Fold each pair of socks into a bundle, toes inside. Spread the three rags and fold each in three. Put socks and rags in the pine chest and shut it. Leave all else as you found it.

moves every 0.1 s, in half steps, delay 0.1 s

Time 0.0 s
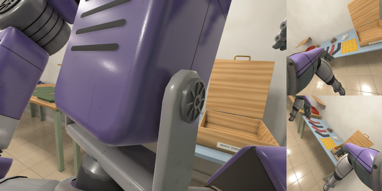C514 R573488319500600500501500600096t515488623i521606624m504606625r487607622e592495249 L507493358500600500499500400096t515512623i521394624m504394625r487393622e445488323

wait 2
L506502500498502496500
L514506500496502490500
L522512497493504482500
L532516495489506476500e488512514
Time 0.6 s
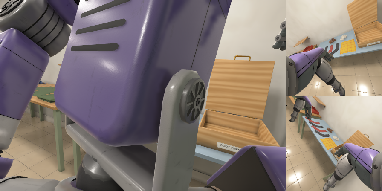C514 R573488319500600500501500600096t515488623i521606624m504606625r487607622e592495249 L509494357505600498498498400096t515512623i521394624m504394625r487393622e445488324

L540516491485506468500e487514516
L548514484479506463500e485520521
L551512476472506455500e481526527
L555508468464506449500e477532531
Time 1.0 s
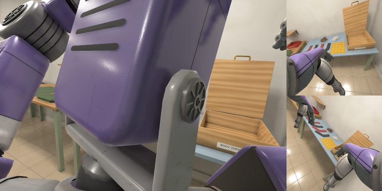C514 R573488319500600500501500600096t515488623i521606624m504606625r487607622e592495249 L518497354528595485492487401096t515512623i521394624m504394625r487393622e443492328

L557500458456504443500e473538533
L552488450446502440500e471546535
L544474445436500438500e469550535
L532458441424498436500e467554535
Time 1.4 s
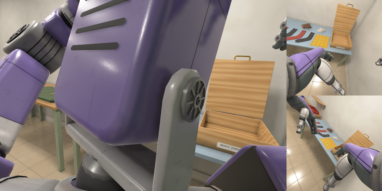C514 R573488319500600500501500600096t515488623i521606624m504606625r487607622e592495249 L531495344561566457479461411096t515512623i521394624m504394625r487393622e438499334

L518440439410500437500e465560535
L498426446398500439500e463566533
L477414461388502446500e461570529
L455404475374506448500e459578527
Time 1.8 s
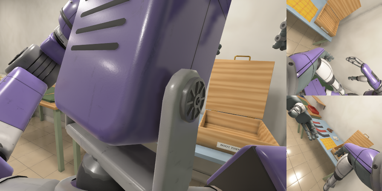C514 R573488319500600500501500600096t515488623i521606624m504606625r487607622e592495249 L534479331577498436455427449096t515512623i521394624m504394625r487393622e431511341

L436400496364512454500e459582523
L417408521359520461500e461586519
L401422543355528465500e458588513
L392444566351536469500
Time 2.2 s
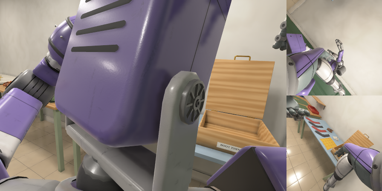C514 R573488319500600500501500600096t515488623i521606624m504606625r487607622e592495249 L520457333560425471431434529096t515512623i521394624m504394625r487393622e423526346

L389468584349544471500
L391496598347552471500
L399526601351556471500
L409554601353560469500
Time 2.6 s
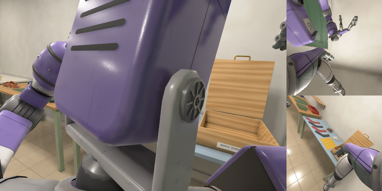C514 R573488319500600500501500600096t515488623i521606624m504606625r487607622e592495249 L497452354546423544445515582096t515512623i521394624m504394625r487393622e413544346

L419582595355562465500e463588473
L433606584357560463500
L446622570363554463500
L466630551375540468500e469560465
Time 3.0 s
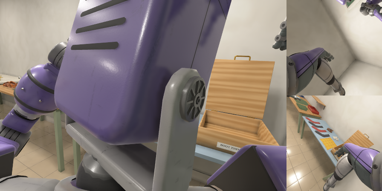C514 R573488319500600500501500600096t515488623i521606624m504606625r487607622e592495249 L482472374562478575489593536096t515512623i521394624m504394625r487393622e404561340

L479634537389524480500e471544467
L489638528404508493500e477530473
L493648526416494511500e483524479
L491664526425484524500e485520480
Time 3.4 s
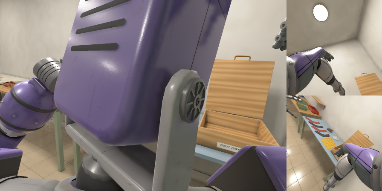C514 R573488319500600500501500600096t515488623i521606624m504606625r487607622e592495249 L478502381572525564502592462096t515512623i521394624m504394625r487393622e399572333

L483676525433478536500e485522478
L471692519435474544500e485526476
L458694505439474546500e485528472
L450688488441476546500e487530470
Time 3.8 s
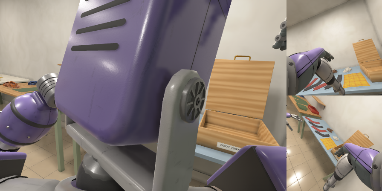C514 R573488319500600500501500600096t515488623i521606624m504606625r487607622e592495249 L473541384550570551491563423096t515512623i521394624m504394625r487393622e396577329

L443672472443480546500e487526470
L441662458445482544500e489526468
L440646448451482540500e489528468
L446624446459484533500e493530468
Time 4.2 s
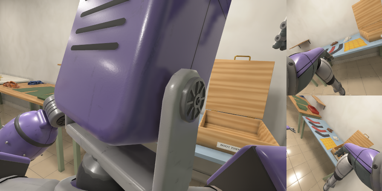C514 R573488319500600500501500600096t515488623i521606624m504606625r487607622e592495249 L460578377519595523490525404096t515512623i521394624m504394625r487393622e393584321

L456602451467488527500e497530468
L471572463479492517500e499526472
L481554473486492508500e499522474
L489538482492494504500e501520480
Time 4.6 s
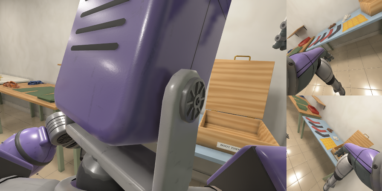C514 R573488319500600500501500600096t515488623i521606624m504606625r487607622e592495249 L451598367502600504496504400096t515512623i521394624m504394625r487393622e391590314

L494526490496496502500e504514486
L496520492496498502500e502512488
L498510494498498500500
L500504498
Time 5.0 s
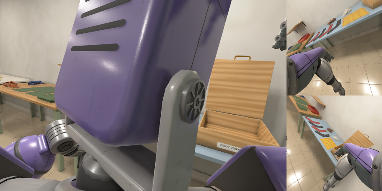C514 R573488319500600500501500600096t515488623i521606624m504606625r487607622e592495249 L449603364500600500499500400096t515512623i521394624m504394625r487393622e391594311

L500502500
hold
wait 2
R506506504
R514516512498502502500
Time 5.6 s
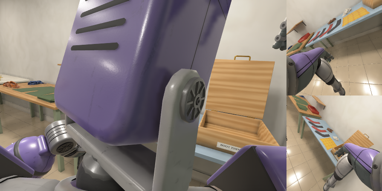C514 R573488319500600500501500600096t515488623i521606624m504606625r487607622e592495249 L449603364500600500499500400096t515512623i521394624m504394625r487393622e391594310

R525530519496502502500
R533544527494502502500e533528523
R541556535492502502500e541538531
R543572541490502504500e545544535
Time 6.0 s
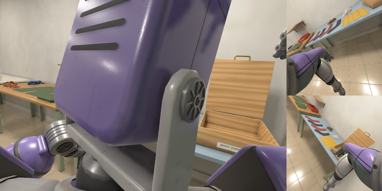C514 R578494322499600497502503600096t515488623i521606624m504606625r487607622e596499251 L449603364500600500499500400096t515512623i521394624m504394625r487393622e391594310

R546586547490502504500e549554536
R542598553490502504500e551564542
R536612557490500502500e552576548
R528624559490498502500e548586552
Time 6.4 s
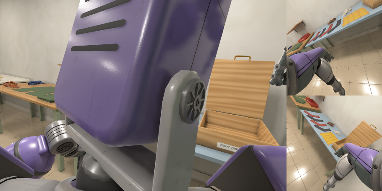C514 R587511332495599490503510599096t515488623i521606624m504606625r487607622e606510259 L449603364500600500499500400096t515512623i521394624m504394625r487393622e391594310

R518632559490496502500e542592555
R506644560490496502500e536604561
R494646558492498500500e528612557
R484652559492500500500
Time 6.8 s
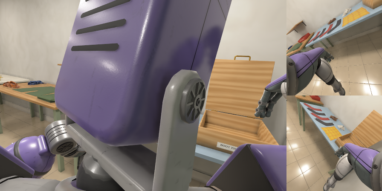C514 R591538343494598483501517598096t515488623i521606624m504606625r487607622e615529270 L449603364500600500499500400096t515512623i521394624m504394625r487393622e391594310

R474650557494500498500e506622562
R462644553496502496500e492626566
R448636552498504494500e480622565
R434624550500504492500e468610565
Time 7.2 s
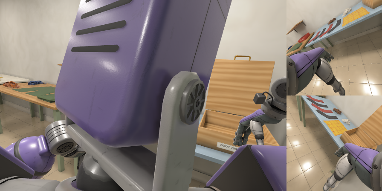C514 R586570355494597478501522597096t515488623i521606624m504606625r487607622e617554283 L449603364500600500499500400096t515512623i521394624m504394625r487393622e391594310

R419610547504502492500e458600565
R407590543508500492500e452590562
R399576539512500494500e444584560
R397556533516498495500e442572554
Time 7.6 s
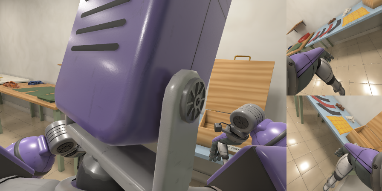C514 R570593365499598479504521598096t515488623i521606624m504606625r487607622e608575297 L449603364500600500499500400096t515512623i521394624m504394625r487393622e391594310

R397542525516496497500e442564548
R403526519516496499500e443552542
R412514515516498501500e449542536
R426508510514498504500e457532527
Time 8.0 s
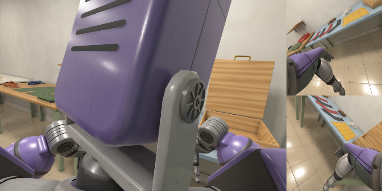C514 R549603371502599490503510599096t515488623i521606624m504606625r487607622e596589308 L449603364500600500499500400096t515512623i521394624m504394625r487393622e391594310

R442504506512498504500e465524519
R456500503510498502500
R474498503506498502500
hold
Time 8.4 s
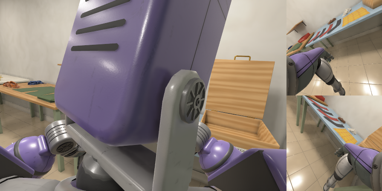C514 R536604373500600499501501600096t515488623i521606624m504606625r487607622e588594313 L449603364500600500499500400096t515512623i521394624m504394625r487393622e391594310

R498500500
hold
hold
hold
R500494500 L500494500
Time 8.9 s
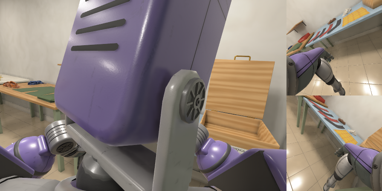C514 R534603373500600500501500600096t515488623i521606624m504606625r487607622e588595313 L449603364500600500499500400096t515512623i521394624m504394625r487393622e391594310

R500480500e490492498 L500480500e510492500
R500462502502500500500e486478496 L500462500e514478498
R500450502e486466496 L500450500502500500500e514466498
R500444500e486462502 L500446500e514464502
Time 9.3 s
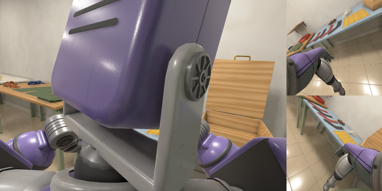C514 R534598374500600501501499600096t515488623i521606624m504606625r487607622e586592313 L449598364500600500499500400096t515512623i521394624m504394625r487393622e393592310

R500446500e488460502 L500446500e512462502
R500452500e492458498 L500450502e510460500
R500458500e494460494 L500456500e506460496
R500456500502500500500e494458492 L500456500e506458492
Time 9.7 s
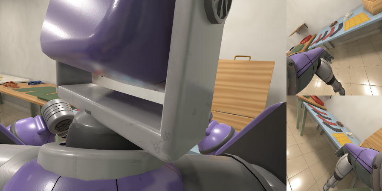C514 R534587373500600501501499600096t515488623i521606624m504606625r487607622e584584313 L449587364500600501499501400096t515512623i521394624m504394625r487393622e395584310

R500458500e494458488 L500460500e506458488
R500456500e494456488 L500458500e506456488
R500456500e492454488 L500458500e506454486
R500462500e492456486 L500460500e507456484
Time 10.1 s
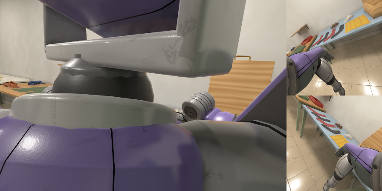C514 R534577374500600502501498600096t515488623i521606624m504606625r487607622e582575311 L449577364500600501499501400096t515512623i521394624m504394625r487393622e396575308

R500476498498500500500e491462480 L500474498e507464478
Re491476478 L500488498498500500500e507476478
R500500498498500500500 L500502498e508492486
R500506500 Le504502496
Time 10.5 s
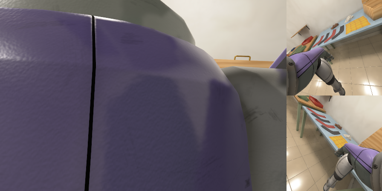C514 R534573373500600501501499600096t515488623i521606624m504606625r487607622e581567308 L449573364500600500499500400096t515512623i521394624m504394625r487393622e398567304

hold
hold
hold
hold
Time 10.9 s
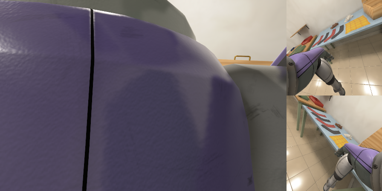C514 R534574373500600500501500600096t515488623i521606624m504606625r487607622e580568307 L449574364500600500499500400096t515512623i521394624m504394625r487393622e398568304

B502502499
B506504498
B509507497
B512510495
B515512494
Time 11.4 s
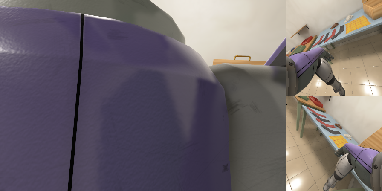C514 R534573375500600500501500600096t515488623i521606624m504606625r487607622e579568309 L448573366500600500499500400096t515512623i521394624m504394625r487393622e397568306

B518514493
L500500502 B521516492
B524518491
B527521490
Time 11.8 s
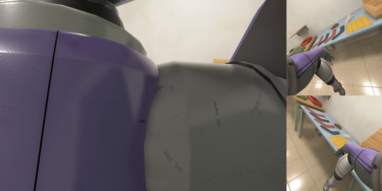C514 R530573381500600500503500600096t515488623i521606624m504606625r487607622e575568314 L445573374500600500497500400096t515512623i521394624m504394625r487393622e392568315

R500500500 B530523489
B532525488
B534526487
B537528486
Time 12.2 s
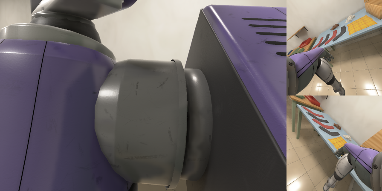C514 R525574392500600500506500600096t515488623i521606624m504606625r487607622e567568324 L440574388500600500494500400096t515512623i521394624m504394625r487393622e385568331

B539530485
B542533484
B544533483
B546535482
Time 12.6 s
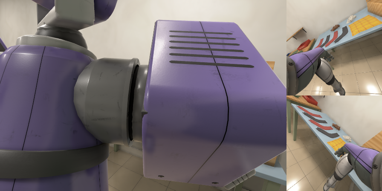C514 R519574407500600500511500599096t515488623i521606624m504606625r487607622e558568337 L433574406500600500489500401096t515512623i521394624m504394625r487393622e376568351

B547536482
B549537482
B551538481
B551538481
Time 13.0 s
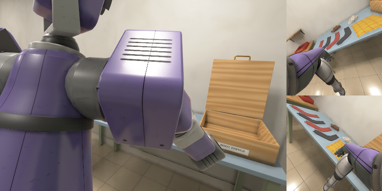C514 R512573425500600500516500599096t515488623i521606624m504606625r487607622e548568353 L427573429500600500484500401096t515512623i521394624m504394625r487393622e367568377

B552539480
B553540480
B553541479
B553541480
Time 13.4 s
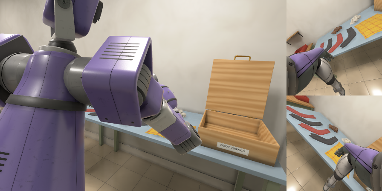C514 R506573446500600500522500598096t515488623i521606624m504606625r487607622e538568372 L421573454500600500478500402096t515512623i521394624m504394625r487393622e358568406

B554541480
B556542479
B554541479
B554541479
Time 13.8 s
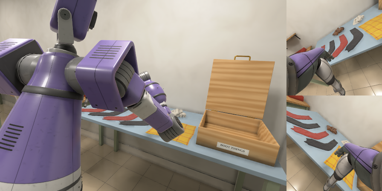C514 R501573468500600500527500596096t515488623i521606624m504606625r487607622e528568392 L416574481500600500473500404096t515512623i521394624m504394625r487393622e351568437

B554540480
B552539480
B552540480
B551539481
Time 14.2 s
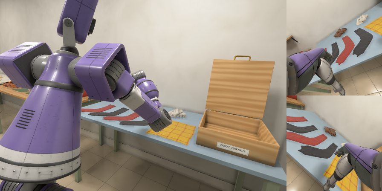C514 R497573489500600500533500594096t515488623i521606624m504606625r487607622e520568412 L414574508500600500467500406096t515512623i521394624m504394625r487393622e346568467

B549538482
B548537482
B547535482
B544533483
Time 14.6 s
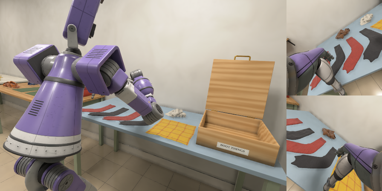C514 R494573510500600500538500592096t515488623i521606624m504606625r487607622e512568431 L412573533500600500462500408096t515512623i521394624m504394625r487393622e342568496

B543533483
B540531484
B539529485
B536527487
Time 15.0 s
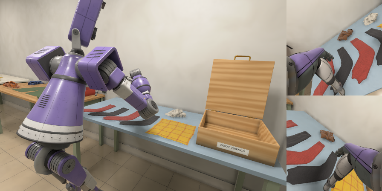C514 R493573527500600500543500590096t515488623i521606624m504606625r487607622e508568448 L412574554500600500457500410096t515512623i521394624m504394625r487393622e340568521

B533526488
B531524488
B528522489
B525519490
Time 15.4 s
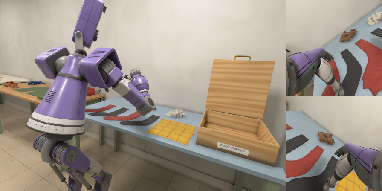C514 R493574542500600500546500589096t515488623i521606624m504606625r487607622e504568462 L413574572500600500454500411096t515512623i521394624m504394625r487393622e340568541

B522517492
B519515493
B516513494
B514511495
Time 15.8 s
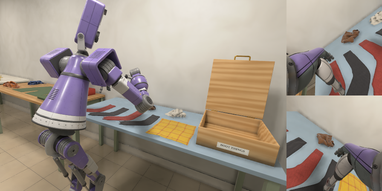C514 R493574551500600500548500588096t515488623i521606624m504606625r487607622e502568471 L414574583500600500452500412096t515512623i521394624m504394625r487393622e340568554

B511508496
B507505497
B504503498
hold
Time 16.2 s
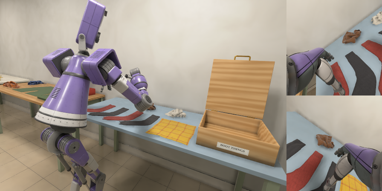C514 R493574556500600500549500587096t515488623i521606624m504606625r487607622e502568475 L414574589500600500451500413096t515512623i521394624m504394625r487393622e340568561

hold
hold
hold
hold
R504504502t500502501i500498501m500498500r500498500 L506504494500502500500t500498501i500502501m500502500r500502500
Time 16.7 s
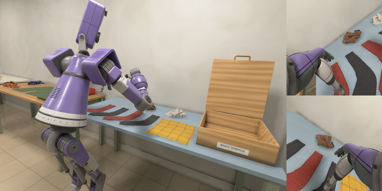C514 R493573556500600500549500587096t515488623i521606624m504606625r487607622e501568476 L414574589500600500451500413096t515512623i521394624m504394625r487393622e340568561

R508510504t500507501i500493501m500492500r500492500 L512510488500506500500t500493501i500507501m500508500r500508500
R512514504t500511501i500489501m500488500r500488500 L517514481500510500500t500489501i500511501m500512500r500512500
R514516506t500512500i500487500m500488500r500488500 L521516477500510500500t500488500i500513500m500512500r500512500
R518520505t500512500i500489500m500488500r500488500 L525520473500512500500t500488500i500511500m500512500r500512500
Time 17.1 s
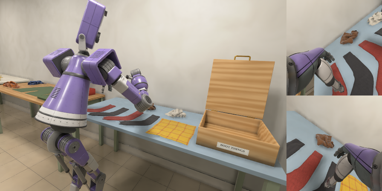C514 R495576557500600500549500587084t515497624i521596626m504596625r488596622e501568475 L417576586500600500446500416084t515503624i521404626m504404625r488403622e341569561

R520524507t500512500i500489500m500488500r500488500 L529524471500514500500t500488500i500511500m500512500r500512500
R522526507t500507500i500495500m500489500r500490500 L533526467500516500500t500497500i500501500m500501500r500506500
R524528509t500506500i500496500m500495500r500495500 L535528463500518500500t500487500i500506500m500502500r500505500
R528530509t500501500i500499500m500500499r500497500 L537530461500520500500t500498500i500502500m500503500r500502500
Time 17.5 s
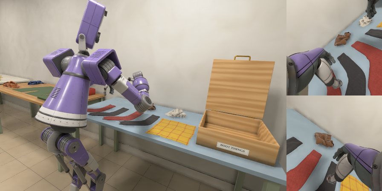C514 R499580558500600500549500587058t515510624i521584625m504582625r488583622e501569473 L423581580500600500438500422063t515492624i521414626m504413625r488415622e344572559

R528532509t500510500i500494500m500498500 L539532459500520500500t500496500i500505500m500505500r500503500
R528534511500498500500t500501500i500498500m500498500r500499500 L541534457500520500500m500505500r500502500
R528532511t500506500i500496500 L543532457500520500500t501486498i500508499
R528532511t500498500i500500499 L541532459500520500500t499500500i500501500
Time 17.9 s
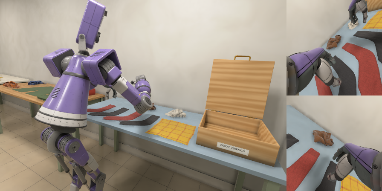C514 R505587560500600500549500587050t515515624i521580626m504580625r488581622e501569471 L431587571500600500427500431052t515486624i521419625m504418625r488418622e347575556

R528532511i500501500 L543534457498520498500t500503500
R526534511i500501500 L541532457498520498500
R528534511 L541532457500520500500t500503500
R528534511 L541534457500520500500
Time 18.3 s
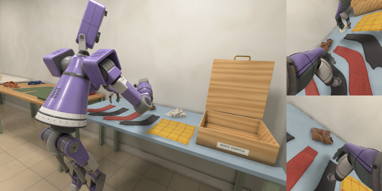C514 R511594563500600500548500587051t515514624i521581625m504580625r488581622e501570470 L440594562500600500418500443051t515486624i521420626m504419625r488419622e352578553

R528532511 L543534457500520500500
R528532511 L541532457500520500500
R528532509 L541532457500520500500
R528532509 L541532457500520498500
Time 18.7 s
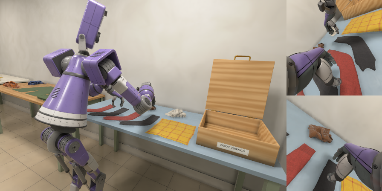C514 R517601565500600500548500587051t515514624i521580625m504580625r488581622e500570471 L449601553500600500411500455052t515487624i521420626m504419625r488419622e357581550

R528534511 L541534457500520498500
R530534511 L541534457500522500500
R528532511 L541532459500522500500e530502495
R526530511 L539530461500518500500
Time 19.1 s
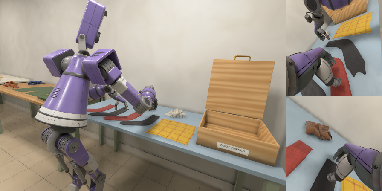C514 R523608567500600500548500587051t515514624i521580625m504580625r488581622e500571472 L457608544500600500405500469052t515487624i521420626m504419625r488419622e363583547

R526530511500498498500 L539530461500518500500
R524526509 L535526465498516498500
R522524507 L531524467500516498500
R518520505 L525522471500514500500
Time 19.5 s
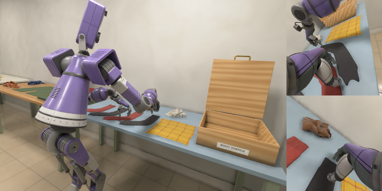C514 R528614569500600500548500588051t515514624i521580625m504580625r488581622e499570475 L465614536500600500402500481052t515487624i521420626m504419625r488419622e369584546

R516518505 L523518477500512500500
R512514506 L519514481500508500500
R510512504 L513512484500506500500
R506506502 L508506492
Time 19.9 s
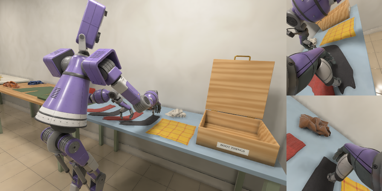C514 R532617570500600500548500588051t515514624i521580625m504580625r488581622e499570477 L469618532499600500401500489052t515487624i521420626m504419625r488419622e373584544

hold
L500500500
hold
R500502500
R498506500 L500506500
R498512498 L500512500
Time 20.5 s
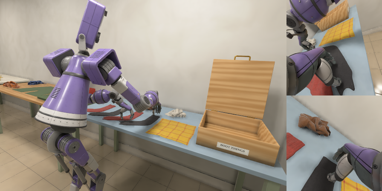C514 R532618570500600500548500588051t515514624i521580625m504580625r488581622e499570478 L470618531500600500401500490052t515487624i521420626m504419625r488419622e374584543

R496518498 L500520500
R496522498 L500522500
R496524500 L500524500
R496524500 L498522500
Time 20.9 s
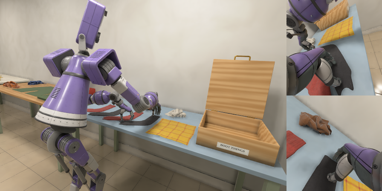C514 R531621570500600500548500588051t515514624i521580625m504580625r488581622e498571477 L470622531500600500401500490052t515487624i521420626m504419625r488419622e373585542

R496520500 L498520500
R498516498 L500516500
R500510498
L500506500
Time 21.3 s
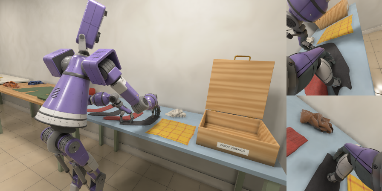C514 R531625570500600500548500588051t515514624i521580625m504580625r488581622e496572478 L470625531500600500401500490052t515487624i521420625m504420625r488419622e373585542

hold
Rt500499500
hold
Li500498500
R500504498t500504500i500495500m500496500r500495500 Lt500495500i500504500m500504500r500504500
R498504496t500505500m500495500 L502506500i500505500r500505500
R498504494i500495500r500495500 L504506502t500495500m500505500r500505500
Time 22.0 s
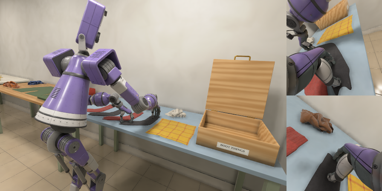C514 R531625570501600500548500588048t515515624i521578625m504578625r488578622e496572478 L470625531500600500401500490049t515486624i521422625m504422625r488421622e372585541

R498504494t500504500i500495500m500495500r500495500 L504506502t500495500i500505500m500505500r500505500
R498504494t500504500i500495500m500496500r500495500 L504506502i500505500m500505500r500505500
R498504494t500504500i500495500m500496500r500495500 L506506502t500496500i500505500m500504500r500505500
R498504494t500504500i500495500m500496500r500495500 L506506502t500496500i500505500m500504500r500505500
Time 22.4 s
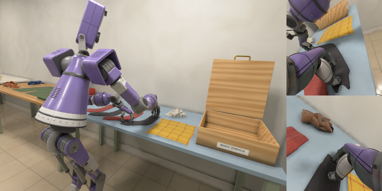C514 R530625569501600500548500588038t515519624i521572625m504573625r488572622e496572477 L471625531500600500401500490039t515482624i521427625m504427625r488427622e374585541

R498504494t500504500i500495500m500496500r500495500 L504506500t500496500i500505500m500504500r500505500
R496504492t500504500i500495500m500496500r500495500 L504506500t500495500i500505500m500504500r500505500
Rt500504500i500495500m500496500r500495500 L504506502t500495500i500505500m500504500r500505500
R498504494t500504500i500495500m500496500r500495500 L506506502t500495500i500505500m500504500r500505500
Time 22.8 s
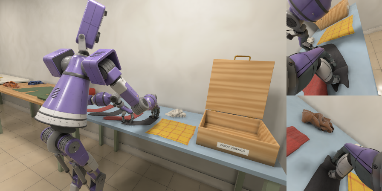C514 R529625568501600500548500588028t515524624i521567625m504568625r488566622e496573475 L473625531500600500401500490031t515478624i521432625m504432625r488434622e375585541

R498504494t500504500i500495500m500496500r500495500 L506506502t500495500i500505500m500504500r500505500
R496504492t500505500i500495500m500496500r500495500 L504506502t500495500i500505500m500504500r500505500
R496504492t500505500i500495500m500496500r500495500 L504506502t501494500i500506500m500504500r500505500
R498502492t500505500i500494500m500496500r500495500 L504506502t501494500i500506500m500504501r500505500
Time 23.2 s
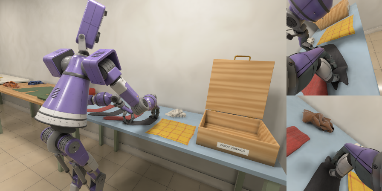C514 R529625567501600500548500588018t515529624i521561626m504563625r488559622e496573474 L474625531500600500401500490021t515473625i521438626m504437625r488440622e376585541

R498502494t500505500i500494500m500496500r500494500 L504506502t500494500i500506500m500504501r500505500
R498504494t500505500i500494500m500496501r500494500 L504506500t500494500i500507500m500505500r500505500
R498504494t500505500i500494500m500496501r500494500 L504506500t500494500i500507500m500506500r500506500
R498504494t500505500i500493499m500495500r500494500 L504506500t500494500i500508499m500506500r500506500
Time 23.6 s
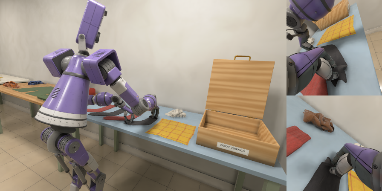C514 R528625566501600500548500588007t515534625i521555626m504558626r488552622e497574473 L475625531500600500401500490008t515467625i521444626m504443625r488446622e377585541

Rt500506500i500493498m500494500 Lt500494500i500508498m500506500r500506500
Rt500506500i500494498m500494500 Lt500493499m500506499
Rt500508499i500497499m500494499 Lt501497499m500506499
Rt500508498i499496499m500498499 Lt502484495i499509497m500504498
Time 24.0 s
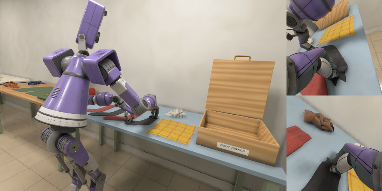C514 R528625565501600500548500588000t515536626i521551626m504552626r488547622e497574472 L476625531500600500401500490000t514464626i521449626m504449626r488453622e378585541

Rt502524491i498486495m500494497 Lt504469487i498518492m501508495
Rt504537481i497477489m501490494 Lt506457477i497525487m501511493
Rt506543476i498474487m501487493 Lt506457476i497526486
hold
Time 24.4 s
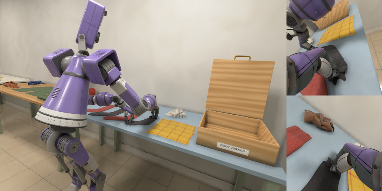C514 R528625565501600500548500588000t515539625i521551626m505550625r488547622e497574472 L475625531500600500401500490000t515463625i521449626m503451624r488453622e378585541

hold
hold
R500496500 L500498500t506457476m503509495
R500488500 L500490500
R502478500 L500478500
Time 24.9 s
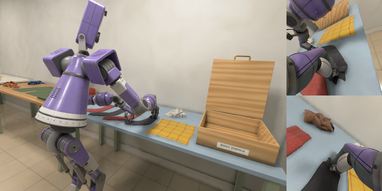C514 R528625565501600500548500588000t515539625i521551626m506550625r488547622e497574472 L475625531500600500401500490000t515462625i522448626m502453624r488453622e378585541

R500470500 L500468500i496528485
R500460500 L500462500
R500458500 L500458500e509488518
R500454500 L500454500e509486518
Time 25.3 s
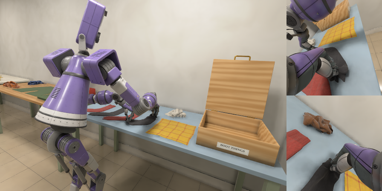C514 R528619565500600500548500588000t515539625i521551626m506550625r488547622e498572471 L475619531500600500401500490000t516461625i522448626m502453624r488453622e379584542

R500456500 L500456502e510490514
R500454500 L500454500
R498458500 L498458502
R494456502 L496456502
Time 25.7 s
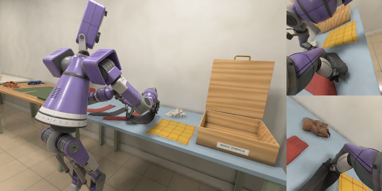C514 R528610565500600500548500588000t515539625i521551626m506550625r488547622e500570471 L475610532500600500401500490000t516461625i522448626m502453624r488453622e381582545

R492458504 L492458504
R490456506e512484508 L488456506
R486456508 L486456506
R484458509 L486458506
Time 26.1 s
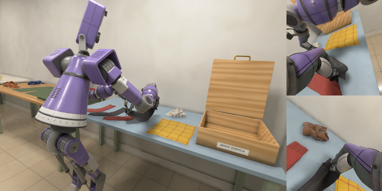C514 R527601566500600500548500588000t515539625i521551626m506550625r488547622e502568472 L474601532500600500401500490000t516461625i522448626m503453624r488453622e382580548

R482460509 L484460509
R484464509 L484464509
R486470508 L486468508500502500500
R488476506 L488476506
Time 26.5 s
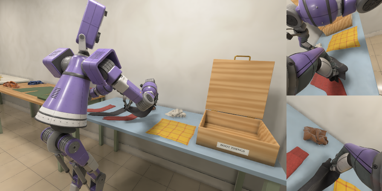C514 R523592568501600500548500588000t515539625i521551626m506550625r488547622e504566475 L471592534500600500401500490000t516461625i522448626m503453624r488453622e382578550

R490482504 L492482504
R494492502 L496490502
hold
hold
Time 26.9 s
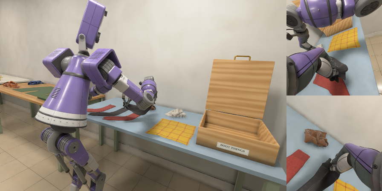C514 R521588569500600500548500588000t515539625i521551626m506550625r488547622e504565477 L469588535500600500400500490000t516461625i522448626m503453624r488453622e382576552

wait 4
R492500500 L490500500
R482500501 L482500501
R474500501 L474502501
R472500501 L472502501
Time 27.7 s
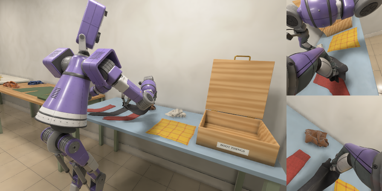C514 R520588569500600500548500588000t515539625i521551626m506550625r488547622e503565477 L467588535500600500400500490000t516461625i522448626m503453624r488453622e381577552

R470500501 L468500501
R466500501 L466500501
R462500503 L462500501
R458500503 L458500503
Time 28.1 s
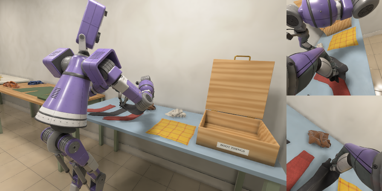C514 R513588569500600500548500588000t515539625i521551626m506550625r488547622e502567477 L461588535500600500400500490000t516461625i522448626m503453624r488453622e375578553

R456500503 L456500505
R456500505 L456500505
R452502508 L454502506
R452502508 L452502506
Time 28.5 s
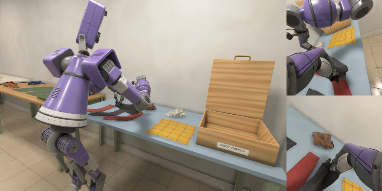C514 R504588570500600500548500588000t515539625i521551626m506550625r488547622e499569479 L452588536500600500400500490000t516461625i522448626m503453624r488453622e367579554

R450500508 L450500508
R450500508 L448500510
R448500510 L450500512
R452500512 L452502510
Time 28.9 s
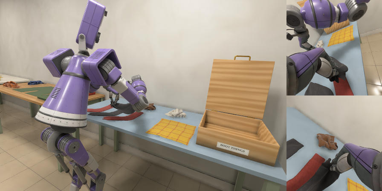C514 R494588571500600500548500588000t515539625i521551626m506550625r488547622e496571483 L442588538500600500400500490000t516461625i522448626m503453624r488453622e356578554

R454502512 L454502512
R458502511 L458502511
R458502511 L464502515498500502500
R462500513 L480502511
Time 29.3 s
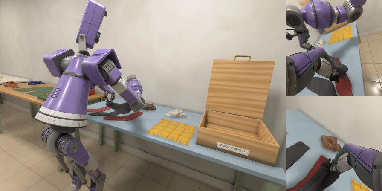C514 R485589574500600500548500588000t515539625i521551626m506550625r488547622e492573487 L432588540500600500400500490000t516461625i522448626m503453624r488453622e344576554

R476500509 L494502504
L500502500
hold
hold
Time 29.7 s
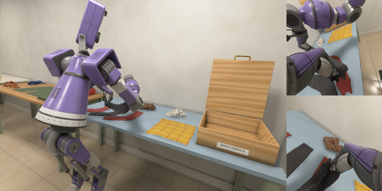C514 R479589575501600500548500588000t515539625i521551626m506550625r488547622e489573490 L429589541499600499400499491000t516461625i522448626m503453624r488453622e341575555

hold
hold
B500502500
B500507500
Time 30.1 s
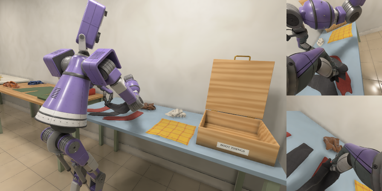C514 R480589575500600500548500588000t515539625i521551626m506550625r488547622e489573490 L429589541499600499400499490000t516461625i522448626m503453624r488453622e341575555

B500515500
B500524500
L496500502500500498500 B500530500
R496500502500500500500 B500531500
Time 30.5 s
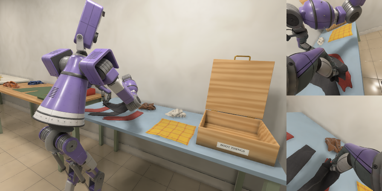C514 R474589579500600500548500588000t515539625i521551626m506550625r488547622e484573492 L424589545499600500400499490000t516461625i522448626m503453624r488453622e336575557

B500528500
B500523500
B500516500
B500507500
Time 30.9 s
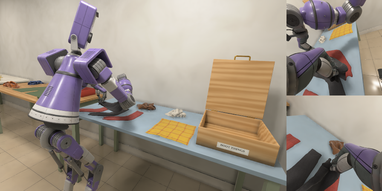C514 R464589585500600500548500588000t515539625i521551626m506550625r488547622e474573498 L413589551500600500400500490000t516461625i522448626m503453624r488453622e326575563

hold
hold
hold
hold
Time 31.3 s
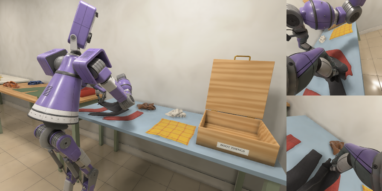C514 R463589585500600500548500588000t515539625i521551626m506550625r488547622e472573499 L413589551500600500400500490000t516461625i522448626m503453624r488453622e324575564

hold
hold
hold
hold
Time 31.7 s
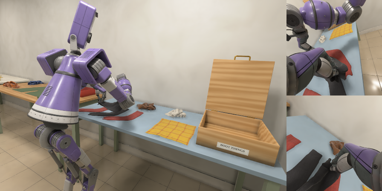C514 R463589585500600500548500588000t515539625i521551626m506550625r488547622e472573499 L413589551500600500400500490000t516461625i522448626m503453624r488453622e324575564

hold
R500506502 L498506502
R500512504 L496512504
R500518506 L494516506
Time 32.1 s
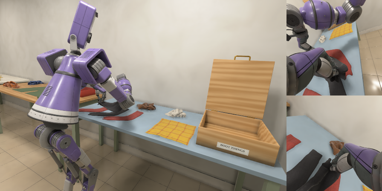C514 R463589585500600500548500588000t515539625i521551626m506550625r488547622e472574499 L413590551500600500400500491000t516461625i522448626m503453624r488453622e324575564

R498520506 L494520508
R498524508 L492524510
R496528512i497474486 L490528512
R496532514 L488530514
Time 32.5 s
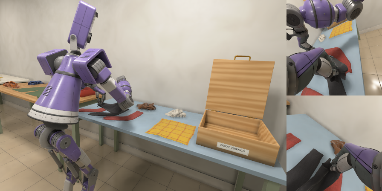C514 R463594587500600500548500588000t515539625i521551626m506550625r488547622e471575498 L411594553500600499400500491000t516461625i522448626m503453624r488453622e320575562

R494534514 L489532516
R493534516t505542476 L489534516
R491532518 L489532518502500500500
R489532520 L487532520
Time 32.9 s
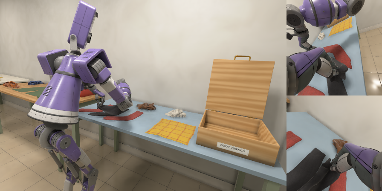C514 R461601590500600500548500588000t516539625i522551626m506550626r488547622e469576499 L409601556500600500400500491000t516461625i522448626m503453624r488453622e314573560

R487532520 L487532520
R487532520 L487532520
R485532521 L485532523
R485530523 L485530523
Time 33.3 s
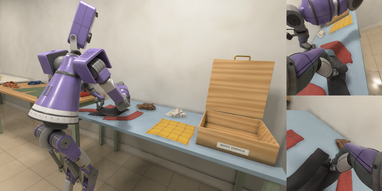C514 R459608594500600500548500588000t516539625i522551626m506550626r488547622e465577501 L406607561500600500400500491000t516461625i522448626m503453624r488453622e309572559

R485530523 L485530523
R485528523 L487530520
R487528522 L487530520
R485528523 L485530523
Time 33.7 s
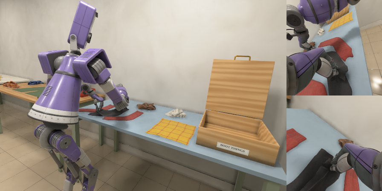C514 R456614599500600500548500588000t516539625i522551626m506550626r488547622e461578504 L403614565500600500400500491000t516461625i522448626m503453624r488453622e306570558

R485528523 L485528525
R485526523 L487526522
R487524520 L487524520
R489520518 L489520518
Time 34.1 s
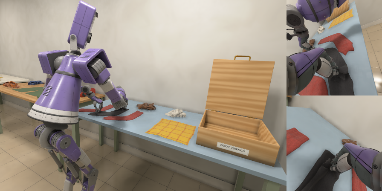C514 R453619604500600500548500588000t516539625i522551626m506550626r488547622e457578508 L400620570500600500400500491000t516461625i522448626m503453624r488453622e303568558

R490518514 L488516514
R492514512 L492514512
R494510510 L494512510
R496504506 L496506506
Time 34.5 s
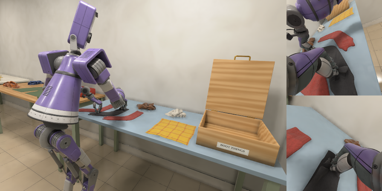C514 R451623607500600500548500588000t516539625i522551626m506550626r488547622e454577510 L398623573500600500400500491000t516461625i522448626m503453624r488453622e302567558

hold
hold
hold
R502506502t504537480i497478489m499492494r499503500 L498504500t504463481i496524489m502505497r499497500
R502510504t501513493i499498498m499507499r499512501 L496508498t501487494i498504497m501492501r499487501
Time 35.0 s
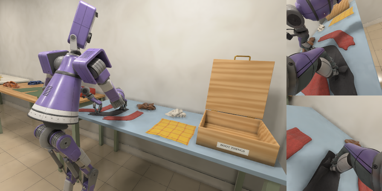C514 R450623607500600500548500588000t516539625i522551626m506550626r488547622e454577511 L398623573500600500400500491000t516461625i522448626m503453624r488453622e302567558

R502506506t500484500i500520501m498526502r499530502 L494508498t499517500i499481500m499474502r498469502
R502502506t500472500i499525500m499528501r500528500 L494504500t499526500i499476500m501469502r499470501
R504500506t500468501i499523499m499522500r501518499 L494502500t500530501i499477499m502475500r501482499
R504502506t500484500i499516498r501508498 L494500500t500516500i499479497m502484499r502493498
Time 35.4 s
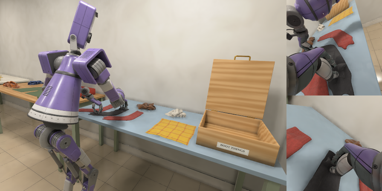C514 R451624608500600500548500588026t515528625i521567627m504572627r486573624e453576512 L397624573500600500400500491025t515472625i521434626m503431626r486426624e301567557

Rt500496499i500506499m500503499 L494500500t500505500i499485497m501491499
R502500504t500501500 L496500500i500489498
R502500506 L496500498t500499500i501502501m500502500
R502500506 L494500498i501507502m499504501
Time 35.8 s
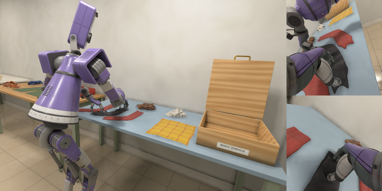C514 R452625609500600500548500588053t515513624i521581625m504581625r487581622e453576513 L396624573500600500400500491059t515488625i520412623m505415625r488420622e300566557

R502500506 L494500500m499504501
R502500506 L494500500t500498500i500502501m500500501r500501500
R502500506 L494500500t501490499i500504500m500501500r500503500
R502500506 L494500498t501483498i500508500m500503499
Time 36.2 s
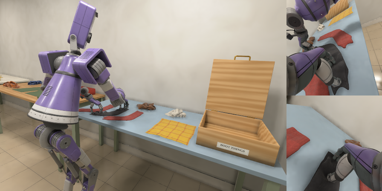C514 R452625610500600500548500588053t515513624i521581625m504581625r487581622e453575514 L394624573500600500400500491054t515487625i521418625m504418626r488420622e299565557

R504500506 L494500498t501486498i500508499m500504499r500503500
R504500504 L494502500t500494499m500505499r500505500
R502500504 L494502500i500503500m500504500r500506500
R502500504 L494500500t499503501
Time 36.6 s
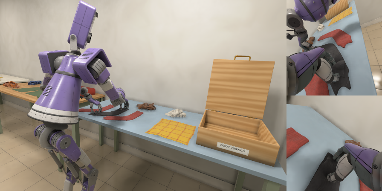C514 R453625611500600500548500588053t515513624i521581625m504581625r487581622e453574515 L393624573500600500400500491032t516471623i521426625m504422625r488424622e298564557

R502500504 Lt499503501i500501500r500503500
Lm500502500r500503500
hold
Lt500502500
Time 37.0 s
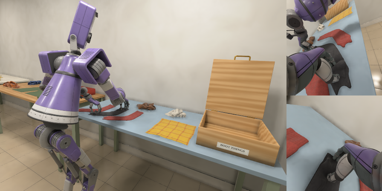C514 R453625612500600500548500588053t515513625i521581625m504581625r487581622e453574515 L392624573500600500400500491033t515474624i521427625m504425625r488430622e297563557

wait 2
R500488500 L498496500500500498500t500502501i500499501m500499501r500499500
R502474498 L498492500t500506501i500495501m500496501r500494500
R504460498e518492499 L496490500500500496500t500511500i500492500m500492500r500488500
R506454496 L496488498500500496500t500512500i500492500m500492500r500487500
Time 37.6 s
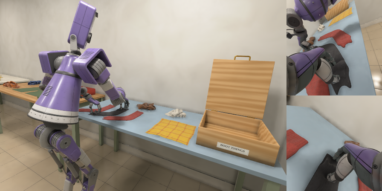C514 R453622612500600500548500588053t515513625i521581625m504581625r487581622e453574515 L392624573501600500400501491038t515478624i521425626m504425625r488429622e296563557

R510452494500496500500 L498492498500500496500
R516456487500492500500 L500496500500500496500t500504500
R527456479500490500500 Li500499500
R535456469500490500500 L500500500500500498500
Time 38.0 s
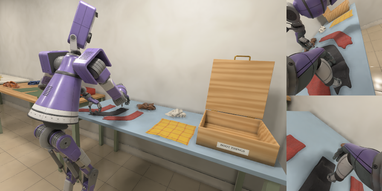C514 R455613610500600500545500589053t515513625i521581625m504581625r487581622e458572514 L392622573504600500401504490057t515489624i521417626m504417625r488416622e295561557

R545460457498488500500 L498500498500500498500
R552464448498488500500
R558468442500488502500 L500500500502500498500
R558472440500488502500
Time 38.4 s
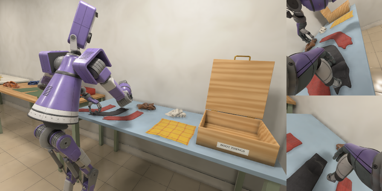C514 R464604602501600500538500593053t515513625i521581625m504581625r487581622e467572507 L392622573505600500401505490058t515490624i521417626m504417625r488416622e294561556

R558478440500488500500 L500500500500500498500
R556482442498486500500e552486440
R552486442498486500500 L498502500500500498500
R548488444500484500500 L500502500
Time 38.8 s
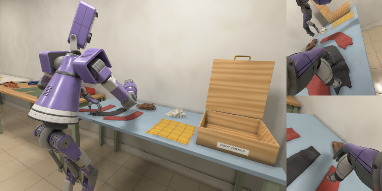C514 R476599589500600500529500596053t515513625i521581625m504581625r487581622e478571494 L392622573506600501401506490058t515490624i521417626m504417625r488416622e294560556

R548492442500484500500 L500504500
R546492444500484500500 L500506500
R544494445498486500500 L500510500
R540496445498486500500 L500510500
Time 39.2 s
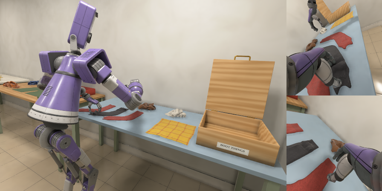C514 R486597578500600500518499598053t515513625i521581625m504581625r487581622e486568481 L392623573507600501401507490058t515490624i521417626m504417625r488416622e293561556

R534498451500488502500 L500508500
R529498459500490500500 L500508500
R523498467500492500500 L500508500
R519498475500492500500 L500506500
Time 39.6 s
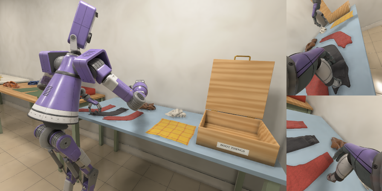C514 R493596567500600500509500600053t515513625i521581625m504581625r487581622e490564470 L392625573507600501401507490058t515490624i521417626m504417625r488416622e294561555

R512500486
hold
hold
hold
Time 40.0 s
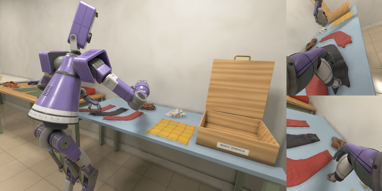C514 R496596564500600500506500600053t515513625i521581625m504581625r487581622e492562467 L392625573507600501401507490058t515490624i521417626m504417625r488416622e294562555

R500500500 L502504500t500495500i500505500m500505500r500505500
L506504500
L506504500i500505500m500505500r500505500
L506504500t500495500i500505500m500505500r500505500
L506504500500500498500i500505500m500505500r500505500
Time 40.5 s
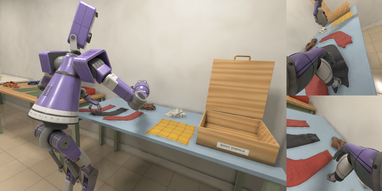C514 R496596564500600500506500600053t515513625i521581625m504581625r487581622e492562467 L393625573507600501401507490051t515488624i521421626m504421625r488421622e295562556

L506502500t500495500i500506500m500505500r500505500
L506502500i500506500m500505500r500506500
L506504502500500498500t500495500i500506500m500505500r500506500
L506502502500500496500t500495500i500506500m500505500r500506500
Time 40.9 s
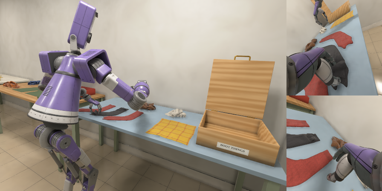C514 R496596564500600500506500600053t515513625i521581625m504581625r487581622e492562467 L394625573507600501401507490041t515484624i521428626m504427625r488427622e296563556

L506502500i500506500m500505500r500506500
L506504500t500495500i500506500m500505500r500506500
L506504500500500498500t501495500i500507500m500506500r500506500
L506504500500500496500t501495500i500507500m500506500r500506500
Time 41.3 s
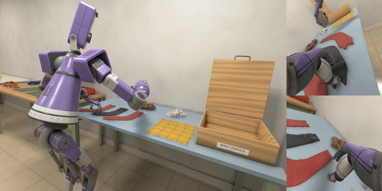C514 R496596564500600500506500600053t515513625i521581625m504581625r487581622e492562467 L395625573509600501401509490030t514480624i521435626m504434626r488435622e296564556

L506504500500500496500t501495500i500507500m500506500r500506500
L506504502502500496500t500495500i500507499m500506499r500506499
L506504502502500496500t500495500i500508499m500506499r500506499
L506502500500500496500t500495500i500507499m500505500r500506500
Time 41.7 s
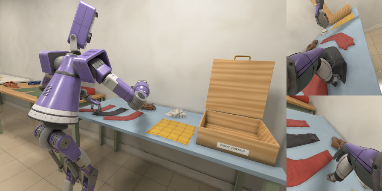C514 R496596564500600500506500600053t515513625i521581625m504581625r487581622e492562467 L396625573511599501401511491017t515474624i521443626m504441625r488443622e297564555

L504502500500500496500t500494500i500506499m500504500
L506502500500500494500t500494500i500505499m500504500r500505500
Lt500494500i500505499m500505500r500505500
L502504500t500493500m500505500
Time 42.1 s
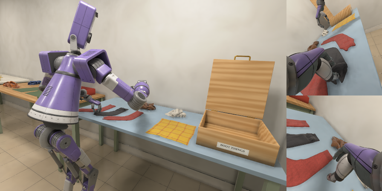C514 R496596564500600500506500600053t515513625i521581625m504581625r487581622e492562467 L398625573514599502401514491006t515469625i521449625m504447625r488449622e297565555

Lt500497499m500505500
Lt501487497i499506498m500503499
Lt503471490i498515494m501508496
L500504500t505458481i497522489m501511493
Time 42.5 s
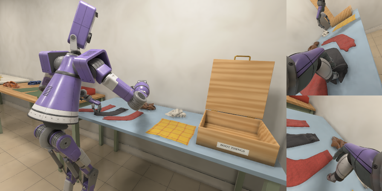C514 R496596564500600500506500600053t515513625i521581625m504581625r487581622e492562467 L398625573515599501402515490003t515468625i521451625m504450626r488453622e297565555

Lt506456477i498525486m501513492
Li500526486
hold
hold
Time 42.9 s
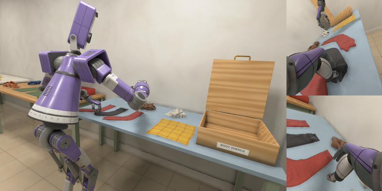C514 R496596564500600500506500600053t515513625i521581625m504581625r487581622e492562467 L398625573515599501402515490001t515466625i521450626m505450626r488453622e297565555

L500498500
L502492500500500504500
L504486500500500508500
L508480500498500508500
L508476502498500510500
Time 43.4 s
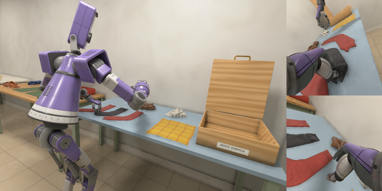C514 R496596564500600500506500600053t515513625i521581625m504581625r487581622e492562467 L398623573512599501401512490001t515466625i521450626m506450626r488453622e297565556

L510476502498500512500
L512476502498500514500
L516476499498500514500
L520478501499496516500
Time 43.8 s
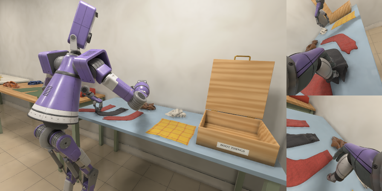C514 R496596564500600500506500600053t515513625i521581625m504581625r487581622e492562467 L400618574504600500401504490001t515466625i521450626m506450626r488453622e301566559

L524480501499492518500
L528482503497490518500
L534484501497488518500
L538486503497488520500
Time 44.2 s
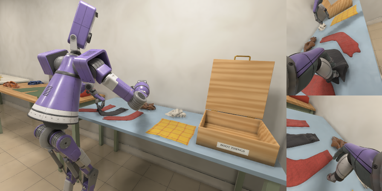C514 R496596564500600500506500600053t515513625i521581625m504581625r487581622e492562467 L404614574492600499401492486001t515466625i521450626m506450626r488453622e311570562

L540486503497488518500
L538488505497488518500
L538492505497488518500
L536494507495490518500
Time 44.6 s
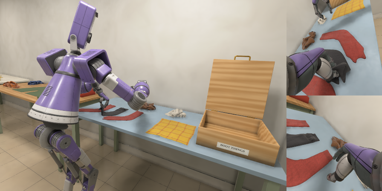C514 R496596564500600500506500600053t515513625i521581625m504581625r487581622e492562467 L412611574479598495405479477001t515466625i521450626m506450626r488453622e326573566

L532498509495488518500
L528502513495486520500
L526506513493486520500
L527508515491486520500
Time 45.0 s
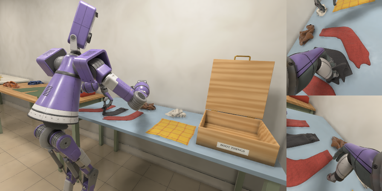C514 R496596564500600500506500600053t515513625i521581625m504581625r487581622e492562467 L418611576467594488411465470001t515466625i521450626m506450626r488453622e340573569

L527510517491484520500
L525512517493484520500
L523514517493484520500
L521516515493488520500
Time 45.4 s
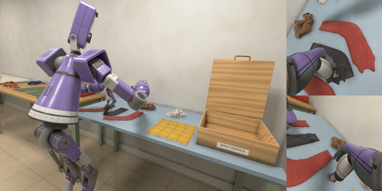C514 R496596564500600500506500600053t515513625i521581625m504581625r487581622e492562467 L423612579455587478421450464001t515466625i521450626m506450626r488453622e353572571

L518516513493490518500
L516518511493492516500
L516520511492494514500e540478505
L512520510492496512500e534476507
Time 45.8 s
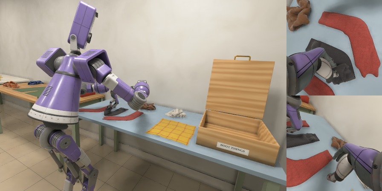C514 R496596564500600500506500600053t515513625i521581625m504581625r487581622e492562467 L427616581446578469432438461001t514466625i521450625m506450626r488453622e364569571

L510518510494496510500e530478505
L506516508496496508500e524488501
L506512504496498506500
L502508502
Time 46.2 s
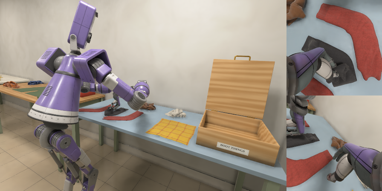C514 R496596564500600500506500600053t515513625i521581625m504581625r487581622e492562467 L429619583441572464439431462001t514466625i521450625m506450626r488453622e371564572

hold
hold
hold
L500498500t505461481i497522489m499511494r500498500
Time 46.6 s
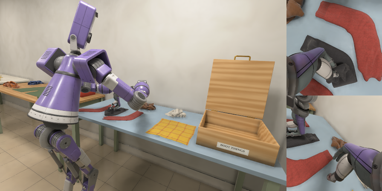C514 R496596564500600500506500600053t515513625i521581625m504581625r487581622e492562467 L429620583440571463440429463001t514466625i521450625m506450626r488453622e372564571

L498496498t503478491i499507496m499499497r499492500
Lt501501499i500488501m500488499r500482500
L496496498t501509500i499483501m501483501r500478501e494494506
L496496498t501512500i499481499m501485500r501487500e494490510
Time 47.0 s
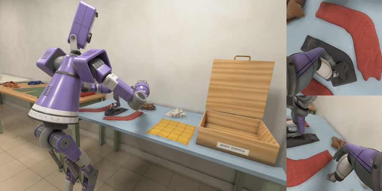C514 R496596564500600500506500600053t515513625i521581625m504581625r487581622e492562467 L429620583440571463439430463007t515465624i521443626m504442625r487440622e371564572

L496496498i500489498m500492500r500495499e494490510
L496496498t500503500i500497499m500498500r500500499e494496506
L498496498i500502500e496498504
L496496498m500501500
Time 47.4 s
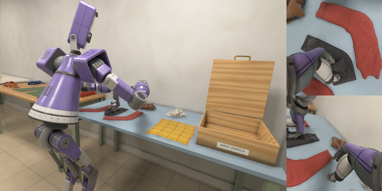C514 R496596564500600500506500600053t515513625i521581625m504581625r487581622e492562467 L428619583440571463440430463030t515475624i521430625m504431625r487431621e370563573

L498496498
L506492502
L514488508502500498500
L522482513504500496500
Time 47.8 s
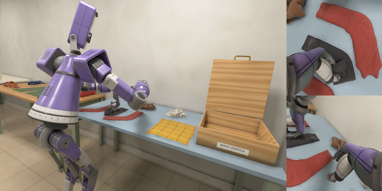C514 R496596564500600500506500600053t515513625i521581625m504581625r487581622e492562467 L428617583440571463439430463029t515475624i521432625m504431625r487431621e370562574

L523478515504500494500
L516474511504500492500
L506472506506502488500
L496470504510504486500e463496519
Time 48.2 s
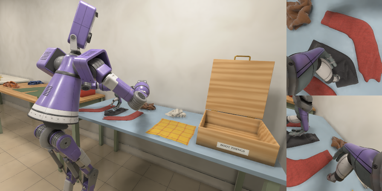C514 R496596564500600500506500600053t515513625i521581625m504581625r487581622e492562467 L432613585444575465436434461029t515475624i521432625m504431625r487431621e372560575

L488470502509504484500e451492526
L478470503509504484500e443494524
L472470505509506482500
L464470505509506482500
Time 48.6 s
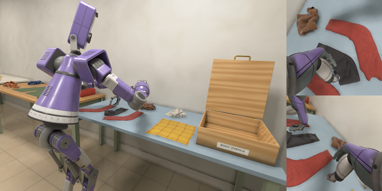C514 R496596564500600500506500600053t515513625i521581625m504581625r487581622e492562467 L429607586452584473427445459029t515475624i521432625m504432625r487431621e363559579

L458470505507504484500
L452472504508504486500
L452476502508504486500
L456482499506504488500
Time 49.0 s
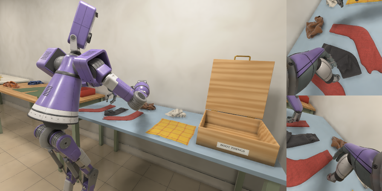C514 R496596564500600500506500600053t515513625i521581625m504581625r487581622e492562467 L421601587462590480420457458029t515475624i521432625m504432625r487431621e348560581

L464484501504502492500
L480492501
hold
L500500500
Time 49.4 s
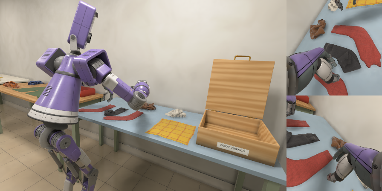C514 R496596564500600500506500600053t515513625i521581625m504581625r487581622e492562467 L415598588467593483417463458029t515475624i521432625m504432625r487431621e338559581

L500500500500500500500
hold
L502500500t500503500i500496500m500497500r500497500
L510500506502498498500t500507500i500493500m500493500r500493500
L520500511502494498500t500506500
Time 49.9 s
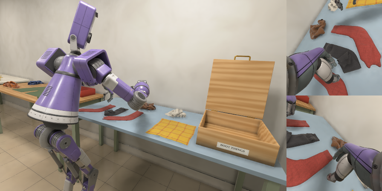C514 R496596564500600500506500600053t515513625i521581625m504581625r487581622e492562467 L415598588467593483417463458032t515477624i521430625m504430625r487429621e338559581

L531502519504490496500
L541502523506486494500
L547506526506484492500
L551508530506482492500
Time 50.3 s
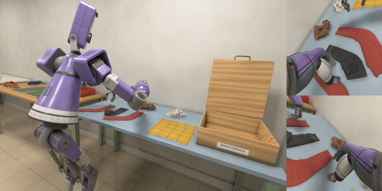C514 R496596564500600500506500600053t515513625i521581625m504581625r487581622e492562467 L423599592471594484420467450042t515481624i521425625m504425625r487424621e343560581

L553510532508480492500
L553512532510478490500
L553516532510478490500
L547518532508480490500
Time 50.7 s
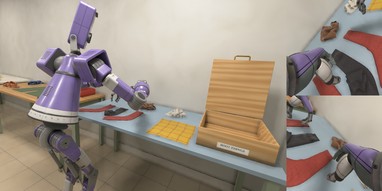C514 R496596564500600500506500600053t515513625i521581625m504581625r487581622e492562467 L434601599480597485426475438042t515481624i521425625m504425625r487424621e351561580

L547520530508480490500
L545520531508478490500
L543522529510478492500
L541524531510480492500
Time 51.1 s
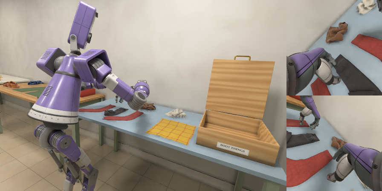C514 R496596564500600500506500600053t515513625i521581625m504581625r487581622e492562467 L444605605488598487435482426042t515481624i521425625m504425625r487424621e359562578

L541534533510480492500e540498487
L539542533508478494500e544498485
L533548527508478496500
L525552517508482496500
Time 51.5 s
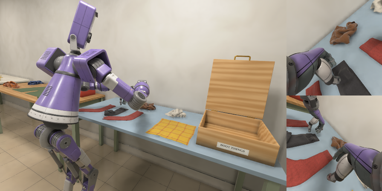C514 R496596564500600500506500600053t515513625i521581625m504581625r487581622e492562467 L452613612494599491446490416042t515481624i521425625m504425625r487424621e368562575

L512548510506488496500
L502544502
L500536500
L500528500
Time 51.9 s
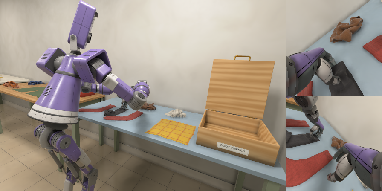C514 R496596564500600500506500600053t515513625i521581625m504581625r487581622e492562467 L455622614497600494453493412042t515481624i521425625m504425625r487424621e373564571

L500516500
hold
hold
L498504496t500496500i500501500m500502500r500503500
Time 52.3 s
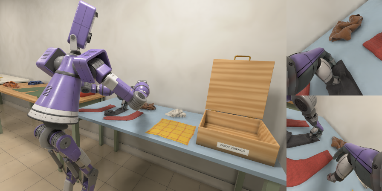C514 R496596564500600500506500600053t515513625i521581625m504581625r487581622e492562467 L455625614497600494452494412041t515481624i521425625m504425625r487424621e374565570

L498504494t500494500i500504500m500504500r500505500
L496504492m500504500r500505500
L496504492498500502500t500495500i500504500m500504500r500505500
L496502494t500496500i500503500m500504500r500505500
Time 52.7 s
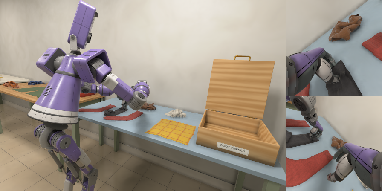C514 R496596564500600500506500600053t515513625i521581625m504581625r487581622e492562467 L455625613497600494452494412033t515476624i521429625m504429625r487429621e373565570

L496502494496500502500t500496500i500503500m500504500r500505500
L496502494t500496500i500503500m500504500r500505500
L496502492496500502500t500496500i500503501m500504501r500505500
L496502492496500502500t500496500i500503501m500504501r500505500
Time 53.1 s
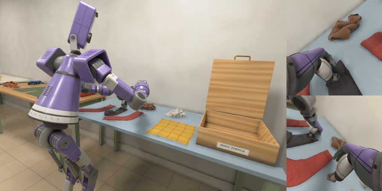C514 R496596564500600500506500600053t515513625i521581625m504581625r487581622e492562467 L454625612496600493452492412024t515472624i521432625m504434625r487436622e373566570

L494504494496500502500t500496500i500504500m500505500r500505500
L494504494496500502500t500496500i500506500m500506500r500505500
L496504494496500502500t500496500i500506500m500506500r500505500
L496504494494500504500t500495500i500505500m500506500r500505500
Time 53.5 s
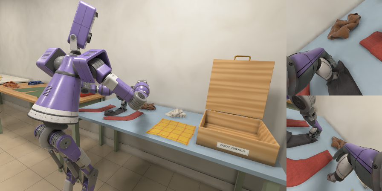C514 R496596564500600500506500600053t515513625i521581625m504581625r487581622e492562467 L453625611495599491452490413014t515467625i521438626m504439626r487442622e372566570

L496502494494500504500t500495500i500506500m500506500r500505500
Lt500495500i500505500m500506500r500505500
Lt500494500i500506500m500506500r500505500
Lt500493499i500507499m500507499r500505500
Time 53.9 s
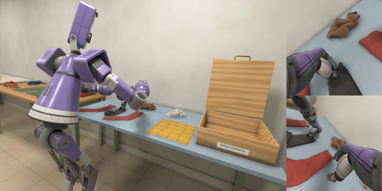C514 R496596564500600500506500600053t515513625i521581625m504581625r487581622e492562467 L453625610494599488453487413004t515464625i521443626m504446626r487448622e373565570

Lt500492499i500507499m500507499r500504500
L498504498t500496498i500508498
Lt501487496m500505497
Lt503470488i499516493m501509494
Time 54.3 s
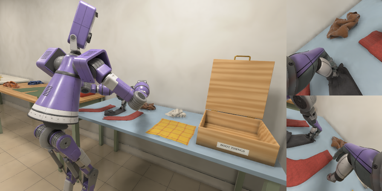C514 R496596564500600500506500600053t515513625i521581625m504581625r487581622e492562467 L453625610494599488453487413002t515465626i521447626m504449627r487452622e373565570

Lt505457479i498523489m502513493
Lt505454475i497525487m502514492
hold
Li497526487
hold
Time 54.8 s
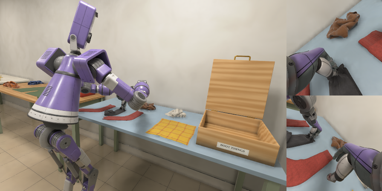C514 R496596564500600500506500600053t515513625i521581625m504581625r487581622e492562467 L453625609493599488453486413000t516462626i521446626m502451626r487453622e373565570

L498500500
L498494498502500498500
L496488496504500498500m503514492
L496484494506500498500t505456475
L496480492506500496500
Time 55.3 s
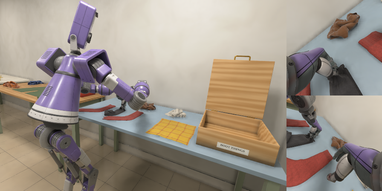C514 R496596564500600500506500600053t515513625i521581625m504581625r487581622e492562467 L452623609494599490453488413000t516461625i522446627m503450626r487453622e371566570

L496478490508500496500
L494476490508500496500
L492476488510500496500e478502507
L490474486510500496500
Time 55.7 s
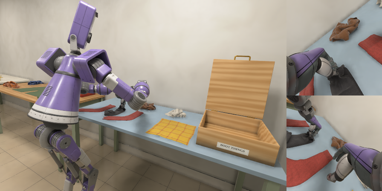C514 R496596564500600500506500600053t515513625i521581625m504581625r487581622e492562467 L452619608497600495452494412000t516461625i522446627m503450626r487453622e367567571

L489474484510504494500
L487476480508506494500
L485476476508510494500
L483476475508510496500
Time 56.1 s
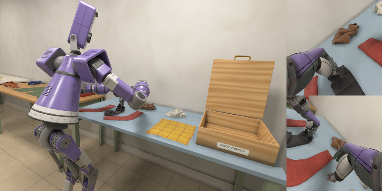C514 R496596564500600500506500600053t515513625i521581625m504581625r487581622e492562467 L450614605502600502450503413000t516461625i522446627m503450626r487453622e361569572

L481476473510510496500
L481478471508510494500
L481478471508512494500
L479482471508512494500
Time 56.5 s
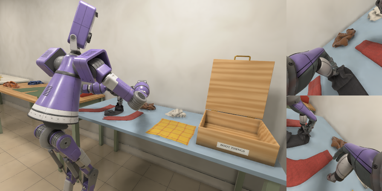C514 R496596564500600500506500600053t515513625i521581625m504581625r487581622e492562467 L446608599506599508444510418000t516461625i522446627m503450626r487453622e353570572

L479486471508510494500e462502501
L479490471508510494500
L477494471510510494500
L475498471510512494500
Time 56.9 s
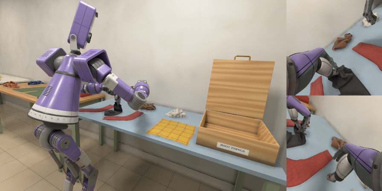C514 R496596564500600500506500600053t515513625i521581625m504581625r487581622e492562467 L442605593512598514439518423000t516461625i522446627m503450626r487453622e346571572

L473502473508514492500
L473506475508516490500
L469510477510516490500
L469512477510514490500
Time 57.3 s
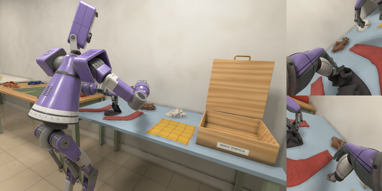C514 R496596564500600500506500600053t515513625i521581625m504581625r487581622e492562467 L437605588519596519433527431000t516460625i522445627m503450626r487453622e335572570

L467512477510514490500i496528486
L469514479510516490500e444492490
L469516481510516490500
L471518481508512492500i496528486
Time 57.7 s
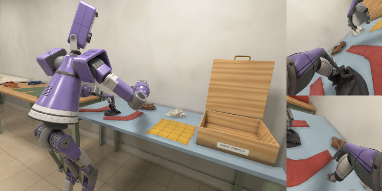C514 R496596564500600500506500600053t515513625i521581625m504581625r487581622e492562467 L430607583529593523428537441000t517460625i522445627m503451626r487453622e323572567

L473518483506510492500
L477520485504508494500
L480522489504506494500
L482522491504506494500
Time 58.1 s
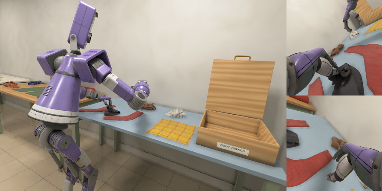C514 R496596564500600500506500600053t515513625i521581625m504581625r487581622e492562467 L425611580536590525426544448000t517460625i522445627m503451626r487453622e315571563

L484522493504506494500
L486518492504504496500
L488518492502504496500
L490516494502504496500
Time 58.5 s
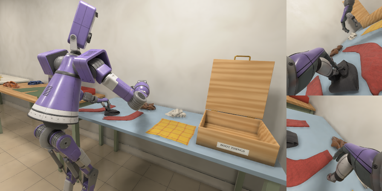C514 R496596564500600500506500600053t515513625i521581625m504581625r487581622e492562467 L422615578540588526426548453000t517460625i522445627m503451626r487453622e310572559

L492514496
L496508498
hold
hold
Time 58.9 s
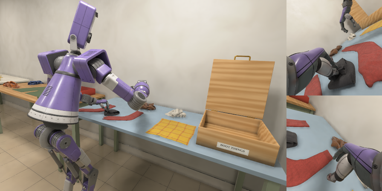C514 R496596564500600500506500600053t515513625i521581625m504581625r487581622e492562467 L420618577542587526426550454000t517460625i522445627m503451626r487453622e308572557

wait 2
L498502498
L494502498t503465481i497523489m502509494r500497500
L492502496t500486493i499504497m501497498r499489501
L494502496t498508499i499492498m501487500r500484501
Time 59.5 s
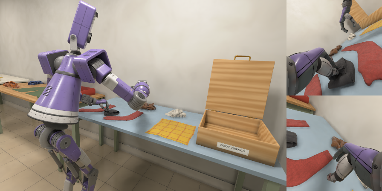C514 R496596564500600500506500600053t515513625i521581625m504581625r487581622e492562467 L420618577542587526426550454000t517459625i522444627m504449626r487451622e308572557

L496502496t498515500i499488499m500484500r500484500
L494502496t498518500i499489498m500485499r501489499
L494502496t499511500i500494499m500493499
L494502496t500503500i500499500m500499500
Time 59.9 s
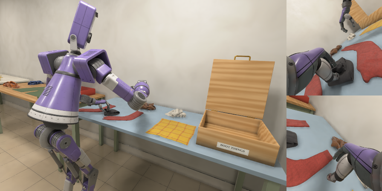C514 R496596564500600500506500600053t515513625i521581625m504581625r487581622e492562467 L418619576542587526426550454026t515473624i521432625m504432625r488433622e306572556

L494502496i500501501
L494502496t501494499i500499500m500499500r500503500
L492502494t501488498i500503499m500501499
L488502494498500504500t501486497i500505499m500503499r500503500e492490508
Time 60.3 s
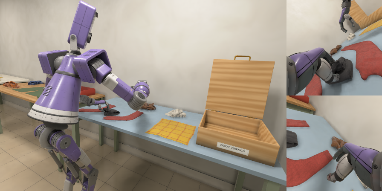C514 R496596564500600500506500600053t515513625i521581625m504581625r487581622e492562467 L417619575542587526426550454025t515472624i521432625m504432625r488433622e305572555

L484502491496500506500e492484512
L484500489496500508500t500498500i500501500m500501500r500501500e490484510
L478498487494500510500t499503501r500502500
L473498485490502514500t499505502i500498501
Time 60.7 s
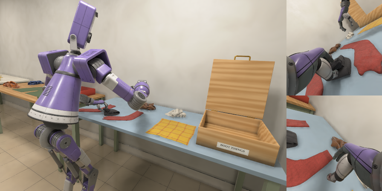C514 R496596564500600500506500600053t515513625i521581625m504581625r487581622e492562467 L414619573538589524424545453011t516461622i521436624m504434624r488436622e304569557

L475492485489502516500t499504502r500502500
L480488489489502520500t500503501
L488482490489504522500m500501501r500502500
L492474494487508524500t500501500
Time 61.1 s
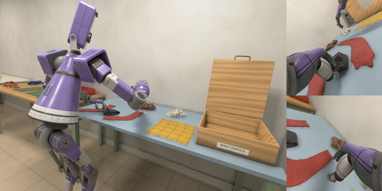C514 R496596564500600500506500600053t515513625i521581625m504581625r487581622e492562467 L408618570527595517419531451017t515466624i521434625m504434624r488438622e302565560

L496468496485510525500t500508501i500498500m500498501r500494500
L496466498485510525500t500507501m500498500
L500466502487510524500i500499500
L500468506489512524500
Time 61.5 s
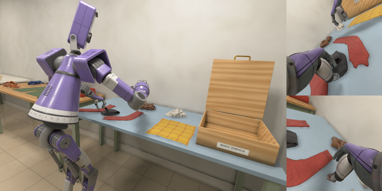C514 R496596564500600500506500600053t515513625i521581625m504581625r487581622e492562467 L407611569511599506412512455025t515472624i521433625m504433625r488433622e305559569

L504470510489512524500
L506472514489512524500
L509474518489512524500
L511474522491512524500
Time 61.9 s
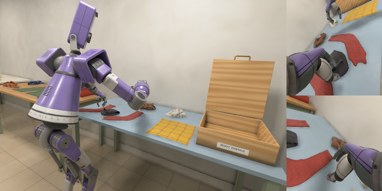C514 R496596564500600500506500600053t515513625i521581625m504581625r487581622e492562467 L407605571493600498408493462025t515473625i521433625m504433625r488432622e312554577

L513476524493512520500
L511480522493510518500
L509486518494506514500
L506490514496504510500
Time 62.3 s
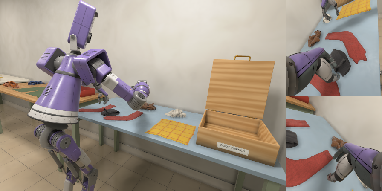C514 R496596564500600500506500600053t515513625i521581625m504581625r487581622e492562467 L409601575479597494407478470025t515473625i521433625m504433625r488432622e321550583

L504494508
L502498504498502502500
hold
L500500500500500500500
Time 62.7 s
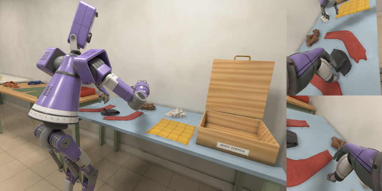C514 R496596564500600500506500600053t515513625i521581625m504581625r487581622e492562467 L409600576475596492407474473025t515473625i521433625m504433625r488432622e324549584

R500500502 Lt500502500i500498500m500498500r500498500
R498502508500502500500 L506500492500500498500t500508500i500492500m500492500r500492500
R497502518500506500500 L515500481500502496500t500513500i500487500m500487500r500488500
R497504528500508500500 L525502471502504496500r500490500e520506503
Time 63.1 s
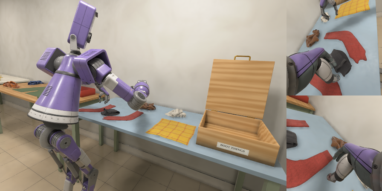C514 R496596565500600500507500600053t515513625i521581625m504581625r487581622e491562467 L410600576476597493407475473035t515478625i521428625m504428625r488427622e324549584

R495504534500510500500 L529504465502506496500
R495508538500512500500 L533506461502506494500
R493512542500514500500 L537508457502506492500
R493518544500516500500 L537512457502506490500
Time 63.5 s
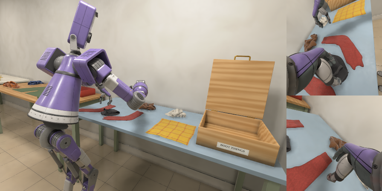C514 R495597572500600500515500599053t515513625i521581625m504581625r487581622e489565474 L416601568479598495405479476052t515486625i521420625m504419625r488420622e330551584

R493522542500516500500 L535514459502508490500
R493524540500516500500 L533516459502508490500
R493524538500516500500 L531518463502508492500
R493528534500516500500 L525522469502506492500
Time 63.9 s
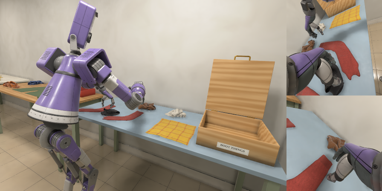C514 R493602581499600500526501597053t515513625i521581625m504581625r487581622e485568483 L424604560486599497403485481052t515486625i521420625m504419625r488420622e336557582

R495530530502516498500 L521524473502506492500
R497532528502516498500 L519524477502508490500
R497534524500516500500 L517526481502508490500
R497538522500516500500 L513534484502506490500
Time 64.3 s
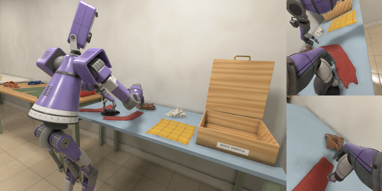C514 R493608587500600500537500593053t515513625i521581625m504581625r487581622e481570490 L429608554492600499401492486052t515486625i521420625m504419625r488420622e338561580

R497544520500514500500 L510542486502506490500
R498550514500512500500 L506550490502504490500e488518486
R500548508500510498500 L504550496500504492500e488516486
R500546504500506498500 L502544498500502494500e492516486
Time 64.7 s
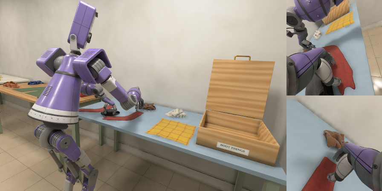C514 R492618591499600500546501589053t515513625i521581625m504581625r487581622e476573494 L431617552498600500401498489052t515486625i521420625m504419625r488420622e337565576

R500536502 L500536500
R498530500 L500530500
R500520500 L500522500
R500512500 L500512500
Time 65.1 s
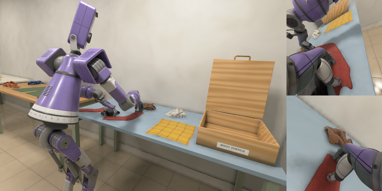C514 R492625591500600500547500588053t515513625i521581625m504581625r487581622e473575495 L431625552500600500401500490052t515486625i521420625m504419625r488420622e336568574

hold
R500504498
Rm500499501
Rt500503500i500497501m500498501r500497500 L500504500t500495500i500503500m500503500r500503500
Rt500505500i500495500m500495500r500495500 L502504500t500493500i500505500m500505500r500505500
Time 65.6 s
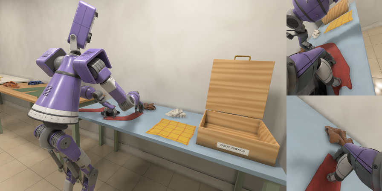C514 R492625591500600500547500588052t515513624i521581625m504581625r487581622e473575495 L431625552501600500400501490052t515487625i521420625m504420625r488420622e336569574

R498504496m500495500r500495500 L504504500r500505500
R498504494t500505500i500494500m500495500r500495500 L504504502t500495500i500505500m500505500r500505500
R498504492t500505500m500495500r500495500 L504504502t500495500i500505500m500505500r500505500
R498504492t500504500i500495500m500495500r500495500 L504504502i500505500r500505500
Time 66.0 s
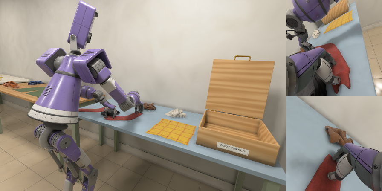C514 R491625591500600500547500588042t515518625i521575625m504575625r487574622e473575494 L432625552501600500400501490041t515481625i521425625m504425625r488426622e337569573

R498504494t500504500i500494500m500495500r500495500 L506504502t500495500i500505500m500505500r500505500
R498504494t500504500i500494500m500495500r500495500 L506504502t500495500i500505500m500504500r500505500
R498504494t500505500i500494500m500495500r500495500 L504504502t501495500i500505500m500504500r500505500
R498504494t500505500i500494500m500495500r500495500 L504504502t501494500i500505500m500504500r500505500
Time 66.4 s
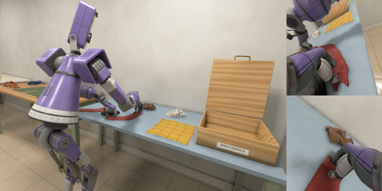C514 R491625589500600500547500588031t515522625i521569626m504569625r487568622e473576493 L433625552500600500400500490031t514476625i521431625m504431625r488433622e338569573

R498504494t500505500i500494500m500495500r500495500 L504504502t500494500i500505500m500504500r500505500
R498504492t500506500i500494500m500495500r500495500 L506504502t500494500i500505500m500504501r500505500
R498504492t500506500i500494500m500495500r500495500 L506504502t500494500i500506500m500504501r500505500
R498504494t499506500i500493500m500495500r500495500 L504504502t500494500i500506500m500505500r500505500
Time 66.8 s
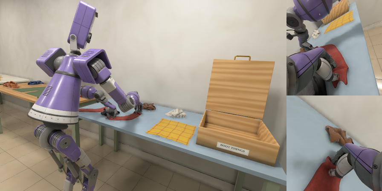C514 R490625588500600500547500588021t516527625i521563626m504563625r487562622e473576492 L434625552501600500400501490021t515471625i521435626m504435625r488438622e339569573

R498504494t499506499i500493499m500495500r500494500 L504504502t500494500i500506500m500506500r500505500
R498504494t500507499i500493499m500495500r500494500 L504504502t500493500i500506500m500506500r500505500
R498504494t500506500i500494500m500495500r500494500 L504504502t500493500i500507500m500505500r500505500
R498502494t500505500i500495500m500495500r500494500 L504504502t500493499i500507499m500506499r500505500
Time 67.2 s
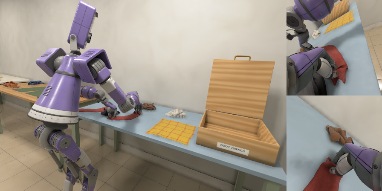C514 R490625587500600500547500588006t515534624i521554625m504556625r487554622e473577491 L436625552501600500400501490006t514464625i521442626m504443626r488445622e340569573

R496504494t500506500i500493499m500495500r500494500 L504504502t501491499i500508499m500506500r500505500
R498504496t500507499m500495500 Li500508499m500506500r500506500
Rt500508499i500494498m500495500r500497499 Lt501496499i500508498m500506500
Rt501511497i499493498m500498499 L500506500t501493498i500505499m500502499
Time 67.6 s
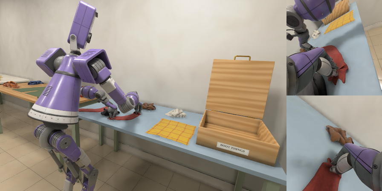C514 R489625587500600500547500588000t515536626i521551626m504551626r487548622e473577490 L437625552501600500400501490000t514462626i521447626m504447627r488452622e341569574

Rt503527490i498485494m500493496 Lt502477492i498513495m501506496
Rt505540479i497477488m501489493 L498506500t504462483i497520491m501510494
Rt506543476i498473486m501488493 Lt506453475i497526487m501513493
hold
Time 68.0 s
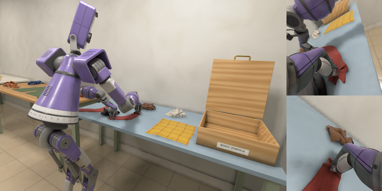C514 R489625586500600500547500588000t514538625i520551626m505550625r487547621e473577490 L437625552500600500400500490000t514462626i522448626m503448626r488453622e341569573

Rt506542476
Lt506454475
R500502498 L498502500
R500494498 L500496500
R500486500 L500486500
R500474500 L500474500
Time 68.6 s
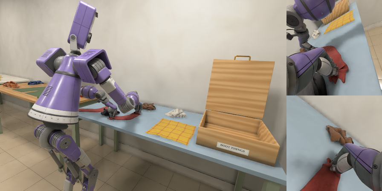C514 R489625586500600500547500588000t515538625i522550626m507551626r487547621e473577490 L437625552500600500400500490000t515461626i521448626m502451625r488454622e341569574

R500464500 L500466502
R500458500 L500458500m503510494
R500452502 L500454500
R500452500 L500452500e507478518
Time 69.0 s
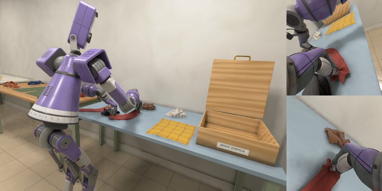C514 R489618586500600500547500588000t515538625i522550626m507551626r487547621e475576490 L437618552500600500401500490000t515461626i522447626m502451625r488454622e341567575

R500450500e518484503 L500450500
R500454500 L498452500
R502450500 L500452500
R500452500 L500452500
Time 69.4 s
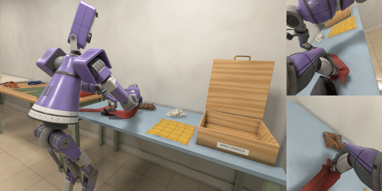C514 R489608586500600500547500588000t515538625i522550626m507551626r487547621e478573491 L437608552500600500401500490000t515460626i522447626m504451625r488454622e342563579

R500450500 L500450500
R500452500 L500452500
R500452500 L500452500
R500452500 L500452500
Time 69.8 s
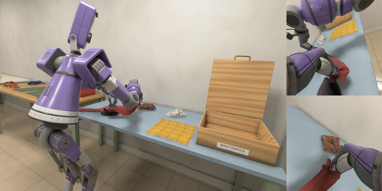C514 R489598586500600500547500588000t515538625i522550626m507551626r487547621e480570492 L437598552500600500401500490000t515460626i522447626m504451625r488454622e344559581

R500454500 L500454500
R500458500 L500458500
R500466500 L500466500
R500474500 L500472500
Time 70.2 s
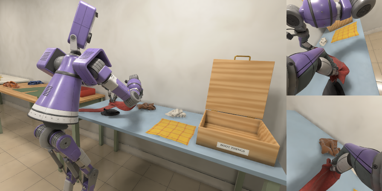C514 R489588586500600500547500588000t515538625i522550626m507551626r487547621e482567495 L436588552500600500401500490000t515460626i522447626m504451625r488454622e346555584

R500480500 L502480498e508484508
R500490500
L500498500
hold
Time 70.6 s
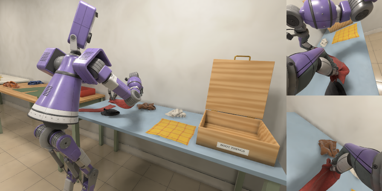C514 R489584586500600500547500588000t515538625i522550626m507551626r487547621e482566496 L437584552500600500400500490000t515460626i522447626m504451625r488454622e348553585

hold
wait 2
B500502500
B500506500
B500513500
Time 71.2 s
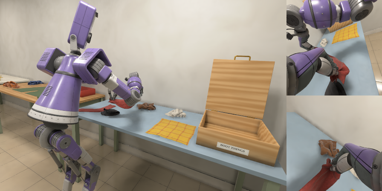C514 R489584586500600500547500588000t515538625i522550626m507551626r487547621e482566496 L436584552500600500401500490000t515460626i522447626m504451625r488454622e347553585

B499519500
B499524500
B499529500
B500532500
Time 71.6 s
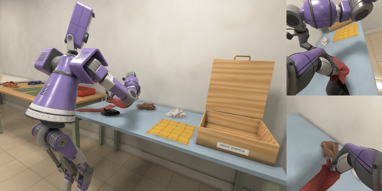C514 R482584590500600500547500588000t515538625i522550626m507551626r487547621e476566499 L429584556500600500401500490000t515460626i522447626m504451625r488454622e341553588

B500535500
B499537500
B499537500
B499536500
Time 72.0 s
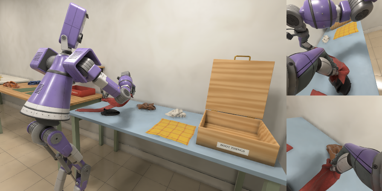C514 R469584597500600500547500588000t515538625i522550626m507551626r487547621e464566506 L416584564500600500401500490000t515460626i522447626m504451625r488454622e329553595

B499534500
B499532500
B500528500
B500524500
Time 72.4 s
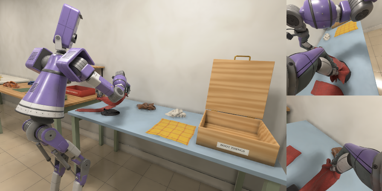C514 R456584604500600500547500588000t515538625i522550626m507551626r487547621e451566513 L403584570500600500401500490000t515460626i522447626m504451625r488454622e316553602

B500518500
B499512500
B499506500
hold
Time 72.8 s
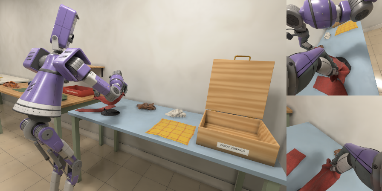C514 R450584607500600500547500588000t515538625i522550626m507551626r487547621e444566517 L397584574500600500401500490000t515460626i522447626m504451625r488454622e309553606

hold
hold
hold
hold
R492500500 L490500500
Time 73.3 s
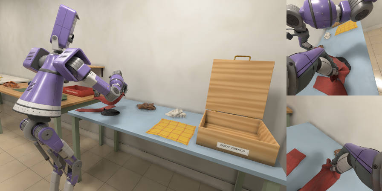C514 R450584607500600500547500588000t515538625i522550626m507551626r487547621e443566517 L397584573500600500401500490000t515460626i522447626m504451625r488454622e308553606

R482500503 L482500501
R474500503 L476500503
R470500503 L472500503
R468502503 L468502503
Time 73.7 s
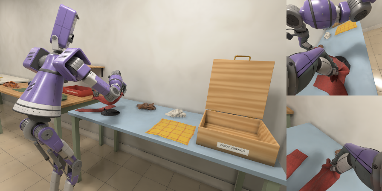C514 R447584608500600500547500588000t515538625i522550626m507551626r487547621e442566518 L394584574500600500401500490000t515460626i522447626m504451625r488454622e305553606

R464504505 L464504505
R462506505 L460504505
R458506505 L458506505
R456508505 L458508505
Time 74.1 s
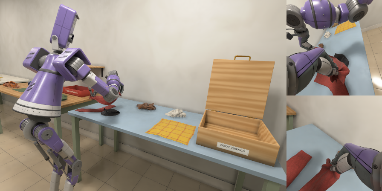C514 R440584608500600500547500588000t515538625i522550626m507551626r487547621e439568520 L387584575500600500401500490000t515460626i522447626m504451625r488454622e297552606

R458508507 L458510507
R458512507 L460510507
R462512507 L462512507
R466514507 L464514507
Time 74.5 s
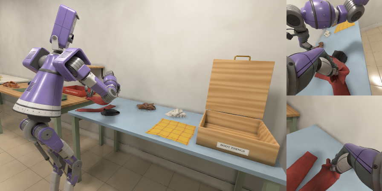C514 R431586610500600500547500588000t515538625i522550626m507551626r487547621e436570522 L378586576500600500401500490000t515460626i522447626m504451625r488454622e286551605

R470514507 L468516507
R474516507 L474516509
R478518509 L478518507
R482522507 L482520507
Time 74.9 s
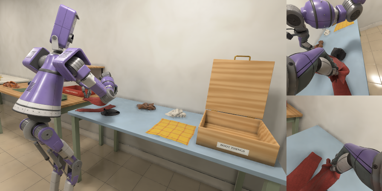C514 R424589611500600500547500588000t515538625i522550626m507551626r487547621e432572524 L372589577500600500401500490000t515460626i522447626m504451625r488454622e277550602

R486524506 L486522506
R490530508 L490530508
R494538508 L494538508
R496542508 L496542510
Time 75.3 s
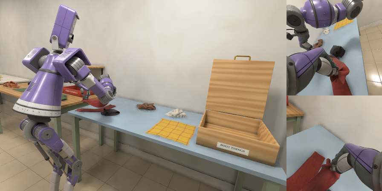C514 R421594613500600500547500588000t515538625i522550626m507551626r487547621e429574524 L369594579500600500400500490000t515460626i522447626m504451625r488454622e273550600

R494542510 L494544510
R492540514 L492542512e488500492
R491536516502500500500 L491538516
R489536516 L489534518
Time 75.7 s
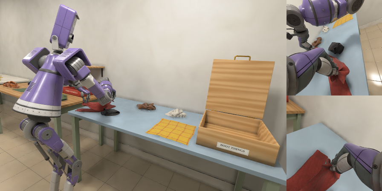C514 R420603615500600500547500588000t515538625i522550626m507551626r487547621e427576523 L367603581500600500400500490000t515460626i522447626m504451625r488454622e270551598

R489538518 L487536516
R489534520 L487534518
R487534520 L487534520
R487532518 L487534520
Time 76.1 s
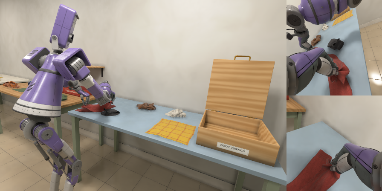C514 R418610619500600500547500588000t515538625i522550626m507551626r487547621e423577525 L365610585500600500400500490000t515460626i522447626m504451625r488454622e268551596

R487532518e488500514 L489532520
R489528518 L489528518
R489526520 L489526518
R489522518 L489522518
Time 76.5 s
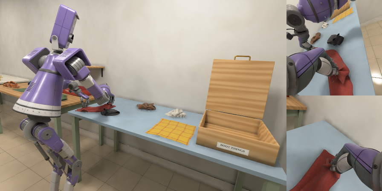C514 R415617623500600500547500588000t515538625i522550626m507551626r487547621e420577528 L362617589500600500400500490000t515460626i522447626m504451625r488454622e266551595

R491520516 L489520516
R490518514 L490518514
R492514512 L492516512
R492512510 L492512510
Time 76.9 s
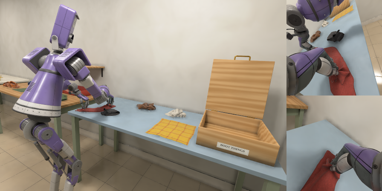C514 R413621626500600500547500588000t515538625i522550626m507551626r487547621e417577531 L360621592500600500401500490000t515460626i522447626m504451625r488454622e265551595

R494510508 L494510508
R496506504
L500502502
hold
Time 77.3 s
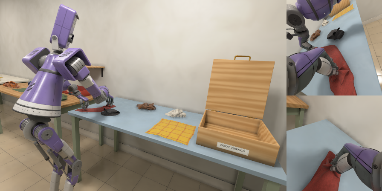C514 R412623628500600500547500588000t515538625i522550626m507551626r487547621e416576532 L359623594500600500401500490000t515460626i522447626m504451625r488454622e264551594

hold
R502506502t505541477i496475487 L498504500t505456476r500499500
R502508504t503527487i498487494m497496496r499508502 L496508500t503470486i498515493m501501497r499491501
R502506506t500499497i500512501m497516500r499523502 L494508500t501502497i499493499m500487500r499477502
R502502506t500477500i500529501m498529501r498530500 L492504500t500523499i499476499m500476501r499468501
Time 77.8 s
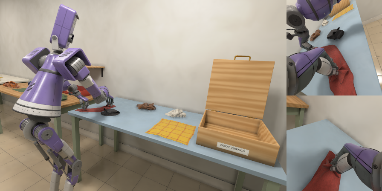C514 R412624628500600500547500588000t515539625i522551626m506551626r487549622e415576532 L359624594500600500400500490000t515460626i522446627m504450625r488451622e264551594

R504502506t501471500i499526499m499525500r501520499 L492502500t500531499m500473500r501478499
R504500506t500475500i499520498m500516499r502510499 L494500498i499475498m500480500r501491498
R504500506t500490500i500507499m500505499r502506499 L494500498t500510500i500483498m500488500r501496498
R502500506t500498500i500502500 L494500500i500488498m500496500
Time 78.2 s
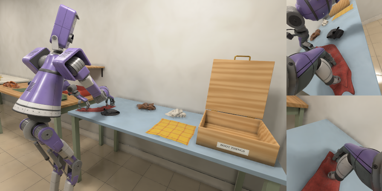C514 R413625630500600500547500588048t515515624i521578626m504579625r487576622e415576533 L357624594500600500400500490048t515485624i521422625m504422625r487422622e263550594

R502500506 L494500500t500499500i500501500m500500501r500497500
R502500504r500501500 L496500498i500506501m500502500
R504500504 L496500498i500507502
R504500504 L494500500t500495500i500502501m500501500r500503500
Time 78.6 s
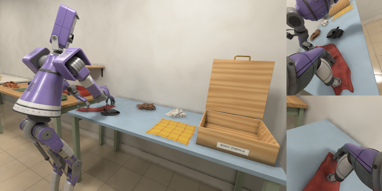C514 R413624631500600500547500588053t515513624i521581626m504580625r488581621e415575534 L356624594500600500401500490055t515487624i521416624m504418625r488419622e262550593

R504500506 L494500500t500491500i500503501m500501500
R502500506 L494502498t500490499i500503500m500502500r500503500
R502500506 L494502498t500494500r500503500
R502500506 L494500500t500498500i500503500m500503500r500504500
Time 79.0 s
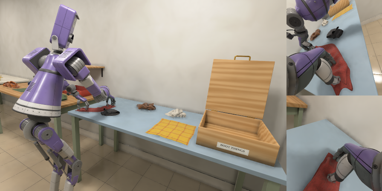C514 R414625632500600500547500588053t515513624i521581626m504580625r488581621e415574535 L355624594500600500400500490044t515479624i521420626m504420625r488422622e261549593

R502500506 L494500500m500503500r500504500
R502500506 L494500500t500501500m500503500r500503500
Lr500503500
hold
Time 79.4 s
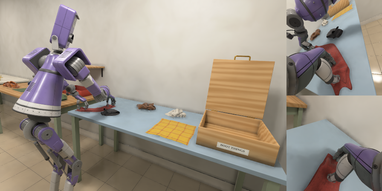C514 R414625633500600500547500588053t515513624i521581626m504580625r488581621e414574536 L354624594500600500400500490040t515477624i520422626m504423625r488426622e260549593

Lm500501500
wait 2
R500486500 L498498500
R502472498 L498492500500500498500t500503500i500500499m500499500r500498500
R504458498 L496488500500500496500t500507500i501497499m500496500r500493500
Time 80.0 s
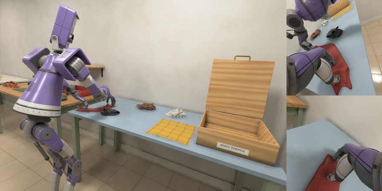C514 R414624633500600500547500588053t515513624i521581626m504580625r488581621e415574536 L353624594500600500400500490040t515478624i520422626m504424625r488428622e260548593

R504452496 L498488498500500496500t500511500i501495500m500493500r500489500
R508448496500498500500 L498492498500500496500i500495500m500494500r500490500
R516450489498494500500 L500496500500500496500
R527450479498490500500e542490485 L498498500i500499500r500498500
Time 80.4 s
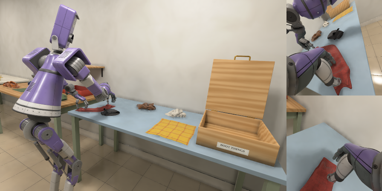C514 R415614632500600501547499588052t515513624i521581626m504580625r488581621e417572536 L353622593503600500401503490055t515487624i521418625m504418625r488418622e258547592

R537448467500488500500 L500500500502500498500
R547454454500488500500 L500500500
R554458446500488502500 L500500500500500498500
R558464440500486502500 L498500500500500498500
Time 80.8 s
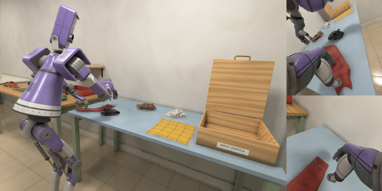C514 R422604626501600500540499592052t515513624i521581626m504580625r488581621e427571531 L353622594505600501401505490057t515489624i521417625m504417625r488416622e258547592

R560468436500486500500 L498500500500500498500
R556476436498486500500 L500500498500500498500
R556480438498486500500 L500500500500500498500
R550488438498484500500 L500502500
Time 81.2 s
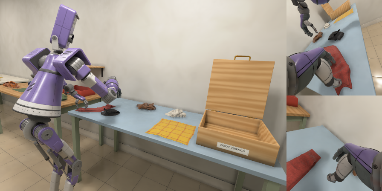C514 R435597613500600501531499595052t515513624i521581626m504580625r488581621e438570518 L353622594506600501401506490057t515489624i521417625m504417625r488416622e257546591

R544490439500482500500 L500504500
R542492437500482500500 L500506500
R542492435500482500500 L500508500
R538494435498482500500 L500508500
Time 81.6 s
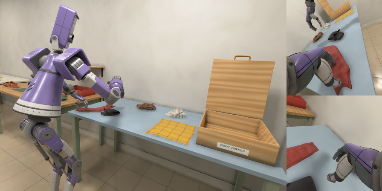C514 R444594600500600501518499598052t515513624i521581626m504580625r488581621e446568504 L353623594507600501401507490057t515489624i521417625m504417625r488416622e257547591

R536496435498482500500e530472431 L500508500
R530498443500486502500e524472437 L500508500
R526498451500488502500 L500508500
R519502461498490500500 L500508500
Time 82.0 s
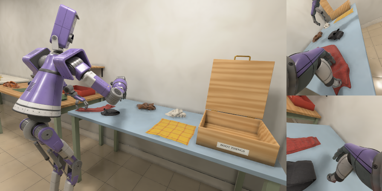C514 R452593587500600501506499600052t515513624i521581626m504580625r488581621e452563490 L353624594507600501401507490057t515489624i521417625m504417625r488416622e258548591

R515500469498492500500
R509500482500496500500 L500504500
hold
Lt500501501
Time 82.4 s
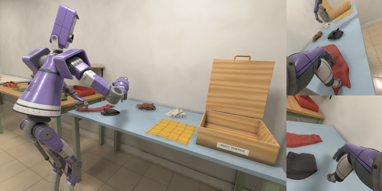C514 R455593580500600500501500600052t515513624i521581626m504580625r488581621e454560483 L353625594507600501401507490057t515489624i521417625m504417625r488416622e258548591

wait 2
Lt499501500
Lt500498500i500504500m500503500r500503500
L502504500t500496500i500505500m500505500r500505500
L504504500i500505500m500505500r500505500
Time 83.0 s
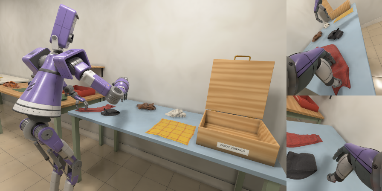C514 R455593580500600500501500600052t515513624i521581626m504580625r488581621e454560483 L353625594506600501401506490056t515489625i521419625m504418625r488418622e258548591

L506504502500500498500t500496500i500505500m500505500r500505500
L506504502t500496500i500505500m500505500r500505500
L506504502t500495500i500505500m500505500r500505500
L506504500500500498500i500505500m500505500r500505500
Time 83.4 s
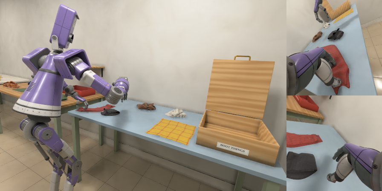C514 R455593580500600500501500600052t515513624i521581626m504580625r488581621e454560483 L354625594507600501401507490048t515487625i521425625m504425625r488424622e259549591

L506504500t500495500i500505500m500505500r500505500
L506504500500500496500t500495500i500505500m500505500r500505500
L506504502t501495500i500505500m500505500r500505500
L506504502t501494500i500505500m500505500r500505500
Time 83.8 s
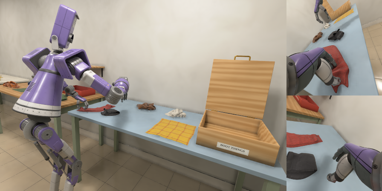C514 R455593580500600500501500600052t515513624i521581626m504580625r488581621e454560483 L355625594508600501401508490038t514484625i521431625m504431625r488431622e259549591

L506504502500500496500t501494500i500505500m500505500r500505500
L506504500t500494500i500505500m500505500r500505500
L506504500500500496500t500494500i500505500m500505500r500506500
L506504500502500496500t500494500i500505500m500505500r500506500
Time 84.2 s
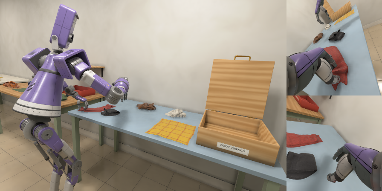C514 R455593580500600500501500600052t515513624i521581626m504580625r488581621e454560483 L357625594510600501401510490026t514478625i521437625m504437625r488437622e260550591

L506504502502500496500t501494500i500505500m500505500r500506500
L506504500500500496500t501494500i500506500m500506500r500506500
L506504502500500496500t501494500i500506500m500506500r500506500
L506504502500500496500t500494500i500506500m500506500r500506500
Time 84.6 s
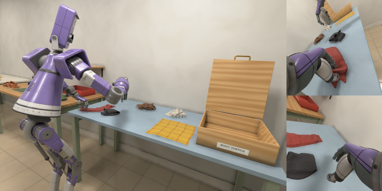C514 R455593580500600500501500600052t515513624i521581626m504580625r488581621e454560483 L358625594512599501401512490014t515472625i521443626m504443626r488445622e260550591

L506504502500500494500t500494499i500507499m500506499r500506500
Lt500493500i500507499m500506500r500506499
L502504500t501493500i500506499m500506500
Lt501497499i499503499m500501499
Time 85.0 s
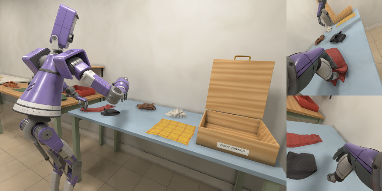C514 R455593580500600500501500600052t515513624i521581626m504580625r488581621e454560483 L359625594515599501402515490004t514468625i522449626m504449626r488452622e260551591

L500504500t503479493i498513495m501507496
Lt505464485i497520491m501512494
Lt507456478i497525487m502515493
hold
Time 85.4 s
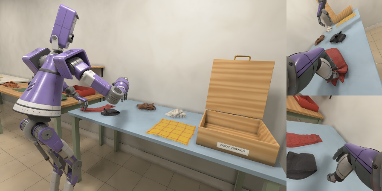C514 R455593580500600500501500600052t515513624i521581626m504580625r488581621e454560483 L359625594515599501402515490001t514467625i521451625m502451626r488453621e260551591

Lt507456477
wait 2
L500498500500500502500
L502492500500500504500
L504486500500500506500
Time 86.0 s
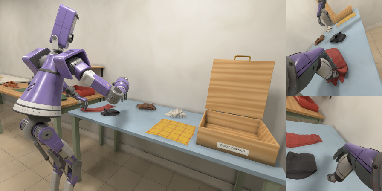C514 R455593580500600500501500600052t515513624i521581626m504580625r488581621e454560483 L359624594514599501401514490000t514466625i521451625m502451626r488454621e260551591

L506480502498500508500m503514492
L508476502498500510500
L510476500498500512500
L514476500498500514500
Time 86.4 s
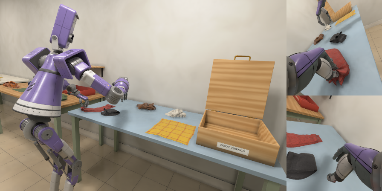C514 R455593580500600500501500600052t515513624i521581626m504580625r488581621e454560483 L360620594508600501401508490000t515466625i521451625m504451627r488454621e262550593

L516476501499500516500e529494523
L518478501499496516500e535498525
L524480503497492518500
L528484501497490518500
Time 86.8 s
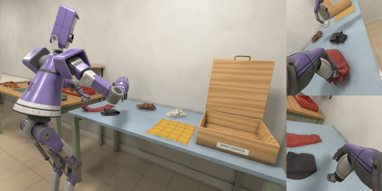C514 R455593580500600500501500600052t515513624i521581626m504580625r488581621e454560483 L363615594497600500401497488000t515466625i521451625m504451627r488454621e267549597

L534482503497488518500
L536486503497488518500
L538488503497490518500
L540490505497490518500
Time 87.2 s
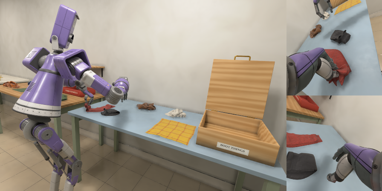C514 R455593580500600500501500600052t515513624i521581626m504580625r488581621e454560483 L370612595484599496403484481000t514466625i521451625m504451627r488454621e278552602

L540490505497488518500
L536494507497488518500
L532498509497488518500
L530502511495488520500
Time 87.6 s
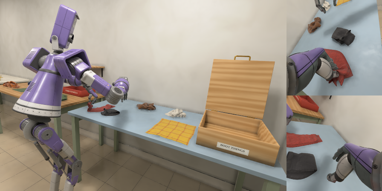C514 R455593580500600500501500600052t515513624i521581626m504580625r488581621e454560483 L377611596472596492408471474000t514466625i521451625m504451627r488454621e292553605

L530506513493488520500
L529508515491486522500
L527512515491486522500
L527514515493486522500
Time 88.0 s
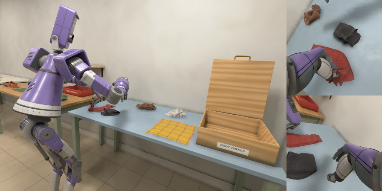C514 R455593580500600500501500600052t515513624i521581626m504580625r488581621e454560483 L383612598458589483417455467000t514466625i521451625m504451626r488454621e306554606

L527516515493488520500
L524514513493490518500
L520516513493492518500
L516520511493492516500
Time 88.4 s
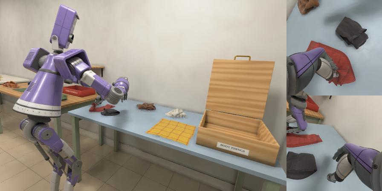C514 R455593580500600500501500600052t515513624i521581626m504580625r488581621e454560483 L388614601448581474427441464000t514467625i521451625m504451626r488454621e319553605

L514520510492494514500
L512520508494496512500
L512518508494498510500
L508516506496498508500
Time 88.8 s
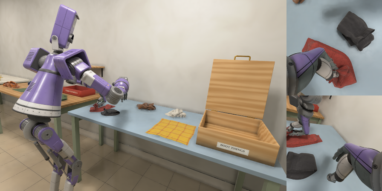C514 R455593580500600500501500600052t515513624i521581626m504580625r488581621e454560483 L390618603441574467435433465000t514467625i521452625m504451626r488454621e329553602

L506512504496498506500
L504506502498498504500
hold
hold
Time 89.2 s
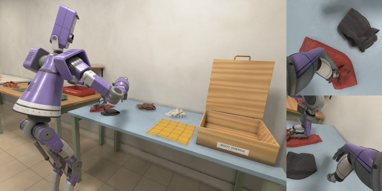C514 R455593580500600500501500600052t515513624i521581626m504580625r488581621e454560483 L391620603438570465439429465000t514467625i521452625m504451626r488454621e334554600

hold
L498498498t506458479i497523488m501513492r500499501
L496498498t504472488i498511494m500503495r499492501
L496496498t502495497i500490501m500487500r499482502
L496496498t501509500i501481500m500484500r500481500
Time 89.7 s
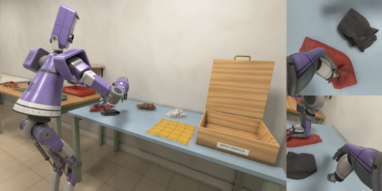C514 R455593580500600500501500600052t515513624i521581626m504580625r488581621e454560483 L391620603439571465438429465001t513465625i519449625m504449626r487449622e333554600

L496496498t502513500i503481499m501485499r501488499
L496496498t501513501i501486499m500489499r501492499
L498496498t500505500i500495500m500495500
L498496498t500501500i500500501
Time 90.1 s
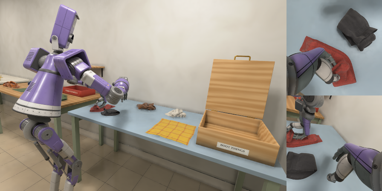C514 R455593580500600500501500600052t515513624i521581626m504580625r488581621e454560483 L390619603439571465439429465031t515476624i521429625m504431625r488431622e332554600

L498496498t500499500
L498496498t500499500i500502500
L504492502502500498500
L510486506502498498500
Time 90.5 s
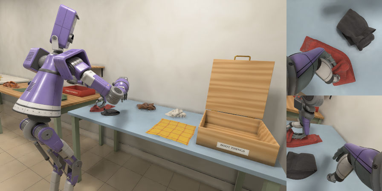C514 R455593580500600500501500600052t515513624i521581626m504580625r488581621e454560483 L390618602439571465438429465030t515476624i521430626m504431625r488430622e331553601

L518480509502496496500
L524478513504494494500
L523476519508492490500
L517476525510490488500e490482512
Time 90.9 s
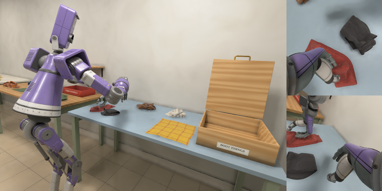C514 R455593580500600500501500600052t515513624i521581626m504580625r488581621e454560483 L394614605442574465437433461030t515476624i521431625m504431625r488430622e333552601

L513476530511488484500
L513478530513488482500
L513480532515486479500
L511480532515486481500
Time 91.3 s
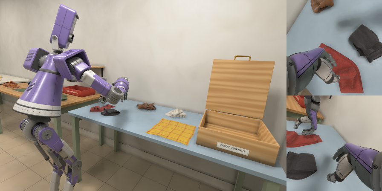C514 R455593580500600500501500600052t515513624i521581626m504580625r488581621e454560483 L397610611455583468433444450030t515476624i521431625m504431625r488430622e329549604

L511482534513486482500
L509486532513486484500
L507492526512490486500
L505494520508492490500
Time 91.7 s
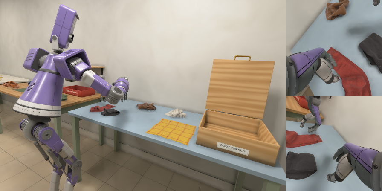C514 R455593580500600500501500600052t515513624i521581626m504580625r488581621e454560483 L400606618469591473433458439030t515476624i521431625m504431625r488430622e324548606

L502496510504496494500
hold
hold
L508504508502496498500t500503500i500497500m500497500r500497500
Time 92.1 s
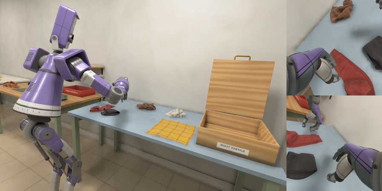C514 R455593580500600500501500600052t515513624i521581626m504580625r488581621e454560483 L401606620473593474433463436030t515476624i521431625m504431625r488430622e322549606

L517506517506492496500t500506500i500494500m500494500r500494500
L525510527510488494500
L531514533512486492500
L533520533514484490500
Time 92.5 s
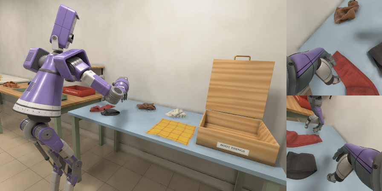C514 R455593580500600500501500600052t515513624i521581626m504580625r488581621e454560483 L405607624478595477436468430041t515481624i521425625m504425625r488424622e324549605

L531524531516482487500
L527528527516482487500
L523530525516482487500
L519534519514482488500
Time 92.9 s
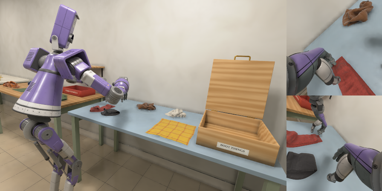C514 R455593580500600500501500600052t515513624i521581626m504580625r488581621e454560483 L411613630488598485443481420042t515482624i521425625m504425625r488424622e329551603

L515534516514484490500
L512540512510488494500e514514488
L508542510508492496500e516510487
L506536508
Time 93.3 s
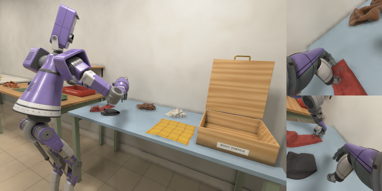C514 R455593580500600500501500600052t515513624i521581626m504580625r488581621e454560483 L414621634495600492451490413042t515482624i521425625m504425625r488424622e331555600

R500500500 L502526504504498498500
L500516500
hold
hold
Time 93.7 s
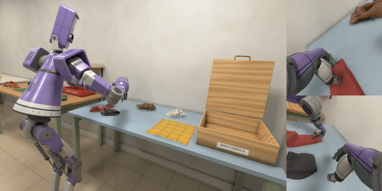C514 R455593580500600500501500600052t515513624i521581626m504580625r488581621e454560483 L415625635497600494452493412042t515482624i521425625m504425625r488424622e333557598

hold
L498504496t500498500i500501500m500501500r500502500
L496504494t500494500i500505500m500505500r500505500
L496504494r500505500
L496504494498500502500i500505500m500505500r500505500
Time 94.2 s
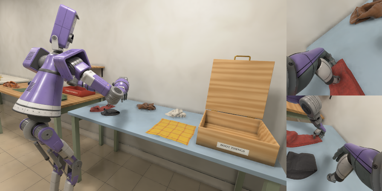C514 R455593580500600500501500600052t515513624i521581626m504580625r488581621e454560483 L415625634497600495452494412036t515478624i521428625m504428625r488427622e333557598

L496504492496498502500t500496500i500504500m500505500r500505500
L496504492t500496500i500504500m500505500r500505500
L494504494496500502500t500496500i500504500m500505500r500505500
L494502494t500496500i500504500m500505500r500505500
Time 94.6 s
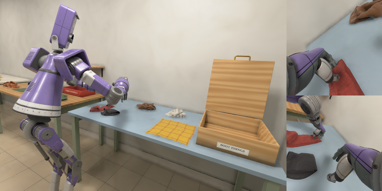C514 R455593580500600500501500600052t515513624i521581626m504580625r488581621e454560483 L414625633497600493453492412025t515474624i521433625m504434625r488433622e333557598

L496502494496500502500t500496500i500504500m500504500r500505500
L496502492496500502500t500496500i500504500m500505500r500506500
L496502494496500502500t500496500i500504500m500505500r500506500
L496502494496500504500t500496500i500504500m500505500r500506500
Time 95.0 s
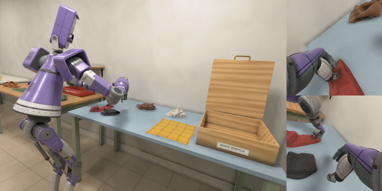C514 R455593580500600500501500600052t515513624i521581626m504580625r488581621e454560483 L414625632496600491453490412015t515469624i521438625m504440625r488440622e332557598

L496502494494500504500t500496500i500504500m500505500r500506500
L496502494t500495500i500504500m500505500r500506500
L496502496496500502500t500495500i500505500m500505500r500506500
Lt500494500i500505500m500506500r500506499
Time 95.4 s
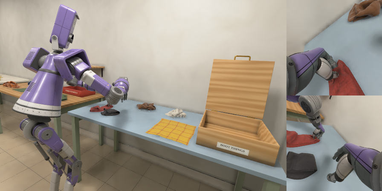C514 R455593580500600500501500600052t515513624i521581626m504580625r488581621e454560483 L413625631494599489453487413008t515466625i521442626m504445626r488448622e332557598

Lt500493500i500506500m500506500
Lt500495499i500507499m500507499
Lt500497499i500508499r500501500
Li500508498m500504498
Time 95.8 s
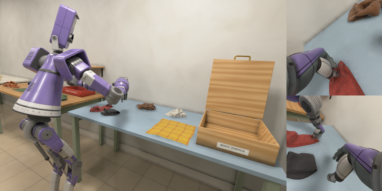C514 R455593580500600500501500600052t515513624i521581626m504580625r488581621e454560483 L413624631494599488453486413004t515466626i522445626m504448627r488452621e332557598

Lt501485496i499507497m501505497
Lt503469489i498514494m501509495
Lt505456479i497521489m502513493
Lt506454475i497525487m502514492
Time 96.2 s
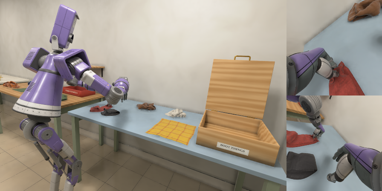C514 R455593580500600500501500600052t515513624i521581626m504580625r488581621e454560483 L413625630493599488453486413002t515465626i522447626m503449626r488453621e332557598

Lt506455475m503514492
Li497526487
hold
Lm501515492
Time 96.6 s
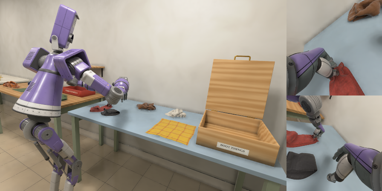C514 R455593580500600500501500600052t515513624i521581626m504580625r488581621e454560483 L413624630493599488453486413000t516463625i521446626m505450626r488453621e332557598

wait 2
L498500498502500500500
L498496496502500498500
L496490496504500498500
L496484494506500498500
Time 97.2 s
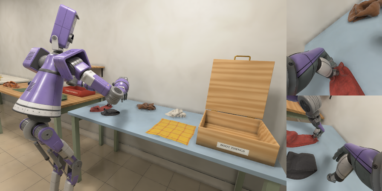C514 R455593580500600500501500600052t515513624i521581626m504580625r488581621e454560483 L413624630494599489453488413000t516462625i521446627m504450627r488453621e331557598

L496480492506500496500
L496478492506500496500
L494476490508500496500
L494476488510500496500
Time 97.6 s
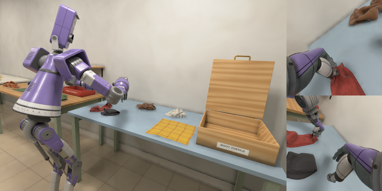C514 R455593580500600500501500600052t515513624i521581626m504580625r488581621e454560483 L412620629497600494453493412000t516462625i521446627m504450627r488453621e328557600

L492478486510502496500
L491476484510504494500
L489476480508506494500
L487476478508510494500
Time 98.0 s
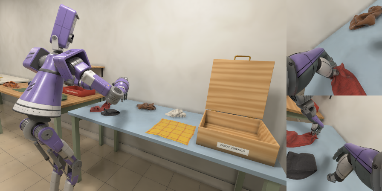C514 R455593580500600500501500600052t515513624i521581626m504580625r488581621e454560483 L410614626501600501451502413000t517462625i521446627m504450627r488453621e323557601

L485476476508512496500e468492511
L483476475508512496500e466492511
L483476473508512494500e466496509
L481478471508512494500
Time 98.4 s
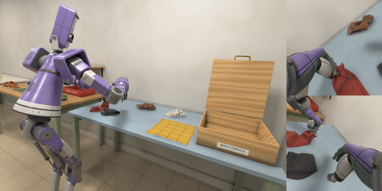C514 R455593580500600500501500600052t515513624i521581626m504580625r488581621e454560483 L408609621505600507444509417000t517461625i521445627m504450627r488453621e316557603

L479480471508512496500
L479484471506512496500i497528486
L479488471508512494500t504457476
L479490471508512494500
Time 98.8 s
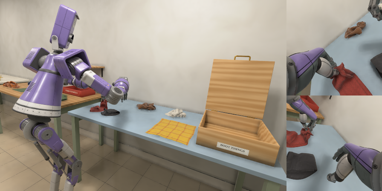C514 R455593580500600500501500600052t515513624i521581626m504580625r488581621e454560483 L403605615510599512438516423000t517461625i522445627m504450627r488453621e309557604

L479496473508512494500
L477500475508514492500
L475504475508514492500e458500497
L471506475508516490500
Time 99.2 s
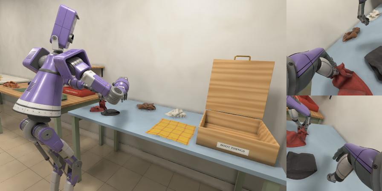C514 R455593580500600500501500600052t515513624i521581626m504580625r488581621e454560483 L399604610517597517432524431000t518461625i522444627m504450627r488453621e301558603

L469508477510516490500
L467512477510516490500
L469514479508516490500
L467514481508516490500
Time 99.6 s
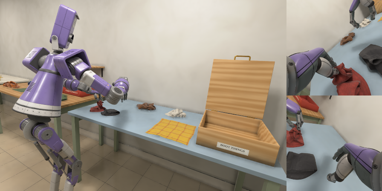C514 R455593580500600500501500600052t515513624i521581626m504580625r488581621e454560483 L393606605526594521427533441000t518460625i522444627m504451626r488453621e291559601

L469516483508514492500
L471516483508514492500
L473518485506512492500
L476520487504510492500
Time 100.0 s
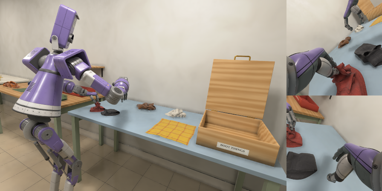C514 R455593580500600500501500600052t515513624i521581626m504580625r488581621e454560483 L387609602534591523424541450000t519460625i522444627m504451626r488453621e281559598

L480520491504506492500e474502487
L482522493504506494500
L484522493502506496500
L484520493502506496500
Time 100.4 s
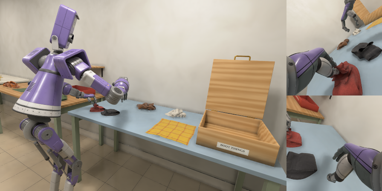C514 R455593580500600500501500600052t515513624i521581626m504580625r488581621e454560483 L383613599540589523423546456000t519460625i522444627m504451626r488453621e275560595

L486518494502504496500
L490516494502504496500
L492514496502504496500
L492512496
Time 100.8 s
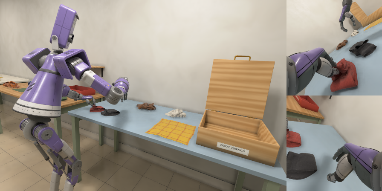C514 R455593580500600500501500600052t515513624i521581626m504580625r488581621e454560483 L381617598543587523423549459000t519460625i522444627m504451626r488453621e272561592

L494508498
hold
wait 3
L498502498t502462479i497527487m501512493r500499500
L496502498t499479490i498514494m500501497r499492501
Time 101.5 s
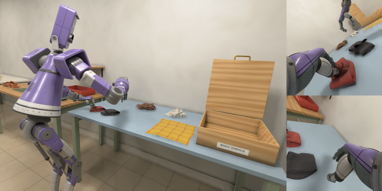C514 R455593580500600500501500600052t515513624i521581626m504580625r488581621e454560483 L380618598544587523423550459000t519460625i522444627m504451626r488453621e270562591

L494502498t497503498i499497498m500487500r500486501
L494502496t496514500i500487500m501483500r500485500
L494504496t496517500i500489498m501484499
L494502496m501489499r500492500
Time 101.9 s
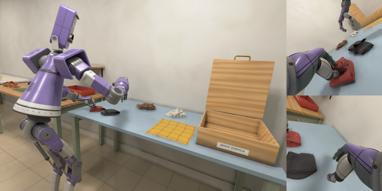C514 R455593580500600500501500600052t515513624i521581626m504580625r488581621e454560483 L379618597544587523423550459015t516467624i521435627m504438625r487438622e270562590

L494502498t500504500i500499499m500496500r500495500
L494502498i500501500
L494502496
L494502496t500495500r500503500
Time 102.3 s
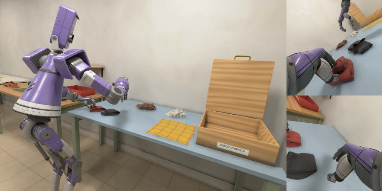C514 R455593580500600500501500600052t515513624i521581626m504580625r488581621e454560483 L377619597544587523423550459028t515474624i521432625m504432625r487432622e269562590

L492504496500500502500t501491498i500503499
L490504494498500506500t501490498i500504499m500501500r500503500
L486504492496500508500t500504500i500500501r500498500
L484502491494500510500i500498501r500497500
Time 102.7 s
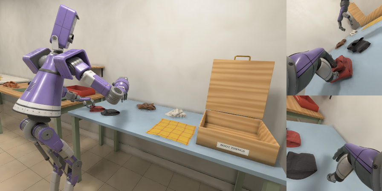C514 R455593580500600500501500600052t515513624i521581626m504580625r488581621e454560483 L375620596542588522422547459017t516466623i521435625m504432625r487435622e268561589

L478504489492500512500
L474504487492500512500
L471504485492500514500
L473500485492502514500
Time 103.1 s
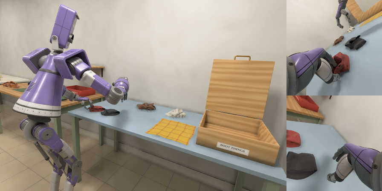C514 R455593580500600500501500600052t515513624i521581626m504580625r488581621e454560483 L370621593534592518418539457026t515474624i521433626m504433625r487432622e266558590

L480486489491500518500
L484474491489500522500e507464528
L490464494489500522500e511462532
L490462500489498520500e511466528
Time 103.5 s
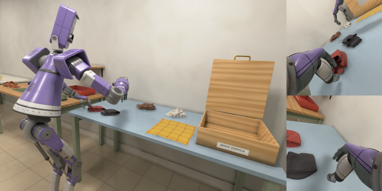C514 R455593580500600500501500600052t515513624i521581626m504580625r488581621e454560483 L366617590521597511414524455026t515474624i521433626m504433625r487432622e265553594

L492464504489494518500e511472524
L494466508490490514500e513476520
L496468512490490514500
L499470516490490514500
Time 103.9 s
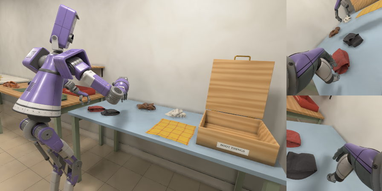C514 R455593580500600500501500600052t515513624i521581626m504580625r488581621e454560483 L363610591509599505414510449026t515474624i521433626m504433625r487432622e267547599

L501470520490488512500
L501470522490488512500
L503472526490490514500
L505472532492490514500
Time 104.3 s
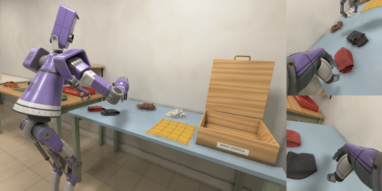C514 R455593580500600500501500600052t515513624i521581626m504580625r488581621e454560483 L363604595500600498418498442026t515474624i521433626m504433625r487432622e270542602

L505474532492490512500
L507476532492490510500
L507480530492492510500
L507484528494492508500
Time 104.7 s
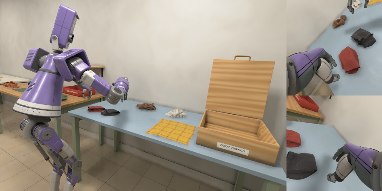C514 R455593580500600500501500600052t515513624i521581626m504580625r488581621e454560483 L364599601491599492423488437026t515474624i521433626m504433625r487432622e275538606

L507486526496494506500
L507490518498496504500
L504494512498498504500
L500498504
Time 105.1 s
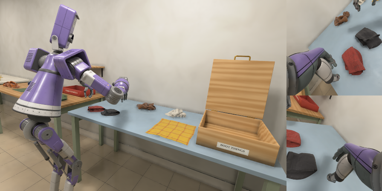C514 R455593580500600500501500600052t515513624i521581626m504580625r488581621e454560483 L365596606487599489426483435026t515474624i521433626m504433625r487432622e278536608

L500500500500500500500
L500500500
R498500500t500503500i500497500m500497500r500497500
R492502500500498500500t500509500i500492500m500492500r500492500
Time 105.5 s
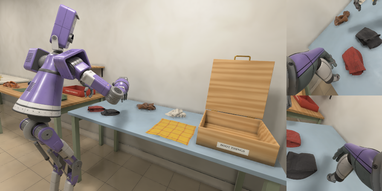C514 R455593580500600500501500600052t515513624i521580626m504580625r488581621e454560483 L365596606487598488426483435026t515474624i521433626m504433625r487432622e279536608

R484502503500496500500t500504500i500498500m500499500r500494500
R478504505500494500500t501516498i500492499m500496500r500495500
R472504505500492500500t500502500i500495500m500496500r500497500
R468508505500492500500t500502500r500496500
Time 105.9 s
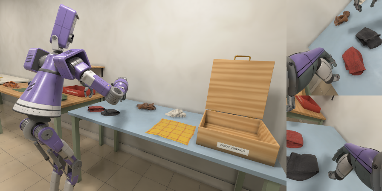C514 R451594581500600500498500600034t516524623i521573625m504575625r488573621e453561484 L365596606487598488426483435026t515474624i521433626m504433625r487432622e278536608

R466510505500490500500t499497501i501500500m500498500
R462512505500490500500t501514497i500492498m500497499
R460514507500488500500t500500501i500499500m500498500
R460518507500488500500t500504500i500497500m500498500
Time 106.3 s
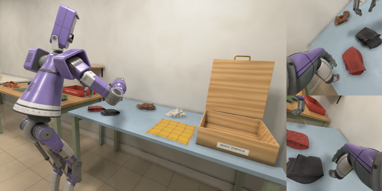C514 R444596582500600500491500600024t516529623i521567624m504570625r488570621e452563485 L365596606487598488426483435026t515474624i521433626m504433625r487432622e278536608

R462520505500486500500t499494502i500503501
R464524503500486500500t500497500
R464526503500486500500
R468526503500488500500t500499500
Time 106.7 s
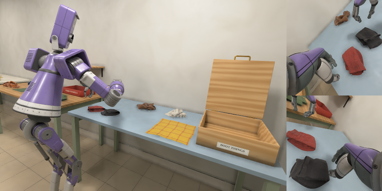C514 R436601583500600500481500598029t515525624i521569625m504569625r488570621e450565487 L365596606487598488426483435026t515474624i521433626m504433625r487432622e278536608

R472526501500488500500
R478528499500486500500
R480528499500486502500
R482530497500486502500
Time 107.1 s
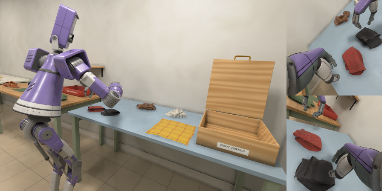C514 R430606583500600500472500596029t515524624i521569625m504569625r488570621e448568488 L365596606487598488426483435026t515474624i521433626m504433625r487432622e278536608

R488534496500486500500
R490540494500484500500
R492544494500484500500
R490534494500486500500
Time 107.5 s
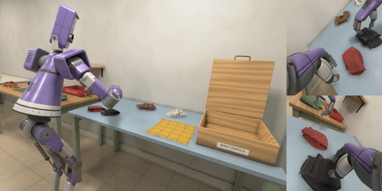C514 R428614582500600500461500592029t515524624i521569625m504569625r488570621e447569488 L365596606487598488426483435026t515474624i521433626m504433625r487432622e278536608

R486524490500488500500
R475512485
R467508479
R463506477
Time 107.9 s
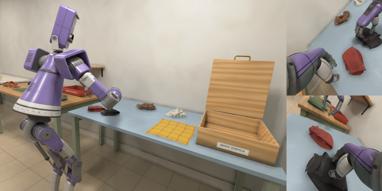C514 R424618580500600500455500589029t515524624i521569625m504569625r488570621e446570487 L365596606487598488426483435026t515474624i521433626m504433625r487432622e278536608

R465504479
R469504481
R473504483
R477504485
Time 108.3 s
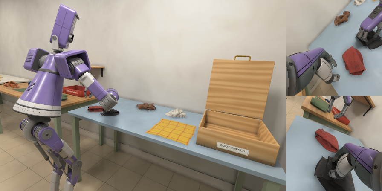C514 R417619576500600500455500589029t515524624i521569625m504569625r488570621e444572483 L365596606487598488426483435026t515474624i521433626m504433625r487432622e278536608

R480502487
R484502491
R488502492
R492502496
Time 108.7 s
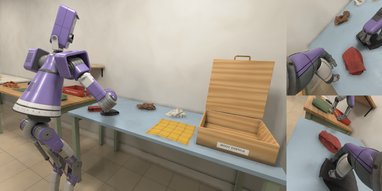C514 R413620573500600500455500589029t515524624i521569625m504569625r488570621e443572481 L365596606487598488426483435026t515474624i521433626m504433625r487432622e278536608

hold
hold
hold
R500494498500502500500 L502494510502498500500
R498486498 L507488522502494498500
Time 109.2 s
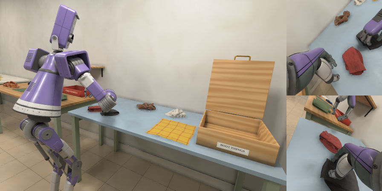C514 R412620573500600500455500589029t515524624i521569625m504569625r488570621e443573480 L365596606487598488426483435026t515474624i521433626m504433625r487432622e278536608

R496480498500504500500 L511482534504492496500
R496476498500506500500 L513480540504490496500e506486506
R498470498500508500500 L514476546506488494500e508486506
R500464500500510500500 L516474546506488494500e508488506
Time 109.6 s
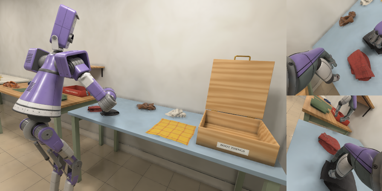C514 R412615572500600500458500591029t515524624i521569625m504569625r488570621e443572480 L368592613490599490430486430026t515474624i521433626m504433625r487432622e279535609

R500462500500512500500 L513478542506488494500
R502462500500516500500 L511482538506490496500
R508464504500522500500 L509486532506494496500
R514464508500526500500 L509488528
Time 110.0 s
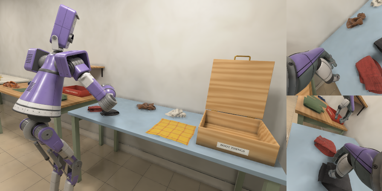C514 R412608572500600500468500595029t515524624i521569625m504569625r488570621e444572480 L370588622494600494435492424026t515474624i521433626m504433625r487432622e281533609

R520462511500528500500 L509488526504498498500
R528464513500528500500 L507490526504498498500
R537466517500528500500 L507490522
R545464521500528500500 L507492520502498498500
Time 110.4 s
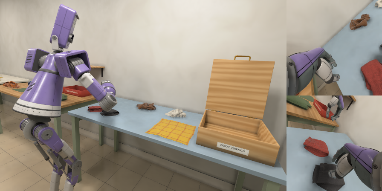C514 R417600575500600500488500599029t515524624i521569625m504569625r488570621e444572482 L372586627496600496436495423026t515474624i521433626m504433625r487432622e282532610

R551464524500528500500 L507492518504498496500
R555464526500528500500 L505494516
R559466528500528500500 L502496514502498498500
R563468528500528500500 L502496510502498498500
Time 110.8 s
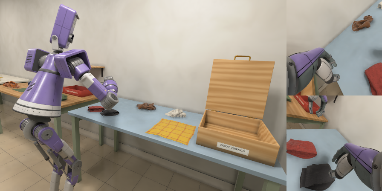C514 R428593580499600500508500600029t515524624i521569625m504569625r488570621e445571487 L373584631498600498437497422026t515474624i521433626m504433625r487432622e282532610

R559474526500524498500 L502498506504500498500
R553476524500520498500 L500498504504500498500
R541482521500514500500 L500500502
R531486515500512500500
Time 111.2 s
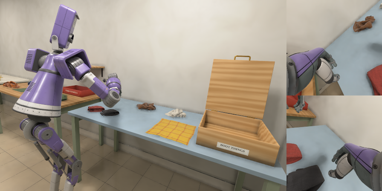C514 R439587585500600500524500597029t515524624i521569625m504569625r488570621e447569493 L374583632500600500438500422026t515474624i521433626m504433625r487432622e282532610

R518492509
hold
hold
hold
B500499500
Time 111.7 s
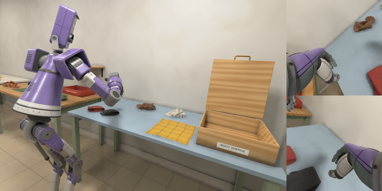C514 R442586587500600500528500596029t515524624i521569625m504569625r488570621e447568496 L374583633500600500438500422026t515474624i521433626m504433625r487432622e282532610

B501496500
B503493500
B504489500
R504502500 B506485501
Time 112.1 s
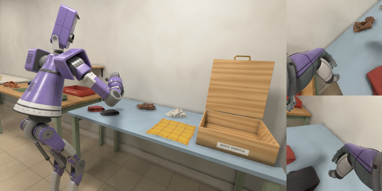C514 R444586586500600500528500596029t515524624i521569625m504569625r488570621e449568495 L375583632500600500438500422026t515474624i521433626m504433625r487432622e284532610

B507480501
B508477501
B509474501
B510472501
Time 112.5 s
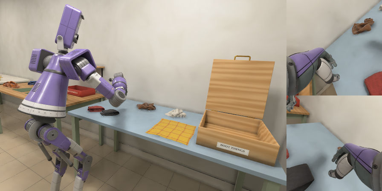C514 R453586585500600500528500596029t515524624i521569625m504569625r488570621e457568494 L384583631500600500438500422026t515474624i521433626m504433625r487432622e292532608

B512468501
B513466501
B513464501
B513462501
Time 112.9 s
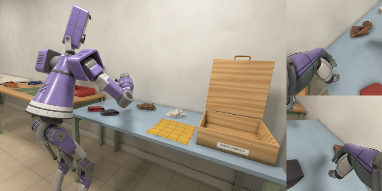C514 R467586583500600500528500596029t515524624i521569625m504569625r488570621e470568492 L398583629500600500438500422026t515474624i521433626m504433625r487432622e305532606

B514462502
B515461502
B515460502
B515459501
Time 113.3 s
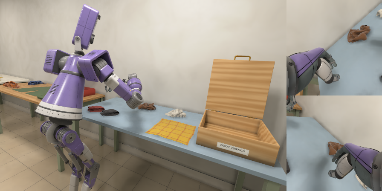C514 R483586581500600500527500596029t515524624i521569625m504569625r488570621e487568490 L414583626500600500438500421026t515474624i521433626m504433625r487432622e321532603

B514459501
B514460501
B514462502
B514463502
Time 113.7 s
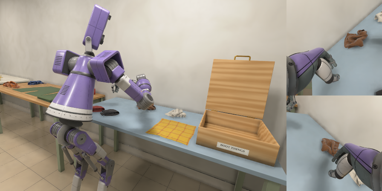C514 R501586578500600500527500596029t515524624i521569625m504569625r488570621e505568488 L431583623500600500439500421026t515474624i521433626m504433625r487432622e338532600

B513465501
B512467501
B511469501
B510473501
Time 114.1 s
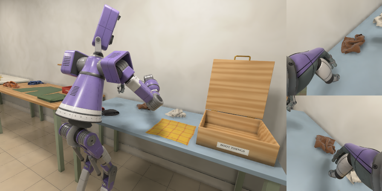C514 R516586576500600500526500596029t515524624i521569625m504569625r488570621e520568486 L446583621500600500439500421026t515474624i521433626m504433625r487432622e353532597

B509476501
B507479501
B506483501
B505487500
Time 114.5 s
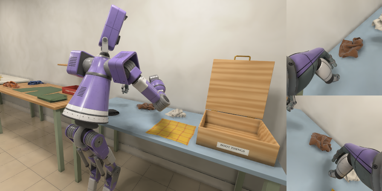C514 R526586575500600500526500597029t515524624i521569625m504569625r488570621e531568484 L456584620500600500439500421026t515474624i521433626m504433625r487432622e364532595

B504490500
B502494500
hold
hold
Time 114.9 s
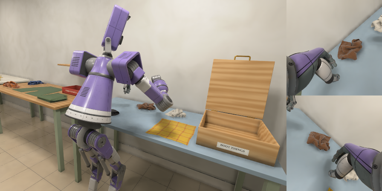C514 R530586575500600500526500597029t515524624i521569625m504569625r488570621e536568484 L460584619500600500439500421026t515474624i521433626m504433625r487432622e369532595

hold
hold
hold
B502500500
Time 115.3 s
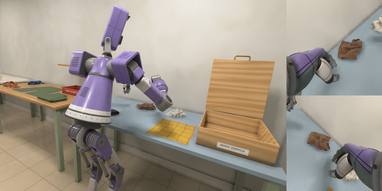C514 R529586575500600500526500597029t515524624i521569625m504569625r488570621e536568484 L459583619500600500439500421026t515474624i521433626m504433625r487432622e369532595

B512500500
B527500500
B538500500
B538500500
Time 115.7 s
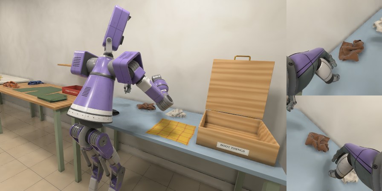C514 R532585580500600501526499597029t515524624i521569625m504569625r488570621e538568488 L462583624500600500439500421026t515474624i521433626m504433625r487432622e371532599

B526500500
hold
hold
hold
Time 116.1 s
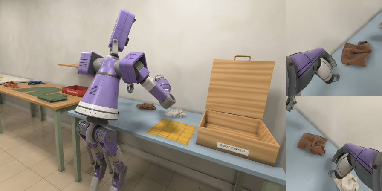C514 R537586589500600500526500597029t515524624i521569625m504569625r488570621e544568498 L467584634499600500439499421026t515474624i521433626m504433625r487432622e376532609

hold
hold
hold
hold
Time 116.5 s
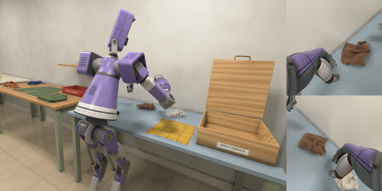C514 R537586588500600500526500597029t515524624i521569625m504569625r488570621e543568497 L467584633500600500439500421026t515474624i521433626m504433625r487432622e376532608

R500506508500494500500t500498500i500502500m500502500r500502500 L502500502500504500500t500503501i500497500m500496501r500496500
R505516522500488500500 L508504508498508502500t500507501i500493500m500493501r500493500
R505524536500482500500 L514506512498510502500t500506500m500494500
R505530544500476500500 L516506511498514502500
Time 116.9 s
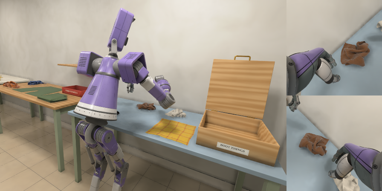C514 R537588591500600500521500598033t515523624i521571625m504571625r488572621e543568498 L468584634499600499436499423035t515478625i521428626m504428626r487427622e376532608

R508534550500472500500 L518508513498516502500
R510536552500472500500 L519508515496518502500m500499500
R508536552502472500500 L521508515496518502500
R508538552502472500500 L519508515498518502500
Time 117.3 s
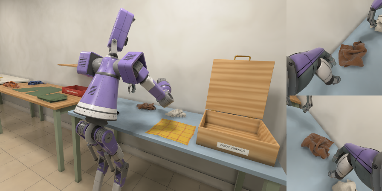C514 R539595601500600499502501600033t515523624i521571625m504571625r488572621e542568505 L471586636497600497428496431040t515480624i521426626m504426625r487425622e380532610

R510538554502470500500 L518508513498518504500
R508536554500470500500 L518508513498516504500
R508534552500472500500 L520506513498516502500
R508532546502476498500 L518506513498516500500
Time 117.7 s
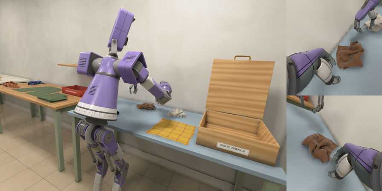C514 R540603612499600499480500598033t515523624i521571625m504571625r488572621e540566516 L475587639494600496420493440040t515480624i521426626m504426625r487425622e384532611

R507528538502480498500 L514506512498512502500
R505520528502484498500 L510506508498508502500
R502510514500492500500
L502500500500502500500
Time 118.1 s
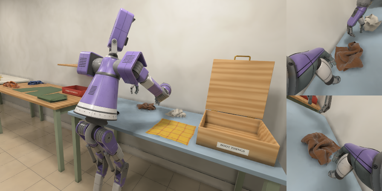C514 R542608620500600500467500594033t515523624i521571625m504571625r488572621e537563525 L478588641493600495416491447040t515480624i521426626m504426625r487425622e388533611

R500500500500500500500
hold
Rt500499500i500501500m500501500r500501500
R500500502500506500500
R500500502500512500500
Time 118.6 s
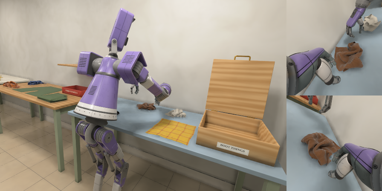C514 R542608620500600500467500594034t515522624i521571625m504571625r488572621e536563526 L478588641492600496415491448040t515480624i521426626m504426625r487425622e389533611

R498500504500516500500
R498500506500520500500
R496500508500524500500
R496502508500528500500
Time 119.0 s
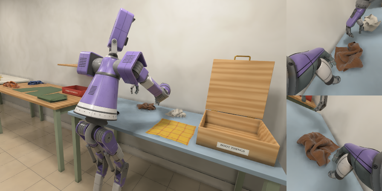C514 R541608621500600500477500597035t515522624i521572625m504572625r488573621e536564526 L478588641492600496415491448040t515480624i521426626m504426625r487425622e389533611

R496500510500532500500
R496500510500536500500
R496502510500538500500
R496504510500538500500
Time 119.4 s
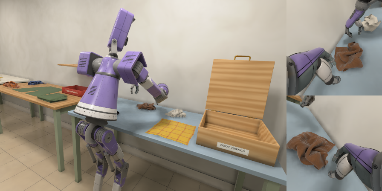C514 R541608623500600500499500600035t515522624i521572625m504572625r488573621e534566525 L478588641492600496415491448040t515480624i521426626m504426625r487425622e389533611

R498502510500538500500
R496502510500538500500
R496502508500538500500
R496502508500538500500
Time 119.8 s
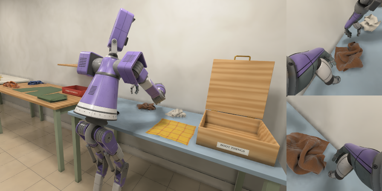C514 R540609625500600500527500596035t515522624i521572625m504572625r488573621e530568527 L478588641492600496415491448040t515480624i521426626m504426625r487425622e389533611

R498504508500536498500
R498504508500536498500
R496504508500538500500
R498504506500538500500
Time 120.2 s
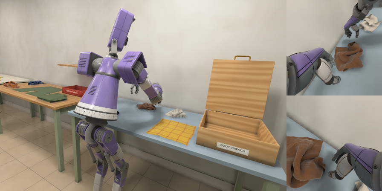C514 R540609626500600500552500586035t515522624i521572625m504572625r488573621e525570530 L478588641492600496415491448040t515480624i521426626m504426625r487425622e389533611

R498504506500536500500
R498506506500536500500
R498512506500530500500
R498520504500522498500
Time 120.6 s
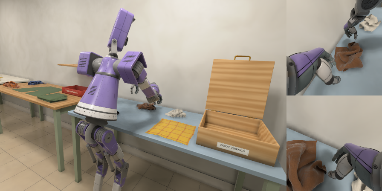C514 R539610628500600500573500569035t515522624i521572625m504572625r488573621e519570535 L478588641492600496415491448040t515480624i521426626m504426625r487425622e389533611

R500526504500516498500
R500530504500514500500
R498528504500512500500
R500526502500510500500
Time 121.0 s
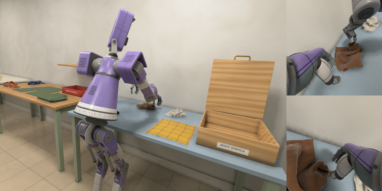C514 R539615629500600500581500558035t515522624i521572625m504572625r488573621e515570538 L478588641492600496415491448040t515480624i521426626m504426625r487425622e389533611

R500520502500508500500
R500518502500506500500
hold
R500504500
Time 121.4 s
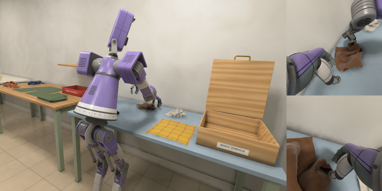C514 R539620629500600500585500553035t515522624i521572625m504572625r488573621e513569540 L478588641492600496415491448040t515480624i521426626m504426625r487425622e389533611

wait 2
Rt500505500i500495500m500496500r500495500
hold
Rt500505500i500495500m500496500r500495500
R500502500t500505500i500494500m500496500r500495500
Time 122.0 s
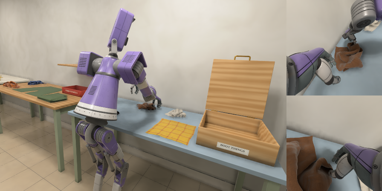C514 R539620629500600500585500553028t515525624i521568626m504569625r488569621e513570540 L478588641492600496415491448040t515480624i521426626m504426625r487425622e389533611

Rt500504500i500495500m500496500r500495500
Rt500504500i500494500m500496500r500495500
Rt500504500i500494500m500496500r500495500
Rt500504500i500494500m500496500r500495500
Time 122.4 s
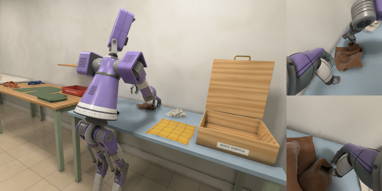C514 R539621629500600500585500553018t515530624i521562626m504564625r488563622e513570540 L478588641492600496415491448040t515480624i521426626m504426625r487425622e389533611

Rt500505500i500494500m500496500r500495500
Rt500505500i500494500m500496500r500495500
Rt500505500i500494500m500496501r500495500
Rt500505500i500493499m500496500r500495500
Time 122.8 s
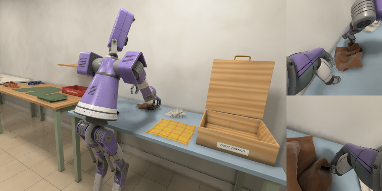C514 R539621629500600500585500553006t515536625i521555626m504559625r488557622e513570540 L478588641492600496415491448040t515480624i521426626m504426625r487425622e389533611

Rt500505500i500494498m500495500r500495500
Rt500506500m500494500r500495500
Rt500508499m500495500r500495500
Rt500503499i499498500m500495500
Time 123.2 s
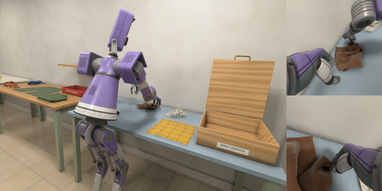C514 R539621629500600500585500553000t515538626i522551626m504553626r488551622e513570540 L478588641492600496415491448040t515480624i521426626m504426625r487425622e389533611

Rt501505498m500499499
Rt502519493i499489496m500496498
Rt504534484i498481491m500493495
Rt506542476i497474487m501490494
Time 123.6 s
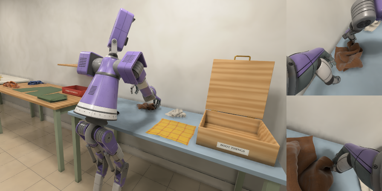C514 R539621629500600500585500553000t514540625i521552626m504549625r488547622e513570540 L478588641492600496415491448040t515480624i521426626m504426625r487425622e389533611

Ri496475487
R498500502
hold
hold
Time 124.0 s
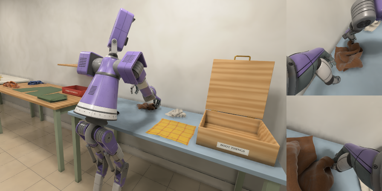C514 R539621629500600500585500553000t515545624i523551626m508549624r488547622e513569540 L478588641492600496415491448040t515480624i521426626m504426625r487425622e389533611

R500502500
R498502500
R498502502
R498502502
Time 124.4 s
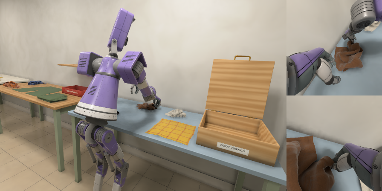C514 R539621629500600500585500553000t515545624i523551626m508550624r488547622e513569540 L478588641492600496415491448040t515480624i521426626m504426625r487425622e389533611

hold
hold
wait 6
R502494496
R502488492500496500500
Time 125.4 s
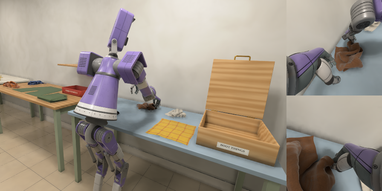C514 R539621630500600500585500553000t515545624i523551626m508550624r488547622e512569541 L478588641492600496415491448040t515480624i521426626m504426625r487425622e389533611

R502482488500494500500
R504476486500492500500
R505474484500490500500e525504479
R503472484500490500500
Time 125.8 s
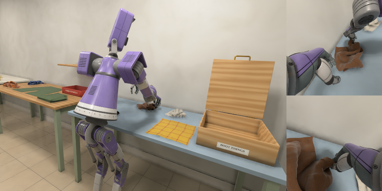C514 R539618628500600500583499556000t515545624i523551626m508550624r488547622e515571538 L478588641492600496415491448040t515480624i521426626m504426625r487425622e389533611

R503470484500490500500
R503472484500490500500
R503472484500490500500
R505474484498490500500
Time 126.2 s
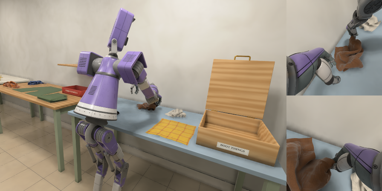C514 R540612624501600501579499562000t515545624i523551626m508550624r488547622e519572533 L478588641492600496415491448040t515480624i521426626m504426625r487425622e389532611

R504478488498492502500
R504484490500494500500
hold
R500498498
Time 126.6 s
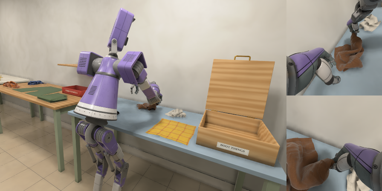C514 R540607621500600500575500566000t515545624i523551626m508550624r488547622e522572530 L478588641492600496415491448040t515480624i521426626m504426625r487425622e389532611

hold
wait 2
R500500494500498502500
R498500486
R497500478500496500500
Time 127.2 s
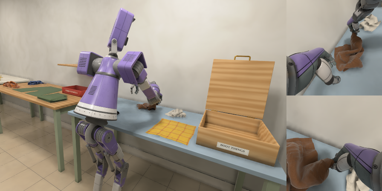C514 R540607621500600500574500567000t515545624i523551626m508550624r488547622e522572530 L478588641492600496415491448040t515480624i521426626m504426625r487425622e389532611

R495500474500494500500
R495500468500492500500
R495502464498492500500
R495502460498490500500
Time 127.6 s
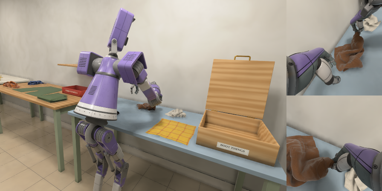C514 R540607615500600501572500570000t515546624i523551626m508550624r488547622e524575524 L478588641493600496415491448040t515480624i521426626m504426625r487425622e389532611

R493502456500490500500t506536478
R492502452500490500500
R490502450500488500500
R490504450500488500500
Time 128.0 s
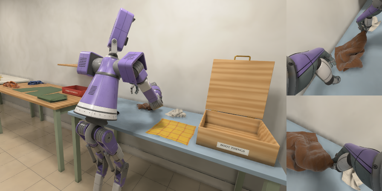C514 R538607607500600500567500574000t515546624i523551626m508550624r488547622e526578515 L478588641493600496415491448040t515480624i521426626m504426625r487425622e389532611

R488504450500488500500
R486504452498488502500e518502449
R486504452498488502500
R486504452500488500500
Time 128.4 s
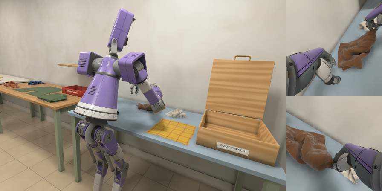C514 R536608596500600500560500580000t515546624i523551626m508550624r488547622e529579504 L478588641493600496415491448040t515480624i521426626m504426625r487425622e389533611

R484504452500490500500
R484504452500490500500
R484504452500488500500
R482506453500488500500
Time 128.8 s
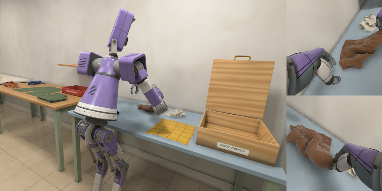C514 R533608586500600501554499584000t515546623i523551626m508550624r488547622e531579493 L478588641493600496415491448040t515480624i521426626m504426625r487425622e389533611

R482506453498490500500
R482506455498490500500
R482506453500488500500
R482508453500488502500
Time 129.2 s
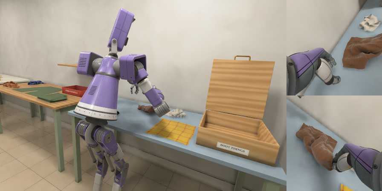C514 R529609577501600500547500588000t515546623i523551626m508550624r488547622e533578483 L478588641493600496415491448040t515480624i521426626m504426625r487425622e389533611

R482508455500490502500
R483508457500490500500
R481508457498490500500
R483508461498490500500
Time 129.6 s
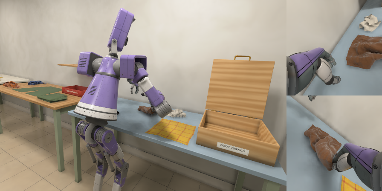C514 R525611567500600501540499592000t515546623i523551626m508550624r488547622e534575472 L478588641493600496415491448040t515480624i521426626m504426625r487425622e389533611

R485508466500492500500e509478466
R487506470500494500500
R487506474500494500500
R489506480500494500500
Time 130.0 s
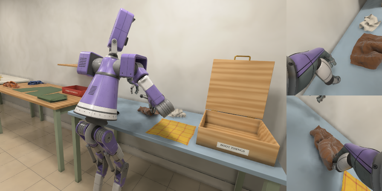C514 R522612560500600500534500594000t515546623i523551626m508550625r488547622e535571464 L478588641493600496415491448040t515480624i521426626m504426625r487425622e389533611

R491504484
hold
hold
R500500500500498500500
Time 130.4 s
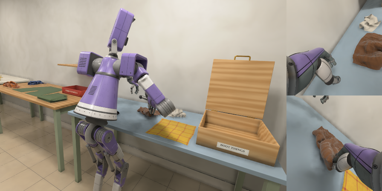C514 R520613556500600500532500595000t515546623i523551626m508550625r488547622e535569461 L478588641492600496415491448040t515480624i521426626m504426625r487425622e389533611

hold
hold
R500504500
R502510502t505528484i497483492m497492496r499503500
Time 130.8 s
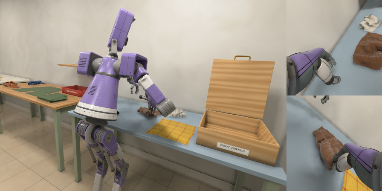C514 R520613556500600500531500595000t515546623i523551626m508550625r488547622e536569461 L478588641492600496415491448040t515480624i521426626m504426625r487425622e389533611

R502514502t502506496i498498497m497505500r500508500
R502512502t501482502i500516501m498517501r500517500
R500512502t502475502i500517501r500521501
R500512504t503474501i500518499m500514500r500514500
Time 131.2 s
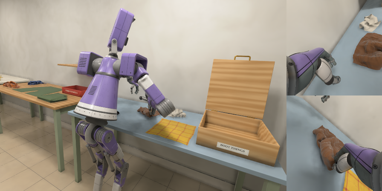C514 R520616556500600500531500595000t513544622i521556626m504556625r487556622e535569461 L478588641492600496415491448040t515480624i521426626m504426625r487425622e389533611

R500512502t500488500i499508499r500507500
R502510502t500498500i500502499
hold
R500504500t500502500
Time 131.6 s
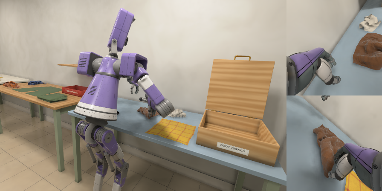C514 R520618557500600500531500595034t515521624i521572625m504570625r487570622e534570461 L478588641492600496415491448040t515480624i521426626m504426625r487425622e389533611

hold
hold
hold
R500492496500502500500 L506504496500496500500t500499500i500501500r500504500
R500482490 L514510492500492498500t501491499i500506499m500503499
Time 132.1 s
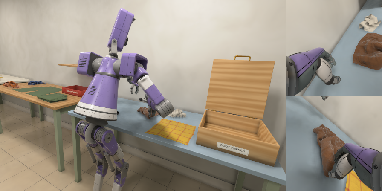C514 R520618557500600500531500595032t515523624i521571625m504570625r487570622e534570461 L478588641492600496415491448040t515480624i521426626m504426625r487425622e389533611

R500474486500502500500 L522514485502488498500t500498500i500503500m500502500r500502500
R502470486 L525516483502484498500t500494499i500504499m500502499r500501500e520506501
R502466486500502500500 L529520481502482498500t501484496i500510498m500505499
R504466488500504500500 L531522481502478498500t500499500i500501500m500500501
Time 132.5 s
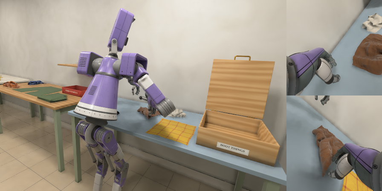C514 R520614555500600501532499595032t515523624i521571625m504570625r487570622e535568459 L482591639494600496420493441032t515476624i521430625m504428625r487429622e392534611

R506470492 L531524481502476498500t500494499i500504500m500503500
R508478496498504500500 L531524483502476498500t499510503i500494502m500499501
R512484508498504500500 L527524483502482498500i500496501
R517490519500504500500 L524522485502488498500
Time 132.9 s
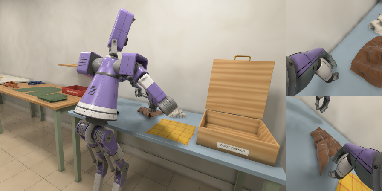C514 R522607553500600500535500594032t515523624i521571625m504570625r487570622e538565458 L489596635496600496431495428022t515469623i521434625m504430625r487429622e398538611

R523492533500506500500 L522520487502490498500t500503500
R530494545500506500500 L522518489502490498500
R536494557500504500500 L520518489502490498500
R540496563500504500500 L518518489504490498500
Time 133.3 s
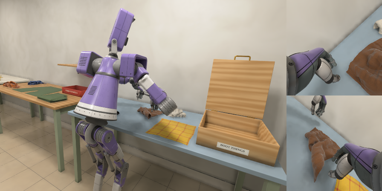C514 R526606559500600500538500592032t515523624i521571625m504570625r487570622e538568464 L493600632498600497437496423032t515477624i521430626m504429625r487429622e403542610

R542496569502506500500 L516518489504490498500
R540496571502506500500 L514516492502490500500
R540496569500506500500 L516518491502490500500
R540498567500504500500 L516518491502490498500e522508493
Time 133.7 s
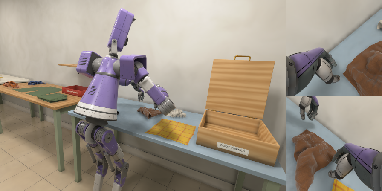C514 R535605573500600500542500591032t515523624i521571625m504570625r487570622e539572478 L497604630499600499443499418032t515477624i521430626m504429625r487429622e408545608

R536500561500504500500 L514520492502490498500
R532502555502504498500 L514520494502492498500
R530512549502504498500 L514522492500494500500
R530520547 L514522492500496500500
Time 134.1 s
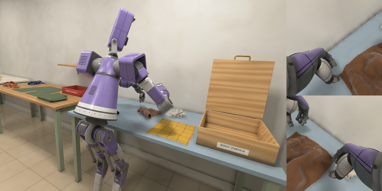C514 R542605586500600500544500590032t515523624i521571625m504570625r487570622e539573491 L500608629500600500448500414032t515477624i521430626m504429625r487429622e412547607

R526526545500502500500 L514520494500496500500
R521528539500504500500 L512518496500496500500
R519526533 L510516496
R517524527 L506514496500498500500
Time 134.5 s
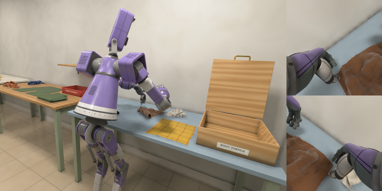C514 R548610595500600500546500589032t515523624i521571625m504570625r487570622e537574499 L503612627500600500451500413032t515477624i521430626m504429625r487429622e416550605

R513520524 L504512496
R509516518 L504508498500498500500
R504508510 L504504498
R502502504502502500500
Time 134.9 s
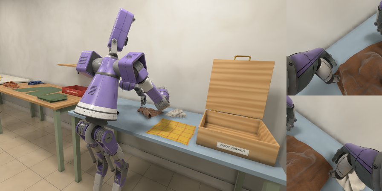C514 R551614600500600500547500588032t515523624i521571625m504570625r487570622e536574504 L504614626500600500452500412032t515477624i521430626m504429625r487429622e417551604

L500500500
R500500498
R500502498 L500502500
R500510500 L500508500
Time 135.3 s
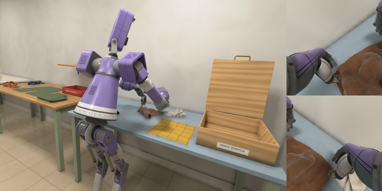C514 R551614600500600501548500588032t515523624i521571625m504570625r487570622e535574504 L504614626500600500452500412032t515477624i521430626m504429625r487429622e417551603

R500518500 L498518502
R500526502 L498526502
R502530502 L498532502
R500534502 L500536502
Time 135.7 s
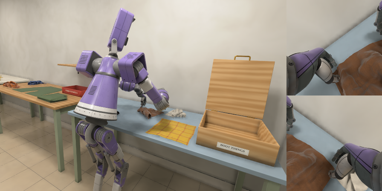C514 R551618600500600501548500588032t515523624i521571625m504570625r487570622e534575504 L504618627500600500452500412032t515477624i521430626m504429625r487429622e418553603

R500534502 L498534502e506508494
R500532500 L498530502
R500524500 L500522502
R500514500 L500514500
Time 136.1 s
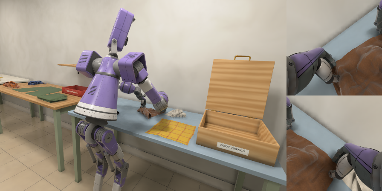C514 R551625601500600500548500588032t515523624i521571625m504570625r487570622e533577504 L504624627500600500452500412032t515477624i521430626m504429625r487429622e419555601

hold
Li500499500
hold
Rt500502500i500498500m500498500r500496500 Lt500497500i500503500m500503500r500503500
R500504498t500504500i500496500m500496500r500494500 L498508498t500495500i500504500m500505500r500505500
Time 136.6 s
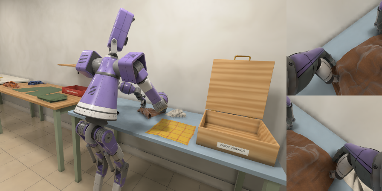C514 R551626601500600501548500588032t515523624i521571625m504570625r487570622e532577504 L504625627501600500452501412032t515477624i521430625m504429625r487429622e419555601

R498504496i500496500r500494500 L498508496m500505500r500505500
Rt500504500i500496500m500496500r500494500 L496508494t500495500i500505500m500506500r500505500
R500504496t501504500i500496500m500496500r500494500 L496506494t501496500i500505500m500506500r500505500
R500504494t501504500i500495500m500496500r500494500 L496506494t501496500i500505500m500506500r500505500
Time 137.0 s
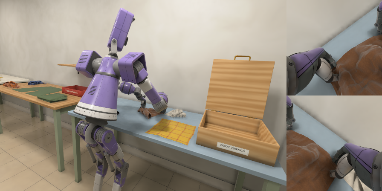C514 R550626600500600500548500588025t514526624i521566625m504566625r487563622e532577504 L504625627501600500452501412023t514472624i521434625m504435626r487435622e419556601

R498504494t501505500i500495500m500496500r500494500 L496508494t500496500i500505500m500506500r500505500
R498504494t500504500i500495500m500496500r500494500 L496508494t500496500i500505500m500506500r500505500
Rt500504500i500495500m500496500r500494499 L494508494t500495500i500505500m500506500r500506500
R500504496t500505500i500495500m500496500r500494499 L494508494t500495500i500505500m500506499r500506500
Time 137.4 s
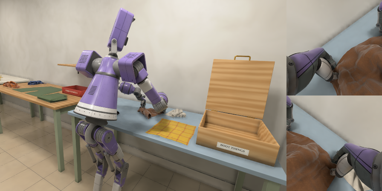C514 R550626599500600501548500588015t515530624i521561625m504561625r487556622e532577503 L503625626501600500452501412012t515468624i521439625m504443626r487442622e418556601

R498504494t500505500i500495500m500496500r500494500 L494506494t500495500i500505500m500506499r500506500
R498504494t500505500i500494500m500496500r500495500 L496506494t500495500i500506500m500506500r500506500
R498504494t500505500i500494500m500496500 L496508494t500494500i500506500m500505500r500506500
Rt500505500i500494499m500495500 Lt500493499i500506499m500505499
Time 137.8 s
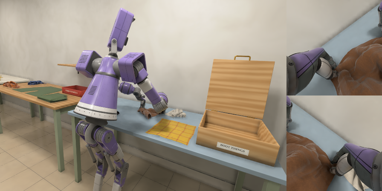C514 R550626598500600501548499588005t515535624i521555626m504556625r487548622e532577502 L503625625501600500452501412002t515464625i521445626m504448626r487449622e417556601

Rt500506500i500493498m500495500 Lt500492499i500507498
Rt500507500m500495500 Lt501488496i500507497m501506497
Rt500502499i499497499m500494499 Lt502473489i499515494m501510495
Rt501512497i498492498m500496498 Lt504460479i497523489m502514492
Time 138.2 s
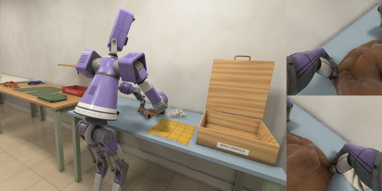C514 R549625598500600501548499588001t515537626i522553626m504553626r487547621e532578501 L502625624500600500452501412000t516462626i521448626m503449627r487453622e417556601

Rt503527489i497483493m500492495 Lt505459476i496524488m502515492
Rt505541479i497475488m501489493 Lt505459476
Rt507544475i499473486m501487492 Lt505459476i496524487
Ri501474487m501487493
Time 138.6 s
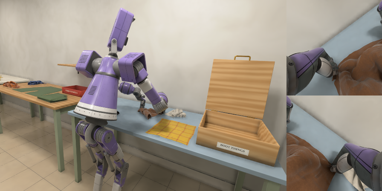C514 R549625598500600501548499588000t513537625i517551626m504551626r487547621e532578501 L503625624501600500452500412000t516460625i522449626m504452626r487453622e417556601

hold
L496506500
R500496500e508496498 L494498500
R498486498 L494490498502500500500
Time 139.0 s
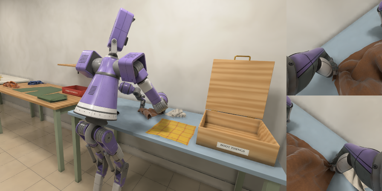C514 R549626598500600501548499588000t515539625i521551626m502550625r487547621e532578501 L503625624501600500452500412000t516459625i522449626m504452626r487453622e417556601

R498474496502500498500t506543476 L494476496
R496466496504500498500 L496466494504500498500
R494462494504500498500 L494460494504498498500
R494456496504500498500i497473486m503488494 L492456494504500498500e486480512
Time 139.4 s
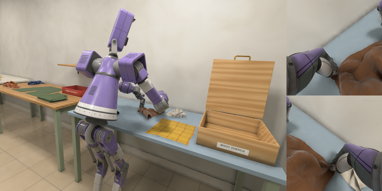C514 R549621597501600502548498588000t514540625i521551626m502550625r487547621e534577500 L501621623501600502452502412000t516459625i522448626m504452626r487453622e415555602

R494450496504500498500 L492450496504500498500e485474517
R494444498506500498500 L490444498506500498500
R492442500506500496500 L490442500506500498500
R492438504508500496500 L492438504508500496500
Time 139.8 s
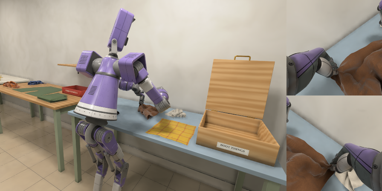C514 R548611597503600505548494588000t516539625i522551626m509551626r487547621e536575498 L500611623503600505453506412000t516459625i522448626m504452626r487453622e412551605

R492438504508500496500 L490440504508500496500
R490440504508500496500 L488440506510500496500
R490440504510500496500 L486440508510500496500e480472513
R488438506510500496500 L486440506508500496500e480470513
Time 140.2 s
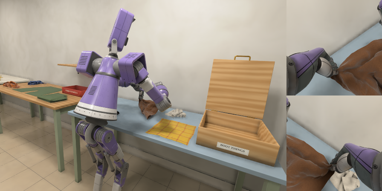C514 R546598598506599511547487587000t516539625i522551626m508551626r487547621e538574499 L498598624506599512453513413000t516459625i522449626m504452626r487453622e408547607

R490440506510500494500 L486440506508500496500e482472511
R490440506510500494500 L488440506510500496500e484476511
R492442506508500496500 L490442508510500496500e486476508
R494442506508500496500 L494444508508500496500e488476508
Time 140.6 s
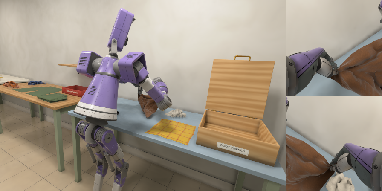C514 R544585599510598519547479586000t516539625i522551626m508551626r487547621e539572501 L495585626510598518453521414000t516459625i522449626m504452626r487453622e404541610

R496442510508500496500 L496442512508500496500
R498444512508500496500 L498444512506500496500
R503442518508500496500 L501442518508500496500
R507446522506500496500 L505446524508500496500
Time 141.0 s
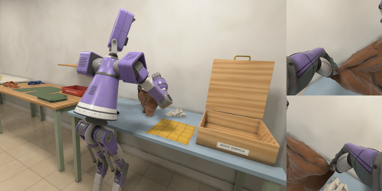C514 R543572601513596524546473584000t516539625i522551626m508551626r487547621e540570505 L494572628513596524454527415000t516459625i522449626m504452626r487453622e402536611

R509446528506500496500 L507446530508500496500
R511448530506500498500 L509448530506500498500e504470506
R511454530508500498500 L511452530506500498500e506470506
R513458528508500496500 L511458528506500496500
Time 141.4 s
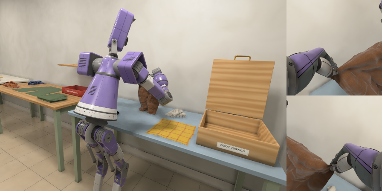C514 R545561607515595528545468583000t516539625i522551626m508551626r487547621e542566512 L495561634515595528455532417000t516459625i522449626m504452626r487453622e402531612

R511466524e507478522 L511466524504500496500
R511470522504500498500 L509470522504500498500
R509476518504500498500 L509476518504500498500
R506482514 L506482514504500498500
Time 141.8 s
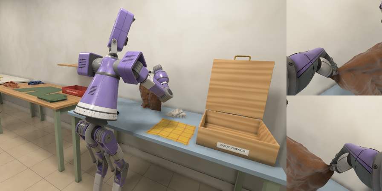C514 R548553612517593532545464582000t516539625i522551626m508551626r487547621e543561518 L498553639517593532456536418000t516459625i522449626m504452626r487453622e403527613

R502488508 L504488508
R500496502502500500500
R500502500
L500500500
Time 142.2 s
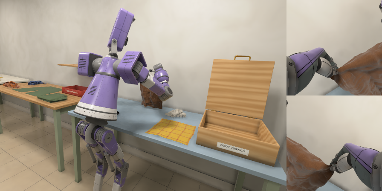C514 R548551614518593533544463581000t516539625i522551626m508551626r487547621e543560520 L499551641518593533456538419000t516459625i522449626m504452626r487453622e404526613

hold
hold
hold
hold
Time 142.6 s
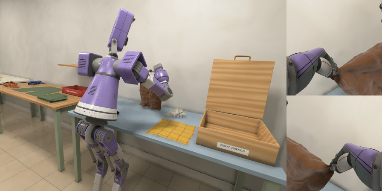C514 R548551614518593533544462581000t516539625i522551626m508551626r487547621e543560519 L499551641518593533456538419000t516459625i522449626m504452626r487453622e404526613

hold
hold
hold
hold
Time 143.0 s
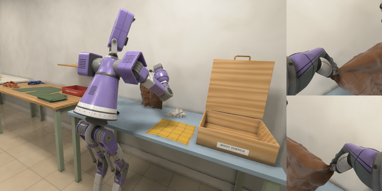C514 R548551614518593533544462581000t516539625i522551626m508551626r487547621e543560519 L499551641518593533456538419000t516459625i522449626m504452626r487453622e404526613

hold
hold
hold
hold
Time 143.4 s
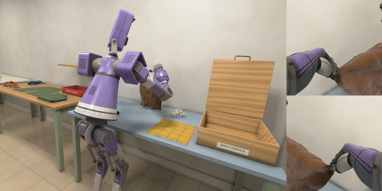C514 R548551614518593533544462581000t516539625i522551626m508551626r487547621e543560519 L499551641518593533456538419000t516459625i522449626m504452626r487453622e404526613

hold
hold
hold
hold
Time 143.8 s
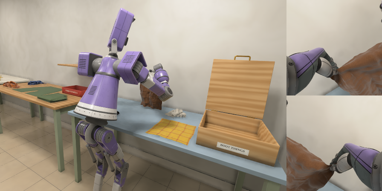C514 R548551614518593533544462581000t516539625i522551626m508551626r487547621e543560519 L499551641518593533456538419000t516459625i522449626m504452626r487453622e404526613

hold
hold
hold
hold
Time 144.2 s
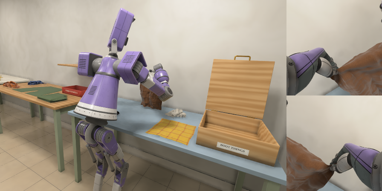C514 R548551614518593533544462581000t516539625i522551626m508551626r487547621e543560519 L499551641518593533456538419000t516459625i522449626m504452626r487453622e404526613

hold
hold
hold
hold
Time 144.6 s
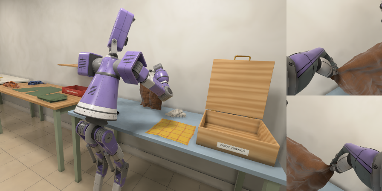C514 R548551614518593533544462581000t516539625i522551626m508551626r487547621e543560519 L499551641518593533456538419000t516459625i522449626m504452626r487453622e404526613

hold
hold
hold
hold
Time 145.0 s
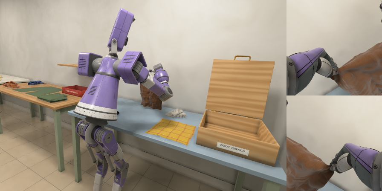C514 R548551614518593533544462581000t516539625i522551626m508551626r487547621e543560519 L499551641518593533456538419000t516459625i522449626m504452626r487453622e404526613

hold
hold
hold
hold
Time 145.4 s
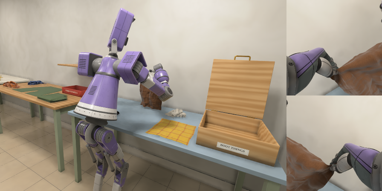C514 R548551614518593533544462581000t516539625i522551626m508551626r487547621e543560519 L499551641518593533456538419000t516459625i522449626m504452626r487453622e404526613

hold
hold
hold
hold
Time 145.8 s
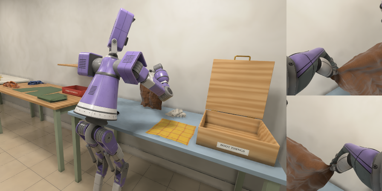C514 R548551614518593533544462581000t516539625i522551626m508551626r487547621e543560519 L499551641518593533456538419000t516459625i522449626m504452626r487453622e404526613

hold
R506498510 L504498510
R511494520 L511496522
R513494528 L515494528
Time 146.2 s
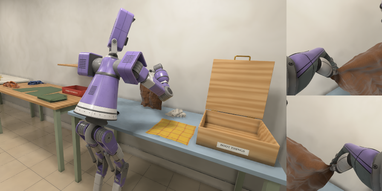C514 R549551615518593533545462581000t516539625i522551626m508551626r487547621e543560520 L499551642518593533456538419000t516459625i522449626m504452626r487453622e404526613

R515494530 L515494530
R517494531502500498500 L515494532502500500500
R517494531 L515494532
R517496531 L515496532502500498500
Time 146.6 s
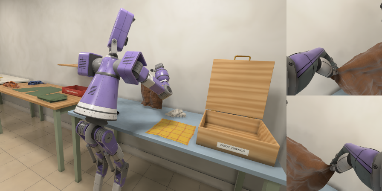C514 R552549621518592533544462581000t516539625i522551626m508551626r487547621e542558524 L502549648518593533456538419000t516459625i522449626m504452626r487453622e407525613

R517496529502500500500 L515496532e514492500
R515496528 L515498528502500498500
R515496526504500498500 L513496526
R513498520 L511498520502500498500
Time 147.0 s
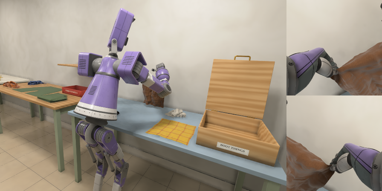C514 R555549627518592534544461581000t516539625i522551626m508551626r487547621e541555528 L505549654519592534456539419000t516459625i522449626m504452626r487453622e410524613

R508500514 L507500516
R502504506 L502506506502500500500
R498512498 L498512498
R492530486 L494530486
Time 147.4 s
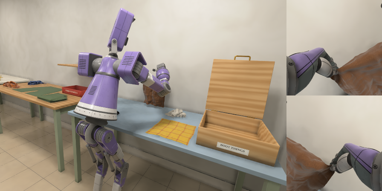C514 R557549630519592535544460580000t516539625i522551626m508551626r487547621e540554530 L507549658519592535456540419000t516459625i522449626m504452626r487453622e412524612

R489544478 L487544478
R487548474498500502500 L485548474498500502500
R487544472496500502500 L485542472496500502500e484516499
R485538472496500502500 L485538472e486512498
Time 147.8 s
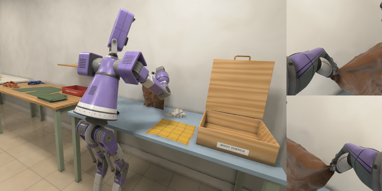C514 R555557627519592535544460581000t516539625i522551626m508551626r487547621e540560525 L505557654519592535456540419000t516459625i522449626m504452626r487453622e409529612

R483536471 L485538470496500502500
R483536469496500502500 L483536469
R483534469496500502500 L483534469496500502500
R483534467496500502500 L483534467
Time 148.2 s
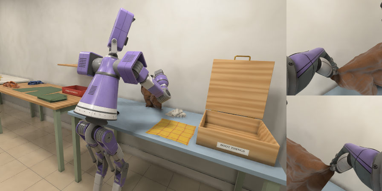C514 R552564620518593533544463581000t516539625i522551626m508551626r487547621e539564519 L502564648518593533456537418000t516459625i522449626m504452626r487453622e406532612

R483532467 L483532467496500502500
R483532465496500502500 L481532465
R481532465 L481530467496500502500
R479532465496500502500e503514464 L481532465e486512498
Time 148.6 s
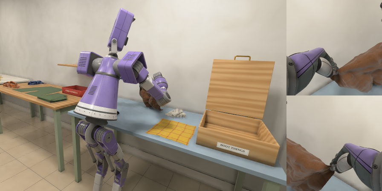C514 R548571613517594531545465582000t516539625i522551626m508551626r487547621e539569512 L498571641517594531455535418000t516459625i522449626m504452626r487453622e403536611

R481530467 L481530465498500502500
R481532465496500502500 L481532465496498502500
R481532465 L481530465
R483532467 L481532467498500502500
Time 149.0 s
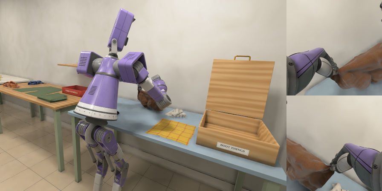C514 R544578606515595529545467583000t516539625i522551626m508551626r487547621e538572504 L494578633515595529455533417000t516459625i522449626m504452626r487453622e400539610

R483532467498498500500 L483532467498500502500
R483532467 L483532467
R481534467498500500500 L481534467e488516494
R481532469 L481534467e488514494
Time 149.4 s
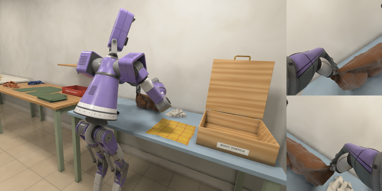C514 R540584599515595528545468584000t516539625i522551626m508551626r487547621e537575496 L490584626515595527455531416000t516459625i522449626m504452626r487453622e397544609

R481532467 L481534467
R483532467 L483532467
R483534467 L483532467
R481534467 L483532465
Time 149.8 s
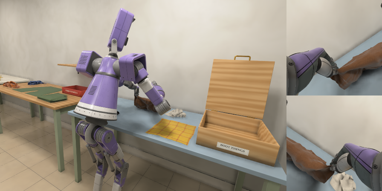C514 R536591592515595527545469584000t516539625i522551626m508551626r487547621e535577488 L486591619515595527455531416000t516459625i522449626m504452626r487453622e395547607

R483532467 L483532467
R483532467 L481532467
R483532467 L481534467e492516490
R481532467 L481534467
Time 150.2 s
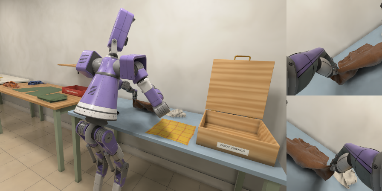C514 R532598585515595527545469584000t516539625i522551626m508551626r487547621e532578480 L482598612515595527455531416000t516459625i522449626m504452626r487453622e393552605

R483532467 L483532469
R483536467502500500500e489498458 L483534467502500500500
R483534469 L483532469
R481534469502500498500 L483534467502500498500
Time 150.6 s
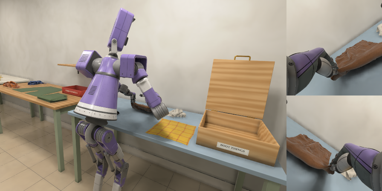C514 R529605578515595528545468583000t516539625i522551626m508551626r487547621e529578471 L479605605515595528455532416000t516459625i522449626m504452626r487453622e392556602

R483530469502500498500 L483530471502500498500
R485530470504500498500 L483530471504500498500
R487528472 L485528472e498516488
R487528474 L487528474
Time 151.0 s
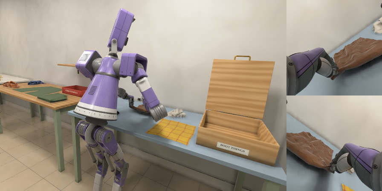C514 R525611572516594530545466583000t516539625i522551626m508551626r487547621e525578463 L475611599516594530456534417000t516459625i522449626m504452626r487453622e390561599

R487524478502500498500 L489524478502500498500
R487524480 L489524478
R487522480502500500500 L489522478502500500500
R491520482502500500500 L489520482502500500500
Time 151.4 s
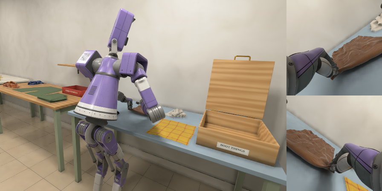C514 R523616567517594531544465582000t516539625i522551626m508551626r487547621e520578458 L472616594517594531456535418000t516459625i522449626m504452626r487453622e389565596

R491518482502500500500 L491518484
R491516484502500498500 L492516486502500498500
R494514486 L494514486
R494514488 L494512488502500500500
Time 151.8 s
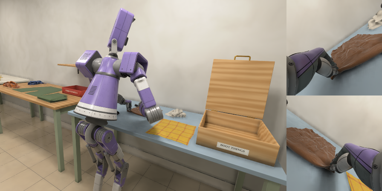C514 R521620563517593532544463582000t516539625i522551626m508551626r487547621e517578453 L471620590517593532456537418000t516459625i522449626m504452626r487453622e389567594

R496510490502500500500 L496510490
hold
hold
hold
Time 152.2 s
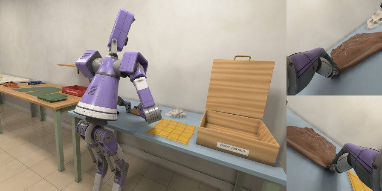C514 R520622561518593533544462581000t516539625i522551626m508551626r487547621e515578451 L470622588518593533456537418000t516459625i522449626m504452626r487453622e389569592

hold
R498502498492500504500t505542477i496475487 L498502498492500504500t505461478i497524488m501512493r500499500e502492508
R498502496484500509500t503528486i498486493m497494495r500506501 L498502496486500506500t503474487i498513493m500503496r500493500
R498502496482500511500t500503497i499506500m496508499r499514501 L498502496482500509500t500499497i499495499m500487500r499482502
R498502496480500511500t499486499i499512499m497517499r500523502 L498502496480500511500t499516500i499485500m500480500r500482500
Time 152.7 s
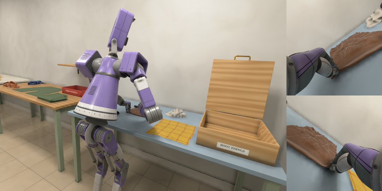C514 R519623560515595528545468583000t516539625i523551626m507551626r487548622e517577453 L469623588515595528455532417000t516459625i521448626m504452625r487451622e389568593

R496504496480500511500t500483500i499518500m498518500r500517500 L498502496480500511500t500520501i499482500m501482500r501489499
R498502496480500509500t500483500i499516499r501509499e529496525 L498502496480500511500i500486500m500488500r501492499
R498502496482500509500t500494500i499507500m500504500 L498504496480500511500t500506500i500495500m500496500
R498502496482500511500 L498502496482500511500
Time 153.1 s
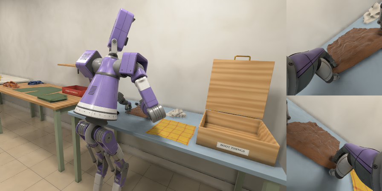C514 R518623559508599515547483587029t515525624i521569625m504570625r487569622e523577457 L468623586508599515453517413029t515475625i521430626m504431625r488433622e388566595

R498504496480500511500m500499500 L498502496482500509500i500501500e504488512
R498504496482500511500 L498502496482500509500
R496502494488500506500 L496504494488500506500
R496500490 L496502492
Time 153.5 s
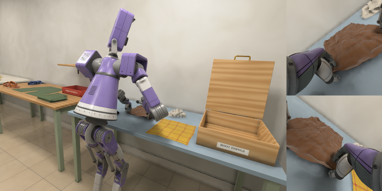C514 R518624558501600502548498588031t515524624i521570625m504570625r488570622e526577462 L468624585501600502453502412031t515476624i521430625m504430625r488430622e389564597

R494502486 L492502486
R491502484 L491500484
R489502482 L489502482
R489502480 L489502478
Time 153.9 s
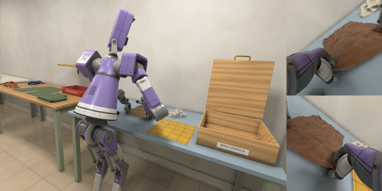C514 R516625555500600500548500588030t515524624i521570625m504570625r488570622e526576461 L466624582500600500453500412031t515476624i521430625m504430625r488430622e388564596

R487502474 L485502472
R483502471 L485502468
R483502469 L483502471e498506492
R485500470 L485500472e498504494
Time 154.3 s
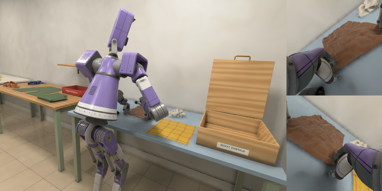C514 R514625550500600500548500588030t515524624i521570625m504570625r488570622e525575456 L464625577500600500453500412031t515476624i521430625m504430625r488430622e387567594

R487496476 L487496476e498504496
R489492482 L489492480
R492480486 L492480486
R494470488 L494470488
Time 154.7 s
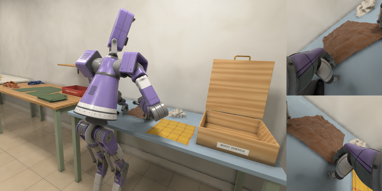C514 R511624545500600500548500588030t515524624i521570625m504570625r488570622e524572452 L461624572500600500453500412031t515476624i521430625m504430625r488430622e387568593

R498468494498500500500 L498468494498500502500
R500470498496500502500 L500470498
R504472506496500502500 L502472504496500502500
R506476510494500504500 L504474508494500502500
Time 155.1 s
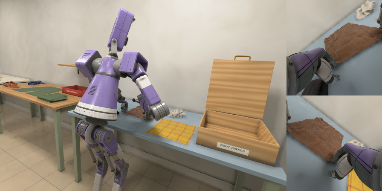C514 R510618543500600499548501588030t515524624i521570625m504570625r488570622e525571451 L460618570499600499453499412031t515476624i521430625m504430625r488430622e387567594

R506480514492500504500 L506478514492500504500
R509480518492498504500 L509478518492500504500e507480518
R511478520494498502500 L511478522494500504500e507478520
R513476522494500502500 L515478526494500502500
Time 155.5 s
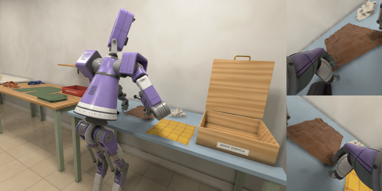C514 R511613546497600495548506588030t515524624i521570625m504570625r488570622e528573456 L461613573497600495453494412031t515476624i521430625m504430625r488430622e388564596

R513480524494500504500 L515482526494500502500
R513484526494500504500 L513486526494500504500
R515488526 L513488526
R513490526496500502500 L513490524496500502500
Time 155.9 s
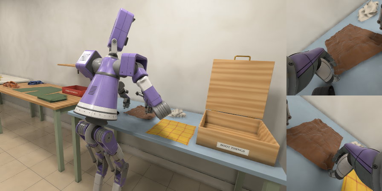C514 R514609551495599490547511588030t515524624i521570625m504570625r488570622e531574464 L464609578495599490453489412031t515476624i521430625m504430625r488430622e389560599

R511492522 L511492520
R509494516e511500524 L509494518498500500500
R504496508498500500500e508498514 L504496510
hold
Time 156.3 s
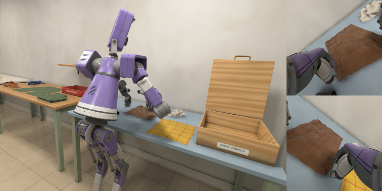C514 R516607555494599489547513587030t515524624i521570625m504570625r488570622e532576470 L466607582494599488453487413031t515476624i521430625m504430625r488430622e390558601

L500498500500500500500
R500502500 L500502500
L500502500
R500508502502500500500 L500508502502500500500
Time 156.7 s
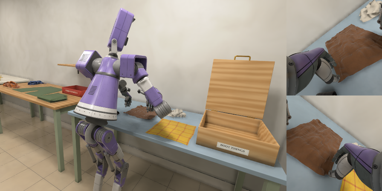C514 R516607555494599488547514587030t515524624i521570625m504570625r488570622e533575471 L466607582494599488453486413031t515476624i521430625m504430625r488430622e390558601

R500516502506500498500 L498516504504500498500
R498526500508500496500 L496524506506500496500
R498532500510500496500 L494532506510500496500e488506494
R498534502510500496500 L494536506510500494500
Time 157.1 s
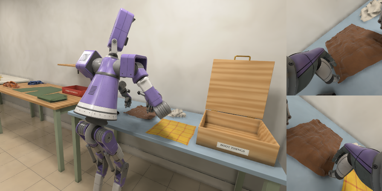C514 R516610556495599491547510588030t515524624i521570625m504570625r488570622e531576469 L466610583495599490453489412031t515476624i521430625m504430625r488430622e388559600

R498534502510500494500 L496534506510500494500
R498536500510500494500 L496536504510500496500
R498538498508500496500 L500536500510500496500
R500536500506502498500 L500536500
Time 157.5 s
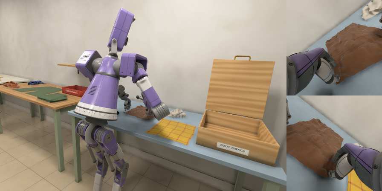C514 R516617556499600498547503588030t515524624i521570625m504570625r488570622e528576464 L465617585499600498453497412031t515476624i521430625m504430625r488430622e386561598

R500536500 L500536500
R500528500 L500530500
R500522500 L500522500
L500510500
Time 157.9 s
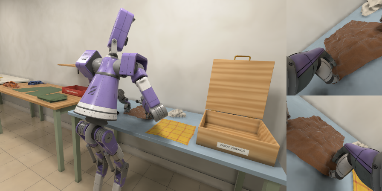C514 R516625556500600500548500588030t515524624i521570625m504570625r488570622e525577461 L465625585500600500453500412031t515476624i521430625m504430625r488430622e386565596

R500504500
Rt500503500i500498500r500496500
Rt500507499i500496499m500499500r500495500
Rt501513497i500492498m500497499 Lt500498500i500503500m500502500r500504500
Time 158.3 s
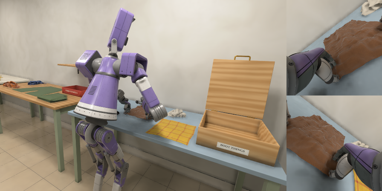C514 R516626556500600500548500588030t515524624i521569625m504569625r488569622e525577461 L465625585500600500453500412031t515476624i521431625m504430625r488430622e386565595

R502502502t502524492i500486496m500492498r500497500 L500504502t500496500i500505500m500505500r500506500
R502502504t504533485i500481493m500489496r500498500 L500504504r500506500
R502500506t503526488i499484494m500490497r500497500 L500504504t500496500i500505500m500505500r500506499e502494506
R502498506i499488495m500492498r500496500 L500504504t500496500i500505500m500505500r500506500
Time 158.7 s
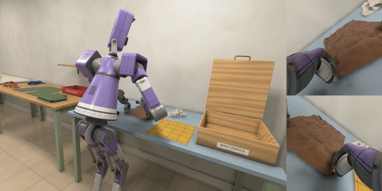C514 R516626556500600500548500588000t517547617i521556622m504562623r488564622e525578462 L466625585500600500453500412025t515474624i521434625m504434625r488435622e386565595

R504498506t499483508i500505503m500503504r500495500 L502504506t500496500i500505500m500505500r500506500
R504500506t500486508i501504503m500502504r500494500 L502504506t500495500i500506500m500505500r500505500
Rt500489507i501502502m500500503r500494500 L502504504t500495500i500505500m500505500r500506500
R502500504t500500502i500498501m500497501r500494500 L502504504t500494500i500506500m500505500r500506500
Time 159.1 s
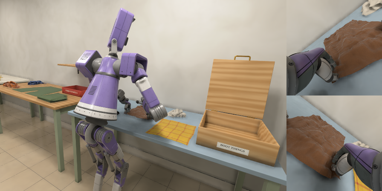C514 R517626558500600500548500588004t515541622i521560625m504559624r487558622e525578463 L466625586500600500453500412016t515471625i521440626m504440625r488443622e386564596

R502500504t500503501i500497501m500496501r500494500 L502504504t500494500i500506500m500505500r500506500
R502502504t500505500i500495500m500495500r500494500 L502504504t501493500i500506500m500505500r500506500
R502502506t500505500i500494500m500495500r500494499 L500504504t501493499i500507499m500505500r500505500
R502502506t500506500i500494500m500494500 L500504504t500493499i500507498m500505500
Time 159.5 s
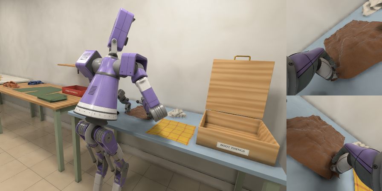C514 R517625558500600500548500588000t515540625i521557626m504554626r487551622e525578463 L467625587500600500453500412004t515465625i521446626m504446625r488450622e387564596

Ri500494500m500494500 Lt500493499m500506499
Rt500505499i500493498 Lt500495500m500505500
Rt502519493i499487495m501494497 L500504500t501484494i499508497m500504498
Rt504534484i498481491m501490494 Lt503469485i498517492m501507495
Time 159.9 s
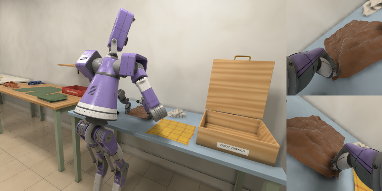C514 R517625559500600500548500588000t515542626i521551626m504548626r487547621e525578464 L467625588500600500453500412000t515462625i521451625m504452625r488453622e387564597

Rt507546475i497475487m501487493 Lt506460476i497523487m501510493
R502502500m502488493 Lt506463478i497524487
Rt508541476
Lt506466480
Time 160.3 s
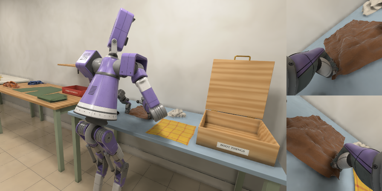C514 R518626559500600500548500588000t513548624i522550626m504546625r487547621e525578464 L467626588500600500453500412000t514455623i522451625m505454624r488453622e387564597

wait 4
R500498500t507538478i496475487 L500498500500500500500t506467480i496523488
R500494500t506527486i498486494m501496496r499505501 L500494500t504477487i497515492m500503497r499495500
R500490500t503498498i499504500m499513501r500511501 L500490500t502501498i499497499m499492499r499486501
R500486500502500498500t502482500i499520500m500525502r499522502 L498488500502500500500t500522502i499480501m499479503r499478501
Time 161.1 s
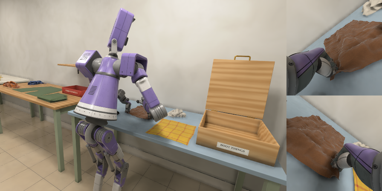C514 R518625559500600500548500588000t514549624i523550626m503547625r487548621e525578464 L467625588500600500453500412000t514454623i523451625m505453624r488452622e387564597

R500488498t502476501i499518500m499521501r500520500 L498488498t500526503i498479500m499478502r500483500
R498490498t500476501i499516499m501514499r501513499 L498488498t500520502i499483500m500483501r501492498
R498492498502500500500i499507499m501505499r501506499 L500490498r501494499
R498492498 L500494498502500498500
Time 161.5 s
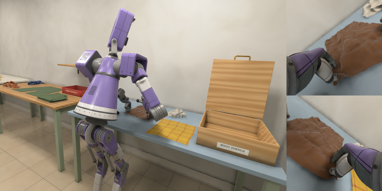C514 R518623559501600501548499588027t516528624i522570626m503570625r487570622e526578464 L467623587500600501453501412031t515477625i521430625m504430626r487432622e386563597

R498496494 L500496494
R494498494502500498500 L498498492502500498500
R494498494 L498498492
R494498494 L498500494502500500500
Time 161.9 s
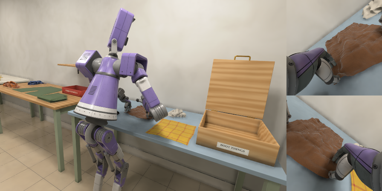C514 R517622558501600502548497588036t515521624i521572625m504572625r488573622e525578462 L466621587501600502453503412036t515478624i521428625m504428625r488427622e386563597

R498500496 L500500496
hold
hold
hold
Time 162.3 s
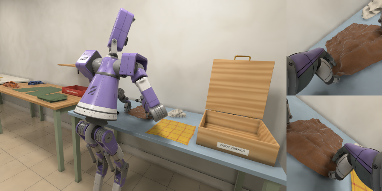C514 R516621557502600503548497588036t515521624i521572625m504572625r488573622e525577462 L466621586501600503453504412036t515479624i521428625m504428625r488427622e386564596

R500504500 L500504502
R500508502 L502508504
R500512502e504498500 L504512508
R500514502 L506514508
R500514502 L506514510
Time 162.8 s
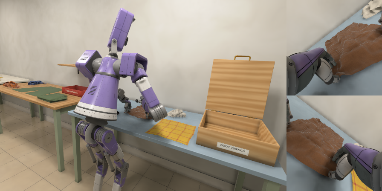C514 R516623558502600503548497588036t515521624i521572625m504572625r488573622e525578462 L467623587501600503453503412036t515479624i521428625m504428625r488427622e386564596

R500514502 L504514508
R500512502 L504512508
R500510502 L504510506
L502510504
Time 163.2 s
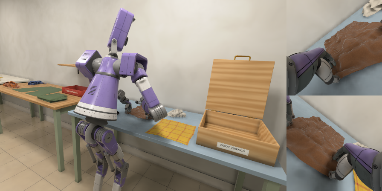C514 R516625558502600503548497588036t514521624i521572625m504572625r488573622e524578462 L468625588502600503453503412037t514479624i521428625m504428625r488427622e387564596

Rt501501501 Le504498504
Lt502498500
Rt502501501
R502508500502500500500t502503500i500498500m500498500r500497500 Lt502496500i500503500m500503500r500503500
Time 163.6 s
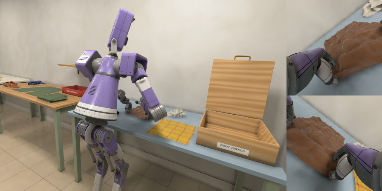C514 R516625558502600503548497588036t514521624i521572625m504572625r488573622e524578462 L468625588501600503452503412038t513480624i521428625m504428625r488427622e388564597

R502508502t501506500i500496500m500495500r500495500 L500508504t502495500i500505500m500505500r500505500
R502508504r500495500 L502508506i500505500r500505500
R504508506i500496500m500495500r500495500 L502508508i500505500m500505500r500505500
R504508506t501506500i500496500m500495500r500495500 L502508508t501496500i500505500m500505500r500505500
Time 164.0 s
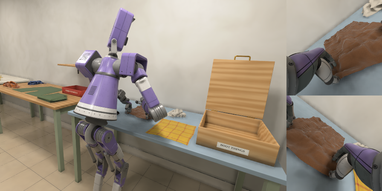C514 R516625558501600503548497588030t514523625i521569625m504568625r488568622e525578462 L468625589501600502452503412032t514479624i521432625m504432625r488432622e388564597

R504508506502500498500t501506500i500496500m500495500r500495500 L502508508504500498500t501495500i500505500m500505500r500505500
R504508506t501506500i500496500m500495500r500494500 Lt501500500i500505500m500505500r500505500
R504508504502500498500t501506499i500496500m500495500r500494500 L500508506i500505500m500505500r500505500
R504510504502500498500t501506499i500496500m500495500r500494500 L500510508i500505500m500505500r500505500
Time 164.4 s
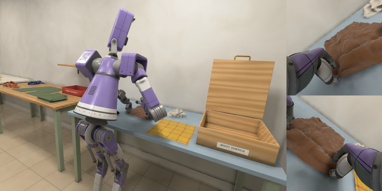C514 R517625559502600504548496588021t514527625i521564625m504562625r488562622e525578463 L469625589502600503452504412026t514478624i521438625m504438625r488438622e388564597

R504508504504500498500t501506500i500496500m500495500r500494500 L502508508504500498500i500505500m500505500r500505500
R504508504i500496500m500495500r500494500 Li500506500m500505500r500505500
R504508504502500498500t501504500i500496500m500495500r500494500 L500510506504500498500i500506500m500505500r500506500
R504508506502500498500t501505500i500496500m500495500r500494500 L500510508504498498500i500506500m500506500r500506500
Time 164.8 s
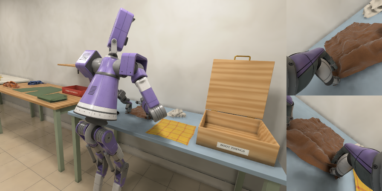C514 R517625560503600505547494588009t514533624i521559625m504556625r487554622e524578463 L469625590503600504452505412023t514482624i521444626m504444626r488444622e388564597

R504508506504500498500t500505500i500496500m500495500r500495500 L500510508506498498500i500506499m500506500r500506500
R504508504504500498500t500505500i500495500m500494500 Li500505498m500506499r500505500
Rt500501500i500495500 L500512504t502488499i500505498m500503498
Ri500494499 Lt503472494i499511495m501506496
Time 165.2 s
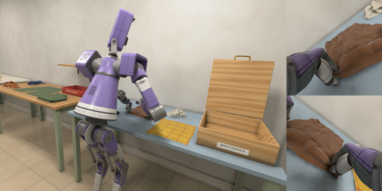C514 R518625561504600508547492588002t515535625i521555626m504551626r487548622e524579463 L470625591504600506453507412016t514483624i521452625m504451626r487452622e388564597

Ri500494499 Lt505460486i498518491m501508494
Rt500504499 Lt505463484i497518490m501510495
Rt501519494i499491496m501494497 L498508500502500500500i496519489m500511495
Rt504534485i498483491m502489494 Lt505465485
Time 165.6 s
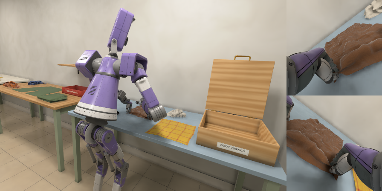C514 R518625561504600508547491588001t515534625i521552626m503549626r487547622e524579463 L470625592504600507453508412000t514469623i521456623m504454623r488453622e388564596

Rt505543477i498478488m502486492 Lt506464483
Lt506463483m501510495
Rt504538478m503489493
hold
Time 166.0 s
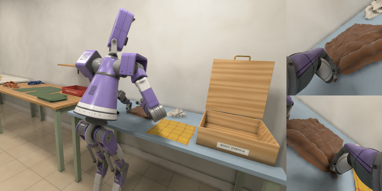C514 R518625561504600508547491588000t516540624i521552626m503546625r487547622e524579462 L470625592505600508453509412000t514469623i521455624m505455624r488453622e388564596

L498508502t506463482
R502502500 L498504502498500502500
R502496502498500502500 L498498502
R502488502496500502500 L500490504496500502500
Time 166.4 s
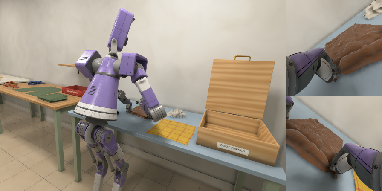C514 R518625561504600508547491588000t516540624i521552626m503547625r487547622e524579462 L470625592504600507452508412000t514468623i521455624m503456624r488453622e388564597

R502480502494500502500 L500482504496500502500
R504476504494500502500 L500476504494500504500m502508495
R506476508494500504500 L502476504494500504500
R506476510492500504500 L504478508492500504500
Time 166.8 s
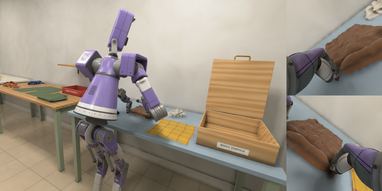C514 R518622562502600504548495588000t516540624i521552626m503547625r487547622e526578465 L470622592502600504452505412000t514467623i521454624m504456624r488453622e388562598

R506476512490500504500 L504480510492500504500
R506478514490500504500 L504482514490500504500
R511478518490500506500 L506486514490500506500t505463482e509480516
R515480524488500506500 L509488518490500506500
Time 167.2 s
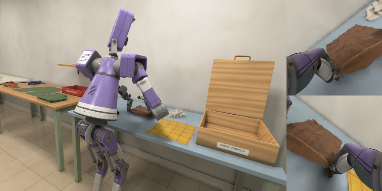C514 R520617564499600498548502588000t516540624i521552626m503547625r487547622e528578470 L471618594499600498452498412000t514467623i521454624m504456624r488453622e388559600

R515482528488500506500 L511488520490500506500
R515484530490500506500 L511490522488500506500
R517488531490500506500 L511492522488500506500
R519492529490500504500 L513494524488500504500
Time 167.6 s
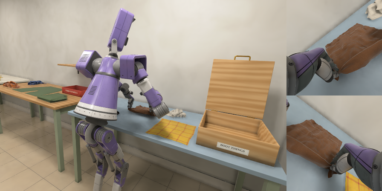C514 R522613569495599491547511587000t516540624i521552626m503547625r487547622e531579480 L472615598495599491453489413000t514467623i521454624m504456624r488453622e391556603

R517496529488500504500 L513498524490500504500
R517502529488500506500 L511502522490500506500
R515508532488500506500 L511506522488500506500
R517514529490500506500 L513510522488500506500
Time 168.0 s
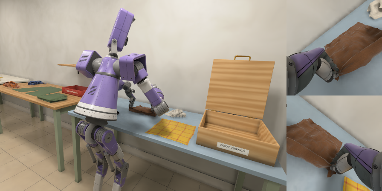C514 R526612575491598483547520586000t516540624i521552626m503547625r487547622e532579490 L475614602491598483453481414000t514467623i521454624m504456624r488453622e393554604

R515518528490500506500 L511512522488500506500
R515518526488500506500 L509514520488500506500
R511520522490500504500 L509514518490500504500
R509522518492500504500 L508516512492500504500
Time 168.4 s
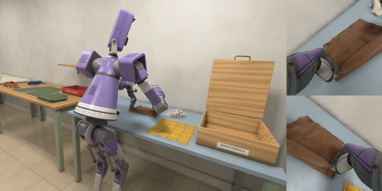C514 R529615580486596475546529584000t516541624i521553626m503547625r487547622e532578499 L477617606486596474454471416000t514467623i521454624m504456624r488453622e397553605

R506522514494500504500i498475487 L506516510494500504500
R506518510494500502500 L504516508494500502500e510498502
R504518508494500502500 L502516506494500502500
R502516506496500502500 L502512504
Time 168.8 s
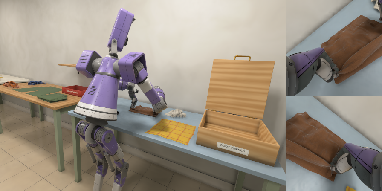C514 R530619583483594470545535582000t516541624i521553626m503547625r487547622e531578504 L478620608483594469455465418000t514467623i521454624m504456624r488453622e400553605

R502514504 L500510502498500502500
R502508500498500500500 L500506500
hold
hold
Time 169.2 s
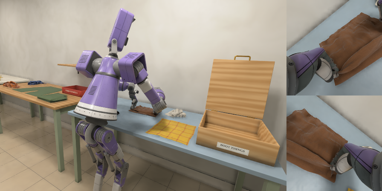C514 R531622584482593467544537582000t516541624i521553626m503547625r487547622e531578505 L478622609482593468456463418000t514467623i521454624m504456624r488453622e401554604

R500500500502500500500t504537479 Lt505464483
R502500502510500496500t503531483i498480490m502492495r500502500 L500502502508500496500t505468486i497517491m501505496r500497500
R502502504516500491500t501512494i499496497m501505499r499511501 L502502504516500491500t502485495i499497500m500492500r500492500
R502502504520500489500t499490500i500512500m499515500r499520500 L502502504522500487500t501504500i500484501m500482501r499482500
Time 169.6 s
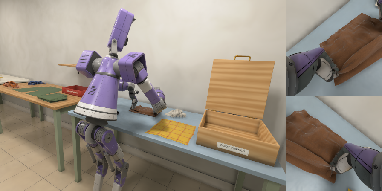C514 R531622585484594471545533583000t517541624i522553626m507548626r487548622e531578504 L479622609484594471455467417000t515466623i521453625m505454624r488452622e401554604

R500502504522500489500t497483501i500515500m498517500r500515500 L502502504522500487500t500511502i500480501m499478502r500481500
R502504502522500487500t497479502i500516499m498516500r501508499 L502502504522500489500t500516503i500479500m499480501
R502504502522500487500t499489501i500508500m499510500r501506499 L502504504520500489500t500509501i500490500m500491500r501493500
R502502504522500489500t500497500i499502500m499505500 L502504504520500489500t500502500i500498500
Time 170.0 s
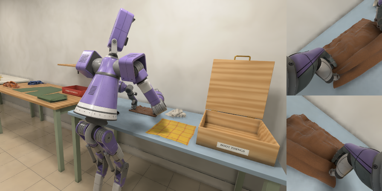C514 R532623586492599486547516587028t515525624i521569625m504567625r487566622e530580498 L479623611492599486453484413030t515475625i521430626m504430626r487432622e397556603

R502504504522500489500m500501500e497504468 L500504504522500487500m500501500r500499500
R502504504522500489500t500501500i500499500 L502502502522500487500
R502504504520500489500 L502504504520500489500m500501500
R502504506512500494500 L504504506514500494500e500504496
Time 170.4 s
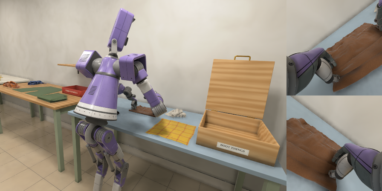C514 R533623587500600501548499588030t515524624i521570626m504569625r488570621e529581491 L480623612501600501452501412030t515476625i521431626m504430625r488430622e394559601

R504502510 L504502510
R506502514 L508502514
R509504516500500500500 L509504516
R511502520 L511500520
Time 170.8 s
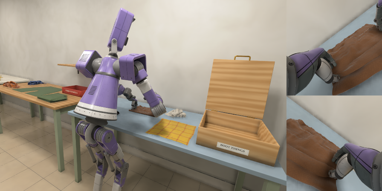C514 R534624590502600504548495588030t515524624i521570626m504569625r488570621e528582490 L481624614502600505452505412030t515476625i521431626m504431625r488430622e395559601

R513500524 L513500524
R515500528 L515502528
R515502530 L515502530
R517502529 L515502530
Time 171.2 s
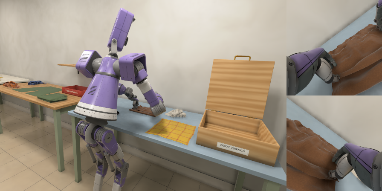C514 R537624595502600504548495588030t515524624i521570626m504569625r488570621e528581495 L484624619502600505452505412030t515476625i521431626m504431625r488430622e397559601

R517500527 L515500530
R513498524 L513498524
R509494520 L511494520e512490508
R506484514 L508484514
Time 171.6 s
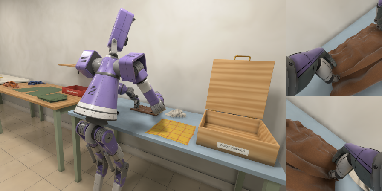C514 R539624600502600504548495588030t515524624i521570626m504569625r488570621e528581501 L487624625502600505452505412030t515476625i521431626m504431625r488430622e400558602

R506474510 L506474510
R506466510 L504468508
R506468510 L504468510498500500500
R506472510498500500500 L508472514
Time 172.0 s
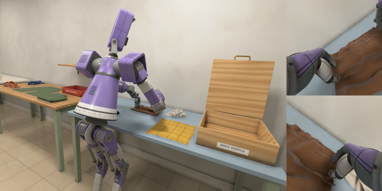C514 R541619602502600504548495588030t515524624i521570626m504569625r488570621e529579503 L488619627502600505452505412030t515476625i521431626m504431625r488430622e401555604

R506474510496500502500 L511474518496500502500
R504478510496500502500 L511480518
R504480512496500502500 L511480518496500502500
R504486510 L509484516
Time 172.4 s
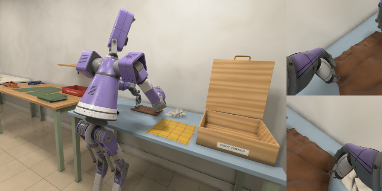C514 R542613604501600502548497588030t515524624i521570626m504569625r488570621e531577507 L490614630501600502452503412030t515476625i521431626m504431625r488430622e402552605

R504488510498500502500 L509486516498500502500
R502492508498500502500 L506490514
R502492506 L506492510498500500500
L504496506
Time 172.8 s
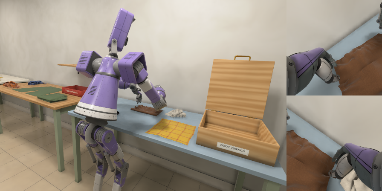C514 R543611606500600501548499588030t515524624i521570626m504569625r488570621e532576510 L492611633500600501452501412030t515476625i521431626m504431625r488430622e405550606

R500498500 L502498502
hold
hold
R504504508t500498500i500502500m500502500r500502500 L504504508t500502500i500498500m500498500r500498500
R509508516 L511508516e516494501
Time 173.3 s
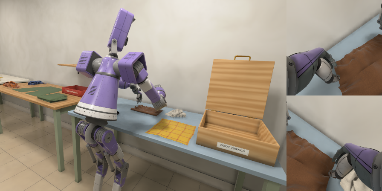C514 R543611606500600501548499588030t515524624i521570626m504569625r488570621e532576510 L492611634501600500452500412030t515476625i521431626m504431625r488430622e405550606

R513514526 L517514523
R517518531 L517520529502500500500
R517524529502500498500 L517526529
R513526524 L515526526
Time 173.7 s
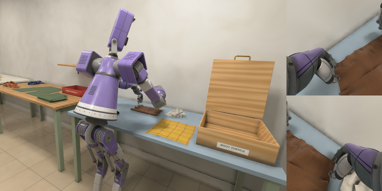C514 R545613611500600500548500588034t515522624i521572626m504571625r488572621e531575515 L495613638500600500452501412034t515478625i521429626m504429625r488428622e409550606

R509528518 L513528516
R506530514 L506530512502500498500
R506534508 L504534508
R502536506 L502536506
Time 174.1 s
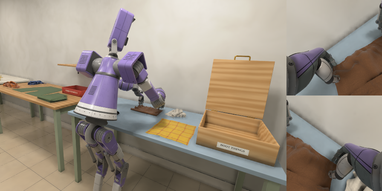C514 R547619615501600501548499588034t515522624i521572626m504571625r488572621e529575518 L498619642501600501452501412034t515478625i521429626m504429625r488428622e413552604

R500532504502500500500 L502530502
R500524502 L500524502
R502514500 L500514500
hold
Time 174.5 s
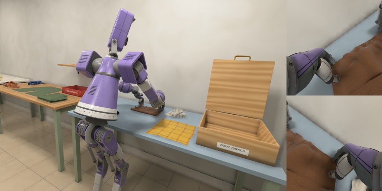C514 R548626616501600502548498588034t515522624i521572626m504571625r488572621e527575519 L498625643501600501452502412035t514478625i521429626m504429625r488428622e416555602

hold
Lt501500500
Rt500503500i500497500m500497500r500498500 Lt501497500i500504500m500503500r500504500
R500506498t500505500i500494500m500495500r500496500 Lt501495500i500506500m500505500r500506500
R498506496r500496500 L498508498i500506500m500505500r500506500
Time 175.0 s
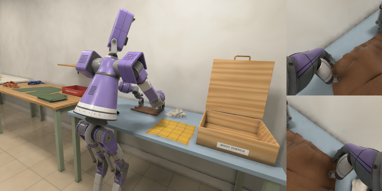C514 R548626616501600502548498588033t515522624i521571626m504571625r488572621e527575519 L498625643501600501452502412034t514478624i521429626m504429625r488429622e416555602

R498506494t500505500i500494500m500495500r500496500 L496508496t501495500i500507500m500505500r500506500
R500506494t500504500i500494500m500495500r500496500 L496508494t501495500i500507500m500505500r500506500
R500506494t500504500i500494500m500495500r500496500 L496508494t501495500i500507500m500505500r500506500
R498506494t500504500i500494500m500495500r500496500 L496508494t501495500i500507499m500505500r500506500
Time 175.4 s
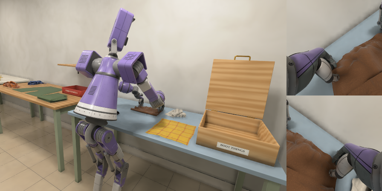C514 R547626615501600502548498588022t515527624i521563626m504564625r488566621e527576518 L498625642502600502452502412022t514473624i521437626m504436625r488437622e415555602

Rt500504500i500494500m500495500r500496500 L496508494t500495500i500507499m500505500r500506500
R500506494t500504500i500493499m500495500r500496500 L496508494t500495500i500507500m500505500r500506500
R500506494t500505500i500492499m500495500r500496500 L496508496t501495500m500505500r500506499
R498506494t500505500i500493499m500495500r500496500 L494508496500498502500t501495500i500506500m500506500r500506499
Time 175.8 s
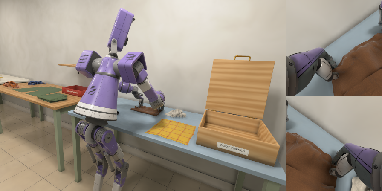C514 R547626614501600502548498588012t515530624i521557626m504558625r488561621e527576517 L497625641502600502452502412010t514468625i521445626m504442626r488445622e414555602

R498506494t500505500i500495500m500495500r500496500 L494508494t500494500i500508498m500506500r500506500
R498506494t500505500i500495499m500495500r500496500 L496508494t500494500m500506500
Rt500506500i500495499m500495500r500496500 Lm500506499
Rt500507500m500495500r500495500 L496510496t501490497i498506498m500504498
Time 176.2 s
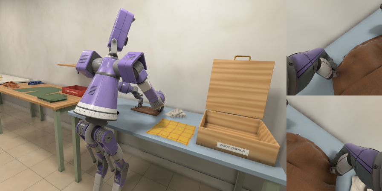C514 R546625614501600503548497588002t515534625i522551626m504552626r488556621e527577516 L497625641501600502453503412002t515465625i522449626m504447626r487452622e414556602

Rt501510497i499493497m501496498r500493500 Lt502474489i497516493m501509495
Rt502527489i497484493m501491495r500494500 Lt505461480i496524488m501513493
Rt505541479i496476488m502486492 Lt506457477i496527486m501514493
Rt506544476i495476487m501485492r500498500
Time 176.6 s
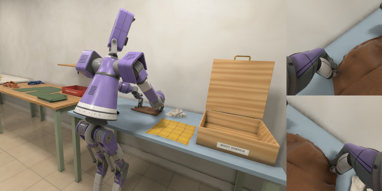C514 R546625613501600503548497588000t515535625i523549625m504550626r488549622e527577516 L497625640501600502453503412000t515463625i523449626m503449626r488453622e413556602

Rt506544476
Lm499513492
Lt505458476
R500506498 L498508500500500500500
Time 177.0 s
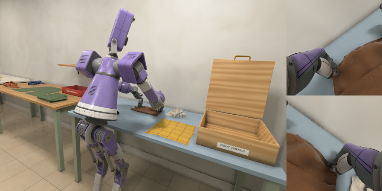C514 R546625613501600503548497588000t514537625i522549625m505549626r488547622e527577516 L497625640501600502453502412000t516463625i522448626m507449626r488453622e413556602

R500500498i496475486 L496502500m500514492
R500494498500500498500e508496494 L496496500502500500500e494492506
R500486496502500498500 L496490500
R498480496504500498500 L496482498502500498500
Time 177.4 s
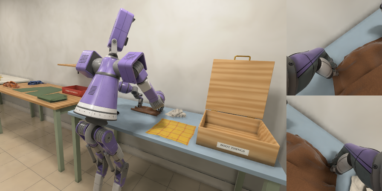C514 R546625613501600502548497588000t514537625i522549625m505549626r488547622e528577515 L496625640501600503452503412000t515462625i522448626m504449626r488453622e413555602

R498478494 L494476496504500498500
R496476492504500498500 L494474494504500498500
R496476490504500498500 L496476492504500498500
R496480488506500498500 L494478488506500498500
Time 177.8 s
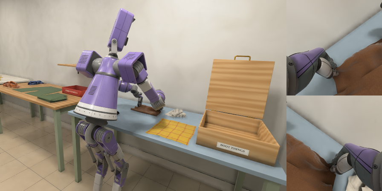C514 R546620612503600505548494588000t514537625i522549625m505549626r488547622e529577513 L495620639503600505452506412000t515462625i522448626m503449626r488453622e410554604

R493480484508500496500 L491480484508500496500
R489480480508500496500 L489482480508500496500
R485482476508500496500 L487482474508500496500
R487484472510500494500 L485484472510500496500
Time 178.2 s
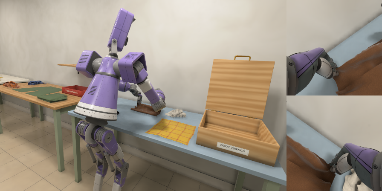C514 R544616609505599510547489587000t514537625i522549625m505549626r488547622e530578508 L494616637505599510453512413000t515462625i522448626m503449626r488453622e405554604

R485490470510500496500 L483488471510500494500
R485494470510500496500 L485494470510500494500e478506497
R485498472510500496500 L485498472510500496500e482506497
R483504473510500494500 L485504472510500496500e484510495
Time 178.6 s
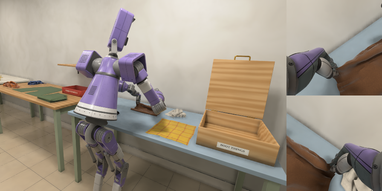C514 R542613604509598517547481586000t514537625i522549625m505549626r488547622e529580500 L491613631510598517453520414000t515462625i522448626m503449626r488453622e400555604

R485508472508500494500 L485510470508500496500
R485512470508500496500 L485512470508500496500
R487514474510500496500 L485514474510500496500
R487518476510500496500 L487518478510500496500
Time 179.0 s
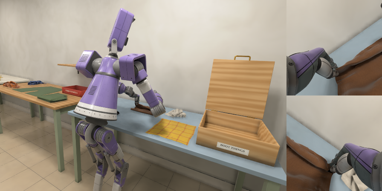C514 R539614598513596524546473585000t514537625i522549625m505549626r488547622e527582491 L488614625513596524454527415000t515462625i522448626m503450626r488453622e397558602

R489520482508500496500 L489520482508500496500
R492520486508500496500 L494520486508500496500
R494520490506500496500 L494520488506500496500
R496518490506500496500 L496518490506500496500
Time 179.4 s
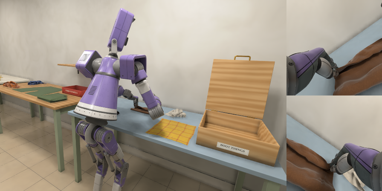C514 R537617594516594530545466583000t514537625i522549625m505549626r488547622e523584484 L486617622516594530455534417000t515462625i522448626m503450626r488453622e394562599

R496516494 L496516494
R498512496502500498500 L500512496504500498500
R500506498
R500502500502500500500
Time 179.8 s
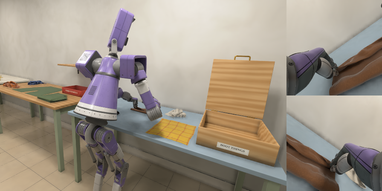C514 R536621593518593533544463582000t514537625i522549625m505549626r488547622e521586482 L485621620518593533456537418000t515462625i522448626m503450626r488453622e394564597

hold
hold
hold
R500502498490500506500t506538480i497479489m500489494r500502500e518490509 L498500500490500506500t505462480i497524488m502510494r500498500
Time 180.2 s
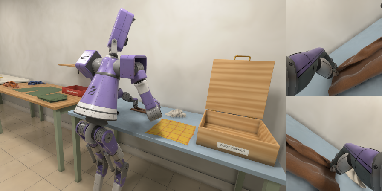C514 R536621593518593533544462581000t514537625i522549625m505549626r488547622e520586482 L485621620518593533456538418000t515462625i522448626m503450626r488453622e394564597

R498502496480500511500t503519491i498495496m499501497r500508500 L498502498480500511500t502481492i499508496m501499498r499492500
R500500496476500513500t502496499i499513500m499511499r499519501 L498502498476500513500t500505499i499490499m500487500r499482500
R498504496476500513500t502486500i500514500m499516500r500516500 L498504496476500513500t500514500i499484499m498483500r500477501e509480516
R498502496476500513500t502482501i500519500m500517500r501509499 L498502496476500513500t500517500i499482499m499484500r501486500
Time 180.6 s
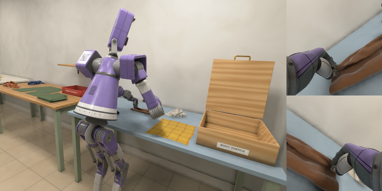C514 R535621592511597521546476585003t515538623i521556625m504556625r487560622e524584485 L485622619511597521454524415005t515462624i521444625m505441625r487440622e394562599

R498504496476500513500t500489501i500511500r501507499 L498502496478500513500t500511500i500489500m499492500
R498502498476500513500t500497500i500505500m500505500 L498502496478500513500t500503500i500497500m500498500
R498502498476498513500 L498502496476500513500
R498502498478498513500i500499500 L498504496476500513500
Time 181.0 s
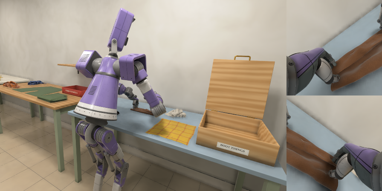C514 R534622591502600505548495588031t515524624i521570625m504570625r488569621e528582491 L484622618502600505453506412031t515476624i521430625m504430625r488430622e397559601

R498504496478500511500m500499500 L500504496478500511500i500501500
R496504494486500506500 L498502494486500506500
R496504492 L496502492
R494502488 L492502488
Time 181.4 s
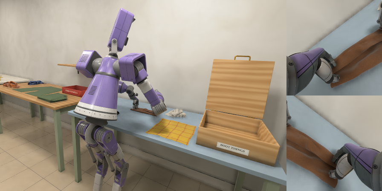C514 R534623589496600492547509588030t515524624i521569625m504569625r488570621e530580496 L483623616496600492453491412030t515476624i521431625m504430625r488430622e399557603

R491500484 L492502486e494498502
R491502482 L489502482
R489502480 L489502480
R489502476 L487502476
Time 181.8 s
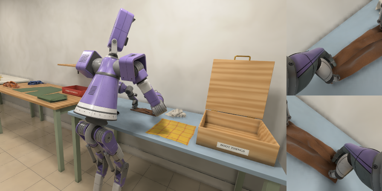C514 R532623586496600493547508588030t515524624i521569625m504569625r488570621e529581494 L481623613496600493453492412030t515476624i521431625m504430625r488430622e397557603

R485502472 L485502472
R485502470 L485502470
R485500472 L485500472
R487498478 L487498478
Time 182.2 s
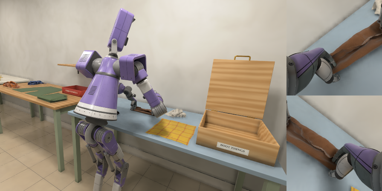C514 R529623580496600493547508588030t515524624i521569625m504569625r488570621e529581488 L478623608496600493453492412030t515476624i521431625m504430625r488430622e395558602

R489494482e506494486 L491494482
R494482486 L492482486
R494472488 L494472488
R496468492 L496466492
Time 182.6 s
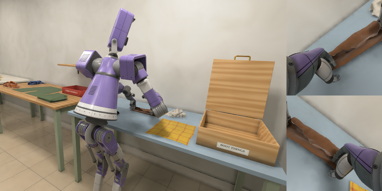C514 R527621577496600493547508588030t515524624i521569625m504569625r488570621e530580485 L476621604496600493453492412030t515476624i521431625m504430625r488430622e393558601

R498466496 L500466496498502500500e500480512
R500468500498500502500 L500468500498506502500
R502470502 L502470502498506502500
R502470502496500502500 L502472502498506502500
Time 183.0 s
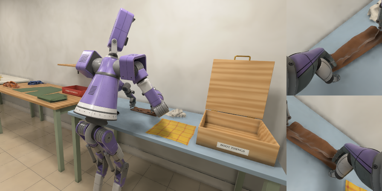C514 R527614576495600492547509588030t515524624i521569625m504569625r488570621e531579485 L476614603495600492450491414030t515476624i521431625m504430625r488430622e392555603

R502470502 L504470504498506502500
R502470506 L504470504498508502500
R502472508498500500500 L504470506498506500500
R504472508 L506472508498506500500
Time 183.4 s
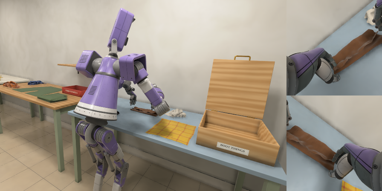C514 R527608577495599491547511588030t515524624i521569625m504569625r488570621e533578488 L477608604494599491447489416030t515476624i521431625m504430625r488430622e392552605

R504472510498500502500 L508472508498506502500
R506474510498500502500 L508474508498506502500
R506476512 L508476510498504502500
R506480510498500500500 L508480510498504500500
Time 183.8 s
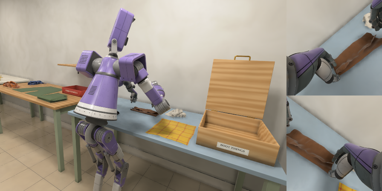C514 R528602579494599489547512587030t515524624i521569625m504569625r488570621e535577492 L478602605493599490443487418030t515476624i521431625m504430625r488430622e393549607

R504484510 L508482510498504500500
R504486510498500500500 L506486508
R504488508 L504490506500502500500
L502494504500502500500
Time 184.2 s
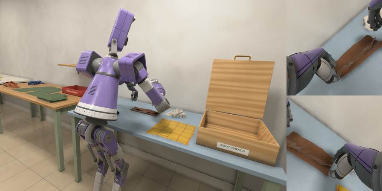C514 R529599581494599488547513587030t515524624i521569625m504569625r488570621e535576496 L480599607492599489442486420030t515476624i521431625m504430625r488430622e394547608

hold
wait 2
B500499500
B500495500
R500500500 B500488500
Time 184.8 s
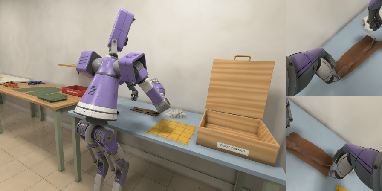C514 R529598581494599488547513587030t515524624i521569625m504569625r488570621e536575497 L480598608492599489441486420030t515476624i521431625m504430625r488430622e394546608

B499482500
B499476500
B499471500
B499467500
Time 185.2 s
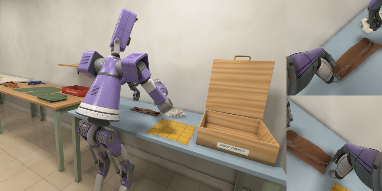C514 R535598578494599488547513587030t515524624i521569625m504569625r488570621e541576494 L485598604492599489441486420030t515476624i521431625m504430625r488430622e400546604

B499465500
B500464500
B500464500
B499464500
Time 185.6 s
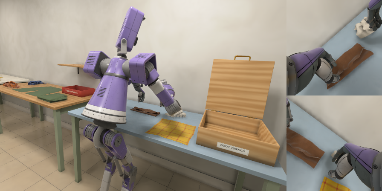C514 R548598571494599488547513587030t515524624i521569625m504569625r488570621e554575487 L498598597492599489441486420030t515476624i521431625m504430625r488430622e412546597

B499464500
B499467500
B499472500
B499476500
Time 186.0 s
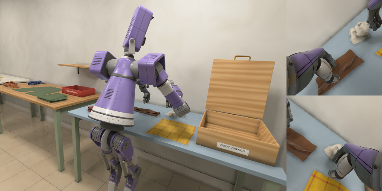C514 R561598563494599488547513587030t515524624i521569625m504569625r488570621e567575479 L511598590492599489441486420030t515476624i521431625m504430625r488430622e425546590

B500482500
B500487500
B500493500
hold
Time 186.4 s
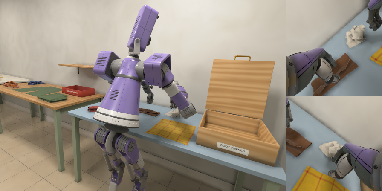C514 R568598559494599488547513587030t515524624i521569625m504569625r488570621e574575475 L518598586492599489441486420030t515476624i521431625m504430625r488430622e432546586

hold
hold
hold
hold
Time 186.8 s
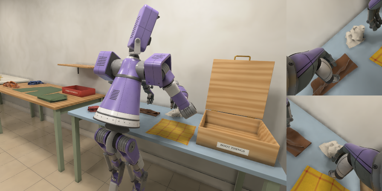C514 R568598559494599488547513587030t515524624i521569625m504569625r488570621e574576475 L518598586492599489441486420030t515476624i521431625m504430625r488430622e433546586

R502500506502500498500t500496500i500504500m500504500r500504500 L500500502t500502500i500498500m500498500r500498500
R502502514502502496500t500495500i500505500m500505500r500505500 L500500504500502500500
R503502520502502494500 L500500506500504500500
R505504522504502494500 L500500506500504500500
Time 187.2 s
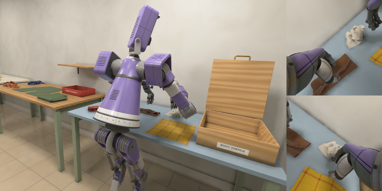C514 R568598560495599489548512587036t515521624i521572625m504572625r488573621e574576476 L518598586492599489441486421033t515477624i521429625m504429625r488429622e433546586

R507504526506504492500 L502500508502506498500
R507508530506504492500 L502500508502506498500
R505510534508504490500 L502500510500506500500
R505512534508506488500 L502500510500508500500
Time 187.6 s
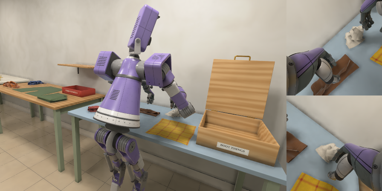C514 R570600566500600492550507586040t515519624i521574625m504574625r488575621e573576480 L519598588492599490438487423034t515478624i521429625m504429625r488428622e432546586

R507514534508506488500 L504500512502508500500
R507514534508506488500 L502500512502508498500
R507516532508504488500 L504500512500508498500
R505518530508504488500 L502500512500508500500
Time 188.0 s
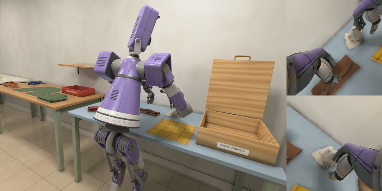C514 R572602573508600497554498584040t515519624i521574625m504574625r488575621e570577483 L519598590492599491434488426034t515478624i521429625m504429625r488428622e431545586

R507520526508506488500 L504500512500506500500
R507522526508506488500 L504500514502506498500
R505522524508506488500 L506500514502508498500
R505522522508506488500 L504500514502508500500
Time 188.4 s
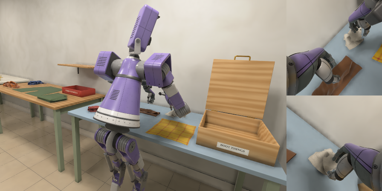C514 R573606579517599501556489582040t515519624i521574625m504574625r488575621e567579486 L520598592492599492430489430034t515478624i521429625m504429625r488428622e431544586

R505522520508504488500 L506500512500508500500
R507524520508504490500 L506500512500508498500
R505526518506504492500 L506500512502508498500
R503528516504504492500 L506500514502506498500
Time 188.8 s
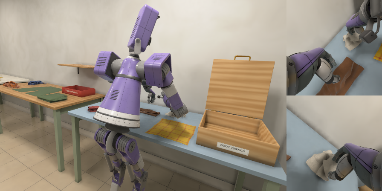C514 R575611584525597506558480579040t515519624i521574625m504574625r488575621e564580488 L522598595492599493426489434034t515478624i521429625m504429625r488428622e431544586

R504528514504504494500 L506500514502506500500
R504528512504504494500 L506500512500508500500
R502526508 L506500510500506500500
R500524506502502496500 L506500508500506498500
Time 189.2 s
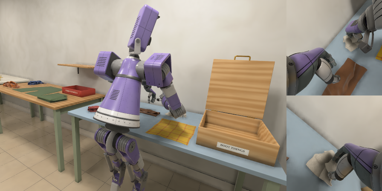C514 R576617587530595508559475577040t515519624i521574625m504574625r488575621e561582490 L523598598492600494422490438034t515478624i521429625m504429625r488428622e432543587

R502518504502502496500 L504500508
R502516504502502496500 L502500506
L502500504502502500500
hold
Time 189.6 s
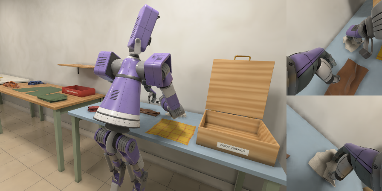C514 R576621588533594508559473576040t515519624i521574625m504574625r488575621e559583490 L524598600493600494421491440034t515478624i521429625m504429625r488428622e432543587

hold
hold
R502502502500500502500t500505500i500495500m500496500r500496500
R502502502498500504500
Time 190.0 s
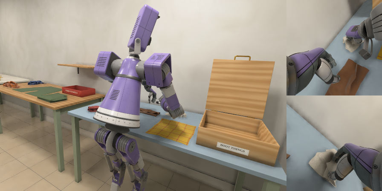C514 R576621588533594508560472575039t515519624i521574625m504574625r488574621e559583490 L524598600493600495420491441034t515478624i521429625m504429625r488428622e432543587

R502502502498500504500t500505500m500496500r500496500
R502502502498500504500t500504500i500495500m500496500r500496500e508494504
R502502504498500504500t500504500m500496500r500496500
Rt500504500i500495500m500496500r500496500
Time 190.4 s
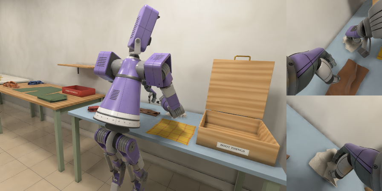C514 R577622588530595507560475576027t515525624i521567625m504568625r488569621e559582491 L524598600493600495420491441034t515478624i521429625m504429625r488428622e432543587

R500502502498498504500t500504500i500495500m500496500r500496500
R502502502t499504500i500495500m500496500r500496500
R504502504498500504500t499504500i500495500m500496500r500496500
R502502504498500504500t500504500i500495500m500496500r500496500
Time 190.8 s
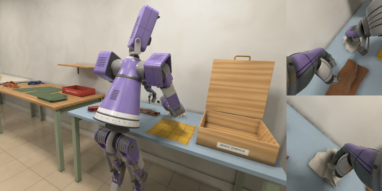C514 R577622589528596506560477576017t515530624i521561625m504563625r488564621e560581492 L524598600493600495420491441034t515478624i521429625m504429625r488428622e432543587

R502502504500500504500t500504500i500495500m500496500r500496500
R500504502500500504500t500504500i500495500m500496500r500496500
R502504502498500504500t500504500i500495500m500496500r500496500
R502502502498498504500t500505500i500494500m500496500r500496500
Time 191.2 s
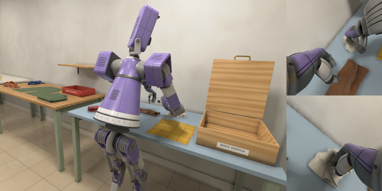C514 R577623589525597506561480577007t515535624i521555626m504558625r488559621e560581493 L524598600493600495420491441034t515478624i521429625m504429625r488428622e432543587

Rt500505500i500494499m500495500r500496500
Rt500505500i500494498m500495500r500496500
Rt500505500m500495500r500496500
Rt500506499i500497499m500495500r500496500
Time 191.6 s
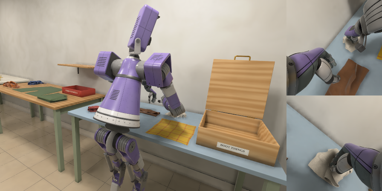C514 R577623590524597505561481577000t515539625i521550625m504552625r488554621e561581493 L524598600493600495420491441034t515478624i521429625m504429625r488428622e432543587

Rt500507499m500495500r500496500
Rt500507499r500496500
Rt500506499i499499499m500498499r500496500
Rt502517493i499490496m501495497
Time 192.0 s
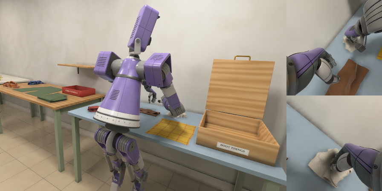C514 R577623590524597505561481577000t515541625i522551626m504548626r488549621e561581493 L524598600493600495420491441034t515478624i521429625m504429625r488428622e432543587

Rt504531484i498481492m501491495
Rt506539476i497475488m501488493
R500496498i497474487
R502490496500498502500
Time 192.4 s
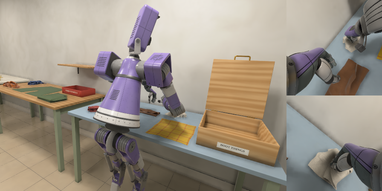C514 R577623590524597505561481577000t514547623i521552626m504546625r488547621e561581493 L524598600493600495420491441034t515478624i521429625m504429625r488428622e432543587

R506484494t506534479
R508478492500496504500
R508476490500496506500
R510474488500496506500
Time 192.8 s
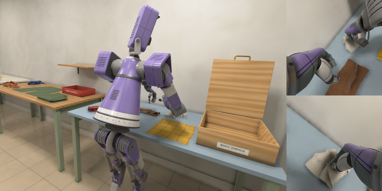C514 R578619588522597506559482578000t514548623i521551626m504546625r488547621e563580491 L524598600493600495420491441034t515478624i521429625m504429625r488428622e432543587

R508474488500496504500
R510472488500494504500
R510472490500494504500
R510472490500496506500t501495501i500499500m499504501r500504500
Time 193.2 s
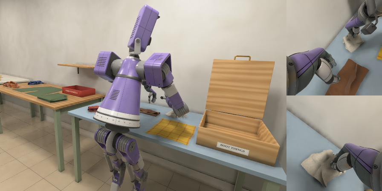C514 R580614586518598507557484580000t514548623i521551626m504546625r488547621e566579488 L524598600493600495420491441034t515478624i521429625m504429625r488428622e432543587

R508474490500496506500t500495501i501500500
R510474490500496504500t500495500m499505501
R508478490500496502500t500503498i500497499m499502500
R506484494500496504500t500503499i500498499
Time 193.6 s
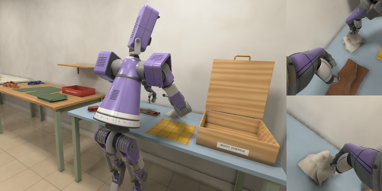C514 R582608584515599507555486582000t514542624i522551626m503550625r488550621e570577486 L524598600493600495420491441034t515478624i521429625m504429625r488428622e432543587

R504492496t501504499m500499500
hold
Rt501503499i500501500
Rt501502499m501499500
hold
Rt501503499
hold
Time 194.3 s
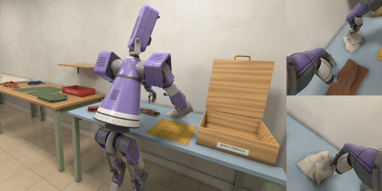C514 R582607583513599508554486583000t513541624i522549625m504550626r488551621e571576485 L524598600493600495420491441034t515478624i521429625m504429625r488428622e432543587

Rm500499499
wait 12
R498500500500496500500t500503499i501503501
R496502502498490500500t500498499i501509502m500504500r499505501
R494504502498486500500t500488500i502514502m500508500r500509500
R494506502498482500500t500482500i501514500m499519502r500517501
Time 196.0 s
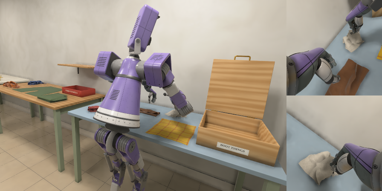C514 R582607583513599508550487585000t513541623i522552626m504552625r487553622e572576485 L524598600493600495420491441034t515478624i521429625m504429625r488428622e432543587

R492508504496478500500i500517501m500514501r500513500e518486495
R492508504496474500500i499511498m500509499r500509500
R492510504496472500500i499506499m501503499
R492514504496470500500t501500501i499501499
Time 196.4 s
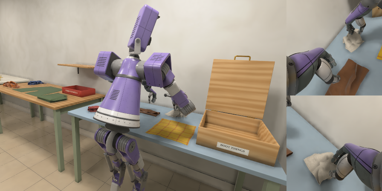C514 R580608584512599507536489593029t513524623i522569627m503567625r488568622e575573484 L524598600493600495420491441034t515478624i521429625m504429625r488428622e432543587

R492514504494470502500
R494514504494472502500
R494516504496472500500
R494518502496472500500t501501500i499499499
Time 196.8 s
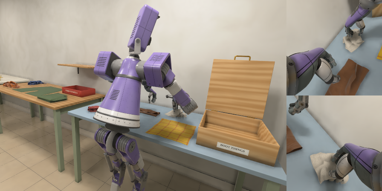C514 R578612585510599505516493599029t514524624i522569626m504569625r488569622e578571484 L524598600493600495420491441034t515478624i521429625m504429625r488428622e432543587

R496518502496478500500
R498520502498486500500
R496526500498490500500
R498526500500492500500
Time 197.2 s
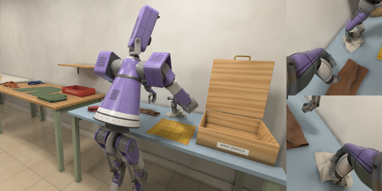C514 R577616585509599505501495600028t515525624i521568625m504569625r488569622e579569485 L524598600493600495420491441034t515478624i521429625m504429625r488428622e432543587

R498526502500494500500
R498526502498494500500
R496526500498494502500
R498522500
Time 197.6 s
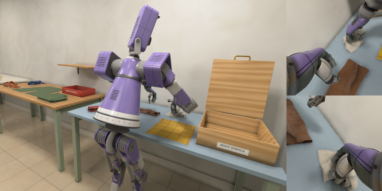C514 R577621585509600504496496600028t515525624i521568625m504569625r488569622e578570485 L524598600493600495420491441034t515478624i521429625m504429625r488428622e432543587

R500518500500496500500
R500514500
hold
R500504500
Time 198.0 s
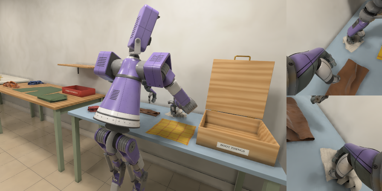C514 R577625585508600504494496600028t515525624i521568625m504569625r488569622e577571485 L524598600493600495420491441034t515478624i521429625m504429625r488428622e432543587

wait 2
R502504498t500502500i500498500m500497500r500496500
R502506496t500504500i500496500m500495500r500494500
R502508496498500502500m500495500
R500506496t500504500i500496500m500495500r500494500
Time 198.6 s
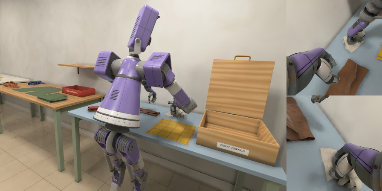C514 R577625585509600504494496600025t515526624i521566625m504566625r488566622e577571485 L524598600493600495420491441034t515478624i521429625m504429625r488428622e432543587

R502506496t500504500i500496500m500495500r500494500
R502506494500500502500t500504500i500496500m500495500r500494500
Rt500504500i500496500m500495500r500494500
R500506496498500502500t500504500i500495500m500495500r500494500
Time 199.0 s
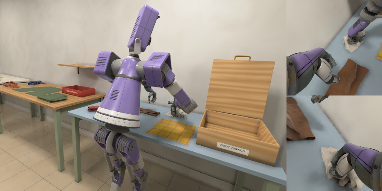C514 R577625584508600503494497600016t515530624i521562625m504560625r488559622e578570485 L524598600493600495420491441034t515478624i521429625m504429625r488428622e432543587

R500506496t500504500i500495500m500495500r500494499
R502506496500498502500t500504500i500495500m500494500r500494499
R502506494500498502500t500505500i500494500m500494500r500494500
R502506494498500502500t500505500i500494500m500494500
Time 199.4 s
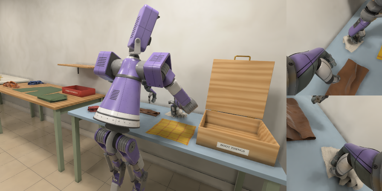C514 R577625583506600503494498600006t515534624i521557626m504553626r488551621e578570484 L524598600493600495420491441034t515478624i521429625m504429625r488428622e432543587

Rt500505500i500493499m500495499
Rt500506500i500492498
Rt500503499i500495498m500497498
Rt502518493i499487495m501492496
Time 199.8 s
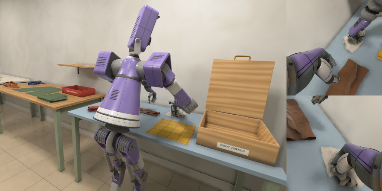C514 R577625583505600502494498600000t515536625i521553626m504550627r488547622e578570484 L524598600493600495420491441034t515478624i521429625m504429625r488428622e432543587

Rt504533485i498479491m501487494
Rt506542477i497473487m502484492
Rm500484491
hold
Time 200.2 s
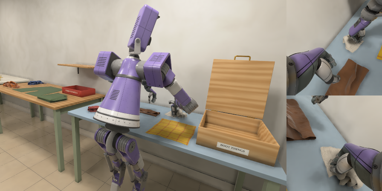C514 R577625583505600502494498600000t515537625i521551626m505550627r488547622e578570484 L524598600493600495420491441034t515478624i521429625m504429625r488428622e432543587

hold
hold
Rm502487492
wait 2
R500500498500502502500
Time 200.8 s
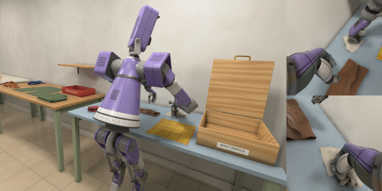C514 R577625583505600502493498600000t516538625i521551626m504547626r488547622e578570484 L524598600493600495420491441034t515478624i521429625m504429625r488428622e432543587

R502494496502504502500
R506484494502504502500
R508474492502506502500
R508470492504506504500
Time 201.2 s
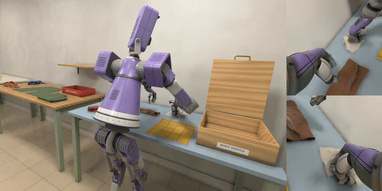C514 R578623582504600503496497600000t516538625i521551626m504547626r488547622e579570483 L524598600493600495420491441034t515478624i521429625m504429625r488428622e432543587

R506472492504506504500
R508472492502506504500
R506472492502508502500
R508472492502508502500
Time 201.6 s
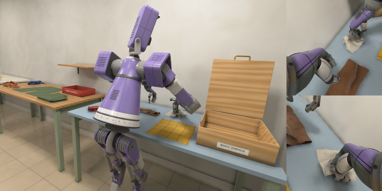C514 R579616580502600505501495600000t516538625i521551626m504547626r488547622e581569480 L524598600493600495420491441034t515478624i521429625m504429625r488428622e432543587

R506472492502506504500
R506476494502504504500
R504484494502504502500
hold
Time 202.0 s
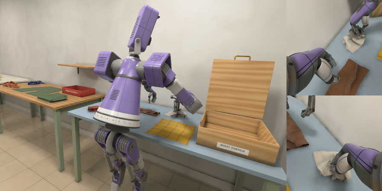C514 R580611579500600507505493600000t516538625i521551626m504547626r488547622e582567477 L524598600493600495420491441034t515478624i521429625m504429625r488428622e432543587

R500498500
hold
R500500500
Lt500498500i500502500m500502500r500502500
R504498496 L506502500t500495499i500501500
R508496494 L512504500500498498500t500498500
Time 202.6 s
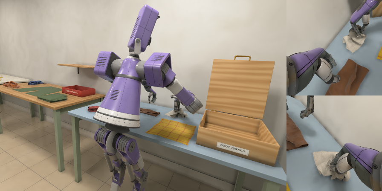C514 R581611578500600507506493600000t516538625i521551626m504547626r488547622e583567477 L524598600493600495420491441032t515477624i521430625m504429625r488429622e432543587

R514494490 L520506501t500496500i500502500m500501500
R516494485 L524506503502498498500t500501500i500501500
R517494483 L530508503502498498500
R519492481 L534510501502498498500e530502499
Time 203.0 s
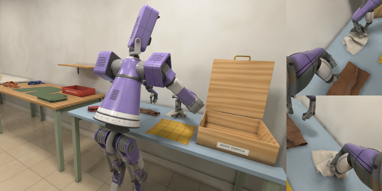C514 R583609576500600507506493600000t516538625i521551626m504547626r488547622e584566475 L528600600494600496421493439028t515474624i521431625m504431625r488430622e435544587

R521492481 L538512501502498496500
R521492481 L538512501504496496500
R517496483 L540514499
R515496483 L540512501504496498500
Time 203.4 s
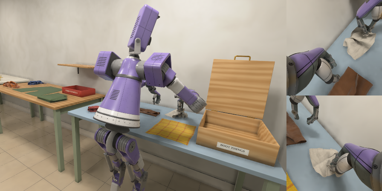C514 R587608572500600507506493600000t516538625i521551626m504547626r488547622e586564471 L536602600496600497422495438029t515475624i521431625m504431625r488430622e442546586

R514498488 L540512499504498496500
R514498490 L538514497502498496500
R510500490 L538514497502498496500
R510502490 L540516495
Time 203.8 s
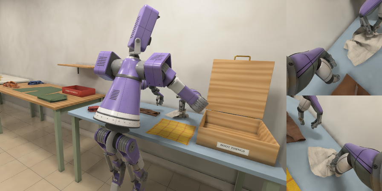C514 R590607570500600507506493600000t516538625i521551626m504547626r488547622e587562468 L545605600498600499423498436029t515475624i521431625m504431625r488430622e450548584

R508504492 L538516495502498498500
R508504494 L538516495504498498500
R506504494 L538516495504498498500
R506504494 L538516493502498496500e536504487
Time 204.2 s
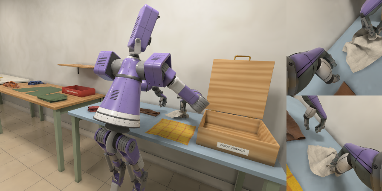C514 R592608568500600507506493600000t516538625i521551626m504547626r488547622e588561466 L553608599500600501424500435029t515475624i521431625m504431625r488430622e458550581

R504506494 L536516491502498496500
R504508496 L532516493502498498500
R502510498 L530514493502498498500
R502508498 L524512493
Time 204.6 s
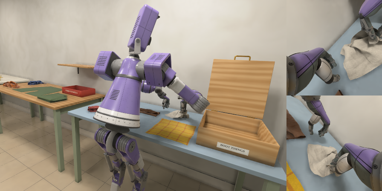C514 R593609567500600507506493600000t516538625i521551626m504547626r488547622e588561465 L560612598502600501425502434029t515475624i521431625m504431625r488430622e465552578

R500506500 L518510493
R500504500 L516508495
hold
hold
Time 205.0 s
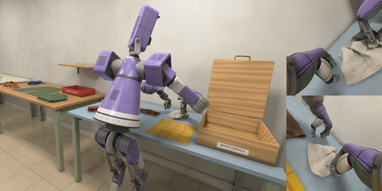C514 R593610567500600507506493600000t516538625i521551626m504547626r488547622e587562465 L564613597502600502425503434029t515475624i521431625m504431625r488430622e469553576

hold
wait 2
L504504494
L506508488502504500500
L507514480502506500500
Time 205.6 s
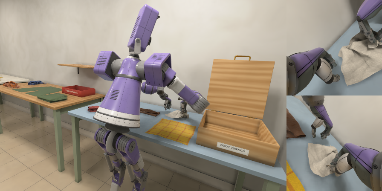C514 R593610567500600507506493600000t516538625i521551626m504547626r488547622e587562465 L564614596502600502425503434029t515475624i521431625m504431625r488430622e470553575

L509518478500508500500
L511522478500510500500
L509524482500512500500
L506526486500510500500
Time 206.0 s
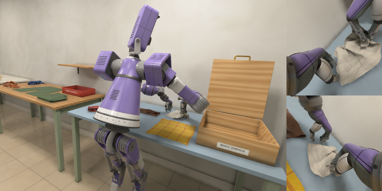C514 R593610567500600507506493600000t516538625i521551626m504547626r488547622e587562465 L566617592502600502421503438029t515475624i521431625m504431625r488430622e471555573

L502526490500508500500
L502526496
L502528498500502498500
L500526498
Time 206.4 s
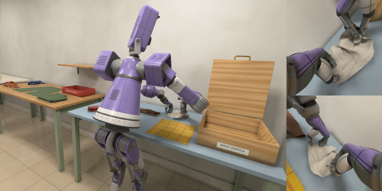C514 R593610567500600507506493600000t516538625i521551626m504547626r488547622e587562465 L567622590502600502418503443029t515475624i521431625m504431625r488430622e472557571

L500518498
L500510500
R500502500
Lt501500501
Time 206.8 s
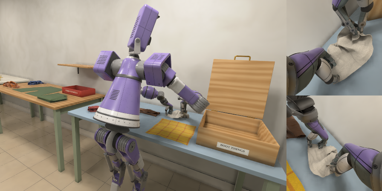C514 R593610567500600507506493600000t516538625i521551626m504547626r488547622e587562465 L567625589503600502418504443030t514476624i521431625m504431625r488430622e473558570

hold
Lt501499501i500502500m500503500r500503500
L500510502t501496500i500504500m500505500r500506500
L502510504t501495500m500505500
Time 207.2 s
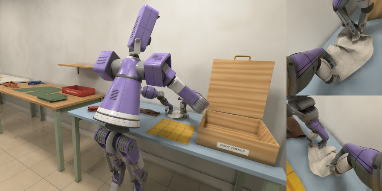C514 R593610567500600507506493600000t516538625i521551626m504547626r488547622e587562465 L567625589503600502418504443028t514475624i521432625m504432625r488432622e473558570

Li500504500m500505500r500506500
L502510506t501494500i500504500m500505500r500506500
L502512506502500498500t501494500i500504500m500505500r500506500
L504512506t501493500i500504500m500506500r500506500
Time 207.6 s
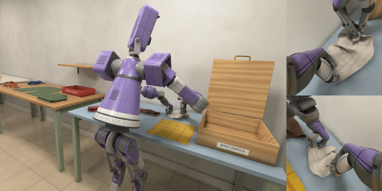C514 R593610566500600507506493600000t516538625i521551626m504547626r488547622e587562465 L568625590503600502418503443021t514475625i521437625m504439626r488440622e474558570

L502512506502500498500t501492499i500504500m500506499r500506500
L502512506502498496500t502491499i500504500m500506500r500506500
L502512506504498496500t502491499i500505500m500505500r500506500
L502512506504500496500i500505500m500505500r500506499
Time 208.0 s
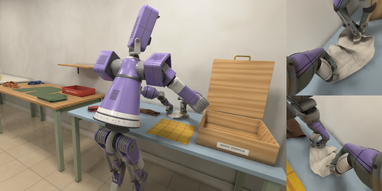C514 R593610567500600507506493600000t516538625i521551626m504547626r488547622e587562465 L569625590504600503418505443011t514470625i521442625m504446625r488447622e474558569

L504512506504500496500t501493500i500505500m500505500r500505499
Lt501493500i500505500m500505500
L502512504502500498500t501493500i500505500r500501500
Lt501492500i500506499
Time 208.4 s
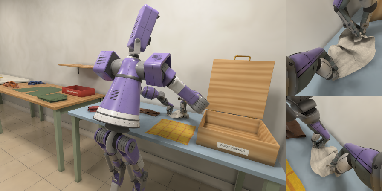C514 R593610566500600507506493600000t516538625i521551626m504547626r488547622e587562465 L569625591506600505418508443000t514465625i521448626m504452626r488453621e474558569

Lt501491500
Lt501491499
Lt502488497i500504499m500503499
Lt504472489i498514494m501507496
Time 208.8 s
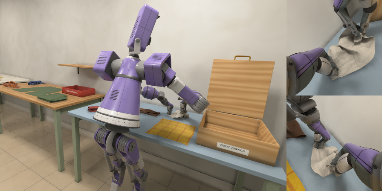C514 R593610566500600507506493600000t516538625i521551626m504547626r488547622e587562465 L570625591507600505418508444000t514461626i521451625m504452626r488453621e474558569

Lt506459479i497522488m501511493
L498512502t507456475i495523487m502512492
Lt506461477i494520489
Li495521488
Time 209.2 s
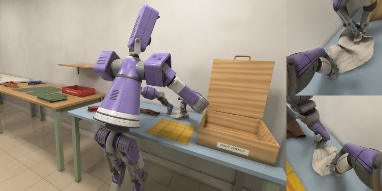C514 R593610567500600507506493600000t516538625i521551626m504547626r488547622e587562465 L570626591507600505418509444000t513451623i522454624m504454624r488453621e474559569

Lt507464479i496522488m502511494
hold
hold
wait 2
L498506500e500496504
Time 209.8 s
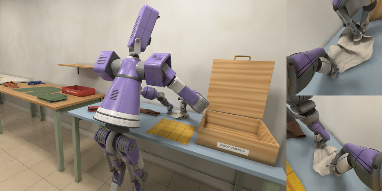C514 R593610567500600507506493600000t516538625i521551626m504547626r488547622e587562465 L570626591507600506418509444000t513450623i522453625m504454624r488453621e474559569

L498502500t506473485i497516492m501505496r499496501
L498496500498500502500t503500497i499496499m499489500r499485502
L500492502t502524501i501477501m499472503r499475501
L502488502498500502500t502533502i501473501m499474503r500473500
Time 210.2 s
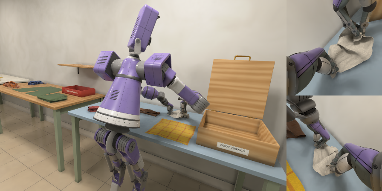C514 R593610567500600507506493600000t516538625i521551626m504547626r488547622e587562465 L569625591506600505418508444000t513449621i522450625m503449623r487443623e474558570

L502488500i499477501m500483501r501485499
L502486500498500502500t500516501i498489500m501492499r501493499
L502488502498500504500m501496499
L504488504t500503500
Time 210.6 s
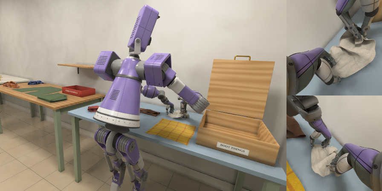C514 R593610567500600507506493600000t516538625i521551626m504547626r488547622e587562465 L570622591505600504418506444043t515482625i521424626m503425626r487423622e474556571

L506490506498498502500
L506492506496498502500
L506492508
L506494508498500502500
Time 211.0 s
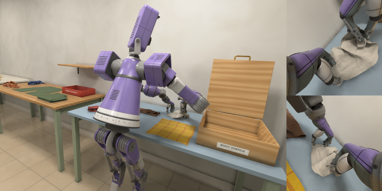C514 R593610567500600507506493600000t516538625i521551626m504547626r488547622e587562465 L571620592503600502418503443046t515484625i521423626m504423625r487422622e476555571

L506496506
hold
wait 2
L500504500
L500510500
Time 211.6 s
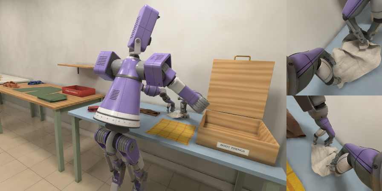C514 R593610567500600507506493600000t516538625i521551626m504547626r488547622e587562465 L572620593502600501418503443046t515484625i521423626m504423625r487422622e478553570

L502516500
L502520500500500502500
L502522500
L502520500
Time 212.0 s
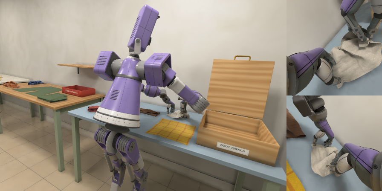C514 R593610567500600507506493600000t516538625i521551626m504547626r488547622e587562465 L572622593502600501418502443046t515484625i521423626m504423625r487422622e479554569

L502518500
L502514500
hold
Lt500499500
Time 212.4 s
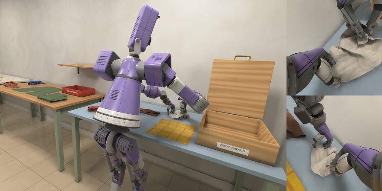C514 R593610567500600507506493600000t516538625i521551626m504547626r488547622e587562465 L573625593501600501418502443047t515485625i521423626m504423625r487422622e481555567

hold
hold
Lt501496500i500504500m500503500r500503500
Lt501494500i500506500m500505500r500505500
Li500506500m500505500r500506500
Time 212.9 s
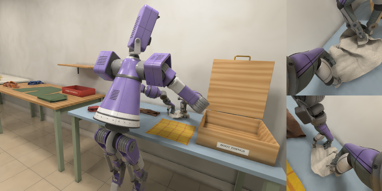C514 R593610567500600507506493600000t516538625i521551626m504547626r488547622e587562465 L573625593501600501418501443046t514485624i521424626m504424625r487423622e481555566

Li500506500m500505500r500506500
Lt501495500i500506500m500505500r500506500
Lt501495500i500507500m500505500r500506500
Lt501494500i500507500m500505500r500506500
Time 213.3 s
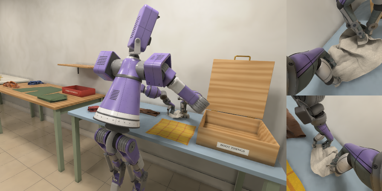C514 R593610567500600507506493600000t516538625i521551626m504547626r488547622e587562465 L573625593501600501418501443036t514482625i521432626m504430625r487430622e481555567

Lt501494500i500507500m500505500r500506500
Lt501493500i500507500m500505500r500506500
Lt501493500i500507500m500506500r500506500
L498510502t501492500i500507500m500506500r500506500
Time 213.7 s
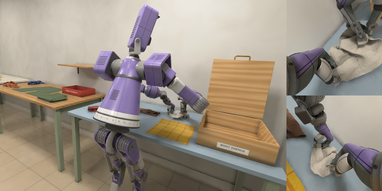C514 R593610567500600507506493600000t516538625i521551626m504547626r488547622e587562465 L573625593501600501418501443026t514480625i521440626m504437626r487438622e481555567

Lt500492499i500508499m500506499r500506500
Lt500496499i500508498m500506499r500506499
Li500507498m500505500r500506499
Lm500504501r500506500
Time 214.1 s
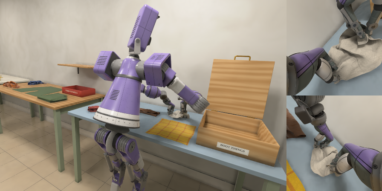C514 R593610567500600507506493600000t516538625i521551626m504547626r488547622e587562465 L573625593501600501418501443013t515475625i521449626m504444625r487446622e481555567

Lm500505500r500505500
Lm500505500r500504500
Lt500496500i500499501m500501500
Lt502481496i499507498m501503498
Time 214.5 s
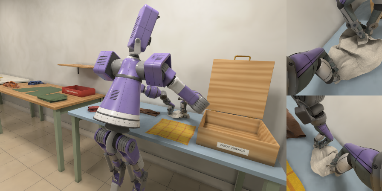C514 R593610567500600507506493600000t516538625i521551626m504547626r488547622e587562465 L573625593501600501418502443009t515475624i521453624m504450625r487452622e481555567

Lt504466488i498516492m501508495
Lt505459481i498521488m501511494
hold
Lm501510495
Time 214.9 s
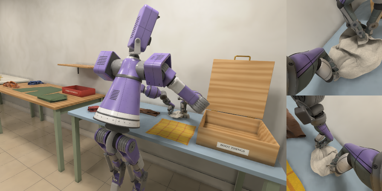C514 R593610567500600507506493600000t516538625i521551626m504547626r488547622e587562465 L573625593501600501418502443000t515467623i521454624m504452624r487453622e481555567

Lt505462481i497522487m501511494
Lm502512494
L500508500500500500500t505462481
hold
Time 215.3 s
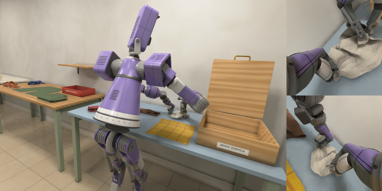C514 R593610567500600507506493600000t516538625i521551626m504547626r488547622e587562465 L573625593501600501418502443000t515467623i521453624m503453625r487453622e481555567

Lt505461481
hold
Lm502511494
L498508500
hold
Lm501512493
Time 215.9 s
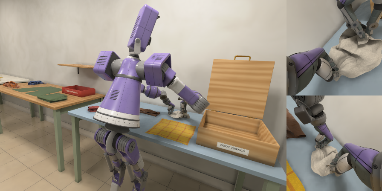C514 R593610567500600507506493600000t516538625i521551626m504547626r488547622e587562465 L573625594502600501418502443000t516466624i521452625m505453625r487453622e481555567

hold
hold
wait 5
R502500502 L498502500502500498500
R504498504 L496494498
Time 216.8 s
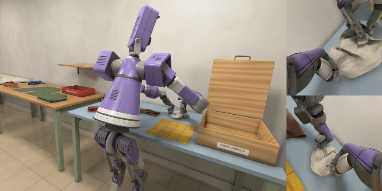C514 R593610567500600507506493600000t516538625i521551626m504547626r488547622e587562465 L573625593502600501418502443000t516466624i521452625m504453625r487453622e481555567

R506494504 L492484498502498498500
R508492504 L492474500i496524487
R508490504502502500500 L492468500500498500500
R506488506 L490466500500498500500e483484523
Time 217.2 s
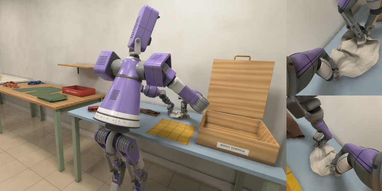C514 R594609567500600507506493600000t516538625i521551626m504547626r488547622e588561466 L571621593503600503418504442000t516465624i522452625m504455625r487453622e478555569

R506486508 L488462498502496498500t504461480e477484525
R506482508 L484460501502496498500
R506480510502502500500 L484454501500496498500
R506478510 L484452503500496498500
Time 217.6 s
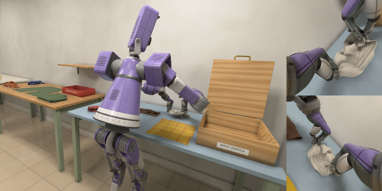C514 R595606569500600508507492599000t516538625i521551626m504547626r488547622e588561467 L569613593504600504420506440000t516465624i522452625m504455625r487453622e473553574

R504474510 L482450505502498498500
R504472510504502500500 L480452505504498496500
R500472510 L480454505504498496500
R496468512506502498500 L478454507504498496500
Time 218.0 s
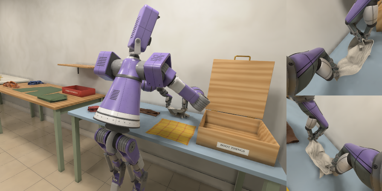C514 R596600571500599510508490599000t516538625i521551626m504547626r488547622e589559468 L565603594507600506421509439000t516465624i522451625m504455625r487453622e468550578

R492464514506502498500e506490506 L476454509504498496500e469480521
R488462514506502500500 L474454511504498494500e467480521
R487458516506502500500 L472454511504498494500e467482517
R485458517506502500500 L474456511504498496500e468484515
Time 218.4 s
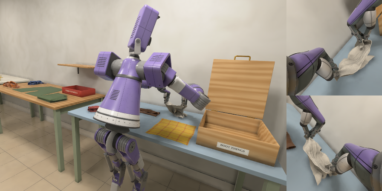C514 R595593574501599514509486599000t516538625i521551626m504547626r488547622e590558470 L560593596511599509423514438000t516465624i522451625m504455625r487453622e461546582

R485456517506502500500 L474454511504498496500
R485458517506500500500 L474458511504498496500
R485454517506500500500 L476454511504500494500
R484456513506502500500 L476454511504500496500
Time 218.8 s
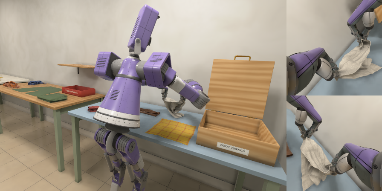C514 R591583578502598519510481598000t516538625i521551626m504547626r488547622e590557472 L555584599514598512424519438000t516465624i522451625m504455625r487453622e454543585

R486454512506502500500 L478452511504498496500
R486454510506502500500 L480452509504498496500
R486452510508502500500 L482450511504498494500e478476509
R486454510508502498500 L482452511504498496500e480474509
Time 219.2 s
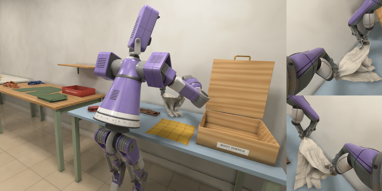C514 R589574581502597523511477597000t516538625i521551626m504547626r488547622e591556475 L551574601518597515425523438000t516465624i522451625m504455625r487453622e449540587

R488454510506502498500 L484454509504498496500e482478509
R488458508506502500500 L484458509504498496500
R490460506 L488462510504498496500
R490462506504502500500 L490464508502498496500
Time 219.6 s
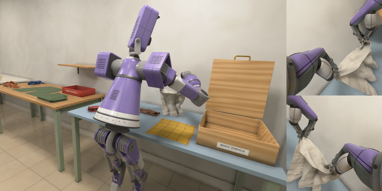C514 R586565583504596527513473595000t516538625i521551626m504547626r488547622e591554478 L547564603521596518427528437000t516465624i522451625m504455625r487453622e445536589

R490468504504502500500 L490470508502498498500
R492472504504502500500 L492472506502498498500
R494476502 L494476504
R496482502504500500500 L496482504502500498500
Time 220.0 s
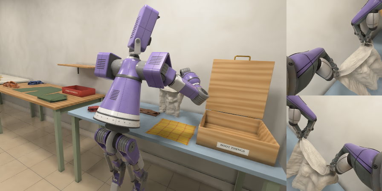C514 R584558584504595529514470594000t516538625i521551626m504547626r488547622e592553480 L546558604522595520429530437000t516465624i522451625m504455625r487453622e443533590

R498490502 L498490502
hold
hold
R500500500
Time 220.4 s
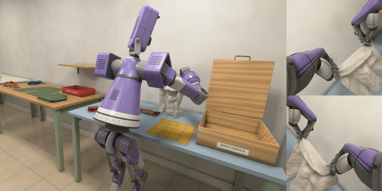C514 R584556584504595531514469594000t516538625i521551626m504547626r488547622e592552481 L545556605523595521429531437000t516465624i522451625m504455625r487453622e443532590

hold
hold
hold
hold
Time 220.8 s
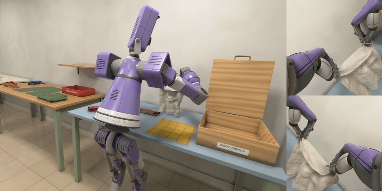C514 R584556584504595531514469594000t516538625i521551626m504547626r488547622e592552481 L545556605523595521429531437000t516465624i522451625m504455625r487453622e443532590

hold
hold
hold
hold
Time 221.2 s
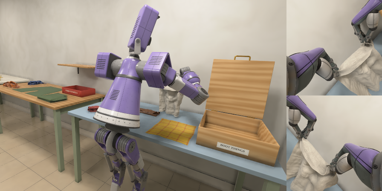C514 R584556584504595531514469594000t516538625i521551626m504547626r488547622e592552481 L545556605523595521429531437000t516465624i522451625m504455625r487453622e443532590

hold
hold
hold
hold
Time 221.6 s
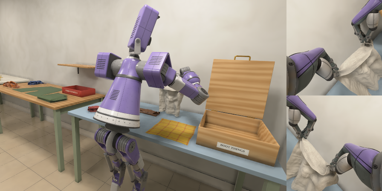C514 R584556584504595531514469594000t516538625i521551626m504547626r488547622e592552481 L545556605523595521429531437000t516465624i522451625m504455625r487453622e443532590

hold
hold
hold
hold
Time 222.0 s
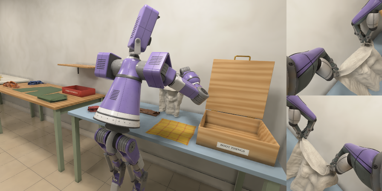C514 R584556584504595531514469594000t516538625i521551626m504547626r488547622e592552481 L545556605523595521429531437000t516465624i522451625m504455625r487453622e443532590

hold
hold
hold
hold
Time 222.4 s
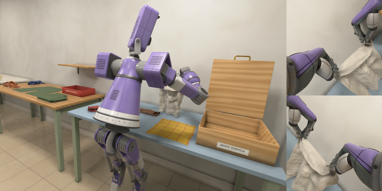C514 R584556584504595531514469594000t516538625i521551626m504547626r488547622e592552481 L545556605523595521429531437000t516465624i522451625m504455625r487453622e443532590

hold
hold
hold
hold
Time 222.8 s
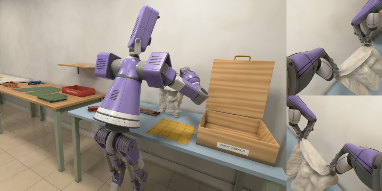C514 R584556584504595531514469594000t516538625i521551626m504547626r488547622e592552481 L545556605523595521429531437000t516465624i522451625m504455625r487453622e443532590

hold
hold
hold
hold
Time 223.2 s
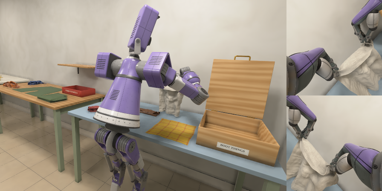C514 R584556584504595531514469594000t516538625i521551626m504547626r488547622e592552481 L545556605523595521429531437000t516465624i522451625m504455625r487453622e443532590

hold
hold
hold
hold
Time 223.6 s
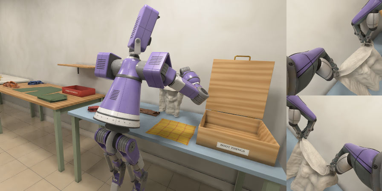C514 R584556584504595531514469594000t516538625i521551626m504547626r488547622e592552481 L545556605523595521429531437000t516465624i522451625m504455625r487453622e443532590

hold
hold
hold
hold
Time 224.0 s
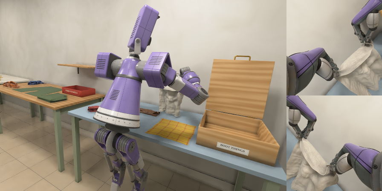C514 R584556584504595531514469594000t516538625i521551626m504547626r488547622e592552481 L545556605523595521429531437000t516465624i522451625m504455625r487453622e443532590

hold
hold
hold
hold
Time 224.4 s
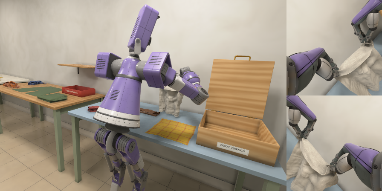C514 R584556584504595531514469594000t516538625i521551626m504547626r488547622e592552481 L545556605523595521429531437000t516465624i522451625m504455625r487453622e443532590

hold
hold
hold
hold
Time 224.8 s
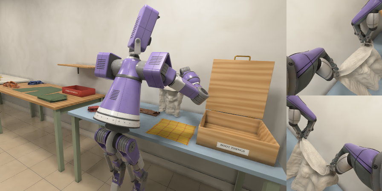C514 R584556584504595531514469594000t516538625i521551626m504547626r488547622e592552481 L545556605523595521429531437000t516465624i522451625m504455625r487453622e443532590

R496496504500506500500 L496498506
R494492510500510498500 L490496512500498500500
R491490516500516498500 L487494520502498498500
R491490520502520500500 L485492525502498498500
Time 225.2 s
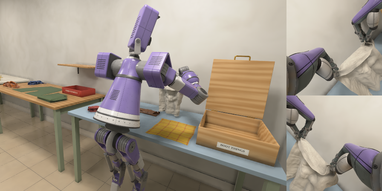C514 R583555585506595531518469593000t516538625i521551626m504547626r488547622e591552483 L544555607523595521429531436000t516465624i522451625m504455625r487453622e442532590

R489486524502522500500 L481490529502498498500
R487482528502526498500 L477488533502496498500e476488503
R485482531502528498500 L477490533502496498500
R485482531502528498500 L477490535502496498500
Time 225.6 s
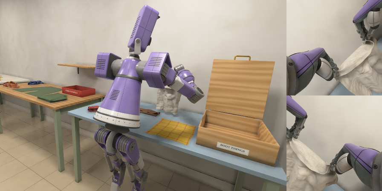C514 R581552591512595530534467588000t516538625i521551626m504547625r488547622e589553492 L540553613524594523431533436000t516465624i522451625m504455625r487453622e438531590

R485482529502526498500 L479488533
R487482528504528498500 L477488535502496498500
R487484528504528498500 L477488533
R485482529502528498500 L477488533502496498500
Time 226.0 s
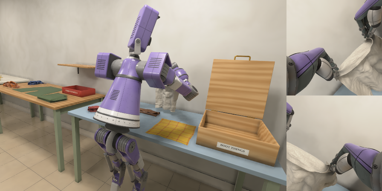C514 R579548597519594529550465579000t516538625i521551626m504547625r488547622e583552503 L536551620525594525433535434000t516465624i522451625m504455625r487453622e433530591

R487482528502528498500 L477488535502496498500
R487482528502526498500 L477490535502496498500
R487484526502524498500 L479490531
R489486522502522498500 L483492525502498498500
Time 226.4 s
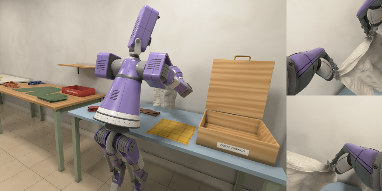C514 R576544603525593526564464568000t516538625i521551626m504546625r488547622e577550515 L531549627525593526435536433000t516464624i522451625m504455625r487453622e429529590

R493490518502518498500 L485492521
R494492514502512500500 L489494518502498500500
R498494506500506500500 L494496510
hold
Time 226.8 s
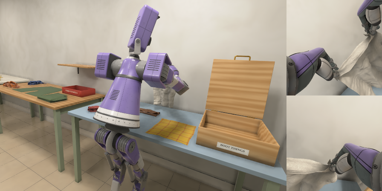C514 R574542606528593524571463559000t517538625i521551626m504546625r488547622e572547522 L528547631526593527436538433000t516464624i522451625m504455625r487453622e427528590

hold
hold
hold
B496502500
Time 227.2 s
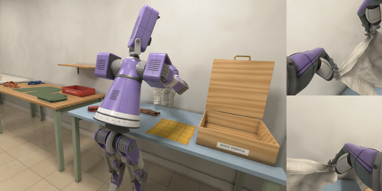C514 R574542606529593524572463559000t517538625i521551626m504546625r488547622e571546522 L528547631526593528436538433000t516464624i522451625m504455625r487453622e427528590

B487505500
L496500498 B474510500
B462515500
B451520500
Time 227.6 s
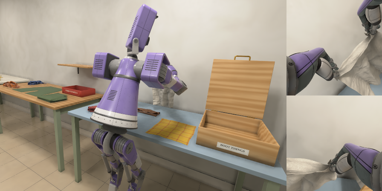C514 R569543602528593524572463559000t517538625i521551626m504546625r488547622e567546519 L523548627525593527436537433000t516464624i522451625m504455625r487453622e423528587

B444522501
B440523501
B439524500
B443523500
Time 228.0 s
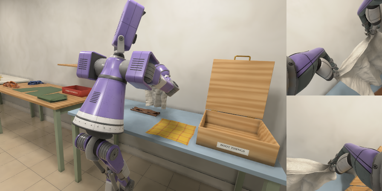C514 R549542585529593524571463559000t517538625i521551626m504546625r488547622e549546504 L503547610526593528436538433000t516464624i522451625m504455625r487453622e405528571

B449520500
B457517501
R506504502 B468513500
B481508500
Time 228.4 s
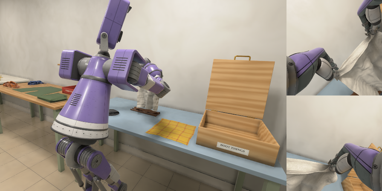C514 R532542571529593524571462559000t517538625i521551626m504546625r488547622e531546489 L486547596526593528437538433000t516464624i522451625m504455625r487453622e387528556

B492503500
hold
hold
hold
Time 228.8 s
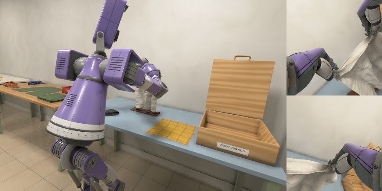C514 R529542569529593524571463559000t517538625i521551626m504546625r488547622e527546485 L484547594526593528437538433000t516464624i522451625m504455625r487453622e382528552

hold
hold
hold
R502500500
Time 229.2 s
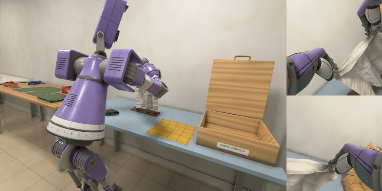C514 R529542569529593524571463559000t517538625i521551626m504546625r488547622e527546485 L484547594526593528437538433000t516464624i522451625m504455625r487453622e383528553

R500500500 L500500500
hold
hold
hold
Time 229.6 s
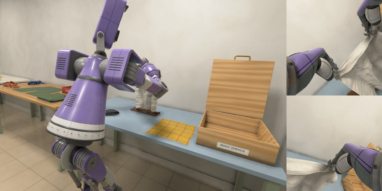C514 R529542569529593524571463559000t517538625i521551626m504546625r488547622e527546486 L484547594526593528437538433000t516464624i522451625m504455625r487453622e383528553

hold
hold
hold
hold
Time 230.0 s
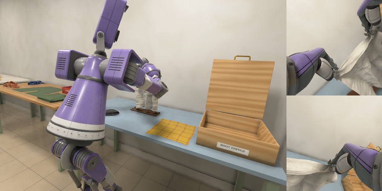C514 R529542569529593524571463559000t517538625i521551626m504546625r488547622e527546485 L484547594526593528437538433000t516464624i522451625m504455625r487453622e383528553

hold
hold
hold
hold
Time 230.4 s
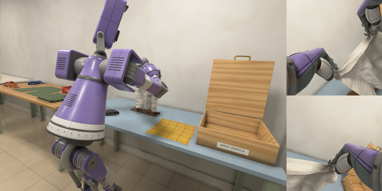C514 R529542569529593524571463559000t517538625i521551626m504546625r488547622e527546485 L484547594526593528437538433000t516464624i522451625m504455625r487453622e383528553

hold
hold
hold
hold
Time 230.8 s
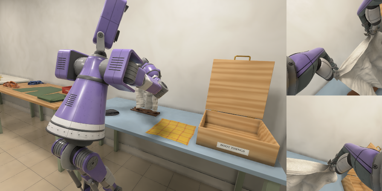C514 R529542569529593524571463559000t517538625i521551626m504546625r488547622e527546485 L484547594526593528437538433000t516464624i522451625m504455625r487453622e383528553

hold
hold
hold
hold
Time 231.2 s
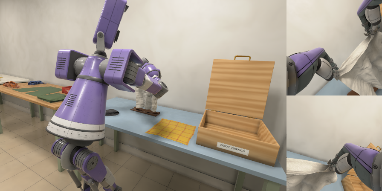C514 R529542569529593524571463559000t517538625i521551626m504546625r488547622e527546485 L484547594526593528437538433000t516464624i522451625m504455625r487453622e383528553

hold
hold
hold
hold
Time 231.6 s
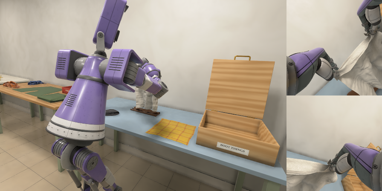C514 R529542569529593524571463559000t517538625i521551626m504546625r488547622e527546485 L484547594526593528437538433000t516464624i522451625m504455625r487453622e383528553

hold
hold
hold
R502502508 L500500510
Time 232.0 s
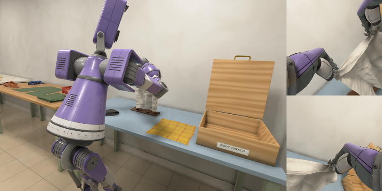C514 R529542569529593524571463559000t517538625i521551626m504546625r488547622e527546485 L484547594526593528437538433000t516464624i522451625m504455625r487453622e383528553

R503502520 L501502520500498500500
R503502528 L501502526
R505502528 L501504528
R503504530 L501504530500498500500
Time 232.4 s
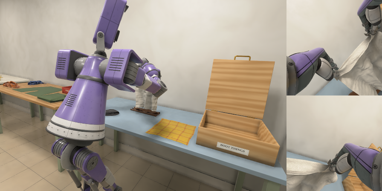C514 R529542573529593524571463559000t517538625i521551626m504546625r488547622e525545487 L484547598525593528437538432000t516464624i522451625m504455625r487453622e383528553

R503506530 L501504532
R503508532 L501506532500498500500
R503508530 L499508530500498500500
R501510524 L499512526500496500500
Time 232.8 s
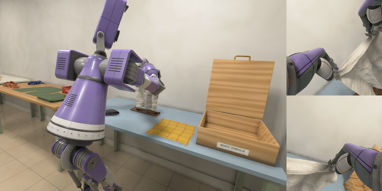C514 R530543580529593524571463559000t517538625i521551626m504546625r488547622e522543490 L484548604525593528438538431000t516464624i522451625m504455625r487453622e385528553

R501512520 L499514522
R500516512 L498518512500496502500
R500520504500500500500 L498520504
R498530492498500502500 L496528496498498502500
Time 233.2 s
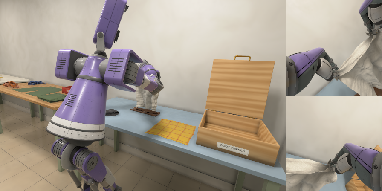C514 R529546583529593524571463559000t517538625i521551626m504546625r488547622e520543492 L484551608524593528440537429000t516464624i522451625m504455625r487453622e387529553

R493538484 L494536488
R489542476498500502500 L489544482496500502500
R487546472496500502500 L487546478496500504500e482514495
R487544470496500504500 L487544476e482512495
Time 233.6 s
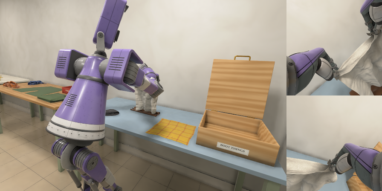C514 R527554580527593523572464559000t517538625i521551626m504546625r488547622e520548490 L482559605523594527440535428000t516464624i522451625m504455625r487453622e386533552

R489540470 L487540476498500502500
R487538470498500504500e511524476 L487538474496502504500
R485538468496498504500 L485536474496500504500
R485536468 L485534472496500504500
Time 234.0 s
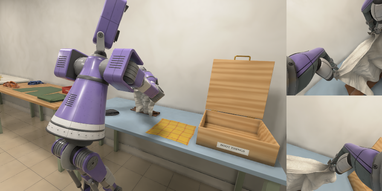C514 R524562574525594521573467560000t517538625i521551626m504546625r488547622e521554485 L480566600521595525439532428000t516464624i522451625m504455625r487453622e382535551

R485536466496500502500 L483534471
R485532466496500502500 L483530471496500502500
R483532467496500504500 L483530471496500502500
R483532467496500504500 L483530469496500504500
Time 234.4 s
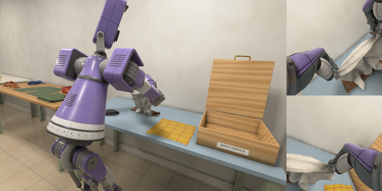C514 R521568567523595519573470561000t517538625i521551626m504546625r488547622e522559481 L476573594519595522438530427000t516464624i522451625m504455625r487453622e378538550

R483534465496500504500 L483530469
R483532465496500502500 L483530469496500502500
R483532465496500502500 L483530469496500502500
R483532465496500504500 L481530469496500504500
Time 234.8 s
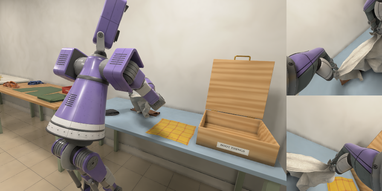C514 R517575560521596517574473562000t517538625i521551626m504546625r488547622e522564476 L473579588518596520438527426000t516464624i522451625m504455625r487453622e375541548

R483532467 L483530469
R485532466498500502500e503518476 L483532469496500504500e484504493
R485534466496500502500e505516476 L483530471
R483534467 L483530471498500502500
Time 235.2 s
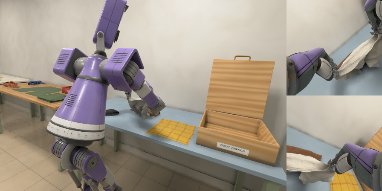C514 R513582553519597516575475562000t517539625i521551626m504546625r488547622e522569470 L469586581515597518437524426000t516464624i522451625m504455625r487453622e371543546

R483534469496500502500 L483532469498500502500
R483532469498500502500 L483528471498500502500
R485534466498500502500 L483528471496502502500
R485534466498500502500 L483528471
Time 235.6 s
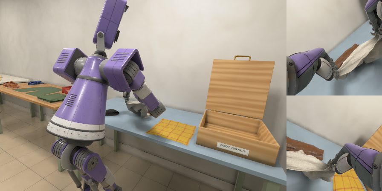C514 R510589546517597514575478562000t517539625i521551626m504546625r488547622e522573465 L466592575514597517437522426000t516464624i522451625m504455625r487453622e368546544

R483534469498500502500 L483530471498500502500
R483532469496500502500 L483530471498500504500
R483532469 L483528471
R485534468498500502500 L483530471496500502500
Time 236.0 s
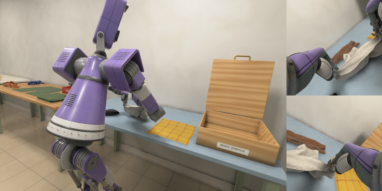C514 R506596540516598513575480563000t517539625i521551626m504546625r488547622e521577459 L462598568513598515436520425000t516464624i522451625m504455625r487453622e365548542

R485534468498500504500e501510472 L483530471
R485534466 L483530469498500502500
R485532468498500502500 L485530470498500502500
R483534469 L483530471498500502500e490506492
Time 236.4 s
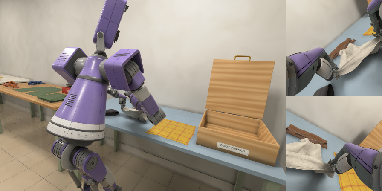C514 R502603533514598512576482563000t517539625i521551626m504546625r488547622e521579453 L459604562512598514436518425000t516464624i522451625m504455625r487453622e362551539

R483532469498500500500 L483530471498500502500
R483534469 L483530471
R485530470498500502500 L485528472
R487528472 L485528474498500502500
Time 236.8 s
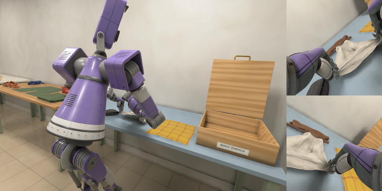C514 R499609526513599511576483563000t517539625i521551626m504546625r488547622e519582447 L455610556511599513436517425000t516464624i522451625m504455625r487453622e360553537

R487526474 L485526474
R489526476498500500500 L487524476
R489524476e501502482 L487524478
R489522478 L489522480
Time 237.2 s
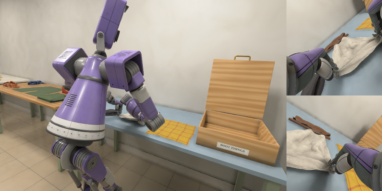C514 R496615521512599510576484563000t517539625i521551626m504546625r488547622e518584442 L453615550510599512436516425000t516464624i522451625m504455625r487453622e358555534

R491520480498500502500 L489520482498500502500
R491520482 L489518482
R493516484 L491516484
R494516486 L492516486
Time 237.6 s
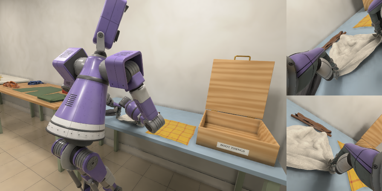C514 R494619517511599509576486563000t517539625i521551626m504546625r488547622e518585439 L451619546509599511436514424000t516464624i522451625m504455625r487453622e357557532

R494514488 L492514488
R496512488 L494512490
R496510490 L496510492
R498506494 L496506494
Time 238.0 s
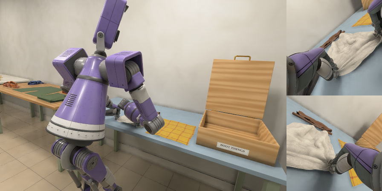C514 R492622514511599509576486563000t517539625i521551626m504546625r488547622e517585437 L449622544509599511436514425000t516464624i522451625m504455625r487453622e356558530

L498502498
hold
L500502502
R502502500498500502500i497475487 L500502502498500502500t504463481r500499500
R504504498496498506500t502529486i498485493m501496496r499505500 L498506500496500502500t502474488i498513493m501500497r499492501
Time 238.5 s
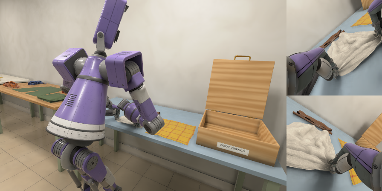C514 R492622514511599509576486563000t517539625i521551626m504546625r488547622e517585436 L449623543509599511436514424000t516464624i522451625m504455625r487453622e356558530

R504508498492494508500t499506496i499503499m500510499r500510500 L496510498494500504500t500499498i499491500m500481502r499483501
R504510498490492510500t499489500i501508499m500517501r499522502 L494512496492500506500t499518501i500475500m500471501r500473501
R504510498490492510500t497484501i503514500m500515501r500516500 L494512496492500506500t498523502i499476500m500474501r500483500
R504506498492494510500t497482501i503513499m500514500r501509499 L498510496494500504500t498521501i499481499m500485499r501491499
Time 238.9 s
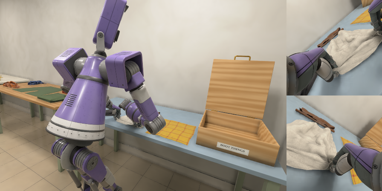C514 R492624513504600504574494567007t517536623i520558625m504559625r487563623e518585435 L448624543506600507436509424023t516471624i521435626m504433626r487431623e356558531

R502504496494494508500t499493501i501507500m500507500 L498506496496500504500t499507500i500493500m500495500r501494499
R502502496496492504500t500499500m500503500 L496504496t500502500i500499500
R502502496498492502500t500502500i500499500 L494504496
R502500496500492500500 L494504496r500499500
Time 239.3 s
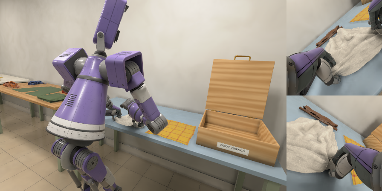C514 R493625512500600500571500571028t515525624i521568625m504568625r488567622e520583434 L447625542503600504436505424043t515481624i521423625m504424625r488423622e357558531

R502500496500492500500 L494504494t500503501e498494502
R500500494500492500500 L494504494t499505501
R500500496500494500500 L494504494
R502502494500494500500 L494504494t499506500
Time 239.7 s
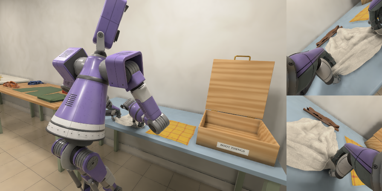C514 R493625511500600500567500574026t515526624i521567625m504567625r488567622e522582432 L446625542503600504436506424041t516480624i521424625m504424625r488423622e356557531

R502500496500492500500e514490498 L492504494t499507500
R502500496500492500500 L492504494
R502498496500494500500 L494504496
R506500492500494500500 L496504496t499505501
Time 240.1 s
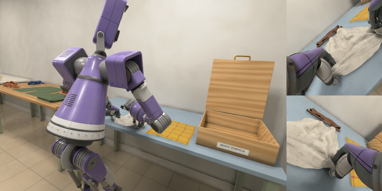C514 R494625510500600500563500578026t515526624i521567625m504567625r488567622e525580431 L445625541503600504436505424044t515483624i521424625m504424625r488423622e355557531

R510500488500494500500 L496504496
R514500486500492500500 L494504496
R515500483500490500500 L494504496
R519500481500488500500 L494504496
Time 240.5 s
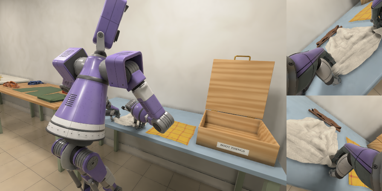C514 R496625508500600500559500581026t515526624i521567625m504567625r488567622e528578428 L445625540503600504436505424045t515483625i521424625m504424625r488423622e355557531

R521500479500486500500 L494502494
R521500479500486500500 L492502494t499504500
R519498481500484500500 L492500494
R518490485500486500500 L492494496498500502500t500502500
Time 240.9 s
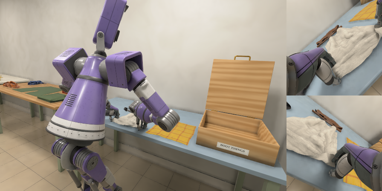C514 R500625503500600500551500586026t515526624i521567625m504567625r488567622e533573422 L443625539503600504436505424047t515485625i521424625m504424625r488423622e354556530

R514480488500490500500 L492486498496498504500t500501500
R510472492500492500500 L496478500494496504500t501496500i500502500m500501500r500505500
R508466494498492500500 L496474500494494504500t501490499i500505500m500503500r500506500
R506466500498494502500 L498474500494496504500t501498500i500501500m500501500r500501500
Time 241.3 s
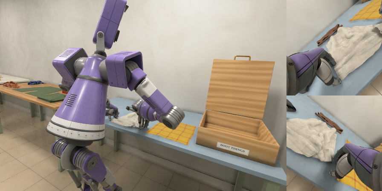C514 R502621501500600500544500590026t515526624i521567625m504567625r488567622e538567419 L442622539501600501437501422045t515485625i521425625m504424625r488426622e353555531

R504468504498496502500e516482511 L500474502t500500499i500498500m500499500r500496500
R504472510496496502500 L504474506496498502500t500502500
R504474512496496502500 L506472510
R507474518496496502500 L506472510496498502500
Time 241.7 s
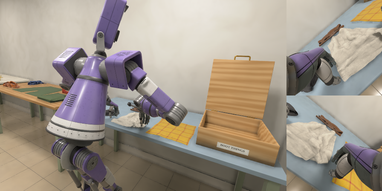C514 R503614502499600498540502591026t515526624i521567625m504567625r488567622e541564420 L442616539499600498439498421044t515482624i521424625m504424625r488423622e353553532

R507474520496496500500 L506474512496498504500
R507474526496496500500 L511474516
R509476528496496502500 L513472520498498502500
R509480530496496502500 L513472518496498502500
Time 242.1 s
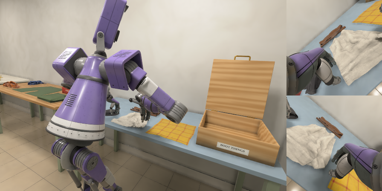C514 R505609507498600495538505592026t515526624i521567625m504567625r488567622e542563425 L444611542497600496440495420044t515482624i521424625m504424625r488423622e355551535

R507482530496496502500 L511474518
R505482528 L511478518498500502500
R505486526498498500500 L511482516
R503490522498498500500 L510484514498498502500
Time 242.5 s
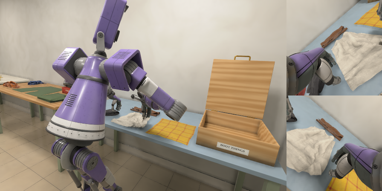C514 R506605512497600493536508593026t515526624i521567625m504567625r488567622e543562431 L446606546495600494440492420044t515482624i521424625m504424625r488423622e358549537

R503492518498498500500 L506488510e510490510
L504494506
hold
hold
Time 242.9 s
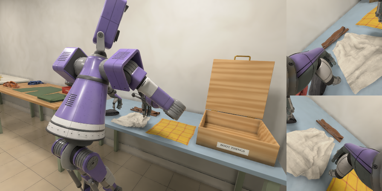C514 R507603515497600492535509593026t515526624i521567625m504567625r488567622e543562434 L447603548495600493441491420044t515482624i521424625m504424625r488423622e360547539

R500500500
Rt500502500i500498500m500497500r499497500
R494502506502496500500t500505500i500496500m500495500r499495500 L502500502
R488504510502492500500i500496500m500495500r500495500
R482506513502490500500t500504500i500496500 L504500504
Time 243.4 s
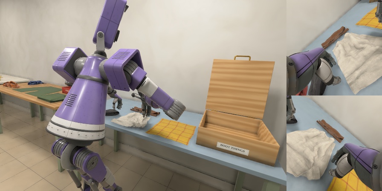C514 R506604516497600492533508594020t515529624i521565625m504564625r487564622e543562434 L447604548495600493441491420044t515482624i521424625m504424625r488423622e360548539

R480506515502490500500t501507498i500496499m500498499 L504500504
R479508519504488500500t500501500i500499500m500499500 L504500506
R479512519504486500500t500505499i500497500m500498500 L504500506
R479514519504484500500t501511496i499493498m500496499 L506502508
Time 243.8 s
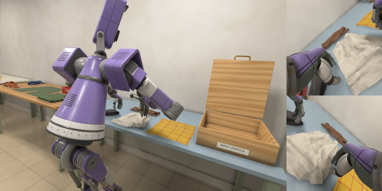C514 R502605519498600494525506597012t515534624i521561625m504561625r488562622e541564437 L448604548495600493441491420044t515482624i521424625m504424625r488423622e360548539

R477518519504482500500t499500500i500499500m500499500 L506502508502498498500
R479520517506480500500t499494502i500503501m500502501 L506500508
R480522515506478498500t499492503 L506500506
R486526510506478498500 L508500508
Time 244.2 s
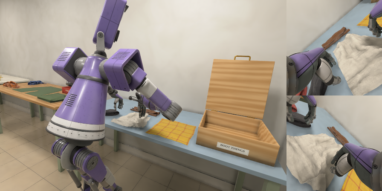C514 R497609523499600497512503599011t515534624i521560625m504561625r488562622e539566439 L450604550496600494442492419044t515482624i521424625m504424625r488423622e361548540

R492530506506480500500 L508502510502498500500
R496540502504482500500e504498492 L508502512
R498546500502486500500 L508502510
R500546500500488500500 L508500510
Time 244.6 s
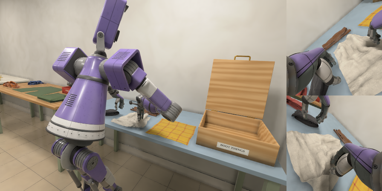C514 R496616525500600500498500600014t515532625i521561625m504561626r488562622e539566438 L451604552496600495443493418044t515482624i521424625m504424625r488423622e363549540

R502538496500490502500 L510500510500498498500
R503526484500492500500 L510502510502498498500
R505516470500494500500 L508502510
R507510456500494500500 L508502510
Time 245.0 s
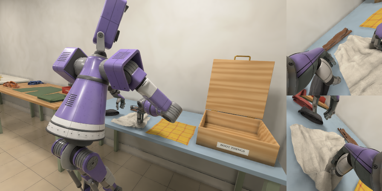C514 R496623522500600500491500600014t515532625i521561625m504561626r488562622e539567436 L453604554497600495443494418044t515482624i521424625m504424625r488423622e365550541

R508506450 L508502512
R508506448500498500500 L508502512502498500500
R506504454 L508500510
R506504454 L508500510
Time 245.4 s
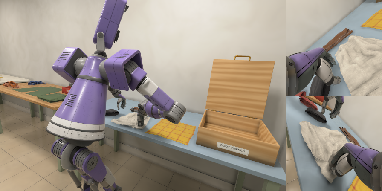C514 R498625512500600500488500599014t515532625i521561625m504561626r488562622e542564427 L455605556497600496444495417044t515482624i521424625m504424625r488423622e366550541

R507504456 L508502510500498498500
R508502452 L510502510502498498500
R508502450 L510502510
R506502454 L510500510
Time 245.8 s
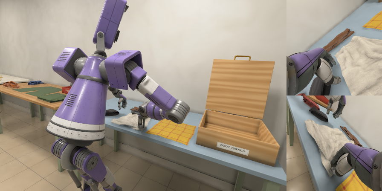C514 R499625503500600500489500599013t515533624i521561625m504561626r488562622e543560419 L457605559498600497445496417044t515482624i521424625m504424625r488423622e368551541

R507500462 L508500512
R503486474498506500500 L508500512502498498500
R504470486500514500500t500498500 L508502512
R500458494500518500500t500499500 L508502510
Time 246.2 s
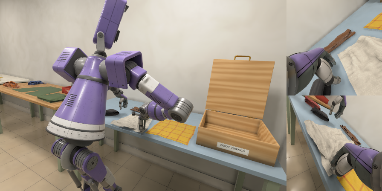C514 R500623496500600500491500600013t515533624i521561625m504561626r488562622e545556412 L459605561498600498445497416044t515482624i521424625m504424625r488423622e370551542

R500454496500516500500 L508502510500498500500
R502456502498516500500e508490508 L510500510e510496506
R504464506498516500500 L510500510502498500500e510496506
R504470514498516500500 L508500512
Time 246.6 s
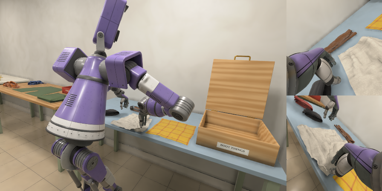C514 R501614495500600500504500600014t515532624i521561625m504561626r488562622e546554412 L461605563499600498446497416044t515482624i521424625m504424625r488423622e372551543

R503474520496514500500 L508504510
R505474528496514500500 L508502510
R507476534498514500500 L508500510502498498500
R509480536498514500500 L508500510
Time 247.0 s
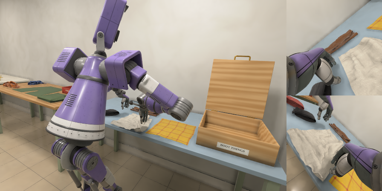C514 R501609500500600498514503599014t515532624i521561625m504561626r488562622e546556416 L463606565498600498446498416044t515482624i521424625m504424625r488423622e374551543

R509482538498512500500 L508502508
R507486538498510500500 L506502508
R507488540498510500500 L506500508
R507490538498510500500 L506500506
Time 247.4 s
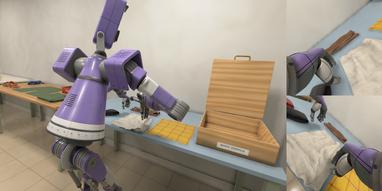C514 R503605508499600496523504597014t515532624i521561625m504561626r488562622e544560424 L464606567499600499447499415044t515482624i521424625m504424625r488423622e375552543

R509492536500508500500 L506500506
R507496532500508500500 L504500506502498498500
R507498530500506500500 L504500504
R505498528500506500500 L502502504
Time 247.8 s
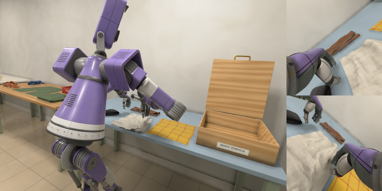C514 R505604515499600495529505596014t515532624i521561625m504561626r488562622e543563431 L465606568500600500448500415044t515482624i521424625m504424625r488423622e376552544

R505498524500504500500 L502500504
R502498514
R500498504500502500500
R500500500 L500500500
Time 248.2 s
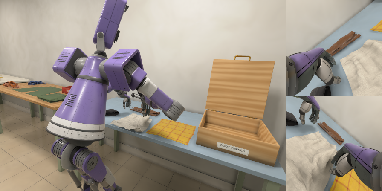C514 R506603519498600495531505595014t515532624i521561625m504561626r488562622e542564436 L466606569500600500448500415044t515482624i521424625m504424625r488423622e377552544

hold
Rt500498500i500503500m500502500r500503500
R504500508t500492500i500508500m500508500r500508500 L504502504
R509500516t500487500i500513500m500513500r500513500 L510502506
R513502526500502500500t500488500i500512500m500512500r500511500 L516500507
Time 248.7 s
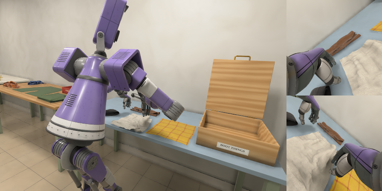C514 R506604519498600495532505595020t515529624i521564625m504564626r488565622e541564436 L466606569500600500448500415044t515482624i521424625m504424625r488423622e377552544

R515502532502504500500r500507500 L518502509500498500500
R515504536502504500500e497498524 L520504513
R517506539502504498500 L522506513
R519510543502504498500 L524508513502498500500
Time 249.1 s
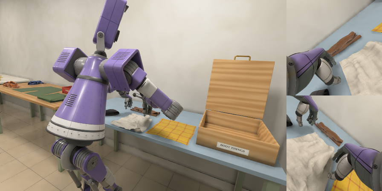C514 R509604525498600496534505594043t515518624i521576625m504576626r488576622e541564440 L470607571500600500449500414044t515482624i521424625m504424625r488423622e381553544

R519512543504506498500 L524512513
R519514543504506500500 L524514513
R517516539504506500500 L522514513500498500500
R515518536 L518516511
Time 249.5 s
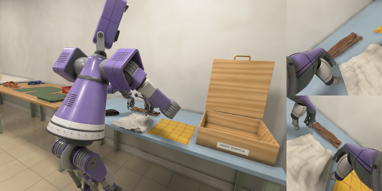C514 R513606535499600498537503593044t515517624i521576625m504576626r488577622e539565446 L475609574500600501450500414044t515482624i521424625m504424625r488423622e387554544

R515518534504504498500 L518518509502498498500
R513520532502506498500 L516520507502498498500
R511522528502506498500 L514520506
R511524526504506498500 L510520504500498500500e514502500
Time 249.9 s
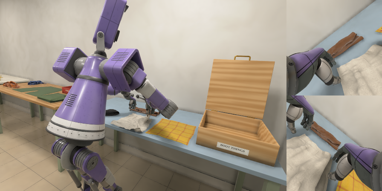C514 R516610542500600499540501592044t515517624i521576625m504576626r488577622e536567450 L479612576501600501451501413044t515482624i521424625m504424625r488423622e391556543

R511526522504506500500 L508522502500498500500
R509526520502506500500 L508522500502498500500
R507526518502504500500 L506524500
R504530514502504498500 L504526498
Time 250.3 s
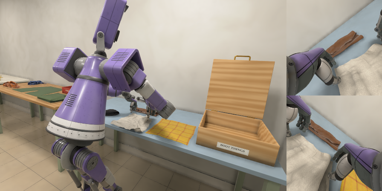C514 R518616547500600501544499590044t515517624i521576625m504576626r488577622e533569453 L481617576500600501452501412044t515482624i521424625m504424625r488423622e394557543

R502534512 L502528498
R502534508502504500500e492506506 L502530498
R502530506 L502526500
R502524504500502500500 L502520500
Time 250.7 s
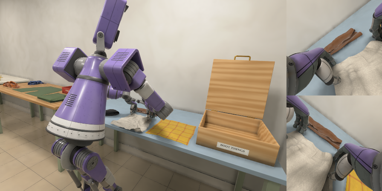C514 R519622549501600502546498589044t515517624i521576625m504576626r488577622e531571454 L481623576500600502452502412044t515482624i521424625m504424625r488423622e396560541

R500520504 L500516500
R500510502 L500510500
hold
Rt501501500
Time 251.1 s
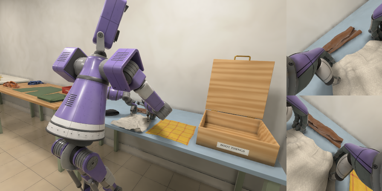C514 R519626550501600502547498588044t514517624i521576625m504576626r488577622e530571455 L482625576501600502452502412044t515483624i521424625m504424625r488423622e396561540

L498506500
hold
R504506502t502501500 L498506502
R508506504 L496506506
R510506506 L496506510
R514506508 L494506514
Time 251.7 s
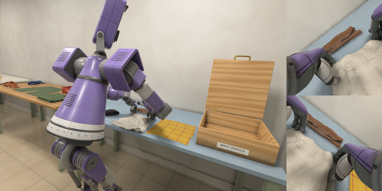C514 R520626550500600502547498588045t515516624i521576625m504576626r488577622e530571456 L481625576501600502452502412044t516483624i521424625m504424625r488423622e396561540

R516506507t500503500 L495506516
R518506507 L493506516t499499500
R520506509t499504500 L493506518t498499500
R520506509t498504500 L493506518
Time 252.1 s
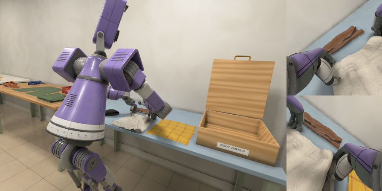C514 R522626552500600501547499588045t517516624i521576625m504576626r488577622e530571456 L481625579501600501452501412045t516484624i521424625m504424625r488423622e396561541

R518506509 L493506518
R520506509t498503500 L493506518m499499500
R520506509t498503500 L493506518t498498501
R520506509 L493506516
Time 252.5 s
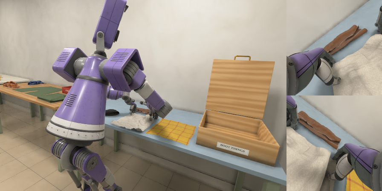C514 R526626554500600501547499588044t516517624i521576625m504576626r488577622e530570458 L480625582501600501452501412045t515484624i521424625m504424625r488423622e396560541

R518506507t498503500 L493506516t498497500
R516506507t498502500 L495508516m501500500
R512506506 L494508512t499496499
R510506506 L496508510
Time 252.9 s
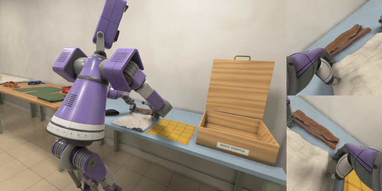C514 R529626555500600502547498588043t515518624i521576625m504576626r488577622e531569459 L479625585501600501452501412045t515484625i521424625m503423625r488423622e396559542

R508506504
hold
hold
hold
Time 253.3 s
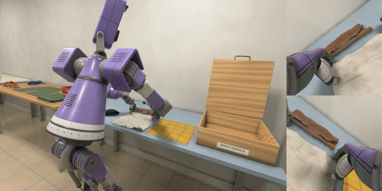C514 R530626556500600502547498588043t515518625i521576625m504576626r488577622e531568460 L478625586500600501452501412044t514482624i521424625m504423625r488423622e396559542

R502500498t500502500i500498500m500499500r500499500 L498500500t500497500i500502500m500501500r500504500
R502494498 L498494500t501492499i500505499m500502499r500506500
R502488500i500499500 L498488502t501487498i500508499m500504499e494490506
R500482502 L500482502t500502500i500499500m500501500r500498500e496486508
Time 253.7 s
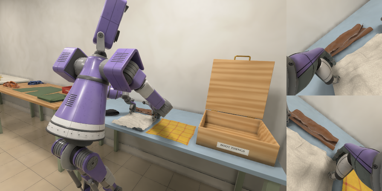C514 R531625556501600501547498588041t515519625i521575625m504575626r488576622e531568459 L478625586500600502452502412036t515477624i521427625m504425625r488428622e396559542

R500484500t500499500 L500484500
R500488500 L500488500
R496496496 L500496498
R492500494 L500500496
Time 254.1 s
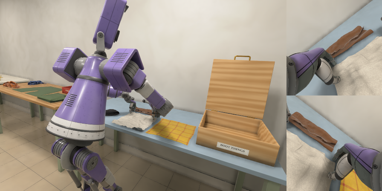C514 R530622556501600502547498588041t515519625i521575625m504575626r488576622e532567459 L478622586500600502452502412040t515480624i521425625m504425625r487425622e395557543

R492506494 L500506496
R498508498 L500510498
R500516500 L500516500
R500520500 L500518500
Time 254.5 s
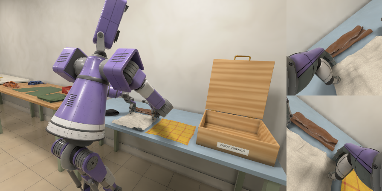C514 R529623555501600502547498588041t515519625i521575625m504575626r488576622e531568458 L478623585500600502452502412041t515481624i521425625m504425625r487425622e395558543

R498518500 L500518500
R498514500 L500514500
R500510500
L500508498
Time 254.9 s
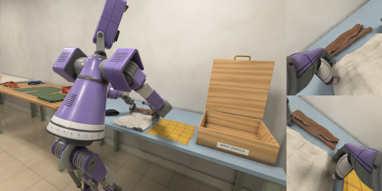C514 R529625555501600502547498588042t514518624i521575625m504575626r488576622e530569459 L478625586501600502452502412041t514481624i521425625m504425625r487425622e396559542

L500508500
Rt501501500
Rt501503500i500497500m500496500r500497500 Lt501498500i500502500m500502500r500503500
Rt501505500i500495500m500494500r500495500 Lt501496500i500504500m500504500r500505500
Ri500495500m500494500r500495500 Li500504500m500504500r500506500
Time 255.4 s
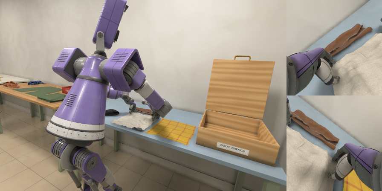C514 R529626555501600502547498588039t514519624i521573625m504573626r488574622e530569459 L478625585501600502452502412040t514481624i521426625m504426625r488426622e396559542

Rt501505500i500495500m500494500r500495500 Li500504500m500504500r500506500
Rt501505500i500495500m500494500r500495500 Lt501496500i500504500m500504500r500506500
Rt501505500i500495500m500494500r500495500 Li500504500m500504500r500506500
Rt501506500i500494500m500494500r500495500 Lt501496500i500504500m500504500r500506500
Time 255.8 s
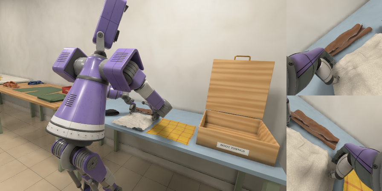C514 R529626555501600502547498588030t514521625i521567626m504565626r488567622e530569459 L478625585501600502452502412033t514479624i521431625m504432625r488434622e396559542

Rt501506500i500494500m500494500r500495500 Lt501496500i500504500m500504500r500506500
Rt500507500i500494500m500494500r500495500 Lt501495500i500504500m500504500r500506500
Rt500507500i500494500m500494500r500495500 Li500505500m500504500r500506500
Rt500507500i500494500m500494500r500495500 Lt501495500i500505500m500504500r500506500
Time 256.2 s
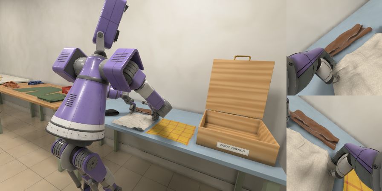C514 R529625555501600502547498588018t515525625i521560626m504558626r488561622e530569459 L478625585501600502452502412026t514477624i521436625m504436625r487442622e396559542

Rt501508499i500494499m500494499r500495500 Lt500495500i500505500m500504500r500506500
Rt501508499i500493499m500494499r500495500 Lt500494500i500505500m500504500r500506500
Rt501508500i500494500m500494500r500495500 Lt500494500i500505500m500504500r500506499
Rt500502500i500495500m500495500r500495500 Lt501494500i500505500m500505500r500505499
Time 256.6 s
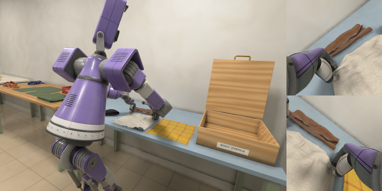C514 R529626555501600502547498588005t515531625i521553626m504551625r488555622e530569459 L478625585501600502452502412016t514472624i521442625m504441625r487449622e396559542

Ri500494498r500495500 Lt501494500i500505500m500505500
Rt502519494i499490496m501494497r500494500 Lt501493500i500506500m500505500
Rt504534486i498484492m501490494 Lt500493500i500506499m500505500
Rt506544478i498480489m501488493 Lt500492499i500507498m500505500
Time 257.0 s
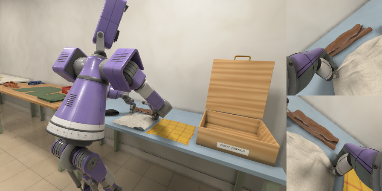C514 R529625555501600502547498588000t515533625i521546624m504547626r488548622e530569459 L478625585501600502452502412005t515468625i521447626m504447625r487453621e396559542

Lt500497500m500505500
Rm502488493 Lt501488496i499505498m500503498
Ri498477488 Lt503472489i498514494m500507495
Rt505542477i498476487 Lt506459480i497522489m501510493
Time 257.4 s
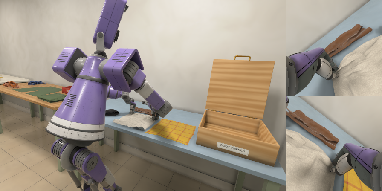C514 R529626555501600502547498588000t515535625i520549625m504547626r488546622e530569459 L478625585501600502452502412000t514465625i521450625m504450625r487453621e396559542

Lt507459478i499524488m501511494
Li500524487
hold
hold
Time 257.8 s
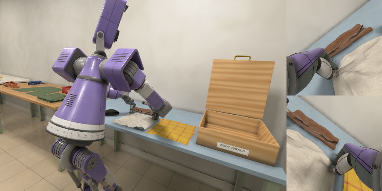C514 R529626555501600502547498588000t516536625i521549625m504547626r488546622e530569459 L478625586501600502452502412000t515463625i521450625m507450625r487453621e396559542

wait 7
L500508500500500500500
R500508500500500500500
hold
hold
hold
hold
hold
hold
R500502500500500498500 L500502500
R500496498 L500496498500500500500
R502490498502500500500 L498490498502498498500
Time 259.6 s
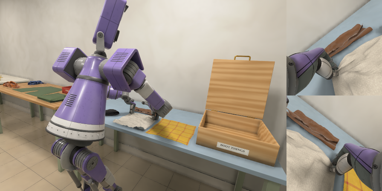C514 R529625555501600502547497588000t516536625i521549625m504548626r488546622e530569459 L478625586501600502452502412000t515463624i521450626m507450625r487453621e396559542

R502482496 L498482498
R498478494502500500500 L496478496502500500500
R498476494502500498500e512490494 L496476494502502500500
R498476492504500498500 L494478492504500498500
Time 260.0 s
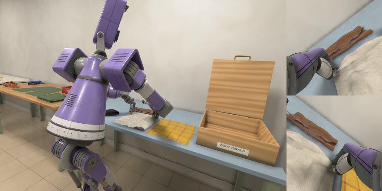C514 R529623555501600503547496588000t516536625i521549625m504548626r488546622e532569457 L478623585502600503453504412000t515463624i521450625m507450625r487453621e394558542

R496476488504500498500 L494478490504500498500
R493480482506500498500 L491480484506500496500
R491478480508500496500 L489478480508500496500
R487482476508500496500 L485482474508500496500
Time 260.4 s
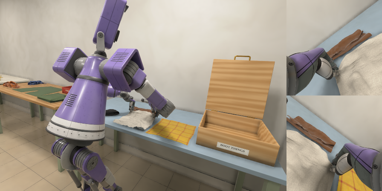C514 R528617553503600507547492588000t516536625i521549625m504548626r488546622e534568454 L477617583504600507453508412000t515463624i521450626m507450625r487453621e390558543

R485484472508500496500 L485482472508500496500e472498497
R485488470508500496500 L483490473508500496500e472500497
R487492472508500496500 L483494471508500496500e474504493
R487500472508500496500 L483502471508500496500e476510489
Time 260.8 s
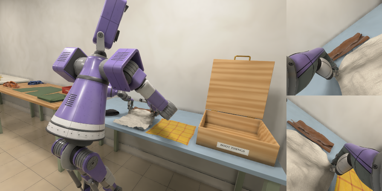C514 R526613547507599513547485587000t516536625i521549625m504548626r488546622e535568448 L474613578507599513453515413000t515463624i521450626m507450625r487453621e384558542

R487506474510500494500 L487504474508500496500
R485514472510500496500 L487514472508500496500
R485518474508500496500 L487516472510500496500
R487520474508500496500 L485522474510500496500
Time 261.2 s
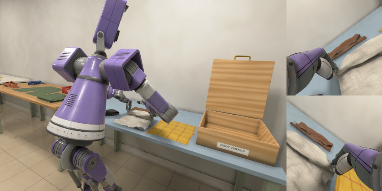C514 R523614542510598520546478586000t516536625i521549625m504548626r488546622e535571441 L471614573510598519454522414000t515463624i521450626m507450625r487453621e379560539

R487520478508500496500 L487522478508500496500i497525487
R491522482508500496500 L489522482508500496500
R492524486508500496500 L491522484508500496500
R494522488508500496500e494508486 L494522488506500496500
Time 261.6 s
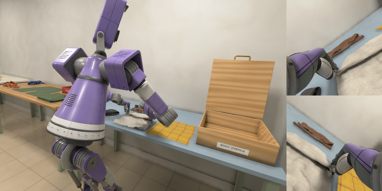C514 R521618538513596525545472584000t516536625i521549625m504548626r488546622e533573435 L468618568513596525454529416000t515463624i521450626m507450625r487453621e376564536

R494518492506500498500 L496518490506500496500
R496516492504500498500 L498516494
R498514496504500498500 L498514496504500498500
R500508498
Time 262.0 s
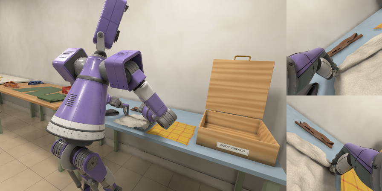C514 R520622536515594529545467583000t516536625i521549625m504548626r488546622e532575432 L467622566516594529455533417000t515463624i521450626m507450625r487453621e375567533

hold
R500500500
hold
hold
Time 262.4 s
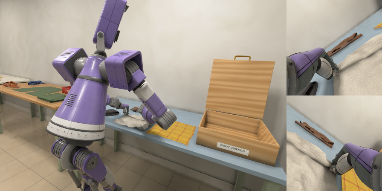C514 R520623536516594530544466583000t516536625i521549625m504548626r488546622e531575432 L467623566516594530455534417000t515463624i521450626m507450625r487453621e374567532

hold
R498500498492500504500t505540478i497476487r500501500 L500500498492500504500t505461479i497524488
R498502496484500509500t503528487i499488494m500497496r499507501 L500502496484500509500t503473488i498513494m497505496r499493501e509484516
R498502496480500511500t500504497i500508500m500513500r499518502 L500502496480500511500t501496497i500494499m497491499r499485501
R500502496478500511500t499489500i500519500m500519500r500517500 L498504496480500511500t500511500i500483501m498483501r500483501
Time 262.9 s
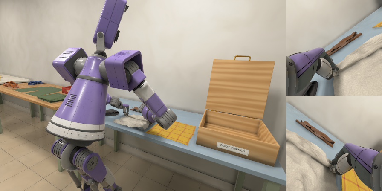C514 R519623535513596525545471584000t516536624i521550625m504548626r487548622e532574433 L467623565514596525455529416000t515463624i521450625m507450625r487452621e375566534

R498502496478500511500t499484501i499519500m501517500 L496502494478500511500t501515500i501481500m499484500r500484500
R498502496480500511500t499484502i499514500m500512500r501508498 L496500496480500511500i500485500m499488501r501490499
R498502496480500511500t500494501i500504500m500505500r500506499 L498502496480500511500i500494499m500495500
R498502496480500511500t500499500m500501500 L500502496480500511500t500501501i500499500
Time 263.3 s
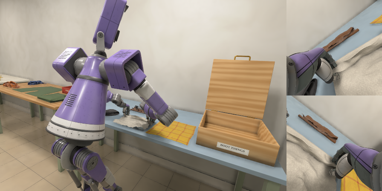C514 R519624534506599511547487587029t515525624i521570626m504568625r487566622e534572437 L466624564506599511453513413028t515475624i521431626m504432625r487432622e377563537

R498502498480500511500 L498502496480500511500i500501500
R498502496482500511500 L496502496482500511500t500499500m500501500
R496502494488500506500 L496502494488500506500
R496502490 L496502490
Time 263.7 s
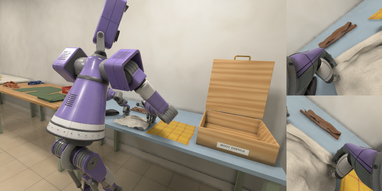C514 R518624532498600497547503588030t515524624i521570625m504570625r487570621e535571441 L465624563499600498453497412031t515476625i521430625m504430625r488430621e379561539

R494502486 L494502486
R491502482 L491502484
R489504480 L489502482
R487504478 L487502478e488498498
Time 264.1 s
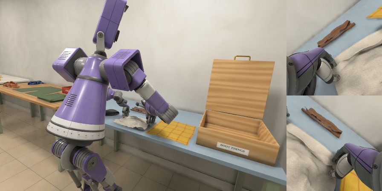C514 R516625530498600495547505588030t515524624i521570625m504569625r487570621e535571440 L464625560498600496453495412030t515475624i521431625m504431625r488430621e378561538

R485502472m499500500e505496482 L485504472e486498498
R485504468 L485502470
R485504468 L483502471
R483502473 L483502473m500499500
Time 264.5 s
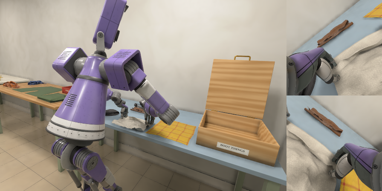C514 R514625524498600496547505588030t515524624i521570625m504570625r487570621e536570436 L461625555498600496453496412030t515475624i521431625m504431625r488430621e376561538

R485500476 L487500474
R489496480 L491494480
R491484484m501499500 L492482486
R496472488 L494472490
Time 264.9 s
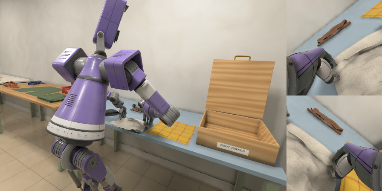C514 R511624519498600496547505588030t515524624i521570625m503570625r487570621e536571433 L458625550498600496453495412030t515475624i521431625m504430625r488430621e373562536

R496466492 L496466492498500502500
R498466498m500501500 L498466494
R500466500498500502500m500501500 L498466496
R502468500496500502500 L498468496496500502500
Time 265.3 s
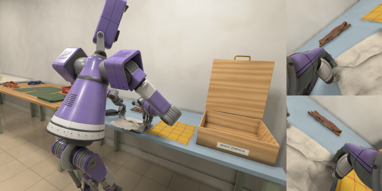C514 R510618518498600496547505588030t515524624i521570625m504569625r487570621e537569432 L457618548497600495453494412030t515475624i521431625m504430625r488430621e372560537

R500470502496500502500 L498470496
R500468502 L500468498496500502500e502482512
R500470502496500502500 L500472498e502484512
R500472500 L500474498498500502500
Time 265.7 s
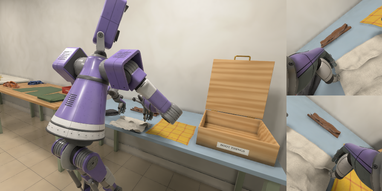C514 R510612518496600493548508588030t515524624i521570625m504570625r487570621e539568434 L457612547496600493453492412030t515475624i521431625m504430625r488430621e372557539

R500478500e508488512 L498478498
R500478502498500500500 L500478500498500500500
R500484502 L500482500498500500500
R500488500 L500488500
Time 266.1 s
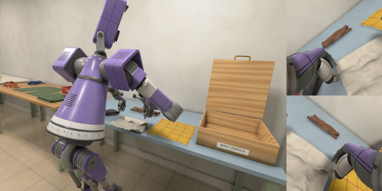C514 R510606518496600492547510588030t515524624i521570625m504570625r487570621e540565436 L457606547495600492453491412030t515475624i521431625m504430625r488430621e372555540

L500494500
L500498500
hold
R500500502
Rt500503500i500497500m500497500r500498500 Lt500498500i500502500m500502500r500502500
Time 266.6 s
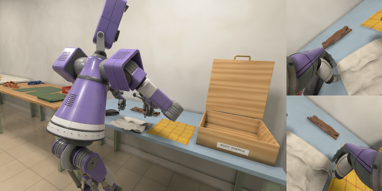C514 R510605518495599491547510588030t515524624i521570625m504570625r487570621e541565436 L457605547495600491453490412030t515475624i521431625m504430625r488430621e372554541

R502502504t500505500i500495500m500495500r500496500 L502504504t500496500i500505500m500505500r500504500
R504506506t500505500i500495500r500496500 L504506510
R506510510502500500500t500505500i500494500m500495500r500496500 L506510514502500500500t500496500i500505500m500505500r500504500
R508512510504500498500t500501500i500499500m499500500r500495500 L509510516504500498500t500497500i500504500m500504500r500504500
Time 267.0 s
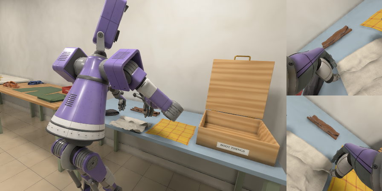C514 R510605518495599491547510587022t515528624i521565626m504565625r487567621e540565437 L457605547495599491453490412023t515472624i521435625m504434625r488433621e372555541

R510514512504500498500t501509497i500494498m500497499 L509516518504500498500t500497500r500504500
R510516512504500498500t500502500i500499500m500498500r500499500 L509518518504500498500m500501500
R508520514506500498500t500506498i500496499r500499500 L511520520506500496500t500489497i500506498m500503499
R508524514506500496500t501512496i499493498m500497499 L511522520506500496500t499500500i500501500m499500500
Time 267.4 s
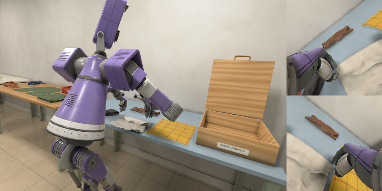C514 R512608521497600494547507588011t516535623i521560625m504562625r487562621e540566437 L459608551496600494453493412016t516469624i521439625m504438625r488438621e373556540

R506526512506500496500t500498501i500501500m500499500 L509524516506500496500t500494498i500504499m500502499
R506526508506500498500t500500501i500500501 L506526512506500498500t500504502i500497501m500499501
R506528506506500498500t499492503i500505502m500501501 L504528508506500498500
R504528504504500498500 L502528504
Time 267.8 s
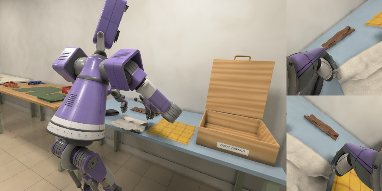C514 R514613524499600498547503588008t516537623i521559625m504561625r487562621e539568436 L461613555499600498453498412008t515464623i521442625m504439625r488438621e374558539

R502532502i500502500 L500532502502500498500
R500536502502500500500 L500538502e502510494
R500536500 L500536502e504508496
R500530500 L500530500
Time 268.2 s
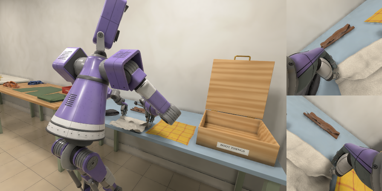C514 R515620524500600500548501588013t515533624i521561625m504561625r487562621e537570434 L461620556500600500453500412014t515468625i521439625m504438626r488438621e374561538

R496518494 L498518494
R494508488502500498500 L494508488502500500500
R489502478 L489502478
R485502470 L485500470502500498500
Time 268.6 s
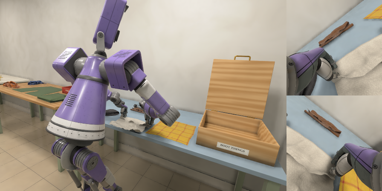C514 R514624523500600500547500588013t515533624i521561625m504561625r487562621e536571433 L461624555500600500453500412014t515468625i521439625m504438626r488438621e374562537

R483502469502500500500 L483502471
R485502472 L485502474502500500500
R487504478e504496486 L489504480502500500500
R489506482 L491506484
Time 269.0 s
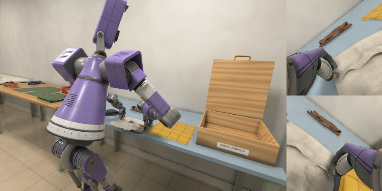C514 R511625517501600502547498588013t515533624i521561625m504561625r487562621e535571428 L458625549501600502453502412014t515468625i521439625m504438626r488438621e371563535

R494506486500500498500 L494506488
R494506488 L496506490500500500500
R498504494500500500500 L496506494
R500504498t500498500 Lt500503500
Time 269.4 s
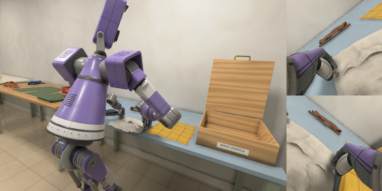C514 R509625514502600502547497588012t515534624i521561625m504561625r487562621e536571426 L456625546501600502452503412012t515466624i521439625m504438626r488438621e370564533

Rt500497500 Lm500500499
Lt499504500
Rt500497501 Lt499504501
R502504502 L500504500t499505501m500501500
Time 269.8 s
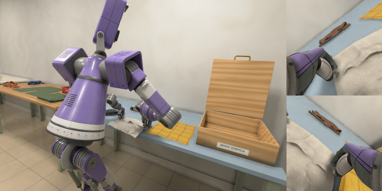C514 R509625514501600502547497588013t515533624i521561625m504561625r487562621e536571426 L456625546501600502452503412012t515466624i521439625m504438625r488438621e369564533

R504504508t500497501 L502504506t500502500i500501499m500500501r500503500
R508504514 L504504512t501496499i500504499m500501500r500505500
R511504522 L509504518t501492498i500505499m500501499
R513504526m500501500 L511504524t501489497i500505499m500502499
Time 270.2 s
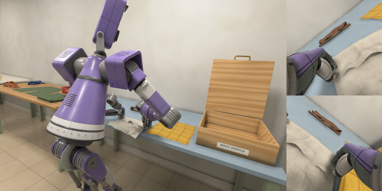C514 R510625515501600502547498588016t515530625i521561625m504561625r487562621e536571427 L457625547501600502452503412012t515467623i521440625m504439625r488441621e370564534

R515506530t500501500 L513502526t501493498m500501500r500501500e512494510
R515506532t501502500 L513502526t500498500i500501500r500501500e512492512
R517506531t501503500 L515502526t500503502i500498501m500499501
R517506531t501504500m500501501 L515500528t500504502r500502500
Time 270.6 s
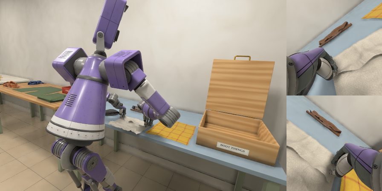C514 R512625521501600502547498588017t514529625i521561625m504561625r487562621e535571431 L459626552501600502453502412000t516458621i521445624m504442624r488443621e372563535

R517506531 L513500528
R515506530t501504499 L513502524m500499501r500502500
R513506526 L511502520t499502501
R511506522 L509502516t499503501
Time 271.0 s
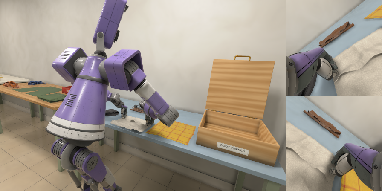C514 R515625527501600502547498588014t515532625i521561625m504561625r487562621e535572435 L462625557501600502453502412004t516461623i521444624m504442624r488445621e375562537

R508504514 L504502512i500499501
R506500510 L504500510r500501500
R504492506 L502492506498500500500
R502480506498500502500 L502480504498500502500
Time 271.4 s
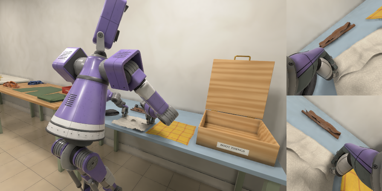C514 R517625530501600502547498588013t515533624i521561625m504561625r487562621e535572437 L463625559501600502452502412007t515464624i521443625m504441625r488446621e376562537

R502470504496500502500t500499500 L500470502498500502500t500502500i500498500r500496500
R502466500496500502500e514484510 L500466500496500502500t500504500i500496500m500498500r500491500
R500470498m500500499e512484508 L498470498
R498474494496500502500 L498474496496500502500
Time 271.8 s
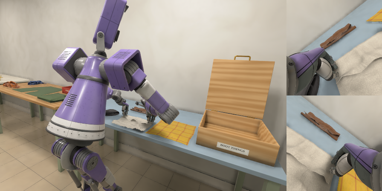C514 R517620530500600500547500588013t515533624i521561625m504562626r487562621e536570439 L463620559500600500453500412010t515466624i521441625m504441625r488443621e376560539

R494476492 L496476492
R494476488496500502500 L494476488496500502500
R491478484 L491478484
R489478480496500500500 L491478482498500502500e492488506
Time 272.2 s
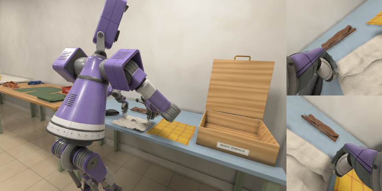C514 R516615529499600498547503588013t515533624i521561625m504562625r487562621e538568439 L462614558499600498452497412014t515468624i521439625m504439625r488438621e375558540

R487480478496500502500 L489482478496500502500e492488506
R489482478 L487482476
R489486478498500502500 L487484476
R489488478 L489486478498500502500
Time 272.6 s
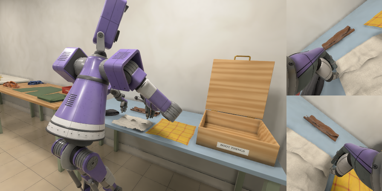C514 R514610524498600496547505588014t515533624i521561625m504562625r487562621e539567438 L460610553498600496452495412014t515468624i521439625m504439625r488438621e373556541

R489490480496500500500 L489490482
R491492484 L491492484498500500500
R492494486 L492494486498500500500
R494496488 L496496488
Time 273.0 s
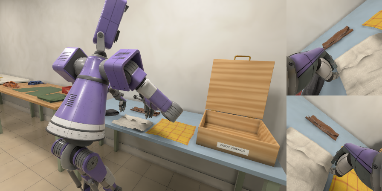C514 R512608520497600494547506588014t515533624i521561625m504562625r487562621e540566436 L458608549497600495453494412014t515468624i521439625m504439625r488438621e372556540

L498498494
hold
hold
R496500494t500494500i500505500m500505500r500505500 L498502494t500505500i500495500m500494500r500495500
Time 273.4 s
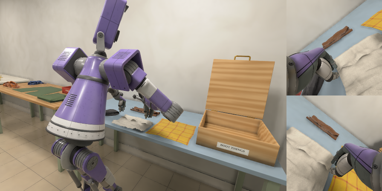C514 R511607519497600494547507588014t515533624i521561625m504562625r487562621e540566435 L457607548497600494453494412014t515468624i521439625m504439625r488438621e371555540

R492502488t500489500i500511500m500510500r500511500 L496504488t500511500i500489500m500489500r500490500
R489506480502500500500t500487500i500513500m500512500r500511500 L491506482t500512500i500487500m500487500r500488500
R487508476r500509500 L489508478502500500500
R485512472502500500500i500504500 L487512474i500496500
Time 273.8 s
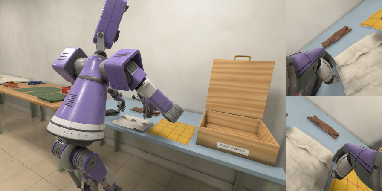C514 R509608516497600495547506588036t515521624i521573625m504573625r487572621e540566434 L456608545497600494452494412037t515479624i521427625m504427625r488427621e370556539

R483514471502500498500 L487514472502500498500
R483516471502500498500 L487516472502500498500
R485518470502500498500 L489518472504500498500
R485520472504500500500 L489520474e494508490
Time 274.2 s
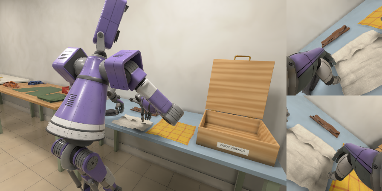C514 R506611510498600496547504588041t515519624i521575625m504575625r487576621e539567429 L453611540498600496452496412041t515481624i521425625m504425625r488425621e368558537

R487520476 L491520478502500498500e494506492
R487522480502500498500 L491522480502500498500
R489524482502500498500e498502486 L491524480504500498500
R491524484504500498500 L491522484
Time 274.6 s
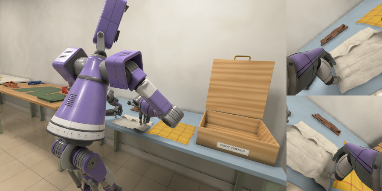C514 R503615505499600498547502588041t515519624i521575625m504575625r487576621e538568424 L451615535500600498452498412041t515481624i521425625m504425625r488425621e366560535

R494524486 L494524486502500500500
R494528488502500498500 L494528490502500500500
R494530492 L494530492
R496530492502500500500 L496528494502500498500
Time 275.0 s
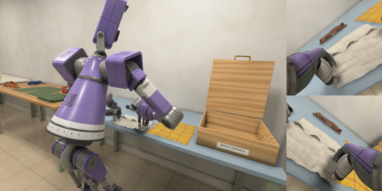C514 R502621503501600500548499588041t515519624i521575625m504575625r487576621e537569421 L450621533500600500452500412041t515481624i521425625m504425625r488425621e365563532

R498526494 L498526494
R500520494502500500500 L498520496
R500516498 L500516496
hold
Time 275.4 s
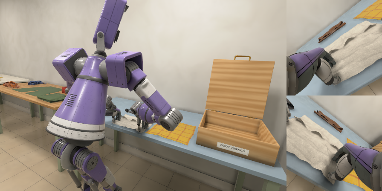C514 R501625502501600502547498588041t515519624i521575625m504575625r487576621e535570419 L449625532501600501452501412041t515481624i521425625m504425625r488425621e365565530

R500508500
R500508500
Lt502502501
Rt500502500i500498500m500498500r500498500 Lt502499501i500503500m500502501r500502500
Rt501504500i500496500m500496500r500495500 Lt501496501i500505500m500504501r500504500
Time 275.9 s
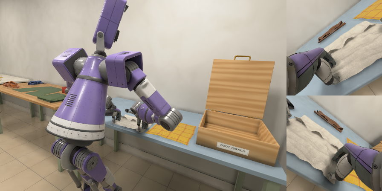C514 R501626502500600501547499588041t514519624i521575625m504575625r487576621e535570419 L449625531501600501452501412040t514480624i521425625m504425625r488425621e365565530

Ri500496500 Li500505500m500505500r500504500
Ri500496500m500496500r500495500 L498508502t501495500i500505500m500506500r500504500
Ri500496500m500496500r500495500 Lt502494500i500505500m500506500r500504500
Rt501504500i500496500m500496500 Li500505500m500505500r500504500
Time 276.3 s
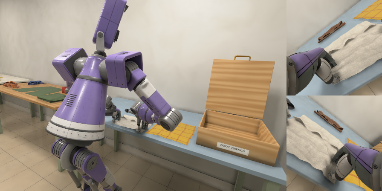C514 R501626501500600501547499588035t514520624i521570625m504570625r487569621e535570419 L449625531501600501452501412032t514478625i521431625m504431625r488430621e365565530

Rt501499500i500496500m500496500r500495500 Lt501499500i500505500m500505500r500504500
Ri500496500m500496500r500496500 Li500505500m500505500r500504500
Ri500496500m500496500r500496500 Li500505500m500505500r500504500
Ri500495500m500496500r500495500 Li500505500m500505500r500504500
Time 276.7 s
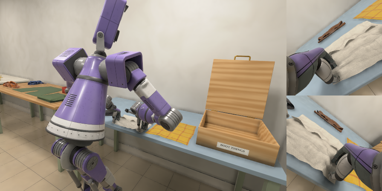C514 R501626501500600501547499588031t514519624i521565625m504565625r487564621e535570419 L449625531501600501452501412026t514478625i521438625m504437625r488435621e365565530

Ri500495500m500496500 Li500505500m500505500r500504500
Ri500495500m500496500r500495500 Li500506500m500505500r500504500
Ri500495500m500496501r500495500 Li500506500m500505500r500504500
Ri500495500m500496501r500495500 Li500506500m500505500r500504500
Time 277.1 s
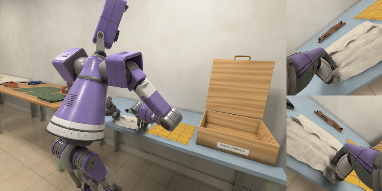C514 R501626502500600502547498588026t515519624i521559625m504560625r487558621e535570419 L449625532501600501452501412020t514478625i521444626m504443625r488440621e365565530

Ri500495500m500495500r500495500 Li500506499m500505500r500504500
Ri500494500m500495500r500495500 Li500507499m500505500r500504500
Ri500494500m500495500r500495500 Lm500505500r500504500
Ri500494499m500495500r500495500 Lt501495500i500501500m500501500r500505500
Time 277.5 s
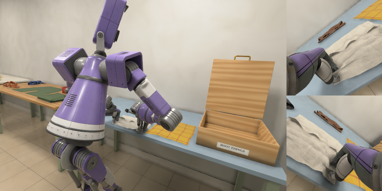C514 R501626502500600502547498588020t515518624i521553626m504554625r487552622e535570419 L449625532501600501452501412013t514478625i521451625m504449625r488445621e365565530

Ri500495499m500495500r500496500 Lt502479496i499507497m500504498r500507500
Rm500495500 Lt504464488i498515492m501509495r500506500
Rt501510500i500496499m500499500 Lt506458481i497521488m501512493
Rt502526495i499489495m500496497
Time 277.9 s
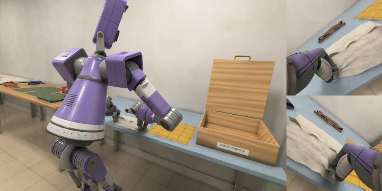C514 R501626502500600502547498588013t515519624i521547624m504548625r487547622e535570419 L449626531501600501452501412000t515469624i521455624m505453624r487452622e365565530

Rt504540487i497481490m501492495
Rt505538483i497483490m501489494 Lt505462482m501511495
Ri496485491m501489495 Lt505461481m501512494
Rt505537483i497482489
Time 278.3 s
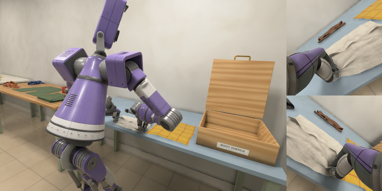C514 R501626501500600502547498588000t515530623i521543623m505546623r487547622e535570419 L449626531501600501452501412000t515468623i521454624m504454624r488453621e365565530

R502506500500500498500t505537483 Lt505460481
Rt505538483
hold
Lt505460480
Rt505537482 L500508502502498500500
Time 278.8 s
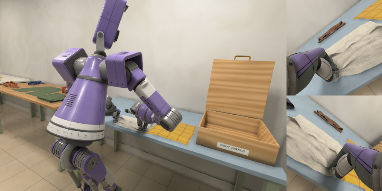C514 R501626502501600502547498588000t515532623i521545624m503545624r487547622e535570419 L449625531501600501452501412000t515467624i521453625m504454625r488453621e365565530

hold
hold
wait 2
R502506502502500500500
hold
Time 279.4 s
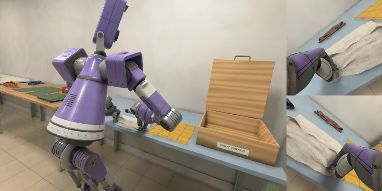C514 R501626501501600502547498588000t515532623i521545624m503545624r487547622e535570419 L449625531501600502453502412000t515467624i521453625m504454625r488453621e365565530

R502506500
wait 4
R502502500498500500500 L500502502
R502496500 L500496502500500502500
R502488502496500500500 L500490504498500502500
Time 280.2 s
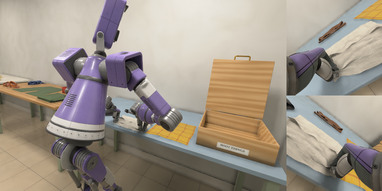C514 R501626502501600502547497588000t515532623i521545624m503545624r487547622e535570418 L449625531501600502453502412000t515467624i521453625m504454625r488453621e365565530

R502482502496500502500 L500484504496500502500
R502480504496500502500i497479488 L500480504496500502500e502484514
R502478504496500502500 L500478504496500502500
R504476506494500504500 L502478506494500502500
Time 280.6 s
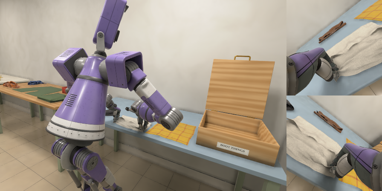C514 R502623502500600500547500588000t515532623i521545624m503545624r487547622e536569420 L449622532500600500453500412000t515466624i521453625m504455624r488453621e365564532

R506478508492500504500t505537482 L504478508494500504500
R506478510492500502500 L506476510494500504500
R506480512492500504500 L506480512492500504500
R509478516494500504500 L509480516492500504500
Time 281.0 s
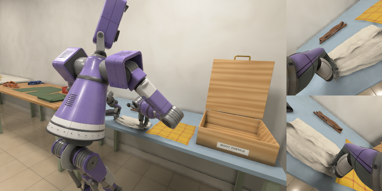C514 R502618503498600495547505588000t515533623i521546624m503546624r487547622e538568423 L450618534497600496453495412000t515466624i521453625m504455624r488453621e366561534

R511480520494500504500e511490526 L511480522492500504500
R515482526492500504500 L513480526492500504500
R517484527492500504500 L513484528494500502500
R517486529494500504500 L513488530494500502500
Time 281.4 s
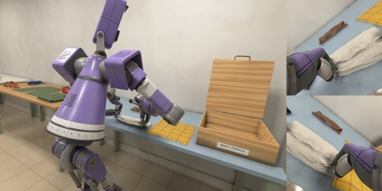C514 R505614507495599490547511588000t515533623i521546624m503546624r487547622e540567428 L452613537495599490453489412000t515466624i521453625m504455624r488453621e369559537

R515490530494500502500 L515490528494500504500
R515496528492500502500 L515494528492500504500
R515498528492500504500 L515498528492500504500
R515502528494500504500 L515502528494500504500
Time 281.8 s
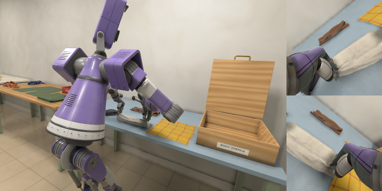C514 R508611513492599485547516587000t516533623i521546624m503546624r487547622e540566434 L455611543492599485454483413000t515466624i521453625m504455624r488453621e372557539

R515506530494500504500 L515506528494500504500e518492511
R515510530494500502500 L515510528494500502500
R517512527492500502500 L515514528492500502500
R515516528492500504500 L513516526492500504500
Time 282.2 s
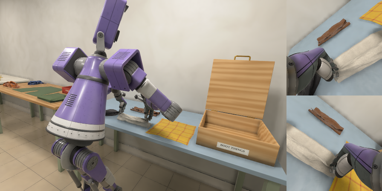C514 R511612519490598481546522586000t516533623i521546624m503546625r487547622e539566439 L458612549489598481454478414000t515466624i521453625m504455624r488453621e376556541

R513516524494500504500 L513516524494500504500
R511518520494500504500 L511516520494500502500
R509518516494500502500 L509518516494500502500
R506520512494500502500 L506520512494500502500
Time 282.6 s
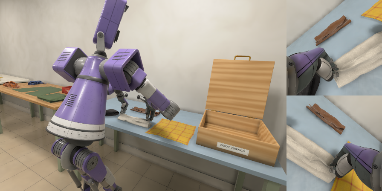C514 R514616523487596476545528585000t515533623i521546624m503546625r487547622e538567444 L460616553487596476455472415000t515466624i521453625m504455624r488453621e379556542

R504520510494500502500 L504520510494500504500
R506520508496500502500 L504520508
R504518508496500502500 L504518506496500502500
R502516504 L502516504496500502500
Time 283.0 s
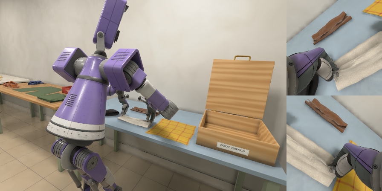C514 R515619526485595472545532584000t515533623i521546624m503546625r487547622e536568447 L462619556485595472455468416000t515466624i521453625m504455624r488453621e382557542

R500512504498500502500 L500512504
L500508502
hold
hold
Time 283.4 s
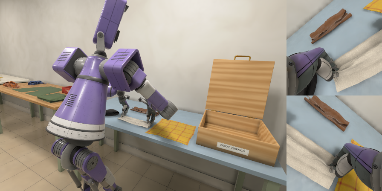C514 R515622526484594470544534583000t515533623i521546624m503546625r487547622e536568448 L462622556484594470456466417000t515466624i521452625m504455624r488453621e384558542

hold
R502502500508500496500t504536483i497479488 L502500502506500496500t505462481m502510494
R502502502516500491500t503527489i498488493m501497496r500505501 L502502502516500491500t503471488i498514493m501502497r499495501
R502502502520500489500t501508498i500506500m500511500r499514501 L500502502520500489500t501492497i499495499m500488500r499485501
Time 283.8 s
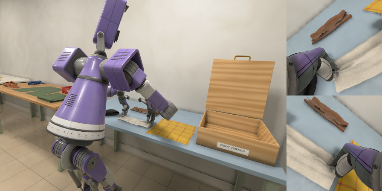C514 R515622527486595473545530584000t515533623i521546624m503546625r487547622e536568447 L462622557486595473455469416000t515466624i521452625m504455624r488453621e383558542

R500502502520500489500t500494501i500517502m501515500r500517501 L500502502522500489500t500507500i500484501m500481501r499483500
R500504504520500489500t499490502i499519501m501517501r501511499e503502476 L500504504520500489500t500511501i501482500m500484500r501488499
R502506502520502489500i499516500m501513501r501509499 L502504502520500489500t500512502i500484500m501487501r501492500
R504504502522500489500t500495501i500507500m500507501 L502504502520500489500t500505501i500494500m500494501e486506492
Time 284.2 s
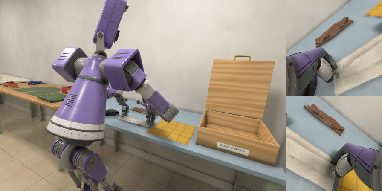C514 R516623528493599487547514587020t515528624i521564626m504564625r488563622e536569443 L463623558493599488453486413021t515471624i521435625m504436625r487436621e379560540

R502504502522500489500t500499500i500501500m500502500 L502504504522500489500m500498500r500497500
R502502504522500487500r500501500 L502504504522500487500
R502504504520500489500 L502506502520500489500i500501500m500501500
R502504508512500494500 L504504508512500494500
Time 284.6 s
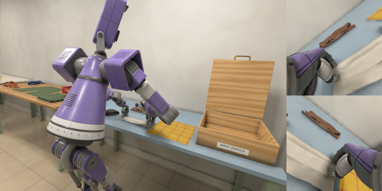C514 R517624529502600503547497588026t515526625i521567626m504567625r488568622e535571437 L463624559502600503453503412027t515474625i521432625m504432625r487432622e376562538

R506504512 L506502512
R509502516 L509500518t500499500
R509500516 L509502516
R509500516 L509500516
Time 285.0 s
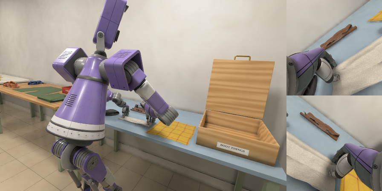C514 R518624532503600506547493588026t515526625i521567625m504567625r488568622e535572437 L465624562503600506453507412027t515474625i521433625m504433625r487432622e377563537

R509500516 L508500514
R508500514 L507500516
R508500514 L506502514
R509500516 L507500516
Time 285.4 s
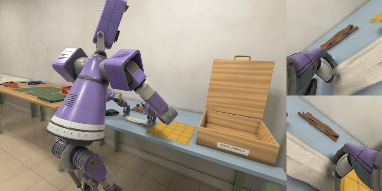C514 R520624535503600506547494588026t515526625i521567625m504567625r488568622e534572439 L466624565503600506453507412026t515474625i521433625m504433625r487432622e378563537

R509500516 L508500514
R509500516 L509500516
R506502514 L509502516
R504504512 L506504512e508494506
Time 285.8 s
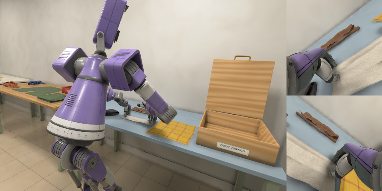C514 R522624538503600506547494588026t515526625i521567625m504567625r488568622e534572442 L468624568503600506453506412026t515474625i521433625m504433625r487432622e380562538

R504506508 L504508508
R502506504
R502504502t500501500 L500504502
R502494504 L500494504
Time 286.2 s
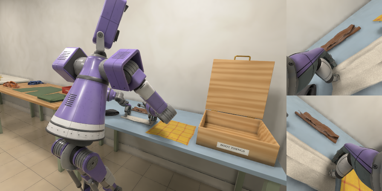C514 R522625539503600506547493588027t515526625i521567625m504567625r488568622e533572443 L469624569503600506453507412026t515474625i521433625m504433625r487432622e382562539

R504480506e510490506 L502482508t501499499
R504464506500500500500e514484508 L504464508500500500500
R502454502496500502500 L502452502496500502500
R500448500492500504500 L498448498492500504500t500501501
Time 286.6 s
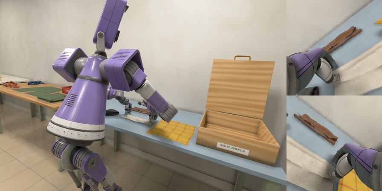C514 R523620540503600505547494588026t515527625i521567625m504567625r488568622e535570444 L469619570503600505453506412025t515473624i521433625m504433625r487432622e381560540

R498448496490500504500 L496450494490500504500
R496448490488500506500 L494450488488500506500
R494452486488500506500 L491452482488500506500
R491460484490500504500 L491458482490500506500
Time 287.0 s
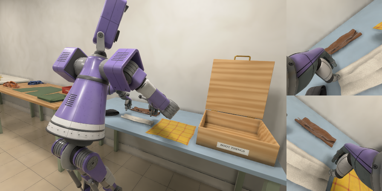C514 R522609539499600498547502588026t515527625i521567625m504567625r488568622e538566447 L468609568499600498453498412026t515474625i521433625m504433625r487432622e381556543

R494470488492500504500 L491470484492500504500
R496484492 L496484492e498486506
hold
hold
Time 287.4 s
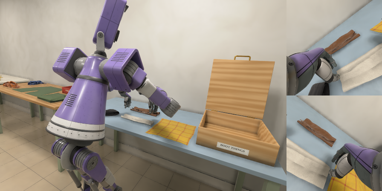C514 R520603536496600494547507588026t515527625i521567625m504567625r488568622e539564448 L467603565497600494453493412026t515474625i521433625m504433625r487432622e380552544

L500502498
R500502500t500503500i500497500m500497500r500497500 Lt500496500i500503500m500503500r500503500
R498506496502500498500t500505500i500495500m500495500r500495500 L498506496502500500500t500494500i500505500m500505500r500505500
R496514494504500498500t500505500i500495500m500495500r500495500 L498514492504500498500t500494500i500505500m500505500r500505500
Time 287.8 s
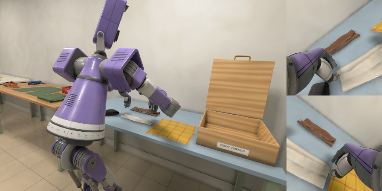C514 R521604536497600494547507588023t515528625i521566626m504566625r488566622e539564448 L467604565497600494453493412023t515472625i521434625m504434625r487434622e380552545

R494524490506500498500t500503499i500498499m500499500r500496500 L496524486506500498500t500496499i500502500m500501500r500504500
R492530486506500496500t501513496i500492498m500497499 L493530484506500496500t501487496i500507498m500504498
R492532486508500496500t500503500i500498500m500499500 L493534484508500496500t500496499i500502500m500501500
R492536488510500496500t501508498i500495499m500497499 L494536486508500496500t500493498i500504499m500503499
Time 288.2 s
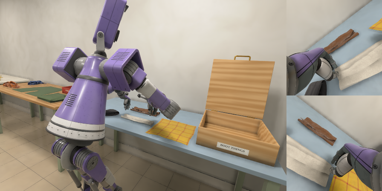C514 R519609534499600498548502588007t515538623i521559624m504562625r488562622e539566445 L466609563499600498453498412007t516462623i521441624m504439624r487438622e379554543

R494538488510500496500t501513495i500492497m500495498e497510476 L496536488508500496500t501491497i500505498m500503499
R496538490508500496500t500495502i500502501m500500501 L496536492510500496500t499506502i500498501m500500501
R498538494508500496500t499490503 L498538494508500496500m500498501
R498536498506500496500 L500536496506500496500
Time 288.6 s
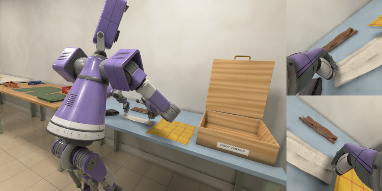C514 R518616532502600504547495588003t516540623i521557624m504559625r488561622e537568440 L465616561502600504453505412005t515461623i521442625m504441625r487439622e377559540

R498536498504500498500m500501500 L500536498504500498500i500499500
R498534500i500501500 L500536498504500498500e502510494
R500528500502500500500 L500528500e502506496
R500522500502500498500 L500520500
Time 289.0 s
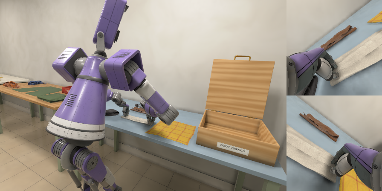C514 R518623532503600507547492588013t515533624i521560625m504561625r488561622e535571438 L465624560504600507453508412013t515467625i521439625m504439625r487439622e377562537

hold
R500506498500500500500
R502506500 L500508500
Lt501501500m500498501
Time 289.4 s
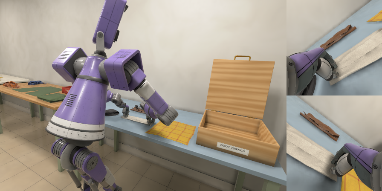C514 R518625532504600508547491588012t515533624i521561625m504561625r488561622e534572437 L465625560504600508453509412011t514466624i521440625m504440624r487439622e377563537

Rt500496500i500503500m500503500r500503500 Lt501504500i500497500m500495502r500498500
R502506502498500500500t500489500i500509500m500509500r500509500 L500506504t501511500i500490500m500488502r500492500
R504506506496500502500t500481500i500514500m501517500r500511500 L502506506496500502500t501519500i500483500m500481501r500487500
R504504506496500502500t501474500i500517500m501523499r500512500 L504506508t501526499i500480499m500476500r500486500
R504504506496500502500t501468499i500517500m501526498r500514500 L504506506496500502500t501533499i500481500m501473498r500484500
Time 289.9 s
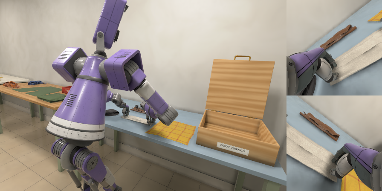C514 R518625533504600507547492588026t515528623i521569625m504570625r488569622e534572438 L465625561504600507453508412026t515471623i521430625m504430626r487431622e377563537

R502506504t501465497i500517500m500520499r500516501 L502506504t501537497i500484500m501470497r500482500
R502506504498500500500t501467495i500516500m499512501r500518500 L500506504498500502500t501536495i500486501m500483499r500482500
R502506504498500500500t501476495m499503502r500514499 L500506504498500502500t501525495i500492500m499497501
R504502506t501488497r500508499 L502504506t501513497m499505502
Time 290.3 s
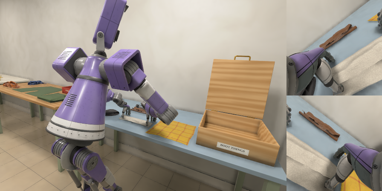C514 R519625534502600505547495588090t516489622i521591626m504597624r488589622e534572440 L466625562503600505453506412092t516510621i521407626m505398623r487409622e379562538

R504500506t499498500 L504500506500500500500t500503500
R504500506498500500500t499505502 L504498506498500500500t500496501r500499500
R502500506t498510503 L502498506t499491502m500501500
R502500506t499513503 L502500508t499487503
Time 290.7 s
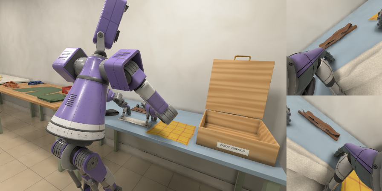C514 R520626535502600504547496588096t516480620i521596626m504597626r487597622e534571441 L467626563502600504453504412096t516521619i521404625m504403625r487404622e379562538

R504500506t499513503 L504500506t499487504
R504500506t500511502 L504500506t500489503
R504502508500500502500t500509501 L504502506500500502500t501490503
R504502508 L502504508t502492502
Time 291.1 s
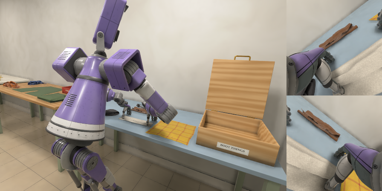C514 R520625536502600503547496588088t515493623i521596626m504597626r487597622e534571442 L467625564502600503453504412089t515508623i521404625m504403625r487403622e380562538

R504502508t500504501 L502504506t501493501
R502504506 L502504508500500500500t501493501
R502504506t500503501 L502504508t500493501
R504504506 L502504508500500500500
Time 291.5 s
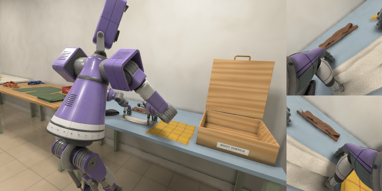C514 R521625537501600503547497588084t515497624i521596626m504597626r487597622e534571443 L468625565501600503453503412085t516503624i521404625m504403625r487403622e381562539

R504502508500500500500t501505501 L502504508
R504502508 L504504508
R504504506 L504504508t499496501
R504504506 L502504506
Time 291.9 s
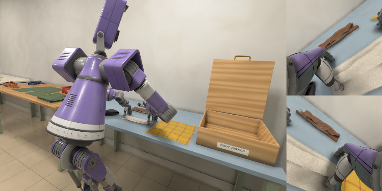C514 R521625539501600502547498588083t515498624i521596626m504597626r487597622e534571444 L469625567501600502453502412083t516502624i521404625m504403625r487403622e382561539

R504504506 L502504506
R504504508 L502504508
Lt500496500
R502502502500500498500t500504501 L500504504500500500500
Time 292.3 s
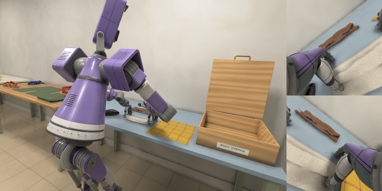C514 R522625540501600502547498588083t515498624i521596626m504597626r487597622e534571445 L469625568501600502453502412083t515502625i521404625m504403625r487403622e383561539

Lt500497500
hold
Lt500498500
R500504500 Lt500499500
Rt500504500i500498500m500498500r500497500 Lt500496500i500503500m500503500r500502500
R500496500500498500500t500508500i500492500m500492500r500491500 L500496500500504500500t500491500i500509500m500509500r500508500
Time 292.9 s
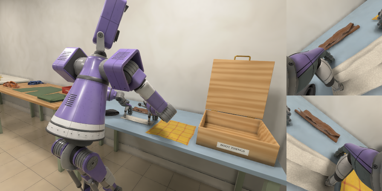C514 R522625540501600502547498588082t515499625i521596626m504597626r487597622e534571446 L469625568501600502453502412083t515501624i521404625m504403625r487403622e383561539

R500488500500494500500t500511500i500489500m500489500r500488500 L500488498500508500500t500487500i500513500m500512500r500511500
R500478502502490500500t500511500i500489500m500488500r500488500 L500478500502510500500t500487500i500512500m500512500r500512500
R500474500500488500500t500510500i500489500m500488500r500488500 L500474500502512500500t500489500i500512500m500512500r500512500
R500474500500486500500t500510500i500490500m500489500r500495500 L500472500500514500500t500497500i500502500m500501500r500507500
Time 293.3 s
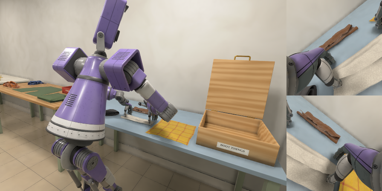C514 R522623540501600502544498590061t515509625i521585626m504586626r488585622e535570445 L469623568501600502449502414058t515489624i521417625m504415625r487414622e382560540

R500476500500484500500t500508499i500495499m500497499r500496500 L500476500498516500500t501485498i500509499m500504499r500506500e488476512
R500484500500480500500t500498500i500498500m500498500r500498500 L500486500498520500500t500499500i500503500m500504500e486476510
R500492500500474500500t500501500i500498500m500498500r500497500 L498492500500524500500t500499500i500503500r500503500
R498496498500472502500t500510498i500493499m500495499r500493500 L498496496500528500500t499501500m500500501r500503500
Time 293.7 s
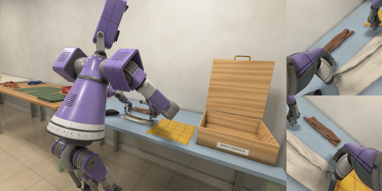C514 R522618540501600502533498594044t515518624i521576625m504577625r488577622e538566444 L469618568501600501439502421039t516478624i521426625m504422625r487423622e379556542

R498496496500470502500t500502500i500499500m500499500r500499500 L498496496500530500500t501485498i500508499m500502500r500504500
R496496496500468500500t500499500e520476495 L500496494500532500500t500501500i500500501r500500499
R496498496500468500500 L498498494500532500500i500498501m500502500r500499500
R494498496500470500500 L498498492500530500500i500496500r500498500
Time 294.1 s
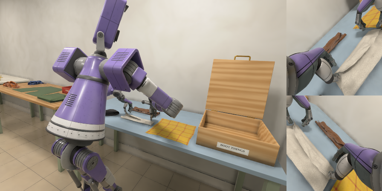C514 R522617539500600502511498599039t515520624i521574625m504575625r488575622e542562443 L469617567501600502423502436031t516473623i521429625m504425625r487427622e376552543

R494496494500470500500 L498498490498530500500
R492498494500468500500 L498498490498532500500
R494498494500468500500 L496498490500532500500
R492500494500470500500 L498498490500530500500
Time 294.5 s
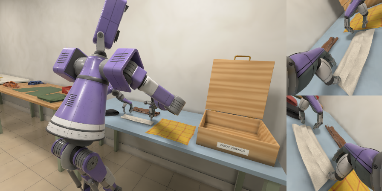C514 R520616538500600502489498599041t515519624i521575625m504575626r488576622e545558443 L469617565501600501411501455041t515481624i521426625m504425625r487425622e374548545

R492498494500468500500 L498500490500532500500e500474510
R494498494498468500500 L498500490498532500500
R496498494500470500500 L496500490498530500500
R494500494500468502500 L498500490500532500500
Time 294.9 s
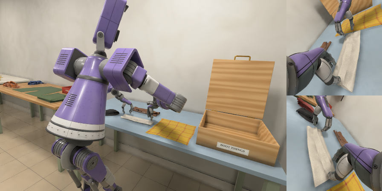C514 R519616537500600502467498594041t515519624i521575625m504575626r488576622e546555444 L468616563501600501403502476041t515481624i521425625m504425625r487425622e374544547

R494500494500468500500 L498498492500532500500
R494500498500468500500 L498498494500532500500
R496500498498468500500 L498500496500532500500
R498500500500468500500 L500500498500532500500
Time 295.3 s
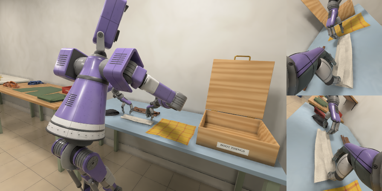C514 R517616536499600502446498584041t515519624i521575625m504575626r488576622e547554445 L467616562502600500400502499041t515481624i521425625m504425625r487425622e375541548

R500500500500470500500 L502500498500530500500
R500506498500470500500 L500504498500530500500
R500508500500472500500 L500508500500528500500
R500510500500474500500 L500512500500526500500
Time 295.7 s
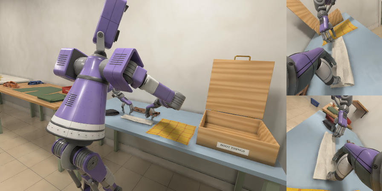C514 R517616536499600501429498570041t515519624i521575625m504575626r488576622e545554449 L467616561502600500402502520041t515481624i521425625m504425625r487425622e378543548

R500510500500478500500 L500510500500524500500
R500510500500480500500 L500512500500520500500
R500510500500482500500 L500510500500516500500
R500508500500486500500 L500508500500514500500
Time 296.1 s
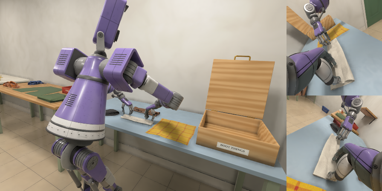C514 R517618536498600501418498557041t515519624i521575625m504575626r488576622e544555453 L468618561502600499407502537041t515481624i521425625m504425625r487425622e381545548

R500506500500490498500 L500506500500512500500
R500504500500494498500 Le508496504
R500502500
L500500502500500500500
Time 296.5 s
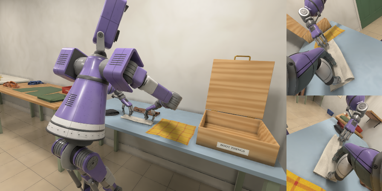C514 R517620536499600501414498551041t515519624i521575625m504575626r488576622e543556455 L468620561502600499410502544041t515481624i521425625m504425625r487425622e384546548

L500500500
hold
hold
R500504500500498500500 L500504500500502500500
R498510502500494500500 L500508498
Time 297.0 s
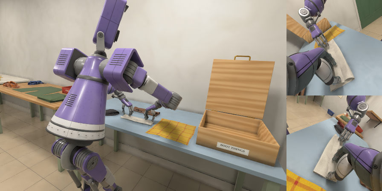C514 R517620536499600501414498550041t515519624i521575625m504575626r488576622e543556455 L468620561502600499410502544041t515481624i521425625m504425625r487425622e384546548

R496514504500490500500 L502514498500504500500
R496516504500488500500 L504516498500506500500
R498516504500488502500 L504516498500506500500
R498516502500488502500 L502516498500506500500
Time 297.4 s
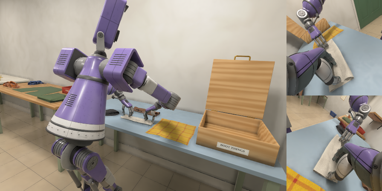C514 R517622537499600501411498545041t515519624i521575625m504575626r488576622e541557457 L468622561502600499412502547041t515481624i521425625m504425625r487425622e385547547

R498514502500490500500 L502514498500506500500
R496512502500494500500e496498512 L502512498
R498506502500496500500
Lm500499500
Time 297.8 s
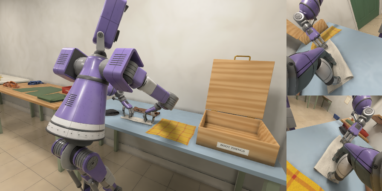C514 R516625537498600501408497539042t516518624i521575625m504575626r488576622e539557460 L468625560502600499414502550041t515482624i521426625m504426625r487425622e387549547

Lt499499501
Rt499501501 L500506500i500499501
R500506500500500500500t499503501i500497500m500497500r500497500 Lt500498501i500501501m500502501r500503500
R498506502t499505500i500495500m500495500r500495500 L502506500t500494500i500504500m500504500r500505500
R496506502t499506500i500495500m500495500r500495500 L504508498i500506499m500505500r500505500
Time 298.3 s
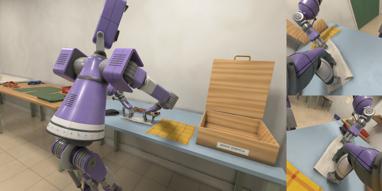C514 R516625537498600501407498538041t516518625i521574625m504574626r488575622e539557461 L468625560502600499413502550041t515482625i521426626m504426625r487425622e387549547

R494506502t499506500i500495500m500494500r500495500 L506508498t500493500i500506500m500505500r500505500
R494506502t500506500i500495500m500494500r500495500 L506508496t500494499i500505500m500505500r500505500
R492506502t500507500i500495500m500494500r500495500 L506508496t500493499i500505500m500504500r500505500
R492506502t500508499i500495500m500494500r500495500 L506508496t500493500i500506500m500505501r500505500
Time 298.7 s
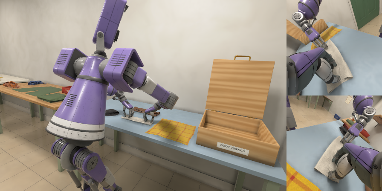C514 R515625538499600501407498538031t515521625i521568625m504567626r488568622e539557461 L469625560502600499414502550031t515478625i521432626m504433625r487432622e388549547

R494506502t500508499i500495500m500494500r500495500 L504506496t501498500i500505500m500504500r500505500
R494506502500500502500t500507500i500494500m500494500r500495500 L504506496t501500500i500506500m500505500r500505500
R494506502t500506500i500494500m500494500r500495500 L506508496i500506500m500506500r500505500
R492506502t500506500i500494500m500494500r500495500 L506506496i500506500r500505500
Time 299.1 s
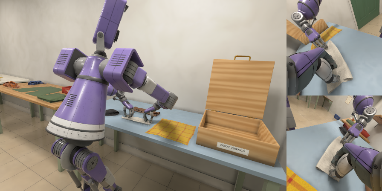C514 R514625538498600501407498538018t515527625i521561626m504560626r488562622e539557462 L470625559502600499413502550024t514477625i521438626m504438625r487439622e389549547

R492506502500500502500t500508499i500494499m500494499r500495500 L504506496i500507500m500506500r500505500
R492506502t501508499i500493499m500494499r500495500 L504508496498502498500i500507499m500506499r500505500
R494506502t501508500i500494500m500494500r500495500 L506508496i500508499m500506499r500505500
R494506500500500502500t501507500m500495500r500495500 Li500507499m500506500r500506500
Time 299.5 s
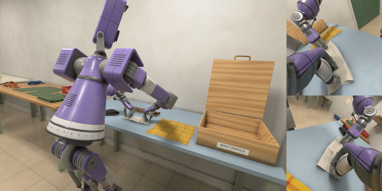C514 R513625539498600501407497538005t514533625i521554625m504552625r488555622e538557462 L472625559502600499414502550021t514480625i521445626m504445626r487445622e389550547

Rt501502500i500494499m500495500r500495500 L504508498i500506499m500505500r500506500
R498508500t501513496i500493498m500495498r500495500 Li500505498m500506499r500505500
Rt503529489i499485494m501491495 Lt502477495i499509496m501504497
Rt506542479i497479489m502488492 Lt504462488i497516492m501507495
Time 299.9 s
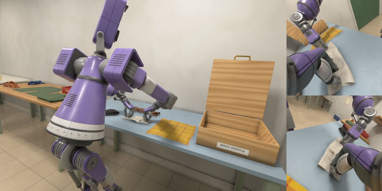C514 R512625539497600501407497538000t514534626i521549625m503549626r487549622e538558462 L472624558502600499414503551016t514482625i522451625m504451626r487452622e390550547

Rt507544476i499477488m502487492 Lt505453481i497521489m501509494
Rm502488493 Lt505460482
Rt507540477 Lt505460482m501509496
Lt506458480i497520488m500511495
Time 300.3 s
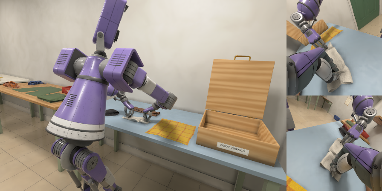C514 R512625539497600501407496538000t513539624i521549625m504547625r487547622e538558463 L472625558502600499414503551002t514472624i521455624m505454623r487453622e390550547

Lm501511495
Lt506458480
hold
Li497521488
L496506500498500498500t504465485i498514492m500505496r500496500
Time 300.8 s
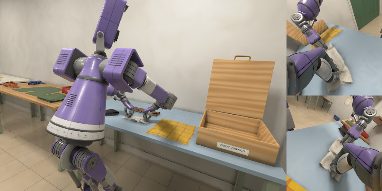C514 R512625539497600501407496538000t513539624i521548625m504548625r487547622e538558462 L472625558503600499414503551001t515470624i521454624m505454624r487453622e390550547

R504504500 L494506502496500494500t502486496i500493501m499488501r499483501
R504502500 L494506504t501508500i500474502m500473502r499475501
R504500498 L494506504500500500500t500516501i500472501m501477501r500475500
R506496498 L494504502t500521501i499475499m501481500r501486499
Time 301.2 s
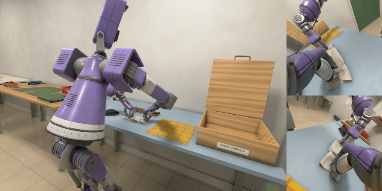C514 R512625539497600501407496538000t513539624i521548625m504548625r487547622e538558462 L472625559505600497414506551016t515469623i521438626m504437625r486433623e389551546

R506494500 L494504502t500519500i499482497m501483499r501493499
R504492502 L492504502500498502500t500515500i500492499m500486499
R504492500 L492504502i501501501m500496500
R504492500 L492504504500500502500i501501502m500499501
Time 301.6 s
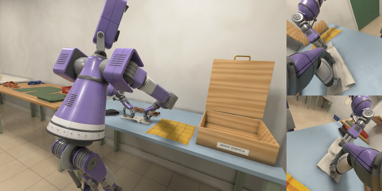C514 R513623539497600501407497538000t513539624i521548625m504548625r487547622e538557462 L471625559504600498414504550056t515488624i521417624m505417624r487422622e388550547

R504492500 L492504504500500502500t501487500i500505501m500503501
R504492500 Lt502472496i499511499m500506500
R504494500 L492504502500500502500t503461490i499518497m500510498
R504494500 L494504502t503470491i500516497m500510498r500504500
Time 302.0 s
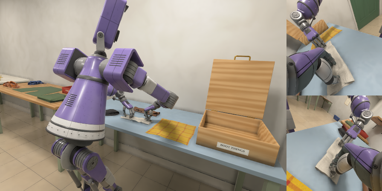C514 R514622539497600501407497538000t513539624i521548625m504548625r487547622e539556462 L470625560503600498414503550032t516471622i520427625m505422625r487422622e388550547

R504492500 L494502504t501489497i500508498m500508499r500507500
R504492500 L494502504t499505504i500502500r500509500
R504494500 L492502504t498509505i500500501m500502501r500508500
R504494500 L492502504t499510505i500499501
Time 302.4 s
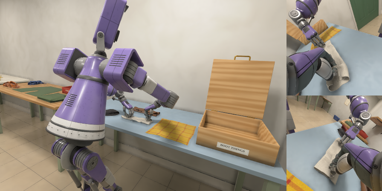C514 R515620539497600501407496538000t513539624i521548625m504548625r487547622e540556461 L468625560502600498414503551008t517456619i520434624m505431623r487430622e387550547

R504494500 L494502502t499508503r500504500
R504496500 L496502502502500502500t499506502
R502496500 L498502500t499505501i501500500
R502498500 Lt500504501
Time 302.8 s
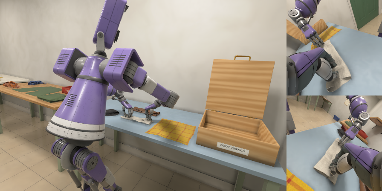C514 R515619539497600501407496538000t513539624i521548625m504548626r487547622e540555461 L467625561502600499414502551018t515464623i520432625m505431624r487435622e387550547

Lt500504501m499500501
hold
Li499500500
Lt500503501
hold
Lt500503501
Li501500500
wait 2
Lt500503501
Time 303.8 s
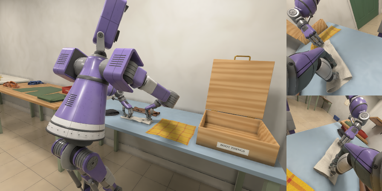C514 R515619539497600501407497538000t513539624i521548625m504548626r487547622e540555461 L467625561501600499414502551021t515467623i521431625m504431625r487435622e387550547

hold
R502498500502502500500 L500498500t500504501
R502496502504502498500 L498490500500498500500t500506501r500497500
R502492502506504498500 L498482498500496500500t500508501r500495500
R502490502506504496500 L500476498500496500500e488482506
R502492502506504496500 L502476496500492500500t500504500e488480506
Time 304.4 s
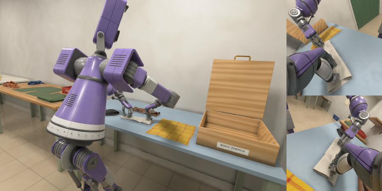C514 R516618539498600504408497539000t513539624i521548625m504548625r487547622e541555460 L467623561501600499413501549026t515472624i521431625m504431625r487433622e385549547

R502494504506504498500 L504478496500486500500e484482505
R502494504 L504482494500482500500e480486503
R502496502504502498500 L504482492498476500500e478486503
R502494502 L506482490498472500500e480482503
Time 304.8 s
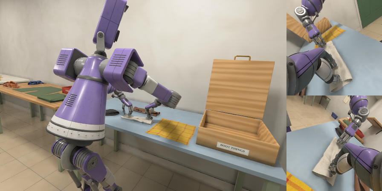C514 R516616540500600507409497541000t513539624i521548625m504548625r487547622e542554458 L468619560501600500409501541030t515476624i521431625m504431625r487431622e382545548

R502494502504502498500 L508482488500470500500
R502496502504502498500 L510486486500470500500
R502498502504502498500 L512488486500470500500
R502498502504502498500 L514488486500470500500
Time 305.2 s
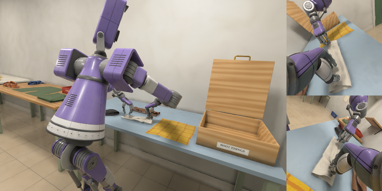C514 R517615541502599510410497543000t513539624i521548625m504548625r487547622e543554457 L469615558501600500402501522030t515476624i521431625m504431625r487431622e378541549

R502498502504502498500 L514490486500470500500
R502498500504502498500 L514492486500470500500
R502496502504500500500 L514494486500468500500
R502496502504500500500 L512496488500470500500
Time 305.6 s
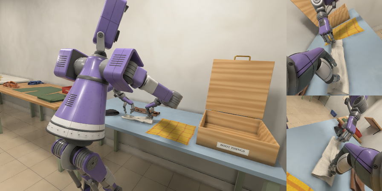C514 R517615541503599513410497544000t513539624i521548625m504548625r487547622e543554455 L472613555501600500400501500030t515476624i521431625m504431625r487431622e378540549

R502496502504502498500 L512498490500468500500
R502496502504502498500 L512498492500468500500
R502496502504502498500 L512498492500468500500
R502498502504502498500 L512498492500470500500
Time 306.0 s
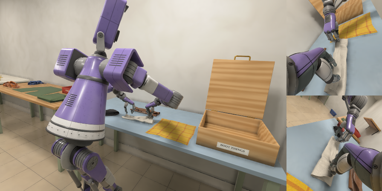C514 R518614541504599515410497544000t513539624i521548625m504548625r487547622e544554454 L474612552501600500402501478030t515476624i521431625m504431625r487431622e378544548

R502498502504502498500 L510500492500470500500e512518496
R502498502504502498500 L510498492500470500500
R502496502504502498500 L512498492500470500500
R500496500504500498500 L512498492500470500500
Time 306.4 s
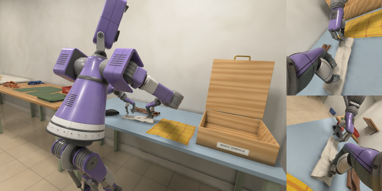C514 R518613542506598518411497545000t513539624i521548625m504548625r487547622e544554453 L476612551501600500410501457030t515476624i521431625m504431625r487431622e380548547

R502498500504500498500 L510500492500472500500
R502500502504502500500 L510500492500474500500
R502498502504502500500 L508502496500476502500
L508500496498480502500
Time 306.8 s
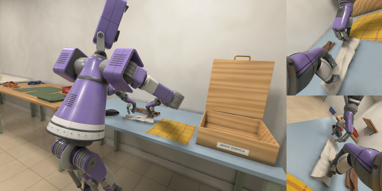C514 R519612542507598521411497546000t513539624i521548625m504548625r487547622e545554452 L478611549501600500420501440030t515476624i521431625m504431625r487431622e384552545

R500498500502500498500 L506500496500482500500
L506500496500486500500
R500500500502502500500 L504500498500488500500
hold
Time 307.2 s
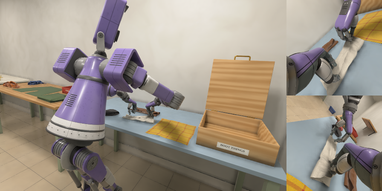C514 R519612542508597522411497546000t513539624i521548625m504548625r487547622e545554452 L480612548500600500429500430030t515476624i521431625m504431625r487431622e387555544

hold
hold
L506500502500498498500t500504500i500496500m500496500r500496500
R500500500500498502500 L510500504500498496500t500509500i500490500m500490500r500490500
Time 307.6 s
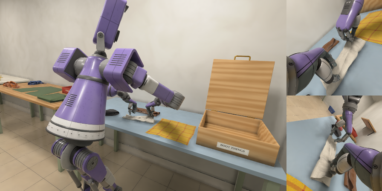C514 R519612543508597523412496547000t513539624i521548625m504548625r487547622e545554451 L480611548500600500431500427030t515476624i521431625m504431625r487430622e388556544

R502500500500498504500 L516500503498498494500t500514500i500485500m500485500r500487500
R502500500500498506500 L520498503498498492500t500517500i500483500m500483500r500485500
R502500500500498508500 L524498505498496488500t500515500i500486500m500486500r500486500
R502500500500500508500 L528500507498496488500t500509500e510502498
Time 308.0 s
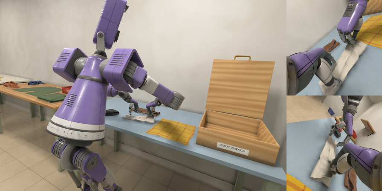C514 R519612542505597523411493546000t513539624i521548625m504548625r487547622e545554451 L484611549505600499433503426064t515492625i521413625m504413626r487414622e390557543

R502502498500500508500 L530500507498496486500
R502502498500498510500 L532498507498496486500
R500504498500498510500 L530502505498496486500
R500500500500498510500 L532500507497496484500
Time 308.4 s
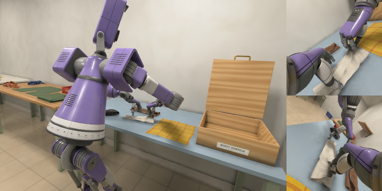C514 R519612542498597523412487545000t513539624i521548625m504548625r487547622e544555451 L491611550515599497435507424076t515499625i521408625m503408625r487408622e392558543

R502500498500498508500 L532500505497496484500
R502500500500498510500 L530502503498496486500
R502502500502498510500 L532502503500496488500
R500504498502498512500 L530506503500496488500
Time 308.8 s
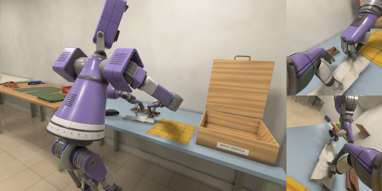C514 R519612542491597524412481544000t513539624i521548625m504548625r487547622e543556451 L498611551525597496439513422076t515499625i521408625m503408625r487408622e394561541

R502502498500500512500 L530508501498496488500
R502500500500500512500 L530510501498496486500
R502502500500498512500 L530512501498496488500
R500504498502498510500t507540478m501487493 L528514501500496488500e518514489
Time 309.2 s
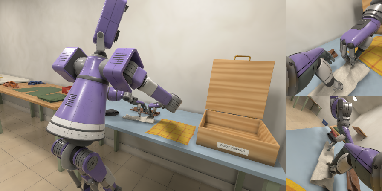C514 R519613542483595524414474543000t513539624i521548625m504548625r487547622e542558452 L505613552534594495442517420076t515499625i521408625m503408625r487408622e398564538

R500502498502498510500 L526514499500496490500
R502502498500500508500i497477487 L522512497500498490500
R502500500500500506500t507540477 L516508499498498492500
R500502500500500504500 L512508500
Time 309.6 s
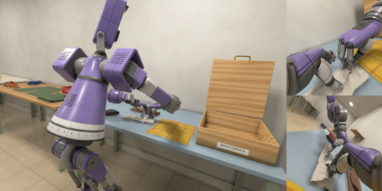C514 R519613542476594525415468542000t514539624i521548625m505549626r487547622e541560452 L510615551540591496445520419076t515499625i521408625m503408625r487408622e401567536

R500502500500498504500t507541477 L508504500500498498500
R500500500e502494504
R500498500500500500500 L500500500
hold
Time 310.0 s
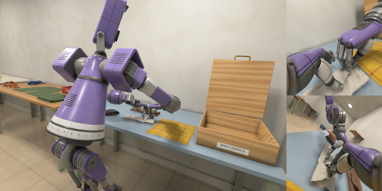C514 R519613542474593525416466541000t514539624i521548625m505549626r487547622e541560453 L511616551542591496446521418076t515499625i521408625m503408625r487408622e403568535

R500502500
hold
hold
L502504502
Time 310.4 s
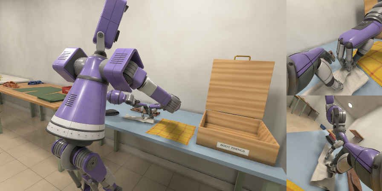C514 R519613542475593525416466541000t514539624i522548625m505549626r487547622e541559453 L511616551542591496446521418076t515499625i521408625m503408625r487408622e403568535

L502508502
L504512502
L504516502
L506518502
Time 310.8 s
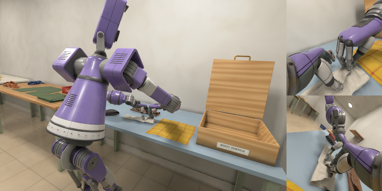C514 R519613542475593525416466541000t514539624i522548625m505549626r487547622e541559453 L512618552542591496446521418076t515499625i521408625m503408625r487408622e403569534

L506520502
L506522502
R502500502 L504524502
R504500508502504500500 L502514502
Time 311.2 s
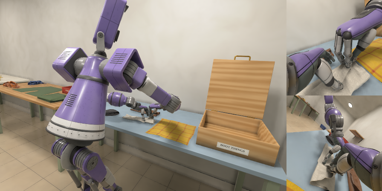C514 R519613542475593525416466541000t514539624i522548625m505549626r487547622e541559453 L513622552542591495446521418076t515499625i521408625m503408625r487408622e405570532

R508498514504506500500 L500508502
R511500516504508500500
R515498520504508498500
R515500520504510498500
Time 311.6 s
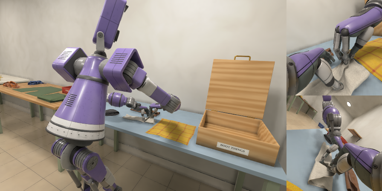C514 R521613544476593528417465544000t514539624i522548625m505549626r487547622e540560454 L513623552542591495446520418077t516499624i521408625m503408625r487408622e406570532

R513500520506510500500
R511504518506510500500
R511504516504508498500 Lt498499500
R508504512504506498500
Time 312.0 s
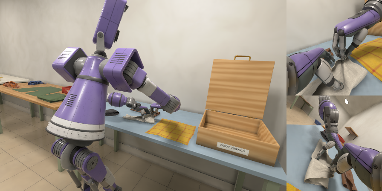C514 R523614548479592533420464549000t514540624i522548625m505549626r487547622e540560455 L513623552541591495446520418076t516499625i521408625m503408625r487408622e406570532

R506502510504506500500
hold
Lt497501499
hold
R502500502 Lt496502499
hold
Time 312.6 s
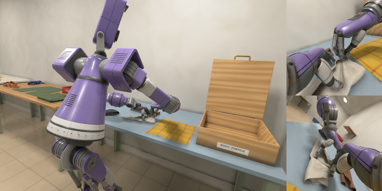C514 R524614550480592535422464550000t514540624i522548625m505549626r487547622e539561455 L513623552542591495446520418075t516497624i521408625m503408625r487408622e406570532

Lt496503500
hold
L496504502t496503500
R500502502 L494502506
R502504502 L492500510502500502500t495504500
R502504502 L490496512
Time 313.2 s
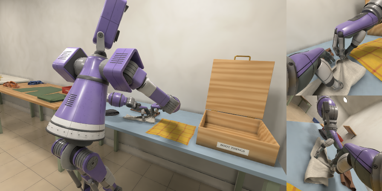C514 R524615550480592535422464550000t514540624i522548625m505549626r487547622e539561455 L513623553542591495446520418075t516498624i521408625m503408625r487408622e405570532

R502504502 L488496512504498504500
R500506502 L488496514504498504500
R502506502 L489496516504498506500
R502506502 L489498520504496508500t500500499e500488510
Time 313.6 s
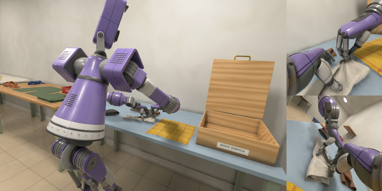C514 R524615551480592535422464550000t514540624i522548625m505549626r487547622e538561456 L511622556539592498447521418078t512501624i521408625m503408625r487408622e404569533

R502504502 L489500522506492508500t502499500e504488510
R500504502 L487500526506490510500t503498500e506490506
R502504504 L485500527506490512500
R502504504 L485500527506492512500
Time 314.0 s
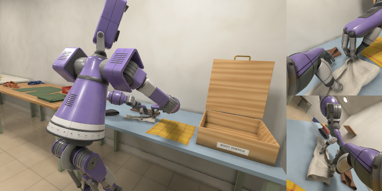C514 R525616551480592535422464550000t514540624i522548625m505549626r487547622e538562457 L508622561533594503450521416077t514500624i521408625m503408625r487408622e405567535

R500506504 L483502523506492512500
L481500521506492510500
R502502502 L478500515506492510500
R502502502 L476500515506490510500
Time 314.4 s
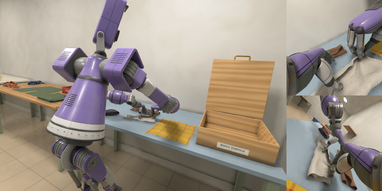C514 R525617552480592535422464550000t514540624i522548625m505549626r487547622e537562458 L504622566525596509453521414076t515499624i521408625m503408625r487408622e406566535

R502504502 L476500513504490512500
R502504502 L474500513504492512500
R502502502 L474500513506492510500
R500502502 L472502513506492510500
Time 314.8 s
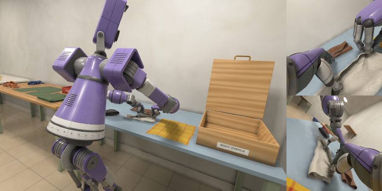C514 R525618552480592535422464550000t514540624i522548625m505549626r487547622e537562459 L498622569517598514457520412076t515499624i521408625m503408625r487408622e405566536

R500502502 L472502513504492510500e494494508
R500502502 L474500513504492510500
R500502502 L474500513504494510500
R500502502 L472500511502494508500
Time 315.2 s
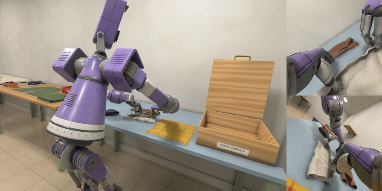C514 R526618553480592535422464550000t514540624i522548625m505549626r487547622e536562459 L492622572509598519461521410076t515499624i521408625m503408625r487408622e404565537

L470500511
R502502502 L472502509502496504500
L472502509502496504500
L474500507502496504500
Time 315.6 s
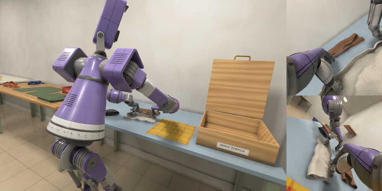C514 R526618553480592535422464550000t514540624i522548625m505549626r487547622e536562460 L486622574505598521463521409076t515499624i521408625m503408625r487408622e400565537

L476500507
L478500507500498504500
R500502500 L480500507500496504500
L484500505
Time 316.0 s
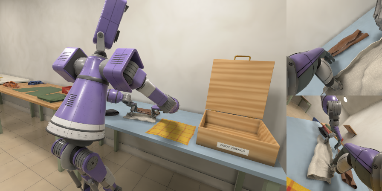C514 R526618553480592535422464550000t514540624i522548625m505549626r487547622e536562460 L481622575502598521465521409076t515499624i521408625m503408625r487408622e397565538

L486502504502498502500
L488500504e494492504
L492500502
hold
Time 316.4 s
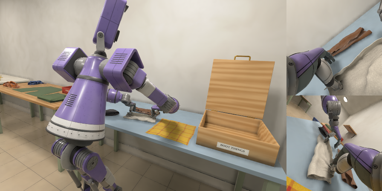C514 R526619553480592535422464550000t514540624i522548625m505549626r487547622e536562460 L478622576501597522466521408076t515499624i521408625m503408625r487408622e395565538

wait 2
Lt500499500i500502500
L500494496498500500500t500493500i500507500m501506500r500505500
L500486494t500488500i500512500m501512500r500511500
L500478492498500498500t500488500i500513500m500512500r500511500
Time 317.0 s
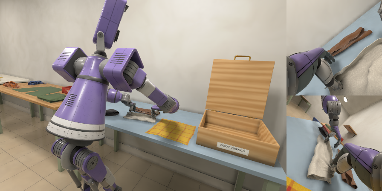C514 R526619553480592535422464550000t514540624i522548625m505549626r487547622e536562460 L478622576501598522466521408072t515497624i521410625m504409626r487409622e395564538

L502476488t500489500i500513500m500512500r500511500
L504474486496500498500t500490500i500512500m500512500r500512500
L505474484t500491500i500510500m500512500r500512500
L509480482494500498500t500491500i500505500m500506500r500506499
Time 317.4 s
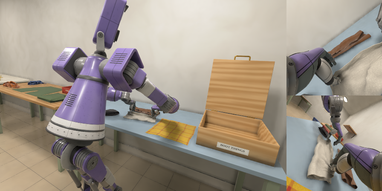C514 R526619553480592535422464550000t514540624i522548625m505549626r487547622e536562460 L479617574502598520466520408041t515482624i521427625m504425626r487424622e394563539

L511488478492502498500t500501500i499500500m500501500r500507499
L515494477492502496500t501491498i499507499m500504499r500508500
L521498473492500494500t500499500i500502500m500502500r500501500
L527500471492500494500t500495499i500502499m500502499r500501500
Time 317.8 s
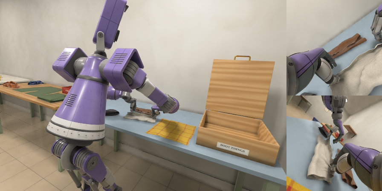C514 R526619553480592535422464550000t514540624i522548625m505549626r487547622e536562460 L481614569504599515465516407029t515476624i521433625m504432625r487435621e395563539

L531500469490502494500t501486496i500507498m500505498r500503500e522502499
L531500471490502496500t500499500i500500501m500501500r500501500
L533500471490500496500t500494499i500503500m500502500r500503500
L535500475492500494500t499508502i500495501m500497501r500496500
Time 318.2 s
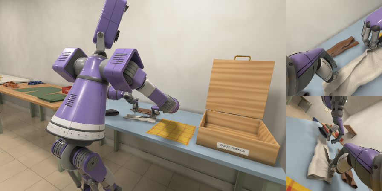C514 R526619553480592535422464550000t514540624i522548625m505549626r487547622e536562460 L487614563508599509465511407013t516465622i521439624m504436624r487437622e399564539

L535502479492502494500
L537504481492502496500t500506502
L539506481494500498500t500502501
L541510483496500498500
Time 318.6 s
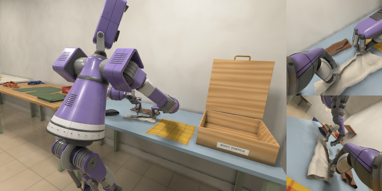C514 R526619553480592535422464550000t514540624i522548625m505549626r487547622e536562460 L495614558511599502465506407023t515472624i521434625m504434625r487433622e405565537

L540514485496500496500e536502489
L536518489494500496500e532500491
L532520491
L522524493496500498500
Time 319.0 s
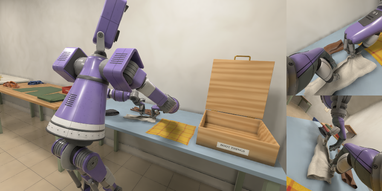C514 R526619553480592535422464550000t514540624i522548625m505549626r487547622e536562460 L503617554513599499465503406024t515473624i521434625m504434625r487433622e412566534

L512522498
L506522500
L504522500
L502522500
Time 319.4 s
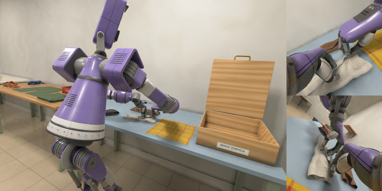C514 R526619553480592535422464550000t514540624i522548625m505549626r487547622e536562460 L506622554513599497465502406024t515473624i521434625m504434625r487433622e415567532

L502518500
hold
hold
hold
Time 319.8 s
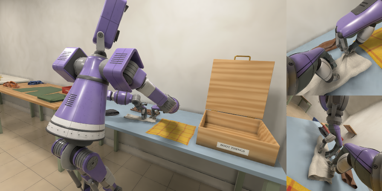C514 R526619553480592535422464550000t514540624i522548625m505549626r487547622e536562460 L507625553514599497465502406024t515473624i521434625m504434625r487433622e416568531

R502500504 Lm500499501
R504502508498502500500
R506502512498504500500
R508504514498506500500 Lm499499501
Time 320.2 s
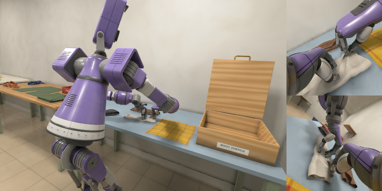C514 R526619554480592534422464551000t514540624i522548625m505549626r487547622e535562461 L507625553514599497465502406024t515473624i521434625m504434625r487433622e416568531

R508506514498506500500
R508508514498506500500 Lm499498501
R508508512498506500500
R508508512498508500500
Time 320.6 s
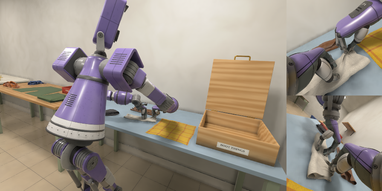C514 R528620556481592534424465555000t514540624i522548625m505549626r487547622e534561464 L507625553514599497465502406023t515472624i521434625m504434625r487433622e416568531

R508510512498508500500 Lt500501500m500498502
R508512510498506498500
R506510510498504498500
R506508506498504500500 Lm500498501
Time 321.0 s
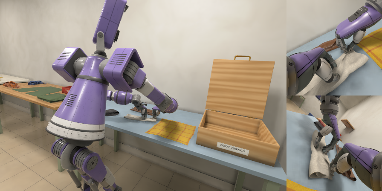C514 R529622558483593533427466559000t514540624i522548625m505549626r487547622e532561467 L507625553514599497465502406024t515473624i521434625m504434626r487433622e416568531

hold
hold
hold
L496502502500500500500m500499500
L496498500502500500500
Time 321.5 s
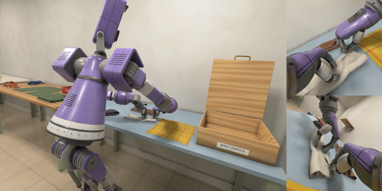C514 R529623559483593533428466560000t514540624i522548625m505549626r487547622e531561468 L507625553514599497465503406024t515473624i521434625m504433626r487433622e416568531

R500500498 L498494500504500498500
R498496496 L498488498506500498500
R496496494 L498488496508498498500m500501500
R498496494 L498490494508500496500
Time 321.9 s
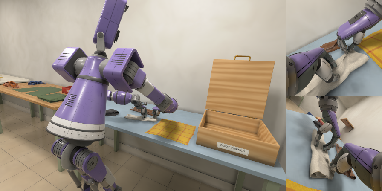C514 R529623559483593533428466560000t514540624i522548625m505549626r487547622e532561467 L506623554515599501465506407025t515473624i521434625m504432626r487433622e415568531

R498498496 L500496496506500498500
L500498498
hold
hold
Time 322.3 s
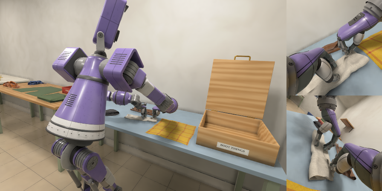C514 R529622558483593533428466560000t514540624i522548625m505549626r487547622e533562466 L506622553516599505466510407024t515473624i521434625m504433626r487433622e414569531

R496496496502496498500 L496502492506500498500t500495500i500504500m500506499r500505500
R494490492504494496500 L493502482512500496500
R494490490504496496500 L493502480514500496500t500495500i500504500r500505500
R494490490504496498500 L497504484512500496500t500494498i500503499r500505500e494506496
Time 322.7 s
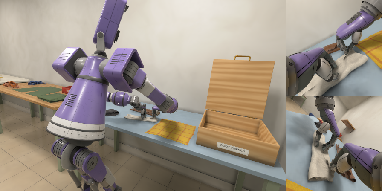C514 R528621557484593534425466558000t514540624i522548625m505549626r487547622e534562464 L506622551518598510466516407016t515469624i521437625m504438625r487437622e413570530

R494492490 L500512490510500496500t502482494i500510497m500505498r500505500
R496492490502498500500 L500518494508500498500t500499500i500501500m499500500r500501500
R496490492502498500500e512494486 L500516496506500498500t501493498i500504499m500502499r500502500
R496488492502496498500 L500510496504500498500t499509503i500496502m500498501r500497500
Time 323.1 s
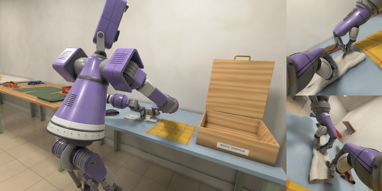C514 R527619555484592535424466556000t514540624i522548625m505549626r487547622e535562461 L506625549520597516466523409003t516460622i521443624m504441624r487442622e413572529

R498486492 L500506498t500499500i500501500m500501500r500503500
R496486492502498498500 Lt500494498i500504499m500503500
R500486494 L500504500t500494498
R500488496504498500500 Lt500499500i500501500m500501500r500502500
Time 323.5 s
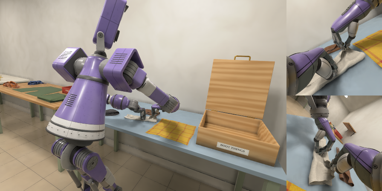C514 R526616553485592536423467554000t514540624i522548625m505549626r487547622e538561458 L506625549521596518466524409000t516457621i521445624m504443624r487444622e412573528

R502490500 Lt500503501r500502500
R502494502502498498500 Lt500504502i500499501
R502496502502500498500 Lt500505502i500499501m500499501
hold
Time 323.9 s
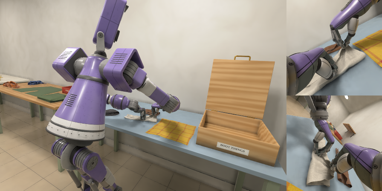C514 R527614554486592538422466552000t514540624i522548625m505549626r487547622e539560457 L506625549521596518466524409000t516457622i521444625m504443624r487445622e412573528

Lr500502500
hold
Lt499505502i500499500
L500500500
L500496498502498500500
L502492498502496500500
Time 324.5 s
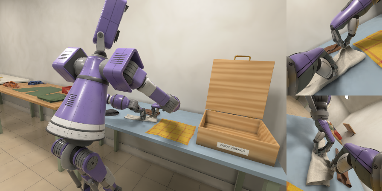C514 R527614554486591538422466552000t514540624i522548625m505549626r487547622e539561456 L506625549521596518466524409001t515459623i521442625m504442625r487447622e413573528

R500500498 L504490496502494500500m500501500
L506490496502492500500
R500500496 L510494496502490500500
R498500498 L514498496502488500500i500501500r500501500
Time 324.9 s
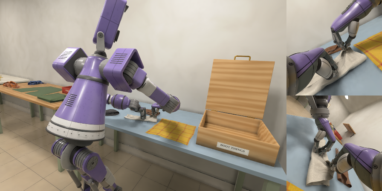C514 R527614553486591538422466552000t514540624i522548625m505549626r487547622e539561456 L506623548521596520470525408005t515462624i521442625m504443625r487447622e414573527

R498500498 L516500493504488500500
R498500498 L514502494504488502500t500503500i500498500m500497500r500492500
L512504494502490502500t500504500i500497500
L508510494500492502500m500497500
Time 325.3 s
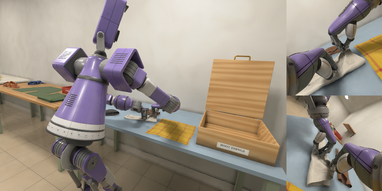C514 R526614553486591538422466552000t514540624i522548625m505549626r487547622e539561455 L509623547518595524478527406006t515463624i521443625m504442625r487446622e420574523

L504516496500492504500
R502498504 L502514498
R506494506 Lt501503501
R506494510 L500510502
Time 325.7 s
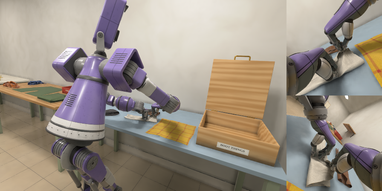C514 R527614553486591538422466552000t514540624i522548625m505549626r487547622e539561456 L510625546515596525482527405009t514463623i521440625m504440625r487439622e424574521

R506494510 Lt501505502
R506496508 Lt501507502
R506496506
R504498506 Lt501509502
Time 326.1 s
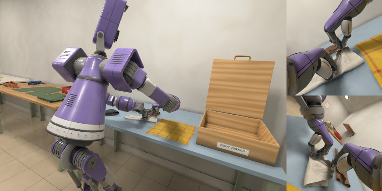C514 R528613554486591538422466552000t514540624i522548625m505549626r487547622e539560457 L510625547515596525482527405008t515462623i521440625m504440625r487439622e424574520

Lt501510503
Lt501510503
R502500500 Lt501511503
Li500491500m500492500r500491500
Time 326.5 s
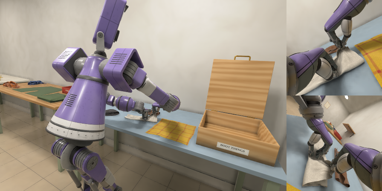C514 R528613555486591538422466552000t514540624i522548625m505549626r487547622e539560458 L510625547515596525482527405008t515463624i521440625m504440625r487439622e424574521

Lm500491500r501490500
Li499483502m500486502r501483503
Li499483502m500483504r501483502
Li500483501m500483503r500483501
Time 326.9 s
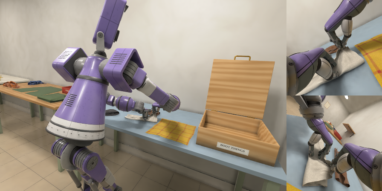C514 R528613555486591538422466552000t514540624i522548625m505549626r487547622e539560458 L510624547515596525482527405022t515463624i520425627m504427626r488424624e424574521

Li500485499m500484501r500483499
Li500488499m500486499r500483498
Lm500486498r500484497
Li500495500m500487497r499488498
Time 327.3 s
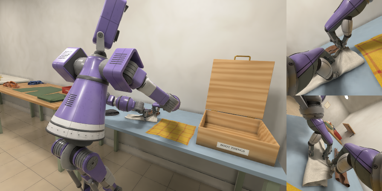C514 R528613555486591538422466552000t514540624i522548625m505549626r487547622e539560458 L510624547515596525482527405042t515464624i520407626m504406628r488402623e424574521

Li501496500m500490498
Li501496499
Li500495499
hold
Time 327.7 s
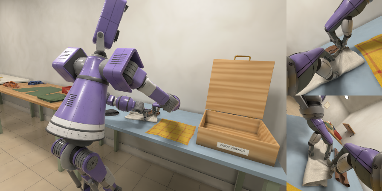C514 R528613555486591538422466552000t514540624i522548625m505549626r487547622e539560458 L510624547515596525482527405051t515464624i521401626m504394626r487393622e424574521

hold
Li500496499
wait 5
Li501495498m500494499r500496499
Li502491496m500486496r499486495
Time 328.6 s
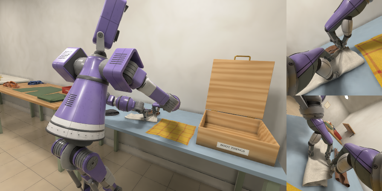C514 R528613555486591538422466552000t514540624i522548625m505549626r487547622e539560458 L510624547515596525482527405055t515464624i521394624m504394626r487393622e424574521

Li502491496m500486496
Li501492496m500490497r499492496
Li500492496m500495499
Li500493496
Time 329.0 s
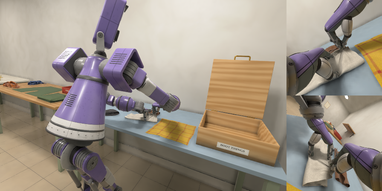C514 R528613555486591538422466552000t514540624i522548625m505549626r487547622e539560458 L510624547515596525482527405066t515464624i522387621m504379622r486380617e424574521

hold
hold
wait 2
R502502502t506536481i497480489m500489493r500502500
R502504502t503515493i499496497m499502497r499511501 L500510500496500502500
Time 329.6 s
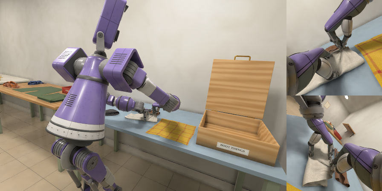C514 R528613555486591538422466552000t514540624i522548625m505549626r487547622e539560458 L510624547515596525482527405068t515463624i522384620m504377622r486379616e424574521

R502504502t502491500i500515501m499516500r499524502 L500510500494500502500
R502504502t502481501i499517500m500519500r500516500 L500510502492502502500
R502506502t503478501i499522500m500518500 L500508502490504504500
R502508504t500487500i499513499m500509499r501505498 L500508502488504504500
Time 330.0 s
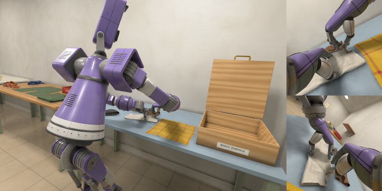C514 R528614555486591538422466552020t515529625i521563625m504566626r487567623e538560458 L510624547515597521482523405069t516464624i522384620m504377622r486379616e424574521

Rt500496500i500505500m500503500 L502508502488502504500t500510502
R504504502t500501500 L500508502486502504500e504490508
R504504500498502500500t500501500 L500508500486504506500e504490510
R504504500496504500500 L500508500486504506500
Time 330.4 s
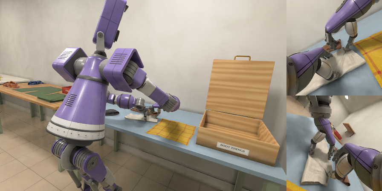C514 R529614556486591538422466552035t515522624i521572625m504572626r488571621e538560459 L511625548512599512479514403071t516466624i522384620m504377622r486379616e424572523

R504504500494506500500 L500508500486504504500
R506502502494508502500 L500508500486504504500
R506502500494508502500 L500510502486504504500
R506502500494508500500 L500510500488504504500
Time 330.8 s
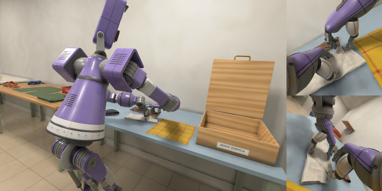C514 R530615556487593535425468557034t515522624i521571625m504571626r488571621e538560459 L511625547509600502476504403072t516467625i522384620m504377622r486379616e425571524

R506498498494508500500 L500508500492502504500
R504496498492510500500
R506494498492510500500
R506490496492510500500
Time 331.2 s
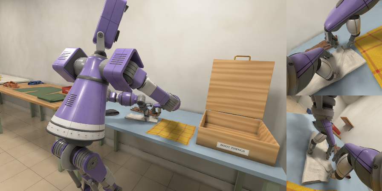C514 R531615555489594531429471564034t515522624i521571625m504571626r488571621e539559458 L511625548507600498475499403073t516468625i522384620m504377622r486379616e426570525

R508486496492512498500
R506482496492512498500
R506482494492510500500
R504484494492508500500
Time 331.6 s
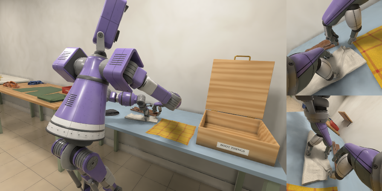C514 R533612554492596526434475571034t515522624i521571625m504571626r488571621e542556456 L511625548507600498475499403073t516468625i522384620m504377622r486379616e426570525

R506482496494508500500e514480494
R506484496494506500500
R504486496496506500500
R502490496496504500500
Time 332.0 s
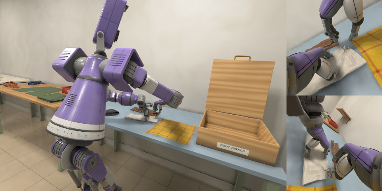C514 R533608553493597522438478575034t515522624i521571625m504571626r488571621e544553455 L511625548507600498475499403074t516469625i522384619m504377622r486379616e426569525

hold
hold
hold
hold
R502500500498504500500 L498502498
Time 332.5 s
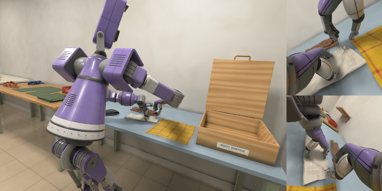C514 R534607552493597521439479576034t515522624i521571625m504571626r488571621e545552454 L511625548507600497475499403074t516469625i522384619m504377622r486379616e426569525

R502498498494508502500 L498494498
R502494494490510502500 L496486500
R502492492486514502500 L494476502
R502492490486518502500 L492472504500502500500
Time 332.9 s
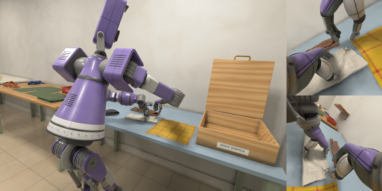C514 R534607551493598517444482581034t515522624i521571625m504571626r488571621e546551454 L510623548506600498475499403078t516474626i522383619m504377622r486379616e425569525

R500494488490520502500 L492472504500504502500
L494482504
R500500496498504500500
hold
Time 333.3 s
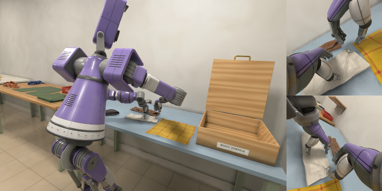C514 R534605549493599512453487587034t515522624i521571625m504571626r488572621e548548452 L509618548506600498474499404079t516474626i522383619m504377622r486379616e424568527

R500500500
R500500500500502500500t500497500i500503500m500503500r500503500 L500500500502502500500t499509498i499512505m500519503r502517505
R500498494498510500500t500495500i500505500m500505500r500505500 L494490504502504500500i499519506m500525504r502522505
R500496486496518498500 L486478508502506502500i499519504m500524502r501521504
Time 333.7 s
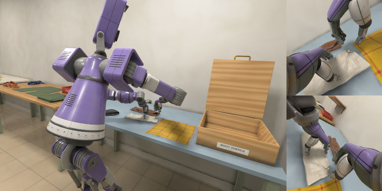C514 R534606549494599511454487588037t515521624i521573625m504573626r488573621e548548452 L509618548505600498473500404073t515478625i522392623m504388624r487389619e423568527

R501494482496524498500 L478472515504508504500i500511501m500513501r500515501e477486525
R501494482496526498500 L475474517504510504500i500506498m500512500r500513500
R499496480496526498500 L471476521504510502500i500508499m500512500r500512500
R499496480496524498500 L469476523502508502500i500510500m500512500r500512500
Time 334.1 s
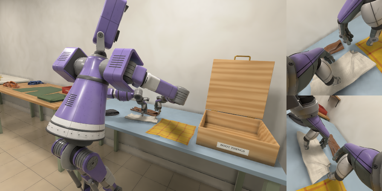C514 R534604545497600509469491595044t515517624i521576625m504576626r488576621e550546447 L504613552504600501467502406059t515483624i521409625m504410625r488411621e419566531

R499498480496522498500e507488482 L467478525502508504500i500512500m500511500r500506500
R499498482496520500500 L469480525502508504500t501496500i500501500m501500500
R500496486496516500500 L473486521502506502500t502482497i500506499m500502499r500502500
R500500488496512500500 L478492515502504502500t500500501i500504500m500503500r500504500
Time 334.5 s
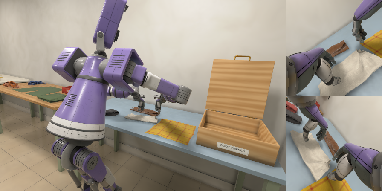C514 R534604541499600507484493598044t515517624i521576625m504576626r488576621e551544443 L498608557502600502462503408047t515481624i521419625m504419625r488419621e412564536

Lt500494499i500508499m500506499
R500500498500502500500 L498498502t499509501i500501500m500503500
hold
hold
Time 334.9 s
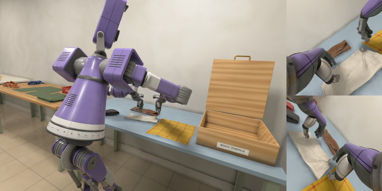C514 R534603540499600506488494599044t515517624i521576625m504576626r488576621e552544442 L496607558501600503460503408039t515478624i521425625m504424625r488423621e409563537

R498500500500504500500 L490502502
R494500498498508500500 L480504507
R490500496498510500500 L470506509500502500500
R486500496498514500500 L464510511
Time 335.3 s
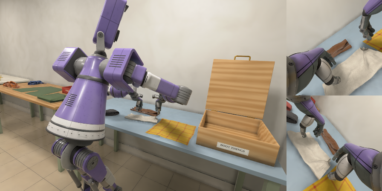C514 R533603540499600505492495600044t515517624i521576625m504576626r488576621e552544442 L493608559501600503460503408043t515482624i521424625m504424625r488423621e407564537

R482498497498518500500 L462514511498502500500e460498509
R478498495500518500500 L460518511498502500500
R476498493500518500500 L462520511
R476496491498520500500 L468524509498502500500
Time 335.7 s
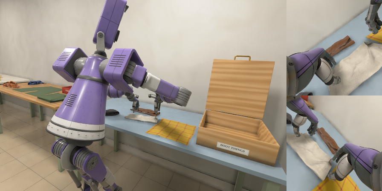C514 R530603539500600504504496600044t515517624i521576625m504576626r488576621e551546441 L485611561501600502459503409043t515482624i521424625m504424625r488423621e399564539

R474496491498520500500 L474524507
R472496491500520500500 L476528507498502502500
R468496491500520500500 L480530505
R468496489498520500500 L484534505
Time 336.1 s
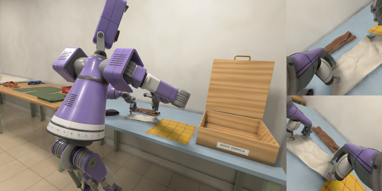C514 R524602537500600504519496598044t515517624i521576625m504576626r488576621e550549442 L480616563501600501457501409043t515482624i521424625m504424625r488423621e393565538

R468496487496518500500 L488534504
R466496487498518500500e492508514 L492536502
R472496489498514500500 L496530502
R480498491498510500500 L498522500
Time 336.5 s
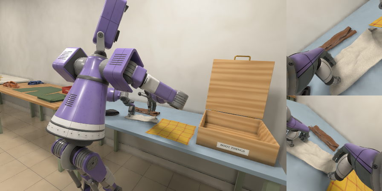C514 R517601534501600503532497595044t515517624i521576625m504576626r488576621e548551444 L478623563500600501457501410043t515482624i521424625m504424625r488423621e391567536

R488500494 L498514500
R496500498500502500500
R498500498500502500500 L496504502t500501500
R494500498 L490504506500502500500
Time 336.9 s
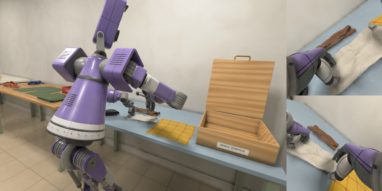C514 R515601533501600502535498594044t515517624i521576625m504576626r488576621e547552445 L477625564501600501457501410043t515482624i521424625m504424625r488423621e391567535

R490498496500504500500 L484504511
R486498494500506500500 L480504515502502500500
R484498493500506500500 L479504517502502500500
R484498493500506500500 L479504517e480488509
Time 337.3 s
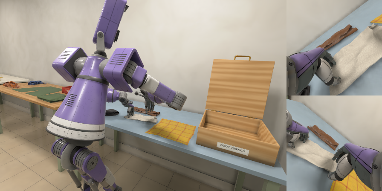C514 R513601532501600502538498592044t515517624i521576625m504576626r488576621e547553446 L475625566501600502456502410044t516483624i521424625m504424625r488423621e389567536

R484498493500506500500 L479504517500502500500e480488509
R484498493498506500500 L477504519500504500500
R484498493498506500500 L477504517
R484498495500508500500 L477504517t498500501
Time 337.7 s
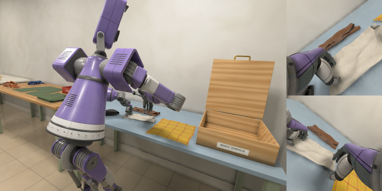C514 R509600531501600501542498591044t515517624i521576625m504576626r488576621e546555447 L471625569501600501454502411044t516483624i521424625m504424625r488423621e385565537

R484498495500506500500 L479504517500502500500
R486498492500506500500 L479504517502504502500
R490500494500506500500 L480506515t497500500
R492500496 L486504508500502500500
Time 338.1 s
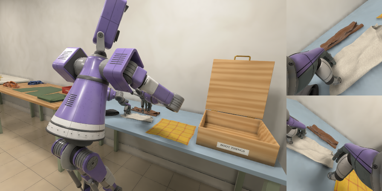C514 R506600529501600502546498589044t515517624i521576625m504576626r488576621e544557449 L467625572501600502453502412045t516483625i521424625m504424625r488423621e381563538

R494500498 L490494506
R496500498 L494482502
L498466500
R500500498 L498458496t501500499
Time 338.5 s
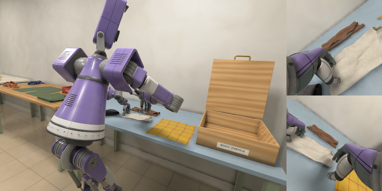C514 R505600529501600502547498588044t515517624i521576625m504576626r488576621e544557449 L465624573501600501453501412044t513483625i521424625m504424625r488423621e379562538

R500500498 L498454492
R498500496 L494456486
L491458476t501500500e486482508
L489460470
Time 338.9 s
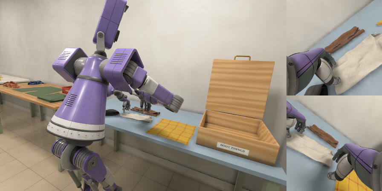C514 R505600528501600502547498588044t515517624i521576625m504576626r488576621e544557449 L464614571501600501453502412044t514483624i521424625m504424625r488423621e377559539

R500500498 L487462462
L485468456
L480472453
L482476453
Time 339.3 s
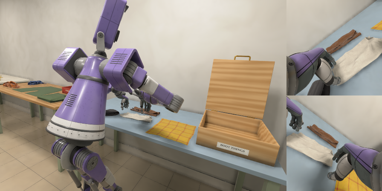C514 R505600528501600502547498588044t515517624i521576625m504576626r488576621e544558449 L461606563501600502453502412044t515483624i521424625m504424625r488423621e373557540

L485482458
L489488466
L493494480
hold
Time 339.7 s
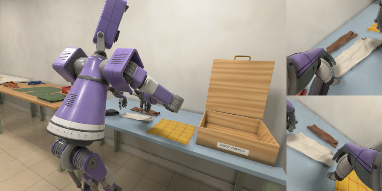C514 R505600528501600502547498588044t515517624i521576625m504576626r488576621e544558448 L458602555501600502453502412044t515483624i521424625m504424625r488423621e370557539

hold
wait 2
L500500500
B500498500
B500494500
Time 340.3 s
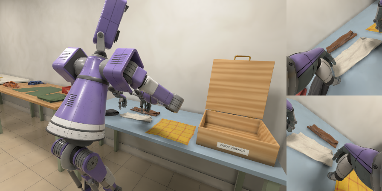C514 R505600528501600502547498588044t515517624i521576625m504576626r488576621e544558449 L458602554501600501453502412044t515483624i521424625m504424625r488423621e370557539

B500490500
R502500498 B500486500
B500482500
B500478500
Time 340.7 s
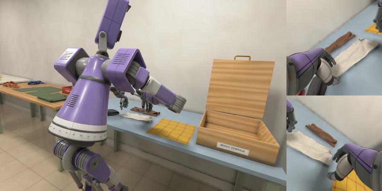C514 R509600526501600502547498588044t515517624i521576625m504576626r488576621e547558447 L462602552501600501453502412044t515483624i521424625m504424625r488423621e373557537

B500475500
B500472500
B500469500
B500466500
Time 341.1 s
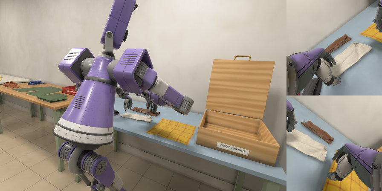C514 R518600520501600502547498588044t515517624i521576625m504576626r488576621e556558442 L472602547501600501453502412044t515483624i521424625m504424625r488423621e382557532

B500465500
B500462500
B500461500
B500460500
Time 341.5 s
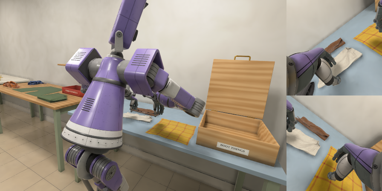C514 R531600513501600502547498588044t515517624i521576625m504576626r488576621e569558435 L485602540501600501453502412044t515483624i521424625m504424625r488423621e395557525

B500459500
B500460500
B500461500
B499462500
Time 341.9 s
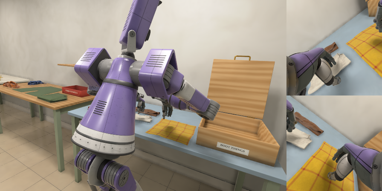C514 R547600505501600502547498588044t515517624i521576625m504576626r488576621e584558427 L500602532501600501453502412044t515483624i521424625m504424625r488423621e410557517

B499462500
B500464500
B500466500
B500469500
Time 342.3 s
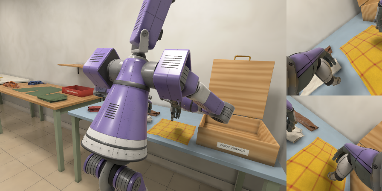C514 R560600498501600502547498588044t515517624i521576625m504576626r488576621e597558420 L513602524501600501453502412044t515483624i521424625m504424625r488423621e423557510

B500471500
B500474500
B500478500
B500482500
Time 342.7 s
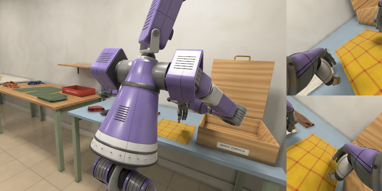C514 R570600492501600502547498588044t515517624i521576625m504576626r488576621e608558414 L524602519501600501453502412044t515483624i521424625m504424625r488423621e434557504

B500486500
B500490500
B500494500
hold
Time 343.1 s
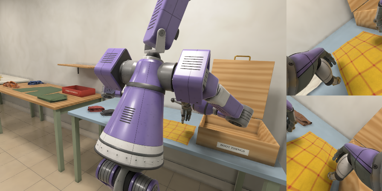C514 R575600490501600502547498588044t515517624i521576625m504576626r488576621e614558411 L528602516501600501453502412044t515483624i521424625m504424625r488423621e440557501

hold
hold
hold
hold
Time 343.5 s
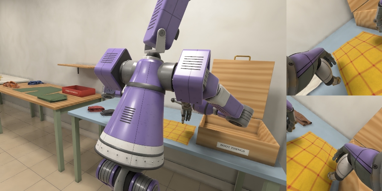C514 R575600490501600502547498588044t515517624i521576625m504576626r488576621e614558411 L528602516501600501453502412044t515483624i521424625m504424625r488423621e440557501

R504506498 L500504498
R506512496 L500510498
R510518494 L502514496
R514522492 L502518496
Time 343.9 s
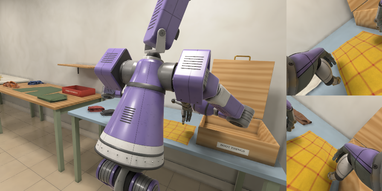C514 R576601489501600502547498588044t515517624i521576625m504576626r488576621e614558410 L528604516501600501453502412044t515483624i521424625m504424625r488423621e440557501

R518528489 L502524496
R516532489 L502528494
R514534492 L502528494
R514534492 L502528496
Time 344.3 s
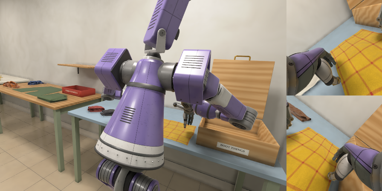C514 R579607487501600502547498588044t515517624i521576625m504576626r488576621e615558406 L529609515501600501452502412044t515483624i521424625m504424625r488423621e441559499

R512534494 L502530496
R508534494 L500530496
R506536496 L500532496
R506536496 L500532496
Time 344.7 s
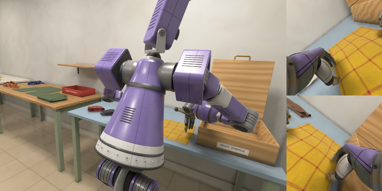C514 R581614486501600502547498588044t515517624i521576625m504576626r488576621e614560402 L529615514501600501452502412044t515483624i521424625m504424625r488423621e441562497

R504536498e496506498 L502534496
R502534498 L502534498
R500532498 L500532498e502506496
R498528498 L498526498502500500500
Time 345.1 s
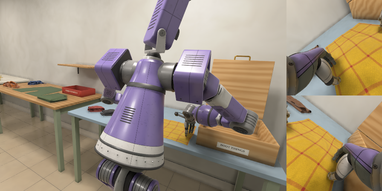C514 R582622485501600502547498588044t515517624i521576625m504576626r488576621e613561401 L529622513501600501452501412044t515483624i521424625m504424625r488423621e441565495

R500524500 L498522498
R500518500 L500518498
R500510500 L500510500
hold
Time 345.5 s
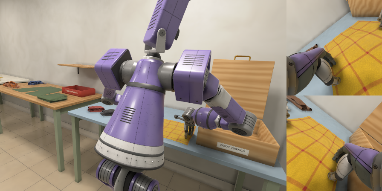C514 R582626485501600502547498588044t515517624i521576625m504576626r488576621e612563401 L529625513501600502452502412044t514483624i521424625m504424625r488423621e442566495

hold
Rt500503501i500497500m500497500r500498500 Lt501498500i500502500m500502500r500503500
Rt500505500i500495500m500495500r500495500 Lt501496500i500504500m500504500r500505500
Ri500495500m500495500 Li500504500m500504500
Rt501505500i500495500m500494500r500496500 L500506502i500504500m500504500r500505500
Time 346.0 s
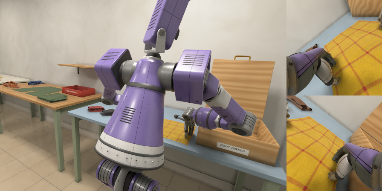C514 R582626485500600502547498588040t514518625i521574625m504574626r488574621e612563401 L529625513501600502452502412042t514482624i521425625m504426625r488426621e442566495

Ri500495500m500494500r500496500 Lt501496500i500504500m500504500r500505500
Rt501505500i500495500m500494500r500496500 Li500504500m500504500r500505500
Rt501506500i500495500m500494500r500496500 Lt501501500i500504500m500504500r500505500
Ri500495500m500494500r500496500 Li500504500m500504500r500505500
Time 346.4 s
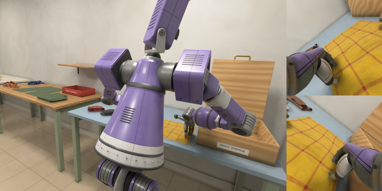C514 R582626485500600501547499588032t514520625i521567625m504567626r488569621e612563401 L529625513501600502452502412036t514481624i521431625m504431625r488432621e442566495

Rt501506500i500495500m500494500r500496500 Li500504500m500504500r500505500
Rt500507500i500495500m500494500r500496500 Li500504500m500504500r500505500
Rt500507500i500495500m500494500r500496500 Li500504500m500504500r500505500
Rt500508499i500495500m500494499r500496500 Li500504500m500504500r500505500
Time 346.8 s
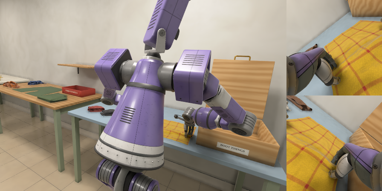C514 R582625485500600501547499588022t515523625i521561625m504560626r488564621e612563401 L529625513501600502452502412032t515483624i521436625m504435625r488438621e442566495

Rt501508499i500495500m500494499r500496500 Li500504500m500504500r500505500
Rt501507500i500494500m500494500r500496500 Li500504500m500504500r500505500
Rt500506500i500494500m500495500r500496500 Li500504500m500504500r500505500
Rt500506500i500494500m500494500r500496500 Li500505500m500504500r500505500
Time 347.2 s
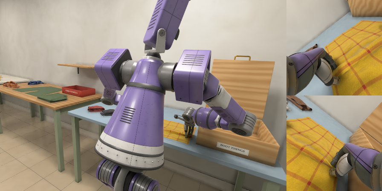C514 R582626485500600502547498588008t515530625i521555626m504552625r488559621e612563401 L529625513501600502452502412028t515483624i521440625m504440625r488445622e442566495

Rt500507500i500494499r500495500 Li500505500m500504500r500505500
Rt500504499i500496499m500498499r500495500 Li500505500m500504500r500505500
Rt502519494i499490496m501494497r500492500 Li500505500m500505500r500504500
Rt504533485i498482491m502489494 Li500505499m500505500
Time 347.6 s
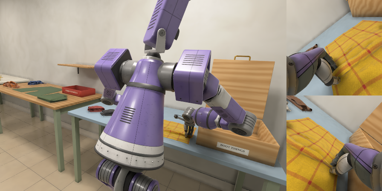C514 R582625485500600502547498588001t515533625i521549625m503549626r488553622e612563401 L529625514501600502452502412022t515483624i521446626m504445625r488451622e442566495

Rt506542477i497476487m502486492 Li500505499m500505500
Rt506541478 Li500504499m500504500
Lt501489499i500502499m500501499
Lt502473495i499510496m500504498
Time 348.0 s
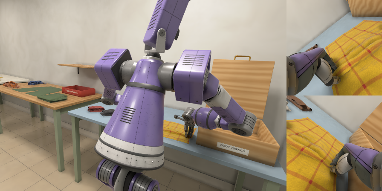C514 R582626485500600502547498588000t515536624i521548625m503547625r488547621e612563401 L529625513501600502452502412016t515483624i521452625m504451625r488453622e442566495

Lt504460487i498517491m501508495
Lt504463485i497519490m501511495
Lt504465484i497521488m501511495
Lt504465484
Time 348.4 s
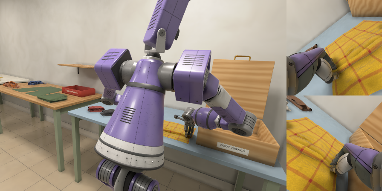C514 R582626485501600502547498588000t515537624i521549625m504547625r488547621e612563401 L529626513501600502452502412000t516469623i521454624m505454623r488453622e442566495

Lt504463483
hold
hold
Lt504463482
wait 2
R502506498500500498500
hold
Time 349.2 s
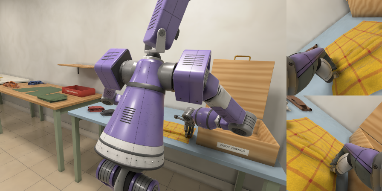C514 R582626485501600502547498588000t515537624i521549625m504547625r488547621e612563401 L529625513501600502452502412000t516468623i521454624m504455624r488453622e442566495

hold
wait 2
R504506498500502500500 L498506500502500500500
hold
hold
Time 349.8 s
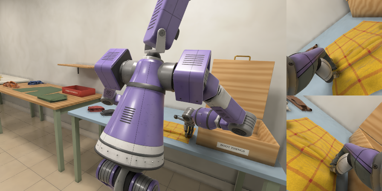C514 R582626485501600503547497588000t515537624i521549625m504547625r488547621e612564401 L530625513502600503452503412000t516468623i521454624m504455624r488453622e442566495

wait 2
R502502500 L498502502
R502496500 L498496502
R502490502 L498490504
R502486502 L498486504
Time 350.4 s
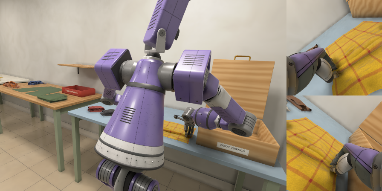C514 R582625485501600503548497588000t515537624i521549625m504547625r488547621e612564401 L529625513502600503452503412000t516468623i521454624m504455624r488453622e442566495

R502482504 L500482504
R502482504 L500482504
R502484502 L500484504
R500488502 L498488502
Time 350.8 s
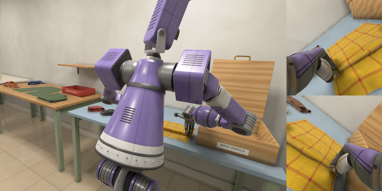C514 R582622486501600503548497588000t515537624i521548625m504547625r488547621e613563401 L529621514501600503452503412000t516468623i521453624m504456624r488453622e441565495

R500492502
hold
hold
hold
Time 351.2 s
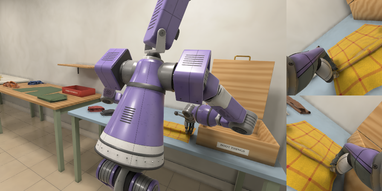C514 R582620486501600503548497588000t515537624i521549625m504547625r488547621e613562402 L529620514501600503452503412000t516468623i521453624m504456624r488453622e441564496

R500496502 L500494504
R500488506 L500488510
R502480512 L500482514
R503478516 L501478518
R505472520 L503472522
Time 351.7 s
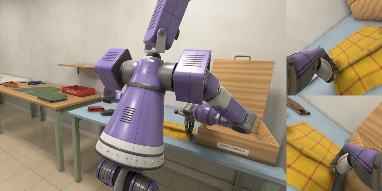C514 R582618488501600503548497588000t515537624i521549625m504547625r488547621e613562403 L529618516501600503452503412000t516468623i521453624m504456624r488453622e441563497

R507470522e507486520 L505468524e503480516
R509468524e507484520 L505468524e505478516
R509468524e505486520 L507468526
R511468524e505488518 L509470526
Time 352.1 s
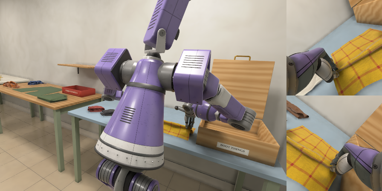C514 R583612492501600503548497588000t515537624i521549625m504547625r488547621e614559406 L530611521502600503452503412000t516468623i521453624m504456624r488453622e442560499

R513472524e505488516 L511472526
R515472526502500498500e505486516 L513472528
R515472526e503488516 L513472526
R515472526 L513472526
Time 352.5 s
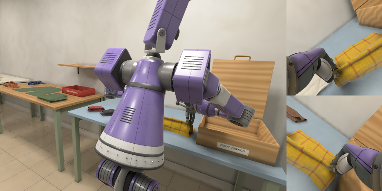C514 R586605497501600503548497588000t515537624i521549625m504547625r488547621e615557410 L533605526501600503453503412000t516468623i521453624m504456624r488453622e444557502

R515472526 L513474528
R515478524 L513476526
R513480522 L511480524
R511484518 L511484520
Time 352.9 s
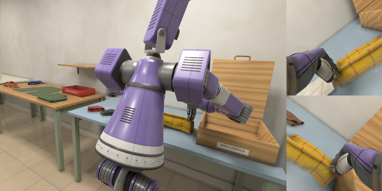C514 R588600503502600503548496588000t515537624i521549625m504547625r488547621e615554414 L535600531501600503452503412000t516468623i521453624m504456624r488453622e447555504

R508488514 L506490514
L502494508
hold
hold
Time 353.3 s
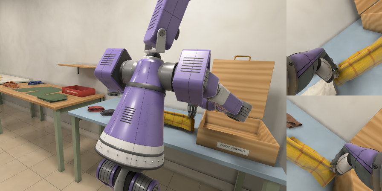C514 R590597506502600503548496588000t515537624i521549625m504547625r488547621e615553416 L537597534501600503453503412000t516468623i521453624m504456624r488453622e449553505

hold
hold
hold
hold
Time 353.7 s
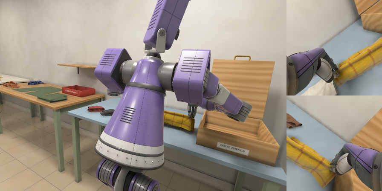C514 R590597506502600503548496588000t515537624i521549625m504547625r488547621e615553416 L537597534501600503453503412000t516468623i521453624m504456624r488453622e449553505

R502504500502500500500 L500504500504500498500
R500506498506498498500 L500506500506500496500
R500510498508500496500 L498510498508500496500
R500510496510500494500 L496510498510500496500
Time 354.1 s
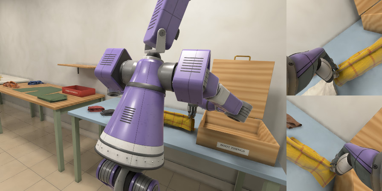C514 R590597506502600505547494588000t515537624i521548625m504547625r488547621e615554415 L537598534503600505453506412000t516468623i521453624m504456624r488453622e448554505

R500512496512500494500 L496512496512500494500
R500512496514500492500 L498512496514500492500
R500512494514500492500 L498512496516500491500
R498514494516500491500 L496514496518500491500
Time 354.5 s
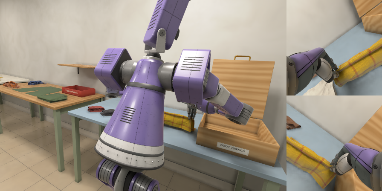C514 R590600506507599513547485587000t515537624i521548625m504547625r488547621e614556412 L537600534507599513453515413000t516468623i521453624m504456624r488453622e446556503

R496516492520500489500 L494516492520500491500
R496518488522500489500 L494518490520500489500
R491518482522500489500e495516470 L491518484522500489500e479516481
R489516476520500489500 L487516478522500489500
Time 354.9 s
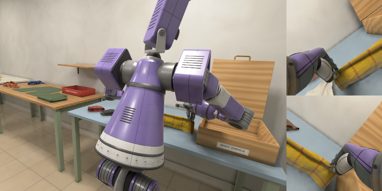C514 R589603505514596526545471584000t515537624i521548625m504546625r488547621e613560407 L536602533514596526455529416000t516468623i521453624m504456624r488453622e442560499

R487516474518500489500 L485516472518500489500
R485516472516500491500 L483516473514500492500
R487512472510500494500 L485512474510500496500
R487512472 L485512474506500498500
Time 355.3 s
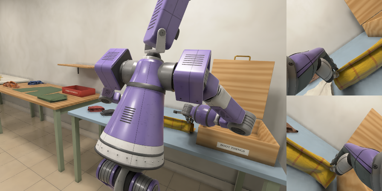C514 R587605500520590538543457579000t515537624i521548625m504546625r488547621e612564401 L534605529520590538457543420000t516467623i521453625m504456624r488453622e438564495

R489512474504500498500 L485512474504500498500
R487512474 L485512474
R487512474502500498500 L485512474502500500500
R487512476t505540478 L485514476
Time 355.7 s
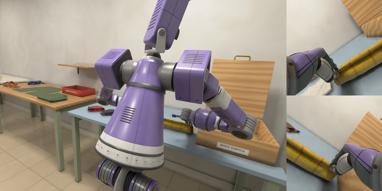C514 R584608495522589541542454578000t515537624i521548625m504546625r488547621e611566397 L531608523522589541458546422000t516467623i521453625m504456624r488453622e435566491

R487516476 L487518478
R489518476e500504490 L487518478
R489520476e500504490 L487518478500500500500e492502492
R489518478 L487518478
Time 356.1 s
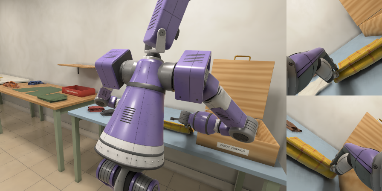C514 R581611490522588541542453578000t515537624i521549625m504546625r488547621e610567394 L529611518522588541458547422000t516467623i521453625m504456624r488453622e433568489

R489518478 L487518480
R491520480 L487522478
R491520480 L489520480
R491520480498500502500 L489520482498500502500
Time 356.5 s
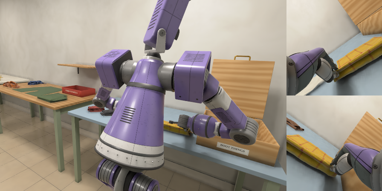C514 R579615485522588541542453578000t515537624i521549625m504546625r488547621e609568391 L526615514522588541458547422000t516467623i521453625m504456624r488453622e431569486

R491520480496500502500 L489520482496500502500
R491518484 L489518484496500502500
R494518486496500500500 L492518486496500502500
R494516486496500502500 L494516488
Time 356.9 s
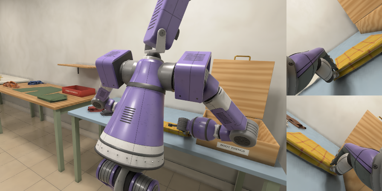C514 R577618482521589540542455579000t515537624i521549625m504546625r488547621e608569389 L524619510521589540458545421000t516467623i521453625m504456624r488453622e430570484

R496512488 L494514490498500502500
R496512490 L494512492498500502500
R498510494498500500500 L496510494
R498508496 L496508496498500500500
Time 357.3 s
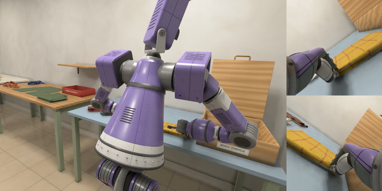C514 R576621479520590538543457579000t515537624i521549625m504546625r488547621e607570388 L523621508520590538457543421000t516467623i521453625m504456624r488453622e429571483

R500504498
hold
L500502500
hold
R502500500498500500500t505538480m502489494 L500502500498500502500t504464484
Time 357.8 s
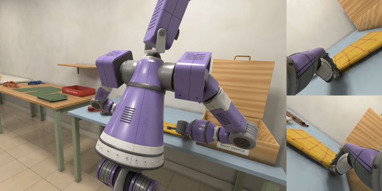C514 R575622478520590538543457580000t515537624i521549625m504546625r488547621e606571388 L522622507521590538457543420000t516467623i521453625m504456624r488453622e429571483

R500500498492500504500t503526488i498488494m501499497r499508501 L498500498492500504500t502474490i499511494m501499498r499492501
R500500496486500508500t500499499i500510501m500513501r499517502e510488512 L498500498486500508500t500498499i500489501m500484501r499479502e505488516
R500500496482500509500t500480501i501526501m499525501r500527502 L498500498482500511500t499516501i501473501m500470501r498470501
R500500498482500509500t501475501i503526500m500528501r500523499 L498500498482500511500t498521502i499475501m500473501r500479500
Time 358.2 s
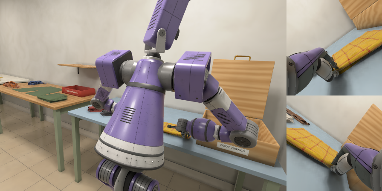C514 R575623477517593532544464582001t515538623i519554626m504555625r487559623e607570389 L522623506517593532456536418003t517464622i523447625m504445624r486439623e430570484

R498500498482500511500t500480501i501520499m501518500r501514498 L498500496482500509500t499518501i498479499r501489498
R498500496482500511500t500493499i500507499 L498500496482500509500t500506500i498492499
R496500496482500509500t500499500 L500500496482500509500t500501500m500499500
R496500496482500509500 L500502496482500511500
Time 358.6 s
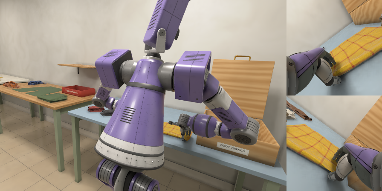C514 R574623476510598519546478586046t515516624i521578625m504577626r488578622e609567391 L521623505511598519454522414047t515484624i521422625m504422625r487423622e430568487

R498500498482500511500 L498500496482500511500
R498502496482500511500 L498500496484502509500
R498502496486500506500 L498502494488502506500
R498500494492500504500 L498502496490500504500
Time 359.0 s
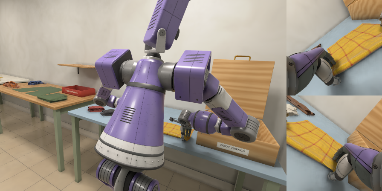C514 R574623475504600507547492588046t515516625i521578625m504577626r488578622e610566393 L521623504504600508452509413047t515484625i521422625m504423625r487423622e432566489

R498502494496500502500 L496502494
R496502492 L496500494
R496502488 L496502488
R495502484498500500500 L493502484498500502500
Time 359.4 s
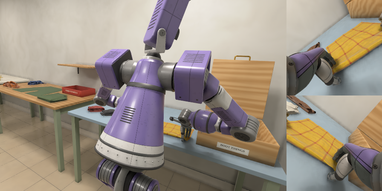C514 R573624474502600504547495588046t515516625i521578625m504577626r488578622e611566394 L520624502503600505452505412047t515484625i521422625m504423625r487423622e432566489

R493502480496500502500 L493502480496500502500
R491498482496500502500e506494496 L493500482496500502500e500498504
R496490488496500502500 L496492486496500502500
R500480496 L498480494
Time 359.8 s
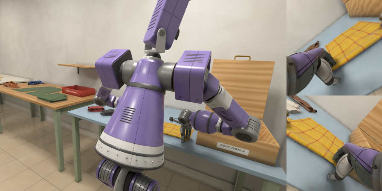C514 R571624470501600502548497588046t515516625i521578625m504577626r488578622e611565392 L518624498501600502452503412047t515484625i521422625m504423625r487423622e431566489

R500470498 L500468500
R500464500 L500464500
R500466504 L502468504
R502476506 L504476506
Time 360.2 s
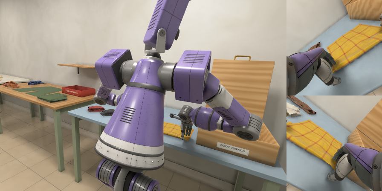C514 R572617469501600502548498588046t515516625i521578625m504577626r488578622e612564393 L518617498501600502452502412047t515484625i521422625m504423625r487423622e431565490

R506482510 L506480512
R509482516 L509482516
R513484524 L513484522
R515486528 L515486528
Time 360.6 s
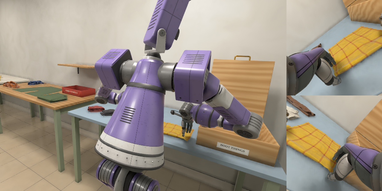C514 R573613472501600501548498588046t515516625i521578625m504577626r488578622e613562394 L520613501501600502452502412047t515484625i521422625m504423625r487423622e432563492

R517488531 L517486531
R519488537e507488524 L519488537
R521490539 L521490539
R521492541 L521492541e519490517
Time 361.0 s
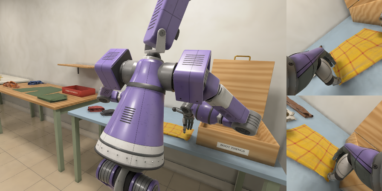C514 R577611479501600501548498588046t515516625i521578625m504577626r488578622e614561398 L523611508501600502452502412047t515484625i521422625m504423625r487423622e435562495

R521494539 L521496537e519490515
R519496533 L519496535
R515498528 L515498528
R511500522 L511500522
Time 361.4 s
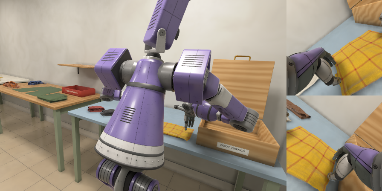C514 R581610486501600501548499588046t515516625i521578625m504577626r488578622e614559403 L528610515501600502452502412047t515484625i521422625m504423625r487423622e439561498

R506498514 L506500512
hold
hold
L500500500
R500502500
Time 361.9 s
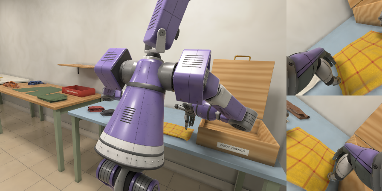C514 R582610489501600501548498588046t515516625i521578625m504577626r488578622e614559405 L529610517501600502452502412047t515484625i521422625m504423625r487423622e440561498

R502506502 L502504504
R504510508 L506510508
R508516512 L510516512
R511520516 L512520514
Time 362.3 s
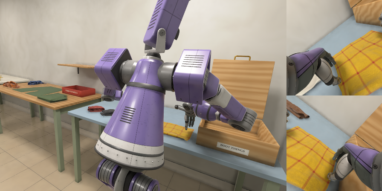C514 R583611490501600501548498588046t515516625i521578625m504577626r488578622e614560405 L530611519501600502452502412047t515484625i521422625m504423625r487423622e441561498

R511524516498500502500 L512524514498500500500
R508524514 L510526514
R508526512 L508526512498500502500
R506528510498500500500 L506526508
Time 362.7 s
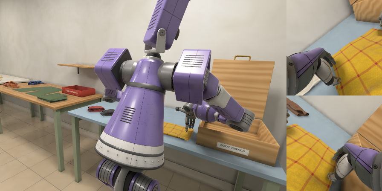C514 R585616493500600500548500588046t515516625i521578625m504577626r488578622e613561406 L532616521500600500452501412047t515484625i521422625m504423625r487423622e443563498

R504528506 L504528506
R500528504 L502530504498500500500
R500528500 L500528502
R500528500 L500526500
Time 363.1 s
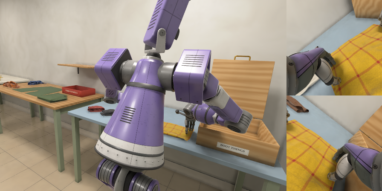C514 R585622494500600499548501588046t515516625i521578625m504577626r488578622e611563407 L533622522499600499452499412047t515484625i521422625m504423625r487423622e445564497

R502522500 L500520500
R500516500 L502516500
R500510500
Re504496504 Lt500499500
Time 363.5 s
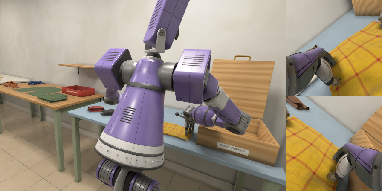C514 R585625494500600500548500588047t515516625i521578625m504577625r488578622e610565407 L533625523500600499452499412047t515485624i521422625m504423625r487423622e446566496

L498506500e500496504
Rt500501500
hold
Rt500504500i500497500m500497500r500497500 Lt501496500i500502500m500502500r500503500
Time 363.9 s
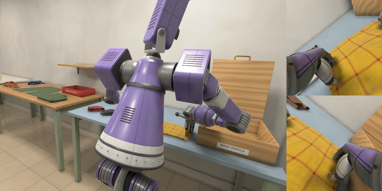C514 R585626494500600499548501588047t515516625i521578625m504577625r488578622e610564407 L533625523500600499452499412047t514484624i521422625m504423625r487423622e446565497

Rt500506500i500495500m500495500r500495500 Lt501495500i500504500m500505500r500505500
Rr500495500 Lr500505500
R502504502500500500500i500495500m500495500r500495500 Lt500495500i500504500m500504500r500505500
R502506502t501506500i500495500m500495500r500495500 Li500504500m500504500r500505500
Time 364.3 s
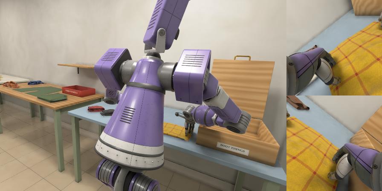C514 R585625494500600499548501588040t514518625i521573625m504573625r488573622e610564407 L533625522500600499452499412041t515483625i521426625m504427625r487428622e446565497

Ri500495500m500495500r500495500 Lt501495500i500504501m500504501r500505500
Rt501506500i500495500m500495500r500495500 Lt501494500i500504501m500504501r500505500
Rt501507500i500495500m500495500r500495500 Lt501494500i500505500m500505500r500505500
Rt501508499i500495500m500495500r500495500 Lt500494500i500507500m500506500r500505500
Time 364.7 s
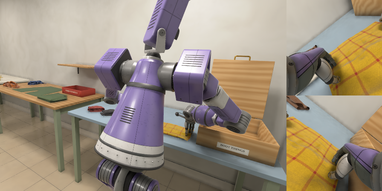C514 R585625494499600499547501588032t514520625i521567625m504566625r488566622e610564407 L533625522500600499452499412033t515479625i521431626m504432626r487434622e446565497

Rt501508499i500495500m500495500r500495500 Lt500494500i500507500m500505500r500505500
Rt501508499i500495500m500495500r500495500 Lt500493500i500506500m500505500r500505500
Ri500495500m500495500r500495500 Lt500493500i500507500m500505500r500505500
Rt500505500i500495500m500495500r500495500 Lt501492500i500507500m500505500r500505500
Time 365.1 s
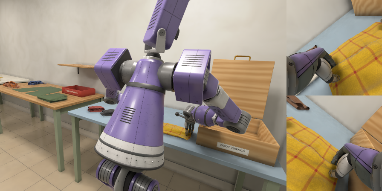C514 R585626494500600499547501588019t515526624i521560625m504560626r488560622e610564407 L533625522500600499452499412022t514476625i521439626m504438625r487440622e446565497

Rt500505500i500495500m500494500r500495500 Lt501491499i500507499m500505500r500505500
Rt500506500i500495500m500494500r500495500 Lt501493499i500508499m500505500r500506500
Rt500507500i500494500m500494500r500495500 Lt500497499i500507499m500505500r500506500
Rt500507500i500494500m500494500r500495500 Lm500505499r500506500
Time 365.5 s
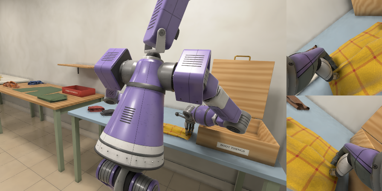C514 R585625494500600499547501588010t515529625i521554626m504554626r488554622e610564407 L533625522500600499452499412010t515470625i521446626m504445626r487447622e446565497

Rt500502499i500494498m500494499r500495500 Li500506499m500506500r500505500
Rt501512497i499493498m500496498r500495500 Lm500505500
Rt503529490i498485494m500492496 Lm500505500
Rt505541481i498481490m501490494 Lt501488497i500504498m500503498
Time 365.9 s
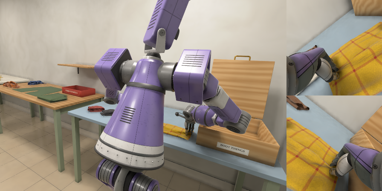C514 R585625494500600499547501588002t515531625i520548625m504549625r488548622e610564407 L533625523500600499452499412005t515471625i521453625m504450626r487453622e446565497

Rt506543478i499478488m501489493 Lt503472491i499512495m501507496
R502506498 Lt505460482i498519490m501510494
Lt506459479i498521488m501511493
Rm501487493
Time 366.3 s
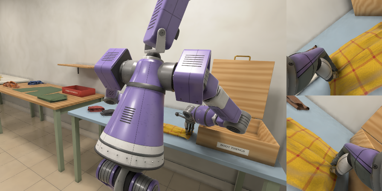C514 R585625494500600500547501588000t515535624i521549625m505550625r488547622e610564407 L533625522500600499452499412000t514467624i519453624m505451625r487453622e446565497

Lt506460479m501512493
Li497523487
Lt505459479m502512494
hold
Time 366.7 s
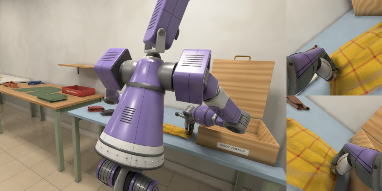C514 R585625494500600500547500588000t515535624i521549625m503549625r488547622e610564407 L533625523500600499452499412000t516466624i521453625m503451625r487453622e446565497

Lm501513493
R502506498500500500500 L500506500
hold
L500506500502500500500
hold
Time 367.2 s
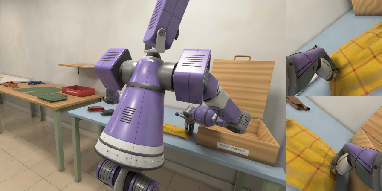C514 R585625494500600500547500588000t515535624i521549625m503549625r488547622e610564407 L533625523500600499452499412000t516466624i521452625m506451626r487453622e446565497

hold
R502506500500500498500
hold
L498506500500498500500
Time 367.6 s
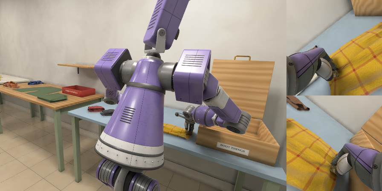C514 R585625494500600500547499588000t515535624i521549625m503549625r488547622e610564407 L533625523500600500452500412000t516466624i521452625m506451626r487453622e446566496

R502506498500502500500t506540479
hold
R502506498500500500500i497476487
hold
hold
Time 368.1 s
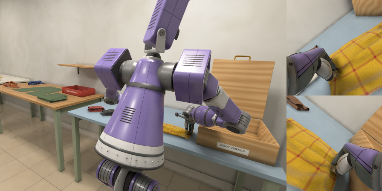C514 R585625494500600501547499588000t515536624i521549625m503549625r488547622e610564407 L533625523501600501453501412000t516466624i521452625m506451626r487453622e446566496

R502502500t506540479m503487493 L500502500
R502496500 L500496500
R504488500 L500490502
R504482500 L498484502
R502480500 L500480502
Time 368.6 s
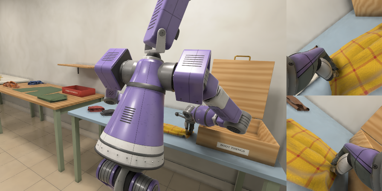C514 R585624494500600501547499588000t515537624i521549625m503548625r488547622e611564407 L533624523500600500453500412000t516466624i521452625m506451626r487453622e446565496

R500480500 L500478502
R500480502 L500480502
R500480502 L500482500
R500484500 L500484500
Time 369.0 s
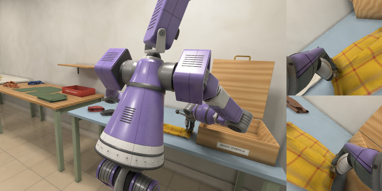C514 R586620495501600501547499588000t515537624i521549625m503548625r488547622e612562407 L533620523500600501453501412000t516466624i521452625m506451626r487453622e445564497

R502488500 L500488500
R502494500 L500494500
R500498500
hold
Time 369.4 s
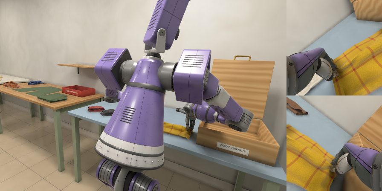C514 R586617495501600501547499588000t515537624i521549625m503548625r488547622e612561407 L533617523500600500453500412000t516466624i521452625m506451626r487453622e445563498

hold
R500494502 L500494502
R500488502 L498488504
R500480504 L498480504
R500478504 L500476504502500500500
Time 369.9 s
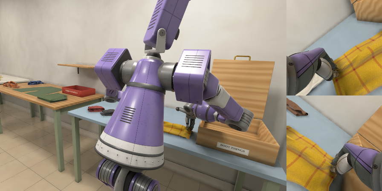C514 R586616495500600501547499588000t515537624i521549625m503548625r488547622e612561407 L533615523500600500453501412000t516466624i521452625m506451626r487453622e445563498

R500472508 L500472508
R502470508 L502472508
R502468510502500500500 L502470510e500484514
R504470510 L504470510e502482514
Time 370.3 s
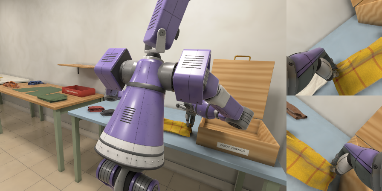C514 R586610497501600501547499588000t515537624i521549625m503548625r488547622e613560409 L533610525501600501453501412000t516466624i521452625m506451626r487453622e445561500

R504470510 L504470512
R506468512 L506470512
R506472512 L506472512
R508472514 L508472514
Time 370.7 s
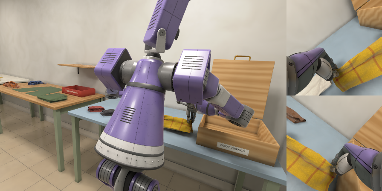C514 R587603499501600501547498588000t515537624i521549625m503548625r488547622e614557411 L534603527500600501453501412000t516466624i521452625m506451626r487453622e446558502

R509474516 L508474514
R508478514e504486514 L506478514
R506482512e504486512 L504482512
R504488508 L504486510
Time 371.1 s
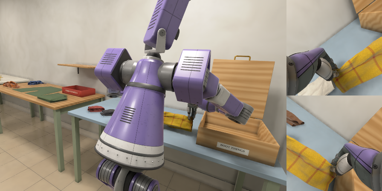C514 R588598502501600502547498588000t515537624i521549625m503548625r488547622e615555413 L536598530500600501453501412000t516466624i521452625m506451626r487453622e448556504

R502492504
R502498502
L500500500
hold
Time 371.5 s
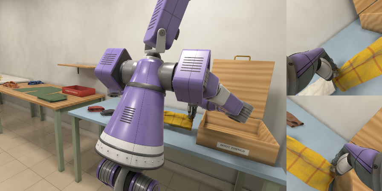C514 R589597503501600502547498588000t515537624i521549625m503548625r488547622e615554414 L536597531500600501453501412000t516466624i521452625m506451626r487453622e449555504

hold
hold
hold
hold
hold
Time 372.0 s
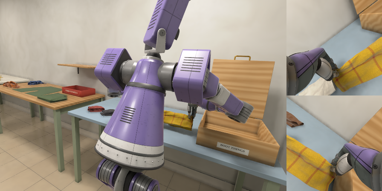C514 R589597503501600502547498588000t515537624i521549625m503548625r488547622e615554414 L536597531500600501453501412000t516466624i521452625m506451626r487453622e449555504

hold
hold
R500500500504500498500 L500500500504500498500
R500500498508500496500 L500500500508500496500
R500500498512500494500 L498502498512500494500
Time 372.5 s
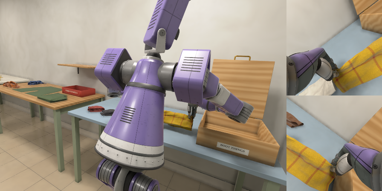C514 R589597503501600503547496588000t515537624i521549625m503548625r488547622e615554414 L537597531501600503453503412000t516466624i521452625m506451626r487453622e448555504

R500498498516500491500 L498500498516500491500
R498498498518500489500 L498500498518500489500
R498500498520500489500 L500500498520500489500
R500500498520500489500 L498500498520500489500
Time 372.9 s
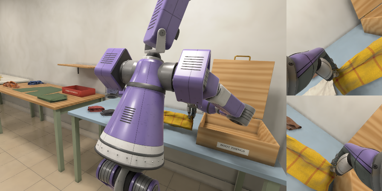C514 R589597503508599514547484587000t515537624i521549625m503548625r488546622e615556411 L536597531508599514453516413000t516466624i521452625m506451626r487453622e445557502

R500502498520500489500 L498500498522500489500
R498500498522500489500 L498500498522500489500
R498500498522500489500 L500502498520500489500
R500502498520500489500m503488493 L500500498520500489500e486508488
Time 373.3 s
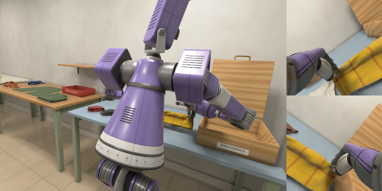C514 R589597503515595529545467583000t515537624i521549625m503548625r488546622e614559406 L537597531515595529455533417000t516466624i521452625m506452625r487453622e442560499

R500502498520500489500 L500502498520500489500
R500502498520500489500t506540478e496510486 L498502500520500489500
R500502498518502491500 L498502500518500491500
R500500498514500492500 L500500498514500492500
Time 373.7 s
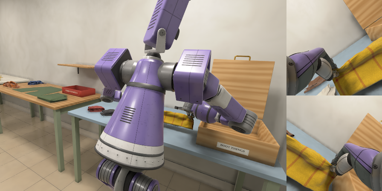C514 R589597503522588541542453578000t515537624i521549625m503548625r488546622e613561403 L537597532522588541458547422000t516466624i521452625m506452625r487453622e440562497

R498500500510500494500 L500500498510500494500
hold
R500502500502500500500
hold
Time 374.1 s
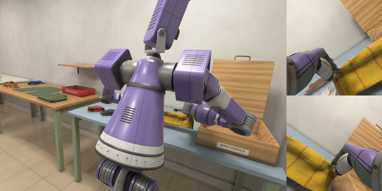C514 R589596503525585546540447575000t515537624i521549625m503548625r488546622e612563401 L537596531525585546460553425000t516465624i521452625m506452625r487453622e439564495

hold
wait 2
R500500500502500498500 L500502500504500500500
R500502500506500498500 L500502502506500498500
R500504500508500496500 L500504502506500496500
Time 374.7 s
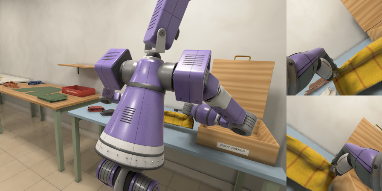C514 R589596503525585547540447575000t515537624i521549625m503548625r488546622e612563401 L537596532525585547460553426000t516465624i521452625m506452625r487453622e439564495

R502504502508500496500 L500504502508500496500
R502506502508500496500 L500506502510500496500
R502508502510500494500 L500508500510500494500
R500510500512500494500 L500510500512500494500
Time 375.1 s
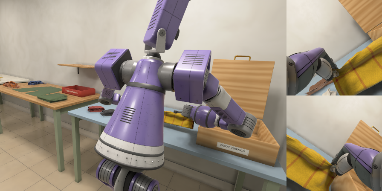C514 R590597504528581551538442572000t515537624i521549625m503547625r488546622e611565400 L537597532528581552461558429000t516465624i521452625m506452625r487453622e438566493

R500512500514500494500 L500512500514500494500
R500516500516502493500 L500516500514500492500
R500518500516500491500 L500518500516500491500
R500522496516500491500 L498522498516500491500
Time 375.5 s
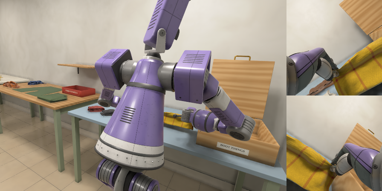C514 R590599504532575559536433565000t515537624i521549625m503547625r488546622e609568398 L537599532532575559465567434000t516465624i521452625m506452625r487453622e438569490

R498524494516500491500 L496526496516500491500e504514486
R494530492518500491500 L494530492516500491500
R494530488516500491500e484518497 L494530488516500491500
R491524484510500494500e490510496 L491526484512500494500
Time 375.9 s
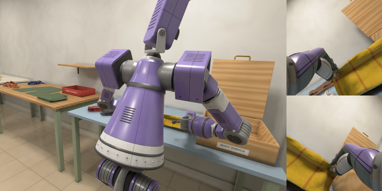C514 R589604503536565567531424557000t515537624i521549625m503547625r488546622e605572396 L537604532536565567469576443000t516465624i521452625m506452625r487453622e438572487

R491516482 L491516482
R487512478 L487510478500500500500
R487510474498500502500 L485510474496500502500
R485508472496500502500 L485508472496500504500
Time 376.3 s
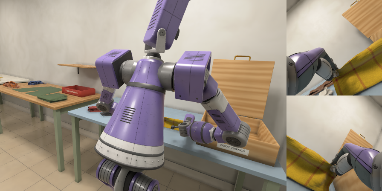C514 R587608500538561570529421554000t515537624i521549625m503547625r488546622e603573395 L535608528538561570471579446000t516465624i521452625m506452625r487453622e438574484

R487508472494500502500 L485508472496500504500
R487510474492500504500 L487510474492500504500
R487512476490500506500 L487512476488500504500
R487512478488500506500 L487512478488500506500
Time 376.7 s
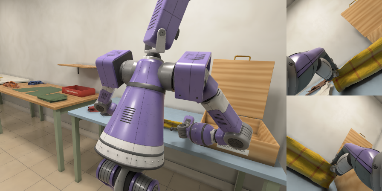C514 R584610494536565567531424557000t515537624i521549625m503547625r488546622e603573391 L532610522536565567469576443000t516465624i521452625m506452625r487453622e435574482

R489514478486500506500 L487514478488500506500
R489514478486500506500 L489514478488500506500e492496502
R489514480488500506500 L489514480486500506500
R489514480488500506500 L489514482486500508500
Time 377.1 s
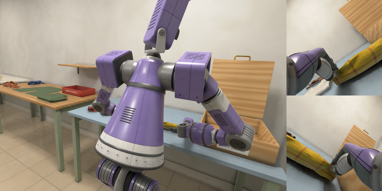C514 R582613489533572561534431564000t515537624i521549625m503547625r488546622e604573388 L529613518533572561466570437000t516465624i521452625m506452625r487453622e432574481

R489514480486500508500e506494498 L489516480486500508500
R491516482484500509500e506492500 L491516482486500508500
R493516484484500509500e506494500 L491516484484500509500
R494514486486500506500 L492514486484500509500
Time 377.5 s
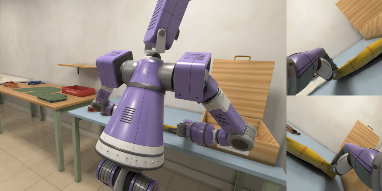C514 R579617485529579554538439570000t515537624i521549625m503547625r488546622e605572387 L527617513529579554462561430000t516465624i521452625m506452625r487453622e431573481

R492514486486500506500 L492512486486500508500
R494510488488500506500 L494510490488500506500
R496510490488500506500 L496510492488500506500
R496510492490500506500 L496510492490500504500
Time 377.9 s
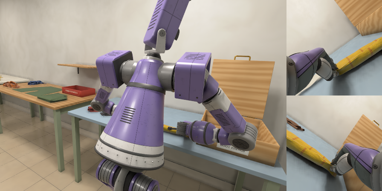C514 R578619482525585546540448575000t515537624i521549625m503547625r488546622e605572387 L525619510524586546459552425000t516465624i521452625m506452626r487453622e430573481

R496510494490500504500i497475486 L496508494492500504500
R498508494492500504500 L496508494492500504500
R498504496494500502500 L498506496494500504500
hold
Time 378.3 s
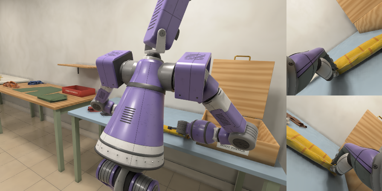C514 R577622480521589540542455578000t515537624i521550625m503547625r488546622e606571387 L524621509522589540457545422000t516465624i521452625m506452626r487453622e430572482

hold
R500502500
hold
R500500500498500502500t505538480i497475487r500501500 L500500500498500500500t504461481
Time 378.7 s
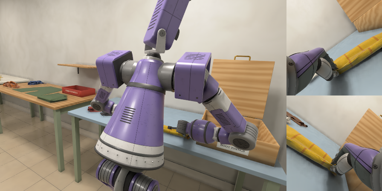C514 R577622480521590539542456579000t515538624i521550625m503548625r488546622e606571387 L524622508521590539457544421000t516465624i521452625m506452626r487453622e430572482

R500500498492500504500t503526488i498486493m501498497r499508501 L498500498492500504500t503473488i498512494m499503496r500493501
R498500496486500508500t500499499i500509501m501514501r499520501 L498500496486500506500t500498498i500489501m498484501r499479502
R498500496482500509500t499480501i500525500m500526501r499530501 L498500496482500509500t500517501i501476501m499471502r498470501
R500500496482500509500t499476501i499524500m501522501r500520500 L498502498482500511500t501522501i503475500m499476500r500481499
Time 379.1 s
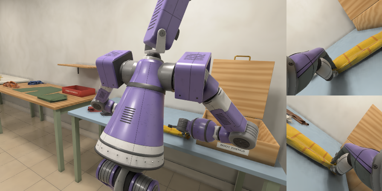C514 R576622479517593533544463582002t515538623i522555626m503556625r487560623e606571388 L524622507518593533456537418004t515463623i519446625m504442626r486439624e430572483

R498500496482500511500t500479500i499520498m501516499r501509498 L498500498482500511500i502480499m500486498r502492498
R498502496482500511500t500492499i499508499m501508499r501504498 L498500496482500511500t500508500i501491500r502496498e509488518
R498500496482500511500t500499500i499502500m500504500r501503499 L498500496480500511500t500502500i500497500m500499500
R498500496480500511500 L498502496480500511500r500497500
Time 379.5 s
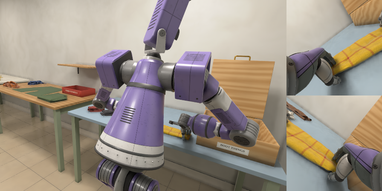C514 R576623478511597520546477586047t515515624i521578625m504577625r487576621e608569390 L523622506511597520453523415047t515484624i521422626m504423625r488424621e431570485

R498500496480500509500i500499500e511488520 L498502496482500509500t500499500
R498500498482500509500 L498500496482500509500
R498502496486500506500 L498500496486500506500
R498502496492500504500 L498502494490500504500
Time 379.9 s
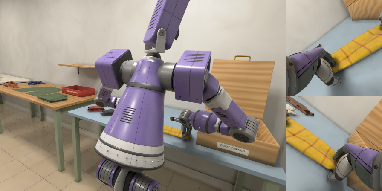C514 R575623477504600507547491588046t515516624i521577625m504577625r488578621e610567393 L522623505504600507452509412046t515484624i521422625m504423625r488422622e433568488

R496500494496500504500 L498502494
R496500492 L496500494
R494502488498500500500 L494502488500500502500
R491504484498500500500 L491502484498500502500
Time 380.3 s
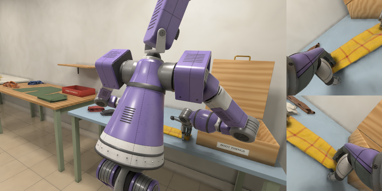C514 R574623475502600505547495588046t515516624i521577625m504578625r488578621e610566394 L521623504503600504452505412046t515484624i521422625m504423625r488422622e433568489

R491502482496500502500 L491502482496500502500
R491500482496500502500 L489500482496500502500
R494490488 L494490488496500502500
R498480496498500500500 L498478494
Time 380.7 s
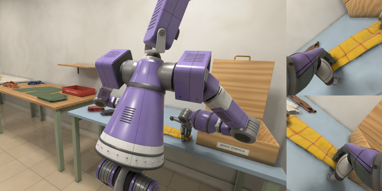C514 R572623472501600502547497588046t515516624i521577625m504578625r488578621e610566392 L519623500501600502452502412046t515484624i521422625m504423625r488422622e432568488

R500468500 L500468500
R500460500 L500462502e503486516
R500462502500496500500 L500462504500504500500
R502468506500492500500 L502466506500506500500
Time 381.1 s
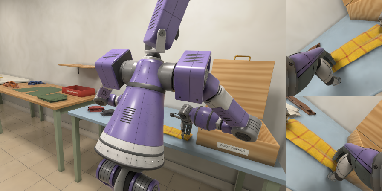C514 R572616471501600502547498588046t515516624i521577625m504578625r488578621e611565393 L520616500501600502452502412046t515484624i521422625m504423625r488422622e432566490

R502472512500492500500e514480512 L504470510500508500500
R503472518500492500500e513480516 L506472514500510500500
R503474522500490500500e509486516 L507474520500510500500
R505474526500490500500 L507474526500510500500
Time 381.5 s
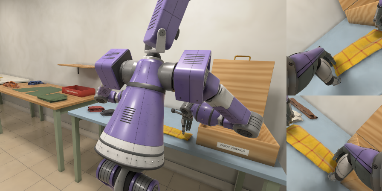C514 R573610474501600502542498591046t515516624i521577625m504578625r488578621e614562395 L520610502501600502447502416046t515484624i521422625m504423625r488422622e431562492

R505476532500490502500 L509478530500510500500
R505476536500490502500 L511478534500510500500
R507482534500492500500 L511482532500508500500
R505486532500494500500 L509486530500506500500
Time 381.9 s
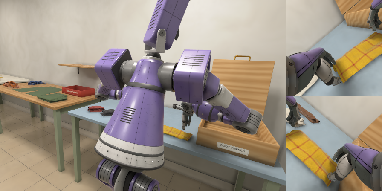C514 R574605481500600502535498594046t515516624i521577625m504578625r488578621e615560399 L522605508501600501441502420046t515484624i521422625m504423625r488422622e431558495

R505490526500494500500 L509490524500504500500
R503492520 L507492518500504500500
R502496510
L500498504
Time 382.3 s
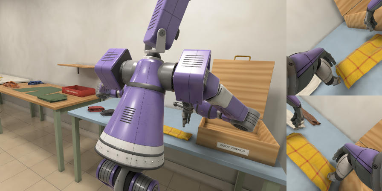C514 R574603486500600502532498595046t515516624i521577625m504578625r488578621e615559402 L524603513501600501438502422046t515484624i521422625m504423625r488422622e432556497

hold
hold
R500500500500494500500 L500502500500504500500
R498500500500490500500 L502502500500510500500
R498500502500488500500 L502500498500514500500
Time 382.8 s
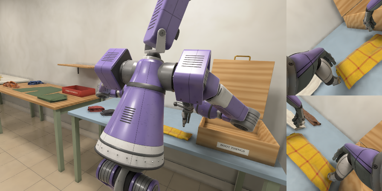C514 R574603486500600502529498596046t515516624i521577625m504578625r488578621e615559403 L524604513501600501436502423046t515484624i521422625m504423625r488422622e432556497

R498502502500488500500 L502500498500514500500
R496502502500484500500 L502502500500518500500
R494500502500480500500 L502504500500522500500
R496500502500478500500 L502504500500524500500
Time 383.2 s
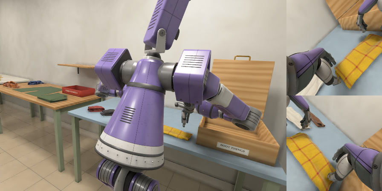C514 R574604486500600502519498598046t515516624i521577625m504578625r488578621e616557402 L524604513501600501428502431046t515484624i521422625m504423625r488422622e430554498

R496500502500476500500 L504504498500526500500
R494502502500474500500 L504504498500528500500
R492500502500474500500 L504506498500530500500
R494502500500472500500e510480500 L504508500500532498500e494480508
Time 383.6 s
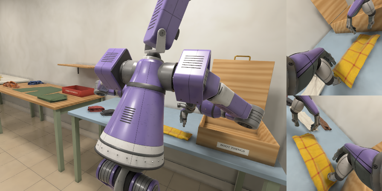C514 R572604487500600502502498600046t515516624i521577625m504578625r488578621e618555401 L525605512501600501416501446046t515484624i521422625m504423625r488422622e429552498

R494502500500472500500 L504508500500532498500
R496502502500472500500 L504510500500530500500
R494502502500472500500 L504510498500530500500
R494502502500472500500 L504510498500530500500
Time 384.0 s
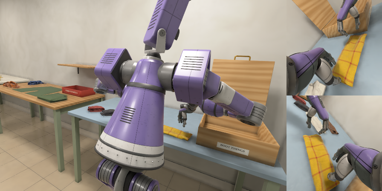C514 R571604487500600502481498598046t515516624i521577625m504578625r488578621e619551401 L526607512502600501406502467046t515484624i521422625m504423625r488422622e428549500

R494502500500472500500 L502510500500532500500
R494502500500472502500 L504510498498532500500
R496502500500472502500 L504512498498532500500
R496502500500472500500 L504512498500532500500
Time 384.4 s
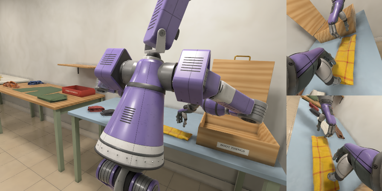C514 R570605487499600502462498592046t515516624i521577625m504578625r488578621e620549402 L527609512502600500401502489046t515484624i521422625m504423625r488422622e429547501

R494502500500472500500 L504512498500532500500
R492502498500472500500 L502514498500532500500
R494504498500472500500 L502516498500532500500
R496506498500472500500 L504516498500532500500
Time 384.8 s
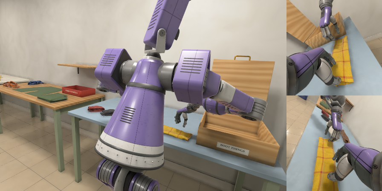C514 R569605487499600502444498583046t515516624i521577625m504578625r488578621e621547403 L527612511502600500401502512046t515484624i521422625m504423625r488422622e432546503

R494506498500472500500 L504518498500532500500
R494508496500472500500 L504520500500530500500
R494506496500472500500 L502522500500530500500
R496508498500474500500 L500522500500526500500
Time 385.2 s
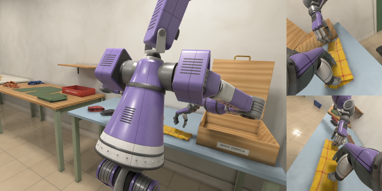C514 R568606486499600502428498570046t515516624i521577625m504578625r488578621e621546406 L528615511502600499406502534046t515484624i521422625m504423625r488422622e436548504

R496508500500476500500e499496516 L500522500502520500500e518506503
R496510500500478500500 L500524500502512500500e514504504
R498510500500482500500 L500524500500506500500
R498512498500484500500 L500524500500504500500
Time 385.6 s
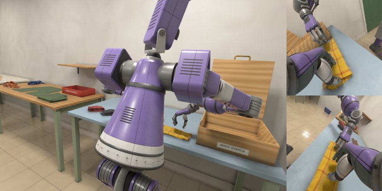C514 R567608486498600502417498556046t515516624i521577625m504578625r488578621e620546409 L528620511502600499411502546046t515484624i521422625m504423625r488422622e440550505

R500512498500486500500 L500520500
R498510500500488500500 L500518500500502500500
R498508500500492500500 L500516500
R498504500
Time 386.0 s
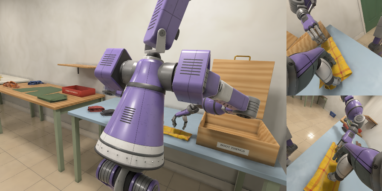C514 R566610486498600501413498548046t515516624i521577625m504578625r488578621e620547410 L528624511502600499412502547046t515484624i521422625m504423625r488422622e442552504

L500504500
R502504500 L494502502
R502506500 L490500502
R500508500 L484500505
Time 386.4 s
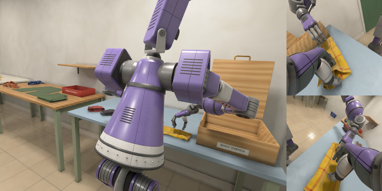C514 R566611486498600501412498548046t515516624i521577625m504578625r488578621e619548411 L528625511502600499412502547046t515484624i521422625m504423625r488422622e442552504

R500508500 L480500505
R500508500 L478500505
R500510500 L478500505
R500510500 L478502505
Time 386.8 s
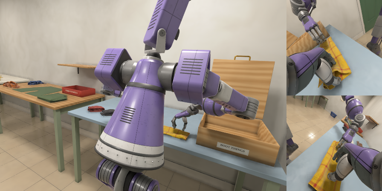C514 R566613486498600501412498548046t515516624i521577625m504578625r488578621e619548411 L524625512502600499412502547046t515484624i521422625m504423625r488422622e439552503

R500510500 L478502505
R500508500 L478500505
R500510500 L478500505
R500508500 L482500505
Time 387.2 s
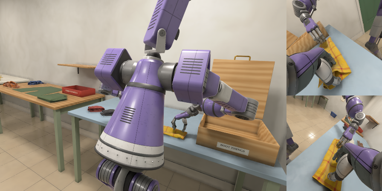C514 R566615486498600501412498548046t515516624i521577625m504578625r488578621e618549411 L519625513502600499412502547046t515484624i521422625m504422625r488422622e436551502

L488502504
R498502500 L494502502m501500500
hold
hold
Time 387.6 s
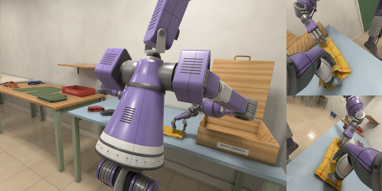C514 R566616486498600501412498548046t515516624i521577625m504578625r488578621e618550411 L517625514502600499412502547046t515484624i521422625m504422625r488422622e434550502

L500500500m500501500
hold
R500504502
R500508504
R500514504
R500516504 L502502500
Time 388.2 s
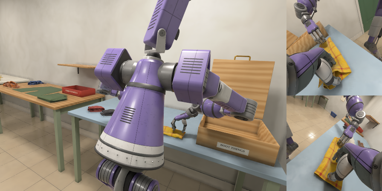C514 R566617486498600501412498548046t515516624i521577625m504578625r488578621e618550411 L517625514502600499412502547046t515484624i521422625m504422625r488422622e434550502

R500518504 L504502500500502498500m499501500
R498518504
R498520504 L502502500498500498500
R500520504 L502502500
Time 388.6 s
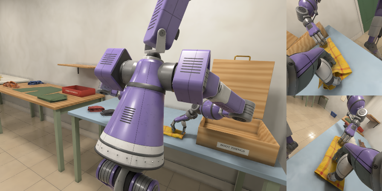C514 R566621487498600501412498548046t515516624i521577625m504578625r488578621e617552412 L517625514503600499412503548046t515484624i521422625m504424625r488422622e434551502

R500520504 L502504500m500499500
R500518502 L504506500500500498500
R500514502 Lt499499500
R500510502
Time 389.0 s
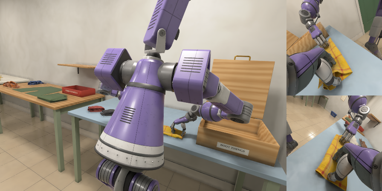C514 R566625487498600501412498548046t515516624i521577625m504578625r488578621e615554413 L518625514504600498412504547047t516485624i521422625m504423625r488422622e434551502

R500506502
Rt500501500
Lt498498500
Lt498497500
Rt499503500i500498500m500497500r500498500 Lt499496500i500503500m500503500r500503500
R498506500t500505500i500496500m500495500r500495500 L504508498t499494500i500505500m500505500r500505500
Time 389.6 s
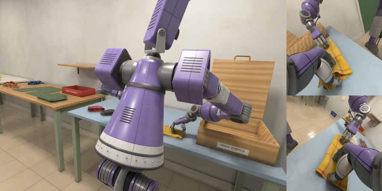C514 R566625488499600501412498548046t515516624i521577625m504577625r488578621e615555414 L518625514503600499412504547047t515485624i521422625m504423625r488422622e434551502

R496506502i500496500m500495500 L506508498t500495500r500505500
R494506504t500505500i500496500m500495500r500495500 L506506496t500495500i500505500m500505500r500505500
R494506504t500505500i500496500m500495500r500496500 L506508496t500495500i500505500m500505500r500505500
R494506502t500505500i500496500m500495500r500496500 L506508496t500495500i500505500m500505500r500505500
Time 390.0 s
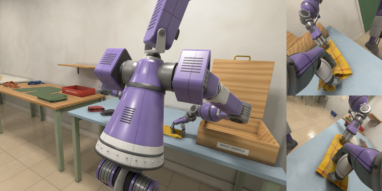C514 R565625488499600501412498548039t515517625i521572625m504571625r488572621e615555414 L519625513503600499412503547039t515483625i521429625m504429625r488428622e435551502

R494506502t500506500i500496500m500495500r500496500 L506508496t500494500i500505500m500505500r500505500
R494506502i500496500m500494500r500496500 L506508494i500505500m500505500r500505500
R494506502t500507500i500496500m500494500r500496500 L506508496t501493500i500505500m500505500r500505500
R492506502t500507499i500496500m500494499r500496500 L506508496t501493500i500505500m500505500r500505500
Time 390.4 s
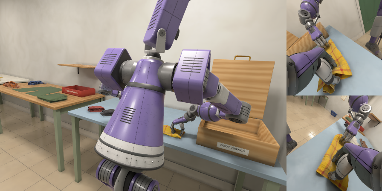C514 R564625489499600501412498548032t515519625i521567625m504564626r488567621e614555415 L520625513503600499412504547031t514481625i521435625m504435625r488435622e435551502

R492506504t500508499i500495500m500494499r500496500 L506508496498500498500t501492500i500505500m500505500r500505500
R492506504t501507500i500495500m500495500r500496500 L506508494t501492499i500505500m500505500r500505500
R494506502t501506500i500495500m500496500r500496500 L506508496t501492499i500506500m500505500r500505500
R494506502t501502500i500495500m500496500r500496500 L506508496t501492500i500506500m500505500r500506500
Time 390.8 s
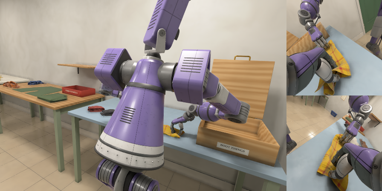C514 R563625490499600501412498548021t515523625i521562626m504557625r488562621e614555416 L521625512504600498412504547018t515474625i521441626m504441625r488441622e436552502

R492506502i500494500m500495500r500496500 L506506496t500494500i500506500m500505500r500506500
R492506502i500494499m500495500r500496500 L506508496t500494500i500506500m500505500r500506500
R494506502i500493499m500495500r500495500 L504508496t500499499i500507499m500506500r500506500
R496506500500498502500i500494500m500495500r500495500 Li500507498m500506500r500506500
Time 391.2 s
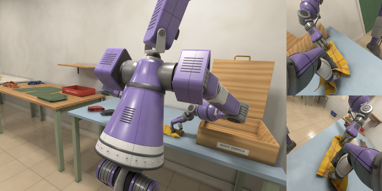C514 R562625490499600501412498548018t514521625i521557626m504552625r488556621e613556416 L523625511504600498412504547009t515471625i521448626m504447626r488448622e437552502

Ri500495500m500495500r500495500 L500508498m501506499
Ri500493499r500495500 Lt502481495i499508497m501504498
Rt500508499i500496499m500499499r500494500 L498508500t504466488i498514493m501506495
Rt502523495i499488496m501495497 Lt506457479i498520488m501510493
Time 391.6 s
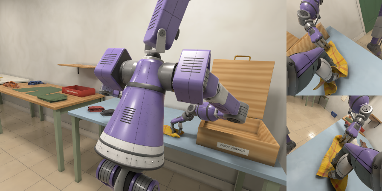C514 R561625490498600502412498547014t515521625i521552626m504548626r488550622e613556417 L523625511505600498412505547003t515470624i521453624m504451625r487453622e437552502

Rt503538487i498481491m501490494r500498500 Lt506458479i497521488
Rt505543481i497477488m501487493
Rt504538482
Li497523487m500512494
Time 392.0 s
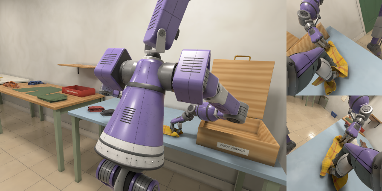C514 R561625490498600502412497547001t516532624i521549625m506547625r488547622e613556417 L523625511505600498412505547000t515466624i521452625m505450624r487453622e437552502

Rt504539481i497476487 L498506500t506460479
R500502498e502492504 L498502498
R500496500e504490504 L500498500500500502500i497524487
R500490500498500498500i497475486 L500492500500500504500
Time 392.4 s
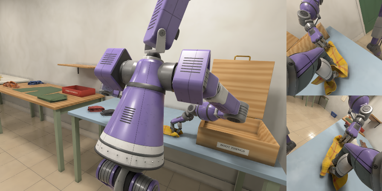C514 R561625490498600502412498547001t516532624i521549625m505548626r488547622e613555417 L523625511504600498412505547000t514466624i521451625m505451625r487453622e437552502

R500486500m500487492 L502486498502500504500
R500482500t504539480 L502480500502500504500t506460479
R498482500498500498500 L502482500502500504500
R498480500498500496500 L500482500502500506500e502482510
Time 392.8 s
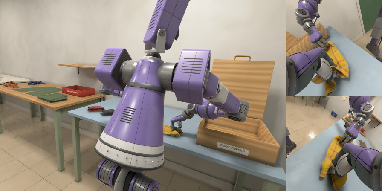C514 R561622490499600501412499547001t516532624i521549625m505548626r488547622e614554417 L523622511502600499412502548000t515466624i521452625m505451625r487453622e437551503

R498482500498500494500 L500482500504500508500t506460479m501512494
R500482500496500492500 L500480500504500508500
R500482500496500492500 L502482498504500508500
R500486500496500494500 L500486500504500506500t506459479
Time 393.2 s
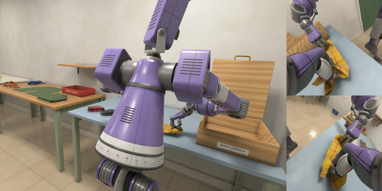C514 R561618491503600498412504547001t516532624i521549625m504548626r488547622e615551419 L523618511497600502412496548000t514466624i521451625m502451625r487453622e437547505

R500490500496500496500 L500490500502500506500
hold
R500498500500500498500 Lm503513493
Lt506459478
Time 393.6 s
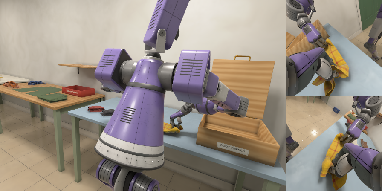C514 R561616491506600497412507547001t516532624i521549625m504548626r488547622e615550420 L523616511494600503412493548000t514465624i521451625m502451625r487453622e438546506

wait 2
L500500500
R502498500 L500498500
R502490500 L502488500
R504478500 L504478502
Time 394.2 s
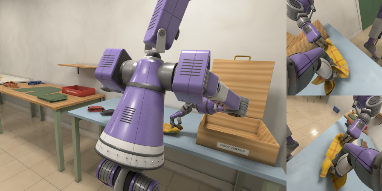C514 R561616491506600497412507547001t516532624i521549625m504548626r488547622e615550420 L523616511494600503412493548000t515465624i521451625m506451626r487453622e438546506

R506466502498500498500 L506466504502500502500
R510456504 L508458504
R512450504498500496500 L512450504502500504500
R516448503 L514446506
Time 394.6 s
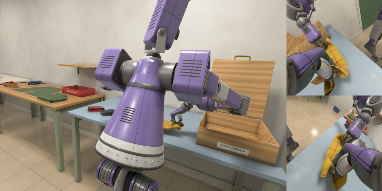C514 R562609491507600496412508547001t516532624i521549625m504548626r488547622e616547421 L525609511493600504412492548000t515465624i521451625m506451626r487453622e438544507

R516446505498500498500 L516446505
R518448507498500498500 L518448505500500504500
R520448507498500496500 L520448507502500504500e521474515
R522448507e508466504 L522446509
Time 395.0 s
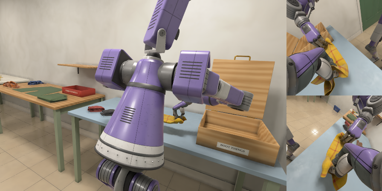C514 R565598492509600495412510547001t516532624i521549625m504548626r488547622e618542421 L528598512491599505413490547000t515465624i521451625m506451626r487453622e441540509

R524448507498500498500 L524450507502500502500
R526448509498500498500 L526450509
R526458507498500498500 L526456507500500504500
R526460507498500496500 L524458509
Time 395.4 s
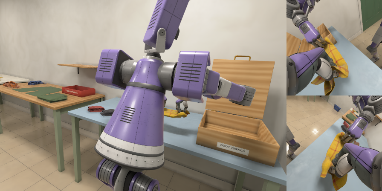C514 R570587494511599494413512547001t516532624i521549625m504548626r488547622e620535422 L533587514490599506413488547000t515465624i521451625m506451626r487453622e446535512

R520468505 L520468507
R516476505 L514478506
L508490502502500502500
hold
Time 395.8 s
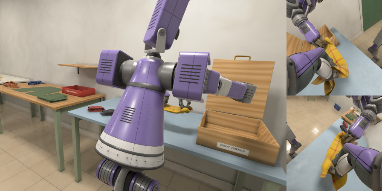C514 R575580495512599493413514547001t516532624i521549625m504548626r488547622e620532422 L537580515488599506413487547000t515465624i521451625m506451626r487453622e451532514

L500500500
R500500500
hold
B500497500
B500492500
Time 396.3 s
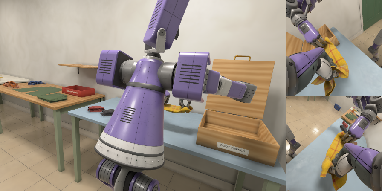C514 R575580495512599493413514547001t516532624i521549625m504548626r488547622e620532422 L538580515488599507413486547000t515465624i521451625m506451626r487453622e452532514

B500487500
B500481500
B501476499
B501472499
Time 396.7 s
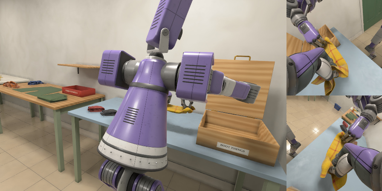C514 R579580493512599493413514547001t516532624i521549625m504548626r488547622e625532420 L542580513488599507413486547000t515465624i521451625m506451626r487453622e456532511

B501469499
B500467500
B500464500
B500462500
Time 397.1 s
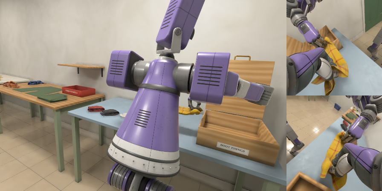C514 R591580487512599493413514547001t516532624i521549625m504548626r488547622e636532414 L553580508488599507413486548000t515465624i521451625m506451626r487453622e468532506

B501461499
B501461499
B501463499
B500465500
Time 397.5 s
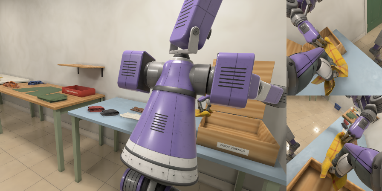C514 R605580480512599493413514548001t516532624i521549625m504548626r488547622e650532406 L568580500488599507413486548000t515465624i521451625m506451626r487453622e482532499

B500468500
B500471500
B501475499
B501480499
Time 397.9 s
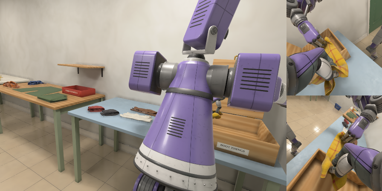C514 R618580473512599493413514548001t516532624i521549625m504548626r488547622e662532400 L580580493488599507413486548000t515465624i521451625m506451626r487453622e494532492

B500484500
B500489500
hold
hold
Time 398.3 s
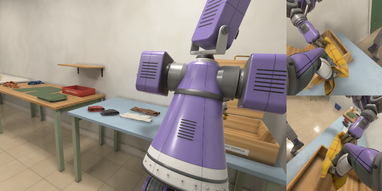C514 R624580470512599493413514548001t516532624i521549625m504548626r488547622e669532397 L587580490488599507413486548000t515465624i521451625m506451626r487453622e501532489

hold
hold
hold
hold
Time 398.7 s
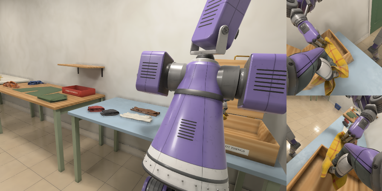C514 R624580470512599493413514548001t516532624i521549625m504548626r488547622e669532396 L587580490488599507413486548000t515465624i521451625m506451626r487453622e501532489

hold
hold
R510500494 L510500494
R524500487 L524500487
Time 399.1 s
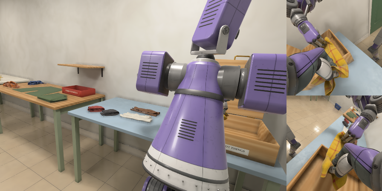C514 R624580470512599493413514548001t516532624i521549625m504548626r488547622e669532396 L587580490488599507413486548000t515465624i521451625m506451626r487453622e501532489

R537500479 L537500479
R547500474 L545500474
R553500470 L551500470
R557500468 L555500468
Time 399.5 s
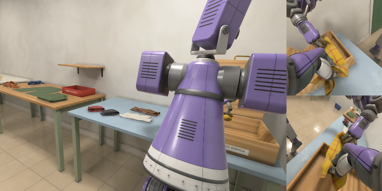C514 R631580466512599493413514548001t516532624i521549625m504548626r488547622e671532391 L594580486488599507413486548000t515465624i521451625m506451626r487453622e507532490

R557500466 L555500468
R557500466 L555500468
R557500468 L555500468500498500500e552496498
R555500470e509488464 L555498470e552494496
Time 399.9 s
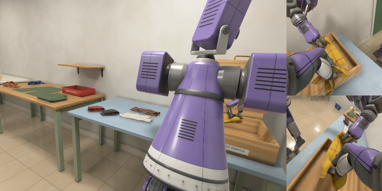C514 R643580459512599493413514548001t516532624i521549625m504548626r488547622e673531382 L605580480488599507413486548000t515465624i521451625m506451626r487453622e518533489

R555500470 L553498470e552496492
R551498472500498500500 L549500472e546498490
R541502477 L539500477
R531502483 L529500483
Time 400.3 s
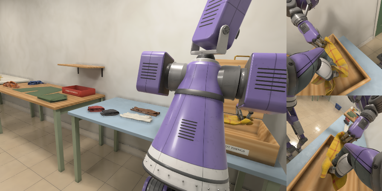C514 R654579453512599494413513547001t516532624i521549625m504548626r488547622e675529375 L616580473487599507413486547000t515465624i521451625m506451626r487453622e529532488

R516498491500500498500 L514500494
L504500498
R500500500
hold
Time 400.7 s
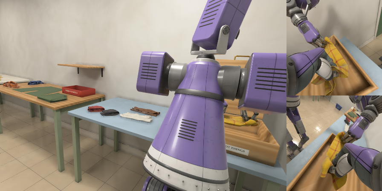C514 R658580451512599494413514547001t516532624i521549625m504548626r488547622e675528372 L620580471487599507413486547000t515465624i521451625m506451626r487453622e533532487

R502502500 L500502502
R502508496 L502508498
R506516494 L504516494
R510524490 L508524492
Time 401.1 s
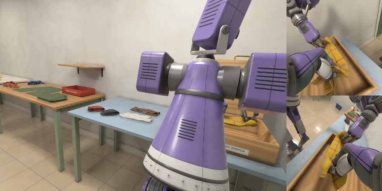C514 R658581450512599494413514547001t516532624i521549625m504548626r488547622e675529372 L621581470488599507413486547000t515465624i521451625m506451626r487453622e533533487

R512530490 L510530492
R512538488 L510538490
R512544488 L512544488
R512546488 L510548488
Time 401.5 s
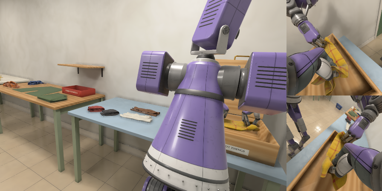C514 R660588448512599494413514547001t516532624i521549625m504548626r488547622e675530371 L623587468487599507413486547000t515465624i521451625m506451626r487453622e535536486

R510548490 L508548490
R506548492 L504550494500500498500
R502548494 L502548494
R502550496500500502500 L500550496e500520492
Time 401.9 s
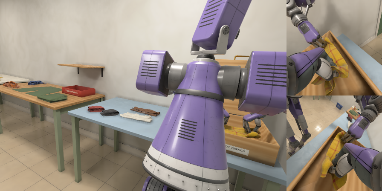C514 R662597446512599494413514547001t516532624i521549625m504548626r488547622e674534369 L624597466488599506413486547000t515465624i521451625m506451626r487453622e537541483

R502550496 L500550496e500518492
R502548496 L500550498498500498500e500522492
R500550496 L500550498
R500550498502500500500 L498552498
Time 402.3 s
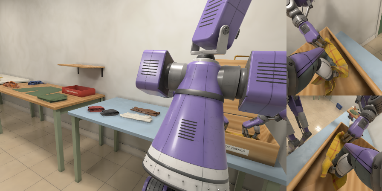C514 R662608445511599494413513547001t516532624i521549625m504548626r488547622e673537370 L624608466489599506413488548000t515465624i521451625m506451626r487453622e537546482

R500548498502500502500 L498548500500498498500
R502542498e496512506 L498544500
R500538498500500502500e496510508 L498538500500500498500
R500528500 L500530498
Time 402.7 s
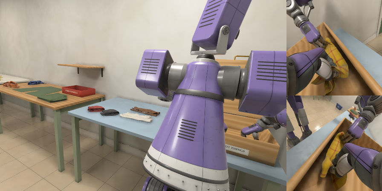C514 R662617445510599494413511547001t516532624i521549625m504548626r488547622e672542371 L624617465490599505412489547000t515465624i521451625m506451626r487453622e537551479

R500522498502500500500 L500522500500500498500
R502512498 L500514500
hold
R500500500500500500500
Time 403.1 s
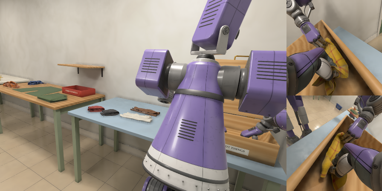C514 R662621445510599495413511547001t516532624i521549625m504548626r488547622e672543372 L624621465491599505412490547000t515465624i521451625m506451626r487453622e537554478

hold
Rt504539482i497476487 L498500500t505460480r500500499
R502500500t502528489i499487494m500497497r499507501 L496500502t503472488i498513494m499504496r499492501
R506500498t500504498i500511501m500511498r499516501 L494500502t501497498i500490501m498484501r499481501
R508500498t499485501i499525501m500527500r500525500 L494500504t500517501i501474501m498471502r499471501
R508500496t498480501i498524500m500525500r500519500 L494500504t501522501i502473500m499476500r500481500
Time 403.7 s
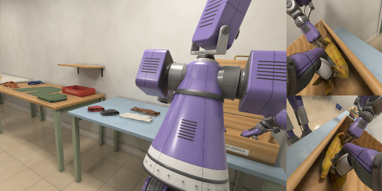C514 R662621445509599495412511547002t517534623i525551626m504552625r487554622e671543372 L624621465491599505412490547001t514464624i519448626m505446626r487445623e536554478

R506500498i498520498m500519500r501510499 L494500502t500520501i501480499r501491498
R506500496t500493500i499508499m500507500r500508499 L494500502t500508499i500493499r501495499
R506500496t500499500m500502500 L494500502t500501499r501496499
R506500496r500504500 L494500504i500501500
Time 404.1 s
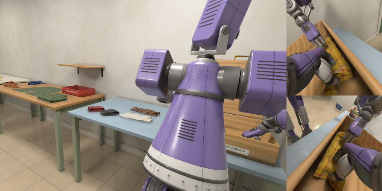C514 R664621444510599495413511547047t515516624i521577625m504578625r487574622e672543371 L622621466491599505412490547047t515484625i521422625m504423626r487425622e535554479

R506502498m500499500 L494502504
R506502498 L494502504
R506500498 L494500502
R506500496 L494500502
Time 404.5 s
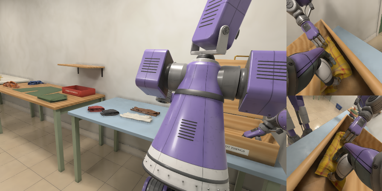C514 R665622443509599495412511547046t515516625i521578625m504577625r487578622e672543371 L621622467491599505412490547046t515484624i521423625m504422626r488422621e534554479

R506500496 L494500502
R506502496 L494500504
R506502498 L494500504
R506502498 L494502502
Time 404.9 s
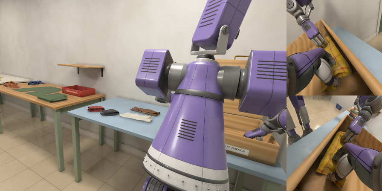C514 R666622442510599495413511547046t515516625i521578625m504577625r487578622e672543370 L620622467491599505412490547046t515484624i521423625m504422626r488422621e533554479

R504500498
hold
hold
hold
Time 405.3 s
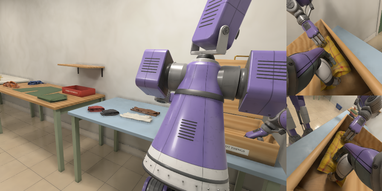C514 R667622442510599495412511547046t515516625i521578625m504577625r487578622e672543370 L619622468491599505412490547046t515484624i521423625m504422626r488422621e532554479

R498486500 L502486500
R498470500 L502470500
R500452502 L502450500
R498442502 L500442500
R498434502500500502500 L500436502e495466516
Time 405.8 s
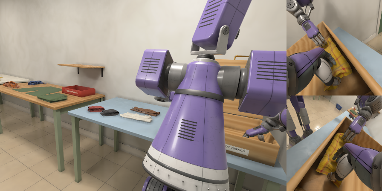C514 R667616442510599495413511547046t515516625i521578625m504577625r487578622e672541369 L619616468491599505412490547046t515484624i521423625m504422626r488422621e531552481

R498434502500500504500 L500434502498500498500e495464516
R500434504502500504500 L502432504498500496500
R500434508502500504500 L500434508498500496500
R502434510502500504500 L500434512498500496500
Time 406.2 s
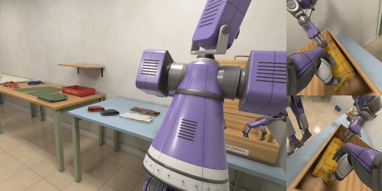C514 R666602443508600496412509547046t515516625i521578625m504577625r487578622e674536366 L620602468493600504412491547046t515484624i521423625m504422626r488422621e530545484

R502436514502500504500 L502436514
R502450512e504480508 L500450512498500498500
R502462510500500504500 L500462510498500498500
R502480504500500502500 L500480506
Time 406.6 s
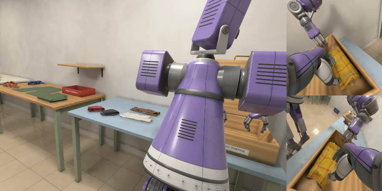C514 R667590445506600498412506547046t515516625i521578625m504577625r487578622e675532367 L620590470495600503412494547046t515484624i521423625m504422626r488422621e529540486

hold
hold
R500500500
hold
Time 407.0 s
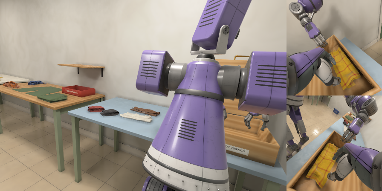C514 R667587446505600498412505547046t515516625i521578625m504577625r487578622e675531367 L620587471495600503412495547046t515484624i521423625m504422626r488422621e529539487

B500501500
B500504500
B501507500
B501509500
B501512500
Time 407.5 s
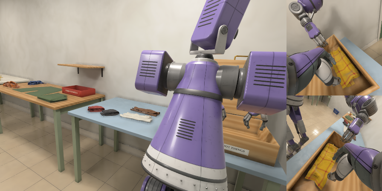C514 R665587447505600498412505548046t515516625i521578625m504577625r487578622e674531368 L619587472495600503412495547046t515484624i521423625m504422626r488422621e528539487

B501515500
B502517500
L498500500 B502520500
B502522501
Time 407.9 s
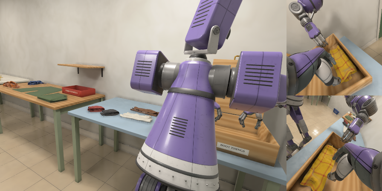C514 R660587450505600498412505548046t515516625i521578625m504577625r487578622e669531371 L613587476495600503412495547046t515484624i521423625m504422626r488422621e523539490

B502524501
B503527500
B503529500
B503531500
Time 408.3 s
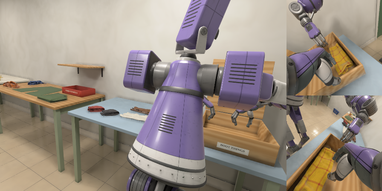C514 R652587456505600498412505547046t515516625i521578625m504577625r487578622e661531377 L605587481495600503412495547046t515484624i521423625m504422626r488422621e514539496

B503532501
B503534500
B504536500
B504537500
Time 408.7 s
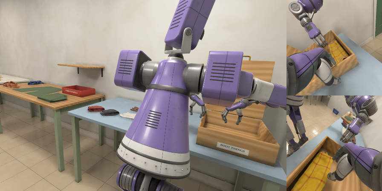C514 R640587464505600498412505547046t515516625i521578625m504577625r487578622e649531385 L593587489495600503412495547046t515484624i521423625m504422626r488422621e503539504

B504538501
B504539501
B504539501
B504540500
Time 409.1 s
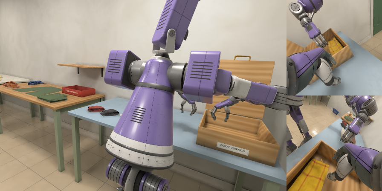C514 R626587474505600498412505547046t515516625i521578625m504577625r487578622e636531394 L579587499495600503412495547046t515484624i521423625m504422626r488422621e490539513

B504542500
B504542500
B504543501
B504542501
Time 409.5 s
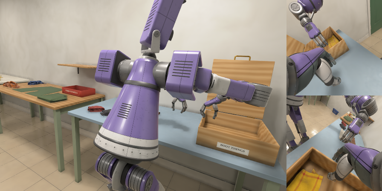C514 R612587483505600498412505547046t515516625i521578625m504577625r487578622e622531404 L565587508495600503412495547046t515484624i521423625m504422626r488422621e475539522

B504541500
B504541500
B504541500
B504540501
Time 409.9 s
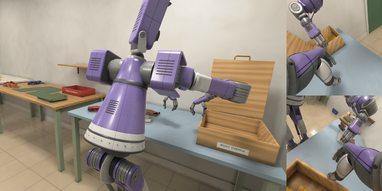C514 R597587493505600498412505547046t515516625i521578625m504577625r487578622e607531413 L550587518495600503412495547046t515484624i521423625m504422626r488422621e461539532

B504539501
B503538501
B503537500
B503535500
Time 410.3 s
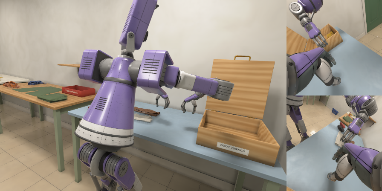C514 R584587502505600498412505547046t515516625i521578625m504577625r487578622e594531423 L536587527495600503412495547046t515484624i521423625m504422626r488422621e447539541

B504533500
B503532500
B503530500
B503528501
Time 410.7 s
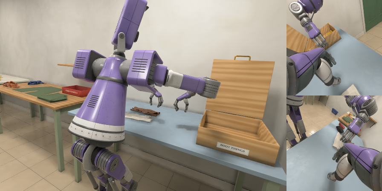C514 R572587510505600498412505547046t515516625i521578625m504577625r487578622e582531431 L525587535495600503412495547046t515484624i521423625m504422626r488422621e435539549

B503526501
B502524500
B502521500
B502519500
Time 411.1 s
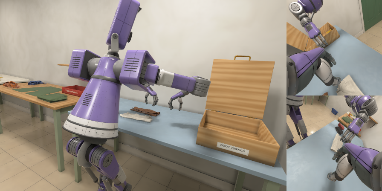C514 R563587516505600498412505547046t515516625i521578625m504577625r487578622e573531437 L516587541495600503412495547046t515484624i521423625m504422626r488422621e425539555

B502517500
B501514500
B501511500
B501508500
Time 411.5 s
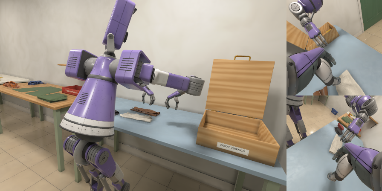C514 R557587520505600498412505547046t515516625i521578625m504577625r487578622e567531441 L510587545495600503412495546046t515484624i521423625m504422626r488422621e419539559

B500505500
B500503500
hold
hold
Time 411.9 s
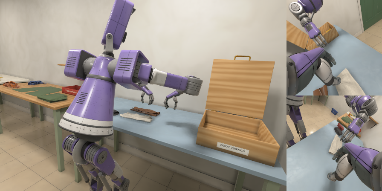C514 R556587521505600498412505547046t515516625i521578625m504577625r487578622e565531442 L509587546495600503412495546046t515484624i521423625m504422626r488422621e417539560

R498500502 L498500502
R484500509 L484500507
R465500519 L466500513
R447502528500498502500 L449502520498498498500
R437504534 L437506526
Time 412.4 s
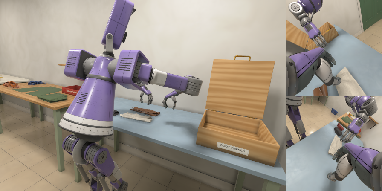C514 R553587523505600498412505547046t515516625i521578625m504577625r487578622e565531444 L506587547495600503412495546046t515484624i521423625m504422626r488422621e414539561

R427508542502498504500 L427510530498498498500
R421512545502496504500 L423512533498498496500
R427514544502496504500e491514544 L425514532498496496500
R431516542e490512546 L429518534e428498492
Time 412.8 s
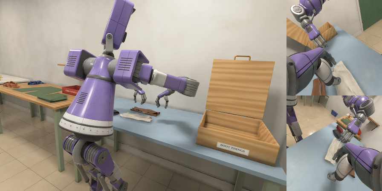C514 R538589531503600498411503545046t515516625i521578625m504577625r487578622e563535451 L491589553498600501411497545046t515484624i521423625m504422626r488422621e399540561

R437520540502498504500e485516545 L433522534498498498500e436496490
R443524538 L439524532498498498500
R451530534502498504500 L443528530498496498500
R457528531502496504500 L449528528498496498500
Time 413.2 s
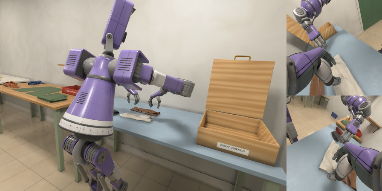C514 R525593539500600499410501543046t515516625i521578625m504577625r487578622e560538461 L477593560500600500410500543046t515484624i521423625m504422626r488422621e385540559

R463532529 L453534528500496498500
R469538529502496502500 L459538525500496498500
R479546527502496502500 L469546525
R487548522502496500500 L479550525500496500500
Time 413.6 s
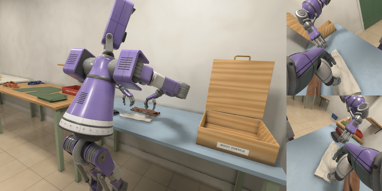C514 R517600546498600500409498541046t515516625i521578625m504577625r487578622e556543468 L467600565501600499409502541046t515484624i521423625m504422626r488422621e377542556

R495546518500496500500 L487546522500496500500
R498536514 L493536516
R498518508 L496518510500498500500
hold
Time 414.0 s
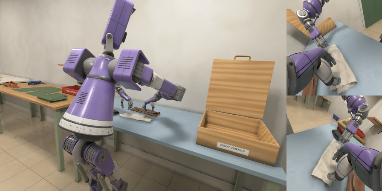C514 R515609550498600500408498538046t515516625i521578625m504577625r487578622e552548473 L464609570502600499408502539046t515484624i521423625m504422626r488422621e376546554

R500500500 L500500500
hold
R500502500
R498506500 L502504500
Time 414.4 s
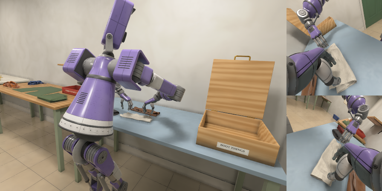C514 R515610550498600501408498538046t515516625i521578625m504577625r487578622e552548473 L464610570502600499408502538046t515484624i521423625m504422626r488422621e376546554

R496510500 L506510498
R494516500e498500504 L508518496
R494520500 L510520496
R494524500 L510524494
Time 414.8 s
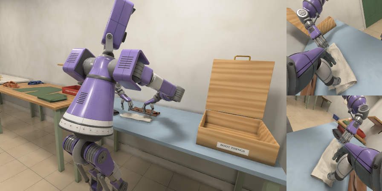C514 R514612550498600501408498538046t515516625i521578625m504577625r487578622e551549473 L465612570502600499407502538046t515484624i521423625m504422626r488422621e377547554

R494528498 L510526496
R494528498 L506528496e510508500
R496528500 L506528498e510506500
R498528500 L502528500
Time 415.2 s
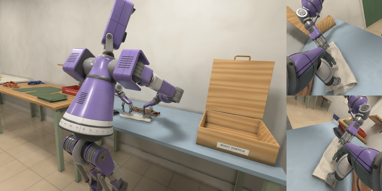C514 R513617550498600501408498538046t515516625i521578625m504577625r487578622e550551474 L467617569502600499408502538046t515484624i521423625m504422626r488422621e380550554

R500526500 L502528500
R500526500 L500526498
R500526500 L500524498
R500520500 L500520500
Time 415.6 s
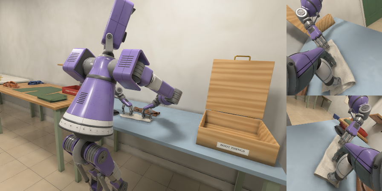C514 R512623550498600500408498538046t515516625i521578625m504577625r487578622e548553475 L467623569502600499408502538046t515484624i521423625m504422626r488422621e381552553

R500514500 L500516502
R500508500
Rt500501500 Lt500500501
L500508500
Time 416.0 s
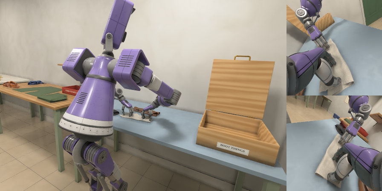C514 R512625550498600501408498538047t515516624i521578625m504577625r487578622e547555475 L467625569502600499407502538046t515484624i521423625m504423626r488422621e382553553

hold
hold
R498508500t500505500i500495500m500495500r500495500 L500508500t499495500i500505500m500505500r500505500
R496508502 L504508498
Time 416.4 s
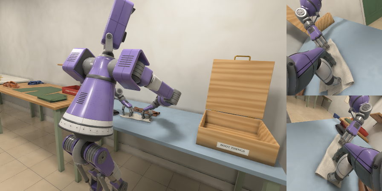C514 R512625550499600501408498538046t515516624i521578625m504577625r487578622e547555475 L467625569501600500407501538046t516484625i521423625m504423626r488422621e382553553

R494508502i500495500m500495500r500495500 L506508498i500505500m500506500r500505500
R492508502t500505500i500495500m500495500r500495500 L506508498t500495500i500505500m500506500r500505500
R492508502t500501500i500495500m500495500r500495500 L506508498t500495500i500505500m500506500r500505500
R492508502i500495500m500495500r500495500 L506508496t500494500i500505500m500506500r500505500
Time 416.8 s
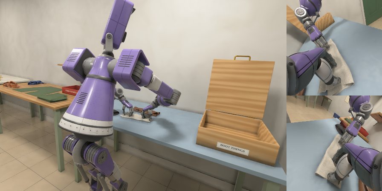C514 R511625551499600500408499539039t515516625i521570625m504570625r487571622e547555476 L468625568501600500407501538038t515483625i521430625m504430626r488429621e383553553

R492508502i500495500m500495500r500495500 L506508496i500505500m500506500r500505500
R492508502i500495500m500495500r500495500 L506508496t501498500i500505500m500506500r500505500
R492508502t500503500i500495500m500495500r500495500 L506508498i500506500m500506500r500505500
R494508502i500495500m500494500r500495500 L506510498498500498500i500506500m500506500r500505500
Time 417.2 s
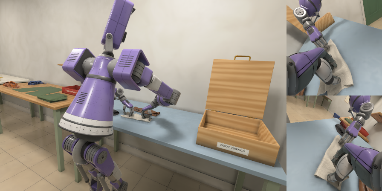C514 R510625551499600500408499538037t515513625i521564625m504564626r487564622e546555476 L470625568501600500407501538032t514483625i521436626m504436626r488436621e384553553

R494506502i500495500m500494500r500495500 L506510498i500506499m500507499r500505500
R494506502i500494500m500494500r500495500 L504510496i500506499m500507499r500505500
R492508502i500494500m500494500r500494500 L504510496i500505500m500506499r500505500
R492508502i500494500m500494500r500494500 L506510496m500506500r500505500
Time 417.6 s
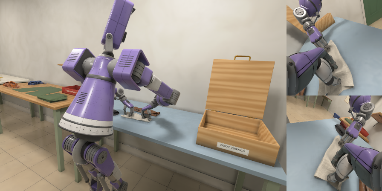C514 R509625552499600501408499538031t514512625i521558626m504557626r487558622e546555477 L471625567502600500407502538027t514486625i521443625m504444626r488442622e385554553

R492508502i500493500m500494500r500494500 L506508496i500504500m500505500r500505500
Ri500493499m500494499r500494500 L504508496i500505500m500506500r500505500
R496506500i500493498m500494499r500494500 Li500505500m500506499r500505500
Rt502523497i499490496m500495497 L502510498i500505499r500505500
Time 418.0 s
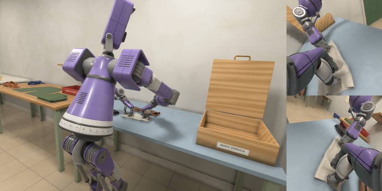C514 R508625552499600501408499538024t514511625i521550626m504550626r487550622e545555477 L472625567502600500407502538022t514485625i521448626m504449626r488448622e385554553

Rt504539491i498485493m501491495 Lt501485498i499504498m501504498r500504500
Rt505548483i497481489m501487493 Lt503468493i498512495m501508496
Rt505538484 Lt505456486i498518491m502512494
R502506500500500502500t505538484m500488494 L496508500t505461483i498521489m502514493
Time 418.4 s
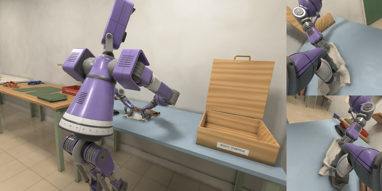C514 R507625552498600501408498538002t515528623i520542623m505547625r487547622e545555477 L472625567502600499407502538003t515471623i520453624m503452625r488453622e386554553

Rt505538483 Lt505463483i498522488
Rt505538483i497482489 Lt505463483
R502508498500500500500t505539482 Lt505461482
R502506498 L496508500
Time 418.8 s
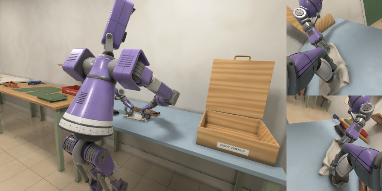C514 R507625552497600501408497538001t515529623i521544623m505547625r487547622e545556477 L472625567503600499408503538001t515470624i521454624m503453626r488453622e386554553

R502504500 L496504500
R500498500498500498500 L498500500500502502500t505461481
R500492498498502498500 L498492500
R500486498498502496500 L500486500500502504500
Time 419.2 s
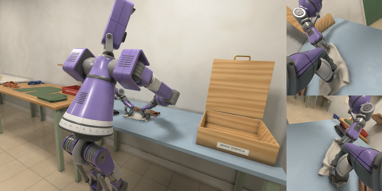C514 R507624552498600501408498538001t515530624i521545624m505548626r487547622e545555477 L472625567502600499408502539001t515469624i521453624m503452626r488453622e386554553

R500482498 L500482502502502504500
R500480498498502496500 L500482502502502504500
R500482498498504496500 L500482502502502506500
R500480498498504494500e512480502 L500480502502504506500
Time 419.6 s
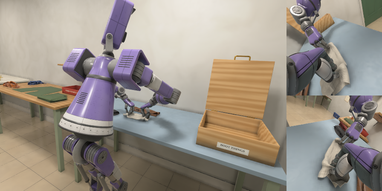C514 R507621552500600500408500540001t515530624i521545624m505548626r487547622e547553477 L472621567500600500408500540001t516469624i521453625m503453626r488453622e386552554

R500480498498504492500 L502480502502504508500
R500482498496504492500 L500484502502504508500
R500486498496504494500 L500486502502502506500
R500492498 L500492502502502504500
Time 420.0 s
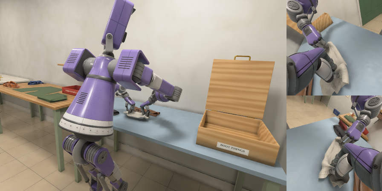C514 R507617552505600498409505542001t515530624i521545624m505548626r487547622e549550477 L473617567495600502410495543001t516469624i521453625m503453626r488453622e387550556

R502496498 L500496502
hold
hold
R502500500500500498500
hold
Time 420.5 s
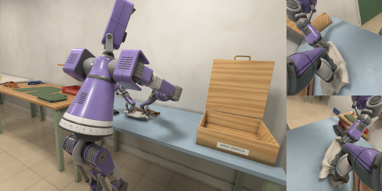C514 R507616551506600497410506543001t515530624i521545624m505548626r487547622e549549477 L473616567494600503410493543001t516469624i521453625m503453626r488453622e388549556

R502496500 L498496500
R506486498 L502486500e500486506
R510472496498502498500 L506472500502500502500
R514462494 L512462498502502502500
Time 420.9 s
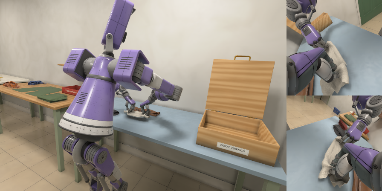C514 R507615551506600497410507543001t515530624i521545624m505548626r487547622e549548477 L473615567494600503410493543001t516469624i521453625m503453626r488453622e388548557

R516456489498502498500 L516454495500502504500
R524448487498504496500 L522446493500502504500
R528444485498504496500 L528444491502502504500
R531446483498504496500 L532446489502504504500
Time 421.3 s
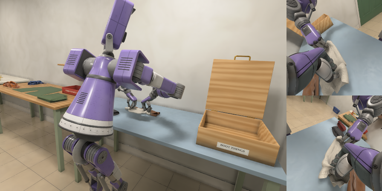C514 R510606550508600496411509544001t515530624i521545624m505548626r487547622e553544475 L476606566492600504411492544001t516469624i521453625m503452626r488453622e390544559

R535452481 L534452487
R539456481498502498500 L538456485
R543458479e521470473 L541458481502500502500
R547460474 L543460481
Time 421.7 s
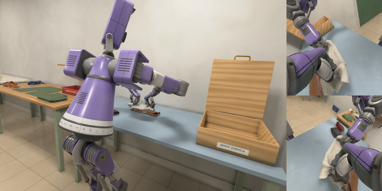C514 R516596546509599496412510546001t515530624i521545624m505548626r487547622e557539471 L484596563491599505412490546001t516469624i521453625m503452626r488453622e396541561

R551460474498500498500 L547462478e546478508
R555462472 L551464476500500502500
R557466470498502498500 L555464474
R561472468 L557470472500502502500
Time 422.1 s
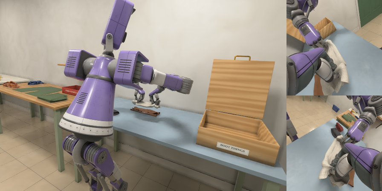C514 R526588541510599495412511546001t515530624i521545624m505548626r487547622e561534464 L493588559490599505412489546001t516469624i521453625m503452626r488453622e405537562

R563472468498500496500 L559472470502502502500
R565476468498500496500 L561476468502500502500
R565480468 L559482470
R559486468 L555488472500500502500
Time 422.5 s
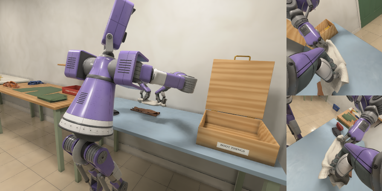C514 R538582535511599494412513546001t515530624i521545624m505548626r487547622e563531457 L506582553489599506413487547001t516469624i521453625m503452626r488453622e418534561

R549492472e507484474 L547490476
R541494479498502498500 L537494481
R530496485 L526498487502500502500e526488493
R518498491 L512500494
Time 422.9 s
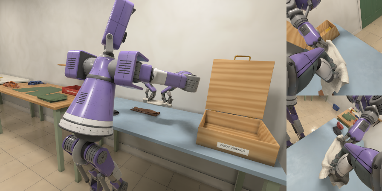C514 R548580530511599494413513547001t515530624i521545624m505548626r487547622e565528451 L516580547488599506413487547001t516469624i521453625m503452626r488453622e428533559

hold
hold
R502500500
hold
B500499500
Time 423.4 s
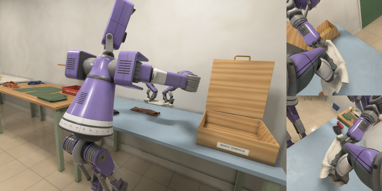C514 R550580529512599493413513547001t515530624i521545624m505548626r487547622e565528451 L518580546488599507413486547001t516469624i521453625m503452626r488453622e430532558

B500497500
B500494500
B501491500
B501488500
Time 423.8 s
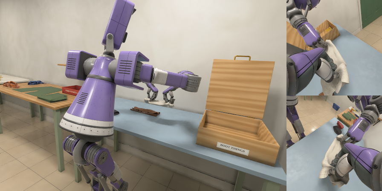C514 R552580528512599493413514547001t515530624i521545624m505548626r487547622e566528450 L519580545488599507413486547001t516469624i521453625m503452626r488453622e431532558

B501486500
B501484499
B502481499
B502479499
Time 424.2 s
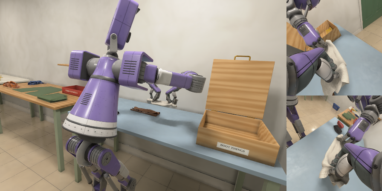C514 R557580525512599493413513547001t515530624i521545624m505548626r487547622e571528448 L525580543488599507413486547001t516468624i521453625m503452626r488453622e437532556

B502477500
B502475500
L496500502500500500500 B502472500
B502470499
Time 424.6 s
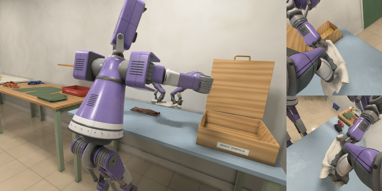C514 R567580521512599493413514547001t515530624i521545624m505548626r487547622e580528444 L534580539488599507413486547001t516468624i521453625m503452626r488453622e446532552

B502468499
B502466499
B503465499
B503464499
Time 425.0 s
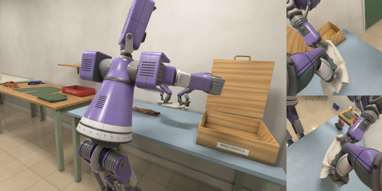C514 R579580515512599493413513548001t515530624i521545624m505548626r487547622e592528438 L547580533488599506413487548001t516468624i521453625m503452626r488453622e458532547

B503463500
L498502502 B503461500
B503460499
B503460499
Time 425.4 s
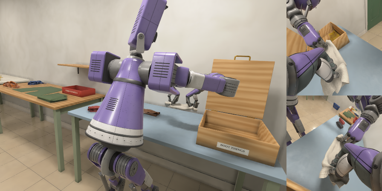C514 R594580509512599493413513548001t515530624i521545624m505548626r487547622e606528432 L561580527488599506413487548001t516468624i521453625m503452626r488453622e472532540

B503459499
B503458499
B503458499
B503457499
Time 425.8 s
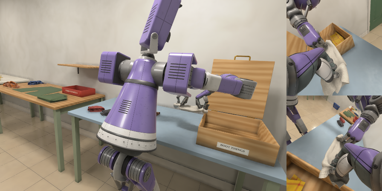C514 R610580502512599493413513548001t515530624i521545624m505548626r487547622e621528424 L577580519488599506413487548001t516468624i521453625m503452626r488453622e488532533

B503457499
B503459499
B503460499
B503459499
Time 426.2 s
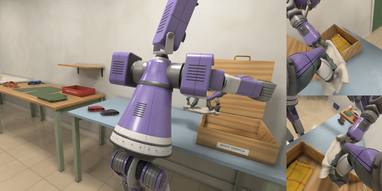C514 R626580494512599493413513548001t515530624i521545624m505548626r487547622e637528417 L594580512488599507414487549001t516468624i521453625m503452626r488453622e504532526

B503460499
B503460499
B503462500
B503463500
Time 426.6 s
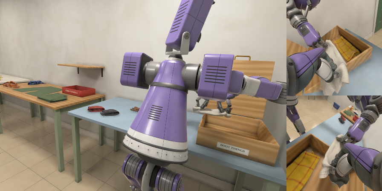C514 R642580486511599493414513548001t515530624i521545624m505548626r487547622e653528409 L609580505488599507414487549001t516468624i521453625m503452626r488453622e520532519

B503465499
B503467499
B502468499
B502469500
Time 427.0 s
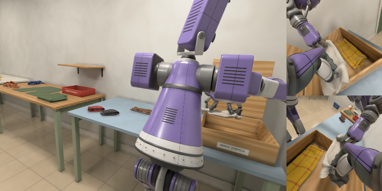C514 R655580481511599493414513549001t515530624i521545624m505548626r487547622e666528403 L623580499488599507414487549001t516468624i521453625m503452626r488453622e534532513

B502471499
B502474499
B502476499
B502478500
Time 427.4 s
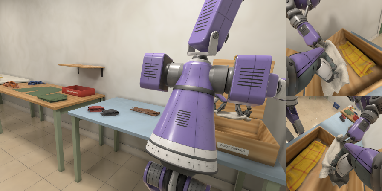C514 R666580475511599493414513549001t515530624i521545624m505548626r487547622e677528398 L634580493488599507414486549001t516468624i521453625m503452626r488453622e545532508

B502480500
B501482500
B501485500
B501488500
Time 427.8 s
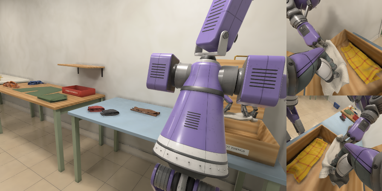C514 R673580472511599493414513549001t515530624i521545624m505548626r487547622e685528394 L641580490488599507414487549001t516468624i521453625m503452626r488453622e553532504

B501490500
B500493500
B500495500
hold
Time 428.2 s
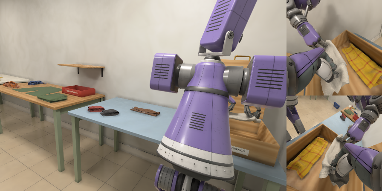C514 R677580470511599493414513549001t515530624i521545624m505548626r487547622e689528392 L644580488488599507414486549001t516468624i521453625m503452626r488453622e557532503

hold
hold
R500506502500500500500 L498506502500500500500
R500514504 L498514504
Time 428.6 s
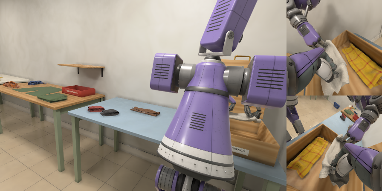C514 R677580470512599493414513549001t515530624i521545624m505548626r487547622e690528392 L644580488488599507414487549001t516468624i521453625m503452626r488453622e557532502

R500522508 L496524508500498500500
R498528510500498500500 L494530512
R498534512502498502500 L492534514500498498500
R498540512 L492540514
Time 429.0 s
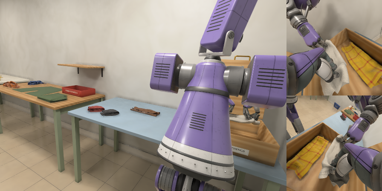C514 R676585472511599493413513548001t515530624i521545624m505548626r487547622e689530394 L644584490489599506414487549001t516468624i521453625m503452626r488453622e557534502

R498542510 L492544512498498498500
R500544510500500500500 L492546512
R500546508502498502500 L494546512
R500546508 L496546510500498498500
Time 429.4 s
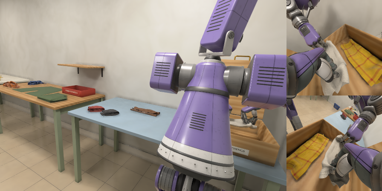C514 R676593474510599494413511548001t515530624i521545624m505548626r487547622e688533396 L643593492490599505413489548001t516468624i521453625m503452626r488453622e555539501

R502548504 L496548508
R502546504502500502500 L496548506498498498500
R502548502502500504500 L496548506498500496500
R502548502502500504500e494516508 L496548506498500496500e496520492
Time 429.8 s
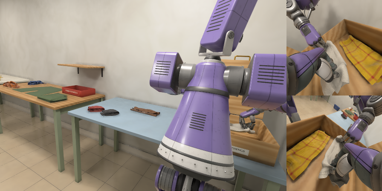C514 R675603476508600496412509547001t515530624i521545624m505548626r487547622e687538398 L643603493492600504412491547001t516468624i521453625m503452626r488453622e554544500

R502546502502500504500 L498548506500500496500
R502546502502500504500 L498548504498498496500
R502546498502500504500 L496548500498500496500
R502544496502500502500 L494542498498500496500
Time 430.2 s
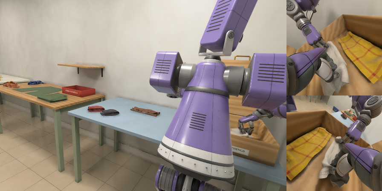C514 R675612476504600497412505547001t515530624i521545624m505548626r487547622e685542400 L642612494495600502412495547001t516468624i521453625m503452626r488453622e553549498

R500538492502500502500 L494538494498500496500
R498532490502500502500 L492532494
R498524488502500502500 L492526494500500498500
R500520490502500502500 L494520494500500498500
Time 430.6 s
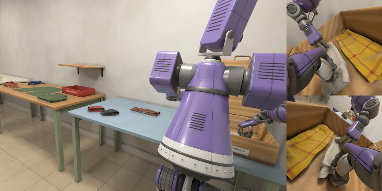C514 R675619475502600499412503547001t515530624i521545624m505548626r487547622e683546400 L641619493497600501412497548001t516468624i521453625m503452626r488453622e552554496

R502512494 L496512496
hold
hold
R504502498t505537483 L496502502t504462482m503512492
R508502496t503527490i499492495m500497496r499507501 L492502504t502473489i498511494m502502496r499492501
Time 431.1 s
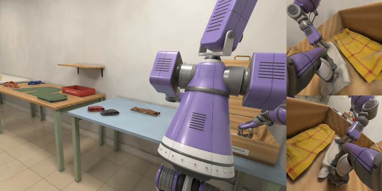C514 R674621474501600499412502547001t515530624i521545624m505548626r487547622e683547399 L641621492498600501412498548001t516468624i521453625m503452626r488453622e551556495

R510502496t501504499i500515502m499511499r499521502 L492502506t500497499i500488501m500484500r499479502
R510502496t500486501i500530502m499527500r499527500 L492502506t500516501i501474501m500475501r500472500
R508502496t499480501i498529501m499526500r500519499 L492502504t501522502i503475501m501474500r501481499
R506502498i498521499r502508498 L494502502t500519501i502479499m501484499
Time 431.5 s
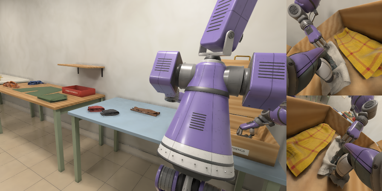C514 R676622473502600499412502547025t516526624i522566626m504567626r486570623e683547399 L640622493498600501412498548025t515473624i520434626m503432626r487429623e550556495

R506502496t500493500i499508499r501506499 L494502502t500507500i501491499r500494499
R506502496t500499500i499502500 L494502504t500501500i500497500
R506500496 L494500504t500499500
R506500498 L494500502
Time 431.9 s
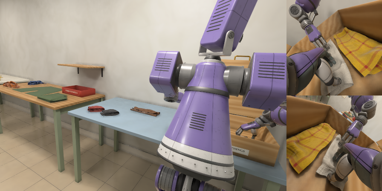C514 R677622472502600499412502547049t515515624i521579625m504579625r487578622e683547398 L638622493498600501412498548049t515486624i521421626m504422625r487421621e549556496

R506500498 L494500502
R506500498 L492500504
R506500496 L492500504
R506500496 L494500502
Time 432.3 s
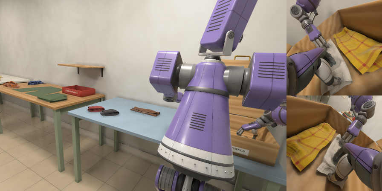C514 R679622472502600499412502547048t515515624i521578625m504579625r487579622e683547398 L637622494498600501412498548048t515485624i521421626m504422625r487421621e548556496

R506500496 L494500502
R506500498 L494500502
R504500498
R502500500
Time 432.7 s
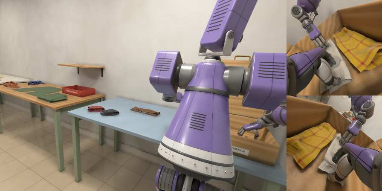C514 R680622471502600499412502547048t515515624i521578625m504579625r487579622e683547398 L636622495498600501412498548048t515485624i521421626m504422625r487421621e546556496

hold
hold
R500486500 L500486500
R498470500498500498500 L502470500500500502500e498480512
R498450500498500496500e514470490 L502450500502500504500e499468518
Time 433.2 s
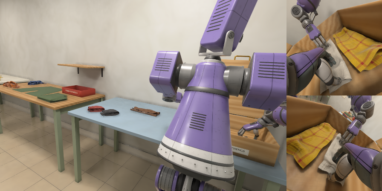C514 R680621471502600499412502547048t515515624i521578625m504579625r487579622e683547398 L636621495498600501412498548048t515485624i521421626m504422625r487421621e546556497

R498438500498500496500e516464487 L502438500502500504500e499464520
R500430502e514464488 L500430500
R496434500 L498434500
R496432502 L498432502
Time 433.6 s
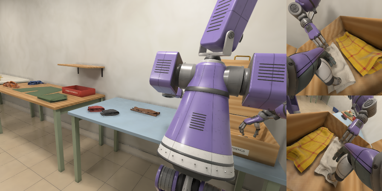C514 R680609471504600498412505547048t515515624i521578625m504579625r487579622e686540395 L636610495496600502412496548048t515485624i521421626m504422625r487421621e546549500

R496432502 L496432502
R494430504 L494430504
R492434504500500502500 L490434504
R492446504 L492444504500500498500
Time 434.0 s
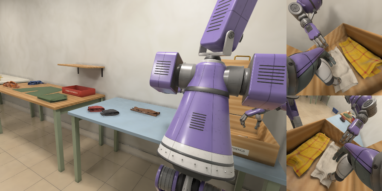C514 R679595471504600498412505547048t515515624i521578625m504579625r487579622e688535393 L635595495496600502412496548048t515485624i521421626m504422625r487421621e544543503

R494462502 L494462502
R498478502 L498480504
hold
L500500500
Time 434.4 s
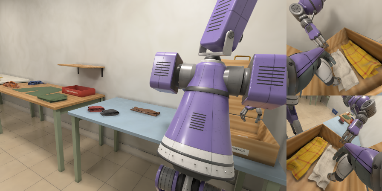C514 R678586472503600498412504547048t515515624i521578625m504579625r487579622e689533393 L634587496497600502412496548048t515485624i521421626m504422625r487421621e542539505

hold
hold
B500501500
B501503500
B501506500
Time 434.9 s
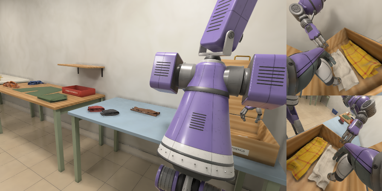C514 R678586472503600498412504547048t515515624i521578625m504579625r487579622e689533393 L634586496497600502412496548048t515485624i521421626m504422625r487421621e542539505

B501509500
B502512500
B503515500
B503518500
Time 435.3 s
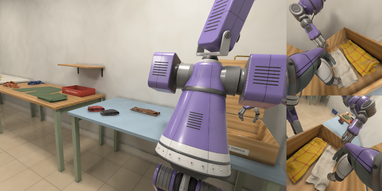C514 R676586474503600498412504547048t515515624i521578625m504579625r487579622e686533395 L632587498497600502412496548048t515485624i521421626m504422625r487421621e539539507

B503520501
B504522501
B504524500
B504526500
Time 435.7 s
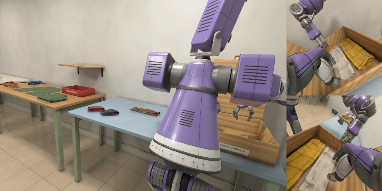C514 R668586480503600498412504547048t515515624i521578625m504579625r487579622e680533400 L624586503497600502412496548048t515485624i521421626m504422625r487421621e533539512

B505529500
B505531501
B505532500
B506533500
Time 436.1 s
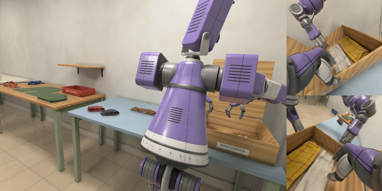C514 R659586487503600498412504547048t515515624i521578625m504579625r487579622e670533408 L615586511497600502412496548048t515485624i521421626m504422625r487421621e523539520

B506536500
B506537501
B506539501
B507539501
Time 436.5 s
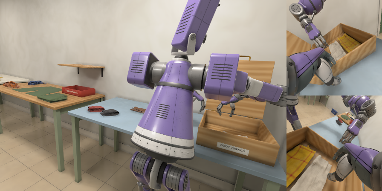C514 R648587496503600498412504547048t515515624i521578625m504579625r487579622e659533417 L604587520497600502412496547048t515485624i521421626m504422625r487421621e512539529

B507540500
B507541500
B507541500
B507542501
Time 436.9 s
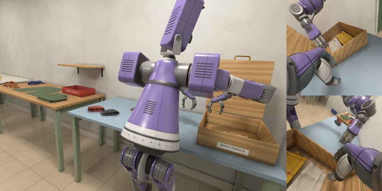C514 R634586507503600498412504547048t515515624i521578625m504579625r487579622e646533428 L590587530497600502412496547048t515485624i521421626m504422625r487421621e498539539

B507542501
B507542501
B507542500
B507541500
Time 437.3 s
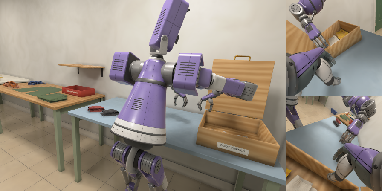C514 R620586518503600498412504547048t515515624i521578625m504579625r487579622e632533439 L576587542497600502412496547048t515485624i521421626m504422625r487421621e484539550

B507541501
B507539501
B507540501
B506539500
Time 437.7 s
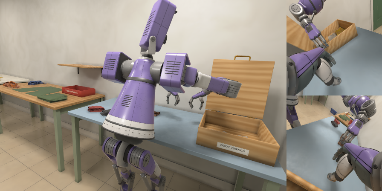C514 R606586529503600498412504546048t515515624i521578625m504579625r487579622e618533450 L562586553497600502412496547048t515485624i521421626m504422625r487421621e470539561

B506538500
B506535500
B506534501
B505532501
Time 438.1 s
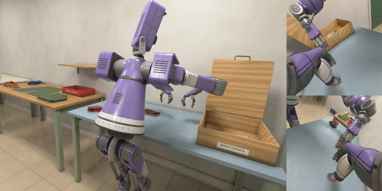C514 R594586539503600498412504546048t515515624i521578625m504579625r487579622e606533460 L549586562497600502412496547048t515485624i521421626m504422625r487421621e458539571

B505531500
B505529500
B505526500
B504524501
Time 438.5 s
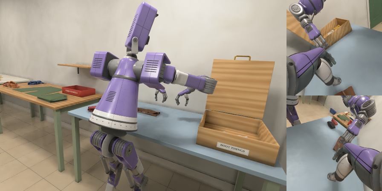C514 R583586547503600498411504546048t515515624i521578625m504579625r487579622e595533468 L539586571497600502412496547048t515485624i521421626m504422625r487421621e447539579

B504522501
B503520500
B503518500
B502514500
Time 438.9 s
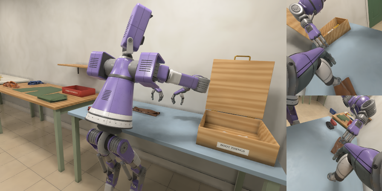C514 R576586553503600498411504546048t515515624i521578625m504579625r487579622e588533474 L531586577497600502412496547048t515485624i521421626m504422625r487421621e440539585

B502512500
B502509500
B501507500
hold
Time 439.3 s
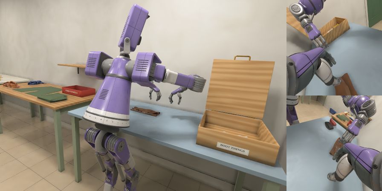C514 R572586557503600498411504546048t515515624i521578625m504579625r487579622e584533477 L527586580497600502412496547048t515485624i521421626m504422625r487421621e435539588

hold
hold
hold
hold
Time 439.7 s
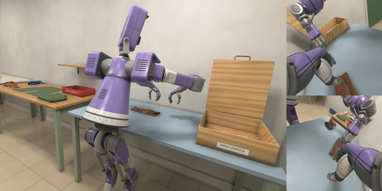C514 R571586557503600498411504546048t515515624i521578625m504579625r487579622e583533478 L526586580497600502412496547048t515485624i521421626m504422625r487421621e435539588

hold
hold
hold
R486500508 L484500509
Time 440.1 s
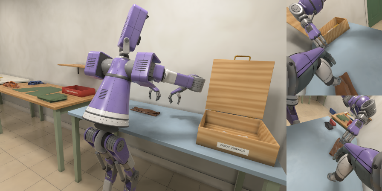C514 R571586557503600498411504546048t515515624i521578625m504579625r487579622e583533478 L527586580497600502412496547048t515485624i521421626m504422625r487421621e435539588

R469500517 L467500519
R451502528500500502500 L449502530498500498500
R443504532 L439506534
R435508538502500502500 L429508542
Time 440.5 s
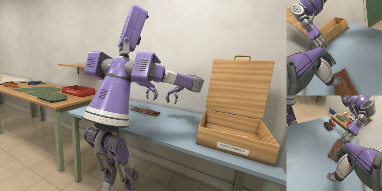C514 R564587561502600498411503546048t515515624i521578625m504579625r487579622e582533480 L519587585498600501412497547048t515485624i521421626m504422625r487421621e429539589

R431512542502502502500 L425510546500502498500
R431514542e487510540 L428514548498502498500
R435516544502500502500e485510545 L432518548498500498500
R443520544502500504500e483514543 L439520544498500498500
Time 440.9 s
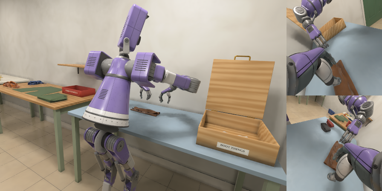C514 R550589570501600499412502547048t515515624i521578625m504579625r487579622e580536488 L504589594499600501412499547048t515485624i521421626m504422625r487421621e415541588

R447524540 L445522544e462500493
R451524540502500502500 L449524544498500498500e470500493
R455526539502502502500 L453528542e478504493
R461532537502502502500 L459532541e486508494
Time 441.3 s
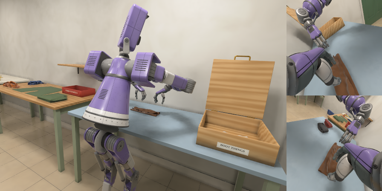C514 R539594579500600500412500547048t515515624i521578625m504579625r487579622e576539497 L493594603501600499412501547048t515485624i521421626m504422625r487421621e407541587

R467534539 L467536541500500500500
R477540541 L477540541
R487542538 L487542538
R493542532 L493540532
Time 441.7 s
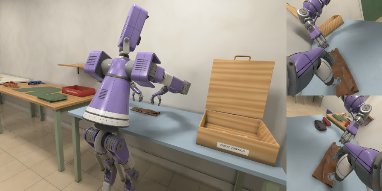C514 R533602587499600500412499548048t515515624i521578625m504579625r487579622e570543506 L486602612501600499412502547048t515485624i521421626m504422625r487421621e406543586

R497532524 L495532526
R498518514 L498518514
hold
hold
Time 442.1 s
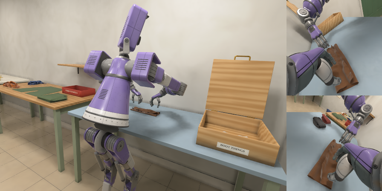C514 R532607591499600501412499548048t515515624i521578625m504579625r487579622e565547511 L486607616501600499412502547048t515485624i521421626m504422625r487421621e410546586

hold
R500502502 L502504502
R502506506 L506508504
R504510510500500502500 L508510506
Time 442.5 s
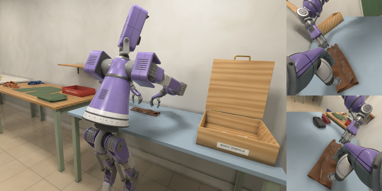C514 R532608591499600501412499548048t515515624i521578625m504579625r487579622e565547511 L486608616501600499412501547048t515485624i521421626m504422625r487421621e410546586

R504514510 L510512508
R504516510 L510516508500500498500
R504518510 L512518506
R506520510 L510520508500500500500
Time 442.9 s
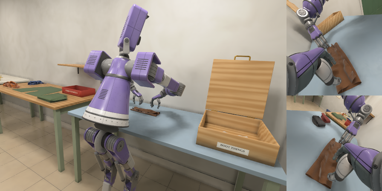C514 R533610593498600501412498548048t515515624i521578625m504579625r487579622e563548513 L488611618502600499412502547048t515485624i521421626m504422625r487421621e414548586

R504522508 L510522506
R502524508 L508524504
R502522506 L506522504
R502522502 L502522504
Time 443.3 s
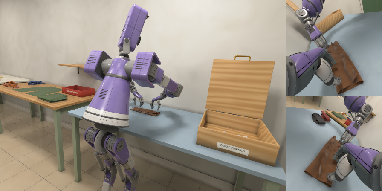C514 R534615595498600501412498548048t515515624i521578625m504579625r487579622e560550515 L490615619502600499412502548048t515485624i521421626m504422625r487421621e418550585

R500524500 L500524500
R500526498 L500526498
R498526498 L498526496
R498524494 L496524494
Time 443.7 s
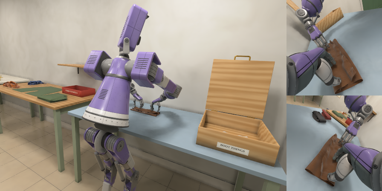C514 R534620595498600501412498548048t515515624i521578625m504579625r487579622e558552516 L490620619502600499412502548048t515485624i521421626m504422625r487421621e420552584

R496518492 L496518492
R494510486 L494510488
R489508482 L489508482
R491508482 L489508482e478498499
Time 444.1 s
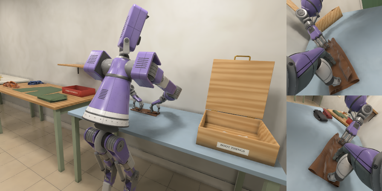C514 R533624593498600501412498548048t515515624i521578625m504579625r487579622e558554515 L489624617502600499412502548048t515485624i521421626m504422625r487421621e420554583

R494510486 L494508486
R496508494 L498508494
R498510496 L498510496
hold
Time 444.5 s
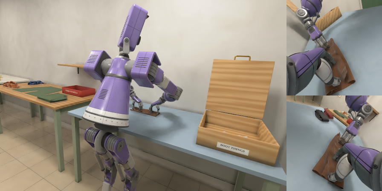C514 R531625591498600501412498548048t515515624i521578625m504579625r487579622e559555512 L488625614502600499412502547049t515485624i521421626m504422625r487421621e416554583

hold
R500506500 L500508500
hold
Rt501500501
Rt501503501i500497500m500497500r500497500 Lt501497500i500504499m500503500r500503500
R498506500t501505500i500495500m500495500r500495500e502496502 L500508498t501495500i500506499m500505500r500505500
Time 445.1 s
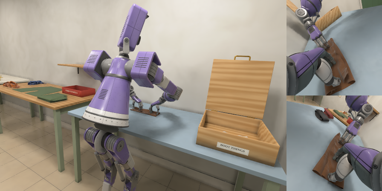C514 R531625591499600501412498548048t514515624i521578625m504579625r487578622e559555512 L488625614501600500412501547049t514485624i521421626m504422625r487421621e416554583

R496508502i500495500m500495500r500495500 L504508498
R494508502t501506500i500495500m500495500r500495500 L506508496i500504500m500505500r500505500
R492506504i500495500m500495500r500495500 L506506496i500504500m500505500r500505500
R492506504i500495500m500495500r500495500 L506508496m500505500r500505500
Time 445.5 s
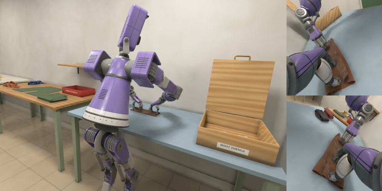C514 R531625591499600501412499548041t514516625i521572625m504572625r487572622e559555513 L488625614501600500412501547042t514485624i521428625m504428625r487427621e417554583

R492508502t501506500i500495500m500495500r500494500 L506508496t501500500i500504500m500505500r500505500
R494508502t501506500i500495500m500495500r500494500 L506508496m500505500r500505500
R494508502t501507500i500495500m500495500r500494500 L506508496i500503500m500505500r500505500
R492508502t501503500i500495500m500494500r500494500 L506506496i500503500m500505500r500505500
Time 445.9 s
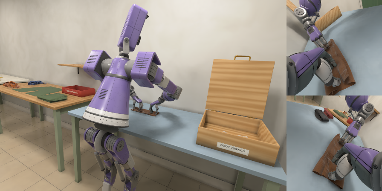C514 R530625592499600501412499548032t514518625i521566625m504566625r487565622e558555513 L490625613501600500412501547039t514487624i521432625m504434625r487434622e417554583

R492508502i500495500m500494500r500494500 L506506496i500503500m500505500r500505500
R492508502i500495500m500494500r500494500 L506506496i500503500m500505500r500505500
R494508502i500494500m500494500r500494500 L506506496498500498500i500503500m500505500r500505500
R494508502i500494500m500494500r500494500 L506508496i500503501m500505500r500505500
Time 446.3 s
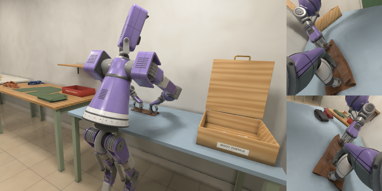C514 R528625592499600501412499548027t514517625i521560626m504559626r487557622e558555514 L491625613501600500412501547035t514488624i521436625m504440625r487440622e418554583

R494508502i500494499m500494499r500494500 L508508496i500503501m500506500r500505500
R492508502i500494499m501493499r500494500 L508508496i500504500m500506499r500505500
R494508502i500495499m501494499r500494499 L506508496i500506500m500506499r500505500
R496508502i500496500m500494500 Li500505500m500506500r500505500
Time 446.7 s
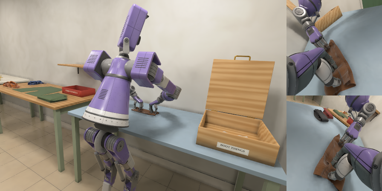C514 R527625593499600501412499548020t514517625i521553625m504552626r487550622e557555515 L492625612502600500412502547030t514488624i521442625m504446625r487446622e418554583

Ri500496500m500495500 Li500505500m500505500r500506500
Ri500496499 Li500506499m500506499
Rt501517498m500496498 Li500506499m500505499
R500508498500500502500t502533492i499489495m501492496 Li500505499m500502499
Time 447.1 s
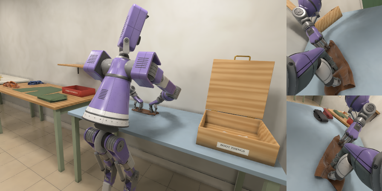C514 R527625593498600501412498548016t515517625i521548625m504549626r487547621e557555515 L492625612502600499412502547024t514488624i521448625m504450626r487452622e418554583

Rt504545484i498481491m501488493 L498508500i500504499
Rt505540481i497479489m501487492 Lt501484499m501504498
Ri497478488 Lt502469494i499511495m501509496
Rt505539481i497477487 Lt504456486i498520490m501514493
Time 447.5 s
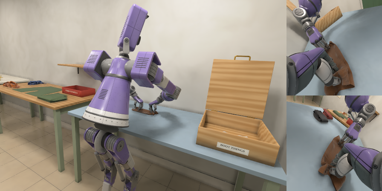C514 R526625593498600502412497548001t516531624i521547625m505548626r487547621e557555515 L492625612502600499412502547016t514482624i521451625m504451626r487453622e418554583

R504506498 L498506500t505461484i497521489m501514493
R504502498t505539481m500486492 L498502500
R502498498498500498500 L498496500t504465485i497520489
R502492498 L498490500500500502500t504464484
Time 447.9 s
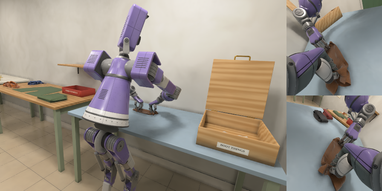C514 R526625593498600501412497548001t516532624i521548625m505549626r487547621e557555515 L493625611502600499412502547001t516470623i521456624m505452626r487452622e418554583

R500484498498500496500t505539481 L498486500502500504500t504463483m501513492
R500480496 L498482498
R500482496498500496500 L498480498502500504500
R500482498498500494500 L498482498502500506500t504463482
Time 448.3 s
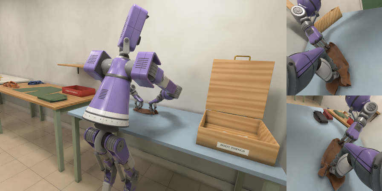C514 R526621593500600500412499548001t516532624i521548625m504549626r487547621e558553514 L492621611500600500412500548000t516469623i521455624m503452626r487453622e417553583

R498482498496500494500 L498482496502500506500
R500482496496500494500 L498482496502500506500
R498484496496500494500 L498484496504500506500
R498488496496500494500 L498488496504500506500
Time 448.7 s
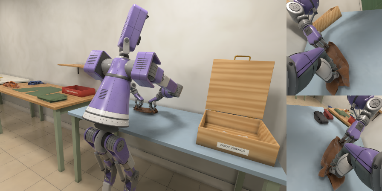C514 R526617592504600498412504548001t516532624i521548625m504549626r487547621e560551515 L492617610497600502412496548000t516469623i521455624m503452626r487453622e415551584

R500492496498500496500 L496492498
hold
L498500500500500502500
hold
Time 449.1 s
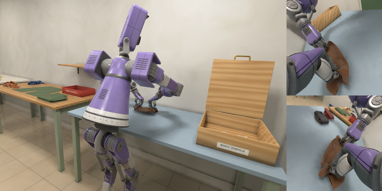C514 R525616592506600497412506547001t516532624i521548625m504549626r487547621e561549515 L492616610495600504412494548000t516469623i521455624m503452626r487453622e414549585

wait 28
R502500500
hold
hold
hold
hold
hold
hold
hold
hold
hold
hold
hold
hold
hold
hold
hold
hold
hold
hold
hold
hold
R504488496 L502488500
R508476494498500498500 L506474496
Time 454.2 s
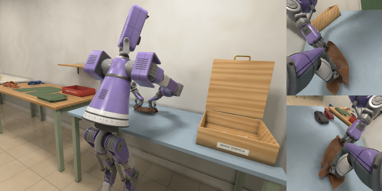C514 R525616592506600497412506547001t516532624i521548625m504549626r487547621e560549515 L492616610494600503412493548000t516468623i521455624m503452626r487453622e415549585

R514462492 L510460492502500502500e496476510
R516454487498500496500 L514454488
R521444483e531464483 L518446485502498504500
R527442479498500496500 L523442481
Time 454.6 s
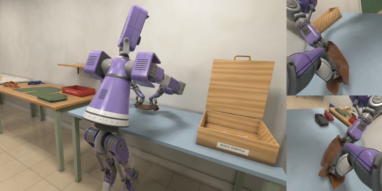C514 R528607590507600496412508547001t516532624i521548625m504549626r487547621e564546513 L494608608493600504412492548000t516468623i521455624m503452626r487453622e414545587

R533446477 L529444479500500504500
R537448475498500498500 L535448477
R541456473498500498500 L537456475500500504500
R545456470 L541458473
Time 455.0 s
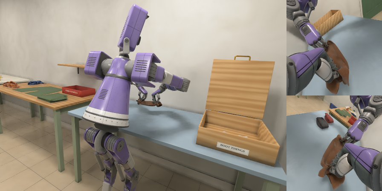C514 R534597585509599495412510547001t516532624i521548625m504549626r487547621e570539509 L501597603491599505413490547000t516468623i521455624m503452626r487453622e417541588

R547460468498500498500 L545460470502500502500
R551462468 L547462468e536478505
R557464468498500498500 L551464468
R561466464 L557464468500500502500
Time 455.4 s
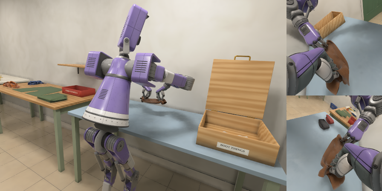C514 R544588579510599495412511547001t516532624i521548625m504549626r487547621e575535502 L510588597490599506413489548000t516468623i521455624m503452626r487453622e423538590

R563472462498500498500 L561470464
R569470462e523476459 L565472462
R571476460498500498500 L567478462502498502500
R571482460 L567482462
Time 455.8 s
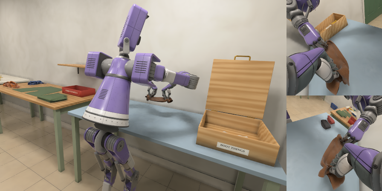C514 R555583572511599495412512547001t516532624i521548625m504549626r487547621e579531494 L521583590489599506413488548000t516468623i521455624m503452626r487453622e434535589

R563486464498502498500 L561486466e560484486
R557492468 L553492470e554486486
R547496474500500498500 L543496477500500502500
R537500479 L533500481
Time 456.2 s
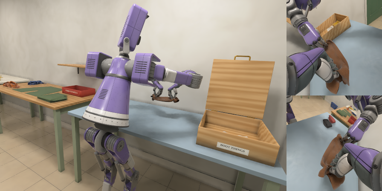C514 R568580564511599494413513547001t516532624i521548625m504549626r487547621e582529487 L535580582488599506413487547000t516468623i521455624m503452626r487453622e447532587

R524498487 L520498491
R510500496 L506500498502500500500
R504502500498500498500
hold
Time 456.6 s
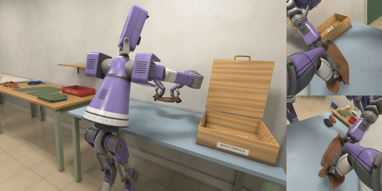C514 R572580562512599494413513547001t516532624i521548625m504549626r487547621e582528484 L539580580488599507413486547000t516468623i521455624m503452626r487453622e452532585

hold
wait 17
B500499500
B500496500
B500493500
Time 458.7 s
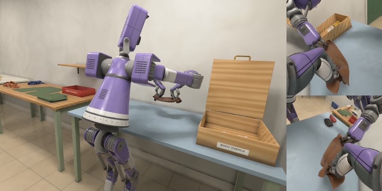C514 R572580562512599493413514547001t516532624i521548625m504549626r487547621e582528485 L539580580488599507413486547000t516468623i521455624m503452626r487453622e452532585

R504500498 B500491500
B500488500
B500485500
B500483500
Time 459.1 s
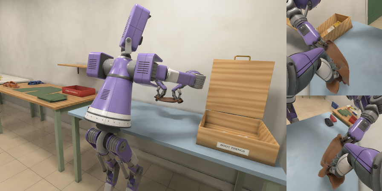C514 R576580560512599493413514547001t516532624i521548625m504549626r487547621e586528483 L542580578488599507413486547000t516468623i521455624m503452626r487453622e455532583

B500481499
B501477499
B501475500
B500473500
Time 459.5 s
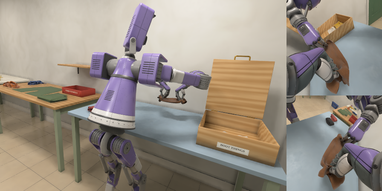C514 R583579556512599493413514547001t516532624i521548625m504549626r487547621e593528479 L550580574488599507413486547000t516468623i521455624m503452626r487453622e462532580

B500470500
B500469499
B501467499
B501466499
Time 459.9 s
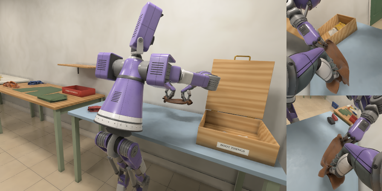C514 R595580550512599493413514547001t516532624i521548625m504549626r487547621e603528473 L561580568488599507413486547000t516468623i521454624m503452626r487453622e473532574

B501464500
B500462500
B500461500
B500460499
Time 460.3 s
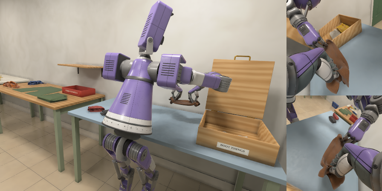C514 R608580543512599493413514547001t516532624i521548625m504549626r487547621e617528466 L575580561488599507413486548000t516468623i521454624m503452626r487453622e486532567

B501460499
B501459499
B500459500
B500458500
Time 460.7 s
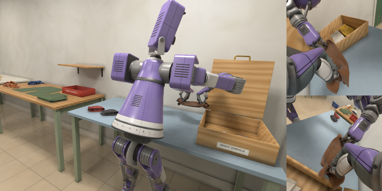C514 R623580535512599493413514547001t516532624i521548625m504549626r487547621e631528458 L590580553488599507413486548000t516468623i521454624m503452626r487453622e501532559

B500458499
B501459499
B501458499
B501459500
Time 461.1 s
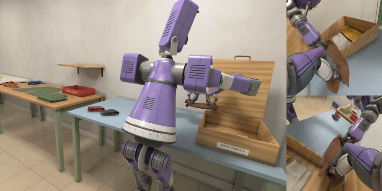C514 R639580526512599493413514548001t516532624i521548625m504549626r487547621e647528450 L606580545488599507413486548000t516468623i521454624m503452626r487453622e517532551

B500460499
B500461499
B500461499
B501464500
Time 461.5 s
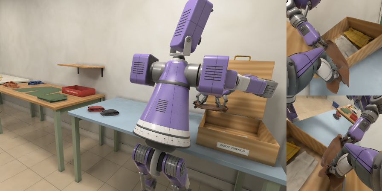C514 R654580518512599493413514548001t516532624i521548625m504549626r487547621e662528441 L621580536488599507413486548000t516468623i521454624m503452626r487453622e532532543

B501465500
B500467500
B500468499
B500469499
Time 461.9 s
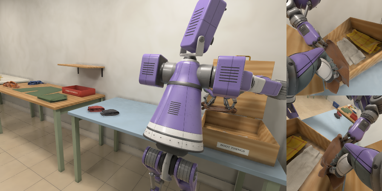C514 R666580511512599493413514548001t516532624i521548625m504549626r487547621e675528434 L633580530488599507413486548000t516468623i521454624m503452626r487453622e545532536

B501472500
B501474500
B500477500
B500479499
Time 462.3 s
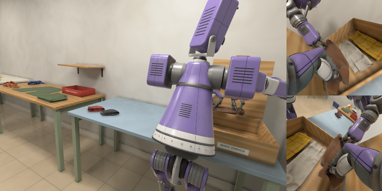C514 R677580506512599493413514548001t516532624i521548625m504549626r487547621e685528429 L644580524488599507414486548000t516468623i521454624m503452626r487453622e556532531

B500482500
B500484500
B500487500
B500490500
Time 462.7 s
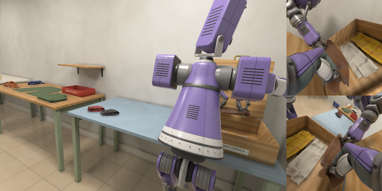C514 R683580502512599493413514548001t516532624i521548625m504549626r487547621e692528425 L650580520488599507414486548000t516468623i521454624m503452626r487453622e563532527

B500493500
B500495500
hold
hold
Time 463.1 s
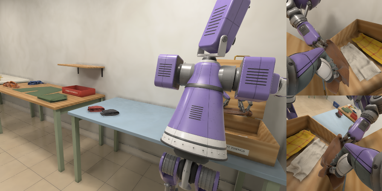C514 R686580501512599493413514548001t516532624i521548625m504549626r487547621e695528423 L653580519488599507414486548000t516468623i521454624m503452626r487453622e566532525

hold
hold
hold
hold
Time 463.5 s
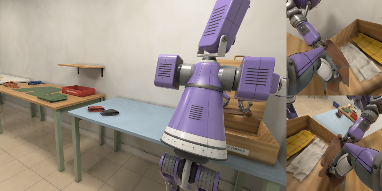C514 R686580501512599493413514548001t516532624i521548625m504549626r487547621e695528423 L652580519488599507414486548000t516468623i521454624m503452626r487453622e566532525

R504506502500500500500 L502506502500500500500
R506514502 L504514502
R510522504 L506522504
R514528504500500502500 L508528506
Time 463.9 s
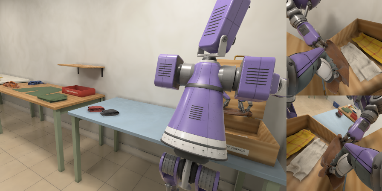C514 R686581501512599493413514548001t516532624i521548625m504549626r487547621e695529423 L653581519488599507414486548000t516468623i521454624m503452626r487453622e566532525

R514534506 L510534506498498498500
R516540505502500502500 L510540506
R516542505 L510542508
R514544504 L510546508500500498500
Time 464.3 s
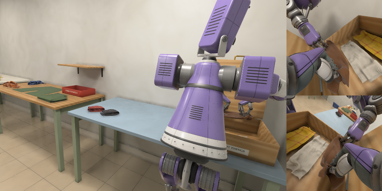C514 R689588502510599494413512548001t516532624i521548625m504549626r487547621e694532425 L656588520489599506413488548000t516468623i521454624m503452626r487453622e568536523

R512546504502498500500 L506546506500498498500
R510546504 L504546504500498498500
R508546504502500502500 L502546504498498498500
R506546502 L500546506498500496500
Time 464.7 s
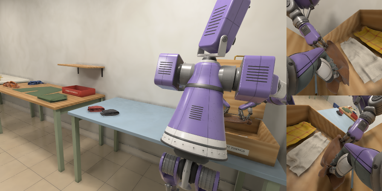C514 R691598503509599495412511547001t516532624i521548625m504549626r487547621e693536427 L657597521491599505413489547000t516468623i521454624m503452626r487453622e570541520

R504548502502500504500 L500548506
R504548502502500504500 L498548504498500496500
R504546500502500504500e492516510 L500546502498500496500
R504546500502500504500 L498548502498500496500
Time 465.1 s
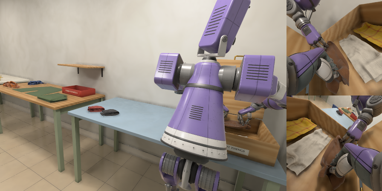C514 R691607504506600496412507547001t516532624i521548625m504549626r487547621e691541429 L657607522494600503412493548000t516468623i521454624m503452626r487453622e570546518

R504544500 L500546502498500496500e502518490
R502544500502502504500 L498544502498500496500e502516490
R502540500 L498540504500498496500e502516488
R504534498502500504500 L498534502498498496500
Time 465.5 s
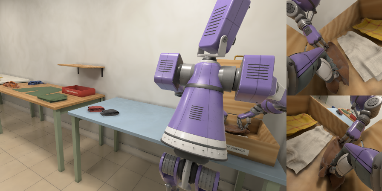C514 R691616504503600498412504548001t516532624i521548625m504549626r487547621e689545431 L658616522496600502412496548000t516468623i521454624m503452626r487453622e571550516

R504526500 L498526502
R502524498502500502500 L496522500
R502512500 L498512500500500498500
hold
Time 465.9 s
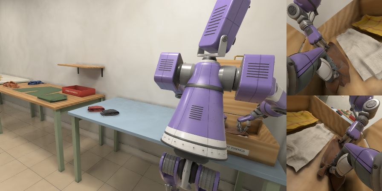C514 R691621504501600499412502547001t516532624i521548625m504549627r487547621e686547434 L657621522498600501412498547000t516468623i521454624m503452626r487453622e571553513

hold
hold
R504502498t504535484i497481490m501489493r500503501 L496502504t504468486i497517491m502510494r500498500
R508502496t501516494i499500498m500506498r500509501 L494504504t501486495i499498499m501493499r499486501
R510502496t500492500i500522501m500525501r500526501 L492504504t500508501i500476503m500479500r499476501
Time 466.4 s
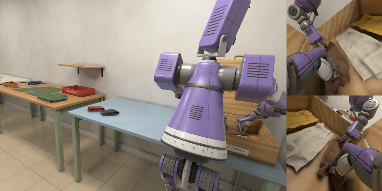C514 R691621504501600499412502547001t516532624i521548625m503549626r487548621e686548434 L657621522499600501412499548000t516468623i521454624m503451626r487452622e571554513

R510502496t500482501i500525501m502527500r500525500 L492504504t499518501i500473501m500471500r500477500
R506502498t499477502i500526499m501520499r501516499 L494502504t499523502i500472499m500478499r501482499
R506502498t499487500i500513499m501509498r501510499 L494502504t499513501i500486499r501490499
R506502498t500496500 L494502502t500504500i500495500m500498499
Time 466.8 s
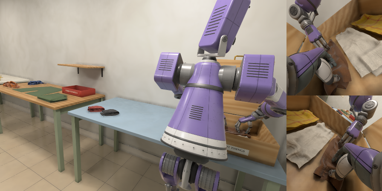C514 R693622503502600499412502547040t515519624i521573626m504576626r487573622e686548434 L656622523499600501412498547041t515481624i521427626m504424626r487426622e570554514

R506502496m500501500 L494502502
R506502496 L494500504t500499500
R506500496 L494500504
R506500498 L494500502
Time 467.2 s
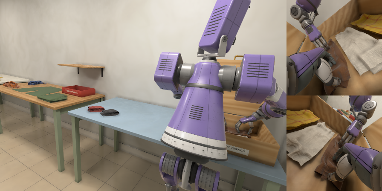C514 R695622502502600499412502547049t515515624i521579625m504579625r488579622e686548434 L654622524499600501412498547049t515485624i521422626m504422625r487421622e568554514

R506500498 L494500502
R506500498 L494500504
R506500496 L494500504
R508500496 L494500504
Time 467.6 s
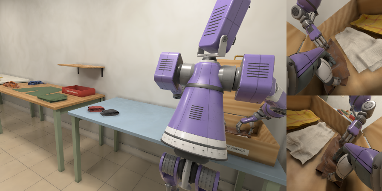C514 R696622501502600499412502547049t515515624i521579625m504579625r488579622e686548434 L653622524499600501412499547048t515485624i521422626m504422625r487421622e567554515

R506500496 L494500502
L496500502
R502500500
L500500500
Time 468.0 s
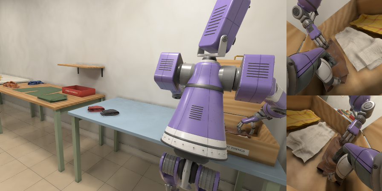C514 R697622501502600499412502547049t515515624i521579625m504579625r488579622e686548434 L652622525499600501412499547048t515485624i521422626m504422625r487421622e566555515

hold
hold
R498488500 L500488500500500502500
R498476500500500498500 L500476498
R500460500498500496500 L502460498502500502500
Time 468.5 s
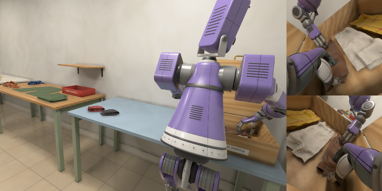C514 R697621501501600499412502547049t515515624i521579625m504579625r488579622e686548434 L652621525498600501412498547048t515485624i521422626m504422625r487421622e566554516

R498450500498500496500 L500452498502500504500
R498442500 L500442502502500504500
R498442500498500498500 L500442500e493468520
R496440500e515468483 L498440498
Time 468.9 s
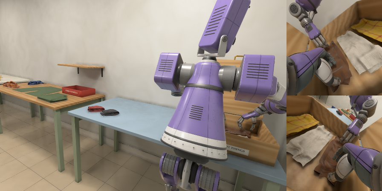C514 R697612501504600498412504548049t515515624i521579625m504579625r488579622e690543429 L652612525496600502412495547048t515485624i521422626m504422625r487421622e565550519

R494442496e515468481 L494442496
R490440492500500502500 L490440492
R488442490 L490442490
R486442490502500502500 L488442490498500498500
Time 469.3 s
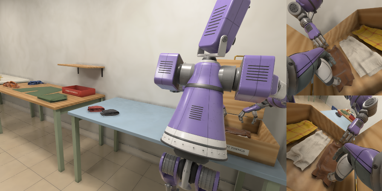C514 R695599500505600498412505547049t515515624i521579625m504579625r488579622e693537426 L651599524496600502412495547048t515485624i521422626m504422625r487421622e561544523

R486448490 L486448488
R486460490500500502500 L488460490
R490470492 L490470492
R494484496 L496484496
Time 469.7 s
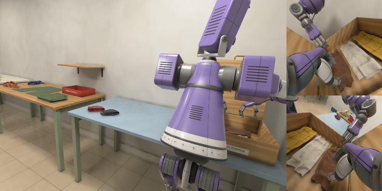C514 R692589498504600498412504548049t515515624i521579625m504579625r488579622e695533421 L648589522497600502412496547048t515485624i521422626m504422625r487421622e557540526

L498494500
R500500500
L500500500
hold
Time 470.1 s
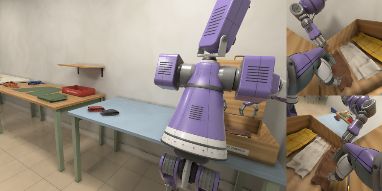C514 R692586498503600498412504548049t515515624i521579625m504579625r488579622e695533420 L648586521497600501412496547048t515485624i521422626m504422625r487421622e556539526

B500501500
B500502500
B499504500
B499506500
B498508500
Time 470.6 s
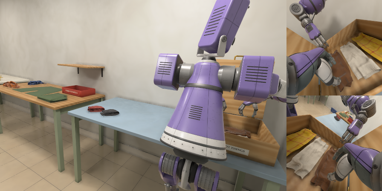C514 R691587498503600498412504548049t515515624i521579625m504579625r488579622e694533420 L647587522497600501412496547048t515485624i521422626m504422625r487421622e556539527

B498509500
B498510500
B498512500
B497514500
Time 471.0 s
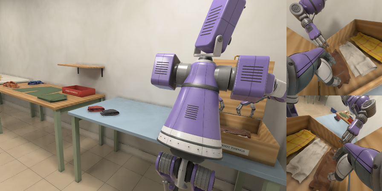C514 R687587499503600498412504548049t515515624i521579625m504579625r488579622e691533421 L643587523497600501412496547048t515485624i521422626m504422625r487421622e552539528

B497516500
B497517500
B497518499
B496520499
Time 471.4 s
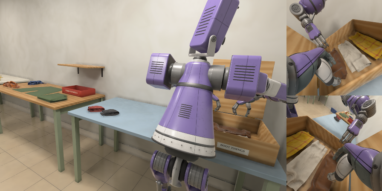C514 R680586501503600498412504548049t515515624i521579625m504579625r488579622e684533423 L636586525497600501412496547048t515485624i521422626m504422625r487421622e546539530

B496522500
B495523500
B495524500
B495526500
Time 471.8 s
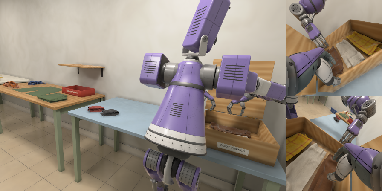C514 R672586504503600498412504548049t515515624i521579625m504579625r488579622e676533426 L628587528497600501412496548048t515485624i521422626m504422625r487421622e538539533

B495527500
B495529500
B494530500
B494531499
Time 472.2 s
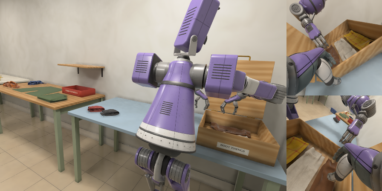C514 R661587508503600498412504548049t515515624i521579625m504579625r488579622e665533430 L617587532497600501412496547048t515485624i521422626m504422625r487421622e527539536

B494531499
B494533500
B493535500
B493536500
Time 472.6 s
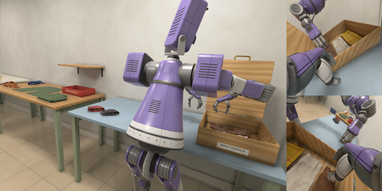C514 R648587512503600498412504548049t515515624i521579625m504579625r488579622e653533434 L604587536497600502412496548048t515485624i521422626m504422625r487421622e515539540

B493536499
B493536500
B493538500
B493539500
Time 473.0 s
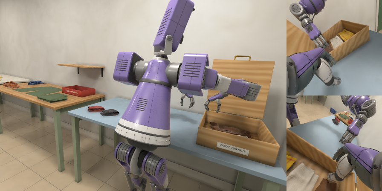C514 R633587517503600498412504548049t515515624i521579625m504579625r488579622e638533438 L590587540497600501412496548048t515485624i521422626m504422625r487421622e500539545

B493540499
B492539499
B492541500
B492541500
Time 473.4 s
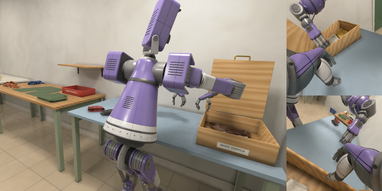C514 R617587522503600498412504548049t515515624i521579625m504579625r488579622e622533444 L574587546497600501412496548048t515485624i521422626m504422625r487421622e484539551

B492542500
B492542499
B492542499
B492542500
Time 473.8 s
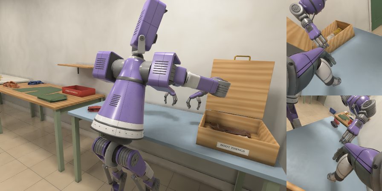C514 R600586527503600498412504548049t515515624i521579625m504579625r488579622e605533449 L557586552497600501412497548048t515485624i521422626m504422625r487421622e468539556

B492543500
B492543500
B492543499
B491543499
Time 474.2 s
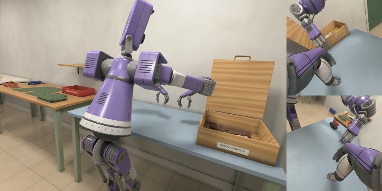C514 R584587533503600498412504548049t515515624i521579625m504579625r488579622e588533455 L540587557497600501412496548048t515485624i521422626m504422625r487421622e451539562

B492543499
B492544500
B492543500
B491542500
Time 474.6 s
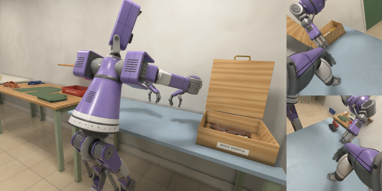C514 R566586539503600498413504548049t515515624i521579625m504579625r488579622e571533460 L522586563497600501412496548048t515485624i521422626m504422625r487421622e433539568

B492542500
B492542500
B492542499
B492541499
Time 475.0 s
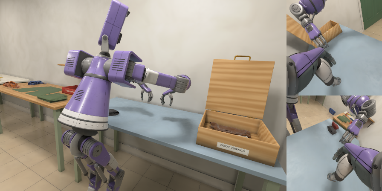C514 R549587545503600498413504548049t515515624i521579625m504579625r488579622e554533466 L506587569497600501412496548048t515485624i521422626m504422625r487421622e417539574

B492540500
B492540500
B493540500
B493539499
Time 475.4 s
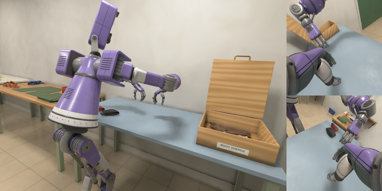C514 R533587550503600498413504548049t515515624i521579625m504579625r488579622e538533471 L490587574497600502412496548048t515485624i521422626m504422625r487421622e400539579

B493537499
B493536500
B493536500
B493535500
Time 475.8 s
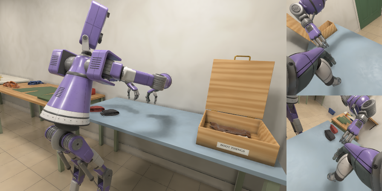C514 R518587555503600498413504549049t515515624i521579625m504579625r488579622e522533477 L475587579497600502413496548048t515485624i521422626m504422625r487421622e385539585

B494533499
B494532500
B494531500
B494530500
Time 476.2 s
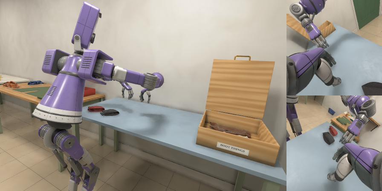C514 R505587559503600498413504549049t515515624i521579625m504579625r488579622e509533481 L461587584497600501413496548048t515485624i521422626m504422625r487421622e372539589

B494529499
B495529499
B495527500
B495525500
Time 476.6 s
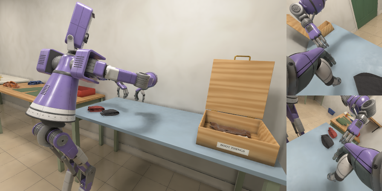C514 R493586563503600498413504549049t515515624i521579625m504579625r488579622e497533485 L450586588497600502413497549048t515485624i521422626m504422625r487421622e360539593

B495523500
B496522500
B496521500
B496519500
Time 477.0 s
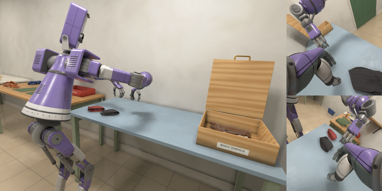C514 R484587566503600498413504549049t515515624i521579625m504579625r488579622e487533488 L440586591497600502413496549048t515485624i521422626m504422625r487421622e350539597

B497518500
B497516500
B497515499
B497513500
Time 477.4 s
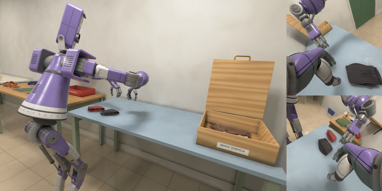C514 R477587569503600498413504549049t515515624i521579625m504579625r488579622e480533491 L433587593497600501413496549048t515485624i521422626m504422625r487421622e343539599

B498512500
B498510500
B499508500
B499506500
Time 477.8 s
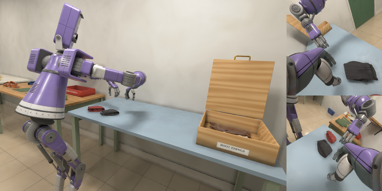C514 R472587570503600498413504549049t515515624i521579625m504579625r488579622e475533492 L429587595497600501413497549048t515485624i521422626m504422625r487421622e338539601

B499505500
B499504500
hold
hold
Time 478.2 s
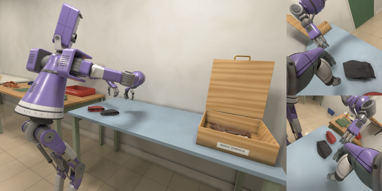C514 R471586571503600498413504549049t515515624i521579625m504579625r488579622e473533493 L427586595497600501413496549048t515485624i521422626m504422625r487421622e336539602

hold
R488502500500504500500t500499500i500501500m500501500r500501500 L488502500500504500500t500501500i500499500m500499500r500499500
R472502503500506500500t500493500i500507500m500507500r500507500 L472502501500508500500t500507500i500493500m500493500r500493500
R458502505502510502500t500488500i500512500m500512500r500512500 L454504502500512498500t500512500i500488500m500488500r500488500
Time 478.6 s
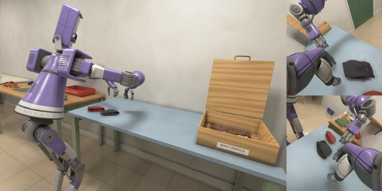C514 R469587571503600498414504550050t515514624i521579625m504579625r488580622e473533493 L426587596497600502414496550049t515485624i521421626m504421625r487420622e335539602

R448504508502514502500t500484500i500516500m500516500r500516500 L446506500498514498500t500516500i500484500m500484500r500484500
R440510508500516502500t500483500i500517500m500517500r500516500 L438510502498518498500t500517500i500483500m500483500r500483500
R436514508500518502500t500484498m500516500r500515500 L434512504498520500500t500516499i500485499m500484500r500484500
R436516510502518502500i500506500r500510500 L432516506498520500500
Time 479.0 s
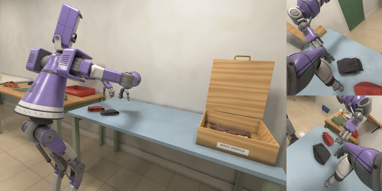C514 R458588573502600498419503559090t515494625i521600625m504599625r488599622e473534490 L414588596499600501420498560090t515505625i521400626m504401626r487400622e326541604

R436518510502518502500t500496499i500504499 L434516506498520498500i500496499
R438518508502518502500 L436518506498520498500
R440520508502518504500e500504498 L438520510498522500500e456502499
R440522508502520504500 L438522510500524500500e462500499
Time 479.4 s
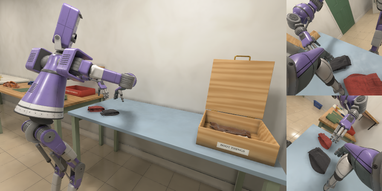C514 R445592575501600499428501569096t515488623i521605624m504606625r488607622e473536488 L400592597500600500429500571096t515512623i521394624m504394625r487393622e315544604

R444522510502524502500 L442522512500524500500e468502497
R446526508500526500500 L446526512500526500500e474506497
R454526506500524500500 L454526512500524500500e484506497
R464522505500520500500 L464524509498520502500
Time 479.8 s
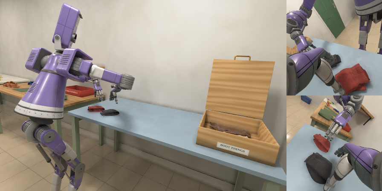C514 R433597577500600500440500580096t515488623i521606624m504606625r488607622e472537489 L389597600501600500443500582096t515512623i521394624m504394625r487393622e308544603

R474514505500514500500 L474516507500514502500
R486510500500508500500 L486510502500508500500
R496504500
hold
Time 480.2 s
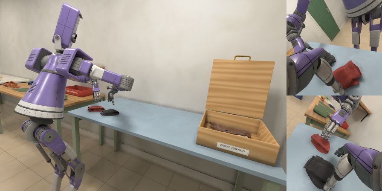C514 R429600577500600500448500585096t515488623i521606624m504606625r488607622e471540490 L384600601500600500451500587096t515512623i521394624m504394625r487393622e306545603

hold
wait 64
L500502500
R498504500 L502506498
R494510500 L504512496
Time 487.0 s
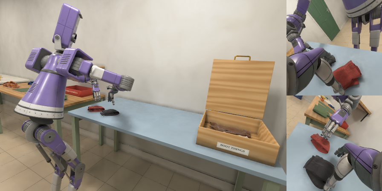C514 R429600577500600500448500585096t515488623i521606624m504606625r488607622e471540490 L384600601500600500451500587096t515512623i521394624m504394625r487393622e306545603

R492518498500500502500 L506518492
R492522498 L506522490
R490528498502500500500 L506526490498500500500
R490532498502500500500 L506530490
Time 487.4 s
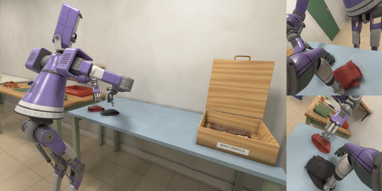C514 R428603577499600500448500585096t515488623i521606624m504606625r488607622e471541491 L385603599500600500451500587096t515512623i521394624m504394625r487393622e307547602

R492532500 L506532492
R492532500 L506534494
R496532500502500500500 L504532496500500498500
R498534498 L502532498
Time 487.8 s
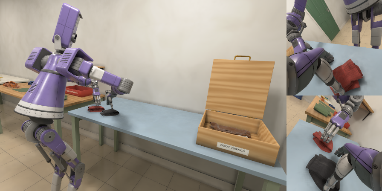C514 R426609577500600501448499585096t515488623i521606624m504606625r488607622e469545491 L386610598500600499451501587096t515512623i521394624m504394625r487393622e308550601

R500534498 L500532500
R500534500 L500534500
R500534500 L500536500
R500534502 L500534500e508508498
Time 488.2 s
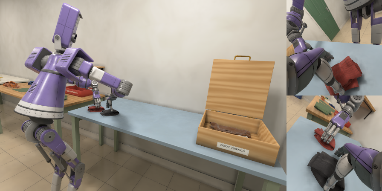C514 R425617577499600502448498585096t515488623i521606624m504606625r488607622e468548491 L386616597501600499451501587096t515512623i521394624m504394625r487393622e309554599

R500532500 L500530500
R500526500 L500526500
R500520500 L500520500
R500516500 L500516498
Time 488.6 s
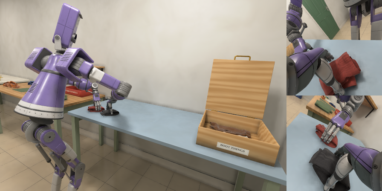C514 R425623577499600502448498585096t515488623i521606624m504606625r488607622e467551492 L386623597501600499451501587096t515512623i521394624m504394625r487393622e311555598

R500510500 L500508500
L500504500
hold
hold
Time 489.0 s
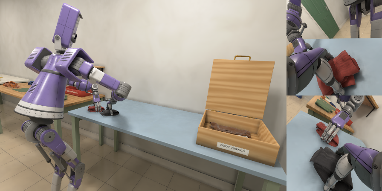C514 R425625577499600502448498585096t515488623i521606624m504606625r488607622e466552492 L386625597501600499451501587096t515512623i521394624m504394625r487393622e311556598

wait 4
Rt500501500i500497501m500499500r500499500 Lt500496501i500504501m500501500r500501500
Rt500506501i500489501m500493500r500493500 Lt500489501i500511501m500507500r500507500
Rt500511501i500485501m500488500r500488500 Lt500484501i500515501m500512500r500512500
Rt500515501i500488500m500488500r500489500 Lt500487500i500512500m500512500r500511499
Rt500513500i500489500m500488500r500489500 Lt500488500i500512500m500512500r500510499
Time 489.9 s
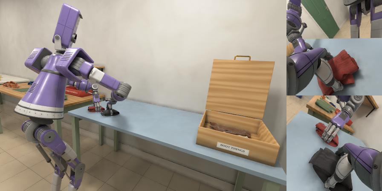C514 R425625577499600502448498585083t515496624i521592625m504597625r488597622e466552492 L386625597501600499451501587078t515499624i521408625m504403625r487403622e311556598

Rt500512500i500488500m500488500r500489500 Lt500487500i500512500m500512500r500511500
Rt500513500i500488500m500488500r500489500 Lt500493500i500511500m500512500r500513500
Rt500511500i500495500m500488500r500489500 Lt500495500i500505500m500511500r500513500
Rt500504500i500496500m500495500r500495500 Lt500497500i500504500m500505500r500505500
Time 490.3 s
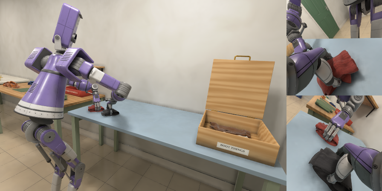C514 R425625577499600502448498585053t515512624i521579625m504582625r488584622e466552492 L386625597501600499451501587053t515487624i521421625m504418625r487417621e311556598

Rt500503500m500496500r500495500 Lm500504500r500504500
Rt500501500m500499500r500494500 Lt500496500
Rt501509499i500495499m500496499r500493500 Lt500495500i500503500r500506500
Rt501517497i500490498m500494498r500494500 Lt501487499i500508499m500505499r500507500
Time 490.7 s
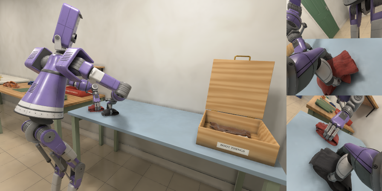C514 R425625577499600502448498585046t515515624i521576625m504577625r488576622e466552492 L386625597501600499451501587047t515485624i521424625m504423626r487423621e311556598

Rt501518497i500490498m500494499r500496500 Lt501482497i500511498m500507498r500506500
Rt500510499i500493500m500495500r500495500 Lt501488498m500506499r500505500
Rt500501501i500497501r500494500 Lt500496499i500505500m500504500r500506500
Rt500497501i500499501m500497501r500494500 Lt500502501i500501501m500503501r500506500
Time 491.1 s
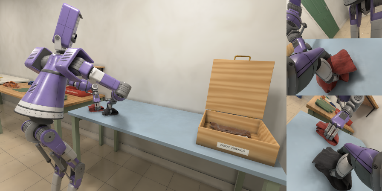C514 R425625577499600502448498585022t516531622i521567624m504570624r488570622e466552492 L386625597501600499451501587023t516470622i521434624m504429624r487431622e311556598

Rm500497500r500495499 Lt499504501
Rt500498500i500499500r500496499 Lm500502500r500504500
Rm500499500 Li500501500m500502500
Rt499499500
Rt500499500i500501500 Lt500501500
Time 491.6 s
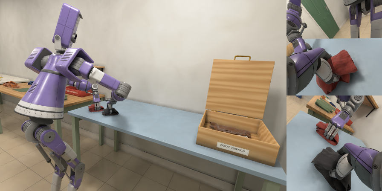C514 R425625577499600502448498585026t515526623i521566625m504567625r488563621e466552492 L386625597501600499451501587026t515474624i521435625m504433625r487437622e311556598

Lr500501500
Rt500499500
hold
hold
Li500499500
hold
Lt500501500
hold
hold
hold
hold
hold
hold
hold
Rt500499501
hold
hold
hold
Rt500501500r500499500
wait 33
R500494500 L500494500
R500488500 L500488500
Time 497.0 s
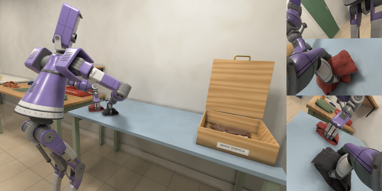C514 R425625577499600502448498585028t515524624i521567625m504567625r488563621e466552492 L386625597501600499451501587028t515476624i521434625m504433625r487438622e311556598

R500482500498498500500 L502482502500498500500
R500478500 L502478500
R502474500 L502472500500498502500
R502470500500498500500 L502470500502498502500
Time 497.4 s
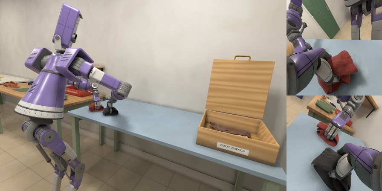C514 R425622577499600501447499585028t515524624i521567625m504567625r488563621e467550492 L387622597501600499450501587028t515476624i521434625m504433625r487438622e311555598

R502468502498496500500e508478504 L502470500
R502470502498496498500 L502470502500496500500
R504470502500492498500 L502470502500492500500
R504472500500490500500 L502472502500488500500
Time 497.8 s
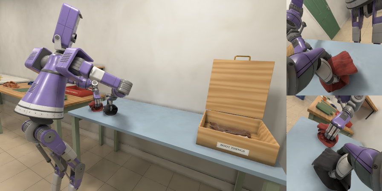C514 R426615577500600500445500584028t515524624i521567625m504567625r488563621e468546493 L387615598500600500448500586028t515476624i521434625m504433625r487438622e309552600

R504468502500488502500 L504470502500488500500
R502470502500488500500 L504470504500488500500
R504472504500488500500 L504472504500490500500
R504476502498490500500 L504476502500490500500
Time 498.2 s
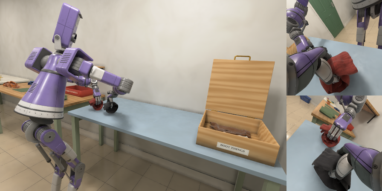C514 R427609577500600500439500579028t515524624i521567625m504567625r488563621e470543493 L388609598500600500441500581028t515476624i521434625m504433625r487438622e307550600

R504480502500492500500 L502480502500492500500
R502486502500494500500 L502486502500494500500
hold
R500498500 L500498500
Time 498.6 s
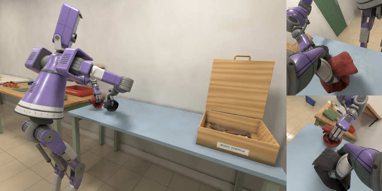C514 R427605578500600500434500575028t515524624i521567625m504567625r488563621e470542494 L388605599500600500437500577028t515476624i521434625m504433625r487438622e305549601

hold
hold
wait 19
R506488502500496500500 L506488500500496500500
R512476502500492500500 L510476502500492502500e502484508
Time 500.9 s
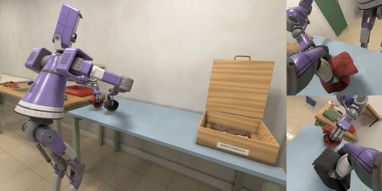C514 R427605578500600500434500575028t515524624i521567625m504567625r488563621e470542494 L388605599500600500436500577028t515476624i521434625m504433625r487438622e305549601

R518462501498490498500 L518464503502488502500
R524456501498486498500 L522456503502486502500
R530450501498482498500 L530450503502484502500
R536450499498480498500 L534448501502482502500
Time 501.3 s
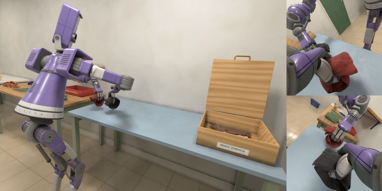C514 R431598578501600499428501570028t515524624i521567625m504567625r488563621e471539494 L392598599499600501431499572028t515476624i521434625m504433625r487438622e306545603

R540452499498482498500 L540452499502480502500
R542456497498484498500 L542456499502482502500
R546460494498488496500e506474502 L546460494502486502500
R548464492498490498500 L548464494502488502500
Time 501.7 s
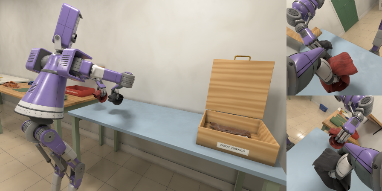C514 R439588578502600498420503559028t515524624i521567625m504567625r488563621e472535495 L399588599497600502422496562028t515476624i521434625m504433625r487438622e312541605

R552466490498492498500 L552466492500488502500
R554468488498492498500 L556468490500490500500e550478502
R558472486498492498500 L560472486502490500500
R560474484498492498500 L564474484502490502500
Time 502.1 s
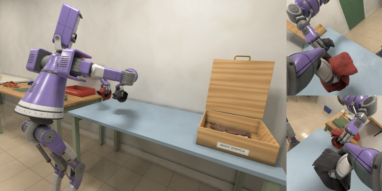C514 R450581576504600497416505554028t515524624i521567625m504567625r488563621e473531494 L410581598496600502417495555028t515476624i521434625m504433625r487438622e321538605

R557480482498492498500 L560480484502490502500
R552484484500492498500 L554484486502492500500
R542490487500494498500 L544490489500494500500
R532494491 L534492491500494500500
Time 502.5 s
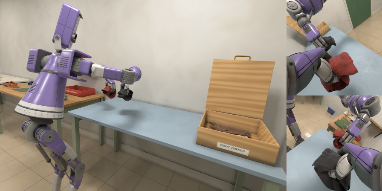C514 R461576572505600497413506549028t515524624i521567625m504567625r488563621e474528493 L422576594494600503413493550028t515476624i521434625m504433625r487438622e332534604

R518496495 L518496495
L506498498
R500500500
R500500500
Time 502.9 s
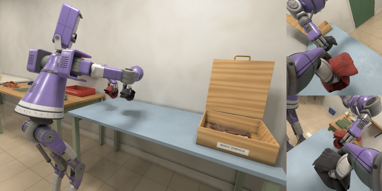C514 R466576571506600497412506548028t515524624i521567625m504567625r488563621e474528492 L427575593494600503412493547028t515476624i521434625m504433625r487438622e337534603

hold
hold
B500499500
B500497500
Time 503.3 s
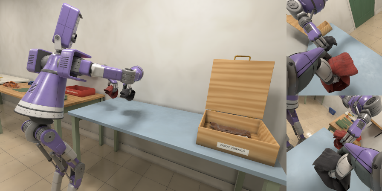C514 R466576571506600497412507548028t515524624i521567625m504567625r488563621e474528492 L427575593494600503412493547028t515476624i521434625m504433625r487438622e337534603

B500495500
B501493500
B501491500
B501490500
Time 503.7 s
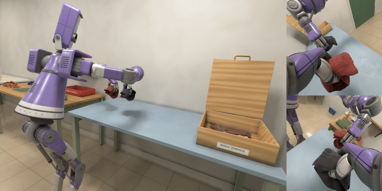C514 R467575570506600497412507548028t515524624i521567625m504567625r488563621e475528492 L428575592494600503412493547028t515476624i521434625m504433625r487438622e338534602

B501488500
B501487500
B501485500
B502483500
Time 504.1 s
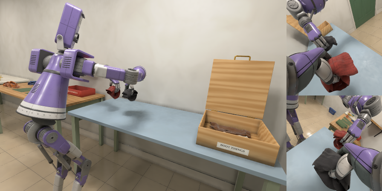C514 R472575568506600497412507548028t515524624i521567625m504567625r488563621e480528490 L433575590494600503412493547028t515476624i521434625m504433625r487438622e343534600

B502482500
B502481500
B502479500
B502477500
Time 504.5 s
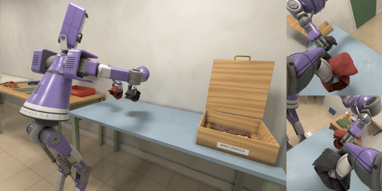C514 R478576565506600497412507548028t515524624i521567625m504567625r488563621e486528486 L439575587494600503412493547028t515476624i521434625m504433625r487438622e349534597

B502476500
B502474500
B502473501
B503472501
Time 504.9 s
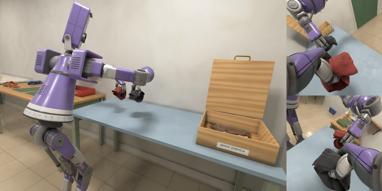C514 R487576561506600497412507548028t515524624i521567625m504567625r488563621e495528482 L448575583494600503412493547028t515476624i521434625m504433625r487438622e358534593

B503471500
B503470500
B503468500
B503467500
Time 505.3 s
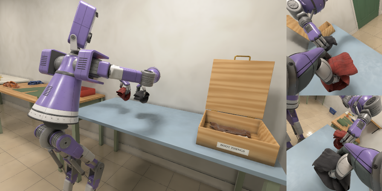C514 R498576556506600497412507548028t515524624i521567625m504567625r488563621e507528477 L459575578494600503412493547028t515476624i521434625m504433625r487438622e369534588

B503466500
B503465500
B503464500
B503463500
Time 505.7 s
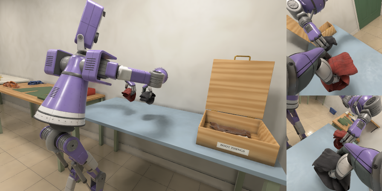C514 R511576550506600497412507548028t515524624i521567625m504567625r488563621e519528471 L472575572494600503412493547028t515476624i521434625m504433625r487438622e382534582

B503462500
B503462500
B504460500
B504461500
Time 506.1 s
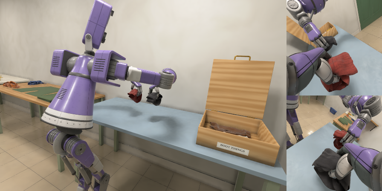C514 R526575543506600497412507548028t515524624i521567625m504567625r488563621e534528465 L487575565494600503412493547028t515476624i521434625m504433625r487438622e397534575

B504460500
B503460501
B504459501
B504458500
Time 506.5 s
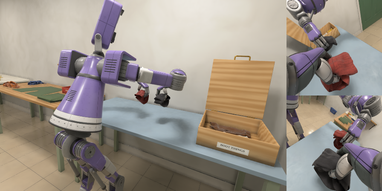C514 R541576537506600497412507548028t515524624i521567625m504567625r488563621e549528458 L502575559494600503412493547028t515476624i521434625m504433625r487438622e412534568

B504458500
B504457500
B504457500
B503457500
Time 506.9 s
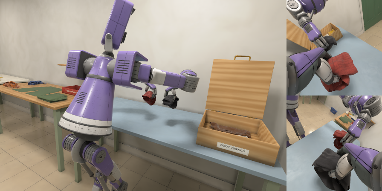C514 R557576529506600497412507548028t515524624i521567625m504567625r488563621e565528451 L518575551494600503412493547028t515476624i521434625m504433625r487438622e428534561

B503457500
B504458500
B504458500
B504458501
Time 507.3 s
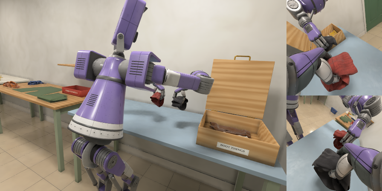C514 R573575521506600497412507548028t515524624i521567625m504567625r488563621e582528443 L534575543494600503412493547028t515476624i521434625m504433625r487438622e444534553

B504457501
B504457500
B504457500
B504459500
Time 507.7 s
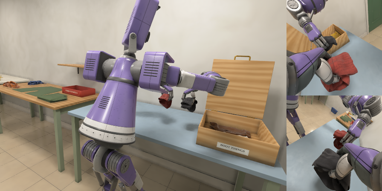C514 R589576514506600497412507548028t515524624i521567625m504567625r488563621e598528436 L550575536494600503412493547028t515476624i521434625m504433625r487438622e460534546

B504458500
B503459500
B503460500
B504460500
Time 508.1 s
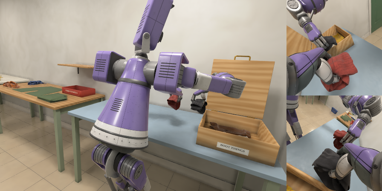C514 R605576507506600497412507548028t515524624i521567625m504567625r488563621e613528429 L566575529494600503412493547028t515476624i521434625m504433625r487438622e476534539

B504462500
B503462500
B503463500
B503463500
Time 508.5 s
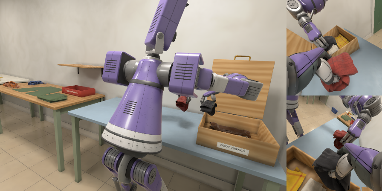C514 R620576500506600497412507548028t515524624i521567625m504567625r488563621e628528422 L581576522494600503412493547028t515476624i521434625m504433625r487438622e491534532

B503465501
B503466501
B503467500
B503468500
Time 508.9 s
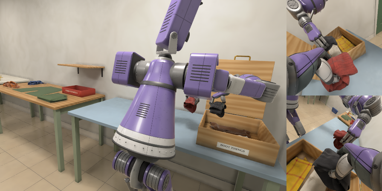C514 R632576495506600497412507547028t515524624i521567625m504567625r488563621e642528416 L593575517494600503412493547028t515476624i521434625m504433625r487438622e504534525

B503468500
B503470500
B503471500
B503472500
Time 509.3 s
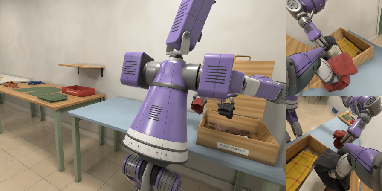C514 R646576489506600497412507547028t515524624i521567625m504567625r488563621e654528410 L607575511494600503412493547028t515476624i521434625m504433625r487438622e516534520

B502474500
B502475500
B502477500
B502478500
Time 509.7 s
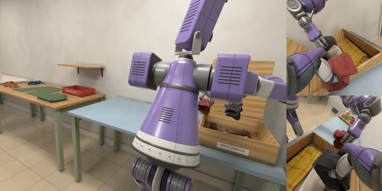C514 R656576484506600497412507547028t515524624i521567625m504567625r488563621e664528406 L617575506494600503412493547028t515476624i521434625m504433625r487438622e527534515

B502480500
B502481500
B501483500
B501485500
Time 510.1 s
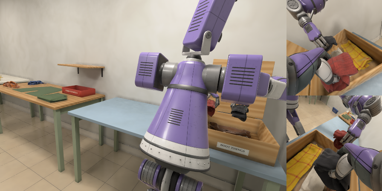C514 R664576481506600497412507547028t515524624i521567625m504567625r488563621e672528402 L625575503494600503412493547028t515476624i521434625m504433625r487438622e535534512

B501486500
B501487500
B501489500
B501491500
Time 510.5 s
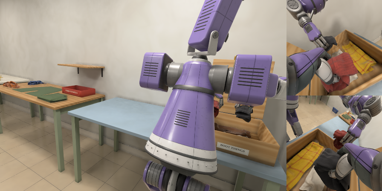C514 R669576478506600497412507547028t515524624i521567625m504567625r488563621e677528399 L630575500494600503412493547028t515476624i521434625m504433625r487438622e540534509

B501493500
B501494500
B501495500
hold
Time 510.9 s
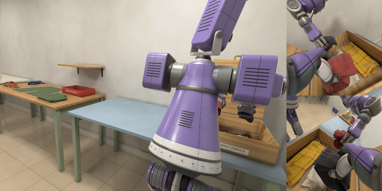C514 R672576477506600497412507547028t515524624i521567625m504567625r488563621e681528398 L633575499494600503412493547028t515476624i521434625m504433625r487438622e543534508

hold
hold
hold
hold
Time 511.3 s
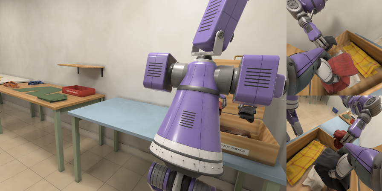C514 R673576477506600497412507547028t515524624i521567625m504567625r488563621e681528398 L634575498494600503412493547028t515476624i521434625m504433625r487438622e544534508

hold
hold
hold
hold
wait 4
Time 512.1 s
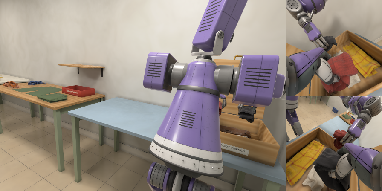C514 R673576477506600497412507547028t515524624i521567625m504567625r488563621e681528398 L634575498494600503412493547028t515476624i521434625m504433625r487438622e544534508

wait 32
R502504500 L502506500
R506510500 L506510500
R510518500 L508516498
R512522500 L510520498
R512526498 L512526496
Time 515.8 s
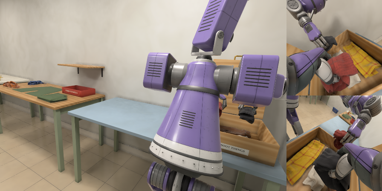C514 R674577477506600497412507547028t515524624i521567625m504567625r488563621e681529398 L635577498494600503412493547028t515476624i521434625m504433625r487438622e544535507

R512528498 L512530498
R514532500 L512534498
R514536500 L512536498
R512536500 L512536498
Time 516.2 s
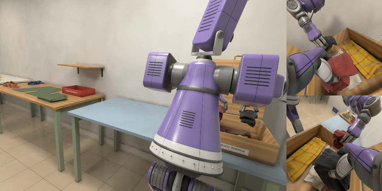C514 R677583476506600497412507547028t515524624i521567625m504567625r488563621e681531399 L637583498494600503412493547028t515476624i521434625m504433625r487438622e547538506

R512536500 L510538498
R510538500 L510536498500502500500
R506538500 L508538498
R504538500 L506538500
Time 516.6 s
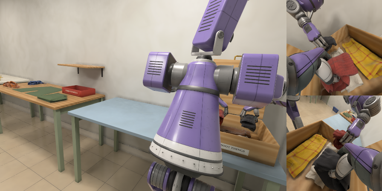C514 R679591476506600497412507547028t515524624i521567625m504567625r488563621e680534400 L639591497494600503412493547028t515476624i521434625m504433625r487438622e549541504

R502538500 L504540502500500498500
R502538502502500502500 L504538500500500496500
R502540502 L502538500
R504538500502500504500e494512508 L502540500498500498500
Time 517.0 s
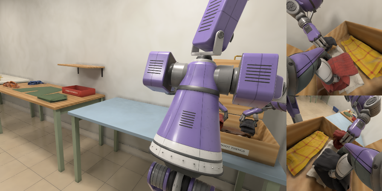C514 R680599476505600497412506547028t515524624i521567625m504567625r488563621e679538401 L640599497495600503412494548028t515476624i521434625m504433625r487438622e550546501

R502540500e494512508 L502540500498500496500
R502538500502500502500e494514508 L500540500
R500540500502500502500 L500540500500500496500
R500536500502500504500 L500536500
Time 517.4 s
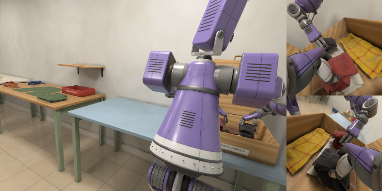C514 R680607476503600498412504547028t515524624i521567625m504567625r488563621e677541403 L641607497497600502412497548028t515476624i521434625m504433625r487438622e550550499

R500534500 L500532500498498498500
R500528498 L500528500498500498500e500508496
R500524500502500502500 L500524500498500498500e500506496
R500520500 L500518500500500498500
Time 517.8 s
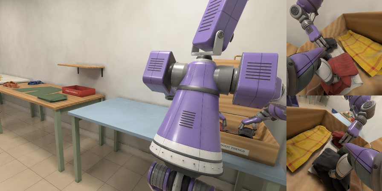C514 R680614476501600499412501547028t515524624i521567625m504567625r488563621e676544404 L641615497499600501412499548028t515476624i521434625m504433625r487438622e551553497

R500516500 L500514500
hold
L500504500
hold
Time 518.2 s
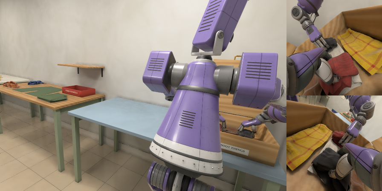C514 R680618476500600500412500547028t515524624i521567625m504567625r488563621e675546405 L641618497500600500412499548028t515476624i521434625m504433625r487438622e551554497

hold
hold
R500500500
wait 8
Rt500498500i500502501m500502501r500502501 Lt500502501i500498501m500497501r500498501
Rt499485502i500516503m500516503r499517503 Lt499515503i500484503m500484503r500483503
R500502500t500471500i500529501m500527502r500531502 Lt500527501i500470501m500473502r500468502
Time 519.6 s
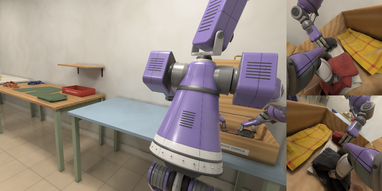C514 R680618476500600500412500547031t515523625i521569626m504569626r488564622e675546405 L641618497500600500412499548032t515478624i521432626m504431626r487436623e551555496

Rt500468498i500531498m500530500r500537499 Lt500531498i500469498m500470500r501468500
Rm500523498 Li500480497m500478498r501478498
Ri500511498m500513498r500514497 Li500489498m500487498r500485497
hold
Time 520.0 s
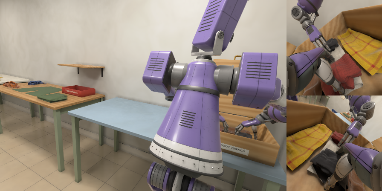C514 R680618476500600500412500547096t515489623i521602625m504603626r487603622e675546405 L641618497500600500412499548096t515510624i521398625m504398626r488400623e551555496

hold
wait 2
L498502500
hold
R502502500
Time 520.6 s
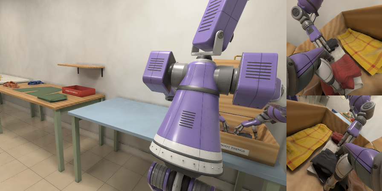C514 R680618476500600500412500547096t515488623i521604625m504606626r487607621e675546405 L641618497500600500412499548096t515512623i521396625m504394626r487394622e551555496

L500502500
R500502500
L500502500
R500502500
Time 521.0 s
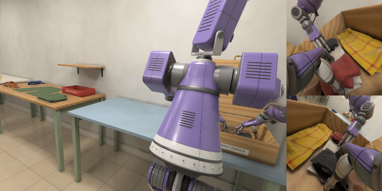C514 R680618476500600500412500547096t515488623i521604625m504606626r487607621e675546406 L641618497500600500412499548096t515512623i521396625m504394626r487394622e551555496

hold
hold
hold
L500500502
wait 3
R502500498
hold
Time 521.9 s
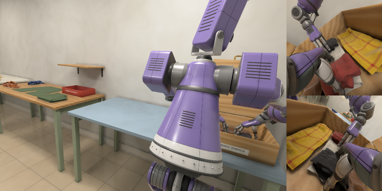C514 R680619476500600500412500547096t515488623i521604625m504606626r487607621e674546406 L641618498500600500412499548096t515512623i521396625m504394626r487394622e551555496

hold
L498500500
hold
hold
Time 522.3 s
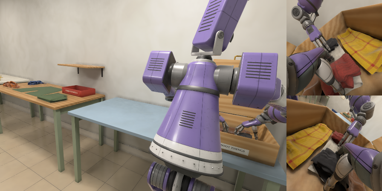C514 R680619476500600500412500547096t515488623i521604625m504606626r487607621e675546405 L641618498500600500412499548096t515512623i521396625m504394626r487394622e551555496

hold
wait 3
R500488500 L500490500
R500476500 L500476500
R500462500 L500462500
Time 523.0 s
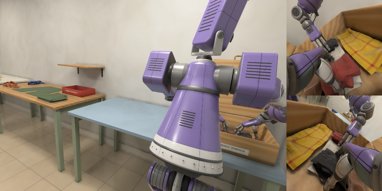C514 R680617476500600500412500547096t515488623i521604625m504606626r487607621e675546405 L640617498500600501412499548096t515512623i521396625m504394626r487394622e550555497

R500454500 L500454500
R502446500 L500446500
R500442500500502502500 L500442500
R500442498500506502500e513470480 L498442500498494498500
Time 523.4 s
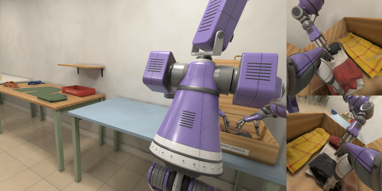C514 R681607476501600500412500547096t515488623i521604625m504606626r487607621e677542403 L640607498500600501412499547096t515512623i521396625m504394626r487394622e549551499

R498444498500512502500e513470474 L494442500498488498500
R496444496500516502500e513472470 L490446500500484498500
R492444494500518502500 L486444498500482500500e473470521
R492448492500518502500 L482448499498482500500e471472521
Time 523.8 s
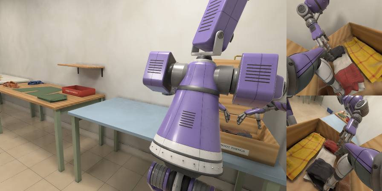C514 R680595475499600500417499555096t515488623i521604625m504606626r487607621e680537398 L639595498501600500408501540096t515512623i521396625m504394626r487394622e545547503

R492450494502516500500 L482450499498484498500e471476517
R492460494500512500500 L482462499500488498500
R494470496500508502500 L486468498500492500500
R496488496500506502500
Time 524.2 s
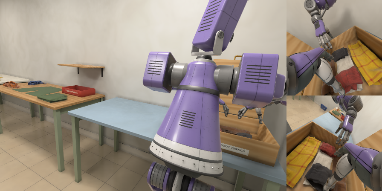C514 R678586474499600501423499564096t515488623i521604625m504606626r487607621e681532391 L635586497502600500405502530096t515512623i521396625m504394626r487394622e539541507

R498496500 L500496500498498500500
R500500500500500500500
hold
R500498500t500502501i500498501m500498500r500496500 L498498502t500498501i500502501m500502500r500503500
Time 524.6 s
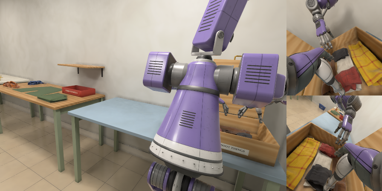C514 R678585474499600501424498565096t515488623i521604625m504606626r487607621e681531390 L635585497502600499404502528096t515512623i521396625m504394626r487394622e538541507

R498492500502504502500t500508502i500492501m500492500r500491500 L494496504500498498500t500493501i500508500m500508499r500508500
R496486502504508502500t500511501i500489500m500489500r500487500 L490494506500496496500t500489501i500511500m500511499r500512500
R496482502506510504500t500513501i500490500m500489500r500487500 L486492508500496494500t500487501i500511500m500512500r500512500
R494476504506512506500t500509500i500491499m500489500r500487500 L484490509500494494500i500511500m500513501r500512500
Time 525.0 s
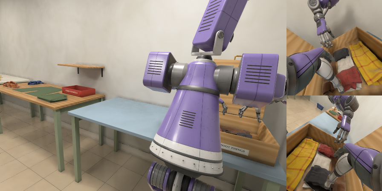C514 R677583474498600503426496568084t515496625i521593626m504597626r487595621e681531389 L634584498504600499404504527084t515504624i521407625m504404625r487404622e536541508

R494472504508514506500i500489500m500488500r500487500 L480490511500492494500i500505500m500505501r500505500
R492468504510516506500t500503498i500490500m500488500r500495500 L478488513498492492500t500497498i500504500m500505500r500505500
R492464506510518506500t500508499i500495500m500495500r500495500 L476486515498492490500t500501500r500503500
R492456508510520508500t500506500i500500499 L473484517498490490500t501487500i500510499m500507499r500503500
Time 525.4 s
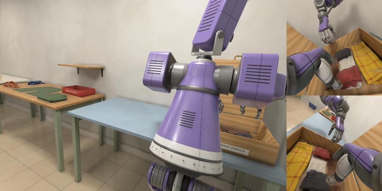C514 R676577475494599510434489575061t515505624i521581626m504582626r487583621e682530384 L630581500509600499403509521066t515495625i521414626m504413626r487413622e530541509

R490450510512522510500t500510500i500493499m500496499 L471484519498490488500t500497500i500501500m500502500
R490446510514524510500t500502500i500498500m500497500 L469484521498488486500
R490444512514526510500t500505500i500497501m500498500 L467484521500488486500t499502499
R490440514514528510500t500501500i500502500 L465482521500486488500
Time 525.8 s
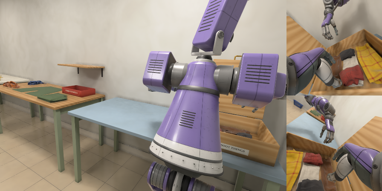C514 R674566478491598520448479583050t515513624i521577625m504579625r487580621e682527379 L624578504518598498403518513060t515491625i521417626m504416625r487415622e520542509

R492438514514528510500 L465484523498486488500
R493434516516528509500i500502500 L465484523498486486500
R491434516516526509500 L467486523498488486500e446496492
R491434516516524507500 L467488523500488486500
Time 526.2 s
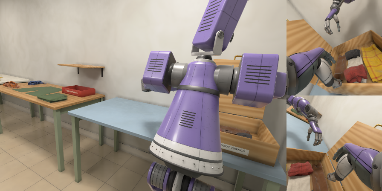C514 R672553482490594532467466588049t515515624i521579625m504579625r487580621e681524373 L617574509528596500404528503060t515491624i521416626m504416625r487415622e508543508

R493430518518524503500 L467488523500488486500
R493426520520526501500 L465490523502488486500
R493422520522526499500 L465490523502488486500
R493418524522526499500e502482504 L465492523502488486500
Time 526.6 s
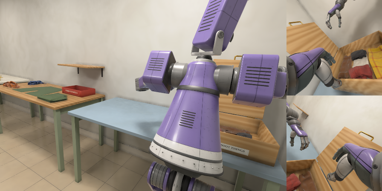C514 R671538486495589546484454587049t515515624i521580625m504579625r487580621e681521371 L610572514537593503407537495060t515491624i521416626m504416625r487415622e498542505

R495418528520526499500 L465490525502488486500
R495416532520526499500 L465492525502490486500
R497414534520526499500 L467492525502488486500
R499416534520526501500 L467494523502488488500
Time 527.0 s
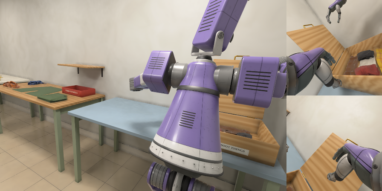C514 R670520493505581558500442581049t515515624i521580625m504579625r487580621e682518374 L603570520546588507412547488060t515491624i521416626m504416625r487415622e488542501

R503416536520526499500 L469492525504488486500
R503420538520524499500 L469492525504488486500
R505424540522526499500 L471492523502488486500
R507428542520526499500 L473490521502488486500
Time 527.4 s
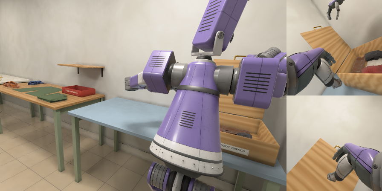C514 R671502501516572567513431571049t515515624i521580625m504579625r487580621e683517385 L597568525554583514419555482060t515491624i521416626m504416625r487415622e480541497

R509430544518522497500 L475490519504488486500
R514436546514520498500e492482566 L477492519504488486500
R516444550512516498500e488478564 L479492517503488484500
R520446553508512498500 L480490515505488484500
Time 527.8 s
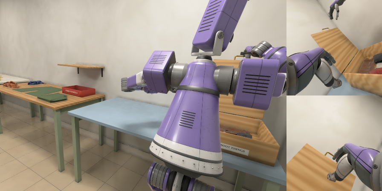C514 R674488510528564572523423560049t515515624i521580625m504579625r487580621e682515399 L592565529561577520427564476060t515491624i521416626m504416625r487415622e474542493

R522454555506510498500 L484490513508490486500
R524458555506508498500 L486492512506490486500
R524464553506508496500 L486492510506490488500
R522466549504508496500 L488494508506490488500
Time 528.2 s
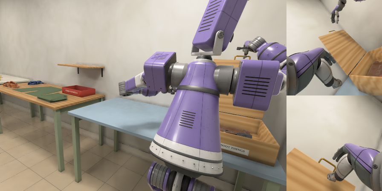C514 R678478522534560572526420555049t515515624i521580625m504579625r487580621e678510412 L589563532567569528436572474060t515491624i521416626m504416625r487415622e472548487

R519474543504506498500 L490494508504492490500
R517478539504506498500 L492494508504494492500
R515482534 L494496506504494494500
R511484528502504498500 L496498504502494494500
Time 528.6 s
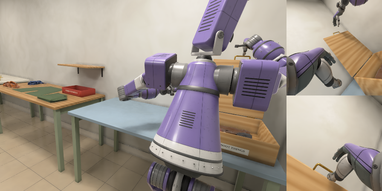C514 R683473531538558572527419552049t515515624i521580625m504579625r487580621e674507422 L587561534570563533442577473060t515491624i521416626m504416625r487415622e471555482

R508490514 L498498502
hold
R500500500502500500500
hold
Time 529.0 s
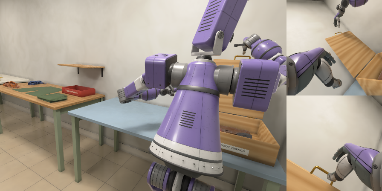C514 R684471533539558572527418551049t515515624i521580625m504579625r487580621e672506425 L586561534570562535445579472060t515491624i521416626m504416625r487415622e472558480

hold
R502500506498500502500t500503500i500497500m500497500r500497500e498488500
R504500510494500504500t500504500i500495500m500495500r500495500
R507500516490500504500t500501500i500499500m500499500
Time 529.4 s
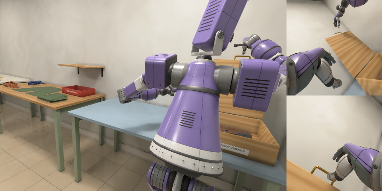C514 R684471534539558571528419551047t515516624i521578625m504578625r487578621e672505425 L586561534570562535445579472060t515491624i521416626m504416625r487415622e472558480

R509502520488500506500t500510498i500495499m500498499
R509504524486500508500t500501500i500498500m500499500
R509504524486500508500t500505500i500496500m500497500
R511508526484500507500t500497501i500500501m500499501
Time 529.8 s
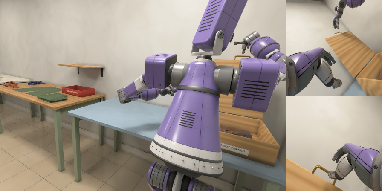C514 R686472538535566566532425558038t515521624i521574625m504575625r487575621e669501429 L586561534570562535445579472060t515491624i521416626m504416625r487415622e472558480

R511508524484500507500i500501500
R511510524484500509500
R511512522486500508500
R511516522490500504500
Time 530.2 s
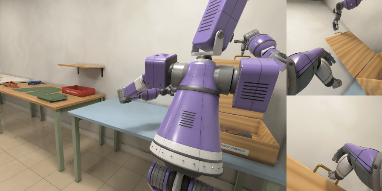C514 R688474543531575558536434566040t515520625i521574625m504574626r487575621e663496435 L586561534570562535445579472060t515491624i521416626m504416625r487415622e472558480

R511520520496500502500
R511524518498500502500
R509524516498500502500
R506520514
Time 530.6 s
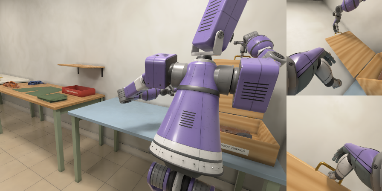C514 R690479547529578555537437569040t515520625i521575625m504574626r487575621e659495439 L586561534570562535445579472060t515491624i521416626m504416625r487415622e472558480

R504516510498502500500
R502510504
hold
hold
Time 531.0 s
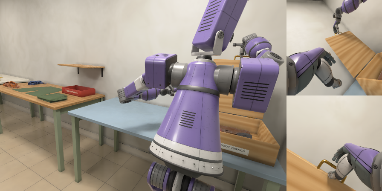C514 R691482548530579554538438569040t515519625i521575625m504574626r487575621e658496441 L586561534570562535445579472060t515491624i521416626m504416625r487415622e472558480

hold
Rt500503500i500498500m500496500r500498500
Rt500505500i500495500m500494500r500495500
Rt500505500m500494499
Rt500505500i500495500m500494499r500495500
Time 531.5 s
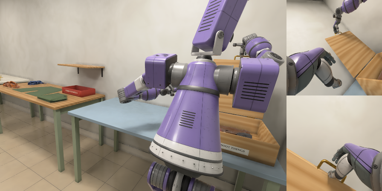C514 R691482548530579554538438569032t515523625i521571625m504570626r487572621e658496441 L586561534570562535445579472060t515491624i521416626m504416625r487415622e472558480

Rt500504500i500495500m500494500r500495500
Rt500504500i500495500r500495500
Rt500505500i500495500m500495500r500495500
Rt500505500i500495500m500495500r500495500
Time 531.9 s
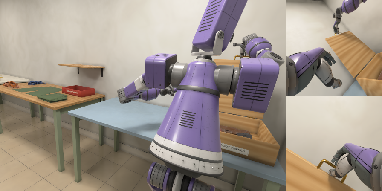C514 R691482548530579554538438569021t515528625i521565625m504563626r487566621e658496441 L586561534570562535445579472060t515491624i521416626m504416625r487415622e472558480

Rt500505500i500495500m500495500r500495500
Rt500505500i500495500m500495500r500495500
Rt499505500i500495500m500495500r500495500
Rt499505500i500495500m500495500r500495500
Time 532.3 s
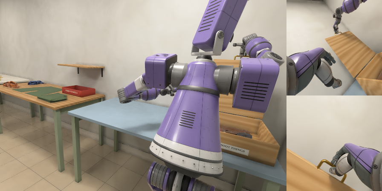C514 R691482548530579554538438569009t516534625i521559625m504557626r487559621e658496441 L586561534570562535445579472060t515491624i521416626m504416625r487415622e472558480

Rt500500499i500495500m500500499r500495500
Rt500503499i500499500m500498499r500494500
Rt501515495i499493497m500495497r500498499
Rt503526490i499488494m500491496r501496498
Rt504533485i499484492m501490495r501494498
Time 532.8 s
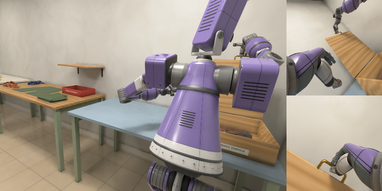C514 R691482548530579554538438569005t515536624i521556625m504556625r487556622e658496441 L586561534570562535445579472060t515491624i521416626m504416625r487415622e472558480

Rt504531486r501495498
hold
R500498500r501494497
hold
hold
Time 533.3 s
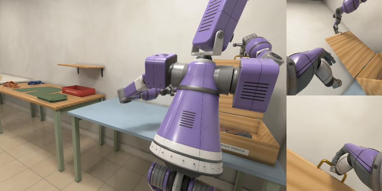C514 R691482548530579554537438569003t515537624i521555625m505555625r488556622e658496441 L586561534570562535445579472060t515491624i521416626m504416625r487415622e472558480

hold
hold
hold
R498496498
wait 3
R494494490
R489494480502500500500
R483492467
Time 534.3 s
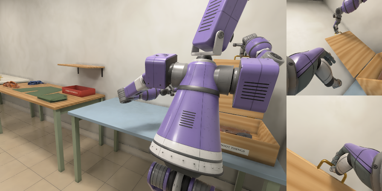C514 R691482548530579554537438569003t515536624i521554624m505555625r488555621e659496440 L586561534570562535445579472060t515491624i521416626m504416625r487415622e472558480

R477492459504500500500t503531485i499486494m499492497r501495498
R474492453504500498500e539512457
R474494455504500498500e533508459
R476494455
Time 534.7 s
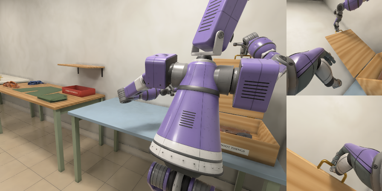C514 R686481540530577556536436568003t515537624i520555625m503555625r488555621e666500433 L587561534570562535445579472060t515491624i521416626m504416625r487415622e472558480

R474494453504500500500
R474496453 L498502498500500500500
R476496455502500500500 L498500498
R481496463502500500500
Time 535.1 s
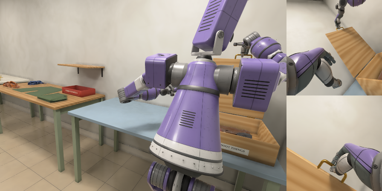C514 R682481531531575558536434566003t515536624i520554624m503554626r488555621e671502425 L586561534570562535445579472060t515491624i521416626m504416625r487415622e472558480

R485496472
R491496484
R496494494500500500500
hold
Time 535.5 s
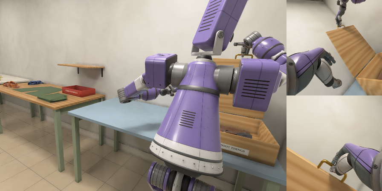C514 R679481526532575559535433566003t515536625i520554624m503554625r488555621e674503421 L586561534570562535445579472060t515491624i521416626m504416625r487415622e472558480

hold
R494496486
R485498472502500500500
R477500457504500498500
R472502447504500498500i500488495r500496498e517506463
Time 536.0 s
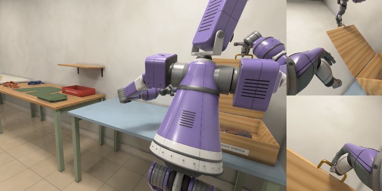C514 R677481524532574559535433565003t515536625i520554624m503554625r488554621e675504420 L586561535570562535445579472060t515491624i521416626m504416625r487415622e472558480

R468504441504502498500e519506455
R466508439504502498500e517506457
R466510437504500500500e517510455
R466512437504500500500e515510455
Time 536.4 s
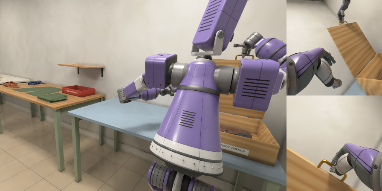C514 R672482514534572561534430563003t515536625i520554624m503554625r488554621e678506411 L586561534570562535445579472060t515491624i521416626m504416625r487415622e472558480

R466514439504500498500
R466516439504500498500
R468516443
R470516447502500500500
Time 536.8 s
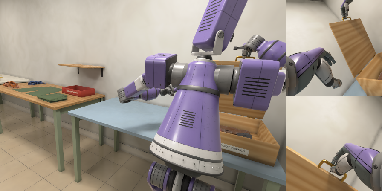C514 R665486501535568564532427560003t515536625i520554624m503554625r488554621e681509402 L586561534570562535445579472060t515491624i521416626m504416625r487415622e472558480

R477514457502500500500
R483510469502500500500
R489502480r500498499
R494498490
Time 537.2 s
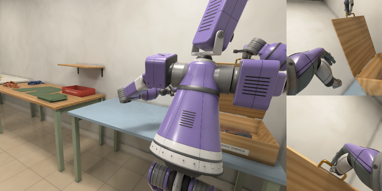C514 R660490492535567566532426559003t515536625i520553624m503554625r488554621e682511396 L586561534570562535445579472060t515491624i521416626m504416625r487415622e472558480

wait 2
R498494498
B499500500
R500494502 B498500500
R500494502 B497500500
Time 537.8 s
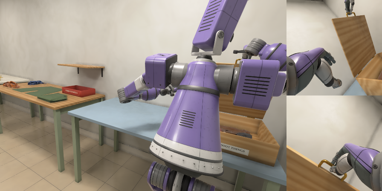C514 R660491491535567565532426559002t515536625i520553624m503554625r487555621e682511396 L586561534570562535445579472060t515491624i521416626m504416625r487415622e472558480

R502494504 B496500500
R502494506 B495500500
R504494508 B494500500
R504494508 B493500500
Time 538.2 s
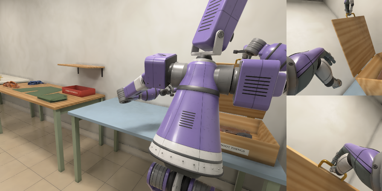C514 R660491491535567565532426559002t515536625i520553624m503554625r487555621e681511395 L586561533570562535445579472060t515491624i521416626m504416625r487415622e471558479

R504494510e500496504 B492500500
R506494512e500498506 B491500500
R506494514t503533484i500489495e500500508 B490500500
R509494516e498498510 B489500500
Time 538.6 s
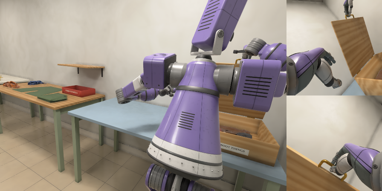C514 R660491492535567565532426559002t515536625i520553624m503554625r487555621e679511394 L584561530570562535445579472060t515491624i521416626m504416625r487415622e469558476

R509494516e498498510 B488500500
R509494518e498500512 B487500500
R511494520e498500512 B487500500
R511494520e498500512 B486500500
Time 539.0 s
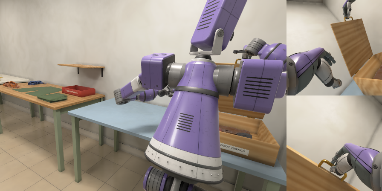C514 R660491492535567565532426559002t515536624i522554624m503554625r487555621e677511392 L582561526570562535445579472060t515491624i521416626m504416625r487415622e467558472

R511494522e497500516 B485500500
R511494522e497498516 B485500500
R513494524 B485500500
R513494524 B484500500
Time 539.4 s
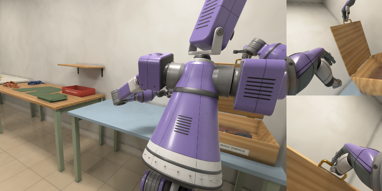C514 R660491491535567565532426559002t515536624i522554624m503554625r487555621e673512389 L579561521570562535445579472060t515491624i521416626m504416625r487415622e464558466

R513494526 B483500500
R513494526 B483500500
R513494526 B483500500
R515492528 B482500500
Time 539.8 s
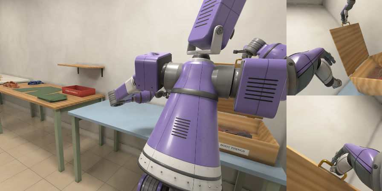C514 R660491491535567565532426559002t515536624i522554624m503554625r487555621e669512387 L575561515570562535445579472060t515491624i521416626m504416625r487415622e461558460

R515492528 B482500500
R515494528 B482500500
R513494526 B482500500
R515492528 B482500500
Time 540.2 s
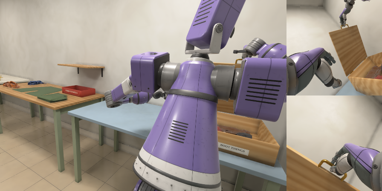C514 R660491492535567565532426559002t515536624i522554624m503554625r487555621e664512385 L571561508570562535445579472060t515491624i521416626m504416625r487415622e457558454

R515492528e493494518 B482500500
R513492526e493492518 B482500500
R515492528e493494518 B482500500
R513494526e493496518 B483500500
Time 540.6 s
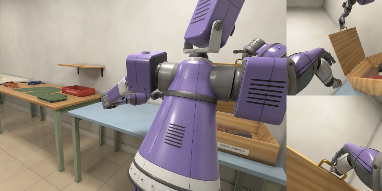C514 R660491492535567565532426559002t515536624i522554624m503554625r487555621e659512382 L568561502570562535445579472060t515491624i521416626m504416625r487415622e453558447

R513492526e491496520 B483500500
R513492526e491496518 B483500500
R513492526e491494518 B484500501
R511492524e491494518 B484500501
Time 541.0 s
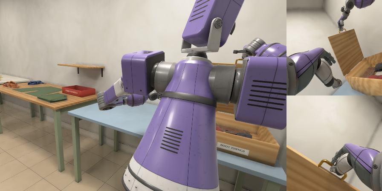C514 R660491492535567565532426559002t515536624i522554624m503554625r487555621e653511380 L564561495570562535445579472060t515491624i521416626m504416625r487415622e450558441

R511492524e491496518 B485500500
R509492522e491496518 B485500500
R509492522e491494516 B486500500
R509492520e490494514 B486500500
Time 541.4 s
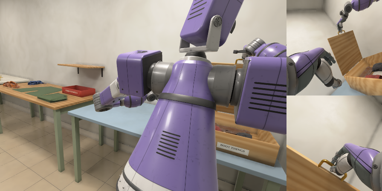C514 R660491492535567565532426559002t515537624i522554624m503554625r487555621e648511379 L561561490570562535445579472060t515491624i521416626m504416625r487415622e446558435

R507492518e490492514 B488500500
R507492518 B488500500
R507492516 B489500500
R504492514 B490500500
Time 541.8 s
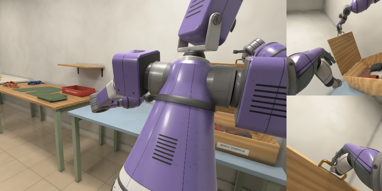C514 R660491492535567565532426559002t515537624i522554624m503554625r487555621e644510378 L558561485570562535445579472060t515491624i521416626m504416625r487415622e444558431

R504492514 B490500500
R504492512 B491500500
R502492510 B492500500
R500492506 B494500500
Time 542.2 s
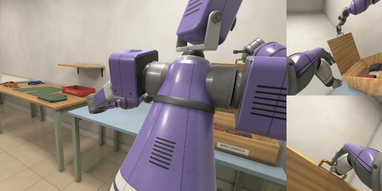C514 R660491491535567565532426559002t515537624i522554624m503554625r487555621e640509377 L556561482570562535445579472060t515491624i521416626m504416625r487415622e442558427

R500492506t505532484m502492496 B495500500
R498492504 B496500500
R498492502 B497500500
R496492500m500493496 B497500500
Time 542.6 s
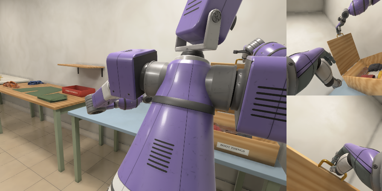C514 R660491491535567565532426559002t515537624i522554624m505554625r487555621e637509377 L555561480570562535445579472060t515491624i521416626m504416625r487415622e441558425

hold
hold
hold
hold
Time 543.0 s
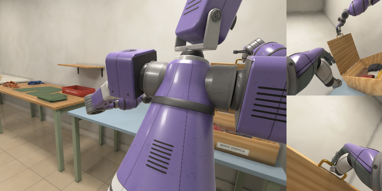C514 R660491491535567565532426559002t515537624i522554624m504554625r487555621e637508377 L555561479570562535445579472060t515491624i521416626m504416625r487415622e440558424

hold
R492496488
R485498480502500500500
R481502473
R479504471502500498500
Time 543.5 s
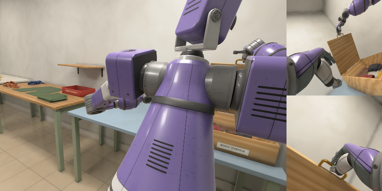C514 R659492490535567565532426559002t515537624i522554624m504554625r487555621e638510375 L555561479570562535445579472060t515491624i521416626m504416625r487415622e440558425

R477508467
R477510463504500500500
R475514459504500500500
R473516457
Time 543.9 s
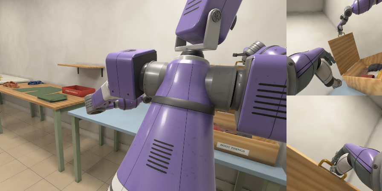C514 R656495484536566566531425558002t515537624i522554624m504554625r487555621e641514370 L555561479570562535445579472060t515491624i521416626m504416625r487415622e440558425

R470520453502500500500
R470524451504500500500
R468528447504500498500e518522453
R466534445e516522453
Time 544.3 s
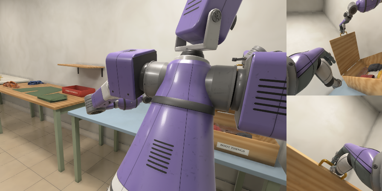C514 R652501476537564567531423556002t515537624i522554624m504554625r487555621e645519363 L555561479570562535445579472060t515491624i521416626m504416625r487415622e440558425

R466536445502500500500r501495498e514522451
R466538445504500500500e512524454
R466540447
R468542449502498498500
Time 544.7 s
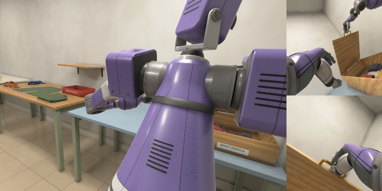C514 R646509466538562569530421554001t515537624i522554624m504554625r487555621e648525353 L555561479570562535445579472060t515491624i521416626m504416625r487415622e440558424

R468542449504498498500
R468546449
R470546451504500500500
R470548453
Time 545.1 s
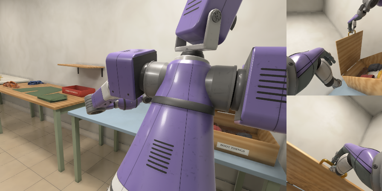C514 R642520457538560570528420553001t515538624i522554624m504554625r487555621e649530344 L555561479570562535445579472060t515491624i521416626m504416625r487415622e440558425

R470550453504500500500e499518462
R473550457504500498500e499516464
R473552457e497520464
R473554457502500500500e495524466
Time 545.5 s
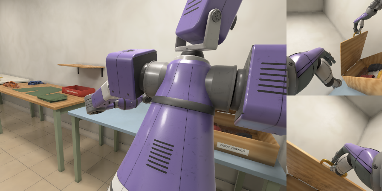C514 R637531449539557572527418551001t515538624i522553624m504554625r487556621e649535336 L555561479570562535445579472060t515491624i521416626m504416625r487415622e440558425

R475556459504500500500e493522468
R475558461e493522470
R475558463504500498500e491522472
R477562463e491524474
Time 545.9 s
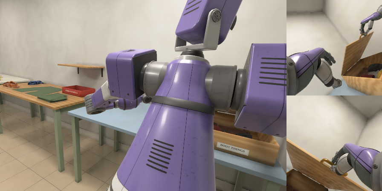C514 R634543443540555573526417549000t515539623i522553624m504554625r487556621e648540330 L555561479570562535445579472060t515491624i521416626m504416625r487415622e440558425

R477562465504500500500e489524478
R479562467e489526480
R479562469504500500500t505528486i498488495r501493497e487526482
R481564471e486526486
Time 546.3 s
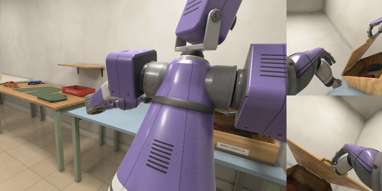C514 R631557438540553575525415547000t515540623i522554624m504553625r487556621e646545326 L555561479570562535445579472060t515491624i521416626m504416625r487415622e440558425

R481564473504500498500e486526488
R483566475e486528490
R483566477502500500500e486528492
R485560478502500500500t505526487r501492496e486526496
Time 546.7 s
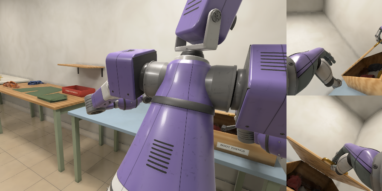C514 R629570434541551576523414545000t515542623i521554624m504553625r487557621e643551323 L555562479570562535445579472060t515491624i521416626m504416625r487415622e440558425

R485556480502500500500e486524498
R487554482502500500500e484524499
R487548484e486522500
R488544486502502500500e486522502
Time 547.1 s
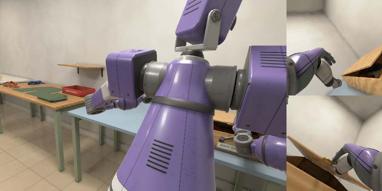C514 R628582432541549577523413543000t515542622i521554624m504552624r487556621e640556323 L555561479570562535445579472060t515491624i521416626m504416625r487415622e440558425

R490540486
R490532488t505524488i499487495
R490532488
R490526488500500500500
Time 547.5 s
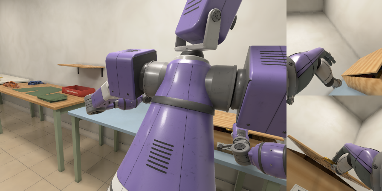C514 R628590431542547577522412542000t515543622i521554624m504552624r487557621e638560324 L555561479570562535445579472060t515491624i521416626m504416625r487415622e440558424

Ri498486494m500494498r501491496
R492506490
hold
hold
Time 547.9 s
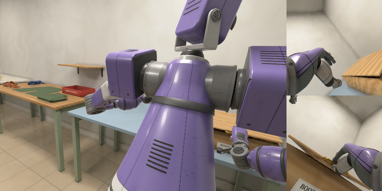C514 R628593431542547578522412542000t515543622i520553625m504551625r487556621e637561325 L555561479570562535445579472060t515491624i521416626m504416625r487415622e440558424

hold
R494504492
R494506494
R496506496
R496506496
R496508496
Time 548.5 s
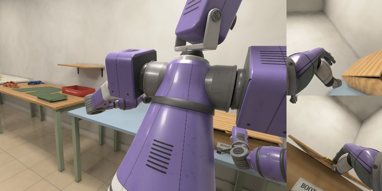C514 R628594431542547578522412542000t515543622i520553624m504551625r487555621e637562325 L555561479570562535445579472060t515491624i521416626m504416625r487415622e440558424

R496510496t506524489i500488495m500494496
R496510496
R496510496t505522489i500485493
R496510494t505522489m501495498
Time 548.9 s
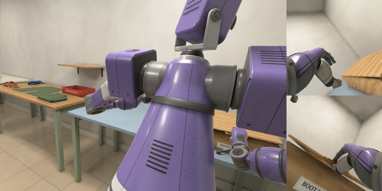C514 R628595432542547578522412542000t515545622i520553625m504549623r487554620e636562325 L555561479570562535445579472060t515491624i521416626m504416625r487415622e440558424

R496508494r501493496
R496506494
Rm501495497
Rr501494497
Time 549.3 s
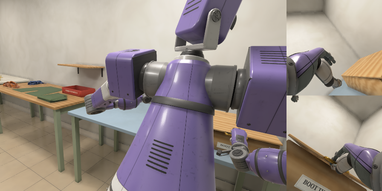C514 R628597432542547578522412542000t516545622i524551624m504548624r488553619e636563325 L555561479570562535445579472060t515491624i521416626m504416625r487415622e440558425

hold
Ri496485493
hold
R494504494
R496506496
R496506496i496484492
R496506496t505522489
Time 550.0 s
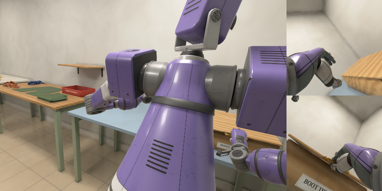C514 R628597432542547578522412542000t516545622i523551624m505548623r488553619e636563326 L555561479570562535445579472060t515491624i521416626m504416625r487415622e440558424

hold
Rt503524488i497486493r501496498
hold
hold
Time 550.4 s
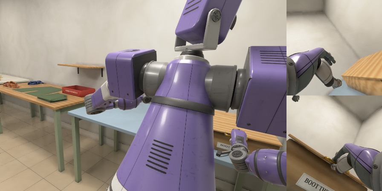C514 R628598432542547578522412542000t515545622i521552624m505548623r488553619e635563326 L555561479570562535445579472060t515491624i521416626m504416625r487415622e440558424

R498502494502502500500t503518492i502488495m500496498r500497499
Rt501507497i502495498m500499499r500499500
R496500494t500499500i501500500m500501500r500501500
Rt500499500i500501500m500501500
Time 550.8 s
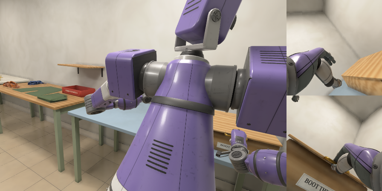C514 R628598432542546578522411541000t514544622i518553625m505549623r488554620e635564326 L555561479570562535445579472060t515491624i521416626m504416625r487415622e440558424

R498498492t500499500i499502500m500502500r500502499
R498500492498500500500t500499500i499502500m500503500r500502499
R498500494t500496500i500506500m500508500r500506500
Rt500487500i500512500m500515501r500511501
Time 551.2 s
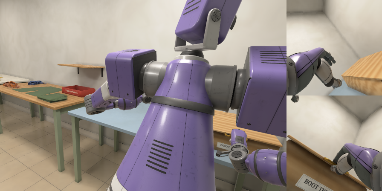C514 R627597431542546578522411541000t514540623i518555625m505551624r488557620e635563325 L555561479570562535445579472060t515491624i521416626m504416625r487415622e440558424

R498500496t501478500i501516500m500521500r500517501
Rt501477501i502518501m500519501r500519501
R500498498t500485501i503514501m500515501r500514501
R500498498r500507501
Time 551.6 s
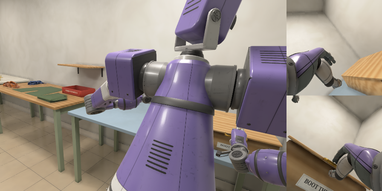C514 R627597431542547578522412541037t515520624i519572625m504573624r488574621e635563325 L555561479570562535445579472060t515491624i521416626m504416625r487415622e440558424

hold
R500498498
hold
R500500500
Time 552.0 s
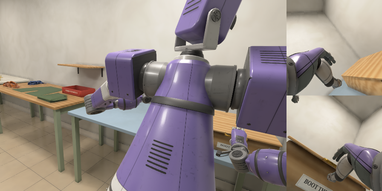C514 R627597431542547578522412541052t515513624i521580626m504581625r488581622e636563325 L555561479570562535445579472060t515491624i521416626m504416625r487415622e440558424

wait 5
R502502500
hold
R500500500
hold
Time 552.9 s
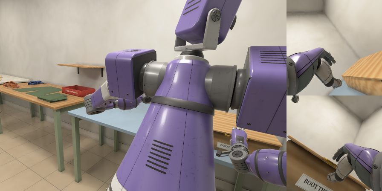C514 R627597431542547578522412541052t515513624i521580626m504581625r488581622e636563325 L555561479570562535445579472060t515491624i521416626m504416625r487415622e440558424

hold
R498498494
R494494488
R489488478
R485484472
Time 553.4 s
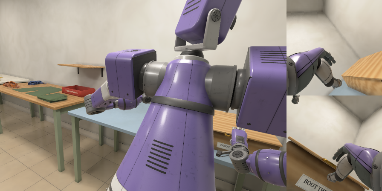C514 R626596429542547578522412541052t515513624i521580626m504581625r488581622e636563324 L555561479570562535445579472060t515491624i521416626m504416625r487415622e440558424

R483484471e507486484
R483482469
R483480469498500502500
R481478467496500502500
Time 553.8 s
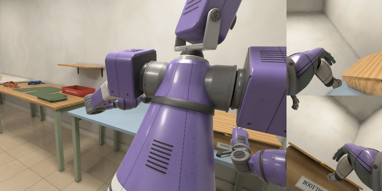C514 R623592422542547578522412542052t515513624i521580626m504581625r488581622e637560320 L555561479570562535445579472060t515491624i521416626m504416625r487415622e440558424

R481478467494500504500
R483478467492500504500
R483476467492500504500
R483478469494500504500
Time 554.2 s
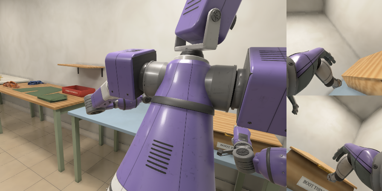C514 R619588415541552575525415546052t515513624i521580626m504581625r488581622e638556315 L555561479570562535445579472060t515491624i521416626m504416625r487415622e440558424

R485480470494500502500
R485480474494500502500
R487484480496500502500
R491488484496500502500
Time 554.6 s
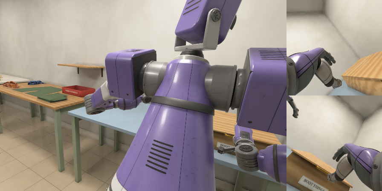C514 R615584409539556573527417549052t515513624i521580626m504581625r488581622e639552311 L555561479570562535445579472060t515491624i521416626m504416625r487415622e440558424

hold
hold
R500500500
hold
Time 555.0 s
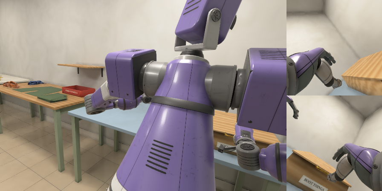C514 R615583408539557572527418551052t515513624i521580626m504581625r488581622e640551310 L555561479570562535445579472060t515491624i521416626m504416625r487415622e440558424

hold
hold
hold
hold
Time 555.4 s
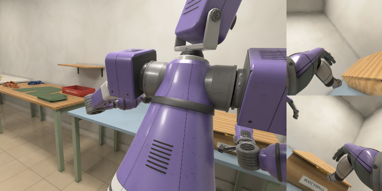C514 R615583408539557572527418550052t515513624i521580626m504581625r488581622e640551310 L555561479570562535445579472060t515491624i521416626m504416625r487415622e440558424

hold
hold
hold
hold
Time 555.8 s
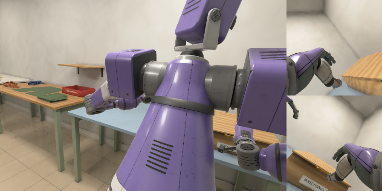C514 R615583408539557572527418550052t515513624i521580626m504581625r488581622e640551310 L555561479570562535445579472060t515491624i521416626m504416625r487415622e440558424

done
